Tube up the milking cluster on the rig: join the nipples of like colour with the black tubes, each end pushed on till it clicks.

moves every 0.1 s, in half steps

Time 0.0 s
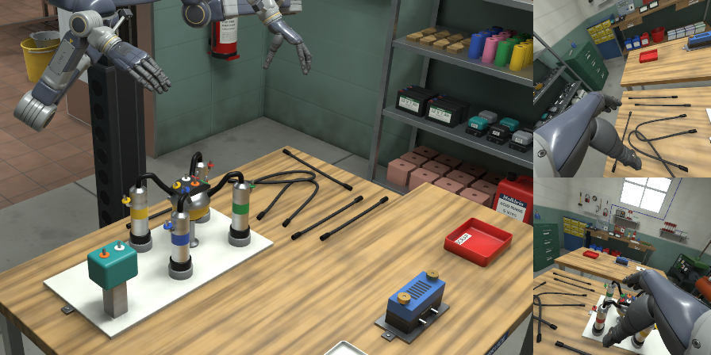C529 R434668674550586508564470429096t515488623i521606624m504606625r487607622l472604602e348697686 L522669723494597478402499519096t515512623i521394624m504394625r487393622l472396602e523642811

R500498503 L500498503
hold
Ri501500500r500489501l500498501
Ri502500500m501500500r500458494l502476507
Ri502500500m502500500r502437467l506446496
Rm502500500r503449447l507439468
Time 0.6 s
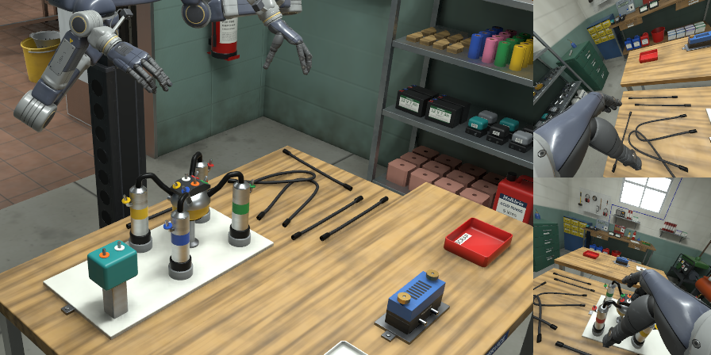C529 R434668674550586508564470429096t515488623i523605624m505606625r488563614l474577609e348697686 L523669723494597478402499519096t515512623i521394624m504394625r487393622l472396602e523642811

Rr502477457l505461455
Rl501489465
Rr500500496l500500486
Rr500500498l500502495
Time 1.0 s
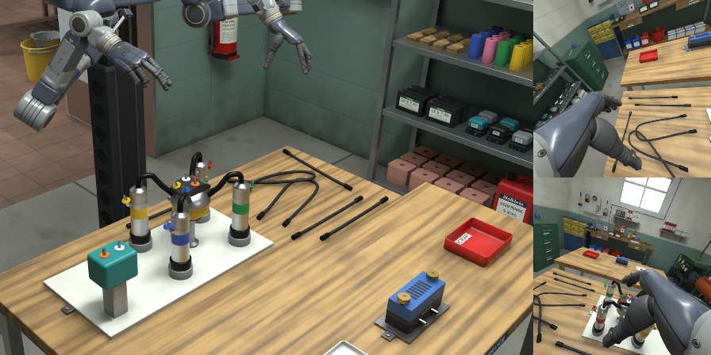C529 R434668674550586508564470429096t515488623i523606624m506606625r490540571l478538563e348697686 L523669723494597478402499519096t515512623i521394624m504394625r487393622l472396602e523642811

Rr500500498l500501497
Rr500500498 Li501500500r500511501l500502501
Rr500500498l501500498 Li502500500m501500500r500542494l502524507
Rr500500498 Li502500500m502500500r502563467l506554496
Lr503551448l507561468
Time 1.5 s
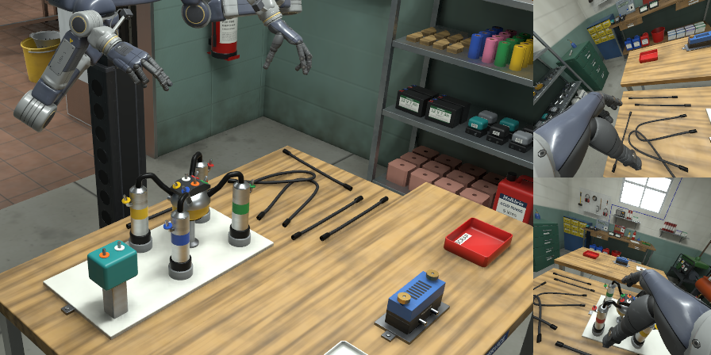C529 R434668674550586508564470429096t515488623i523606624m506606625r490540568l479539560e348697686 L523669723494597478402499519096t515512623i523395624m505394625r488437613l474423609e523642811

Rr500501499 Ll505539455
Rr500501499 Ll501511465
Ll500499484
Rt500501500i501498501m500499500 Lt500499500i501502501m500501500r500499495l500499494
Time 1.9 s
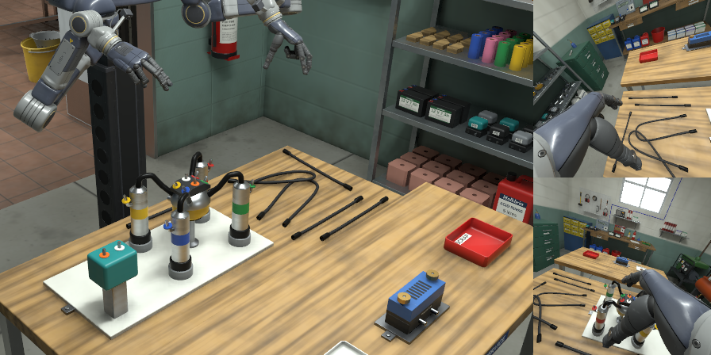C529 R434668674550586508564470429096t515488623i523606624m506606625r490540566l479539560e348697686 L523669723494597478402499519096t515512623i523394624m506394625r490461571l478461563e523642811

R497508497499500501500t500509501i500488501m500491500 L494512497500502500500t500491501i501512501m500509500l501500497
R496524487498500504500t500512501i500486501m500488500 L491532487501504499500t500489501i500514501m500512500
R498542474500500506500t500514501i500488500m500488500 L487558474503510497500t500485501i500512500m500512500
R499558463498500510500t500510500i500490499m500488500 L483580464504514496500t500488500i500510499m500512500e501534475
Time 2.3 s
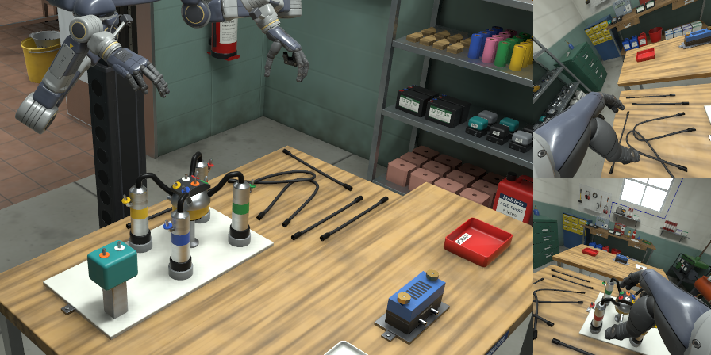C529 R434673670547588508564471429079t515499624i523591626m506595625r490540566l479539560e348701689 L521676720495598479403499523078t515501624i524409626m506405625r490460566l479461560e523645809

R497568457498500513500t500507500i500489500m500488500 L477592459506520497500t500487500i500511500m500512500e499540469
R494572457498500515500t500507500i500488500m500488500 L472596458507524496500t500486500i500512500m500512500e497542467
R492574459496500517500t500511500i500488500m500488500 L469594460507530493500t500487500i500512500m500512500e496542469
R492574461496500517500t500511500i500488500m500488500 L464590463509534492500t500490500i500512500m500512500e496536469
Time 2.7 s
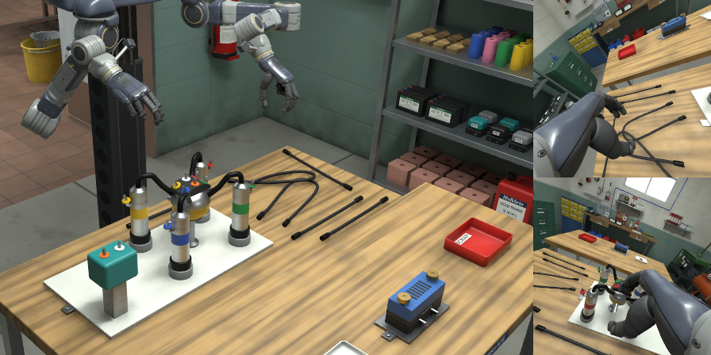C529 R432689660537593507567478430054t515510624i523577625m506580625r490540566l479539560e349707695 L516697711495599486408501540047t515484624i524423625m506420625r490460566l479461560e523654802

R488580463496502517500t500511500i500495500m500490500 L453586469510532493500t500492500i500505500m500510500
R482586465496502520500t500510500i500496500m500495500 L440582476510530493500t500498500i500504500m500505500
R475590469495500521500t500505499i500496499m500497499r500500499e497520535 L427574485507528493500t500497500m501503500e486530464
R470592473495500521500t502524493i499485496m500487495r500500497l500500498e497520538 L417568491506524495500t500496499i500504499m500503499r500500499l500500499e484524461
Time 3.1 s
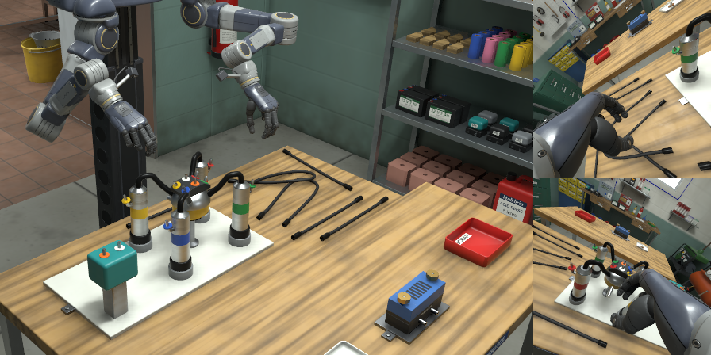C529 R428708652524597504570486430033t515522624i523570625m506571625r490540566l479539560e349713702 L503715705498600495420501560033t515478624i524430625m506429625r490460566l479461560e520661794

R467592476496500520500t500503500i500499500m500498500r500500499l500499500e499522538 L411562497506516497500t501482496i499510498m500509497r500500497l500500498e480526456
R466592477497500521500t502518495i499493498m500492497r500500499l500500499e501520537 L408558500504510499500t500494499i500503500m500503499r500500499l500500499e476532452
R464592478496500520500t499490503i501508502m500506503r500500501l500500501e504520537 L416560503501506499500t500504501i500497501m500498501r500500501l500500501e473536455
R468596483496500517500r500500501e506522540 L428568503500504500500m500495502e472540460
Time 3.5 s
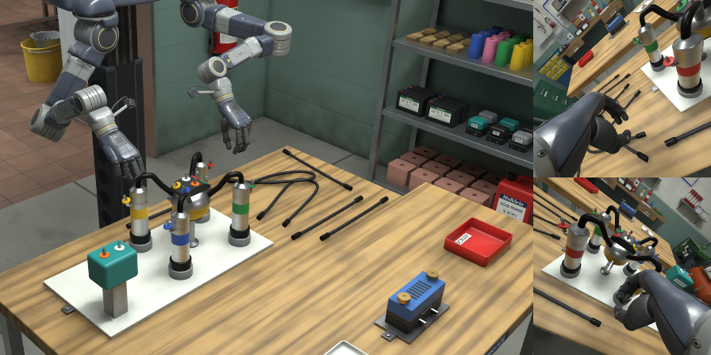C529 R420729646509600502572495430012t516536621i523563624m506563623r490540565l479539559e349717711 L484729704499600498426501567020t515470623i524434625m506434624r490460565l479461559e515668784

R476588489496502514500e509522537 L446568503500504500500e475540472
R488574495498502510500e513518532 L469562504e481534482
R494554500m500501500e512512522 L487550504500502500500e488526492
R499536501499500501500 L496536504e493518498
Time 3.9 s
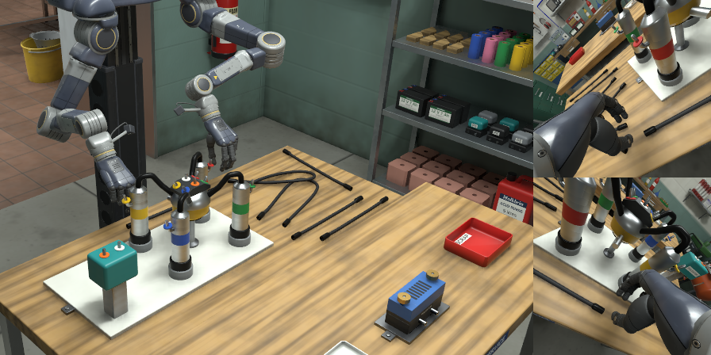C529 R416746644502600501571500430030t515525624i524569625m506569626r490540566l479539559e351722718 L476743704499600498428501569030t515476624i524431625m506431625r490460566l479461560e511675780

R500520503499500501500 L499520501
hold
L500500503
hold
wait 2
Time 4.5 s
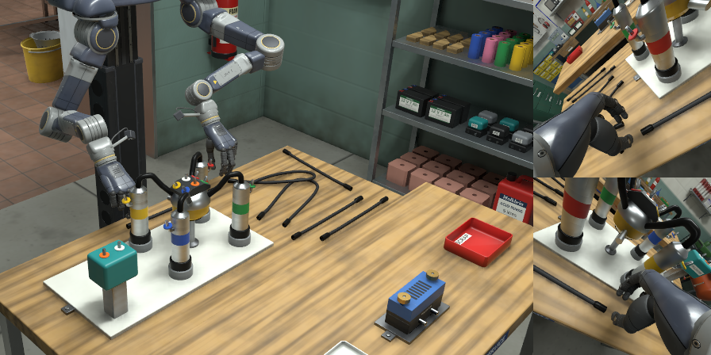C529 R416749644501600501571500430030t515524624i524569625m506569626r490540566l479539559e352722720 L476746704499600498428501569030t515476624i524431625m506431625r490460566l479461560e510677779

hold
R498496504 L501496504
hold
hold
hold
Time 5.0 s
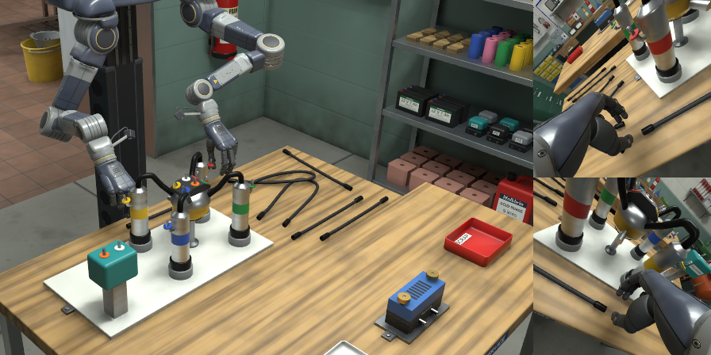C529 R416748645501600501571500430030t515524624i524569625m506569626r490540566l479539559e352722720 L476745705499600498428501569030t515476624i524431625m506431625r490460566l479461560e510676780

L499498501e498520507
Le493550519
Le486572529
Le479576530
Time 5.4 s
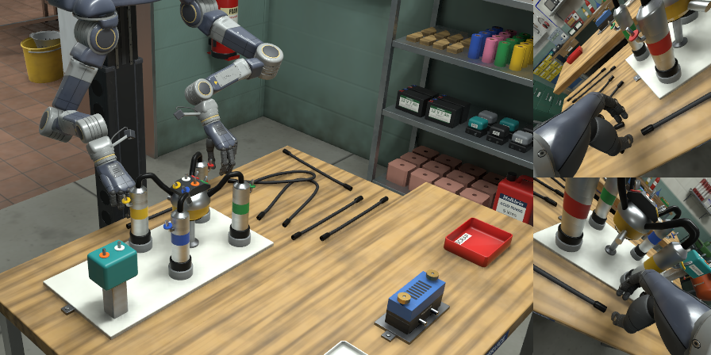C529 R416748644501600501571500430030t515524624i524569625m506569626r490540566l479539559e352722720 L476745705499600498428500569030t515476624i524431625m506431625r490460566l479461560e509686783

Le472576528
R500498503 Le467572527
Le460568525
Le456564523
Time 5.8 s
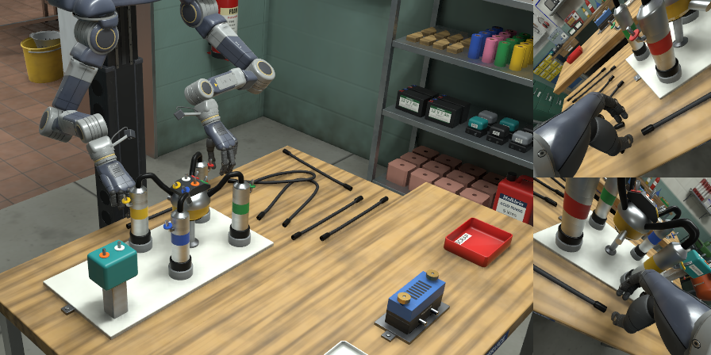C529 R416748645501600501571500430030t515524624i524569625m506569626r490540566l479539559e352722720 L476745705499600498428500569030t515476624i524431625m506431625r490460566l479461560e502701789

Le452560519
Le462542515
hold
hold
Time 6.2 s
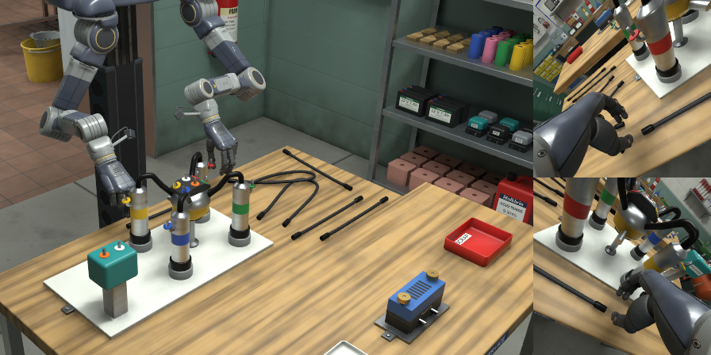C529 R416748645501600501571500430030t515524624i524569625m506569626r490540566l479539559e352722720 L476745705499600498428501569030t515476624i524431625m506431625r490460566l479461560e494710792

hold
hold
R508516509t500502500i500499500m500498500 L492522494t500498500i500502500m500502500
R515534516499500501500t501506499i500498500m500497499e528520528 L482546486500502500500t500493499i500503499m500503499l500500499
R515544519t502524492i498488497m500488495r500500498l500500498e545528541 L480558483t502475493i499512497m500512496r500500498l500499498
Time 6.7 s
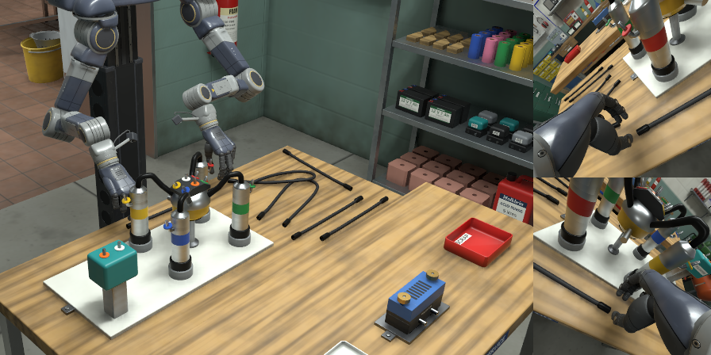C529 R418752646501600501571500430027t515526624i524569625m506568625r490540566l479539559e355724723 L474750703499600499428500569026t515474624i524433625m506432625r490460566l479461560e493711791

R513544518499500501500t500504499i500498499m500498499r500500501l501500500e549526542 L484556485499502499500t500492498i500504499m500504499r500500499l500500499
R509536513t502518494i499490497m500490497r500500499l500500499e539518532 L489546491t502479492i499511497m500510496r500500498l500500498
R504526507t499489504i501503502m500504503r500500501l500500501e527510521 L493532498t499512504i501495502m500495503r500500501l500500501
R501516504t500505499i500497500m500497500r500500499l500500499e521506514 L497518500t499513504
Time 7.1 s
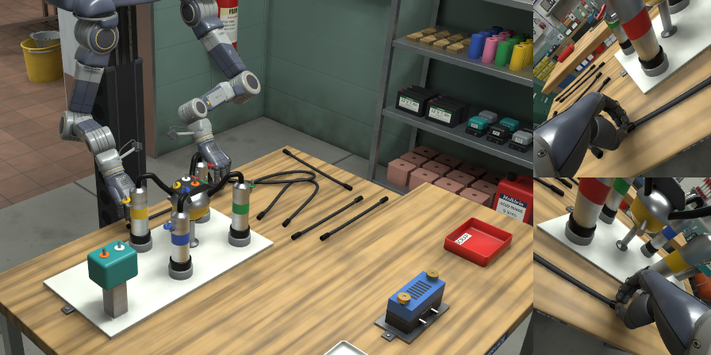C529 R420760648500600500571500430003t516542620i523560623m506559623r490540565l478539559e363728730 L472759700500600498429502570000t516453618i523442623m506441622r490460565l478461558e490712790

R503518503t499484505i501505502m500506502r500500501l500500501e517506509 L499518501t499522507i501493502m500494503
Rt500487503 Lt500519505
Rt500485504 L503514500t500512503
Rt500492502
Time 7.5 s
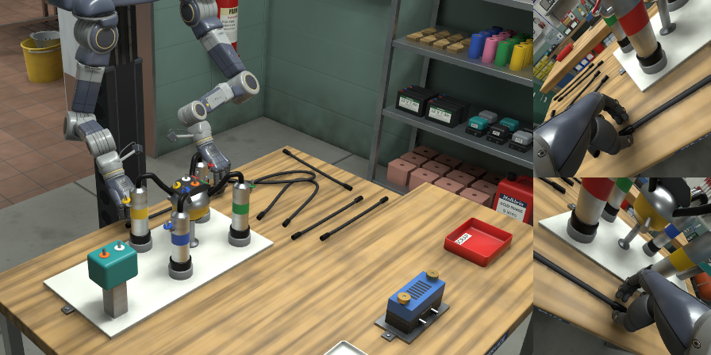C529 R420762648500600500571500430025t515525625i524565625m506565625r490540566l478539559e365729731 L472762700500600498429501570028t514478626i524435625m506435625r490460566l478461559e489713790

Rt500499500 Lt501498500
Rt500501500 Lt501495499
R497502503t500502499 Lt501493499
Rt500502500 Lt501493498
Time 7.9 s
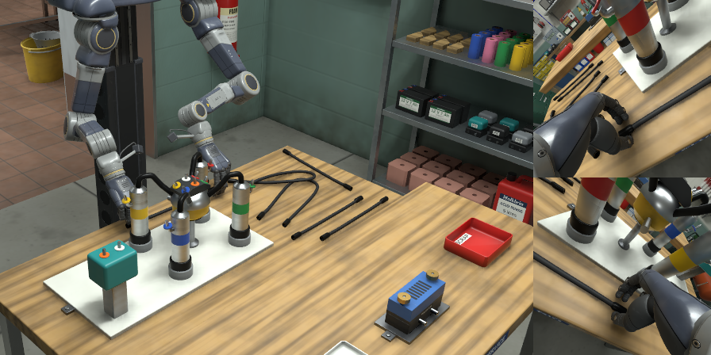C529 R420762648500600500571500430025t515525625i524565625m506565625r490540566l478539559e366729731 L471762700500600498429501570027t515477625i524435625m506435625r490460566l478461559e490713790

Rt500507499i500495500m500496500 Lt501490499i500504500m500505500
Lt500492499
Rt500507499i500495500m500496500 Li500505500m500505500
Rt500506500i500495500m500496501 Lt500495500i500505500m500505500
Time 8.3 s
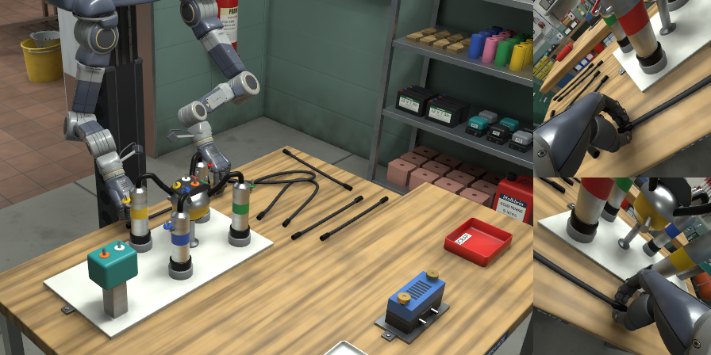C529 R420762648500600500571500430017t515529625i524560625m506561625r490540566l478539559e365729731 L471762700500600498429501570015t515470625i524439625m506440626r490460566l478461559e489713790

Ri500495500m500496500 Lt500500499i500505500m500505500
Rt500506500i500495500m500495500 Li500505500m500501500
Rt500501500i499500500m500497500 Lt500497499i499501500m500502499
Rt501510497i499496498m500497498r500500499 Lt501487498i499503499m500504498r500500499l501500499
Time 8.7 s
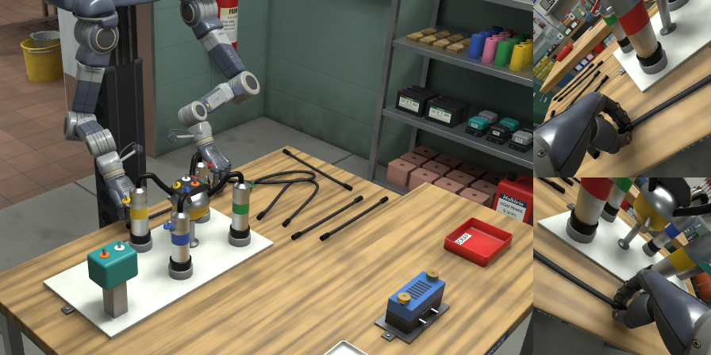C529 R420762648500600500571500430013t515530626i524557626m506558626r490540566l478539559e365729731 L472762700500600498429501570013t515471624i524443626m506443626r490460566l478461559e489713790

Rt502518494i498493497m500494497r500500497l501500497 Lt502479494i498506497m500508496r500500497l501500497
Rt503526490i498489495m499491495 Lt502476492i498509496m499510495
Rt502524491i498489496r500500497 Li498510496m499511495r500500497
Rr500500497l501501498 Li498511496r500500497l500500498
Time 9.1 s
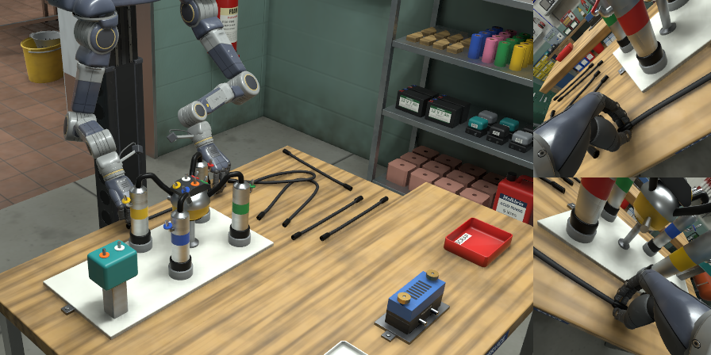C529 R420762648500600500571500430010t515532624i524557625m506558625r490540563l479539557e365729731 L471762700500600498429501570009t515467624i523442625m506443625r490460563l479461557e489713790

Rt502523492l501501498 Ll500500498
Rr500500497l500500498 Lr500500497l501499498
Rr500500497l500500498 Lr500500497l501499498
R501494501501500499500 L500494503
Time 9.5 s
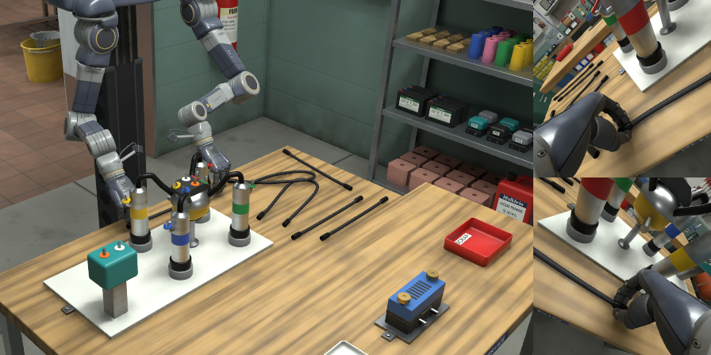C529 R420762648500600500571500430010t515532624i524557625m506558625r490540559l479540554e366729731 L472762700500600498429501570009t515467624i523443625m507443625r491460559l479460554e489713790

R503474503505502493500r500501497l500501498e499498490 L500472500498500504500r500499497l500500498
R504450502508504488500e498496480 L503446497494502508500
R508434503515504478500 L507426496492502512500
R510432502521506473500r500501499l500501499 L510418496491502517500r499499499l500499499
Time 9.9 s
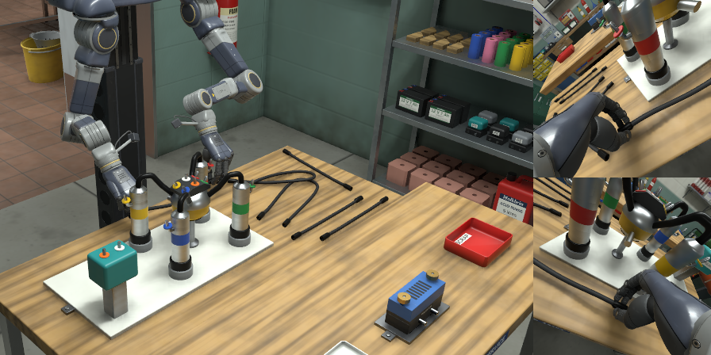C529 R422751649512599509569498428010t514532624i524557625m506558625r490541557l478541552e364728727 L473750699493600494429499571009t515467624i523443625m507443625r491459557l479460552e492712791

R513440499523508471500 L512422495489504518500
R514448498523508471500 L514430495491504517500e522486507
R514456498523508469500r499501499 L519436494491502517500r500498499l500499499e521484505
R514462498523508469500 L519440494491502517500e518486505
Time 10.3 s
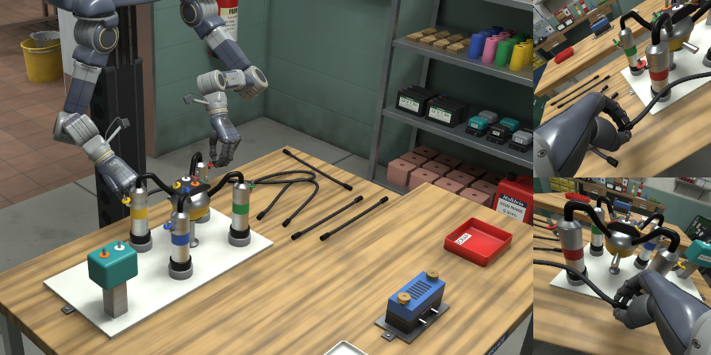C529 R426740648535591524564496423010t514532624i524557625m506558625r490542556l478542551e361726720 L476735697480597487431495572009t515467624i523443625m507444625r490458556l478458551e496709793

R513466499521506470500 L517444495491502517500e515490508
R513466499521506470500 L516446497491502517500e514490506
R516466499523508471500 L514444498491502517500e514490506
R517466501523508471500 L511446498491502517500e512490505
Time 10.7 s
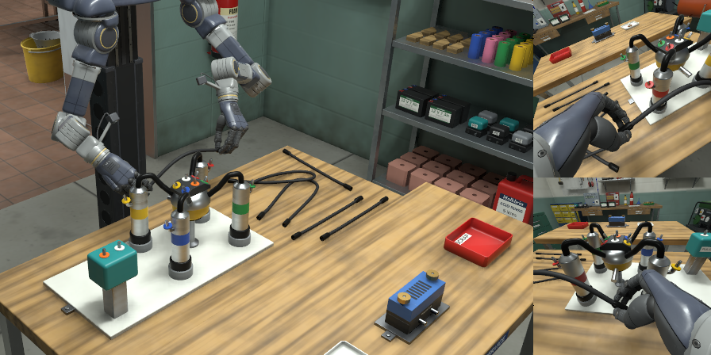C529 R430733648555576536559496419010t514532624i524557625m506558625r490542556l478542551e361725718 L478723696468593481433492574009t515467624i523443625m507443625r490457556l478458551e499706794

R517466504521508470500 L510446499491502517500e511492503
R518466508521508470500 L506444500489502518500e510492502
R519464509523508471500 L501442504489504518500
R522462512523508471500 L495440507489504518500
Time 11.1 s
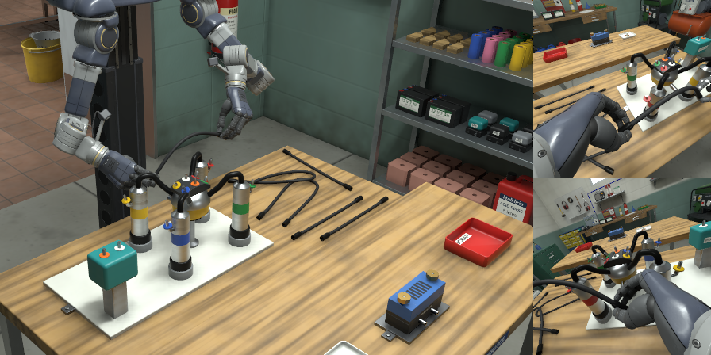C529 R435724649572555543553497415010t514532624i524557625m506558625r490542556l478542551e362725718 L479710695455586475436489576009t515467624i523443625m507444625r490457556l478458551e501704794

R523460517521508470500 L490438509489502518500
R526458520521508470500 L482438513489502518500
R527456524523508471500i497488495r500501500 L474438516489502518500
R531454529523508471500 L468436515489502518500e506490495
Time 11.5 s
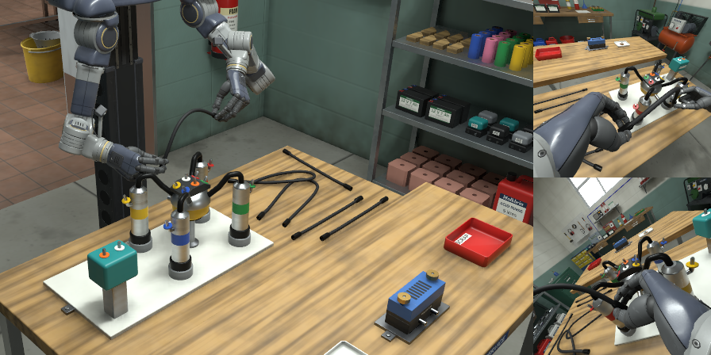C529 R441714653584530545547501412010t514532624i524556625m506558625r490542556l478542551e366728723 L474696697444577469439487578009t515467624i523443625m507444625r490457556l478458551e502704794

R536448524521508470500 L467434511491504519500
R542442516521508470500 L473432500489504521500
R551434500520506474500 L481434476489504521500
R558428480517506477500 L494440452489502518500
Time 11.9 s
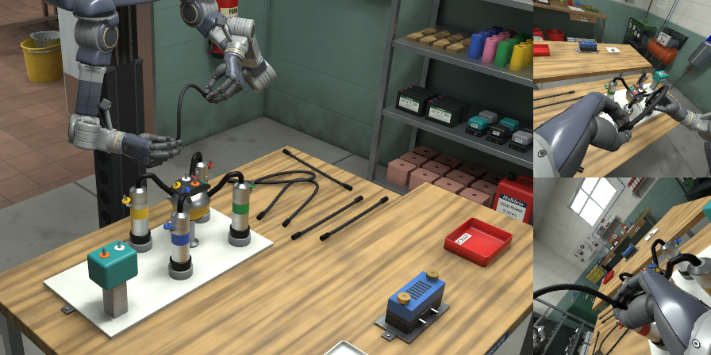C529 R451700655590505544543505410010t514532624i524556625m506558625r490543556l478542551e370729725 L469681694433565465443484581009t515467624i523443625m507444625r490457556l478458551e503700789

R559430458514504482500e488478427 L511454428491502517500
R558434442512504484500e492470413 L524468413491502514500
R557438435515506481500e507470418 L530478405489502515500
R553444439515508478500e519474434 L529484409491502517500
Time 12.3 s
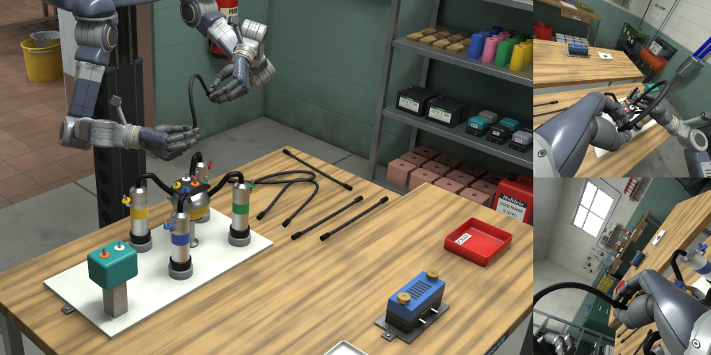C529 R464686641591487540542509410010t514532624i524556625m506558625r490543556l478542551e369723708 L473675675425554463447483583009t515468624i523443625m507444625r490457556l478458551e502693779

R541456453514508479500 L523490430491500514500t501478492i499510496
R527470467511506485500 L516494456494500508500
R512484486 L507496481496500504500
L502498496499498501500i498508497
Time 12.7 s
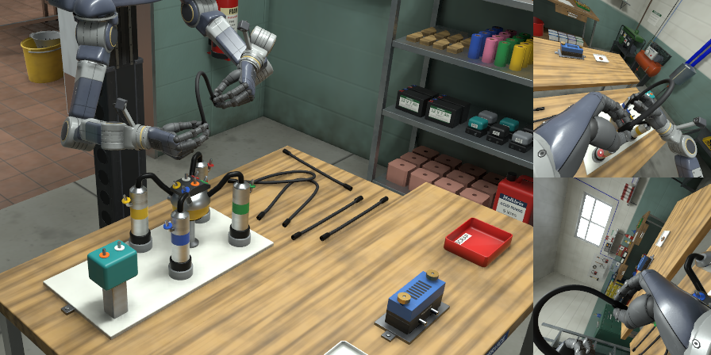C529 R469680635590477537540511409010t514532624i524556625m506558625r490543556l478542551e373720701 L476673666421549462448483584009t514468624i524444625m507443625r490457556l478458551e499689773

hold
hold
hold
hold
R501500504 L500500506
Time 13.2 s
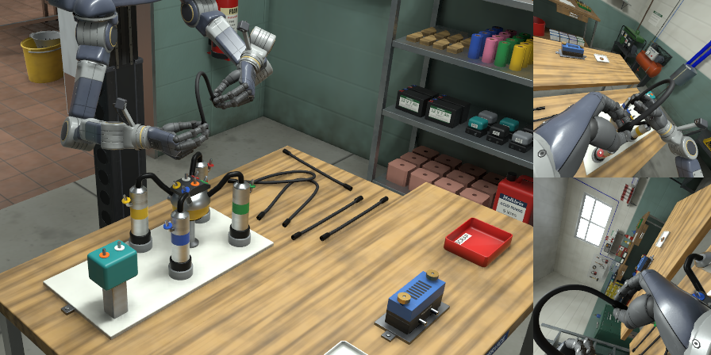C529 R469680635590477536540511409010t514532624i524556625m506558625r490543556l478542551e373720701 L476673665422549461448483584009t514468624i524443625m507443625r490457556l478458551e499689773

hold
hold
hold
B500498500
B502491499
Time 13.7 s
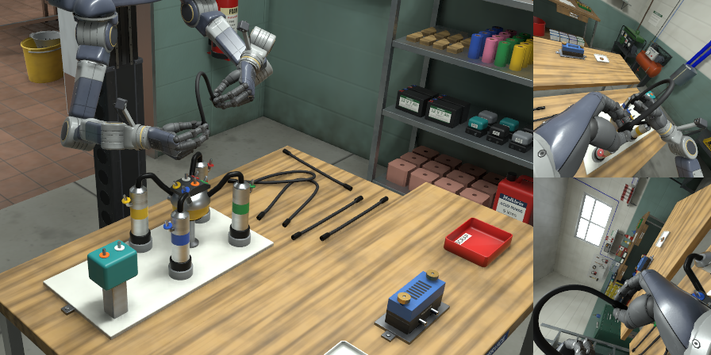C529 R469680635590477536539511409010t514532624i524556625m506558625r490543556l478542551e373720701 L476673666422549461448483584009t514468624i524443625m507443625r490457556l478458551e499689773

B504479498
B507466497
R493504493 B509455496
B511448495
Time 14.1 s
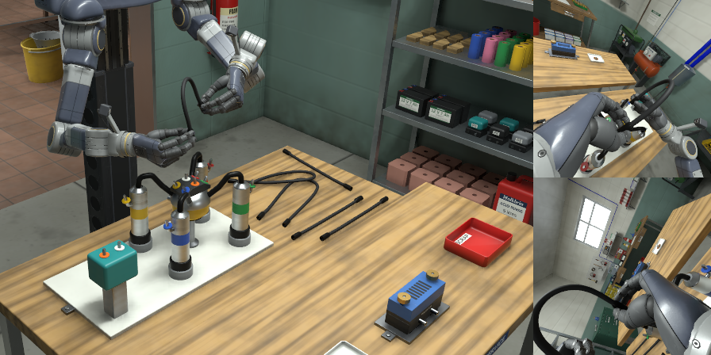C529 R460680620591477535538511408010t514532624i524556625m506558625r490543556l478542551e365720690 L467673651421548462449483584009t514468624i524443625m507443625r490457556l478458551e492689760

B511445494
B510447494
Lt503477492 B509452495
B508459496
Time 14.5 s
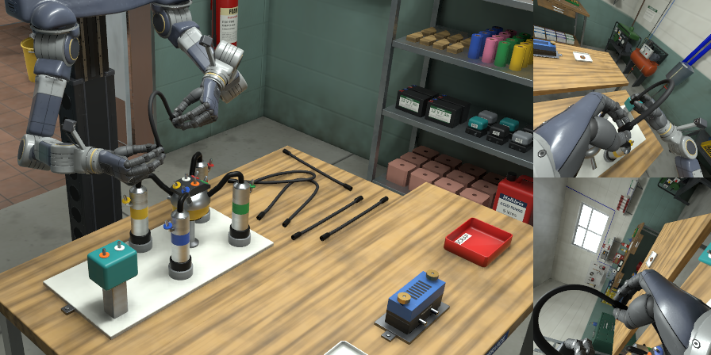C529 R445681598591477534537511408010t514532624i524556625m506558625r490543556l478542551e352720670 L453674629421549463450483585009t514468624i524443625m507443625r490457556l478458551e480689739

B506470497
L503498506 B504482499
hold
hold
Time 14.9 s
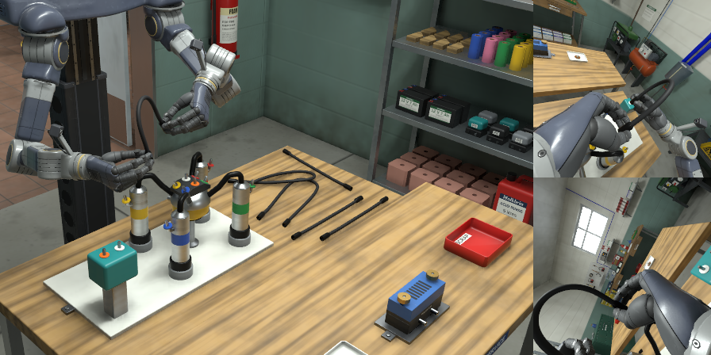C529 R441681593591477534537511408010t514532624i524556625m506558625r490543556l478542551e347720662 L449674623421549464450483585009t515468624i524443625m507443625r490457556l478458551e475690730

hold
hold
hold
hold
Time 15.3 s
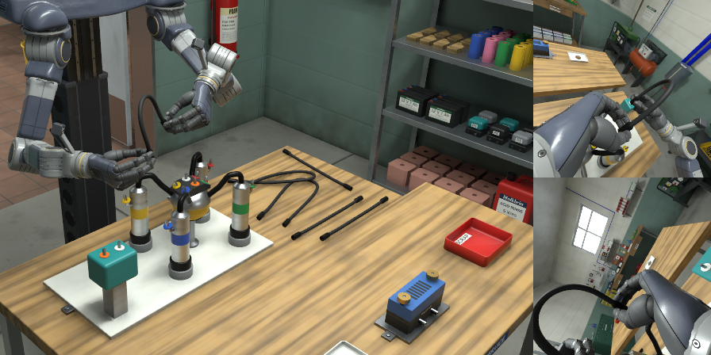C529 R441681593591477534537511408010t514532624i524556625m506558625r490543556l478542551e347720663 L449674623421549463450483585009t515468624i524443625m507443625r490457556l478458551e475689730

hold
hold
hold
R525530507504500502500 L500526494501500499500
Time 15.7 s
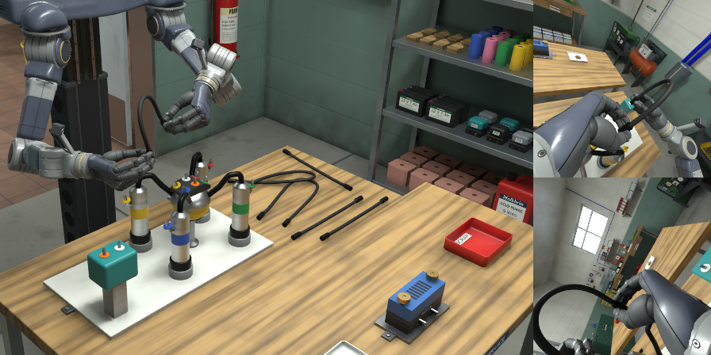C529 R442681593591477533537511408010t514532624i524556625m506558625r490543556l478542551e347720662 L449674623421549463450483585009t515468624i524443625m507443625r490457556l478458551e475689730

R548562508507500502500 L501554480502502496500
R550572498507498502500 L510568464
R536566483 L522568453
R512562462501500501500 L525572462500500497500
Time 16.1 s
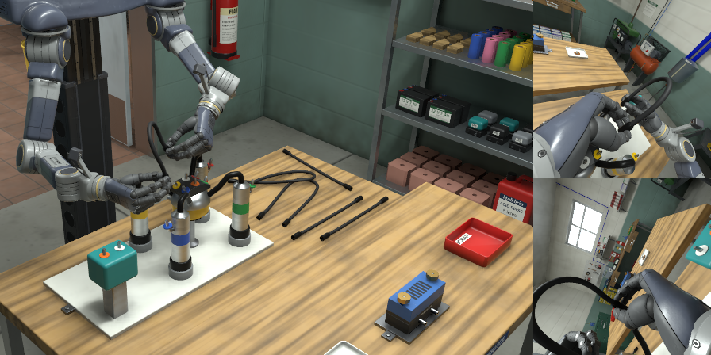C529 R451697591591476534538516409010t514532624i524557625m506558625r490543556l478542551e353721663 L452689614421550465451483586009t515468624i524443625m507443625r490457556l478458551e472691728

R491560451 L524572479
R488554465 L524566497
R496550487 L519554509
R503538500 L516536515
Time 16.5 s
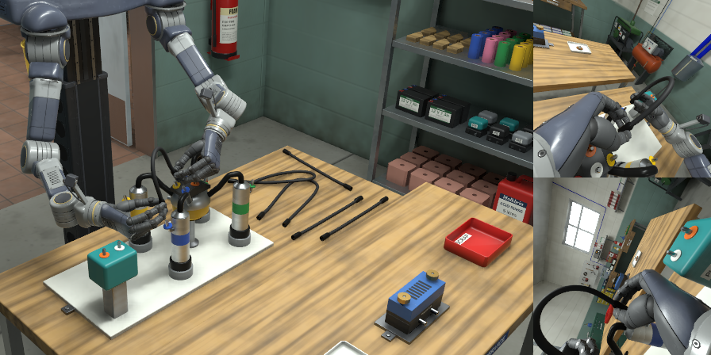C529 R449709584591477533537516409010t514532624i524557625m506558625r490543556l478542551e356720660 L457703613422551465451483586009t515468624i524443625m507443625r490457556l478458551e469694728

R505524506 L509522513t504477491
R503512506 L504510507
hold
hold
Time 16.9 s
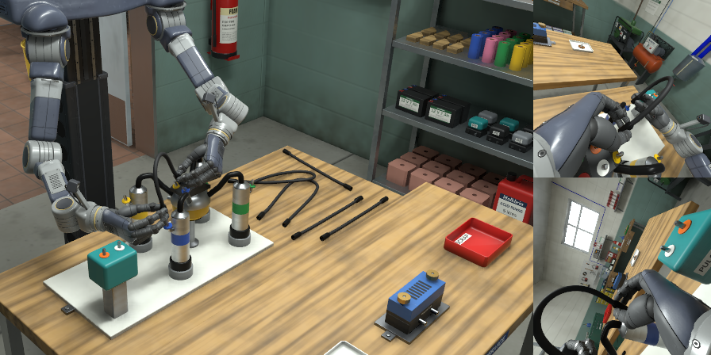C529 R450711584591477533537516409010t514532624i524557625m506558625r490543556l478542551e357720661 L458705614422551465451483585009t516467624i524443625m507443625r490457556l478458551e469696730

hold
hold
hold
L500496506
R498494504
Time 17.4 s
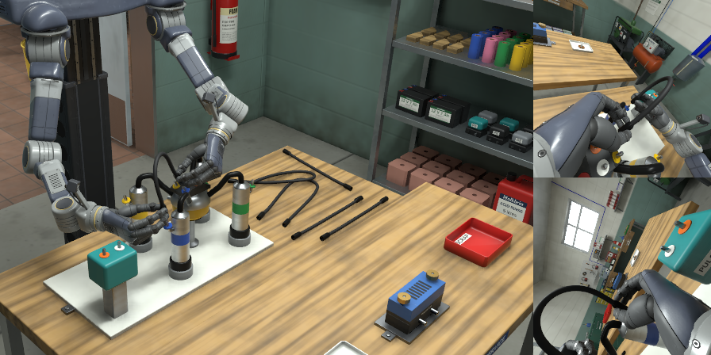C529 R450711584591477533537516409010t514532624i524557625m506558625r490543556l478542551e357720661 L458705615422551465451483585009t516467624i524443625m507443625r490457556l478458551e469696730

hold
hold
hold
R501506504t505532486i497483492m500486493 L500504503500502497500t504469486i497514494m498515492l500500501
R503512503t506537483i496480491m500484492e500498494 L501510504499504493500t505464482i497516493m498517491
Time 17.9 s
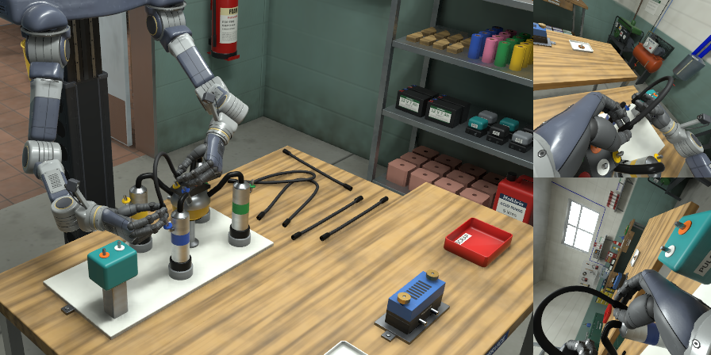C529 R450712584591477533537516409010t514532624i524556625m506558625r490543556l478542551e357720661 L458705615422552465451484586009t516467624i524443625m505443625r490457556l478458551e469696730

R503514503t506538482e500498494 L500510506499504493500t505463482i497517493
R501510504m497483491e503498497 L501510507
R503508506500500500500 L504508507i496516493m495519489
R503508506 L504506507
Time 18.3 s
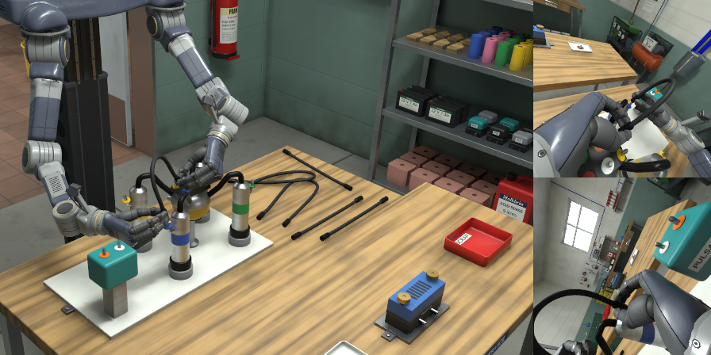C529 R450715584591477533537516409009t514533625i525555625m510558625r490543556l478542551e357720661 L459708615423554466452486587008t516467624i525444625m509444625r490457556l478458551e469697730

R501508507 L504506507
R501508507t508538481 L501508507
R503512506 L501510507t505462481m497518490
R504510504 L504510507
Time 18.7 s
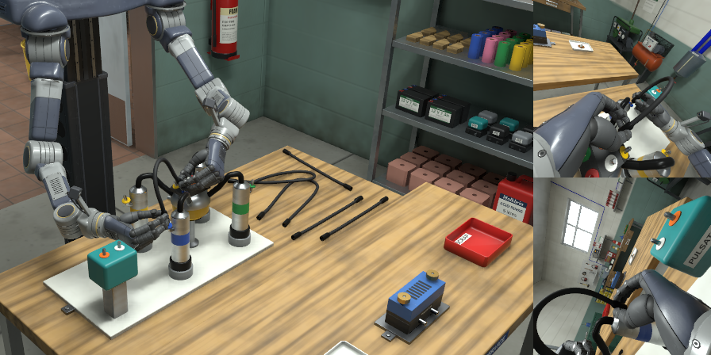C529 R450717585591476533537516409009t515533625i525555625m510557625r490543556l478542551e358720661 L459710616423554466452486587008t516467624i524443625m507444625r490457556l478458551e469698731

R504510504 L505510509
R504514507 L505512509m498517491e507498505
L504512507
R504512507 L504512507t502464482m497518490
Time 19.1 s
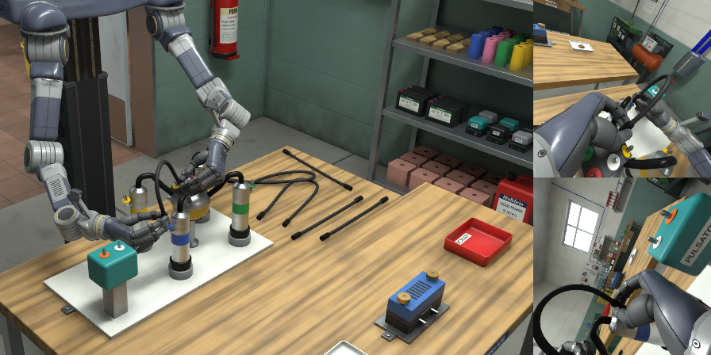C529 R450718585591476533537516409009t517533624i526557626m510557625r490543556l478542551e359720661 L460711617423554466452486587008t518466624i524443625m510444625r490457556l478458551e470698732

Lm495520489
hold
Lm497518490
L501506507m499516491
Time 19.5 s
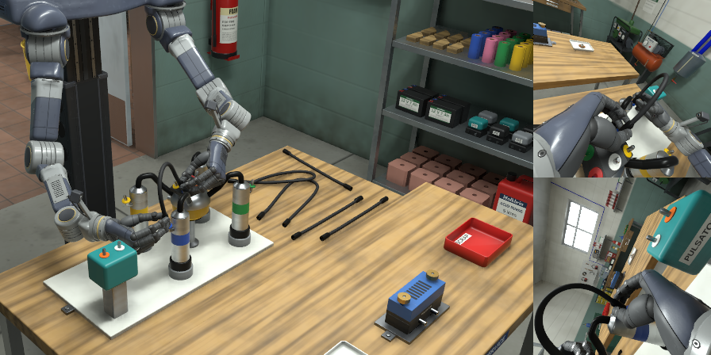C529 R451719585591476533537516409009t518533624i526557626m510557625r490543556l478542551e359720661 L460711617423554466452486587008t517466624i524442625m506444626r490457556l478458551e470698732

hold
Lt501464482m496519489
Lm495520488
Rt504536482m495483490l500500499
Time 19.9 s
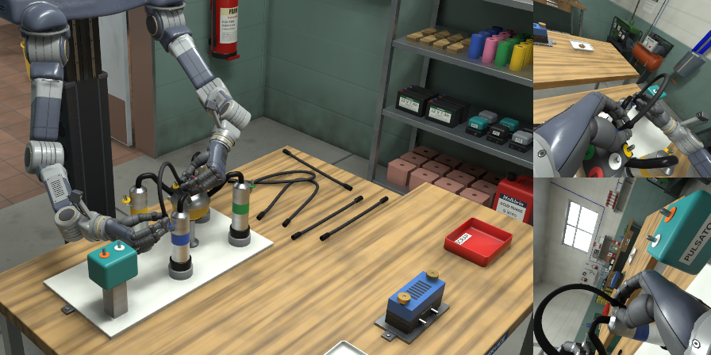C529 R451719585591476533537516409009t518534624i526557626m510557625r490543556l478542551e359720661 L460711617423554466452486587008t517466624i524442625m506444626r490457556l478458551e470698732

Lt501472488i498513495m499514493
L500502506t500490497i499505499m500505498
L498500504500500500500t500501500i500499500m501499500
L498498504t500502500i499498500m502498500
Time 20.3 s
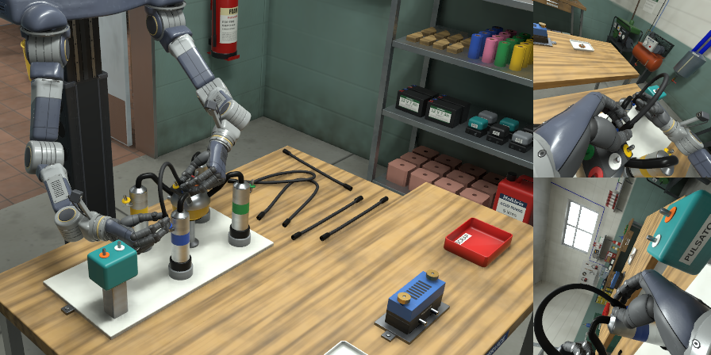C529 R451718585591476533537516409009t518533624i525557626m509557625r490543556l478542551e359720661 L460711617423554466452486587010t517468624i524441626m505443626r490457556l478458551e470698732

Lt500503500i500497500m501497500
L497496503503502492500t500504500i500496500m501496500
L496492501508502485500t499509500i500491500m500488499r500502504l501502503
L494486500510502478500t499506500m500490499r500501503l500501503
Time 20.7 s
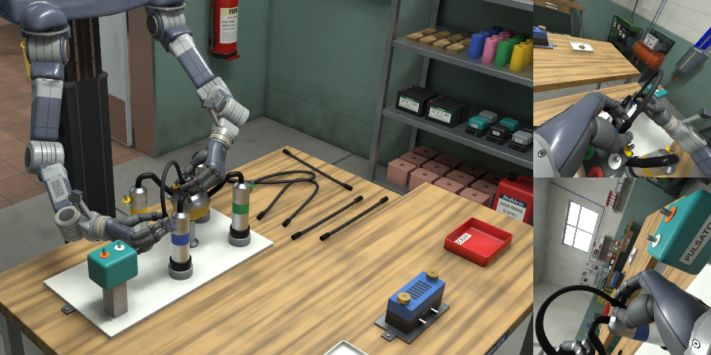C529 R451718585591476533537516409009t518533624i525557626m509557625r490543556l478542551e359720661 L460711617426559468452486587021t517473624i524436626m507436626r490457557l478458552e470697731

L494486500511502471500t498504500m499494500r500502507l500501504
Rt503536482m496484491 L493484498513502467500t499500500r500501504
L492484500516504467500r500500504
L492484500516504467500r500500502l500500502
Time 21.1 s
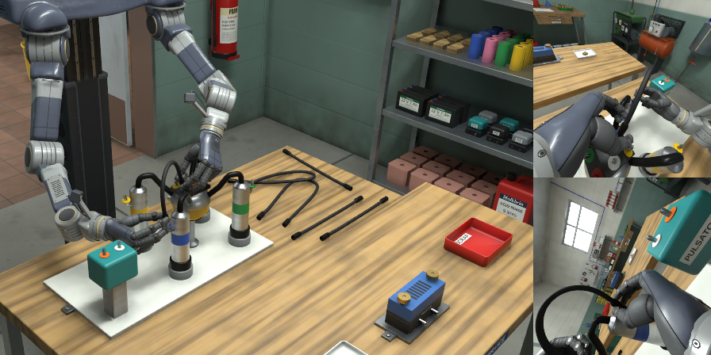C529 R451718585591476533537516409009t517534624i525558626m507557625r490543556l478542551e359720661 L459709616441577476451489586030t515476624i524431626m506430626r490459563l478459556e472690727

L494486500514502468500r500500502
L494490500511502474500r500500502
L494492500508502479500r500501502l501501503
L497494503505502488500
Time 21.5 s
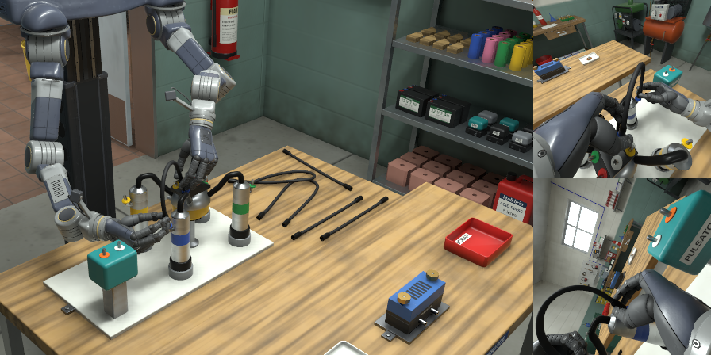C529 R451718585591476533537516409009t517534624i525557626m507557625r490543556l478542551e359720661 L458707616458589485450491586030t516476624i524431626m506430626r490459565l478460558e471683722

Rt502536483m498484492 Ll501501501
hold
hold
R501502504500500500500t501519493i497489496m501492496 L504500504500498506500t499495500i500506500m500506500
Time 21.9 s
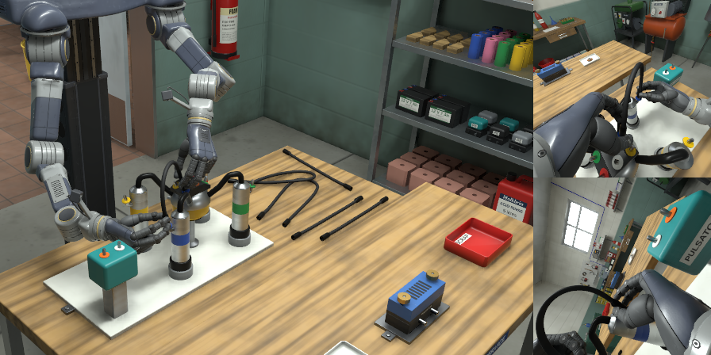C529 R451718585591476533537516409009t517533624i525557626m503556625r490543556l478542551e359720661 L458707616459590486451492587030t516476624i524431626m506430626r490460566l479461559e471682722

R501500504t501500500i501500500m502499500 L508500503501498513500
Rt500499500i500502500m502502500 L510502505501498516500t500495500
R501498504t500498500i500503500m501503500 L507500505499498514500t501496499i499503499m500503499
Rt499498499i499504499m500504499 L504500504t501486496i499507498m500507497r500499498l500500498
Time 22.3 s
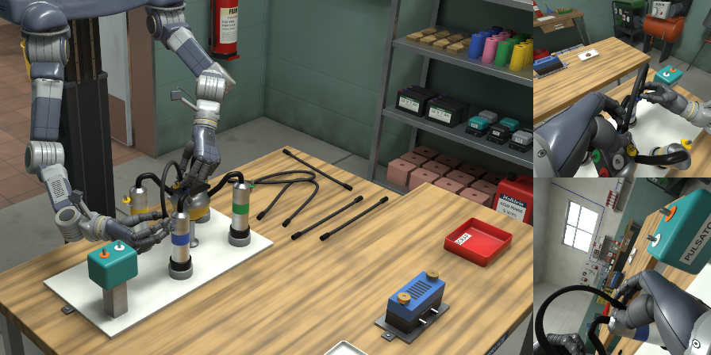C529 R451719585591476533537516409014t518531625i526560626m506559625r490543556l478542551e359720662 L459707616451586485450486586018t515470624i524437625m506436626r490460566l479461559e471683723

Rt499494500i499508500m500508500r500499502l500499501 Lt500499500i500501500m501500500r499500500l500500501
Rt498492500i499509500m500509501r500500504l501498505 L500498503499500501500t499503501i500498501m500498501l500500501
Rt498495500m501507501r500499504l501499504 Lt499505502r500500501
R499498501r500497504l501498504 Lm500499500
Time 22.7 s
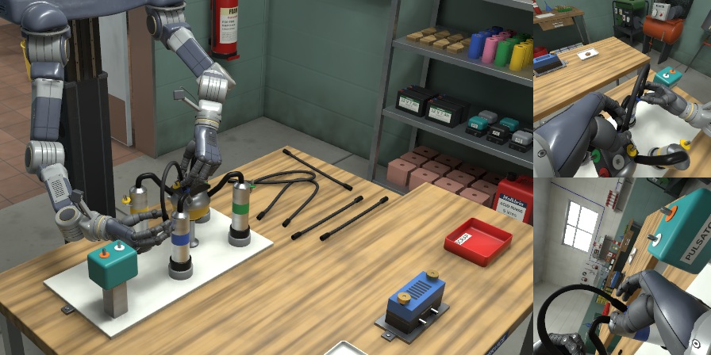C529 R451718585591476533537516409030t516524624i524569626m506568626r490542560l478540554e359720662 L460707616450585485450486586017t515469624i523437626m506437625r490460566l479461560e471683723

Rr500498504l501499504 Lt500501500
R499498501i499500500r500498504l500499504 Lt500499500
Rr500500502
R497498503r500500502
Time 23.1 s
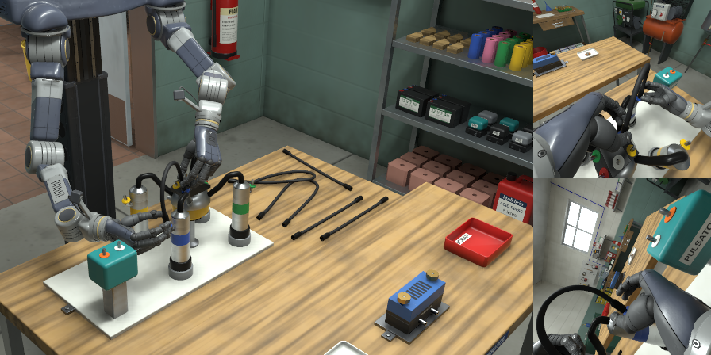C529 R451719585591476533537516409031t515524624i524570626m507569626r490540564l478539559e359720661 L460707616450585485450486586018t515470625i523437626m506437625r490460566l479461560e471683723

Rl501500501
Rr500500502
hold
R501494504495500507500 Lt500494500i500506500m500505500
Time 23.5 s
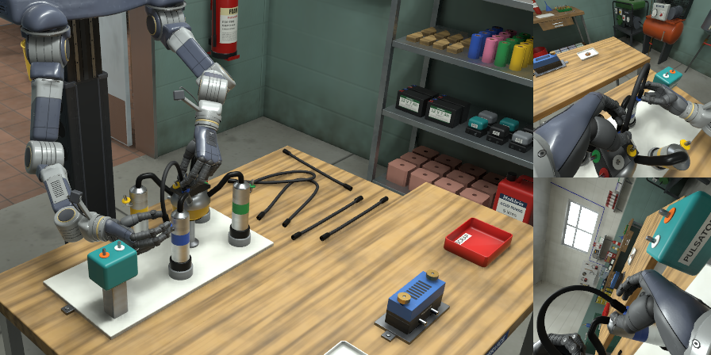C529 R451719585591477533537516408031t515524624i523570626m507569626r490540566l479539560e359720661 L460707616450585485450486586017t515469625i523437626m506437625r490460566l479461560e471683723

R501488504488498519500
R500484503484496528500 Lt500494499i500506499m500505500
R497482503484496530500 Lt500499499i500507499m500505500
R497484503483496532500 Lm500500499
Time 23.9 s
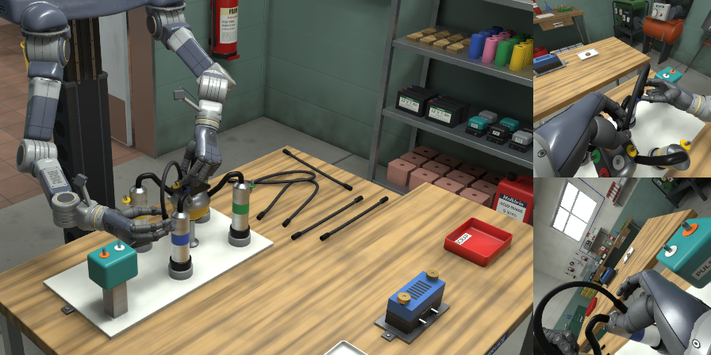C529 R451717585593499537536513408031t515524624i523570626m507569626r490540566l479539560e355719659 L460707616450585485450486586010t514468625i524443626m507442626r490460566l479461560e471683723

R499486501483496532500 Li500507499m500499499
R499484501483496532500e475474466 Li500507500
R500484503483496532500e475470463 Li499507499
R500486503483496532500 Lt501489497i498505498m500503499
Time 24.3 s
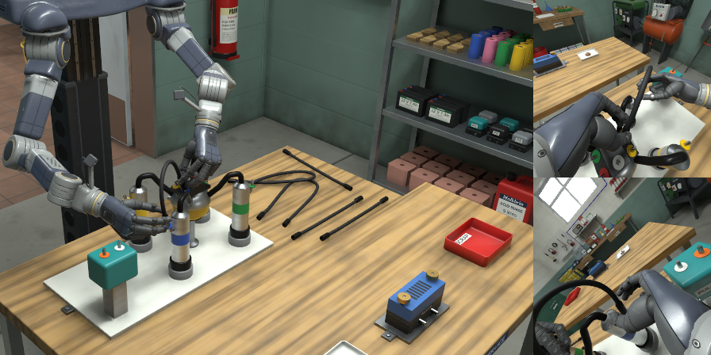C529 R450715585589526538536510407031t515524624i523570626m507569626r490540566l479539560e349714653 L460707616450585485450486586011t514470625i525447626m507441625r490460566l479461560e471683723

R500486503484496530500 Lt504471489i496513493m499511495r500500498l500500498
R500486503486496529500 Lt506456478i494521489m498518491r500500497l501500497
R500488503487498525500 Lt507454473i493524487m498518489
R500492503492498515500 Lt507455474r500500497l501499497
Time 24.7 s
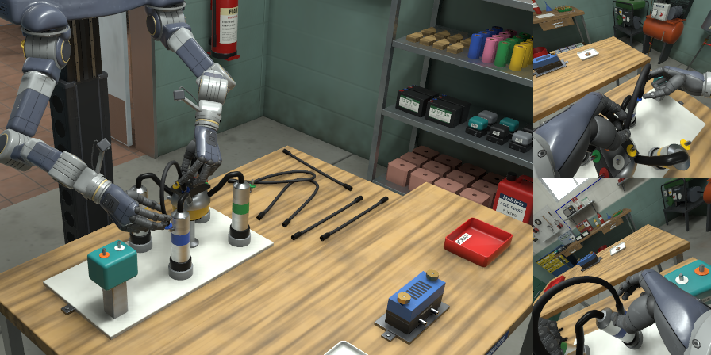C529 R450714585581547536536508407031t515524624i523570626m507569626r490540566l479539560e346708647 L460707616450585485450486586005t515465624i525446626m504445623r490460563l479461557e471683723

Lm503517490r500500497
R500498503499500501500 Lt507456474m499519489l500500498
Lt507456474i491526488r500500497l500500498
hold
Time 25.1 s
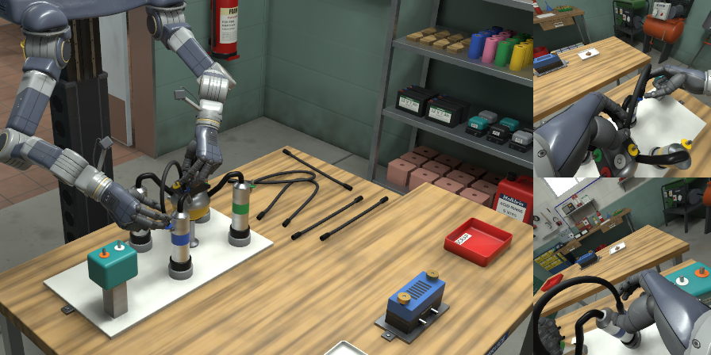C529 R450713585580548536536508407031t515524624i523570626m507569626r490540566l479539560e346707646 L460707617450585485450486586005t515464624i526445626m506444625r490460560l479460554e471683723

L492500500503502494500m499520488r500499497l500499498
L489502497508504485500
L488502495512506478500t507455473i491527486m499521487r500499498l500499498
L486504496514506477500
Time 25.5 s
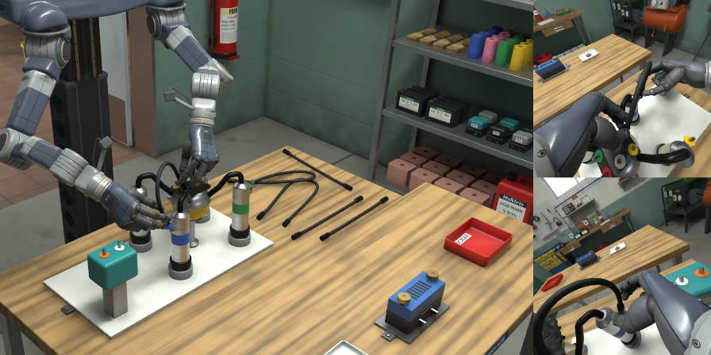C529 R450713585580548536536508407031t515524624i523570626m507569626r490540566l479539560e346707646 L459707616460591493451486586004t513463624i526445627m505443625r490459557l478459552e469679720

L489506497509506481500
L494510503t508456474i491528486r499499499l500499499
L501514507
L505522509
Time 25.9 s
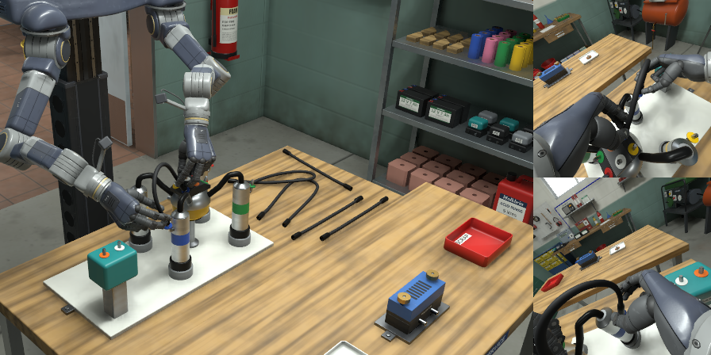C529 R450713585580548536536508407031t515524624i523570626m507569626r490540566l479539560e346707646 L458707616466594495452487587004t513463624i526445627m505443625r490458556l478458551e468676718

L507528510
L509532513
L511538515e509512510
L512544516e508516512
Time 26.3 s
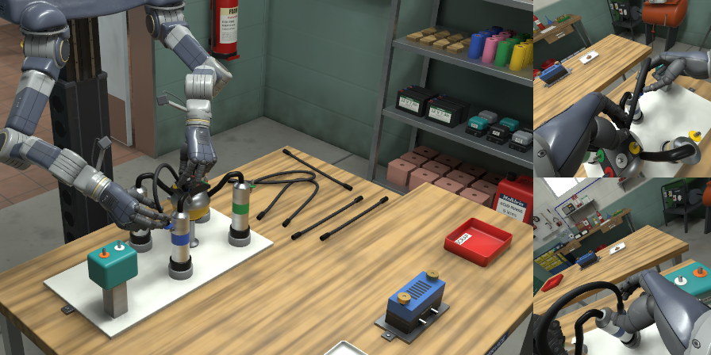C529 R449713585580548536536508407031t515524624i523570626m507569626r490540566l479539560e346707646 L459709616466594494452488587004t513463624i526445627m505444624r490458556l478458551e469678719

L510544518
L512550519
L513554520
hold
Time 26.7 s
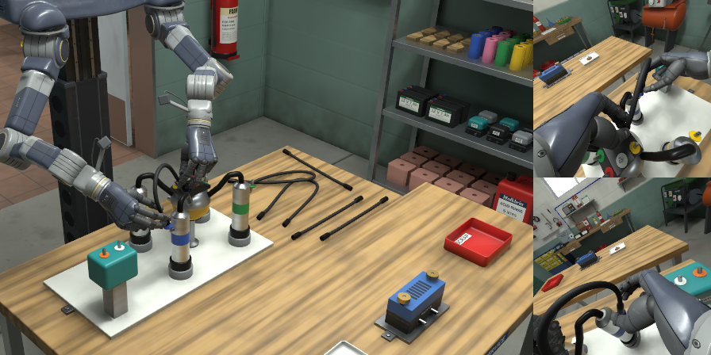C529 R449713585580548536536508407031t515524624i523570626m507569626r490540566l479539560e346707646 L459709617465593492453490587003t514462623i527444627m505444624r490458556l478458551e470679720

hold
hold
R503502500506500495500t500505500i500494499m500494499 L502528509504500499500t506461478i491525488m500518490r500499500l500501501
R503504497513500491500 L496506501501500499500t503480491i494511494m500506496r500500503l501502502
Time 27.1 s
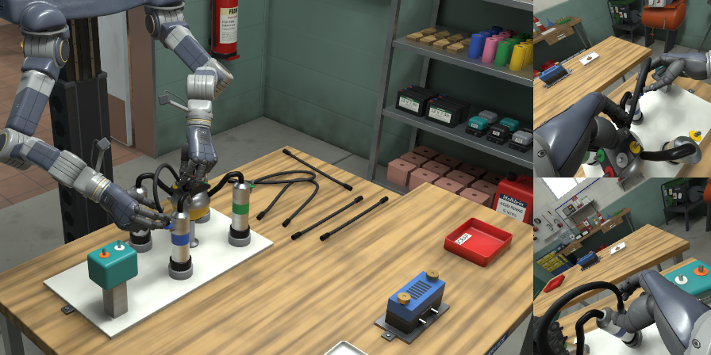C529 R450714585582545537537510407025t515526624i523567625m507566625r490540566l479539560e347707646 L459709617465593492453490587003t514462623i527443627m505444625r490458556l478458551e470679720

R502506496515500489500i500495500 L494502500500500500500t501504500i497495498m501492500r500502508l501501505
R497504497513502491500t500503500i500499500 L496502501t501514501i498487499m502487501l501502505
R496502498509502495500t501517495i499492498m499492497r500501498l500501498 Lt502515501i499487498m501486501r500501503
R497500503503500497500t500505499i500497500m500498500r500501500l500501500 Lt501513501i499490499m501492501r500500502l500500502
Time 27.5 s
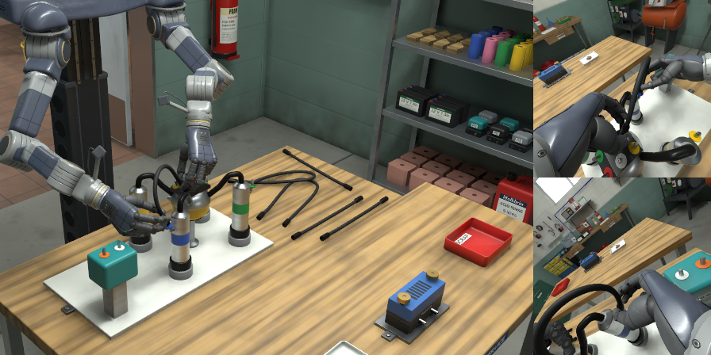C529 R450715584584537540537516408011t516534623i523560624m506560624r490540565l479539559e348708647 L459709616465593492453490587029t515475624i524431625m506430625r490460563l479461556e470679720

Rt501516495i499492498m499493498r500501498l500501498 Lt500504500i500498499m500498500r500500502l500500502
Rt499496501i501504501m500504501r500500501l500500501 Li500501500m500501500
Rt499495502m500504502 Lt500498500r500500502l500500502
Ri501499501m501502501 Li500501501r500500501
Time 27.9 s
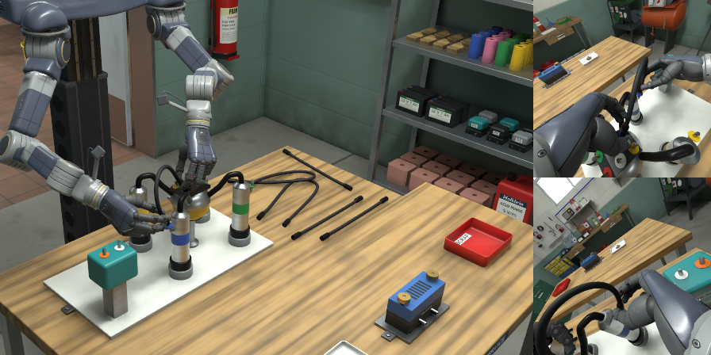C529 R450714584584537540537515408017t515531624i524562625m506563625r490540566l479539559e348709647 L459709616465593492453490587031t515476624i524430625m506430625r490460566l478460559e470679720

Rm500501500 L504498504l501500501
Ri500495500 L507496507
Rt500501499i500495500 L518484514
Ri500495500 L530476519
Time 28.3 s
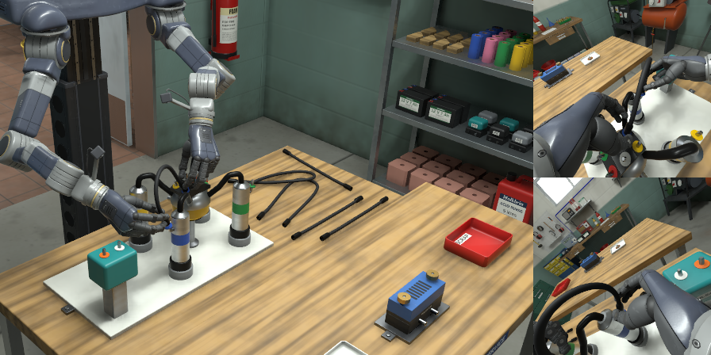C529 R450714584584537540537515408015t515530625i524556626m506563625r490540566l478539559e348709647 L462707618465593492453490587030t515476624i524431626m506430625r490460566l479461559e471679721

Ri500495500 L532474517
Ri500494499 L525480515
Ri499494499 L515486511
Ri499494499 L510490508
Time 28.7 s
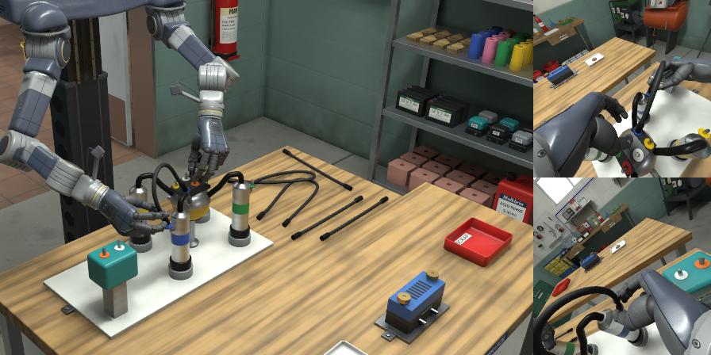C529 R450714584584537540537515408013t515529624i524551626m506563625r490540566l479539559e348709647 L466703620465593492453490587030t515476624i524431626m506430625r490460566l479461559e473678722

Ri499497499 L505494506
Rt502518495i497492496m500493497r500500499l500500499
Rt504530490i496488494m500487495r500500497l501500497
Rt504530489
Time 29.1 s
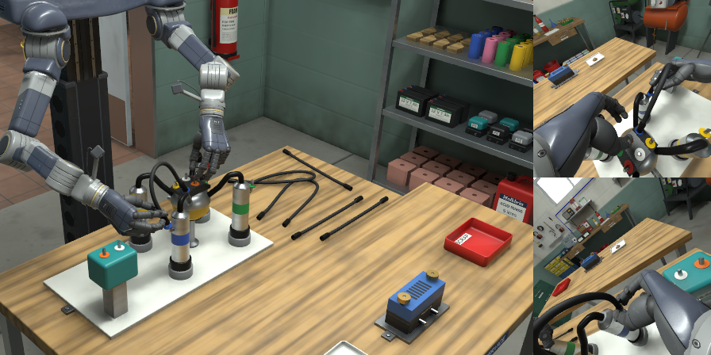C529 R450714584584537540537515408007t514530624i523548625m506555622r490540564l479539558e348708647 L467703620465593492453490587030t515476624i524431626m506430625r490460566l479461559e474678723

Rt504534486i496486493m499491496r500500497
Rt505538483i494483492m499491496r500500497l501500498
Rt505540480i494480490m499488494l500500498
Rt506544477i493477488m500486493r500500497l500500498 L500500503
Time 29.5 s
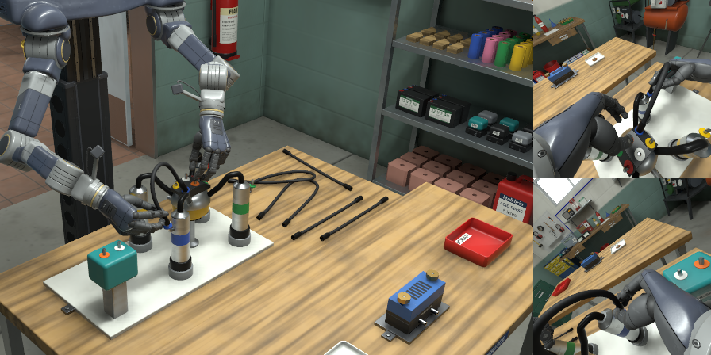C529 R450714584584537540537515408005t515532624i524549625m506555622r490540561l479540555e348708647 L467703620465593492453490587030t515476624i524431626m506430625r490460566l479461559e474678723

Rt507546475i492476487m499484492r500500497l500500498
Rt507546474l500501498
Rt507546474i491476486m495483491r500501497l500501498
Rl500501498 L501500501
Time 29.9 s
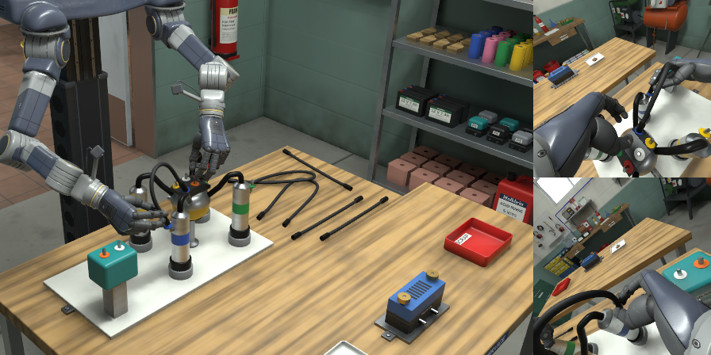C529 R449714584584537540537516408005t515533624i524549625m509556623r490541558l479540552e348708647 L467703620465593492453490587030t515476624i524431626m506430625r490460566l479461559e474678723

Rt506546474
hold
Ri490476487r499501499l500501499
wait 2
Rt506547474m497482490r500502500
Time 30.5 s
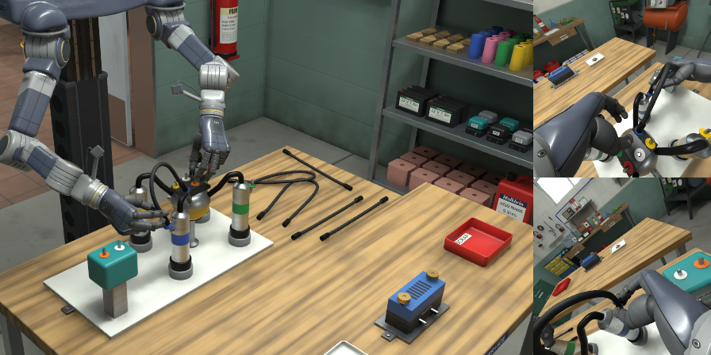C529 R449714584584537540537516408005t515533624i525549625m508556623r490542556l478542551e348708647 L467703620465593492453490587030t515476624i524431626m506430625r490460566l479461559e474678722

hold
hold
Rm499481490
hold
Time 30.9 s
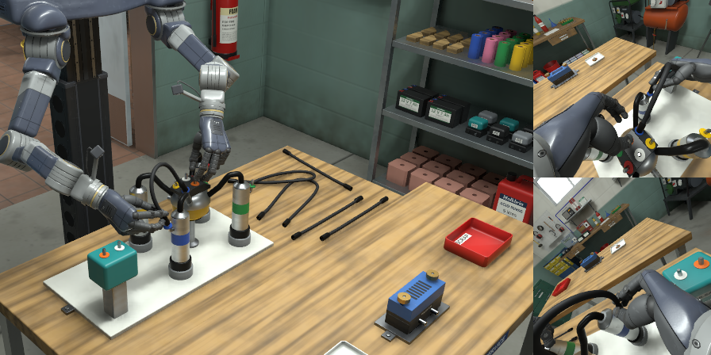C529 R449714584584537540537516408004t516533624i525549625m506555624r490543556l478542551e348708647 L467703620465593492453490587030t515476624i524431626m506430625r490460566l479461559e474678722

hold
Rt506547473
hold
hold
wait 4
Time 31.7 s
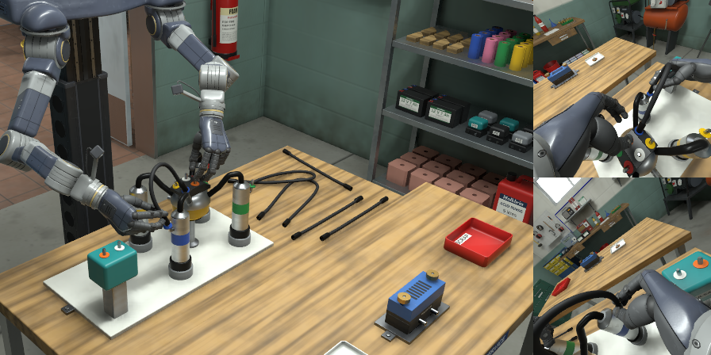C529 R449714584584537540537516408004t516533624i525549625m507556624r490543556l478542551e348708647 L467703620465593492453490587030t515476624i524431626m506430625r490460566l479461559e474678722

R510498502501498510500
R511496501502494520500
R514496501500492524500
R514498504502494523500
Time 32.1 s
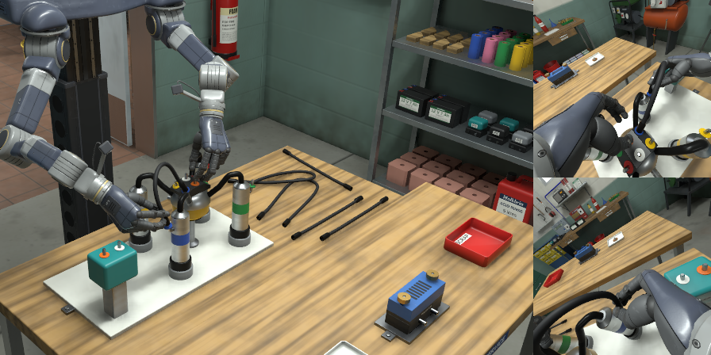C529 R450714584576547544538522410004t516533624i525549625m507556624r490543556l478542551e349703642 L467703620465593492453490587030t515476624i524431626m506430625r490460566l479461559e474678722

R511504503501496513500
R510510505500498506500
R510518508e501498499
R509526510
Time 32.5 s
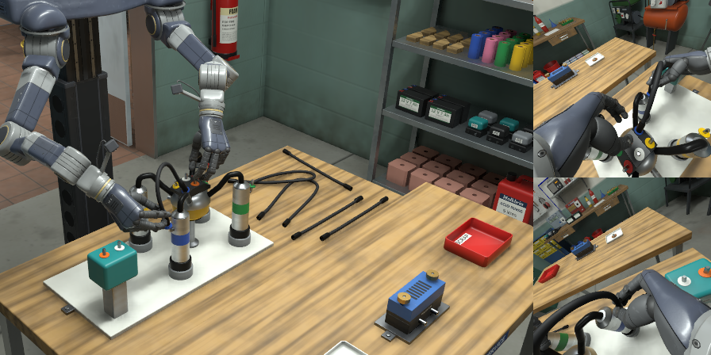C529 R451714584574550545538524411004t516533624i525549625m507555624r490543556l478542551e349700639 L467703620465594492453490587030t515476624i524431626m506430625r490460566l479461559e474678722

R509532510
R512538511
R514542512
R514544512
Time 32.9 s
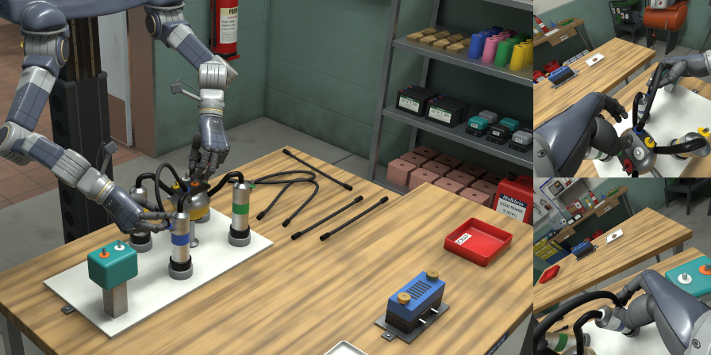C529 R451716584575549545538523411005t516533624i525549625m507555624r490543556l478542551e350700640 L466703621466594492453490588030t515476624i524431626m506430625r490460566l479461559e473678722

R515552514
R515558514
hold
R516558512
hold
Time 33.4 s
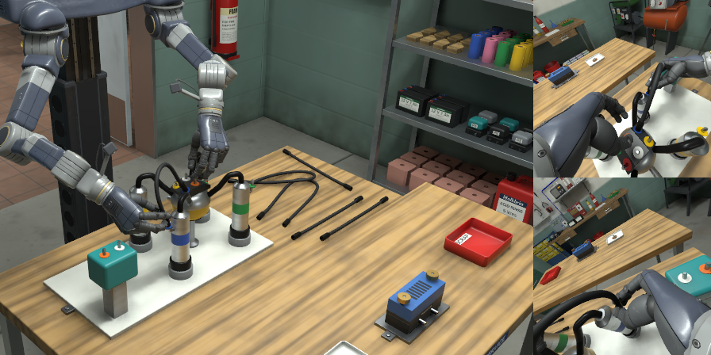C529 R451716584576548544538522410005t517532624i525549625m507555624r490543556l478542551e350701641 L466703621466594492453490588030t515476624i524431626m506430625r490460566l479461559e473677722

hold
R511530509501500504500t504544477i491480490m497484491r500499500l500500501
R506506503499500501500t501525490i496495496m498495496r500499502l500500503
R507500502499500499500t499501499i500512501m499508501r500499505l501498506
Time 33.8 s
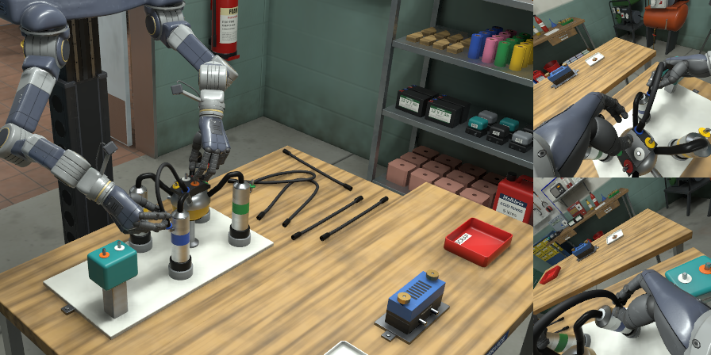C529 R451716584575549545539522410006t516532624i524550625m507556623r490542557l478542553e349702641 L467703620465594492453490587030t515476624i524431626m506430625r490460566l479461559e473678722

Rt499492500i500519501m498514502r500498506l501498507
Rt499491500i500522500m500516503r500499504
R496496501t499492500i499512499m499509501l501499503 L502496509
R464472490497498503500t499497500i499504499m499502500r500500502l500500501 L527486524
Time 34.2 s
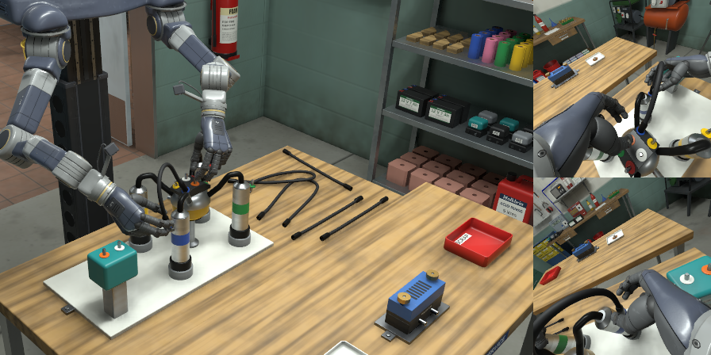C529 R451716584575549544539522410033t515523624i524571625m506571625r490541563l479539559e349702641 L468703621465593492453490587030t515476624i524431626m506430625r490460566l479461559e474678723

R435444478494496505500i499499500m500499500l500500501e468472486 L553472538500498497500e530490524
R440418484491496505500t500502500r500500502e466458477 L562470541502496496500e531486526
R460402501490494509500i500499500 L556476538502498496500e526488523
R481394512488494511500r500499501 L549482534500498497500
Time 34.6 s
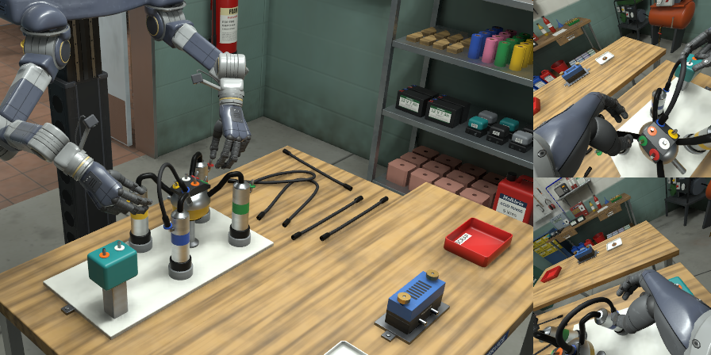C529 R439697581571556543540518410031t515524624i523569625m506570625r490541565l478539559e342694637 L481697628468594492451490586030t515476624i524431626m506430625r490460566l479461559e480676728

R498390518488492511500r500499501 L544488531500498497500
R512390522488492511500 L544492531503496497500
R524396524487490512500r500500501e520422466 L549498537503496497500
R554422524484490515500 L560510548503494494500
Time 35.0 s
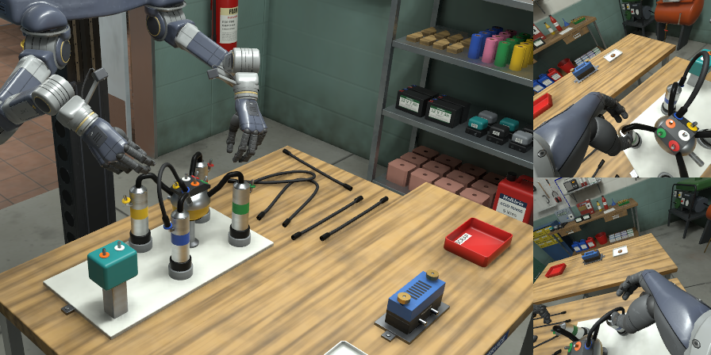C529 R442675584563566541545513412030t515524624i524569625m506570625r490540566l478539559e343680630 L491696635470595493448490585030t515476624i524431626m506430625r490460566l479461559e484676733

R584454521482490516500 L568524554502494493500
R600494515485490513500 L571534543502494493500
R603524510488494508500 L568540528503494494500
R599544505491496505500 L557540516503496494500
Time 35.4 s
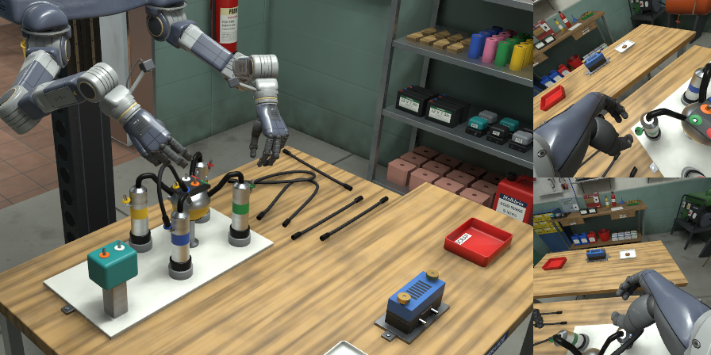C529 R464676587554575538549509413030t515524624i524569625m507570625r490540566l478539560e359670626 L507704643475597493444491582030t515476624i524431626m506430625r490460566l479461559e488680740

R590548505493496504500e576494507 L548538508502496496500
R571542504494498505500e565492509 L537532505
R549530504e548494508 L524522505500498497500
R525516504497500500500 L511510503
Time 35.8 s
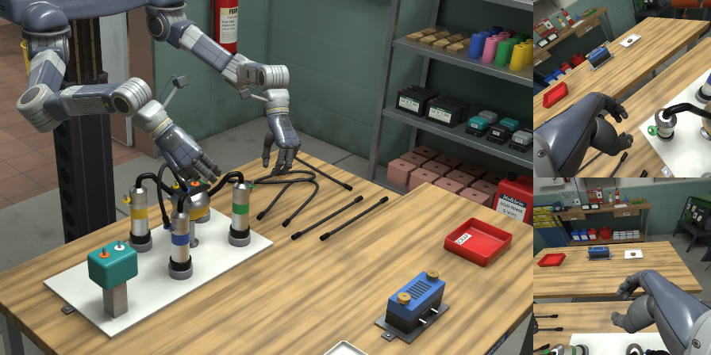C529 R478685587550578537551508414030t515524624i524569625m507570625r490540566l478539560e372668628 L514711644477597494442492581030t515476624i524431626m506430625r490460566l479461559e488681740

L503502503
hold
L497498503
hold
R500500503
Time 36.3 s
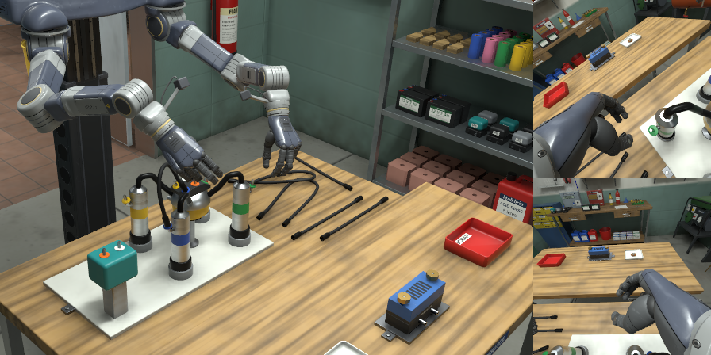C529 R478685587551578536551507414030t515524624i524569625m507570625r490540566l478539560e373669628 L514711643477597494442492581030t515476624i524431626m506430625r490460566l479461559e488681740

B500503500
B500512499
B501525499
R504496510499500501500 B501538498
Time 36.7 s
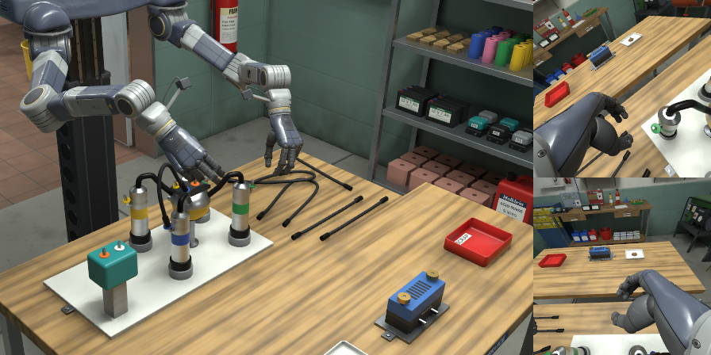C529 R480685589551578536550507414030t515524624i524569625m507570625r490540566l478539560e376669632 L517711646478597494442492581030t515476624i524431626m506430625r490460566l479461559e491681744

B501548498
B501556498
B501561498
B501563498
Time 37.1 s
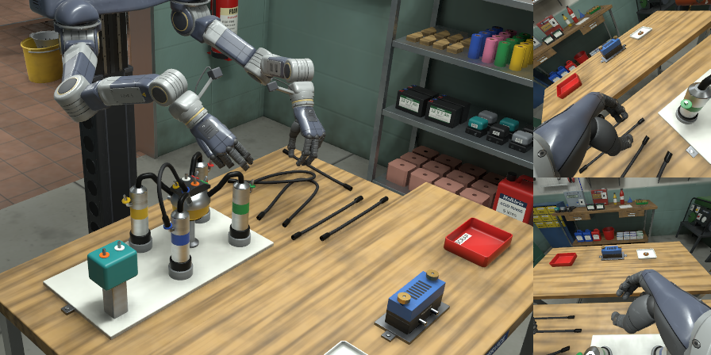C529 R497685607551579536550507414030t515524624i524569625m507570625r490540566l478539560e392669649 L534711663477597494443492581030t515476624i524431626m506430625r490460566l479461559e508681760

B501561498
B501556498
B501549498
B501540498
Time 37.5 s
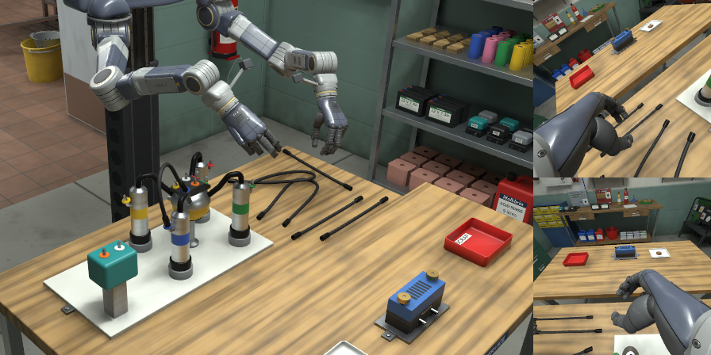C529 R513685624551579535549507413030t515524624i524569625m507570625r490540566l478539560e408669667 L550711681477597494443492582030t515476624i524431626m506430625r490460566l479461559e525681777

B501529499
B500516500
hold
hold
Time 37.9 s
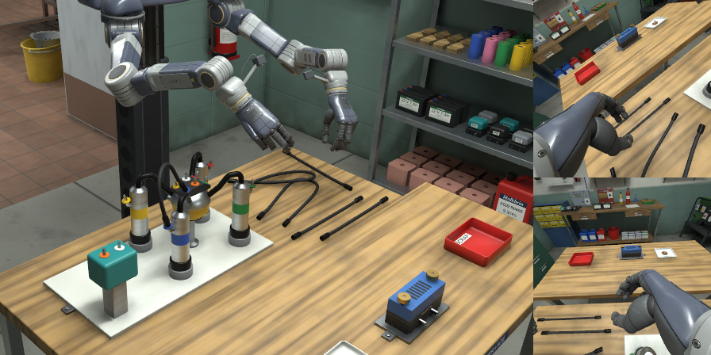C529 R519685630551579535549507413030t515524624i524569625m507570625r490540566l478539560e414669673 L556711686477597494443492582030t515476624i524431626m506430625r490460566l479461559e530681783

hold
hold
hold
hold
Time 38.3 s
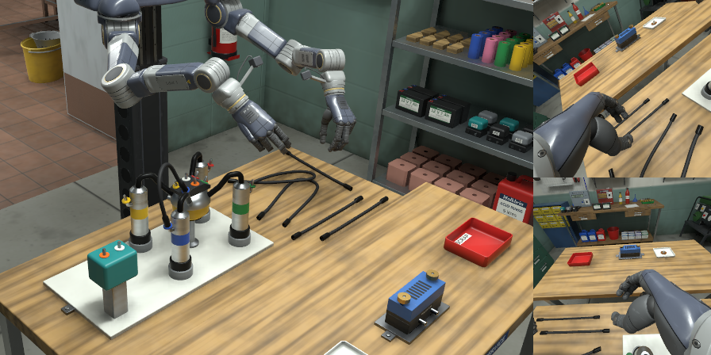C529 R518685629551578535549507413030t515524624i524569625m507570625r490540566l478539560e413669672 L555711685477597494443492582030t515476624i524431626m506430625r490460566l479461559e530681783

hold
hold
hold
R497502503 L497502503
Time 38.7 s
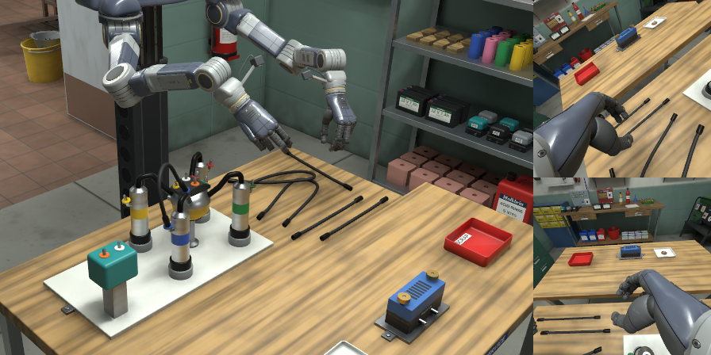C529 R518685630551578535549507413030t515524624i524569625m507570625r490540566l478539560e414669672 L555711686477597494443492582030t515476624i524431626m506430625r490460566l479461559e530681783

R500512503e507512502 L500512503e499510496
R501526504e507528502 L501526504e499526496
R501540504e507540502 L500540503e499538496
R500550503e504546502 L499550501e497544497
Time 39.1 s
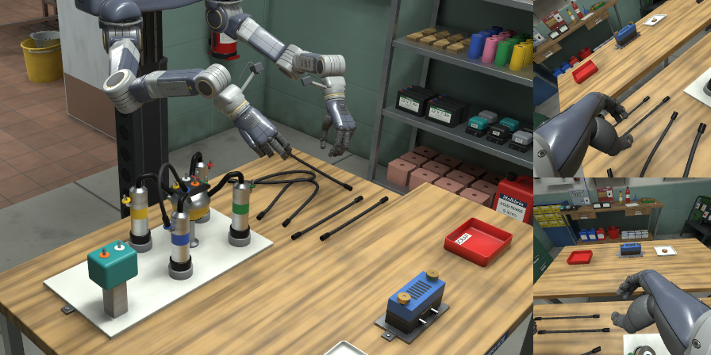C529 R518691630551578535549507413030t515524624i524569625m507570625r490540566l478539560e414674672 L555717686477597494443492582030t515476624i524431626m506430625r490460566l479461559e530686783

R497548503e504546502 L499550501e497544497
R497542503e504544502 L498544504e497542497
R498538504e506540500 L498538504e497540497
R498538504e506540500 L498538504e499540496
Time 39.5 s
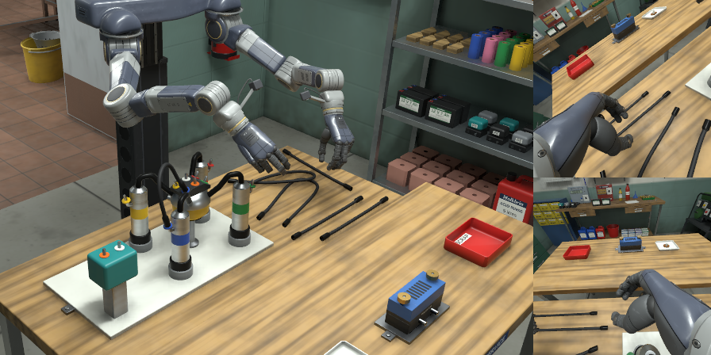C529 R518701630551578535549507413030t515524624i524569625m507570625r490540566l478539560e413684673 L555727686477597494443492582030t515476624i524431626m506430625r490460566l479461559e530696783

R500540503e506542500 L500540503e499540496
R499540501e507542502 L499542501e499540496
R500538503e507540502 L499538501e499538496
R498528504e507532499 L498528504e500534494
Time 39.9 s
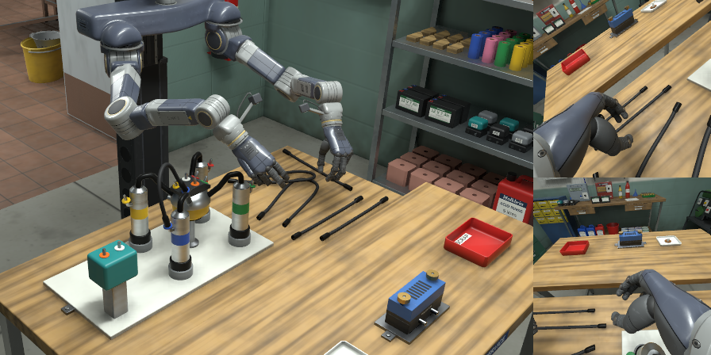C529 R518710630551578535549507413030t515524624i524569625m507570625r490540566l478539560e414693673 L555736686477597494443492582030t515476624i524431626m506430625r490460566l479461559e530705783

R498512504e506518500 L498512504
hold
hold
hold
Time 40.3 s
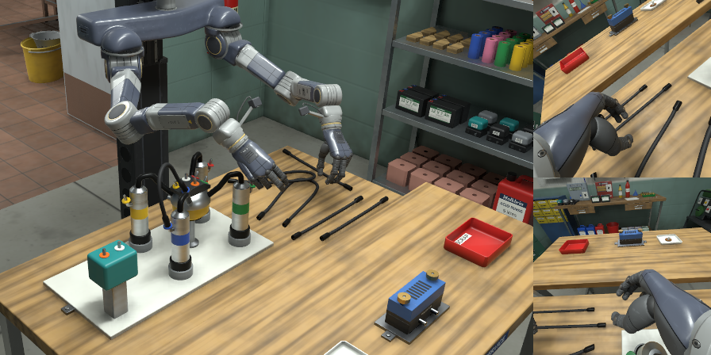C529 R518712630551578535549507413030t515524624i524569625m507570625r490540566l478539560e414696672 L555738686477597494443492582030t515476624i524431626m506430625r490460566l479461559e530708783

hold
R505506506494496505500 L514494512500498497500
R512514513488492511500 L529486523502494496500
R520522522482490516500 L548480535503490492500
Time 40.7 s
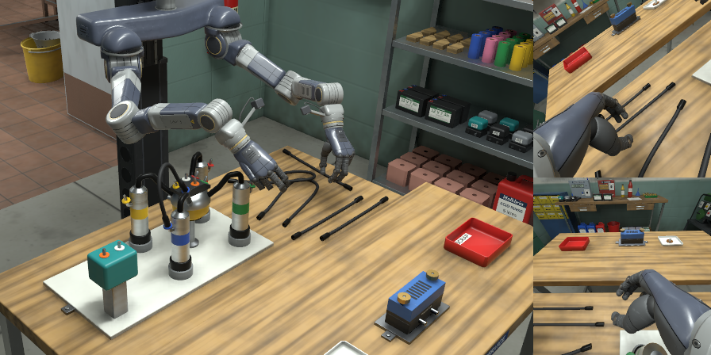C529 R519714630547582533552505415030t515524624i524569625m507570625r490540566l478539560e415695673 L558737688479598494442492581030t515476624i524431626m506430625r490460566l479461559e531707784

R526532525478488520500 L560478543505488488500
R527536524475486523500 L563482540506488486500
R524536521475484523500 L559486533505488488500
R522534518475484523500 L552490528505490488500
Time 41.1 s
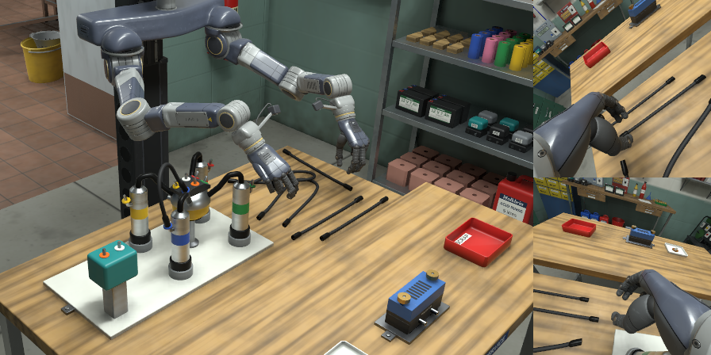C529 R524722635530593522560500420030t515524624i524569625m507570625r490540566l478539560e422693674 L572733696489599496434495575030t515476624i524431626m506430625r490460566l479461559e534705787

R520534517473484524500 L548496524503492489500
R519536518473486524500 L543502521503492492500
R520540519475486523500 L540508518503492492500
R520552519475484523500e539500519 L536522516503492492500
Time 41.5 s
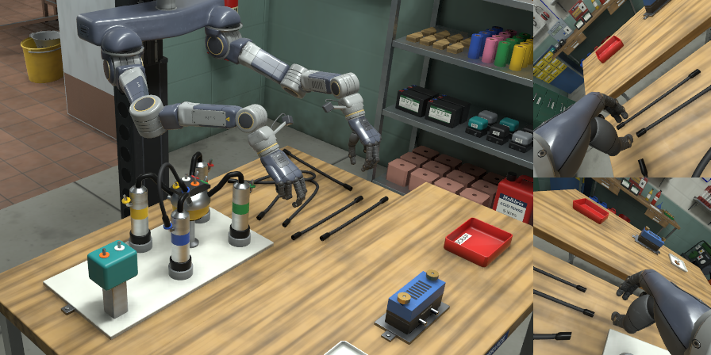C529 R528730637510599506569497428030t515524624i524569625m507570625r490540566l478539560e430692677 L583733700496600499429498571030t515476624i524431626m506430625r490460566l479461559e535703788

R519564518476486521500e537506520 L532538514503494492500e500504503
R512566513482490516500 L521550511502496493500
R505562509490494509500 L510552508502496496500
R500548503494496505500 L501544504
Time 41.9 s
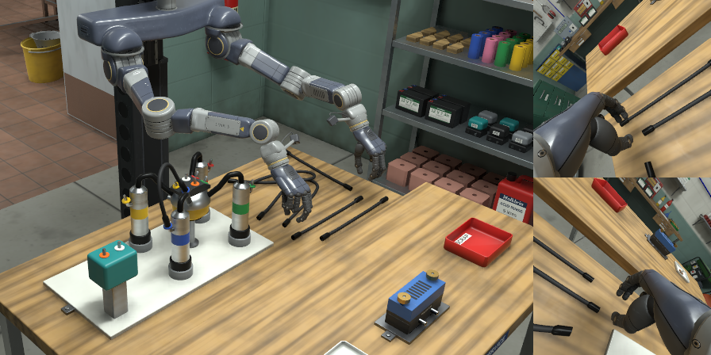C529 R531745639498600493575497434030t515524624i524569625m507570625r490540566l478539560e435695681 L588743702500600501426500568030t515476624i524431626m506430625r490460566l479461559e535706790

R499530501 L499530501
R497514503 L497514500499500499500
hold
L497498503
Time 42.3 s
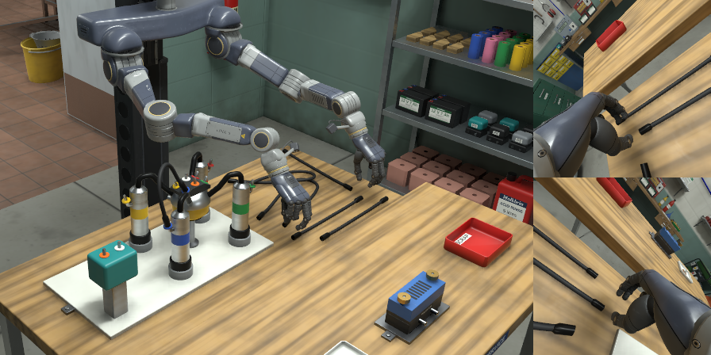C529 R531749639497600492576497435030t515524624i524569625m507570625r490540566l478539560e436697681 L588748702501600501426500567030t515476624i524431626m506430625r490460566l479461559e534708790

hold
R500500503t500504500i500497500m500496500 L499500501t500496500i500504500m500504500
R504510507t500505499i500498500m500497499r500500499 L494510497t500495499i500504499m500502499
R508522515500502500500t502520495i499491498m499490497r500500498l501500498 L488524492t502480495i499511497m500509497r500500498l500500498
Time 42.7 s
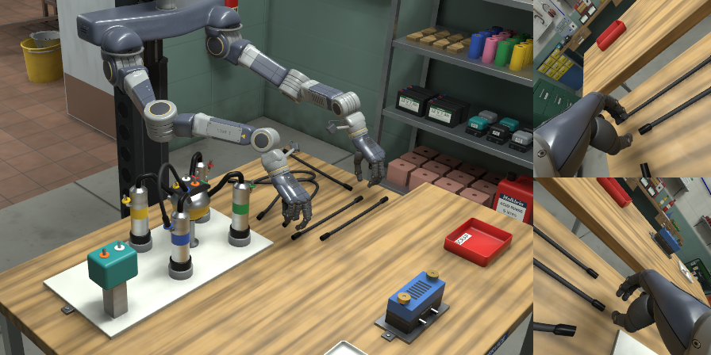C529 R532750640497600492576497435025t515527624i524567625m506567625r490540566l478539560e437698682 L588749702501600500426500567024t515473624i524434626m506433625r490460566l479461559e534708789

R512538519499504499500t500504499i500498500m500497499r500500499l501500500 L484544488499498501500t500496499i500503499m500502499r500500499l500501500
R516548521499506499500t502516495i499492498m500491497r500500499l500500499 L482554486t501485495i499509498m500508498r500500498l500500499
R512542516t499491502i500503501m500503501r500500501l500500501 L485548489t499509503i500496502m500497502r500500501l500500501
R505530512t499491503m500504502 L490534495m500497502l500500501
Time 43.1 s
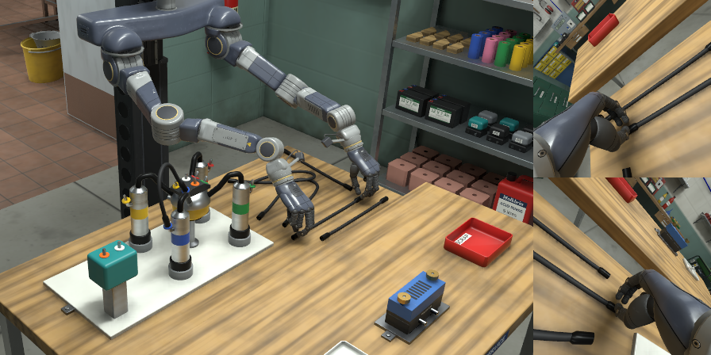C529 R535759643497600491574496432005t516540621i523561624m506560623r490540565l479539559e440702685 L585759699500600500426500567005t516461621i523441624m506439623r490460565l479461558e531712788

R500520506 L496520498
R497516503t500493502i501501501 L497514500t500506501
Rt501496501 L499510501
R500502500t500499500
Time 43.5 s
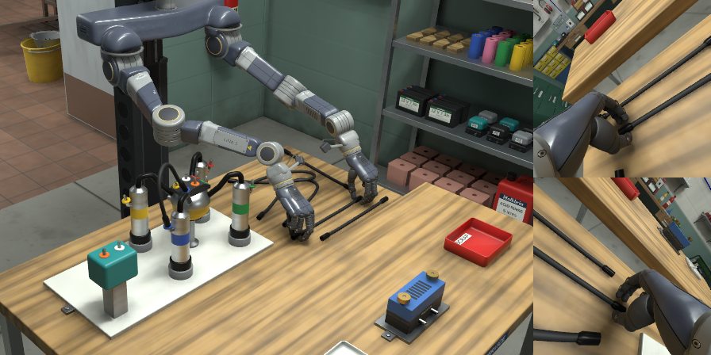C529 R535762644497600491574496433024t514527625i524565626m506565625r490540566l479539559e441703686 L584762698500600500426500567023t515473624i523436626m506435625r490460566l479461559e530713787

Rt501500500
Rt501501500 Lt500499500i501499499
hold
Rt501505500i500494500m500496500 Lt500496500i500505500m500504500
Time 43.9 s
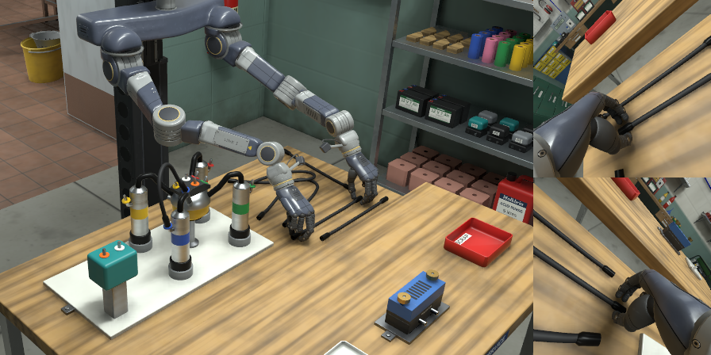C529 R535762644497600491574496433024t514527625i524565626m506565625r490540566l479539559e441703686 L584762698500600500426500567023t515473624i524435625m506435625r490460566l479461559e530713787

Rt501506500m500495500 Lt500495500i500503500m500505500
Rt501507500i500493500m500495500 Lt500495500i500504500m500505500
R497504500t501507500i500493500m500495500 Lt500494500i500505500m500505500
Rt501507500i500493500m500495500 Lt500494500i500504500m500505500
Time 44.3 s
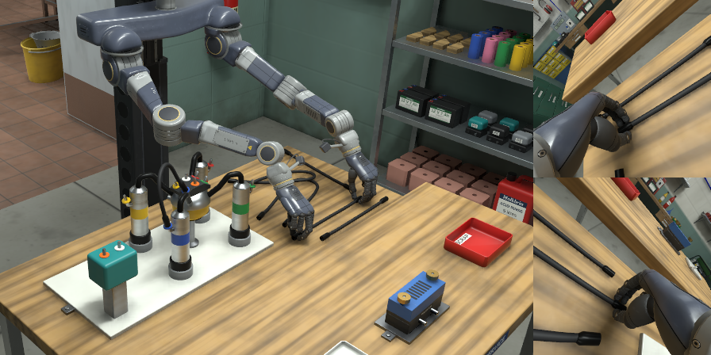C529 R535761644497600491574496433013t514530625i525558627m506559626r490540566l479539559e441703686 L584762698500600500426500567013t515469625i524441625m506441625r490460566l479461559e530713787

Rt501503499i499498499m500495500 Lt500494500i500504500m500505500
Rt501508498i499495498m500498499 Lt501494498i499501499m500502499
Rt502517495i498491497m500495497r500500498l500500499 Lt501486495i499505498m500505497r500499498l500500498
Rt503525492i497488496m499492496r500500497l500500497 Lt502478492i498508497m499508495r500500497l501500497
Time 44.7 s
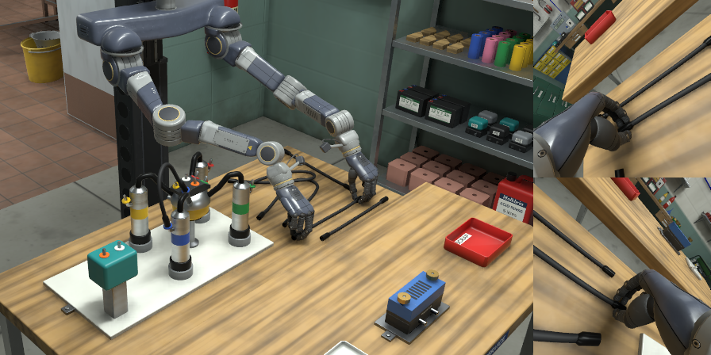C529 R535762644497600491574496433010t514531625i525556626m507557625r490540565l479539559e441703686 L584762698500600500426500567010t515467624i524442625m506442625r490460565l478461558e530713787

Rt503527490i497487495m499491495l501500497 Lt502477491i498510496m499510495
Rm499490495r500500497 Lt502478492i498511496r500500497l501499497
Ri497486495r500500497l501501498 Lr500500497
Rt504525491l500500498 Ll500500498
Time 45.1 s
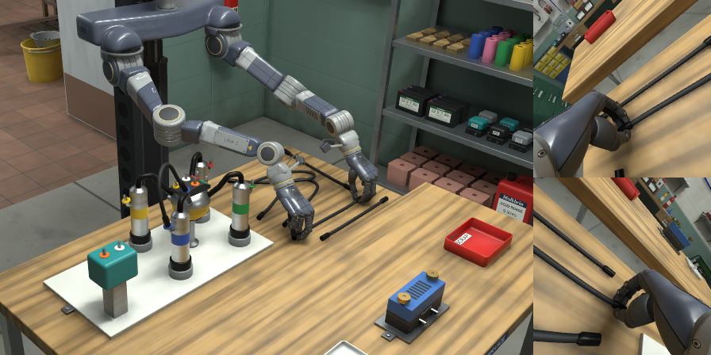C529 R535762644497600491574496432009t514532625i525556626m506557625r490540561l479540555e441703686 L584762698500600500426500567009t515466624i524442625m506442625r490460561l479460555e530713787

Rr500500497l500500498 Lr500500497l500500498
Rl500500498
R496496501r500501497l500501498 L499494501499498501500r500499497l500499498
R493458504503502494500e481480482 L494462500490498509500
R490418504506502486500 L490426498478500517500
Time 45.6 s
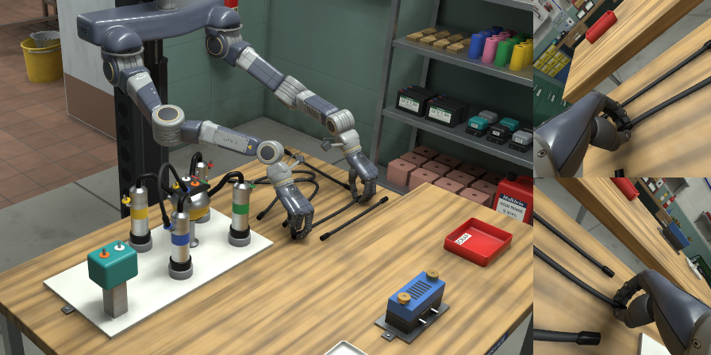C529 R535759644499600492573496432009t514532625i525556627m506557625r490541558l479541553e439701684 L584759698497600497425500566009t515466624i524442625m506442625r490459558l479460552e531713788

R484406506508502482500r499501499l500501498 L484418501471500521500r500499498l500499499e520492525
R480420510511502482500 L482434500470498524500
R478434509512504484500 L485450498472498525500
R479444503511504485500t506525491r500501499 L485462495470498524500r499498499l500499499
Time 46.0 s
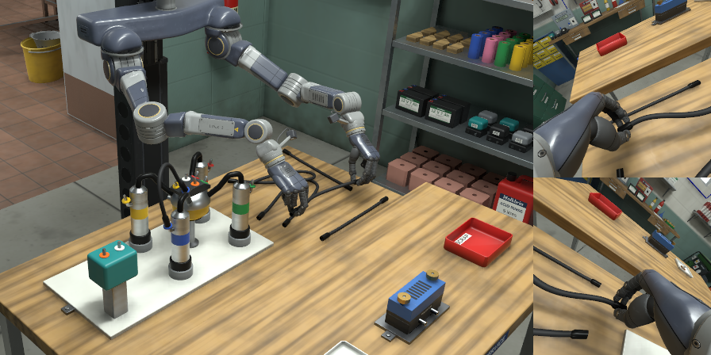C529 R532741646512599499571491430009t513532625i524555626m506558625r490542557l478542551e429698678 L581745697480595476424501565009t514466624i524442625m506442625r490458556l478459551e534714794

R477450502508504485500 L483468496470498524500
R474450504508502485500e460498485 L482470498470498524500
R473452506509502483500e463496485 L482470498470498524500
R473452503511502485500e461500489 L479472495470498524500
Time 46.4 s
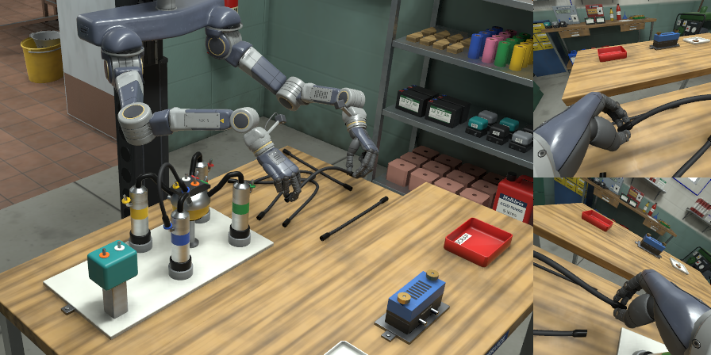C529 R527731646523597505568487428009t513532625i525556627m506557625r490542556l478542551e420697674 L577738695465582456423501564009t514466624i524442625m506442625r490457556l478458551e532719797

R472452501511504485500e465502491 L476472492470498524500
R472454501509504483500e465500491 L474474489470498524500
R469454501509504483500e462506494 L468476486470498524500
R467452503509502483500e463508495 L461476481470498524500
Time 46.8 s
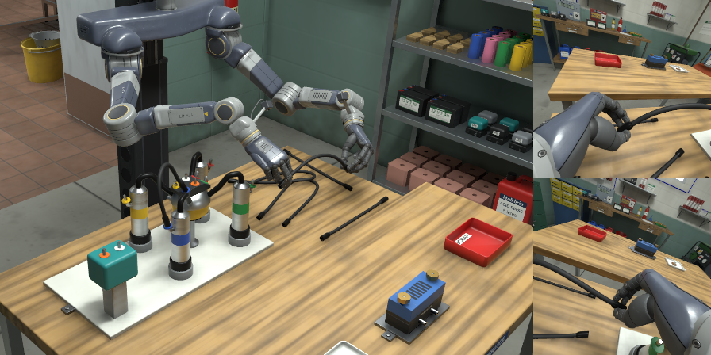C529 R522720646535593511564485425009t514532625i525556627m506557625r490542556l478542551e411698672 L571731691452563439422501562009t514466624i524442625m506442625r490457556l478458551e529725799

R466452501511502482500e465510497 L456476478470498524500
R465452500511504482500e463510498 L452478473472498525500
R460452498511504482500e463506498 L444478467470498524500
R458452498511502482500 L435478461470498524500
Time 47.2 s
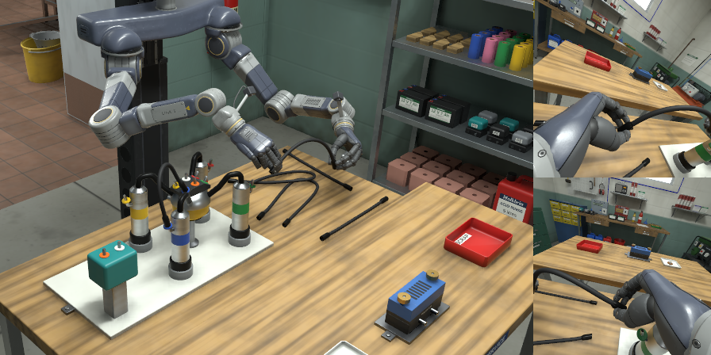C529 R514710646548586517560482422009t514532625i525556627m506557625r490542556l478542551e401700672 L560726685444538427421500561009t514466624i524442625m506442625r490457556l478458551e522732798

R453454496512504481500 L427478452470498524500
R448458493512504481500 L421474448472498523500
R442466490511504479500 L417470443475498520500
R441474488509504481500 L417468443476498519500
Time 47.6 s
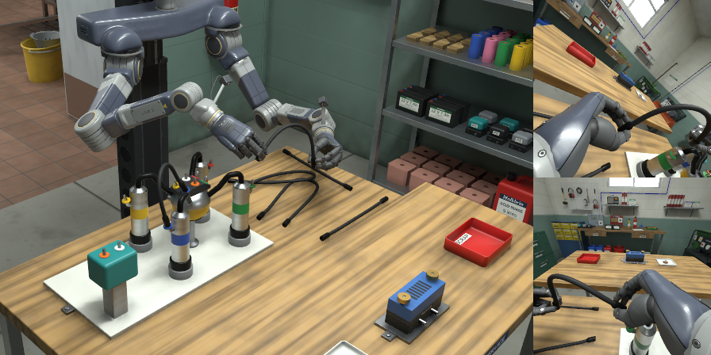C529 R504700645561576522555480419009t514532625i525556627m506557625r490542556l478542551e391704673 L543719673441513421420499560009t514466624i524442625m506442625r490457556l478458551e513738793

R440480487509502483500 L415468442479500516500e469506469
R438486486509502486500e455526516 L417466440484500515500e475498466
R437492484509502486500e456528520 L417464440485498513500e474494462
R437498481508502485500e460534525 L417466440484498512500e471490459
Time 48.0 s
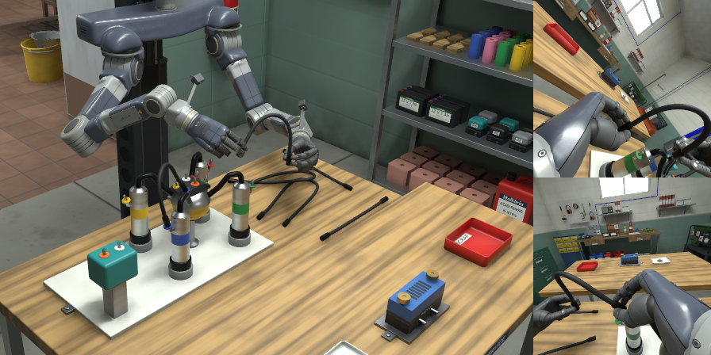C529 R491697641570567526550480416009t514532625i525556627m506557625r490542556l478542551e381711677 L525711660441495420420498560009t514466624i524442625m506442625r490457556l478458551e506739785

R435506478508502485500e465540529 L417474440484498512500e464488454
R433514477508502485500e467542532 L420482441485498513500e452490449
R442524477508502488500t506525491i496486494r500501500 L432500448487498512500
R454532479506502489500 L450516462487500509500t504479493m500511495
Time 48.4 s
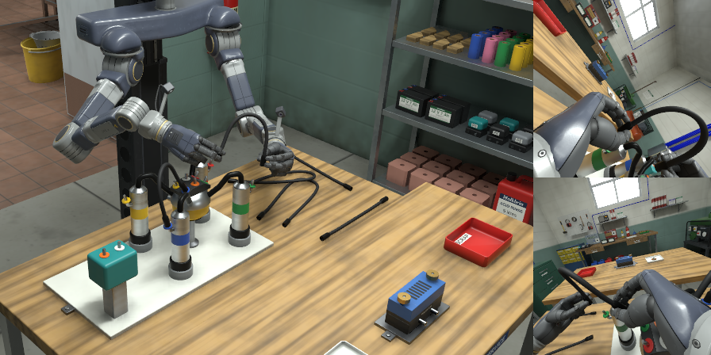C529 R477700636577557528546480414009t514532625i524556627m506557625r490542556l478542551e373720684 L508708646443480421419497559009t514466624i524442625m506442625r490457556l478458551e496737775

R472528484505502493500 L470522479490500507500
R485522489503502494500 L485520492494498505500
R496512498 L494510500
hold
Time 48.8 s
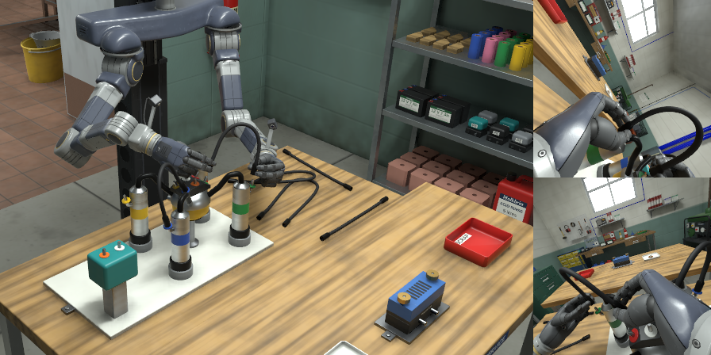C529 R473705633580553529544480413009t514532625i523556626m506557625r490543556l478542551e373725688 L504712643444474421419496559009t515467624i524442625m507443625r490457556l478458551e485737771

hold
hold
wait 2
R501498504 L500494506
hold
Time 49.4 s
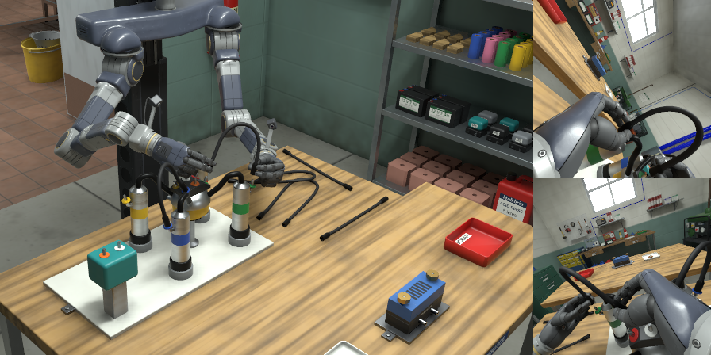C529 R473705633580553529545480413009t515532625i523556626m506557625r490543556l478542551e373725688 L504712643444474421419496559009t515467624i524442625m507443625r490457556l478458551e485737771

hold
hold
R501500504500500506500 L500502503503500497500
R501502504498502510500 L501504504506500495500
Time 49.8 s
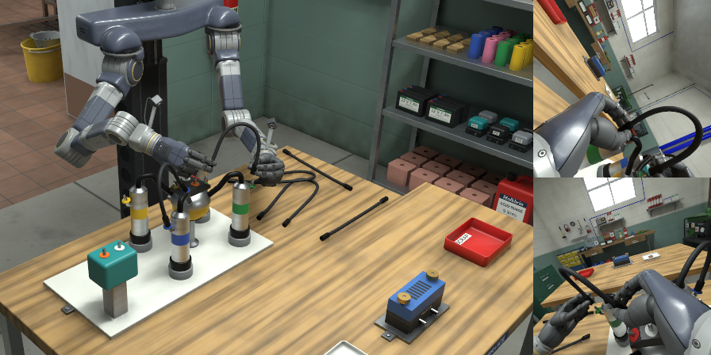C529 R473705633579554529545481413009t515532625i523556626m506557625r490543556l478542551e373725688 L504712643444475421419496559009t515467624i524442625m507443625r490457556l478458551e486737771

R503502503497502511500 L503506503509500492500
R503502503497502511500 L503506503509502492500
R503500503497502508500 L501502504506500495500
R501500504500502506500t504525491m500491496 L500502503504500496500
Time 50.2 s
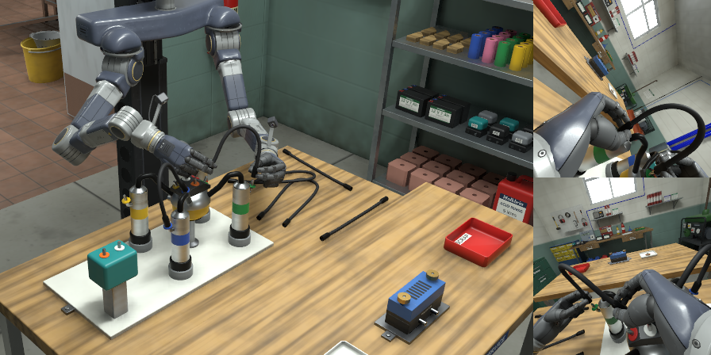C529 R473706633575560526545482412009t515532625i523556626m506557625r490543556l478542551e372722686 L505714643443483420419497559009t515467624i524442625m507443625r490457556l478458551e491737773

hold
R500498503499500501500
R500498503
hold
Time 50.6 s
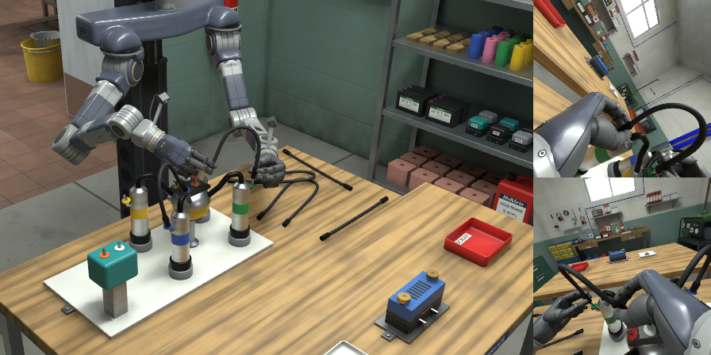C529 R473706633575561526545483412009t514532625i523556626m507557625r490543556l478542551e372721686 L504714643442484420419497559009t515467624i524442625m507443625r490457556l478458551e492737773

Rt505529489i497483493m498488494 Lt503475490i497512495m499512493
R501496504501504504500t506538482i496479490m498484491 L500494506496498501500t504466484i497517493m498517490
R501496504504506507500t507539481i495478490 L500494506491498502500t504465483
R501498504504506507500 L498500504492498500500i496518492m497518490
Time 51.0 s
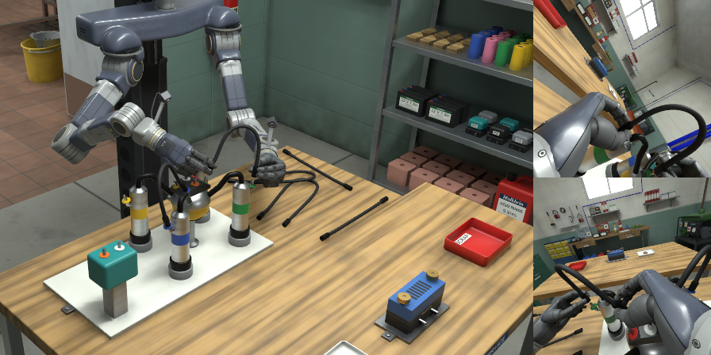C529 R473706633574563525543485411009t513533625i523556626m505557625r490543556l478542551e372720685 L505714643443481420419498558008t515466624i525443625m510443625r490457556l478458551e489737773

R500502503m500484491 L497504503494498500500t505464482i495516493
R499506501500500503500 L497508503
R497508500e496496498 L497508500t506465483i498519492
R496508498t506539481i494477489m504486493 L499508501
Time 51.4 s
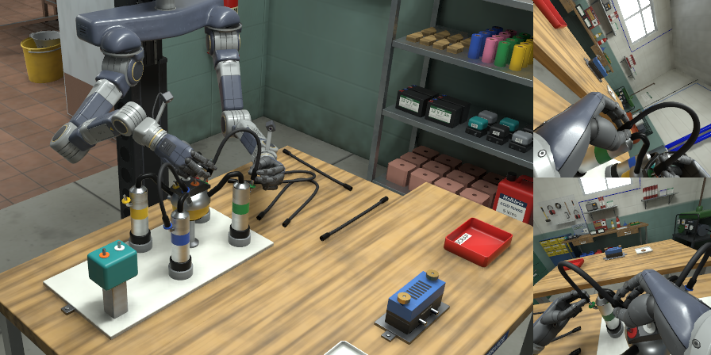C529 R473708633572564525542487410008t515533625i525557627m501555624r490543556l478542551e371719685 L504716643444480420418500558008t515466624i523442625m505443625r490457556l478458551e485738772

R496506498 L497506500
R494508497 L497508500
R494512497t503538481i494476488 L497510500
R495516494 L497512500t503465483m500517491
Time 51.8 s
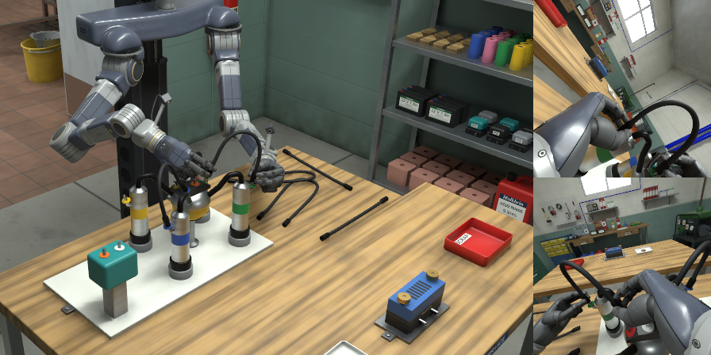C529 R473708632573564525542486411007t517534625i525558627m504555625r490543556l478542551e371720685 L504717643444479420418500558008t516466624i522441625m505444625r490457556l478458551e484737771

R493520493t502537482i493474488 L496514498
R493520493 L496514498
R493518493 L497512497
R493518493t499537482 L497512497
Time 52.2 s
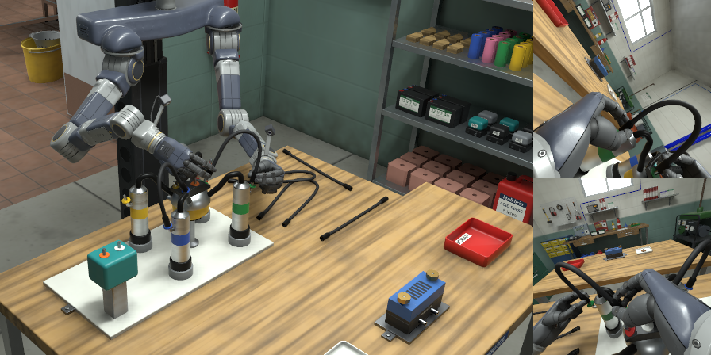C529 R472709632573564525543486411007t518534625i527557627m505555625r490543556l478542551e371721686 L504718643444478420418500558008t517466624i523442625m510443625r490457556l478458551e483737770

hold
Rt502538481i492478490m500486492 Lt501465483m495518489
hold
hold
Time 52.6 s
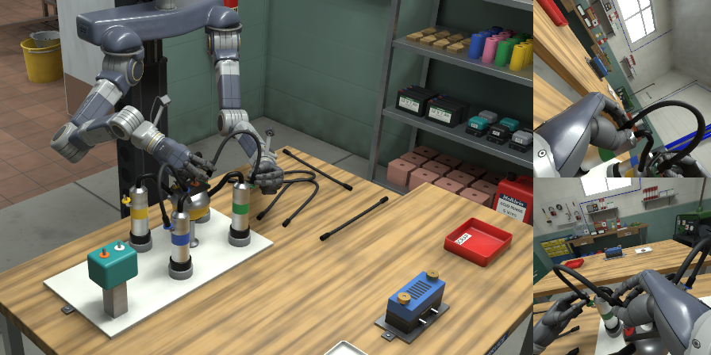C529 R472709632573564524542486410004t519536624i532557627m501554624r490543556l478542551e371721686 L504718643444478420418500558008t516466624i523442625m507443625r490457556l478458551e483737770

Ri487477490m504487492
Rt502533483i486474488m504487492
Rt507525486i486472486m504487492 Lm499517490
hold
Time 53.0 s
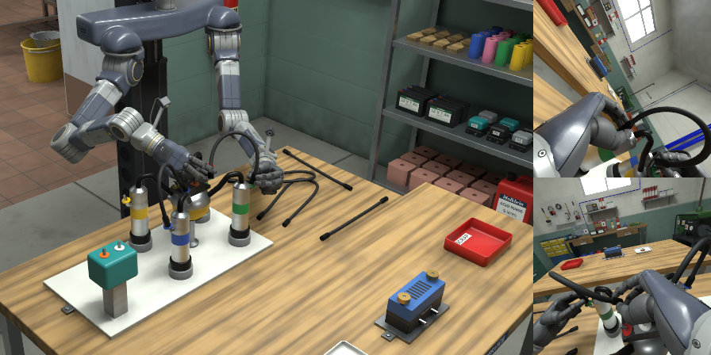C529 R472710631573564524542486410000t515544622i528560627m502552623r490543556l478542551e371721686 L504718642444479420418500558008t516466624i522442625m506443625r490457556l478458551e483737770

hold
Rt504528484i494478490m502489493
hold
R498504504
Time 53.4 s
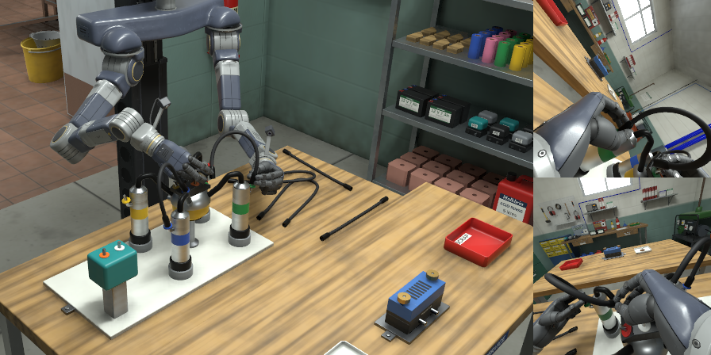C529 R472710631573564524542486410000t516543622i525553625m502551623r490543556l478542551e371721686 L504718642444479420418500558008t516466624i522442625m507443625r490457556l478458551e483737770

R502494509 Lt500465484i498519492
R506484513
R508478515
R506480516t505513493i496490495m503490495 Lt500464483i496516493m498517491
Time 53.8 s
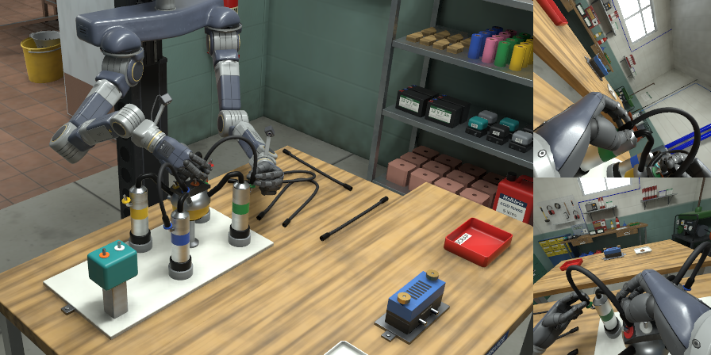C529 R472708632572565524542487410000t514558615i523545622m503547620r490543556l478542551e371719685 L504719642444479420418500558008t516467625i526443625m507444624r490457556l478458551e483737770

R505486512t504509495i497491496m502495498
R504492504t504509495
Rt504508495i496493497m501497499 Lt502464482i495513494m495518489
Rt503509495i495492496m500496498
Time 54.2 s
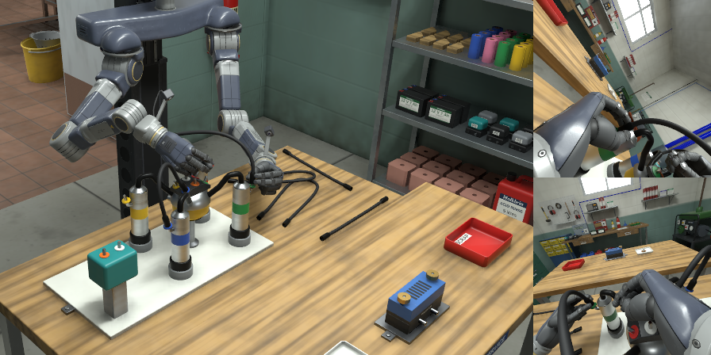C529 R473706633572565525542487410000t517561614i524544622m505544619r490543556l478542551e371719684 L503719642443479420418500558008t514467624i525444625m509443625r490457556l478458551e483737770

Ri495490495 L500500503500500500500
Rt501510494 Lt505464483i497515494m499518491
Rt500510495i495490494m499498499
Rt501509495i497488492m499500499
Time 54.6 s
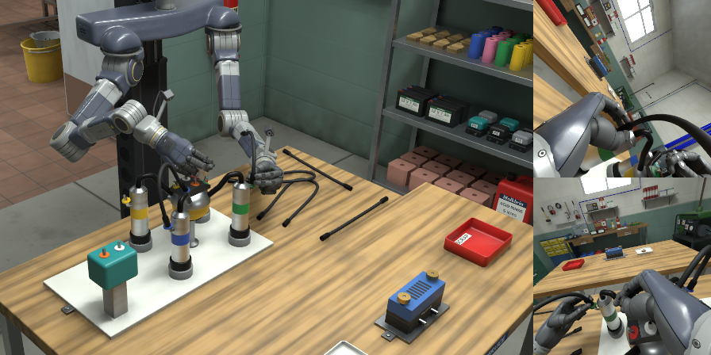C529 R473706633572565525542487410000t516561615i522546623m505541617r490543556l478542551e372719684 L503718643443479420419500558008t513466624i525444625m508442625r490457556l478458551e483737770

Rt501509495 Lm497519490
Rt503506497i501490493m498502500r500501498l500501499 L500500500
Rt503498503i504496497m498506504l500501498
Rt502491507i506501498m498510505r500501498
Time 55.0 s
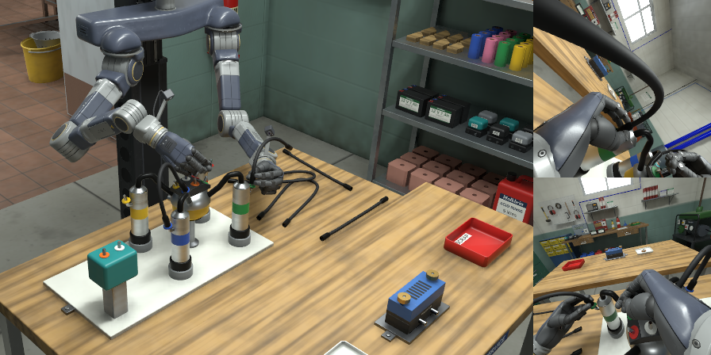C529 R473706633572565525542487410000t511562615i519544620m505541615r490544555l478542550e372719684 L503718643443479420419500558008t513466624i525444625m506442625r490457556l478458551e483737770

Rt501482510i507505500m498513506r499501498l500501498
Rt498478510i503508502m500512505r499500500l500500501
Rm500508504r500499502l501499503 Lt506464483
Ri502504502r500498504l501498504
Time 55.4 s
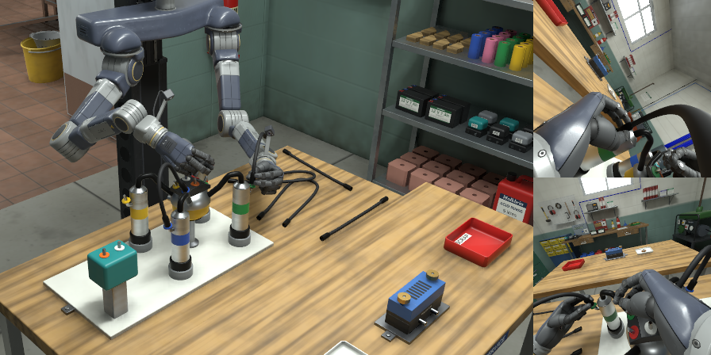C529 R473706633572565525542487410000t515554622i525548620m504551621r490544555l478542550e372719684 L503718643443479420419500558008t513466624i525444625m506442625r490457556l478458551e483737770

Rr500498504l501498504
Rr500499503
Rr500500502l501499502
hold
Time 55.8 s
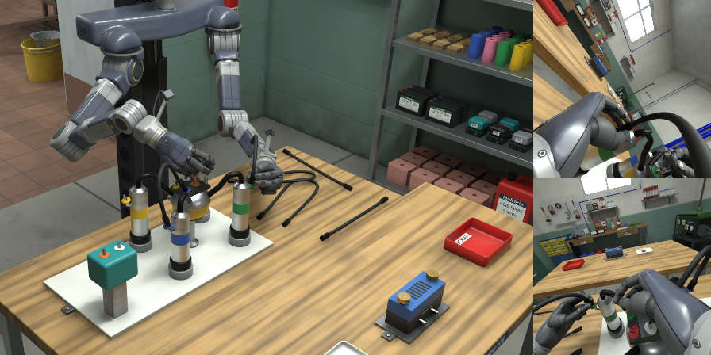C529 R473706633572565525542487410000t515554622i526549621m504552621r490542559l478540554e372719684 L503718643443479420419500558008t513467624i525444625m506442625r490457556l478458551e483737770

Rm499505502r500500501
hold
Lt507464482
Ri502503501
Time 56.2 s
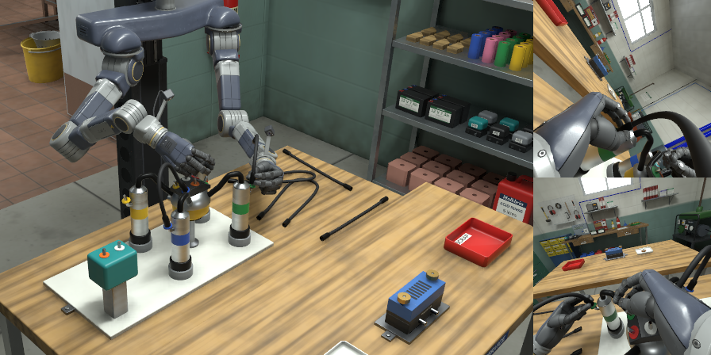C529 R473706633572565525542487410000t515553623i526549621m503552621r490542560l479540554e372719684 L503718643443479420419500558008t514467624i525444625m506442625r490457556l478458551e483737770

hold
hold
Rt500502499i499498500m500498500l500500501
Rt503519491i496491498m500491497
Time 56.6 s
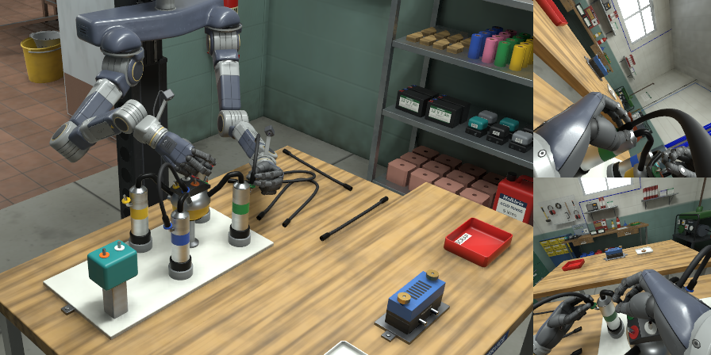C529 R473706633572565525542487410000t512542626i528551622m503556623r490542560l479540555e372719684 L503719643443479420418500558008t514466624i525444625m506443625r490457556l478458551e483737770

Rt505531482i494487496m501484493r500500499l500501499
Rt505527482i494487494m501485492r500501497l501501498
Rt501513492i497493497m498491496
Rt496505497i499495498m495496498r500501497l500501498 Lt507464483i495516493
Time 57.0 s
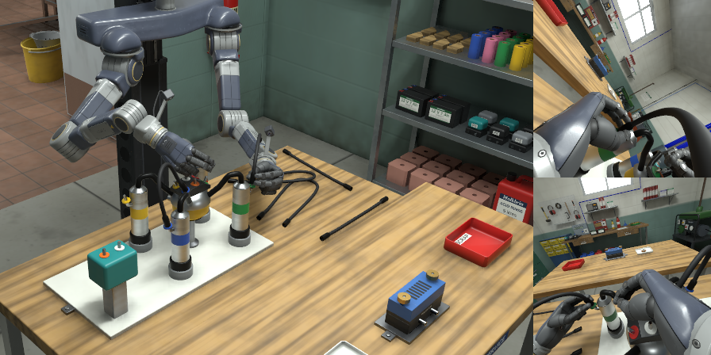C529 R473706633572565525542487410000t516553620i523548622m506550621r490543558l479541553e372719684 L503719643443479420418500558008t514466624i525444625m506443625r490457556l478458551e483737770

Rt497497501i502498500m497500501l500501498
Rt498485506i502505503m501507504r500501498
Rt498485505
Rr500499501l500499501 Li498518492m499517490
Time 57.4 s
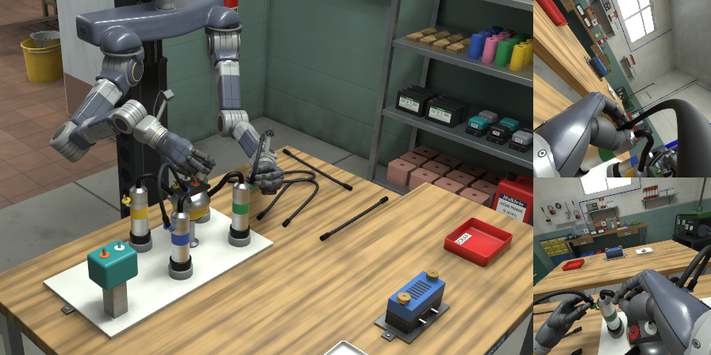C529 R474706633572565525542487410000t515553620i526548623m504550622r490543556l478542551e372719684 L504718642443479420418500558008t515466624i522443625m506443625r490457556l478458551e483737770

Rt497488504r500499503l500499502
Rr500499503l501499503
Rr500499502 Lt504464483i495516493m496518490
Ri501503501r500499501
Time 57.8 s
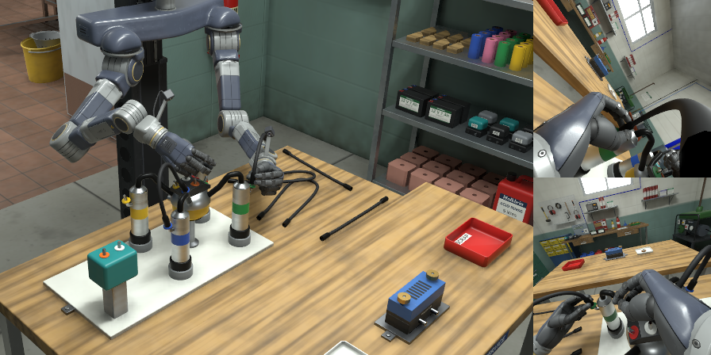C529 R473706633572565525542487410000t515552620i526548623m504550622r490542559l479541554e371719684 L504719642443479420418500558008t516467625i527444625m509443625r490457556l478458551e483737770

Rr500499501
Rl500500501
Rt496488504i502502501
Rt496488503
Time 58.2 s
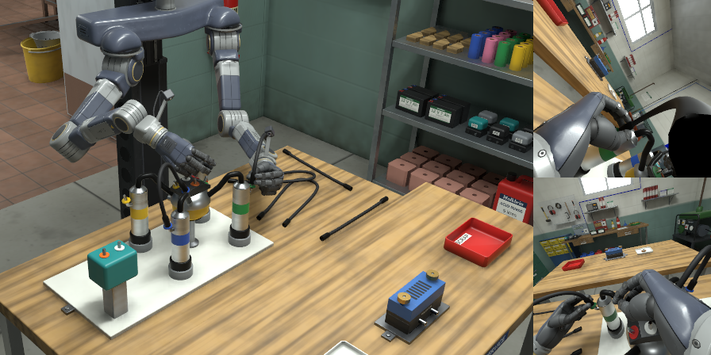C529 R473706633572565525542487410000t515552620i526549624m504550622r490541560l479540555e371719684 L504719642443479420418500558008t516467625i526444625m509443625r490457556l478458551e483737770

hold
Ri501502500
Rm499505502
Lt505464482m495519489
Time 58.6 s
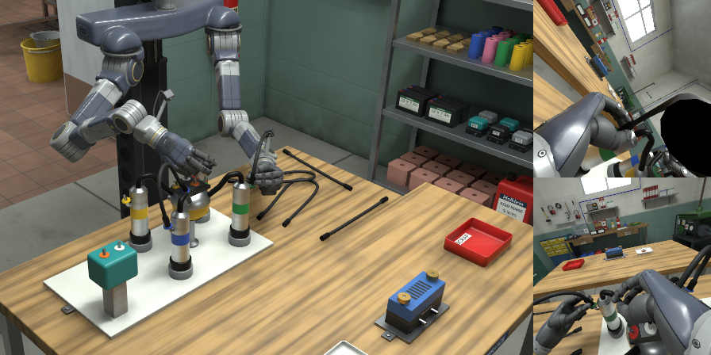C529 R473706633572565525542487410000t513543622i528551624m504554624r490541560l479540555e371719684 L504719642443479420418500558008t516467625i526444625m509443625r490457556l478458551e483737770

Rt500505498i498497499m500497499r500500501
Rt501498501i499501501m501501501r500499506l500499505
Rt501499502i498501501m502500501
hold
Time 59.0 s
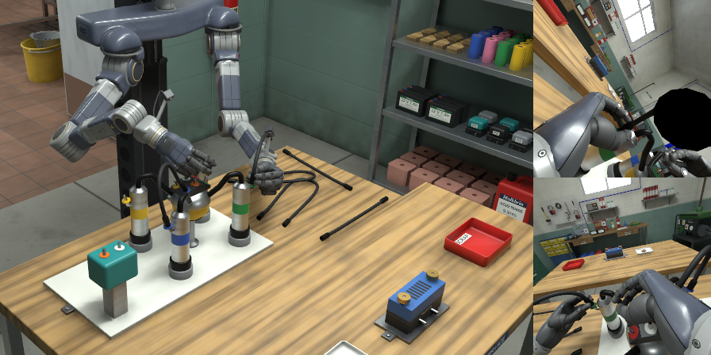C529 R473706633572565525542487410000t513541624i527551625m504555625r490540565l478539559e371719684 L504719642443479420418500558008t516467624i526444625m509443625r490457556l478458551e483737770

Rt501501501m501498501
Ri499499500m501497500
Rt502513495i498495498m500496497r500500499l501500499
Rt504526488i496489495m499490493r500500497l501500497
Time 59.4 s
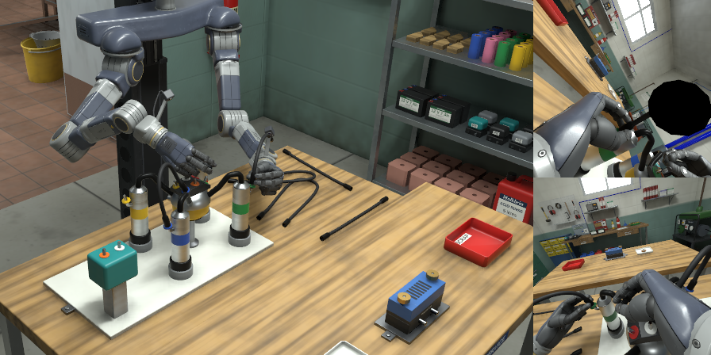C529 R473706633572565525542487410000t514543624i525550625m506553625r490540566l479539560e371719684 L504719642443479420418500558008t516467624i526444625m509443625r490457556l478458551e483737770

Rt505535480i495484492m499485490
Rt504524488i496489496m500489494r500500497l501500497
Rt502511495i499494498m501494497r500500497l501500498
Rt501502498i502498499m500498499r500500497l500500498 Lt506464482
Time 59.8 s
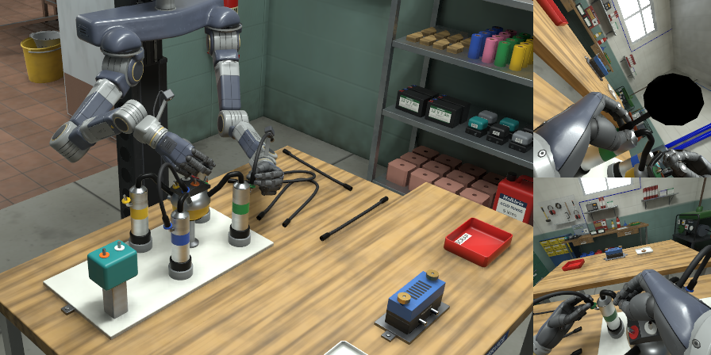C529 R473706633572565525542487410000t514552621i524547624m503552624r490540562l479540556e371719684 L504719642443479420418500558008t516467624i526444625m509443625r490457556l478458551e483737770

Rt499493501i501503501m502502501r500500497l500500498
Rm501502501r500500497l500500498
Rr499501498l500501498
Ri500502501m500501501r499502500l500501499
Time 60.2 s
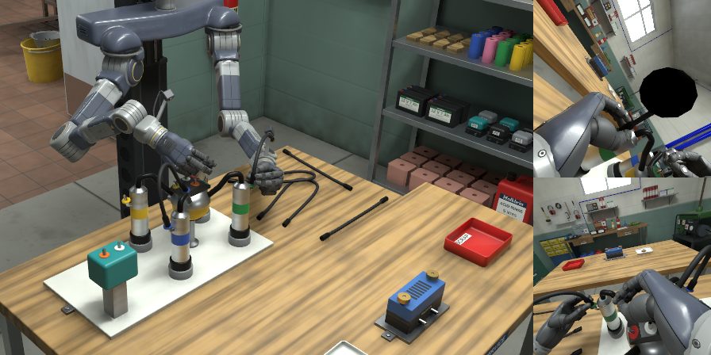C529 R473706633572565525542487410000t514548621i525549625m505553624r490540559l479540553e371719684 L504719642443479420418500558008t516467624i526444625m509443625r490457556l478458551e483737770

Rl500501501
Ri501502501r500501501l500500501
Rt500496501
Rr500500501
Rl501500501
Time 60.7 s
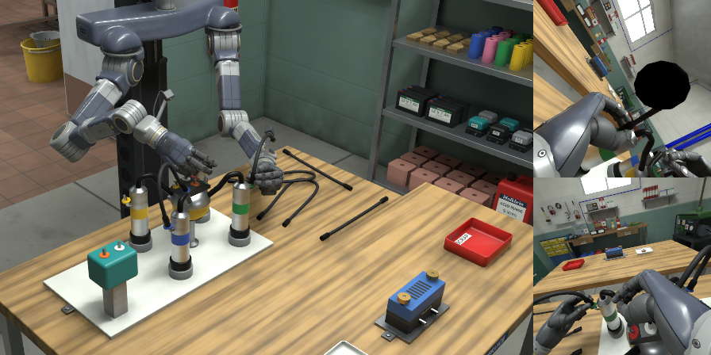C529 R473706633572565525542487410000t514545621i526552626m505554625r490541560l478541554e371719684 L504719642443479420418500558008t516467624i526444625m509443625r490457556l478458551e483737770

Rt499498501
Rt499499501i499499500
R501494504t499498501i499501500m499502500 L500494503t506466484i494515493m496517490
R504488507499500501500t499490502i500507501m499508501r500500502l500500502 L501488504t506468486i494514494m496516491
R508478512497498506500t500482502i500515501m500514501r500499505l500499504 L504478507t506469487i495514494
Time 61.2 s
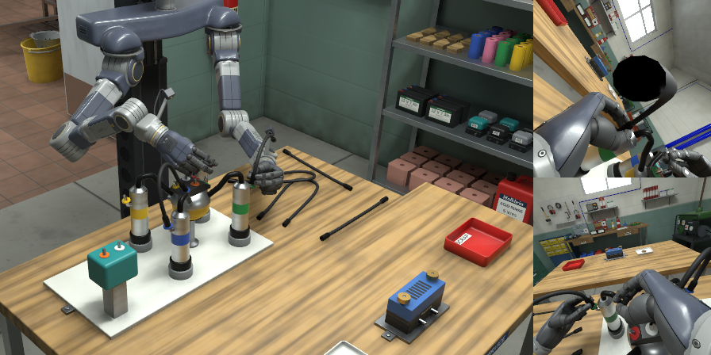C529 R474705633572565524542487410003t513539623i525555626m504559626r490541562l479540556e372718684 L504718642443479420418500558008t516466624i523443625m504444625r490457556l478458551e483737771

R513470515495496507500t500481501i501517500m501514500 L507468510t506470487m498514492
R519464518491496511500t501487500i499512499r500499503l500499503 L513460518t507471488m503510495
R523464517489494518500t501494500m501503499 L521464524t504471488m503508496
R528470513486492523500 L530466527t502472489m499510495
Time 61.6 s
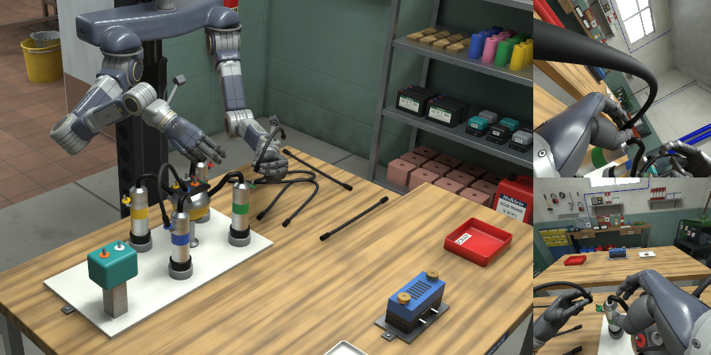C529 R478698636563574523548486413032t514524624i525570626m505570625r490540566l478539560e374710679 L507711646443479420418500558008t519467625i523442626m506444625r490457556l478458551e488738773

R529478509483492526500i499500500 L535470530t501473489
R529484506481490530500t501501501m501499500e534434472 L542472535501500499500
R530488503480488532500t501501500e537430475 L550472541504502496500
R531490502481490530500 L561470547509502492500
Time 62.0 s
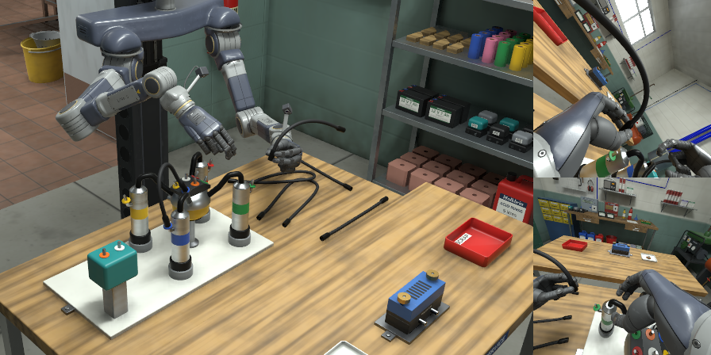C529 R484696636543589516558486419030t515524624i524570626m506569625r490540566l478539560e381696673 L517705653443482420419500558008t518467625i523442626m505445625r490457556l478458551e498739778

R531492502482492527500 L571472555515500489500e570486536
R530494503485492525500 L576474558518500487500t500473489i498515493m500509495
R528494501486492521500 L578476556521502484500
R525496501489494518500 L575476553524502481500
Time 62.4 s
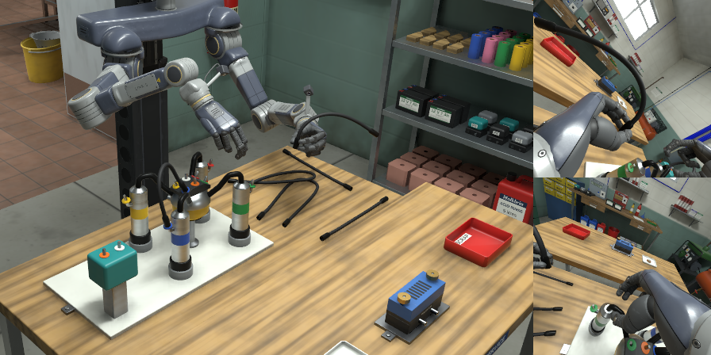C529 R490695635526596508564489424030t515524624i524570626m506569625r490540566l478539560e390685670 L534701664441500419419501559009t517467624i524442625m505444625r490457556l478458551e512735786

R524496500491494517500 L576480555525502480500
R524496500491494514500 L575484553527502479500t500474490i497514495
R524494500491496511500 L571488549530502476500
R521496500492498510500 L561488544530502476500e553444514
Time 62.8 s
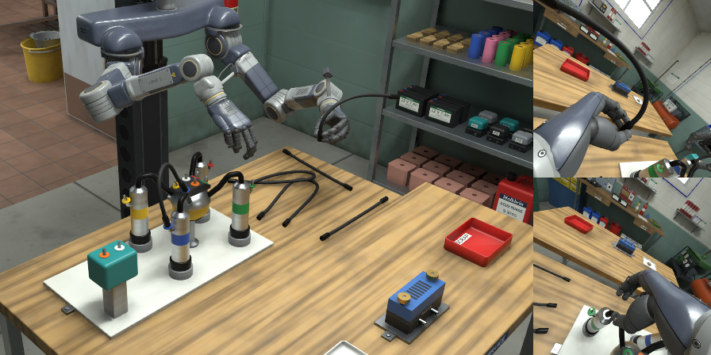C529 R495695635516599502568491427030t515524624i524570626m506569625r490540566l478539560e398680670 L550699675443527422420502560009t516467625i523442625m505443625r490457556l478458551e523727790

R518496500494498508500 L556490541530502476500
R517496501495498507500 L553494538530502476500
R516496499497498506500 L549496534530502476500
R516498499497498506500 L544496531530502476500
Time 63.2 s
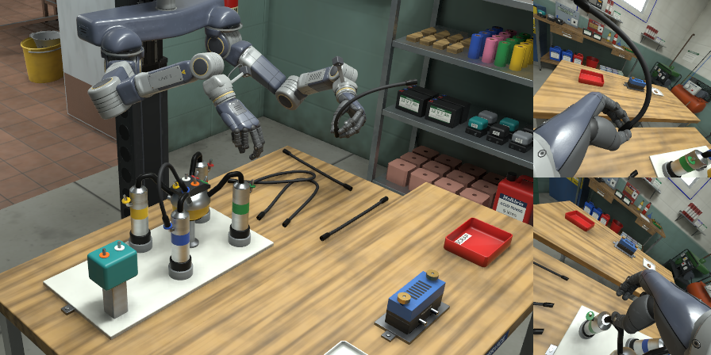C529 R499694634510599500570493429030t515524624i524570626m506569625r490540566l478539560e404677670 L562699683449553432421503561009t516467625i523442625m505443625r490457556l478458551e532715792

R516498499496498504500 L540498526530502476500
R516496499496498504500 L534500523530502476500
R513496499497498506500 L529502520528502475500
R513496499498498504500 L523504517528502475500t500474490i498514494
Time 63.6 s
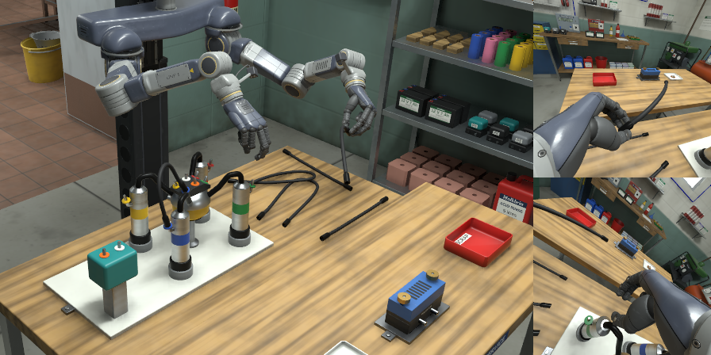C529 R502694633506600498571494430030t515524624i524570626m506569625r490540566l478539560e409675671 L570701688460575447423503563009t516467625i523442625m505443625r490457556l478458551e536704792

R516496499496498504500 L519506512530502476500
R516496499496498504500 L515506508530502476500
R514498501497498506500 L512508505530502476500
R513498499497498506500 L510510505530502476500e497456476
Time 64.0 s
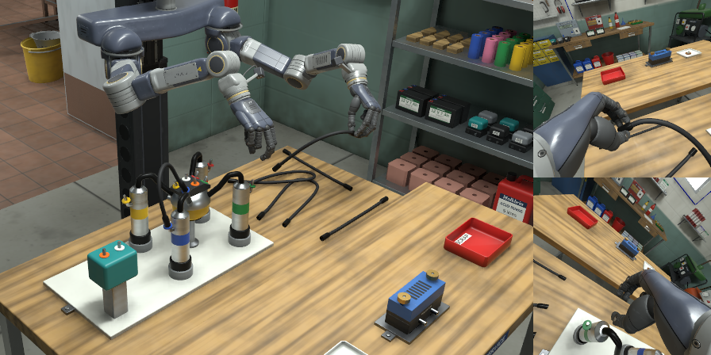C529 R505694632503600495572495431030t515524624i524570626m506569625r490540566l478539560e413674672 L574703690474590466424502565009t513467624i524444625m505442625r490457556l478458551e537695788

R513498499497498506500 L507510502530502476500e493458474
R514496501497498506500 L506512500528500477500e489464470
R516496499496498504500 L500512497528502477500e485466468
R513496499496498504500 L497512497527502479500
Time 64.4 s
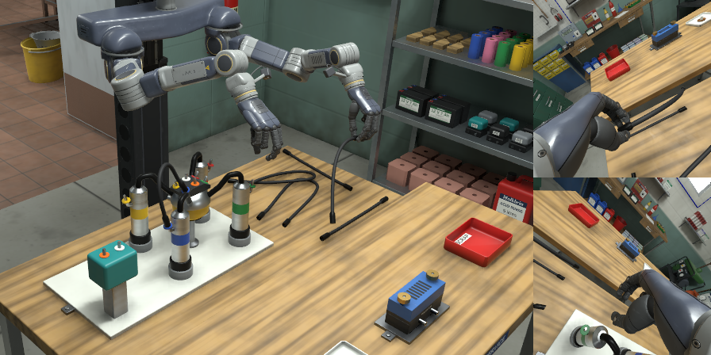C529 R509694632499600493574496432030t515524624i524570626m506569625r490540566l478539560e418672673 L576706690490599487425501567009t513467624i524444625m505442625r490457556l478458551e535687783

R508498500496500504500 L497510497521500481500
R507498502497500503500 L497510497516500485500
R506498500 L497506500512502489500t504474489i497512495m501513494
R504498502500498503500 L499502501507500493500
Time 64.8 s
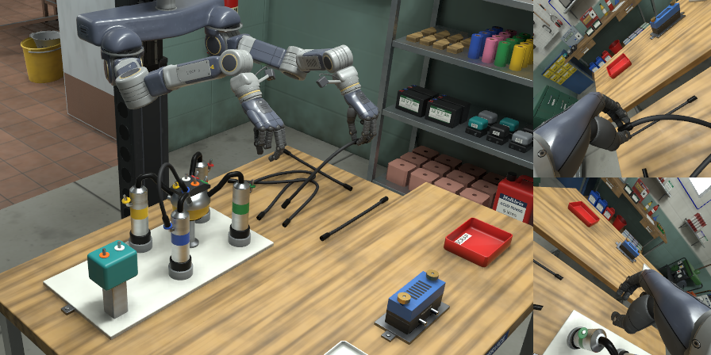C529 R510693631497600491574497433030t515524624i524570626m506569625r490540566l478539560e421671674 L576709690500600499426501567009t513467624i524444625m507442625r490457556l478458551e532684779

hold
hold
hold
hold
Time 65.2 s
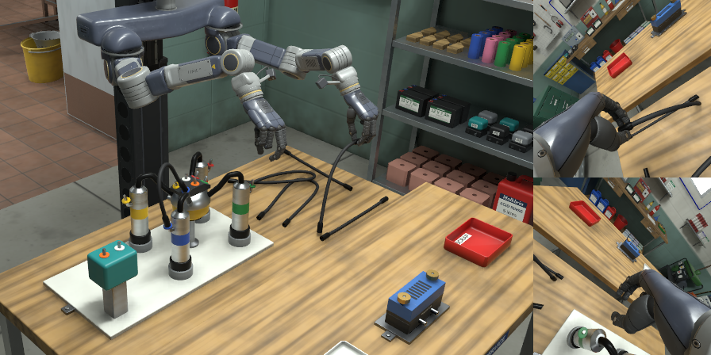C529 R510693631496600491574497433030t515524624i524570626m506569625r490540566l478539560e422670675 L577709690501600500426501567009t514467624i524443625m508442625r490457556l478458551e532684778

R497500503 L497500503
R496500501 L494502503t504474490
R496498501
R497498503 L497500503
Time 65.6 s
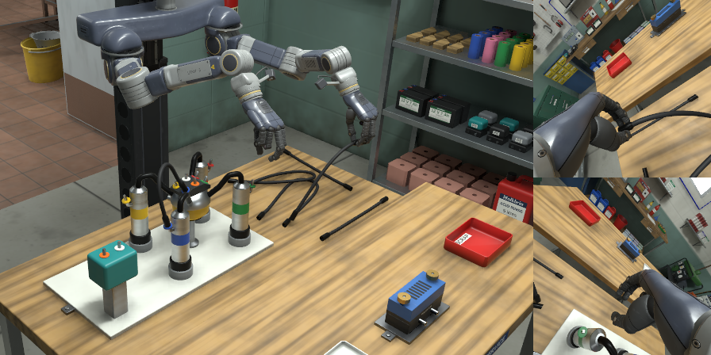C529 R510694631496600491574497433030t515524624i524570626m506569625r490540566l478539560e422671675 L576709690501600500426501567009t514467624i524443625m508442625r490457556l478458551e532684778

hold
hold
hold
hold
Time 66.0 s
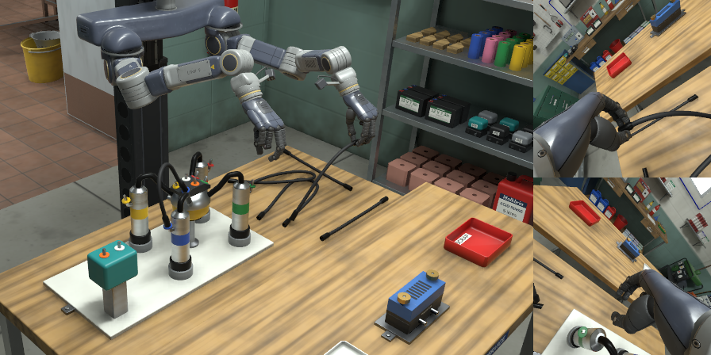C529 R510694631496600491574497433030t515524624i524570626m506569625r490540566l478539560e422671675 L576709689501600500426501567009t514467624i524443625m508442625r490457556l478458551e532684778

Lt505474490m497514494
hold
hold
Lt504473489m501510495
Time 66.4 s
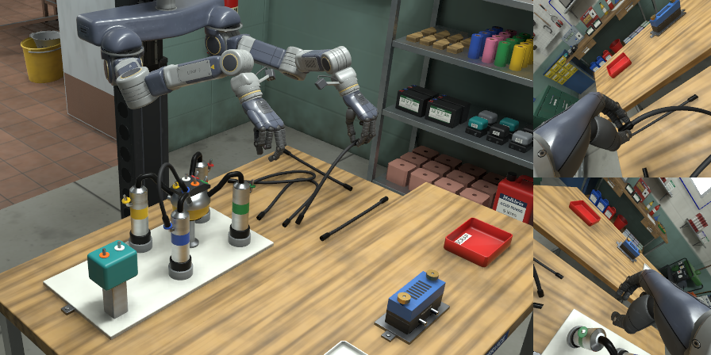C529 R510694631496600491574497433030t515524624i524570626m506569625r490540566l478539560e422671675 L576709689501600500426501567009t516467625i524443625m504444625r490457556l478458551e532684778

hold
hold
hold
Lt502473490m499511495
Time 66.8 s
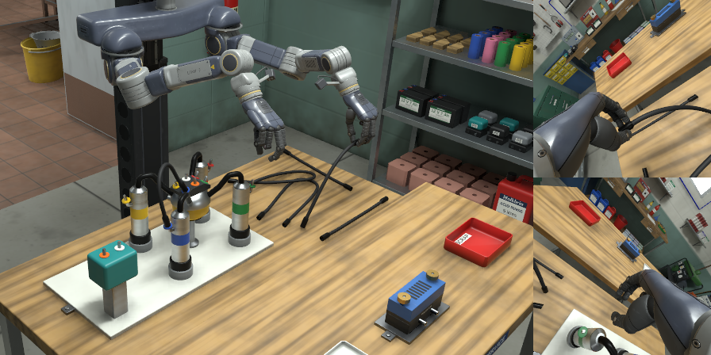C529 R510694631496600491574497433030t515524624i524570626m506569625r490540566l478539560e422671675 L576709689501600500426501567009t516467624i524443625m507443625r490457556l478458551e532684778

hold
hold
hold
hold
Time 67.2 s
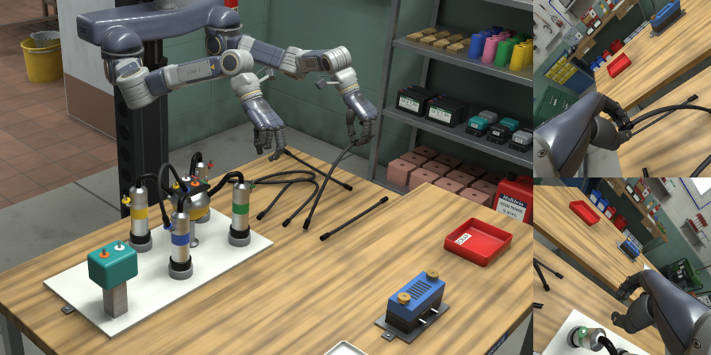C529 R510694631496600491574497433030t515524624i524570626m506569625r490540566l478539560e422671675 L576709689501600500426501567009t516467625i524443625m507443625r490457556l478458551e532684778

hold
hold
hold
hold
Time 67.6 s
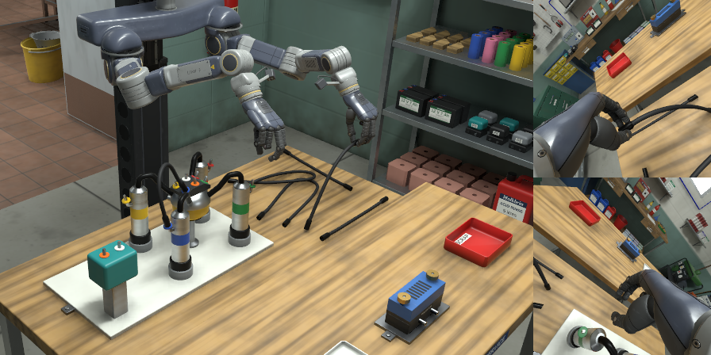C529 R510694631496600491574497433030t515524624i524570626m506569625r490540566l478539560e422671675 L576709689501600500426501567009t516467625i524443625m507443625r490457556l478458551e532684778

hold
hold
hold
Lt501473489
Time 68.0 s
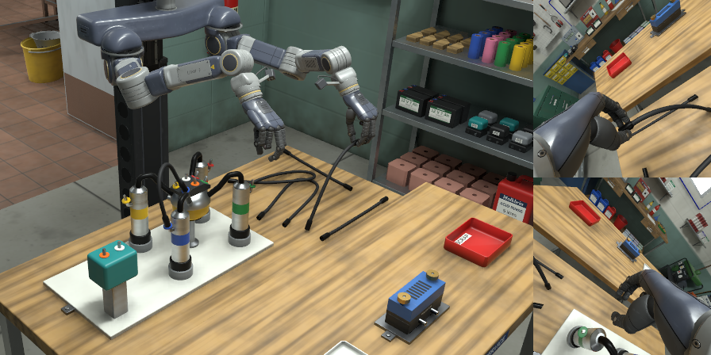C529 R510694631496600491574497433030t515524624i524570626m506569625r490540566l478539560e422671675 L576709689501600500426501567009t516467625i524443625m507443625r490457556l478458551e532684778

hold
R501502504 L501504507
R509514510 L506518513
R520530519 L517534522
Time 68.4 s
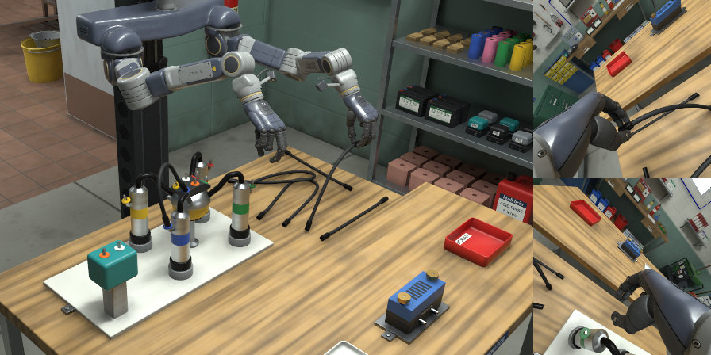C529 R511696632496600492574497433030t515524624i524570626m506569625r490540566l478539560e422671675 L577712691501600500426501567009t515467625i524443625m507443625r490457556l478458551e533686779

R533546527e518518505 L525554531499502501500
R539554532499502499500 L531566537
R541558533 L531570540
R541560533 L529568538
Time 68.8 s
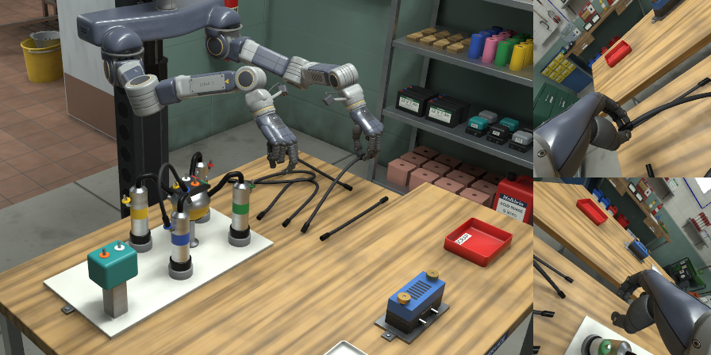C529 R520708638496600491574497433030t515524624i524570626m506569625r490540566l478539560e426676676 L584726698500600499426501567009t515467625i524443625m507443625r490457556l478458551e536695786

R542564532 L525566534501500501500
R544564531 L520562528
R544564531 L517556522e500522518
R544564531 L515552519
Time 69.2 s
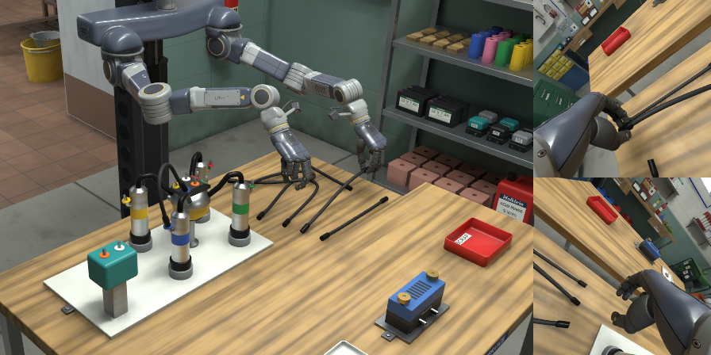C529 R530723645496600491574497433030t515524624i524570626m506569625r490540566l478539560e434683679 L589740704499600500426500568009t515467625i524443625m507443625r490457556l478458551e537703792

R542564529e543526526 L512550519
R541568525e540526529 L509552516
R532574517e534528526 L509550513499500499500
R521574514 L507544510
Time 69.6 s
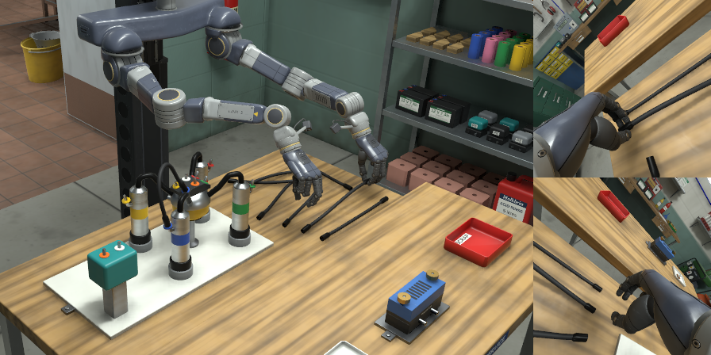C529 R539738649496600491574497433030t515524624i524570626m506569625r490540566l478539560e442689684 L591751707500600499426500567009t515467625i524443625m507443625r490457556l478458551e536708794

R510562508 L502530509
R501546504 L500520506
R499532501 L498512504
R499520501 L499506501
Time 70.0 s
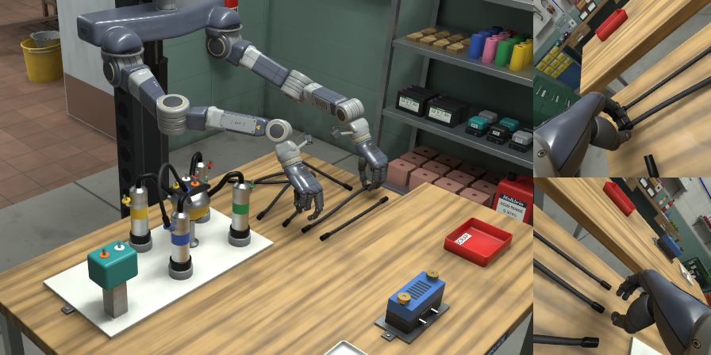C529 R540748650496600491574497433030t515524624i524570626m506569625r490540566l478539560e444694686 L592756708500600499426500567009t515467625i524443625m507443625r490457556l478458551e536711795

L499502501
hold
hold
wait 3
L497496500
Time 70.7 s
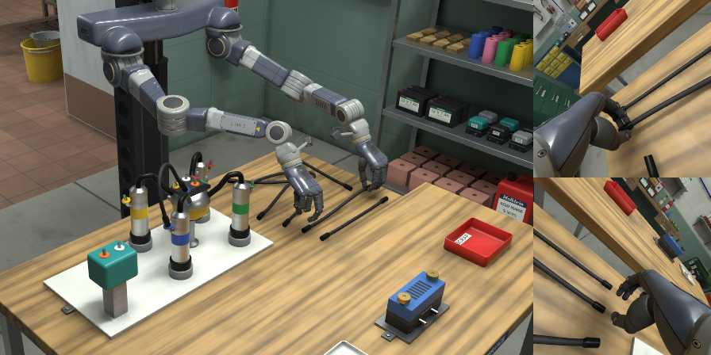C529 R540749650496600491574497433030t515524624i524570626m506569625r490540566l478539560e444695686 L592756708500600499426500567009t515467625i524443625m507443625r490457556l478458551e535711795

hold
hold
hold
R500510506500502500500t500504500i500496500m500496500
R505524512
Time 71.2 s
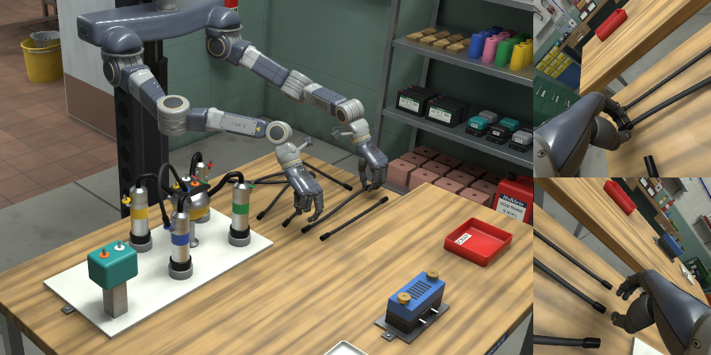C529 R540749650496600491573497432029t515525624i524569626m506568625r490540566l478539560e444695686 L592756707500600499426500567009t515467625i524443625m507443625r490457556l478458551e535711795

R509540516500502500500t500500501i500498500m500499500
R508550517500504500500t500507499i499495499m500497499r500500499l501500499
R505544514t500501500i500499500m500499500r500500501l501500500
R502532509t500508498i500495499m500495499r500500499l500500499
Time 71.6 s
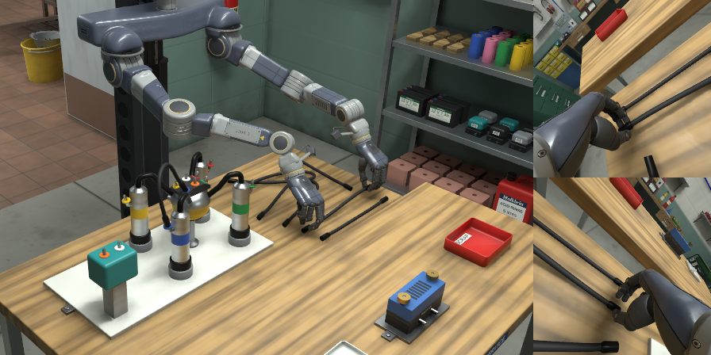C529 R542759653496600492572497431019t515530624i523564625m506565625r490540565l479539559e447700690 L592756707500600499426500567009t515467625i524443625m507443625r490457556l478458551e535711795

R500518503t500498500i500502500m500501500r500500501l500500501
R497510503
Rt500496501m500502501
hold
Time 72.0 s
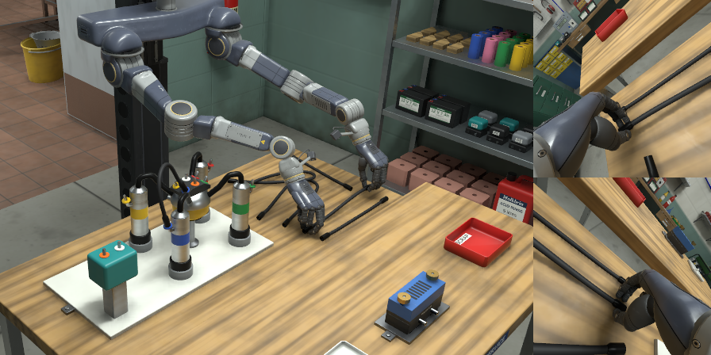C529 R543762653496600491572497431020t515530624i523566625m506565625r490540566l479539560e448701691 L592756707500600499426500567009t515467625i524443625m507443625r490457556l478458551e535711795

hold
Rt500503501i500496500m500495500
hold
Rt500504500i500496500m500494499
Rt500505500i500495500m500494500
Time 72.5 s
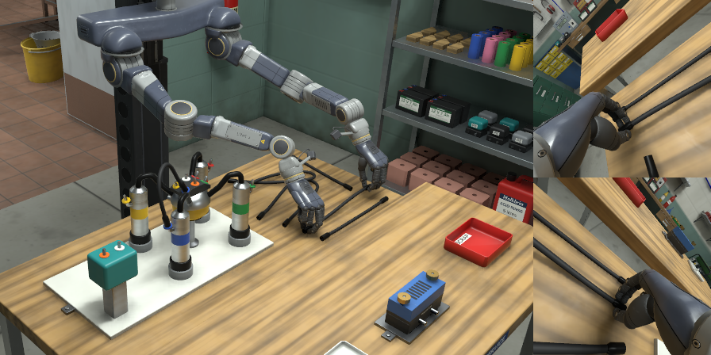C529 R543762653496600491572497431015t515532625i523562625m506561625r490540566l479539560e448701691 L592756707500600499426500567009t515467625i524443625m507443625r490457556l478458551e535711795

Rt500506500m500499500
Rt500501500i500495500
Rt501506498i500498499m500497498r500500499l500500499
Rt502514495i499495498m499492497r500500498l500500498
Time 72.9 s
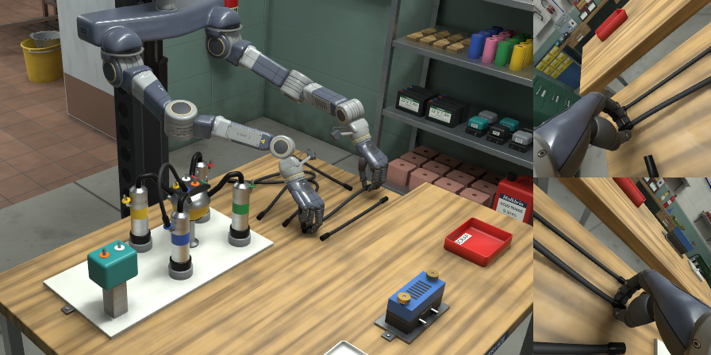C529 R543762653496600491572497431012t515532625i524559626m507560625r490540566l479539560e448701691 L592756707500600499426500567009t515467625i524443625m507443625r490457556l478458551e535711795

Rt503522492i498492496m499489495r500500497l501500497
Rt503524491i498490496m499489495r500500497
Rt502522492r500500497l501501497
Rr500500497
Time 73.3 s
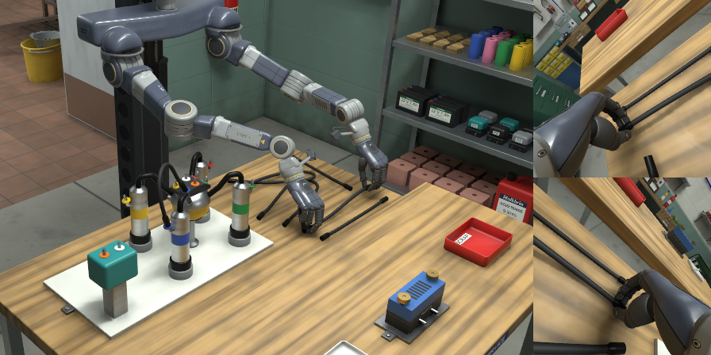C529 R543762653496600491572497431010t515534624i523559625m506558625r490540562l479540556e448701691 L592756707500600499426500567009t515467625i524443625m507443625r490457556l478458551e535711795

Rr500500497l500500498
Rr500500497l500500498
hold
R496488501500500497500r500501497l500501498 L496486501499500501500t501475490i498511495
R496464501503502494500 L494466500494500505500t501476491i498511496m499511495
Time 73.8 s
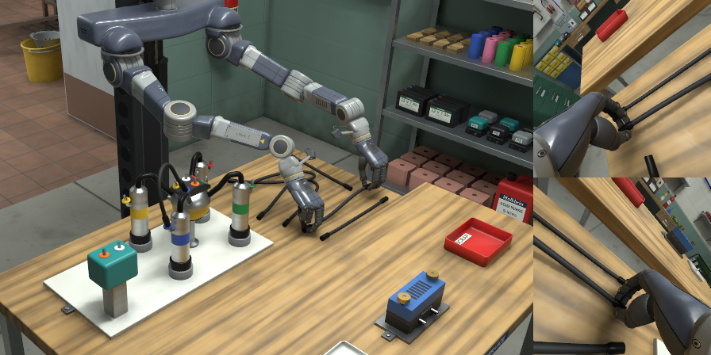C529 R543760653497600492572496431010t515534624i523559625m506558625r490540558l479541553e447701691 L592754707499600499426500567009t515467625i524443625m507443625r490457556l478458551e536710795

R490436498506502489500e477474472 L490446495485500511500t501477491i498510496m499510495
R482418495508502485500r499501499l500501498 L481434491476498519500
R475414493509504481500 L475438487472498523500t501478492
R474422492511504479500 L474448486472498523500
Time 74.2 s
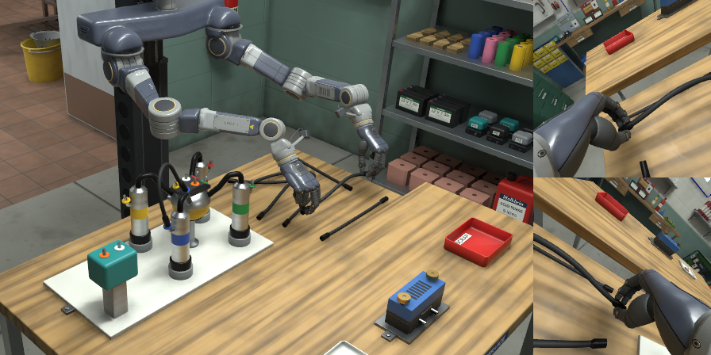C529 R539743652509600498569492428010t515534624i523559625m506558625r490541557l478542551e439696683 L588741704485597481425502566009t514467625i524443625m506442625r490457556l478458551e537709798

R471434489512502481500m500490496r500502499 L474460483472498523500
R468440486512502481500 L474468483470498524500
R467442487512504481500e452496476 L471472483470498524500
R465444488512504481500e452496479 L467472484472500523500
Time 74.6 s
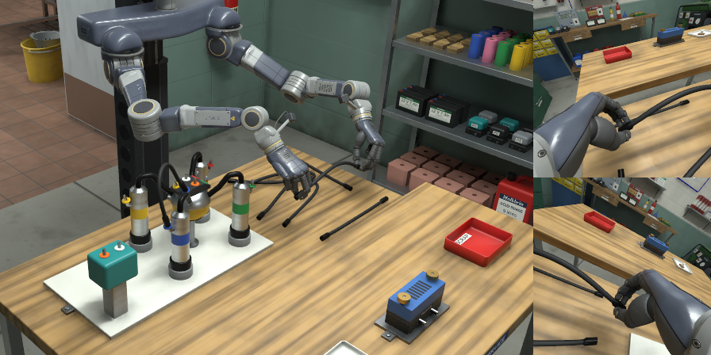C529 R533731650524597506566489426010t515534624i523559625m507558625r490543556l478542551e427695676 L582734700469587461424502565009t514467625i524443625m506442625r490457556l478458551e536713799

R462444488509504481500e449500482 L463468485472500523500
R458444492509504481500e447500483 L458468484470498524500
R455442495512502481500 L453466483470498524500
R452442498512502481500 L447464483472498523500e485530508
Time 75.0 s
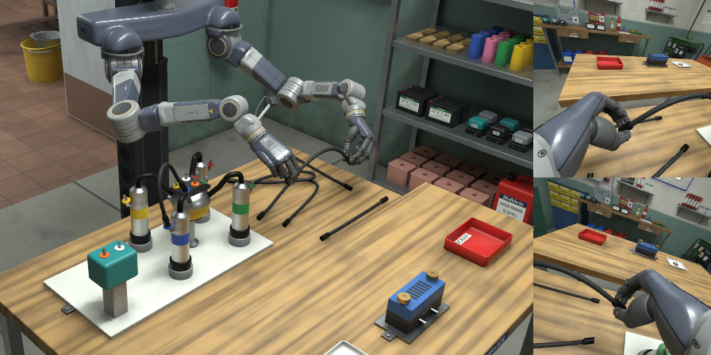C529 R525718648538592513562485423010t515534624i523559625m507558625r490543556l478542551e414695672 L572726695456570443423503563009t514467625i524443625m506442625r490457556l478458551e533720801

R448442502512504481500 L441460483472498523500
R443440506511504479500 L433456482470498524500
R439440507511502479500 L425454479470498524500
R435444505512502481500e438508500 L419454476472498523500
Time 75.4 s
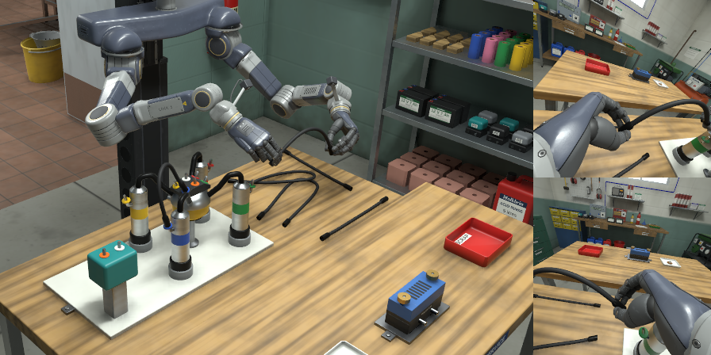C529 R513705649552583519558482420010t515534624i523559625m507558625r490543556l478542551e400698671 L557716690447547430421502561009t514467625i524443625m506442625r490457556l478458551e528728803

R433450504511504482500 L415456469472500523500
R433456501511504482500 L414460459473500521500
R437466495511502482500 L415466450475498520500e469522477
R438476488509502483500 L418472442476498519500
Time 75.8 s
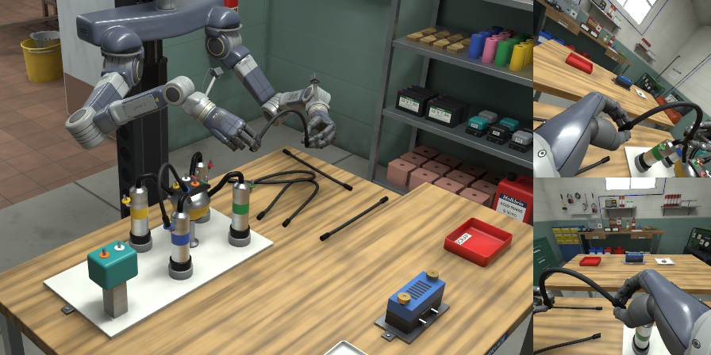C529 R499696648563574524553481417010t515534624i523559625m507558625r490543556l478542551e387702673 L538707680442524422420502560009t514467625i524443625m506442625r490457556l478458551e521735799

R441486483508502485500 L423480435478500517500
R444494480509502486500 L426488430479500516500
R447500477508502488500 L427492425479498516500
R450506475506502489500e468530521 L429496424482498516500t502479493i498509497
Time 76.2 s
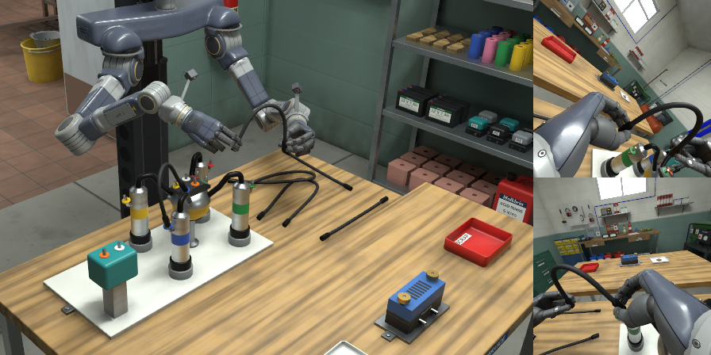C529 R487695643571565526549481415009t515534624i523559625m507558625r490543556l478542551e378709677 L522704664440504420420501560009t514467625i524443625m506442625r490457556l478458551e513737790

R450512472506502486500e470532524 L430504423482498513500
R448520469506502486500 L430510423481498515500
R453526472506502489500 L441518435482498513500e466488453
R464526478506500492500 L460524455488498511500e454500461
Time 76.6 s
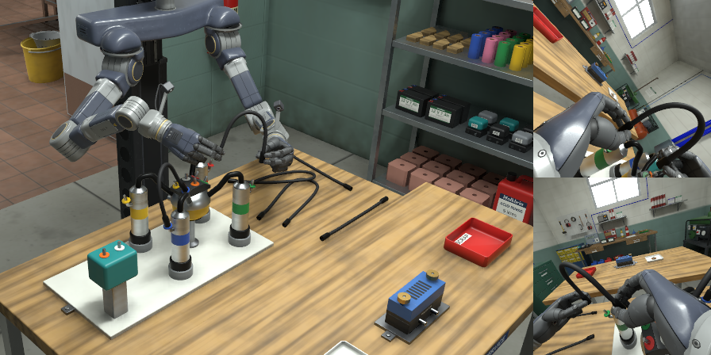C529 R477700636577557528546480413009t515534624i523559625m507558626r490543556l478542551e372717683 L508706648441488420419500559009t515467625i524442625m506442625r490457556l478458551e506735779

R474524483505500493500 L476524470491498508500
R482524489503502494500 L483524481493498507500
R486522491 L486522491493498504500
R493512495 L492516500496500501500
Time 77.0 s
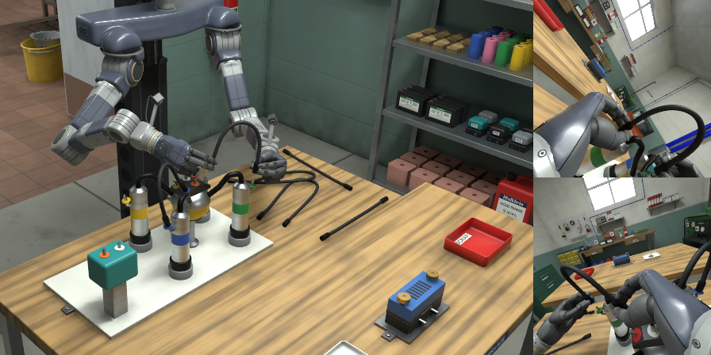C529 R473705633579554529545481413009t515534624i523559625m507558626r490543556l478542551e371723687 L505712644443481420419499558009t515467625i524442625m506442625r490457556l478458551e492737773

L497506503
hold
R501498504
hold
hold
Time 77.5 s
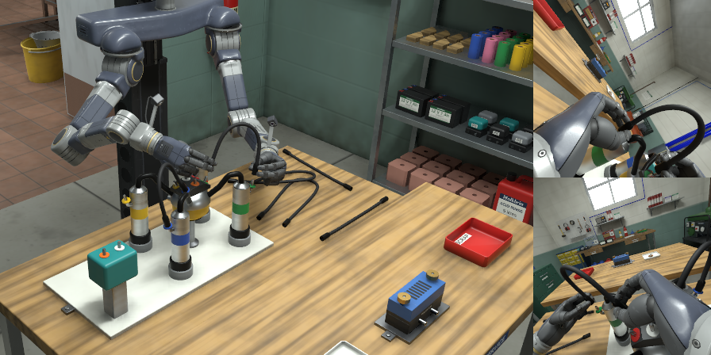C529 R473705633579554529545481413009t515534624i523559625m507558626r490543556l478542551e371723687 L505712644443481420419500558009t515467625i524442625m506442625r490457556l478458551e491737773

R501498504
R503498506m498489495 L501494504
hold
L501496504
hold
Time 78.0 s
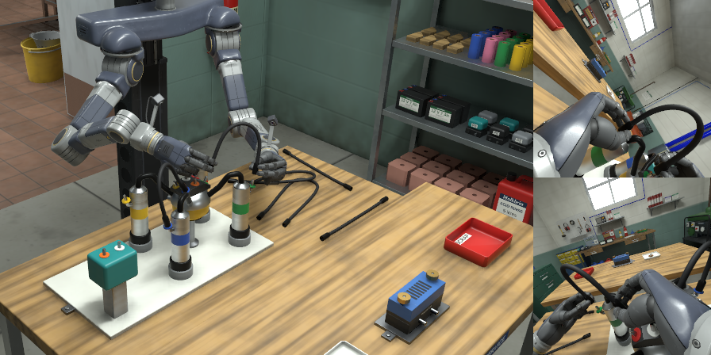C529 R474705634579554529545481413009t515534624i523559625m505557625r490543556l478542551e371723687 L505712644443481420419500558009t515467625i524442625m506442625r490457556l478458551e491737773

hold
R500500503496500504500 L498500504503500500500
R500502503491502511500 L497504503506500500500
R501502504488502516500 L499506501507500499500
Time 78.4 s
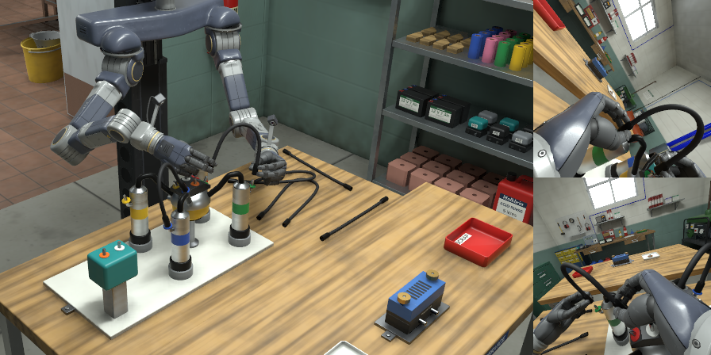C529 R473705633577558527545480413009t515534624i523559625m505557625r490543556l478542551e371722687 L505713644443483420419498558009t515467625i524442625m506442625r490457556l478458551e493737774

R501502504488502519500 L497504500507500499500
R501502504489502515500 L499502501506500500500
R500500503492502510500 L497502503
L498500504503500500500
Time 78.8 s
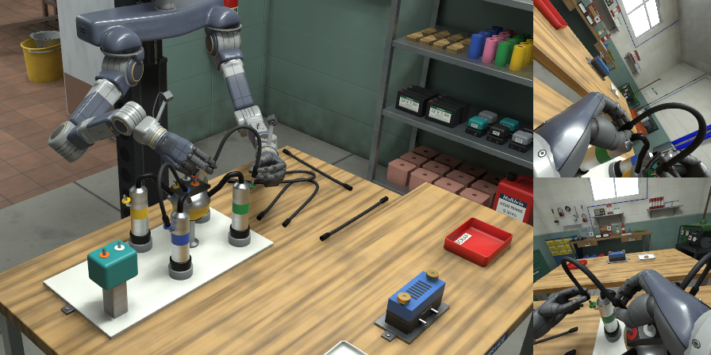C529 R473706633571567521546478414009t515534624i523559625m505557625r490543556l478542551e370718685 L505714643443486419419496558009t515467625i524442625m506442625r490457556l478458551e497736775

hold
hold
hold
R501498504497498503500t502526490i498488496m500488494e497492497 L497498503497502500500t503475490i498512495m499513493
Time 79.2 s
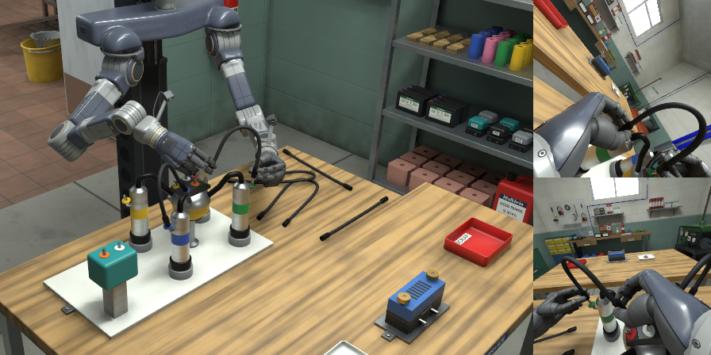C529 R473706633571568521546478414009t515534624i523559625m505557625r490543556l478542551e370718685 L505714643443487419419495558009t515467625i524442625m506442625r490457556l478458551e498736775

R503498506494498503500t504535483i497483493m500483490e496490496 Lt504465484i497517493m499517491
R498500504494498503500t504536482m500482490e499496499 L497500503t504464483m499518490
R497502503t504536482i498482492 L500500503499500499500t504463482m497520489
R497504500 L499504501t505463482
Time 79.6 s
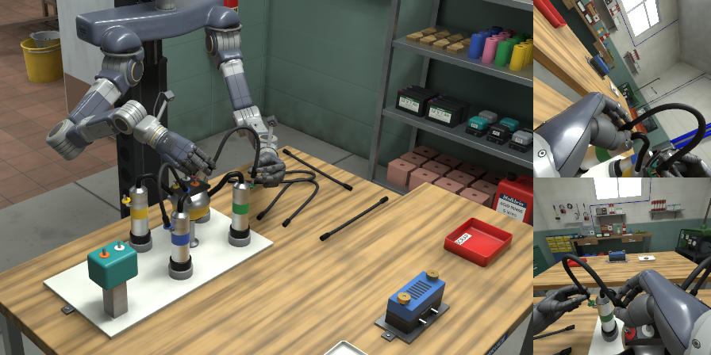C529 R473707633569570520548476415007t515535624i523559625m501555624r490543556l478542551e369717685 L504714643442486420419497559008t514467625i526444625m504443625r490457556l478458551e495736774

R497508500 L496508501m501517491
R497508500 L496508501m499519490
R496508498 L499508501
R496508498 L499510501t506463482m496521488
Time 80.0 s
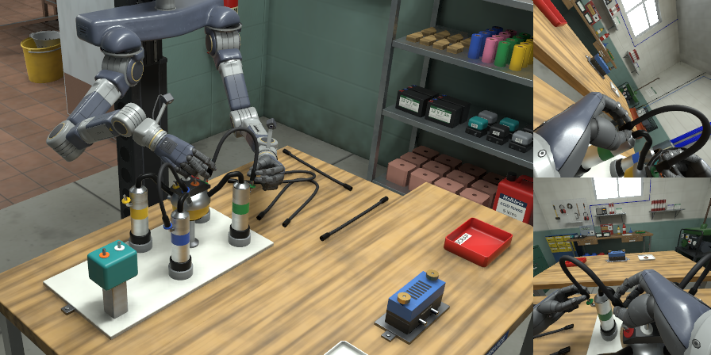C529 R473709633569569520548476415007t516535624i526559625m500555624r490543556l478542551e369718685 L504717643442486420419497559008t515466625i526444625m508443626r490457556l478458551e493737773

R496512496t501535482i494480491m504483490 L497510500
R495516494 L496510498
R495518494 L496512498
R495516494t499534483m499485492 L496512498
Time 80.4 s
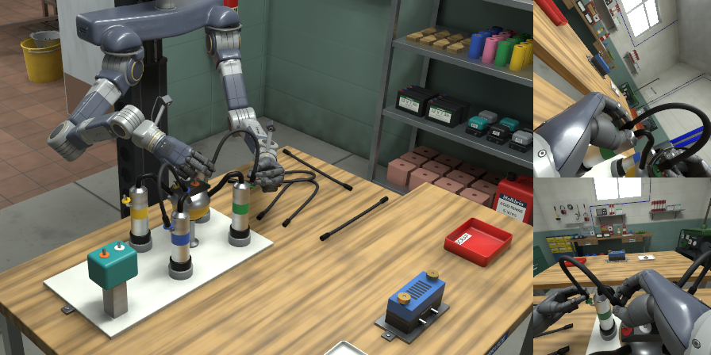C529 R472709632570569520548476416007t518536624i526559625m508556625r490543556l478542551e369719686 L504718643442485420419497559008t516466625i526443625m507443626r490457556l478458551e491737773

R497516494 L497512497m498520489
R497514494
hold
hold
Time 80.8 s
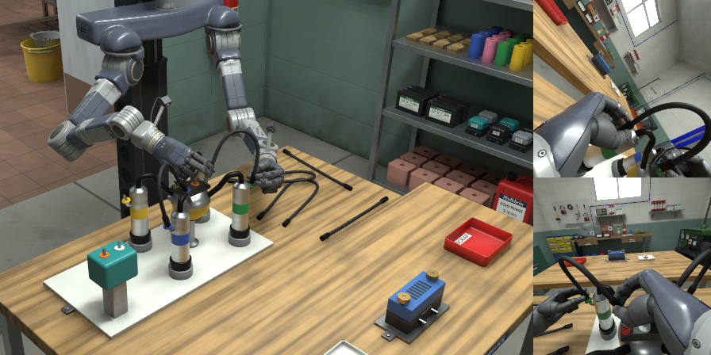C529 R472710632570569520548476416007t518536624i526559625m510557625r490543556l478542551e369720686 L504719643442485420419497559008t516466625i526443625m507443626r490457556l478458551e490737772

L496506498
hold
hold
R501502499
R506492503
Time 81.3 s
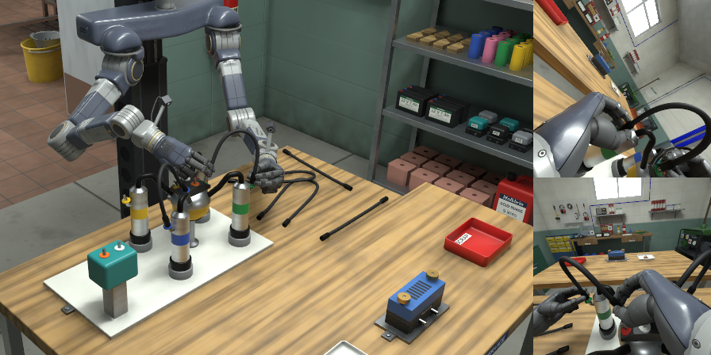C529 R472709632569569520548476415007t516536624i526558625m510557625r490543556l478542551e369719686 L504719643442485420419497559008t517466625i526443625m507443626r490457556l478458551e490737772

R508486506
R508484509
R507484510t507532484i495483492m494482489 L496506501i494517492m498518489
R504488507t512531485i495486493m494481489
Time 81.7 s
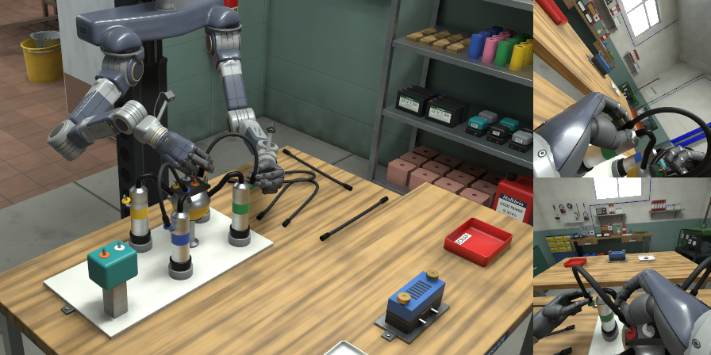C529 R473707634569570520548476415000t510549619i522543619m510556625r490543556l478542551e370718685 L504719642442485420419497559008t518466625i526442625m506444625r490457556l478458551e490737772

Rt509523488i499497500m495482491
R500498503t509522488i499498500 Lt502463482i495519492m499517491
Rt505493505i503509506m497494500r500497510l501497509
Rt505492506i502507506
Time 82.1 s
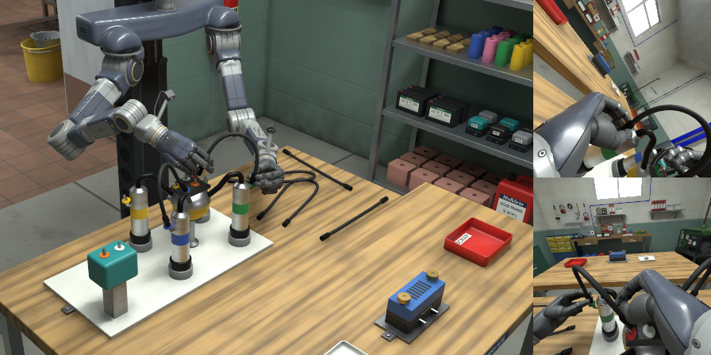C529 R473706634569570520548476415000t511548621i522547623m507556627r490541561l479539555e370717684 L504719642442485420419497559008t518466625i527443625m507444625r490457556l478458551e490737772

Rt504494505i502505504m500493499
Rt504499502i501498500m499491498 L500498503500500500500
Rt502504500i500495498
Rt503512496i499494498m499492496r500500499l500501499
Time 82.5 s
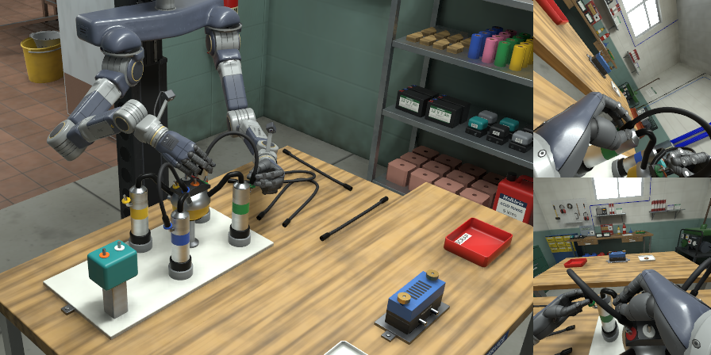C529 R473706634569570520548476415000t513541625i524547624m506551627r490540566l479539560e370717685 L504719642442485420419497559008t518467625i527443625m507444625r490457556l478458551e490737773

Rt505528488i496488495m498486491r500500497l500500498
Rt507540478i493483491m498480486l501500497
Rt507538479m497480487r500500497l501500497
R500498503r500500497 Lt501463482i493518492m498518490
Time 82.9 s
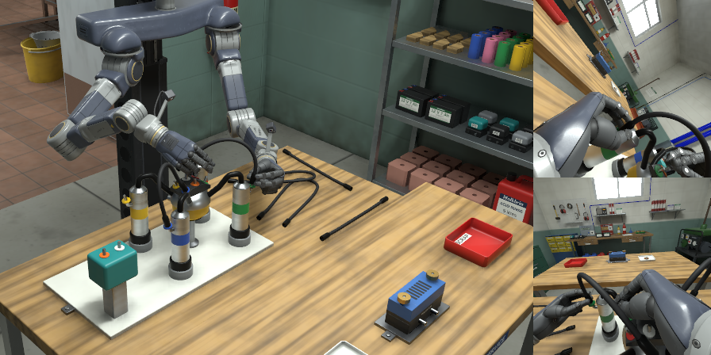C529 R473706634569570520548476415000t514547624i524545624m506551627r490540562l479539556e370717685 L504719642442485420419497559008t517467625i527443625m507444625r490457556l478458551e490737773

Rt506534480i494485492r500500497l501500497
Rr500500497l500500498
Rr500501497l500500498 Li495519491m500517491
Rt501496501i501503501m500499499l500501498
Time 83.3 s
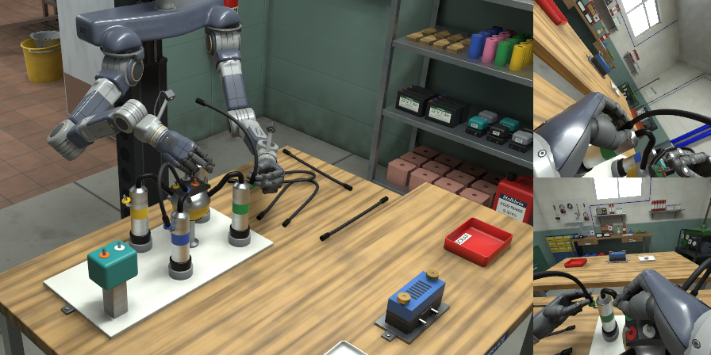C529 R473706634569570520548476415000t514548623i523545624m506552627r490540559l479539554e370717685 L504719642442485420419497559008t516466625i521442625m508444625r490457556l478458551e490737773

Rt502494500i502506501m500500499r500502501l500501500 Li497521490m499517490
Ri502505501r500500504l500500503 Lt502463482m496518490
Rt503506497i500499500m499495497r500500502l500500502
Rt502504498i500499500m499496498r500501498l500501498
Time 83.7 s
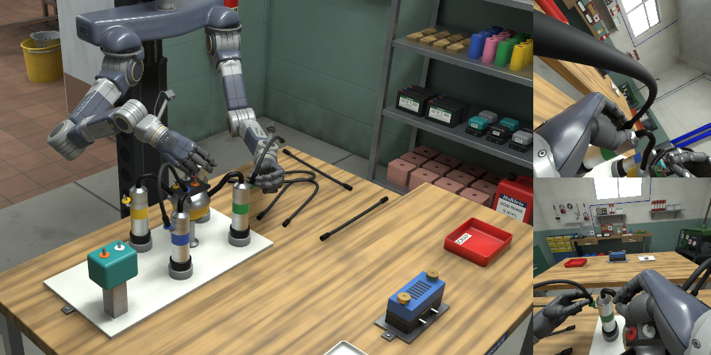C529 R474706634569570520548476415000t515544623i525550626m506552626r490541561l479540555e370717685 L504719642442485420419497559008t516466625i520442625m503445625r490457556l478458551e490737773

Rt501503499m500497499r500501498l500501498 Lt501463482m501515491
hold
Rl501500501
Rr500500501 Lt500463482i500522490m505513493
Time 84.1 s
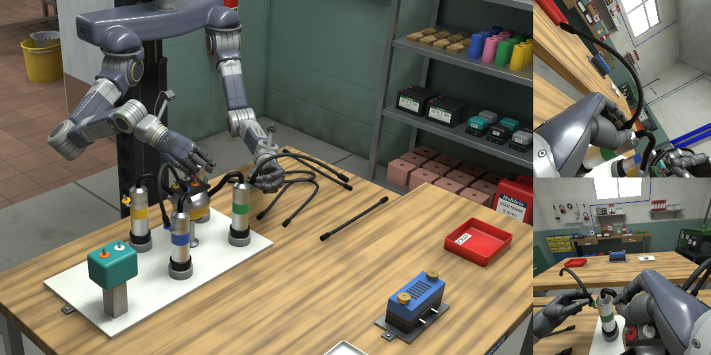C529 R473706634569570520548476415000t514542623i524548625m506551626r490542559l479540554e370717685 L504718642442485420419497559007t516466625i519442625m501445624r490457556l478458551e490737772

hold
Rl500500501
Lt498463482i496517493m497517491
Lt499463482i495514494m496519490
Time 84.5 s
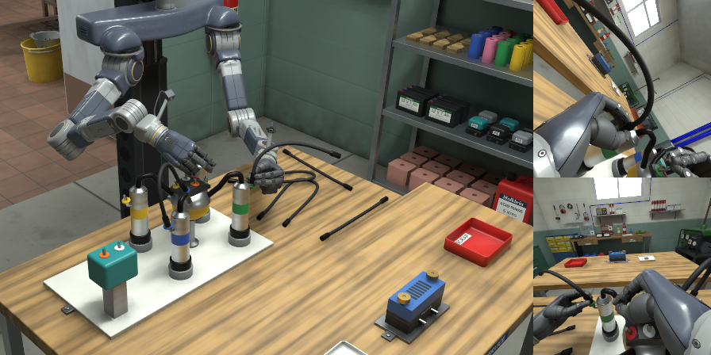C529 R473706634569570520548476415000t514542623i524548625m506551626r490542560l479540555e370717685 L504719643442485420419497559008t513467625i526446625m510443625r490457556l478458551e490737773

Ri500502500
Lt503462482m495519489
hold
Lt506463482i496514493m500519489
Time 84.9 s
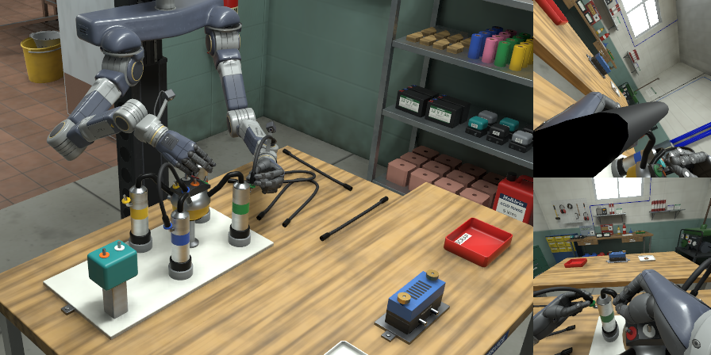C529 R473706634569570520548476415000t514542623i524548625m506551626r490542560l479540555e370717685 L504719643442485420419497559008t511467625i524445625m507443625r490457556l478458551e490737773

hold
Rt501503499
Ri501502501 Li498516493m500518490
hold
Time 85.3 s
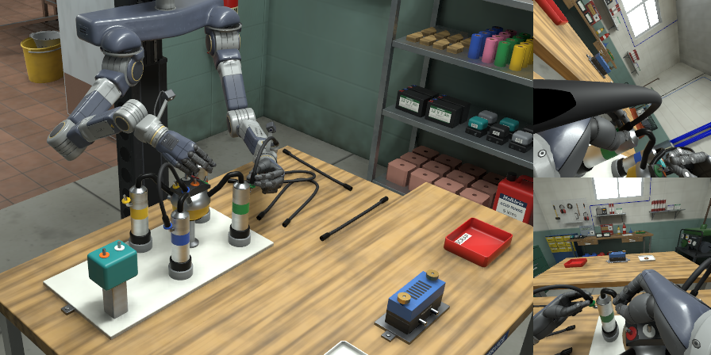C529 R473706634569570520548476415000t514542623i524549625m506551626r490542560l479540555e370717684 L504719642442485420419497559008t513467625i524445625m509443625r490457556l478458551e490737773

hold
Lt505462482i496513494m495520489
hold
hold
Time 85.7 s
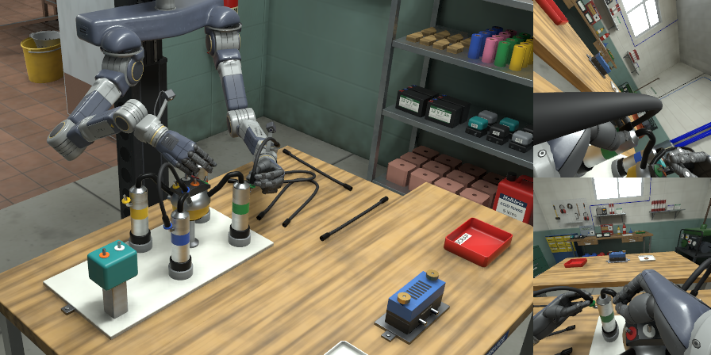C529 R473706634569570520548476415000t515543623i525550626m506551626r490542560l479540555e370717684 L504719643442485420419497559008t513467625i524445625m505443625r490457556l478458551e490737773

Ri500499500 Lt506462482i496514494m499519490
Rm500497499
hold
Li497516493m500518490
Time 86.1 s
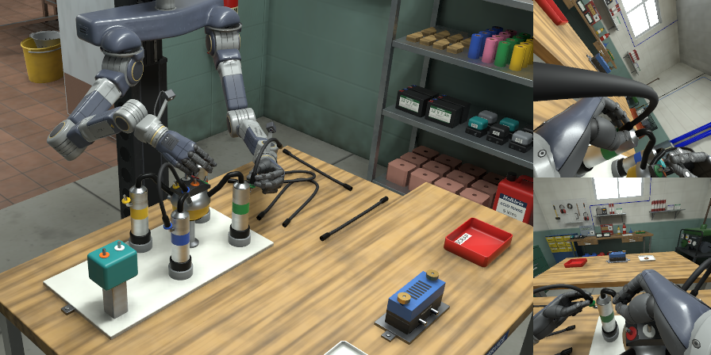C529 R473706634569570520548476415000t515543623i525550626m506551626r490542560l479540555e370717684 L504719642442485420419497559008t513467625i523444625m505443625r490457556l478458551e490737773

hold
hold
Ri499499500 Li498517492m497519489
hold
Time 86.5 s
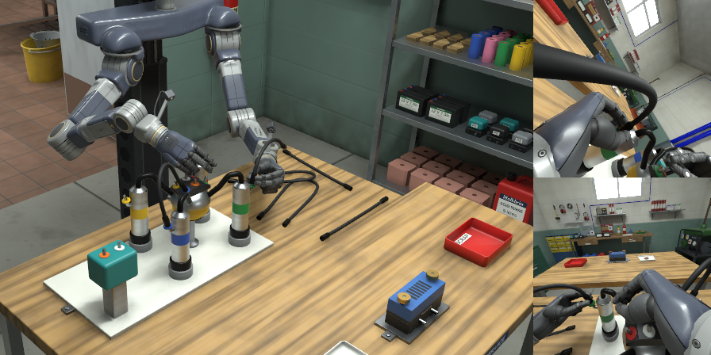C529 R473706634569570520548476415000t515543623i525550626m506551626r490542560l479540555e370717684 L504719642442485420419497559008t513467625i520444625m507444625r490457556l478458551e490737773

Ri499498499
Li500519491
hold
Li500518492m498518490
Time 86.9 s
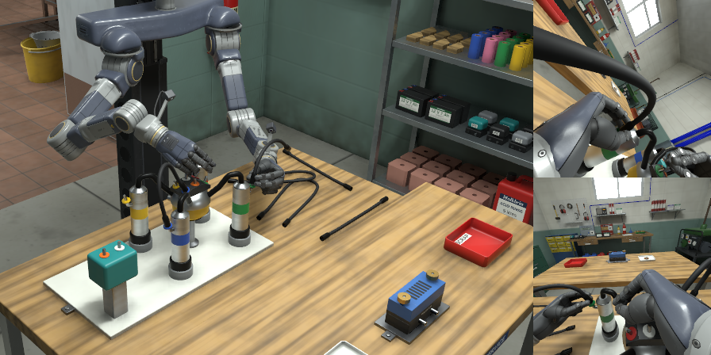C529 R473706634569570520548476415000t514542623i524547625m506551626r490542560l479540555e370717685 L504719642442485420419497559008t515468625i525445624m507444625r490457556l478458551e490737773

Li497514494
Li495511495m497519489
Ri500501500 Li493508496
Li495511495m496520488
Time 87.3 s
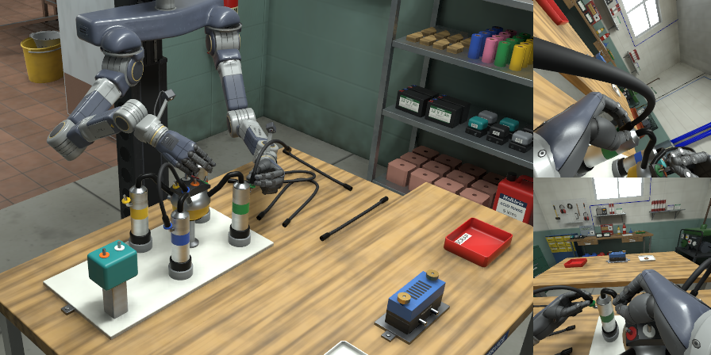C529 R473706634569570520548476415000t514542623i524547625m506551626r490542560l479540555e370717685 L504719642442485420419497559008t514467625i524444625m508444625r490457556l478458551e490737773

Rt500503498 Lt505461481i496514494
Lm497519489
hold
hold
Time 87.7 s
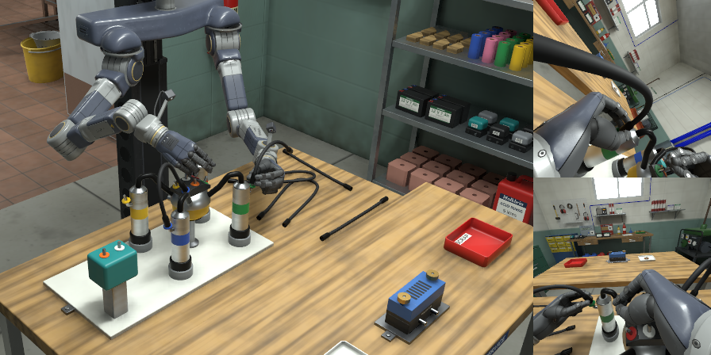C529 R473706634569570520548476415000t514541623i524547625m506550626r490542560l479540555e370717685 L504719642442485420419497559008t514467625i525444625m507444625r490457556l478458551e490737773

hold
hold
hold
hold
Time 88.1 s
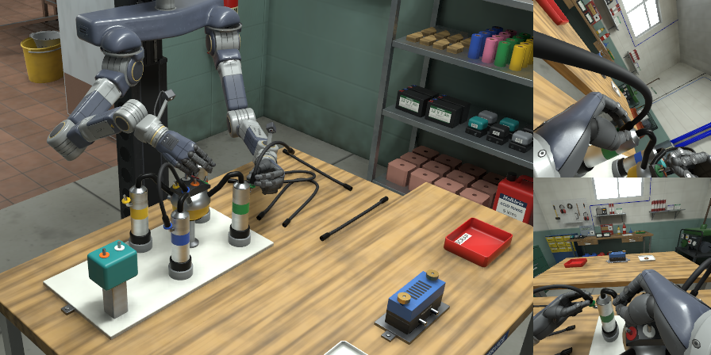C529 R473706634569570520548476415000t514541623i524547624m506550626r490542560l479540555e370717685 L504719642442485420419497559008t515467625i525444625m507444625r490457556l478458551e490737773

Ri501502501
hold
hold
hold
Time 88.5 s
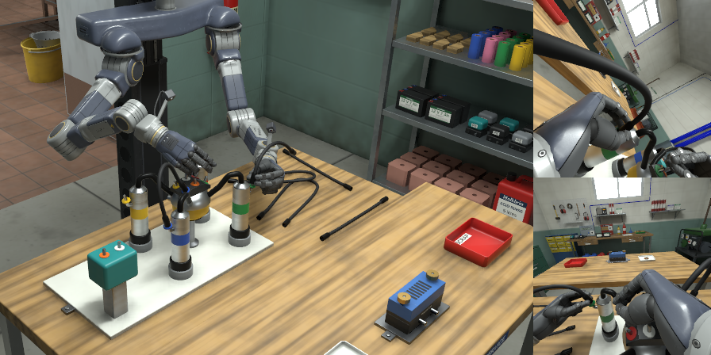C529 R473706634569570520548476415000t514542623i525549625m506550626r490542560l479540555e370717685 L504719642442485420419497559008t515467625i525444625m507444625r490457556l478458551e490737773

hold
hold
hold
Ri499499499 Lt506461481
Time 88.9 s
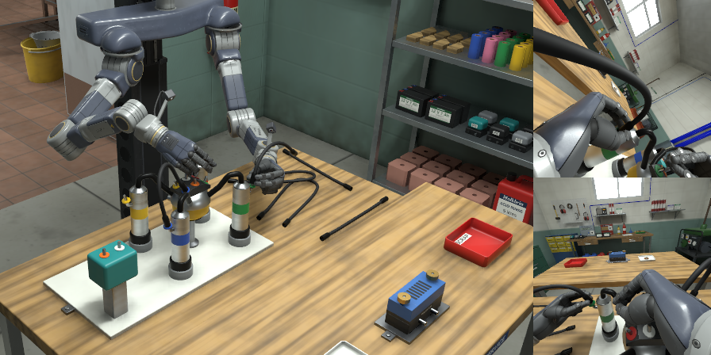C529 R473706634569570520548476415000t514542623i525549625m506550626r490542560l479540555e370717685 L504719642442485420419497559008t515467625i525444625m507444625r490457556l478458551e490737773

hold
hold
hold
hold
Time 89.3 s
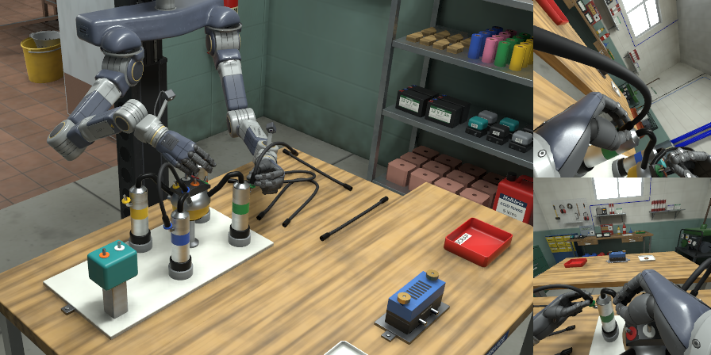C529 R473706634569570520548476415000t514542622i524549625m506550626r490542560l479540555e370717685 L504719642442485420419497559008t515467625i525444625m507444625r490457556l478458551e490737773

hold
hold
hold
hold
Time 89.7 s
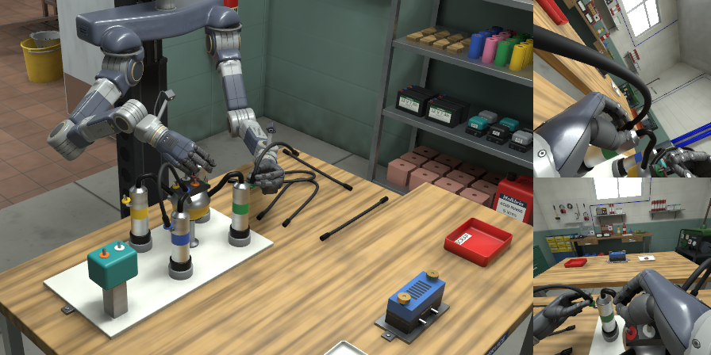C529 R473706634569570520548476415000t514542622i524549625m506550626r490542560l479540555e370717685 L504719642442485420419497559008t515467625i525444625m507444625r490457556l478458551e490737773

hold
hold
hold
hold
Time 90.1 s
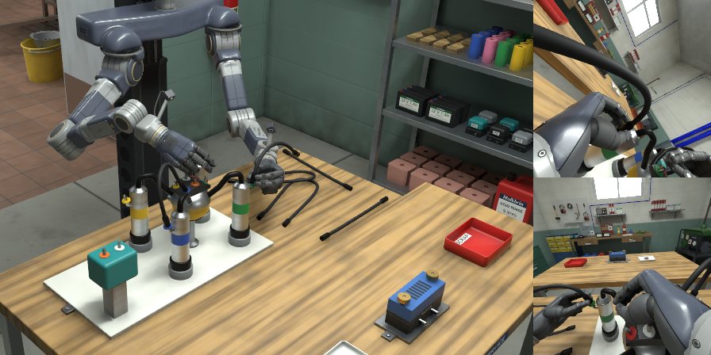C529 R473706634569570520548476415000t514542622i524549625m506550626r490542560l479540555e370717685 L504719642442485420419497559008t515467625i525444625m507444625r490457556l478458551e490737773

hold
R500486506t500501500m500500499 L503482503t506463482i496513495
R500474508t500493501i502507501m500507500r499500502l500500501 L507466507501500501500t506465484i497512495m498517490
R500470508500500497500t500482501i501517501m500517500l500500502 L511454512501500504500t506466485i497511496m498516491
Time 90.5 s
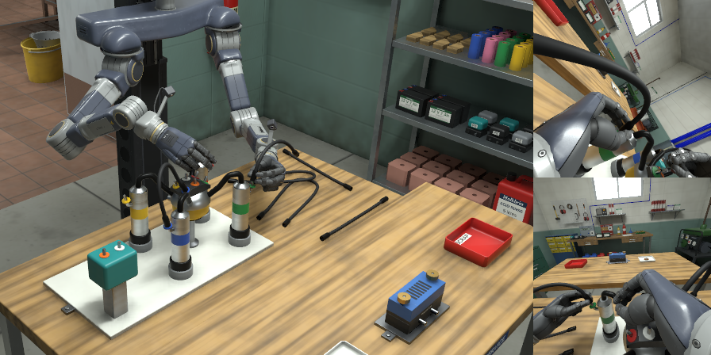C529 R473703634569569520548476415000t514539623i525552625m506554625r490542561l478540555e370716684 L505715643442486420419496559008t516467625i525443625m504444625r490457556l478458551e493737774

R498470510502500496500t500477500i501521500m500521500 L513452515504500504500t505468486m499514492
R495474510503500494500t500483500i500516500r500500502l500500502 L513462518505500506500t503470487m502509496
R493478507503500494500t500492500i499509500r500500502 L513460518505500506500t502472488i496516494m503508497
R490482504505500493500m500502500r500500502l500500502 L513462518507502507500t501473489m502510495
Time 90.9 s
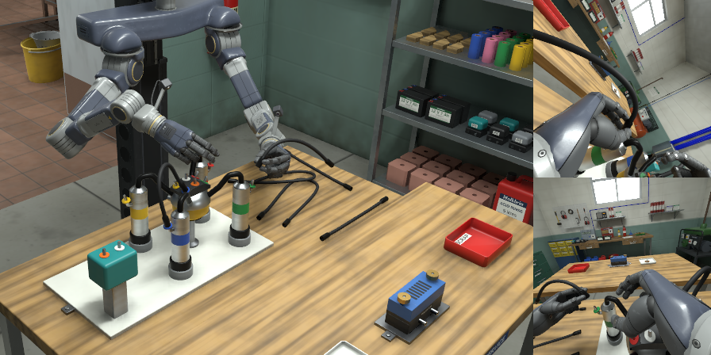C529 R472698635572566521547477415038t514519623i525572626m506573625r490542564l478540558e369715683 L508707646442487419420490559007t517464624i524440626m504444626r490457556l478458551e505733777

R487482501505500493500t500501501i499501500 L516460518508500509500t501475489i496517493m501512493
R487482501505500493500r500499501l501499501 L516462518509500510500t501476490
R489482502505500493500r500499501 L517458519511500509500
R487480501506500489500t501501500 L524440530518500505500
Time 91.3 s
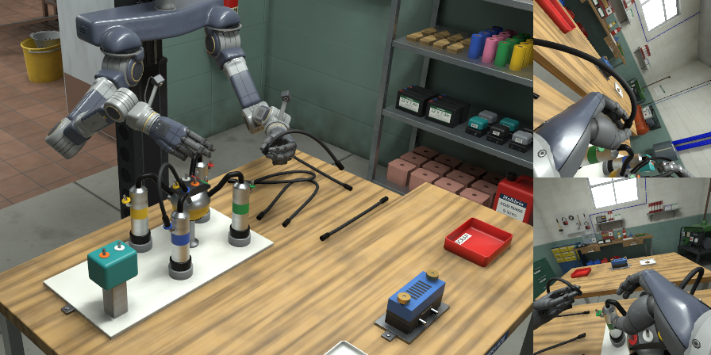C529 R470694635576561524545477414037t514520624i524572625m506573625r490541565l479539559e369716684 L512699649443489419421480558007t516465624i524441626m505444625r490457556l478458551e504733776

R483476499508500488500r500499501l500499501 L531422540525498501500
R482478500506500489500t501501500e493500504 L529416544529498496500
R484480501505500490500 L523420544530498492500
R489482499506500492500 L519424542530498486500e549430483
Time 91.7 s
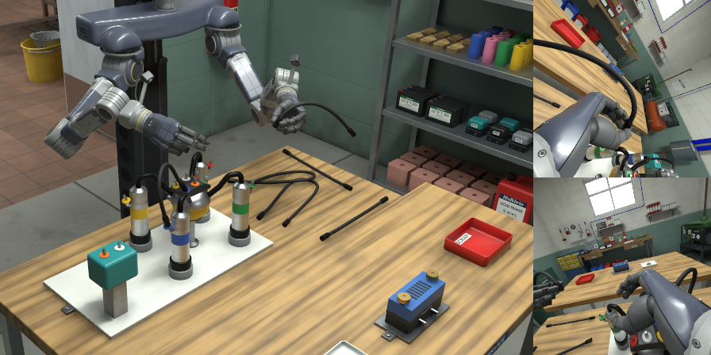C529 R467690634580553526543478413037t515521624i524572625m506573625r490540566l478539560e367717685 L518682658445509417419471551007t516465624i524441626m505444625r490457556l478458551e510724773

R492484500505500493500 L516430539529500482500t500476490
R493488501503500494500 L514436536528500477500
R494490503 L508440533525500477500
R494490503503500497500 L506444530523502474500
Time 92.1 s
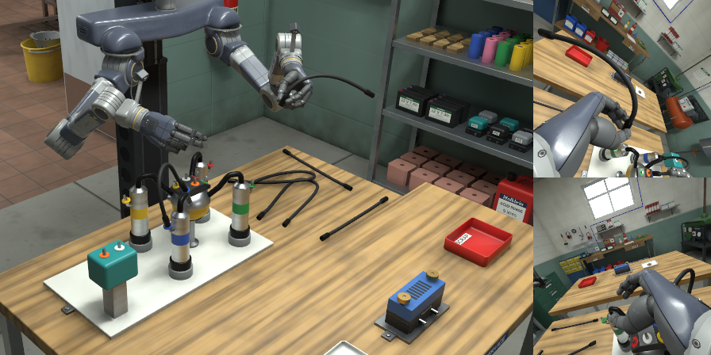C529 R465687634582550528543479412036t515521624i524572625m506573625r490540566l478539560e367717685 L521670665449534421414475545007t516465624i524441626m505444625r490457556l478458551e519708769

R496492501 L503448527521502473500
R499494501500500497500 L502452526520500471500
L500456524517500471500t499476490
R498496504 L500458521516502470500
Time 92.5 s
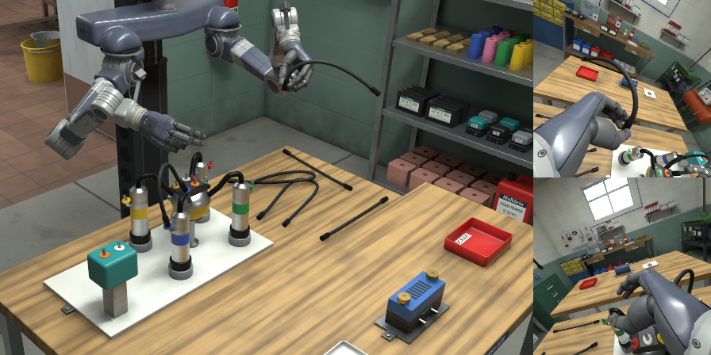C529 R465687634583548528542479412036t515521624i524572625m506573625r490540566l478539560e367717685 L522661670458555428411488543007t515465624i524441626m505444625r490457556l478458551e522693767

L498462518516502470500
L493464517513500470500
Re501498499 L492468515512500468500e500452500
L491472511512500468500
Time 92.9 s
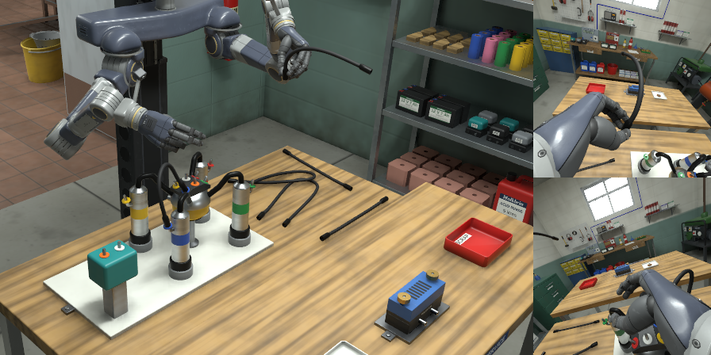C529 R465686634583548528542479412036t515521624i524572625m506573625r490540566l478539560e367717686 L521654673473571435410505543007t515465624i524441626m505444625r490457556l478458551e522682767

L490474509512498468500
L487478509510498469500
L485480508509498468500
L484480506509496468500
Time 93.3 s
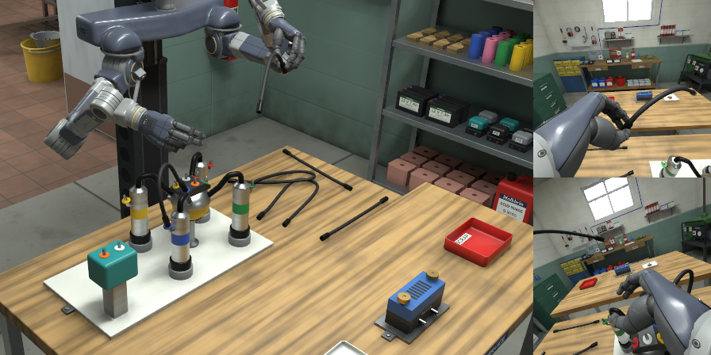C529 R465686634583548528542479412036t515521624i524572625m506573625r490540566l478539560e367717686 L519650674492580440413523543007t515465624i524441626m505444625r490457556l478458551e520675766

L483482505509496468500
L484484503506496468500
L483486502506496468500
L483488502506496468500
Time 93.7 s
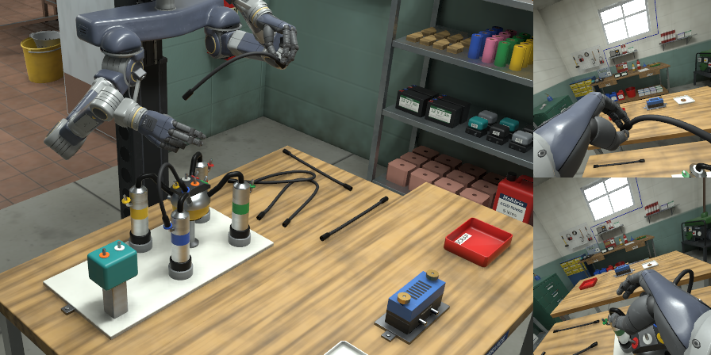C529 R465686634583548528542479412036t515521624i524572625m506573625r490540566l478539560e367717686 L516647674514582445419542542007t511465624i523443626m505443625r490457556l478458551e518670764

L483488502506496468500
L482490500506496468500t504484495i499510496m500511495e489478497
L482490500507496469500
L482492500507496469500
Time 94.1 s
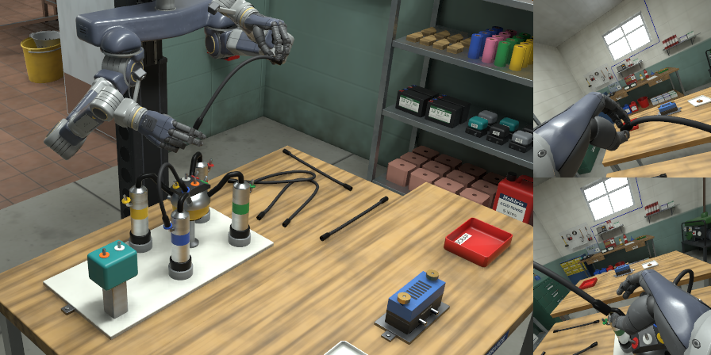C529 R465686634583548528542479412036t515521624i524572625m506573625r490540566l478539560e367717686 L513645674536579450430558542008t512466624i525444625m505443625r490457556l478458551e515666764

L480492499506496468500t504482494m500510495
L483494499504496469500
L484494501504496475500
L484496501504496478500
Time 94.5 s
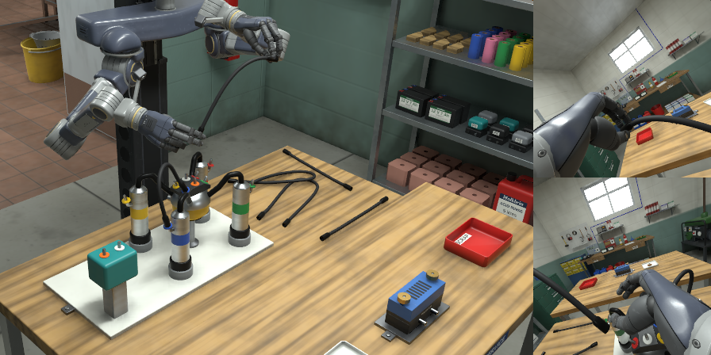C529 R465686634583548528542479412036t515521624i524572625m506573625r490540566l478539560e367717686 L510644673554571454443570543008t512466624i525444625m505443625r490457556l478458551e512664762

L487496501504496480500
L490496501502498485500
L493496501501498486500
L494498503501498489500
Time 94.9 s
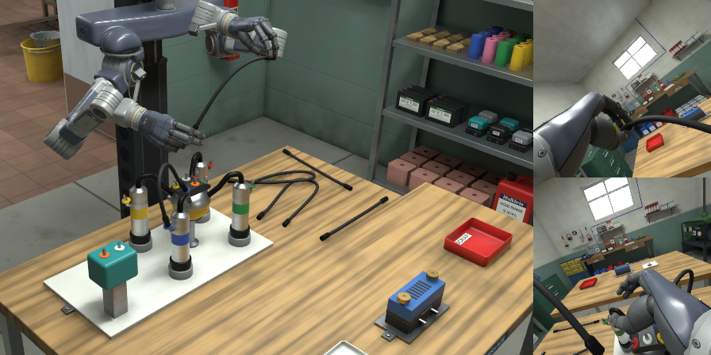C529 R465686634583548528542479412036t515521624i524572625m506573625r490540566l478539560e367717686 L509643673563565457451576543008t512466624i525444625m505443625r490457556l478458551e510663761

L496498501t505481494
L497498503500500497500
hold
hold
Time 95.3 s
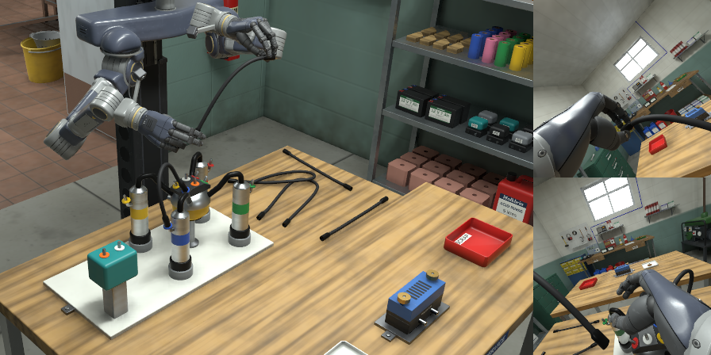C529 R465686634583548528542479412036t515521624i524572625m506573625r490540566l478539560e367717686 L508643673565563457453577543008t513467625i525444625m505443625r490457556l478458551e510663761

hold
hold
hold
L501502504
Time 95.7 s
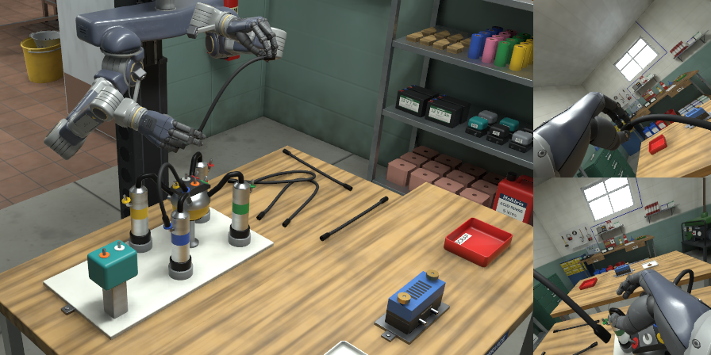C529 R465686634583548528542479412036t515521624i524572625m506573625r490540566l478539560e367717686 L508643673564563457453577543008t513467625i525444625m505443625r490457556l478458551e510663761

hold
hold
hold
hold
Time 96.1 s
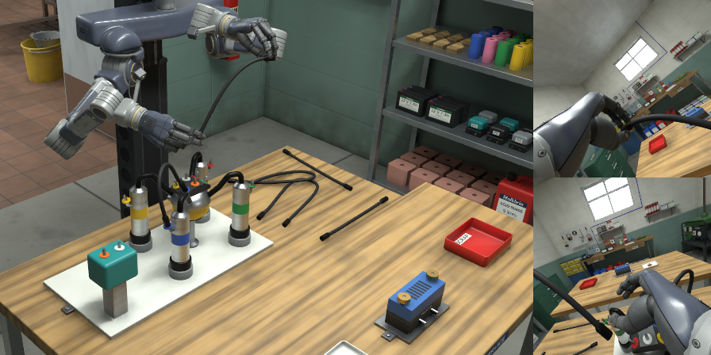C529 R465686634583548528542479412036t515521624i524572625m506573625r490540566l478539560e367717686 L508643673564563457453577543008t513467625i525444625m505443625r490457556l478458551e510663761

Lt505481494i497510496m500509496
hold
hold
hold
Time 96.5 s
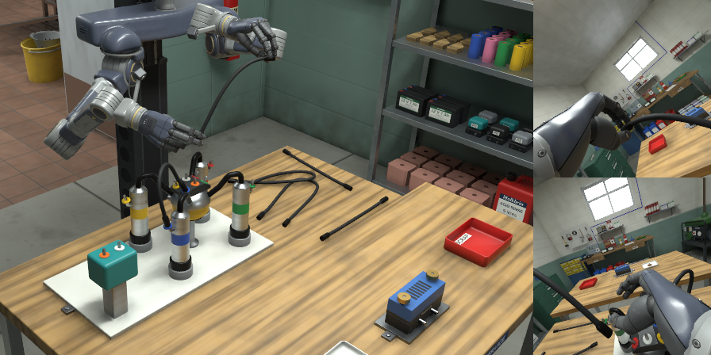C529 R465686634583548528542479412036t515521624i524572625m506573625r490540566l478539560e367717686 L508643673564563457453577543008t514467625i524444625m506444625r490457556l478458551e510663761

hold
hold
hold
hold
R498498504501500499500i500499500m500499500
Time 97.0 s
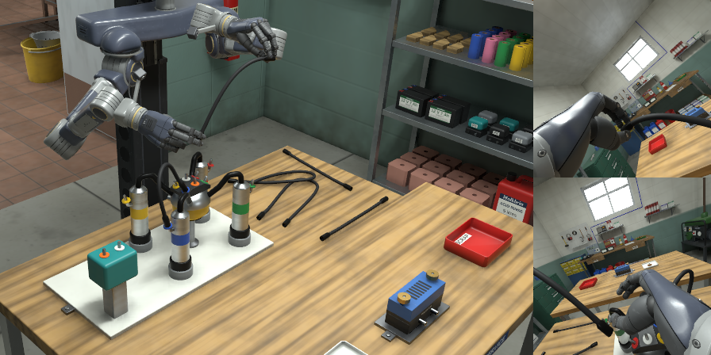C529 R465686634583548528542479412036t515521624i524572625m506573625r490540566l478539560e367717686 L508643673564563457453577543008t514467625i524444625m506444625r490457556l478458551e510663761

R493498507504500499500t500502500i499498500m500498500
R484498512508500500500t501511498i499494499m500494498r500500498l501501498
R475498520513498499500t500503500i500498500m500498500r501500500l501501500 Lt505480494i497511496
R470498527516498499500t501511498i500494499m500494499r500500499l501501499
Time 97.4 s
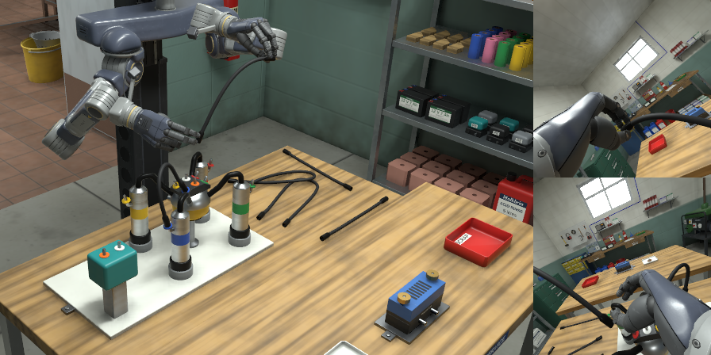C529 R461686637583545532543485411026t516527624i524568625m506569625r490540565l479539559e365718687 L508643673564563457453577543008t514467625i524443625m506444625r490457556l478458551e510663761

R476502527516498499500t499497501i500501500m500501501r500500501l500500501
R489508529516498499500
R510514526
R527514521503500500500e504506502
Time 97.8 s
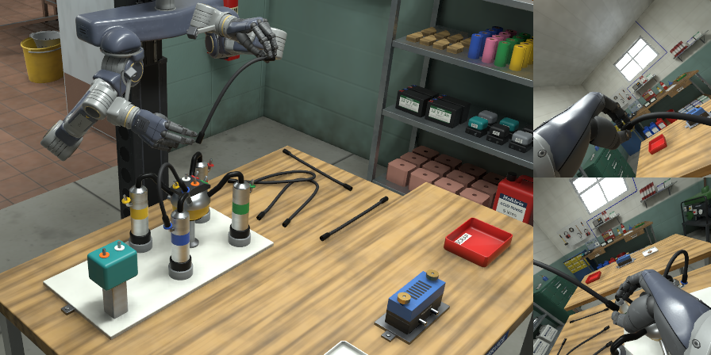C529 R460689642583542537543493410029t515525624i523569625m506569625r490540566l479539560e364720690 L508643673564563457453577543008t515466625i524443626m506444625r490457556l478458551e510663761

R529512517t500499500
R523510514
R518508511
R511504509
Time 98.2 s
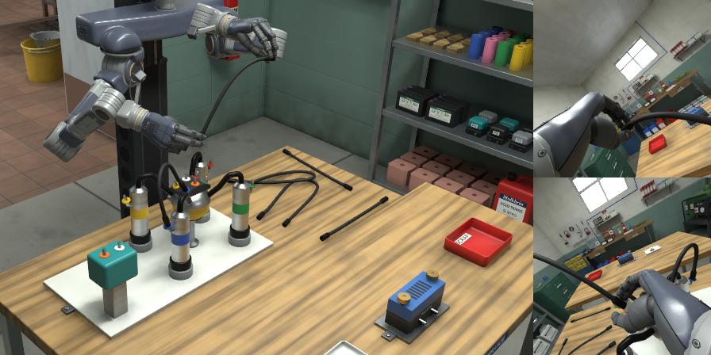C529 R465691644583542537543493410030t515525624i523569625m506569625r490540566l479539560e365721690 L508643673564563457453577543008t515466625i524443626m506444625r490457556l478458551e510663761

R505502506
hold
hold
hold
R503496500499500499500t500501500i500501500m500499500
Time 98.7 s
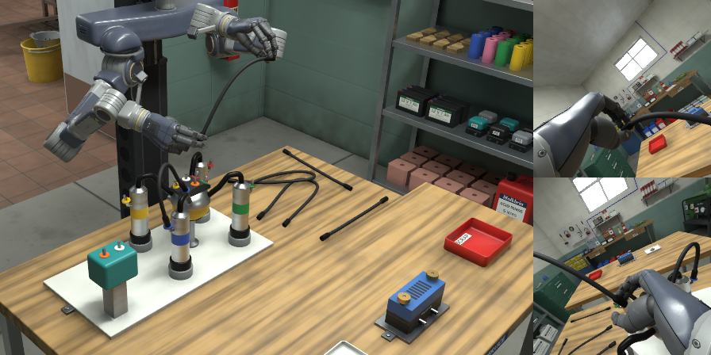C529 R466691644583542537543493410030t515525624i523569625m506569625r490540566l479539560e365722690 L508643673564563457453577543008t515466625i524443626m506444625r490457556l478458551e510663761

R504494496t501508499i500498500m500496499r500500499l500500499
R505496493499500499500t500503500m500497500r500500501l501500500
R503496494497500497500t500502500i500496500m500497500
Rt500507498i500497499m500496499r500500499l500500499
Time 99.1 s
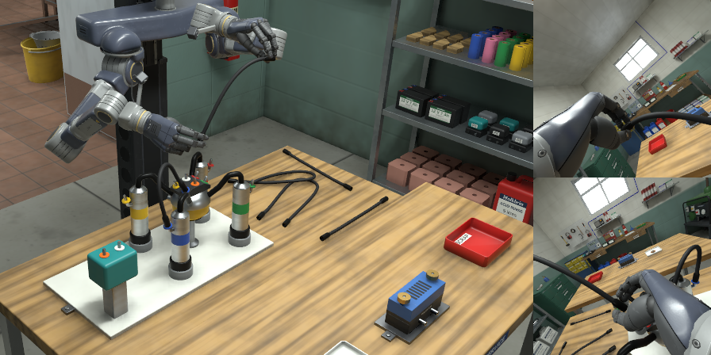C529 R466691642584541536543491410022t515529624i523566625m506565625r490540566l479539560e366722689 L508643673564563457453577543008t515466625i524443626m506444625r490457556l478458551e510663761

Rt500500501i500498500m500499500r500501500l500499500
R500498503t500506499i500498500m500497499r500500499l500500499
Rt500496501i500500501m500502501r500500501l500500501
Rt500502501i500498501m500497501
Rt500502501i500496501m500496501
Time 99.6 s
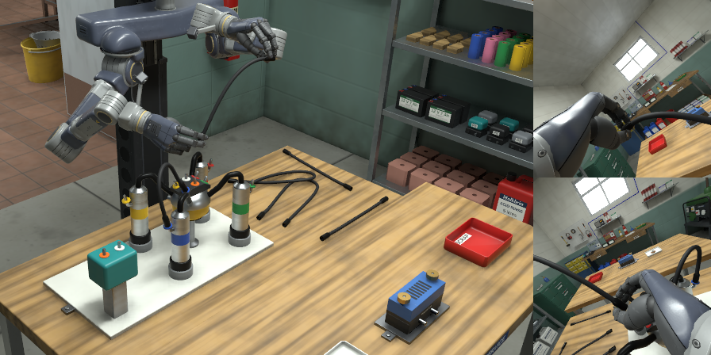C529 R466691642584541536543491410018t515531624i523564625m506564625r490540566l478539560e366722689 L508643673564563457453577543008t515467625i524443626m506444625r490457556l478458551e510663761

Rt500504500i500495500m500495500
Rt500506500i500493500m500494500
Rt500502499i500498499m500499499
Rt501510497i499495498m500496498r500500499l501500499
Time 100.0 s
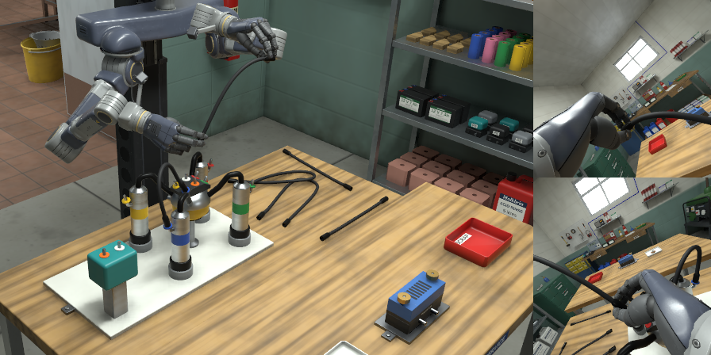C529 R466691642584541536543491410012t515532625i524560626m506560626r490540566l478539560e366722689 L508643673564563457453577543008t515467625i524443626m506444625r490457556l478458551e510663761

Rt502519493i499492497m500493496r500500497l501500497
Rt502524491i498490496m499490495 Lt503481493i497512495m500508497
Rt502522491i498489496r500500497l501500497
Rr500500497l501500497
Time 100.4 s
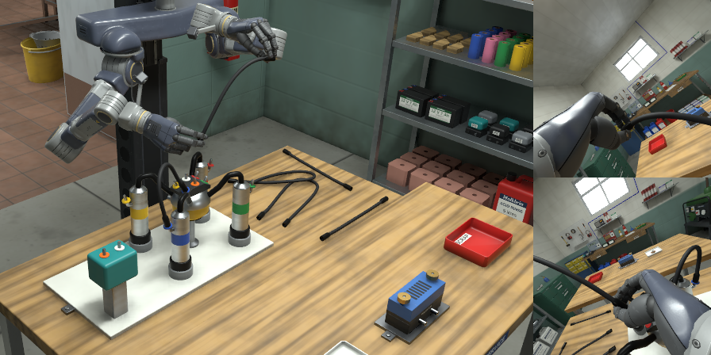C529 R466691642584541536543491410010t515535624i523560625m506559625r490540563l479539557e366722689 L508643673564563457453577543008t514467625i523443625m506444625r490457556l478458551e510663761

Rm500490496r500500497
Rr500500497l500500498
Rt502521492r500500497l500500498
Rt503524491i498488496m499489495l500500498
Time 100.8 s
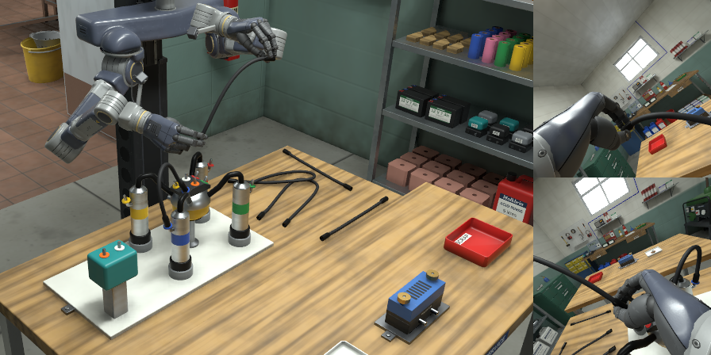C529 R466691642584541536543491410010t515535624i523560625m507559625r490540560l479539554e366722689 L508643673564563457453577543008t514467625i523443625m506444625r490457556l478458551e510663761

R503500503499500501500t503526489i498487495m499488494r500501498l500501498 L503506506497502506500
R506502500497500503500 L505516506497504511500
R508504500494500503500i498486495r499501498 L510528508495508515500
R511504501493500504500r499501499l500501499 L511538509493510519500e530532513
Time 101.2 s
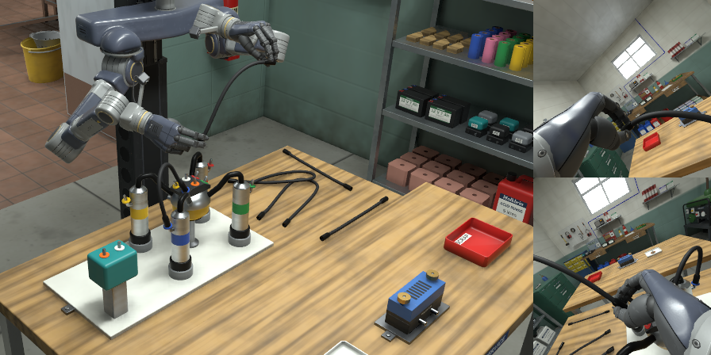C529 R467692642583543535543490410009t515535624i524559625m506559625r490541558l479540552e367722688 L509647673559567454449575543008t514467625i523443625m506444625r490457556l478458551e513666762

R513506499493500504500 L512546508490510522500e533536516
R513508496491502505500 L511550506490512525500e533540519
R512510495491502505500r500502499l500501499 L511552506490512528500e530548519
R511508498491500505500 L511550506490512528500
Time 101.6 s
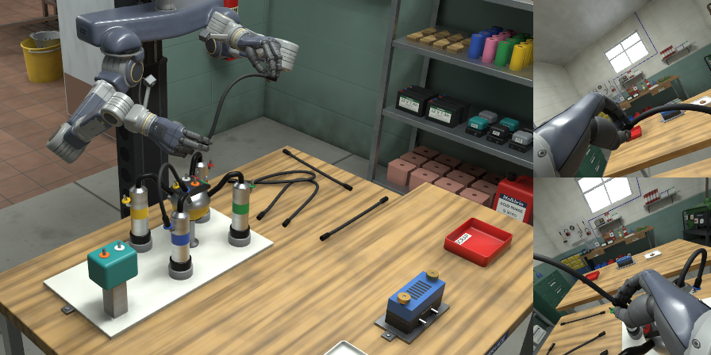C529 R470694640582548532543486411009t515535624i524559625m506559625r490542557l478541551e368721687 L511658674541572445439567542008t514467625i523443625m506444625r490457556l478458551e521675766

R510510496493500504500 L511550503490512525500
R510510496493502504500 L510550502490512525500
R509512498493502504500 L508552503492512526500
R509512498493500504500e503494500 L507552502492512526500
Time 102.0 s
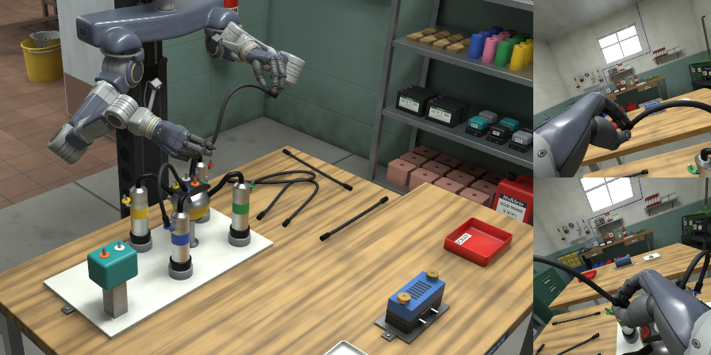C529 R472697639580552529543482411009t515535624i524559625m506559625r490543556l478542551e369721687 L513670673521574437431557544008t515467625i523443625m506444625r490457556l478458551e526687771

R507512496494500505500 L506552500489512526500
R506514495494502505500 L506552500489512526500
R504516496494502503500t504527489 L507554499492512526500
R504514496494500503500 L504552496490512525500e506556530
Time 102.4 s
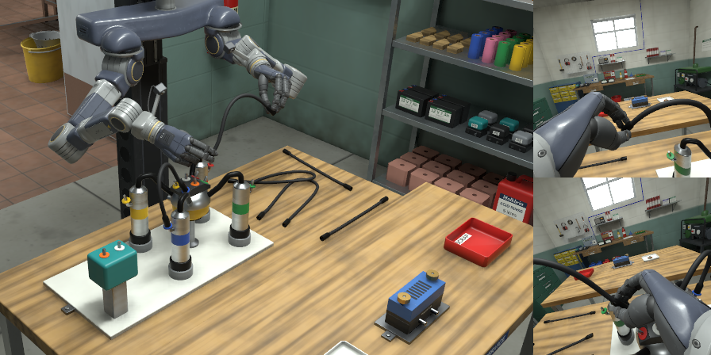C529 R474700637579556526543480412009t515535624i524559625m506559625r490543556l478542551e369721687 L513681672501572430425546547008t515467625i523443625m506444625r490457556l478458551e528701776

R504514496494500503500 L503554494489512526500e503554530
R503514494494500503500 L503552494490512525500
R503514494496500504500 L502546496492512524500
R503512497 L502538496493510519500
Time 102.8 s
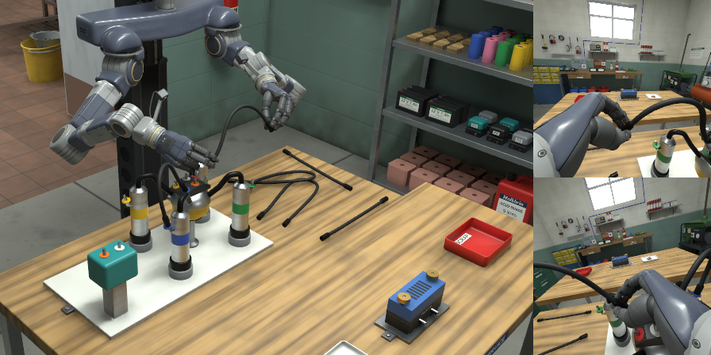C529 R474704635578558524544478413009t515535624i524559625m506559625r490543556l478542551e370722687 L513692670481565426421535551008t515467625i523443625m506444625r490457556l478458551e528712783

R501508499499502501500 L500530497494508514500
R500506500497502500500 L499524499494504511500
R499504501497500500500 L500518500497502508500
R499502501499500501500 L500512500498502507500
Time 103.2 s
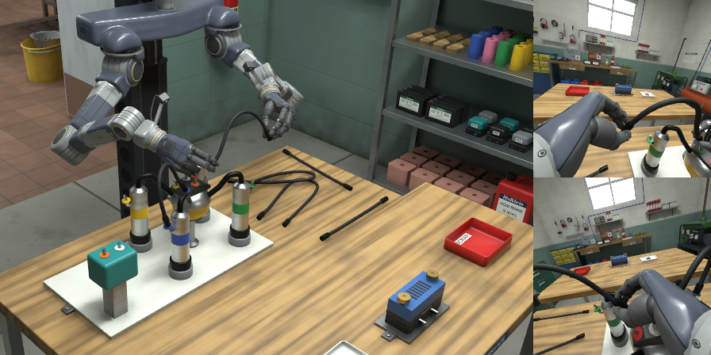C529 R474706634577559523543477413009t515535624i524559625m506559625r490543556l478542551e371723688 L513698669472560425420530553008t515467625i523443625m506444625r490457556l478458551e526718785

hold
hold
hold
R500502500t506532485i497483493m499485493
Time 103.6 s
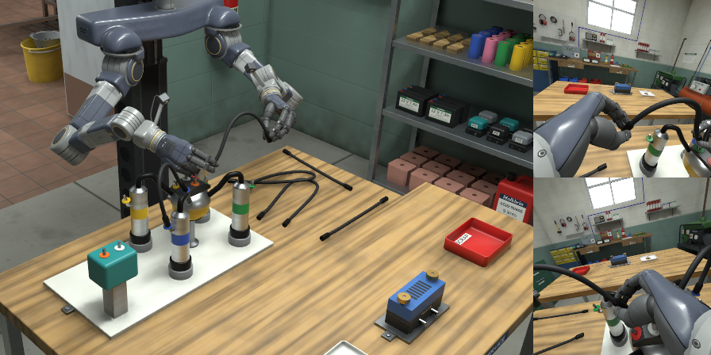C529 R474706634577559523543477413009t515535624i524559625m506559625r490543556l478542551e370723688 L513699669471559425420528553008t515467625i523443625m506444625r490457556l478458551e526719786

R499504499501502501500t506534484m499484492
R497506500 Lt502481493i499511495
R499504501i496482493
hold
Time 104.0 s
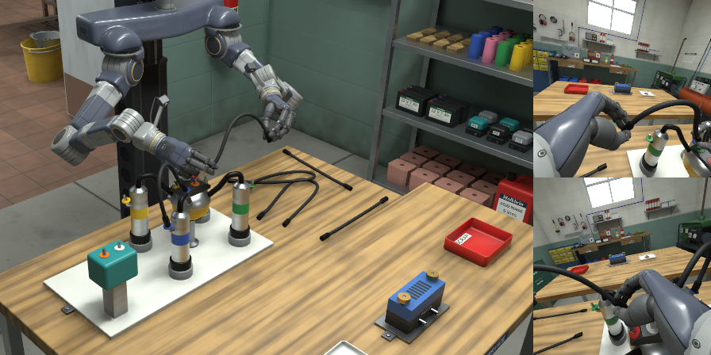C529 R474708633577560523543478412009t516535624i524559625m507559625r490543556l478542551e371723688 L513699669471559425420528553008t514467625i524444625m506444625r490457556l478458551e526719785

R500500503
hold
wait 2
R499498501
R496500501499498499500
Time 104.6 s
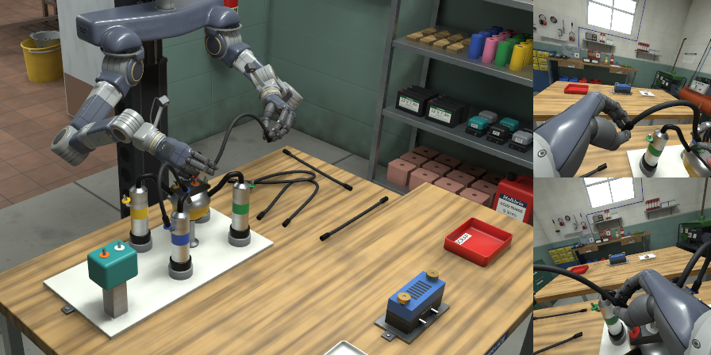C529 R474708633577560523543478412009t516535624i524559626m507559625r490543556l478542551e371724688 L513699669471559425420528553008t514467625i524444625m506444625r490457556l478458551e526719785

hold
R499500501
R499502501
R499504501
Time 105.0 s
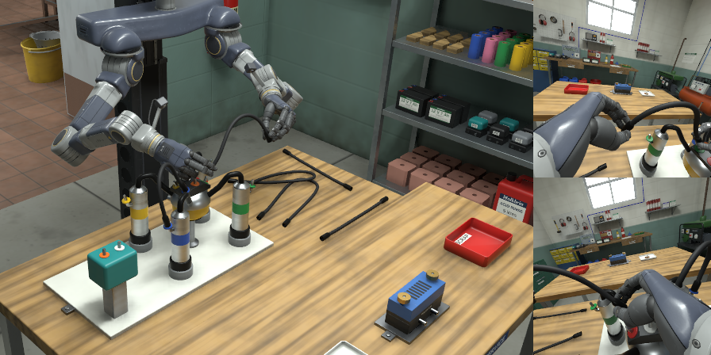C529 R473709633577559523543477413009t516535624i524559626m507559625r490543556l478542551e371724689 L513699669471559425420528553008t514467625i524444625m506444625r490457556l478458551e526719785

R497506500
R497506500
R496508498
hold
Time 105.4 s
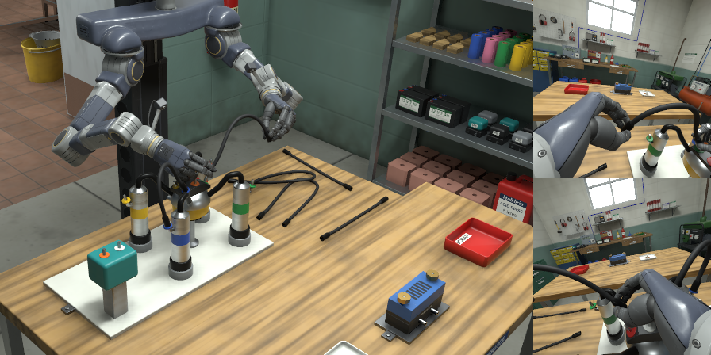C529 R473709633577559523544476413009t516535624i524559626m507559625r490543556l478542551e371725689 L513699669471559425420528553008t514467625i524444625m506444625r490457556l478458551e526719785

hold
R499508499
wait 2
R500506500501502504500
R501506501498504510500
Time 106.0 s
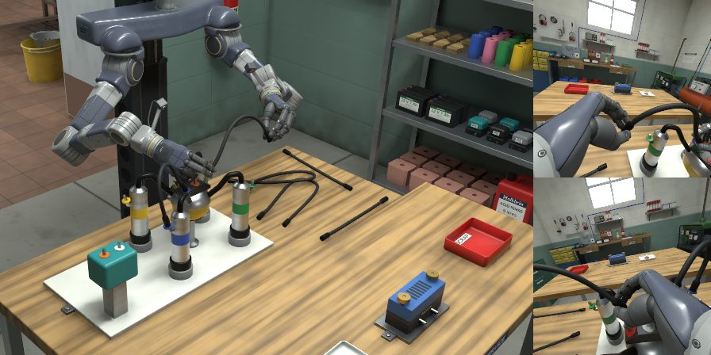C529 R473709633576561522543477413009t516535624i524559626m507559625r490543556l478542550e371724689 L513699669471559425420528553008t514467625i524444625m506444625r490457556l478458551e526719785

R501504501497504511500
R500504503497504511500
R500504503495502510500e495482491
R499504501495502510500
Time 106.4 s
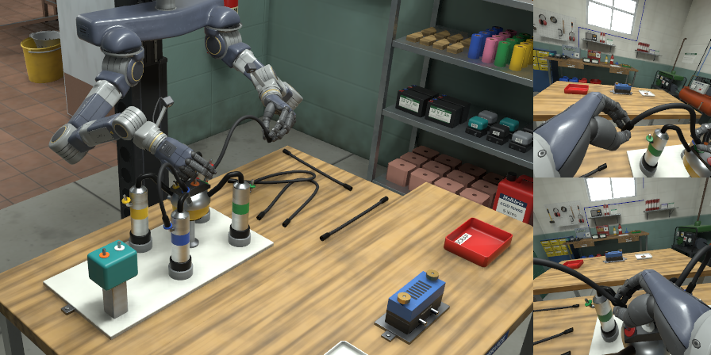C529 R473710632572567518543477413009t516535624i524559626m507558625r490543556l478542550e369721687 L513699669471559425420528553008t514467625i524444625m506444625r490457556l478458551e526719785

R497504500
R494506500
hold
R494508497 Lt503480494i498510497m499508496
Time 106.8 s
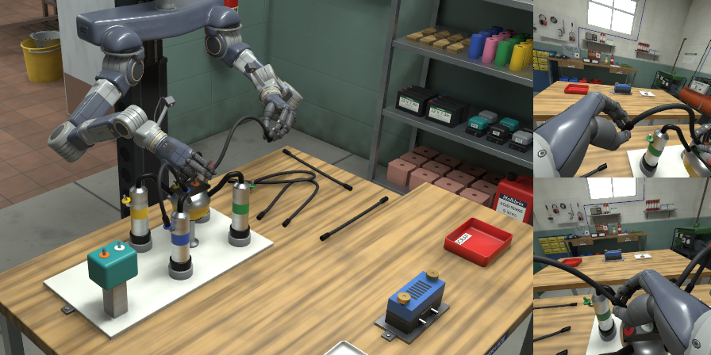C529 R473710632570569517543477413009t517535624i524560626m507558625r490543556l478542550e369720687 L513699669471559425420528553008t514467625i524444625m506444625r490457556l478458551e526719785

R494510497
hold
hold
hold
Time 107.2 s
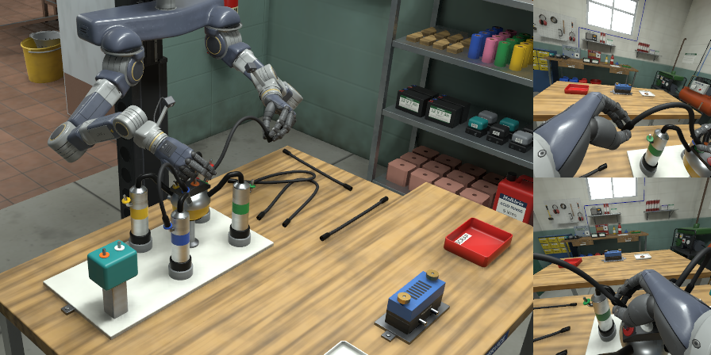C529 R473711632570569516543476413009t518535624i524560626m507558625r490543556l478542550e369720687 L513699669471559425420528553008t515467625i525443626m506444625r490457556l478458551e526719785

hold
R497504500t501518494i498490497m499493497
R500498503500500500500t499500500i500499500m500499500
Rt500499500i500501500m500501500
R500498503499500501500t500498500i500503500m500503500
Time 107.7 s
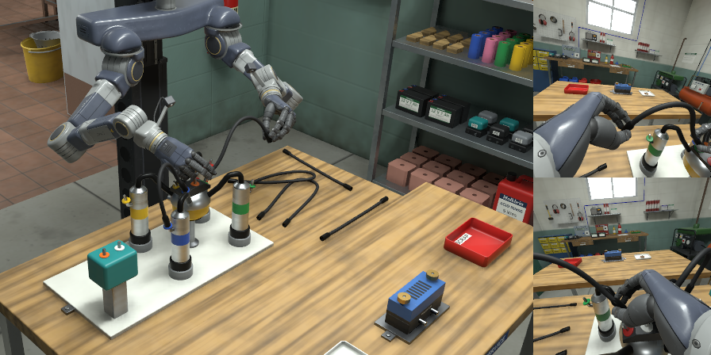C529 R473710632570569516543476413012t518533625i524561626m507559625r490543556l478542550e369720687 L513699669471559425420528553008t515467625i525443626m506444625r490457556l478458551e526719785

R501492504497502511500t500498499i500504499m500504499
R504484507495506524500t499493500i500507500m500508500r500499502l500499501
R504480507491508529500t498490499i500507499m500508500r500500504l501498505
R504482507491508529500t498493500i500505500r500499504l500499504
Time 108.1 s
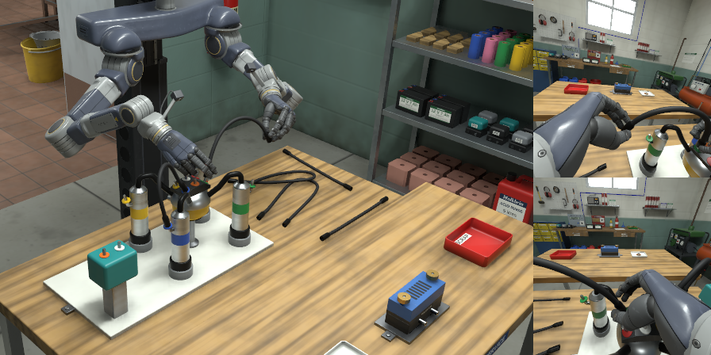C529 R473709632560579511544479412026t517526625i524567626m507567625r490542558l478541552e369713682 L513699669471559425420528553008t515467625i525443626m506444625r490457556l478458551e526719785

R503484506493508525500t498497500m499503500r500498506l501498504
R503488506495506518500t499501500r500498505l500499504
R501492504498502510500r500499504l501499504 Li497511495m500507496
hold
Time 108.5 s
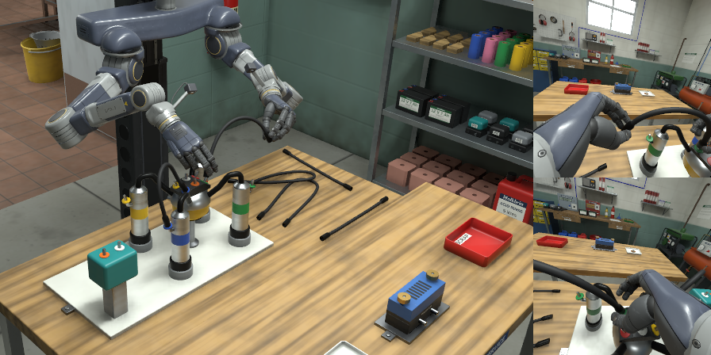C529 R473707633549587506543482411031t515524624i524570626m506570625r490540564l478539558e371705678 L513699669471559425420528553008t515467625i525443626m506444625r490457556l478458551e526719785

Rr500500502
Rl500500501
R500498503497500500500t500504500i500495500m500496500
R498498507488500495500t500505500i500494500m500495500
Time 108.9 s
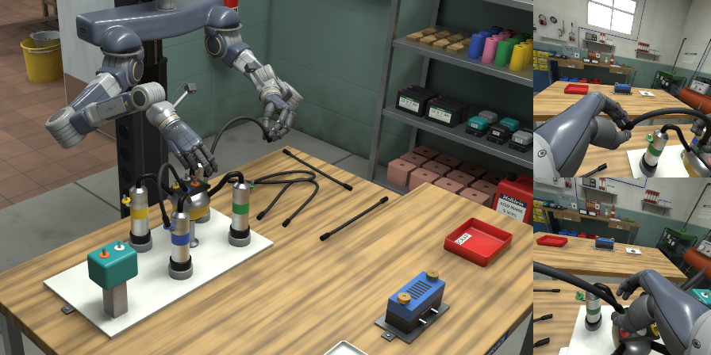C529 R473707633549587506543482411029t515525624i524569626m506569625r490540566l479539559e371705678 L513699669471559425420528553008t515467625i525444625m506444625r490457556l478458551e526719785

R495498512479500489500i500494500e481526517
R495498515477500486500i500498500m500499500e478534523
R495498515478500488500t501513497i499493498m500494498r500500498l500500499e483536523
R498498510485500492500t502525491i498487495m499488495r500500497l501500497e492524515
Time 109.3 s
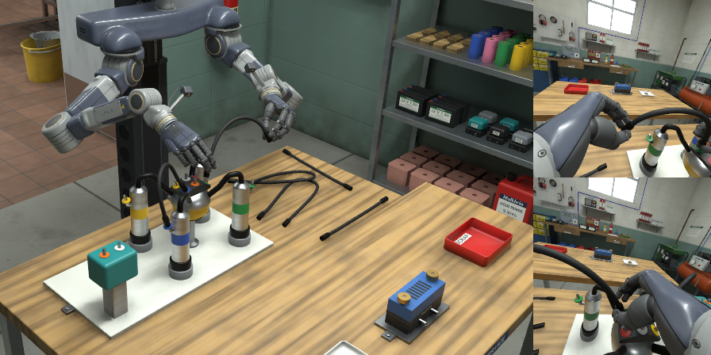C529 R472706634556583492540465416017t516531624i524562625m506564625r490540566l478539559e367711683 L513699669471559425420528553008t515467625i525444625m506444625r490457556l478458551e526719785

Rt500503499i500498499m500498499r499500500l501500500
Rt499494502i500504501m500503502r500500502
Rt498493502i500505501r500500502
Rt499494502i500504501l500500501
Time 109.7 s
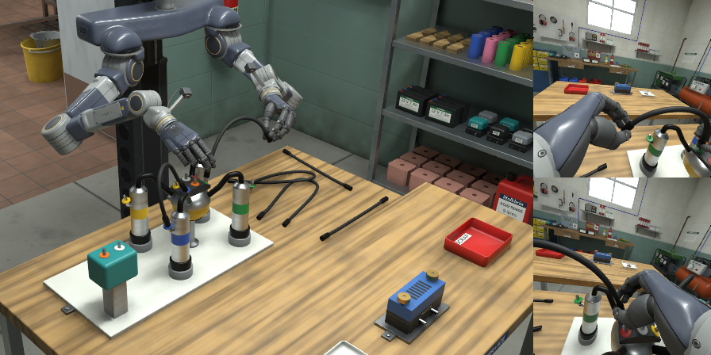C529 R472706634557582490540462417016t515531624i523563625m506563625r490540566l479539559e366713684 L513699669471559425420528553008t515467625i525444625m506444625r490457556l478458551e526719785

Rt500498500i500501500
hold
Rt500507500i500496500m500495500
Rt500505500
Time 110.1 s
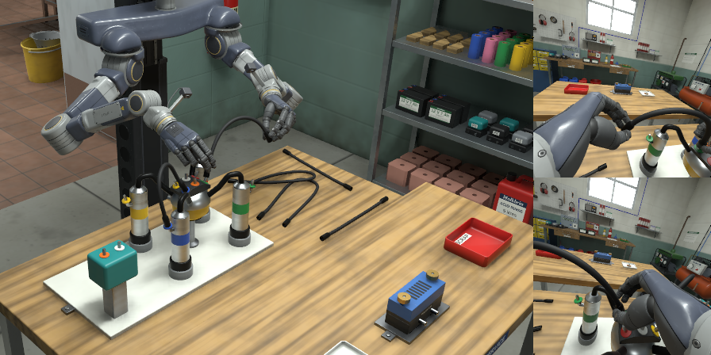C529 R472706634557582490540462417018t515530624i523563625m506563626r490540566l479539560e366712684 L513699669471559425420528553008t515467625i525444625m506444625r490457556l478458551e526719785

Rt500505500i500496500m500494500
Rt500500499i500495500m500499499
hold
Ri500495500m500500499
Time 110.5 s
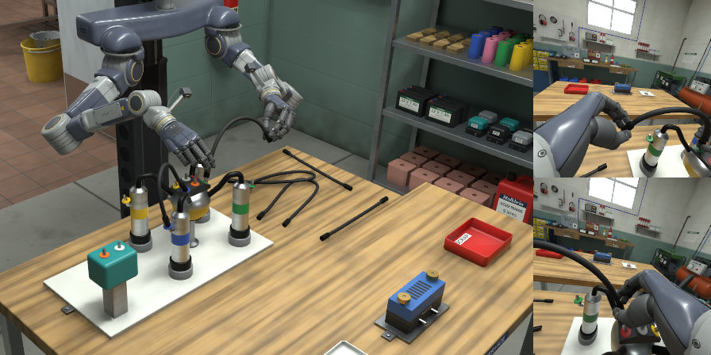C529 R472706634557582490540462417012t515532624i524557625m506560625r490540566l479539560e366712684 L513699669471559425420528553008t515467625i525444625m506444625r490457556l478458551e526719785

Ri500495500
Rt500500501i500495500
Ri500494499
Rt500501500i500493499
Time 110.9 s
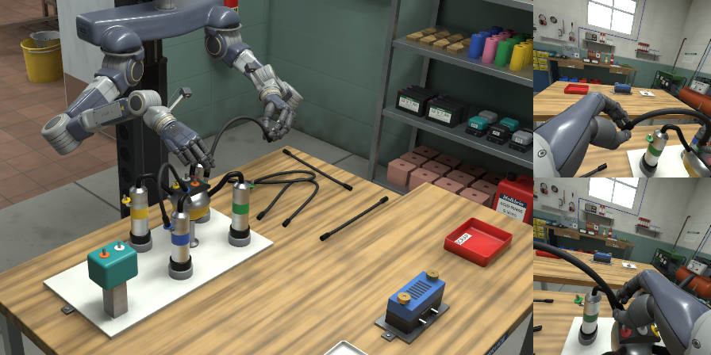C529 R472706634557582490540462417012t515530625i524553626m506560625r490540566l479539560e366712684 L513699669471559425420528553008t515467625i525444625m506444625r490457556l478458551e526719785

hold
Rt501510498i498497499m500498500
Rt503529490i496490495m500490495r500500498l500501498
Rt506544479i494482490m499482490r500500497l501500497
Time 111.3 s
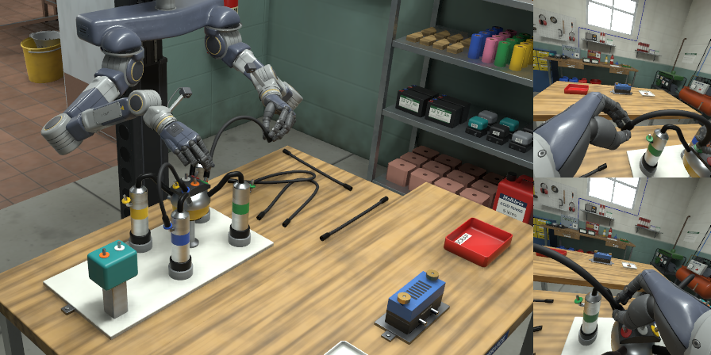C529 R472706635557582490540462417009t514529625i524550625m506557624r490540566l479539559e366712684 L513699669471559425420528553008t514467625i524444625m506444625r490457556l478458551e526719785

Rt508551472i493478488m499481489l501500497 Lt504480493
Rr500500497l501501497
Rm498482490r500500497l501500497
Ri492476487m500481489l500500498
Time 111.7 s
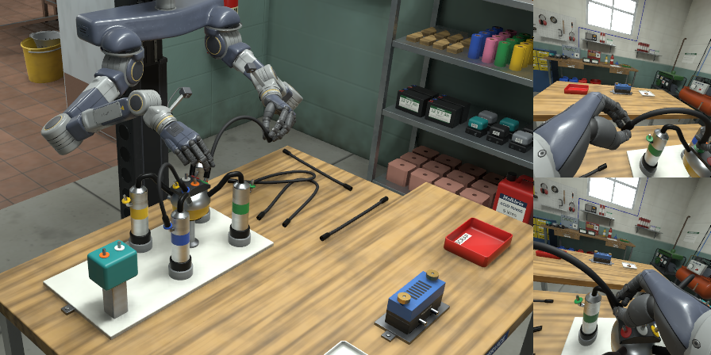C529 R472706634557582490540462417005t515534625i525551626m505556624r490540562l479540555e366712684 L513699669471559425420528553008t515467625i525443625m506444625r490457556l478458551e526719785

Rr500500497l500500498
Rt506547472i491475487l500500498
hold
Rm499480488r500501498l500501498
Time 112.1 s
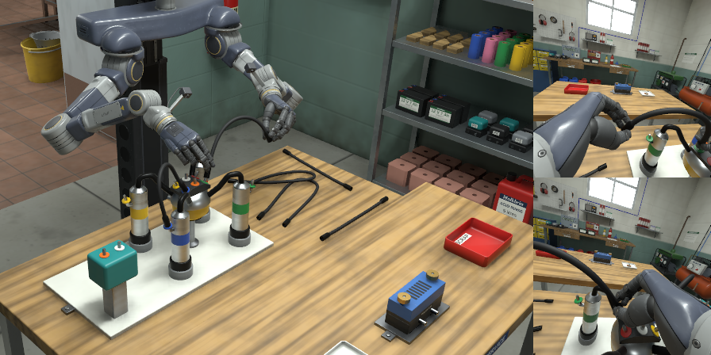C529 R472706635557582490540462417005t515534625i525551626m505556624r490540559l479539553e366712684 L513699669471559425420528553008t515467625i525443625m506444625r490457556l478458551e526719785

hold
Rr500501498
Rr500501499l500501499
hold
Rr499501499
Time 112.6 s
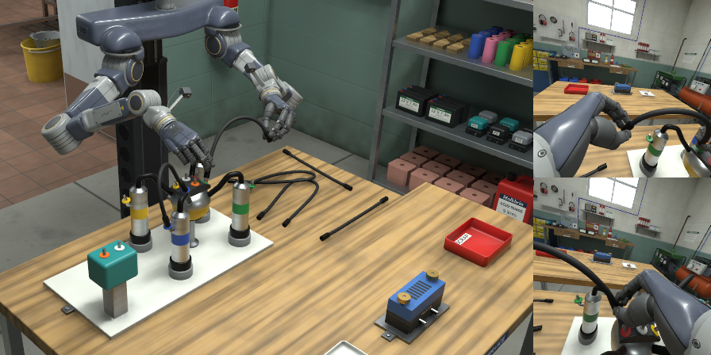C529 R472706635557582490540462417005t516534625i525551626m506556624r490542556l478541551e366712684 L513699669471559425420528553008t515467625i525443625m506444625r490457556l478458551e526719785

hold
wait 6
R503500497509502510500
R507502493517506522500
R510504491518508526500
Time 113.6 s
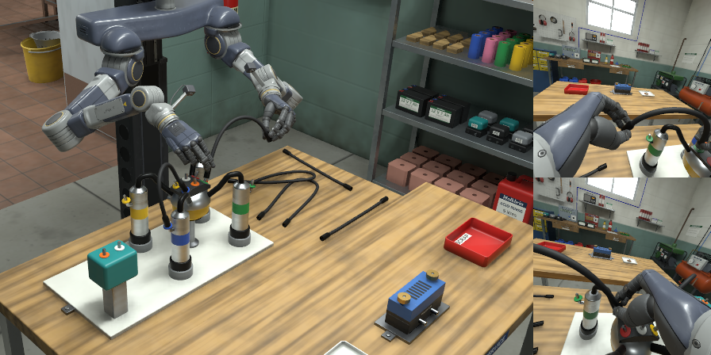C529 R473706634550586495541471414005t516534625i525551626m506556624r490542556l478541551e369707680 L513699669471559425420528553008t515466625i525443625m506444625r490457556l478458551e526719785

R508506490520506525500
R500510492512504516500
R497512494
R493516493
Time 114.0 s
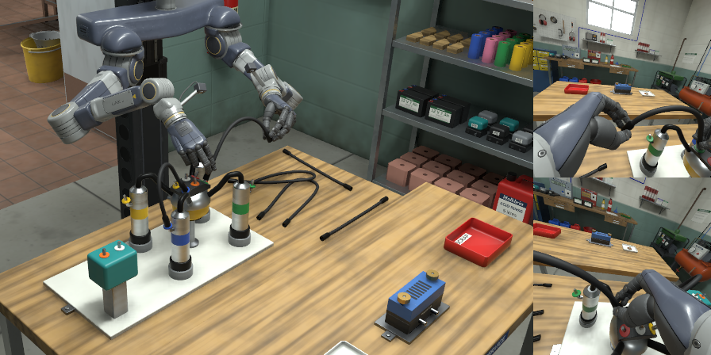C529 R473707633540592501541483410005t516534625i525551626m506556624r490542556l478541551e374700676 L513699669471559425420528553008t515466625i525443625m506444625r490457556l478458551e526719785

R492522491
R489528488
R488534487e490512507
R488534487
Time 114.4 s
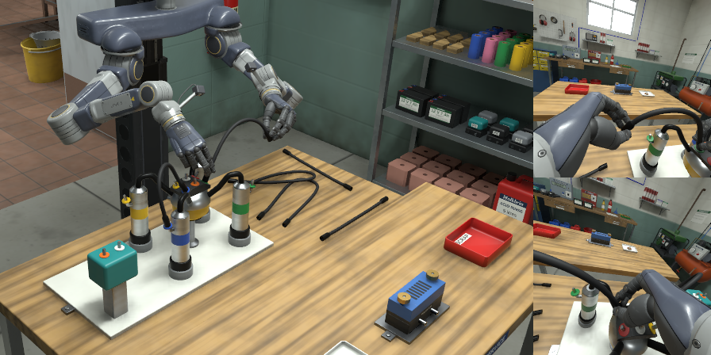C529 R473708632541591501541482411005t516534625i525551626m507556624r490542556l478541551e373701677 L513699670471559425420528553008t515467625i525443625m506444625r490457556l478458551e526719785

R485540484
R484546482
R481552479
R483552478
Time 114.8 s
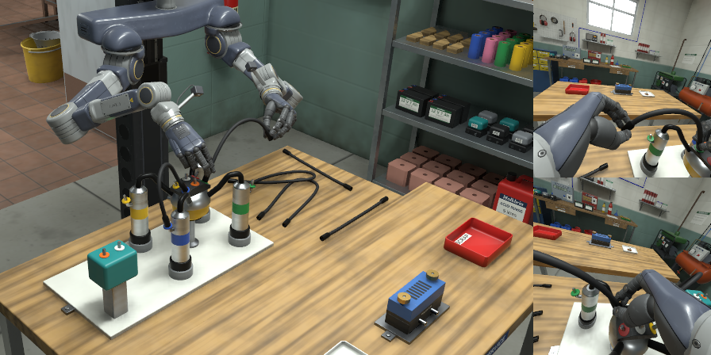C529 R473709632542591500541481411005t516534625i526551626m507556624r490542556l478541551e372703677 L513698670471559425420529553008t515467625i525443625m506444625r490457556l478458551e526719786

hold
hold
R492526491503502503500t506547473m498480489r500501500 L497514494507498496500
R500504500500500500500t504536483i494485493m499487493r500500501l500499501 L500526500513494494500
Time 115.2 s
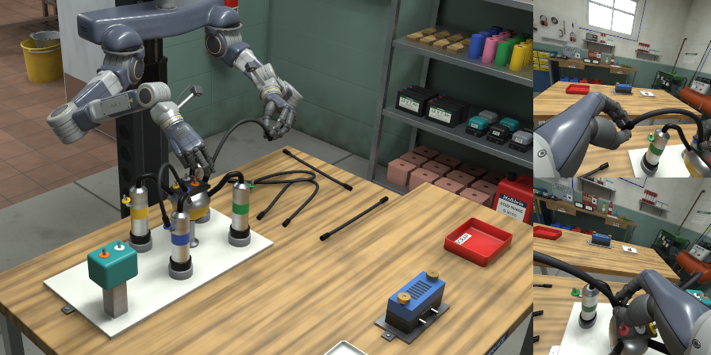C529 R472708632542591501541481411005t516534625i526551626m506556624r490542556l478541551e372703677 L513699671472561426420528553008t515467625i525443625m506444625r490457556l478458551e526719785

R501500501t500511495i498502498m500501498r500499506l501499505 L500536506519488491500e504490496
Rt499493499i499516500m500512500l501497506 L498542515525484489500
Rt499490500i499517500m500514501r500499508l501499507 L498546518526484487500t503479492i497513495
R494496500t499488500i498517499m499513502 L496552514527484489500t503477492
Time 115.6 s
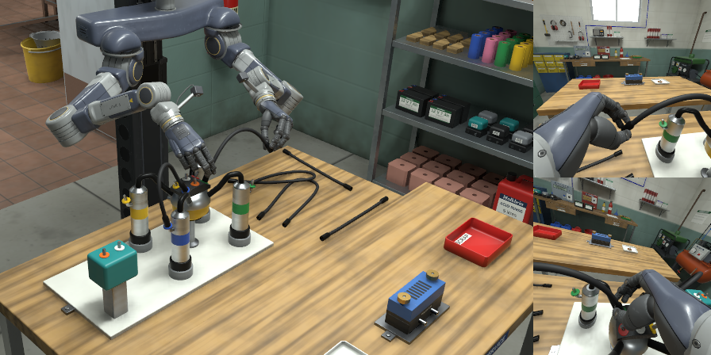C529 R472709632542591501541482411021t516529624i525564626m507566624r490541563l479539557e372703677 L514709672485574435417526549008t515466625i525443625m506444625r490457556l478458551e526717783

R480486496t499493500i499507499m499504501r500499503e487492504 L494554511529484487500t503476491i496514494m499509496
R464474492t500498500i499501499l500500501e474486507 L494552511526484487500
R464472492i500498500 L492544510522486488500t503477491
R472478496t500501501 L493536507519490491500
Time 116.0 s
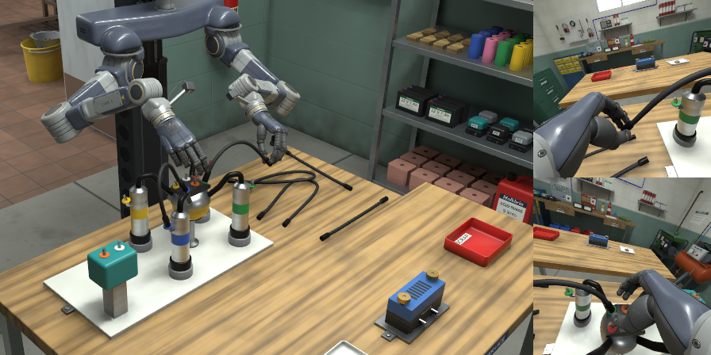C529 R467705630542591500541481411032t515523624i523570625m506570625r490540566l479539559e368701678 L513721675499586449414525544008t515466625i523443625m505444625r490457556l478458551e523715778

R480484496t500501500 L496528504514492495500
R486490496t500501500 L499520501510494496500
R493494501 L499510501
hold
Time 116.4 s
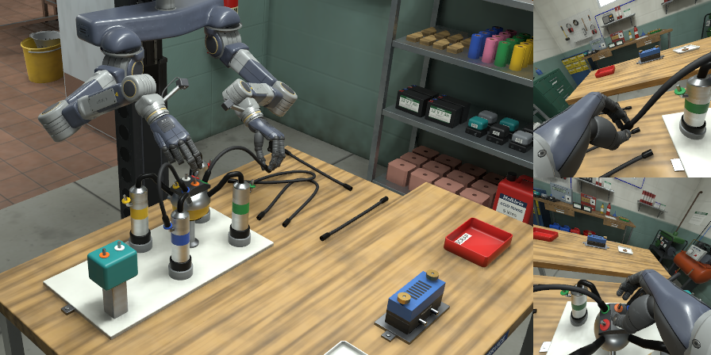C529 R464703629542591500541481411031t515524624i523569625m506570625r490540566l479539560e367700679 L513726675504590456413524542007t514466625i523443625m505444625r490457556l478458551e521714775

hold
hold
Lt502488496i499508497m500504498
Lt500500501i500501500m500501500
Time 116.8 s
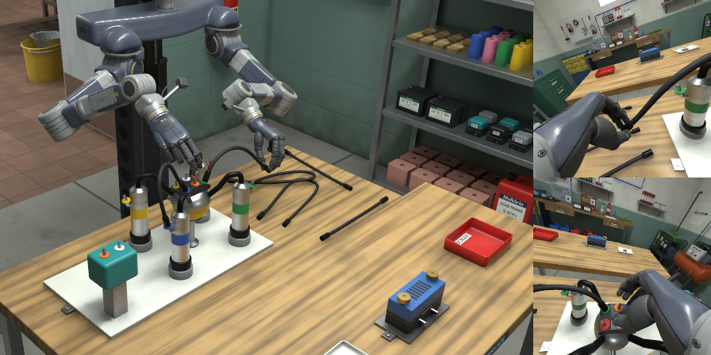C529 R464702629542591500542481411031t515524624i523569625m506570625r490540566l479539560e367700679 L513726675504590456413524542008t514467625i523443625m505444625r490457556l478458551e521714775

Lt500501500i500498500m500498500
Lt500502500i500497500m500497500
Lt500503499i500496500m500495500
Lt501507499i500492500m500491500r500501502l500501501
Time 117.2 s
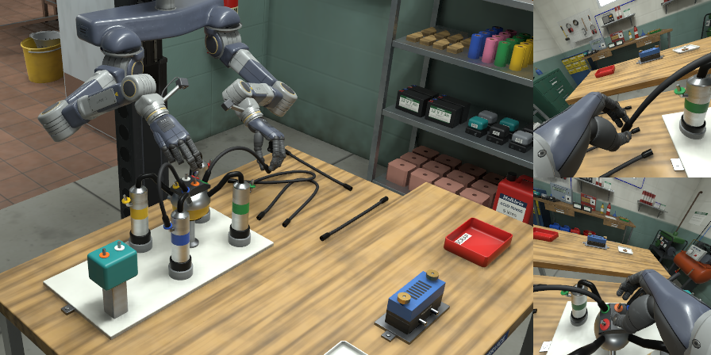C529 R464703629542591500541481411031t515524624i523569625m506570625r490540566l479539560e367700679 L513726675504590456413524542015t514470625i523439626m505440625r490457556l478458551e521714775

Lt501508500i500491500m500490500r501504504l501503503
Lt501505500m501492500r500501505l501502506
Lr500501503l501501504
Lr500499505l500500502
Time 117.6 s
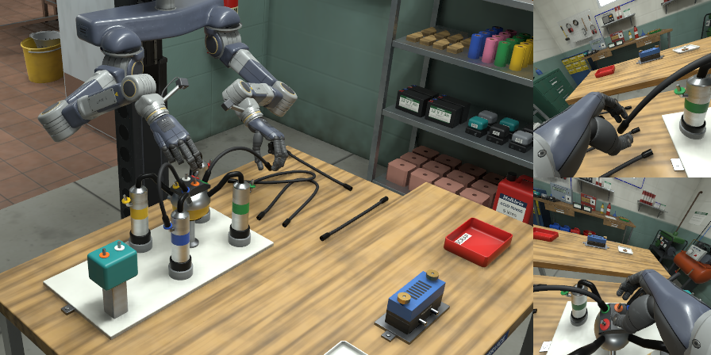C529 R464703629542591500541481411031t515524624i523569625m506570625r490540566l479539560e367700679 L513726675504590456413524542030t515476625i523431626m506431625r490459561l478460556e521714775

Ll500500502
hold
Lr500500502
Ll500500502
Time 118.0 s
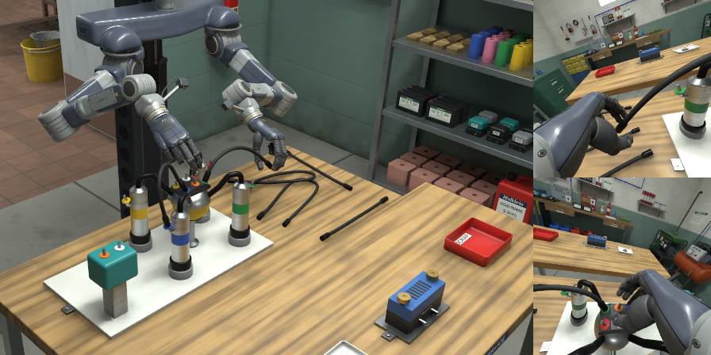C529 R464703629542591500541481411031t515524624i523569625m506570625r490540566l479539560e367700679 L513726675504590456413524542030t515476625i523431626m506430625r490459565l478460558e521714775

Lr500501501
Lr500501501l501500501
hold
Ll501501501
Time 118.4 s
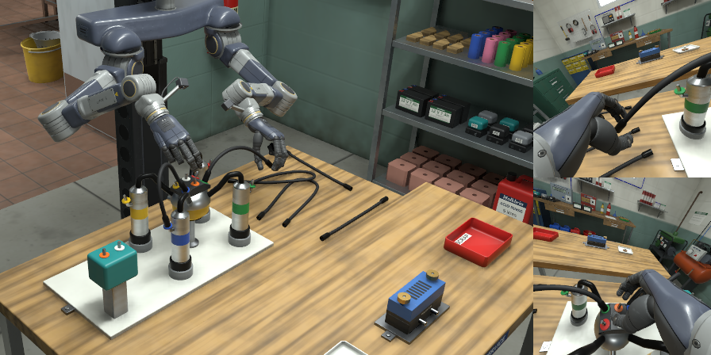C529 R464703629542591500542481411031t515524624i523569625m506570625r490540566l479539560e367700679 L513726675504590456413524542030t515476625i523431626m506430625r490460566l479461559e521714775

hold
hold
hold
L501498507488504505500e510512520
L505496512475508511500
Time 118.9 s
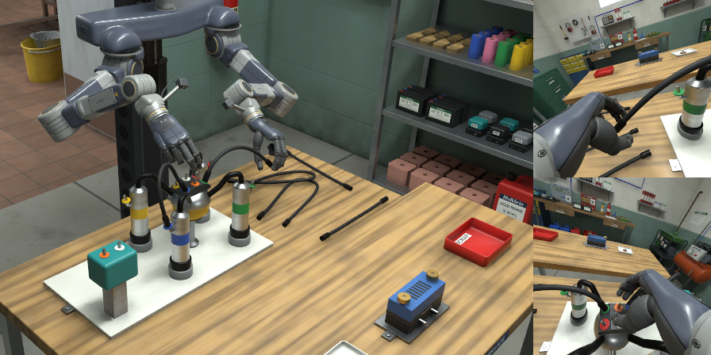C529 R463703629542591500541481411031t515524624i523569625m506570625r490540566l479539560e367700679 L513726675500587451413524543030t515476625i523431626m506430625r490460566l479461560e522715777

L509496513470510514500
L508494512470510514500
L505494512470510514500
L504496510471510515500e500540551
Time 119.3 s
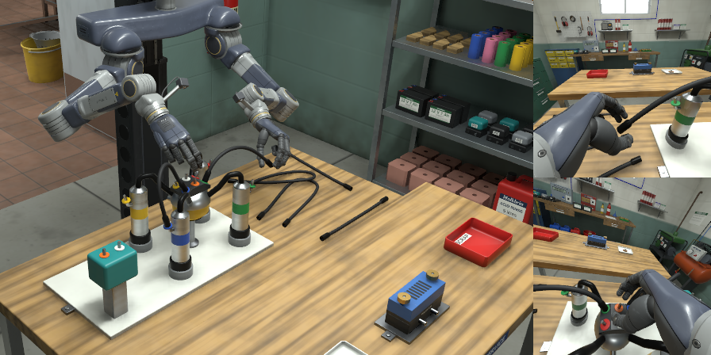C529 R464703629542591500542481411031t515524624i523569625m506570625r490540566l479539560e367700679 L514724677487573433413525544030t515476625i523431626m506430625r490460566l479461560e523725788

L505496509474508513500e499532544
L504496507480506510500
hold
L501498504
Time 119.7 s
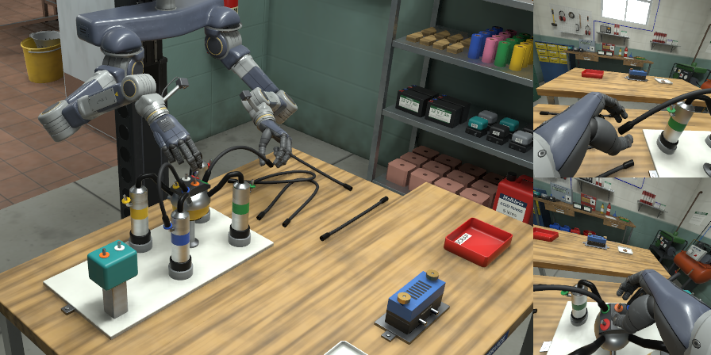C529 R464703629542591500541481411031t515524624i523569625m506570625r490540566l479539560e367700679 L514723677480564426414524544030t515476625i523431626m506430625r490460566l479461560e523730795

hold
hold
L500500503497502500500t500496500i500504500m500504500
L499500501496502501500t500493498i500504499m500503499l500500499
Lt500496500i500503500m500503500
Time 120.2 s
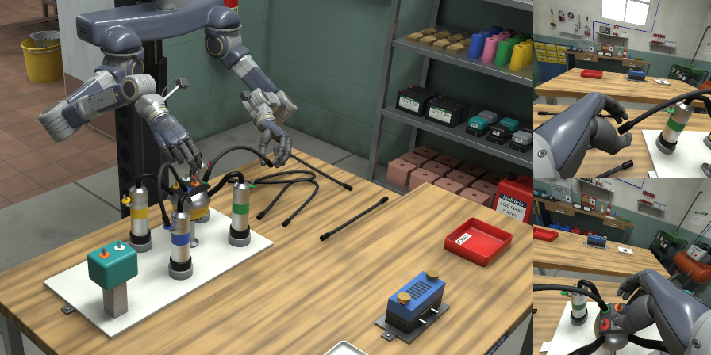C529 R464703629542591500541481411031t515524624i523569625m506570625r490540566l479539560e367700679 L514724677479563425414525544022t515471624i523434625m506433625r490460566l479461559e523731796

L500498503499500501500t500493498i500504499m500503499r500500499
Lt501485496i499508498m500508497r500500497l500499498
Lt500498500i500502500m500502500r499500500l500499500
Lt500506502i501497501m500498501r500500501l500500501
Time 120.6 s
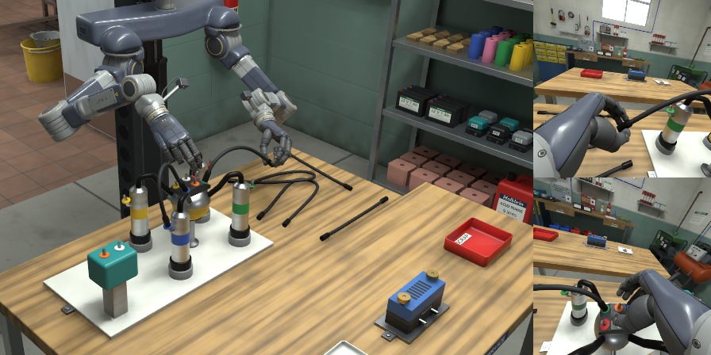C529 R464703629542591500542481411031t515524624i523569625m506570625r490540566l479539560e367700679 L514723677479563425414524544014t515466623i523437625m506437624r490460565l479460558e523731796

Lt500509502m500497502
Lt500506501m500498501
Lt500496500i500505500m500504500
Li500505500m500506500
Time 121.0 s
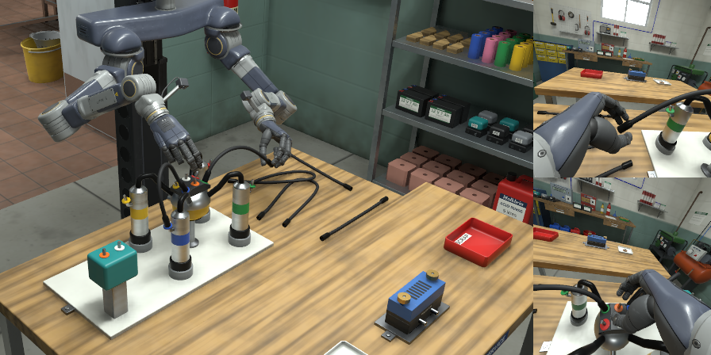C529 R464703629542591500541481411031t515524624i523569625m506570625r490540566l479539560e367700679 L514723677479563425414524544018t515470624i524437625m506437625r490460566l478461559e523731796

Lt500494500i500505500
Lt500495500i500505500m500505500
Lt500501500i500501500
Lt500493498i499503499m500504498
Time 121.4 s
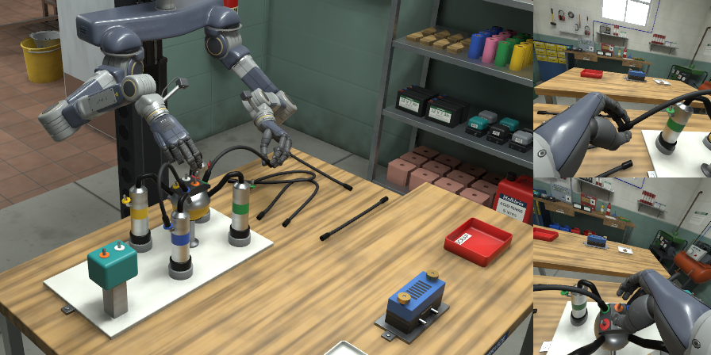C529 R464703629542591500541481411031t515524624i523569625m506570625r490540566l479539560e367700679 L514723677479563425414524544013t515469625i524441626m506441626r490460566l478461559e523731796

Lt501484494i498506497m499506496r500500497l501500498
Lt502477491i498509496m499508495
Lr500500497l501500497
Lt502480493i498510497m500509496r500500497l501500497
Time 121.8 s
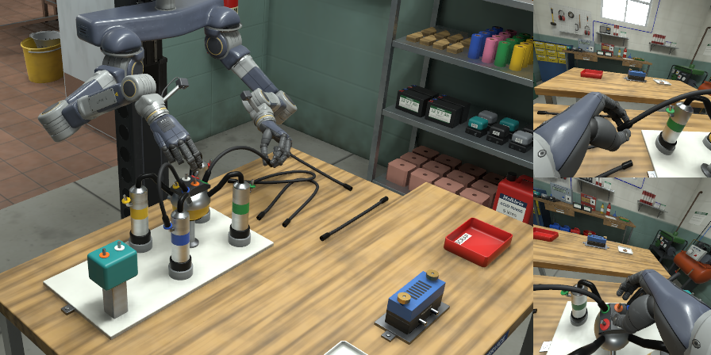C529 R464703629542591500541481411031t515524624i523569625m506570625r490540566l479539560e367700679 L514723677479563425414524544009t515465624i524440625m506441625r490460563l479461557e523731796

Lm500510496r500500497
Lr500500497l500500498
Lr500500497l500500498
L499492496496500504500t502477491i499512496m499511495l500500498
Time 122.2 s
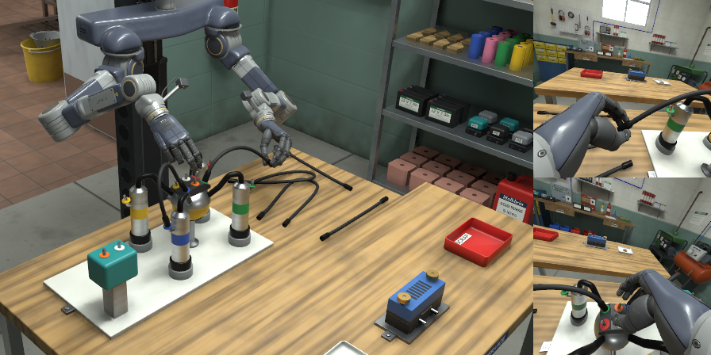C529 R464703629542591500541481411031t515524624i523569625m506570625r490540566l479539560e367700679 L514723677479563425414524544009t515466624i523441625m507442625r491460559l479461554e523731796

L498478483485504513500t503476490i499512495r500499498l500499498
L496468469476506521500
L496466463473506527500r499499498l500499499
L495468462473508527500
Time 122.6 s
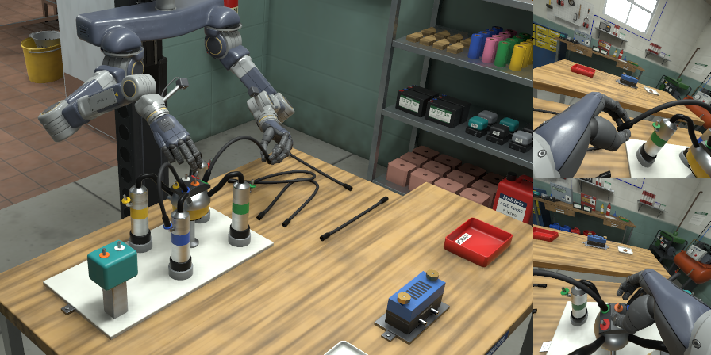C529 R464703629542591500541481411031t515524624i523569625m506570625r490540566l479539560e367700679 L513716669467545417412517545009t515465624i524441625m507441625r490459557l479460552e520732794

L492470461472508525500e488502481
L491472457472506525500i497511496r500498499l500499499e484502477
L491474454472506525500
L487480453472506525500
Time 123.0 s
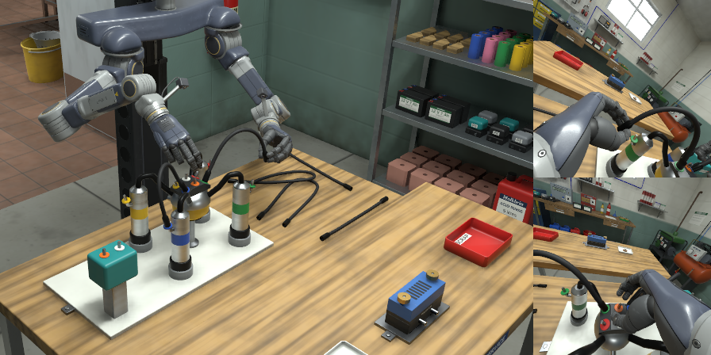C529 R464703629542591500541481411031t515524624i523569625m506570625r490540566l479539560e367700679 L510710659456519412412510547009t515465624i523441625m507441625r490458556l478459551e517733789

L486488451473506527500
L484496452473506527500
L484504455472506525500
L484514461473506524500
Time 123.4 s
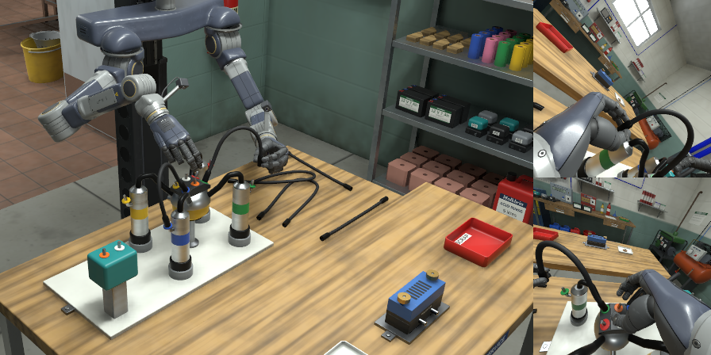C529 R464703629542591500541481411031t515524624i523569625m506570625r490540566l479539560e367700679 L507709648450492414414502550009t515465624i523441625m507441625r490458556l478459551e507735781

L487520471478506520500
L490520480484504515500
L492514488488502511500
L493508495493500507500
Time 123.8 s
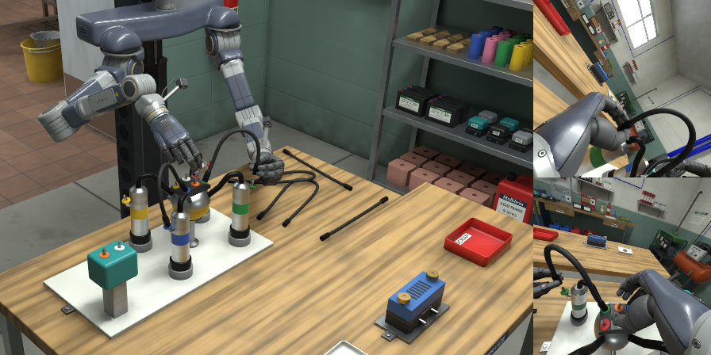C529 R464703629542591500541481411031t515524624i523569625m506570625r490540566l479539560e367700679 L504713643449477417415499553009t515465624i523441625m507441625r490458556l478459551e498736776

hold
hold
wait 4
L499496501
hold
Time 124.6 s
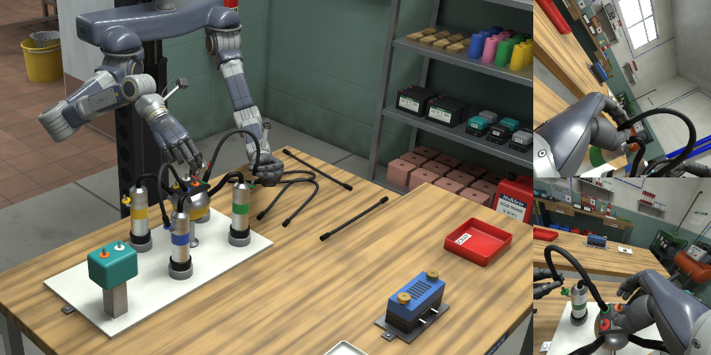C529 R464703629542591500541481411031t515524624i523569625m506570625r490540566l479539560e367700679 L504713643449477417415499552009t515465624i523441625m507441625r490458556l478459551e496737775

hold
hold
L499502501499500501500t503473488i498514494m499514493
L499508501496500501500t504467484i497517493m498516492
L497510500496500501500t504466483m498517491
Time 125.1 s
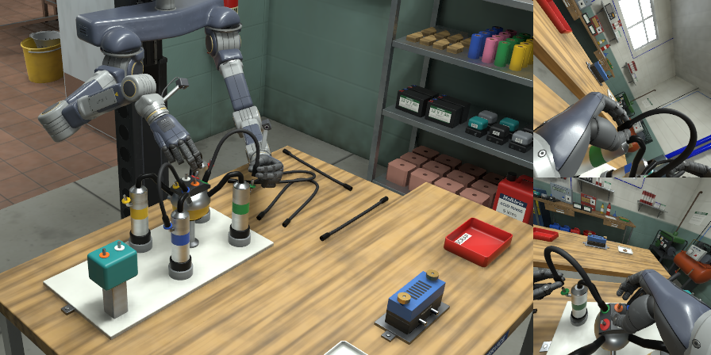C529 R464703629542591500541481411031t515524624i523569625m506570625r490540566l479539560e367700679 L504714643449475417415499552008t515465624i523441625m506442625r490458556l478459551e495737775

L496508501i497517493
L496506501i498518492m501516492
L499506501
L499508501
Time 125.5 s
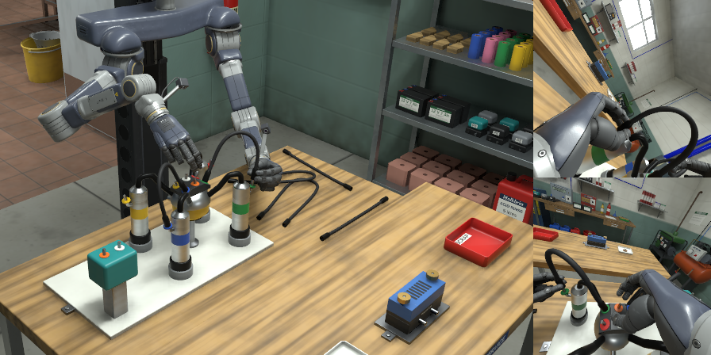C529 R464703629542591500541481411031t515524624i523569625m506570625r490540566l479539560e367700679 L504716643450474418415499553008t515465624i523441625m507442625r490458556l478459551e494737774

L499508501
L497510500
L497510500
L497512500
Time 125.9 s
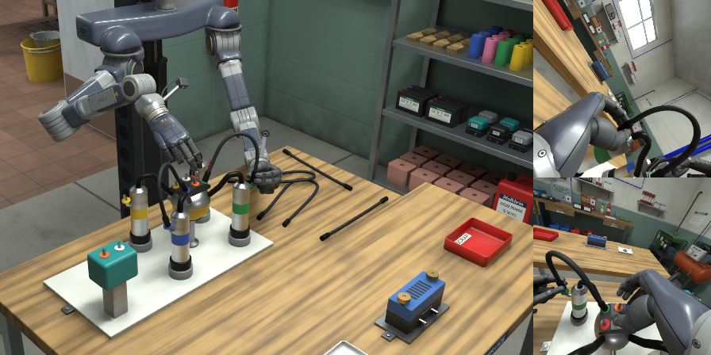C529 R463702629542591500542481411031t515524624i523569625m506570625r490540566l479539560e367700679 L503717642450474418415499552008t516465624i523441625m508442625r490458556l478459551e493737774

L497514500i498517493m497517491
L497514500
hold
Lt502466483m504515492
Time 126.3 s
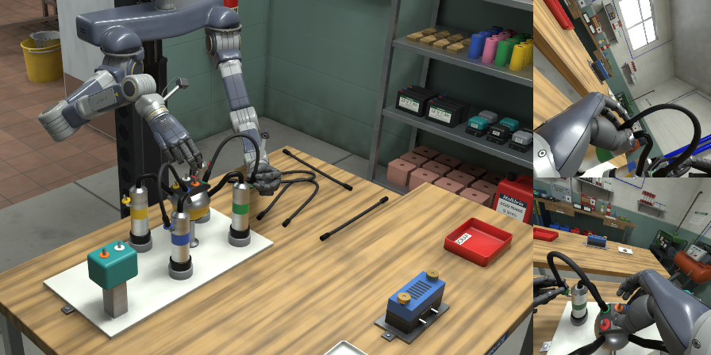C529 R464703629542591500542481411031t515524624i523569625m506570625r490540566l479539560e367700679 L503719642450473418415499553008t517465624i525441625m500443625r490458556l478459551e493737773

L499508501
hold
L499506501
Lt500466483
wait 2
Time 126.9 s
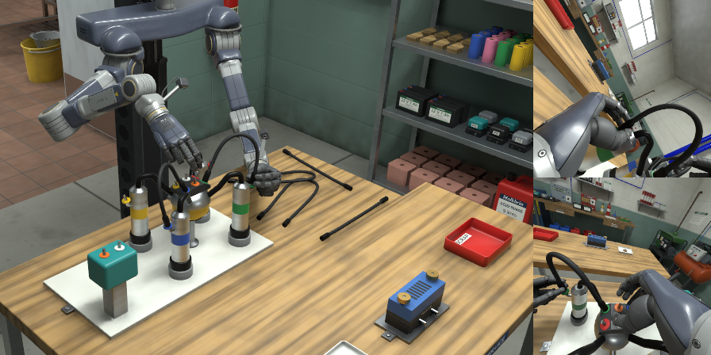C529 R464703629542591500542481411031t515524624i523569625m506570625r490540566l479539560e367700679 L503719642450474418415499553008t518465624i526441625m507442625r490458556l478459551e493737773

L500502503t499482493i497509497m499508496
L500498503500500500500t501500500i500501500m500501500
Lt500501500i500499500m500499500
L500498503501500499500t500502500i500497500m500498500
L501490504512502492500t499503500i500496500m500496500
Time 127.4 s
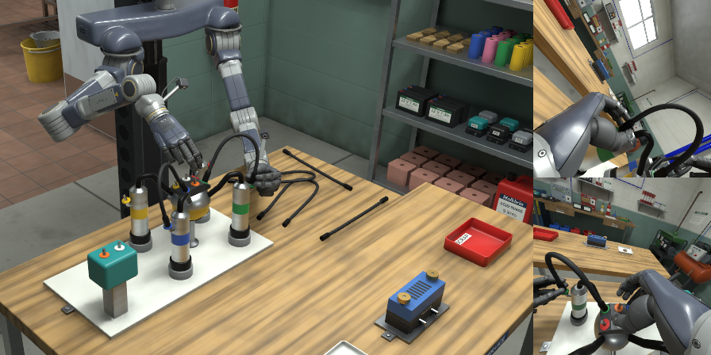C529 R464703629542591500542481411031t515524624i523569625m506570625r490540566l479539560e367700679 L503719642449476417415499553014t518468624i526439625m507440625r490458556l478459551e493737774

L503484506525502486500t499507500i500492500m500491500r500501502l500501501
L503480506529500482500t498508500i499493500m500491500r500503503l501503503
L501484507531500480500i498495500r500502506l501502505
L501484504531502480500t498502500r500501504l500501503
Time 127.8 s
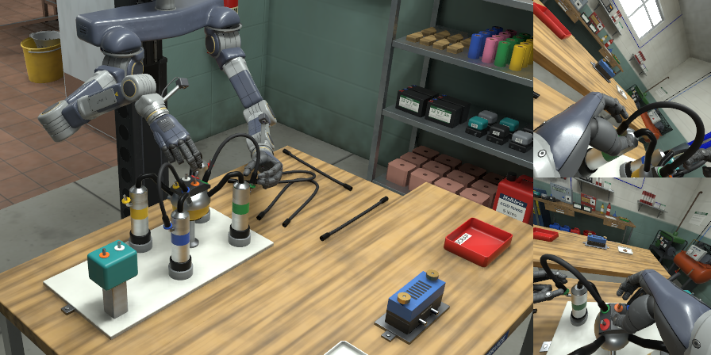C529 R464703629542591500541481411031t515524624i523569625m506570625r490540566l479539560e367700679 L503717642447501415415499553030t516476624i525431625m507431625r490460561l479461555e505732776

L501486504529502482500r500500503l500500502
L501486504529500482500t499500500r500500502l500500502e568414492
L500486506531500480500r500500502e559406487
L501486504531502480500r500500502l501500502e545406484
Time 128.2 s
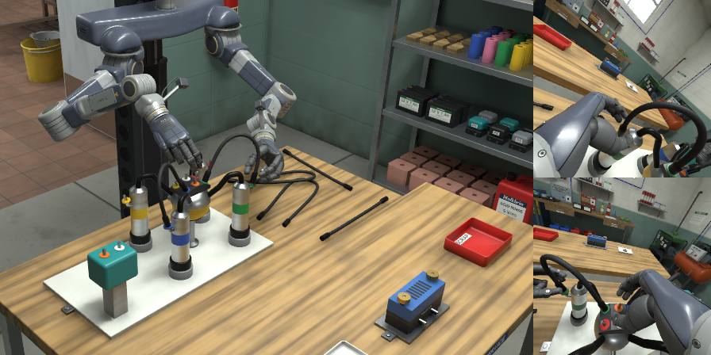C529 R464703629542591500541481411031t515524624i523569625m506570625r490540566l479539560e367700679 L504715643449527418415499553030t515476624i524431625m507430625r490460563l478461557e520715775

L501488504532502482500r500500502l501500502
L500488503526502484500r500500502
L498488504520502487500r500500502
Ll500500501
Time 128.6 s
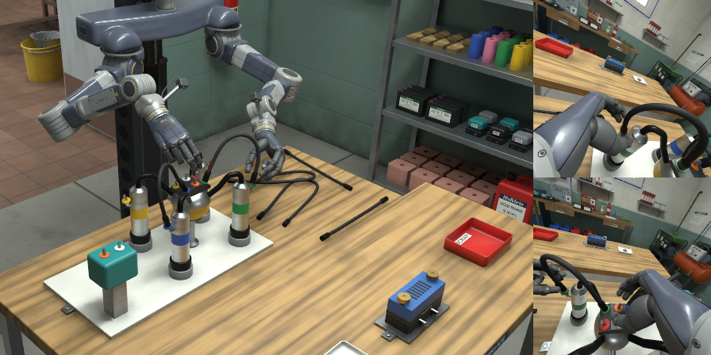C529 R464703629542591500541481411031t515524624i523569625m506570625r490540566l479539560e367700679 L504713643452547426416499553030t515476624i524431625m507430625r490460566l479461559e524701772

L497496503503500497500
hold
hold
L501500504493500504500t500496500i500504500m500504500
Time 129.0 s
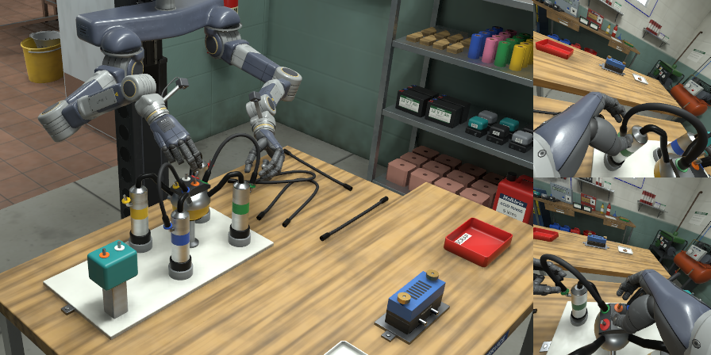C529 R464703629542591500542481411031t515524624i523569625m506570625r490540566l479539560e367700679 L504714643452547426415499553030t515476624i524431625m507431625r490460566l479461560e524700771

L504504507487500509500i500505500m500505500
L505506509485500511500t500496500i500505500m500505500
L504502507485500511500t499500500i499501500m500501500
L500502506t500490498i499505499m499505498r500500499l500499499
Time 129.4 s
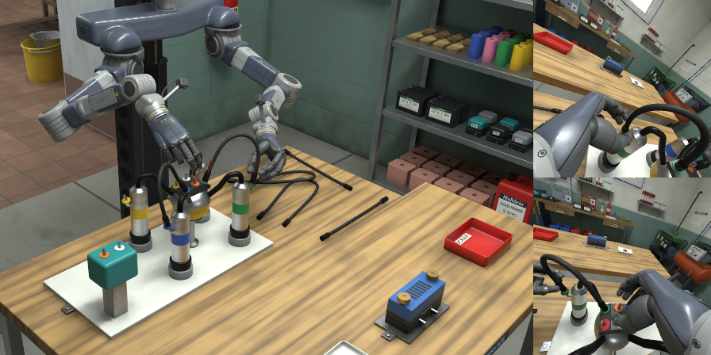C529 R464703629542591500542481411031t515524624i523569625m506570625r490540566l479539560e367700679 L505715644449535421416498554021t515472624i524436625m507435625r490460566l479461560e524707774

R500498503 L498500504t500498500i500501500m500501500r500499500l500499500
Lt501490497i499506498m500506498r500500499l500500499
Lt502481493i499510497m500510496r500500497l500500498
Lt500503501i500502501m500503501r500500501l500500501
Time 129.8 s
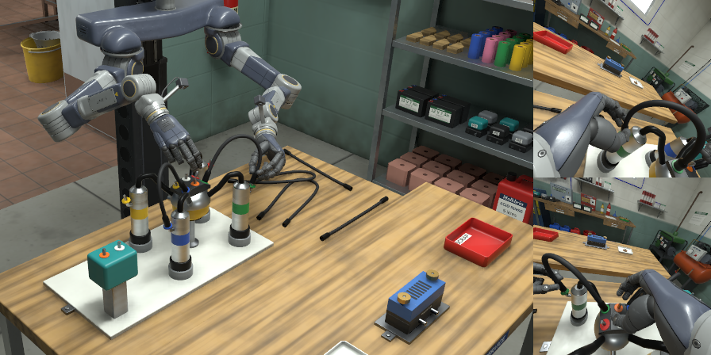C529 R464703629542591500541481411031t515524624i523569625m506570625r490540566l479539560e367700679 L505715644449535421416498554008t515464622i523441624m506441623r490460564l478461558e524708775

Li501501501m500497502r500500501
Lt501489497i499504499m499505499r500500501l501500500
Lt504468487i497514494m499515493r500500497l501500497
Lt506457476i496521490m499521488
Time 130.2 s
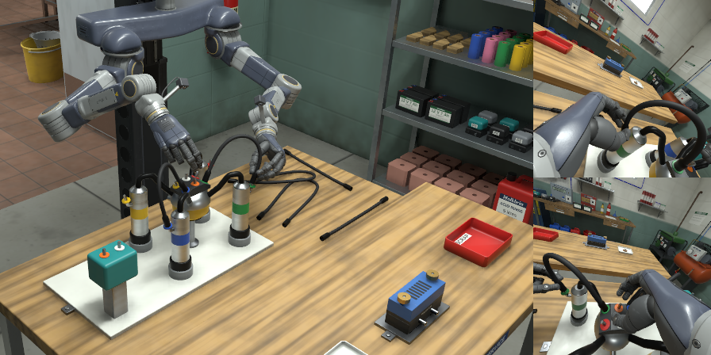C529 R464703629542591500542481411031t515524624i523569625m506570625r490540566l479539560e367700679 L505715644449535421416498554007t516464623i523442625m506442625r490460564l479461557e524707775

Lr500500497l501500497
Lt506460476m499521488r500500497l500500498
Ll500500498
Lt505460476i495521490m500522488r500500497l500500498
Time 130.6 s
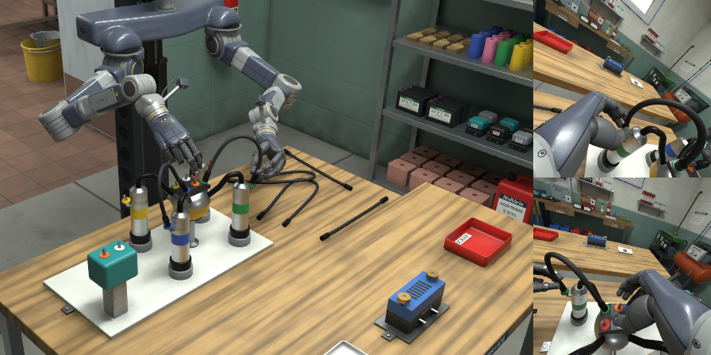C529 R464703629542591500542481411031t515524624i523569625m506570625r490540566l479539560e367700679 L505715644449535421416498554005t517462623i525442625m506442625r490460561l479461555e524707775

L500498503499500501500i494522490r500500497l500499498
Lt505460476l500499498
L499498501t506459476m499523487r500499498l500499498
hold
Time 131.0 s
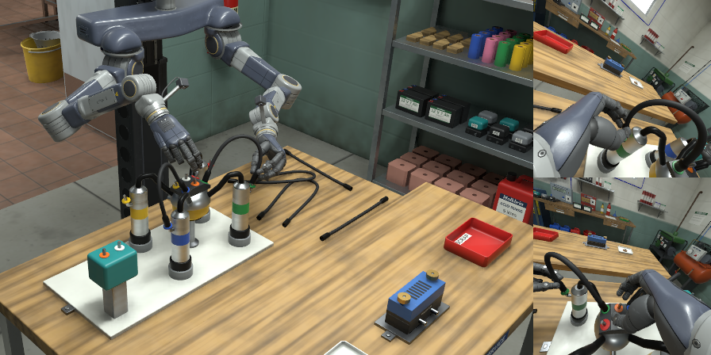C529 R464703629542591500542481411031t515524624i523569625m506570625r490540566l479539560e367700679 L505715644449535421416498553005t518462623i526443625m506442626r491459558l479459552e524708775

hold
Lt502469484i495516493m499516490r499500501l500500501
Lt499490496i497503498m500503496r500502503l500501504
Lt497506501i498495500m500494499r500500505l500502507
Lt498509501i499493500m499493500r500500505
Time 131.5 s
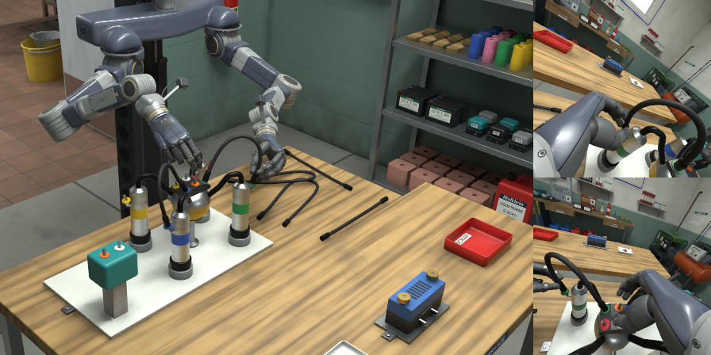C529 R464703629542591500541481411031t515524624i523569625m506570625r490540566l479539560e367700679 L505715644449535421416498554008t516464623i524440625m507440624r490461560l478461556e524708775

Lt498510501i499494500m499493501
Lt499506501m500496501r500500502l501500502
Lt500501500i500499500m500499500r500500502
Li500501500m500501500r500500502
hold
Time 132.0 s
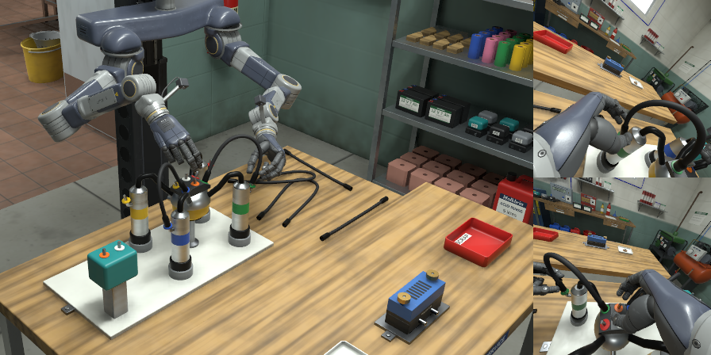C529 R464703629542591500541481411031t515524624i523569625m506570625r490540566l479539560e367700679 L505714644449535421416498554022t515472624i524435625m506435625r490460565l479461560e524708775

Lm500501500
L500500503503498506500e502488496
L501500501504498510500
L504498502504500513500
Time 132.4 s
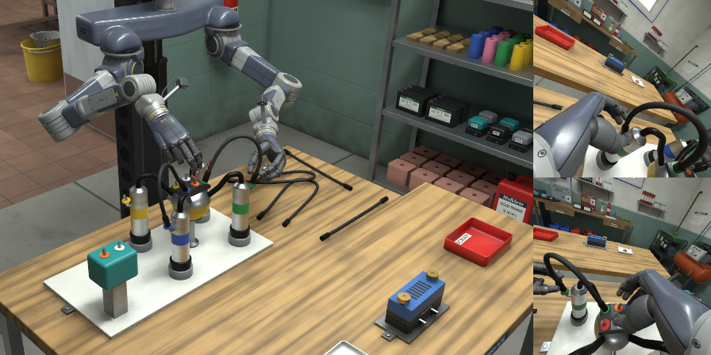C529 R464703629542591500541481411031t515524624i523569625m506570625r490540566l479539560e367700679 L505715644448534421415492553021t515471624i524435625m506435625r490460565l479461560e524706774

L503498503504500513500
L503498503504500507500
hold
hold
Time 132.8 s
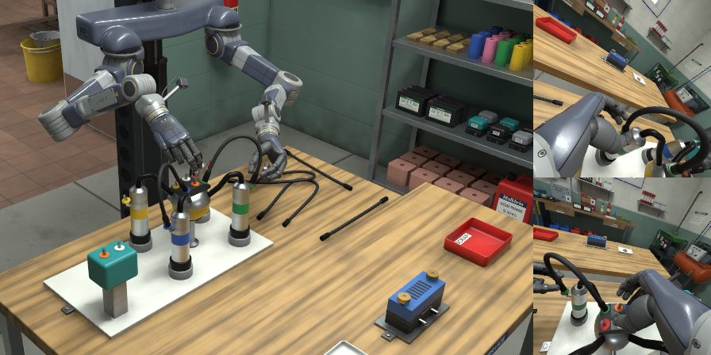C529 R464703629542591500542481411031t515524624i523569625m506570625r490540566l479539560e367700679 L505715644446533422416487553021t515471624i524435625m506435625r490460565l479461560e525705774

hold
Lt500497500i500503500m500504500
Lt500496500i500504500m500505500
Li500504500m500505500
Lt500496500i500504500m500505500
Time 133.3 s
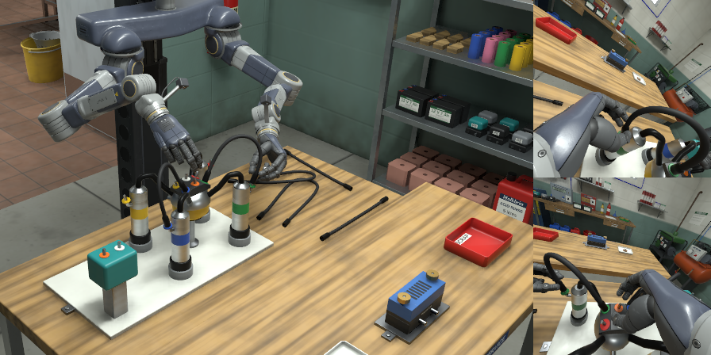C529 R464703629542591500541481411031t515524624i523569625m506570625r490540566l479539560e367700679 L505715644446533422416487553014t515468624i524439625m506440625r490460565l479461560e525705774

Lt500501500i500504500m500505500
Li500504500m500505500
Li500504500m500500499
Li500505500m500499499
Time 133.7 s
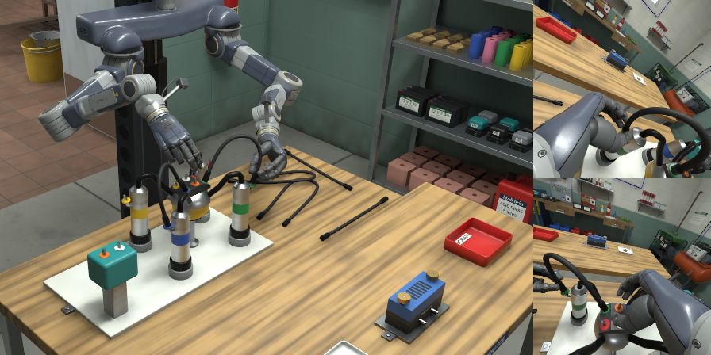C529 R464703629542591500542481411031t515524624i523569625m506570625r490540566l479539560e367700679 L506715644446533422416487553012t515470624i524444625m506443625r490460565l479461560e525705774

Li500505500
Li500505500
Li500506499
Li500506499
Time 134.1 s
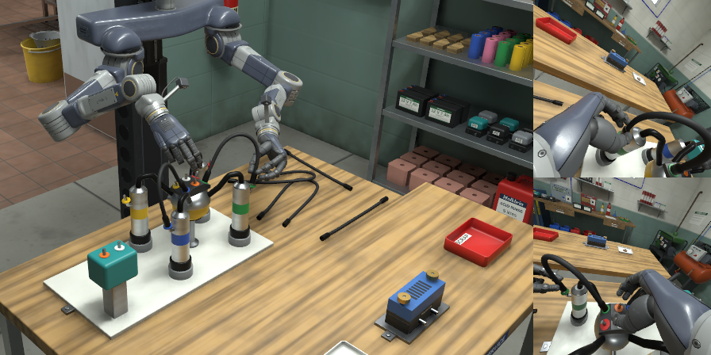C529 R464703629542591500542481411031t515524624i523569625m506570625r490540566l479539560e367700679 L505715644446533422416487553011t515472625i525448626m506442625r490460565l479461560e525705774

Lt501490498i498505498m500503499l500500499
Lt503475492i496510495m499510495r500499498l500500498
Lt503474491i496511495m499510495r500500497l501500497
Lt502480494i497511496m500505498
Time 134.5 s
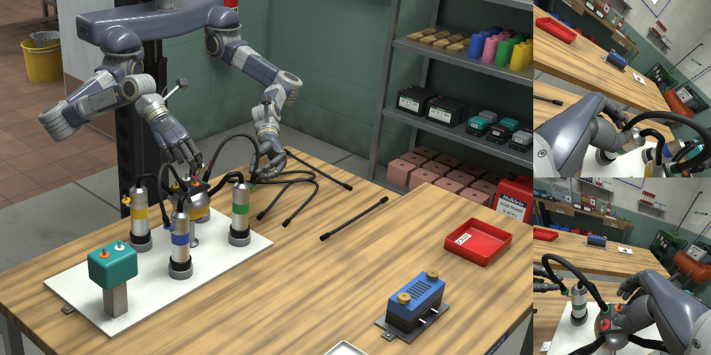C529 R464703629542591500541481411031t515524624i523569625m506570625r490540566l479539560e367700679 L505714644446533422416487553007t515469624i524448626m505445624r490460563l479461558e525705774

Lt502479493m500506497r500500497l501500497
Lt502477492i496512495m500507497r500500497
Lt502475492i496513495m500508497
Lt502474491r499499498l500499499
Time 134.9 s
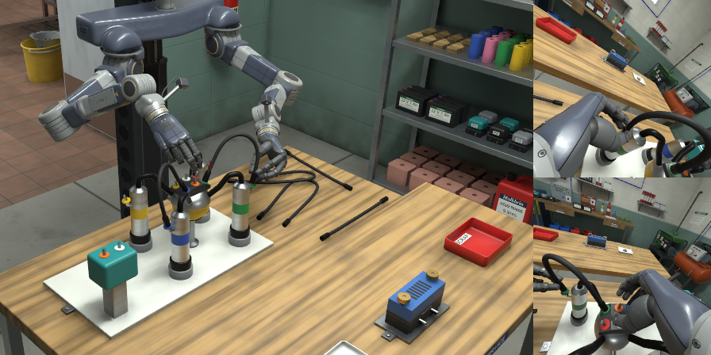C529 R464703629542591500542481411031t515524624i523569625m506570625r490540566l479539560e367700679 L505714644446533422416487553007t515469625i524448626m506446624r491460560l479461555e525705774

Lt503473490i496515494m499509496
Lt503471489i495516493m499511495
Lt503470488i495516493l500499499
Lt503469488m499511494
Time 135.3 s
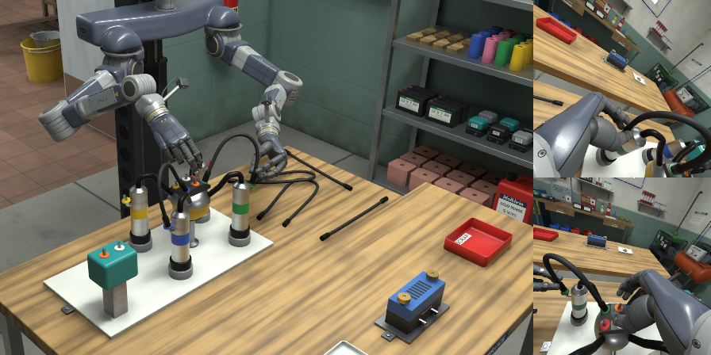C529 R464703629542591500542481411031t515524624i523569625m506570625r490540566l479539560e367700679 L506715644446533422416487553006t517469625i527450626m507447625r490459559l479459554e525705774

Lt501473491i494513495m499509496r500499500
Lt500479494i494510496m499507497
Lt500485496i495508497m500504499r500500501l500500501
Lt500487497i496508497m500504499r500500502l500501502
hold
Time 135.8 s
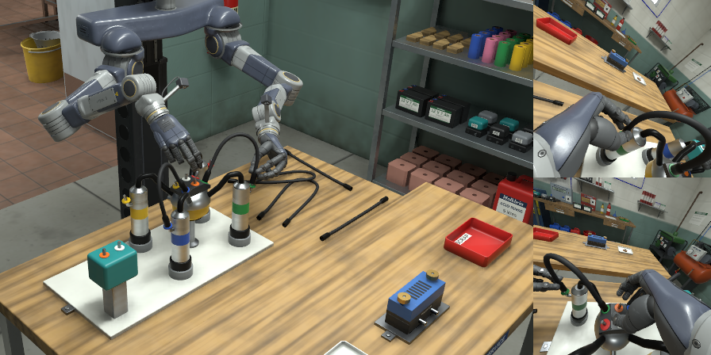C529 R464702629542591500542481411031t515524624i523569625m506570625r490540566l479539560e367700679 L506714644446533422416487553006t516469625i526449626m506447625r490459560l478460555e525705774

hold
Lr500501502l501500501
hold
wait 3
L500498503
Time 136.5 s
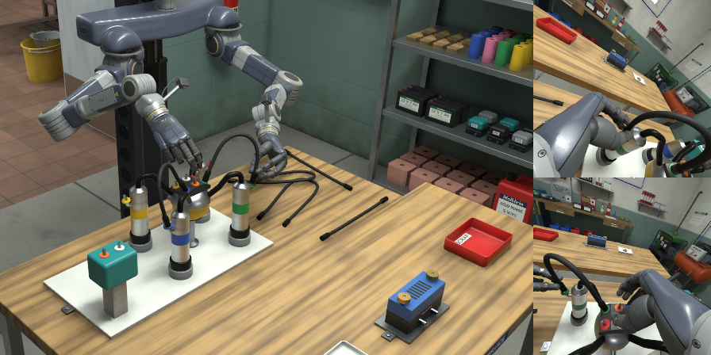C529 R464703629542591500541481411031t515524624i523569625m506570625r490540566l479539560e367700679 L506714644446533422416487553007t516469625i525448626m507446626r490460563l479460556e525705774

hold
hold
hold
L500498503
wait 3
Li497508497m499504498
L499500501t500490497i498504498m499501498r500500501l500500501
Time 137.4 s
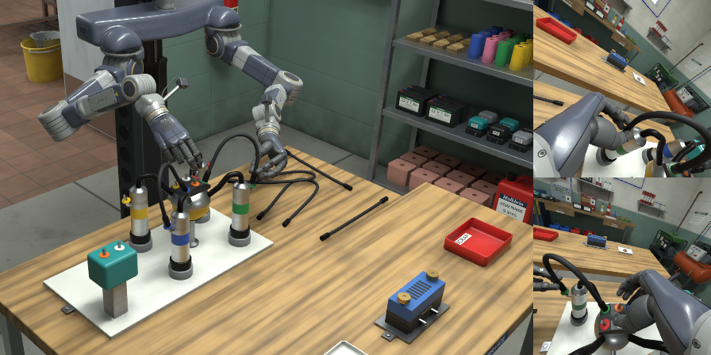C529 R464703629542591500541481411031t515524624i523569625m506570625r490540566l479539560e367700679 L506714644446533422416487553007t516469625i525448626m506446626r490460563l479460557e525705774

L497500500t500497498i499495500m500494499r500500502l500500502
Lt500502499i499489500m500490500r500500502l500501502
Li499489499m500490501r500500502l500500502
L499500501t499503500i499491499l500500501
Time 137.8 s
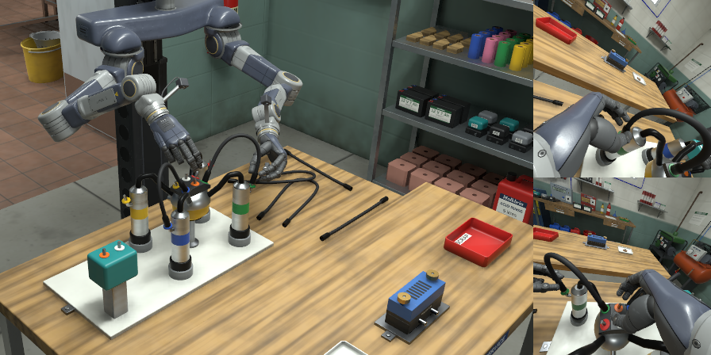C529 R464703629542591500541481411031t515524624i523569625m506570625r490540566l479539560e367700679 L505715644446533422416487553018t515470624i524437626m506436626r490460565l478461559e525705774

Lt499502500i499496499m500498500
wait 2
Lt500499500
Lt500499500
L498498504499500496500
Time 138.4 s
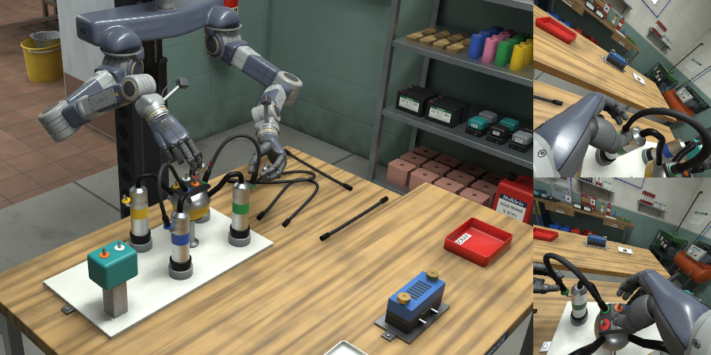C529 R464703629542591500541481411031t515524624i523569625m506570625r490540566l479539560e367700679 L505715644446533422416487553021t515471624i523435625m506435625r490460566l478461559e525705774

L496498504496500490500
L494498503495500488500
L493496504495502488500
L496496504
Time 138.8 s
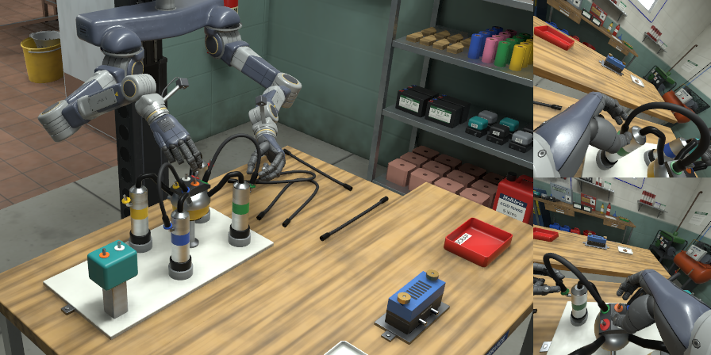C529 R464703629542591500542481411031t515524624i523569625m506570625r490540566l479539560e367700679 L504715644448535422416495553020t515471624i523435625m506435625r490460566l478461559e524706774

hold
hold
hold
Lt500497500i500502500m500504500
Lt500495500i500504500m500505500
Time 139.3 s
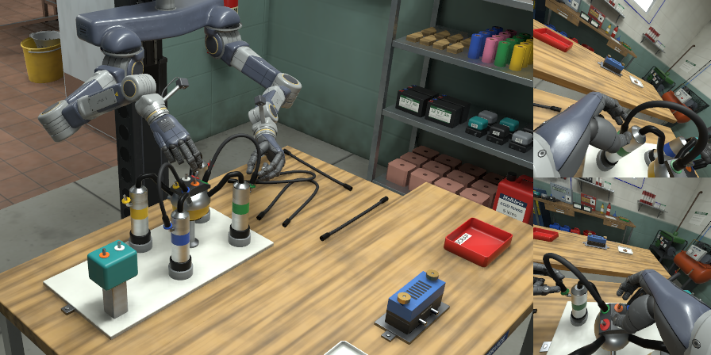C529 R464703629542591500541481411031t515524624i523569625m506570625r490540566l479539560e367700679 L504715644449535422416496554018t515469624i523436625m506437625r490460566l478461559e524707774

Lm500505500
Lt500496500i500504500m500505500
Lt500496500i500504500m500500499
Lt500501500i500504500m500500499
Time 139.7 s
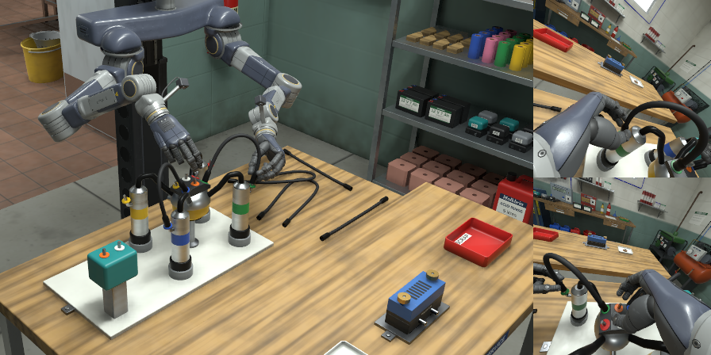C529 R464703629542591500542481411031t515524624i523569625m506570625r490540566l479539560e367700679 L504715644449535422416496554011t515466625i524440625m506440626r490460566l478461559e524707774

Li500504500
Li500505500
Li500505500
Lt500499500i500506500
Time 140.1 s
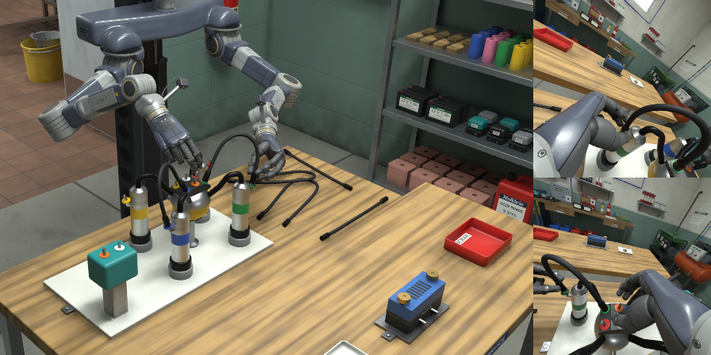C529 R464703629542591500542481411031t515524624i523569625m506570625r490540566l479539560e367700679 L504715644449535422416496554012t515469625i524444626m506440625r490460566l478461559e524707774

Lt502486496i499506497m500505498r500500499
Lt503476492i497510495m499510496r500500497l501500497
Lt503475491i497511495m499510496
Lt503472489i497514495m499511496r500500497
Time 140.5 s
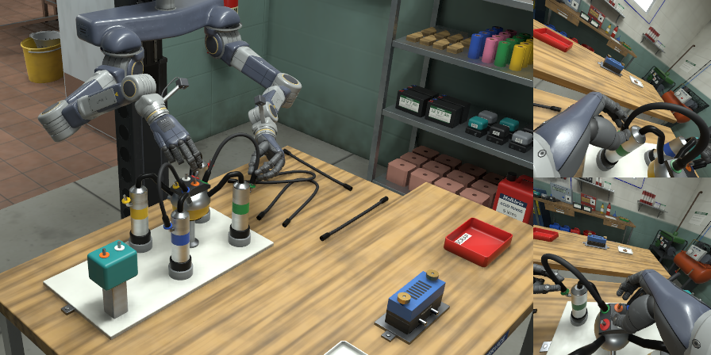C529 R464703629542591500541481411031t515524624i523569625m506570625r490540566l479539560e367700679 L504715644449535422416496554007t515465624i524444626m506442624r490460563l479460557e524707774

Lt504469486i497516493m500513494r500500497l501500498
Lt504467484i496517492m500514493l501500498
Lt504466484i495517492m499515492r500500497l500500498
L499496501499500499500t504464483i494518492m498516492l500500498
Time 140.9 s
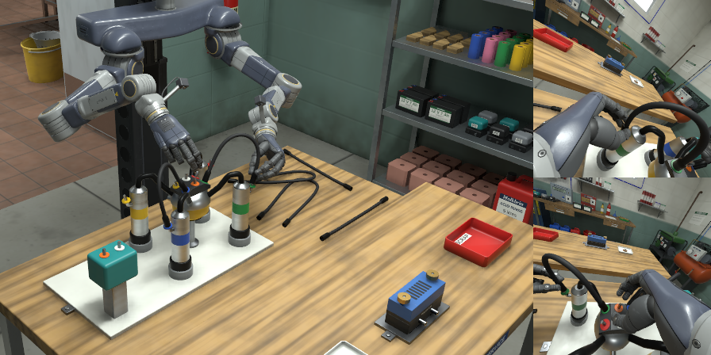C529 R464703629542591500542481411031t515524624i523569625m506570625r490540566l479539560e367700679 L504715644449535422416496554006t514465624i523444626m506442625r490460560l479460554e524707774

Lt505464482r500499497l500500498
Li498520491l500499498
Lt508460479i502523490m499518491
Lt507460478i498523489m499518490r499499498l500499499
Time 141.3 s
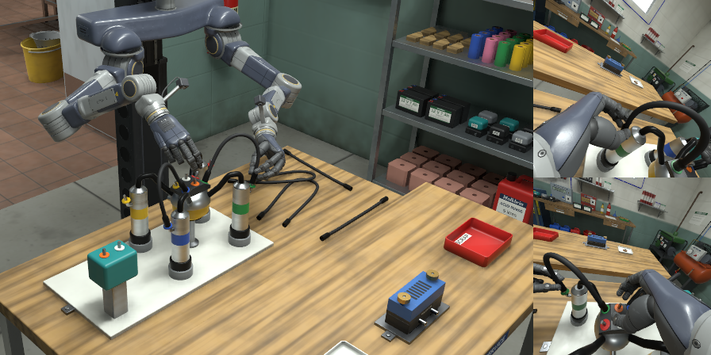C529 R464703629542591500542481411031t515524624i523569625m506570625r490540566l479539560e367700679 L504715644449535421416497554005t515464624i526446625m505442625r490459557l479459552e524707774

Lt504466484i493516493m499516492l500499499
L498500504t505464482i494518492m501517491r500499499
Lt505463481r500498499l500499499
Lt507458477i493522489m498520489
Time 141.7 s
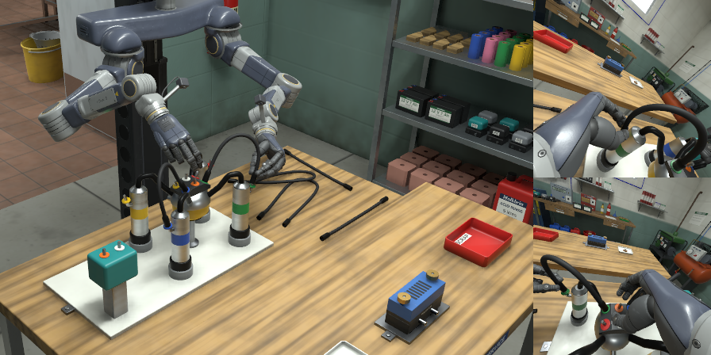C529 R464702630542591500542481411031t515524624i523569625m506570625r490540566l479539560e367700679 L504714644449535421416497554006t511465624i519444626m508442625r490457556l478458551e524707774

Lt510455473i499527486m497522487
hold
Li494525487
hold
hold
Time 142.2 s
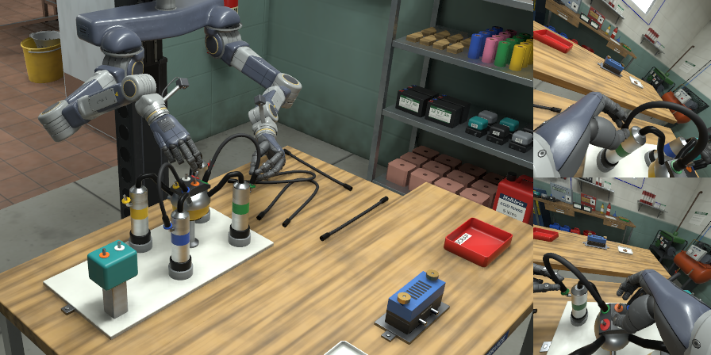C529 R464703629542591500541481411031t515524624i523569625m506570625r490540566l479539560e367700679 L504714644449535421416497554005t513464624i524445626m506442625r490457556l478458551e524707774

L496500501506500495500
L493498498513498491500
L492498497515498489500
L492502497513498488500
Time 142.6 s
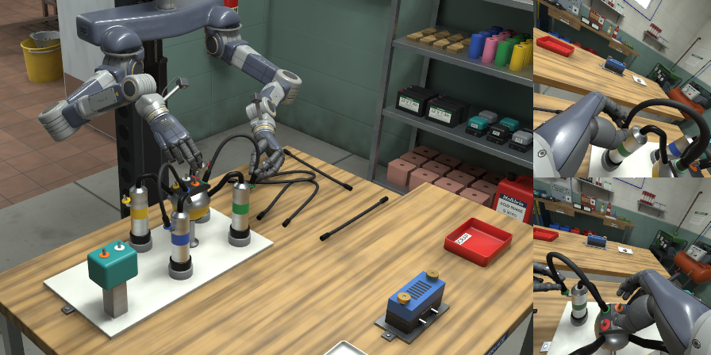C529 R464702629542591500542481411031t515524624i523569625m506570625r490540566l479539560e367700679 L504714643452544424415498552005t513464624i524445626m506442625r490457556l478458551e524703772

L493506498509500492500
L493512498
L493520498e495500494
L492528497
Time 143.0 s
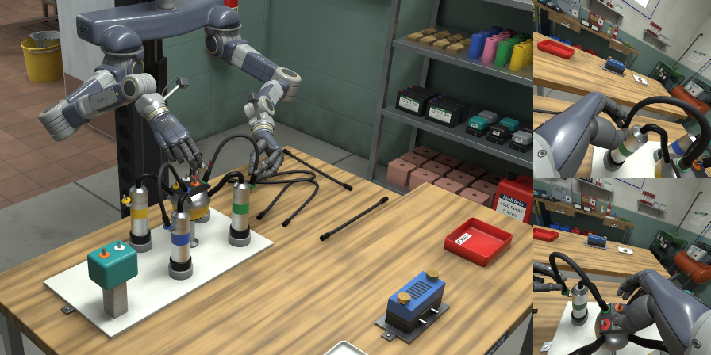C529 R464702630542591500542481411031t515524624i523569625m506570625r490540566l479539560e367700679 L504714643454547425415500552005t514463624i524445626m506442625r490457556l478458551e524701771

L490534495
L489538494
L490538492
L489546491
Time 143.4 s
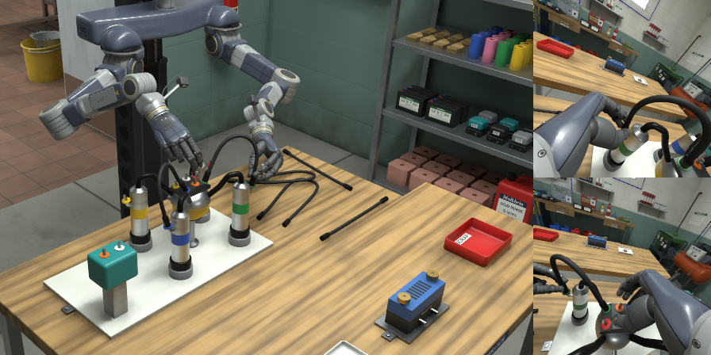C529 R464702630542591500542481411031t515524624i523569625m506570625r490540566l479539560e367700679 L503716643454545424415501552005t514464624i525445626m506442625r490457556l478458551e523702771

L488552489
L488558489
hold
L489558488
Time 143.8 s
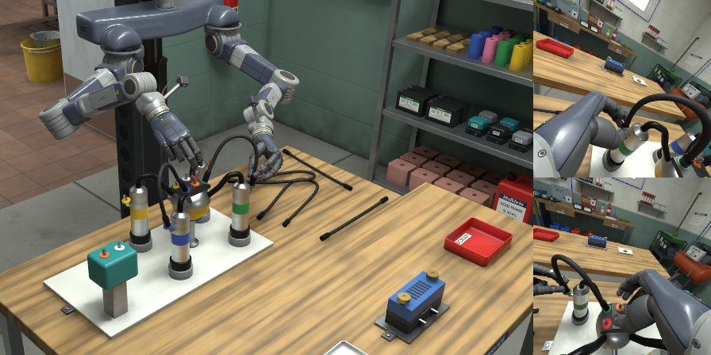C529 R464702631542591500542481411031t515524624i523569625m506570625r490540566l479539560e367700679 L503716643453544423415501552005t515463624i526444626m506441625r490457556l478458551e522703771

hold
hold
L493530495506500500500t506461478i493523489m499521489r500500501l500500501
L497506500501500501500t503479491i496509495m500509495r500500503l501502504e505500506
L497502500500500500500t501504500i498495499m500495499r500501505l501502506e506496503
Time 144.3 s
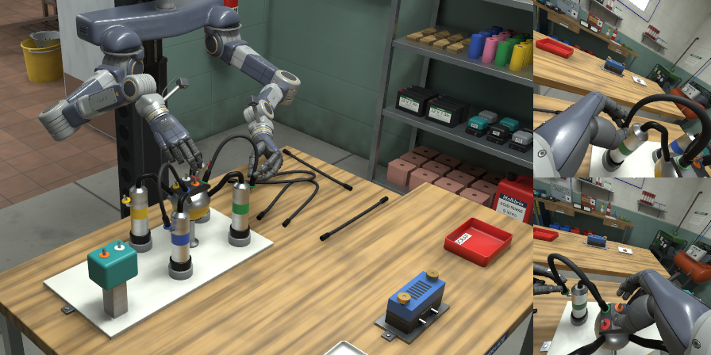C529 R464703629542591500541481411031t515524624i523569625m506570625r490540566l479539560e367700679 L503716643453544423415501553006t515463623i525442626m506441625r490457558l478459553e523703772

Lt500513501i500488499m501490500r500502505l501502506
Lt500515501i500487499m500488501r500501504l500501504
R497496506 L500498506t500513501i499490500l500501503
R495488515 L514492525t500504500i499497500m500498500r500500502l500500502
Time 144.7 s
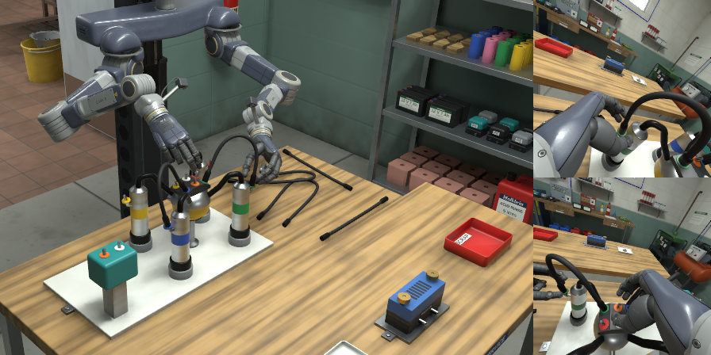C529 R463702629542591500541481411031t515524624i523569625m506570625r490540566l479539560e367700679 L503717643453544424415501553033t515477624i524429625m506429625r490458563l478461559e523703772

R490480528499500501500 L529488544501500499500r500500502
R487470542500500503500 L545488565503502497500t500498500i500502500r500500502
R486466550500500503500 L557492578503504497500e552492572
R489470553 L567502580504504496500r500501501e550488579
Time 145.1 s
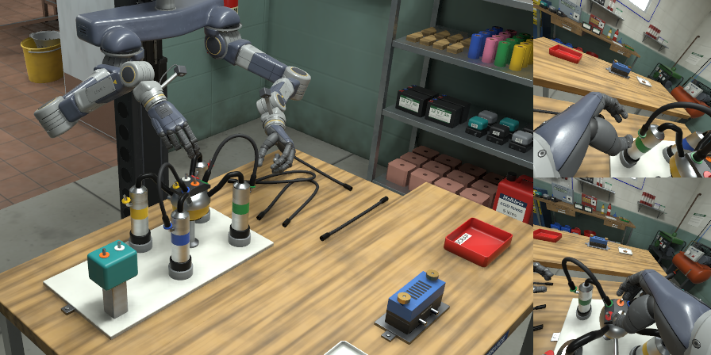C529 R461696638541591500542481411031t515524624i523569625m506570625r490540566l479539560e364697679 L514715657453547425416502554030t515476624i524431625m506430625r490458565l478461559e532703784

R496478555 L571510576505504493500r500501501e543484577
R509490554 L571518573505504493500e537482577
R521502556 L574520573506504495500e533476575
R537516559501500501500 L576520572506506495500e529466574
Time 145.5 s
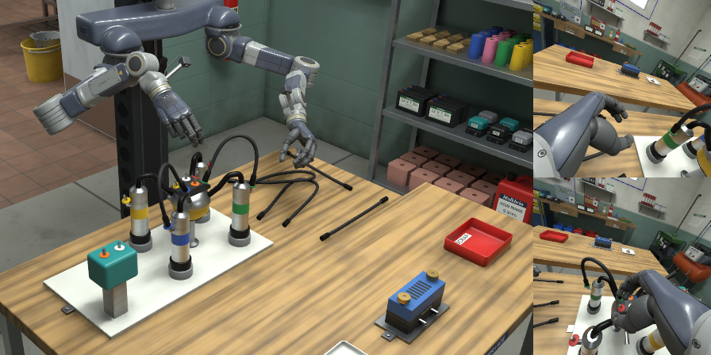C529 R463695650541591500542481411031t515524624i523569625m506570625r490540566l479539560e364695679 L530719673453552428417504556030t515476624i524431625m506430625r490459566l478461559e541700801

R548524559500500503500 L576516572506506492500e523458568
R558536561501500504500 L576516572506506492500e518458565
R563542561501500504500 L573516572507506493500
R566546561500502506500e564494475 L571516573508506490500
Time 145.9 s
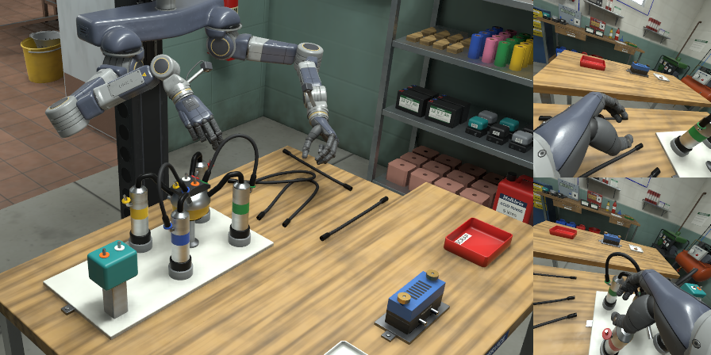C529 R476703662538592500542483411031t515524624i523569625m506570625r490540566l479539560e373695675 L546723688454558433420506560030t515476624i524431625m506430625r490459566l478461559e545692815

R568546560500502506500e575492478 L568516576508506490500
R568546560500502506500e583496482 L567518577508508490500
R568548560500502506500e590500486 L564522577509508489500
R568550560500502506500e595500492 L561524577509508489500
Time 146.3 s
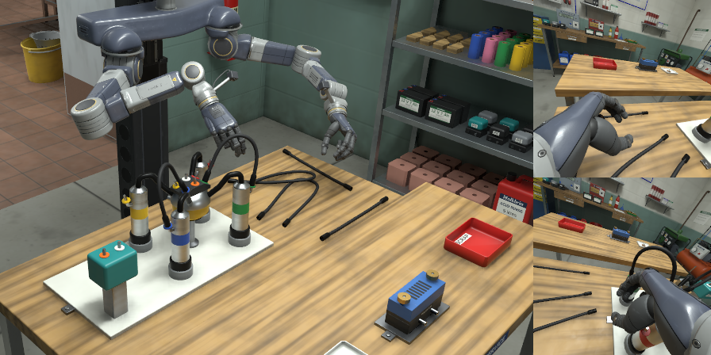C529 R491714675534594500541485410031t515524624i523569625m506570625r490540566l479539560e391694671 L561728705455565439424508564030t515476624i524431625m506430625r490459566l478461559e544698828

R568550560501500507500e596504499 L561524577509508489500
R569550559501500507500e597508506 L561524580508506490500
R571552557e597510515 L560524578506506492500
R569552556500502503500 L558524577507506493500
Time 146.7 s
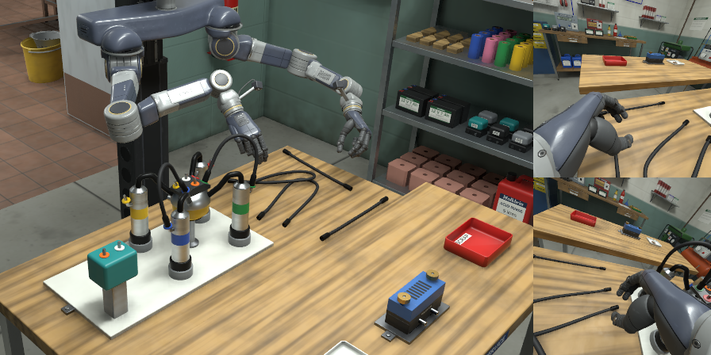C529 R507726688530595500541487410031t515524624i523569625m506570625r490540566l479539560e412695672 L575734722457571444427509568030t515476624i524431625m506430625r490459566l478461559e541704837

R567550553500502503500 L556524574507504493500
R553542544500500503500 L544520560503502494500
R537530532e547506519 L529512544502502496500
R516516515 L513504523
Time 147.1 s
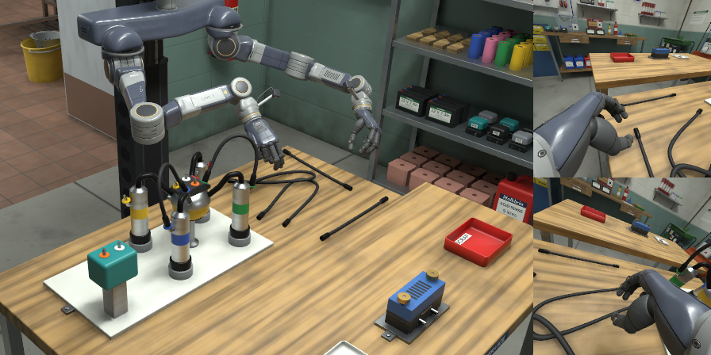C529 R518734696528596500541488410031t515524624i523569625m506570625r490540566l479539560e427698677 L584738734458574447429509570030t515476624i524431625m506430625r490459566l478461559e539708840

hold
hold
hold
hold
hold
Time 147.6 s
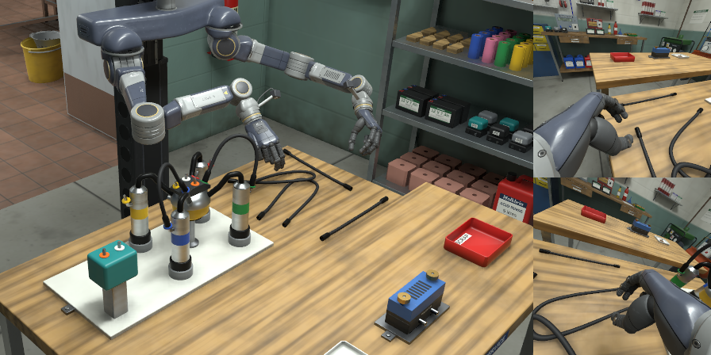C529 R518734696528596500541488410031t515524624i523569625m506570625r490540566l479539560e427698677 L585738734458574447429509570030t515476624i524431625m506430625r490459566l478461559e539708841

L497500497
R496500498
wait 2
R497498500
hold
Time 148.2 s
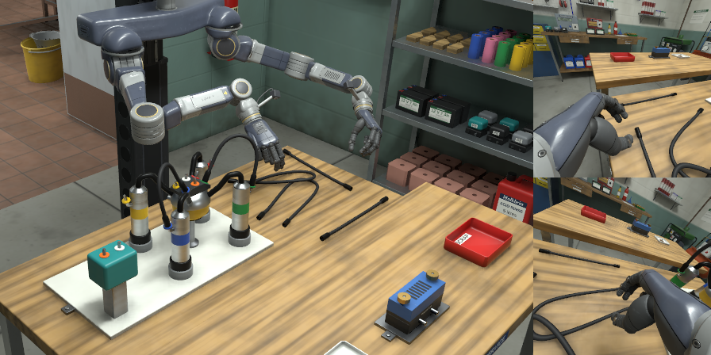C529 R518734696528596500541488410031t515524624i523569625m506570625r490540566l479539560e427698677 L585738734458574447429509570030t515476624i524431625m506430625r490459566l478461559e539708840

B499501499
B497505495
B494510489
B491516483
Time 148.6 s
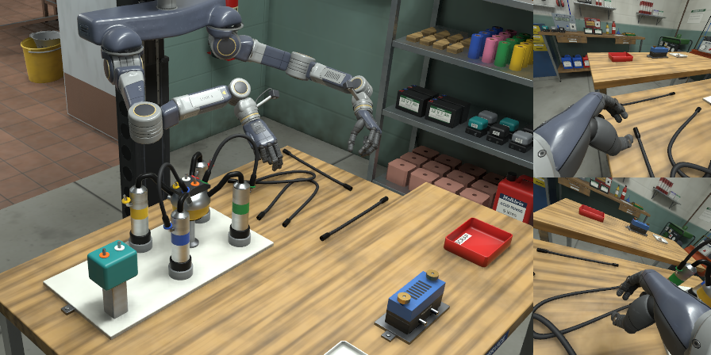C529 R516734696528596499539488409031t515524624i523569625m506570625r490540566l479539560e426698679 L584738733457574448430509571030t515476624i524431625m506430625r490459566l478461559e540708841

B488521478
B485526472
B483531467
B481536462
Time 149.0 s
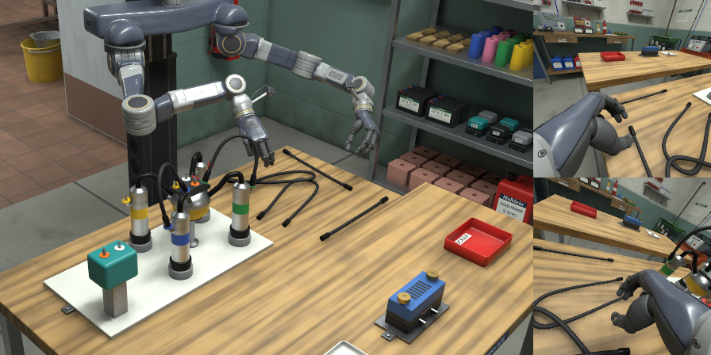C529 R510734702528596497531488406031t515524624i523569625m506570625r490540566l479539560e419698691 L581738732453574452437509577030t515476624i524431625m506430625r490459566l478461559e546708843

L499498501 B478540457
B476544453
B474548449
B473552445
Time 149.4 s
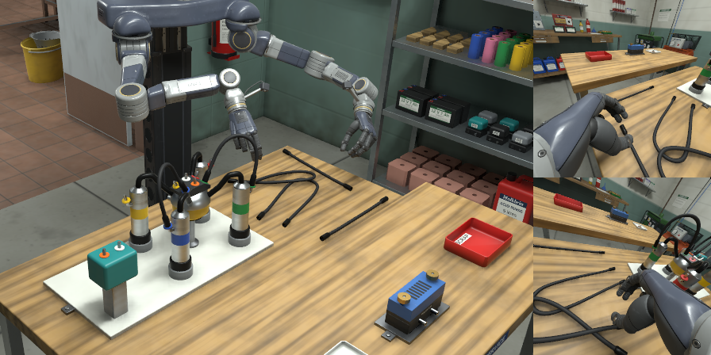C529 R502734711527596493516488402031t515524624i523569625m506570625r490540566l479539560e410698713 L576738731446574460449509586030t515476624i524431625m506430625r490459566l478461559e558708845

B471555442
B470558439
B469560437
B468562435
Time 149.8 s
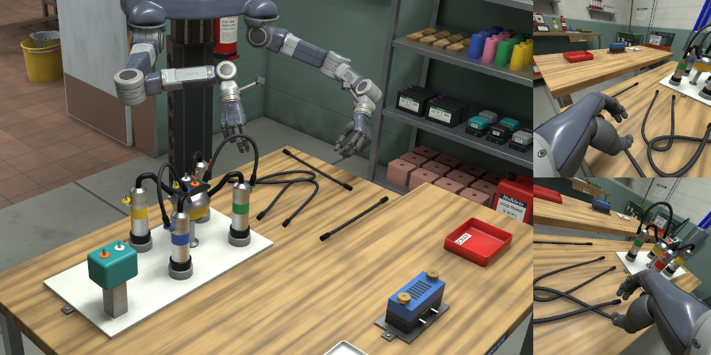C529 R493734725525596488498488401031t515524624i523569625m506570625r490540566l479539560e404698743 L570738730440574471466509594030t515476624i524431625m506430625r490459566l478461559e573708846

B467563433
B467565432
B466565432
B466565432
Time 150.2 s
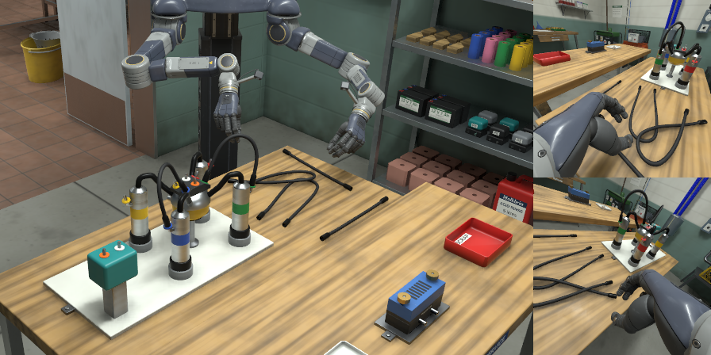C529 R487734741522596483477488403031t515524624i523569625m506570625r490540566l479539560e403698778 L563738731435574484486509599030t515476624i524431625m506430625r490459566l478461559e590708844

B467565432
B468564433
B468562434
B469560436
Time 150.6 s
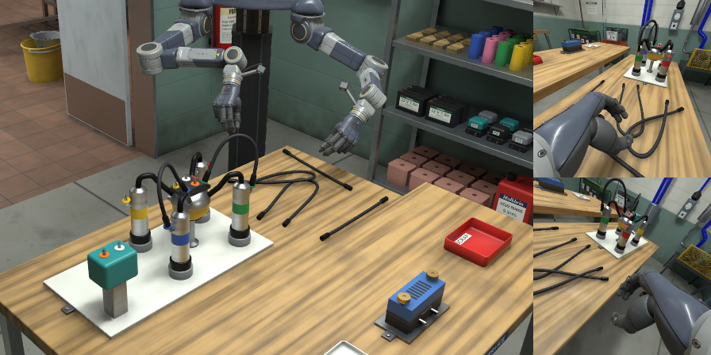C529 R484734758518596479458488410031t515524624i523569625m506570625r490540566l479539560e410698811 L557738733433574497506509599030t515476624i524431625m506430625r490459566l478461559e606708838

B470558439
B471555442
B472552445
B474548448
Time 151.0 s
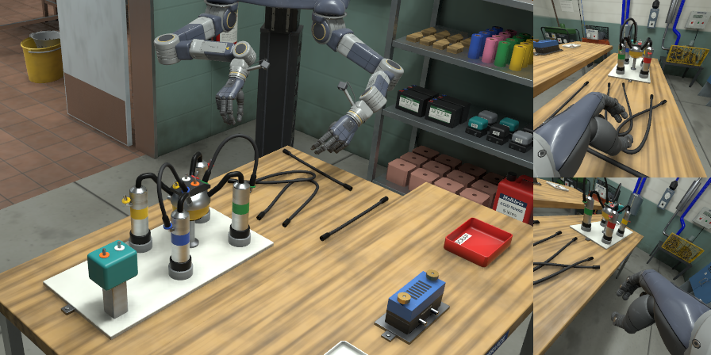C529 R485734773514596476443488419031t515524624i523569625m506570625r490540566l479539560e421698839 L552738736433574509523509597030t515476624i524431625m506430625r490459566l478461559e618708830

B476545452
B478541457
B480536462
B483531467
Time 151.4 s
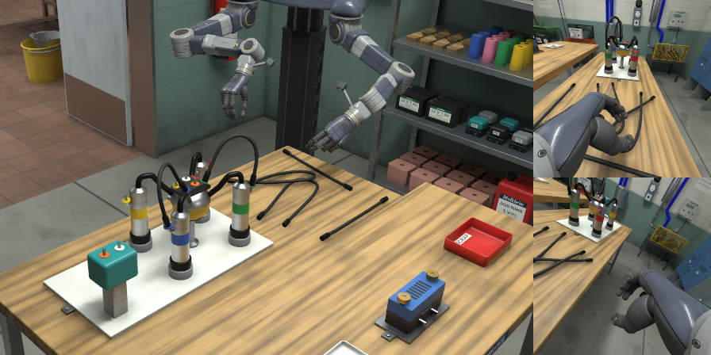C529 R487734784511596474433488426031t515524624i523569625m506570625r490540566l479539560e432698858 L549738738435574517535509593030t515476624i524431625m506430625r490459566l478461559e627708823

B485526472
B488521477
B491516482
B494511488
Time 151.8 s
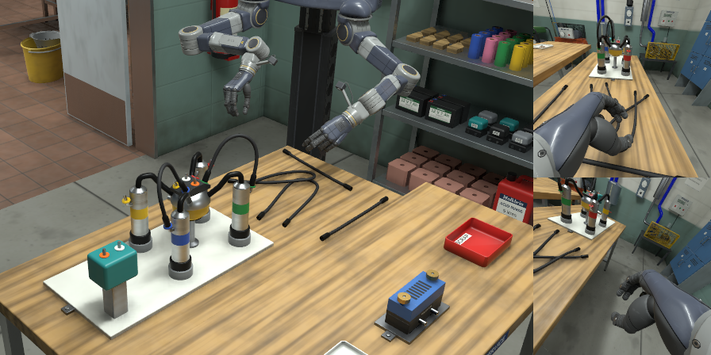C529 R488734789509596473429488431031t515524624i523569625m506570625r490540566l479539560e439698868 L547738739436574522541509591030t515476624i524431625m506430625r490459566l478461559e631708818

B497505494
hold
hold
hold
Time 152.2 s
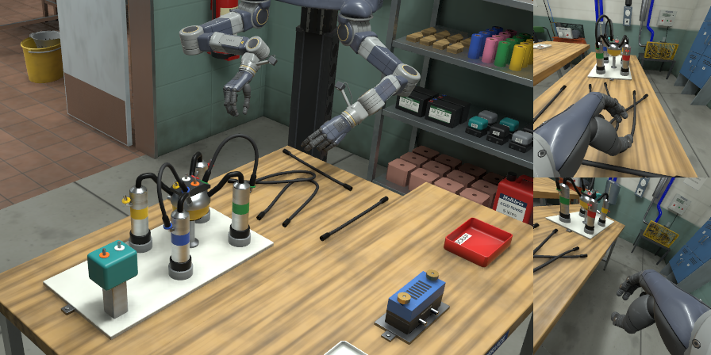C529 R488734790509596473428488431031t515524624i523569625m506570625r490540566l479539560e440698869 L546738739437574522542509590030t515476624i524431625m506430625r490459566l478461559e631708818

hold
R503498500
R516502488501500501500 L508496503497504494500
R533504471504502502500 L518494502494508487500
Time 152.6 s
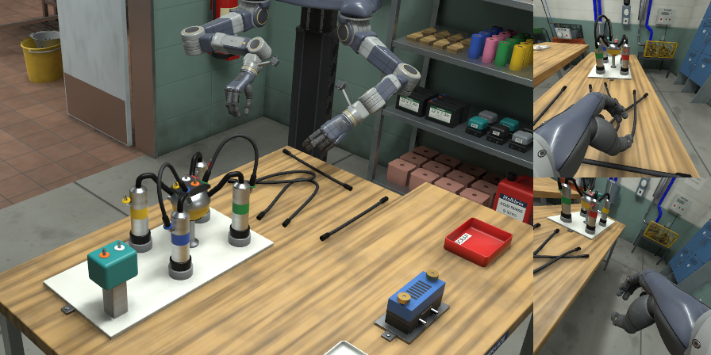C529 R490735787509596474428488431031t515524624i523569625m506570625r490540566l479539560e442698868 L548737740439576522544509589030t515476624i524431625m506430625r490459566l478461559e632708818

R552506453 L533492500487512480500
R567508445503502500500e571492441 L543490497484516474500
R569506454504500502500e572486446 L550488490483518472500
R564502466504500502500e572490454 L553490482483518472500
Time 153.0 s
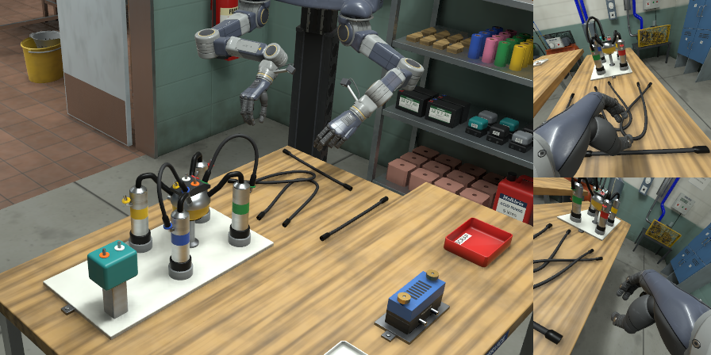C529 R504737777507597478428490432031t515524624i523569625m506570625r490540566l479539560e456696856 L558736737457588519556510582030t515476624i524431625m506430625r490459566l478461559e633702817

R559500479507502502500e570492461 L555490472482516471500
R557500489511504503500e571488465 L557492462483516469500
R557498500514504504500e570486470 L558496451485518471500
R555498507515506505500e569488475 L556498439483518472500
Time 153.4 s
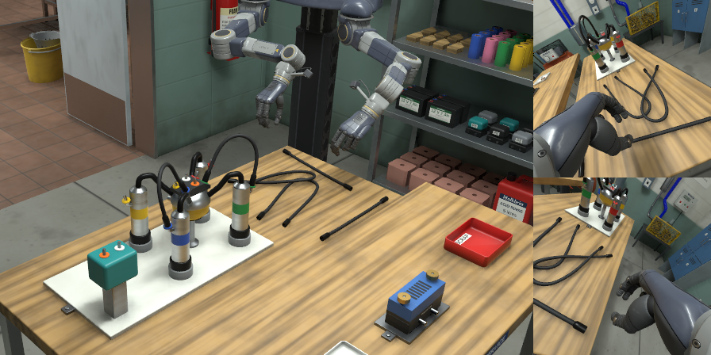C529 R517737775504599487426494433031t515524624i523569625m506570625r490540566l479539560e470694848 L572736727479597511568506573030t515476624i524431625m506430625r490459566l478461559e629694812

R549506512515506505500e562492482 L549508437484516474500
R543514518515504505500 L540520440486514475500
R533528516514504504500 L529532452487512480500
R522544512510504502500 L519546470489508485500
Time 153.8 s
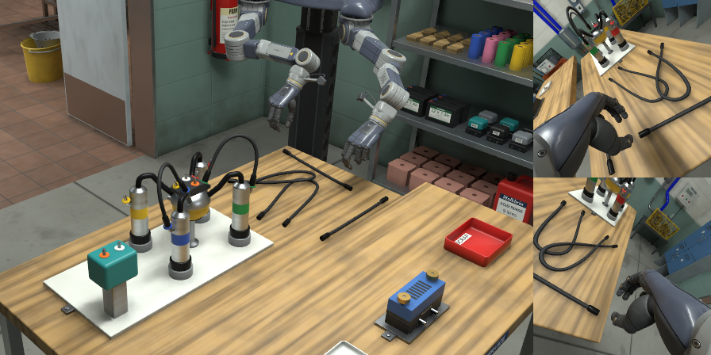C529 R526742778501600498424499435031t515524624i523569625m506570625r490540566l479539560e483693845 L580742714496600503576502565030t515476624i524431625m506430625r490459566l478461559e614690805

R511548509507502502500 L512548486493504490500
R504536504 L506538497
R500520503 L500522503497500497500
R498508504 L500508506499500499500
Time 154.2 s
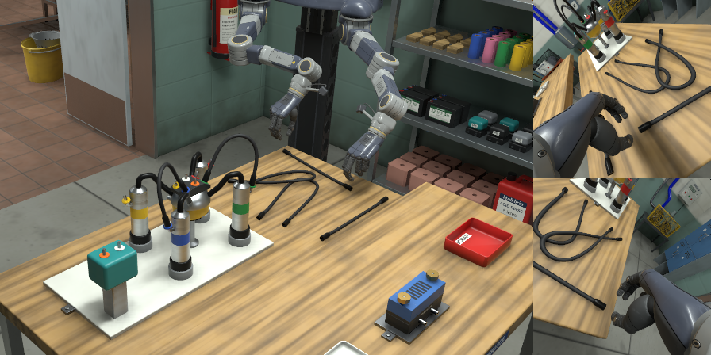C529 R527749778500600500423500436031t515524624i523569625m506570625r490540566l479539560e486697845 L581749712499600501577500564030t515476624i524431625m506430625r490459566l478461559e608693803

L500498506
R499498501
hold
hold
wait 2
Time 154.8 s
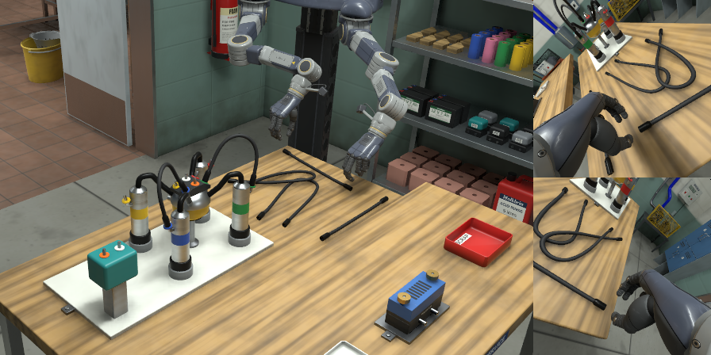C529 R527749778500600500423500436031t515524624i523569625m506570625r490540566l479539560e486697845 L582749712499600501577500564030t515476624i524431625m506430625r490459566l478461559e608693803

L497496508
hold
hold
hold
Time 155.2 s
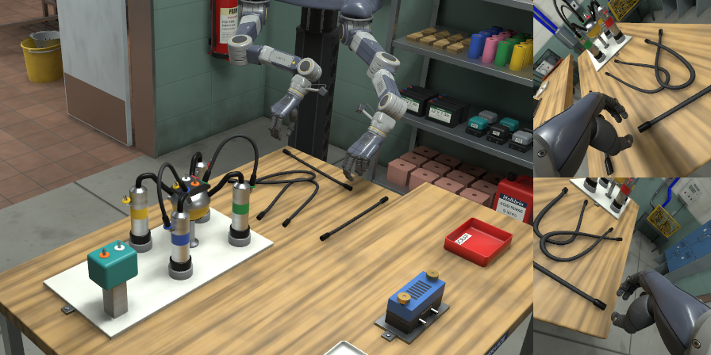C529 R527749778500600500423500436031t515524624i523569625m506570625r490540566l479539560e486697845 L581749713499600501577500564030t515476624i524431625m506430625r490459566l478461559e609693804

R503510497t500504500i500497500m500496500 L492508512t500496500i500503500m500504500
R506524489 L486522518t500494499i500502500m500503499
R512540484t500501500i500499500m500499500 L483540520t502480495i499509498m500509497r500500498l501500498
R515550481t501511497i500496499m500495498r500500499l500500499 L483548520t500496499i500502500m500502499r500501500l501500500
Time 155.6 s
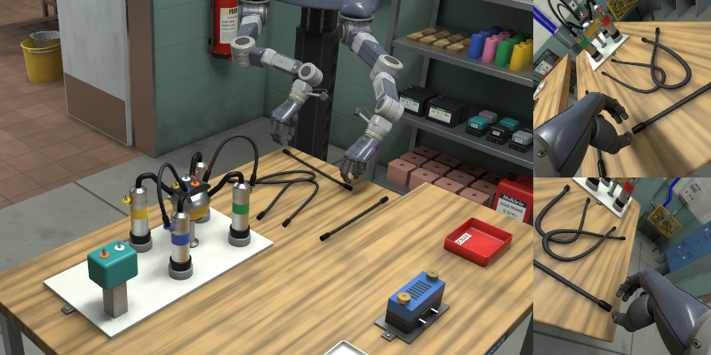C529 R528754776500600500423500436025t515527624i523567625m506566625r490540566l479539560e489699845 L579754715499600501577500564018t516468623i524434625m506435624r490459565l478461559e612697805

R509546486t500501500i500498500m500499500r501500500l501500500e531512502 L485544516t501484495i499508498m500509498r500500499l501500499e503520506
R503532494t501511497i499496499m500494498r500500499l501500499 L491532511t499508502i500497501m500497502r500500502l500500501
R500518500t502521492i499490497m500489496r500500497l501500498 L494516508t499509503m500497502r500500501
R500512500t500502500i500499500m500499500r499500500l500500501 L495516507t499514504
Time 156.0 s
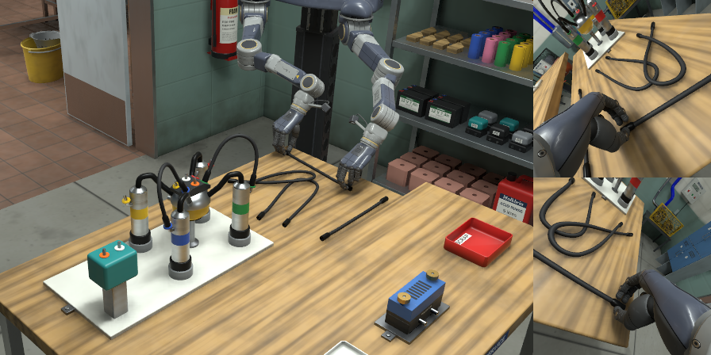C529 R530761774500600500423500436009t516538622i523562624m506561623r490540565l479539558e494702846 L577761717499600500576500565015t514466623i523436625m506436625r490460566l479461559e614700806

R499508499t499490503i501503502m500505502r500500502l500500501 L497514503t500510503
Rt499488503i501504502m500506502r500500502 Lt500504501
Rt500490502 Lt501501500
Rt500492502i501504501m500501501
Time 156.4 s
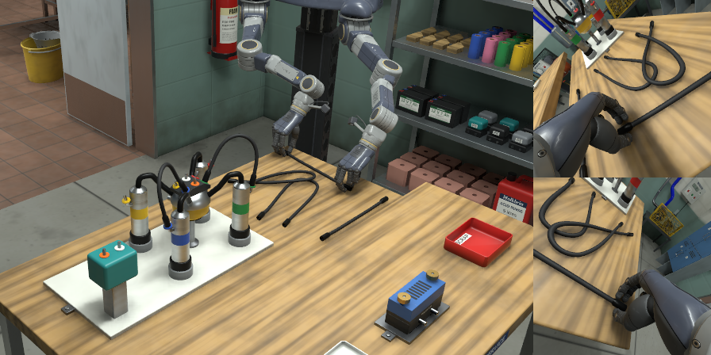C529 R530762773500600500423500436019t515530624i523563625m506565625r490540566l479539559e494702846 L577762717499600501577500564024t514474625i523434625m506435625r490460566l479461559e613701806

Rt500493502
Rt500501501i500497500m500497500 Lt501495500i500503500m500504500
Rt500505500i500494500m500495500 Lt500494500i500504500m500505500
Rt500506500m500494500 Lm500505500
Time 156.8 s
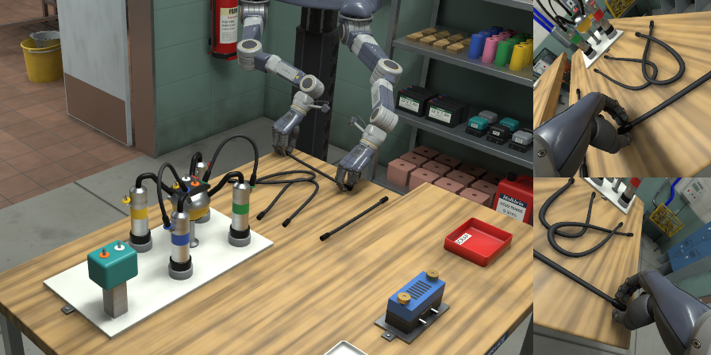C529 R530762773500600500423500436018t515530625i524562626m506563625r490540566l479539559e494702846 L577762717500600501576500564020t515472625i523437625m506438626r490460566l479461559e613701806

Rt500506500i500494500m500495500 Lt500493499i500504500m500506499
Rt500507500i500494500m500494500 Lt500493499i500504500m500505500
Rt501506498i499497499m500498499 Lt500493499i500504500m500505500
Rt502514495i498495497m500495497r500501498l500500499 Lt500498500i500504500m500499500
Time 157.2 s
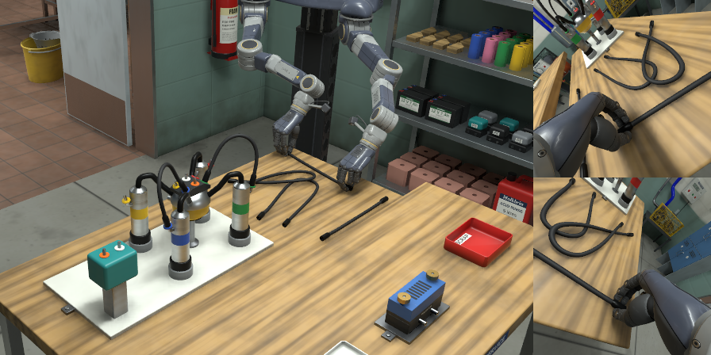C529 R530762773501600500423500436012t515531626i524558626m506558626r490540566l479539559e494702846 L577762717500600501576500564013t515469625i523441625m506442626r490460566l479461559e613701806

Rt502522491i498492496m500492495r500500497l500500497 Li500505500
Rt503525491i498491497m500491496r500500497l501500497 Lt501492498i500501499m500504498
Ri498490496r500500497 Lt501483495i499505498m499509497r500500498l500500498
Rt503523492r500500497l501501498 Lt502475491i498508496m499512495r500500497
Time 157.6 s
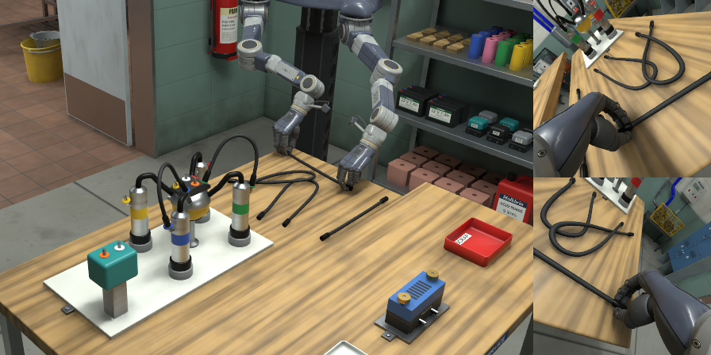C529 R530762773501600500424500436010t515533624i523558625m507558625r490540563l479539556e494702846 L577762717500600501576500564011t515469625i524442625m506443625r490460565l479461559e613701806

Rr500500497l500500498 Lt502475491i498509496r500500497l501500497
Rr500500497l500500498 Lr500500497
Rr500501497l500500498 Lr500500497l501499498
Li499509497r500500497l501499498
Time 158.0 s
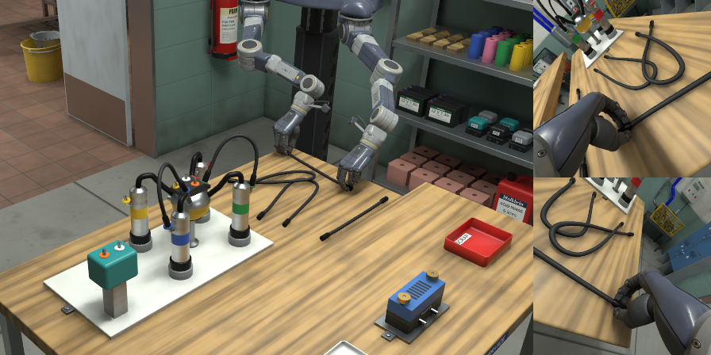C529 R530762773501600500424500436010t515533624i523558625m507558625r490540559l479539554e494702846 L577762717500600501576500564009t515468625i523443625m506444625r490460562l479460556e613701806

Ri499490497r500501498l500501498 Lr500500497l500500498
Ll500500498
R496496504499502499500 L497496506499500501500r500499497l500500498
R488462508491500490500r500501499l500501499 L491458514498492510500
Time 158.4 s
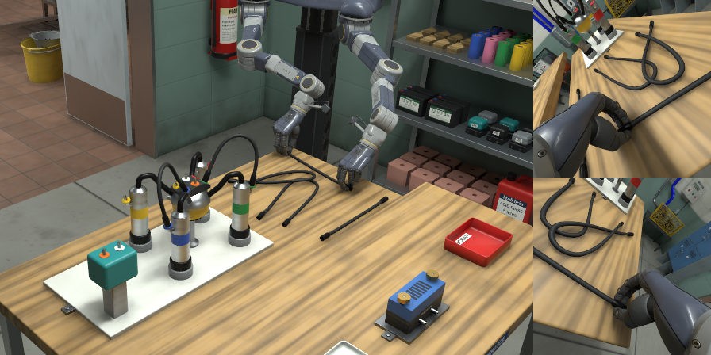C529 R530762773501600500423501436010t515534624i524558625m507558625r490541557l479540552e494702846 L577762717499600500577500564009t515468625i524443625m506443625r490460559l479460553e614701806

R481422512483498481500 L485416525499484520500l500499498
R469412522479500476500e400484512 L478404539499478525500
R459428529477500475500t503522492m498490495r499501499e397494523 L471418545497476527500r499499499
R452446530477498475500e399508534 L466436546497476530500
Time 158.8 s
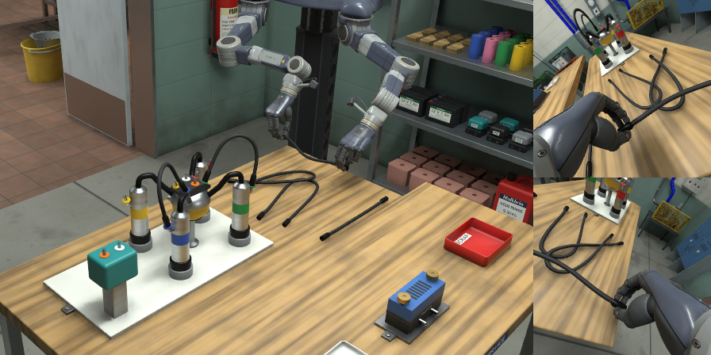C529 R524747776517597485424503435010t515534624i525558626m507558625r490542556l478541551e473700849 L572745723483599497565513575009t515467625i524442625m506444625r490459557l478459551e630699814

R449456530477498475500e403518545 L464448546497478530500
R447462534477500475500e410522552 L462454548499478528500r500498499l500499499e545498535
R449462536477500475500 L459452547499476528500
R451464539479498473500 L455448551499476528500
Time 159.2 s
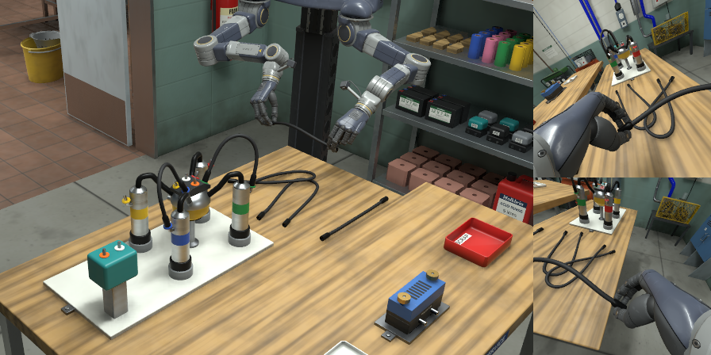C529 R514738782534589469425506434010t515534624i524558626m505558625r490542556l478541551e453705860 L564734732463593491546527585009t515467625i524443625m506443625r490457556l478458551e641698822

R453464540479498473500 L452448554497476530500
R454466542477500475500e438536580 L446448557498476531500
R455466543476500473500e447540588 L439446558500478530500
R461466543476498473500m500491496r500501500e457544593 L435444559500478527500
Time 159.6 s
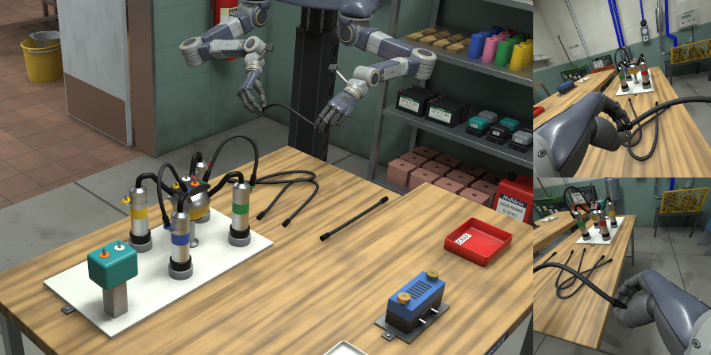C529 R505729791551574455427509432010t515534624i524558626m505558625r490542556l478541551e439713878 L552722744447583481524536590009t515467625i524443625m506443625r490457556l478458550e646696827

R465466545476498473500e471550596 L432442559499478525500
R468468545476498473500e481552598 L429442556499480525500
R469470544477498472500e492552599 L429442556497480524500
R468472542477500472500e502550601 L428446557497480521500
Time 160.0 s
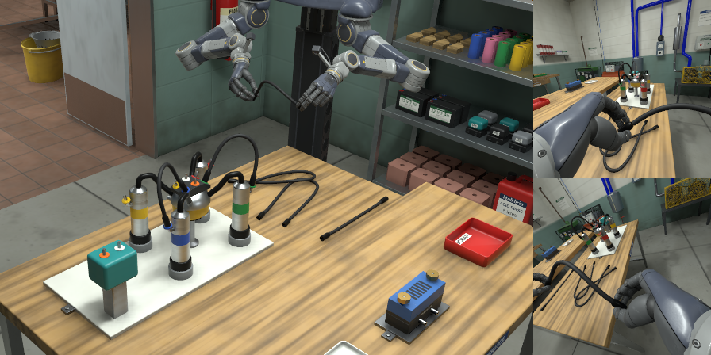C529 R499722798563555445430511430010t515534624i524558626m506558625r490543556l478541551e435724899 L538711754437573473506539592009t515467625i524443625m506443625r490457556l478458550e639708824

R465472539475500472500e509544602 L425450557497482521500
R460472536475498472500e515536603 L423458558499484520500
R453474532476498473500e516524596 L423466558499484517500
R446474527476498473500e512508588 L423474558498486515500
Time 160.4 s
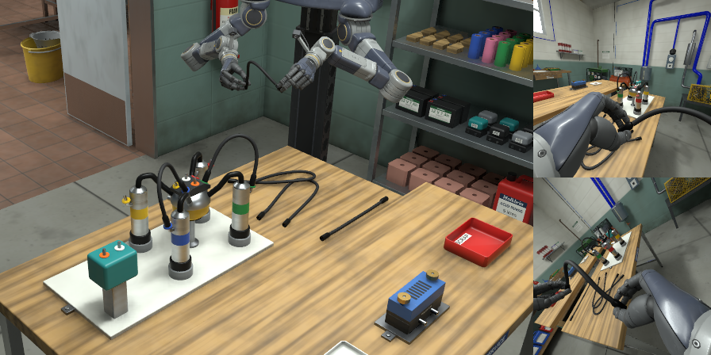C529 R490715807573527437433512427010t515534624i524558626m506558625r490543556l478541551e438732921 L520700768431562462485539591009t515467625i524443625m506443625r490457556l478458550e622714815

R441476521475498472500e500488581 L422484560499488514500
R435476518475498472500e481460568 L419490560499488514500
R433478515476498473500e456420556 L416494559499488514500
R430478512477500472500e432368535 L413500562499486517500
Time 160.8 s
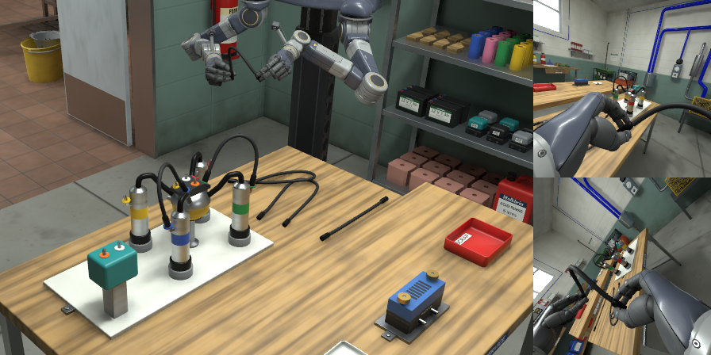C529 R476709811577500436436512424010t515534624i524558626m506558625r490543556l478541551e434724937 L502697780428553455473537589009t515467625i524442625m506443625r490457556l478458550e599715808

R427478512477502472500e433350512 L416502562498484518500
R441480510480500478500e458390495 L431502552498486515500
R463484507484498485500 L451500539498490513500
R484488503 L478500520
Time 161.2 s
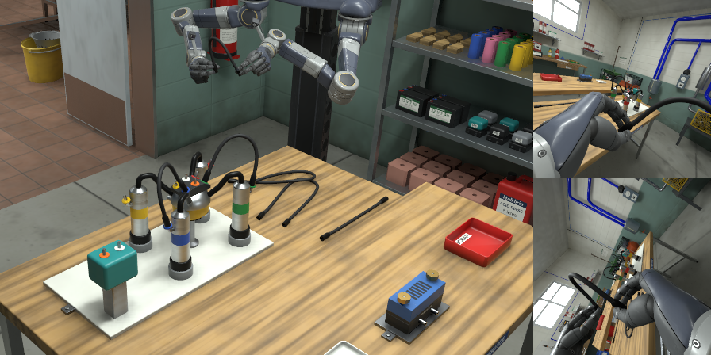C529 R462705813575478437438512422010t515534624i524558626m506558625r490543556l478541551e424700938 L487697791428544447459534585009t515467625i524442625m506443625r490457556l478458550e577715809

R500494503497500497500 L495500507
hold
hold
hold
Rt502522492i497489496
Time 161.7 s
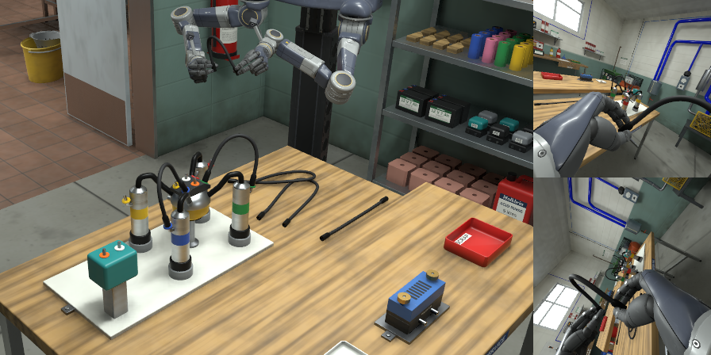C529 R462704813574476437438512422010t515534624i524558626m506558625r490543556l478541551e424700939 L486697791427544447459534584009t515467625i524442625m506443625r490457556l478458550e575715810

R504498499 L503500500
L506500497
R504498499 L506500497
hold
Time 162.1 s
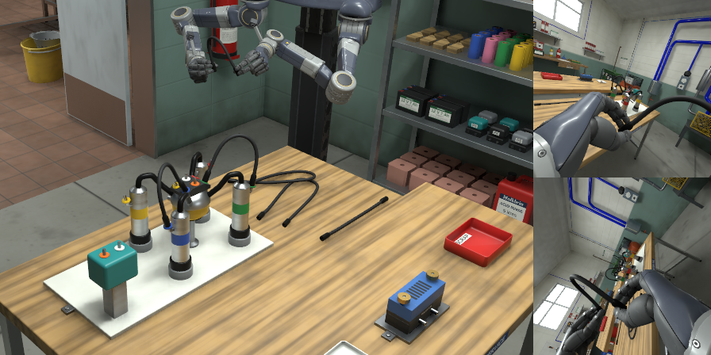C529 R462704813574476437438512422010t515534624i523558626m506558625r490543556l478541551e424700938 L486697791427544447459534584009t515467625i524442625m506443625r490457556l478458550e576715810

hold
hold
B501499501
B502496503
B505492506
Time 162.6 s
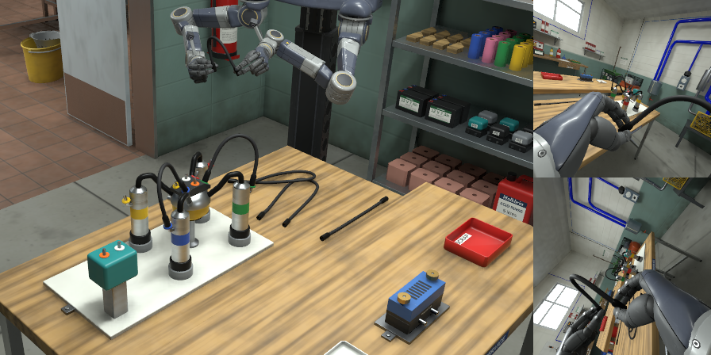C529 R462704812574476438438512422010t515534624i523558626m506558625r490543556l478541551e424700938 L486697791428544447459534584009t515467625i524442625m506443625r490457556l478458550e576715810

B508488509
B511484512
B514479515
Lt503478492i498510496m499512494 B516475518
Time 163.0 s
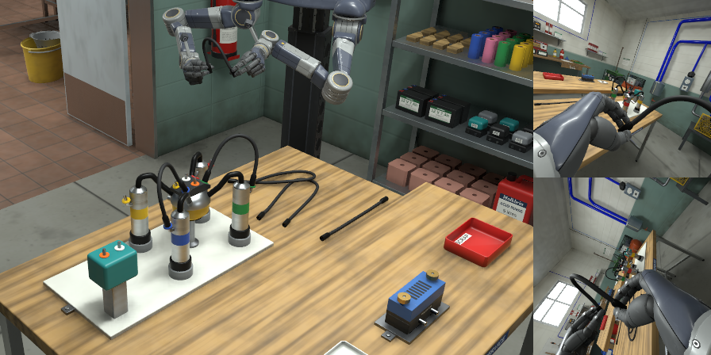C529 R458704808577476440441512420010t515534624i523558626m506558625r490543556l478541551e415700932 L483697787429544444456534583009t515467625i524442625m506443625r490457556l478458550e571716809

B518472522
Rt501521492m500492496 B521469525
B524465527
B526462529
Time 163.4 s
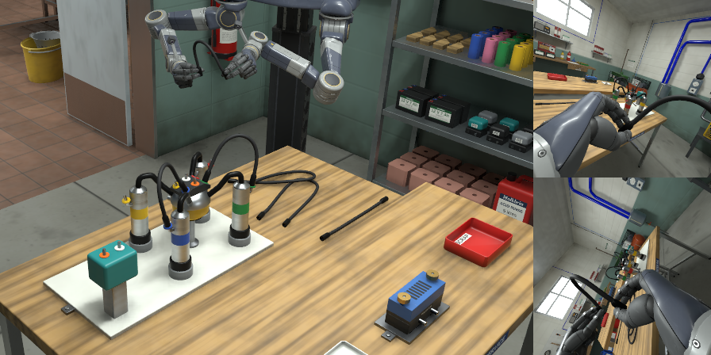C529 R450704798581476446447512416010t514534624i523558626m506558625r490543556l478541551e398700919 L476697779434544439450534579009t516468625i523442625m506444625r490457556l478458550e563716808

B528459532
Lt501477492m500510495 B530456534
B532453536
B534451538
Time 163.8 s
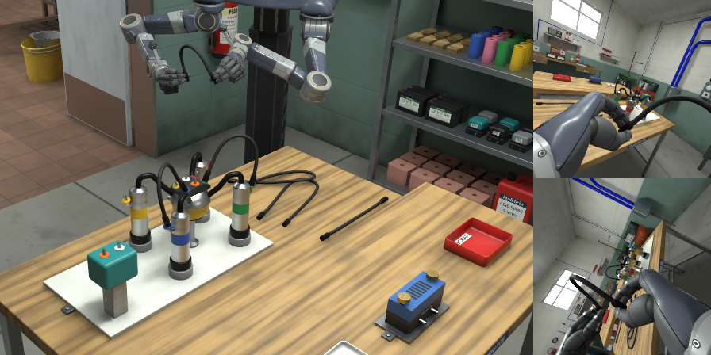C529 R440704784586476455456512411010t514534624i523558626m506559625r490543556l478541551e376700899 L468697768440544433442534574009t516468625i523442625m507444625r490457556l478458550e551716805

B536448540
R503500500 B538446542
B539444543
B540443544
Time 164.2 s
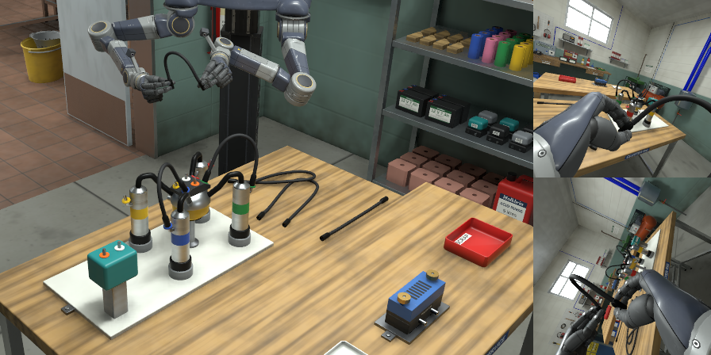C529 R429704765591476466468512406010t514534624i523558626m506559625r490543556l478541551e352700870 L459697752449544426433534566009t516468625i523442625m507444625r490457556l478458550e538716800

B541442546
B542441547
B542440547
B543439547
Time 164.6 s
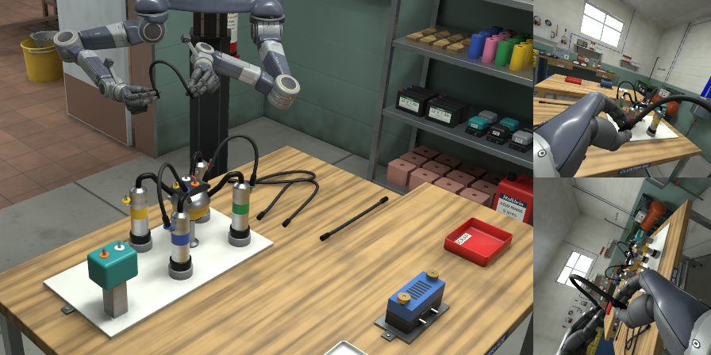C529 R421704742595476479481512402010t514534624i523558625m506559625r490543556l478541551e329700836 L452697734460544419424534556009t516468625i523442625m507444625r490457556l478458550e523716792

Lt500477492 B543439547
B543439548
B543439548
B543440547
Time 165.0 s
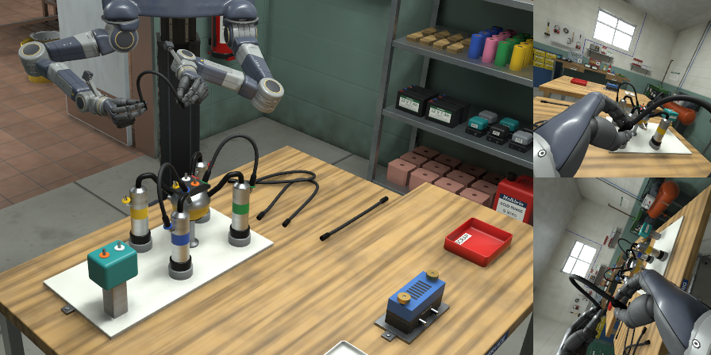C529 R416704718597476493496512401010t514534624i523558625m506559625r490543556l478541551e311700797 L448697714472544414417534544009t516468625i523443625m507444625r490457556l478458550e510716782

B542441546
B541442545
Rt503521492m499491496 B540443544
B539444543
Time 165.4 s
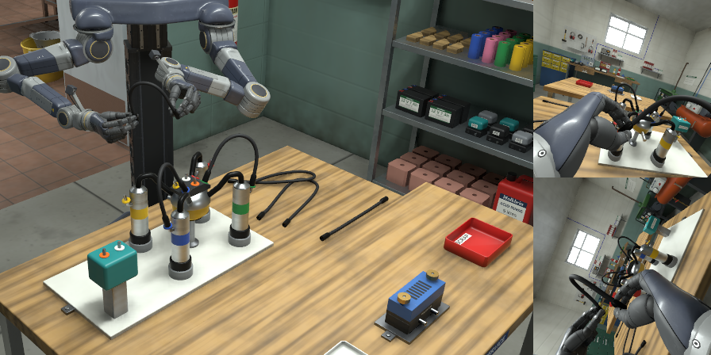C529 R414704694597476506509512401010t514534624i523558626m506559625r490543556l478541551e300700758 L446697695485544411412534532009t516468625i523443625m507444625r490457556l478458550e498716771

B537446542
B535448541
B534451538
B533453536
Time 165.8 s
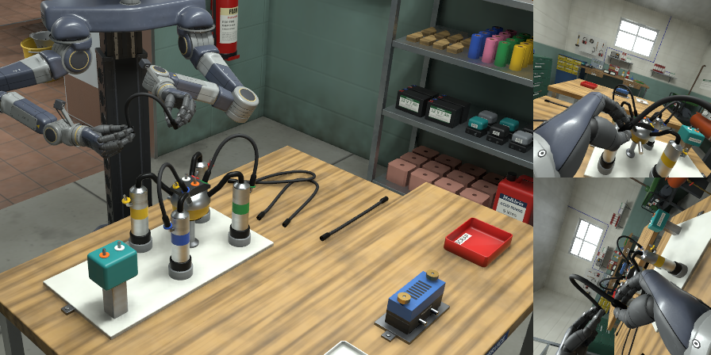C529 R415704673595476518522512403010t514534624i523558626m506559625r490543556l478541551e294700723 L447697678496544410409534521009t516468625i523443625m507444625r490457556l478458550e489716760

B531456534
B528459532
B525462529
B523465527
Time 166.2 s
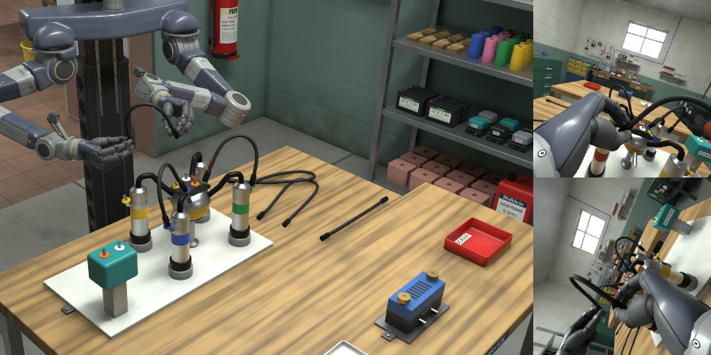C529 R418704656593476528531512406010t514534624i523558626m506559625r490543556l478541551e292700694 L449697664504544410407534512009t516468625i523443625m507444625r490457556l478458550e483716750

B521469524
B519473521
B516476519
B513480516
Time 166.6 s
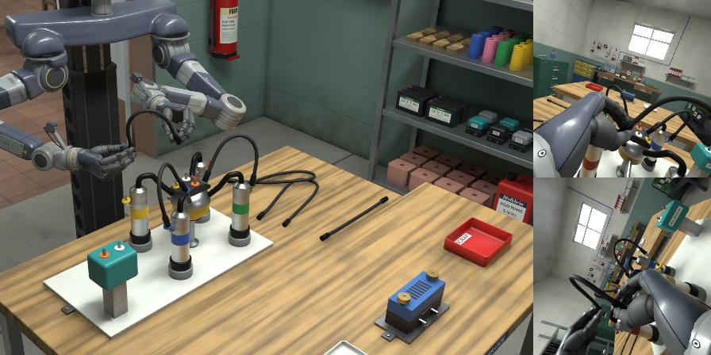C529 R421704645591476534537512408010t514534624i523558626m506559625r490543556l478541551e293700674 L452697655510544411406534506009t516468625i523443625m507444625r490457556l478458550e480716743

B511484512
B508488509
B505492506
B502496503
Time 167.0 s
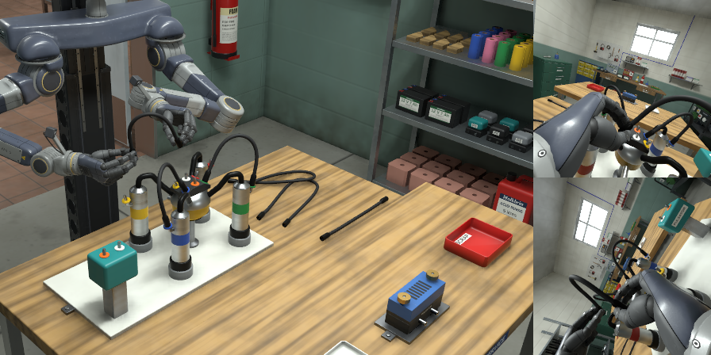C529 R422704640590476536540512409010t514534624i523558626m506559625r490543556l478541551e294700666 L453697651513544411406534503009t516468625i523443625m507444625r490457556l478458550e478716740

hold
Lt500477492i499509497m498511494
hold
hold
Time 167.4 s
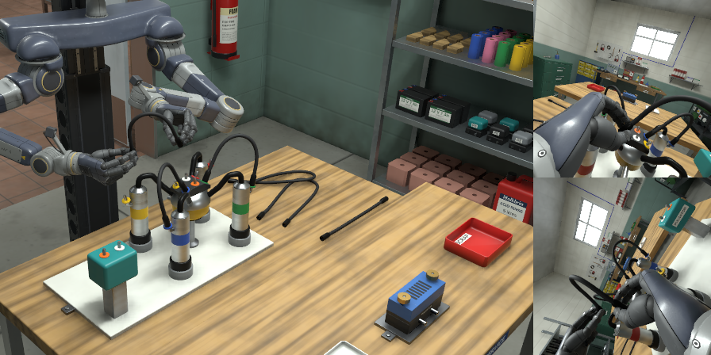C529 R422704640590476537540512409010t514534624i523558626m506559625r490543556l478541551e294700665 L453697652513544411406534503009t515467625i524442625m506444625r490457556l478458550e478716740

R482496462499502499500 L488490465500502497500
R469494423500502497500 L474482429502504496500
R471490408500502494500 L475484409502504496500e465468446
R485488409500504494500 L484492404500504494500e468466453
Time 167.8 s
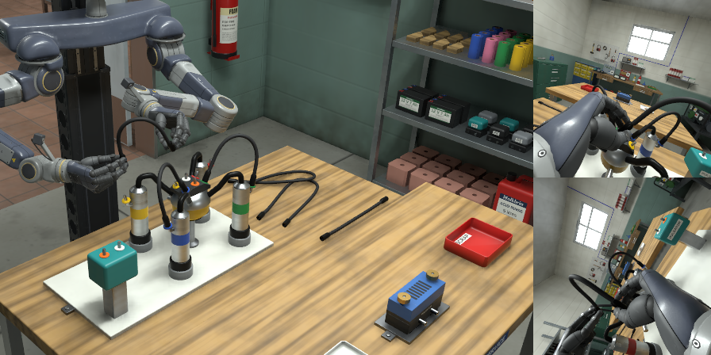C529 R417703626590474535539511409010t514534624i523558626m506559625r490543556l478541551e295690662 L449695638512544411407536505009t515467625i524442625m506444625r490457556l478458550e473711732

R500494416499504496500 L495504405500504494500e469470460
R509504430499504496500 L500518414502506493500
R513528458 L507534448
R514546485 L514546485500504497500
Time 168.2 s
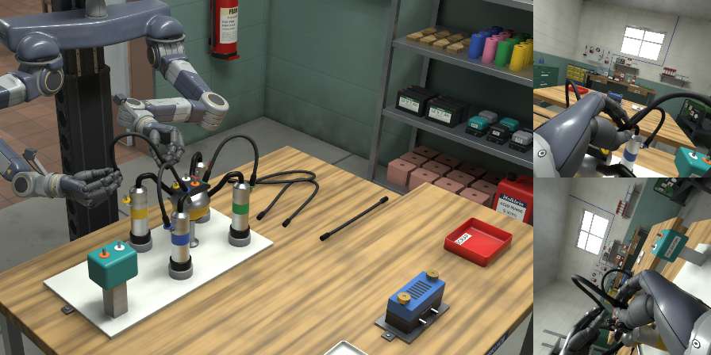C529 R418705611590472533537509408010t514534624i523558626m506559625r490543556l478541551e303689656 L448699620511545411409540509009t515467625i524442625m506444625r490457556l478458550e467708725

R510542502500502500500 L515540505
R507526507 L512526511
R504512507 L507512510
hold
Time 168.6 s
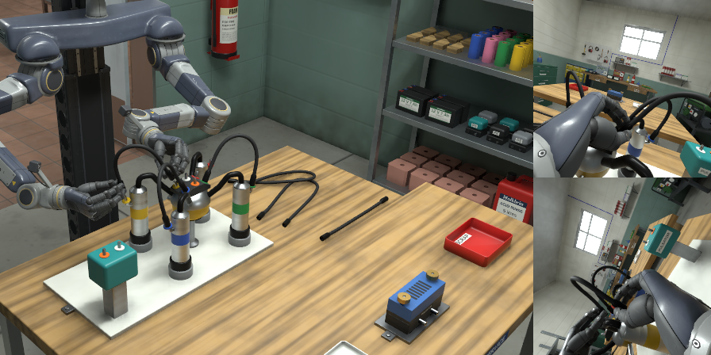C529 R420712611590472533537510407010t514534624i523558626m506559625r490543556l478541551e305695655 L451705621511544411409541510009t515467625i524442625m506444625r490457556l478458550e469712728

R501498501500500500500
hold
R501498504t504524490i498487494m500490495 L500500503t501474490i497512496m499513493
R503502506497500503500t504528488i498485493m500488494 L503504506497500497500t501470487i497514494m499515491
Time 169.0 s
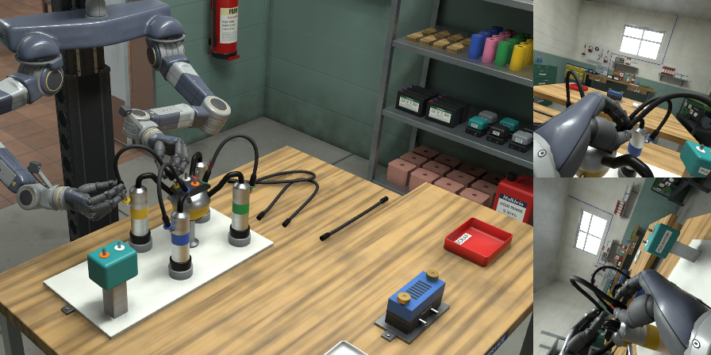C529 R420712611590471533537510407010t514534624i523558625m506558625r490543556l478541551e305695655 L451705621511545411409541510009t515467625i524442625m506444625r490457556l478458550e469712728

R503508506496500504500t504529488m500487494 L502508509
R503510506i497485494m499487494 L504510507499502496500t502469487
R503508506500500503500 L504508507m497515492
R503508506t505530487i497486495 L504506507e506498503
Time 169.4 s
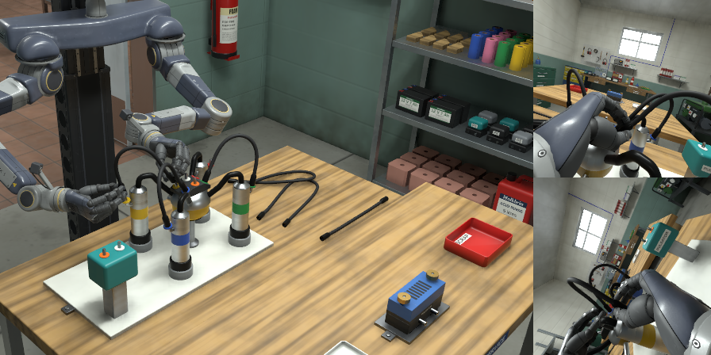C529 R420714611591474533536509407009t514534624i524557625m506558625r490543556l478541551e305696655 L451708622511543411410543510009t515468625i524443625m507444625r490457556l478458550e470713730

R501508504 L504506507
R501508504 L504506507
R503506506 L504508507
R503504506
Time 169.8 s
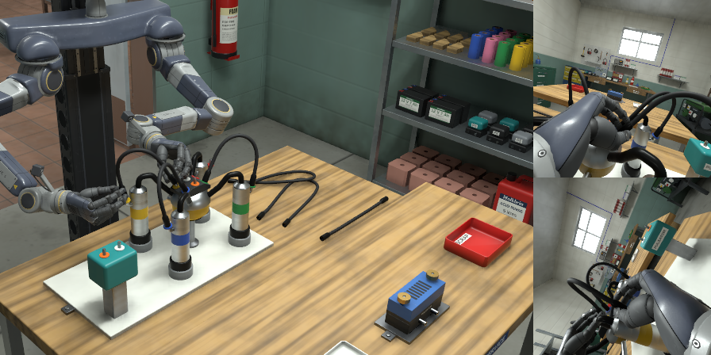C529 R421716612591474533536509407009t514534624i525557625m506558625r490543556l478541551e305697655 L452709623511543410410543510009t515468625i524443625m502445624r490457556l478458550e471714731

R501504504 L504504504
hold
hold
Lt500468486i497514494m503514492
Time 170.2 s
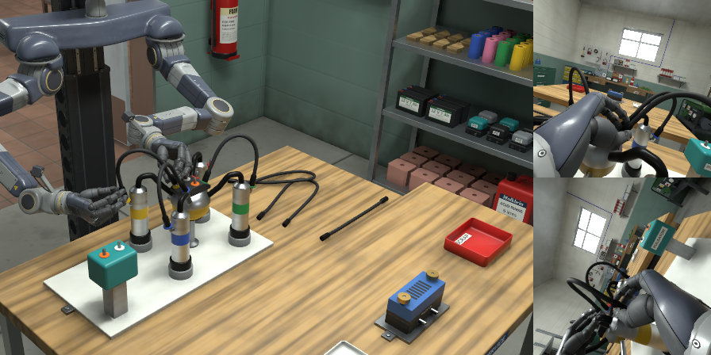C529 R421717612591474533536509407009t514534624i525557625m506558625r490543556l478541551e306697655 L452709623511543410411543510008t516468625i524443625m502445624r490457556l478458550e471714731

hold
hold
R503502503 L503504503m496511495
R504506504 L504508504
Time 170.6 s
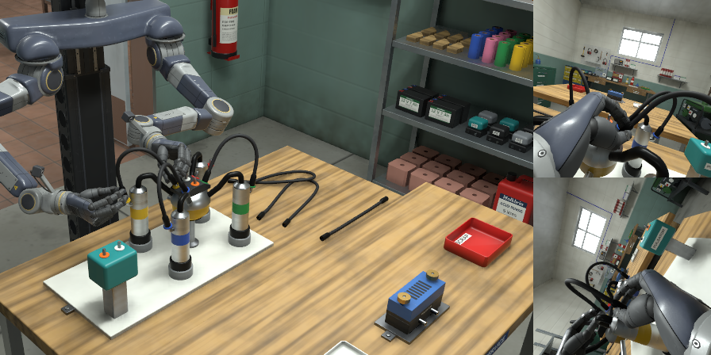C529 R421717612591474533536509407009t514534624i525557625m506558625r490543556l478541551e306697655 L452709624511543410410543510008t516468625i523443625m508445624r490457556l478458550e471714732

R504510504t506530487e507502496 L507514505
R504514504e506502497 L508516506t500470486m499513493
R504512504 L508516506501498501500
R505510506t503530487i495485493 L508514503t498471487i497517493m500514492
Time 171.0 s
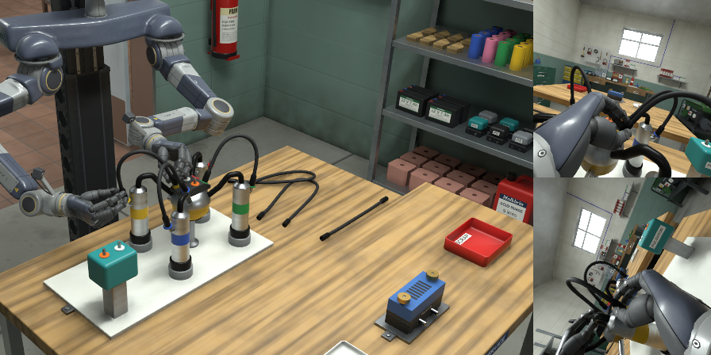C529 R421719612591474533536509407009t517534624i526558625m506558625r490543556l478541551e306698655 L452711624511543410410543510008t517466624i523441625m506444625r490457556l478458550e471715732

L507510502
hold
R504506504 Lm496512494
Rt502528488i497482493
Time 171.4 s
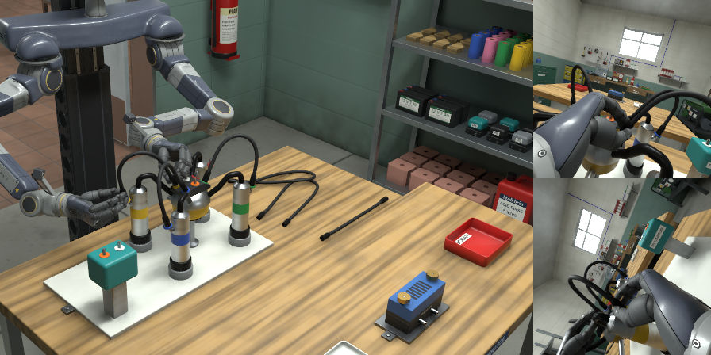C529 R421719612591474533536509407009t517535624i524559625m506558625r490543556l478541551e307698655 L453711624511542410410543510008t517466624i523442625m509444624r490457556l478458550e471715733

hold
Lt497472488m498514493
hold
hold
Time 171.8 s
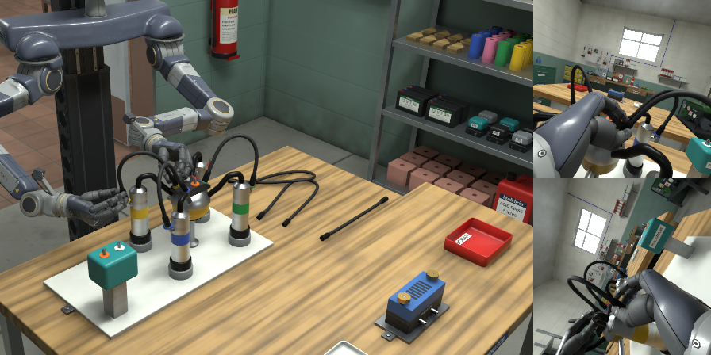C529 R421719612591474533536509407009t517534624i526559625m506558625r490543556l478541551e307698655 L453711624511542410410543510007t517466624i522441625m505445624r490457556l478458550e471715733

Rt500528488 L503506503t498485495i499508497m500507497
L500502503500500500500t500499500i501500500m501499500
L499500501t500501500i500499500m501498500
L500500500503500500500t500502500i500498500m501497500
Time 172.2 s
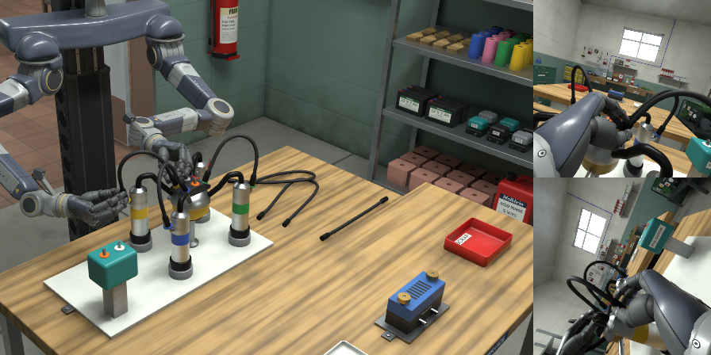C529 R421719612591474533536509407009t517534624i526558625m506558625r490543556l478541551e307698655 L453711625511542410410543510011t517467625i523439626m505443625r490457556l478458550e471715733

L500494497514494504500t499503500i499497500m500496500
L500488494525488507500t499507500i500492500m500490500r500501502l500501501
L497486494531486510500t498509499i500491499m500490500r500504504l501502505
L499486496532486512500t499506500i501495500r500501505l500502504e471458459
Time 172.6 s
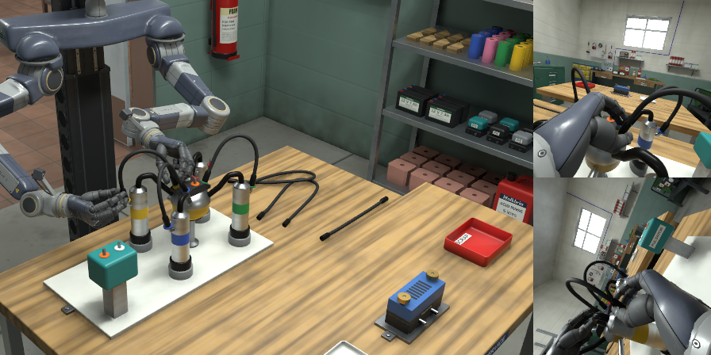C529 R421719612591474533536509407009t517534624i526558625m506558625r490543556l478541551e306698655 L452710623515557419408538510025t516474624i523432625m506434625r490458558l478459552e467711727

L500486494532486512500r500501503l501502506e469454460
Rt499529487m500489494 L500486494533486510500t499500500r500499504e467452463
L499488493533488510500m501499500l501500504
L499488493531488510500r500499503l500500502
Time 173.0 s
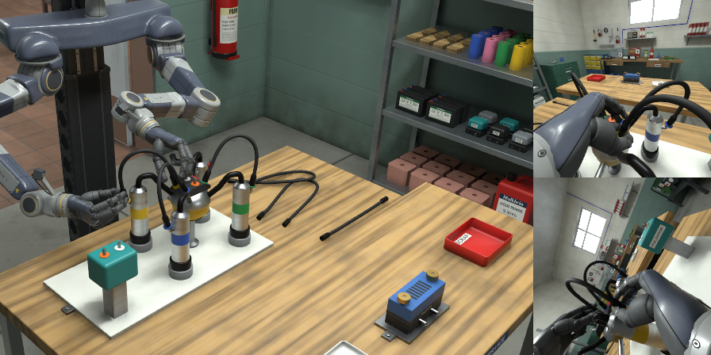C529 R421719612591474533536509407009t517534624i526558625m507558625r490543556l478541551e306698655 L452708622516576437404528508030t515476624i523431626m506431625r490459563l479461558e460701719

L500490494526488508500r500500502
L501490499519490507500l500500501
L501494501511496503500r500501501
Lr500501501
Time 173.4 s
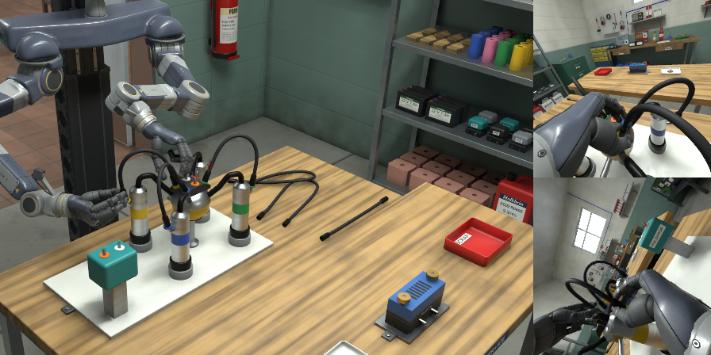C529 R421719612591474533536509407009t517534624i526558625m508558625r490543556l478541551e306698655 L452707622516586451403522506030t515476624i523431626m507431625r490459565l478461560e453694714

hold
hold
Lr500500501
hold
L503500503
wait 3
R503500503500500500500t499515495i497491497m499494498 L501500504497500500500t500496500i500506500m500504500
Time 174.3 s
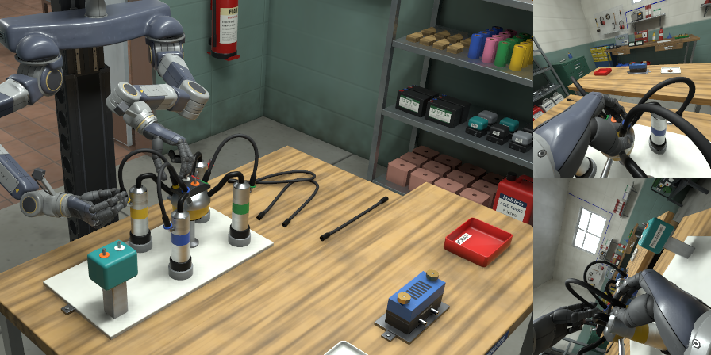C529 R421719612591474533536509407009t517534624i526558625m508558625r490543556l478541551e306698655 L452707622516586451403522506030t515476624i523431626m507431625r490460566l479461560e453694714

R503498503t500499500i500499500m500499500 L500500506496500498500
R501498504t500499500i500502500m500501500 L500500506496500498500t500496500m500504500
R501498504t500498500i500503500m500503500 L500500506496500498500t500496500m500503500
Rt500498500i500504500m500504500 L500498506496500498500t501494499i500504499m499503499r500500499l500500499
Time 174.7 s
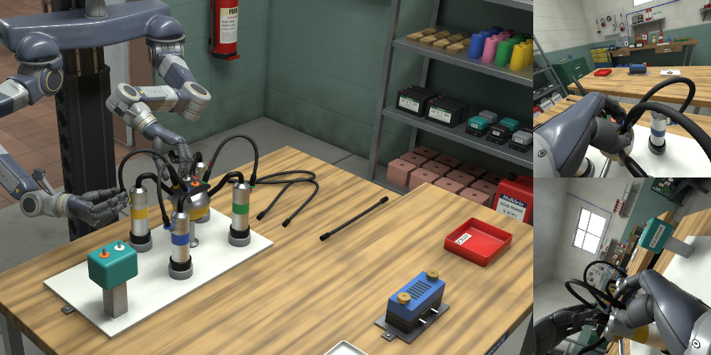C529 R421719612591474533536509407014t517532625i526560626m508560625r490543556l478541551e306698655 L452707622517584448403523505020t515471624i523437626m507435625r490460566l479461560e454696715

Rt499493500i500508500m500508500r500499502l500499501 Lt500498500i501500500m500502500r499500500l501500500
Rt499492500i499508500m500508500r500500504l500499504 Lt500493498i500504499m500503499r500500499l500500499
Rt499494500i498506500m499506500r500499504l500499503 Lt501484495i499508498m500507498r500500497l500500498
Rt499498500l501499505 Lt500501501i500498500m500499501r500500501l500500501
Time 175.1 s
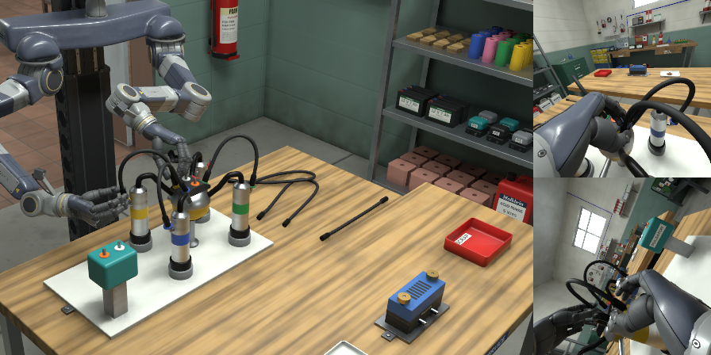C529 R421719613591474533536509407030t516524625i525569626m507568625r490543560l478540554e306698655 L452707622517583448403523505010t515466623i523441624m506439624r490460565l478461559e454696715

Rr500497504l501499504 Lr500500501l500500501
Ri499500500r500498504l501499504 Lt500505501
R500496503r500499504
Lt500501500
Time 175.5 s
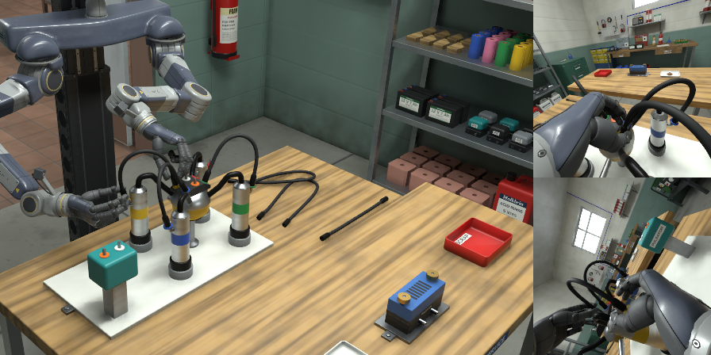C529 R421719613591474533536509407031t515524625i524570626m507569625r490540564l479539559e306698655 L452707622517583448403523505018t515470624i524437625m506437625r490460566l478461560e454696715

Rr500500502l500500501
Lt500499500
hold
Re500512503
Re497534511
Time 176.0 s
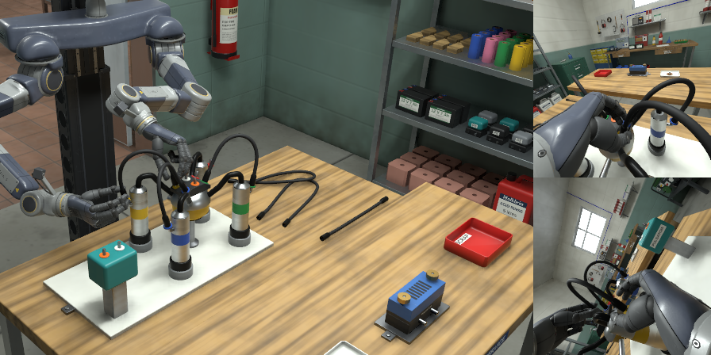C529 R421718612591474533536509407031t515524625i524570626m507569625r490540566l478539560e306699656 L452707622517583448403523505018t515470624i524436625m506437625r490460566l478461560e454696715

Re492544518
Re493546519
Re496546520
Re499544520
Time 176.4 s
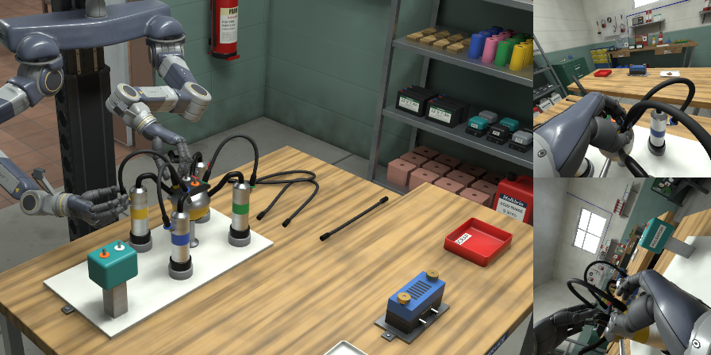C529 R421719612591474533536509407031t515524625i524569626m507569625r490540566l478539560e304709660 L452707622517583448403523505018t515470624i524436625m506437625r490460566l478461560e454696715

Re502542520 Lt500499500m500501500
R500498503498500504500 Lt500495500i500504500m500505500
R499496501497498511500 L501500504
R499492501493496519500 Lt500495500i500505500m500505500
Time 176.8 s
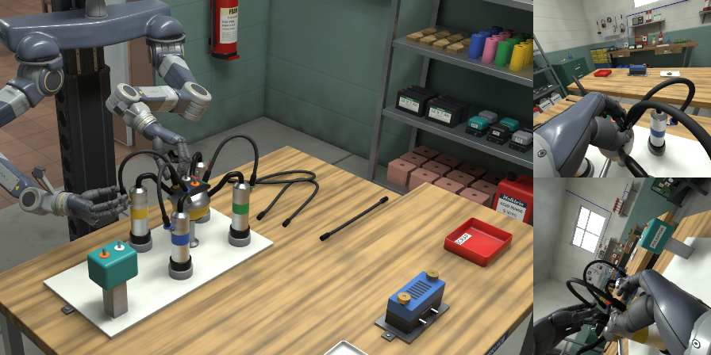C529 R421718612591477534536510407031t515524625i524569626m507569625r490540566l478539560e303711662 L452707622517583447403523505013t515467625i524439625m506440626r490460566l478461560e454696715

R499490501490496528500 Lt500501500i500505500m500501500
R500486500488496532500 Li500505500
R501486501488496532500 Li500505500
R501486501490496533500 Li500505500
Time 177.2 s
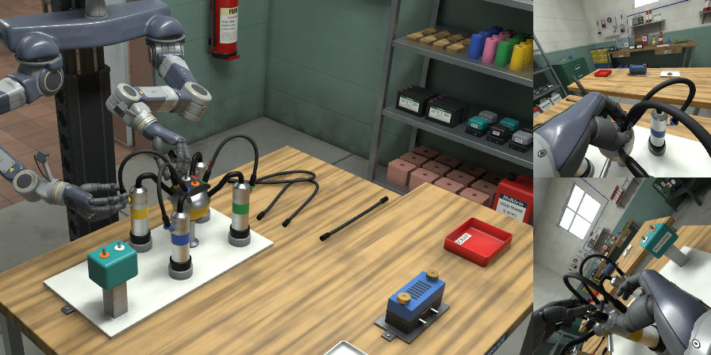C529 R421717612593501537537511408031t515524625i524569626m507569625r490540566l478539560e301694657 L452707622517583447403524505011t515469625i524444626m507441626r490460566l478461560e455696715

R501486501490494533500 Li500506500
R501486501490494533500 Li499506499
R501486501488496532500 Lt500497499i499506498m500501499
R500488500490498525500 Lt502479494i497510496m499509496r500500499l501500499
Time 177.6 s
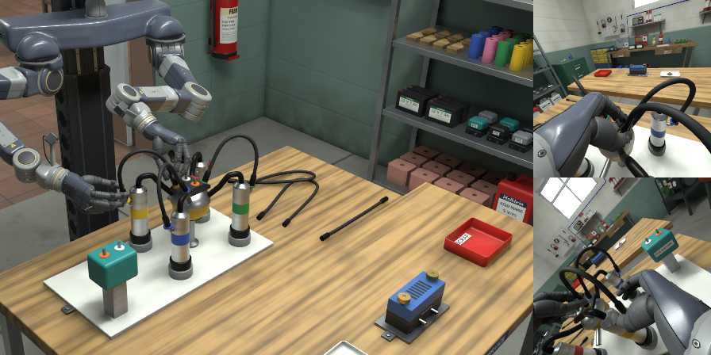C529 R421716612588526539537513408031t515524625i524569626m507569625r490540566l478539560e306671655 L452707622517583447403523505010t515470625i524448626m506441626r490460566l478461560e455696715

Lt503467487i495515493m499515493r500500497l501500497
L500498503t504463483i494517492m499515492
Lt504465484r500500497l501500497
Lt505461481i496520490m498517491r500500497l501499497
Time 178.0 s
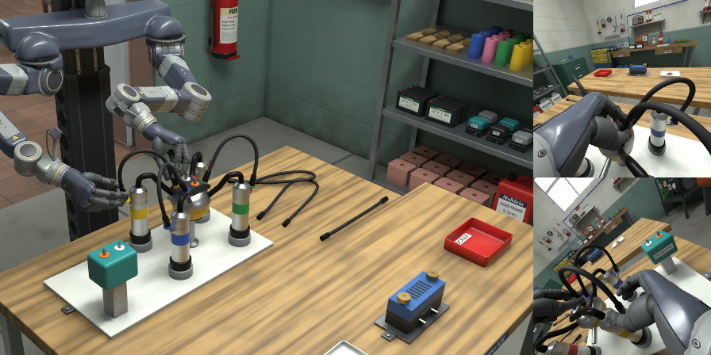C529 R421715611586531539537513408031t515524625i524569626m507569625r490540566l478539560e307666655 L452707622517583448403523505005t516467624i525450625m507444624r490460563l479461557e454696715

Lt504465484i494516492m498515493
Lt505460480i493519491m497518491r500500497l500500498
L501498501503498497500t505460480l500500498
L500502500509494495500t504465484i495518492m499516492r500499497l500500498
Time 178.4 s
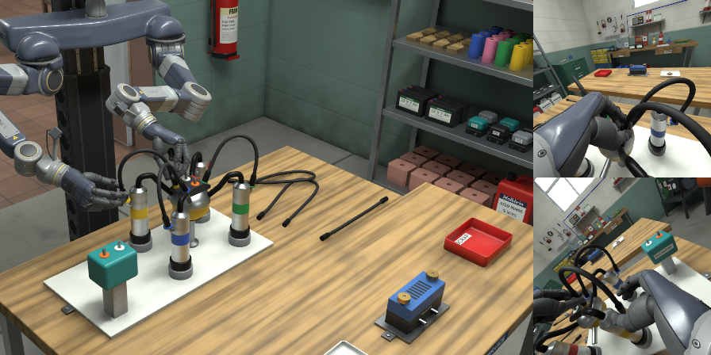C529 R421715611586531539537513408031t515524625i524569626m507569625r490540566l478539560e307666655 L452707622518584448403524505005t515467625i523450626m505445624r490460559l479460554e454695715

L497504500515492492500t504464483l500499498
L497506500517492492500t505461482i495519491m500516492r500499498
L501508501512494495500t506457478i494521489m499519490r500499498l500499499
L504512504506498497500t506454475i493523488m500520489l500499499
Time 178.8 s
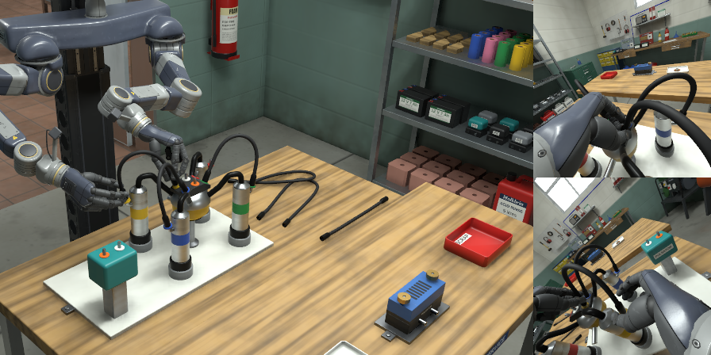C529 R421715611586531539537513408031t515524625i524569626m507569625r490540566l478539560e307666655 L452707622525587458404529503004t515467625i524450626m502446624r490459557l479459552e447692712

L505518509t507452472i492524487m503520488r499499499
L509522510r499498499
L512528511m499522487
L514534512
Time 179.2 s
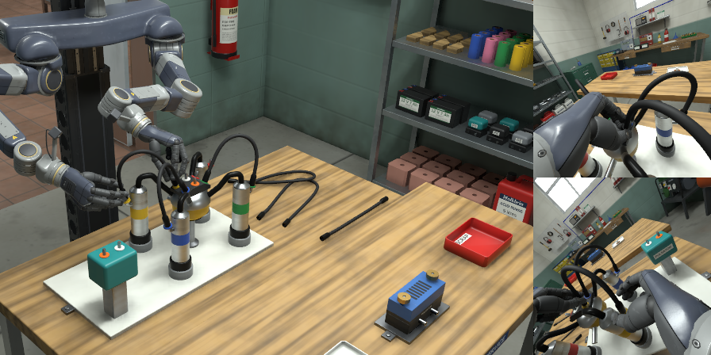C529 R420715612587531539537513408031t515524625i524569626m507569625r490540566l478539560e307666655 L452708622525587457404529503004t516467625i525450625m505445625r490457556l478458551e449693712

L516540515
L519546515
L520552517
L523558520
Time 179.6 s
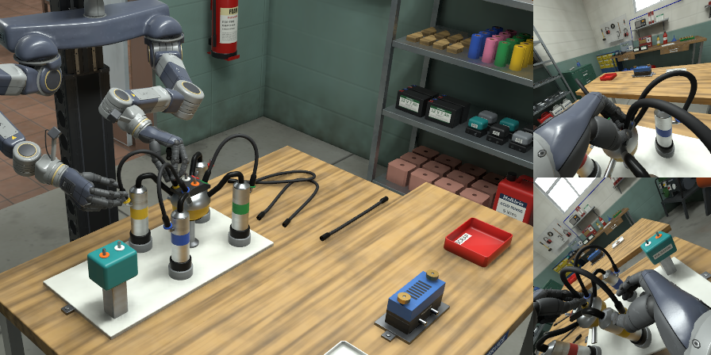C529 R420715611587531539537513408031t515524625i524569626m507569625r490540566l478539560e307666655 L452708623526585455405530504004t516467625i525450625m506445625r490457556l478458551e450695713

L524560521
L525556518
hold
hold
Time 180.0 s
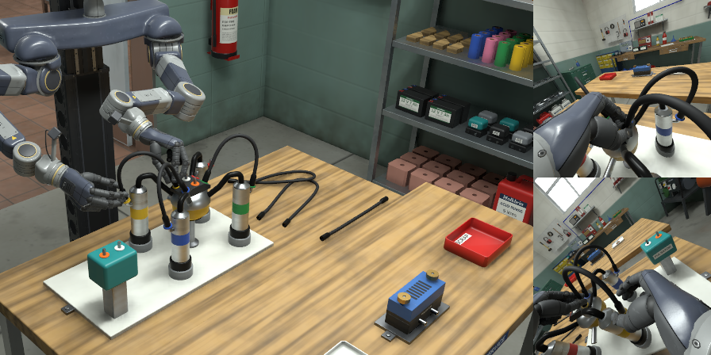C529 R420715611587531539537513408031t515524625i524569626m507569625r490540566l478539560e307666655 L452710623525585455405530504005t519466624i526448626m506444625r490457556l478458551e451696714

hold
hold
Re497506500
Re494514500
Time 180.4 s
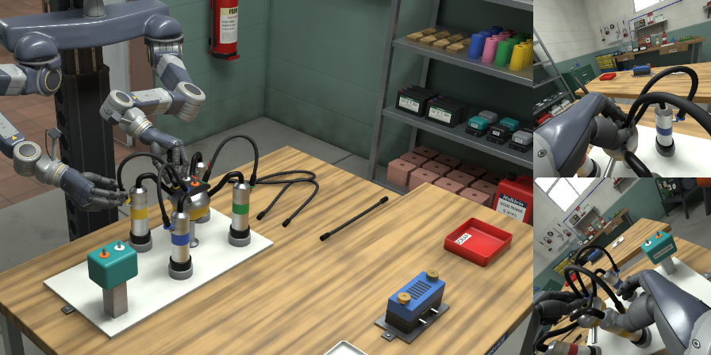C529 R420715612586531539537513408031t515524625i524569626m507569625r490540566l478539560e307667655 L452710623525585455405531504005t520466624i526447626m506444625r490457556l478458551e451696714

Re489518502
R504498502497494503500 L519536515507494505500t502457477i490524488m499521488r500500501
R508496500491480505500 L508514506501498501500t499474489i495511495m500509494r500502503l500500502
R510494499488472508500e526496487 L503500503500500500500t496499498i498494499m500494499r500503507l501502507e496492498
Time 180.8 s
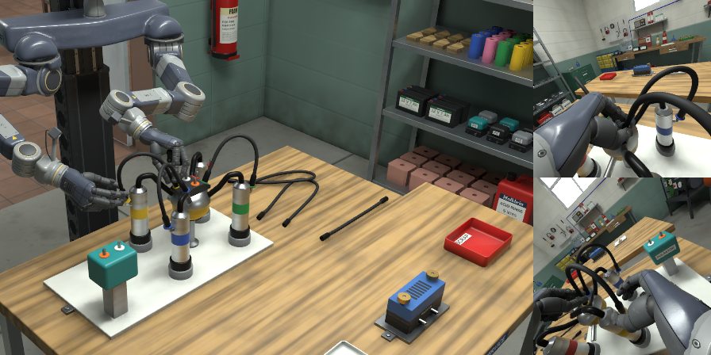C529 R421715612583534544543511410031t515524625i524569626m507569625r490540566l478539560e308668654 L452710623525586455405531504005t520465624i526448626m506443625r490457557l478458551e451696714

R507492499488470508500e525506486 L503498503t495510500i499483500m500488500r500502509l501502505
R503492500487468506500 Lt495512500i499482499m500486501l500501503
R501492499487468506500 Lt495510500i498486499m500491501l500500502
R503494497488472505500 L497492511497500500500t498505500i498495499m500497500
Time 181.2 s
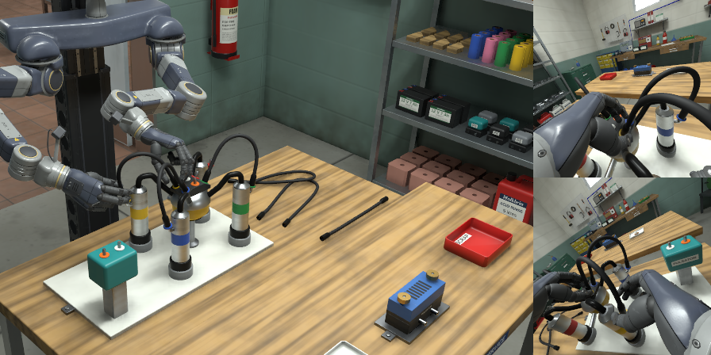C529 R422714611569543559562506422031t515524625i524569626m507569625r490540566l478539560e315668651 L453710623525586455405530504031t515476624i524430625m506430625r490460565l478460557e451695714

R504496499491476505500 L496484528t500500501i499500500m500501500
R503496503493484504500 L497480538t501498500i500502500l500500501
R503496503496492501500 L497480535t501498500
L496484528
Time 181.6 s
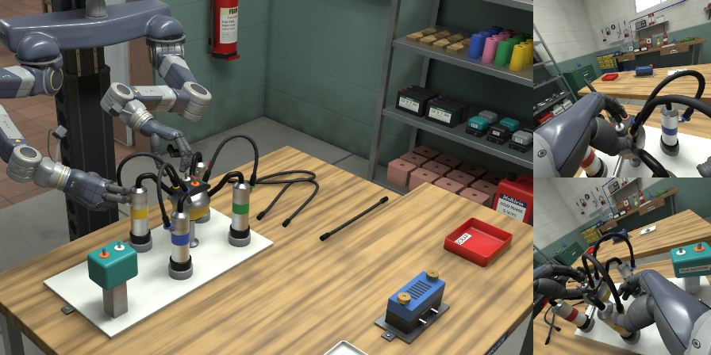C529 R422714611560548564572504430031t515524625i524569626m507569625r490540566l478539560e319668649 L452706629525585454405531504030t515476624i523430625m506431625r490459566l478460559e455695715

L496490520l501500501
R500498503 L498494513
Ll501501501
L501498504
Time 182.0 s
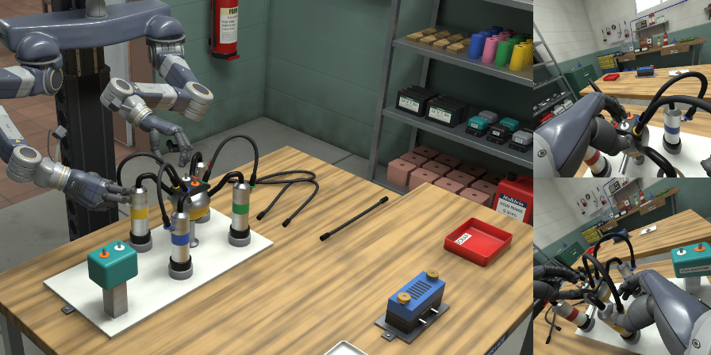C529 R422714611560548564572504430031t515524625i524569626m507569625r490540566l478539560e319668649 L451705631525585454405531504030t515476624i523430625m506431625r490460566l479461560e456696716

hold
hold
R497500503500500497500t500506500i500494500m500495500
R496502501503502494500
R494504503505502493500m500495500
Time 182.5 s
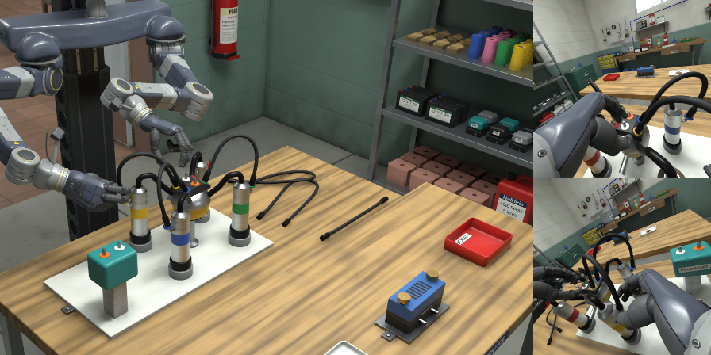C529 R421714611562545565571504430021t515529625i524564626m507565625r490540566l478539560e319669649 L451705631525585454405531504030t515476624i523430625m506431625r490460566l479461560e456696716

R494502503503500492500t501511497i499495498m499495498r500500499l501500499
R497500503t500501500i500499500m500499500r500501500l501500500
R500500503501500499500r500500501
Rt499496501r500500501
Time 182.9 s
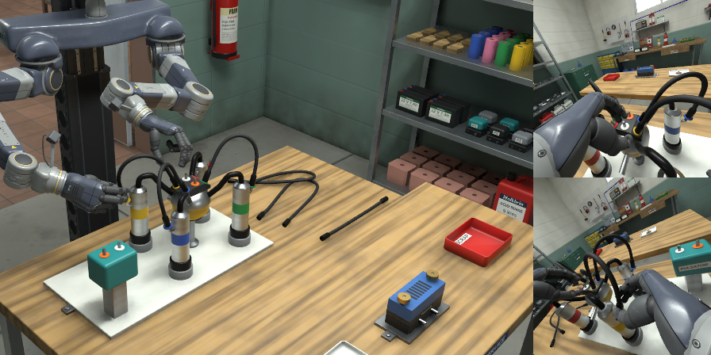C529 R421714611563542565571502430017t515531625i524563626m506563625r490540566l479539560e318672649 L451705631525585454405531504030t515476624i523430625m506431625r490460566l479461560e456696716

hold
R500498503
hold
Rt500507500i500494500m500495500
hold
Ri500494500m500495500
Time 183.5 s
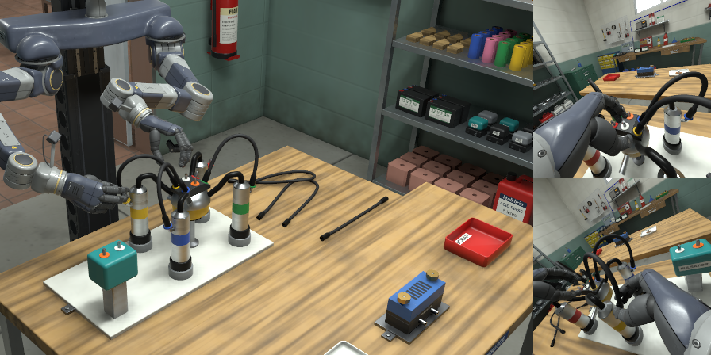C529 R421714611563542566571503430011t515534625i524558626m507560626r490540566l479539560e318672649 L451705631525585454405531504030t515476624i523430625m506431625r490460566l479461560e456696716

Rt500501500i500494500m500500499
Rt500501499i500493499m500500499
Ri500492499
Rt500504499
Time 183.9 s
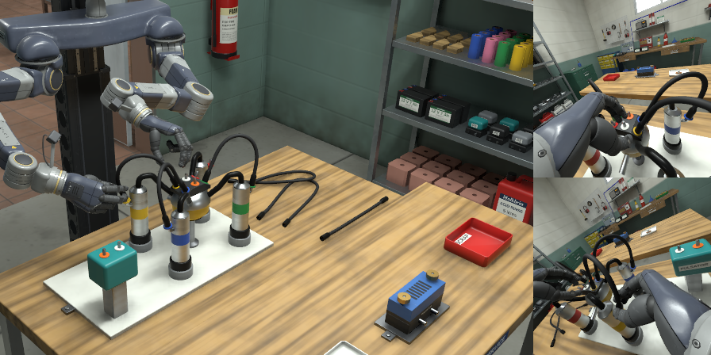C529 R421714611563542566571503430010t514532625i525553626m507560625r490540566l479539560e318672649 L451705631525585454405531504030t515476624i523430625m506431625r490460566l479461560e456696716

Rt502522493i497490496m499492497r500500498l500500499
Rt505538483i495484492m499485493r500500497l500500497
Rt508549472i493478487m498480489r500500497
Ri492479488r500500497l501500497
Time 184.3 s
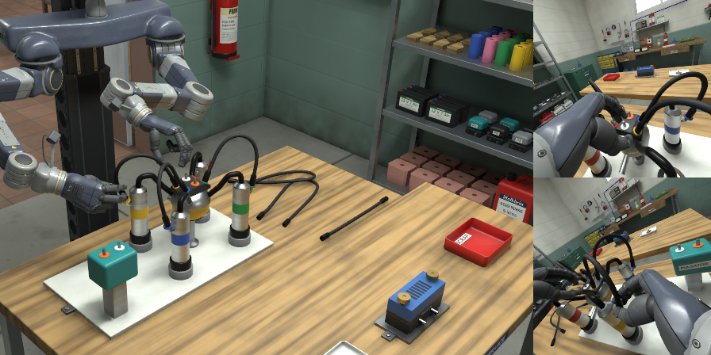C529 R420715611562542566572503430004t515535625i525550625m508558624r490540563l479539557e318672649 L451705631525585454405531504030t515476624i523430625m506431625r490460566l479461560e456696716

Ri492481489r500500497l501501497
Ri493479489r500500497
Rm497480489r500500497l500500498
Ri493478488r500501497l500500498
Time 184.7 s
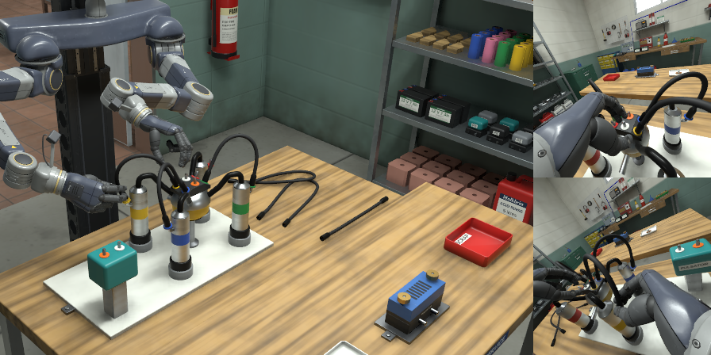C529 R420714611563542566571503430005t514536624i524552625m506558624r490540560l479540554e318672649 L451705631525585454405531504030t515476624i523430625m506431625r490460566l479461560e456696716

hold
Re499514499
Rr500501498l500501498e492528500
R500500503497500503500
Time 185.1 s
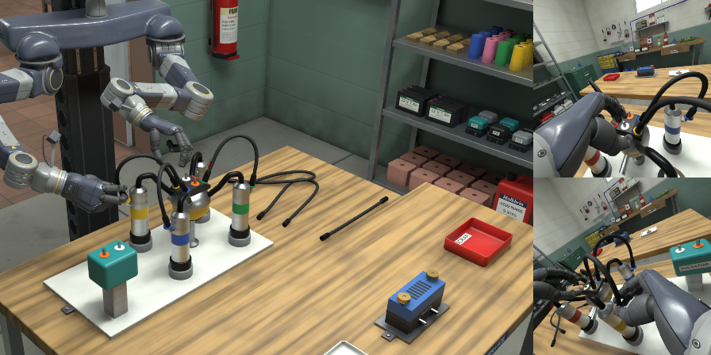C529 R421714611563542566571503430004t515536625i525551625m504558624r490541557l479540552e317675649 L451705631525585454405531504030t515476624i523430625m506431625r490460566l479461560e456695716

R503498506491500508500t507545474i493479489m501481490
R507496507487500512500r499501499l500501499
R508494509485498516500t507546472i493478488m501480489
R508498509488498514500r499501499e507482502
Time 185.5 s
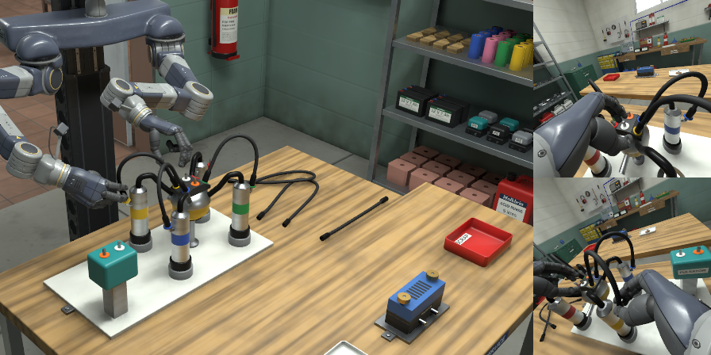C529 R421714611557554562572503430004t515536625i524552625m504558624r490542556l478541551e317669649 L451705631525585454405531504030t515476624i523430625m506431625r490460566l479461560e456695716

R507504507493500507500
R504510507
R505518509
R507526510
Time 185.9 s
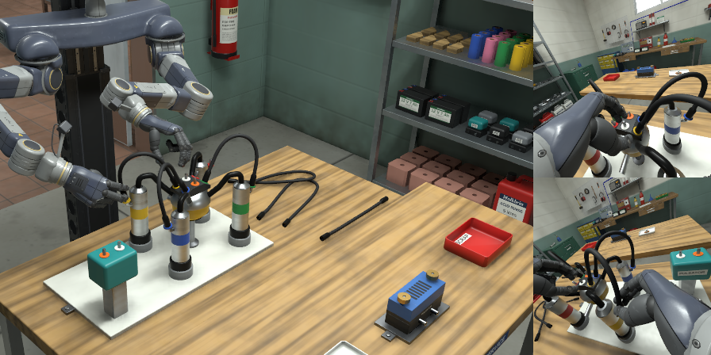C529 R421714611558555560571502430004t515536624i524552625m504557624r490542556l478542551e317669650 L451705632525585454405531504030t515476624i523430625m506431625r490460566l479461560e456695716

R507530510
R509534510
R509536510500498503500
R511544512
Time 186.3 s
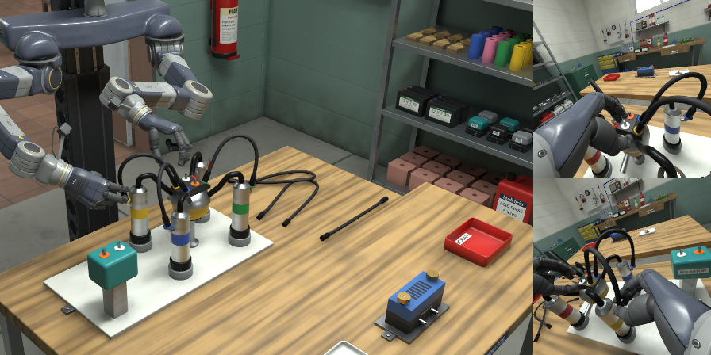C529 R422716612558555560571502430004t516535625i524551625m504557624r490542556l478542551e318671649 L450704632526585454405531504030t515476624i523430625m506431625r490460566l479461560e456696716

R511550512
R512554513
hold
hold
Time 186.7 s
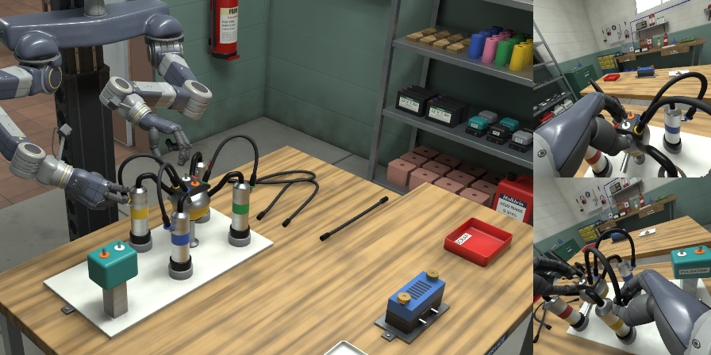C529 R422716612559554560571501429004t517535625i524550625m504557623r490542556l478542551e318672649 L450704632526585454405531504030t515476624i523430625m506431625r490460566l479461560e456696716

hold
R507526507500498503500t504545474i494481490m501483491r500501500l500500501 L508492515501502501500
R503504503500500500500t501529487i497493496m501492496r500500503l501499502 L515482535503504500500
R503500503499502499500t499503497i500508500m501505500r500498508l501498505 L538476554504506502500e555498528
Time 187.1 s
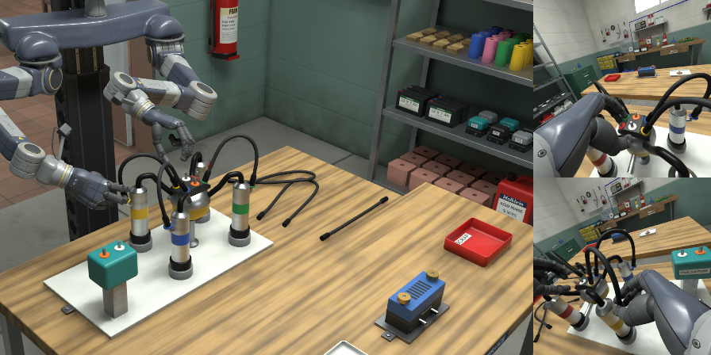C529 R422716612559554560571500430004t517535625i524551624m504557623r490542557l478541552e317672649 L453702637524586455405530506030t515476624i523430625m506431625r490460566l479461560e459696717

Rt498490500i500518501m502512502r500498505l501498507 L557472570506508503500e574498543
Rt498488500i500519501m501514503 L573476572507510502500
R500498500t498489500m502510502r500500502l500500504 L582486567507510502500
R489492494t499495500i500504500m501503501 L585500558507512502500
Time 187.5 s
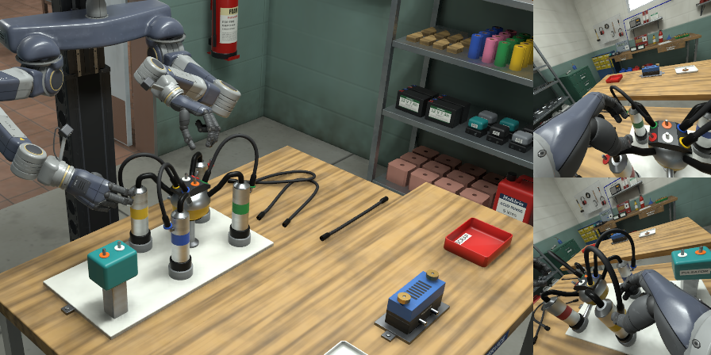C529 R422716612559555559571500429033t515523624i524571625m506571625r490541563l478539559e316672650 L469698651520588457405528515030t515476624i523430625m506431625r490460566l479461560e475698728

R479488486t500499500m501500500r500500502 L587512551508512500500e564520574
R470482476t500501500i500499500m500499500r500500502 L587528540508512500500
R461478468 L586544527507514502500
R456476467t500501500 L584556513506512503500
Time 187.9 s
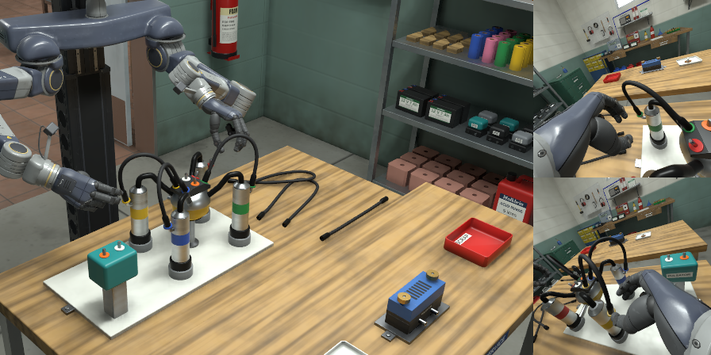C529 R415712605560554559570500429031t515523624i524570625m506570626r490541565l478539560e315671650 L488706658515591461407526526030t515476624i523430625m506431625r490460566l479461560e487704744

R458476468r500499501 L581564503507510502500
R463478474 L575570497506508500500e512530546
R470482481r500500501 L571570495503508500500e508526541
R479486489 L558562496503506500500
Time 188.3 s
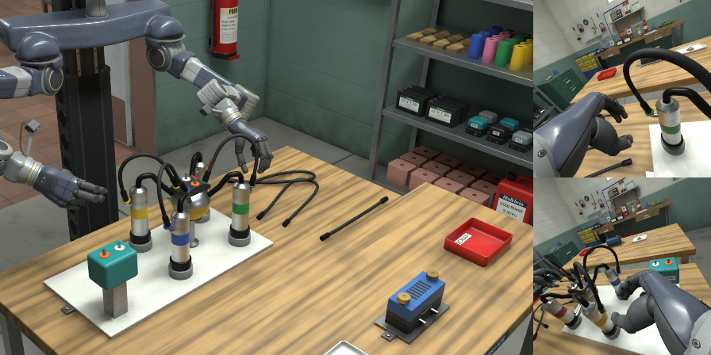C529 R407708600560554559570500429031t515524624i524570625m506570626r490540566l478539560e314670651 L504721657511592464409524533030t515476624i523430625m506431625r490460566l479461560e490711755

R488490495 L545548497501504501500
R494496500 L533534497500502500500
L521522500500502500500
L508510500
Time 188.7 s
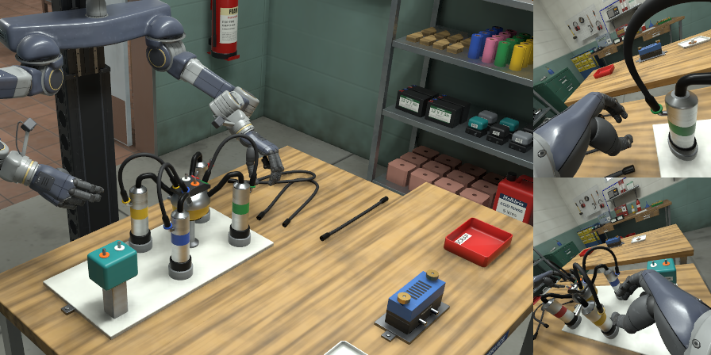C529 R406707599560554559570500429031t515524624i524570625m506570626r490540566l478539560e314670651 L510727656510593464409523535030t515476624i523430625m506431625r490460566l479461560e490714758

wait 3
R500498503
hold
L497498503
hold
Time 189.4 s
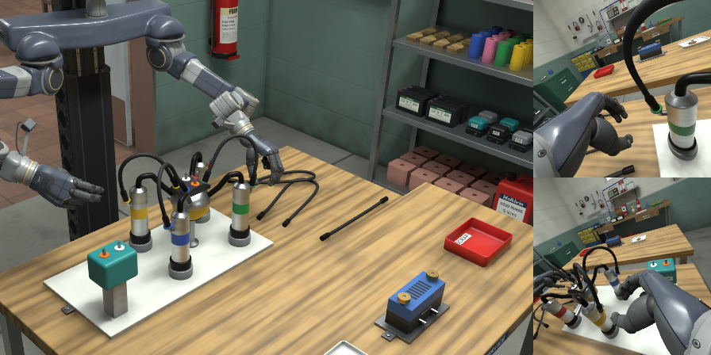C529 R406707599560554559570500429031t515524624i524570625m506570626r490540566l478539560e314670651 L510728656510593464409524535030t515476624i523430625m506431625r490460566l479461560e490714758

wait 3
R503494503499500499500
R510486502495500494500
R518478500488498489500
R526470498484498485500
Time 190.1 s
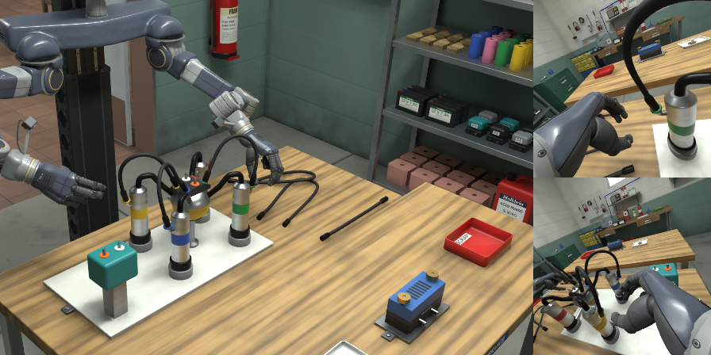C529 R408705599562554557571494430031t515524624i524570625m506570626r490540566l478539560e314671651 L510728656510593464409524535030t515476624i523430625m506431625r490460566l479461560e489714758

R531460496481500479500e509502498
R534452496477502475500e507502496
R538442495473504473500e506510495
R540434494469506471500e506512495
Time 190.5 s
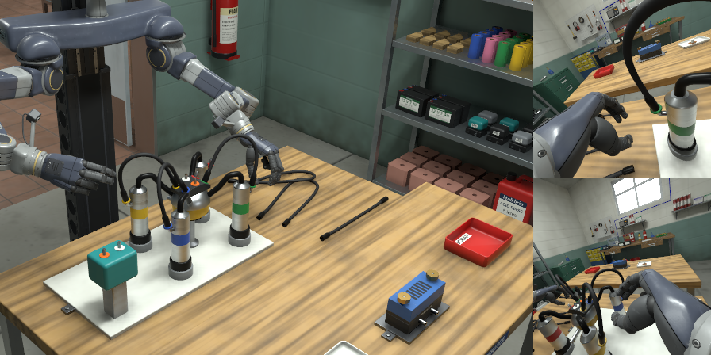C529 R416695596571552547567470432031t515524624i524570625m506570626r490540566l478539560e315672650 L510728656510593464409524535030t515476624i523430625m506431625r490460566l479461560e489714758

R540426491466508469500e509512495
R537418488466512466500e509514495
R535412485466516466500e509516495
R529408485465520467500e510514493
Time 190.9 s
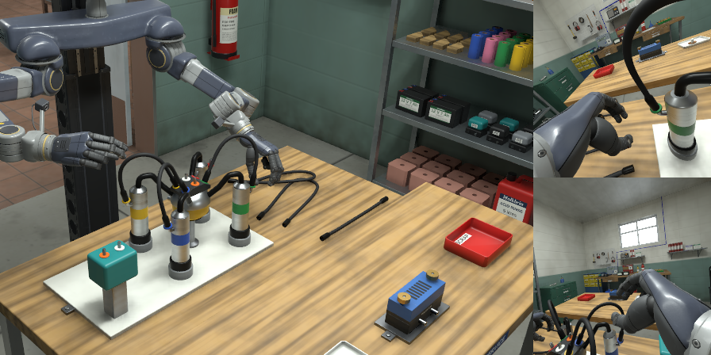C529 R425677592586543528550439439031t515524624i524570625m506570626r490540566l478539560e316674649 L510728656510593464409524535030t515476624i523430625m506431625r490460566l479461560e490714758

R525406486466524469500e510516493
R518406481468528470500e512516495
R511408479472532474500e515518492
R504412480477534478500e510520493
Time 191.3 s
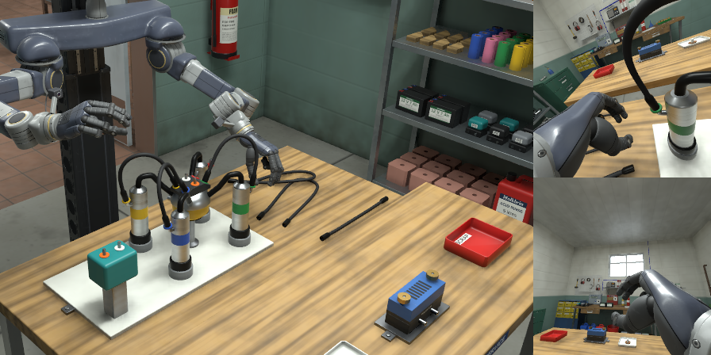C529 R430657586596527501523417449031t515524624i524570625m506570626r490540566l478539560e317677649 L510728656510593464409523535030t515476624i523430625m506431625r490460566l479461560e490715758

R498418483480536481500e510520493
R492430483484536488500e512520495
R491442484488534495500e514526495
R492450488491530502500e517524492
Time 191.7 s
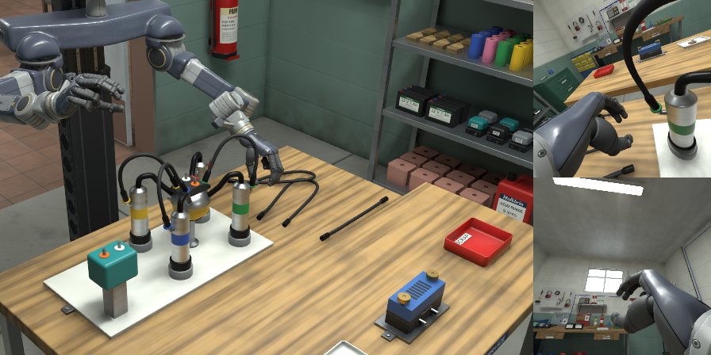C529 R428641581595516473503410456031t515524624i524570625m506570626r490540566l478539560e319680648 L510728656510593464409524535030t515476624i523430625m506431625r490460566l479461560e489715758

R493458495495526507500e517520492
R489470499498524513500e513514494
R489486499503520521500e514514495
R490498501507514529500e522518494
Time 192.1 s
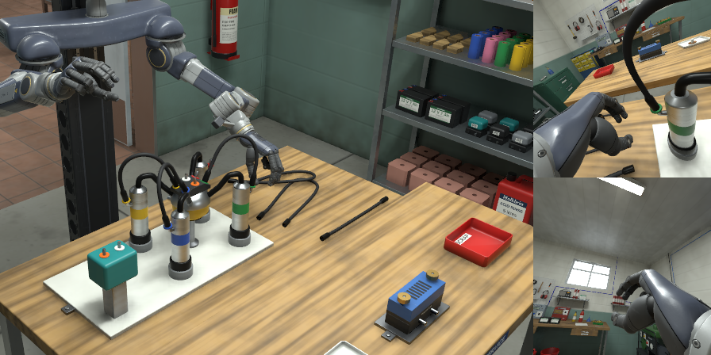C529 R426635579587525457504410456031t515524624i524570625m506570626r490540566l478539560e322683647 L510728656510593464409524535030t515476624i523430625m506431625r490460566l479461560e490714758

R491514508510504534500e522516494
R492520521508496539500e517506495
R494528529509488540500e522504494
R495534521519484536500e524496494
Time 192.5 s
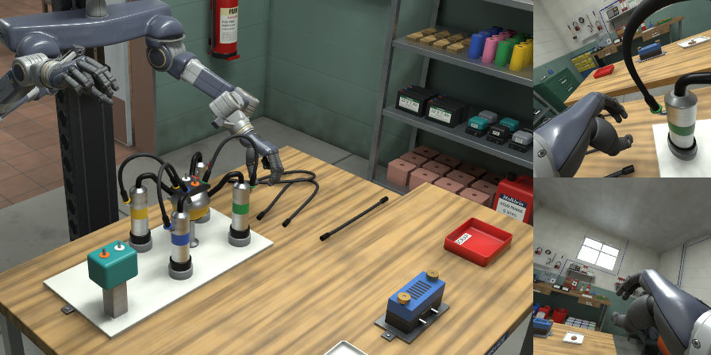C529 R424640582577550462529418450031t515524624i524570625m506570626r490540566l478539560e325686646 L510728656510593464409524535030t515476624i523430625m506431625r490460566l479461560e490714758

R490544501534488531500e529484493
R485548492543494526500e529476493
R482550495546494524500e527474494 Le499496499
R481544506544494522500e530476494
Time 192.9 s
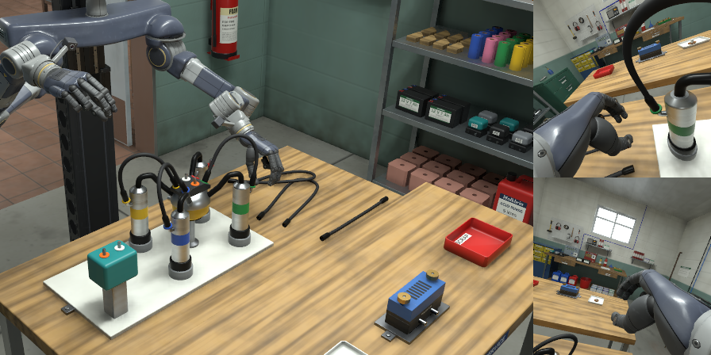C529 R421651582567573486548443433031t515524624i524570625m506570626r490540566l478539560e330682645 L510727656510593464409524535030t515476624i523430625m506431625r490460566l479461560e489714758

R482538516543492521500
R483532523540490520500
R482526527537490517500e526476498
R483520532532490514500e526486498
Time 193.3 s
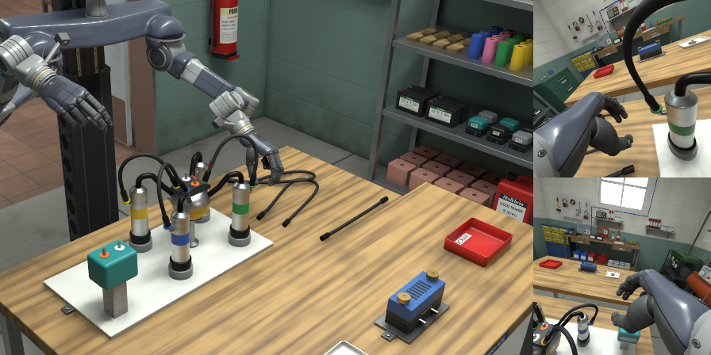C529 R417659588556582514559473423031t515524624i524570625m506570626r490540566l478539560e335677644 L510728656510593464409524535030t515476624i523430625m506431625r490460566l479461560e490714758

R486516532529490511500
R487512530526490511500
R487508528522490510500
R489504526518490508500
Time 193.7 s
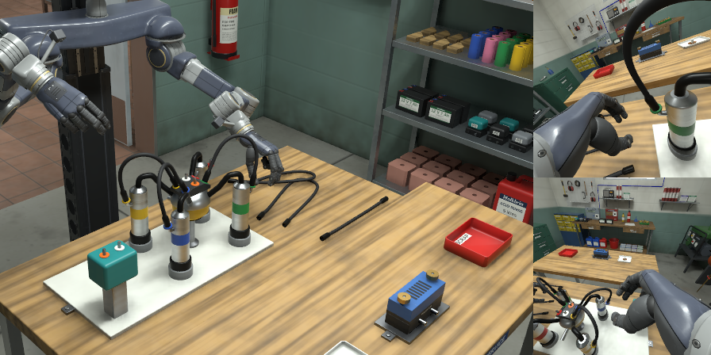C529 R414662594547581534566493425031t515524624i524570625m506570626r490540566l478539560e338674644 L510728656510593464409524535030t515476624i523430625m506431625r490460566l479461560e490714758

R490502522512492505500
R493502517508496503500
R497500511506498503500
hold
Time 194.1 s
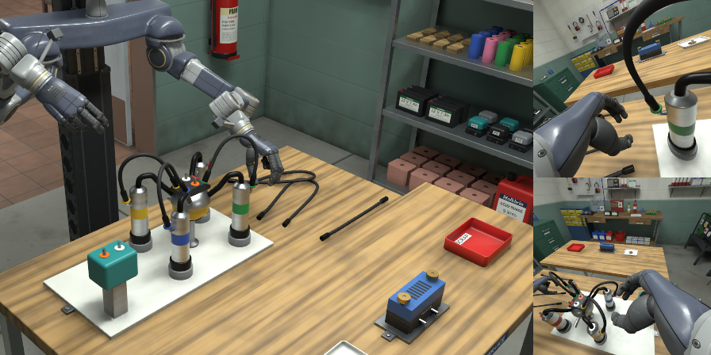C529 R412663598544579542569501427031t515524624i524570625m506570626r490540566l478539560e339673644 L510728656510593464409524535030t515476624i523430625m506431625r490460566l479461560e490714758

hold
hold
B500501500
B502507502
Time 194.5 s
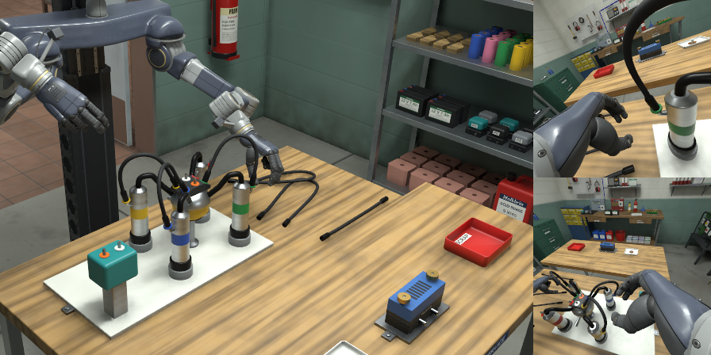C529 R412663598543579543569501427031t515524624i524570625m506570626r490540566l478539560e339673644 L510728656510593464409524535030t515476624i523430625m506431625r490460566l479461560e490714758

B504518505
R505498506 B506530508
B508541510
B510549513
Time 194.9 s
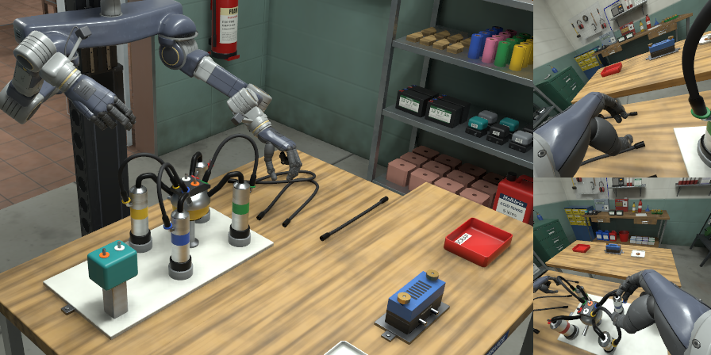C529 R430663606542579544571501429031t515524624i524570625m506570626r490540566l478539560e353673649 L526728666511593464408524533030t515476624i523430625m506431625r490460566l479461560e501714766

B511556514
B512560516
B513563516
B513564517
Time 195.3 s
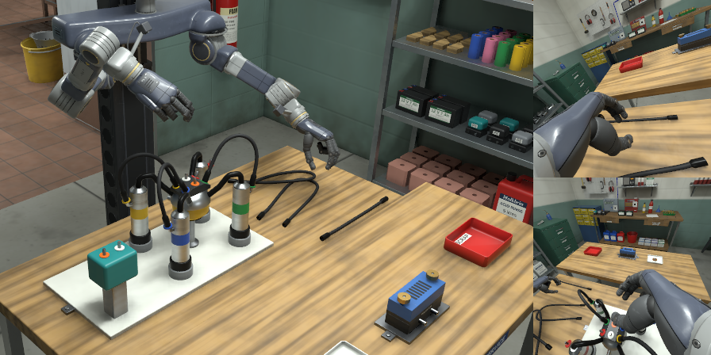C529 R461663621540580546574501433031t515524624i524570625m506570626r490540566l478539560e382673660 L554728686513593465407524528030t515476624i523430625m506431625r490460566l479461560e524714784

B512563516
B512559516
B511553514
B509546512
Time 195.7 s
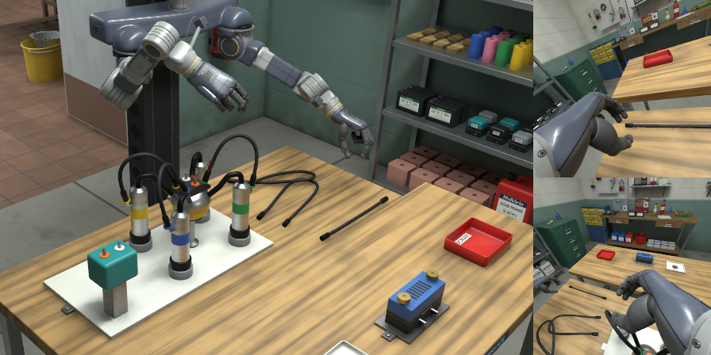C529 R491663638538580547577501436031t515524624i524570625m506570626r490540566l478539560e410673673 L581728707514593465406523524030t515476624i523430625m506431625r490460566l479461560e546714803

L496498498 B507537510
B506527507
B504516504
hold
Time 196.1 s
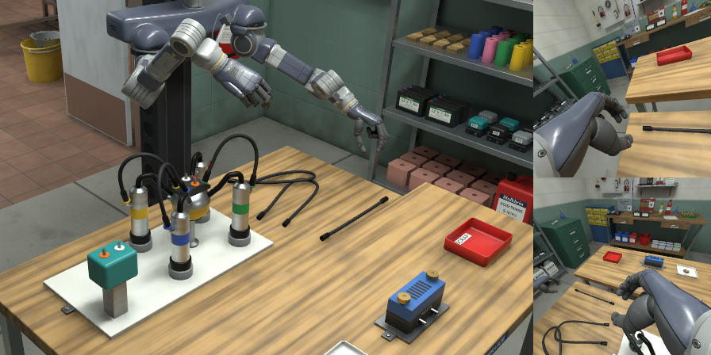C529 R503663645537580548578501438031t515524624i524570625m506570626r490540566l478539560e424673680 L592728716515593466405523522030t515476624i523430625m506431625r490460566l479461560e557714813

hold
hold
hold
hold
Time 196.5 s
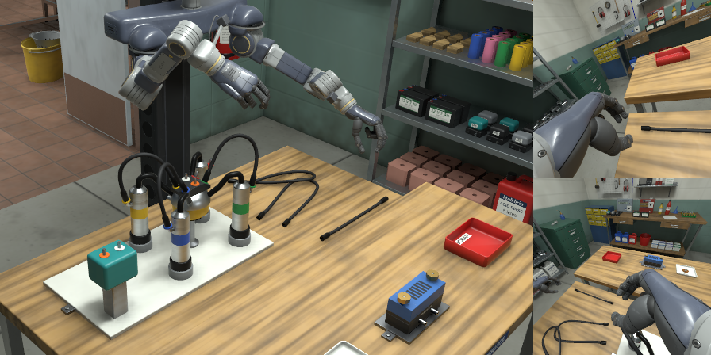C529 R502663644537579548578501437031t515524624i524570625m506570626r490540566l478539560e423673680 L590728715515593466405524522030t515476624i523430625m506431625r490460566l479461560e557714813

R535530515494500505500 L508502500501504501500
R563562522488502508500 L510504496504510502500
R574576525485502511500 L512506492506510503500
R574574525482500513500 L512506492504508502500
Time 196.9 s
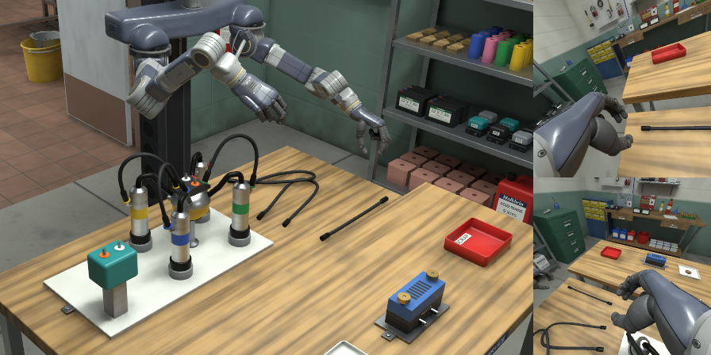C529 R515676647532586541578501437031t515524624i524570625m506570626r490540566l478539560e427679679 L593729713512594468406521528030t515476624i523430625m506431625r490460566l479461560e557713813

R572574524479500516500 L512506492504508502500
R570576523476502519500e536516508 L513506494504508502500
R567578520476504519500e536510508 L515506492504508502500
R566582516477502516500 L516506491506510500500
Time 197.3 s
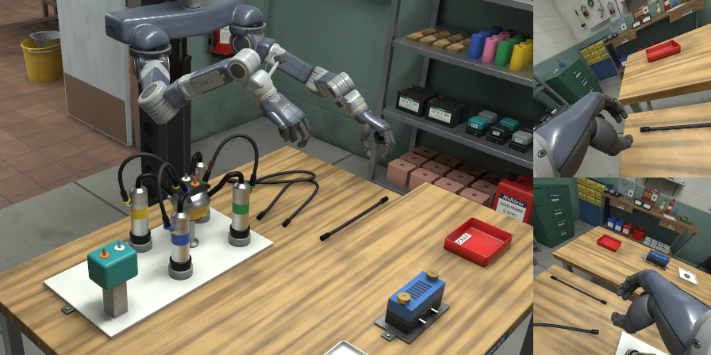C529 R530694651520595525577501436031t515524624i524570625m506570626r490540566l478539560e435683681 L596731711508595471408519535030t515476624i523430625m506431625r490460566l479461560e558712811

R562586512478502514500 L520504490507514502500
R556588509481502515500 L523504487510518505500
R552590498482502513500 L525506486512520505500
R550592490485500511500 L526508484512522505500
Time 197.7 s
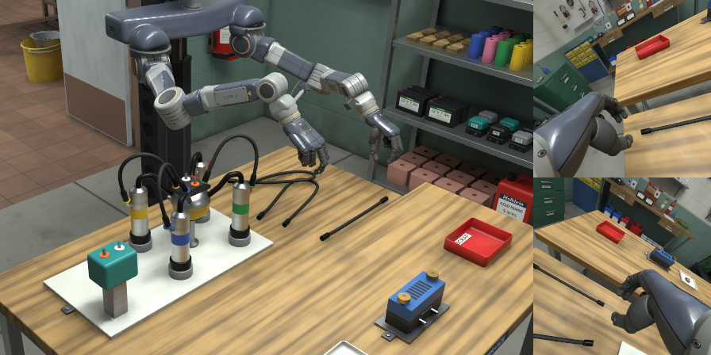C529 R542714650509599512576501435031t515524624i524570625m506570626r490540566l478539560e445688684 L601733708502598478414512549030t515476624i523430625m506431625r490460566l479461560e558708807

R544590477488500508500 L529514482512524505500
R538590468490502507500e552514528 L529520482514526504500
R531594466491502505500e549514531 L525532483512524505500
R524592470493502504500 L519544485511520503500
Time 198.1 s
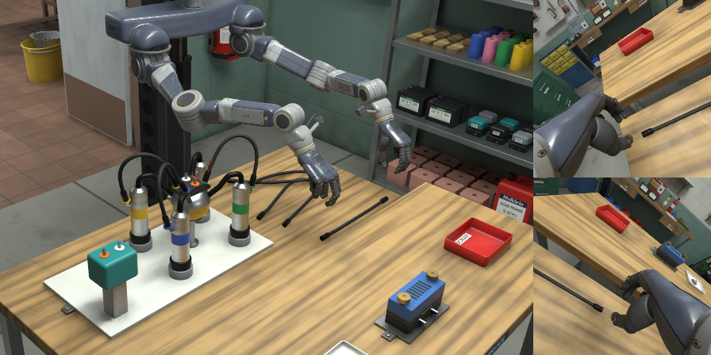C529 R550734643504600505576501435031t515524624i524570625m506570626r490540566l478539560e456692690 L607739704494599489424503564030t515476624i523430625m506431625r490460566l479461560e557702799

R515582481494500503500 L513550491507514502500
R508566490496500501500 L504548496504510502500
R500546497 L501540501503506500500
R497530503497502500500 L499528501
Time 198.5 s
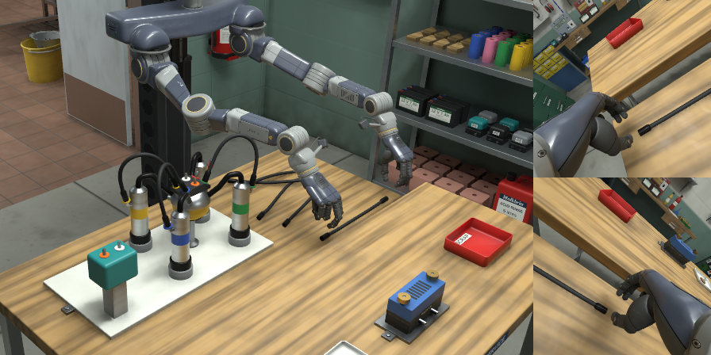C529 R552748641502600503576500435031t515524624i524570625m506570626r490540566l478539560e462697695 L609749703493599493428500570030t515476624i523430625m506431625r490460566l479461560e553702793

R496512501 L497514503
hold
R497498503
hold
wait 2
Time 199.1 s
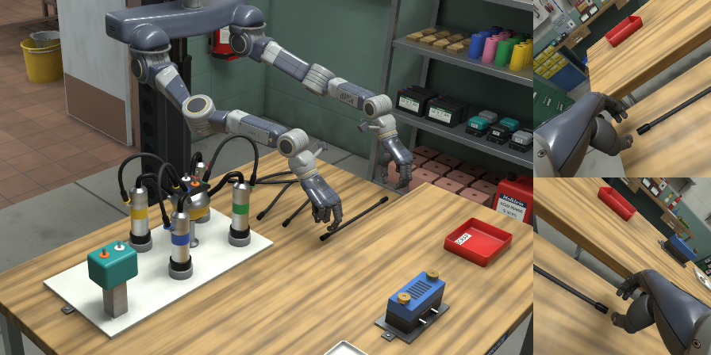C529 R552749641502600502575500434031t515524624i524570625m506570626r490540566l478539560e462697695 L609750703493599492428500570030t515476624i523430625m506431625r490460566l479461560e553703793

R494498503
R493498504 L496496501
hold
hold
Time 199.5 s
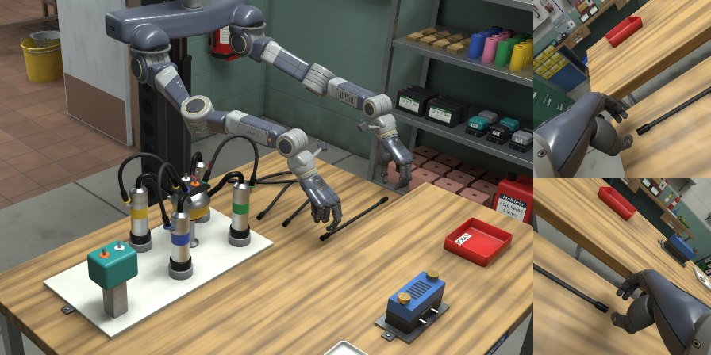C529 R552749641502600502575500434031t515524624i524570625m506570626r490540566l478539560e461698694 L609750703493599492428500570030t515476624i523430625m506431625r490460566l479461560e553703793

hold
R501508507t500503500i500497500m500496500 L490508498503498497500t500497500i500502500m500503500
R505522512499500501500t501505499i500498500m500497499r500500499 L483522491506496495500t500496500i500503500m500504500
R508538517497502503500t502520495i499491498m500490497r500500497l501500498 L478538485507496493500i500503500
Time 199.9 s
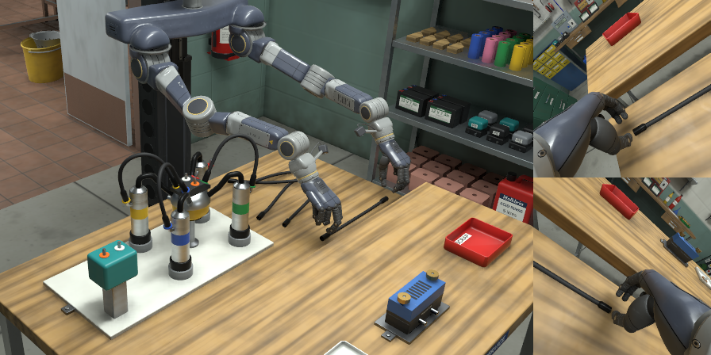C529 R553753642502600502575500434024t515528624i524567625m506566625r490540566l478539560e462699695 L607753701496600495427500568025t515473624i523432625m506434625r490460566l479461560e552704792

R509548519t500504499i500498499m500497499r500500499l501500500 L480548483509496492500t500497499i500501500
R506544516499502501500t501517495i499491498m500491497r500500499l500500499 L485542489507496493500t502484495i499507498m500508497r500500498l500499498
R502530509t499491503i500502502m500503502r500500502l500500501 L489530497504498496500t501496499i500501500m500502499r500501500l500500499
R500516506t500504499i500498500m500497500r500500499l500500499 L493518501t501487497i499506499m500507498r500500498l500500498
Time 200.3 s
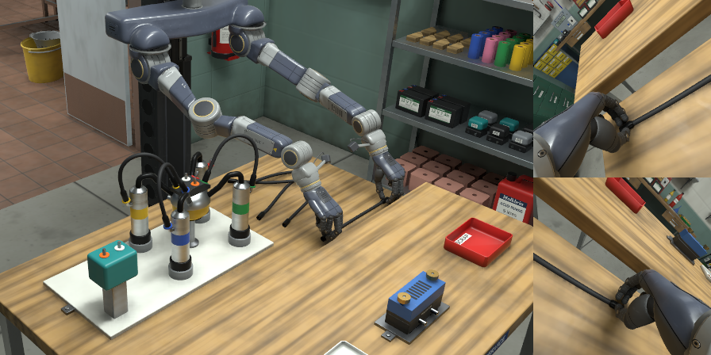C529 R555760644501600500574500433010t515537622i523562625m506561624r490540565l479539559e466701699 L604761699500600500425500567012t516464622i523436624m506439624r490460565l479461559e548705787

R495516507t499487504i501504501m500506502r500500501l500500501 L496512501t500496500i500502500m500502500r500500497l500500498
Rt500489503 Lt499509503i501498501m500496502r500500501l500500501
Rt501487503m500504501 Lt500512503m500494502
Rt501495501 Lt500512502r500500502
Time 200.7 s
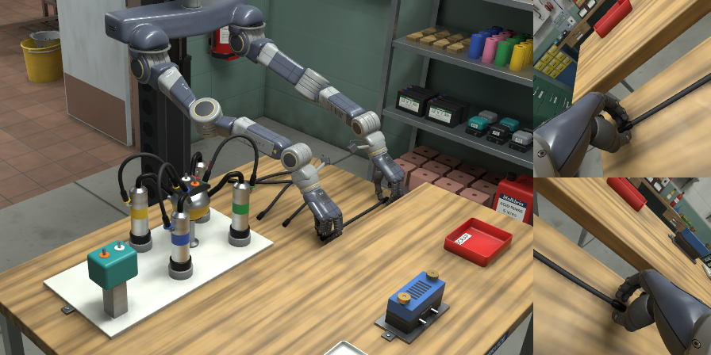C529 R555762644501600501574500433024t514526625i524565625m506565625r490540566l478539560e467702700 L604762699500600500426500567019t515469624i524435625m506435625r490460566l479461559e548706786

Rt501499500 Lr500500501
Rt501500500 Lt500508501
Rt501501500 Lt500506501
Lt500504501
Rt501506500i500496500m500495500 Lt500496500i500505500m500505500
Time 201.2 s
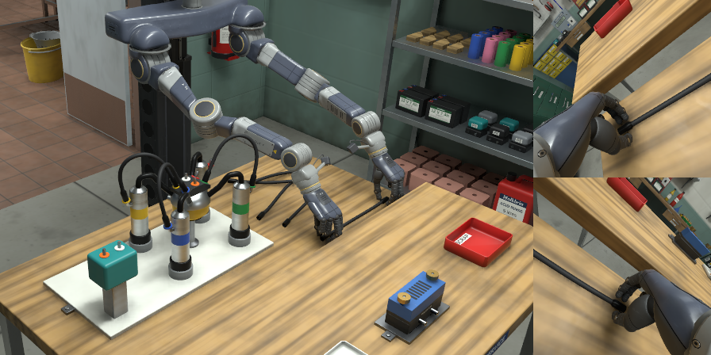C529 R555762644501600501574500433024t514526625i524565625m506565625r490540566l478539560e467702700 L604762699500600500426500567025t515474625i524435625m506434626r490460566l478461559e548706786

Lt500494500
Rt501507499i500496500m500495500 Lt500494500i500505500m500506500
Rt500507499i500496500m500495500 Lt500493500i500505500m500506500
Ri500496500m500495500 Lt500492499i500505500m500506500
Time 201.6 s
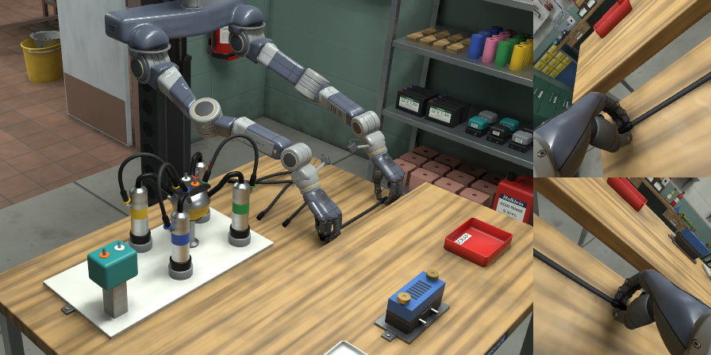C529 R555762644501600501574500433014t515532624i524560625m506560626r490540566l478539560e467702700 L604762699499600500426500567015t515471625i524441625m506441626r490460566l478461559e548706786

Rt500500499i500495500m500500499 Lt500492499i500505500m500506500
Rt501506498i499498499m500497498 Lt501494499i499501500m500502499
Rt501514496i498495498m500494497r500500498l501500498 Lt501486496i499504498m500504497r500499499l500500499
Rt502522493i498492497m499490496r500500497 Lt502478492i498508496m500508495r500500497l501500497
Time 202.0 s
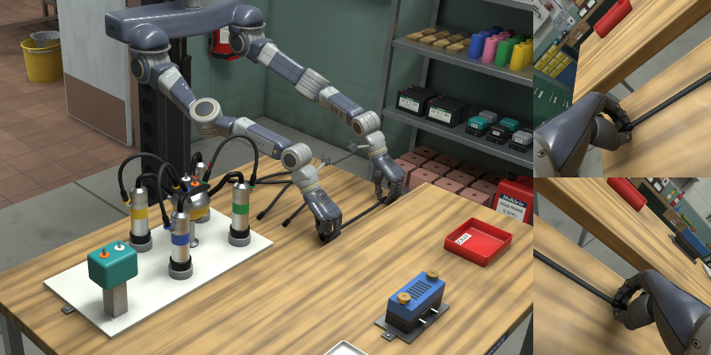C529 R555762644501600501574500433011t515532624i524558625m507558625r490540566l478539559e467702700 L604762699499600500426500567011t515470625i524443626m506443626r490460566l478461559e548705786

Rt502522492i498491497l501500497 Lt503474491i498510496m499510495
Rm499490496r500500497 Lt503476491r500500497l501499497
R499500501r500500497l501500498 Li498511496r500500497l501499498
Ri499490496l501500498 Lr500500497l501500498
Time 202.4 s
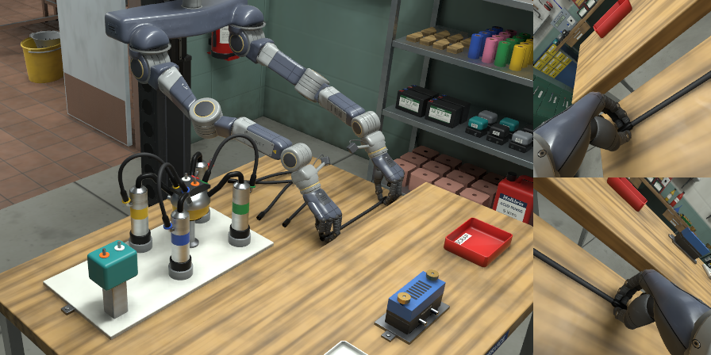C529 R555762644501600501574500433010t515534624i523558625m506558625r490540562l479539556e467702700 L604762699499600500426500567009t515467625i524443625m506443625r490460562l479460556e548706786

Rr500500497l500500498 Lr500500497l500500498
hold
R497490503500500497500r500501497l500500498 L498494504499500501500m500511495r500499497l500500498
R494462508502502490500 L494468505491502508500e519492518
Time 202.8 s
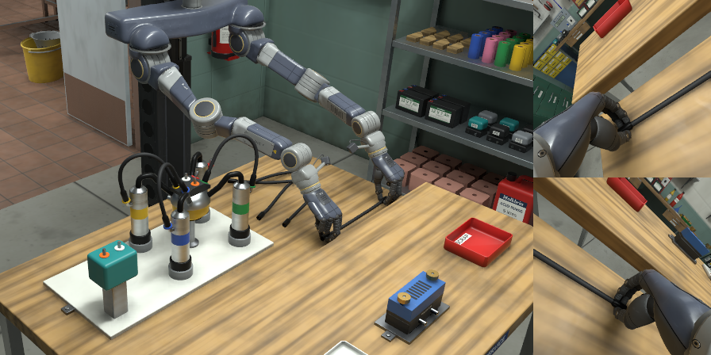C529 R555762644501600501574499433009t515534624i524558625m506558625r490540559l479540554e466702699 L604762699499600500426499567009t515467625i524443625m506443625r490460559l479460553e548706787

R489434512504506483500r500501498l500501498 L490438507485502516500r500499498l500499498
R484426518505508479500e434502457 L484428509481504520500
R479434522507508475500 L482438510476506524500
R479444524509508471500t503520493r500501499l500501499 L482454513476506527500r499499499l500499499
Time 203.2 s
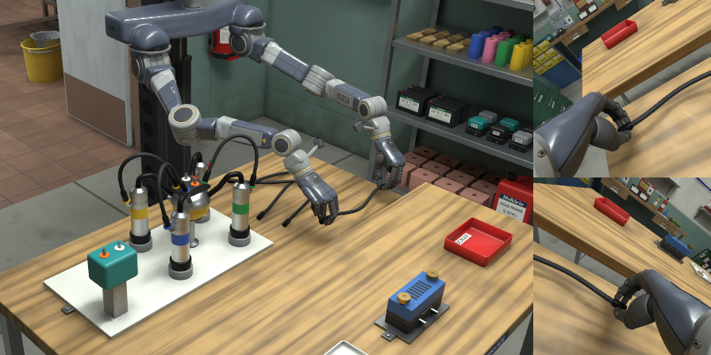C529 R552748647516599503570491429009t515534624i524558625m506558625r490541557l478541552e451704690 L601749700485598486428498569009t515467625i524443625m506443625r490459557l478459551e553705795

R480452523507510469500 L482464513474504528500
R479458522507510469500 L484470515474504528500
R478462523509510471500r499502499 L484474518476504527500r500498499
R476464524509510471500 L481474517475506526500
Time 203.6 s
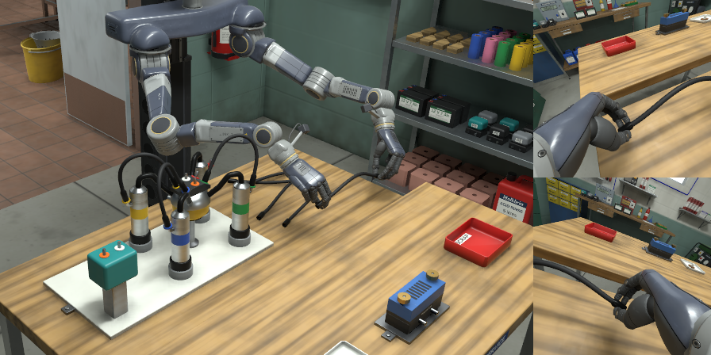C529 R549738652539592506560480423010t515534624i524558625m506558625r490542556l478541551e437711687 L597742702464588470430497572009t515467625i524443625m506443625r490458556l478458551e555710802

R475464526506510471500e452532503 L476478519475506526500
R476464527507510472500 L473478521475504526500
R479462530507508472500 L469476522474504528500
R478460533507508472500 L465476527474506528500
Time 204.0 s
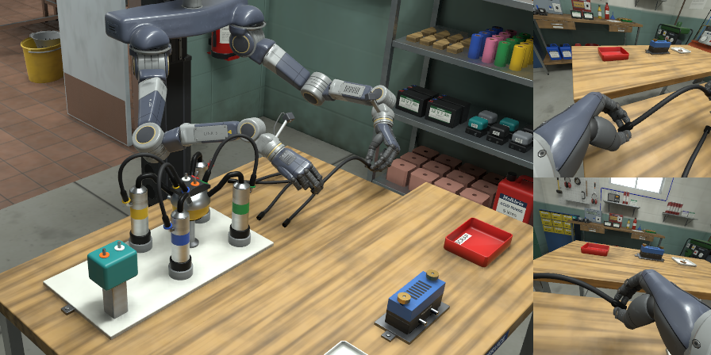C529 R545730657558581507549472418010t515534624i524558625m506558625r490543556l478541551e427719689 L591736706447572455434497575009t515467625i524443625m506443625r490457556l478458551e554717808

R478458536506510473500 L459476529476506527500
R478456541507510475500 L452474533475504526500
R481452547505508476500 L444472537475504526500e474552537
R482450549505508476500 L437472541476506527500e468552539
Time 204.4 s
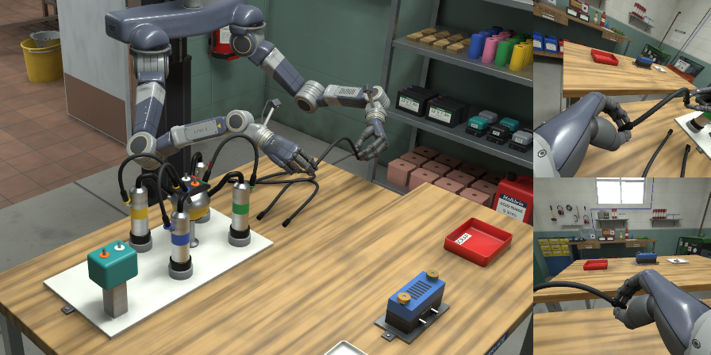C529 R541720666573568506537467413010t515534624i524558625m506558625r490543556l478541551e423729694 L581730712433551446437499577009t515467625i524443625m506443625r490457556l478458551e549729816

R483448553505508479500 L430472542476506527500
R483448556504506480500e505522520 L426470543476506527500
R481446557505506482500e506516516 L421466544474506528500
R480444556504504486500 L419460538473506527500
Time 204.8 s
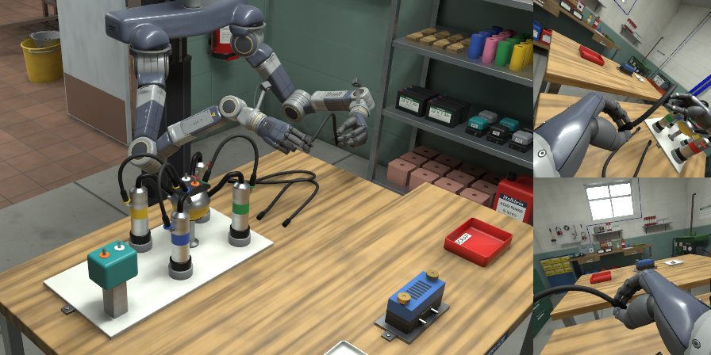C529 R538708677583555504527466410010t515534624i524558625m506558625r490543556l478541551e423734699 L565722721423525441440501580009t515467625i524443625m506443625r490457556l478458551e538741823

R479444557502502490500 L418452531475506526500
R476448551 L417444521477506526500
R474452545500500500500 L423436510479506524500
R473456538500500500500e511482485 L428436501476506524500
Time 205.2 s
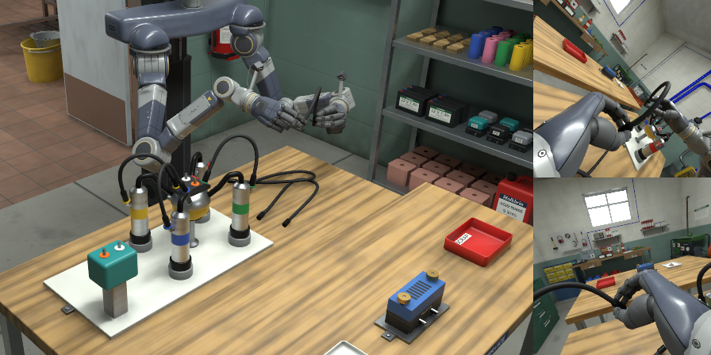C529 R533696688586552503524465409010t515534624i524558625m506558625r490543556l478541551e426733699 L547710726419500442442504581009t515467625i524443625m506443625r490457556l478458551e525750826

R474464534502502493500e506494495 L432438494475506526500
R477474526503504489500e503506506 L445450493478504523500
R483482520503504489500e501512510 L461464495484504518500
R489490512500502492500e500510508 L477478499491502511500
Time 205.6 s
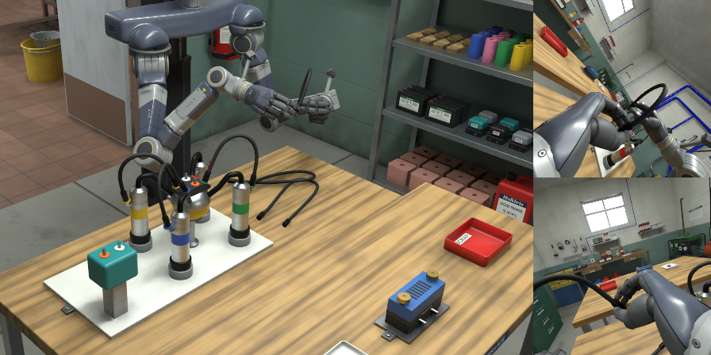C529 R528690694589546502520466408010t515534624i524558625m506558625r490543556l478541551e427734699 L536698725419477446444507582009t515467625i524443625m506443625r490457556l478458551e518753824

hold
L499498501499500501500
L499498501
hold
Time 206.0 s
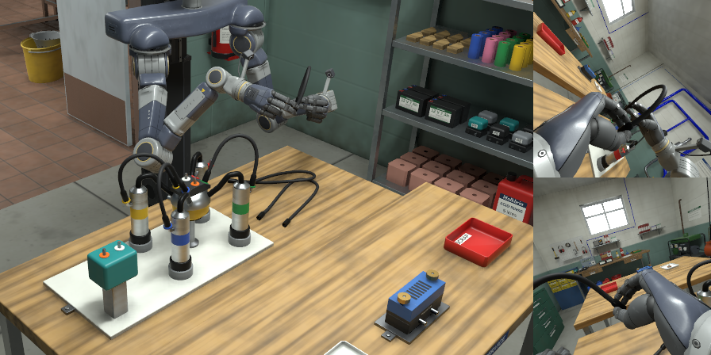C529 R528690694590544502519465408010t515534624i524558625m506558625r490543556l478541551e427734700 L535697725419475447444507582009t515467625i524443625m506443625r490457556l478458551e517753824

hold
R500500503
R501500501t501520493 L499500501
R501500501
hold
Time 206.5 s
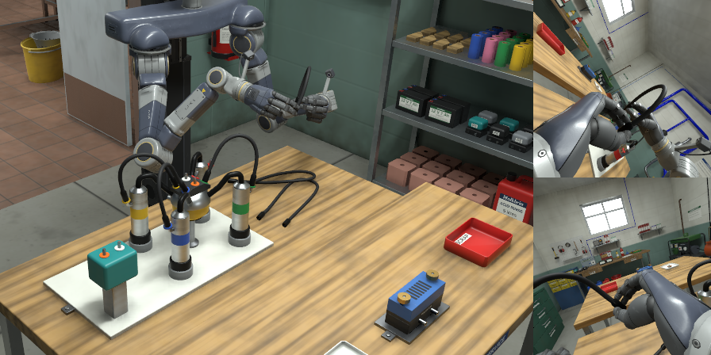C529 R528690694590545502519465408010t515534624i524558625m506558625r490543556l478541551e427735700 L535697725419475447444507582009t515467625i524443625m506443625r490457556l478458551e517753824

hold
B500498500
Lt503478492 B498492499
B495481498
B491468496
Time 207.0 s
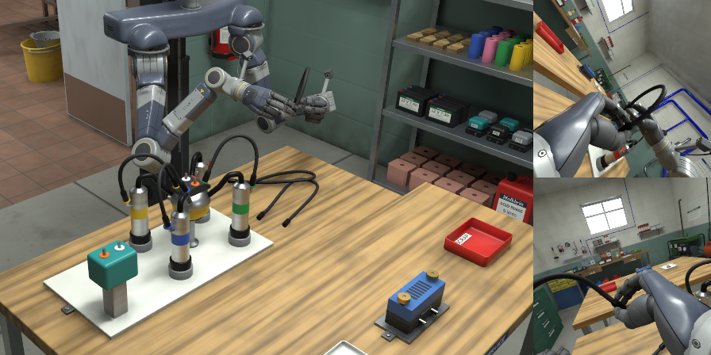C529 R526690693589545501519465408010t515534624i524558625m506558625r490543556l478541551e423735698 L533697723419474447444507582009t515467625i524443625m506443625r490457556l478458551e514753822

B488457495
B486448494
B484442493
B483440493
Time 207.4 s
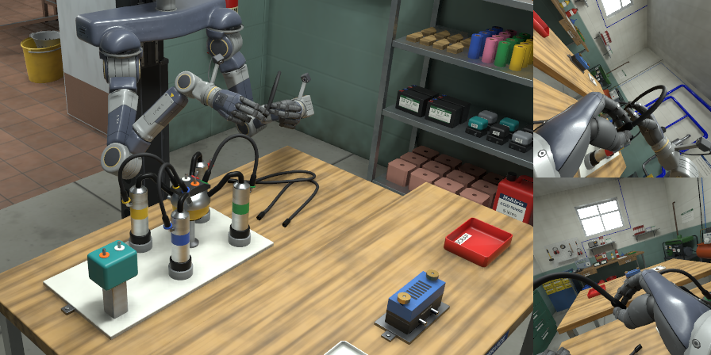C529 R503690679590544500517465408010t515534624i524558625m506558625r490543556l478541551e402735687 L510697710418475449445507583009t515467625i524443625m506443625r490457556l478458551e495753809

B483440493
B485443493
B486449494
L501500501 B488457495
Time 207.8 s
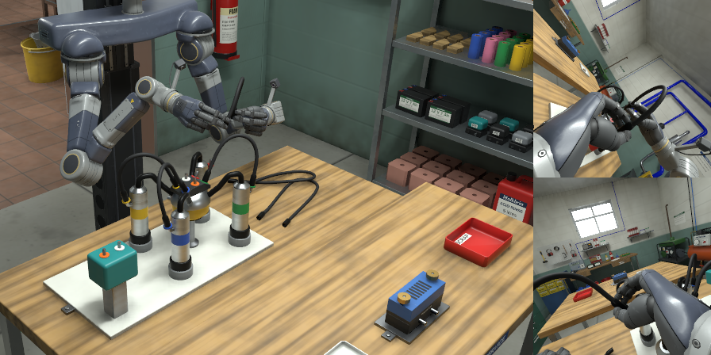C529 R478690664590544498515465408010t515534624i524558625m506558625r490543556l478541551e377735674 L486697695417475450447507585009t515467625i524443625m506443625r490457556l478458551e473753795

B491467496
B495479497
hold
hold
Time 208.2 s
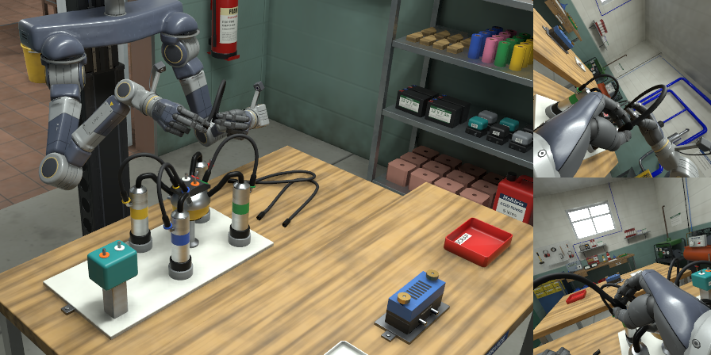C529 R468690658590544497515465407010t515534624i524558625m506558625r490543556l478541551e368734669 L476697689417475451448507585009t515467625i524443625m506443625r490457556l478458551e464753789

hold
hold
R493498498500502500500
hold
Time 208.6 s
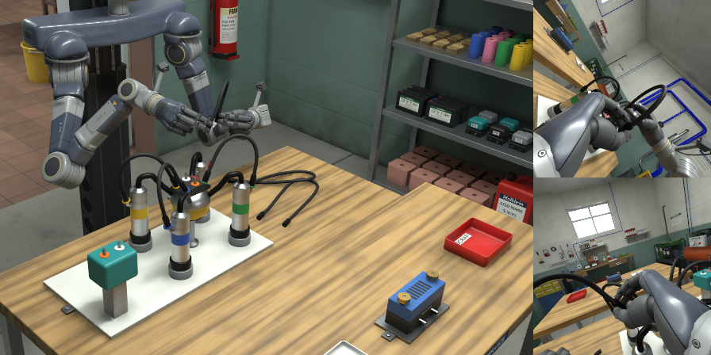C529 R469690659589545497514465407010t515534624i524558625m506558625r490543556l478541551e368734670 L477697689417475451448507585009t515467625i524443625m506443625r490457556l478458551e464753790

hold
hold
hold
hold
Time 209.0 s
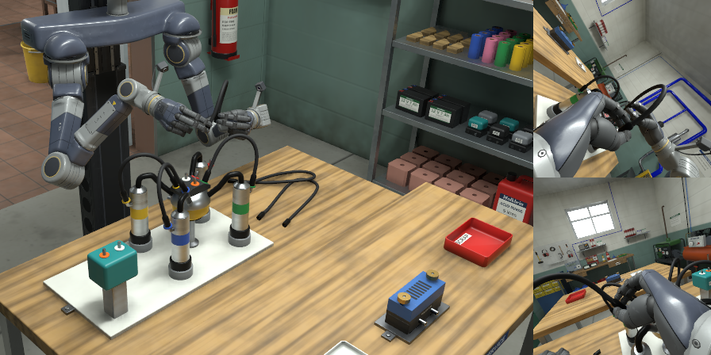C529 R469690659589545497514465407010t515534624i524558625m506558625r490543556l478541551e368734669 L477697689417475451448507585009t515467625i524443625m506443625r490457556l478458551e464753789

R485506465497498500500 L496504466497500500500
R477516432 L495510432494498500500
R492534426497498500500 L497528419496498498500
R513546440494498500500e474516516 L501544429496498498500
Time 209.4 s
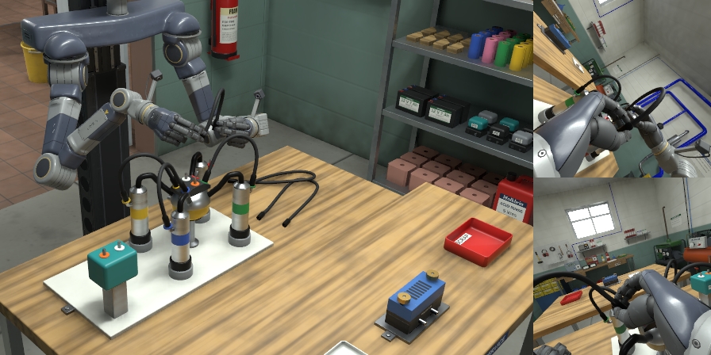C529 R467694648589545497515464408010t515534624i524558625m506558625r490543556l478541551e361737671 L476700678417474451447510584009t515467625i524443625m506443625r490457556l478458551e467751784

R512550460e478518520 L498552453
R500546476e479520524 L494550476
R491534487 L492538491
R490522492 L493524498
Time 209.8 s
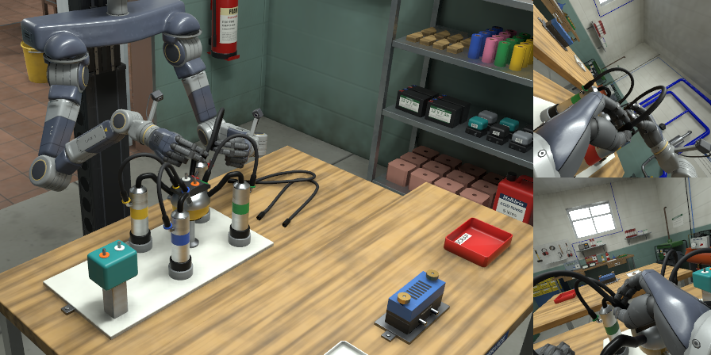C529 R468704641589545497516462409010t515534624i524558625m506558625r490543556l478541551e357741676 L476710670417473451447511584009t515467625i524443625m506443625r490457556l478458551e466751781

R494512497 L497512500
hold
hold
hold
hold
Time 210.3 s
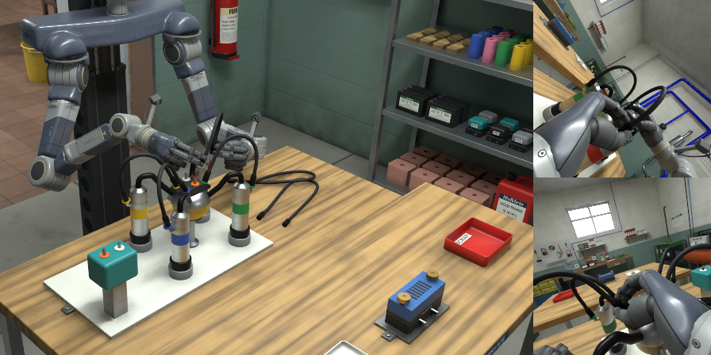C529 R467705640589545497516462409010t515534624i524558625m506558625r490543556l478541551e356742677 L476712670417473451447511584009t515467625i524443625m506443625r490457556l478458551e465752781

L499498501
R500498503
R501498504 L501498501
hold
R500498503
hold
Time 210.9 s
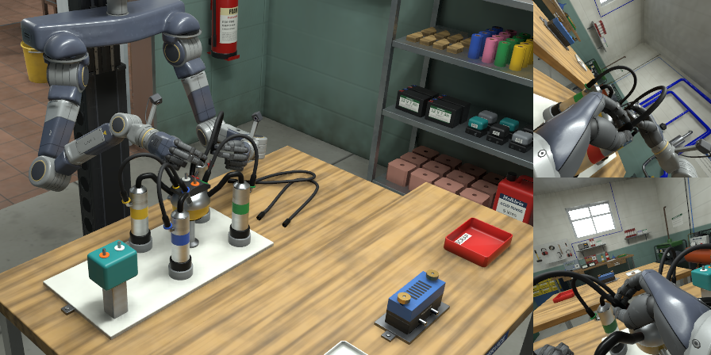C529 R467705640589545497516462409010t515534624i524558625m506558625r490543556l478541551e356742677 L476712670417473451447511584009t515467625i524443625m506443625r490457556l478458551e465751781

hold
R496502498t502529487i497485494m499485492 L497504500496500501500t504469487i497516493m499516491
R493508495497498500500t503534484i496483492m499483490 L494512500494500505500t505464483i496518491m498518489
R494510497t503535483i496482492m499482490 L493514498494500505500t505462483i495519492m497519489
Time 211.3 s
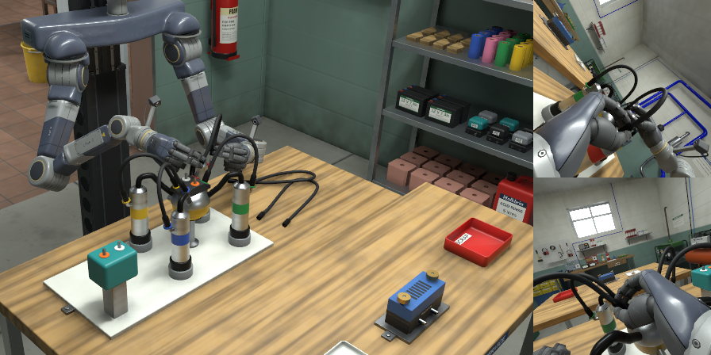C529 R467707639589545497516461409009t514534624i523558625m506557625r490543556l478541551e355742678 L475714669418470452447512584008t514468625i524445625m509444625r490457556l478458551e464752781

R494508497 L496510498t506462482i495517493m495519489
R496506498t504535483 L497508500t506461481i498518492m497518490
R496508498 L497508500i501521490m500515492
R496508498 L497508500500502500500
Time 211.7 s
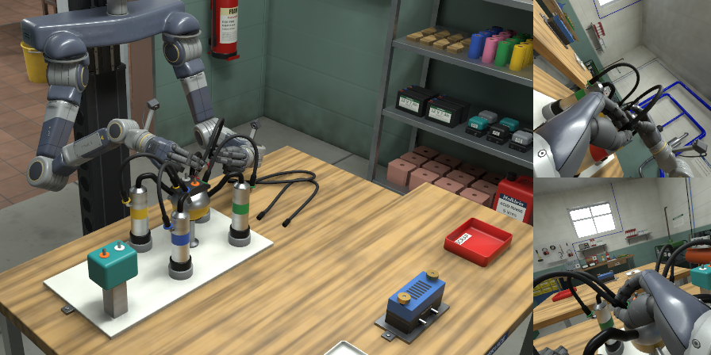C529 R466708638589545497516461409009t514534624i523558625m509557625r490543556l478541551e354743679 L475716669418469452447513584008t516468625i522444625m504446624r490457556l478458551e463752780

R496506498 L497508500
R497504500 L497506500t503461481i497518492m501515492
R497504500 L497504500
Li495516493
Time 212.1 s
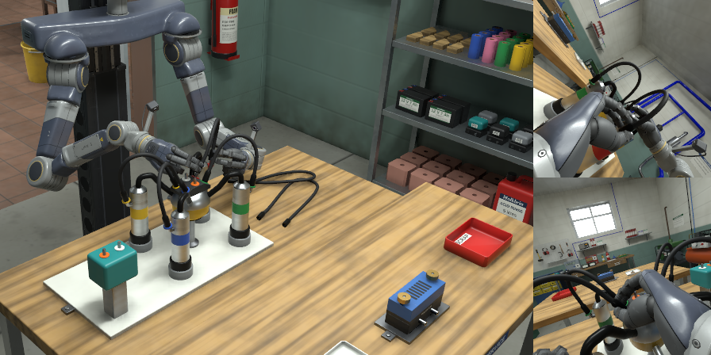C529 R466709638589545497517461409009t514534624i523557625m509557625r490543556l478541551e353744680 L475717669418469453447513584008t514469625i529448624m507445625r490457556l478458551e463752780

R497500500 Li492511495m499517490
hold
Lt506460481i494514494
Li497518491m501516490
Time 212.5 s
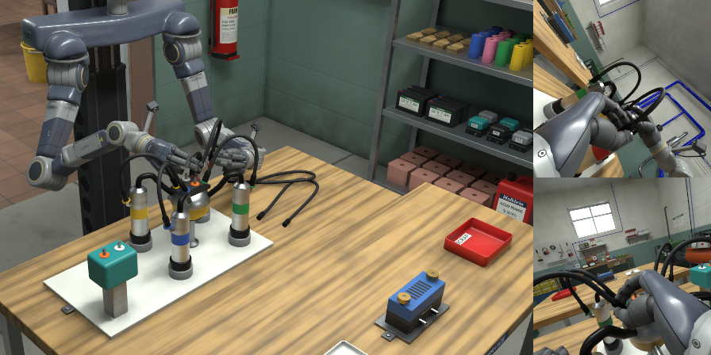C529 R465709638589545497517461409009t514534624i523557625m509557625r490543556l478541551e353744680 L475717669418469453447513584008t515467625i522443626m503445625r490457556l478458551e463752780

hold
hold
Rt505536483i498483493m496482490 Li492511495m500517491
hold
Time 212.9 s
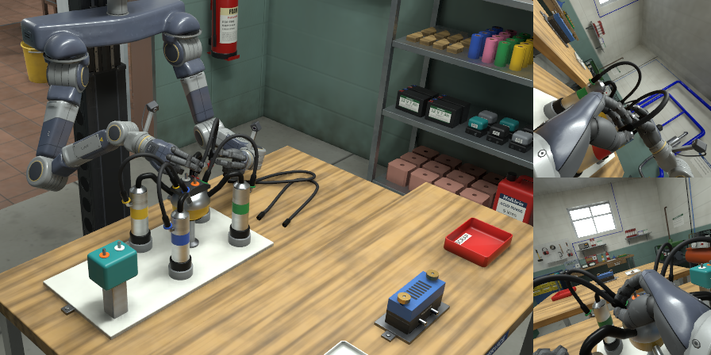C529 R465709638589545497517461409009t515534624i524557625m509557625r490543556l478541551e353744680 L475717669417469453447512584008t515469625i527446624m507445625r490457556l478458551e463752780

R497500500 L497500500i493513494
R497502500 L497502500i494516493
R496506498 L496506498
R496510496 L496512498
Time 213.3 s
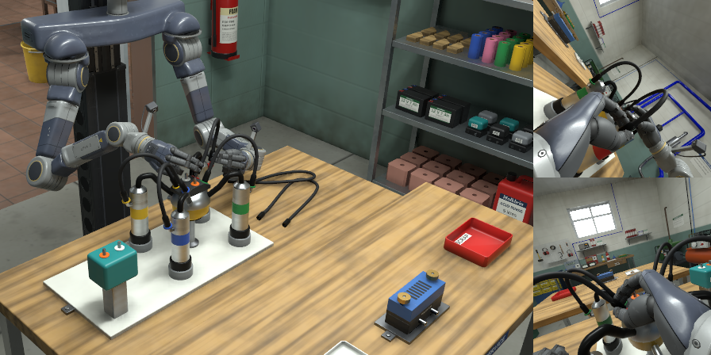C529 R465710638590544497517461410009t516534624i525557625m509557625r490543556l478541551e353744681 L475718669418469453447513584008t516468625i521444625m508445625r490457556l478458551e463752780

R495512494 L494514497i498518491m496517490
L494512497
R496508496 L494510497
R497506497
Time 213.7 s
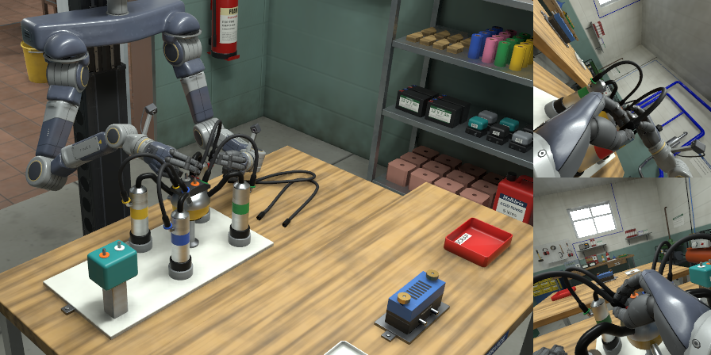C529 R465711638590544497517461410009t516534624i525557625m509557625r490543556l478541551e352744682 L475718669418468453447513584008t518467625i523444625m509445625r490457556l478458551e463752780

Lt500462481m496518490
hold
L494508497
hold
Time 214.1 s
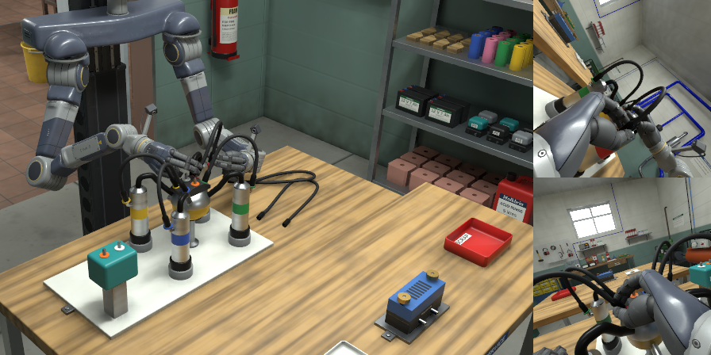C529 R465711638590544497517461410009t516534624i525558625m509557625r490543556l478541551e352744682 L475719669418468453447513584008t518467625i523443625m506445625r490457556l478458551e463752780

hold
R499502499500500500500t502524490i497489496m496487493
R500498500t500506498i499497499m499497499 Lt500462481m499517490
R499498501t500499500i500501500m501501500
R499498501500500503500t500498500i500502500m501502500
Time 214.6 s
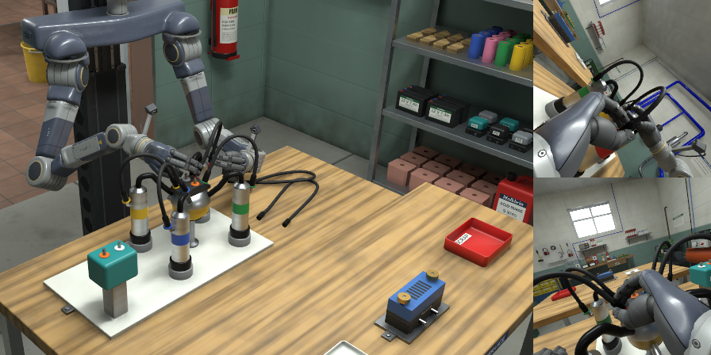C529 R465711638590544497517461409011t516532624i525559625m509558625r490543556l478541551e352744682 L475719668418468453447513584008t518467625i523444625m507445625r490457556l478458551e463752780

R503494503502504514500t500497500i500503500m501503500 Lt499462481i497518492
R504488504504508526500t500496500i500505500m500506500r500499501l500500501e523462447
R507486505504510531500t499491500i500511500m499510500r500498504e532448436
R506486503505512533500t499494500i499508500m498508500r500499503l501498505e539444438
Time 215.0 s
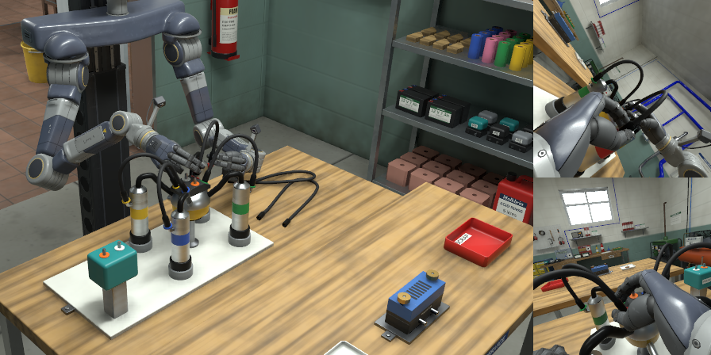C529 R465710638581558494518466408023t516527624i525565625m509565625r490542557l478541552e357738672 L475719668418469453447513584008t517467625i524444625m508445625r490457556l478458551e463752780

R506486503505512533500m498505500r500498506l501499503e544440441
R506486503505512533500i499500500m498501500r500500504l501497504e547436447 Lt498462481
R504486502505512533500r500500504l501498503
R506488503504512531500t500501500i499500500m499500500r500500502l501499503
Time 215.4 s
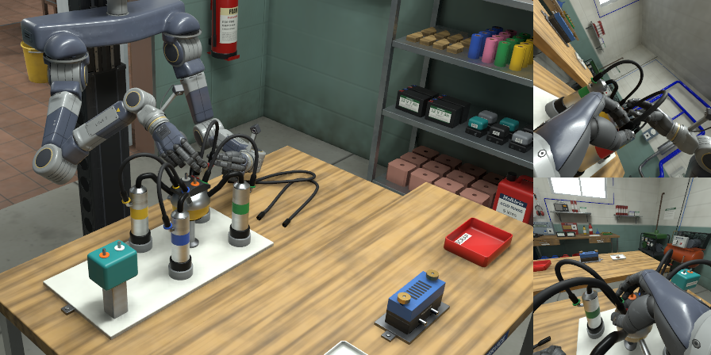C529 R466708638564576491517474405031t515523624i524569625m507569625r490541563l479538557e367724661 L475719668418469453447513584008t517467625i524444625m508445625r490457556l478458551e463752780

R503490503503510527500r500500502
R501490501503508521500r500500502
R500494500502504511500l500501501
Rr500499501
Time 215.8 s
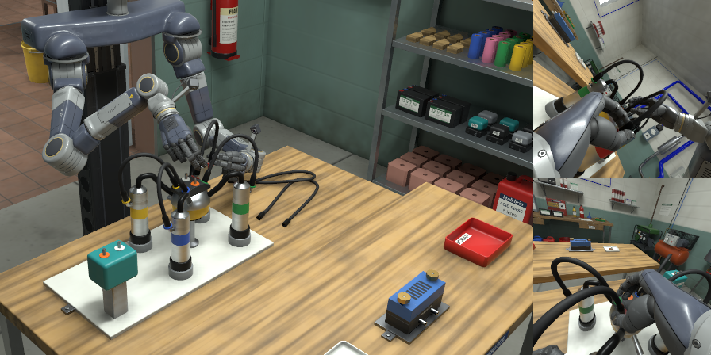C529 R467706638551585489515479403030t516524624i524570625m506569625r490541565l479539559e374715657 L475719668418469453447513584008t517467625i524444625m508445625r490457556l478458551e463752780

Rr500499501
Rl500500501 Lt497462481i497517492
hold
Li496516493
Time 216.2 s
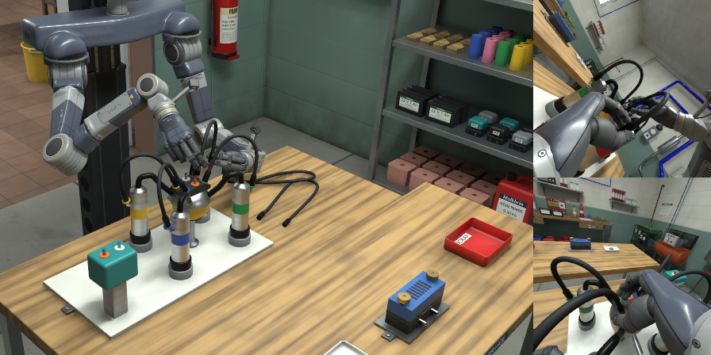C529 R467706638551585489515479403030t516524624i523570625m506569625r490540566l478539560e374715657 L475719669417469453447513584008t515468625i526445624m508444625r490457556l478458551e463752780

R499502499 L496504498i495513495
hold
Lt500462482i497515494
hold
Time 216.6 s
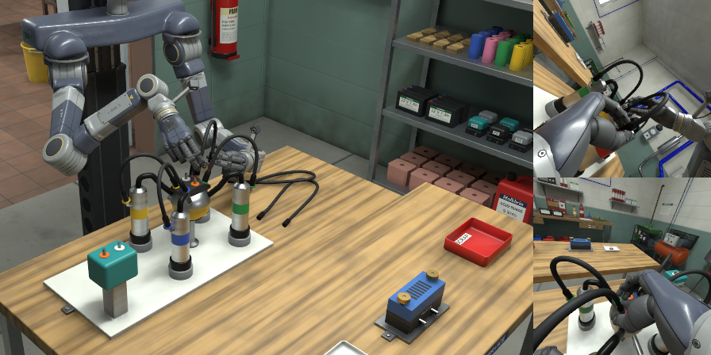C529 R467707638551585489515479403030t516524624i523570625m506569625r490540566l478539560e374716658 L475719669418469453447513584008t514467625i525445625m508444625r490457556l478458551e463752780

hold
hold
Lt501462481i496513494m497519489
R497500500499498496500t499505500i500495500m500495500 L497502500t500479493i498507497m498510495
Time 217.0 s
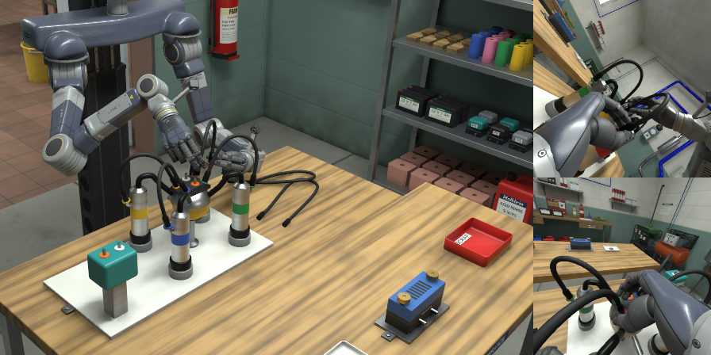C529 R467707638551585489515479403030t516525624i523569625m506569625r490540566l478539560e374716658 L475719669418469453447513584008t514468625i525445625m507444625r490457556l478458551e463752780

R492502500501496486500 L499500501499500499500t500500501i499500500m501500500
R489502499501496480500t500505500i500495500m500495500 L499498501t500502500i500499500m501499500
R487500501501496477500t500505499i500498499m500498499l500500499 Lt500502500i500497500m501498500
R490500501501498483500t501516495i499493498m500493497r500501498l501500498 Lt500502499i501496500m500497500
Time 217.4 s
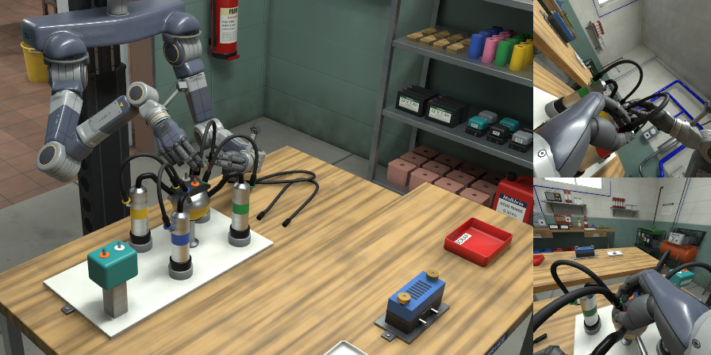C529 R465707638563577492515477404018t515530624i523564625m506564625r490540566l478539559e369722660 L475719669417469453447513584014t514471625i525443625m508442626r490457556l478458551e463752780

R494498503500498492500t503526490i498488496m499489495r500500497l501500497 Lt500505499i500491500m500492500r500501502l500501501
R499498501t503526489i498488496m499489495r500500497 Lt500507499i499489500m499489499r500504504l501502505
Rt502518493i499491497m499493497r500500497l501500497 Lt500505499r500501505l500501504
Rt501509497i500495499m500496499r500500497 Lt500502500i499495500m499496500r500501503l501502504
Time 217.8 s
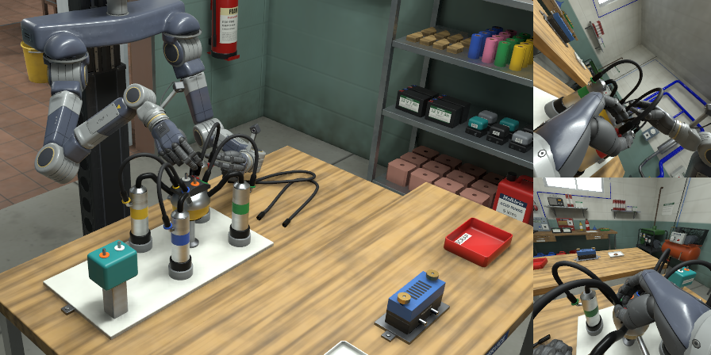C529 R465707638565576492515477404007t516538622i523560624m506559623r490540562l479539556e367724662 L474719669417469453447513584030t514477624i525432625m507431625r490459560l478460555e463752780

Rt500504499i500497499m500498500r500500497l501501498 Lt501499500r500499504l501501504
Rt500501500i500499500m501500501r500500497l500501498 Li499499500m499500500l501501504
Ri500498500r500501499 L500496503503500494500m499500500r500499503l500499503
Rr500501501l500500501 L500494503509498489500r500500502l500500501
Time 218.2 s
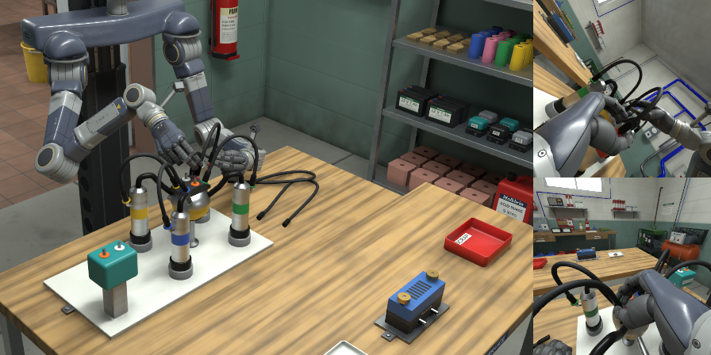C529 R465707638565576492515477404009t516535623i523561625m506559624r490540560l479540554e367724662 L474719669417472453448513584030t515476624i524430625m506431625r490458564l479461559e463752780

Rr500501502l500500502 L501490504515498481500l500500501
Rt500504499m500499500r500500502l500500502 L501486504520498474500r500501501
Rl500500502 L500486503521498473500r500501501
Rr500500501 L500486503521498473500e538484506
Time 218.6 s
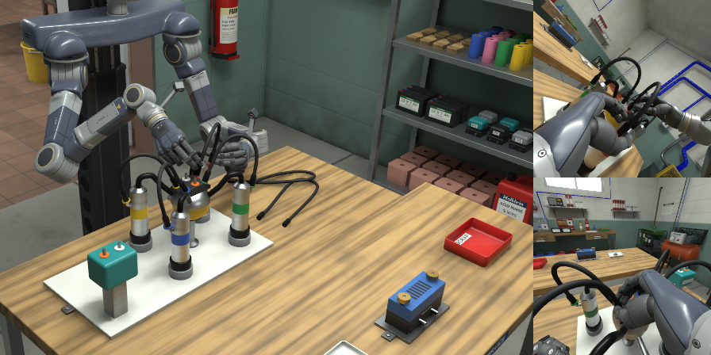C529 R465707638564576492515477404009t516535623i523560625m507558624r490541562l479540556e367724661 L475717669414495449448510585030t515476624i524430625m506431625r490459565l478461560e468751781

L500492503514498482500e528488504
L501496501
hold
hold
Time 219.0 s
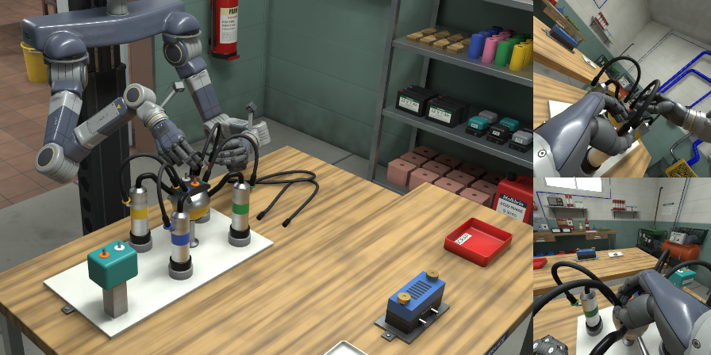C529 R465707638564576492515477404009t516536623i523560625m507558624r490541563l479540557e367724661 L475717669415501448448510585030t515476624i524430625m506431625r490460566l478461560e471749782

L499494501509500489500
Rt500502500m500501500r500500501 L499488501518498475500
Rt500498501i500502500m500504501r500500502l500500501 L500486503523496471500
Rt500494501i500505500m500507501l500499503 L498486504521498473500
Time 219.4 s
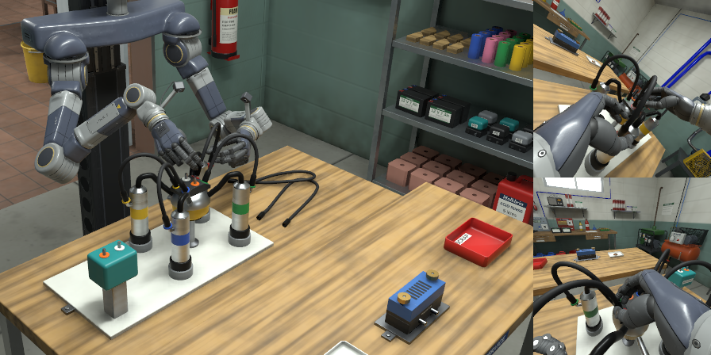C529 R465707638564576492515477404012t516534624i523561625m507561625r490541564l478540557e367724661 L475715669417522448448507585030t515476624i524430625m506431625r490460566l478461560e477746782

R501498501500502508500t499493501r500500502 L499486501521498473500
R506498503501504516500t499494500l500500501 L499488501521498473500
R510496505500504518500t500497500r500499501l501500500 L500490503518498475500
R507498505500504518500 L500490503514498482500
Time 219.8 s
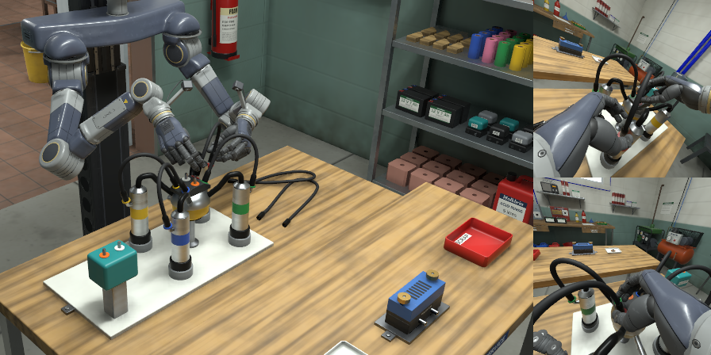C529 R466707638555583491515479403023t515528624i523565625m507565625r490540566l479539559e371720659 L475714669424544452448505585030t515476624i524430625m506431625r490460566l478461560e485740779

R503498503 L497494503508498490500
hold
hold
hold
L499498501
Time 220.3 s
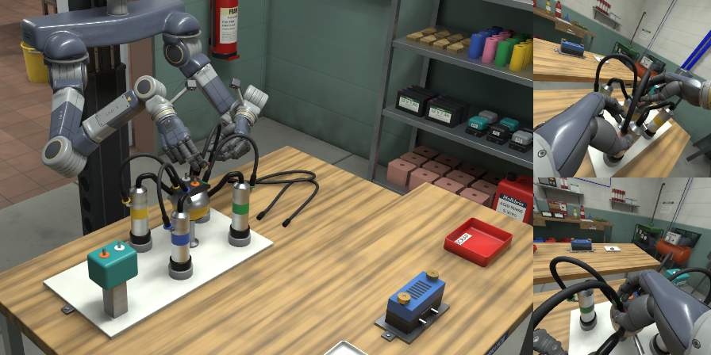C529 R466707638553584491515480403023t515528624i523565625m507565625r490540566l479539559e373717658 L475714669426547452447504585030t515476624i524430625m506431625r490460566l478461560e486738779

hold
R500498503
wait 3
R499498501503500500500t500504499i500499500m500498499
R497498500507500502500t502519495i499492498m499492497r500501498l500500499
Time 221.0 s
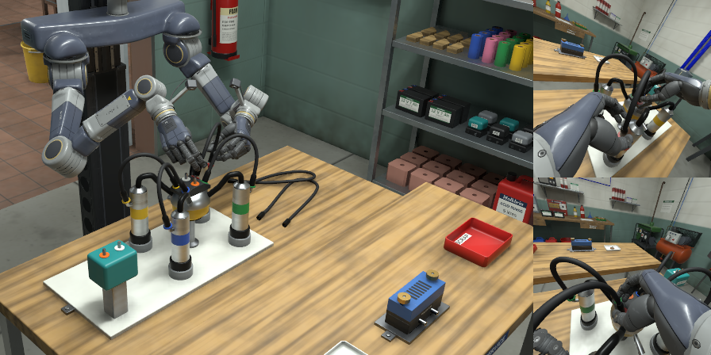C529 R466707638553585492515481403020t515530624i523565625m507564625r490540566l479539559e374717658 L475714669426547452448504585030t515476624i524430625m506431625r490460566l478461560e486738779

R497498497507500502500t500507499i500498500m500497499r499500500l499500500
R499498499506500500500t502519494i499491498m499491497r500500498l500500499
Rt502523490i499490496m500490496r500500497l501500497
R499498499503500500500t501516494i499493498m500493498
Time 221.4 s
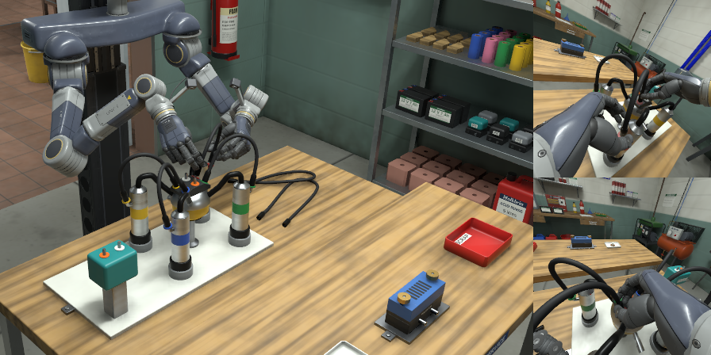C529 R466707638552585495515485402007t516537622i523559624m506559623r490540563l479539557e374717658 L475714669426547452448504585030t515476624i524430625m506431625r490460566l478461560e486738779

Rt500510497i500496499m500496499r500500497
Rt500506499i500498500m500497500r500500497l500500498
Rt500507498i500497499m500496499l500500498
Rt500503499i500499500m500498500r500501498l500501498
Rt499504499i500498500r499501500l500501500
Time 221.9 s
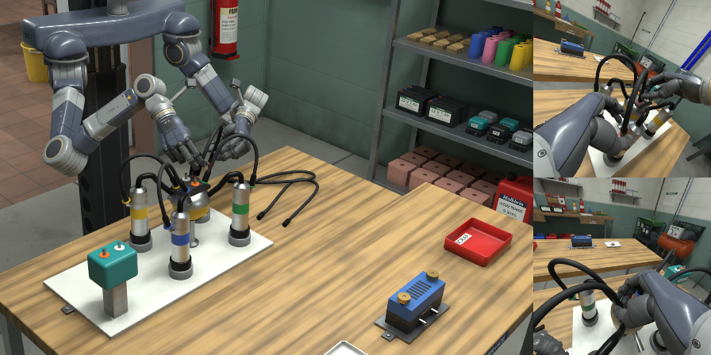C529 R466707638552585496515486402009t516535623i523560625m506559624r490541559l479540554e374716658 L475714669426547452448504585030t515476624i524430625m506431625r490460566l478461560e486738779

Rr499501502l500500502
Rr500500503
hold
Rt500506499l500500501
Rm500498500r500500501
hold
Ri500498499m500497499
Rt499506498i500497499
hold
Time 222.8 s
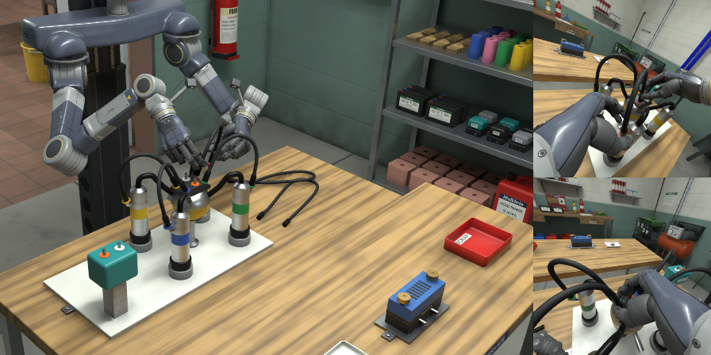C529 R466707638552585496515486402009t516535624i524559625m507558625r490541563l478540557e374716658 L475714669426547452448504585030t515476624i524430625m506431625r490460566l478461560e486738779

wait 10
Rt499502499i499501500m500501500r500500501l501500501
Rt499497500i500504500m500504500r500500502l500500502
Rt499494501i500506501m500506501
Rt499494501m500506501r500500502l500500502
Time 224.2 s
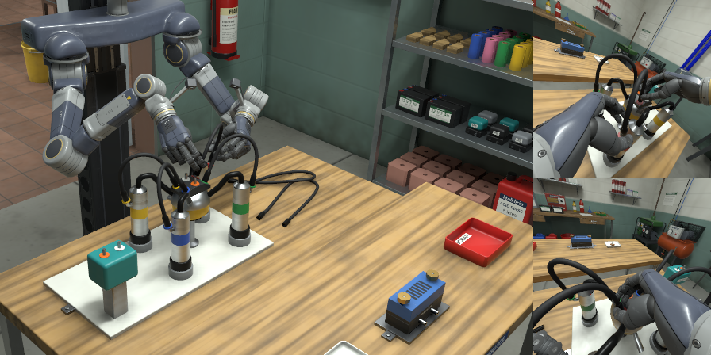C529 R466707638552585496515486402017t516531624i524563625m507563625r490541565l478540558e374716658 L475714669426547452448504585030t515476624i524430625m506431625r490460566l478461560e486738779

Rt499495500i500502500m500503500
Rt500499500m500501500
Rl501499500
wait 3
R500500500
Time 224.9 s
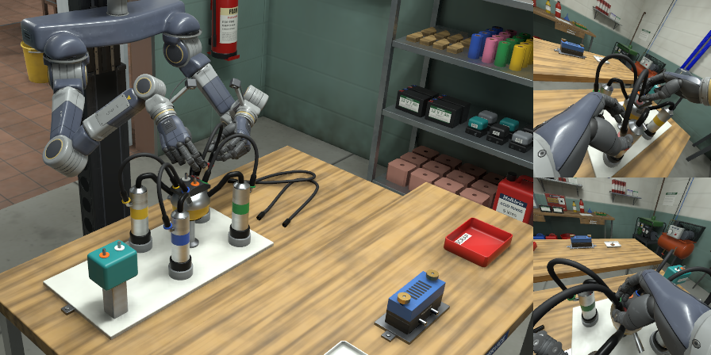C529 R466707638552585496515486402021t515529625i524564625m507565625r490540566l479539559e374716658 L475714669426547452448504585030t515476624i524430625m506431625r490460566l478461560e486738779

R500500500501502501500
R501500501
R501498501501500501500
hold
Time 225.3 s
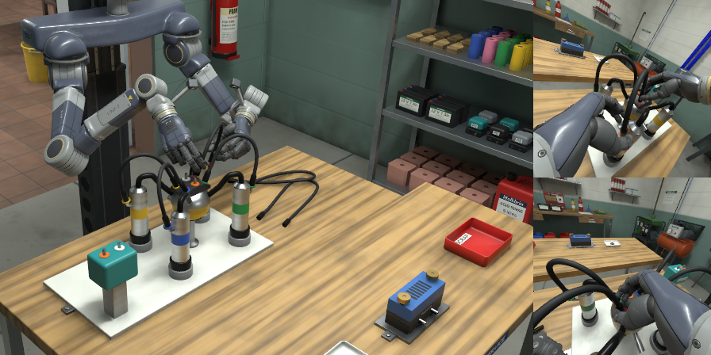C529 R467707637551586496515487402021t515529625i524564625m507565625r490540566l479539559e375716658 L475714669426547452448504585030t515476624i524430625m506431625r490460566l478461560e486738779

hold
Rt500503500i500498500m500498500
Rt500506500i500496500m500495500
Ri500496500
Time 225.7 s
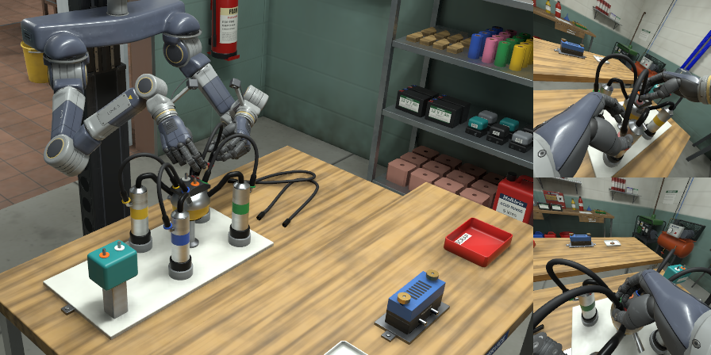C529 R467707637551586496515487402017t515531625i524563625m507563625r490540566l479539559e375716658 L475714669426547452448504585030t515476624i524430625m506431625r490460566l478461560e486738779

Rt500500499i500496500m500495500
Rt500499499i500496500m500495500
Ri500496500m500495500
Ri500495500m500499500
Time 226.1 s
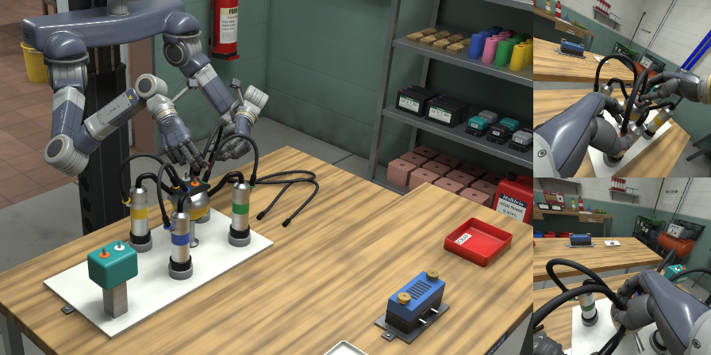C529 R467707637551586496515487402013t515530624i524557625m507558626r490540566l479539559e375716658 L475714669426547452448504585030t515476624i524430625m506431625r490460566l478461560e486738779

Ri500495500
Ri500495500
Rt500506499i499498499m499496499
Rt502524492i497490495m499488494r500500498l500501498
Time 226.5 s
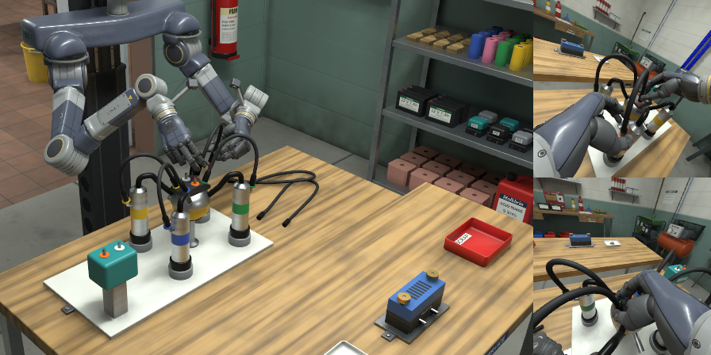C529 R467707637551586496515487402011t515530624i524553626m506557625r490540566l479539559e375716658 L475714669426547452448504585030t515476624i524430625m506431625r490460566l478461560e486738779

Rt504538483i495483491m498481490r500500497l500500497
Rt505540480i496482491m499481489
Rr500500497l501500497
Rt504541479i493484492m497479489r500500497
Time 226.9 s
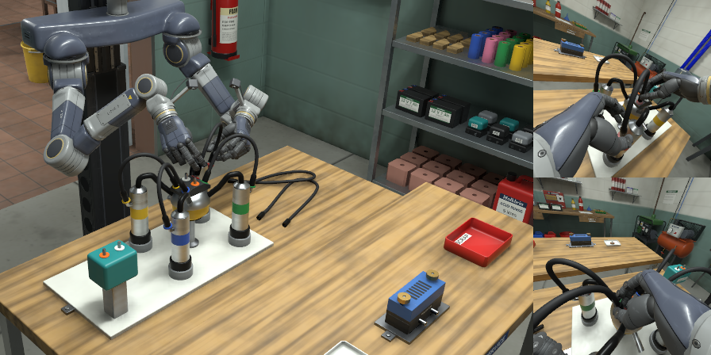C529 R467707637551586496515487402006t515533624i523552625m505556625r490540562l479539556e375716658 L475714669426547452448504585030t515476624i524430625m506431625r490460566l478461560e486738779

Rt506541478i495480490m499479488l501501498
Rt507543476i496478489m500477487r500500497l500500498
Rt506544475i495477488m499476486l500500498
R501500504491502505500i494478489r499501497l500500498
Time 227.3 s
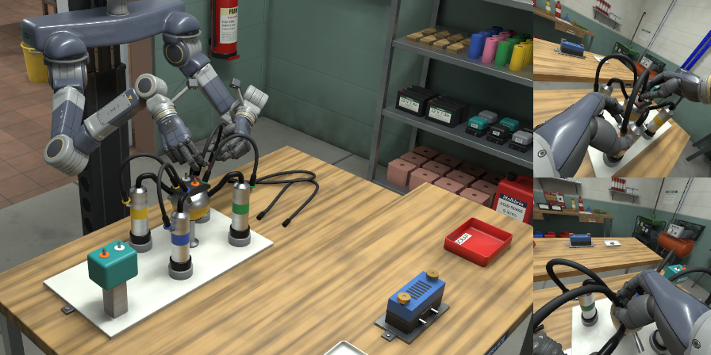C529 R467707637551586496515487402005t516533624i524552625m506555625r491540559l479539553e375716658 L475714669426547452448504585030t515476624i524430625m506431625r490460566l478461560e486738779

R502502509481504509500l500501498
R502504511475506511500
R502506511474506510500t506546474i493478488m498476486r500501499l500501499e507488496
R498508507483504508500
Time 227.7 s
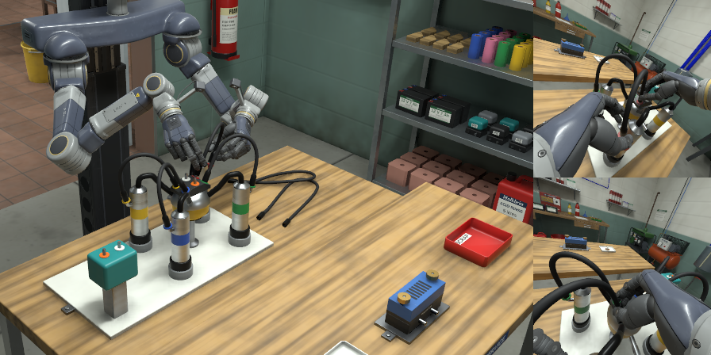C529 R467707638544587480513472405005t516533624i524551625m506555625r490541557l479541551e377713657 L475714669426547452448504585030t515476624i524430625m506431625r490460566l478461560e486738779

R496512501
R494516497i492477488m497475485r500501499l500501500
R493522493
R491528490
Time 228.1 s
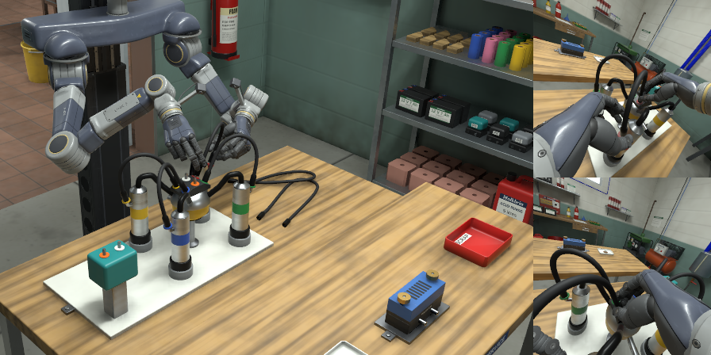C529 R467708639544587477513469406005t517533624i525551625m507555626r490542556l478542551e376714657 L475714670426547452447504585030t515476624i524430625m506431625r490460566l478461560e486738779

R489532488
R488536487
R487538485
R484544482
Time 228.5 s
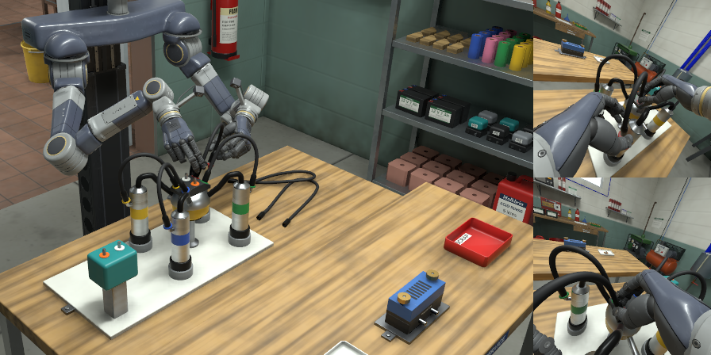C529 R466709638545586476513467406006t517533624i525551625m507555626r490542556l478542551e374716658 L476713670426547452447504585030t515476624i524430625m506431625r490460566l478461560e486738779

R484550479
R484550479
R484550479
hold
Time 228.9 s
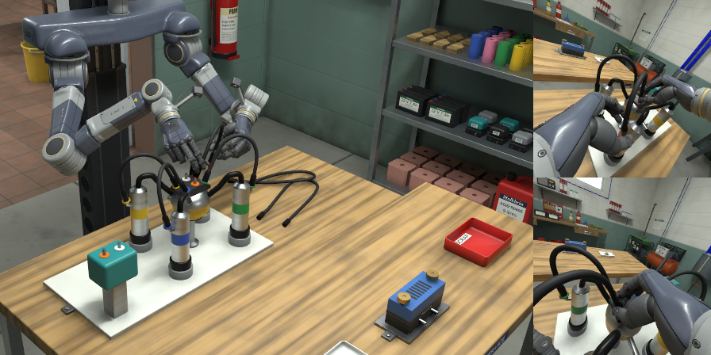C529 R466709638547585476514466407006t517533624i525551625m507555625r490542556l478542551e373717658 L476713670426547452447504585030t515476624i524430625m506431625r490460566l478461560e486738779

hold
R491526490504502504500t504545476i492479490m497476487 L499504493498500504500t500495500i500504500m500505500
R497506500501500501500t502529487i496490495m498488493r500499502l501499502e506494497 L500506492495502510500
R499502501t499504497i499507499m500505498r500498506l501499503 L500508492494502514500i500504500m500505500
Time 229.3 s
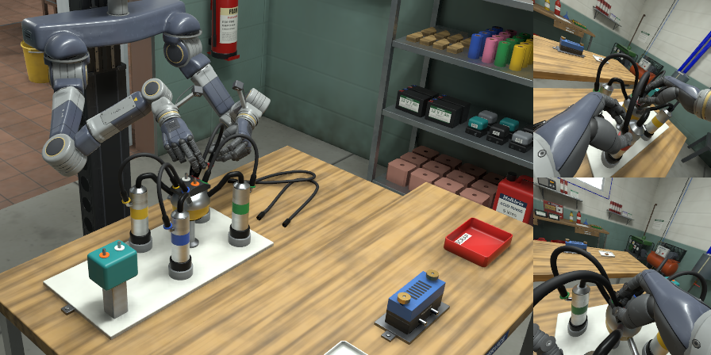C529 R466709638546585476514466407006t517533624i525552626m507556625r490542557l479541552e374716658 L476714669423542452448504585022t515472624i524434625m506435625r490460566l478461560e485739779

Rt498492500i499517500m500514500r500498509l500498505 L499504496494500514500t499500500i500499500m500501500
R496502498500502500500t498490500i499519500m500515500 L499502501t501489497i499504499m500505498r500500499l500500499
Rt497490501i499514500 L497500503499500501500t502474491i498511497m500511495r500500497l501500498
R497498503t499496500i499504500m500503500r500500502l500500502 Lt505461481i498519493m499518491l501500497
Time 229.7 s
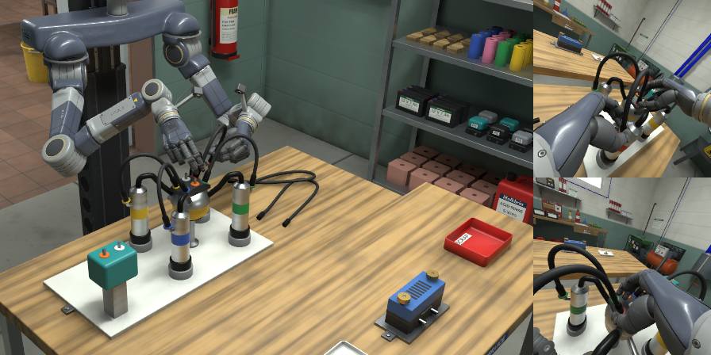C529 R466709638546585476513467407033t515523624i524571625m507571625r490540565l478539556e374716657 L475715669421537451448503586008t516464623i522441623m506441623r490460564l479461558e483741779

Lt504465482i498516494r500500497l501499497
Rt500501500i500498500 L506498500t503472486i499510496m499513494r500500497
Rm500499500l501500502 Lt502474488i499509497m500512495l501499498
R501500501 Lt504465481i498514495m500517492r500500497l500500498
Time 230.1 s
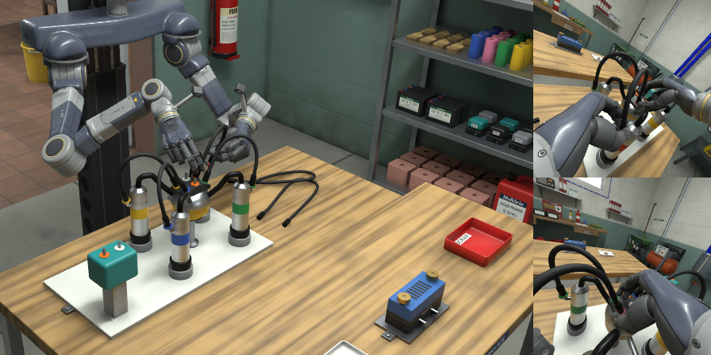C529 R466709638546585476513467407031t515524624i524570625m507570625r490540566l479539559e374716658 L475715669421537451448503586006t517463623i523443623m506441623r490460561l479460555e483741779

R500498503 Lt504462479i498516494m499519491l500500498
R486488505499498499500 Lt504461477i497516493m498520490r500499497l500500498
R467478505 Lt504459477i497516493l500499498
R463478504500500500500 Lt504458476i497516493m496520490r500499498l500499498
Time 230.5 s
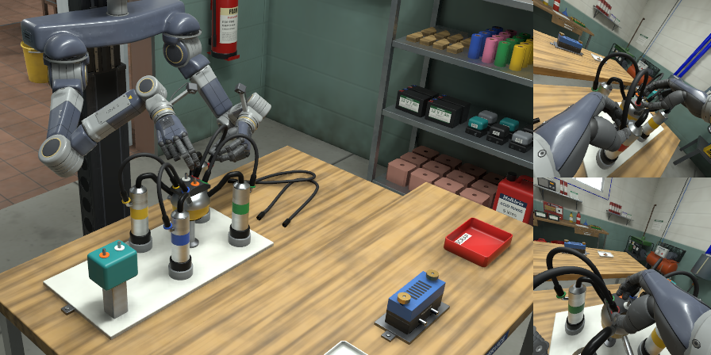C529 R461706639547585476514466407031t515524624i524570625m507570625r490540566l479540559e372716657 L475715669421537451448503586005t517463623i522445623m505442624r490459558l479460552e483741779

R470484503 Li498517492m499521490
R480488502
R489492502 Lt505459476i497516492m500522489r499499499l500499499
hold
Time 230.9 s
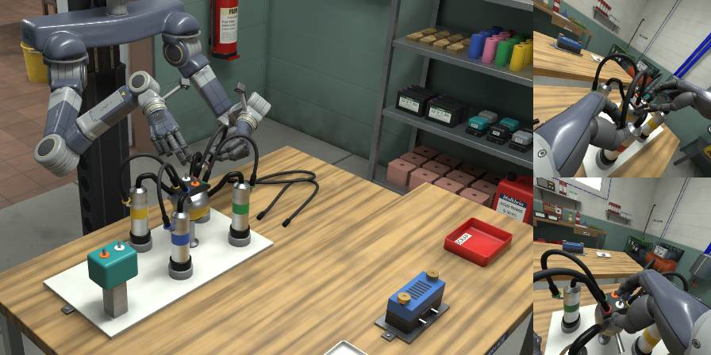C529 R458704639547585476514466407031t515524624i524570625m507570625r490540566l479540559e369716657 L475714669421537451448504585004t516463623i520446623m505442625r490458556l478459551e483741779

hold
hold
hold
L500500503495496488500
L496500504490492477500e495506512
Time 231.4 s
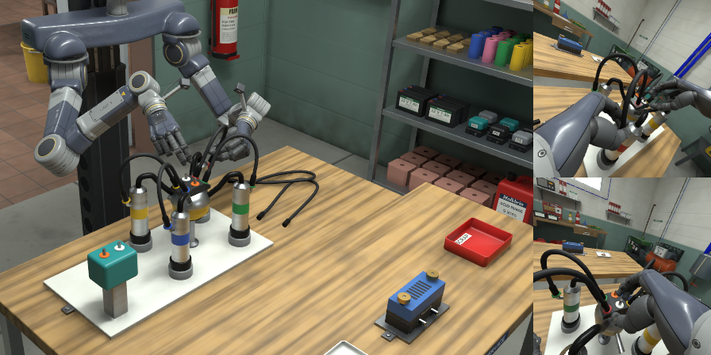C529 R458704639547585476514466407031t515524624i524570625m507570625r490540566l479540559e369716657 L475714669423539449448507585004t517463623i522446623m506442625r490458556l478458551e483741780

L493500504489492473500
L490500504490492474500
L489504502494496484500t503459475i498518492m499522488r500499500
L492510500
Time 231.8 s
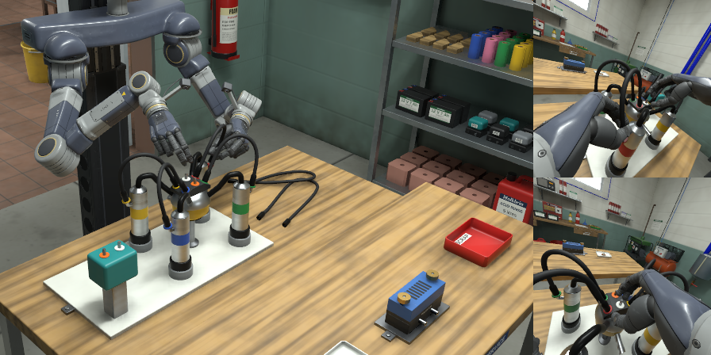C529 R458704639547585476514466407031t515524624i524570625m507570625r490540566l479540559e369716657 L475715669433547442445522581003t519462623i521445623m506443625r490458556l478458551e481743782

L490518498
L489524497
L488532495
L486538494
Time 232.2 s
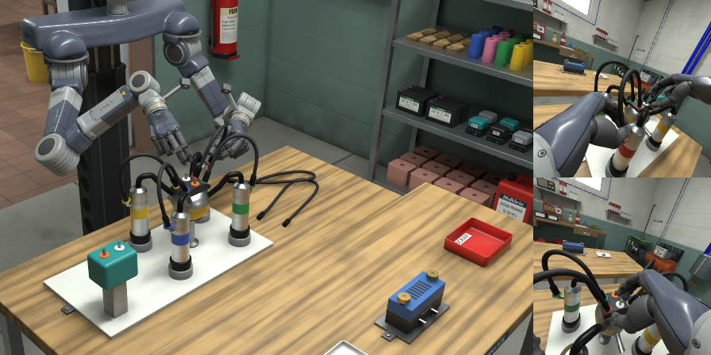C529 R458704639547585476514466407031t515524624i524570625m507570625r490540566l479540559e369716657 L474715669434546441445524580000t523458622i519444624m505443624r490457556l478458551e480744783

R499500499 L486544494506502500500
L493542495t496471481
L493546495
L495548494
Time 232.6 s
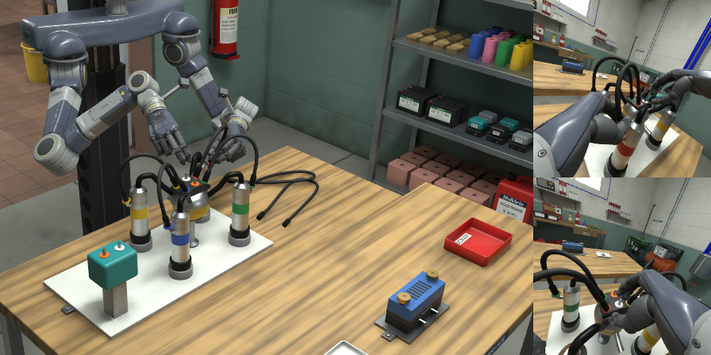C529 R457704639547585476514466407031t515524624i524570625m507570625r490540566l479540559e369716657 L473718668434546440445526580000t531445615i519446623m505444624r490457556l478458551e478745783

L496546496t491480487
hold
hold
L500540497t489484491
hold
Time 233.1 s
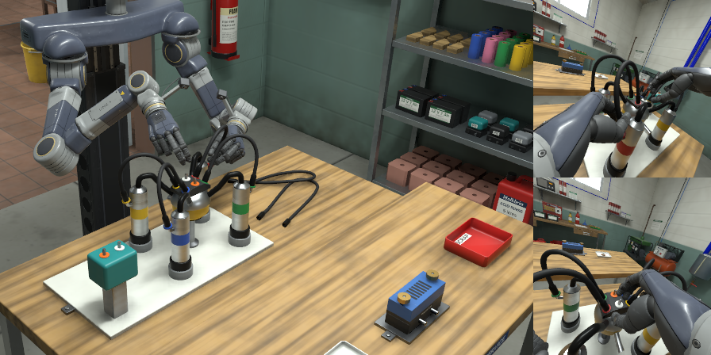C529 R457704639547585476514466407031t515524624i524570625m507570625r490540566l479540559e369716657 L472719667435546440446527580000t533441613i518446623m506444624r490457556l478458551e477746783

hold
L503522500506500503500t491489494i501516493m499518491l500500501
L503506500501500501500t488506504i503505497m500506496r500502504
L503504500t485527510i505490501m500492500r500503508l501502504
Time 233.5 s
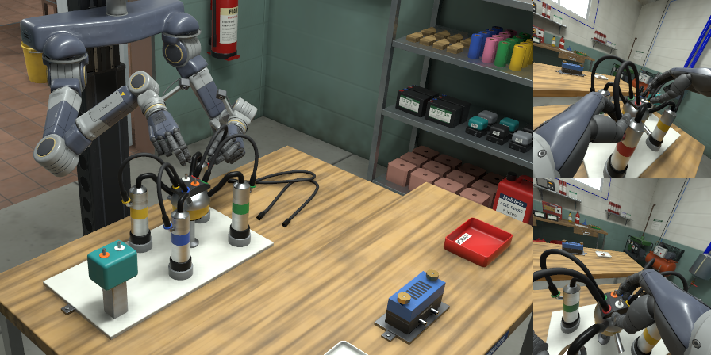C529 R458704639547585476514466407031t515524624i524570625m507570625r490540566l479540559e369716657 L472718667435546440446528579000t532444615i519447622m506445624r490458558l478458552e477746783

Lt484534511i506484503m500486502r500502506l501503507
L501506504t482536509i504482504m500484502l501502506
Lt487521502i502491501m500492501r500500502
L501492504504502504500t495507500i500498500m500498500r500500502l500500502
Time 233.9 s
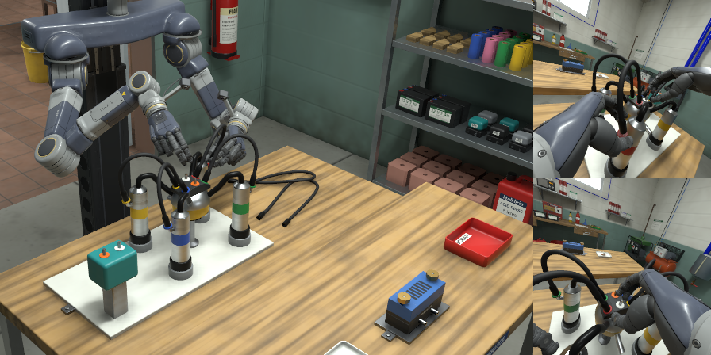C529 R458704639547585476514466407031t515524624i524570625m507570625r490540566l479540559e369716657 L473719667434546440445525580035t513480624i524430625m506429625r490460564l479461558e477746783

L505488506510502508500t500498500r500500502
L511484506516504512500t502496500m500501500r500500502
L512482508521506514500
L511482506519506512500t501498500
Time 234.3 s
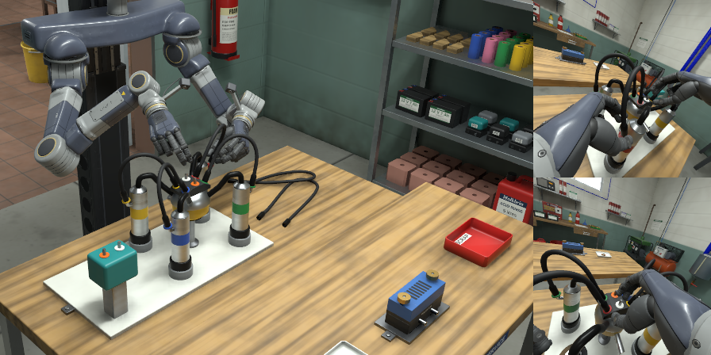C529 R458704639547585476514466407031t515524624i524570625m507570625r490540566l479540559e369716657 L475716669428547449447510584031t514477624i524431625m506430625r490460566l478461559e483742780

L510486505517504509500t501499500
L504492504508502506500
L500496503
hold
hold
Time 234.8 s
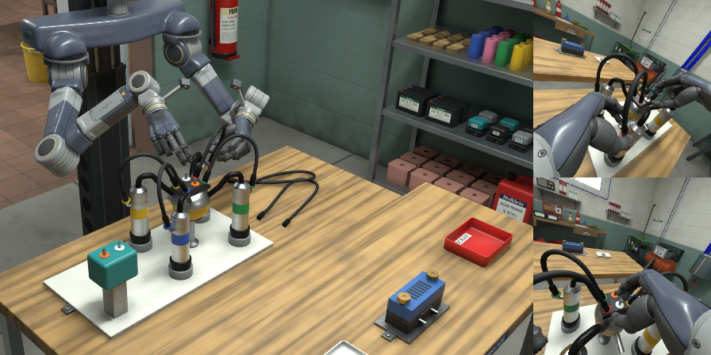C529 R458704639547585476514466407031t515524624i524570625m507570625r490540566l479540559e369716657 L476714669426547452447504585030t515476624i524431625m506430625r490460566l478461559e486738778

hold
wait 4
L501502504501500510500t500495500i500505500m500505500
L504504504500500521500
L506506503499500525500t500495500i500505500m500505500
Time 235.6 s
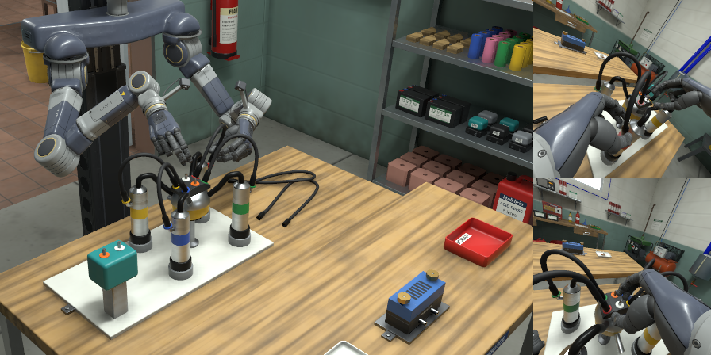C529 R458704639547585476514466407031t515524624i524570625m507570625r490540566l479540559e369716657 L476715670422539452447498585022t515472624i524435625m506435625r490460566l478461559e485739779

L503504503499502523500t500495499i500503499m500502499e494506505
L500502503499500514500t502482494i499509497m500508496r500500498l501499498
L500500503500500506500t500495498i500503499m500503499r500500499l501500500
Lt501486495i499507498m500507498r500500498l500500498
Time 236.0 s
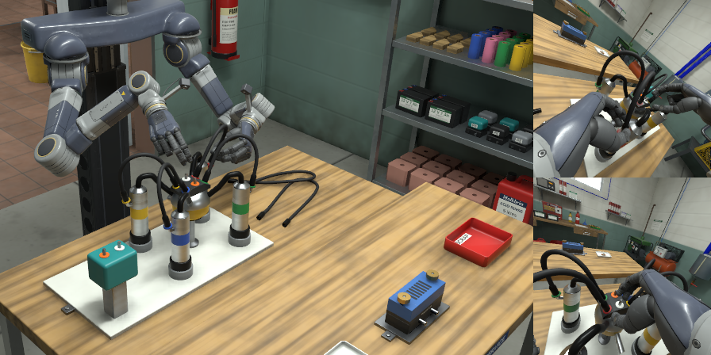C529 R458704639547585476514466407031t515524624i524570625m507570625r490540566l479540559e369716657 L476715670418532453448494585010t516465623i523440624m506440623r490460565l479461559e484740780

Lt502483494i499508498m500507498r500500497l500500497
hold
Lt501486495m499506498r500500497
Lt503475489i498513495m499511495r500500497l501499498
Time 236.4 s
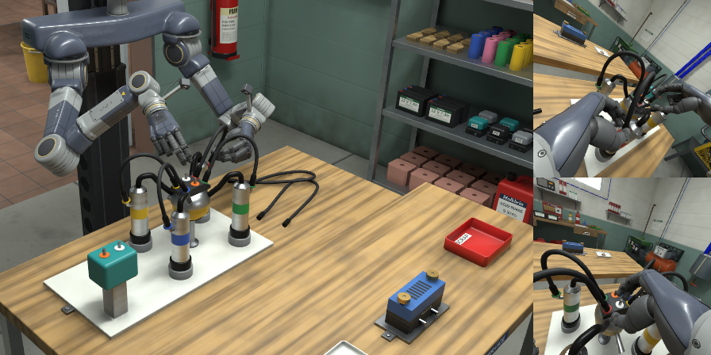C529 R458704639547585476514466407031t515524624i524570625m507570625r490540566l479540559e369716657 L477715670418532453448494585007t516464623i523441624m506441624r490460562l479461556e484740780

Lt505463480i497520492m499518491l501499498
Lt505462478i497520491m499519490r500499497l501499498
Lt505462478i495521491l500500498
Lt503463479i493519492m498519490r500499498l500500498
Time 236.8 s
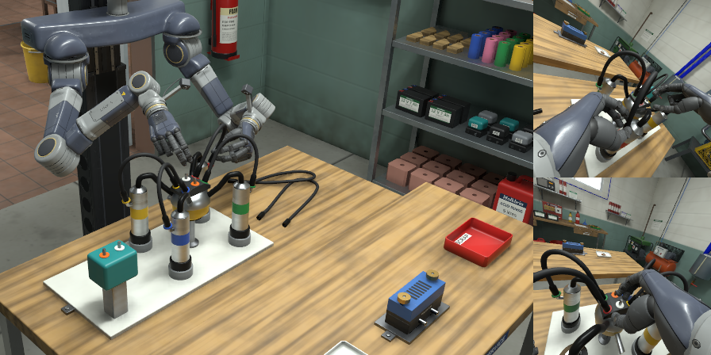C529 R458704639547585476514466407031t515524624i524570625m507570625r490540566l479540559e369716657 L477715670418532453448494585004t519463623i530444624m506443624r490459558l479460553e484740780

Lt501466483i491516494m499517492r500499498l500499498
Lt500470486i491513495m500514493l500499499
Lt500474489i493513495m499512494r500499500
Lt499479493i496513496m496511495l500500501
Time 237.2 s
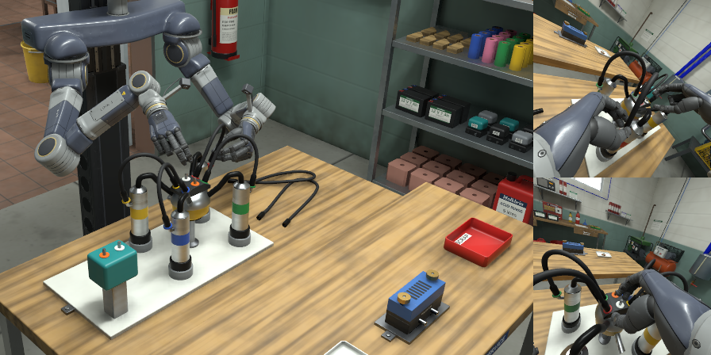C529 R458704639547585476514466407031t515524624i524570625m507570625r490540566l479540559e369716657 L477715670418532453448494585005t517462623i524441626m506443626r490458557l478459551e484740780

Lt499484495i497511497m498509496r500500502l500501502
Lt499490497i498508497m500506497r500500503l500501503
Lt499493498i498507498m501504498r500501503l501501503
hold
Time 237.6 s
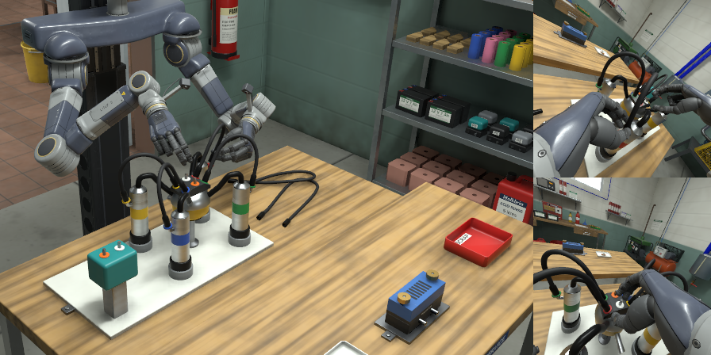C529 R458704639547585476514466407031t515524624i524570625m507570625r490540566l479540559e369716657 L477715670418532452448494585006t516464624i524441626m506443626r490459560l479460555e484740780

Li499507498r500501502l501501502
hold
hold
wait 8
L499498501
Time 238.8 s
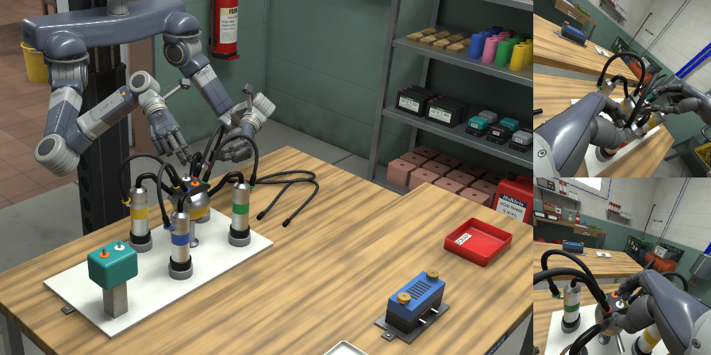C529 R458704639547585476514466407031t515524624i524570625m507570625r490540566l479540559e369716657 L477715670418532453448494585006t517464624i525442626m506443626r490459562l479461556e484740780

hold
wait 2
Lr500500501l500500501
L496500498t499495498i498504498m500502498
Lt499501499i499499499m500497499r500500502l500500502
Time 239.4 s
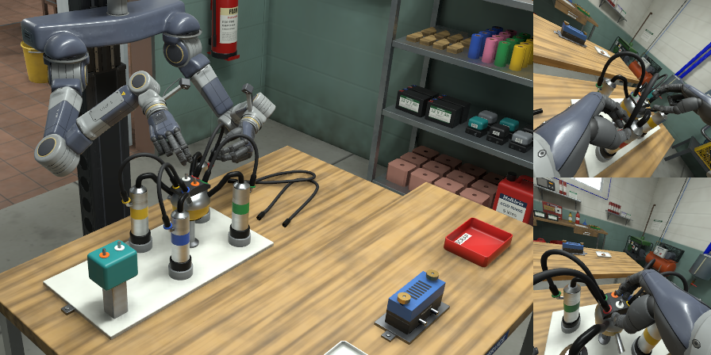C529 R458704639547585476514466407031t515524624i524570625m507570625r490540566l479540559e369716657 L477715670418532453448494585007t516465624i524442626m506443625r490459563l479461557e484740780

L494500497t499506500i500494499m500493500
Lt499506501i500494500m500492501r500500502l500500502
Lt499506500r500500502
Lm500498500
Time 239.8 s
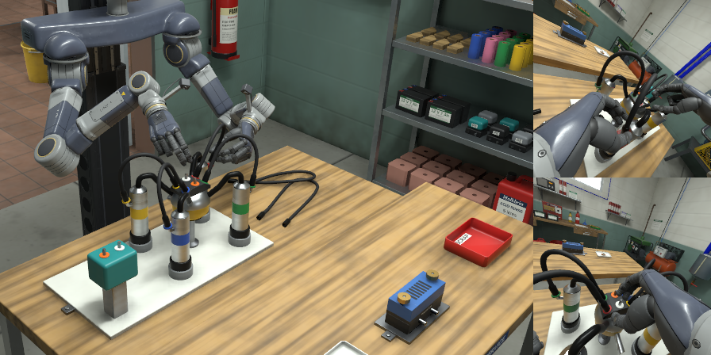C529 R458704639547585476514466407031t515524624i524570625m507570625r490540566l479540559e369716657 L476715669418532453448494585020t515471624i524436626m506436626r491459565l479461559e484740779

L500500503t500501500
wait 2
Lt500499500
L499498501501500499500
L497498500504500499500
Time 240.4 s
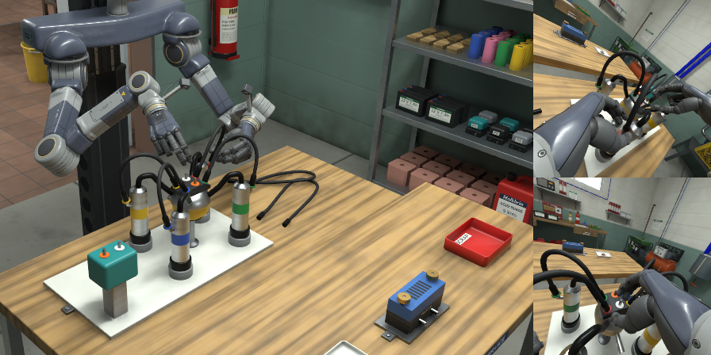C529 R458704639547585476514466407031t515524624i524570625m507570625r490540566l479540559e369716657 L477715669418532453448494585021t515471624i524435626m506436625r491459566l479461559e484740780

L496498498504500499500
L494498497504500499500
hold
L499498501501500499500
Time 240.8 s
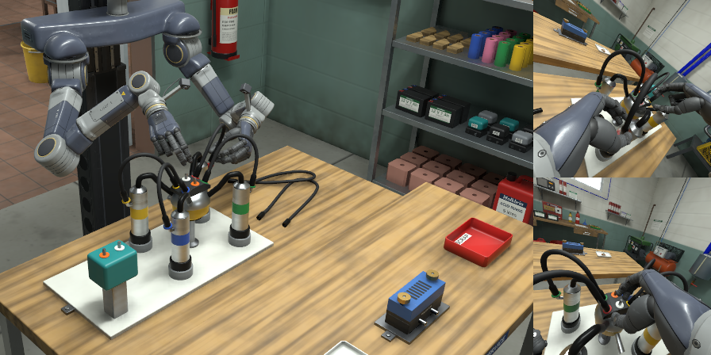C529 R458704639547585476514466407031t515524624i524570625m507570625r490540566l479540559e369716657 L476715669418534454448491585021t515471624i524435626m506436625r491459566l479461559e485739779

hold
hold
Lt500497500i500503500m500503500
Lt500495500i500506500m500505500
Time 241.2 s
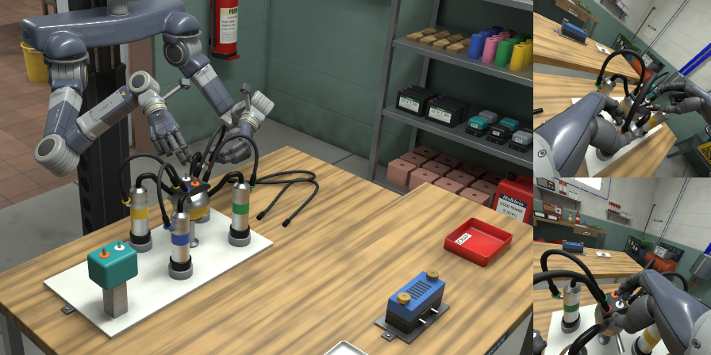C529 R458704639547585476514466407031t515524624i524570625m507570625r490540566l479540559e369716657 L476715669418535454448491585019t515471625i524437626m506437625r491459566l479461559e485739779

Lt500499500m500505500
Lt500501500i500506500m500505500
Li500506500m500505500
Li500506500m500505500
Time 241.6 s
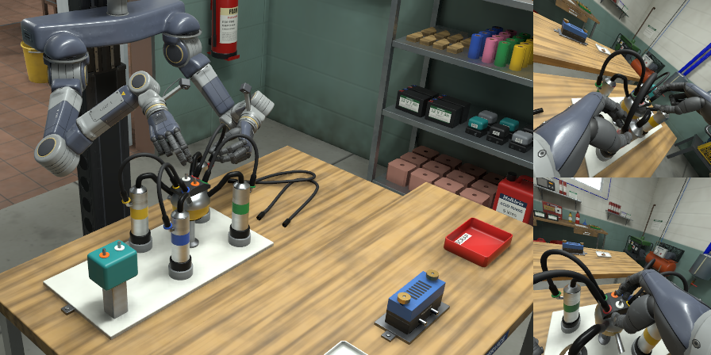C529 R458704639547585476514466407031t515524624i524570625m507570625r490540566l479540559e369716657 L476715669418535454448491585013t515471625i524444626m506443626r491459566l479461559e485739779

Li499506500m500501500
Lt501486496i498505497m500505497r500500499l500500499
Lt503473491i497510495m499510494r500500497l500500497
Lt504465485i496514492m499515492l501500497
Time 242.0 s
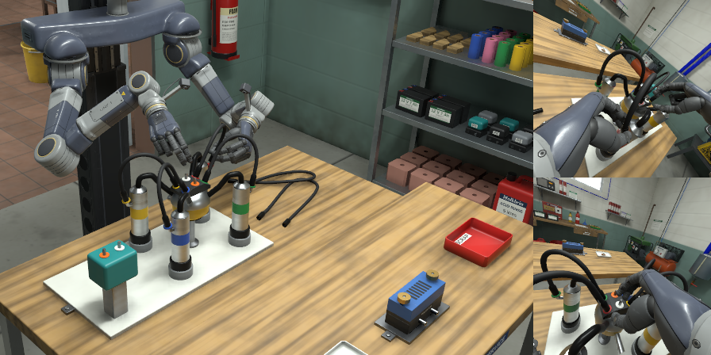C529 R458704639547585476514466407031t515524624i524570625m507570625r490540566l479540559e369716657 L476715669418535454448491585008t515468624i523447625m506444625r491459564l479461557e485739779

Li497514493m499515492r499500497
Li497516493m499516492r499500497l501499498
Ll500500498
Li497515493r500500497l500500498
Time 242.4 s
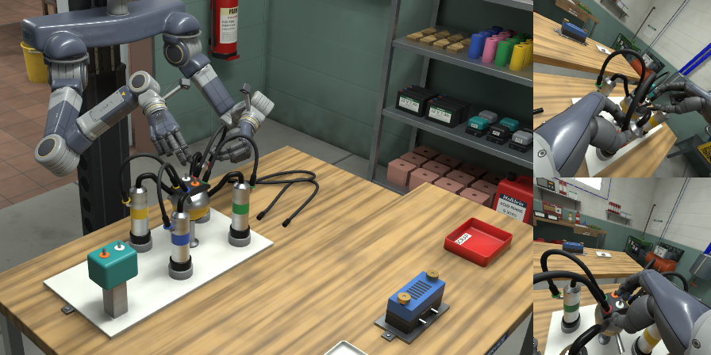C529 R458704639547585476514466407031t515524624i524570625m507570625r490540566l479540559e369716657 L476715669419535454448491585007t515468624i522447625m510444625r490460561l479460555e485739779

Ll500500498
Lm495516491r500499497l500499498
Lt503465485i494514494m495517492l500499498
hold
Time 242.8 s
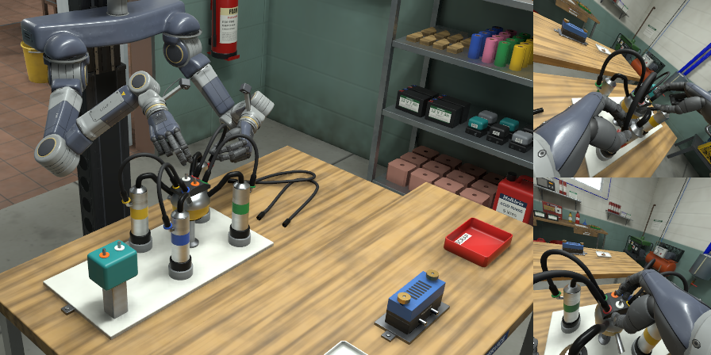C529 R458704639547585476514466407031t515524624i524570625m507570625r490540566l479540559e369716657 L476715669419535454448491585006t516468624i525449625m510444625r490459558l478460552e485739779

L499494501i494514494r500499498l500499499
L497496500i495517493m495518491l500499499
hold
Lt504464484m496519490r500499499
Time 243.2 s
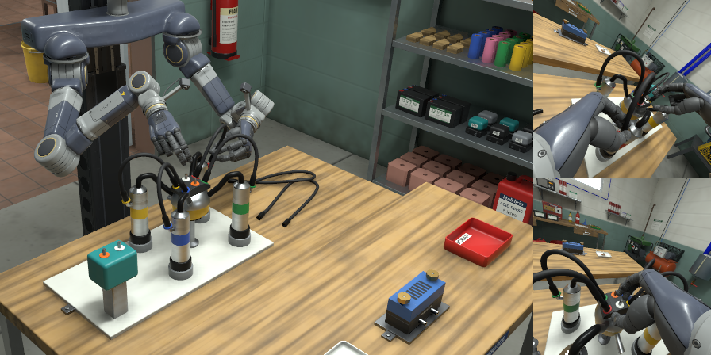C529 R458704639547585476514466407031t515524624i524570625m507570625r490540566l479540559e369716657 L476714669419535454448492585006t514468624i523449626m505444626r490458556l478459551e486739778

L499500501
Lt506461482i495518491m500521489
Lt505464484i496517492m499519490
hold
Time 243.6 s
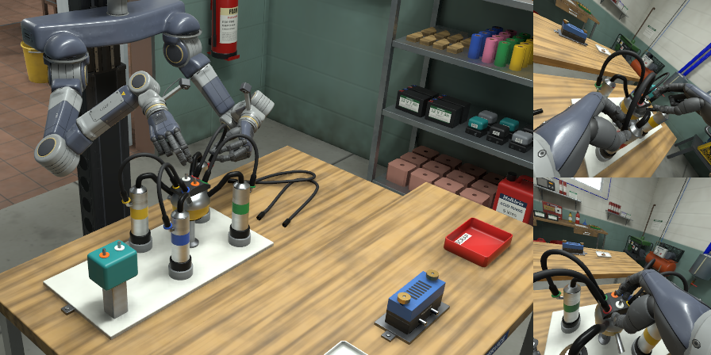C529 R458704639547585476514466407031t515524624i524570625m507570625r490540566l479540559e369716657 L476714669419535454448491585006t514468625i524449625m507444626r490457556l478458551e486739778

hold
hold
L496498501499500490500
L492498500500502482500t505461482i496518491m497521489
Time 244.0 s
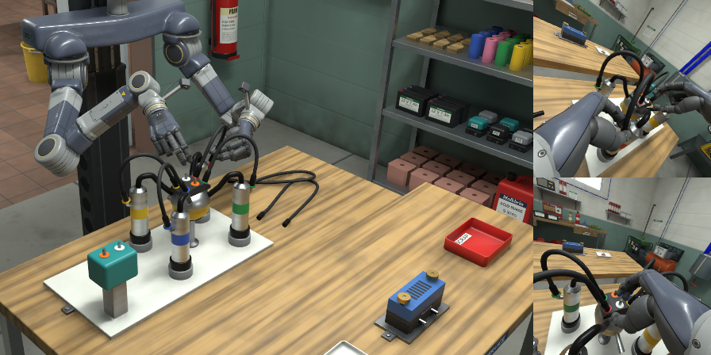C529 R458704639547585476514466407031t515524624i524570625m507570625r490540566l479540559e369716657 L476714669420538454448494585006t514468625i523449626m508444626r490457556l478458551e486738778

L489498499498504477500t506457478i495520489m496522487
L489498499497504479500t507454475i494522488m497524486
L489504499499502487500t507452473i494523488m498525485
L490510498
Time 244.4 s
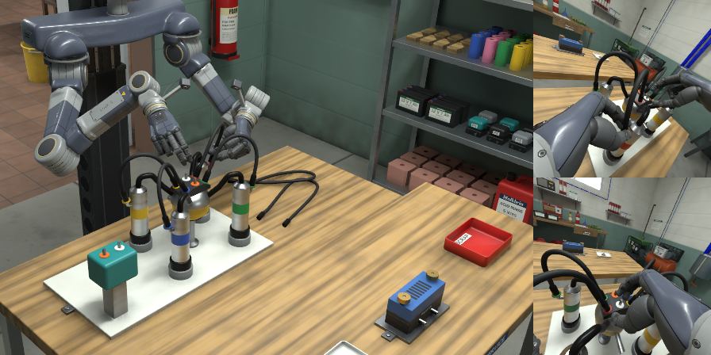C529 R458704639547585476514466407031t515524624i524570625m507570625r490540566l479540559e369716657 L475714669425547454449501586005t515467625i524450625m506445626r490457556l478458551e487737778

L492516497
L490522495
L489528494
L488534492
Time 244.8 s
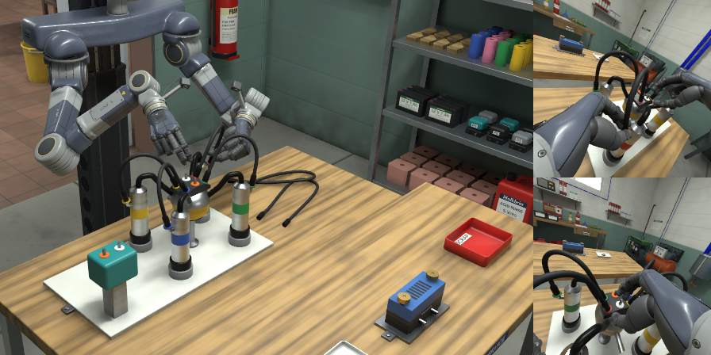C529 R458704639547585476514466407031t515524624i524570625m507570625r490540566l479540559e369716657 L475715668425546453448503586005t516468625i524449626m506446626r490457556l478458551e486738778

L485540492
L485546492
L485552489
L486550491
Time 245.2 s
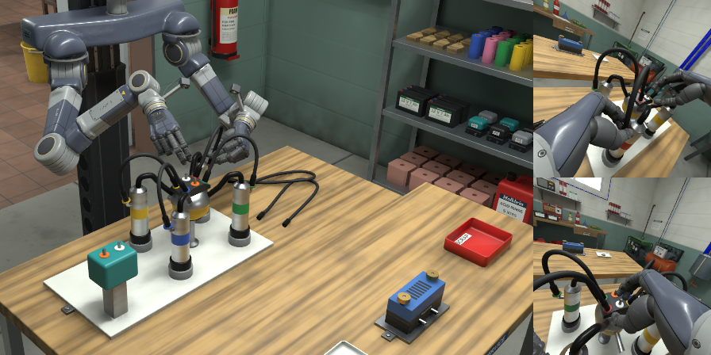C529 R458704639547585476514466407031t515524624i524570625m507570625r490540566l479540559e369716657 L474718668425546453448504586004t522466625i524449626m506447625r490457556l478458551e485739778

L488548492
L492538494
hold
hold
hold
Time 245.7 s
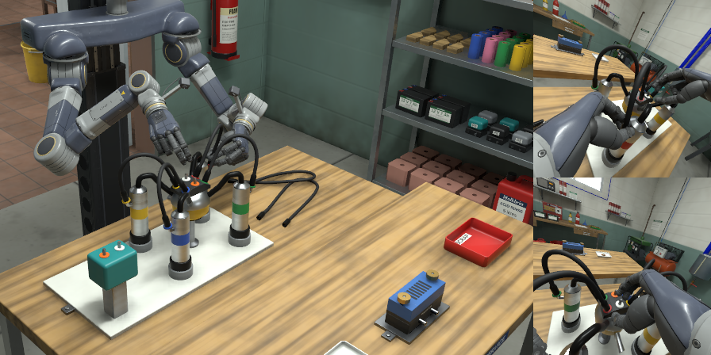C529 R457704639547585476514466407031t515524624i524570625m507570625r490540566l479540559e369716657 L474718667425546453449504586003t523466625i524449626m506447624r490457556l478458551e484740778

L493520498503500500500t498474490i496513495m499512495
L496504501500500500500t499500500i500501500m500501500
L497502500t500502500i500499500m500499500
L496502501t500502500i501496500m500497500
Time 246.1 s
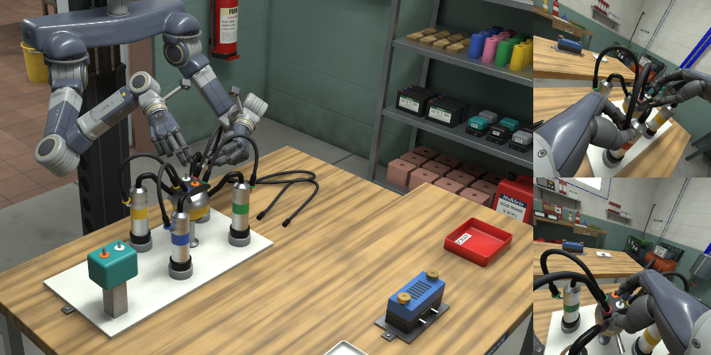C529 R458704639546585476514466407031t515524624i524570625m507570625r490540566l479540559e369716657 L474718667425546452449505586007t524470625i523449626m506447624r490457556l478458551e484740778

Lt499501499i501492501m500495500
L498500504t497505499i501486500m500490501r500501502l500501501
R489490502 L515496514500498500500t493511499i500477498m500482501r500503503l500500503
R479484503501498501500 L537490526503496500500t493507500i500484498r500502506l500501503e515492516
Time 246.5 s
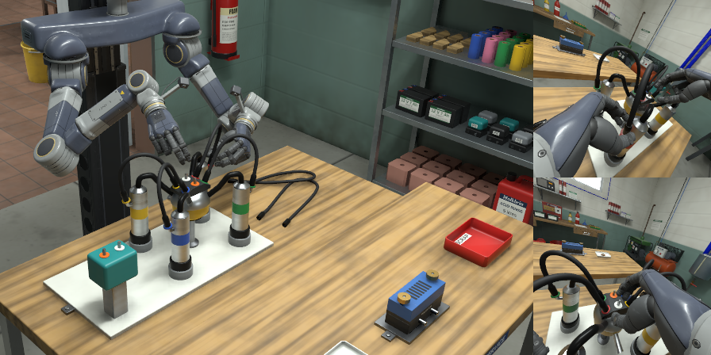C529 R456703639547585476514467407031t515524624i524570625m507570625r490540566l479540559e369716657 L476718669425546452448504585029t519477624i524433625m506433625r490460558l478459553e484740779

R470478503500496503500 L560488546507492499500t495502500i500493499m500493501r500501504l501502506e521490527
R464480502501494504500 L575492562510488496500t497498500m500500501r500500503e518492535
R465498500501490507500 L573508572514482495500r500500502l500500503e509500543
R469518501502488509500 L565522576520478495500r500500502l500500502
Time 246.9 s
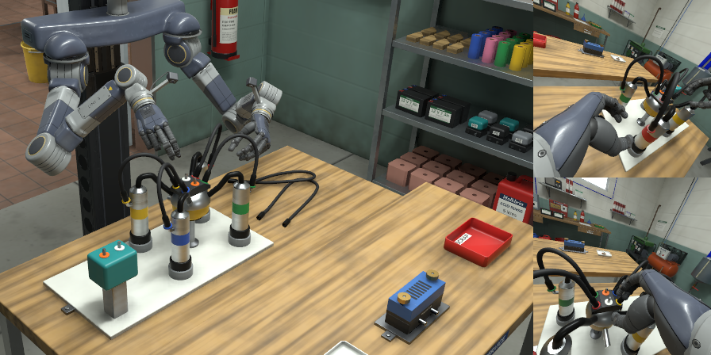C529 R449701639544587480521468408031t515524624i524569625m507570625r490540566l479540559e364715656 L492719682432553449438498579031t515476624i524430625m506430626r490460563l478461558e487739787

R474532504502488509500 L560534575522476494500r500500502
R478538512501488507500 L560538575520476493500r500500502l501500501
R481540517501488507500 L558542577519480494500r500500502l501500501
R483538520501490507500 L556542576517482495500r500500502
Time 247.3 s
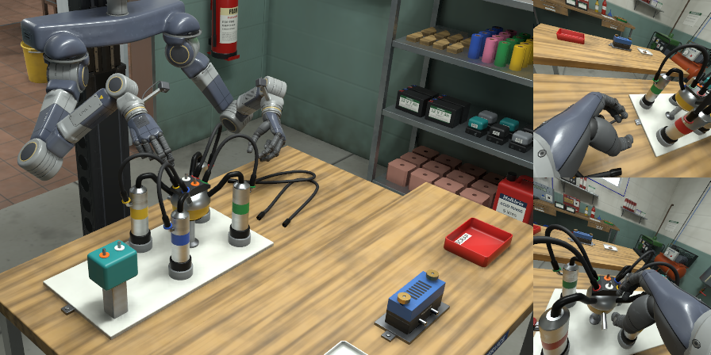C529 R445710642541590485531471410031t515524624i524569625m507570625r490540566l479540559e357721659 L506728699444563447426490566031t515476624i524430625m506430626r490460565l479461559e485742796

R483538520503492506500e475520514 L557544575516484497500e484510539
R483534520503492506500 L557544575513486496500e484508539
R486530521501494504500 L557546575513486496500e481510533
R488530522501494504500 L557546572510488496500e482510527
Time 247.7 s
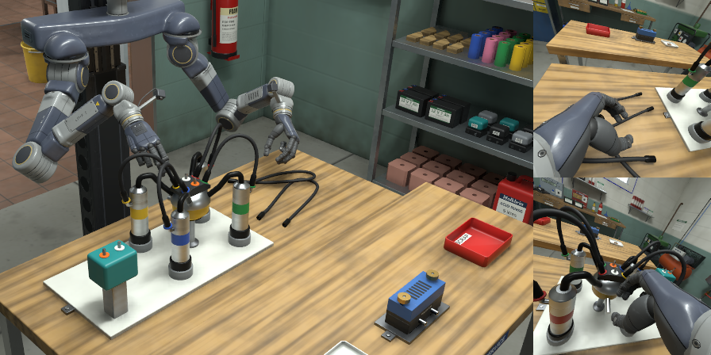C529 R442717646538592488536473411031t515524624i524569625m507570625r490540566l479540559e352725663 L519738715452570447418486556031t515476624i524430625m506430626r490460566l479461560e481745804

R489530521501494504500 L557548572510490496500e483508526
R489528521501494504500 L556546571510490496500e486504523
R492522518 L545536559509492498500
R492516512500498503500 L532526541504494499500
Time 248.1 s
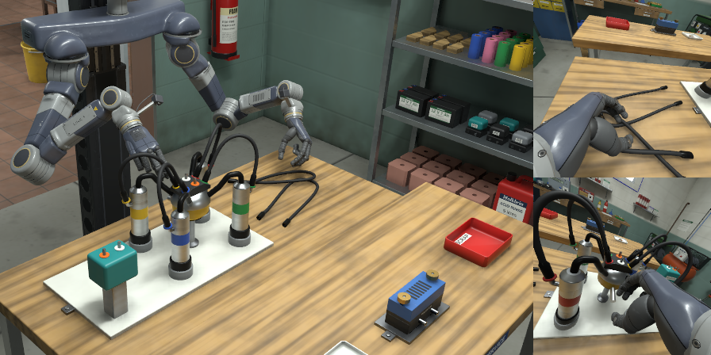C529 R440723650536593490540474412031t515524624i524569625m507570625r490540566l479540559e349729666 L530747728456573448415484550031t515476624i524430625m506430626r490460566l479461560e477746809

L516512521503496500500
R497502503 L504502507
L499498501501500499500
hold
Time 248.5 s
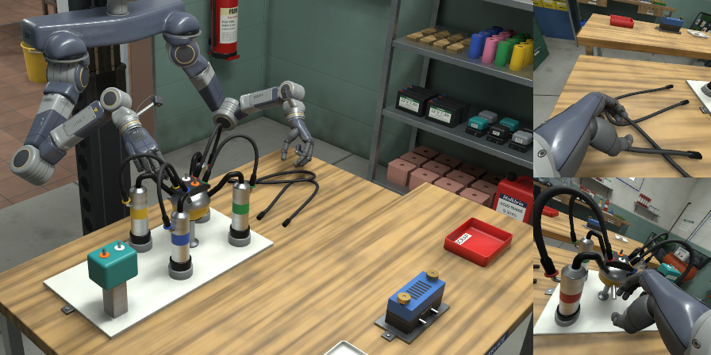C529 R439724650535593490541475412031t515524624i524569625m507570625r490540566l479540559e348730667 L532748730457574449414484549031t515476624i524430625m506430626r490460566l479461560e477746810

hold
hold
L499500499
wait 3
R499496501 L499496501
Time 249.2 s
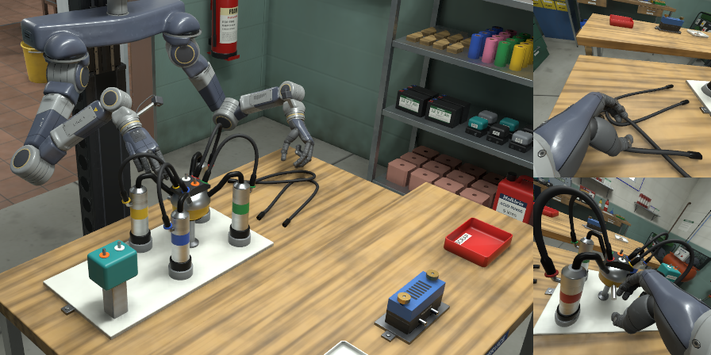C529 R439724650535593490541475412031t515524624i524569625m507570625r490540566l479540559e348730667 L532749730457574449414484549031t515476624i524430625m506430626r490460566l479461560e477746810

R499488501e500490500 L499488501e500490500
R499476501e499478501 L499476501e500476500
R499466501e499466501 L499464501e500464500
R499456501e500460500 L497456500e501458501
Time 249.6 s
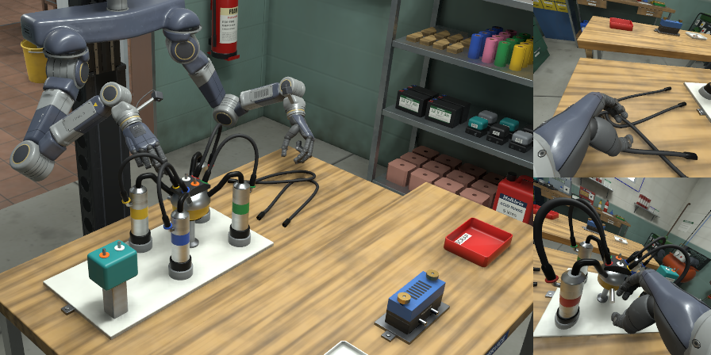C529 R440719651535593490541475412031t515524624i524569625m507570625r490540566l479540559e348725667 L532744730457574449414484549031t515476624i524430625m506430626r490460566l479461560e477741810

R497448500e502452496 L497448500e504454502
R499446501e503452494 L499446501e506454500
R499452501e501456499 L499452501e501456499
R499454501e500456500 L499454501e501456499
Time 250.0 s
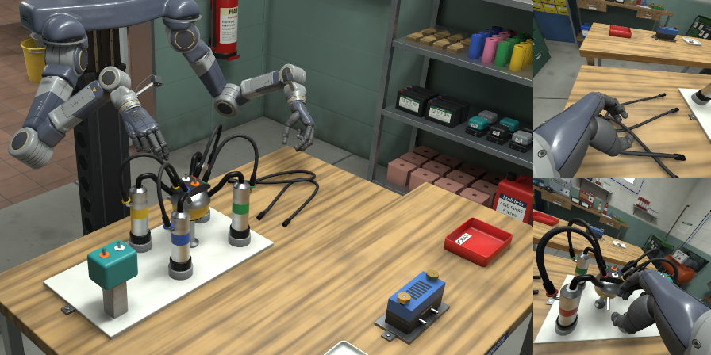C529 R440708650535593490541475412031t515524624i524569625m507570625r490540566l479540559e349715666 L532733730457574449414484549031t515476624i524430625m506430626r490460566l479461560e478731810

R499456501e500456500 L499456501e500456500
R499456501e499458501 L499456501e500456500
R499454501e500456500 L499454501e501456499
R497454500e500456500 L499454501e501456499
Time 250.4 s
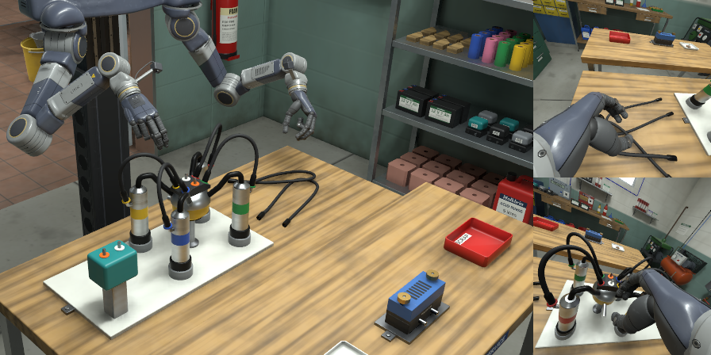C529 R440698650535593490541475412031t515524624i524569625m507570625r490540566l479540559e349705666 L532723730457574449414484549031t515476624i524430625m506430626r490460566l479461560e478722810

R499458501e499458501 L499456501e500458500
R499458501e499458501 L499456501e501458501
R497456503e500458500 L499456501e501458501
R497456503e500458500 L499458501e500458500
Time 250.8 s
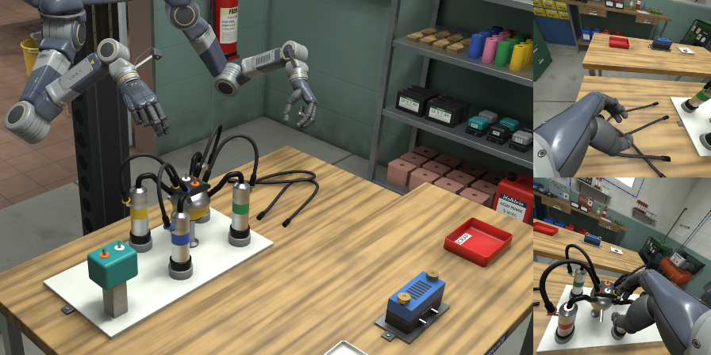C529 R439689650535593490541475412031t515524624i524569625m507570625r490540566l479540559e349696666 L532713730457574449414484549031t515476624i524430625m506430626r490460566l479461560e478712810

R499458501e499460501 L499458501e500458500
R499458501e499460501 L499458501e500458500
R497464500e496462504 L499462501e497460500
R499472501e494468508 L499472501e494466500
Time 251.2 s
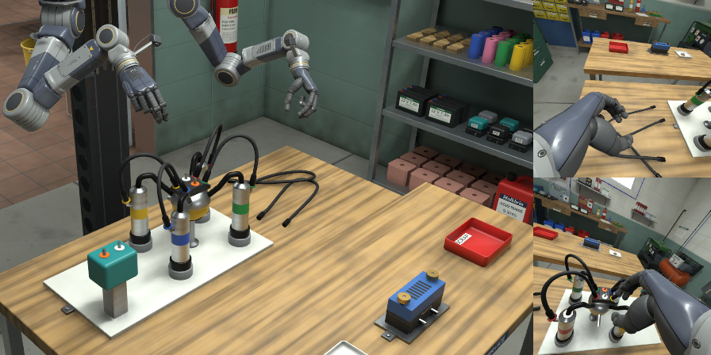C529 R439680650535593490541475412031t515524624i524569625m507570625r490540566l479540559e349687666 L532705730457574449414484549031t515476624i524430625m506430626r490460566l479461560e477703810

R499484501e497482506 L497484500e496480498
Le500494500
hold
hold
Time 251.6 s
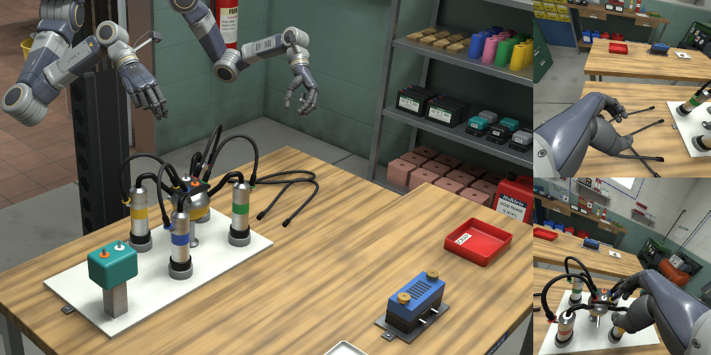C529 R439678650535593490541475412031t515524624i524569625m507570625r490540566l479540559e348685667 L532703730457574449414484549031t515476624i524430625m506430626r490460566l479461560e477701810

hold
L497498503
B500502499
B498508498
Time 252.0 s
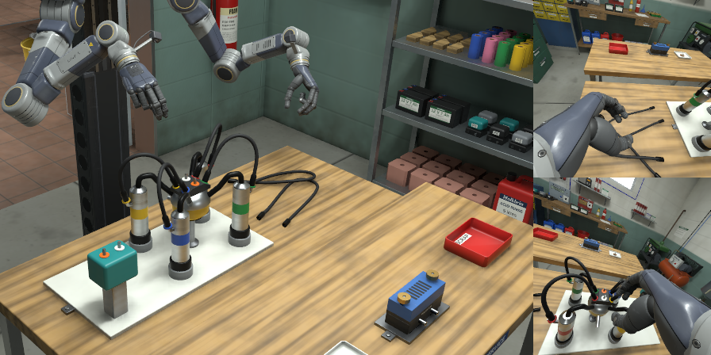C529 R439678650535593490541475412031t515524624i524569625m507570625r490540566l479540559e348684667 L532703730457574449414484549031t515476624i524430625m506430626r490460566l479461560e477701810

B496517495
B494526492
B492535488
B490543486
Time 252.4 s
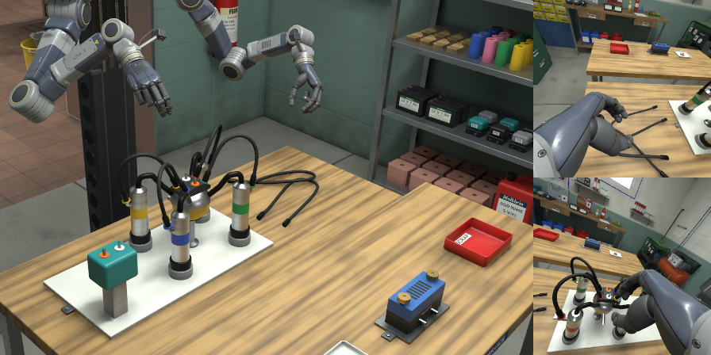C529 R442678658535593489539475411031t515524624i524569625m507570625r490540566l479540559e352684677 L536703735456574450415484551031t515476624i524430625m506430626r490460566l479461560e484701817

B489550484
B488556483
B488560481
B487563480
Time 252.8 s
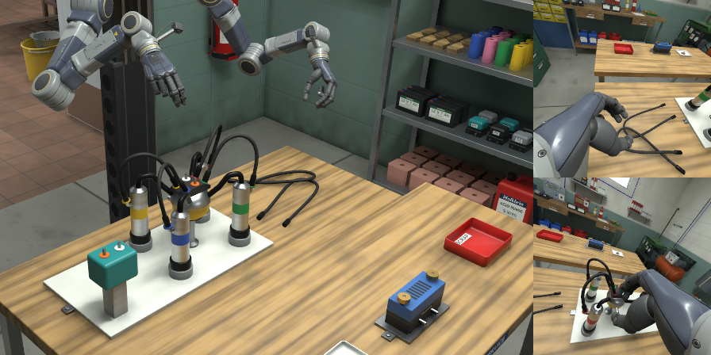C529 R450678675535593487534475409031t515524624i524569625m507570625r490540566l479540559e361684699 L548703747453574452418484555031t515476624i524430625m506430626r490460566l479461560e500701832

B486564479
B486565479
B487564479
B487562480
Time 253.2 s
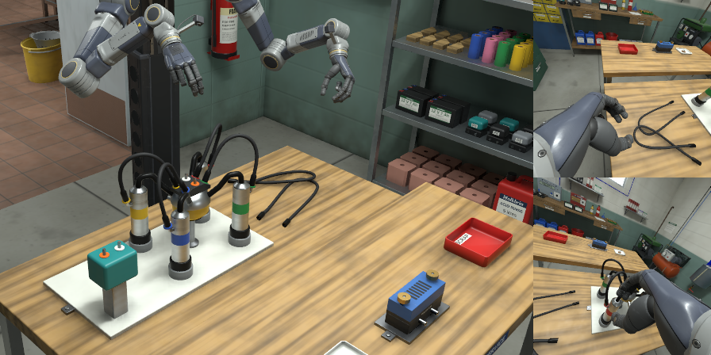C529 R459678693534593485529475408031t515524624i524569625m507570625r490540566l479540559e373684724 L561703759450574455421484560031t515476624i524430625m506430626r490460566l479461560e520701848

B487558482
B488553483
B490547485
B492539487
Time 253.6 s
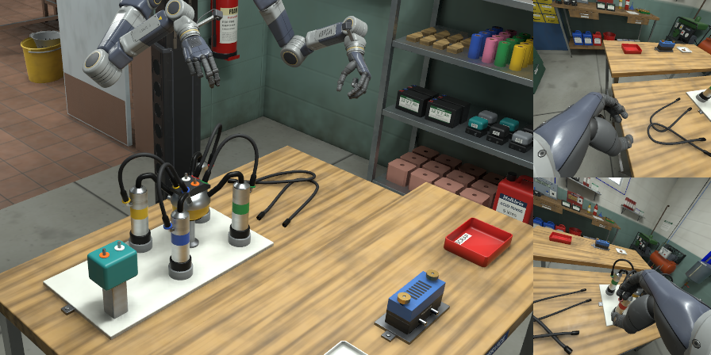C529 R471678712532593483523475406031t515524624i524569625m507570625r490540566l479540559e384684745 L576703772448574458425484564031t515476624i524430625m506430626r490460566l479461560e537701860

B493531490
B495522493
B497513496
hold
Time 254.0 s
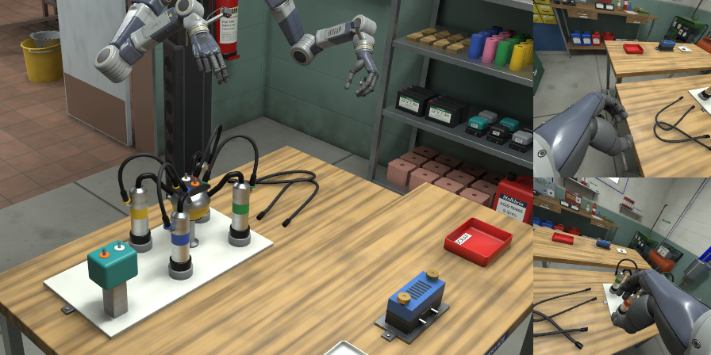C529 R475678718532593482521475406031t515524624i524569625m507570625r490540566l479540559e389684754 L582703776447574459427484566031t515476624i524430625m506430626r490460566l479461560e545701866

hold
R505538488503494503500 L508508509509488495500 B500500500
R518576475504488507500 L522518521518476490500
R524594473504484510500e493524528 L530522530522472488500
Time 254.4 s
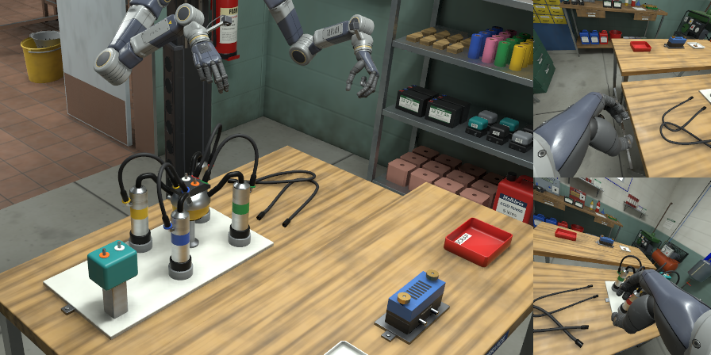C529 R476686715530594485526477406031t515524624i524569625m507570625r490540566l479540559e389688757 L584705777453579460421483558031t515476624i524430625m506430626r490460566l479461560e545701866

R524594473504484510500e493516519 L531520529522474488500
R521588473505484509500e498512513 L526520525522474488500
R517580474505484509500e503506506 L519518521522472488500
R514572477505486509500e504500499 L515514516522472488500
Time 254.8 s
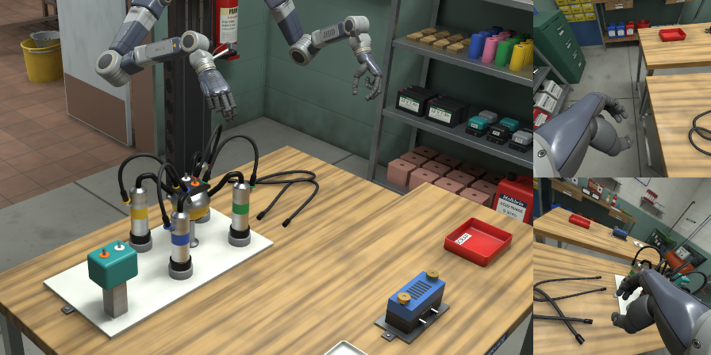C529 R481706709524597492539483409031t515524624i524569625m507570625r490540566l479540559e388690760 L591710783468588465409482538031t515476624i524430625m506430626r490460566l479461560e544701867

R512564481504486507500e507498493 L513512515522474488500
R512556484502486509500e508496490 L512512513522474488500
R512550486502486509500e511494488 L509512513522472488500
R511546485504488507500e512492486 L508512512522472488500
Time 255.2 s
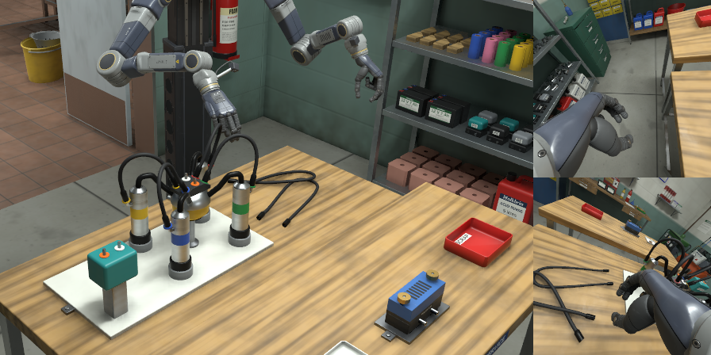C529 R484719705518598498549489414031t515524624i524569625m507570625r490540566l479540559e390689758 L594714786482595475402486516031t515476624i524430625m506430626r490460566l479461560e546700864

R508544485504488507500e511490485 L507514510522472488500
R506542486504488507500 L504516507523474487500
R505542488504488507500 L504518507523474487500
R505550488504486507500 L504530507522472488500
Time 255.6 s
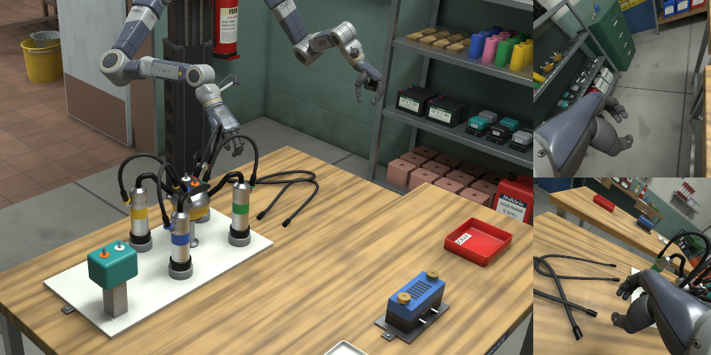C529 R486729702512599503557495418031t515524624i524569625m507570625r490540566l479540559e392687755 L596717788495599489400494493031t515476624i524430625m506430626r490460566l479461560e548699860

R503560489504486507500 L504542507520474490500
R503564492503490506500 L503552506516480491500
R503560497501494504500e517504498 L500554503512486492500
R500546500e511504501 L497544503507492496500
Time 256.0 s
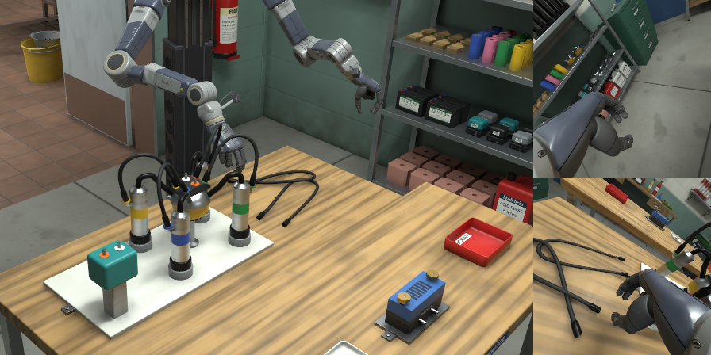C529 R487741700508600506564500423031t515524624i524569625m507570625r490540566l479540559e396688754 L597727790502600501402502478031t515476624i524430625m506430626r490460566l479461560e547699855

R499530501500498500500 L498528504504496499500
R498514504 L497514503500498500500
L499504501
R499498501
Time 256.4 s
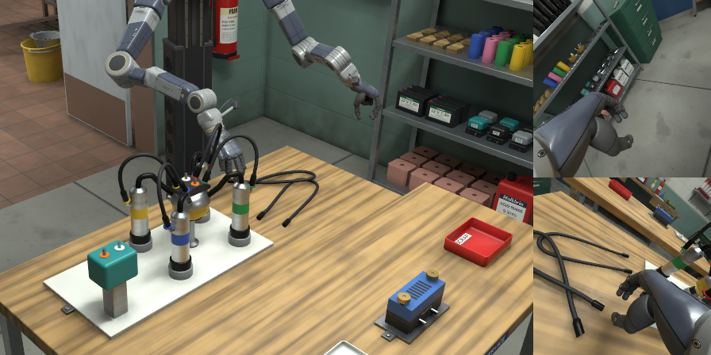C529 R487747700507600506565500424031t515524624i524569625m507570625r490540566l479540559e397689754 L597732790503600503403504475031t515476624i524430625m506430626r490460566l479461560e546700855

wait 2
L499498501
hold
R500496500
hold
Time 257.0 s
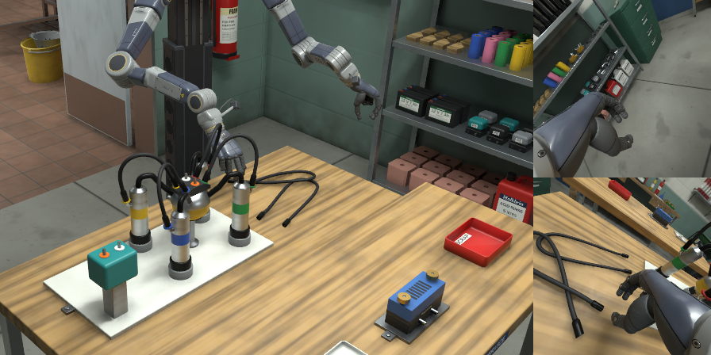C529 R487747700507600506565500424031t515524624i524569625m507570625r490540566l479540559e397688754 L597732790503600503403504475031t515476624i524430625m506430626r490460566l479461560e546700855

R499498501
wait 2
R511520512499500501500t500501500
R522544521497502503500t501512498i499495499m499495499r500500498l500500499
R524554524t500503500i500497500m500497500r499500500l500499500
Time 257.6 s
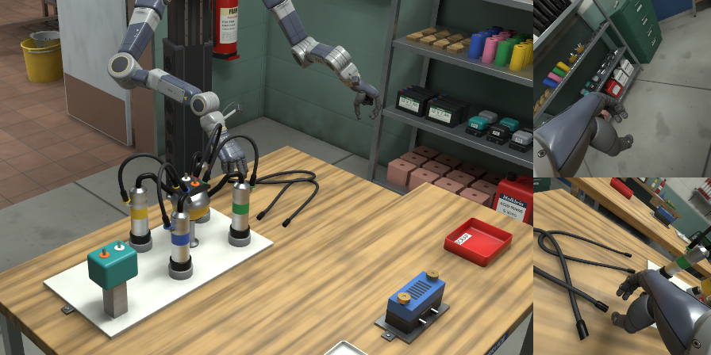C529 R489751702506600505564500423027t515526624i524568625m506569625r490540566l479540559e399690755 L597732790503600503403504475031t515476624i524430625m506430626r490460566l479461560e546700855

R520552519499502501500t501510498i499495499m500495499r500500499
R512542513t503524491i499487496m500488495r500501498l500500498
R507530507t500503500i500499500m500498500r500501500l500501500
R501520504t501509497i500495499m499495499r500500499l500501499
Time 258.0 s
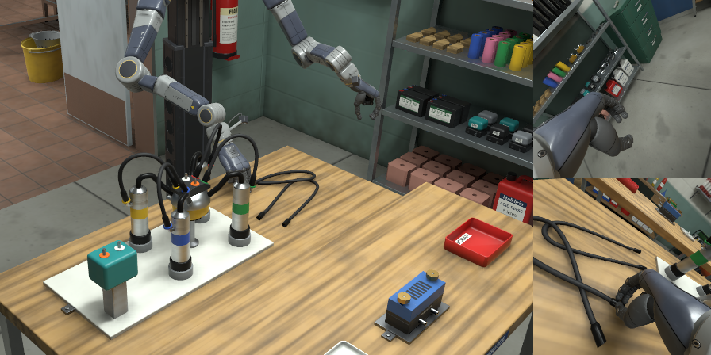C529 R492760704505600504564500423002t516542620i523559623m506560622r490541564l479539558e404693757 L597732790503600503403504475031t515476624i524430625m506430626r490460566l479461560e546700855

R498516504t498484505i501508503m500506503r500500502l500500502e506498495
Rt499483505i501505502
Rt499480505m501506502
Rt500492501i500501500m500502500
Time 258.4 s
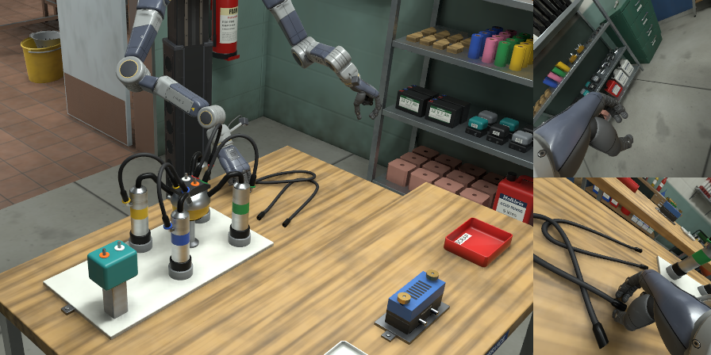C529 R492762704506600504563500423022t514528625i524566626m506565625r490541566l478539560e404693757 L597732790503600503403504475031t515476624i524430625m506430626r490460566l479461560e546700855

R498504504m500501501
hold
Rt501504500i500496500m500497501
Rt501506500i500495500m500496500
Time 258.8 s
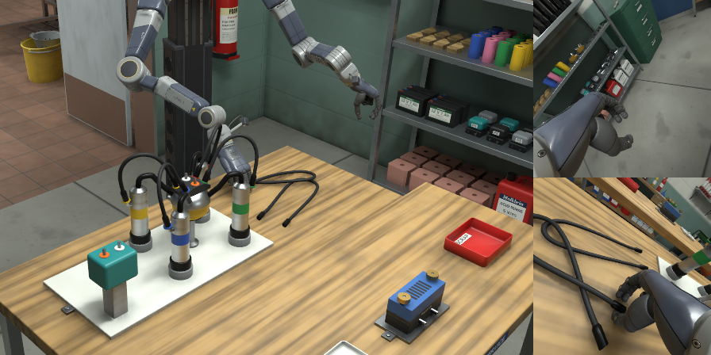C529 R493762704506600504564500423025t515525625i524565625m506565625r490541566l478539560e404693757 L597732790503600503403504475031t515476624i524430625m506430626r490460566l479461560e546700855

Rt500507500i500495500m500495500
Rt500506500i500495500m500495500
Rt500506499i500495500m500496500
Rt500507499i500495500m500495500
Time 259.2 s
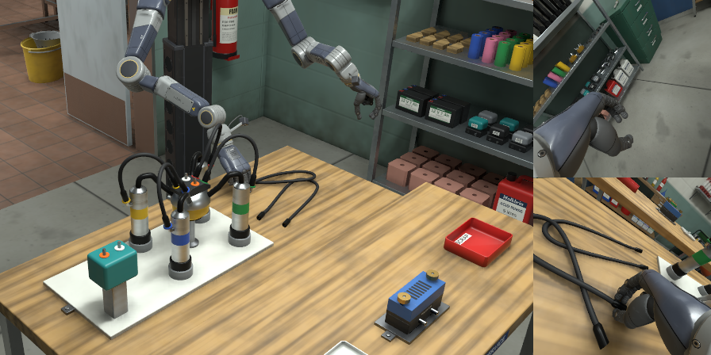C529 R493762705505600504564500423014t515531625i524559626m506559625r490541566l478539560e404693757 L597732790503600503403504475031t515476624i524430625m506430626r490460566l479461560e546700855

Rt500503499i500499500m500498500
Rt501511497i499496498m500497499r500500499l501500499
Rt502519494i498492497m500495497r500500497l501500497
Rt503525491i498489496m499492496
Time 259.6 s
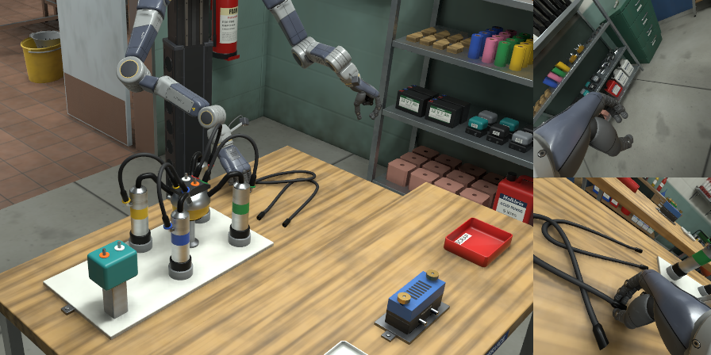C529 R493762705505600504564500423011t515532625i524557625m507558625r490541565l479539559e404693757 L597732790503600503403504475031t515476624i524430625m506430626r490460566l479461560e546700855

Rr500500497l501500497
Rm499491496r500500497l501500498
Rr500500497l500500498
Rr500500497l500500498
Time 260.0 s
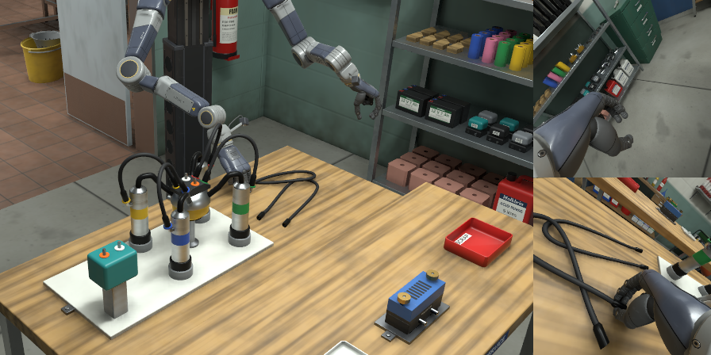C529 R493762705505600505564500423010t515533624i524557626m506558625r490540561l479539556e404693757 L597732790503600503403504475031t515476624i524430625m506430626r490460566l479461560e546700855

hold
R497500503r500501497l500501498
R497484506499502501500
R495466512499508501500
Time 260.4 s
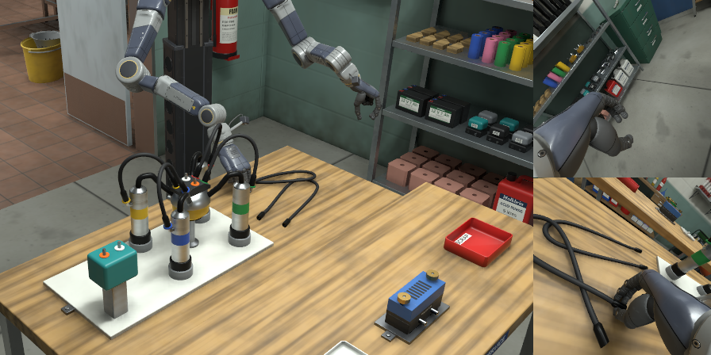C529 R492760705505600504563500422010t515533624i524557626m506558625r490541558l479540553e404693757 L597732790503600503403504475031t515476624i524430625m506430626r490460566l479461560e546700855

R492458526499518501500i497489495r499501498l500501498
R487458542500530503500
R485468549498536504500
R485480549498538504500r500501499l500501499
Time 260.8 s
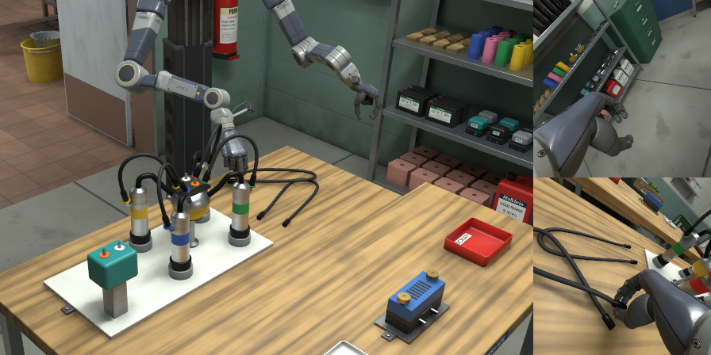C529 R490753714504600502544500410010t515533624i523558625m506558625r490542556l478541551e402698764 L597732790503600503403504475031t515476624i524430625m506430626r490460566l479461560e546700855

R489490548498536504500e514520528
R493494549498536504500e519516521
R498496548500538503500
R502496550500538503500
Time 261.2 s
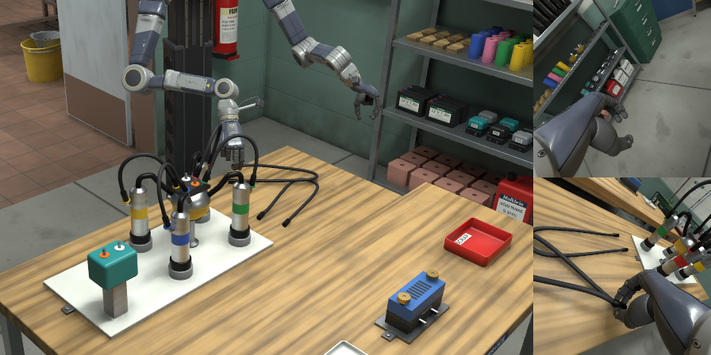C529 R489751724502600501517500401010t515533624i523557625m506558625r490543556l478542551e406703770 L597732790503600503403504475031t515476624i524430625m506430626r490460566l479461560e546700855

R510498550500536503500
R514500549500536503500
R519500548501536501500
R523500549500536500500
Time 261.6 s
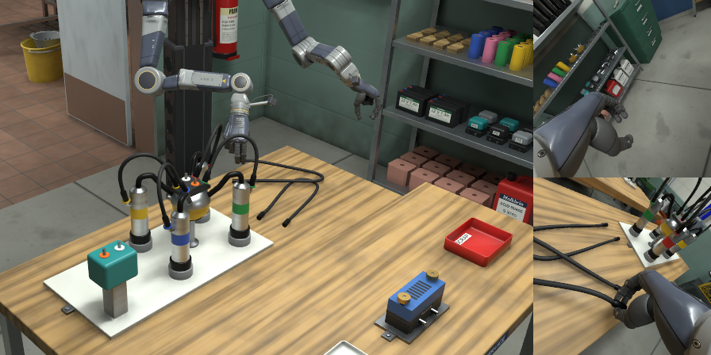C529 R493751734501600501489501401010t515533624i523557625m506558625r490543556l478542551e415704772 L597732790503600503403504475031t515476624i524430625m506430626r490460566l479461560e546700855

R527502548500538500500
R533504546500538500500
R539504543500536500500
R543506542500536500500
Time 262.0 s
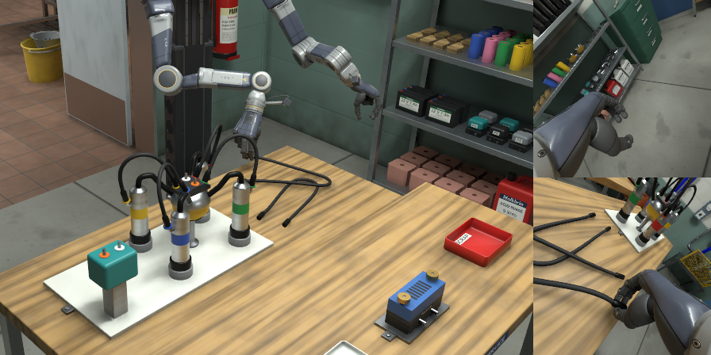C529 R500752744501600500462500407010t515533624i523557625m506558625r490543556l478542551e430702771 L597732790503600503403504475031t515476624i524430625m506430626r490460566l479461560e546700855

R553508538500536500500e592468500
R562512536500536500500e600460507
R569514529500534500500
R571518522501528499500
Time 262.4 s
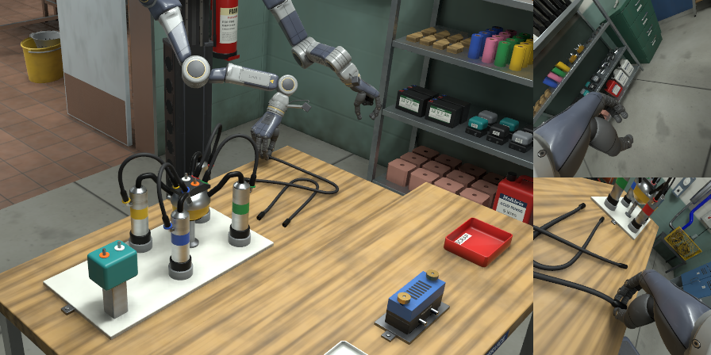C529 R515755751500600500439500421010t515533624i523557625m506558625r490543556l478542551e451694773 L598732790503600503403504475031t515476624i524430625m506430626r490460566l479461560e546700855

R559520517500522497500
R540522512499516499500t502522492r500501500
R524522505500510500500
R511518501501506499500
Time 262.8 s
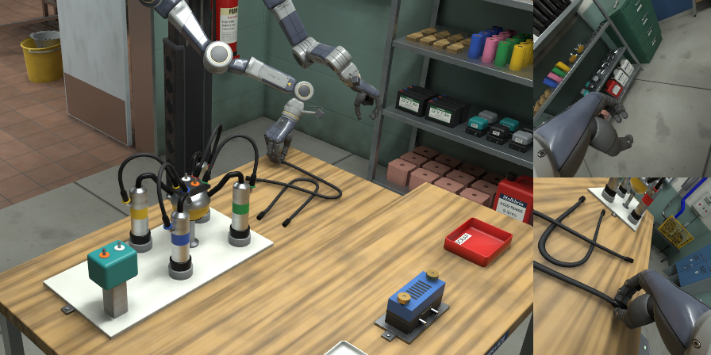C529 R524760753500600500431500428010t514533624i523557625m506558625r490543556l478542551e468684782 L598732790503600503403504475031t515476624i524430625m506430626r490460566l479461560e546700855

R503514500
R500508500
R497504500
hold
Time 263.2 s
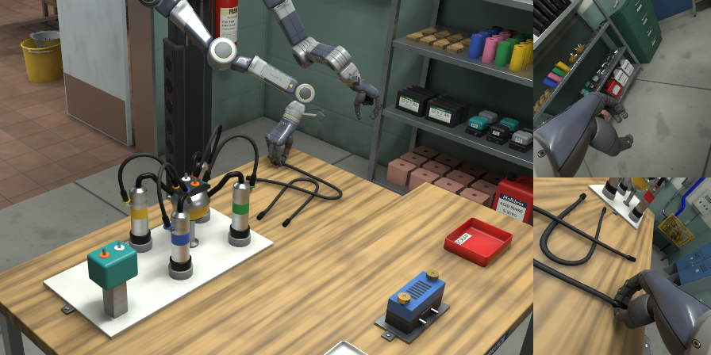C529 R524762753501600500431501428009t513533624i523557625m506558625r490543556l478542551e471682784 L597732790503600503403504475031t515476624i524430625m506430626r490460566l479461560e546700855

hold
Rt503517495i499492497m500493497
Rt501506499i500497499m500498499
Rt500499500i500501500m500501500
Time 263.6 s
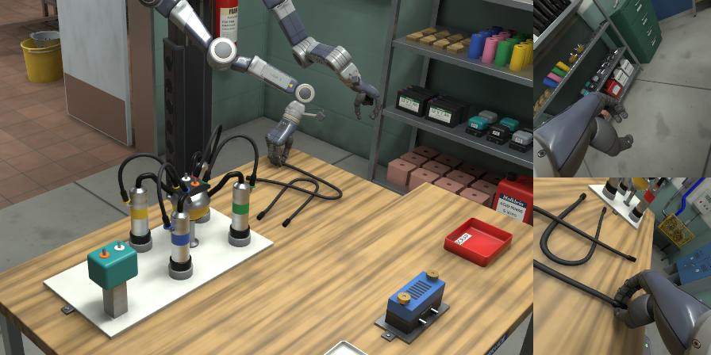C529 R524762753501600500431501428011t513533624i524558625m506559625r490543556l478542551e471682784 L597732790503600503403504475031t515476624i524430625m506430626r490460566l479461560e546700855

Rt500498500i499502500m500502500
Rt500496500i499503500m500502500
Rt500495500i500504500m500503500
Rt501490500i500510500m500509500r500498503l500498503
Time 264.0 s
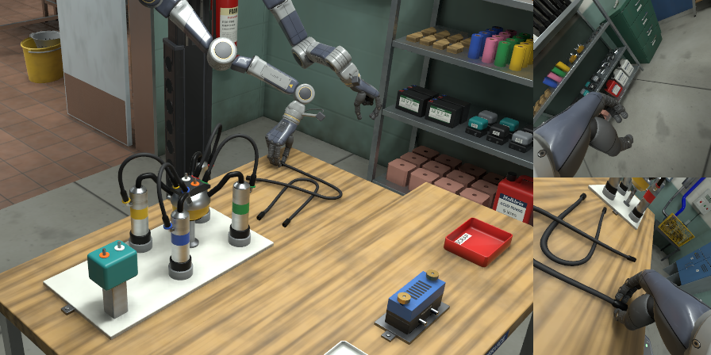C529 R525762753501600500431501428016t513531624i523561625m506562625r490543556l478542551e471682784 L598732790503600503403504475031t515476624i524430625m506430626r490460566l479461560e546700855

Rt502489500i501512500m500511500r500499503l500499504
Rt503490500i501511500m500510500r500498506l501498506
Rt502493500i501508500m500506500r500499504l501499502
Rt502497500l501498503
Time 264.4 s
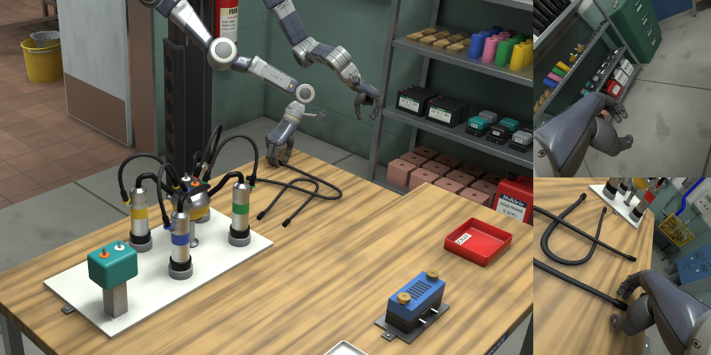C529 R525762753501600500431501428038t516520624i524573625m506572624r490541562l478540556e471682784 L598732790503600503403504475031t515476624i524430625m506430626r490460566l479461560e546700855

Rt500504500i500502500m500501500r500499504l501499503
R494496500t500514498i499495500m500496499r500500502l500500502
R490480498500494500500t501522496i499491499m500491498r500501498l500501498
R486462496500486500500t501520495i499490499m500491498r500500497l501500497
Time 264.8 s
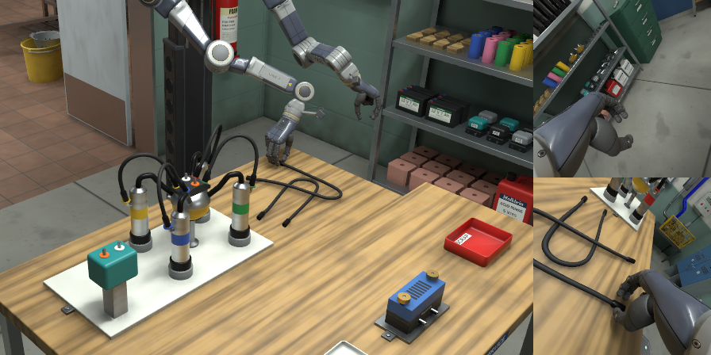C529 R524759752501600500433501426016t516536622i523567624m506567623r490541562l478539557e469684782 L598732790503600503403504475031t515476624i524430625m506430626r490460566l479461560e546700855

R483454496500482500500t501514496i499492498m500493498r500500497l501501497
R478460496499478499500t498485504i501504502m500504503r500500502l500499503 L491506481501496499500
R468472491499470499500i501506502m500506503r500501504l500499503 L483522442503488500500e520478444
R460488488499466499500 L477530424501486501500e521470425
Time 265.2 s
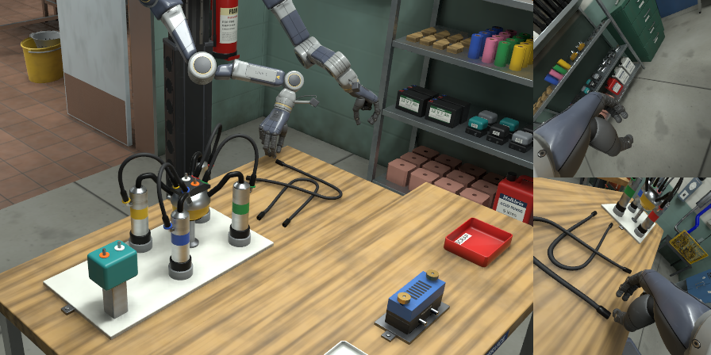C529 R519752751502600500449501414026t515527624i524568625m506568625r490541564l479538558e456692774 L595736782503600504405504470031t515476624i524430625m506430626r490460566l479461560e548698850

R455502486500464497500t500494501r500500502l500500501 L475526431501488501500
R454508488500464497500i500501500l500501501e420532480 L474520448500490500500
R454508488499462499500r500499501 L472514460500492500500
R454508485499462499500 L468512464500494500500
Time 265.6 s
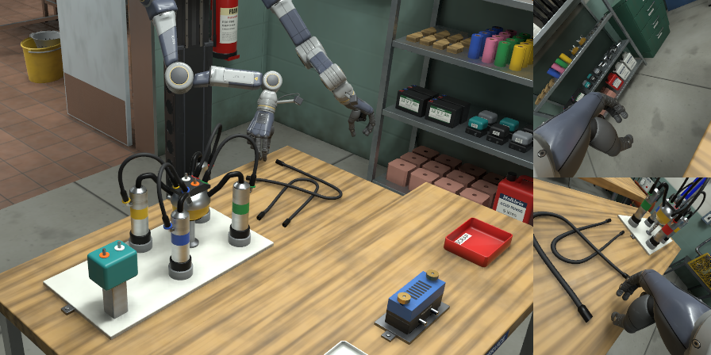C529 R509754748503600500474501403030t515524625i524569625m506569625r490541566l479539559e438699770 L590740771502600505407503463031t515476624i524430625m506430626r490460566l479461560e548694837

R453510481500464497500 L462514464500494500500
R453508475500464497500 L452514462500492500500
R453506469499464499500 L440516460500490500500
R453504469499464499500e423516519 L428516459501488501500
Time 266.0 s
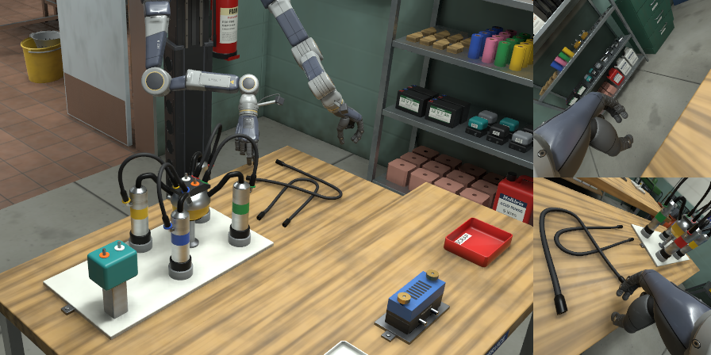C529 R500755742505600501502501400030t515524625i524569625m506569625r490540566l479539559e420705774 L579744762501600506410503457031t515476624i524430625m506430626r490460566l479461560e544692827

R453502469499466499500 L417516459501486501500
R455500471500468497500 L407512463501484501500
R458498471501470499500 L400508469501484501500
R460496471500474500500 L398500479503482500500
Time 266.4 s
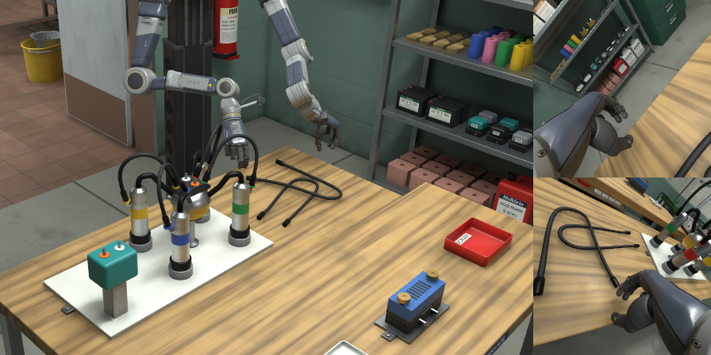C529 R491755736506600503526501403030t515524625i524569625m506569625r490540566l479539559e405707780 L558747754500600507415504447031t515476624i524430625m506430626r490460566l479461560e535689815

R463494474499476499500e456494505 L397492490503480500500e458486460
R470494479499480499500e460490498 L414488497501482501500
R477494483500486500500 L445490504501488501500
R485496489500490500500 L467492508500494503500
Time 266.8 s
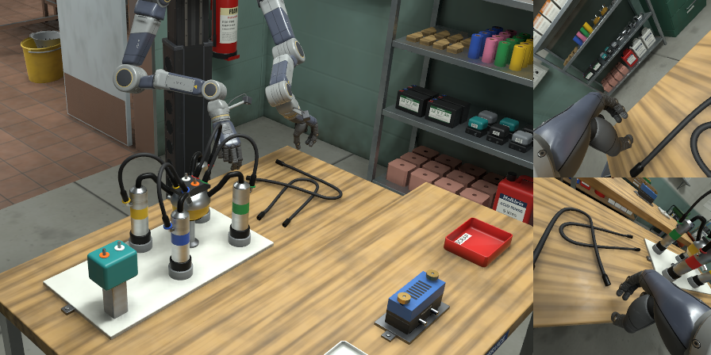C529 R485754731506600503538501408030t515524625i524569625m506569625r490540566l479539559e397706780 L542745754499600508422504437031t515476624i524430625m506430626r490460566l479461560e528688810

R488496489500490500500 L474492507500496503500
R488496492500490500500 L474492507501494501500
R486496491500492500500 L473492506501494501500
R486496491499492499500 L470490500499496501500e515480487
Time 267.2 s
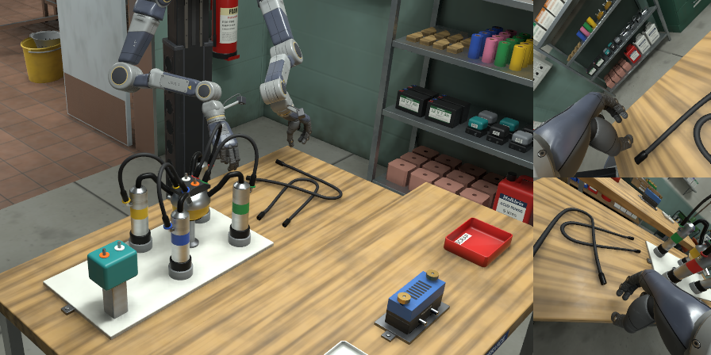C529 R482754729506600504545501411030t515524625i524569625m506569625r490540566l479539559e394704779 L536743754497600509425503435031t515476624i524430625m506430626r490460566l479461560e525688809

R486494491499490499500 L467494505500494500500e538460479
R478492485500486500500 L451500514503486500500e525458474
R474490480500482500500 L434506519504482502500e501466475
R477490483500484497500 L443516514503486503500e488476478
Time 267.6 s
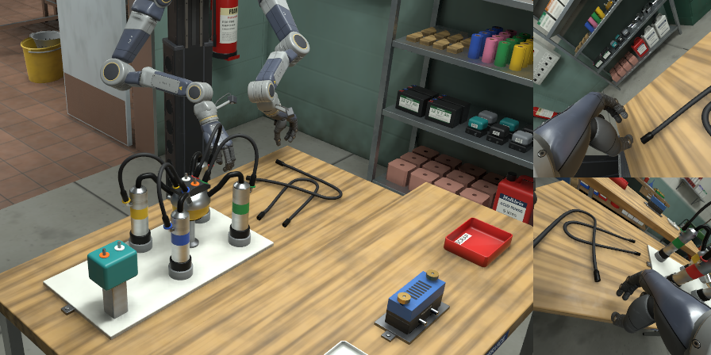C529 R478752725506600504554500416030t515524625i524569625m506569625r490540566l479539559e388701776 L524744757497599510431505428031t515476624i524430625m506430626r490460566l479461560e530681804

R484494488500488497500 L467524508501490501500e484490488
R492496494500494500500 L487524506e485500492
L497518506500498503500
L500510503
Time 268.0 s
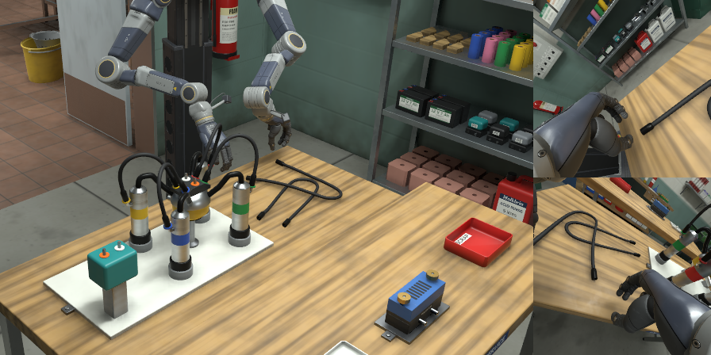C529 R476752724507600504558500418030t515524625i524569625m506569625r490540566l479539559e385698774 L522749757495599510434504425031t515476624i524430625m506430626r490460566l479461560e527680803

L501502501
hold
hold
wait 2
R501500504 L501500504
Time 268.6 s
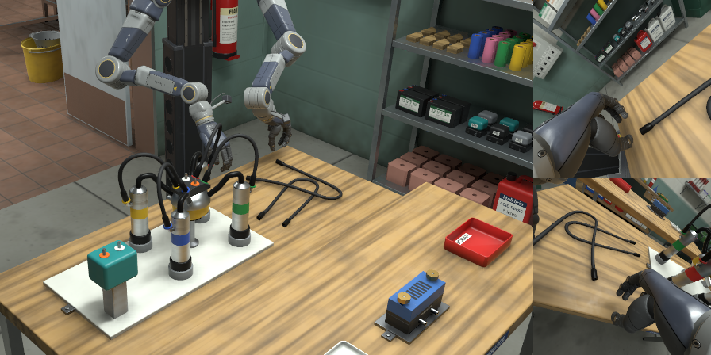C529 R476752724507600504558500418030t515524625i524569625m506569625r490540566l479539559e385698774 L522749757495599510434504425031t515476624i524430625m506430626r490460566l479461560e527680803

L503500506
R501500504
hold
hold
hold
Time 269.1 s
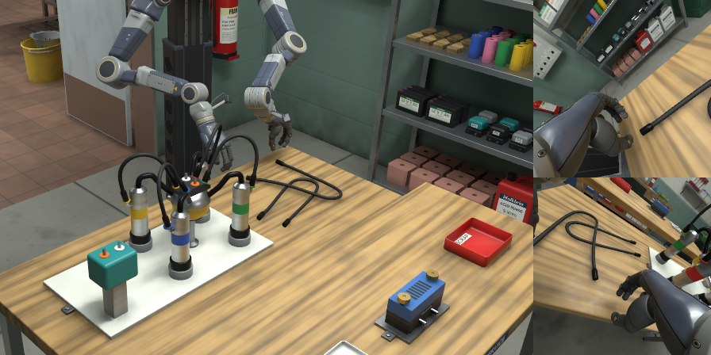C529 R477752724507600504558500418030t515524625i524569625m506569625r490540566l479539559e385699774 L522749758495599510433504425031t515476624i524430625m506430626r490460566l479461560e527680803

B502496500
B509487500
B516476500
B518472500
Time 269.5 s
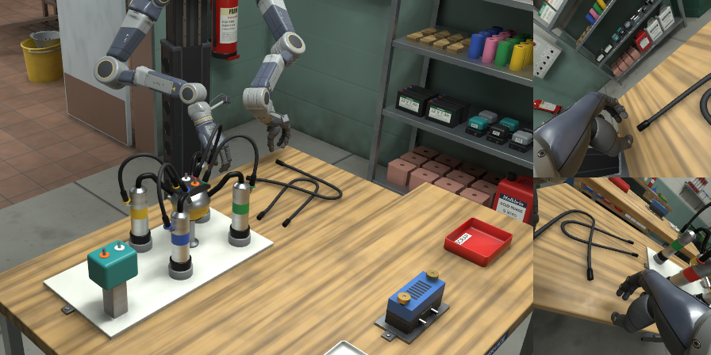C529 R475751720506600504558500418030t515524625i524569625m506569625r490540566l479539559e383699768 L520749753494599509434503425031t515476624i524430625m506430626r490460566l479461560e525680798

L495500491 B514477500
hold
hold
hold
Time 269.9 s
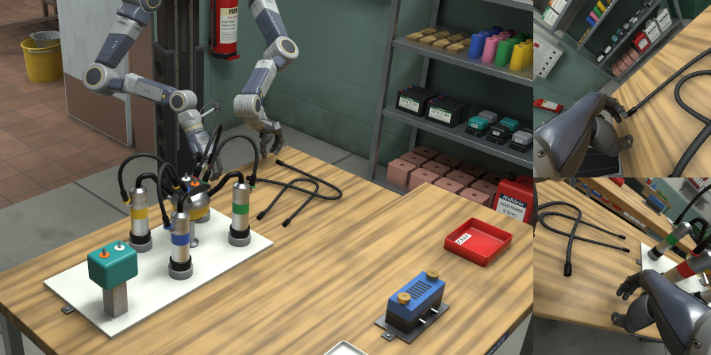C529 R470753711507600505558500418030t515524625i524569625m506569625r490540566l479539559e379699762 L515749744495599510433505426031t515476624i524430625m506430626r490460566l479461560e522681791

hold
hold
L493502493501500499500
L496500496
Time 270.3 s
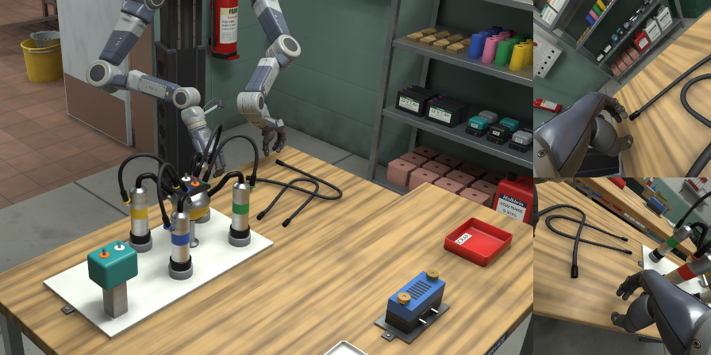C529 R471752713506600504558500418030t515524625i524569625m506569625r490540566l479539559e380699763 L516749746495599510434504425031t515476624i524430625m506430626r490460566l479461560e521680792

hold
hold
hold
L514510525496504496500t500496500i500504500m500504500
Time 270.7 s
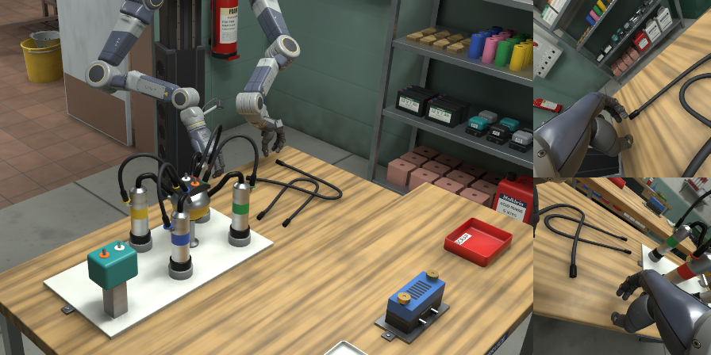C529 R471752712506600504558500418030t515524625i524569625m506569625r490540566l479539559e379699763 L516749746495599510434504425031t515476624i524430625m506430626r490460566l479461560e521680791

L525522542491508490500
L527524545489508491500t500499500i499500500m500501499
L522518537492508494500t501488498i499505499m500506498r500500499l500500499
L514512528495506494500t500499500i500501500m501501500r500499500l500500499
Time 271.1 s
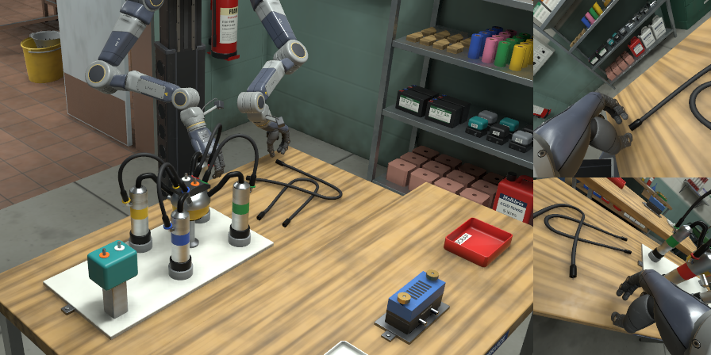C529 R471752712507600504558500418030t515524625i524569625m506569625r490540566l479539559e379699763 L522753754501600504429503429023t516472624i523433625m506434625r490460566l479461560e529687802

L509508519t501489497i500506498m500506498r500500499
L504504510499500499500t499504501i501499501m500498501r500500501l500500501
Ll500500501
hold
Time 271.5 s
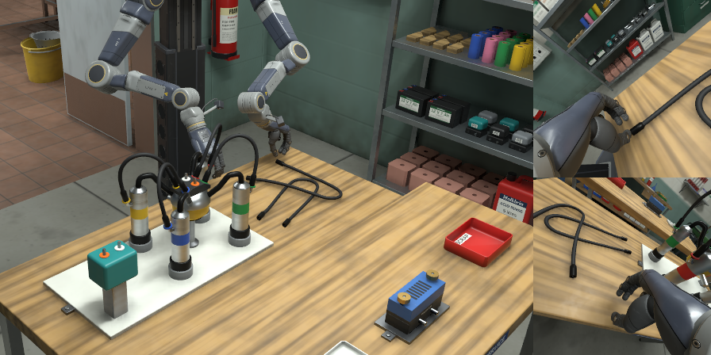C529 R471752712507600504558500418030t515524625i524569625m506569625r490540566l479539559e379699762 L523755756503600502429504430018t515469624i524435625m506436625r490460566l479461560e531689804

hold
L504502499504496504500
L509506495508492509500
L513516491512488513500
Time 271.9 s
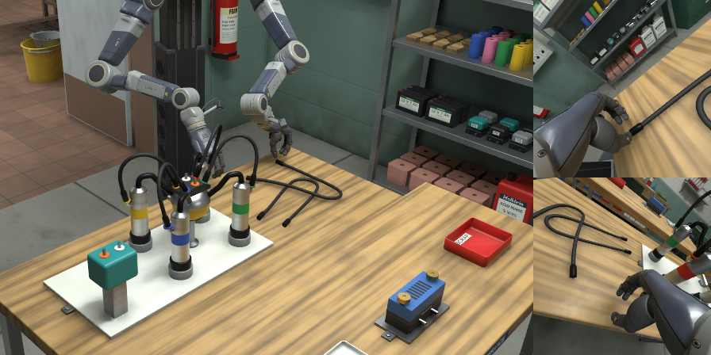C529 R471752712506600504558500418030t515524625i524569625m506569625r490540566l479539559e379699762 L524755755500600505431504428021t515471624i524435626m506435625r490460566l479461560e530688803

L515526489515486516500
L512526492511490512500
L506522497505494506500
L503516500
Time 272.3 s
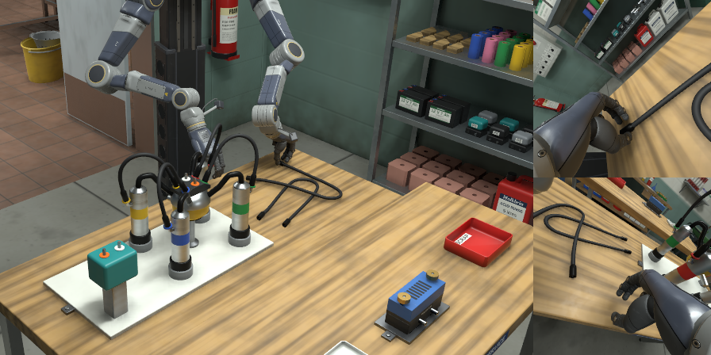C529 R471752712506600504558500418030t515524625i524569625m506569625r490540566l479539559e379699763 L526761753491599513436504423021t515471624i524435626m506435625r490460566l479461560e525685797

L500510503
L500506503500500500500
hold
hold
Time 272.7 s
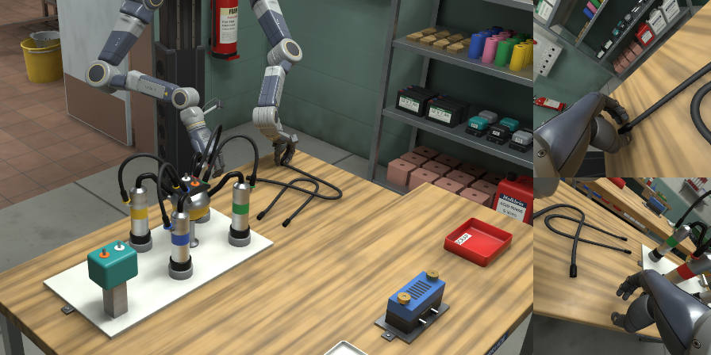C529 R471752713507600504558500418030t515524625i524569625m506569625r490540566l479539559e379699763 L526762753491599513437505423021t515471624i524434626m506435625r490460566l479461560e524685796

Lt501496500i500506499m500504500
Lt501495500i500506500m500505500
Li500506500m500505500
Lt501495500i500505500m500505500
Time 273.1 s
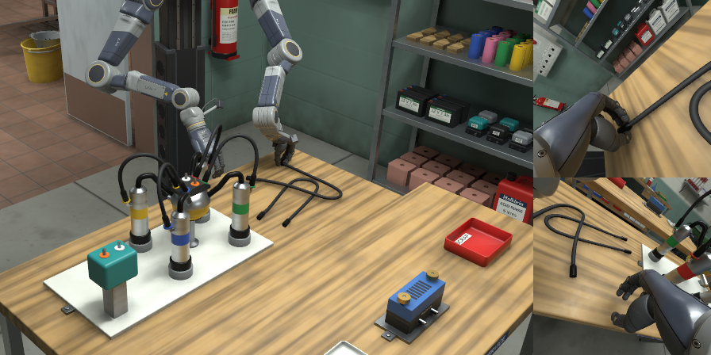C529 R471752712507600504558500418030t515524625i524569625m506569625r490540566l479539559e379699762 L526762753491599513437504423014t514468624i524439626m506439625r490460566l479461560e524685796

Lt501498500i500506500m500505500
Lt501499500i500503500m500501500
Lt501491497i499505498m500503498r500500499l500500499
Lt502482494i498507496m500506496r500500497l501500497
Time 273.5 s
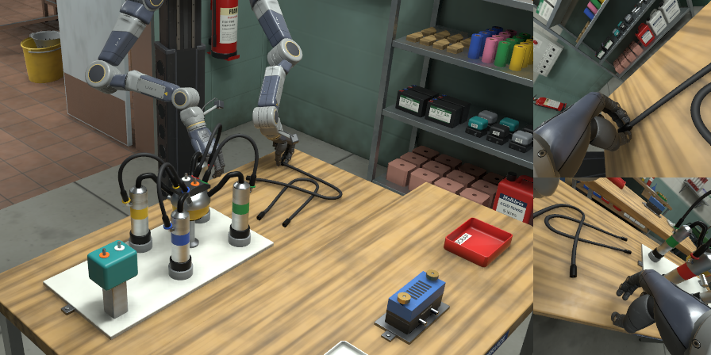C529 R471752712507600504558500418030t515524625i524569625m506569625r490540566l479539559e379699762 L526761753491599514437505423012t515468625i524441626m506441626r490460566l479461560e524685796

Lt502477491i498511495m500509495
Lr500500497
Lt502480493i498512496m499510496r500500497l501500497
Lr500500497
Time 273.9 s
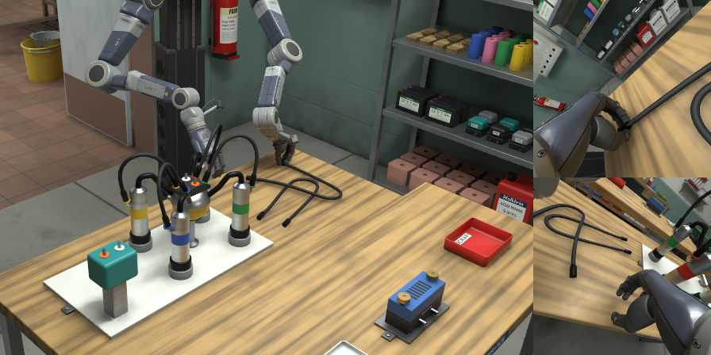C529 R471752712507600504558500418030t515524625i524569625m506569625r490540566l479539559e379699762 L526762753491599514437505423009t515465624i524441625m507441625r490460563l479461556e524685796

Lr500500497
Lt502485495i498509497m499508497l500500499
Lt501495499i500503499m500502499r500500501l500500501
L497504503501500501500t500501500i500499500m500499500
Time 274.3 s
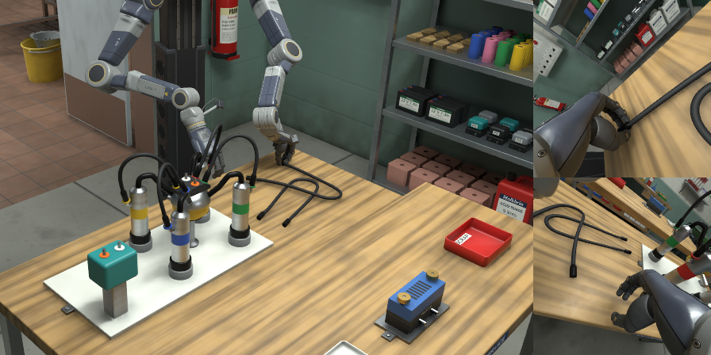C529 R471752712507600504558500418030t515524625i524569625m506569625r490540566l479539559e379699762 L526762753491599514437505423010t514466624i524441625m506441625r491460561l479461555e524685796

L496504501507500493500t500502500i500498500m501498500
L497504500515500484500t500503500i500496500m500497500
L497506503512500486500t501505500i500496500m500496500
L498508504506498495500
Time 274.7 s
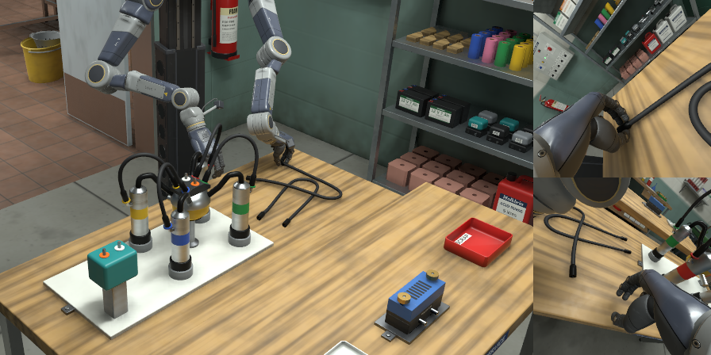C529 R471752712507600504558500418030t515524625i524569625m506569625r490540566l479539559e379699762 L526762753499598521438516423015t514466623i524436625m506436626r491460562l479461556e515681790

Lt501507501m500498499
Lt502508502
Lt502509502
Lt503509502
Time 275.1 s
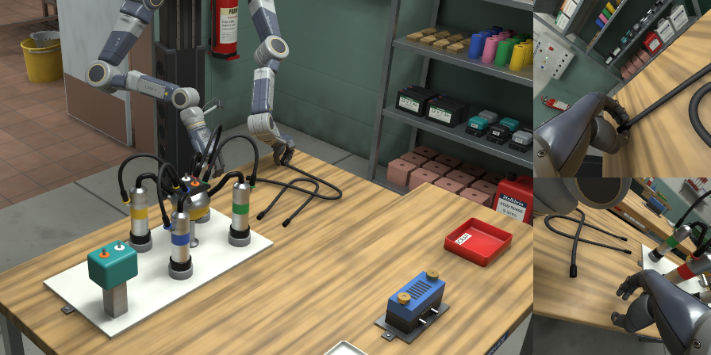C529 R471752712507600504558500418030t515524625i524569625m506569625r490540566l479539559e379699762 L526762753498598522438516423017t513467622i524435626m506435625r491460562l479461556e512681789

Lt503506503i500504500m500502501r499500504l500500504
Lt502502503i500506500m500504501
Lt502501502m500504500
Li499501500m500506500
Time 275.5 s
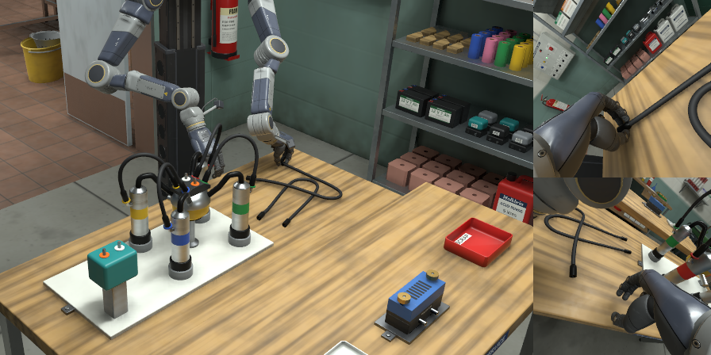C529 R471752712507600504558500418030t515524625i524569625m506569625r490540566l479539559e379699762 L526761752498598521438516423012t513465623i524439626m506438626r490460566l479461559e512680789

Lt502500500i499503499m500502499
Lt503492498i498507498m500505498r500499498l500500498
Lt504485495i498511496m499508495r500500497
Lt504482494i498512496m499510496l501500497
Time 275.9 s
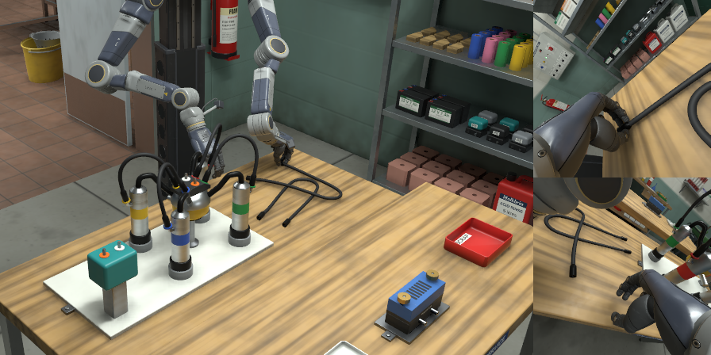C529 R471752712507600504558500418030t515524625i524569625m506569625r490540566l479539559e379699762 L526762752498598521438516423009t513465623i523440625m506440625r490460564l478461558e512681789

Lr500500497
Lm500508497r500500497l501499498
Ll501500498
Lr500500497l500500498
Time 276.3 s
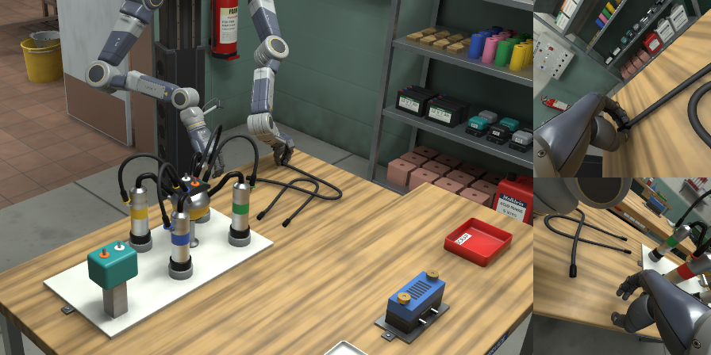C529 R471752712507600504558500418030t515524625i524569625m506569625r490540566l479539559e379699762 L526762752498598521438516423009t513465623i523441625m507440625r490460561l479460555e512681789

hold
L501506510500502500500r500499497l500500498
L502490509500506500500
L505472512500510500500r500499498l500499498
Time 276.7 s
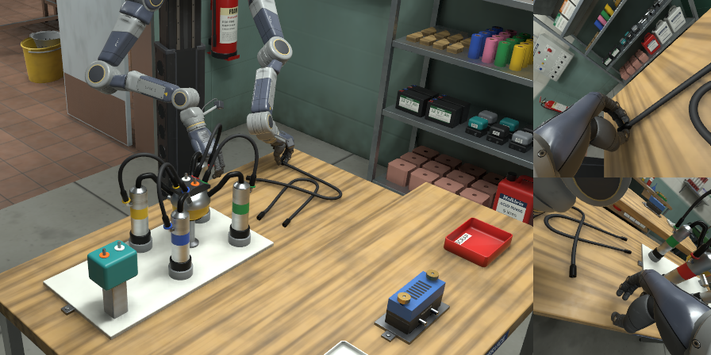C529 R471752712507600505558500418030t515524625i524569625m506569625r490540566l479539559e379699762 L526760753499598521436516425009t513465623i523441625m507441625r490459558l479460553e515682790

L506466519500520500500
L507470532501528499500e562516541
L507480537501532499500t503482493r500499499l500499499e554516542
L507486537500534500500e547516544
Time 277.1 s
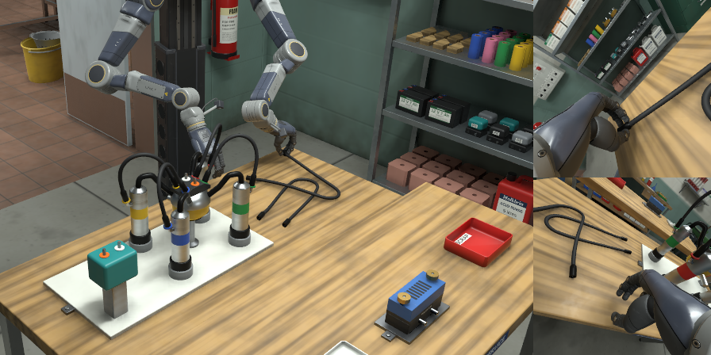C529 R471752712507600504558500418030t515524625i524569625m506569625r490540566l479539559e379699762 L528755759504598521422516440009t513465623i523441625m507441625r490459556l478459551e528686799

L508492536500534500500e539514543
L510494534500534500500r500498499e535510541
L510496532500534500500e535508539
L511498530500534500500
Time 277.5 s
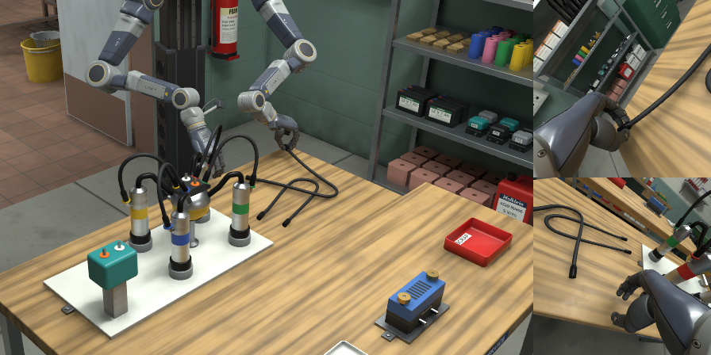C529 R471752712506600504558500418030t515524625i524569625m506569625r490540566l479539559e379699763 L530754766509598519409516462009t513464623i523441626m507440625r490457556l478459551e537688809

L513498532500532500500
L513498532500532500500
L514498530501534499500
L514498528501534499500
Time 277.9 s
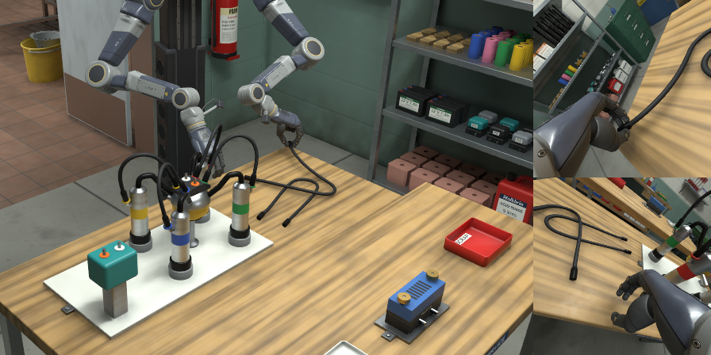C529 R471752712507600504558500418030t515524625i524569625m506569625r490540566l479539559e379699762 L533753772514598517402516487009t513464623i523440626m507441625r490457555l478459551e544689818

L514498528500534500500e535484533
L513500529500534500500e538478533
L515500529500532500500e537476532
L515500529500532500500
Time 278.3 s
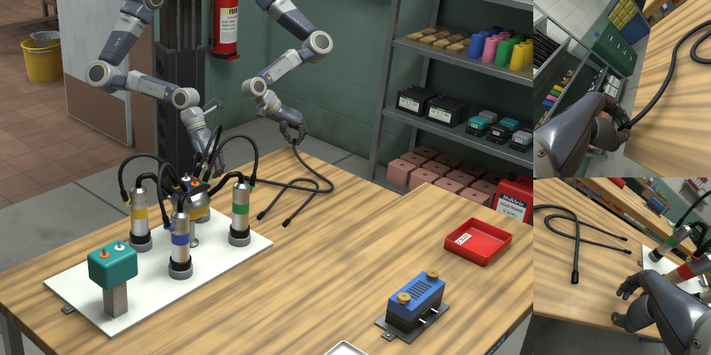C529 R471752712506600504558500418030t515524625i524569625m506569625r490540566l479539559e379699762 L536753777517598513402516511009t514464623i523440626m507441625r490457555l478459551e552685825

L514500528500534500500
L514500528500534500500
L515500529500534500500
L514500528500532500500t502483493
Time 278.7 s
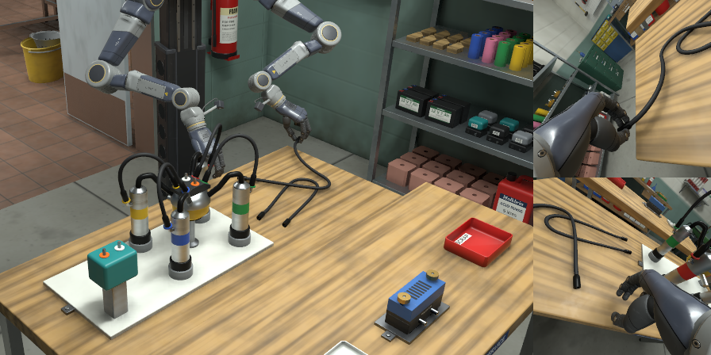C529 R471752712506600504558500418030t515524625i524569625m506569625r490540566l479539559e379699762 L540754783520598508408516536009t514464623i523440626m507441625r490457555l478459551e560678832

L514500525500528500500e529460517
L512500522500526500500e525460513
L509498519500522500500e519468512
L508498515500516500500e514476509
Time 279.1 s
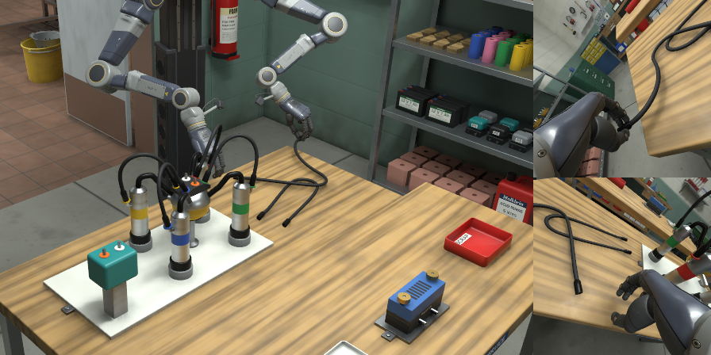C529 R471752712506600504558500418030t515524625i524569625m506569625r490540566l479539559e379699762 L543754787521598504416516552009t513464623i523440626m507441625r490457555l478459551e565670836

L505500512500510500500
L501500507500508500500
L501500504
L501498501500502500500
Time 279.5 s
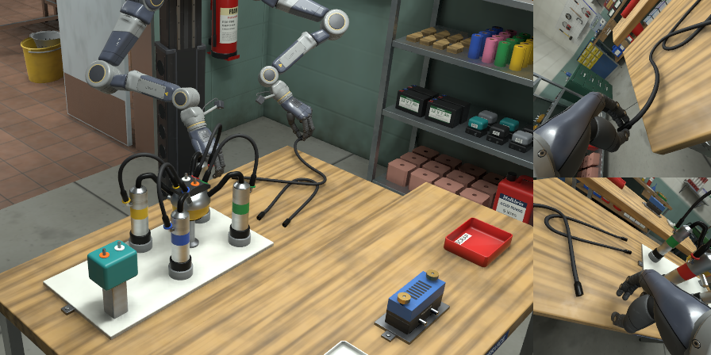C529 R471752712506600504558500418030t515524625i524569625m506569625r490540566l479539559e379699762 L543754788522598503419516556009t513464623i523440626m507441625r490457555l478459551e567667837

hold
L499500501t501483494i499511496m499507497
Rt500504500i500496500m500497500
R503498503499508501500t500505499i500497499m500498499
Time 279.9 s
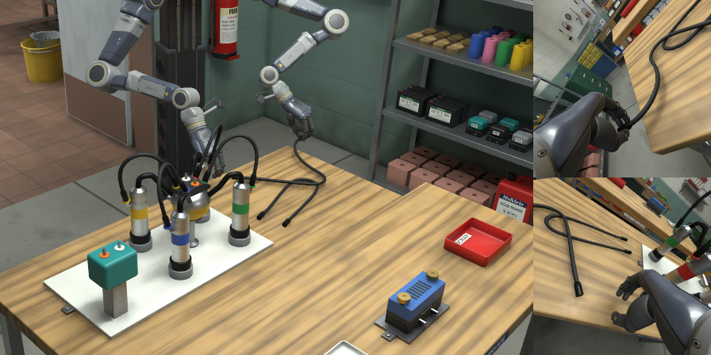C529 R471752712506600504557500418027t515526625i524568625m506568625r490540566l479539559e379699762 L543754788521598503419516556009t513464623i525441626m506440625r490457555l478459551e567667837

R510498508499516501500t500503500i500497500m500498500 L499498501
R519498518497524500500t500505499i500498500m500498500
R527498524496532501500t501512497i499494499m500494499r500500497l500500498
R527498524494538503500t500502500i500499500m500499500r499500500l501500500
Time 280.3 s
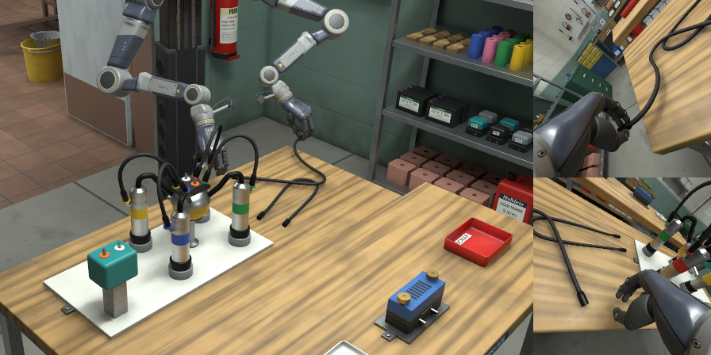C529 R476752716506600501539498408014t516535623i523563625m506564624r490540565l479539558e387704768 L543754788522598503419516556009t513464623i525441626m506440625r490457555l478459551e567667837

R522498521494538503500t500496501r500500501l500500501
R517498519494538503500m500502501
R516498521494536503500
R516498521494536503500e545500481
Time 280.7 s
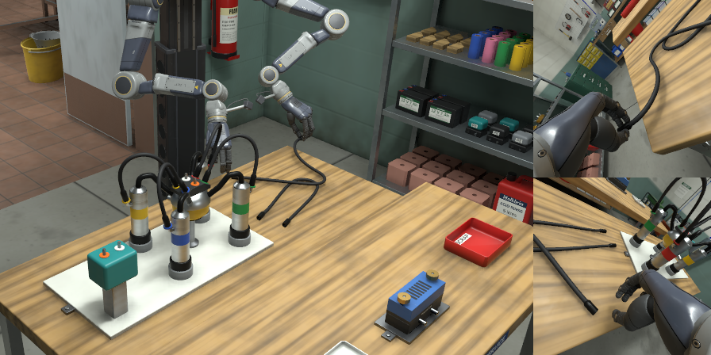C529 R480751720503600495512495401022t515529624i524565625m506565625r490540566l478539560e398708772 L543754788522598503419516556009t513464623i525441626m506440625r490457555l478459551e567667837

R516498521494536503500e545494470
R516498521494532503500
R515498519496526501500
R511498515499518501500
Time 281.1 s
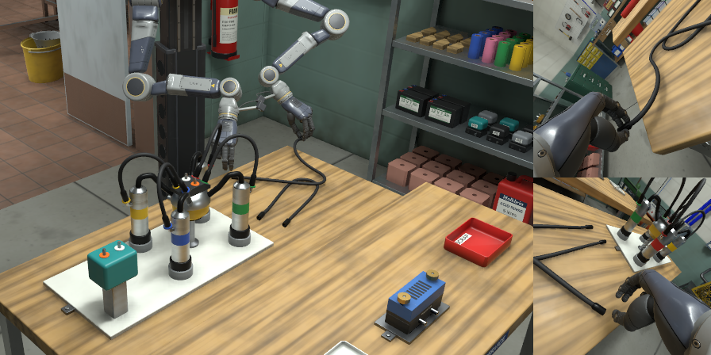C529 R483751723500600491490491401022t515528624i524565625m506565625r490540566l478539560e407707767 L543754788521598503419516556009t513464623i525441626m506440625r490457555l478459551e567667837

R506498513500512500500
hold
R500498503
hold
hold
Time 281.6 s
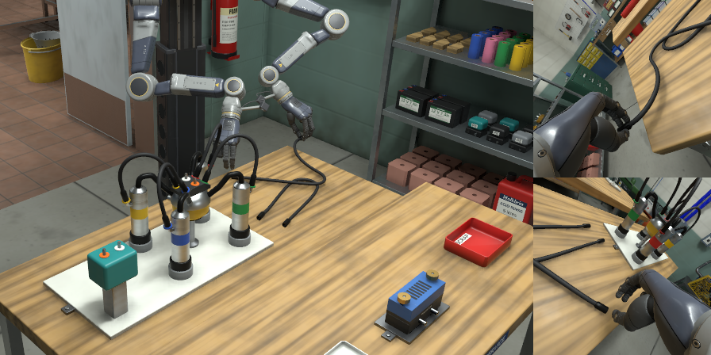C529 R484751725500600492486492401022t515528624i524565625m506565625r490540566l478539560e409707765 L543754788521598503419516556009t513464623i525441626m506440625r490457555l478459551e567667837

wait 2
R497500500
R496500498
R494500500
hold
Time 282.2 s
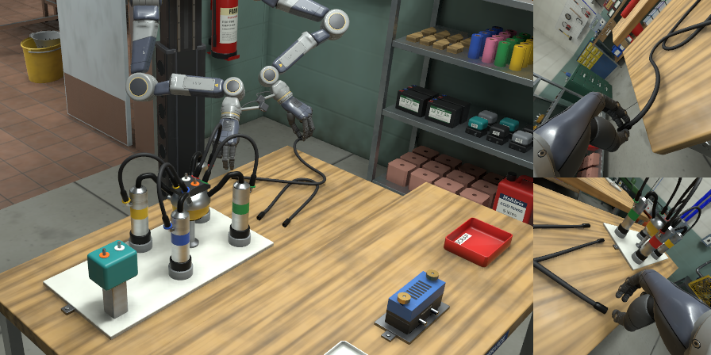C529 R484751724500600492486492401022t515528624i524565625m506565625r490540566l478539560e409707766 L543754788521598503419516556009t513464623i525441626m506440625r490457555l478459551e567667837

hold
hold
R506508500
R514520501500500503500
R520534498
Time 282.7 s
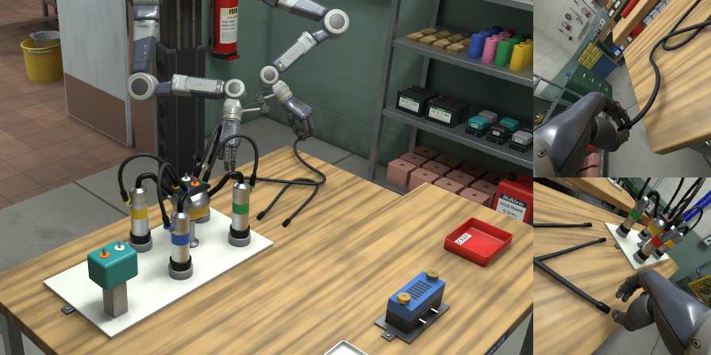C529 R485753724499600492487491401022t515528624i524565625m506565625r490540566l478539560e411706765 L543754788521598503419516556009t513464623i525441626m506440625r490457555l478459551e567667837

R520542498
R514538501500502500500
R507526502
R501516501500500500500
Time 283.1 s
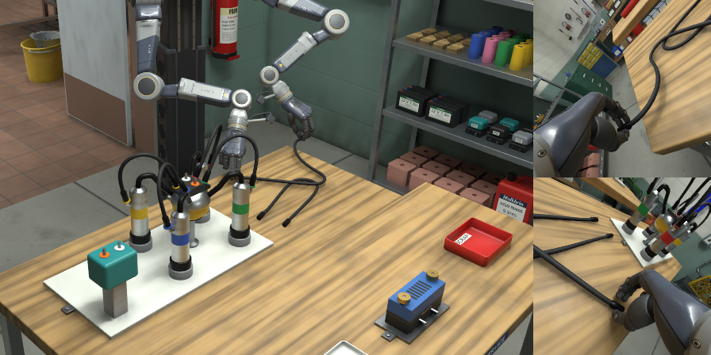C529 R489761724498600492486491401022t515528624i524565625m506565625r490540566l478539560e415706763 L543754788521598503419516556009t513464623i525441626m506440625r490457555l478459551e567667837

R499510501
R497510500
Lt502482493m500506498
hold
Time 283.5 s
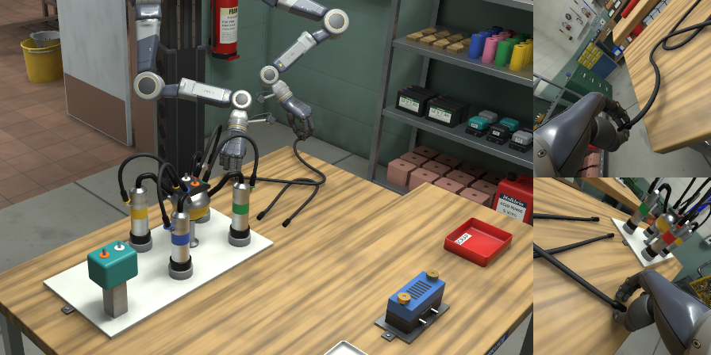C529 R489762724498600492486492401021t514529624i524565625m506565625r490540566l478539560e415705763 L543754789522598503419516556009t513464623i525441626m506440625r490457555l478459551e567667837

hold
hold
Rt501505500i500495500m500495500
hold
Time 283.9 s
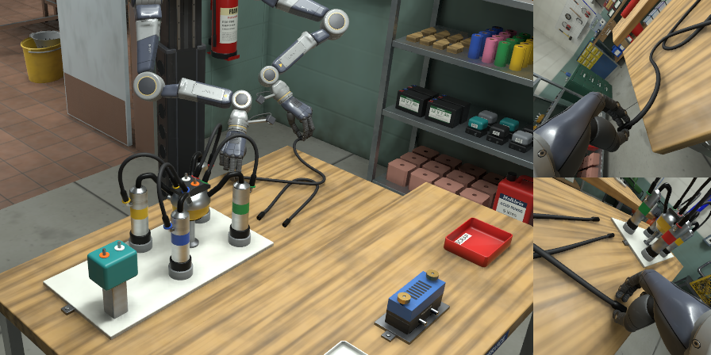C529 R489762724499600492486492401021t514528624i524564625m506564625r490540566l478539560e415705763 L543754789521598503419516556009t513464623i525441626m507440626r490457555l478459551e567667837

Ri500495500m500495500
Rt501505500i500495500m500495500
Rt501505500i500495500m500495500
Rt501506500i500495500m500494500
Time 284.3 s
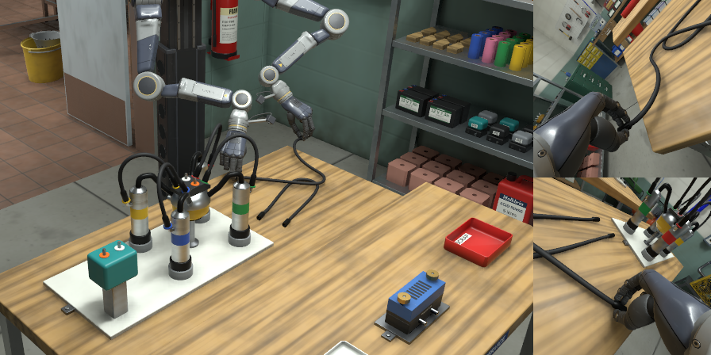C529 R489761724499600492486492401013t513530625i524558626m506558626r490540566l478539560e415705763 L543754789521598503419516556009t513464623i525441626m507440626r490457555l478459551e567667837

Rt502506499i500498499m500498499
Rt503514496i499495498m500496497r500500498l501500498
Rt503522492i498492496m499493495r500500497
Rt504524491i498491496m499491495l501500497
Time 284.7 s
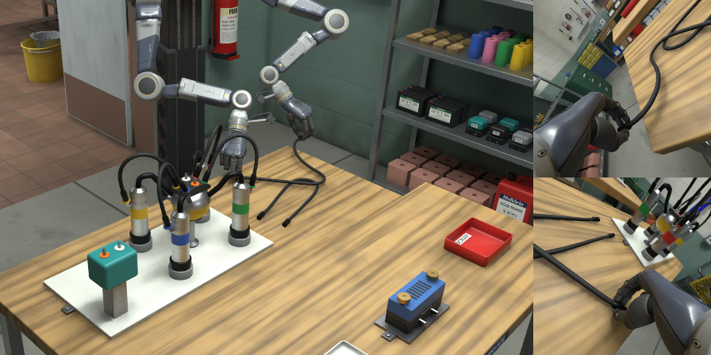C529 R489762724499600492486492401010t514531624i524556625m506556625r490540565l479539558e415705763 L543754789521598503419516556009t513464623i525441626m507440626r490457555l478459551e567667837

Rt503523492i498490496m499490496r500500497
Ri498489496r500500497l501500497
hold
Rr500500497l500500498
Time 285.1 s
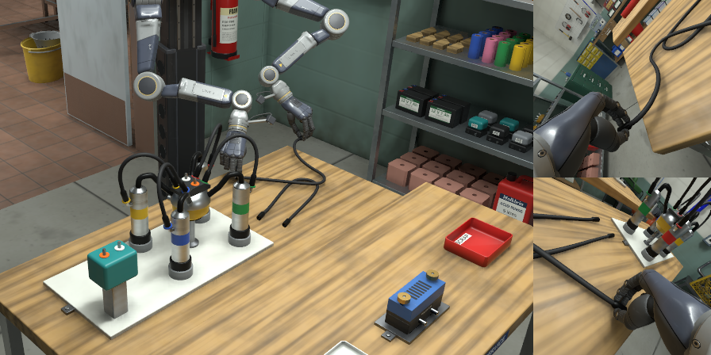C529 R489762724499600492486492401009t514532624i524556625m506556625r491540561l480539555e415705763 L543754789521598503419516556009t513464623i525441626m507440626r490457555l478459551e567667837

Rl500500498
R494488500499500499500t504527490i497488495m500489495r499500497l500500498 L500484500496498501500t503479491i497513495m499510495
R496454498499500493500t504528489i497487495m500489494l500501498e485500498 L503456497490496501500t504478491
R500430497495500483500t504524491i497488495m499490495r500501498l500501498e477502502 L506440495483492502500t504476490i497515494m499511495
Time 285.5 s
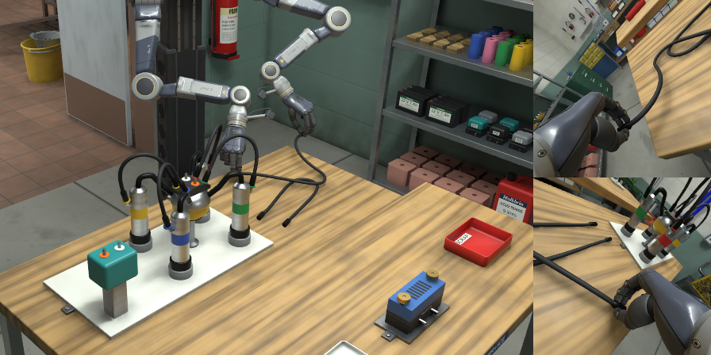C529 R489755723502600491486492401009t514533624i524556625m507556625r490540558l479540553e414706763 L544748787521598499418518554008t513464623i524441626m506440625r490457555l478459551e568665839

R499430499494502476500t503519493i497490496m499492496 L507442496477486504500
R499440499493502471500t503522492i497489495m499490495r500501499l500501499 L509448498473484503500
R500448497494502470500t503520493i498490496m499491496r499501499 L510454496470484503500e506490530
R502454496494500470500m499492496l500501499 L513456494470484503500
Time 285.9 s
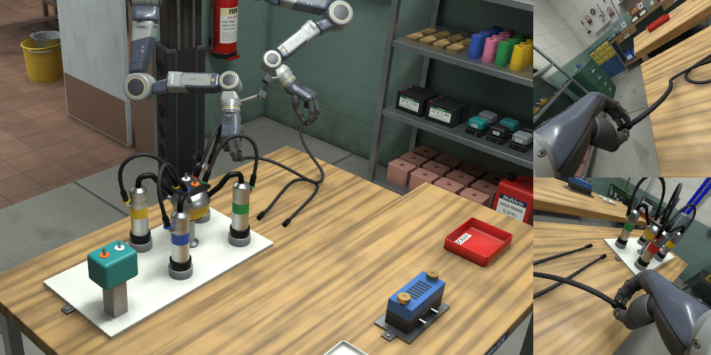C529 R490743722523596487482491402009t514532624i524557625m506556625r490541557l478541551e407708768 L547737786519596481411525539008t513464623i525441625m506440625r490457555l478459551e570662846

R503456494494500470500r500501499 L515458492471484504500
R505456493494500470500r500502499 L513458491471484504500
R505458493493500468500e481510541 L513458491471484504500e492518551
R503460494493500468500 L513458491471484504500e484526554
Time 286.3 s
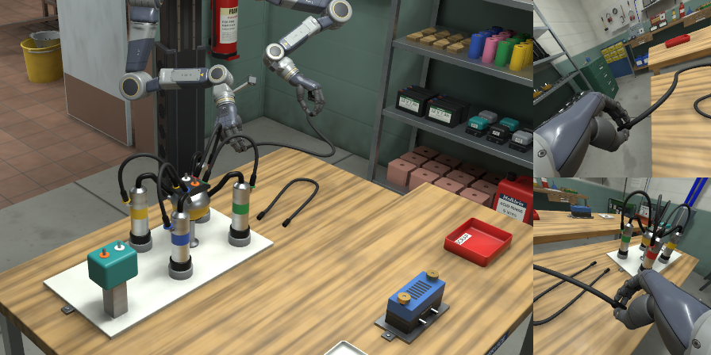C529 R493733721544588482480490402009t514532624i524557625m507556625r490543556l478542551e402711778 L550728783519591464407528522008t513464623i525441625m506440625r490457555l478459551e569663855

R503460494494500470500 L515458492470482503500e483526547
R506462495494498470500 L516458491470482503500e481528544
R507462493496496469500 L516458488470484503500e481526539
R506460492496496469500 L518458487470484503500e484520528
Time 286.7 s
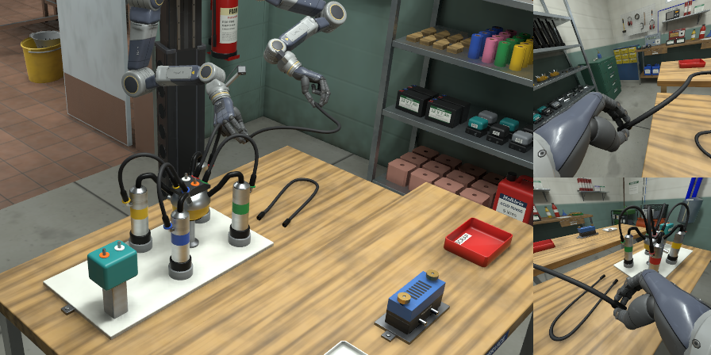C529 R495724719563575481480492402009t514532624i524557625m507556625r490543556l478542551e402713791 L554718780523582447404529503008t513464623i525442625m506440625r490457555l478459551e566668865

R508460490496494469500e534500582 L518458487471484504500e482522525
R508460490496494469500e527498557 L518456487471484504500e473534530
R508460490496492469500 L519454485470484503500e472536525
R508458488496492469500 L521452484470484503500
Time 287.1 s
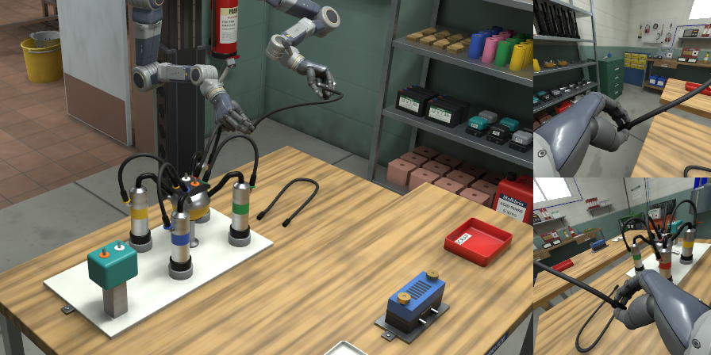C529 R498715717580558483484493402009t514532624i524557625m507556625r490543556l478542551e408712804 L559708776528569434404524485008t512464623i525442625m506440625r490457555l478459551e561675870

R509456489497492470500 L521450481470484503500
R511454488499490469500 L522450480471484504500e477534499
R512450486499488469500 L524448481471484504500t506476490i496513495e466546498
R515450487500486470500 L526446482470484503500
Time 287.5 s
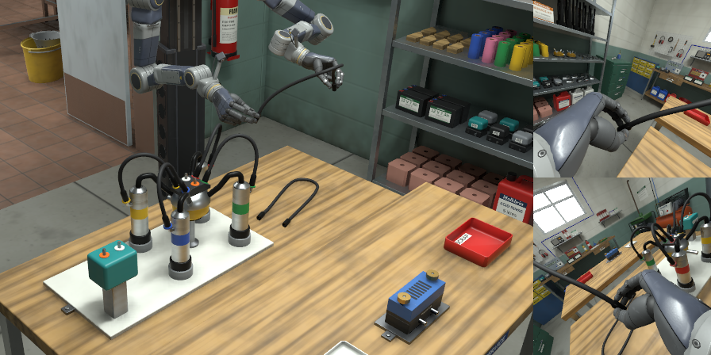C529 R502704714592538489490495401009t514532624i524557625m507556625r490543556l478542551e406713801 L565697771534555424406516469008t512464623i524442625m506440625r490457555l478459551e556682871

R515448487502484469500 L525444480470484503500
R516446485503482470500 L527442476471484504500
R516442485504482472500 L530440476473484503500
R519440485504482472500 L531436475473484503500e501512453
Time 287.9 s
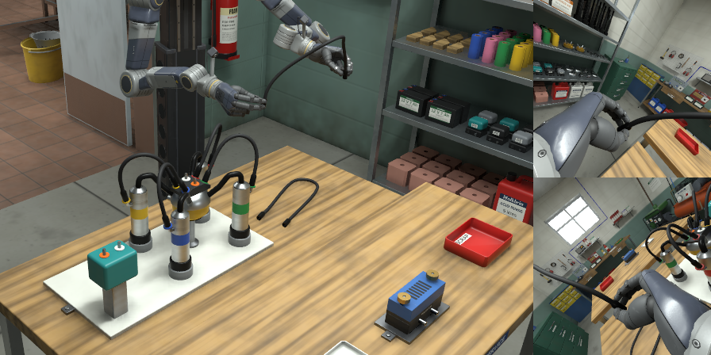C529 R506691711598517502503498400009t514532624i524557625m507556625r490543556l478542551e401712787 L572683766542540419410506456008t512464623i524442625m506440625r490457555l478459551e552688865

R521436484504480472500 L533434473473486503500e493518447
R522432483505478479500 L535428473480488502500e499514445
R525424480503476489500t504521493i498489496m499491496 L541424471490494501500e520486444
R529418482502476496500t503520493i498490496 L543418467e538460447
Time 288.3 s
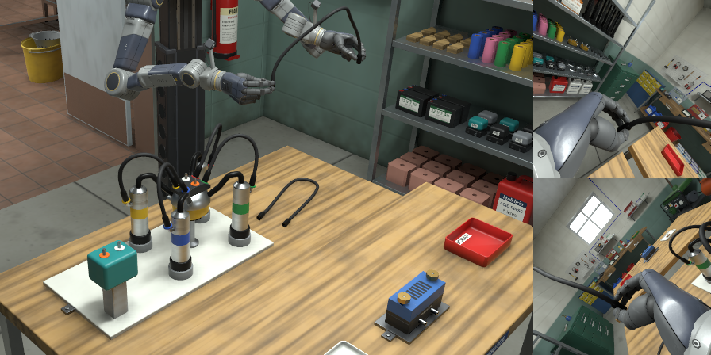C529 R512675707598505519520499402009t514532624i524557625m506556625r490543556l478542551e394704763 L581667759547531418414498450008t512464623i524442625m506440625r490457555l478459551e554689853

R529416482500476500500t503521493i497489496 L546416467499500499500e544448450
R526422484500480500500t503520493 L542422472e538450455
R520436487500486500500t503521493 L532436479e527458465
R515450492500490500500t503519494 L523452484e518466475
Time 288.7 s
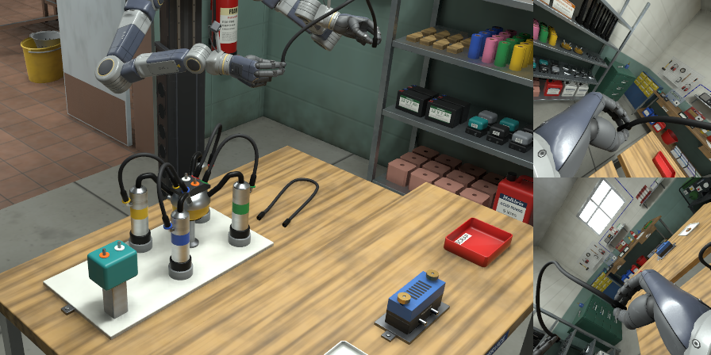C529 R517660704594505532533500405009t514533624i523557626m506556625r490543556l478542551e392688741 L589652752547531418414499450008t512464623i524442625m506440625r490457555l478459551e562679844

R509464495499492499500i499489496 L518464490
R506478497m499492497 L509476495t507475490
R501490499
R499496501
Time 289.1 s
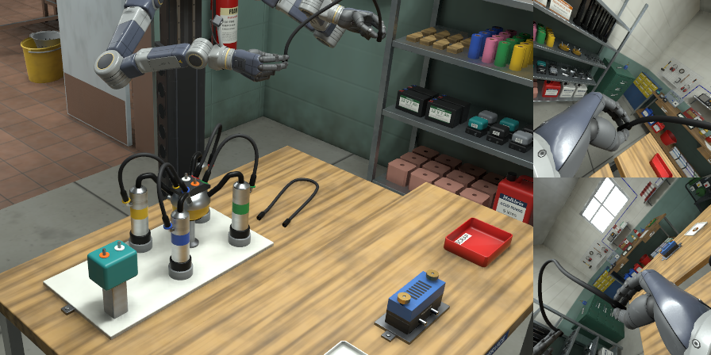C529 R519657703594505535535499406009t514532624i524557626m506556625r490543556l478542551e393682737 L591648751547531417413499450008t512464623i524442625m506440625r490457555l478459551e564675841

L500500503
hold
hold
hold
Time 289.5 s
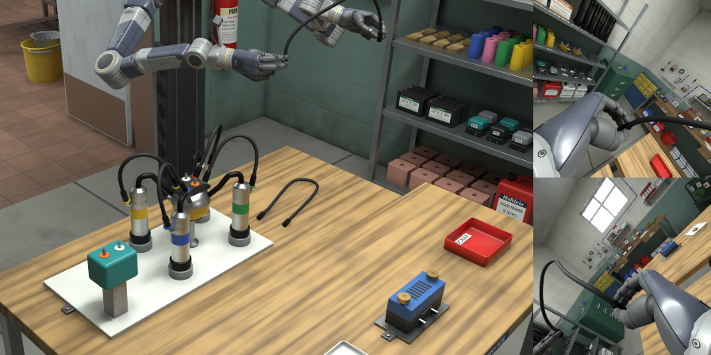C529 R519657703594505535535499406009t514532624i524557626m505556625r490543556l478542551e393682737 L592649751547531417414499450008t512464623i524442625m506440625r490457555l478459551e564675841

R498498504 L496498501
Rt502520493
R498498504 L496498501
R498498504
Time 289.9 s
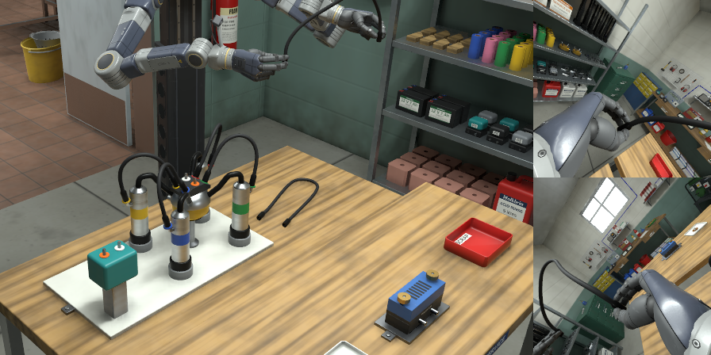C529 R519656703594505535535499406009t514532624i524557626m505556625r490543556l478542551e393683737 L591649751547531417414499450008t512464623i524442625m506440625r490457555l478459551e564675841

hold
hold
B500498501
B501493502
B501488503
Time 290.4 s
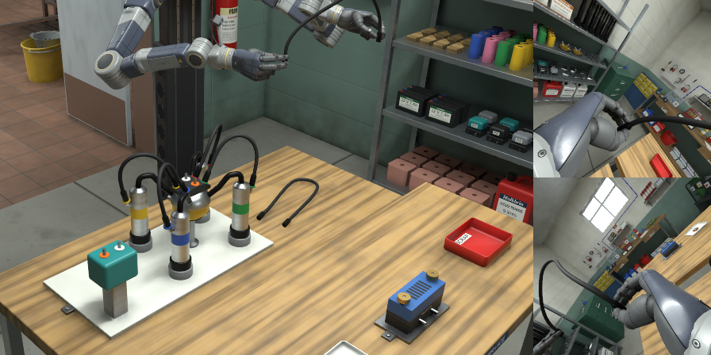C529 R518656703593505535535499406009t514532624i524557626m505556626r490543556l478542551e392683736 L591649751548531418414498449008t512464623i524442625m506440625r490457555l478459551e563675841

B501484504
R493498498501500499500 B502480505
B502475506
B502471508
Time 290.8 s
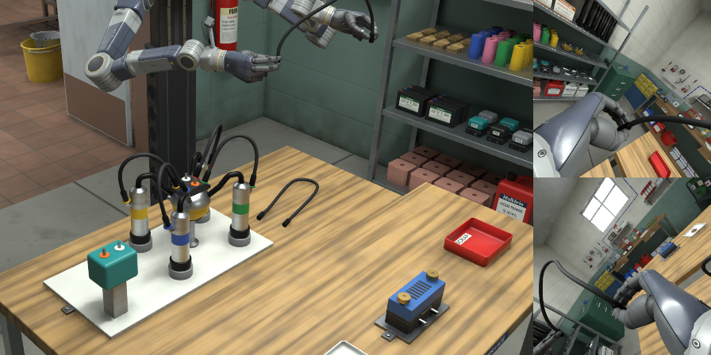C529 R513656699593505537537499407009t514532624i524557626m505556626r490543556l478542551e387683730 L584649747549531418415499448008t512464623i524442625m506440625r490457555l478459551e556675837

B503467509
B504463510
B504459511
B504455512
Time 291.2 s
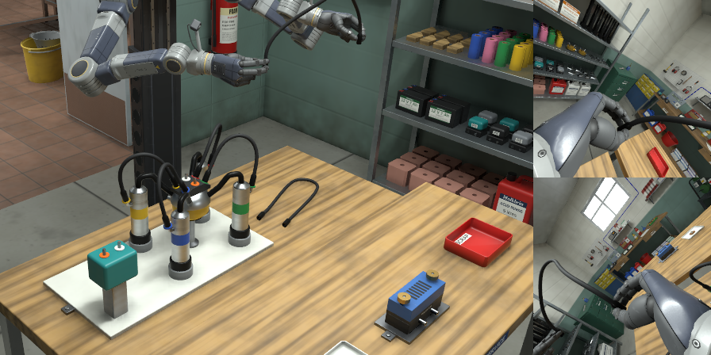C529 R504656691592505540540500408009t514532624i524557626m505556626r490543556l478542551e378683719 L574649742552531420416499445008t512464623i524442625m506440625r490457555l478459551e543675831

Rt501520493 B504451513
B505448514
B505445515
B506442516
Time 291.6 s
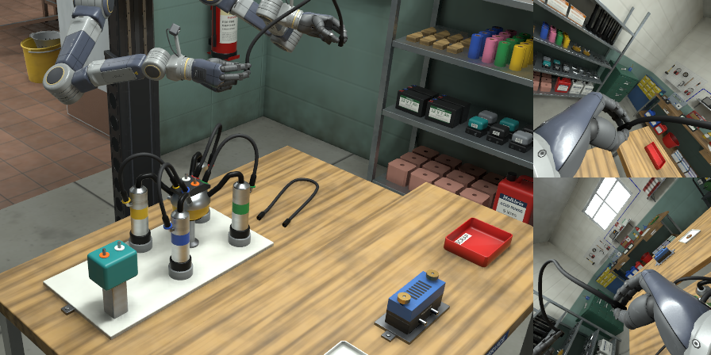C529 R491656680590505544544499410009t513532624i524556626m505556626r490543556l478542551e365683703 L559649734555531422419499442008t512464623i524442625m506440625r490457555l478459551e525675822

Lt508475489 B506439517
B506437517
B506435517
L496498501 B507433518
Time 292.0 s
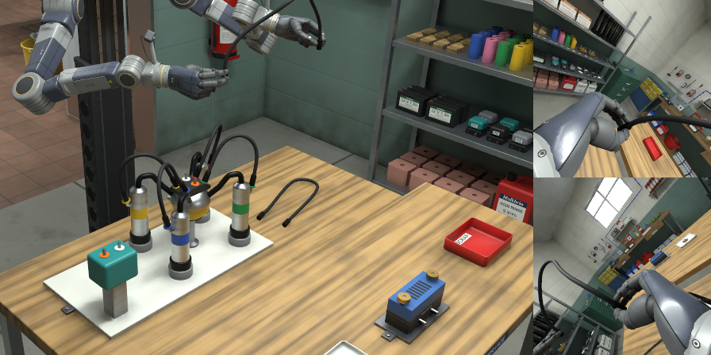C529 R477656665587505548548500413009t513532624i524556626m505556626r490543556l478542551e350683683 L542649723559531425422499438008t513464623i524441626m506440625r490457555l478459551e504675810

B507431519
B507429519
B507428519
B507428520
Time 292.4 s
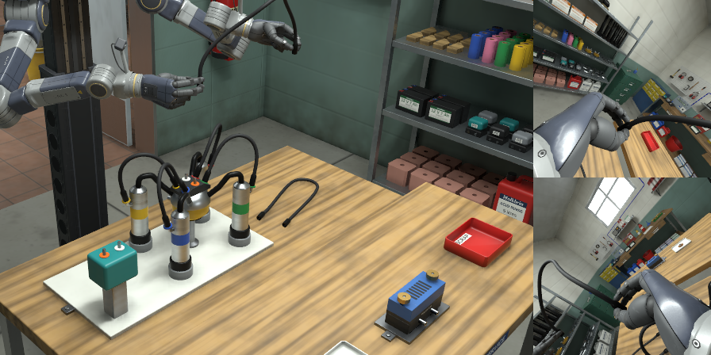C529 R462656649584505553553500416009t513532624i524556626m505556626r490543556l478542551e335683659 L523649710563531429426499433008t513464623i524441626m506440625r490457555l478459551e481675794

B507427520
Ri497489496m500492496 B507427520
B507427520
B507427520
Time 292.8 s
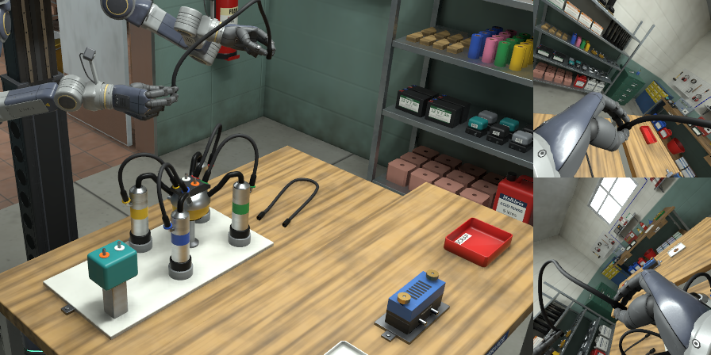C529 R450656633581504558558500419009t513532624i523556626m506556625r490543556l478542551e320683633 L508649698567531433429499429008t513464623i524441626m506440625r490457555l478459551e458675778

B507428519
B507429519
B507430519
B507431519
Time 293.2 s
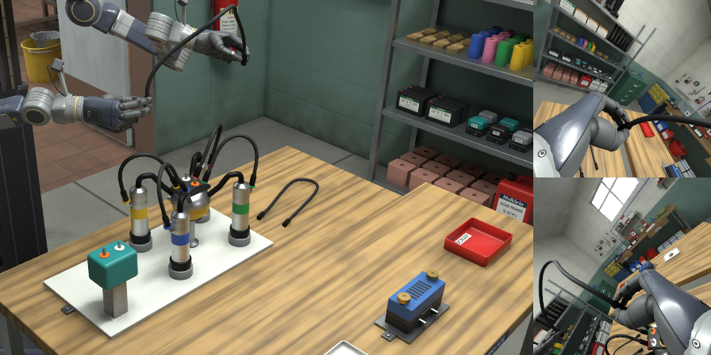C529 R436656612577504563563500423009t513532624i523557626m506556625r490543556l478542551e308683607 L489649681572531437434499425008t513464623i524441626m506440625r490457555l478459551e436675759

B507433518
B506435518
B506437517
B506440516
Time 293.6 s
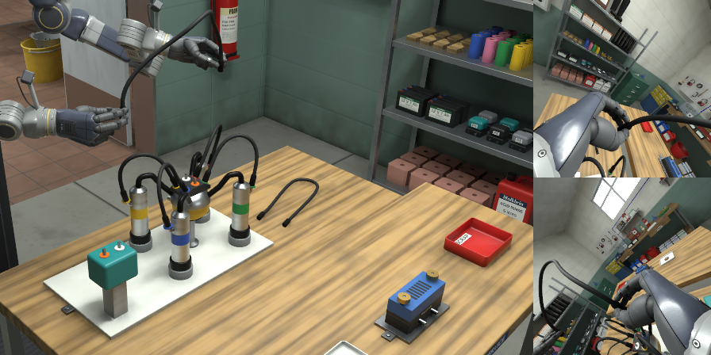C529 R425656595574504567567500426009t513532624i523557626m506556625r490543556l478542551e297683583 L475649666575531441438499421008t513464623i524441626m506440625r490457555l478459551e418675742

B506443515
B505446515
B504449514
B504452513
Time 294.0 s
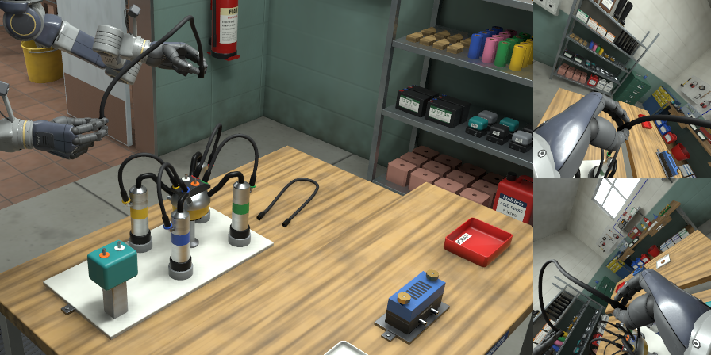C529 R417656580571504570570500429009t513532624i523557626m506556625r490543556l478542551e290683562 L464649654577531444442499419008t513464623i524441626m506440625r490457555l478459551e403675726

B504456512
B504460511
B503464510
B503467509
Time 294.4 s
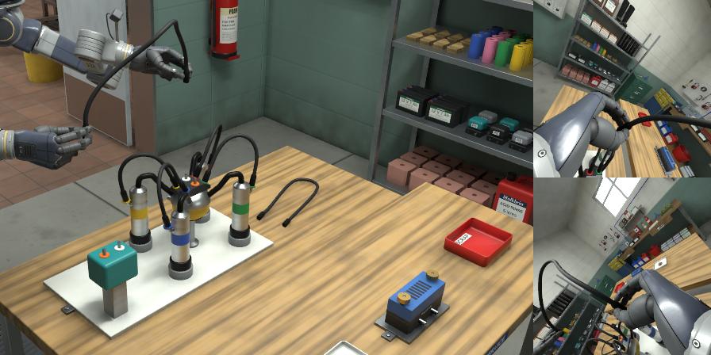C529 R412656569569504573573500431009t513532624i523557626m506556625r490543556l478542551e285683546 L456649644579531447445499417008t513464623i524441626m506440625r490457555l478459551e392675714

B503472508
B502476506
B501481505
B501485504
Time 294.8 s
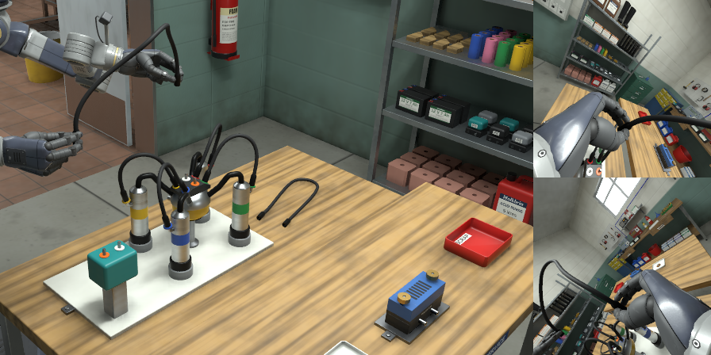C529 R409656563567504574574500433009t513532624i523557626m506556625r490543556l478542551e282683536 L451649638580531448446499416008t513464623i524441626m506440625r490457555l478459551e386675707

B501490503
B501494501
hold
hold
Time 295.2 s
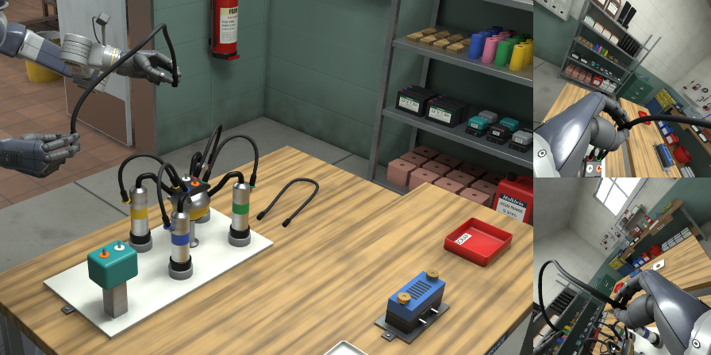C529 R408656562567504574574500433009t513532624i523557626m506556625r490543556l478542551e281683534 L451649637580531449446499416008t513464623i524441626m506440625r490457555l478459551e385675704

hold
hold
hold
hold
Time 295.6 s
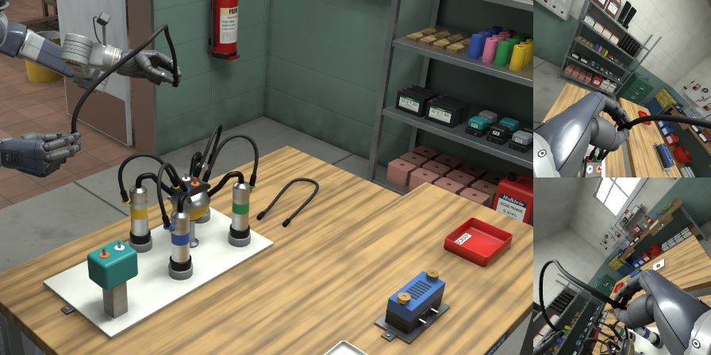C529 R408656562567505574574499433009t513532624i523557626m506556625r490543556l478542551e281683534 L451649637580531449446499416008t513464623i524441626m506440625r490457555l478459551e385675705

hold
hold
hold
R497504503 L497504503
R497514503e503514500 L497514500e501516499
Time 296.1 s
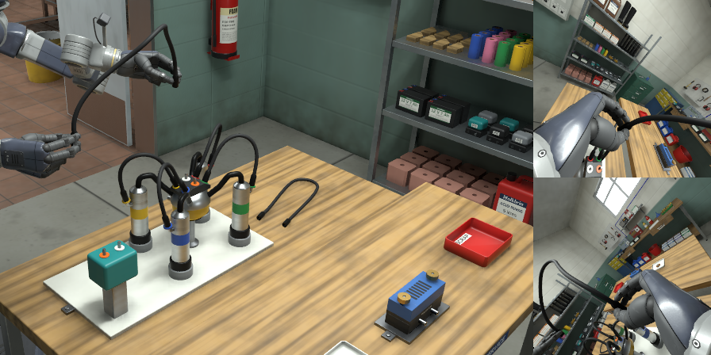C529 R408657562567504574574500433009t513532624i523557626m506556625r490543556l478542551e281683534 L451650638580531449446499416008t513464623i524441626m506440625r490457555l478459551e384675705

R497526500e503528497 L497526500e503528497
R497536500e503538497 L497536500e503538497
R497544500e501542501 L499544501e499544499
R499550501e500544503 L499550501e494550500
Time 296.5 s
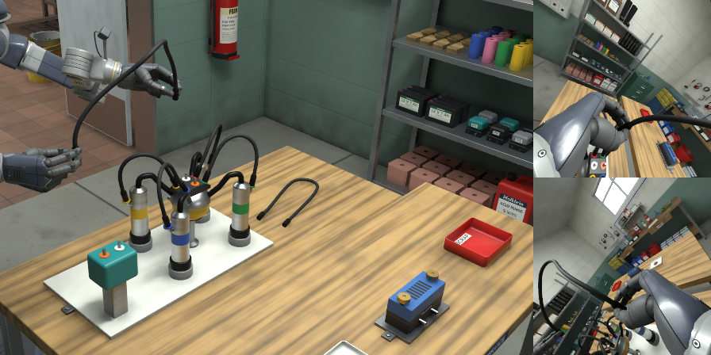C529 R408666562567505574574500433009t513532624i523557626m506556625r490543556l478542551e281691534 L451659637580531449446499416008t513464623i524441626m506440625r490457555l478459551e384683705

R499546501e501542501 L497546503e497546500
R497540503e501540499 L496540501e501540499
R496538501e501540499 L497538500e501540499
R497540500e503540500 L497538500e500540497
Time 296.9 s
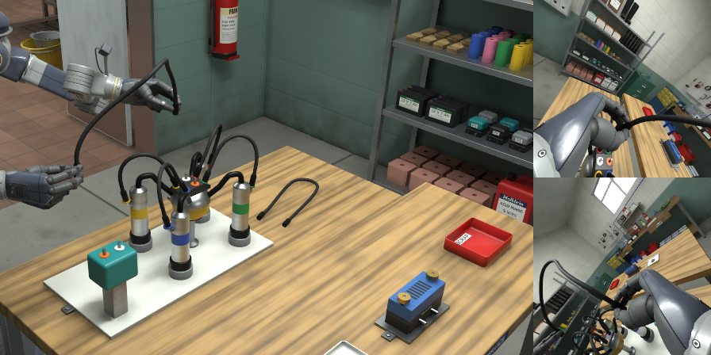C529 R408676562567505574574499433009t513532624i523557626m506556625r490543556l478542551e281700534 L451668637580531449446499416008t513464623i524441626m506440625r490457555l478459551e384693705

R497538500t502519494i498488495e503538500 L499536501t506475489i498513495e501540499
R497536503e503538500 L499538501e501540499
R497538503e503540500 L497540500e501540499
R499540501e503540500 L497540500e501540499
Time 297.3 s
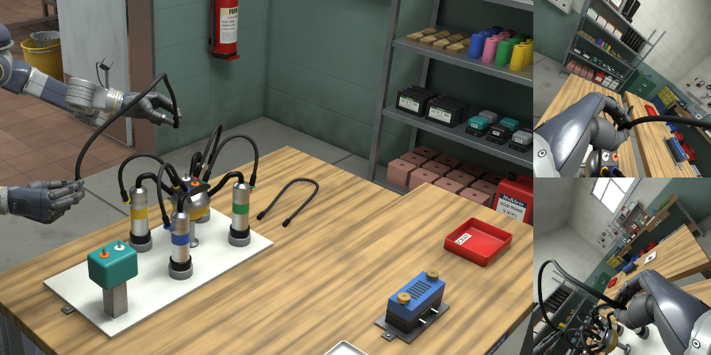C529 R408685562567505574574500433009t513532625i523556625m506556625r490543556l478542551e281709534 L451677637580531449446499416008t513464623i525442625m506440625r490457555l478459551e384702705

R499538501e501538499 L499538501e501540499
R497536500e503538497 L499536501e501540499
R496540501e501540499 L497538503e501542499
R496540501e503542500 L497540500e501542499
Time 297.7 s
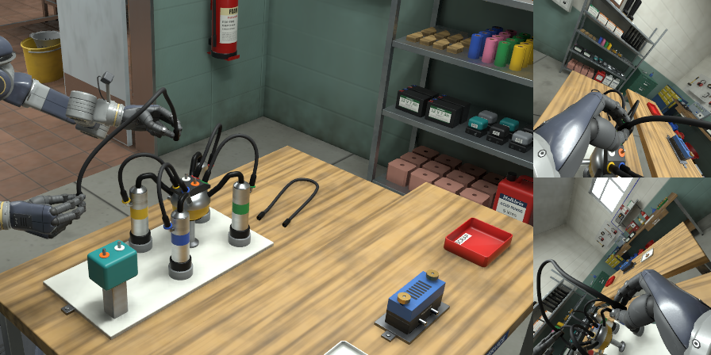C529 R408694562567505574574500433009t513532625i523556625m506556625r490543556l478542551e281718534 L451686638580531449446499416008t513464623i525442625m506440625r490457555l478459551e384711705

R499540501e503542500 L497540500e501542499
R499534501e504538499 L497536500e503538497
R499526501e504534496 L499526501e506532497
R497512503e504520496 L499514501e506518497
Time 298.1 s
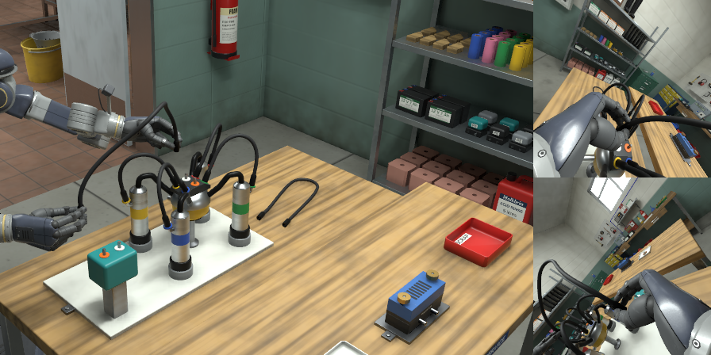C529 R408701562567504574574500433009t513532625i523556625m506556625r490543556l478542551e281727534 L451693637580530449446499416008t513464623i525442625m506440625r490457555l478459551e384719705

hold
L496498501
hold
hold
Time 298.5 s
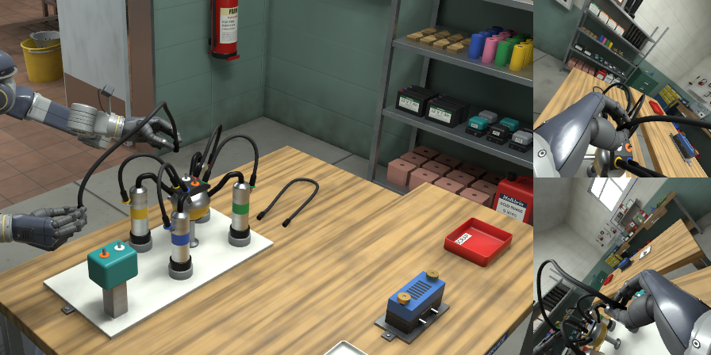C529 R408701562567505574574499433009t513532625i523556625m506556625r490543556l478542551e282727534 L450693637580531449446499416008t513464623i525442625m506440625r490457555l478459551e385720705

hold
hold
R508502490503500497500t503520493m500493497 L507500493
R518504481507500496500 L518502484499500501500
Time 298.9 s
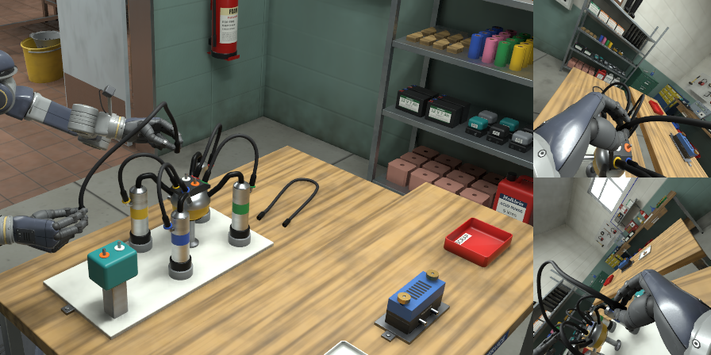C529 R410701561567503574574500433009t513532624i523556625m506556625r490543556l478542551e282727533 L452693637580531449446499416008t513464623i525442625m506440625r490457555l478459551e385720704

R531506469510500493500 L530506473496500501500
R540508461512500492500 L539510465494498503500e514490468
R545516460513500491500 L540514464494498503500e514488468
R540520464513500491500 L536520465494500503500e511494471
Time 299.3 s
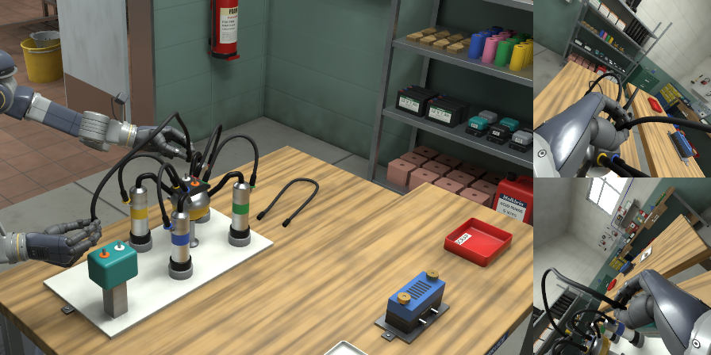C529 R419704552567492574575502433009t513532624i523556625m506556625r490543556l478542551e289730539 L460696629580530448447494415008t513464623i525442625m506440625r490457555l478459551e388718698

R528526472510500493500t503521493 L527526476
R518524481507500496500t503520494 L516524485497500503500
R508520490 L506520492499500501500
R500514497t503520493 L500516497
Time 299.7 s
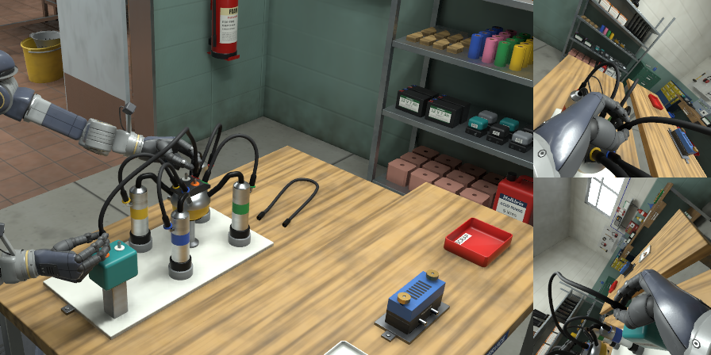C529 R423709549566487574575503434009t513532625i523556625m506556625r490543556l478542551e295735546 L464702626580531448447492415008t513464623i525442625m506440625r490457555l478459551e388719695

R497508500
L499502501t508475489m499512495
hold
hold
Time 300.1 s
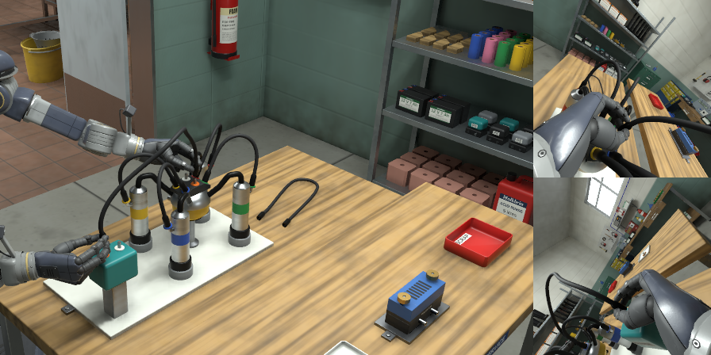C529 R423710548566487574575503434009t513532624i523556625m506556625r490543556l478542551e295735546 L464703625580531448447492415008t513464623i525442626m506440626r490457555l478459551e388720695

hold
hold
hold
R497498500496500501500 L497498500497500500500
R497498500491500502500 L497500500496498501500
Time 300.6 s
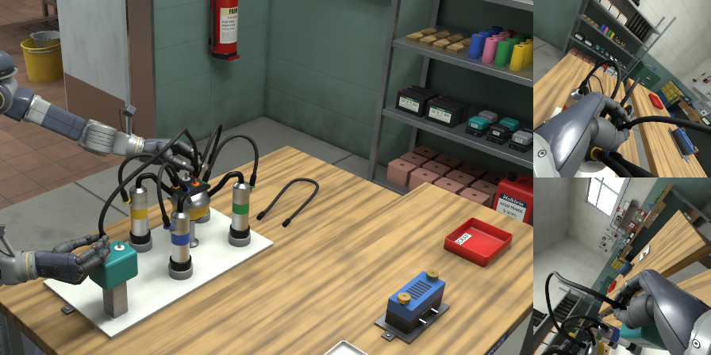C529 R423710548566489574575502434009t513532624i523556625m506556625r490543556l478542551e295735546 L464703625580530447447491415008t513464623i525442626m506440626r490457555l478459551e387720695

R497498503488500505500 L497502500496498501500
R497500503487500506500 L497504500497500503500
R497498503490500504500 L497502500497500503500
R496498501494500503500
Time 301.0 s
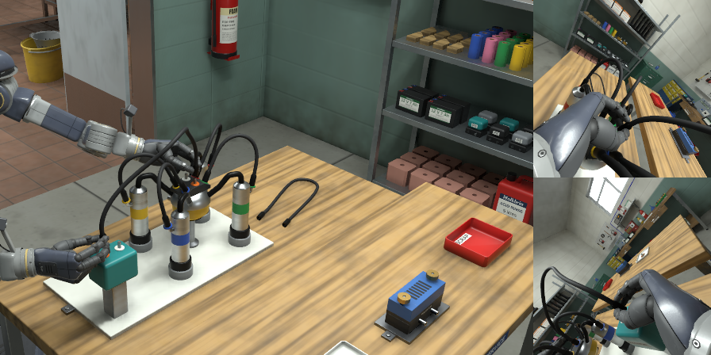C529 R422710549567498575575499433009t513532624i523556625m506556625r490543556l478542551e295732543 L464703625579530447448489415008t513464623i525442626m506440626r490457555l478459551e387720694

L497500500497500500500
R499498501
R499498501
hold
hold
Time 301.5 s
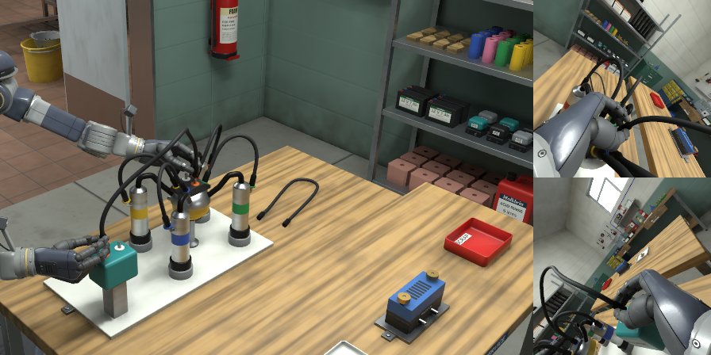C529 R423710549567499575575500433009t513532624i523556625m506556625r490543556l478542551e294732542 L464704625579530447448488415008t513464623i525442626m506440626r490457555l478459551e387721694

R497500500t504519494i498489496 L497502503t507476489m499511495
R496504501500502500500m499494497 L497504503500500503500
R497508503 L499506501t506477490
R499508501t503518494i498489495 L499508501
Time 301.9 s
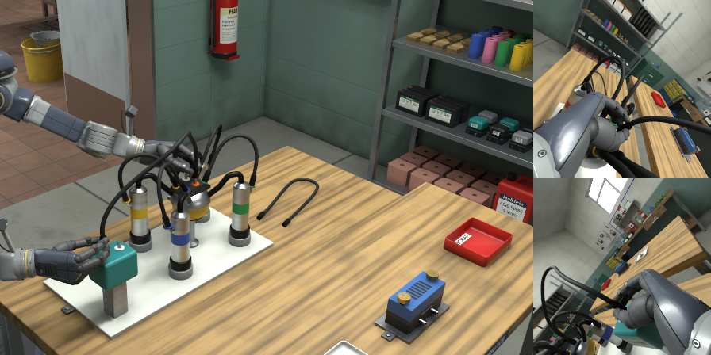C529 R422711549567499574574500433009t514532625i524556626m506556625r490543556l478542551e294733542 L464705625579531447448487415008t513464623i525442626m506440626r490457555l478459551e387721694

R497508500 L499510501
R496508501 L499508501
R497506503 L497506500
R499502501
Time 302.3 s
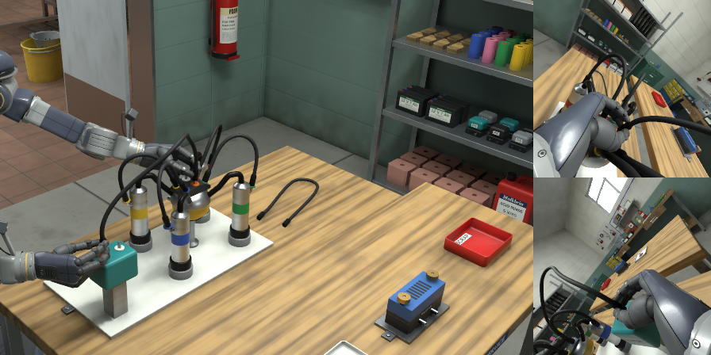C529 R422713549567499574574499433009t514532625i524556625m506556625r490543556l478542551e294734544 L464706625579530447448487415008t513464623i525442626m506440626r490457555l478459551e386722694

R499502501 L499502501
L499502501
Rt502520493i497488495m500493497
Rt502523492i497487495m500492497
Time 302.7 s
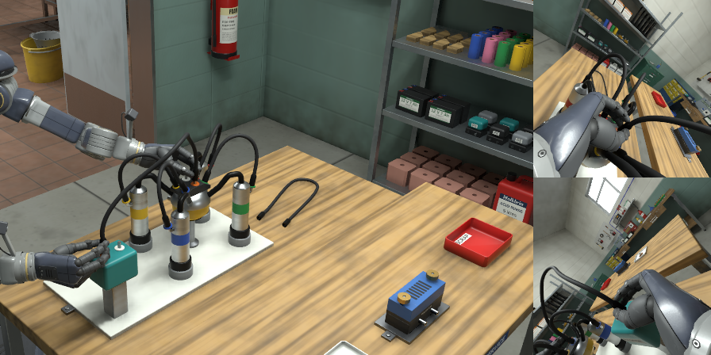C529 R422713549567498574574500433009t514532624i524556625m506556625r490543556l478542551e294734544 L464707626579530447448487415008t514464623i525442626m506440626r490457555l478459551e386722694

Rt502525491i497486494m500491496
hold
R497504500i497485494 L499506501e501496501
R497508500t502524491 L499510501
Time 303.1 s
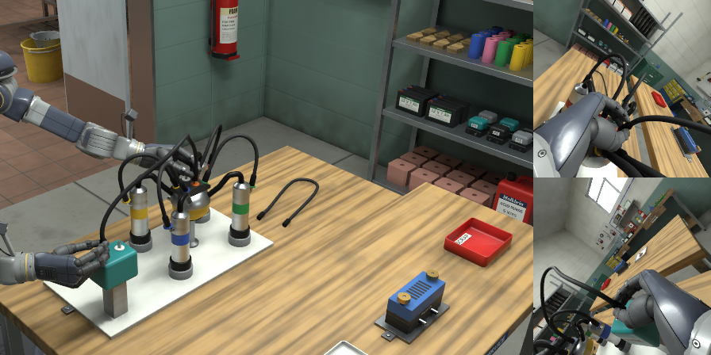C529 R422713549567498574574500433009t514533624i523557626m507556625r490543556l478542551e294734544 L464707626579530447448488415008t514464623i525441626m506440626r490457555l478459551e386722695

R499512501 L499514501
R500516500 L500516500
R500516500 L500516500t504477491m500509496
hold
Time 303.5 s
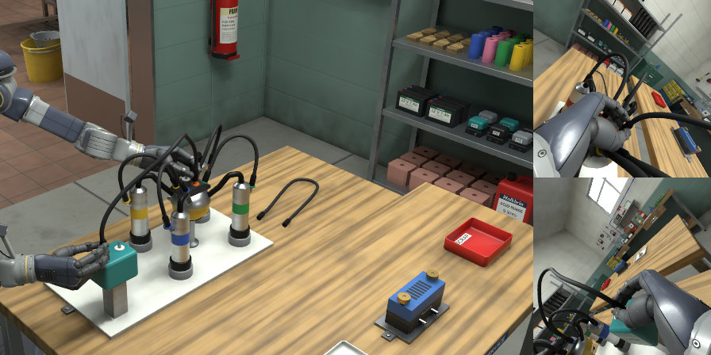C529 R422715549567498574574499433008t515533624i523557626m507556625r490543556l478542551e294735545 L464708626580530447448488415008t516464623i525441626m506441625r490457555l478459551e385723695

R500512500
Lt501477490
L501512499
hold
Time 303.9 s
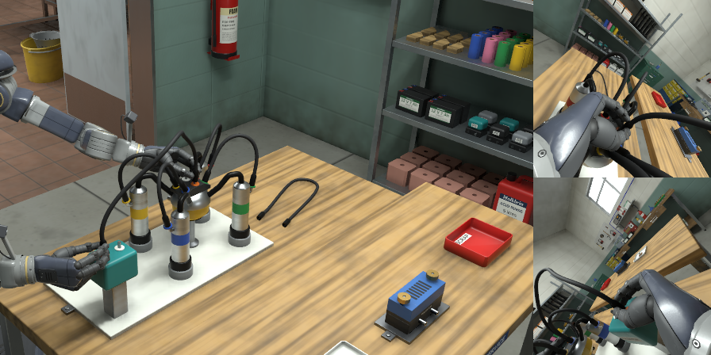C529 R422715549567498574574499433008t515533624i523557626m507556625r490543556l478542551e294735545 L464708626579530447448488415008t515464623i525441626m507441625r490457555l478459551e385723695

hold
L500510500
hold
Rt500523491
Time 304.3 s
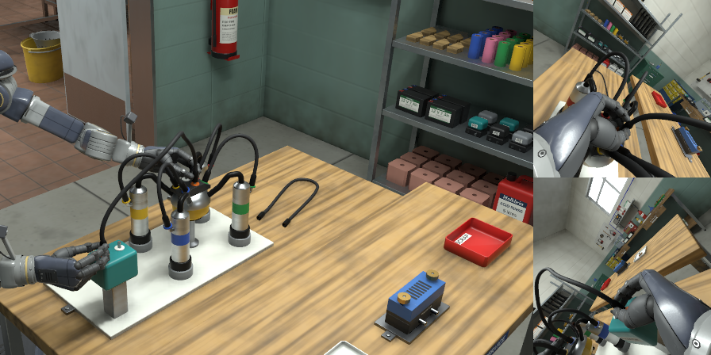C529 R422715549567498574574499433008t515533624i523557626m507556625r490543556l478542551e294735545 L464708626580530447448488415008t515464623i525441626m507440626r490457555l478459551e385723695

hold
hold
L500504500t501483494i497510497m499507497
L499500501500500500500t500494498i499503499m500502499
Lt500501500i500499500m500499500
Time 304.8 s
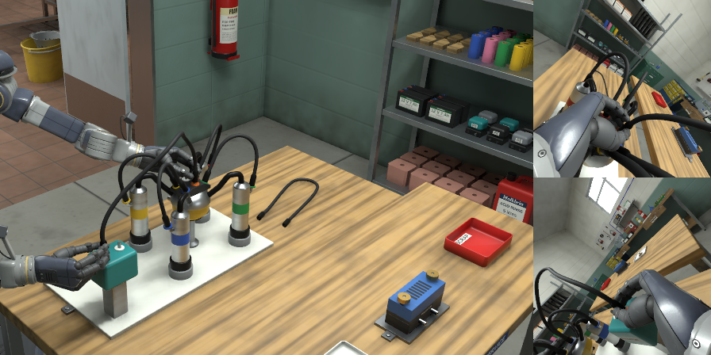C529 R422715549567498574574499433008t515533624i523557626m507556625r490543556l478542551e294735545 L464708626580530447448488415009t515465624i525440626m507440626r490457555l478459551e385723695

R499508501 L499500501501500501500t500502500i500498500m500498500
L500494500512500511500t500503500i500497500m500497500
Rt499523491 L503488500523502517500t500503500i500495500m500496500
L503484497529502520500t501509500i500491500m500491500r500502504l500500503e531450483
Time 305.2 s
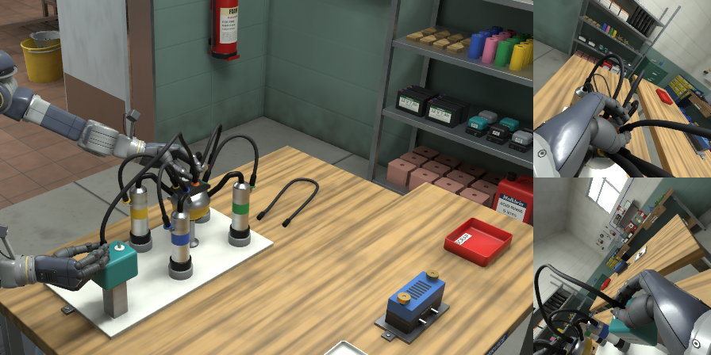C529 R422715549567498574574499433008t515533624i523557626m507556625r490543556l478542551e294735545 L464708626576543451448494415019t514470624i525436626m507436626r490457556l478459551e388720693

L503484494529502523500t501509500i499493499m500493499l500501503
L503484494529502523500t501508500m500496499r500502507l501502506
L503486494530502521500t500502501i499499500r500500504l501501503
L502488496525502518500t500499500r500500502l500500503
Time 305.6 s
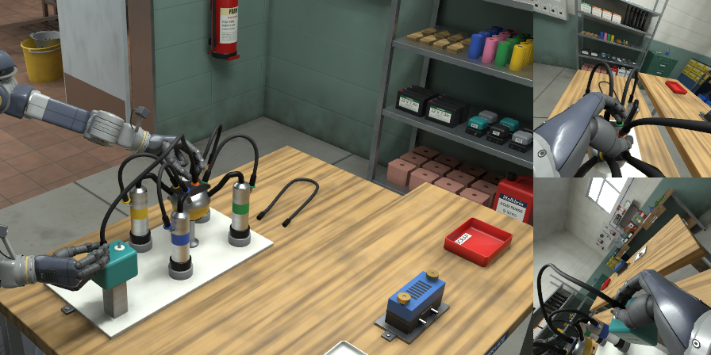C529 R422715549567498574574499433008t515533624i523557626m507556625r490543556l478542551e294735545 L464705625567564462448504415032t515478624i524430625m507430625r490459562l478460556e393709688

L502490496518502514500t500498500r500500502l500500502
L501494499510500508500
Rt498522491i498486494 L500498500504500502500
Lr500500502l501500501
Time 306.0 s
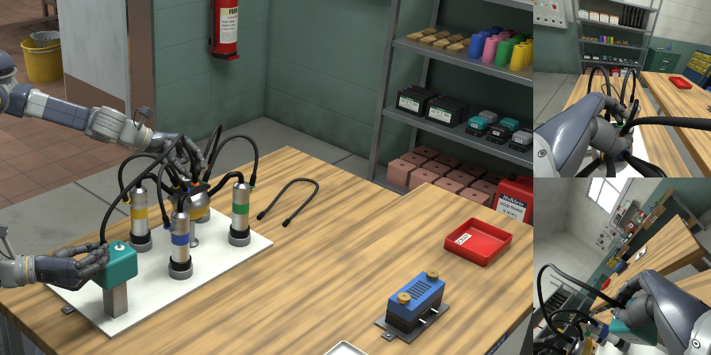C529 R422715549567498574574499433008t515533624i524556626m507556625r490543556l478542551e294735545 L465705625563569466447507416031t515476624i524430626m507430625r490459564l478460558e395705685

hold
hold
Lr500501501
hold
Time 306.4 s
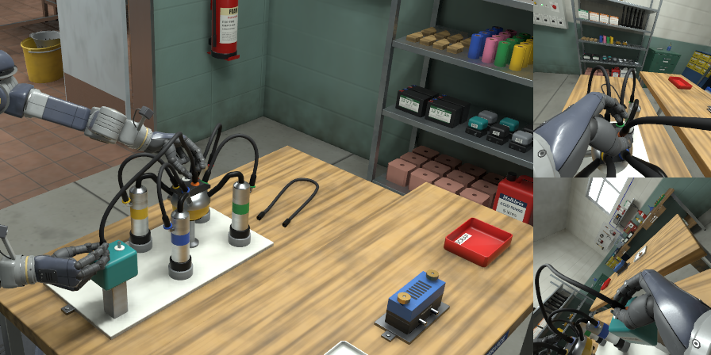C529 R422715549567498574574499433008t514533624i525556625m507556625r490543556l478542551e294735545 L465705625563569466447507416031t515476624i524430626m507430625r490460566l479460559e395705686

L500500500
hold
hold
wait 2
L499500499503500500500t500496500i500506500m500504500
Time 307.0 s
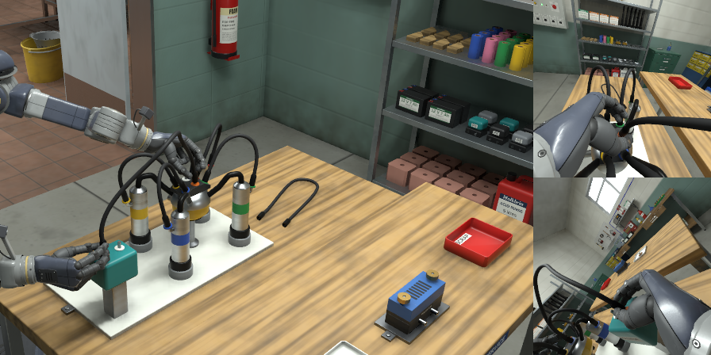C529 R422715549567498574574499433008t514533624i525556625m507556625r490543556l478542551e294735545 L465705625564569466447507416031t515476624i524430626m507430625r490460566l479460559e395705685

L499500496508500500500
L499498496511498501500t500496500m500504500
L499498496511498501500t500496500m500504500
Lt500496499i499504499m500502499
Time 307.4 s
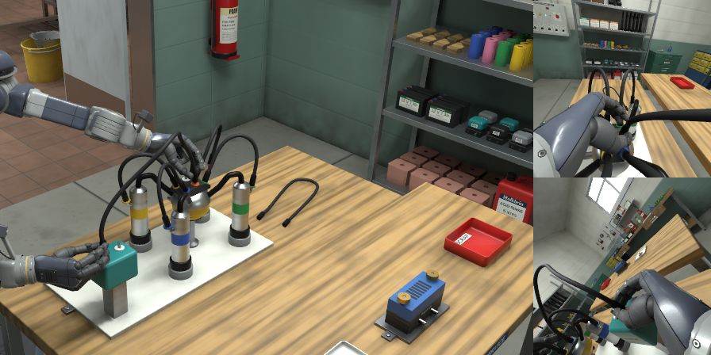C529 R422715549567498574574499433008t514533624i525556625m507556625r490543556l478542551e294735545 L465705624563572471447513416021t515471624i524436626m507435625r490460566l479460559e396704683

Lt500499500i500501500m500502500
Lt500495499i499503499m500502499r500500499
Lt501487496i499507498m499506498r500500497l500500498
Lt502478492i498511496m499510496
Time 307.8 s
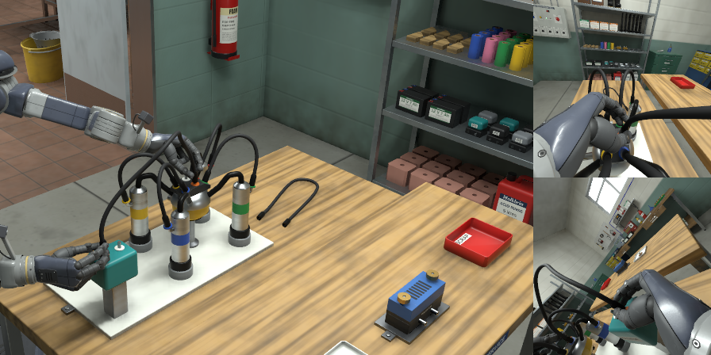C529 R422715549567498574574499433008t514533624i525556625m507556625r490543556l478542551e294735545 L465705624563572472447514416012t516467623i523441624m506439624r491460565l479460559e396703683

Lt504468485i498515494m499514494r500500497l500500497
Lt504467483i498516493m499514493r500500497
Lm499514493l501499498
Lt503467483i497517493m500516493r500500497l501499498
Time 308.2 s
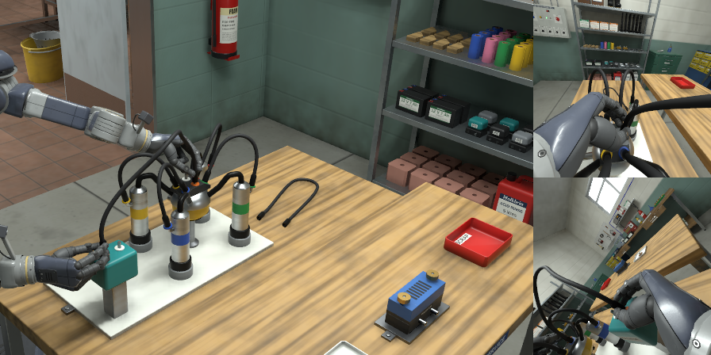C529 R422715549567498574574499433008t514533624i525556625m507556625r490543556l478542551e294735545 L465705624563572472447514416006t517463622i524443624m505441623r491460561l479460555e396703683

Lt503465481i496519492m500517492l500499498
Lt504462478i495521491m499519490r499500497l500500498
Li495522490m498520489l500500498
Rt500523492 Lt503461477i493521491m499520489r500499498l500499498
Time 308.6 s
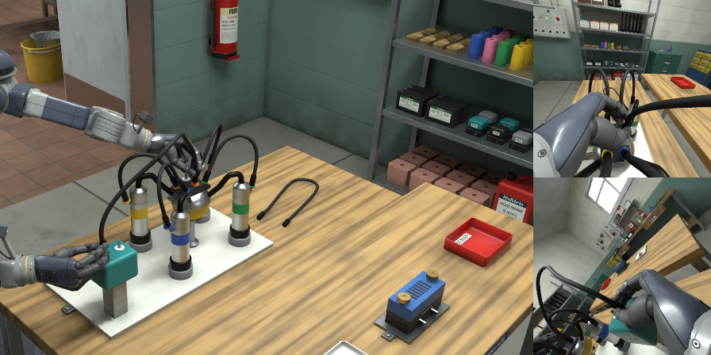C529 R422715549567498574574499433008t514533624i525556625m507556625r490543556l478542551e294735545 L465705624563572472447514416005t518463623i526444624m508441624r490460558l479459553e396703683

Lm496521489
Lt505460477i496522490l500499499
Lt505459476i495523489m496522488r499499499
Ll500500499
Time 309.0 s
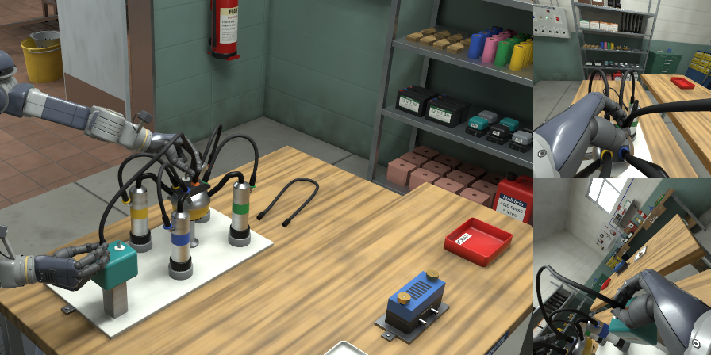C529 R422715549567498574574499433008t514533624i525556625m507556625r490543556l478542551e294735545 L465704624564572472447514416005t516463623i523444625m508442625r490459557l478458551e396703683

hold
Lt505458476m497522488r500498499
hold
hold
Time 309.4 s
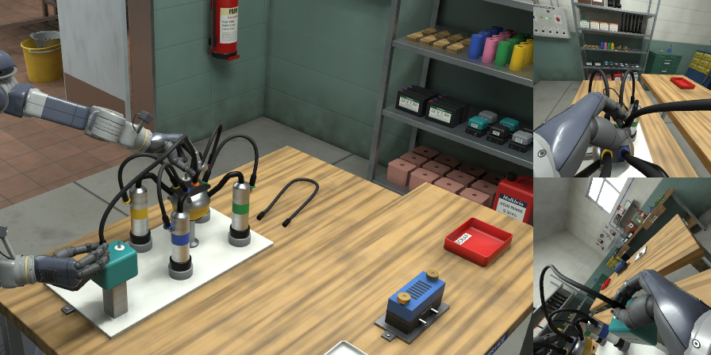C529 R422715549567498574574499433008t514533624i525556625m507556625r490543556l478542551e294735545 L465705624564572472448514416005t517463623i525444625m507442625r490457556l478458551e396703683

Lt505457475i493524489m497523487
hold
hold
hold
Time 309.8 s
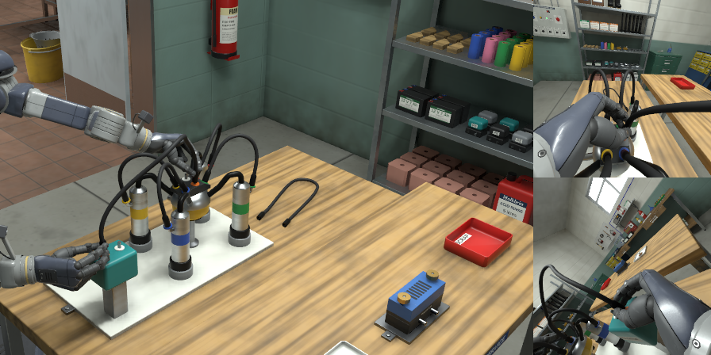C529 R422715549567498574574499433008t514533624i525556625m507556625r490543556l478542551e294735545 L465704624564572472448514416005t518464624i525445626m507443625r490457556l478458551e396703683

Rt501523491 Lt505455473i493524488m497523486
hold
hold
hold
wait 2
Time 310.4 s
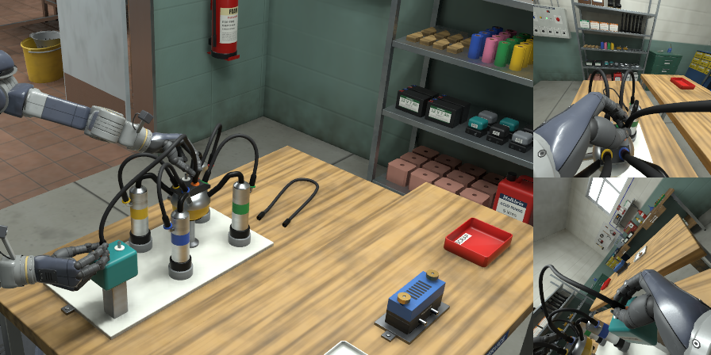C529 R422715549567498574574499433008t514533624i525556625m507556625r490543556l478542551e294735545 L465704624564572472448514416005t517464624i524445626m507443625r490457556l478458551e396703683

L497506503493502498500e498504513
L497506506485502495500
L497508508480502496500
L498508507482502498500
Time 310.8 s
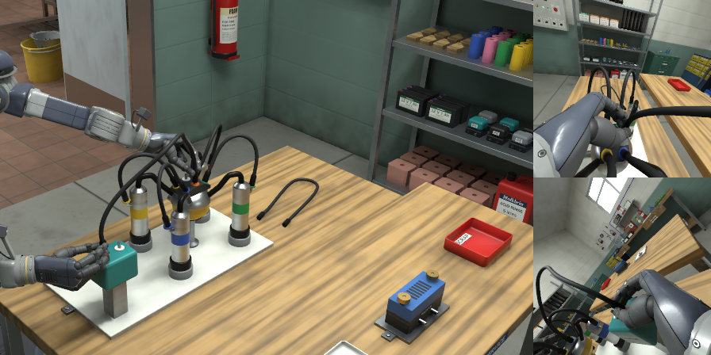C529 R422715549567498574574499433008t514533624i525556625m507556625r490543556l478542551e294735545 L464704625565567465447508416005t517464624i524445626m507443626r490457556l478458551e395706687

L498512504
L499516501497500500500
L500524500
L500530500
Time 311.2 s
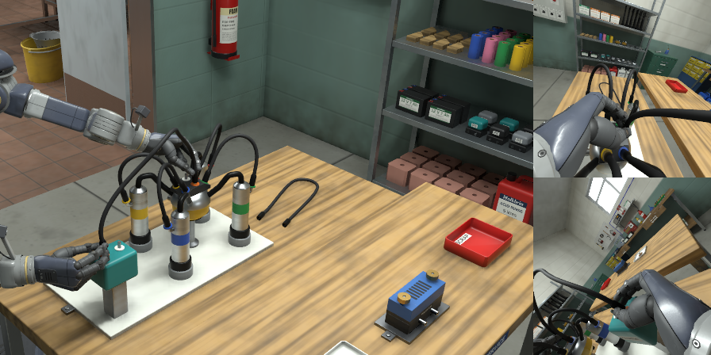C529 R422715549567498574574499433008t514534624i525556625m507556626r490543556l478542551e294735546 L464705625567564461447505415005t517464624i524445626m507443625r490457556l478458551e394708688

R501508501 L500536500
L501542499
L504548499
Rt503522492i496486494m499489495 L504548499
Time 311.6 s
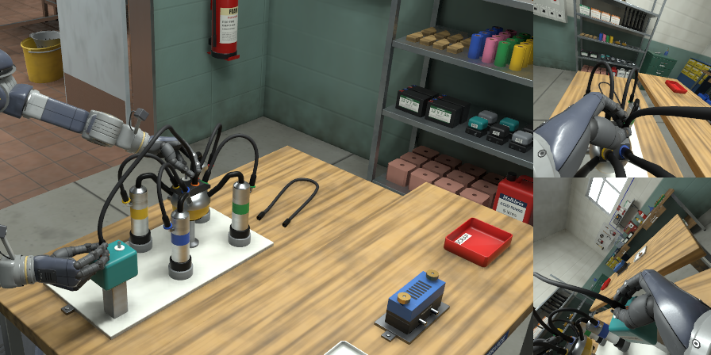C529 R422715549567498574574499433008t513534624i525556625m507557626r490543556l478542551e295735546 L464706625568562461447505415005t517464624i525444626m507443626r490457556l478458551e393710689

L503554500
L504560499
L504562499
hold
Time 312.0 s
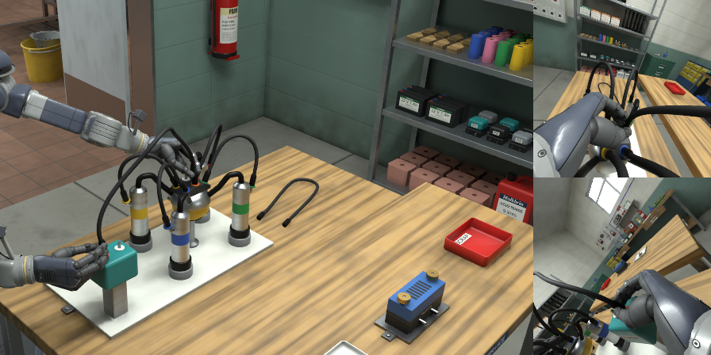C529 R422715549567498574574499433007t513534624i525556625m508557626r490543556l478542551e295735546 L464707625569561461447506415005t518463624i525444626m508442626r490457556l478458551e392711689

hold
hold
hold
R501502501t502511496i498493497m499494497 L503534500501500507500t503460478i494522490m497521488r500500501l500500501e500502506
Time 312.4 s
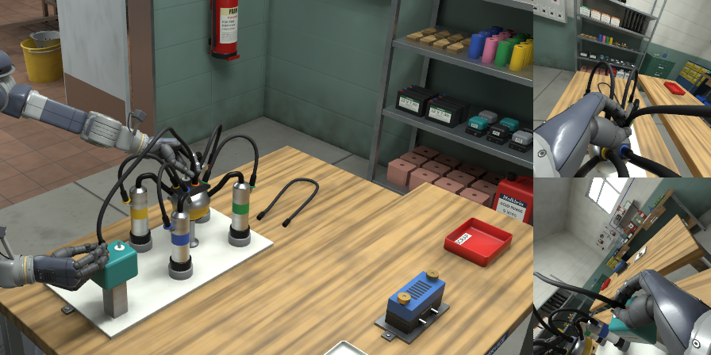C529 R421715549567498574574499433008t513534624i525556625m508557626r490543556l478542551e295735546 L464707625569561461447506415005t518463624i525444626m508442626r490457556l478458551e392711689

R499498501500500500500t500499500i500499500m500499500 L500510500501500501500t500479490i497509495m498509494r500501502l500500503
R497498500t500498500i500502500m500501500 L500506500501502501500t498503499i499493499m499494499r500502505l501502507
R496498501499500501500t500498500i500503500m500503500 Lt497513501i500488500m500489500r500502508l501502504
R497492503493500504500t500497500i500505500m500504500e495482480 Lt497515501i499487500m500488501l500501503
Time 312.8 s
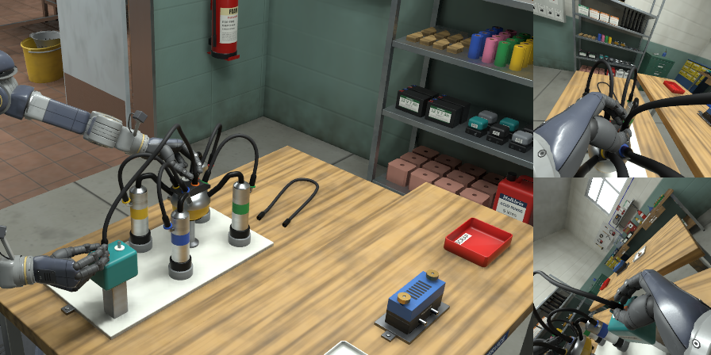C529 R422715549567499574574499433012t513532624i525558625m508559626r490543556l478542551e293735545 L464708625568561460446506416020t516470624i524435625m506435625r490459563l479460556e393711690

R498488504487500509500t500493500i500509500m500509499r500499502l500499501 L494498505t498513501i499491500r500501505l500500502
R498488504481500517500t501493500i500510500m499510499r500497503l501498505 L477488513t499504500i499497500m500498500r500500502
R498488504476500521500i499508500r500499505l500499504 L461482522i500501500
R498486504472500523500t502498500r500499503l501498504 L461482522t500498500l500500501
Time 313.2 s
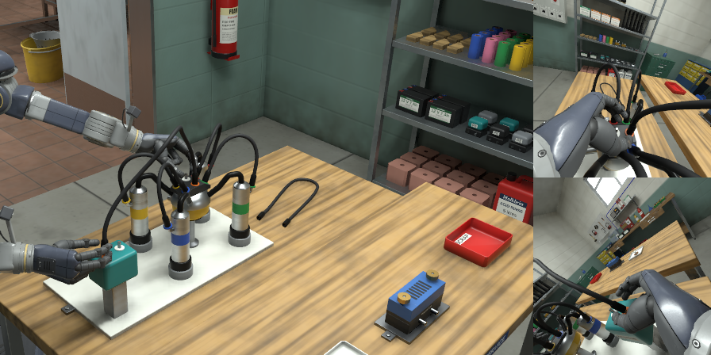C529 R422714549566519572574498433030t514525624i524569625m507569625r490541560l478540555e292725535 L459705628569561460446506416032t514477624i524430625m506430626r490460566l478460558e392711692

R500486506470500524500r500501504l500499504 L469488520e496500514
R501488504472500525500r500499505l501499504e515414463 L480494513e498498510
R501488504473500524500r500499505e518420473 L485496508e500498506
R501488504473500524500 L490498504
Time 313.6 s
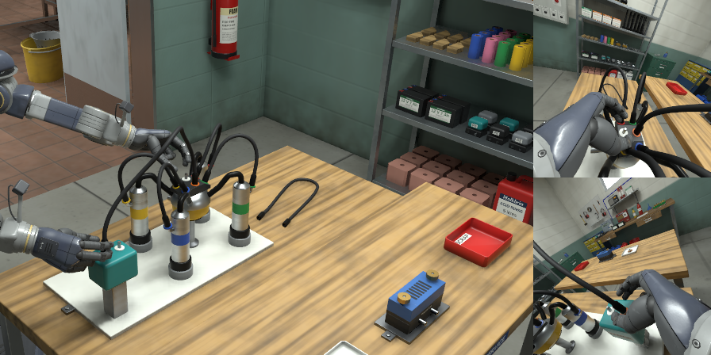C529 R422712550560546566574498433031t515524624i524569625m507570625r490540565l479539559e294707526 L455704631568561460446506416030t515476624i524431625m507430626r490460566l478460559e392712695

R503488506473500524500m500499500
R503488506472500525500 L499498501l501501501
R501488507473500524500
R501488507476500519500
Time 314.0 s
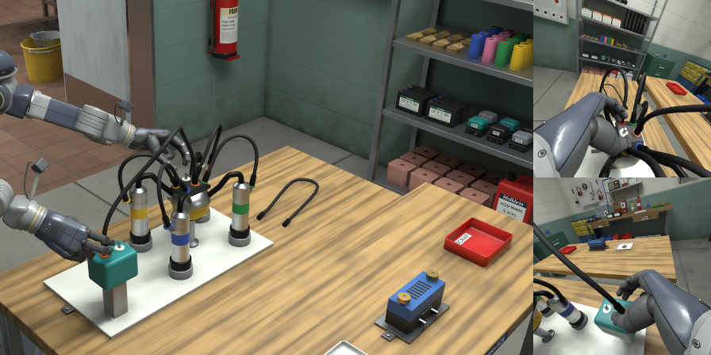C529 R423710550550568554575498433030t515524624i524569625m507569625r490540566l479539559e300693525 L455704631568561460446506416030t515476624i524431625m507430626r490460566l479461560e392711695

R501492504481500515500
R500496503490500509500
hold
hold
hold
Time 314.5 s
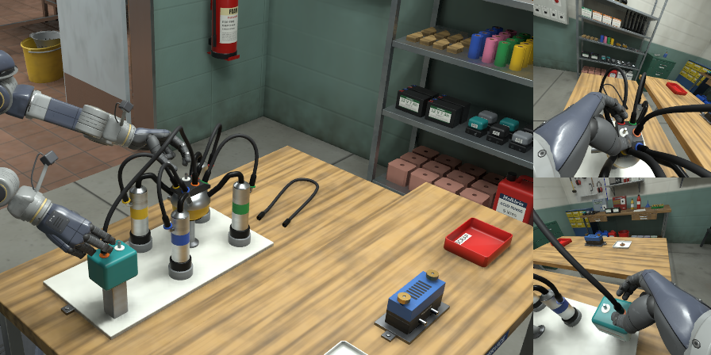C529 R423710550546574550575498434030t515524624i524569625m507569625r490540566l479539559e303688526 L455704631568561460446506416030t515476624i524431625m507430626r490460566l479461560e392711695

hold
hold
L497498503
R499500501
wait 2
R498498504493500501500t500504500i500496500m500496500e504484502
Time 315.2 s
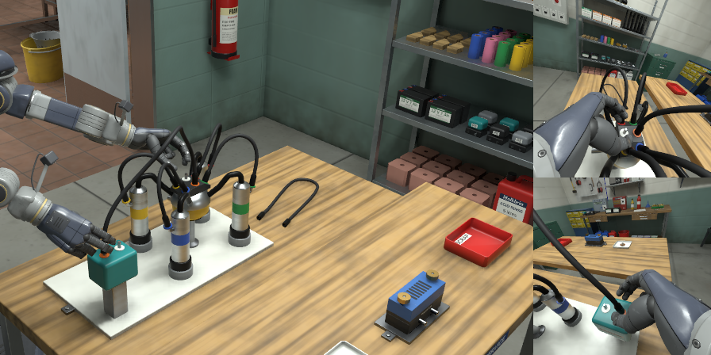C529 R423710550546574550575498434030t515524624i524569625m507569625r490540566l479539559e303688526 L455704631568561460446506416030t515476624i524431625m507430626r490460566l479461560e392711695

R498498507486500505500i500495500m500495500
R500496508481500506500t500504500i500495500m500495500
R501498507483502505500t500499500i500499500m500499500
R500498506490502504500t500506499i500497499m500497499r500500499
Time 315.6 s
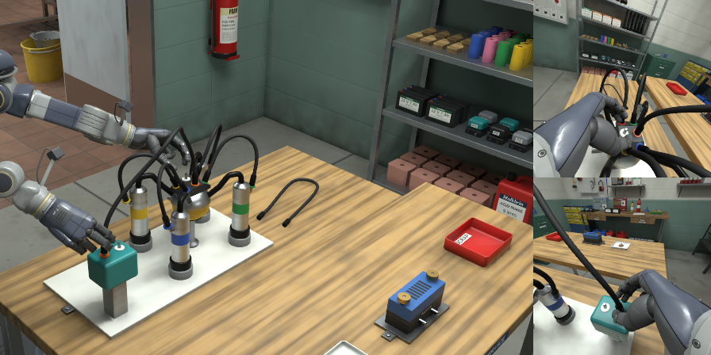C529 R423710551543581540575493434021t515528624i524564625m507564625r490540566l479539559e305683527 L455704631568561460446506416030t515476624i524431625m507430626r490460566l479461560e391711695

Rt500502500i500499500m500499500r500501500
Rt500506499i500497499m500497499r500500499
Rt501513496i499493498m499493497r500500497l500501498
Rt500502500i500499500m500499500r500500501l500501500
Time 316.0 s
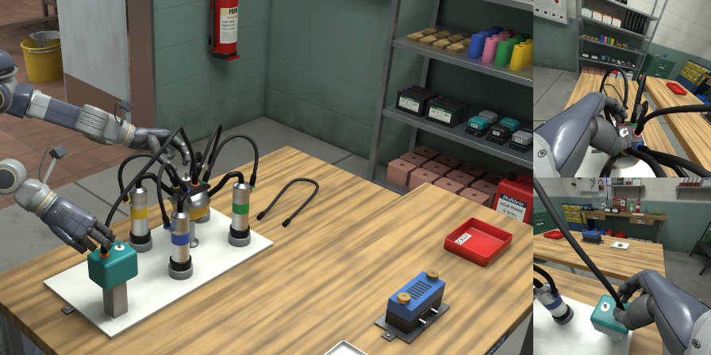C529 R423710552543582539574493434011t516534623i523560624m506560624r490540565l479539559e306682527 L455704631568561460446506416030t515476624i524431625m507430626r490460566l479461560e391711695

Rt499496501i500503501m500503501l500500501
Rt499494502m500504502r500500502
R499500499
Rt500499500
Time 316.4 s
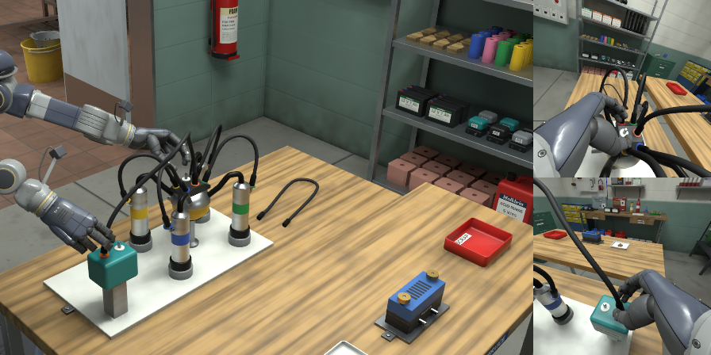C529 R423710551543582539574493434019t515530625i523563625m506564625r490540566l479539559e306682527 L455704631568561460446506416030t515476624i524431625m507430626r490460566l479461560e391711695

R497498500
Rm500499500
hold
hold
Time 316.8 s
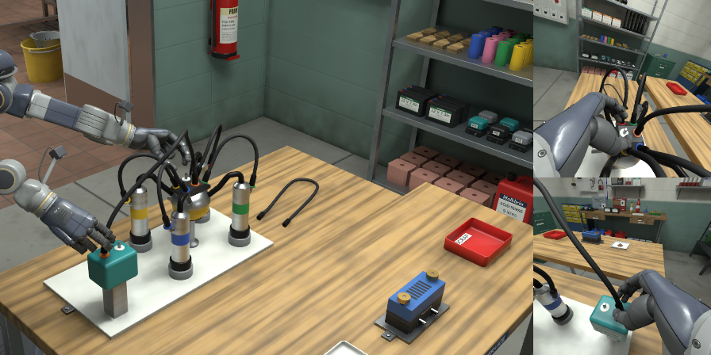C529 R423710551543582539574493434018t515530624i523563625m506563626r490540566l479539560e306682527 L455704631568561460446506416030t515476624i524431625m507430626r490460566l479461560e391711695

hold
Rt500501500i500498500m500497499
Rt500504500i500496500m500494499
Rm500495500
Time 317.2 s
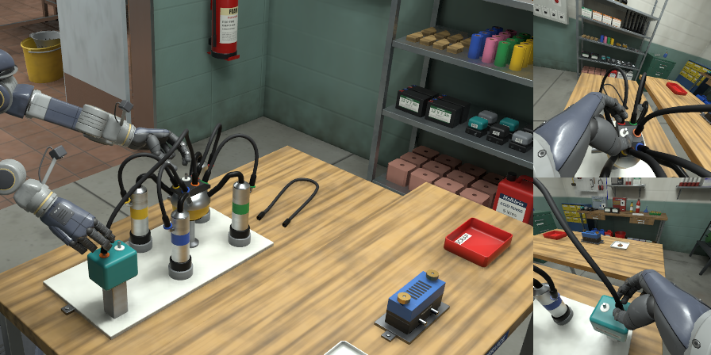C529 R423710551543582539574493434012t515533624i523561625m506559625r490540566l479539560e306682527 L455704631568561460446506416030t515476624i524431625m507430626r490460566l479461560e391711695

Rt500504500i500496500m500496500
Rt500499500i500496500m500501500
Ri500496500
Ri500495500
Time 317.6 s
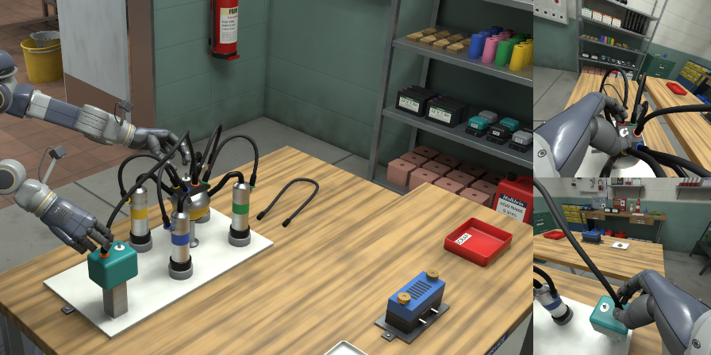C529 R423710551543582539574493434012t515532624i524557626m506559625r490540566l479539560e306682527 L455704631568561460446506416030t515476624i524431625m507430626r490460566l479461560e391711695

Ri500494500
Rt501511497i499495498m500495498r500500499l500500499
R497500503t502522493i498490496m500490496r500500497l501500497
Rt503524492i497490495m499489496
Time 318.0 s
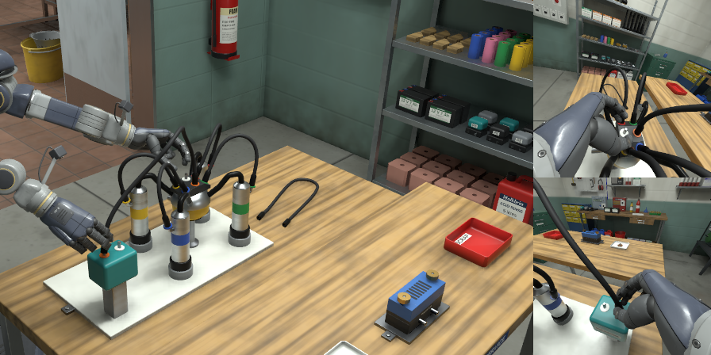C529 R423710551543582539574493434007t515534624i524556626m506557624r490540564l479539558e306682527 L455704631568561460446506416030t515476624i524431625m507430626r490460566l479461560e391711695

Rt503525490i497487494m499489495r500500497l501501497
Rt503530487i496484493m499486493r500500497l501500497
Rt504532485i496483492m499485492r500500497
Rt504533484i496481492m499484492r500500497l500500498
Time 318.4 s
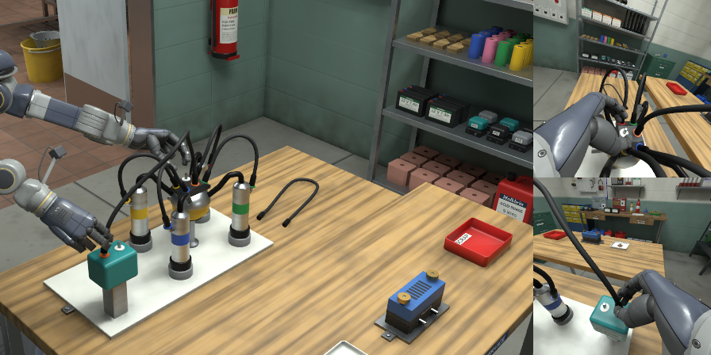C529 R423710551543581539574493434006t515536624i522557626m504557625r491540561l480539554e306682527 L455704631568561460446506416030t515476624i524431625m507430626r490460566l479461560e391711695

Rt505537480i496479490m499481490r500500497l500500498
Rt506540477i497476488m501480488
Rt506542475i493476488m500478487r500501498l500501498
Rt504543475m497477487
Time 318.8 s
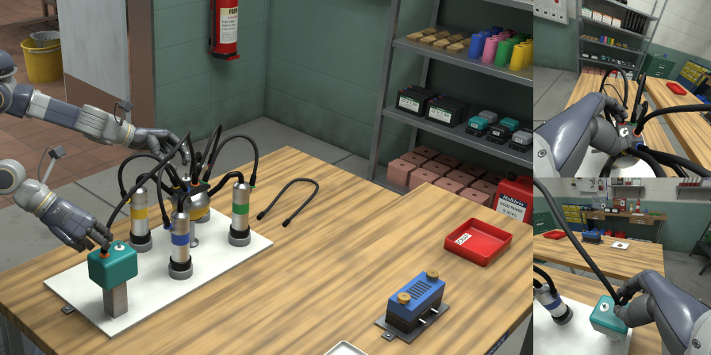C529 R423710551543582539574493434005t516537623i525556626m505557625r491540558l479540552e306682527 L455704631568561460446506416030t515476624i524431625m507430626r490460566l479461560e391711695

hold
Ri493475488r499501499l500501499
Rt505541476i493476489
Rt504537480i493478490m498479488r499501499
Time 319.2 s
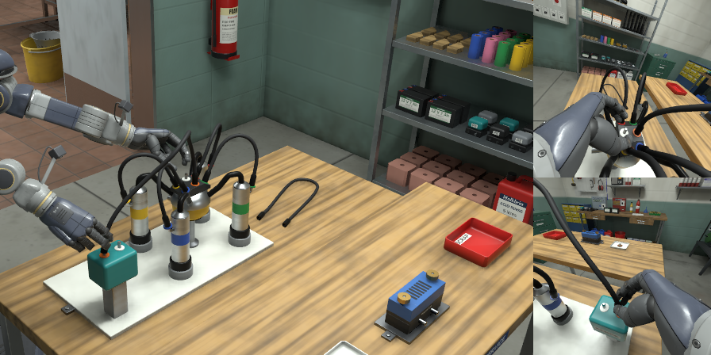C529 R423710551543582539574493434005t516537624i524556626m506557626r490541557l478541551e306682527 L455704631568561460446506416030t515476624i524431625m507430626r490460566l479461560e391711695

Rt503533484i495480491m499481490r500501500
Rt502529488i495483493m499484492l500500501
Rt501524491i495485495m499486494r500500501l500500502
Rt502521492i498486495m500488494r500500502
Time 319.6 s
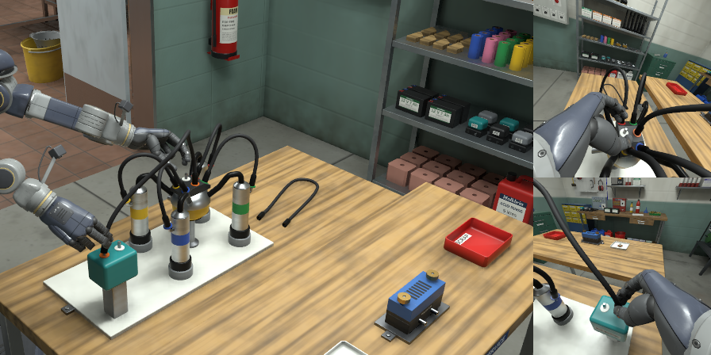C529 R423710551543581539574493434006t515536625i523556627m507557626r490542557l478541552e306682527 L455704631568561460446506416030t515476624i524431625m507430626r490460566l479461560e391711695

Rt503523491i498485494m498487493l501499502
hold
Rt502526490i496485494m499486493r500500501
R499498501t502527489i496484494
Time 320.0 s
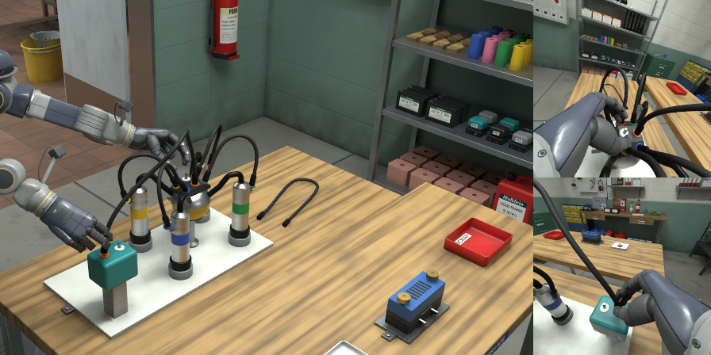C529 R423710551543582539574493434006t516535625i525555626m507557626r490542559l479540554e306682527 L455704631568561460446506416030t515476624i524431625m507430626r490460566l479461560e391711695

hold
Rt502529488i495483493m498484492
hold
Rt502529488i495484493m497485492
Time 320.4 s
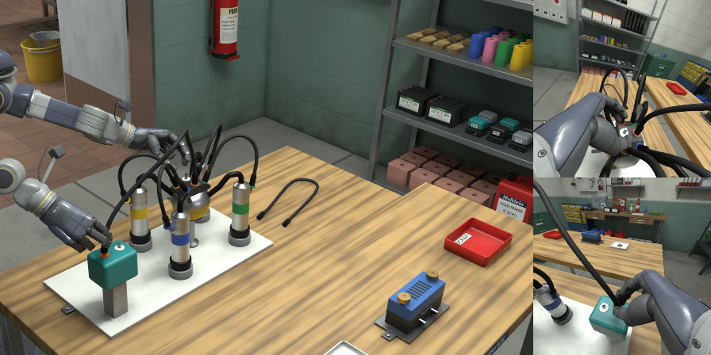C529 R423710551543582539574493433006t516535625i525555626m509556626r490542560l479540554e306682527 L455704631568561460446506416030t515476624i524431625m507430626r490460566l479461560e391711695

R498500504t502524491i496488495m496488494r500500501l500500501
R498502504t500511496i498498498m498497497r500500502l500500502
R497504503t500497499i500507499m500506499r500501504
Rt500494499i500509499m501508499l501498503
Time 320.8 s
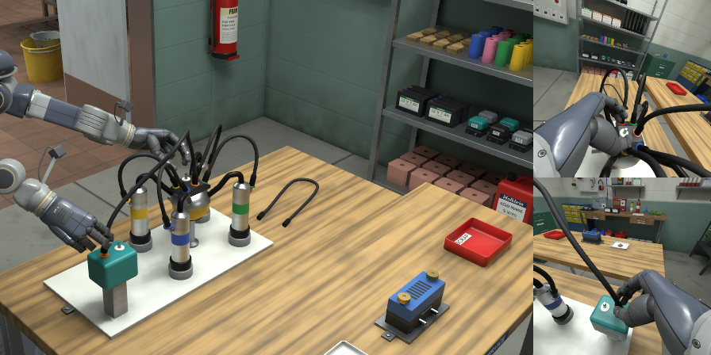C529 R423710551543582539574493434010t515535624i524560626m506559625r490542562l479540556e306682527 L455704631568561460446506416030t515476624i524431625m507430626r490460566l479461560e391711695

Rt500492500i500508499m500508500r500500502l501498503
Ri499505499r500499501
Rt500498500i499501500m500501500r500499501
Rl500501501
Rt500501500r500499501
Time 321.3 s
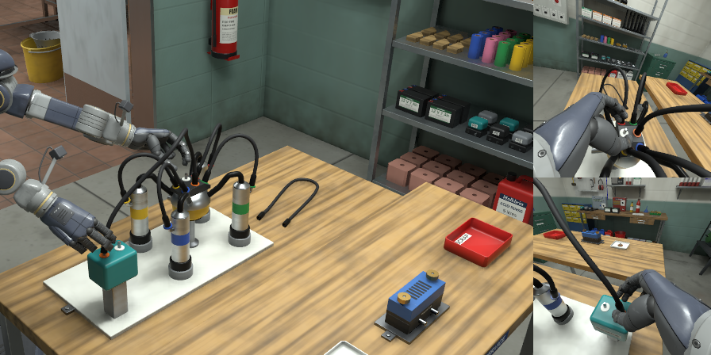C529 R423710551543582539574493434022t515528624i523565625m506565625r490542564l479538559e306682527 L455704631568561460446506416030t515476624i524431625m507430626r490460566l479461560e391711695

hold
R500498500499500501500r500499501l500500501
R501498501498500504500
R501498501498498507500
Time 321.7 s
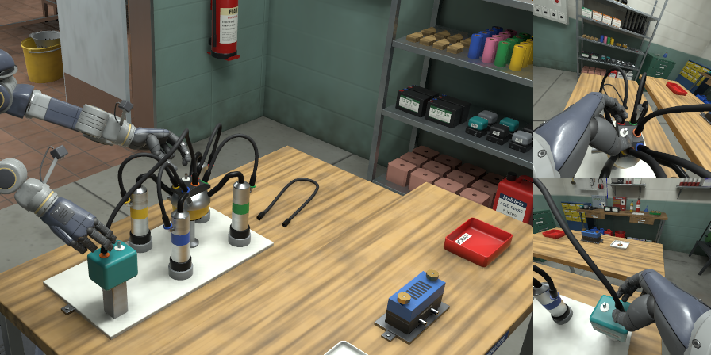C529 R424710551541582539575494434021t515529624i523565625m507565625r490540566l479539560e307682528 L455704631568561460446506416030t515476624i524431625m507430626r490460566l479461560e391711695

R501498501500498508500
R500498503500500506500
hold
R497500500
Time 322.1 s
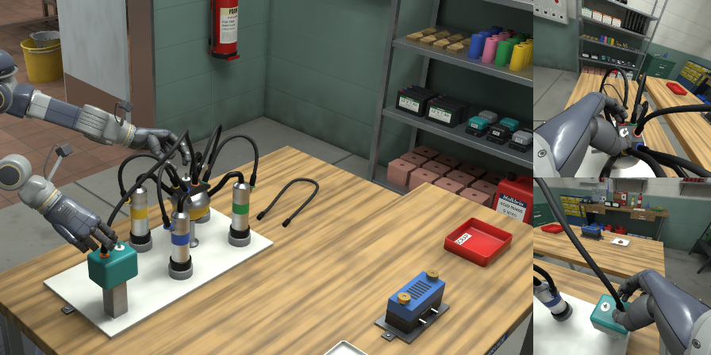C529 R424710552538584538575496434021t515529624i523565625m507565625r490540566l479539560e309680529 L455704631568561460446506416030t515476624i524431625m507430626r490460566l479461560e391711695

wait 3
Rt500504500i500495500m500495500
hold
Ri500495500m500495500
Rt500504500i500495500m500495500
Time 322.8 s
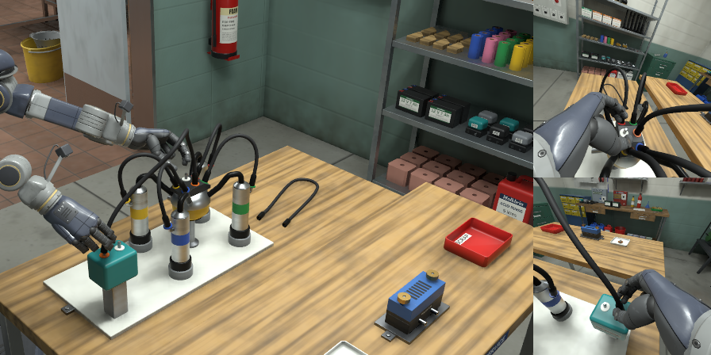C529 R424711552538584539575496434014t515532624i523560625m507560625r490540566l479539560e309681529 L455704631568561460446506416030t515476624i524431625m507430626r490460566l479461560e391711695

Rt500499500i500495500m500495500
Ri500494500m499500500
Ri500494500
Rt500504499i500498499m500497499
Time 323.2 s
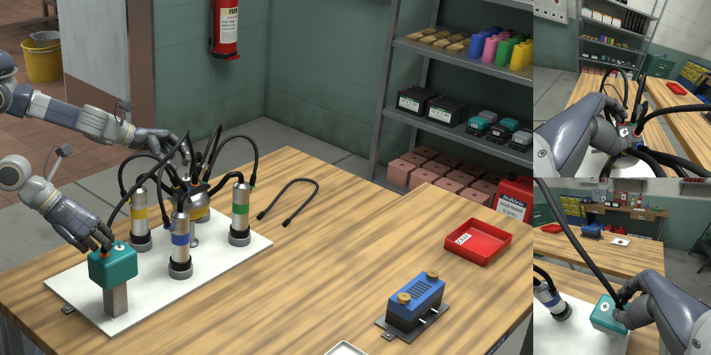C529 R424710551538584538575496434012t515530624i524555626m506559626r490540566l479539560e309681529 L455704631568561460446506416030t515476624i524431625m507430626r490460566l479461560e391711695

Rt502521494i498491496m500489496r500500498l500501498
Rt503528490i497488494m500486494r500500497l501500497
Rt502525491m499487494l501500497
Rt503529487i496485493m498485492r500500497l501500497
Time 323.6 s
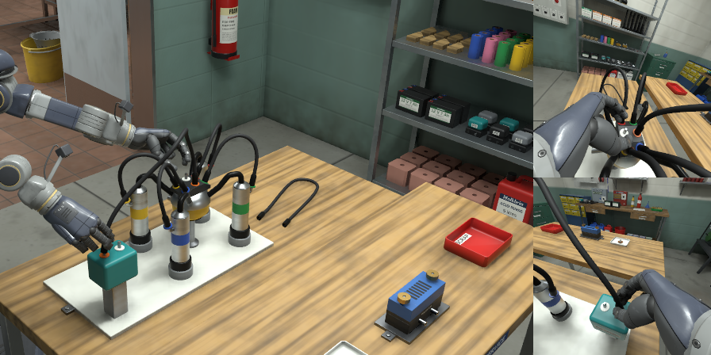C529 R424711551538584538575496434007t516534624i524555625m507557625r490540563l479539557e309681529 L455704631568561460446506416030t515476624i524431625m507430626r490460566l479461560e391711695

Rt503533485i496483492m498483491r500500497
Rl500500498
Rt504535483i496482492m501482491r500500497l500500498
Rt505539479i493481491m502479489l500500498
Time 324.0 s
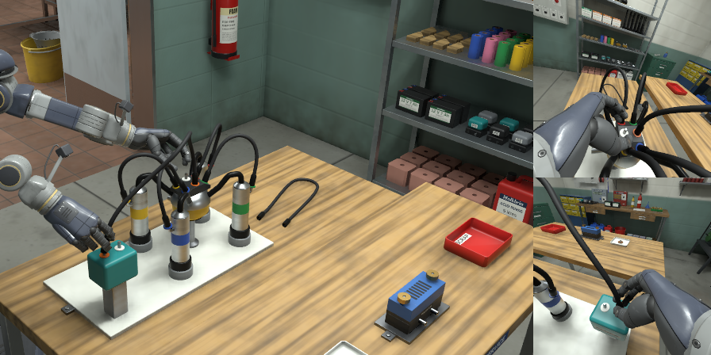C529 R424711551538584538575496434005t516535624i526553625m504557625r491540560l479539554e309681529 L455704631568561460446506416030t515476624i524431625m507430626r490460566l479461560e391711695

Rt505540478i493480490m500478488r500501497l500501498
Rt504536481i494481491m499479489l500501498
Rt504534483i494482492m499480490
Rt505538480i495479490m499478488r499501499l500501499
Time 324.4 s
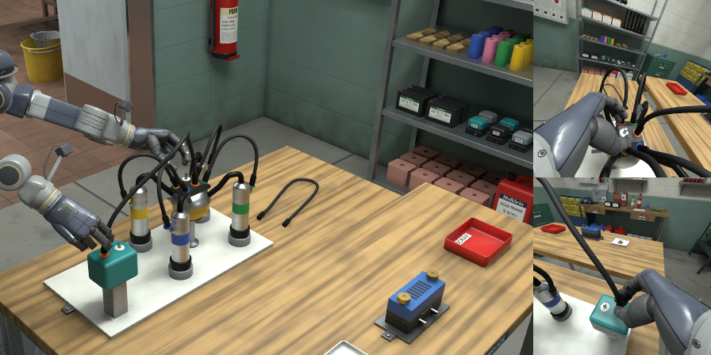C529 R424710551538584538575496434006t515536624i522555626m505557626r491541557l479540552e309680529 L455704631568561460446506416030t515476624i524431625m507430626r490460566l479461560e391711695

Rt506542476i496476488m499476486l500501499
Rt506544474i494475487m498475485r499501499
Ri493476488r500501499l500501499
R497502500506500497500
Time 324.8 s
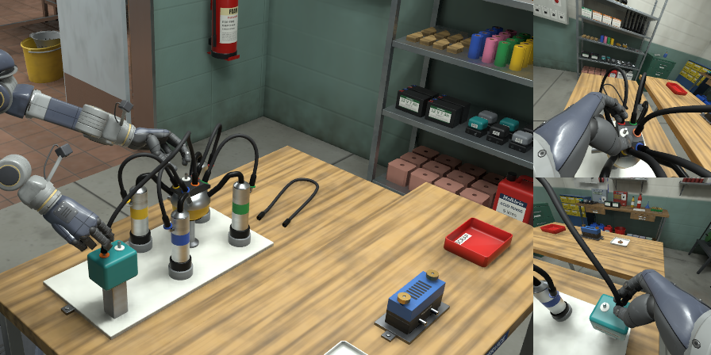C529 R424710551538584538575496434005t516536624i525554626m506557626r490542556l478542551e309680529 L455704631568561460446506416030t515476624i524431625m507430626r490460566l479461560e391711695

R493504495518500490500
R489506491528500480500
R489506491531500478500e464556484
R489508494526500482500e469548490
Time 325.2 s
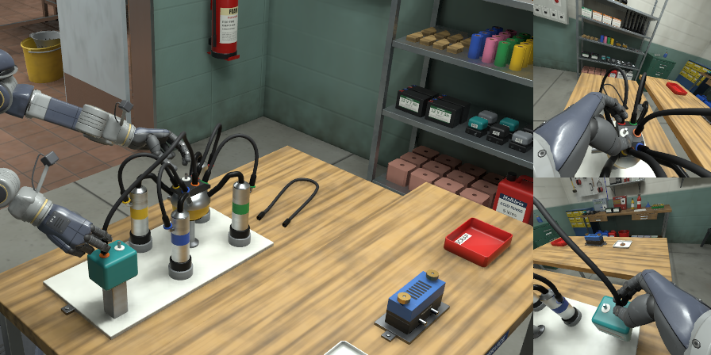C529 R423711550547572552575498434005t516536624i525553626m506557626r490542556l478542551e302689526 L455704631568561460446506416030t515476624i524431625m507430626r490460566l479461560e391711695

R493510498515500489500e483532496
R496514501e499518501
R497520503e503514503
R497528503501500501500e503512503
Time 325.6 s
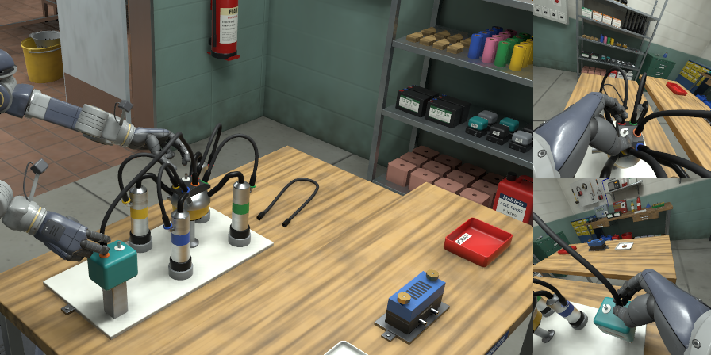C529 R423711550551565556575498434005t516536624i525554626m506557626r490542556l478542551e300693525 L454704631568561460446506416030t515476624i524431625m507430626r490460566l479461560e391711695

R497534503
R498538504
R500546503
R500546503
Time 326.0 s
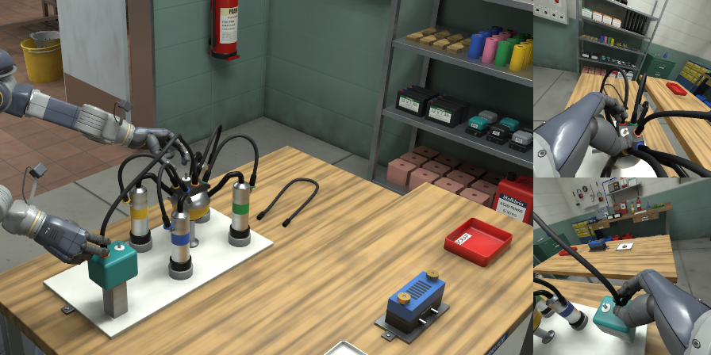C529 R423713550552564556575497434005t517536624i526554626m506557625r490542556l478542551e300695525 L454703631569561460446506416030t515476624i524431625m507430626r490460566l479461560e391711695

R499552501
R499556501
R499556501
hold
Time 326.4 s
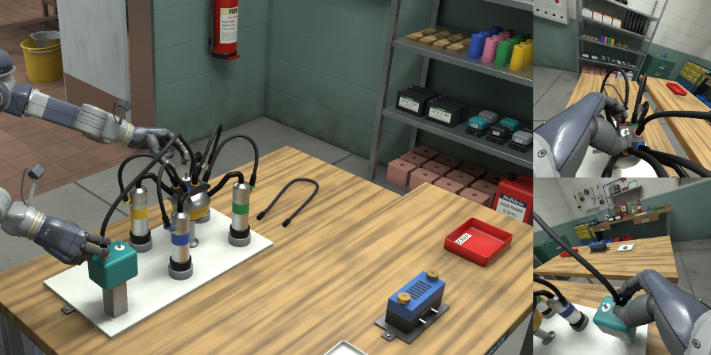C529 R422713550554563556575496434005t517536624i526554626m506557625r490542556l478542551e299696525 L454703631569561460446506416030t515476624i524431625m507430626r490460566l479461560e391711695

hold
R500556500
Rt504541476i492478489m498476487l500500501
Rt501526488i495489494m499488493r500500503l501499503
Rt499502498i498506499m500504499r500498508l501497504
Rt497489500i498515500m500512500r500499506l501498507
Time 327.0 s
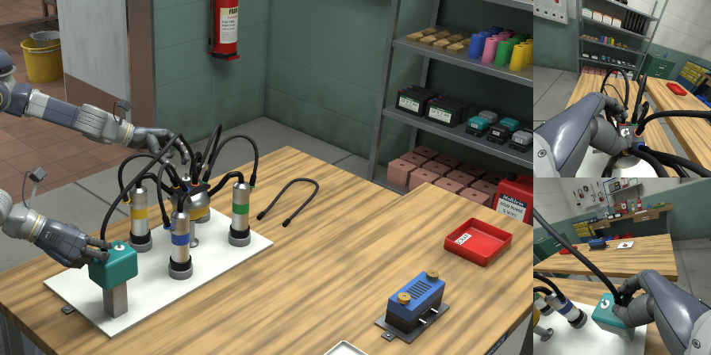C529 R422716550552564556575497434009t519535623i525560626m507559623r490541561l479540554e299697526 L454704631569561460446506416030t515476624i524431625m507430626r490460566l479461560e391711695

Rt495486501i498512499m500512501r500499503
Rt496487501i499510500m500514504r500500502l500500504
Rt499495501i499503500m500516506r500500502
Rm499516506r500500502
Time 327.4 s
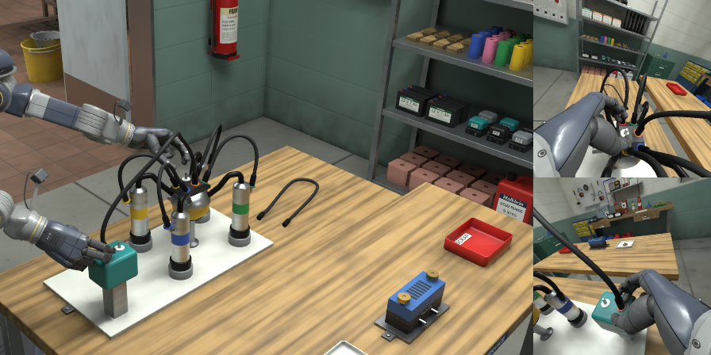C529 R422716551552564556575498434029t515522624i524570625m507562621r490541564l479539559e300697526 L454703631569561460446506416030t515476624i524431625m507430626r490460566l479461560e391711695

Rt500502500i500499500m499517507r500500502
Rm498518507
Rt500501500m498520508
Rm498521508
R494526487m497523508 L497498500
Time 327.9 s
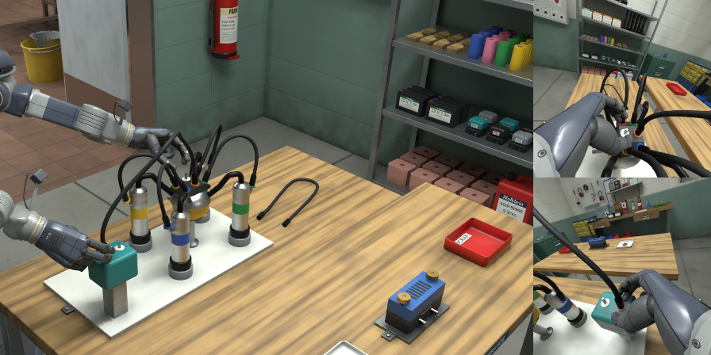C529 R422717551552564557575498434029t515524624i524570625m507566623r490541566l479539559e299697526 L454703631569561460446506416030t515476624i524431625m507430626r490460566l479461560e391711695

R482518474498500507500m497519507 L485490508
R460510455497500508500m496518506 L475484520501500501500
R432504443492498510500e440492476 L467486535504502502500
R409502447487496509500m495505501e424486472 L468504548506504503500
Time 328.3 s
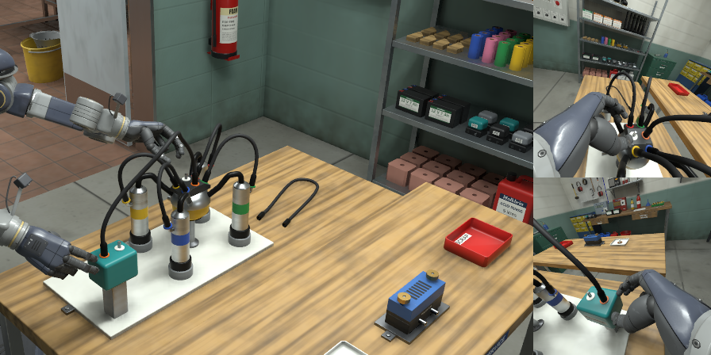C529 R412717542548569554576498435038t515524625i524570625m504585630r490541566l479539559e292697522 L449701637567562461445507417030t515476624i524431625m507430626r490460566l479461560e391712698

R397498475480492510500m500492498e416486476 L479538560508506506500
R391506499475490511500m502486496e417488483 L487560569511508509500
R392514509475488511500m503488496e417488489 L481560568516512512500
R393520510477490510500m501493498e417490494 L467546556522514515500
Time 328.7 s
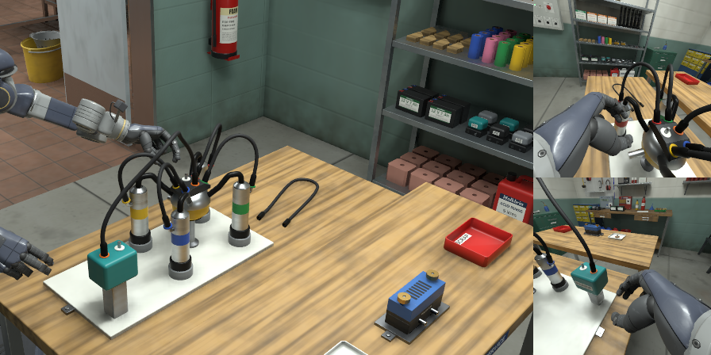C529 R389719541539581544581493441032t515524625i524570625m506571626r490541566l479539559e273694518 L445713651560571463439510422030t515476624i524431625m507430626r490460566l479461560e382718712

R395522506478492509500e414494500 L453524532525516518500
R404520504483492508500e418496504 L447506513522514518500
R422516503490494507500 L453498505515510511500
R446510503494496505500 L467498503508506506500
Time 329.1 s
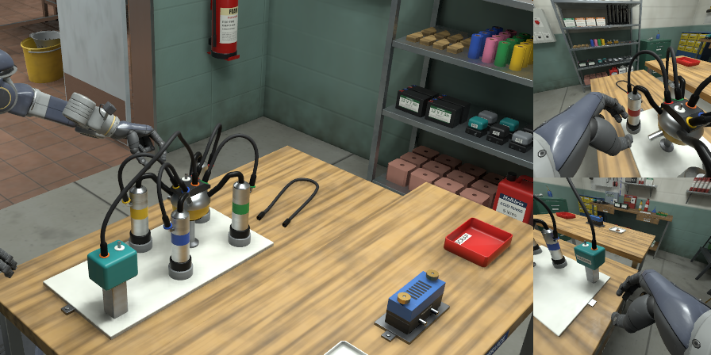C529 R370724541533587537583491446031t515524625i524570625m506570626r490541566l479539559e255693519 L434715654549581468430514430030t515476624i524431625m507430626r490460566l479461560e379717717

R474504502 L484500501
hold
hold
hold
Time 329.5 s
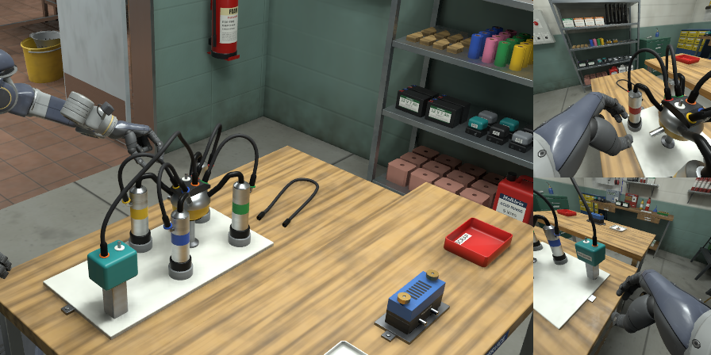C529 R368724541532587536584491446031t515524625i524570625m506570626r490541566l479539559e253693520 L434715654548582469430514430030t515476624i524431625m507430626r490460566l479461560e380717717

R499500501
R497498503
R493476507
R487450512
R488456511e494470497
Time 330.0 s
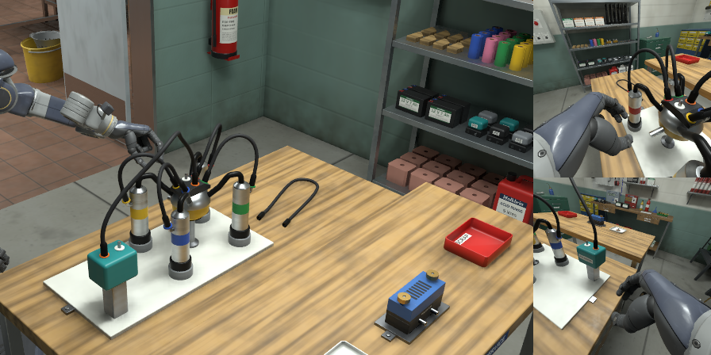C529 R367719542532587536584491446031t515524625i524570625m506570626r490541566l479539559e252691520 L433715654548582469430514430030t515476624i524431625m507430626r490460566l479461560e380717717

R494480505e501484499
hold
hold
hold
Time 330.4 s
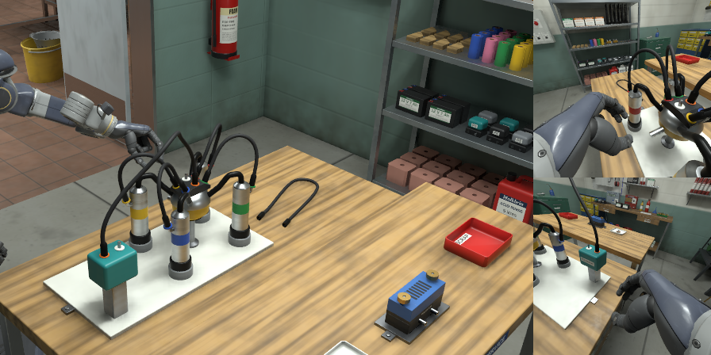C529 R366717543532587536584491446031t515524625i524570625m506570626r490541566l479539559e252689519 L433715654548582469430514430030t515476624i524431625m507430626r490460566l479461560e380717717

hold
Re503512500
Re510548505 Le503492503
Re519578509
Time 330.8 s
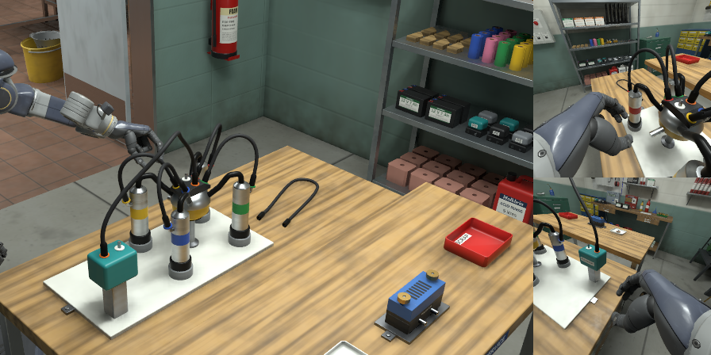C529 R366717543532587536584491446031t515524625i524570625m506570626r490541566l479539559e253693520 L433715654548582469430514430030t515476624i524431625m507430626r490460566l479461560e380717718

Re526584514
Re529580517
Re530576521
Re534572526
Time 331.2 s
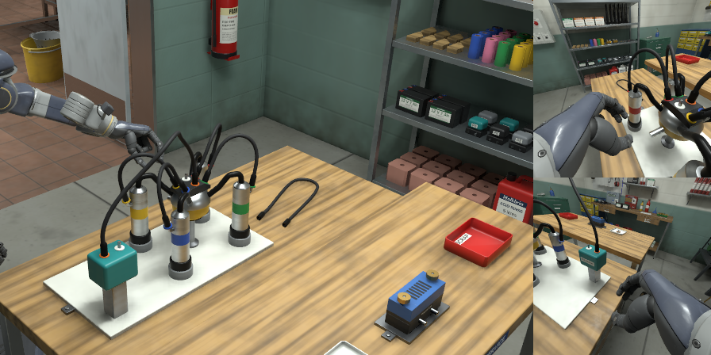C529 R366717543532587536584491446031t515524625i524570625m506570626r490541566l479539559e258711524 L433715654548582469430514430030t515476624i524431625m507430626r490460566l479461560e380716718

Re537568529
Re542564532
Re531546526
hold
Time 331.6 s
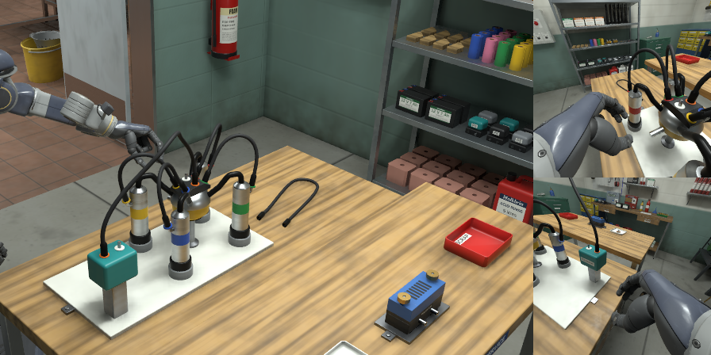C529 R366717543532587536584491446031t515524625i524570625m506570626r490541566l479539559e266724530 L434715654548582469430514430030t515476624i524431625m507430626r490460566l479461560e380716718

hold
hold
R499494501 L497494500
R499486501e501488501 L499486501e503488497
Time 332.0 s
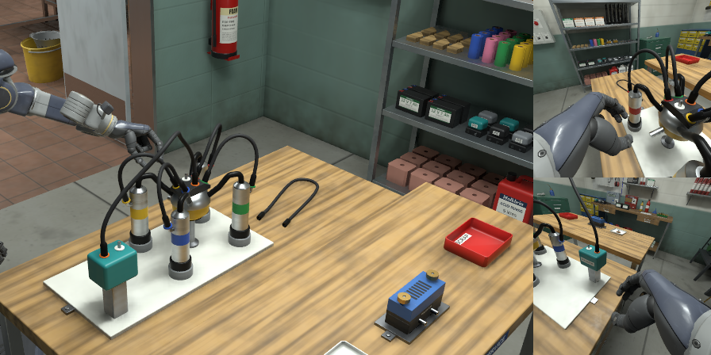C529 R366716543532587536584491446031t515524625i524570625m506570626r490541566l479539559e266723530 L433715654548582469430514430030t515476624i524431625m507430626r490460566l479461560e380716718

R499476501e500478503 L499474501e501476499
R499464501e500466503 L497464503e500464500
R497454500e501458499 L496456501e501458499
R497446500e503452494 L497448500e506452495
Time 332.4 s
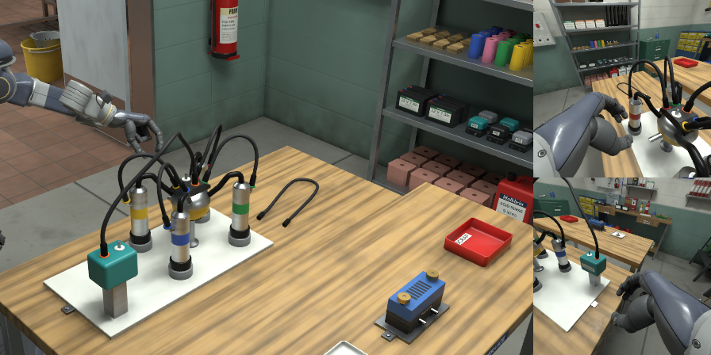C529 R366707543532587536584491446031t515524625i524570625m506570626r490541566l479539559e267716530 L433706654548582469430514430030t515476624i524431625m507430626r490460566l479461560e380709718

R499448501e504452496 L500448500e506454495
R499456501e501456499 L499454501e503456497
R499460501e500460500 L499458501e501460499
R499460501e499462501 L499462501e500462500
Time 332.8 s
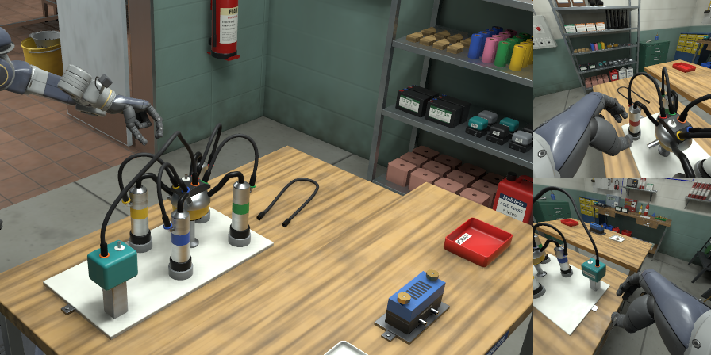C529 R366698543532587536584491446031t515524625i524570625m506570626r490541566l479539559e267707529 L433696654548582469430514430030t515476624i524431625m507430626r490460566l479461560e381699717

R499458501e501460501 L499460501e499460499
R499458501e501460501 L499458501e501458499
R499456501e500460500 L497456500e503458497
R499456501e500458500 L497456500e503458497
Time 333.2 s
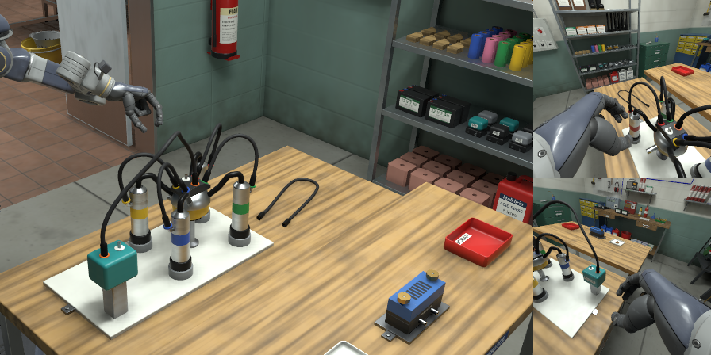C529 R366688543532587536584491446031t515524625i524570625m506570626r490541566l479539559e267698529 L433687654548582469430514430030t515476624i524431625m507430626r490460566l479461560e381690717

R499458501e500458500 L499456501e501458499
R497460500e500460500 L497458503e500460500
R497460500e499462501 L497460503e500460500
R499458501e500460500 L499460501e501460499
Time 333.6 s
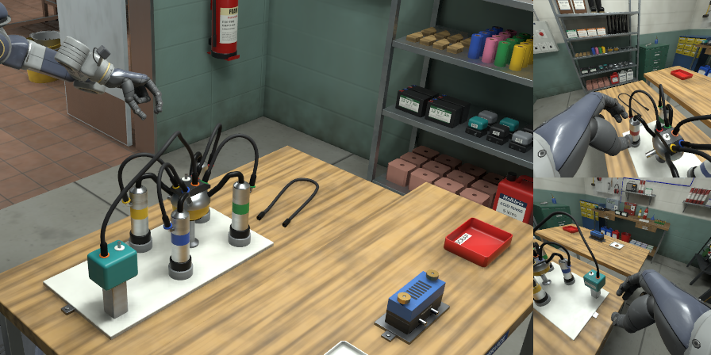C529 R366680543532587536584491446031t515524625i524570625m506570626r490541566l479539559e267689529 L433678654548582469430514430030t515476624i524431625m507430626r490460566l479461560e381681717

R499460501e500462500 L499460501e501460499
R497462503e500462500 L497462500e501462499
R497462503e500464503 L497462500e500462497
R499466501e498464504 L499466501e497464500
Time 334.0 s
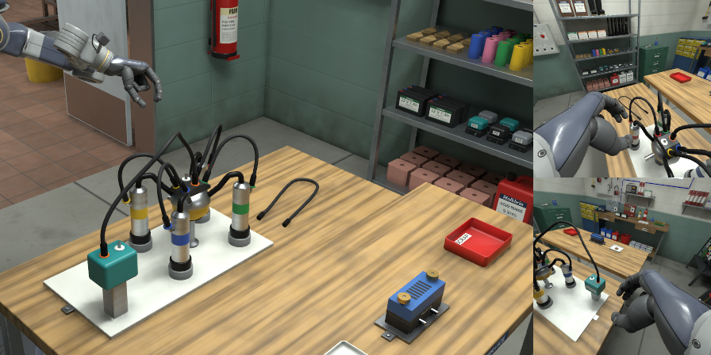C529 R366671543532587536584491446031t515524625i524570625m506570626r490541566l479539559e267680529 L433670654548582469430514430030t515476624i524431625m507430626r490460566l479461560e381673717

R497474500e497472506 L499474501e496470501
R497486500e497484503 L497486503e497482500
hold
hold
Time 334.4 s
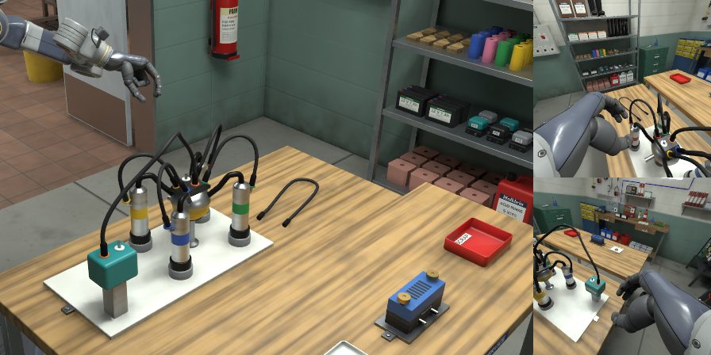C529 R366669543532587536584491447031t515524625i524570625m506570626r490541566l479539559e266676530 L433668654548582469430514430030t515476624i524431625m507430626r490460566l479461560e380669718

hold
hold
hold
L497498500 B500501500
B500504500
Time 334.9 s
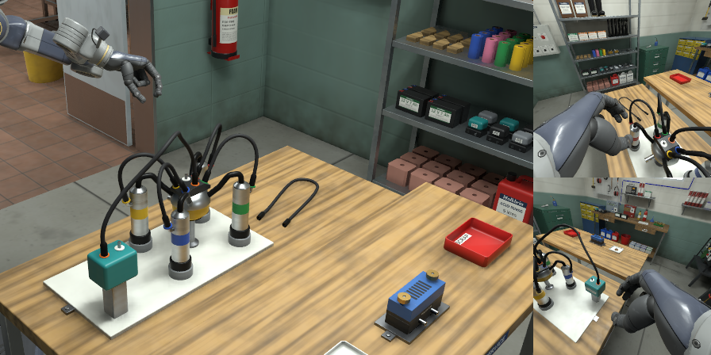C529 R366669543532587536584491446031t515524625i524570625m506570626r490541566l479539559e266676530 L433667654548582469430514430030t515476624i524431625m507430626r490460566l479461560e380669718

B501509499
B501514498
B502518497
B502522497
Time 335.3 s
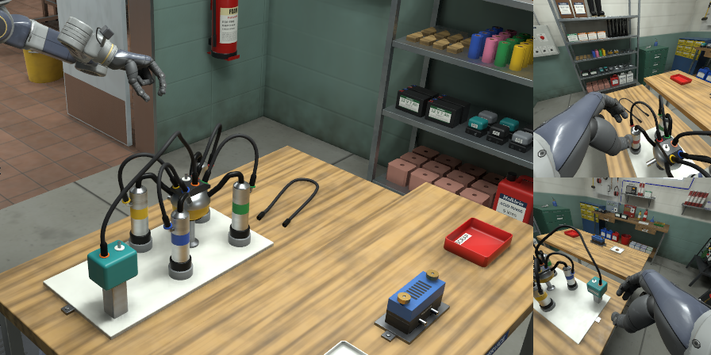C529 R369669547532587536584491446031t515524625i524570625m506570626r490541566l479539559e269676535 L436667657548582468430514430030t515476624i524431625m507430626r490460566l479461560e383669722

B502527497
B502531496
B503535495
B504539495
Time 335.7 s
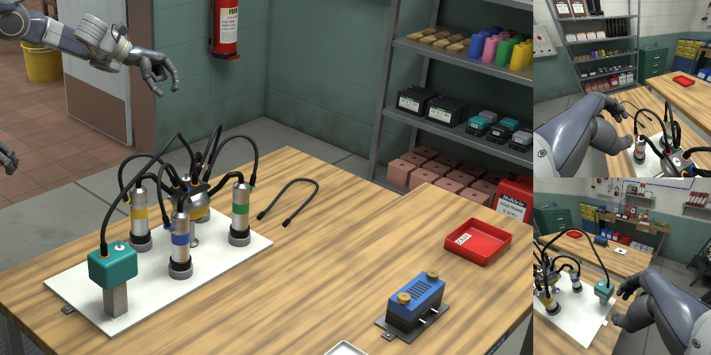C529 R375669556533587536583491445031t515524625i524570625m506570626r490541566l479539559e276676545 L444667666547582468429514431030t515476624i524431625m507430626r490460566l479461560e392669731

B504543495
B504546494
B504550493
L498498504 B504553493
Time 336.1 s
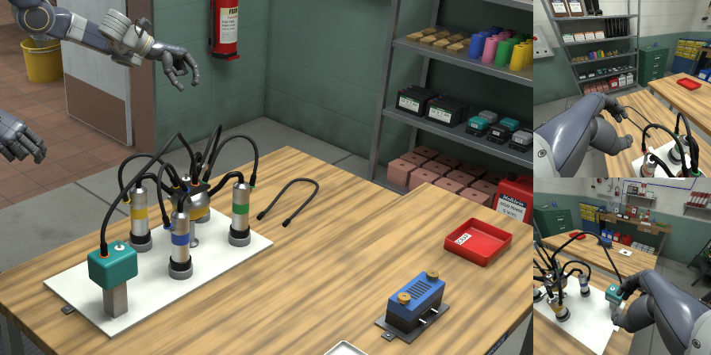C529 R386669571533587535582491444031t515524625i524570625m506570626r490541566l479539559e286676562 L457667679547582467428514432030t515476624i524431625m507430626r490460566l479461560e406669745

B505556493
B505559493
B505561492
B506563492
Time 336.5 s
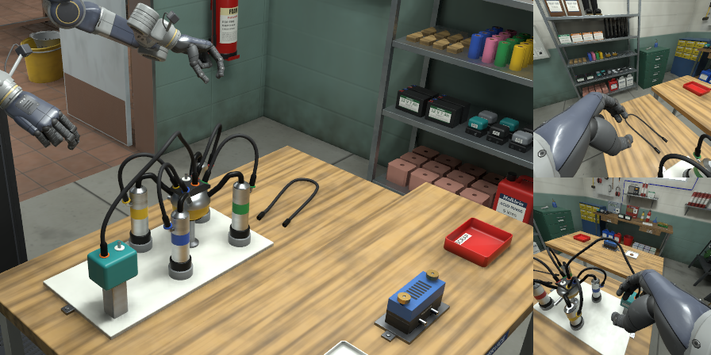C529 R398669587534587535581491442031t515524625i524570625m506570626r490541566l479539559e299676582 L471667694546582466426514434030t515476624i524431625m507430626r490460566l479461560e423669763

B506565492
B506568491
B506569491
B506570491
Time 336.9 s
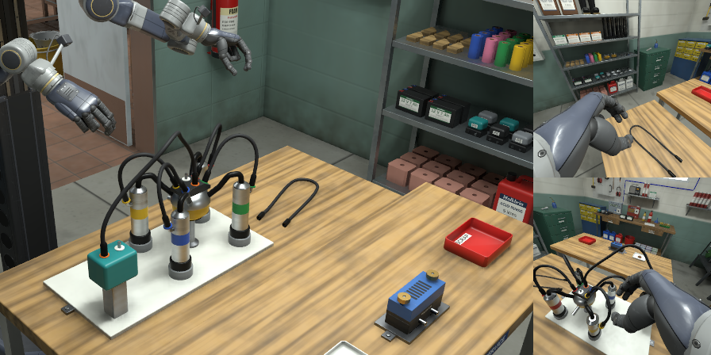C529 R413669607535587534579491440031t515524625i524570625m506570626r490541566l479539559e315676605 L489667712545582465425514436030t515476624i524431625m507430626r490460566l479461560e444669782

B506570491
B507571491
B507571491
B506571490
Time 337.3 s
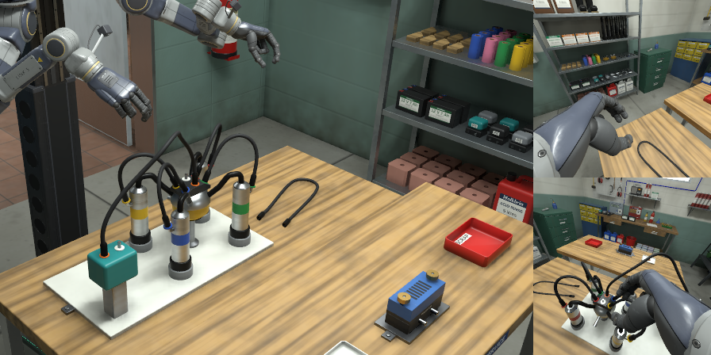C529 R433669630536587532578491437031t515524625i524570625m506570626r490541566l479539559e333676629 L512667733544582463423514438030t515476624i524431625m507430626r490460566l479461560e466669803

B506571490
B506570491
B506569492
B506568492
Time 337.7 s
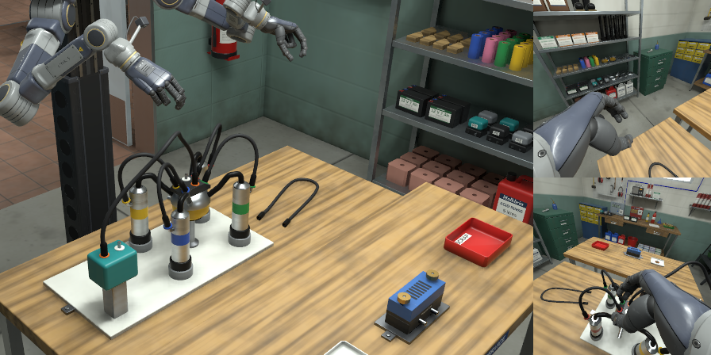C529 R451669651537588531576491435031t515524625i524570625m506570626r490541566l479539559e351676652 L533667752543582462421514440030t515476624i524431625m507430626r490460566l479461560e489669822

B506567491
B506565491
B506563492
B505560492
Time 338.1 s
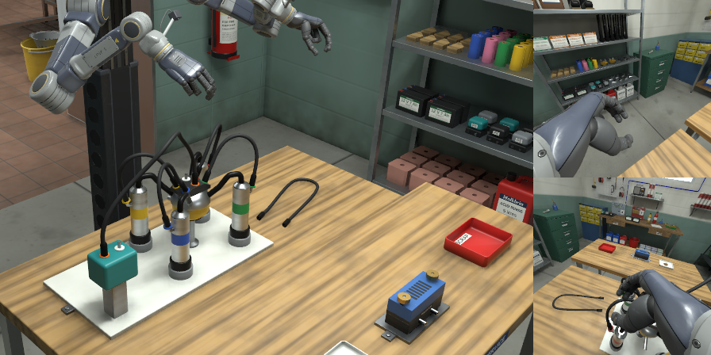C529 R469669669538588530574491433031t515524625i524570625m506570626r490541566l479539559e368676673 L553667768542582461419514442030t515476624i524431625m507430626r490460566l479461560e511669839

B505557492
B505554493
B505552494
B504549494
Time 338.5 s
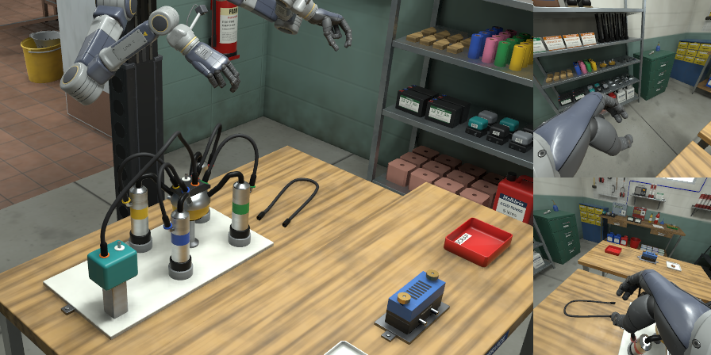C529 R484669685538588530573491432031t515524625i524570625m506570626r490541566l479539559e383676690 L570667781541582460418514444030t515476624i524431625m507430626r490460566l479461560e529669854

B503545494
B503541495
B503537495
B503533495
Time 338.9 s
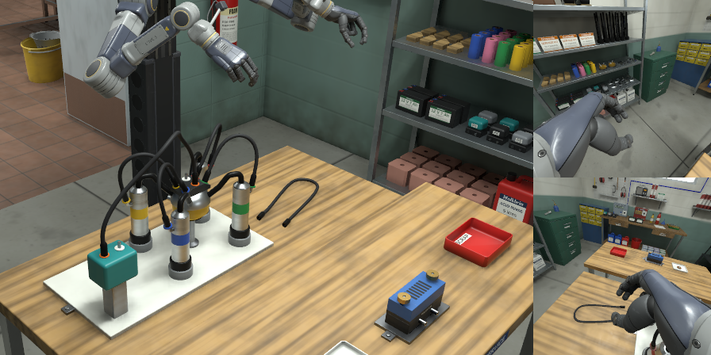C529 R495669696539588529571491431031t515524625i524570625m506570626r490541566l479539559e395676704 L584667792540582459417514446030t515476624i524431625m507430626r490460566l479461560e544669864

B503529496
B502525497
B502521498
B501516498
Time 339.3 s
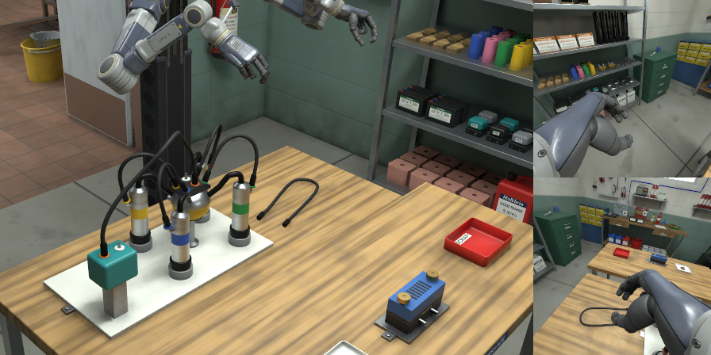C529 R503669703539588529571491430031t515524625i524570625m506570626r490541566l479539559e402676711 L592668797540582459417514446030t515476624i524431625m507430626r490460566l479461560e553669871

B501511498
B500507499
hold
hold
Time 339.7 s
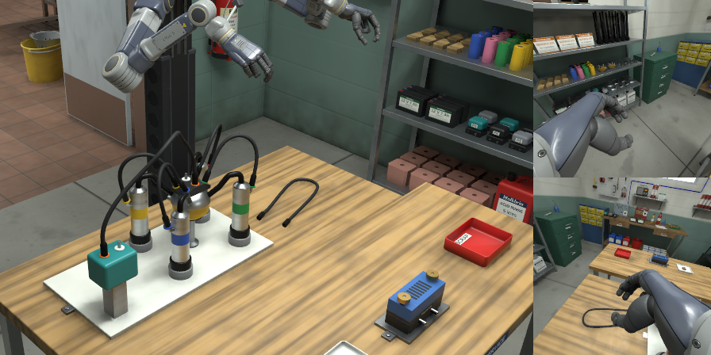C529 R505669705539588528570491430031t515524625i524570625m506570626r490541566l479539559e404676714 L594667799540582459417514447030t515476624i524431625m507430626r490460566l479461560e555669873

R497506497 L497504500
R507538483493496504500 L496538501506504503500
R516572470488494508500 L496572504512508505500e476526519
R519588464487494509500 L496588504517510507500e473526521
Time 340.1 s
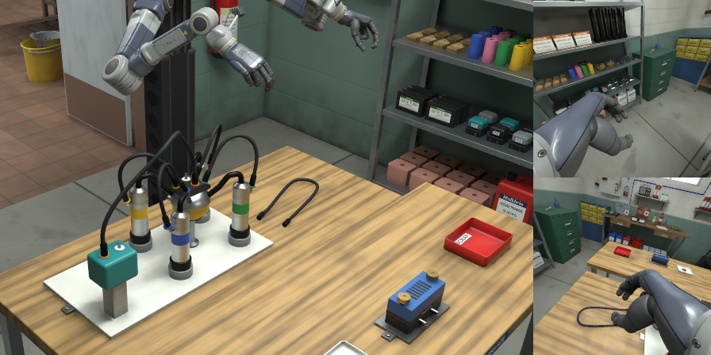C529 R506677701536590526572491432031t515524625i524570625m506570626r490541566l479539559e404679716 L593676799537585462415515450030t515476624i524431625m507430626r490460566l479461560e552672875

R520592463484494509500 L493586501515510508500e476524519
R519592461484492509500 L489578499514510506500e481520512
R517590463484492509500 L486570499517510507500e487514509
R519590464482492510500 L480558499518512508500e494506503
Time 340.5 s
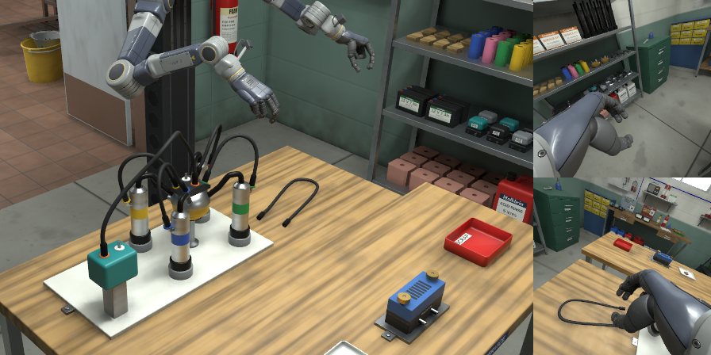C529 R510698692528595517577489437031t515524625i524570625m506570626r490541566l479539559e406683719 L591693799530590470410516458030t515476624i524431625m507430626r490460566l479461560e548676878

R522590464480490513500 L476546497519514509500
R523590466477490513500 L471536494524516511500
R524590467475488514500e526500496 L468528494526516511500
R524592470474488516500e532498493 L464522492526516511500
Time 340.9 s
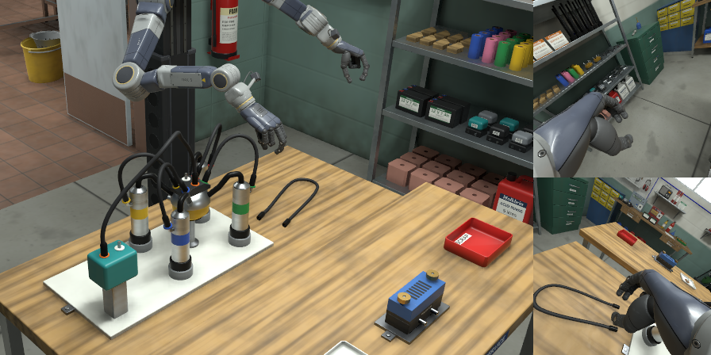C529 R515718684516599504583488446031t515524625i524570625m506570626r490541566l479539559e411684719 L585702799520596483405515472030t515476624i524431625m507430626r490460566l479461560e550676876

R523592471474488516500e534500496 L464520490526516511500
R513592472475490514500e533504500 L467530490524516511500
R503590470478490512500 L471542491522514510500
R493576474485492508500 L478548496515510508500
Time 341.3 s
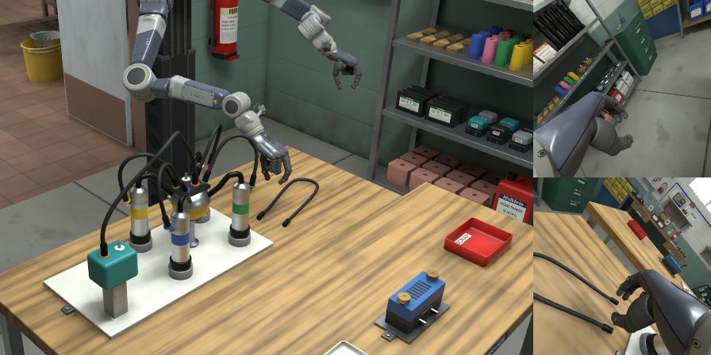C529 R518739677505599487589489456031t515524625i524570625m506570626r490541566l479539559e417685719 L578710797511599499402511485030t515476624i524431625m507430626r490460566l479461560e553675871

R484558477491496505500 L487546498510506505500e497506494
R484538482494500503500 L496538501e497504497
R488522487 L496528501501502501500
R493510495 L497514503
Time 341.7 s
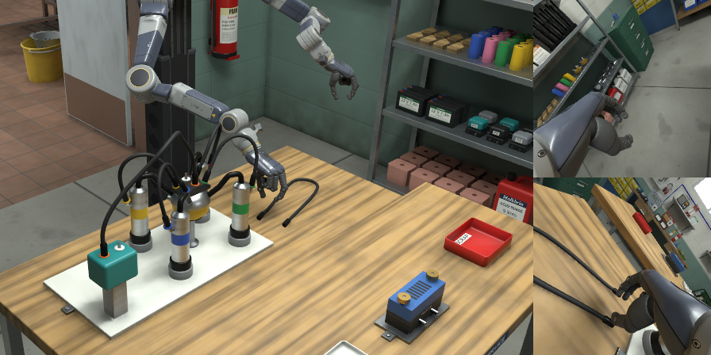C529 R515749672503598482590490457031t515524625i524570625m506570626r490541566l479539559e418686720 L576718797509600504401509489030t515476624i524431625m507430626r490460566l479461560e552676870

L499502501
hold
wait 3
R500498503500498500500 L501498501
hold
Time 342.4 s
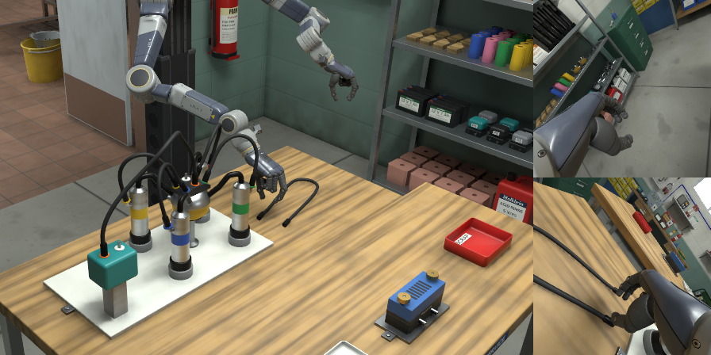C529 R515749672503598483590490458031t515524625i524570625m506570626r490541566l479539559e418686720 L576719797509600504401509489030t515476624i524431625m507430626r490460566l479461560e551676870

hold
hold
R490504495499502499500t501504499i500498499m500497499
R482508489t502519495i499491498m500491497r500500498l500500499
R478512485499502499500t500505499i500498500m500497499r500499500l500499500
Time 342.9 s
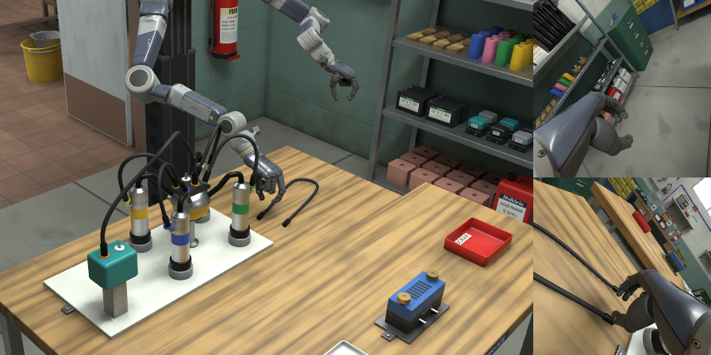C529 R513750671503598482590489457022t516530623i523567625m506566625r490541565l479539559e417687720 L577719797509600504401509489030t515476624i524431625m507430626r490460566l479461560e551676870

R478512485t501518494i499491498m500491497r500500499l500500499
R482510489499500499500t499493502i501501501m500502501r500500501l500500501
R488506492t500505499i500497499m500497499r499500500l501500500
R492502497t499489504i501504502m500504503r500500501l501500501
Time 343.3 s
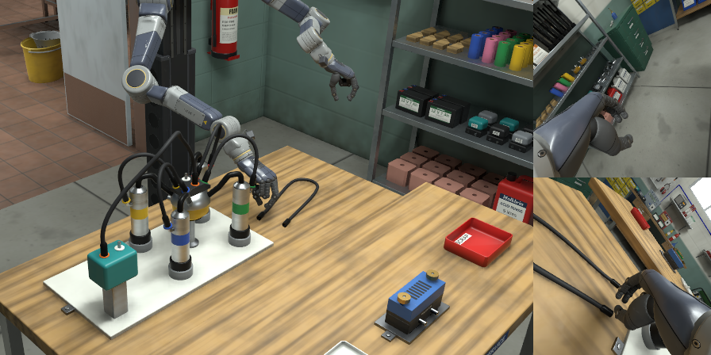C529 R510752668504598481589488457012t515536622i524563624m506563624r490540565l478539559e415687721 L577719797509600504401509489030t515476624i524431625m507430626r490460566l479461560e551676870

Rm500503502r500500501
hold
hold
R503522506
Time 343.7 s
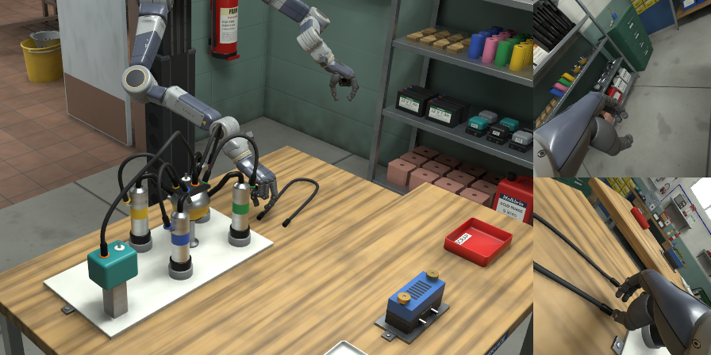C529 R510752668504598481589488457021t515529625i524565626m506565626r490540566l479539560e415687721 L577719797509600504401509489030t515476624i524431625m507430626r490460566l479461560e551676870

R502544509
R501542507
R500528503
R500516503
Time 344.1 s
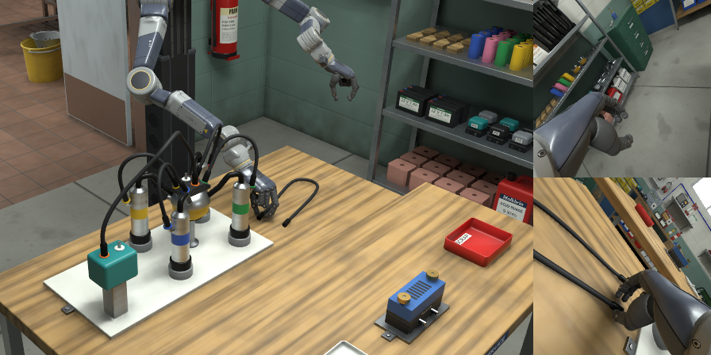C529 R510761669504598481590488457022t515529625i524565626m506565626r490540566l479539560e418689722 L577719797509600504401509489030t515476624i524431625m507430626r490460566l479461560e551676870

R500510503
hold
hold
Rt502499500
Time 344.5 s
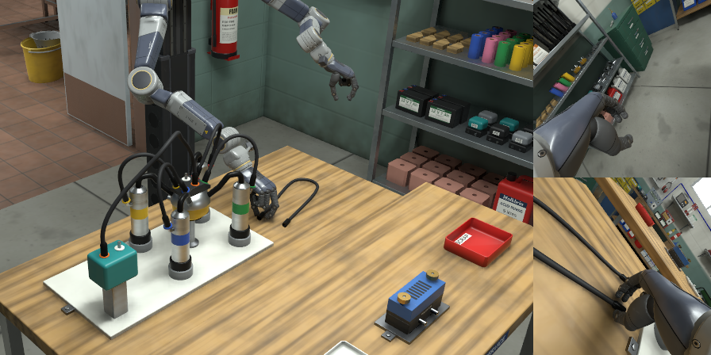C529 R510761669504598481589488457022t514529624i524565626m506565626r490540566l479539560e419689722 L577719797509600504401509489030t515476624i524431625m507430626r490460566l479461560e551676870

hold
Rt502506500i500494500m500495500
Rt501505500i500493500m500494500
Ri500493500m500494500
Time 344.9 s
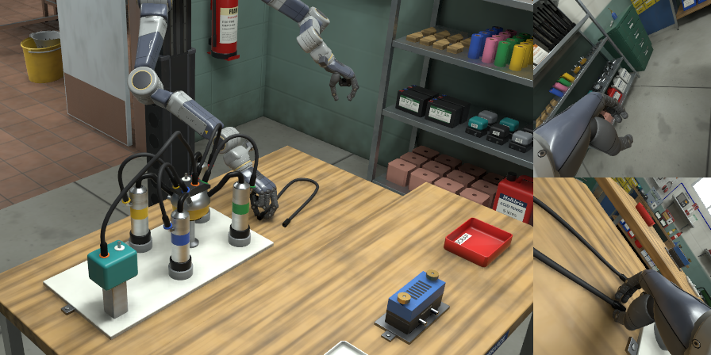C529 R510761669504598481590488457016t514530625i524561626m506562626r490540566l479539560e419689722 L577719797509600504401509489030t515476624i524431625m507430626r490460566l479461560e551676870

Rt501506500i500493500m500494500
Rt501501500i500493500m500494500
Ri499498499m500494499
Rt502510497i498494497m500497497r500500499l500500499
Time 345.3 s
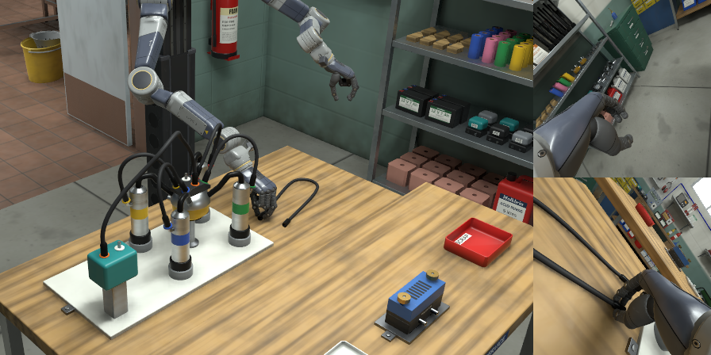C529 R511761669504598481589488457011t514530625i525556627m506556626r490540566l479539560e419689722 L577719797509600504401509489030t515476624i524431625m507430626r490460566l479461560e551676870

Rt503519494i498492496m500495496r500500497l500500497
Rt504526491i498489496m500492496
Rt504524491m499492496r500500497l501500497
Rt504522492i497488496m499491496r500500497l501501497
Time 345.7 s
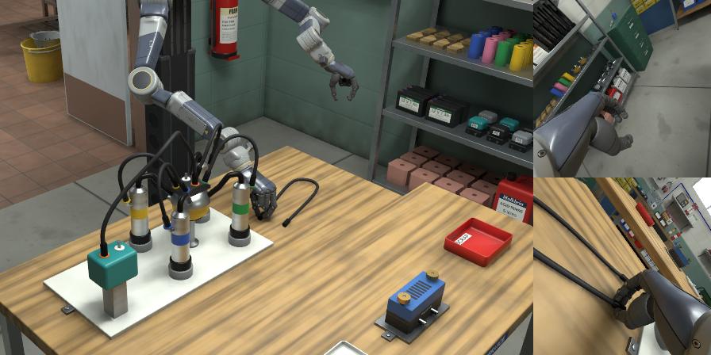C529 R510761669504598481589488457009t514533624i525556626m507556625r490540563l479539557e419689722 L577719797509600504401509489030t515476624i524431625m507430626r490460566l479461560e551676870

Ri497488495
Rr500500497l500500498
R495500507500502500500r500500497l500500498
R489480526500510500500e478518520
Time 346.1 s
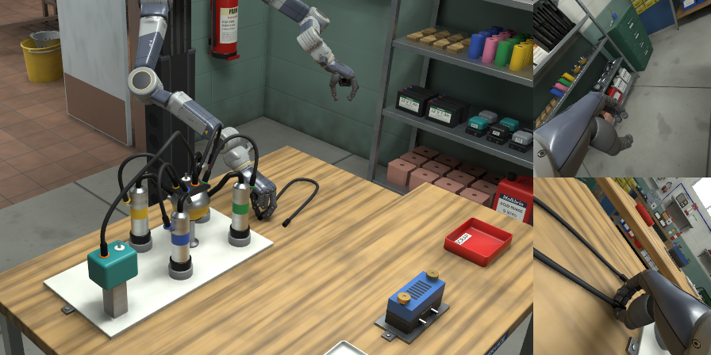C529 R510761669504598481589488457009t513533624i524556626m506556625r490540560l479540554e419689723 L577719797509600504401509489030t515476624i524431625m507430626r490460566l479461560e551676870

R479456546500520500500
R468456554500530500500t504522492r500501498l500501498
R459472556500538500500
R459486556500540500500
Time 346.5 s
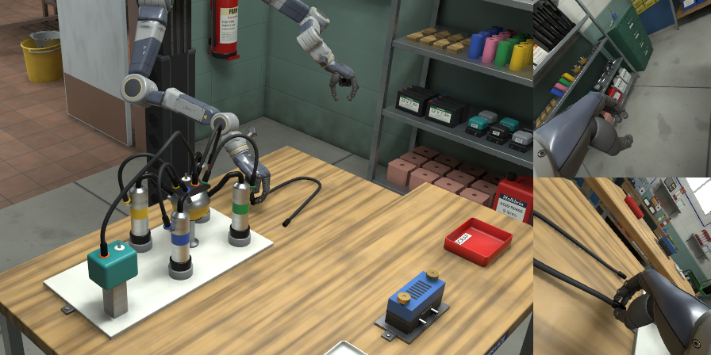C529 R504754680501598481579488439009t514533624i524556626m506556625r490541557l479541552e412699737 L577719797509600504401509489030t515476624i524431625m507430626r490460566l479461560e551676870

R460492555500538500500r499501499l500501499
R466496558499538501500
R469498561499538501500
R473498565501538501500r500502499
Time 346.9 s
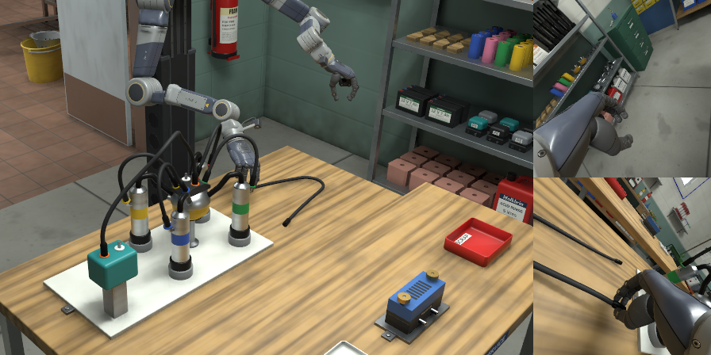C529 R497753692495598481558487420009t514533624i524556626m506556625r490542556l478542551e412707757 L577719797509600504401509489030t515476624i524431625m507430626r490460566l479461560e551676870

R475498565501540501500
R480500567500538500500
R484502569500538500500
R488502570501538501500
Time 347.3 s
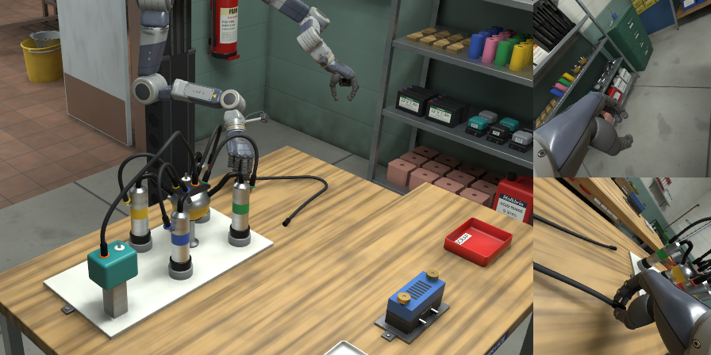C529 R493753706490598483532487406009t514533624i524556626m506556625r490543555l478542551e415709768 L577719797509600504401509489030t515476624i524431625m507430626r490460566l479461560e551676870

R492502569501538501500
R497502568501536501500
R504502570501536501500
R512502570501538501500
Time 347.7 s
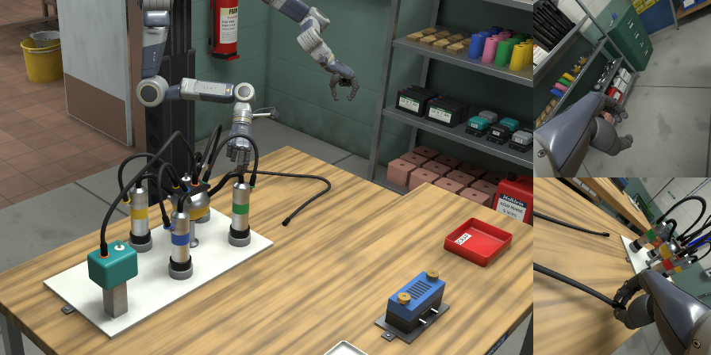C529 R492753721486598487505488401009t514533624i524556626m506556625r490543555l478542551e419708761 L577719797509600504401509489030t515476624i524431625m507430626r490460566l479461560e551676870

R520502570501538501500
R530504572501538501500
R539504570501538501500
R548506568501538501500
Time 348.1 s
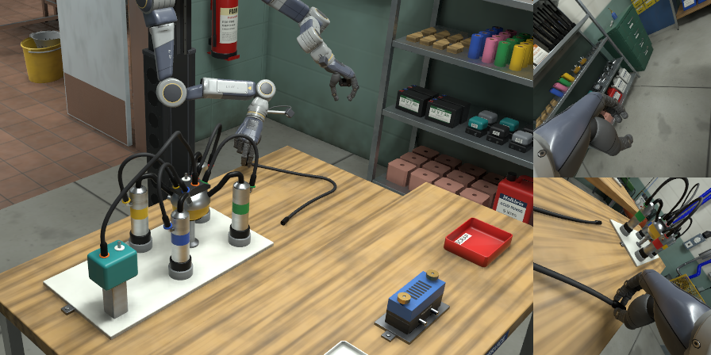C529 R498754736482598491477487404009t514533624i524556626m506556625r490543555l478542551e437704752 L577719797509600504401509489030t515476624i524431625m507430626r490460566l479461560e551676870

R553508565501536501500
R561510558501536499500
R564510550501534499500
R557514540501528499500
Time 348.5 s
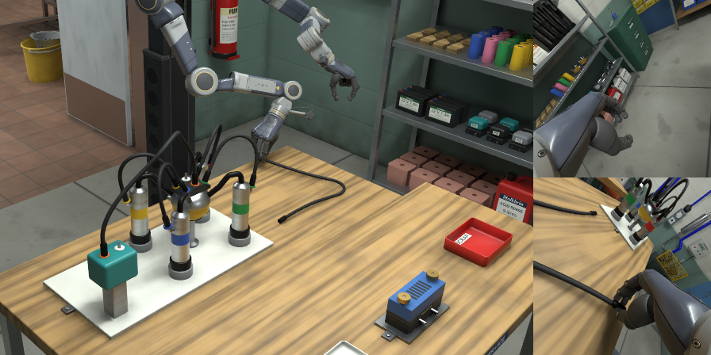C529 R511757749480598496452487413009t514533624i524556626m506556625r490543555l478542551e460695758 L577719797509600504401509489030t515476624i524431625m507430626r490460566l479461560e551676870

R544516528501520499500
R528516516501512499500
R517516509501508499500
R507514505
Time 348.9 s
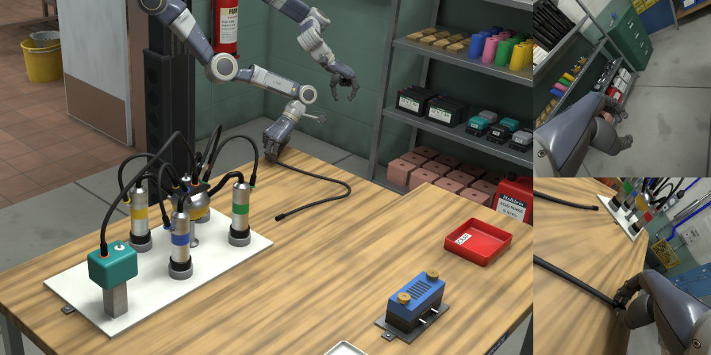C529 R519761754480598499442487419009t514533624i524556626m506556625r490543555l478542551e473687766 L577719797509600504401509489030t515476624i524431625m507430626r490460566l479461560e551676870

R501508499
R499504499
hold
hold
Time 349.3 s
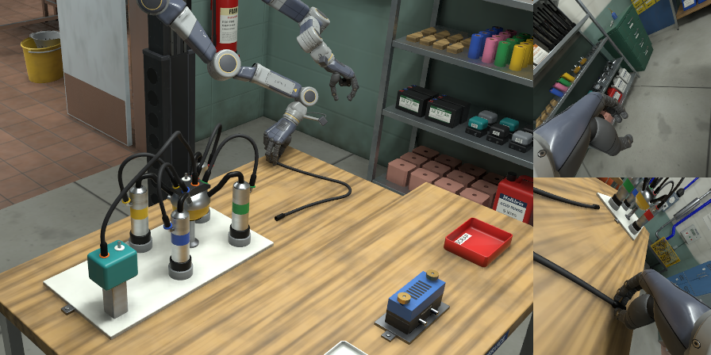C529 R520761754480598499442488420008t513533624i524556626m506556625r490543555l478542551e474685767 L577719797509600504401509489030t515476624i524431625m507430626r490460566l479461560e551676870

R497498500
hold
hold
hold
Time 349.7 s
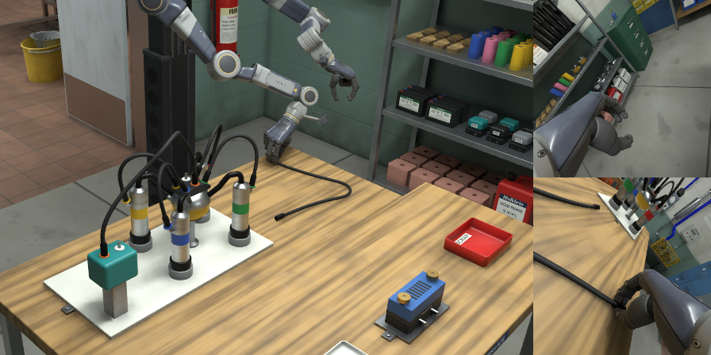C529 R520761754480598499442488419008t513533624i524556626m506556625r490543555l478542551e474686767 L577719797509600504401509489030t515476624i524431625m507430626r490460566l479461560e551676870

Rt504519494i497489496m499493497 Lt500498500i500503500m500503500
R499502499t502508498i499496499m500497499 Lt501492498i499504499m500504498
R499504499t500499500i500501500m500501500 Lt500499500i500502500m500502500
Rt500498500i500502500m500502500 Lt501491498i499504499m500505499
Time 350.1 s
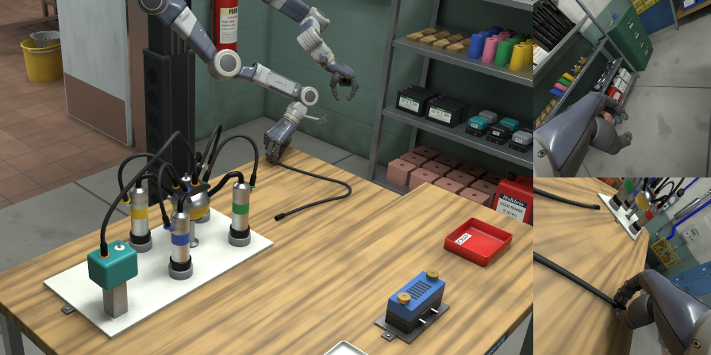C529 R520761754480598499442488419011t513532624i524558626m506558625r490543555l478542551e474685768 L577719797509600504401509489023t515472624i523434625m507433625r490460566l479461560e551676870

Rt500497500i500503500m500503500 Lt502477492i499512497m499512496r500500498l500500498
Rt501495500i500503500m500503500 Lt500499500i500501500m500501500r500500501l500499500
Rt502491500i500509499m500508499r500498504l500499503 Lt499508503r500500501l500500501
Rt503490501i500507499m500507500r500499503 Ll500500501
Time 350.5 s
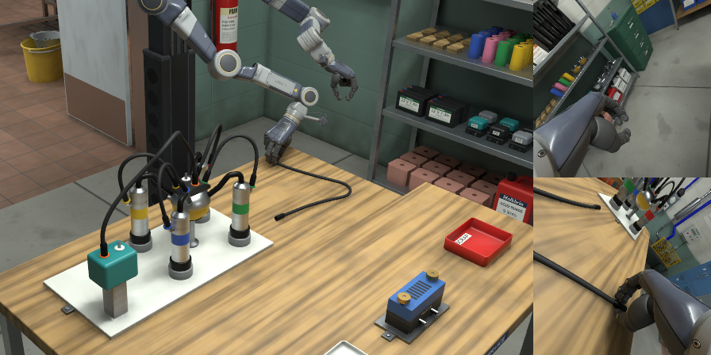C529 R520762754481598499442488419019t513530623i524564626m506564625r490542557l478541552e474685768 L577719797509600504401509489017t515468624i523436625m506436625r490460566l479461560e551676870

Rt503490501r500498507l501498506
Rt503491501r500499504l500499503 Lt500502500
Rt503491502
Rt503492502r500500502l500500502
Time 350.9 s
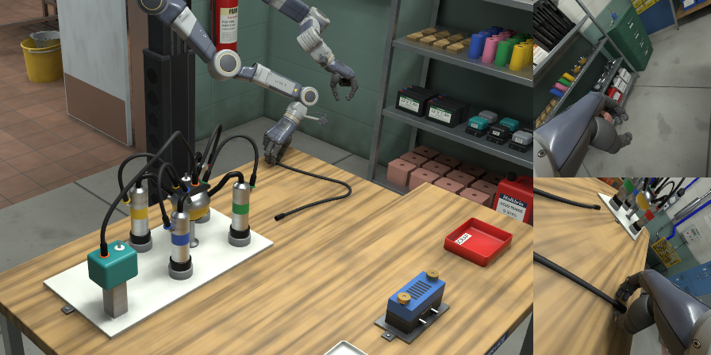C529 R520761754481598499442488419026t514526623i524567625m506567625r490541562l478540556e474685767 L577719797509600504401509489021t515472624i523435625m506435625r490460566l478461560e551676870

R496500498t504492502
R494484487500494500500r500500502
R493460471500484497500r500500502l501500502
R492446459500478497500t499503500 L497502500
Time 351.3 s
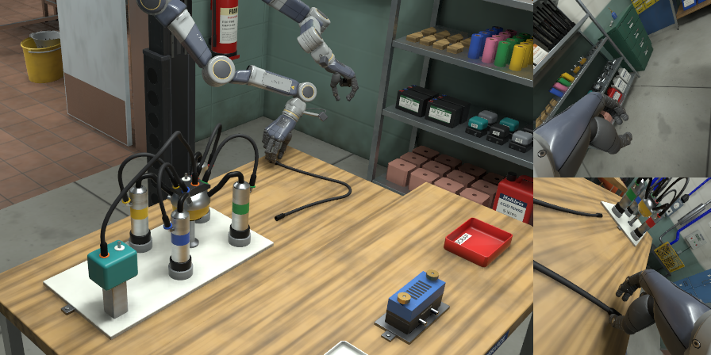C529 R520756750482598498448489415033t518519625i524567625m506567625r490541565l479540559e470689762 L577719797508600504401509489021t515472624i523435625m506435625r490460566l478461560e551676870

R488456436500472497500t498507499 L500522494501492499500
R486472410500468497500t498507499r500499501 L508548488501482499500
R488486395502466496500 L507552483500482500500
R491494392502466496500t499502500 L499544484499490499500
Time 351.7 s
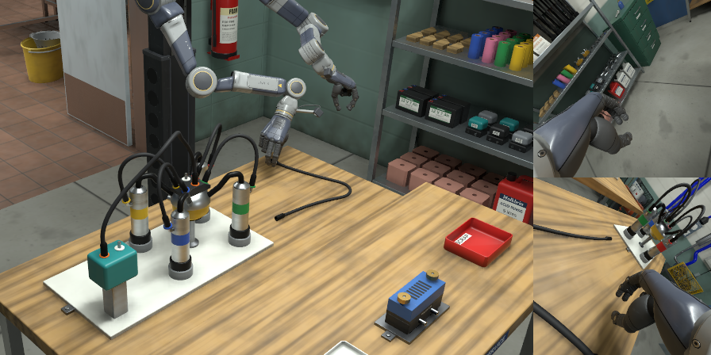C529 R518751730485599496470491405026t516526624i524567625m506567625r490540566l479540559e458694750 L578728794508600505403509479021t515472624i523435625m506435625r490460566l478461560e550680865

R490496393500464497500 L492534485499494499500e497510479
R491496395499464496500 L485530486500496500500
R493496393500464494500e448502458 L476528479500494500500
R496496391500464494500 L466532471500492500500
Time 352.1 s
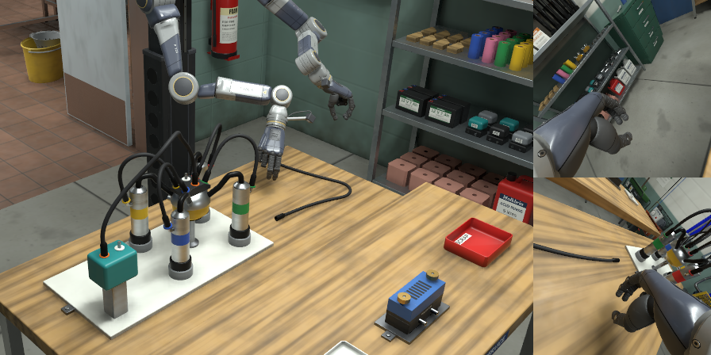C529 R517750706490599493496493400026t515527624i524567625m506567625r490540566l479540559e445696741 L575735790508600505404509474021t515472624i523435625m506435625r490460566l478461560e549683860

R498496394500464494500 L452536462501488499500
R498496399500464494500 L443540457501486499500
R500494408500464494500 L432540451499482499500e476526422
R503494417500464494500 L422540446500480500500e470522414
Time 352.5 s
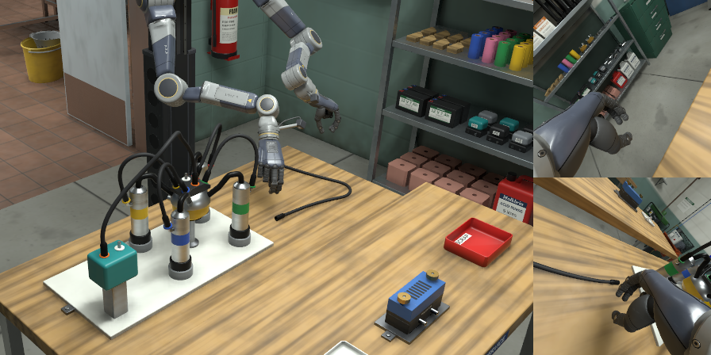C529 R517749685495600492523493403026t515527624i524567625m506567625r490540566l479540559e437696734 L562744780508599507408510463021t515472624i523435625m506435625r490460566l478461560e544689846

R504498429502464496500 L414536446500476500500e462518407
R504500442503466494500 L409528447500472500500e455512406
R504500453502468493500 L406518450500470500500e452506406
R505500463500468494500 L403508453500468500500e449500408
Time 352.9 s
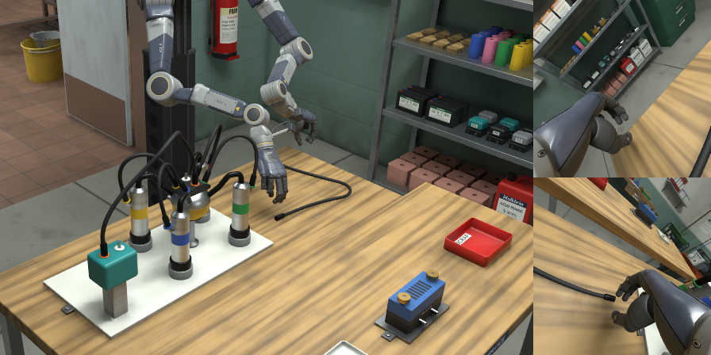C529 R518750673501600493546494412026t515527624i524567625m506567625r490540566l479540559e432693729 L542750769507599509418510444021t515472624i523435625m506435625r490460566l478461560e535692826

R507500469502466496500 L403500455500468500500e462480407
R509502471502466496500 L407494460500468500500e478456404
R508502474499470496500 L418496466500470500500e476452414
R508502479499474496500 L428502471499472501500e461468433
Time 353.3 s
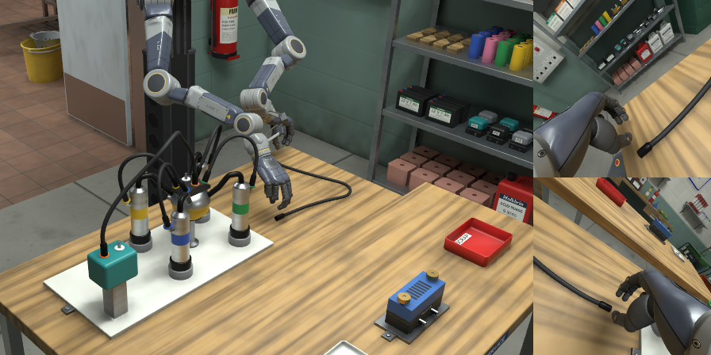C529 R521751666505600494566492425026t515527624i524567625m506567625r490540566l479540559e431690725 L523750761505599511433512427021t515472624i523435625m506435625r490460566l478461560e527685807

R506500486500480497500 L447510480499478501500e460486455
R503500494501488499500 L469512490499484501500
R501498499500494500500 L486512496
L496508501500496500500
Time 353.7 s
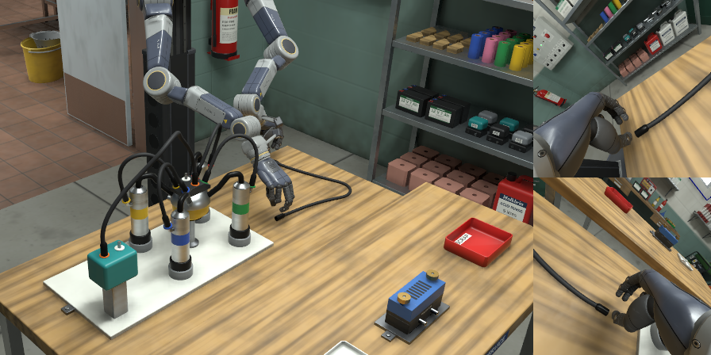C529 R521751664506600495572492431026t515527624i524567625m506567625r490540566l479540559e432687722 L517752758504599511441511420021t515472624i523435625m506435625r490460566l478461560e520684801

L500506503
hold
hold
R502508509500502500500t500501500i499499500m500498500 L504504499497498500500
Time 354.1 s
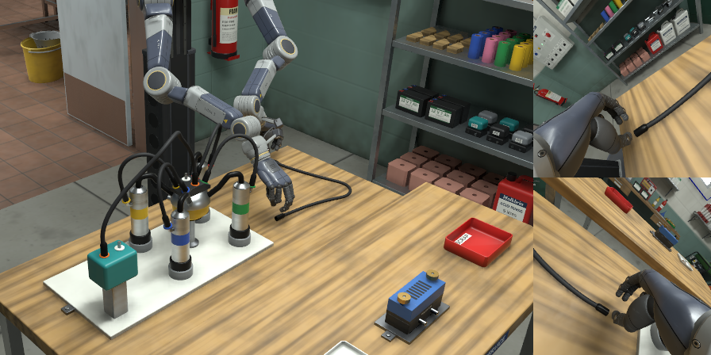C529 R521751664506600495572492431026t515527624i524567625m506567625r490540566l479540559e432687722 L517753758504599511442511420021t515472624i523435625m506435625r490460566l478461560e520684800

R506520513t500503500 L509514495
R509534516501504501500t501510498i499496499m500495498r500501498l500500498 L512526492497496503500
R509540516501506501500t500503499i500499500m500498499r500501500l500499500 L513532491497494503500
R505536512501504501500t500498500m500501500 L510530496497496500500
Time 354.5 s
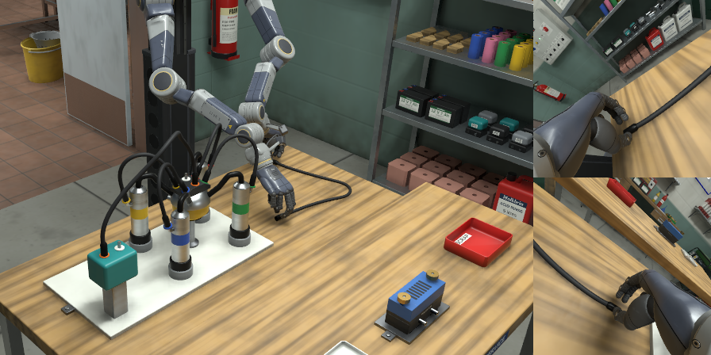C529 R523759667505600496569494428017t516532623i523565625m506563624r490541565l479539559e435688724 L519759755502600509445509417021t515472624i523435625m506435625r490460566l478461560e517683798

R503526506r500500501 L504524499
R501514504 L501516501
R501506504 L499508501499500501500
hold
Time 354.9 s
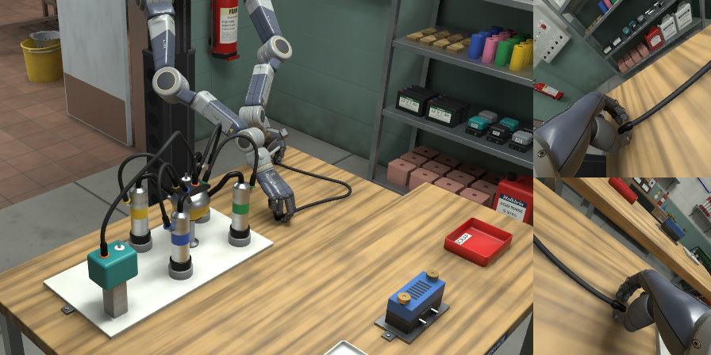C529 R524762667505600496569494428022t515529624i523565625m506565625r490541566l479539559e438688725 L519762755503600508445508417019t515470624i523435625m506435625r490460566l478461560e515683797

Rt500499501 L501506504
Lt500503501
hold
R497504503i500497500m500497500 Lt501499501i500503500m500503500
Rt501500500i500496500m500496500 Lt501498501m500504501
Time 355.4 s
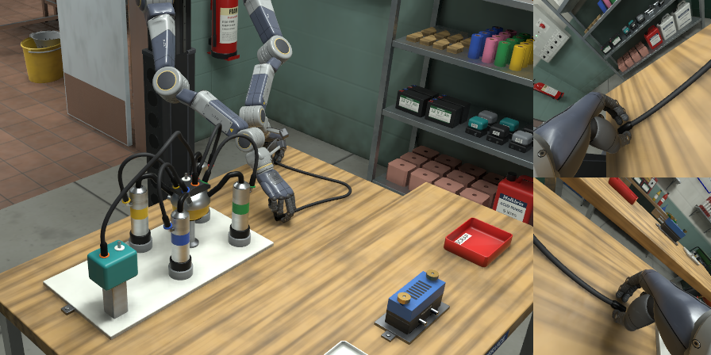C529 R524762667505600496569494428021t515529624i523564625m506564625r490541566l479539559e438688725 L519762755502600508445508417017t515469624i523437625m506437625r490460566l478461560e515683797

Ri500496500m500496500 Lt500497500i500504500m500504500
Ri500496500m500496500 Lt500496500i500504500m500505500
Ri500496500m500496500 Li500504500m500505500
Ri500496500m500496500 Lt501501500i500500501m500501500
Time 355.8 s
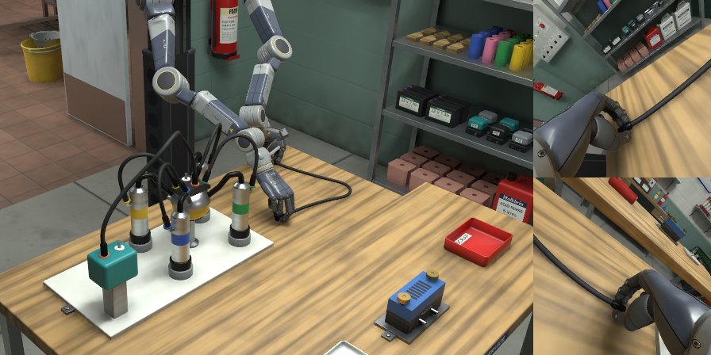C529 R524762667505600496569494428015t515529624i523559625m506559625r490541566l479539559e438688725 L519761754502600507445507417012t514468625i524440625m507441626r490460566l478461560e515683797

Ri500495500m500496500 Lt501492498i500502499m500503498r500500499l500500499
Ri500495500m500496500 Lt502484494i499506497m499506496r500500497l501500497
Rt500501500i500499500m500501500 Lt503478492i498509496m499509495
Rt501509498i499498499m500498499r500500499 Lt503480493m499508496r500500497l501499497
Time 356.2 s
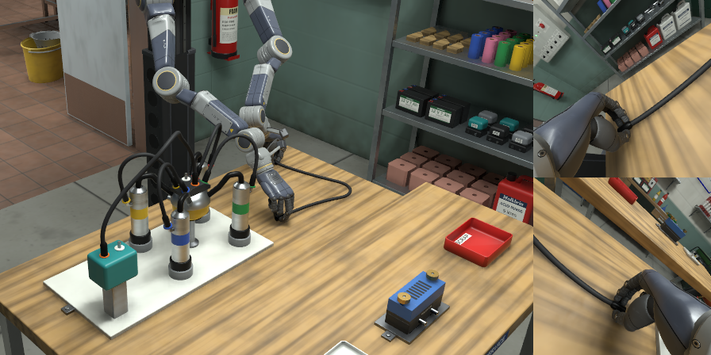C529 R524762667505600496569494428013t515528624i524556626m506557625r490541566l479539559e438688725 L519762754502600508445507417009t514466623i523441625m506442624r490460563l479461557e515683797

Rt502518495i499494497m500494497r500500497l501501498 Lr500500497l501500498
Rt502523492i498491496m499491495 Lr500500497l500500498
Rt502520493r500500497l501501497 Lr500500497l500500498
Rt502520493i498490496m499490496r500500497 Lm500508497r500500497l500500498
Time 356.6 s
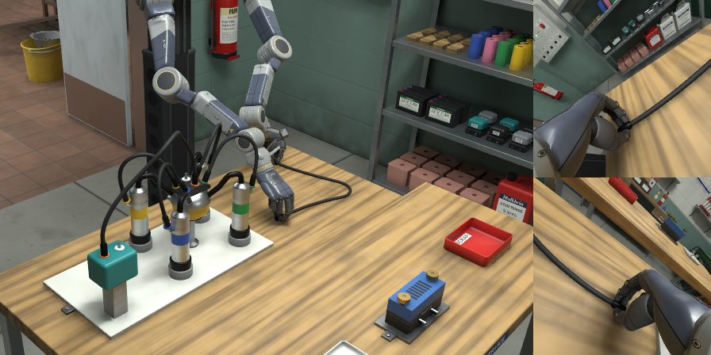C529 R524762667505600496569494428009t515532624i523556625m506556624r490541563l479540557e438688725 L519762754502600508445508417009t514466623i523441625m506442624r490460560l479460554e515683797

Rm500491496l500500498
Rr500500497l500500498 Lr500499497l500499498
hold
Rt502515495i498492497m499493497l500500499
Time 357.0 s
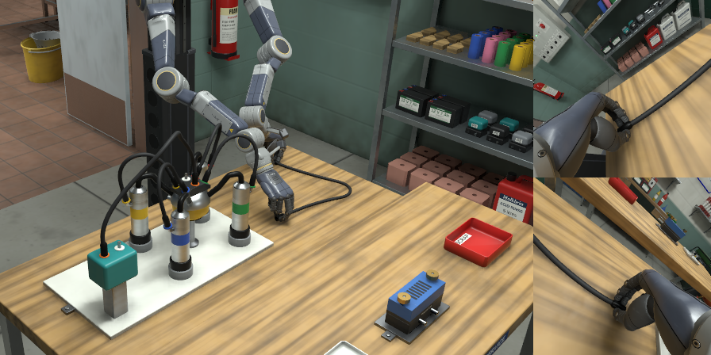C529 R524762667505600496569494428009t515531624i524556625m507556624r490540560l479540554e438688725 L519762755502600508445508417009t514466624i523441625m506442624r490459557l479459552e515683797

R500500503t500505499i499497499m500498499r500500501
R500498503t500499500i500501500m500501500l500500501 Lt502481493r499499499l500499499
Rt500498500i500502500m500502500
Rt500497500i500504500m500503500
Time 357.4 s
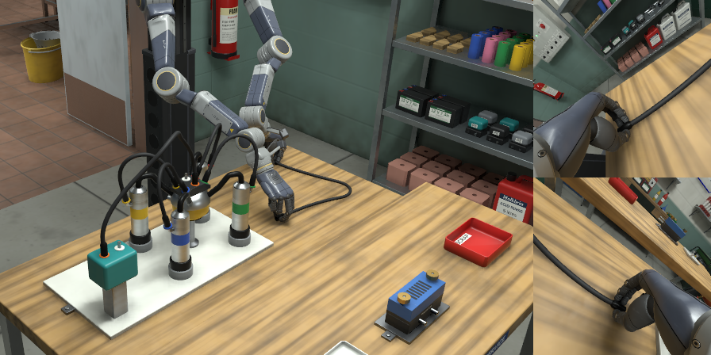C529 R524762667505600496569494428014t515529624i523558625m506557625r490540561l479540555e438688725 L520762754502600508445508417009t514466623i523441625m506442625r490458556l478458551e515683797

R500500503t500497500i500504500m500504500
R500502503t500497500
Rt500497500
Rt500497500
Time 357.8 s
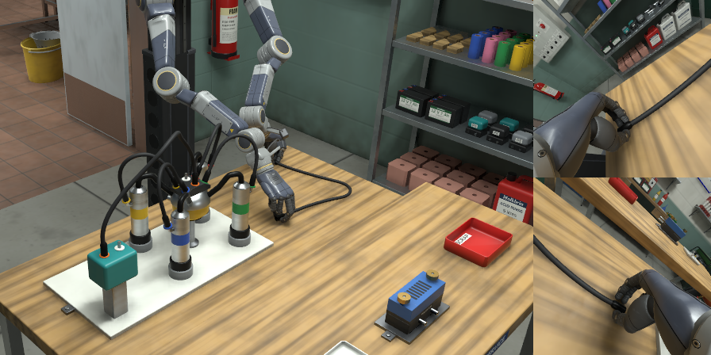C529 R524762667505600496569494428019t515528623i524561625m506561625r490540561l479540555e438688725 L520762754502600508445508417009t514466623i523441625m506442625r490458556l478458551e515683797

hold
Rt500496500
Rt501501501i500497500m500497500r500500505l500499505
Rt500502501i500496500m500496500
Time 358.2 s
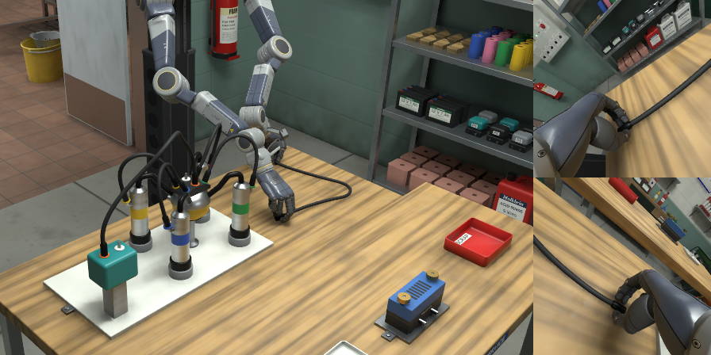C529 R524762667505600496569494428018t515527624i524560625m506560625r491540564l479539558e438688725 L519762754502600508445508417009t514466623i523441625m506442625r490458556l478458551e515683797

Rt500503501i500496500
Rt500504500i500495500m500496500
Rt500505500i500495500m500496500
Rt500501500i500499500m500496500
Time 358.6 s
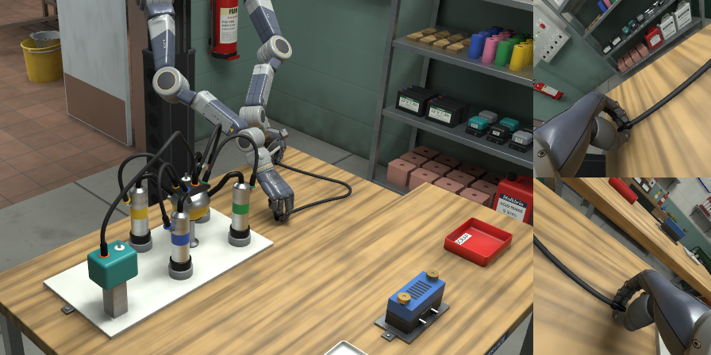C529 R524762667505600496569494428012t515528625i524555626m507556625r490540566l478539560e438688725 L519762755502600508445508417009t514466623i523441625m506442625r490458556l478458551e515683797

Rt501508498i499497499m500498499l501500499
Rt502517495i498494497m499495497r500500497l501500497
Rt503524492i498490496m499492495
Rt502522493l501500497
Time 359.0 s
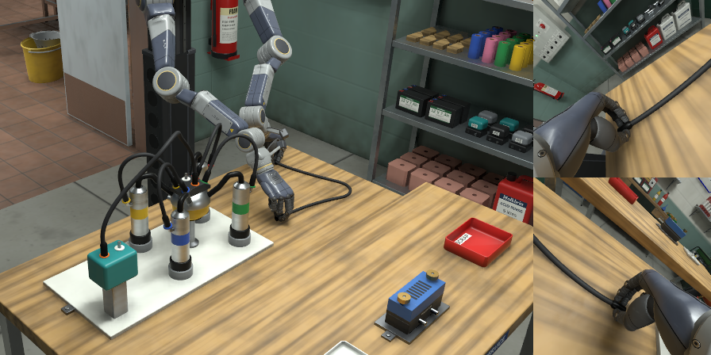C529 R524762667505600496569494428010t515531624i524555625m506555624r491540563l479539557e438688725 L519762755502600508445508417009t514466623i523441625m506442625r490458556l478458551e515683797

Ri498490496m499491496r499500497l501500497
hold
Rr500500497l500500498
R498498504499500499500t503524491i498488495m500491495r500501497l500500498 L502500509500502500500t502479492i499510497m499509496r500499500
R500472508500502497500t503526491i498487495m500490495l500501498 L506478513499512499500t503477491i499511496m499510495
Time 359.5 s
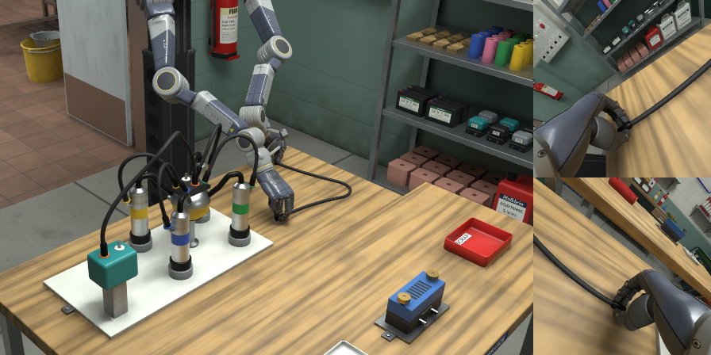C529 R524762667505600496569493428009t514531624i523555625m505555624r490540560l479539554e437688725 L520762755502600508444507417009t514466623i523441625m506442625r490458556l478458551e516683798

R502442511500504494500t503526490r500501497l500501498e471504494 L512452516496524496500t503476491i499512496
R503438516499506493500m499489494e472504496 L515448519493532495500m500511495
R502456520499506493500r500501498l500501499 L516462523493534495500
R502470520500506492500i496487494 L517472525495534494500e543502539
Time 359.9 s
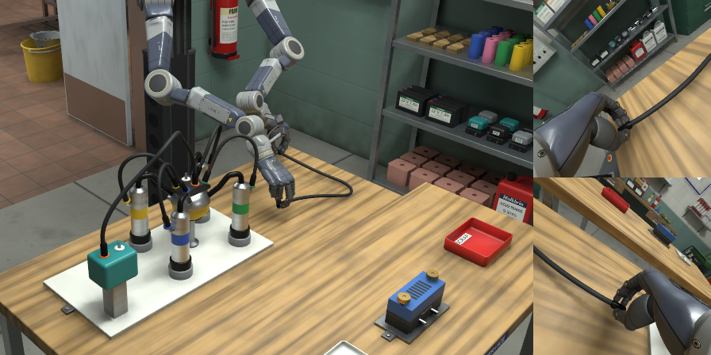C529 R524751670510599495566490426009t514531624i525555625m505555625r490541557l479540552e431690725 L523753758506600502428506431008t514465624i524441625m507441625r490457556l478458551e527686807

R503474516500506492500 L517476522495534494500
R503478516499506493500r499501499l500501499 L517480522495534494500
R503478516498506491500 L516482523495534494500
R501474516499506490500 L516478521493534493500
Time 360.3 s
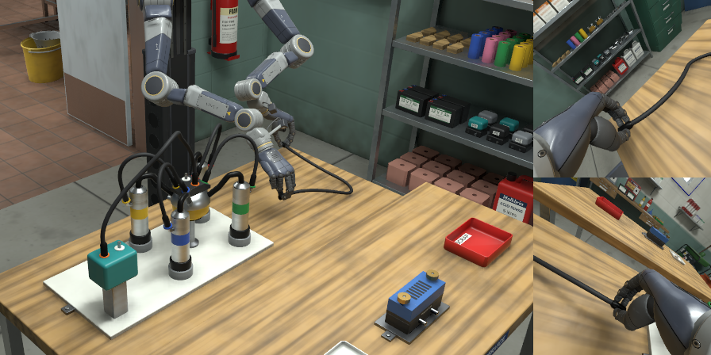C529 R525746673516599494562485423009t514531624i523555625m505555624r490543556l478541551e429693728 L527748762510599496413507452008t514465624i524441625m507442625r490457556l478458551e535686817

R499468517499508487500 L517472519490532492500e539486537
R499462517499512484500 L519464515488530489500
R498458515497514481500 L519460509485528489500
R495450512497518476500 L520454504482524489500
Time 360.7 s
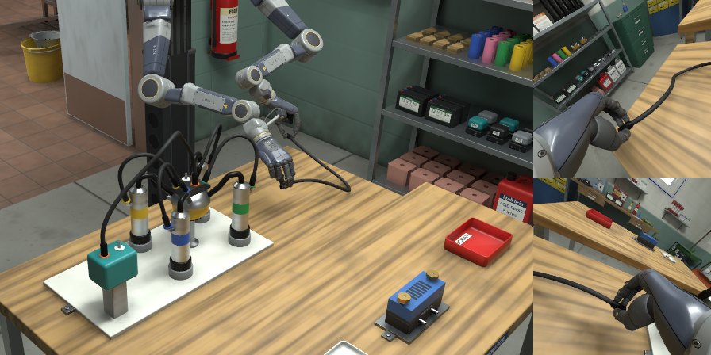C529 R526738676526596491553478418009t514531624i523555625m505555624r490543556l478542551e425697733 L531741765515598484404510472008t515465624i524441625m507442625r490457556l478458551e544683825

R494444511497520473500 L520448498478518488500
R492442510497522473500 L516446494478512488500e529476517
R490444507497522473500 L515446489476508489500e524476508
R490446504497520473500 L514446485476502489500e517480504
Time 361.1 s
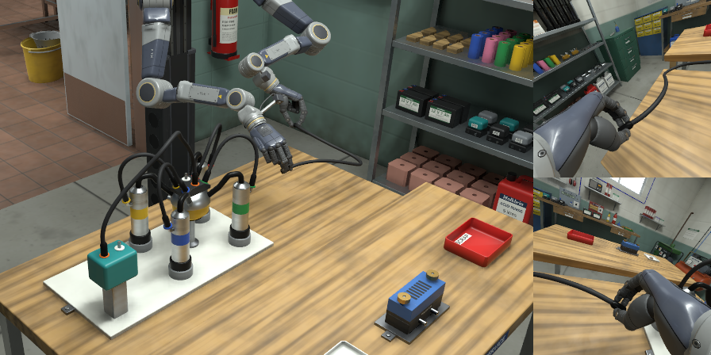C529 R525726677543589484534467412009t514531624i523555625m505555624r490543556l478542551e423702742 L535729762521592467403515481008t515465624i524441625m507442625r490457556l478458551e550678829

R491446502497520473500 L511448482475498490500e510486499
R491446502499522472500 L510450478475496490500e507490496
R490446504499522472500 L508448476476496492500
R487444501496522471500 L508444476475494493500e493508501
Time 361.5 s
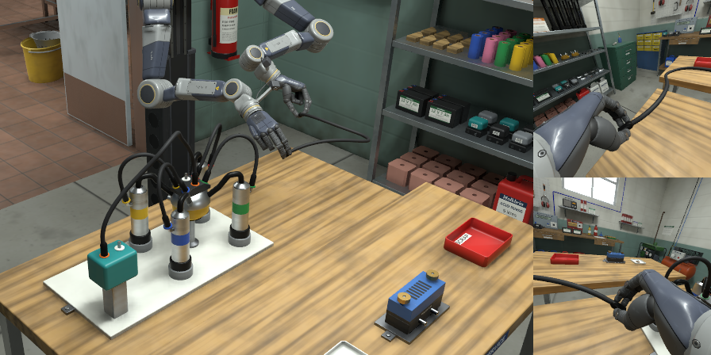C529 R524714677557578474512461409009t514531624i523555625m505555624r490543556l478542551e423705749 L538717757527583451405517476008t515465624i524441625m507442625r490457556l478458551e552676829

R486444499496522471500t502525490i498486494 L508444476474494492500e484526509
R483442499497520473500 L508440476474494492500e477534510
R482440498497520473500 L507436475474494492500e474532504
R481438493497522473500 L508434474474494492500e475528499
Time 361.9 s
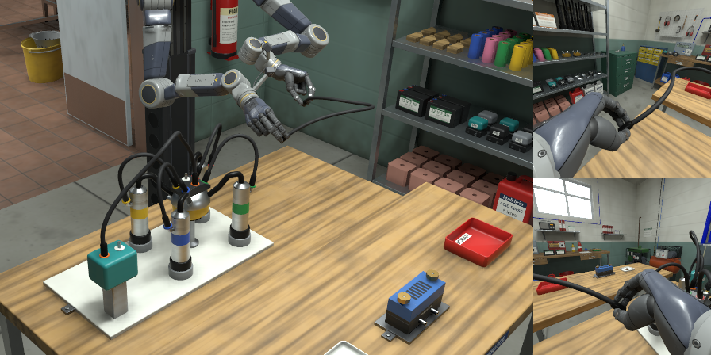C529 R521701676567564462489459410009t514531624i523555625m505555624r490543556l478542551e423706754 L540704751534571438407517468008t515465624i524441625m507442625r490457556l478458551e547682830

R481438493497522473500 L508434474475492490500e473528494
R479434492496522471500 L510430472475492490500t503476490i497513495e471526489
R478434493497522470500 L510428472474494492500e471522486
R476434492497520470500 L508426474474494492500e473518482
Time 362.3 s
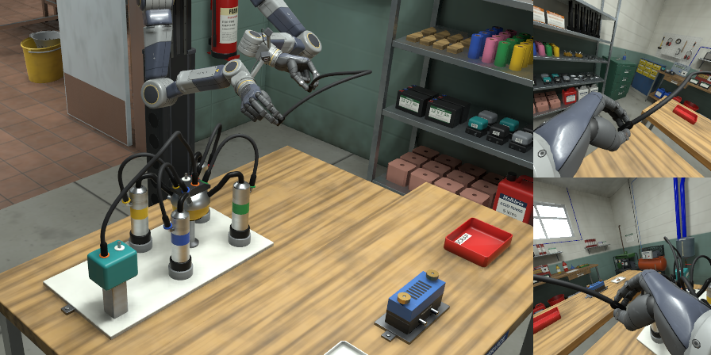C529 R516686673572548450465462414009t514531624i523555625m505555624r490543556l478542551e425706754 L543688744542556428410516460008t515465624i523441625m507442625r490457556l478458551e541687828

R476432492497520473500 L508424474474494492500e473514476
R474432489497522473500 L510424472474494492500e467514473
R475430490497522473500 L511422471474494492500e465514470
R472430490497522473500 L510420472475494490500e462510464
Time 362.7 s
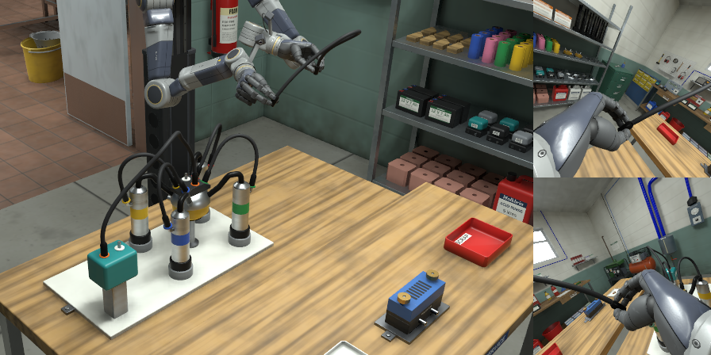C529 R511671670571532437445469422009t513531624i523555625m505555624r490543556l478542551e428705750 L546671737548539421413512453008t514465624i523441625m507442625r490457556l478458551e534690822

R472430490496522471500 L509420471475494490500e474496459
R472428487496522471500 L509418471474494492500e482486457
R472428487497522473500 L511416471474492492500e485478454
R472426487497520473500 L511414471474492492500e495468453
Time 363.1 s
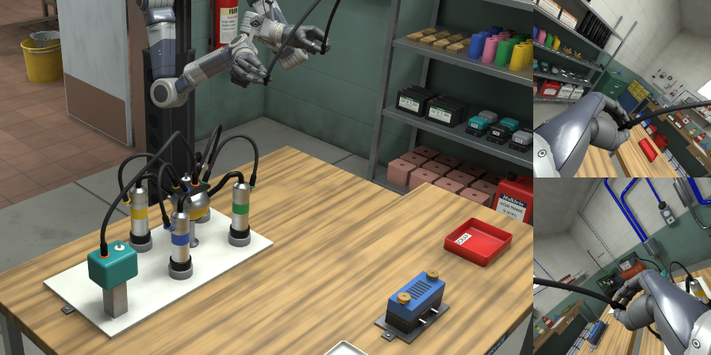C529 R505655667565516425428481433009t513531624i523555625m505555624r490543556l478542551e434701744 L548653730554521419416508446008t514465624i523441625m507441625r490457556l478458551e529688812

R471426486497520473500 L510414472474494492500e505460452
R475438490498518477500 L508426476478496493500e506462459
R479450492500514482500 L507440481483496493500e503468468
R485460495498510486500 L505456488488496495500e501474477
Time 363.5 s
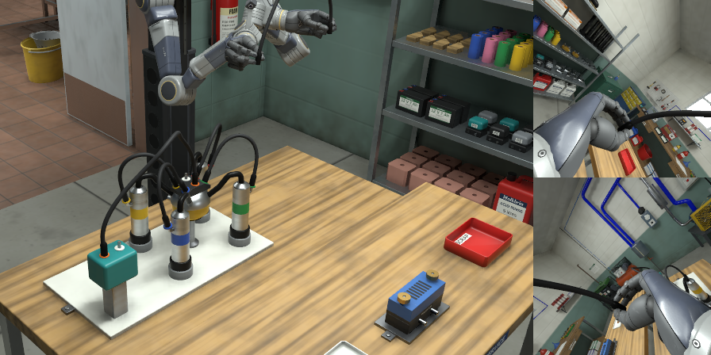C529 R499641664556504417418494444009t513531624i523555625m505555624r490543556l478542551e441697738 L551636724558505419419503442008t514465624i523441625m507441625r490457556l478458551e530680803

R489472497499508490500 L502468493490498498500t505476490
R493486501 L501482499
R498494504499502499500
hold
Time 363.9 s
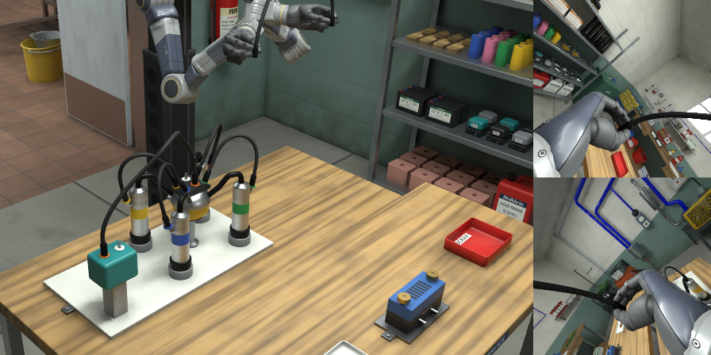C529 R498637663553501415415497447009t513531624i523555625m505555624r490543556l478542551e443695737 L551632722559501419419502441008t514465624i523441625m507441625r490457556l478458551e530677801

hold
hold
hold
hold
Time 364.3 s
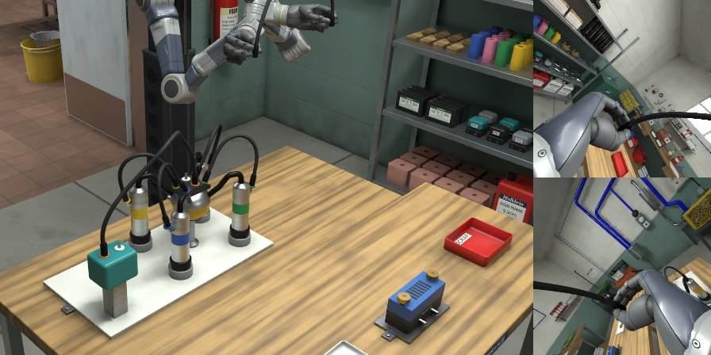C529 R498637663553501415415497447009t513531624i523555625m505555624r490543556l478542551e443695737 L551632722559501419419502441008t514465624i523441625m507441625r490457556l478458551e530677801

L498500504
hold
Rt505525490i497486493
hold
hold
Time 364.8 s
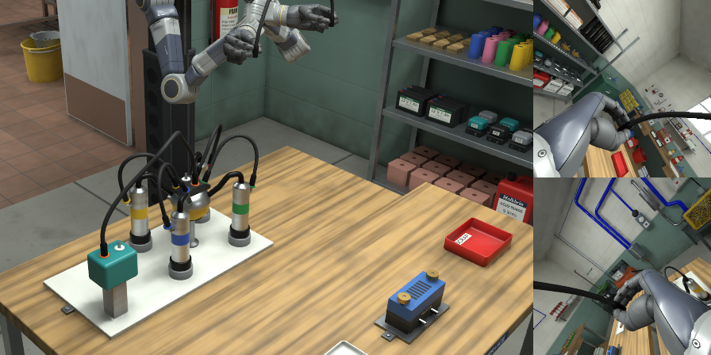C529 R498637663553501415415497447009t513531624i523554625m505555624r490543556l478542551e443695737 L551632723559501419419502441008t514465624i523441625m507441625r490457556l478458551e530677801

hold
hold
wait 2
Lt506476490m498512495 B499498500
B498494502
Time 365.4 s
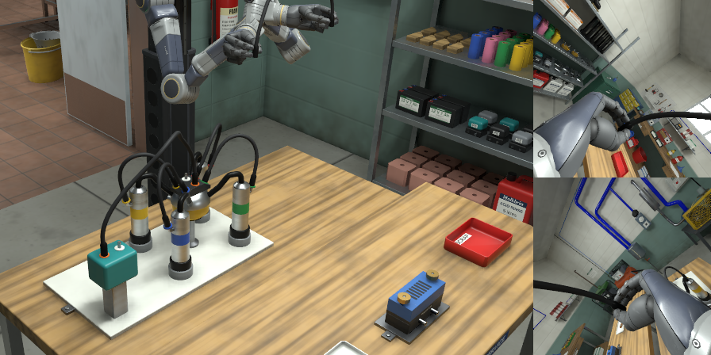C529 R498637663553501415415497447009t513531624i523554625m505555624r490543556l478542551e443695737 L551632723559501419419502441008t514465624i523441625m507441625r490457556l478458551e530677801

B497488504
B496482505
B494476506
B492471508
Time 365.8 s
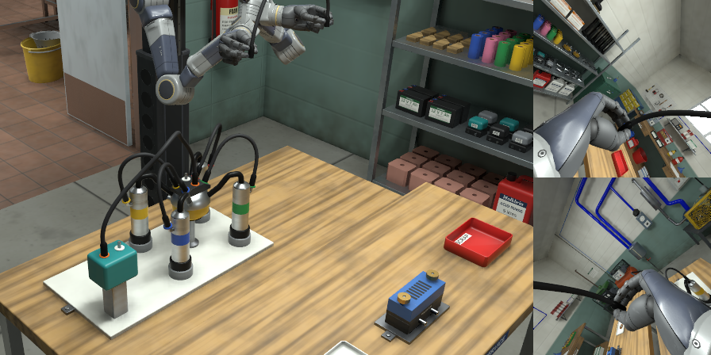C529 R494637660554501416416497446009t513531624i523554625m505555624r490543556l478542551e438695733 L547632721560501420420501440008t515465624i523441625m506442625r490457556l478458551e524677798

Lm500510495 B491466509
B490461511
B489457512
B488453513
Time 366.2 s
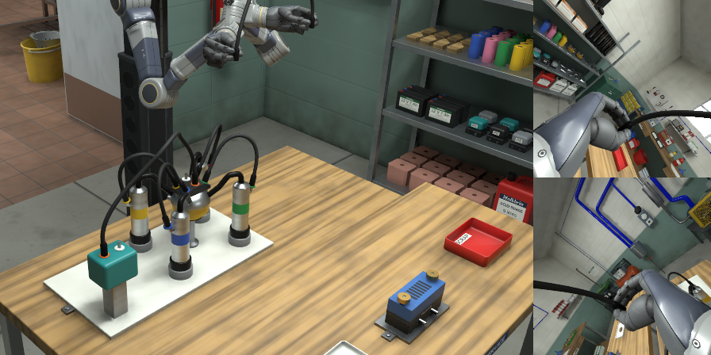C529 R485637653557501418418497443009t513531624i523554625m505555624r490543556l478542551e426695724 L535632715563501422422502437008t515465624i523441625m507442625r490457556l478458551e510677792

B487449514
B486444515
B485441516
B485439517
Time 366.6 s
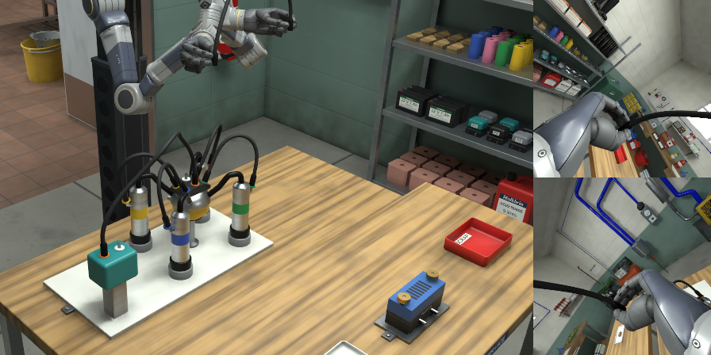C529 R472637642560501420420497440009t513531624i523554625m505555624r490543556l478542551e410695710 L519632706566501425425502434008t515465624i523441625m507442625r490457556l478458551e491677782

B485437518
B484435518
B483433518
B483432518
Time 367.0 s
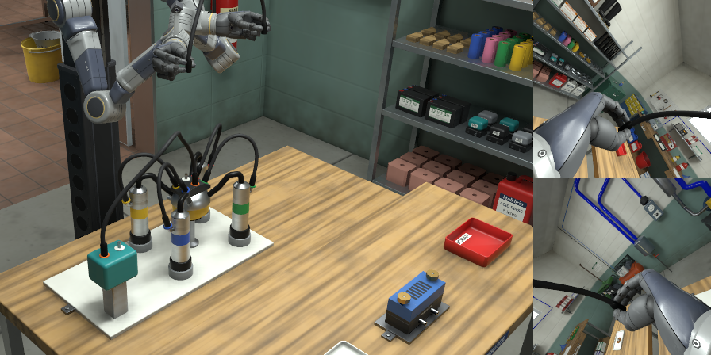C529 R457637628565501424424497435009t513531624i523554625m505555624r490543556l478542551e392695692 L501632694570501429429502430008t515465624i523441625m507442625r490457556l478458551e469677769

Lt504476490 B483432519
B483432519
B483433519
B484434518
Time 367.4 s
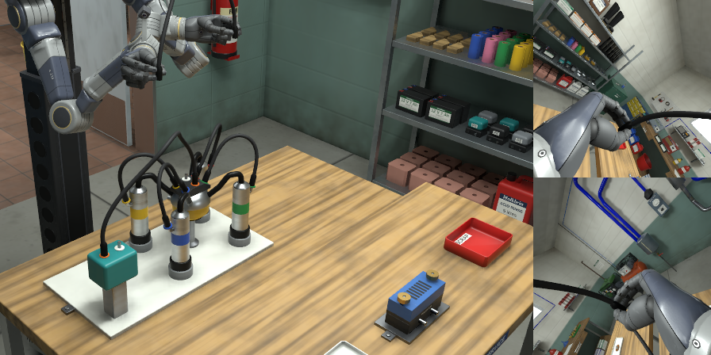C529 R442637612569501428428497431009t513531624i523554625m505555624r490543556l478542551e374695673 L482632681574501433433502426008t515465624i523441625m507442625r490457556l478458551e446677754

R500498503t506526490i497486494 B484436518
B484438517
B485440516
B486443516
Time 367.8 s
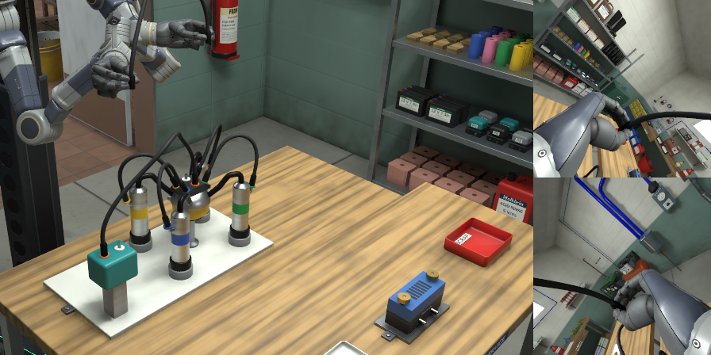C529 R430637597573501431431497427009t514531624i522555625m505555624r490543556l478542551e358695655 L466632668578501437437502422008t515465624i523441625m507442625r490457556l478458551e426677739

B487446515
B487450514
B488454513
B489459511
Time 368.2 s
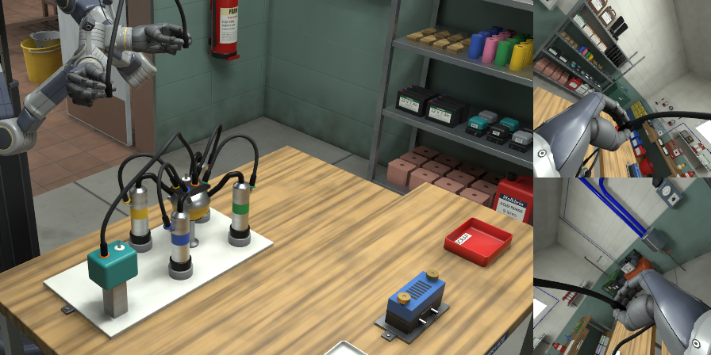C529 R420638584576501435435497424009t514531624i522555625m505555624r490543556l478542551e346695639 L453632657580501440440502420008t515465624i523441625m507442625r490457556l478458551e410677727

B491463510
B492468509
B493473508
B494479506
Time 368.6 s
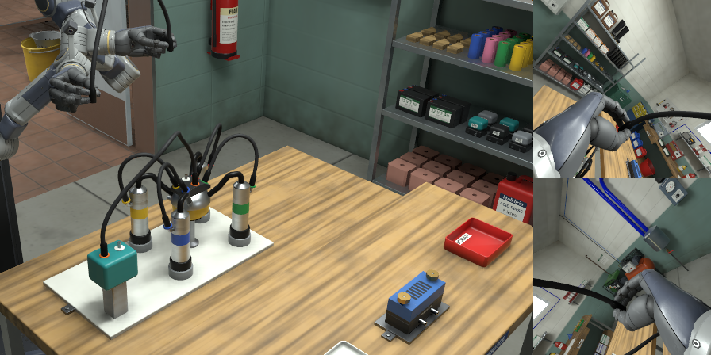C529 R414638576577501437437497423009t514531624i522555625m505555624r490543556l478542551e339695629 L446632650582501443443502418008t515465624i523441625m507442625r490457556l478458551e401677718

B496485504
B498491502
B499496501
hold
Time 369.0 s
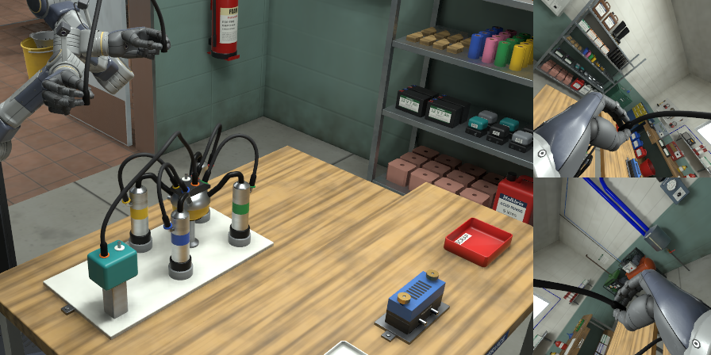C529 R412637573578501437437497422009t514531624i522555625m505555624r490543556l478542551e337695625 L443632647582501443443502418008t515465624i523441625m507442625r490457556l478458551e398677715

hold
hold
hold
hold
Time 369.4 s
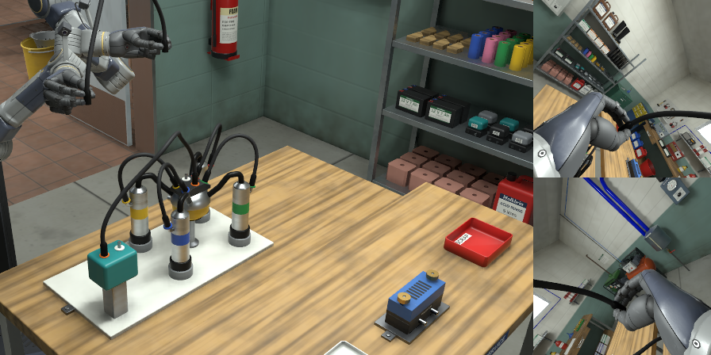C529 R413637574578501437437497422009t514531624i522555625m505555624r490543556l478542551e337695625 L443632648582501443443502418008t515465624i523441625m507442625r490457556l478458551e397677715

Rt504526491
hold
hold
hold
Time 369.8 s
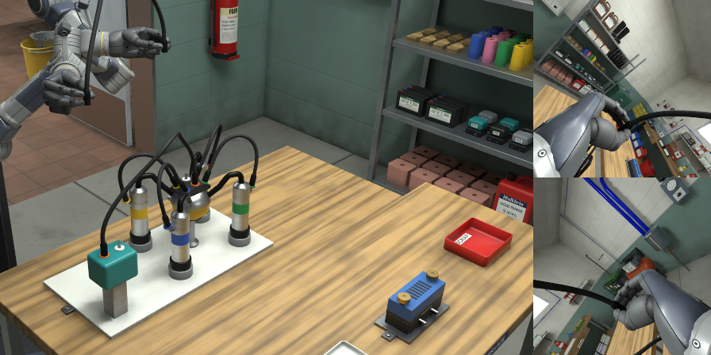C529 R413637574578501437437497422009t513531624i522555625m505555624r490543556l478542551e337695625 L443632648582501443443502418008t515465624i523441625m507442625r490457556l478458551e397677715

L498500504
R498504504 L498504504
R498512504e501512499 L499512501e500514500
R500522503e503524497 L499522501e501524499
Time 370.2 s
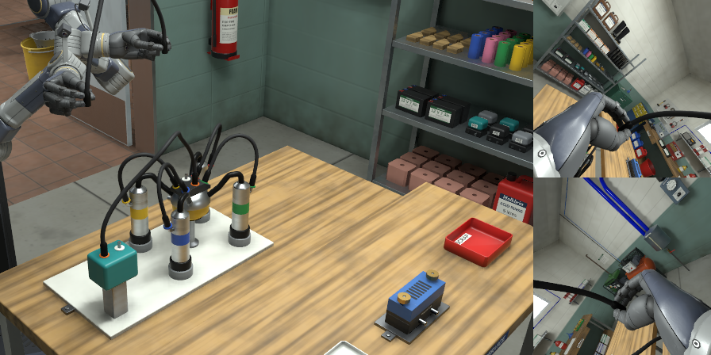C529 R413639574578501437437497422009t513531624i522555625m505555624r490543556l478542551e336696625 L443634648582501443443502418008t515465624i523441625m507442625r490457556l478458551e397679715

R499530501e504532499 L500530503e501532499
R499536501e501538501 L500536503e500538500
R497544503e499542501 L497546503e499544501
R497548503e496544501 L497550503e498548504
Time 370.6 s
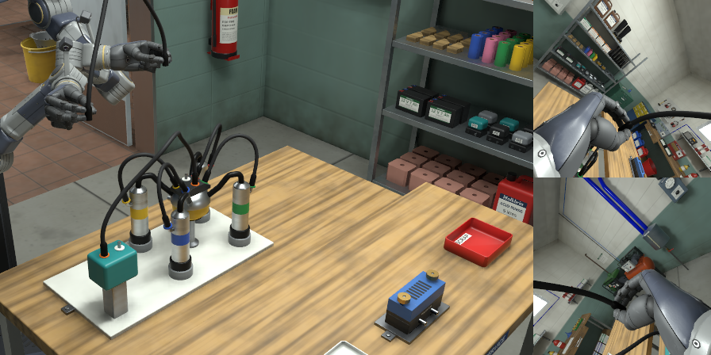C529 R413648574578501437437497422009t513531624i522555625m505555624r490543556l478542551e336704626 L443642648582501443443502418008t515465624i523441625m507442625r490457556l478458551e397687715

R497544503e499542501 L498544504e499544501
R500538503e501540499 L498538504e500540500
R500536503e501538499 L497538503t503477491m498511495e501540499
R499538501e501540499 L499540501e500540500
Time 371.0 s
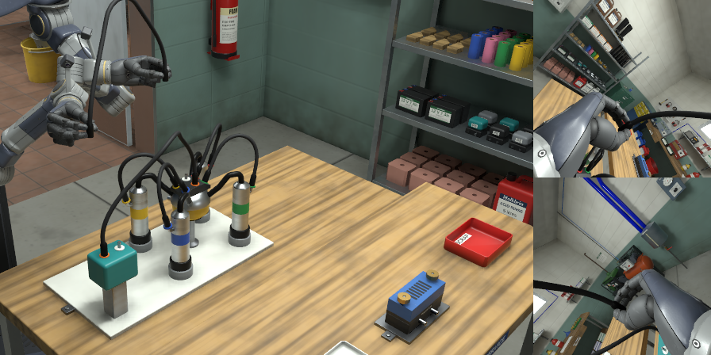C529 R413657574578501437438497422009t513531624i522555625m505555624r490543556l478542551e336713626 L443652648582501443443502418008t514465624i523441625m507442625r490457556l478458551e397697716

R497540503e500542500 L499542501e500540500
R497538503e501540499 L497538503e500540500
R499538501e501540499 L498538504m500510496e500540500
R499538501e503540500 L500538503e500540500
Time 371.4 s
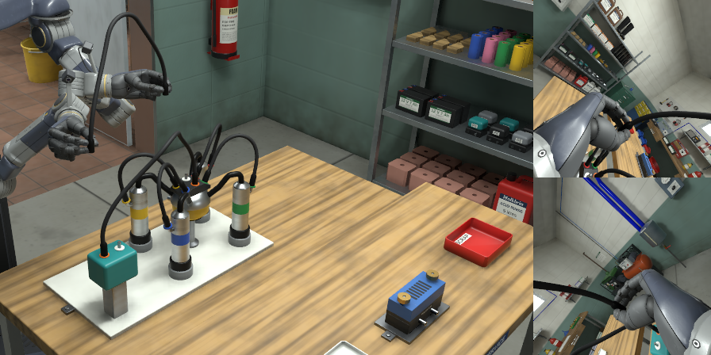C529 R413666574578501437437497422009t513531624i522555625m505555624r490543556l478542551e336722626 L443661648582501443443502418008t514465624i523441625m505442625r490457556l478458551e397706716

R500540503e500540500 L500542503e500542500
R498538504e501540499 L497538503e500540500
R497536503e501540499 L497536503e501538499
R497538503e501540499 L499538501e501540499
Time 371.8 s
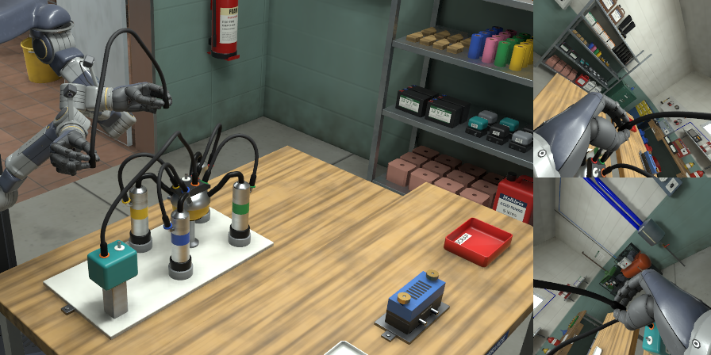C529 R412675574578501437437497422009t513531624i522555625m505555624r490543556l478542551e336731626 L443670648582501443443502418008t514465624i523441625m505442626r490457556l478458551e397714716

R499540501e500542500 L499542501e500542500
R499542501e500542500 L499542501e500542500
R500540503e501540499 L498540504e500542500
R500538503e501540499 L498538504e500540500
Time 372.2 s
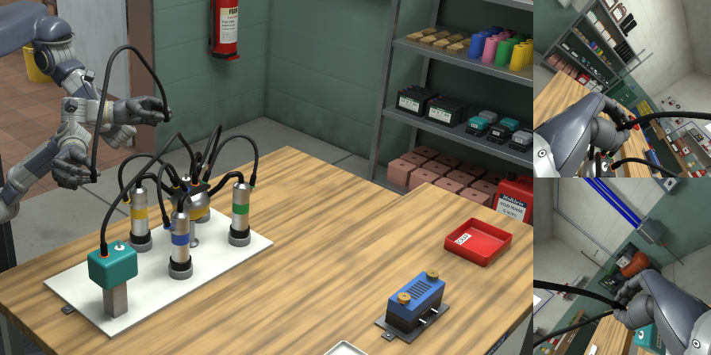C529 R413684574578501437437497422009t513531624i522555625m505555624r490543556l478542551e336741626 L443679648582501443443502418008t514465624i523441625m505442626r490457556l478458551e397724716

R499536501e503538500 L498536504e501538499
R497536503e503540500 L499538501e501538499
R497538503e501540499 L499540501e500542500
R499540501e500540500 L499540501e500542500
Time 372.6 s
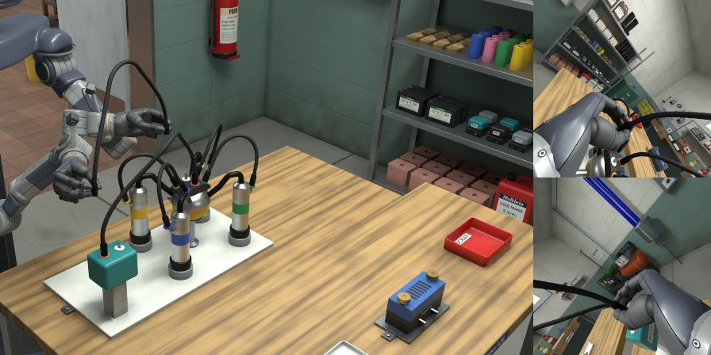C529 R412693574578501437437497422009t513531624i522555625m505555624r490543556l478542551e336749626 L443688648582501443443502418008t514465624i523441625m505442626r490457556l478458551e397732716

R499538501e501540499 L499538501e500540500
R500534503e504538499 L497534503e501538499
R500528503e507534496 L498528504e502534496
R499520501e506526497 L500518503m500511495e503524497
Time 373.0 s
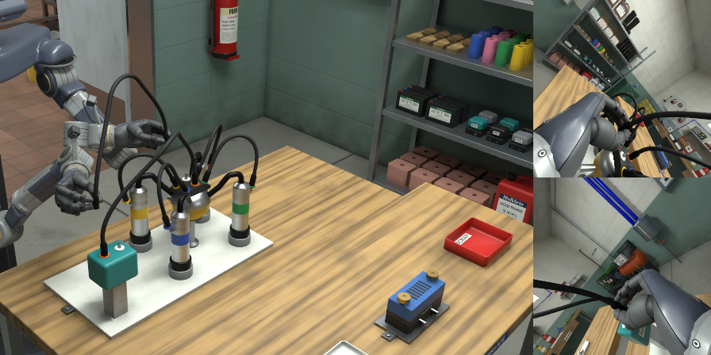C529 R413701574578501437437497422009t513531624i522555625m505555624r490543556l478542551e336758626 L443696648582501443443502418008t514465624i523441625m505442626r490457556l478458551e397741715

R497510503e503514497 L499508501e501512499
hold
hold
hold
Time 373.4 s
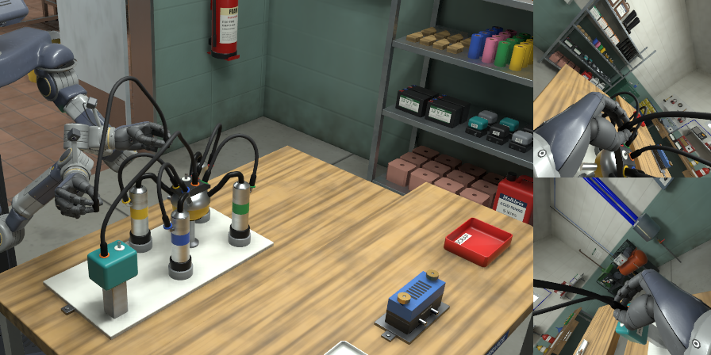C529 R412702574578501437437497422009t513531624i522555625m505555624r490543556l478542551e337759625 L443697648582501443443502418008t514465624i523442625m506442625r490457556l478458551e398742715

hold
hold
R509498492 L509500492
R521498481503500500500 L519500480
R533500468 L530500468500500500500
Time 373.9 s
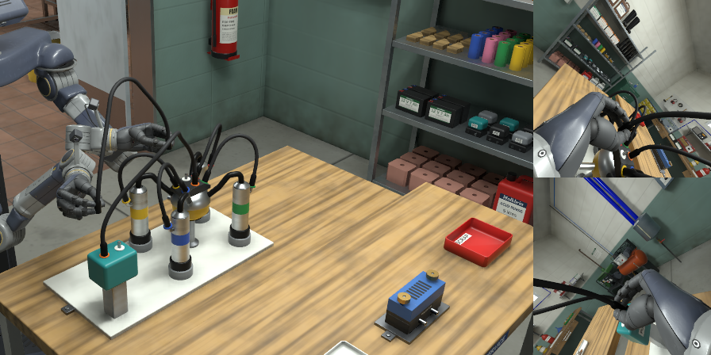C529 R415702572578501437437498422009t513531624i522555625m505555624r490543556l478542551e338758624 L445697646582501443443502418008t514465624i523442625m506442625r490457556l478458551e398741714

R542504460504498499500 L538504458
R545508457 L542506454501500501500
R542510460503500500500 L541510455
R533514468503500500500 L531514466
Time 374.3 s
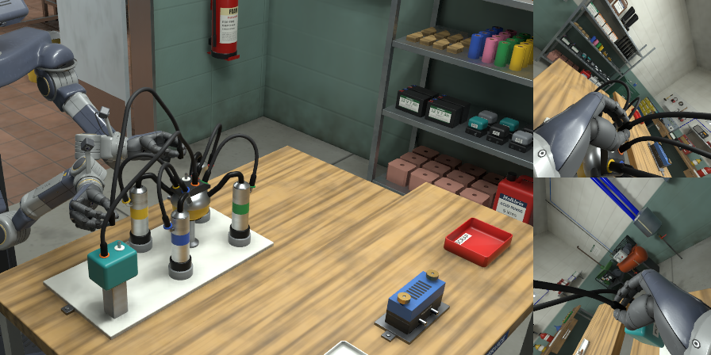C529 R424704562578503438438500422009t513531624i522555625m505555624r490543556l478542551e343753621 L455699636583502444444502417008t514465624i523442625m506442625r490457556l478458551e397736708

R524518479503498500500 L522518477500500500500
R512516489 L512516489
R504512496 L504512496
R500508500 L500508500
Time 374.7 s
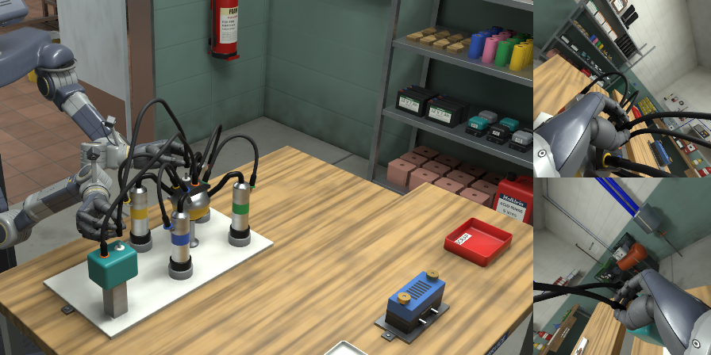C529 R428708559579504438438501421009t513531624i522555625m505555624r490543556l478542551e343753621 L458702632583502444444502417008t514465624i523442625m506442625r490457556l478458551e397735707

hold
hold
Lt505477491m499512494
hold
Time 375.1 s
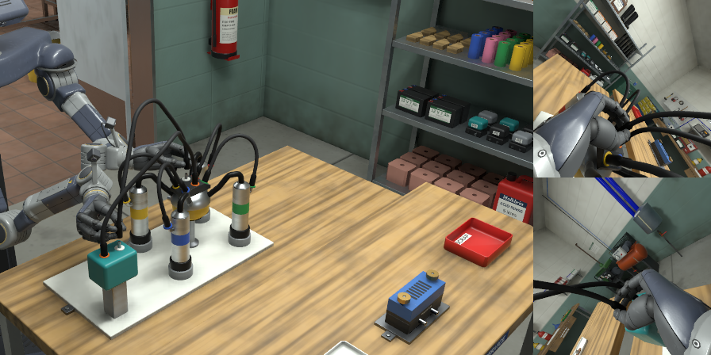C529 R428708558579504438438501421009t513531624i522555625m505555624r490543556l478542551e343753621 L458703632583502444444502417008t514465624i523442625m506442625r490457556l478458551e397735707

R498502504500500497500 L497502503503500506500
R498508504502502496500 L497506503505498512500
R498508504 L497506503505498512500e503488494
R497504503501500499500 L499504501505500509500
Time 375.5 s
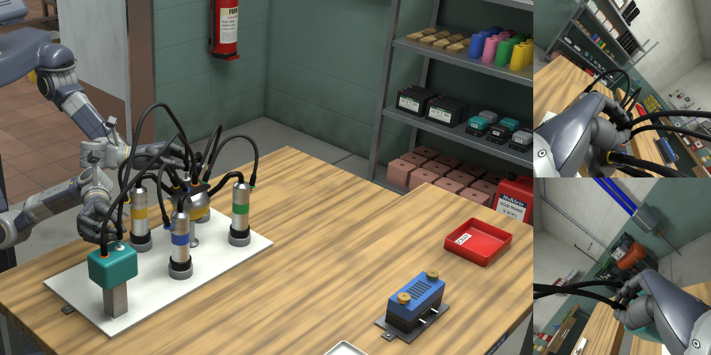C529 R428710559578503438438502422009t513531624i522554625m505555624r490543556l478542551e343753621 L458704632583509445444501417008t514465624i523441625m505442625r490457556l478458551e397734706

R497502503 L500500503
hold
hold
hold
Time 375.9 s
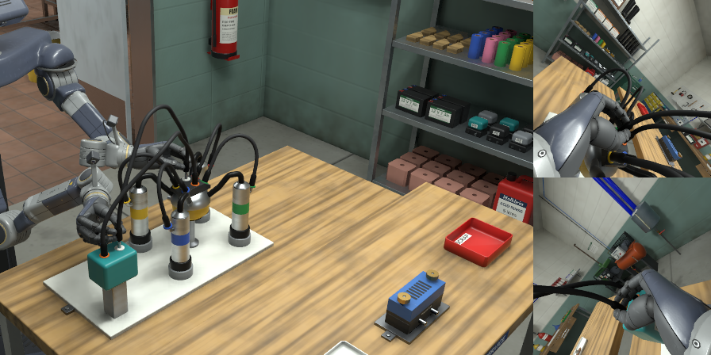C529 R428710559578503438438503422009t513531624i522554625m505555624r490543556l478542551e343754622 L458705632582511444444501417008t514465624i523441625m505442625r490457556l478458551e397734706

R499494501506500503500t504526490i498487495 L500498503501500504500t504478491m501510495
R499492501511500506500 L500496503504500507500
R500496503510500508500 L500498503504500507500
R500502503508500506500t504525491m501490495 L500502503t504479492m499510495
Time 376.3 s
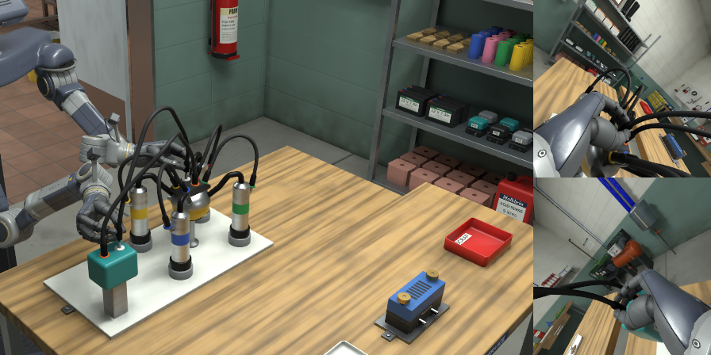C529 R428710559578510438438505422009t513531624i522555625m505555624r490543556l478542551e345752621 L458705632582516445444501417008t514465624i523442625m507442625r490457556l478458551e397733705

R499506501 L499506501501500501500
R499506501 L499508501
R499508501t505524491m499491496 L499508501
R499508501 L498508504
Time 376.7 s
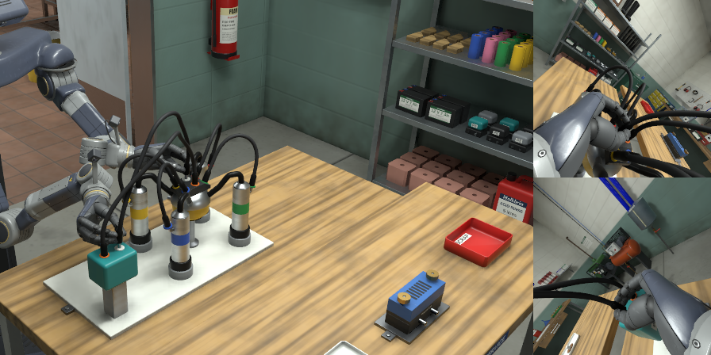C529 R428712559578511439438506422009t513531624i522554625m507555625r490543556l478542551e345752622 L458707631582517445444502417008t514465624i523442625m506442625r490457556l478458551e397733705

R499506501 L498506504
R499504501 L500504503
hold
hold
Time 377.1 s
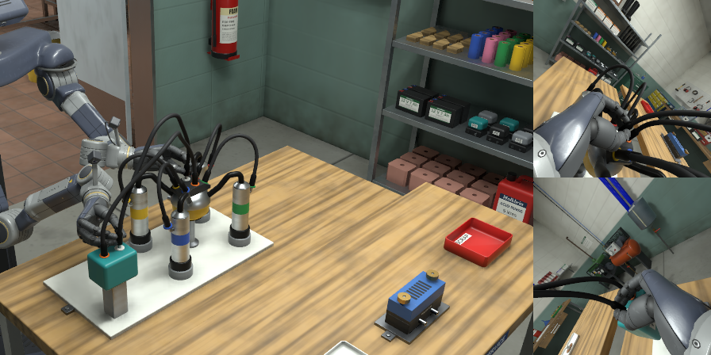C529 R428713559578511439438506422009t513531624i522554625m507555625r490543556l478542551e344753622 L458707632582517445444501417008t515465624i523442625m506442625r490457556l478458551e396734705

R499504501 L500506503
R499508501 L500508503
R499512501 L499512501
R500514503 L499516501t501479492i498512495m499509496
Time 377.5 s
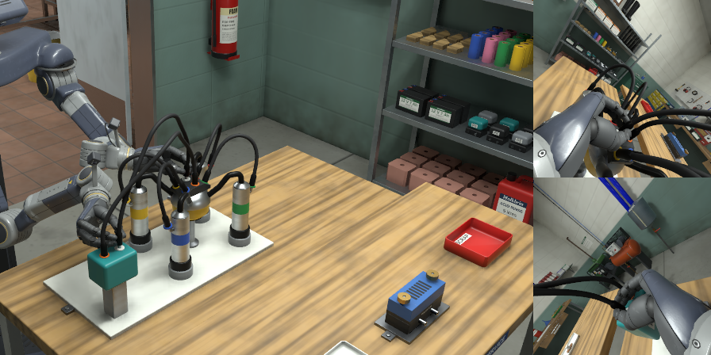C529 R428714559578511439438506422009t514531624i522555625m507555625r490543556l478542551e344753622 L458708632582516445444501417008t516465624i523442625m506443625r490457556l478458551e396735706

R501514501
L501510501
R501512501
hold
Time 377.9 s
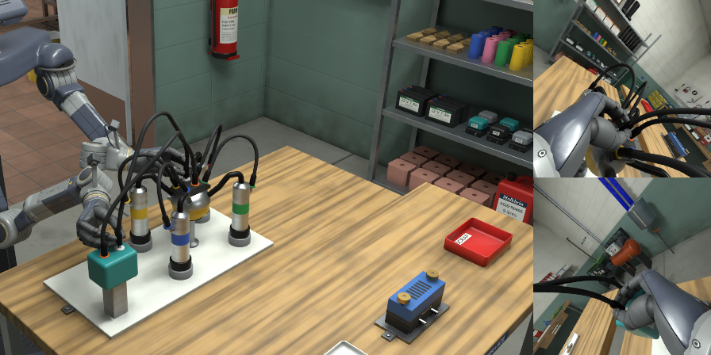C529 R428714559578510439438506422009t515532624i522555626m507555625r490543556l478542551e343753622 L458709632582516445444501417008t516465624i523442625m506443625r490457556l478458551e396735706

hold
hold
hold
L500504503t499489497i499506498m500504498
L500500503500500500500t500499500i500501500m500501500
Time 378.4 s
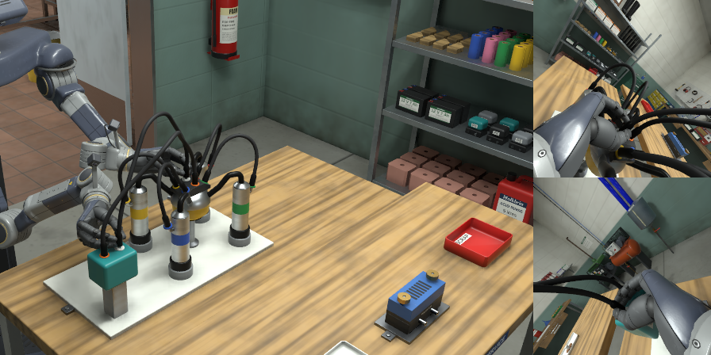C529 R428715559578511439438506422009t515532624i522555626m507555625r490543556l478542551e343754622 L458709632582516445444501417009t516466624i524442625m506443625r490457556l478458551e396735706

R500508500 L500500503t500501500i500498500m500498500
Rt501523492i498487495m499490495 L499500501501500501500t500502499i500497500m500497500
L500494500509498510500t500503499i500496500m500496500
L503486500517498522500t500507499i500492500m500491500r500501502l500501501
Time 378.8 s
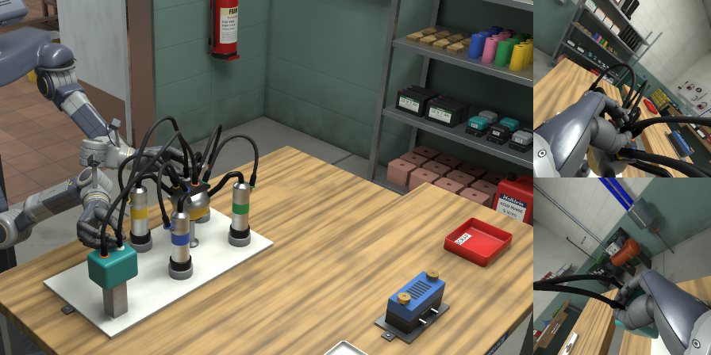C529 R428715559578511439438506422009t515531624i523555626m507555625r490543556l478542551e343754622 L458709632581523446444502417017t515471624i524438625m506439625r490457556l478458551e396734705

L501482499521498527500t500507500i500493500m500491500r500501504l501503503
L502484496523498528500t500507500i500494500l501502505
L502486496523498528500t499502501r500501506l500501503
L502484496523500528500r500501505l500500502
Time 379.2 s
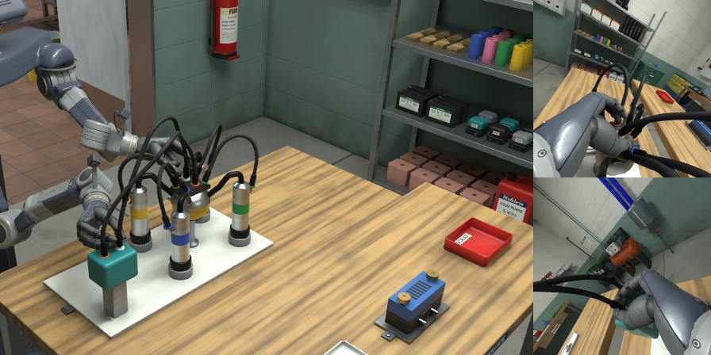C529 R428715559578511439438506422009t515531624i523555626m507555625r490543556l478542551e343754622 L458707631574548454445505417031t515477624i524431625m506431625r490459562l478461555e396725699

L503486497521500527500r500501505l500500502
L503486497521498527500t500499500r500500502
L501488499519498524500r500500502l501500502
L500490497513500518500r500500501
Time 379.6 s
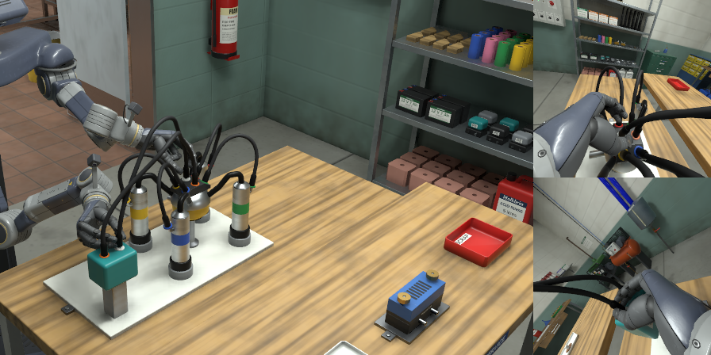C529 R428715559578511439438506422009t515531624i523555626m507555625r490543556l478542551e343754622 L459705631564567463444507417030t515476624i524431625m506431625r490460566l479461558e394713693

L500496500508500509500l500500502
Ll500500502
hold
Rt500523491i498488494m499491495
hold
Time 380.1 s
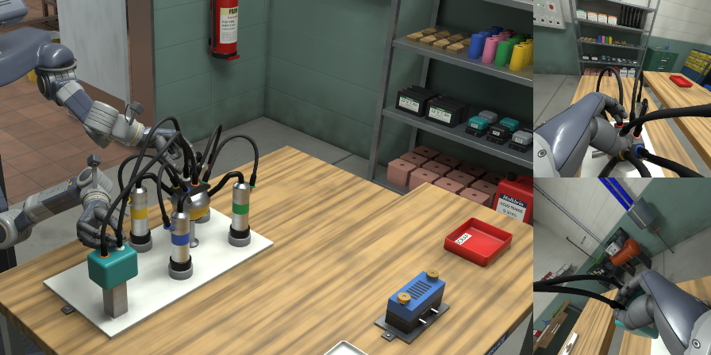C529 R428715559578511439438506422009t515531624i523555626m507555625r490543556l478542551e343754622 L458705630562570464444507417030t515476624i524431625m506431625r490460566l479461560e393710691

hold
L501498501
L503498500
hold
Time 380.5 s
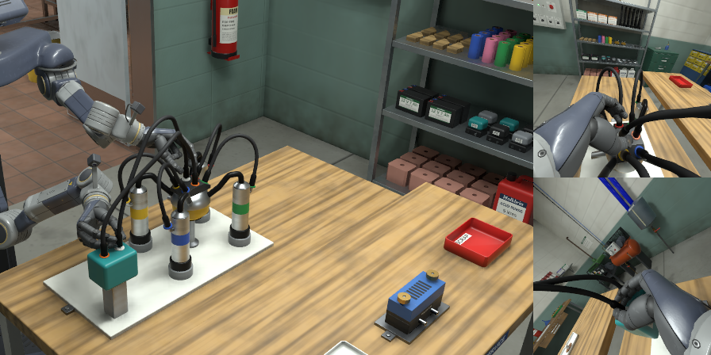C529 R428715559578511439438506422009t515532624i522555625m506555625r490543556l478542551e343754622 L459705630562570464444508417030t515476624i524431625m506431625r490460566l479461560e393710691

hold
hold
L499500499508498503500t500495500i500504501m501504501
L499500496517498504500
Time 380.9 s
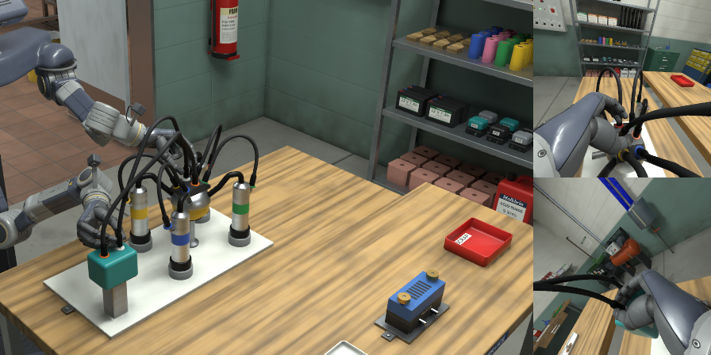C529 R428715559578511439438506422009t515532624i522555625m506555625r490543556l478542551e343754622 L459705630561572468445510417026t515474624i524432626m506433625r490460566l479461560e393708691

L499498493521498505500t500495500i500505500m500505500
L499498496520498504500t500496499m500502499
L497498497513500502500t501489497i499506498m500505498r500500498l500500498
Lt500497499i500503499m500502499r500500499l501500500
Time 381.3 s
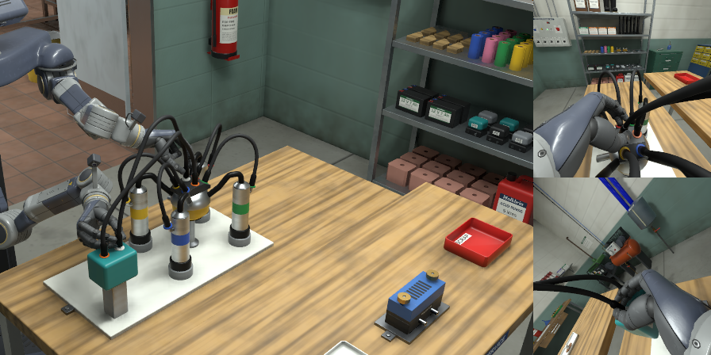C529 R428715559578511439438506422009t515532624i522555625m506555625r490543556l478542551e343754622 L459705629560577477445519419014t515467623i523438625m506438624r490460565l478461559e389701687

Lt501490497i499506498m500505498r500500498l500500498
Lt502484494i499508498m499508497r500500497l501500497
Rt499523491i499488495 Lt502482493i499508497m499508497
Lt501490497i500503499m500504499r500500497l501499497
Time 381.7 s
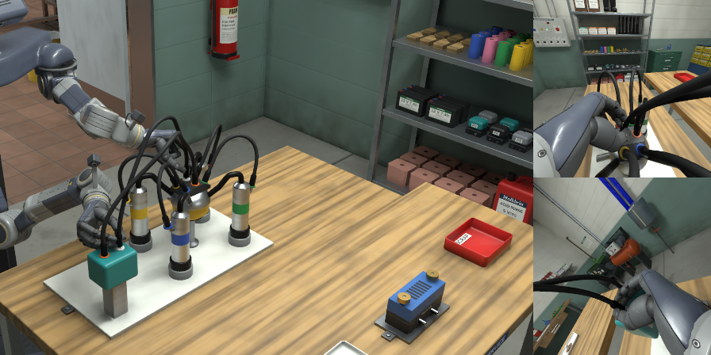C529 R428715559578511439438506422009t514531624i524555625m506555625r490543556l478542551e343754623 L459705629560577477445519419008t516464622i523442624m506441623r490460562l479461556e389701687

Lt500491497r500500497
Lt500494499i500502500m500503500l500500498
R500506500 Lt500496499i500501500m500502500r500500497l500500498
Lt501485495i499507498m499507497r500499498l500499498
Lt503470486i498514495m499514493
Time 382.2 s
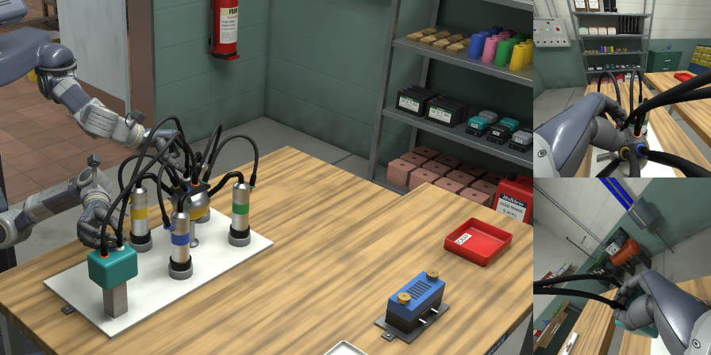C529 R428715559578511439438506422008t514532624i525554625m507555625r490543556l478542551e343754623 L459705629560577477445519419008t516465623i523442624m506441624r490460559l479460553e389701687

Lt504464481i497517493m499518491r500499499
Lt504463480i497517492r500499498l500499499
Lt504463479i496518492m499518491
Lt504462478i496519492m499519490l500499499
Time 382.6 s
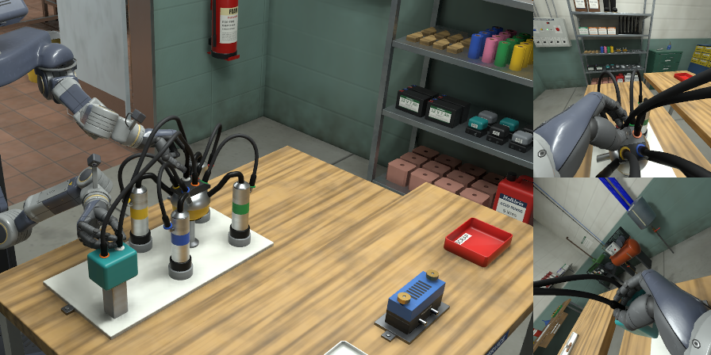C529 R428715559578511439438506422008t514532624i525554625m507555625r490543556l478542551e343754623 L459705629560577477445519419006t517463623i523443624m508441624r490458557l478459552e389701687

Lt505461477i497521491m497521489r499499499
Rt501523492m499490495 Lt506459476i499521490
Li500522490
Lm498521489r500499499
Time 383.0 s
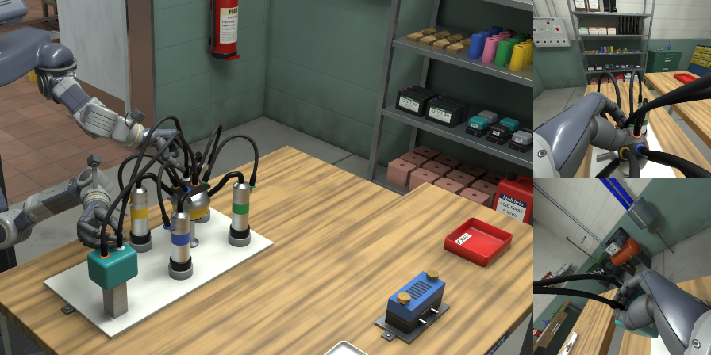C529 R428715559578511439438506422008t514532624i525554625m507555625r490543556l478542551e343754623 L459704629560577477445519419006t515463623i521443625m507442624r490458556l478458551e389701687

hold
Lt505458475m498522488
hold
hold
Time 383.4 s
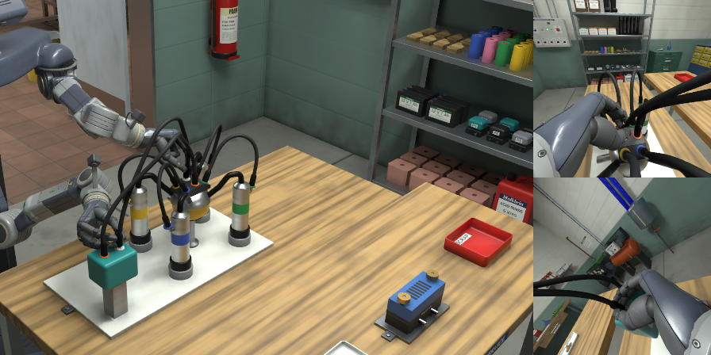C529 R428715559578511439438506422008t514531624i525554625m507555625r490543556l478542551e343754623 L459704629560577477445519419005t517463623i524444625m506443625r490457556l478458551e389701687

L498504504486500499500t505457475
L498506510470502497500
L498508515465502497500i495523489m499522487
L498510515468502497500
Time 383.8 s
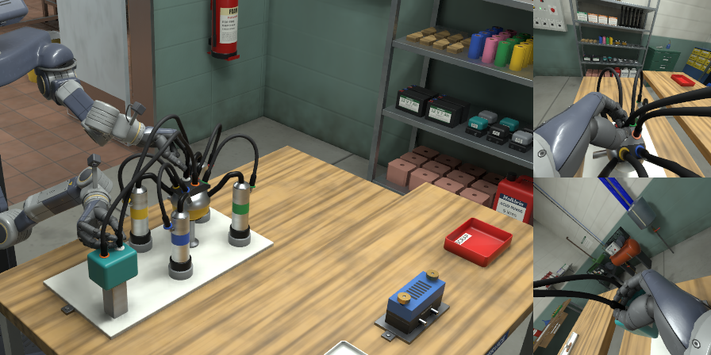C529 R428715559578511439438506422008t514531624i525554625m507555625r490543556l478542551e343754623 L459705631561570464444506417005t517463624i524443625m506443625r490457556l478458551e393709691

Rt502523491 L500512508480500499500
L500516503m499522487
L499522501
L499530499t504457474e503512506
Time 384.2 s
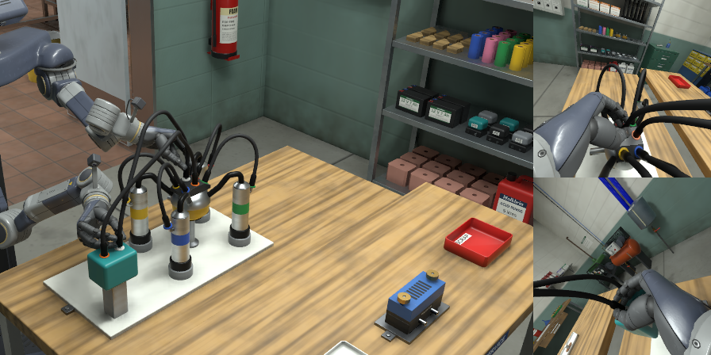C529 R428715559578511439438506422008t514532624i525554625m507555625r490543556l478542551e343754623 L458705632562566458444499417005t518463624i524444625m506443625r490457556l478458551e395714693

L501536499e504512507
L501542499
L503542500m498523487
L503548500
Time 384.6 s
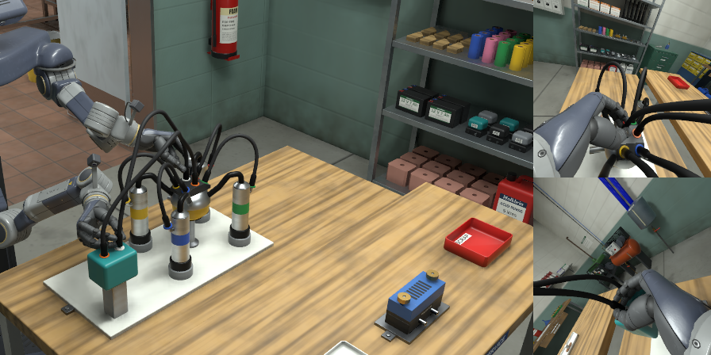C529 R428715559578511439438506422008t514532624i525554625m507555625r490543556l478542551e343754623 L458706631564564457444499417005t518463624i525444625m507442625r490457556l478458551e395715694

L504556502
Rt503523491i496488495m499489494 L506562500
hold
hold
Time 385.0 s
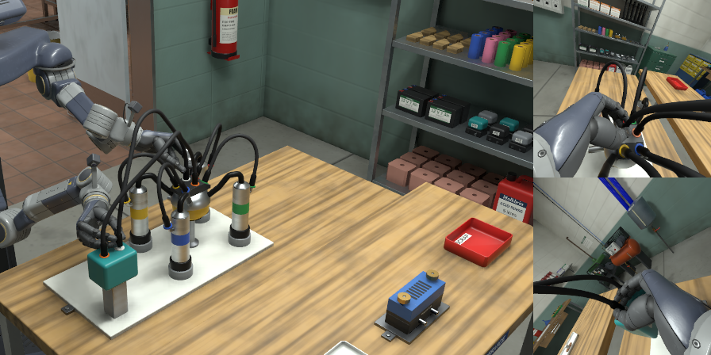C529 R428715559578511439438506422008t514532624i523554625m507555624r490543556l478542551e343754623 L458707631565562456444500417005t518463624i525444625m507442625r490457556l478458551e395717695

L507560502
hold
hold
R500502500t502512497i499494498m499495498 L506532503503500506500t503461478i494520491m498521488r500500501
R499498501500500500500t500501500i500499500m500500501 L503510503501500501500t500479491i497507497m499508495r500502503l500500502
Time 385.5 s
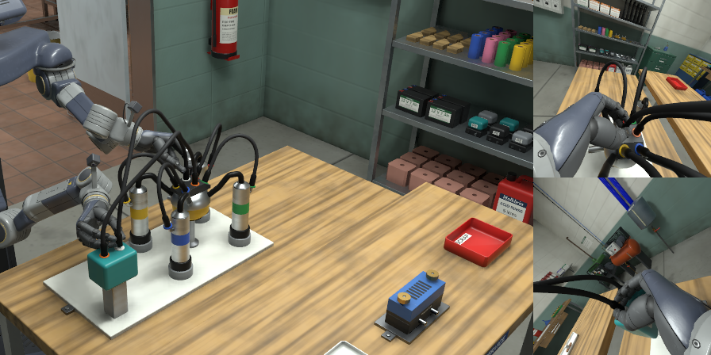C529 R428715559578511439438506422008t514531624i523554625m507555624r490543556l478542551e343754623 L458707631565562456444500417005t518463624i526444625m506442626r490457556l478458551e395717695

Rt500499500i500501500m500502500 L501504504500498500500t497503499i498494500m500494499r500501505l501503505
Rt500498500i500503500m500503500 Lt497512501i499487500m500488500r500502505l501504506
Rt500497499i500504499m500504499 Lt497514501i498486500m500487501r500501504l501502506
R498496504500500503500t500495500i500510500m500510500r500499502l500499501 L497500506t497513501i499491501m500492501r500500502
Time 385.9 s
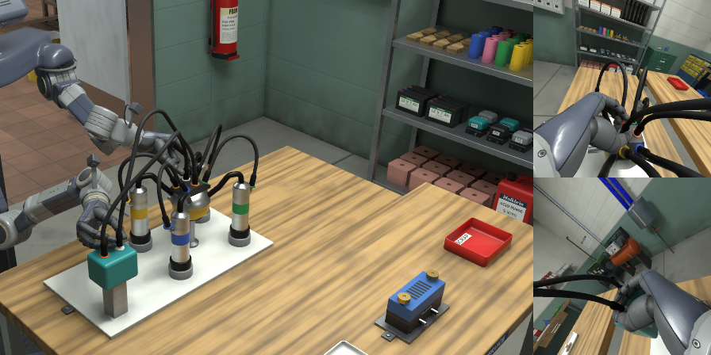C529 R428715559578511439438506422015t514528624i523557625m507557624r490543556l478542551e343754623 L458708631565563457445500417025t516473624i524433625m506432625r490459562l479462557e395717695

R500490503506500513500t501495500m500512501r501497503l501498505 L485492511500502500500t499504500i499497500m500498500r500500502
R501484501514500525500t501498500m500512501r500498506l500499504e528468486 L474488518500504500500t500499500i500501500m500501500r500500502
R503482500515500532500t501502500i500503500m500511501r500499504l501498504e535458482 L465482529500506500500r500500502
R504482499517500533500m500510502r500500503l501499504 L460482536501510501500r500500502
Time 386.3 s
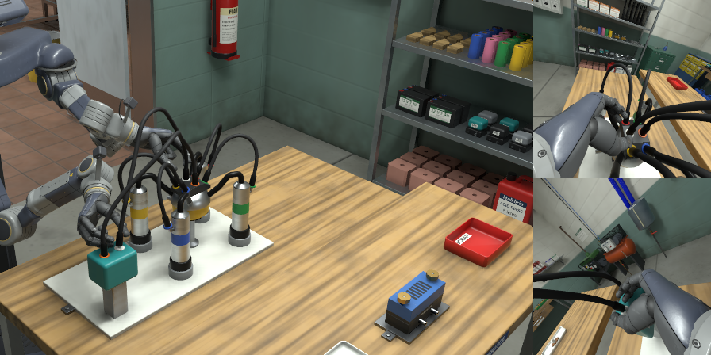C529 R428714560575528440437503422026t515524624i523566625m506564623r490540561l478540555e348749621 L454705635564563455442500418031t515476625i523430625m506430625r490459564l479461559e396720697

R504480499517500533500r500500502l501499504 L468484539503520503500
R504480499517500533500m500508503r500500502l500501503 L481488541506530503500
R506484497515498535500m501506502r500500502l500500501 L498496542506534503500
R507484499515498532500r500500502l500500501 L509504543504536504500
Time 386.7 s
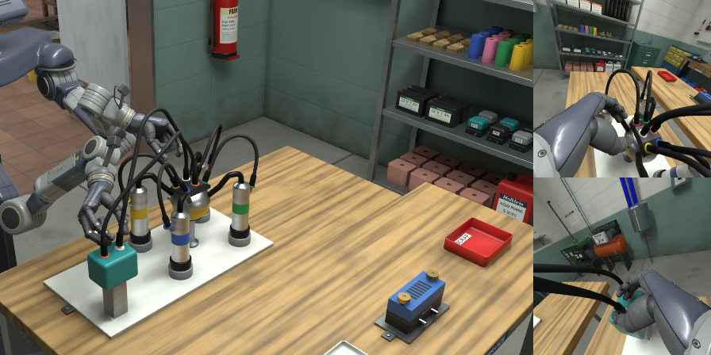C529 R429712560565553445437497422027t515526624i523567625m505570625r490540564l478539559e356738619 L449703643552565445427501431030t515476625i523431625m506430625r490459566l479461559e401727705

R506484497514498528500m501503501r500500502 L511506557505534506500e525534564
R506488497510498523500m501502501r500500502 L506504573506532503500e523534568
R501494501m501501501 L494500580504524502500e517532563
Rm501500501 L484494584501518501500
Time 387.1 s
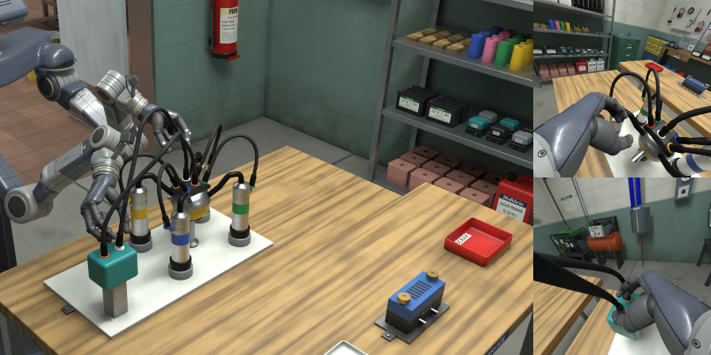C529 R429710560555567451438493422028t515526624i523567625m506572626r490540566l478539560e360730618 L450704657537569437414501450030t515476625i523431625m506430625r490459566l479461559e405734719

R499496501500500500500m501498500 L477488585501512501500
Rm501497500 L475486582504510502500
Rm501497499 L477486570504510502500e512502535
Rm500497499 L482488554501508501500e524490554
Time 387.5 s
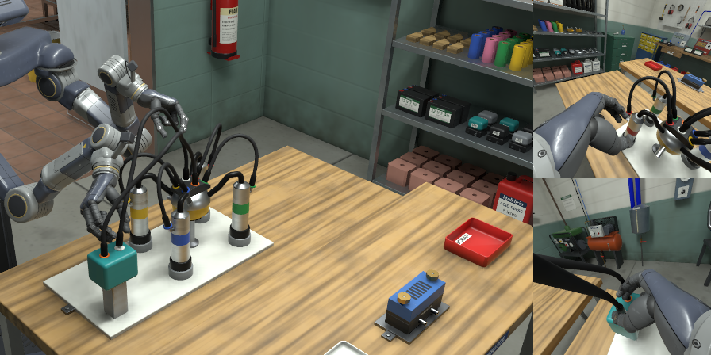C529 R429710560555567451438493422027t515526624i523567625m507570626r490540566l478539560e361730618 L445701674531570436409501458030t515476625i523431625m506430625r490459566l479461559e407737728

Rm500497499 L487490536500506500500e534474574
L490496525500504500500e533466578
L494500514501502501500e517478549
Rm499500500 Le505492517
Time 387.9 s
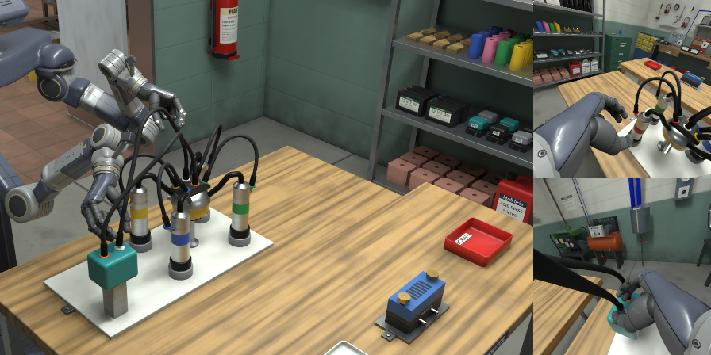C529 R430710560555567451438493422026t515526624i523567625m507567625r490540566l478539560e361730618 L443701680529570435408501460030t515476625i523431625m506430625r490459566l479461559e413731742

L497498500
hold
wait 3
L497498500
hold
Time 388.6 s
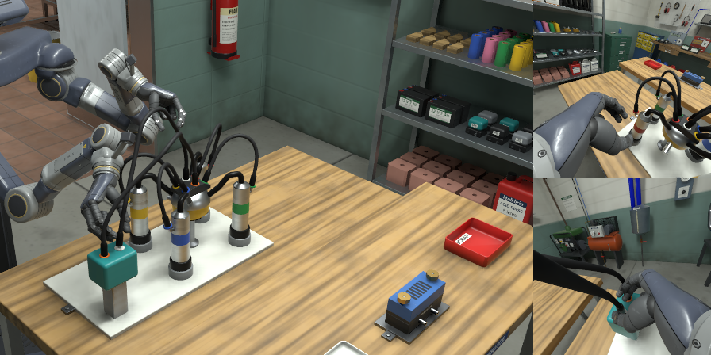C529 R430710560555567451438493422026t515526624i523567625m506567625r490540566l478539560e361730618 L443700680528571435408500461030t515476625i523431625m506430625r490459566l479461559e413731742

hold
hold
R497500503487498504500i500501500m500499500
R500500506473498509500t500506499i500498500m500496499r500500499l501500499
R500502508466498510500t500502500m500497500r500501500l501500500
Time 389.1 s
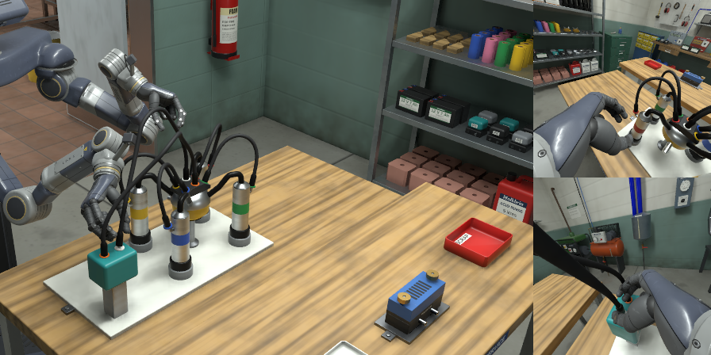C529 R430710560553564445439484422024t515527624i523567625m506566625r490540566l479539560e359732618 L443700680528571435408500461030t515476625i523431625m506430625r490459566l479461559e413731742

R500500508467496508500t500505499m500497499
R500502506480498505500t501512497i500494499m500494498r500501498l500501498
Rt500500501i501500500m500499500r500499500l500501500
R499500501500500500500t501506498i500497499m500497499r500500499l500500499
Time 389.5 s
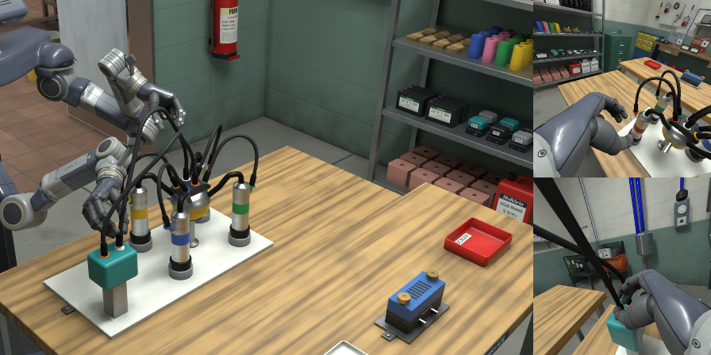C529 R430710561552556436441469425012t516534623i523562625m506560624r490541565l479540558e356737618 L442700680528571435408501461030t515476625i523431625m506430625r490459566l479461559e413731742

Rt500501500i499500500m500499500r500500498l500500498
Rt500503499i500498500m500498500
Ri500499500r500500498
Rr500500498
Ri500499500m500499500
hold
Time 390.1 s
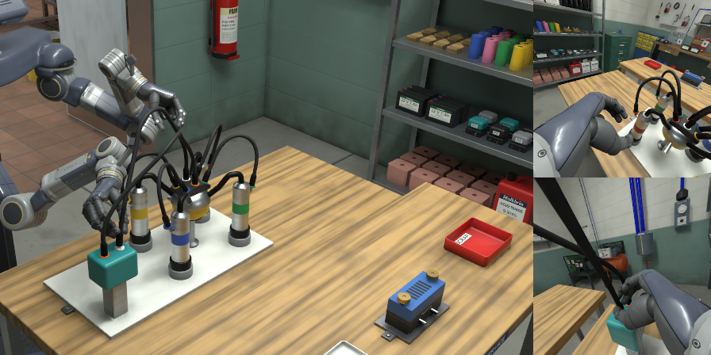C529 R430710561552557436441470425011t516534623i523560625m506559624r490540562l479540556e356737618 L443700680528571435408500461030t515476625i523431625m506430625r490459566l479461559e413731742

Rt500503500
Ri500499500m500499500
hold
Rt500504499i500499500m500498499
Ri500499500
Ri500499500m500497499r500500501
hold
hold
Ri500499500
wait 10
Rt499501500i500501500m500501500r500500501l500500501
Rt499496501i500504501m500505501r500500502l500500502
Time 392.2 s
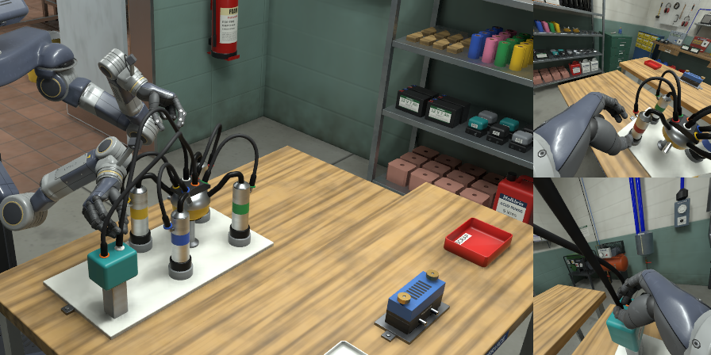C529 R430710561552557436441470425009t516535624i523559625m506559624r490540563l479540557e356737618 L443700680528571435408500461030t515476625i523431625m506430625r490459566l479461559e413731742

Rt499494501i500505501m500506501
Rt499494501r500500502l500500502
Rr500500502
Rt500499500i500501500
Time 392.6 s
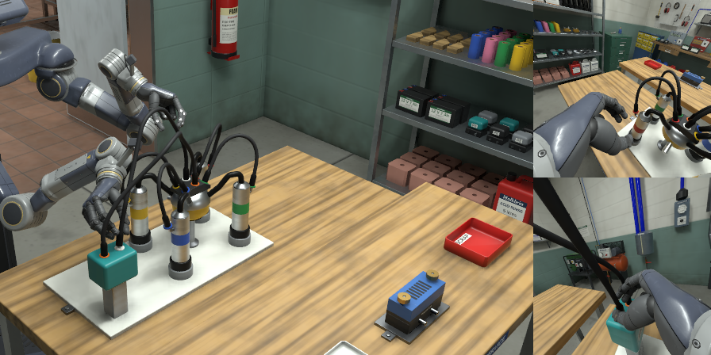C529 R430710560552557436441470425021t515529625i524564626m506564625r490540566l478540559e356737618 L442700680528571435408500461030t515476625i523431625m506430625r490459566l479461559e413731742

R499498501
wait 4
R499498501500500497500
hold
R496500501500500497500
hold
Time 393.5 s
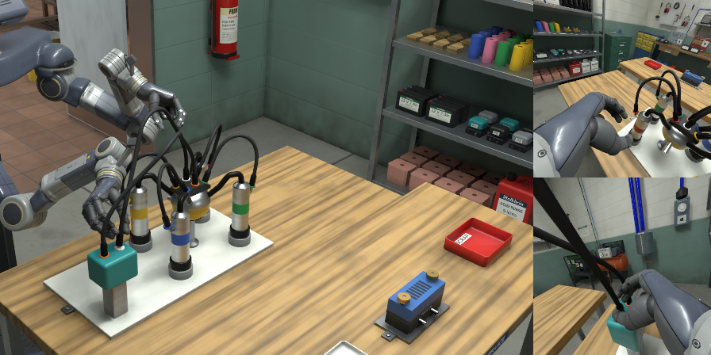C529 R430710561553556436441471425021t515529624i524564626m506564625r490540566l478540559e356737618 L443700680528571435408500461030t515476625i523431625m506430625r490459566l479461559e413731742

hold
hold
Rt500506500i500494500m500495500
hold
Ri500493500m500495500
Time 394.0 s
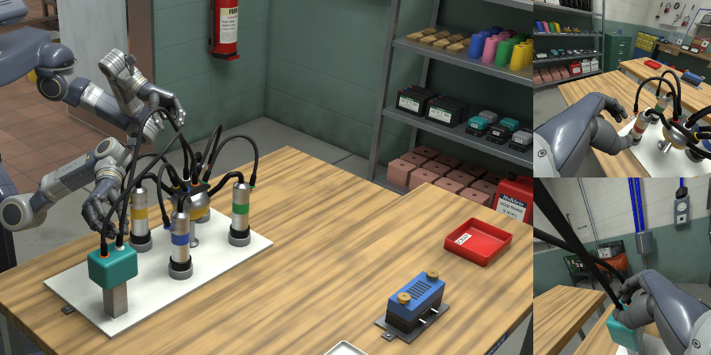C529 R430710561553556436441471425014t515531625i524560626m506561626r490540566l478540559e356737618 L443700680528571435408500461030t515476625i523431625m506430625r490459566l479461559e413731742

Rt500500499i500493500m500494500
Ri500493500m500495500
Ri500493499m500494499
Ri500492498m500500499
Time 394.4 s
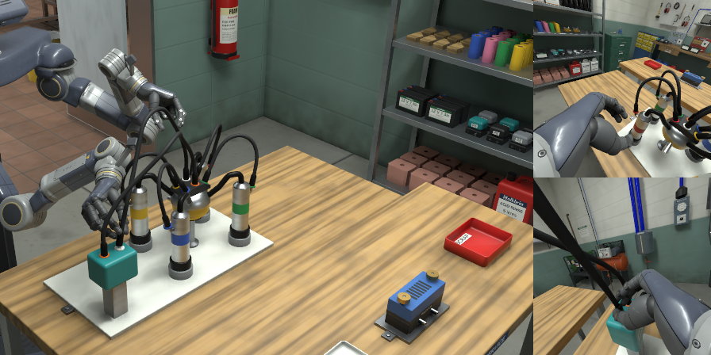C529 R429710560553556436441471425010t515530624i524554626m506556626r490540566l478540559e356737618 L442700680528571435408501461030t515476625i523431625m506430625r490459566l479461559e413731742

Rt500507498i499495498m500497498
Rt501509498i498495498m500496498r500500499l501500499
Rr500500498
Rl501500498
Rt501509498r500500498l500500498
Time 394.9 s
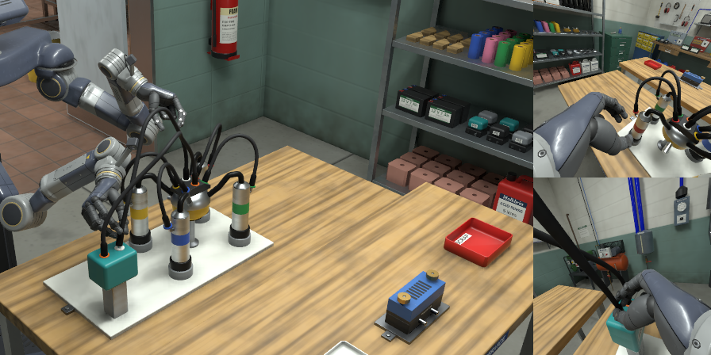C529 R429710560553556436441471425008t515531624i524552626m507555625r490540564l479540558e356737618 L442700680528571435408500461030t515476625i523431625m506430625r490459566l479461559e413731742

Rt501510498r500500498l500500498
Rt501511497i498494497m499495498r500501498l500500498
Rt501512497i498493498r500501498
Rt501513496i498492497m499494497r499501498l500501498
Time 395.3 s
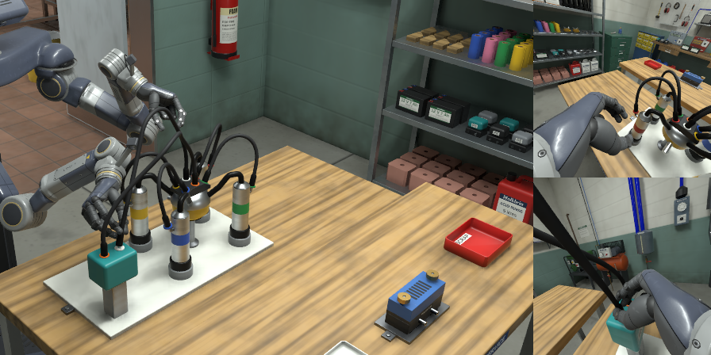C529 R429710561553556436441471425008t515531624i524553626m506555625r490541562l479540556e356737618 L443700680528571435408500461030t515476625i523431625m506430625r490459566l479461559e413731742

Rt501514496i498491497m500493497
Rt502516495i498491496m500493497
Rt501512497i498493497m500495498
Rt501513497m500494498
Rt501514496i498492497
Rt501515496i498491497m499493497
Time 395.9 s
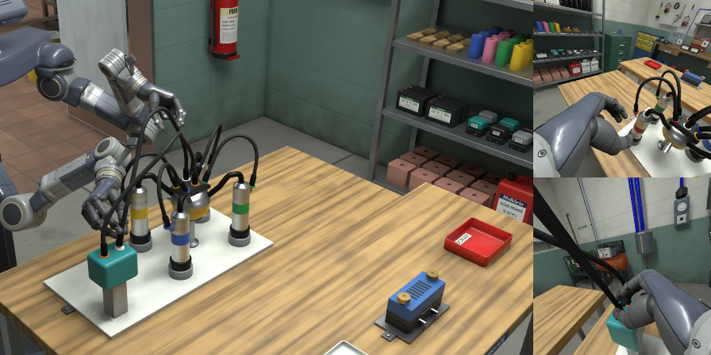C529 R429710561553556436441471425007t515532624i525552626m507554625r490541560l478541554e356737618 L442700680528571435408500461030t515476625i523431625m506430625r490459566l479461559e413731742

Rt501516495i497490496m499492496
Rt501518494i497489496m499491496
Rt502519494
Rt502520494i497488496m499491496r500500499
Rt502522492m499490495
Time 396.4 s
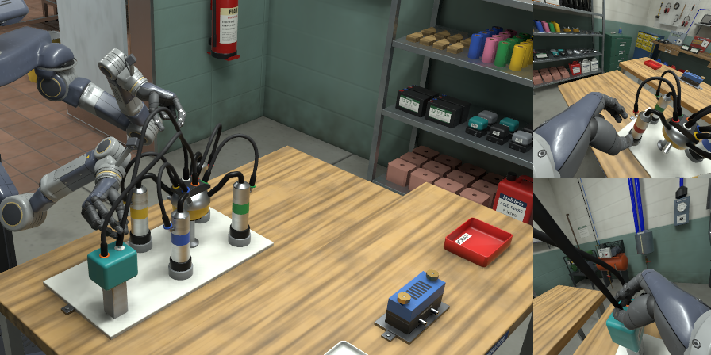C529 R429710561553556436441471425006t515531625i525551626m506553625r490541560l478541554e356737618 L442700680528571435408501461030t515476625i523431625m506430625r490459566l479461559e413731742

R500500500t501519494m499491496
Rt501515496i498492497m500494498r500500501l501500501
Rt501511497i498495498m500496498l501499501
Ri498494498m500496498r500500502l500499502
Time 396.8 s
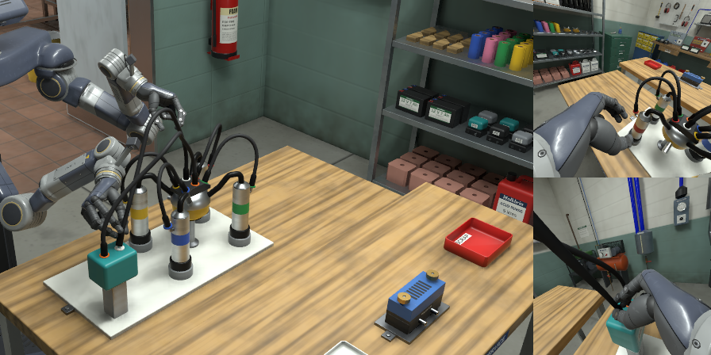C529 R429710560553556436440471425007t515530625i524550626m506553625r490541561l479540555e356737618 L442700680528571435408501461030t515476625i523431625m506430625r490459566l479461559e413731742

L499500501
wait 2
Rt501512497r500500501l501500501
Rt500509498i499499499m500500499r500500502
Rt500503499i500508500m500507500l500500502
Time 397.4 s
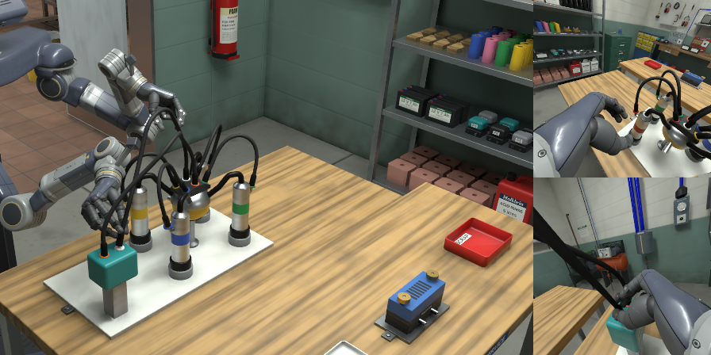C529 R429710560553556436440471425008t515530625i525551626m506553625r490541563l479540557e356737618 L442700680528571435408500461030t515476625i523431625m506430625r490459566l479461559e413731742

Rt500500499i499513499m500511500r500500502l500500502
Rt500499499i500514499m500511500r500500502
Rt500498500i499510499m500506500
Rt500498500i500503500r500499501l501500501
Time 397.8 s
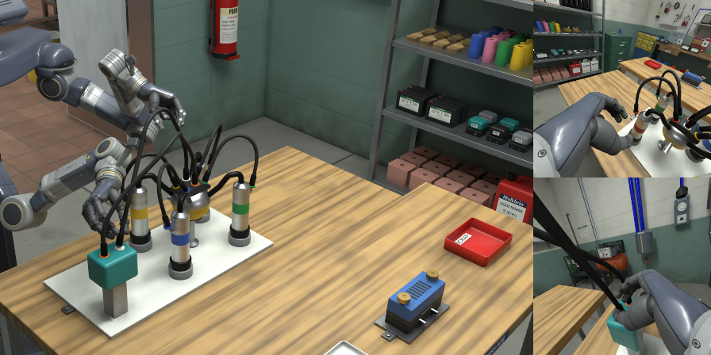C529 R430710560553556436441471425021t515529624i524565625m506565625r490541565l478540559e356737618 L443701680528571435408500461030t515476625i523431625m506430625r490459566l479461559e413731742

Rt500499500
hold
hold
R500498503497500500500
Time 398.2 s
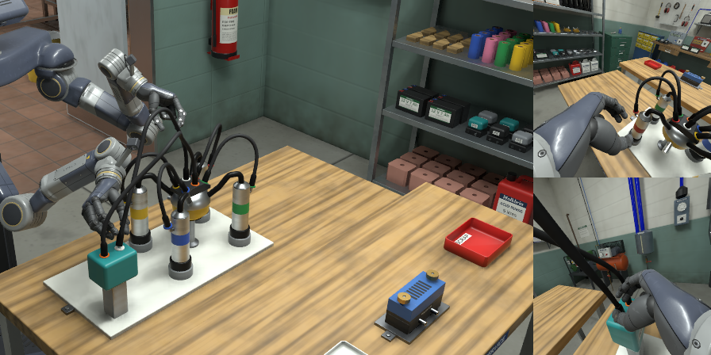C529 R430710560553556436441471425021t515529624i524565625m506565625r490540566l479539560e356737618 L442700680528571435408500461030t515476625i523431625m506430625r490459566l479461559e413731742

R501500504491498502500
R503502506487498506500
R501502507487498506500
R501502507487498506500
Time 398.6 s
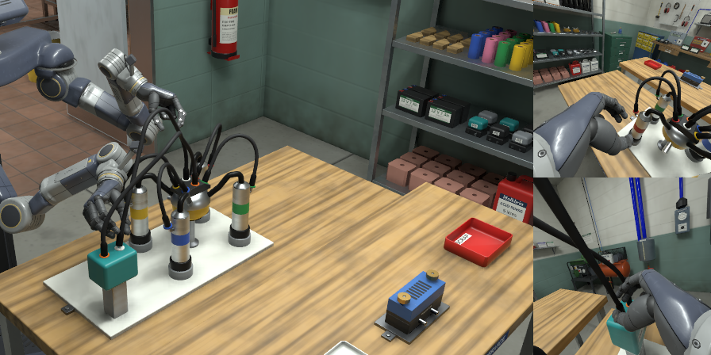C529 R430710561552552432443462427021t515529624i524565625m506565625r490540566l479539560e355739618 L442700680528571435408501461030t515476625i523431625m506430625r490459566l479461559e413731742

R501502504491498502500
hold
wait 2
Rt500504500i500496500m500496500
hold
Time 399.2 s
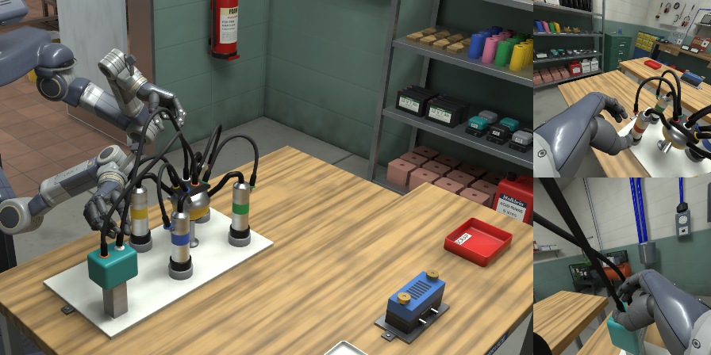C529 R430711561552551431444460428020t515529624i524564625m506564625r490540566l479539560e354740618 L442700680528571435408501461030t515476625i523431625m506430625r490459566l479461559e413731742

Rt500504500i500495500m500495500
Rt500503500i500495500m500495500
Rt500503500i500495500m500495500
Rt500503500i500495500m500501500
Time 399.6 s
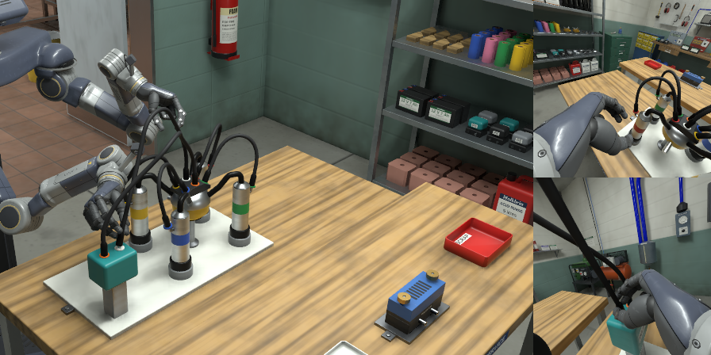C529 R430710561552551431444460428011t515533624i524559626m506559626r490540566l479539560e354740618 L442700680528571435408501461030t515476625i523431625m506430625r490459566l479461559e413731742

Rt500499500i499494500
Ri499493500
Rt500502500i499497499m500499500
Rt502521493i497489495m500490496r500500498l500500499
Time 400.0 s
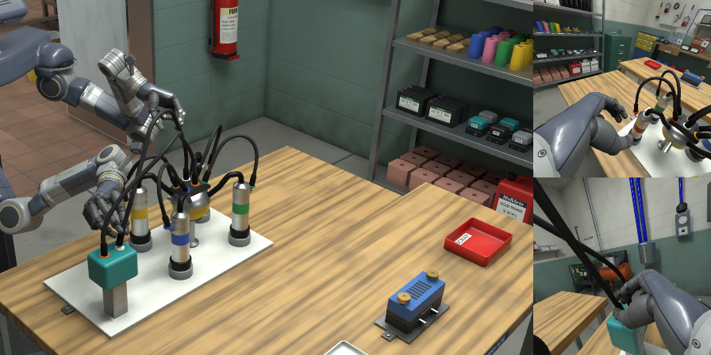C529 R430710561552550431443460428012t515532625i524557627m506561625r490540566l479539560e354740617 L442700680528571435408501461030t515476625i523431625m506430625r490459566l479461559e413731742

Rt504537483i495481490m499482491r500500497l500500497
Rt506544474i494475487m499479488r500500497
Rr500500497l501500497
Rr500500497
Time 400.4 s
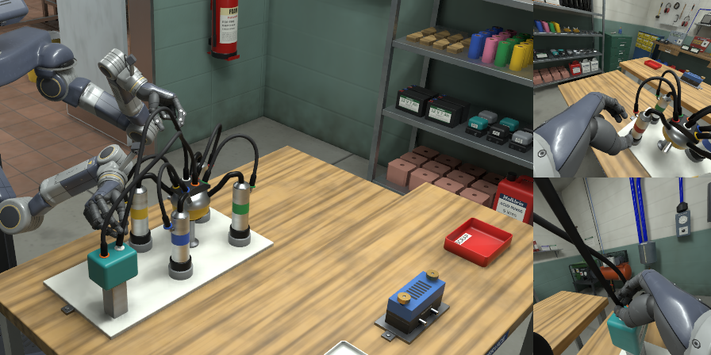C529 R430710561552551431444460428005t516537624i523556626m505557624r490540563l479540556e354740618 L442700680528571435408500461030t515476625i523431625m506430625r490459566l479461559e413731742

Rl501501498
Rt505542475m500479489r500500497l500500498
Ri493475488m500479488l500500498
Rt505543475r500501497l500500498
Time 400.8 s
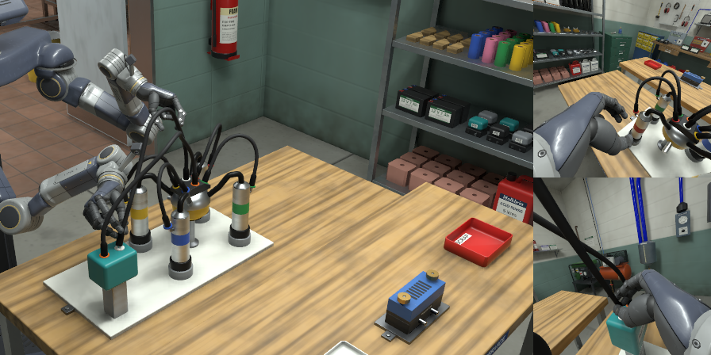C529 R430711562552551431444460428005t517537624i525556626m506557625r490540559l479540554e354740618 L442700680528571435408501461030t515476625i523431625m506430625r490459566l479461559e413731742

Rt505543474i493474487m499478487l500501498
Rm498478487
Rr500501499l500501499
Rl500501499
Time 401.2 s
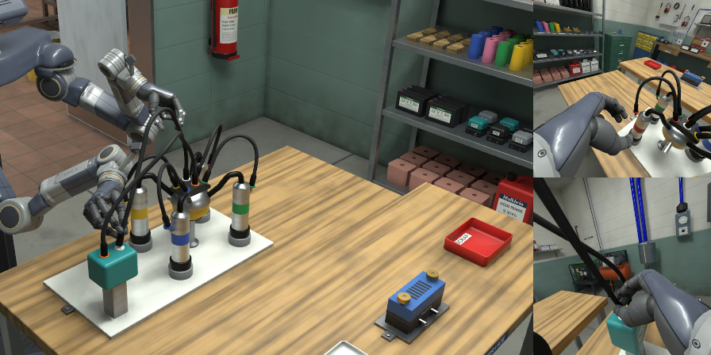C529 R430711562552551431444460428005t516537624i524556626m506557625r490541557l478541552e354740618 L442700680528571435408501461030t515476625i523431625m506430625r490459566l479461559e413731742

Rr500501499
Rr499501499
hold
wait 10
R499498496514500495500
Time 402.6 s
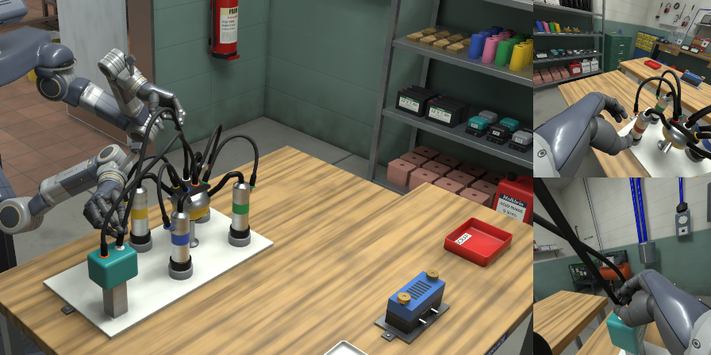C529 R430711562552551431444460428005t516537624i524556626m506557625r490542556l478542551e354740618 L442700680528571435408501461030t515476625i523431625m506430625r490459566l479461559e413731742

R498498491532502490500
R496498490539504489500
R495500488539504489500
R495506488537502488500e516470494
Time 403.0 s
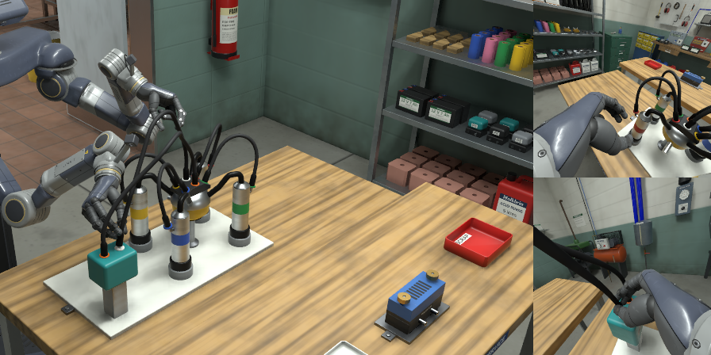C529 R430710560555562444440484422005t516537624i524556626m507558625r490542556l478542551e359734618 L442700680528571435408500461030t515476625i523431625m506430625r490459566l479461559e413731742

R493512490533502489500
R495520494522502494500
R499528499
R500534500
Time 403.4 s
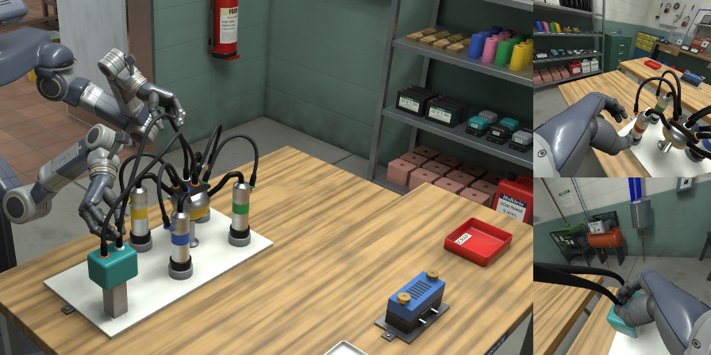C529 R429711559559566453438499421005t516537624i524556626m507558626r490542556l478542551e360731617 L442700681528570435408501461030t515476625i523431625m506430625r490459566l479461559e413731742

R501540499506500503500
R501546499
R502546496
R502554496
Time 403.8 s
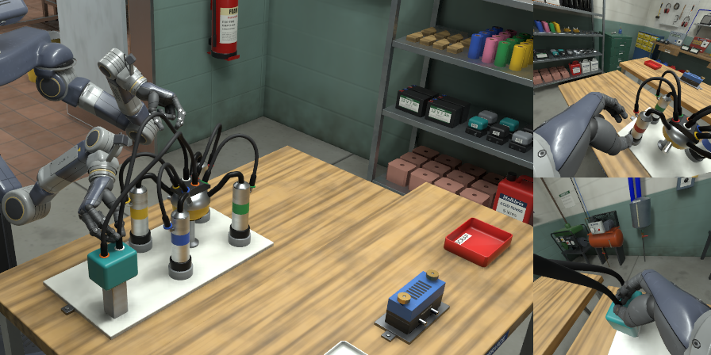C529 R429712560560565453439499421005t517537624i524556626m507558626r490542556l478542551e359733618 L442700681528570435408501461030t515476625i523431625m506430625r490459566l479461559e413731742

R502560496
R503560494
hold
hold
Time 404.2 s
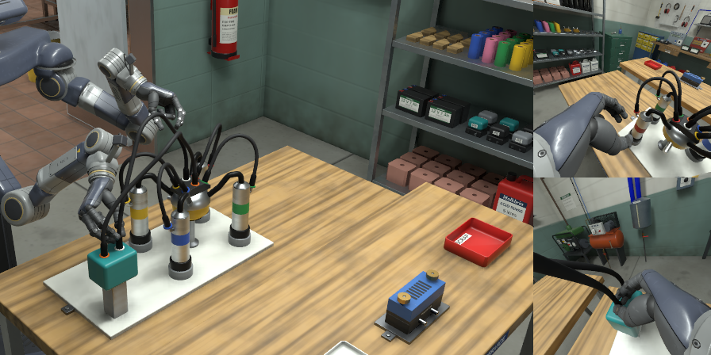C529 R429712560560564452439499421005t517537624i525556626m507558626r490542556l478542551e359734618 L442700681528570435408501461030t515476625i523431625m506430625r490459566l479461559e413731742

R503530497504500504500t504539478i494477489m497479488r500501500
R501506499500500500500t501521491i497490495m498490494r500499502l501499503
R500502500t499498499i500505498m499504498r500499505l501497505
R500502500t498489501i499511500m500509500r500498509l500498504
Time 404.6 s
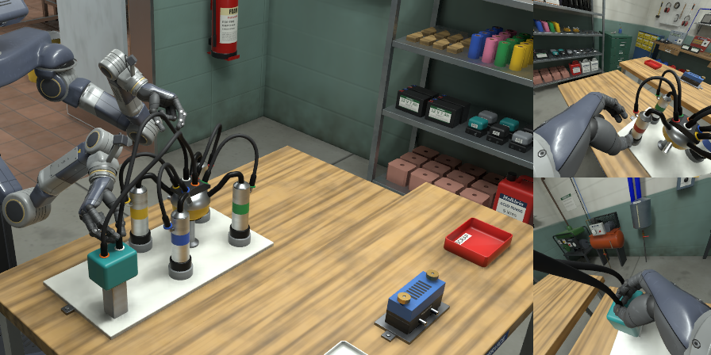C529 R429712560561563452439499421008t517537623i525560625m506561624r490541560l479540555e359734618 L443701680528571435408500461030t515476625i523431625m506430625r490459566l479461559e413731742

Rt498487501i499511499m500509500l500499503
R494498500t498488501m500508501
R483492508t500496501i500502500r500500502l501500502
R471486515499498501500
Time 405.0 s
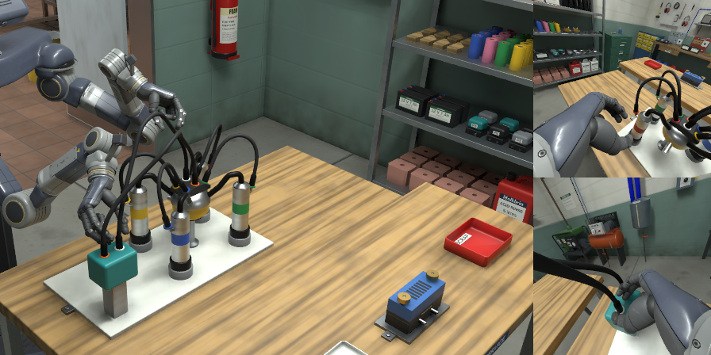C529 R427712561560564452439499421030t515525625i524569625m506570625r490540566l478539557e358734618 L443700680528571435408500461030t515476625i523431625m506430625r490459566l479461559e414731742

R458484522500494500500t500502500m500500501l501500502
R448484520500492500500i500499500m500498500l500500502
R438496497503484503500
R431510471503474506500
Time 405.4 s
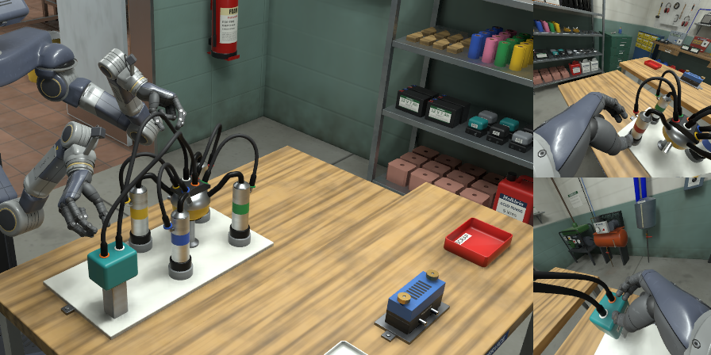C529 R416710562564565459447499415027t515526624i524568625m506568625r490540566l478539559e354740617 L443700680528571435408500461030t515476625i523431625m506430625r490459566l479461559e414731742

R426516454503470506500m500499500e441538467
R426516454504470504500
R423502480504472504500
R420486513503478503500
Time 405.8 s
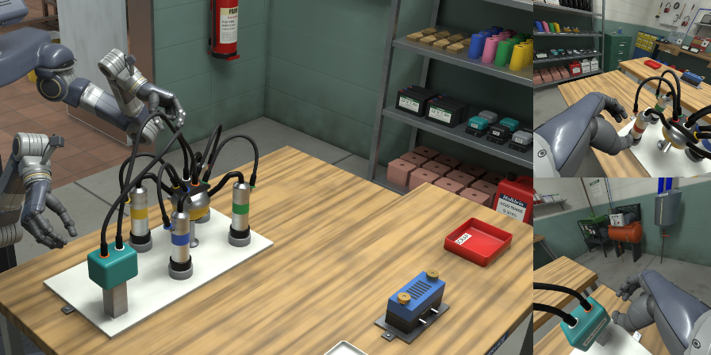C529 R400712557569568475467499406026t515527624i524568625m506567625r490540566l478539559e342747611 L442700680528571435408500461030t515476625i523431625m506430625r490459566l479461559e414731742

R427474539500486503500
R435470553500490503500
R440468559501494501500
R445464558501494501500e522484504
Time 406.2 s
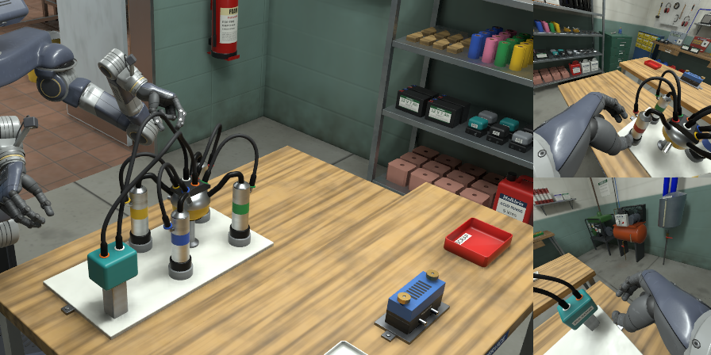C529 R386706568570569480473499404026t515527624i524568625m506567625r490540566l478539559e340747610 L442700680528571435408500461030t515476625i523431625m506430625r490459566l479461559e414731742

R456470550e569482553
R468478539501496501500e593480588
R477486534e585472591
R476486530501498501500e570464577
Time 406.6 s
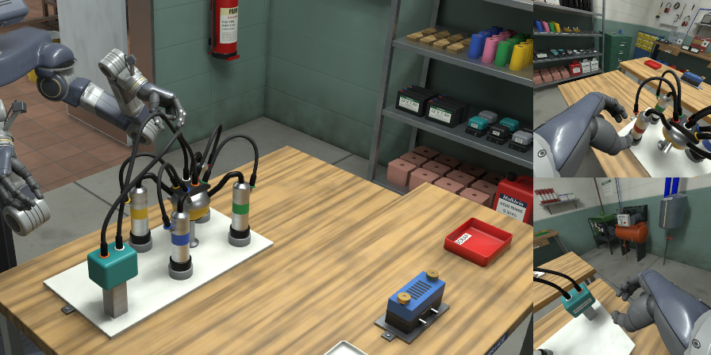C529 R379701576570569482476499403026t515527624i524568625m506567625r490540566l478539559e356742624 L443701680528571435408500461030t515476625i523431625m506430625r490459566l479461559e413731742

R470484532501498501500e564456574
R468480537501496501500e557446570
R473482533e542452559
R480488523e528466542
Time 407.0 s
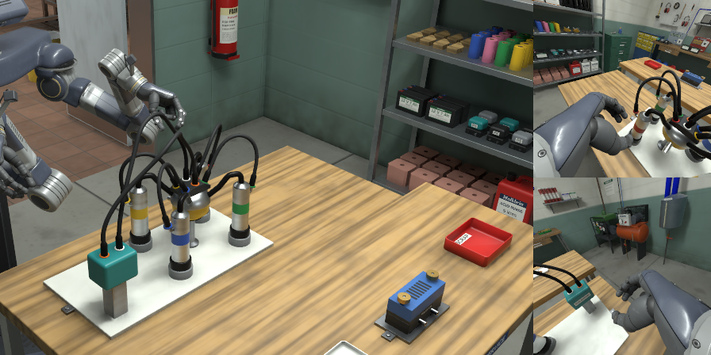C529 R373698583570570485479500402026t515527624i524568625m506567625r490540566l478539559e368732638 L442700680528571435408500461030t515476625i523431625m506430625r490459566l479461559e414731742

R489494512e513482523
Re504494510
hold
hold
hold
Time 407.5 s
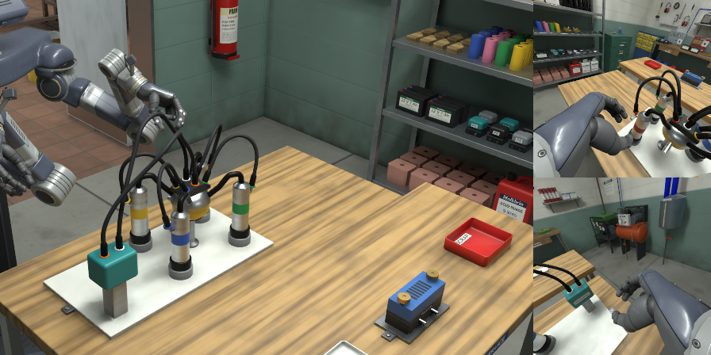C529 R372697584570570484479500402026t515527624i524568625m506567625r490540566l478539559e370729641 L442700680528571435408500461030t515476625i523431625m506430625r490459566l479461559e414731742

R497500503500498500500
hold
R497498500500500500500
hold
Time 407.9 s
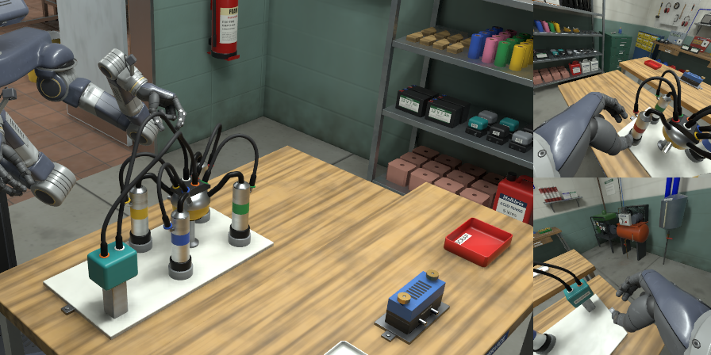C529 R372697584570570485479500402026t515527624i524568625m506567625r490540566l478539559e370729641 L442700680528571435408500461030t515476625i523431625m506430625r490459566l479461559e414731742

hold
hold
hold
hold
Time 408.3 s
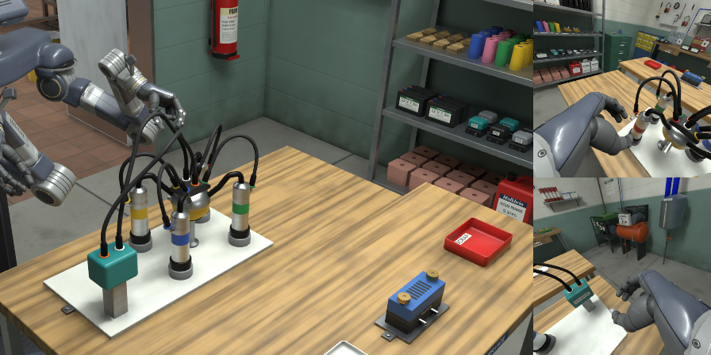C529 R372697584570570485479500402026t515527624i524568625m506567625r490540566l478539559e370729641 L442701680528571435408500461030t515476625i523431625m506430625r490459566l479461559e414731742

hold
hold
hold
hold
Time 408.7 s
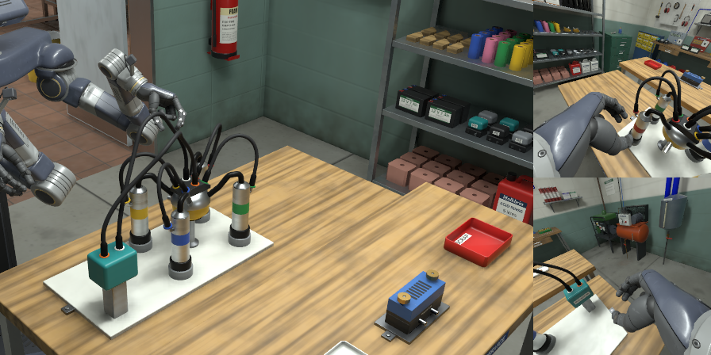C529 R372697584570570485479500402026t515527624i524568625m506567625r490540566l478539559e370729641 L442701680528571435408500461030t515476625i523431625m506430625r490459566l479461559e414731742

done
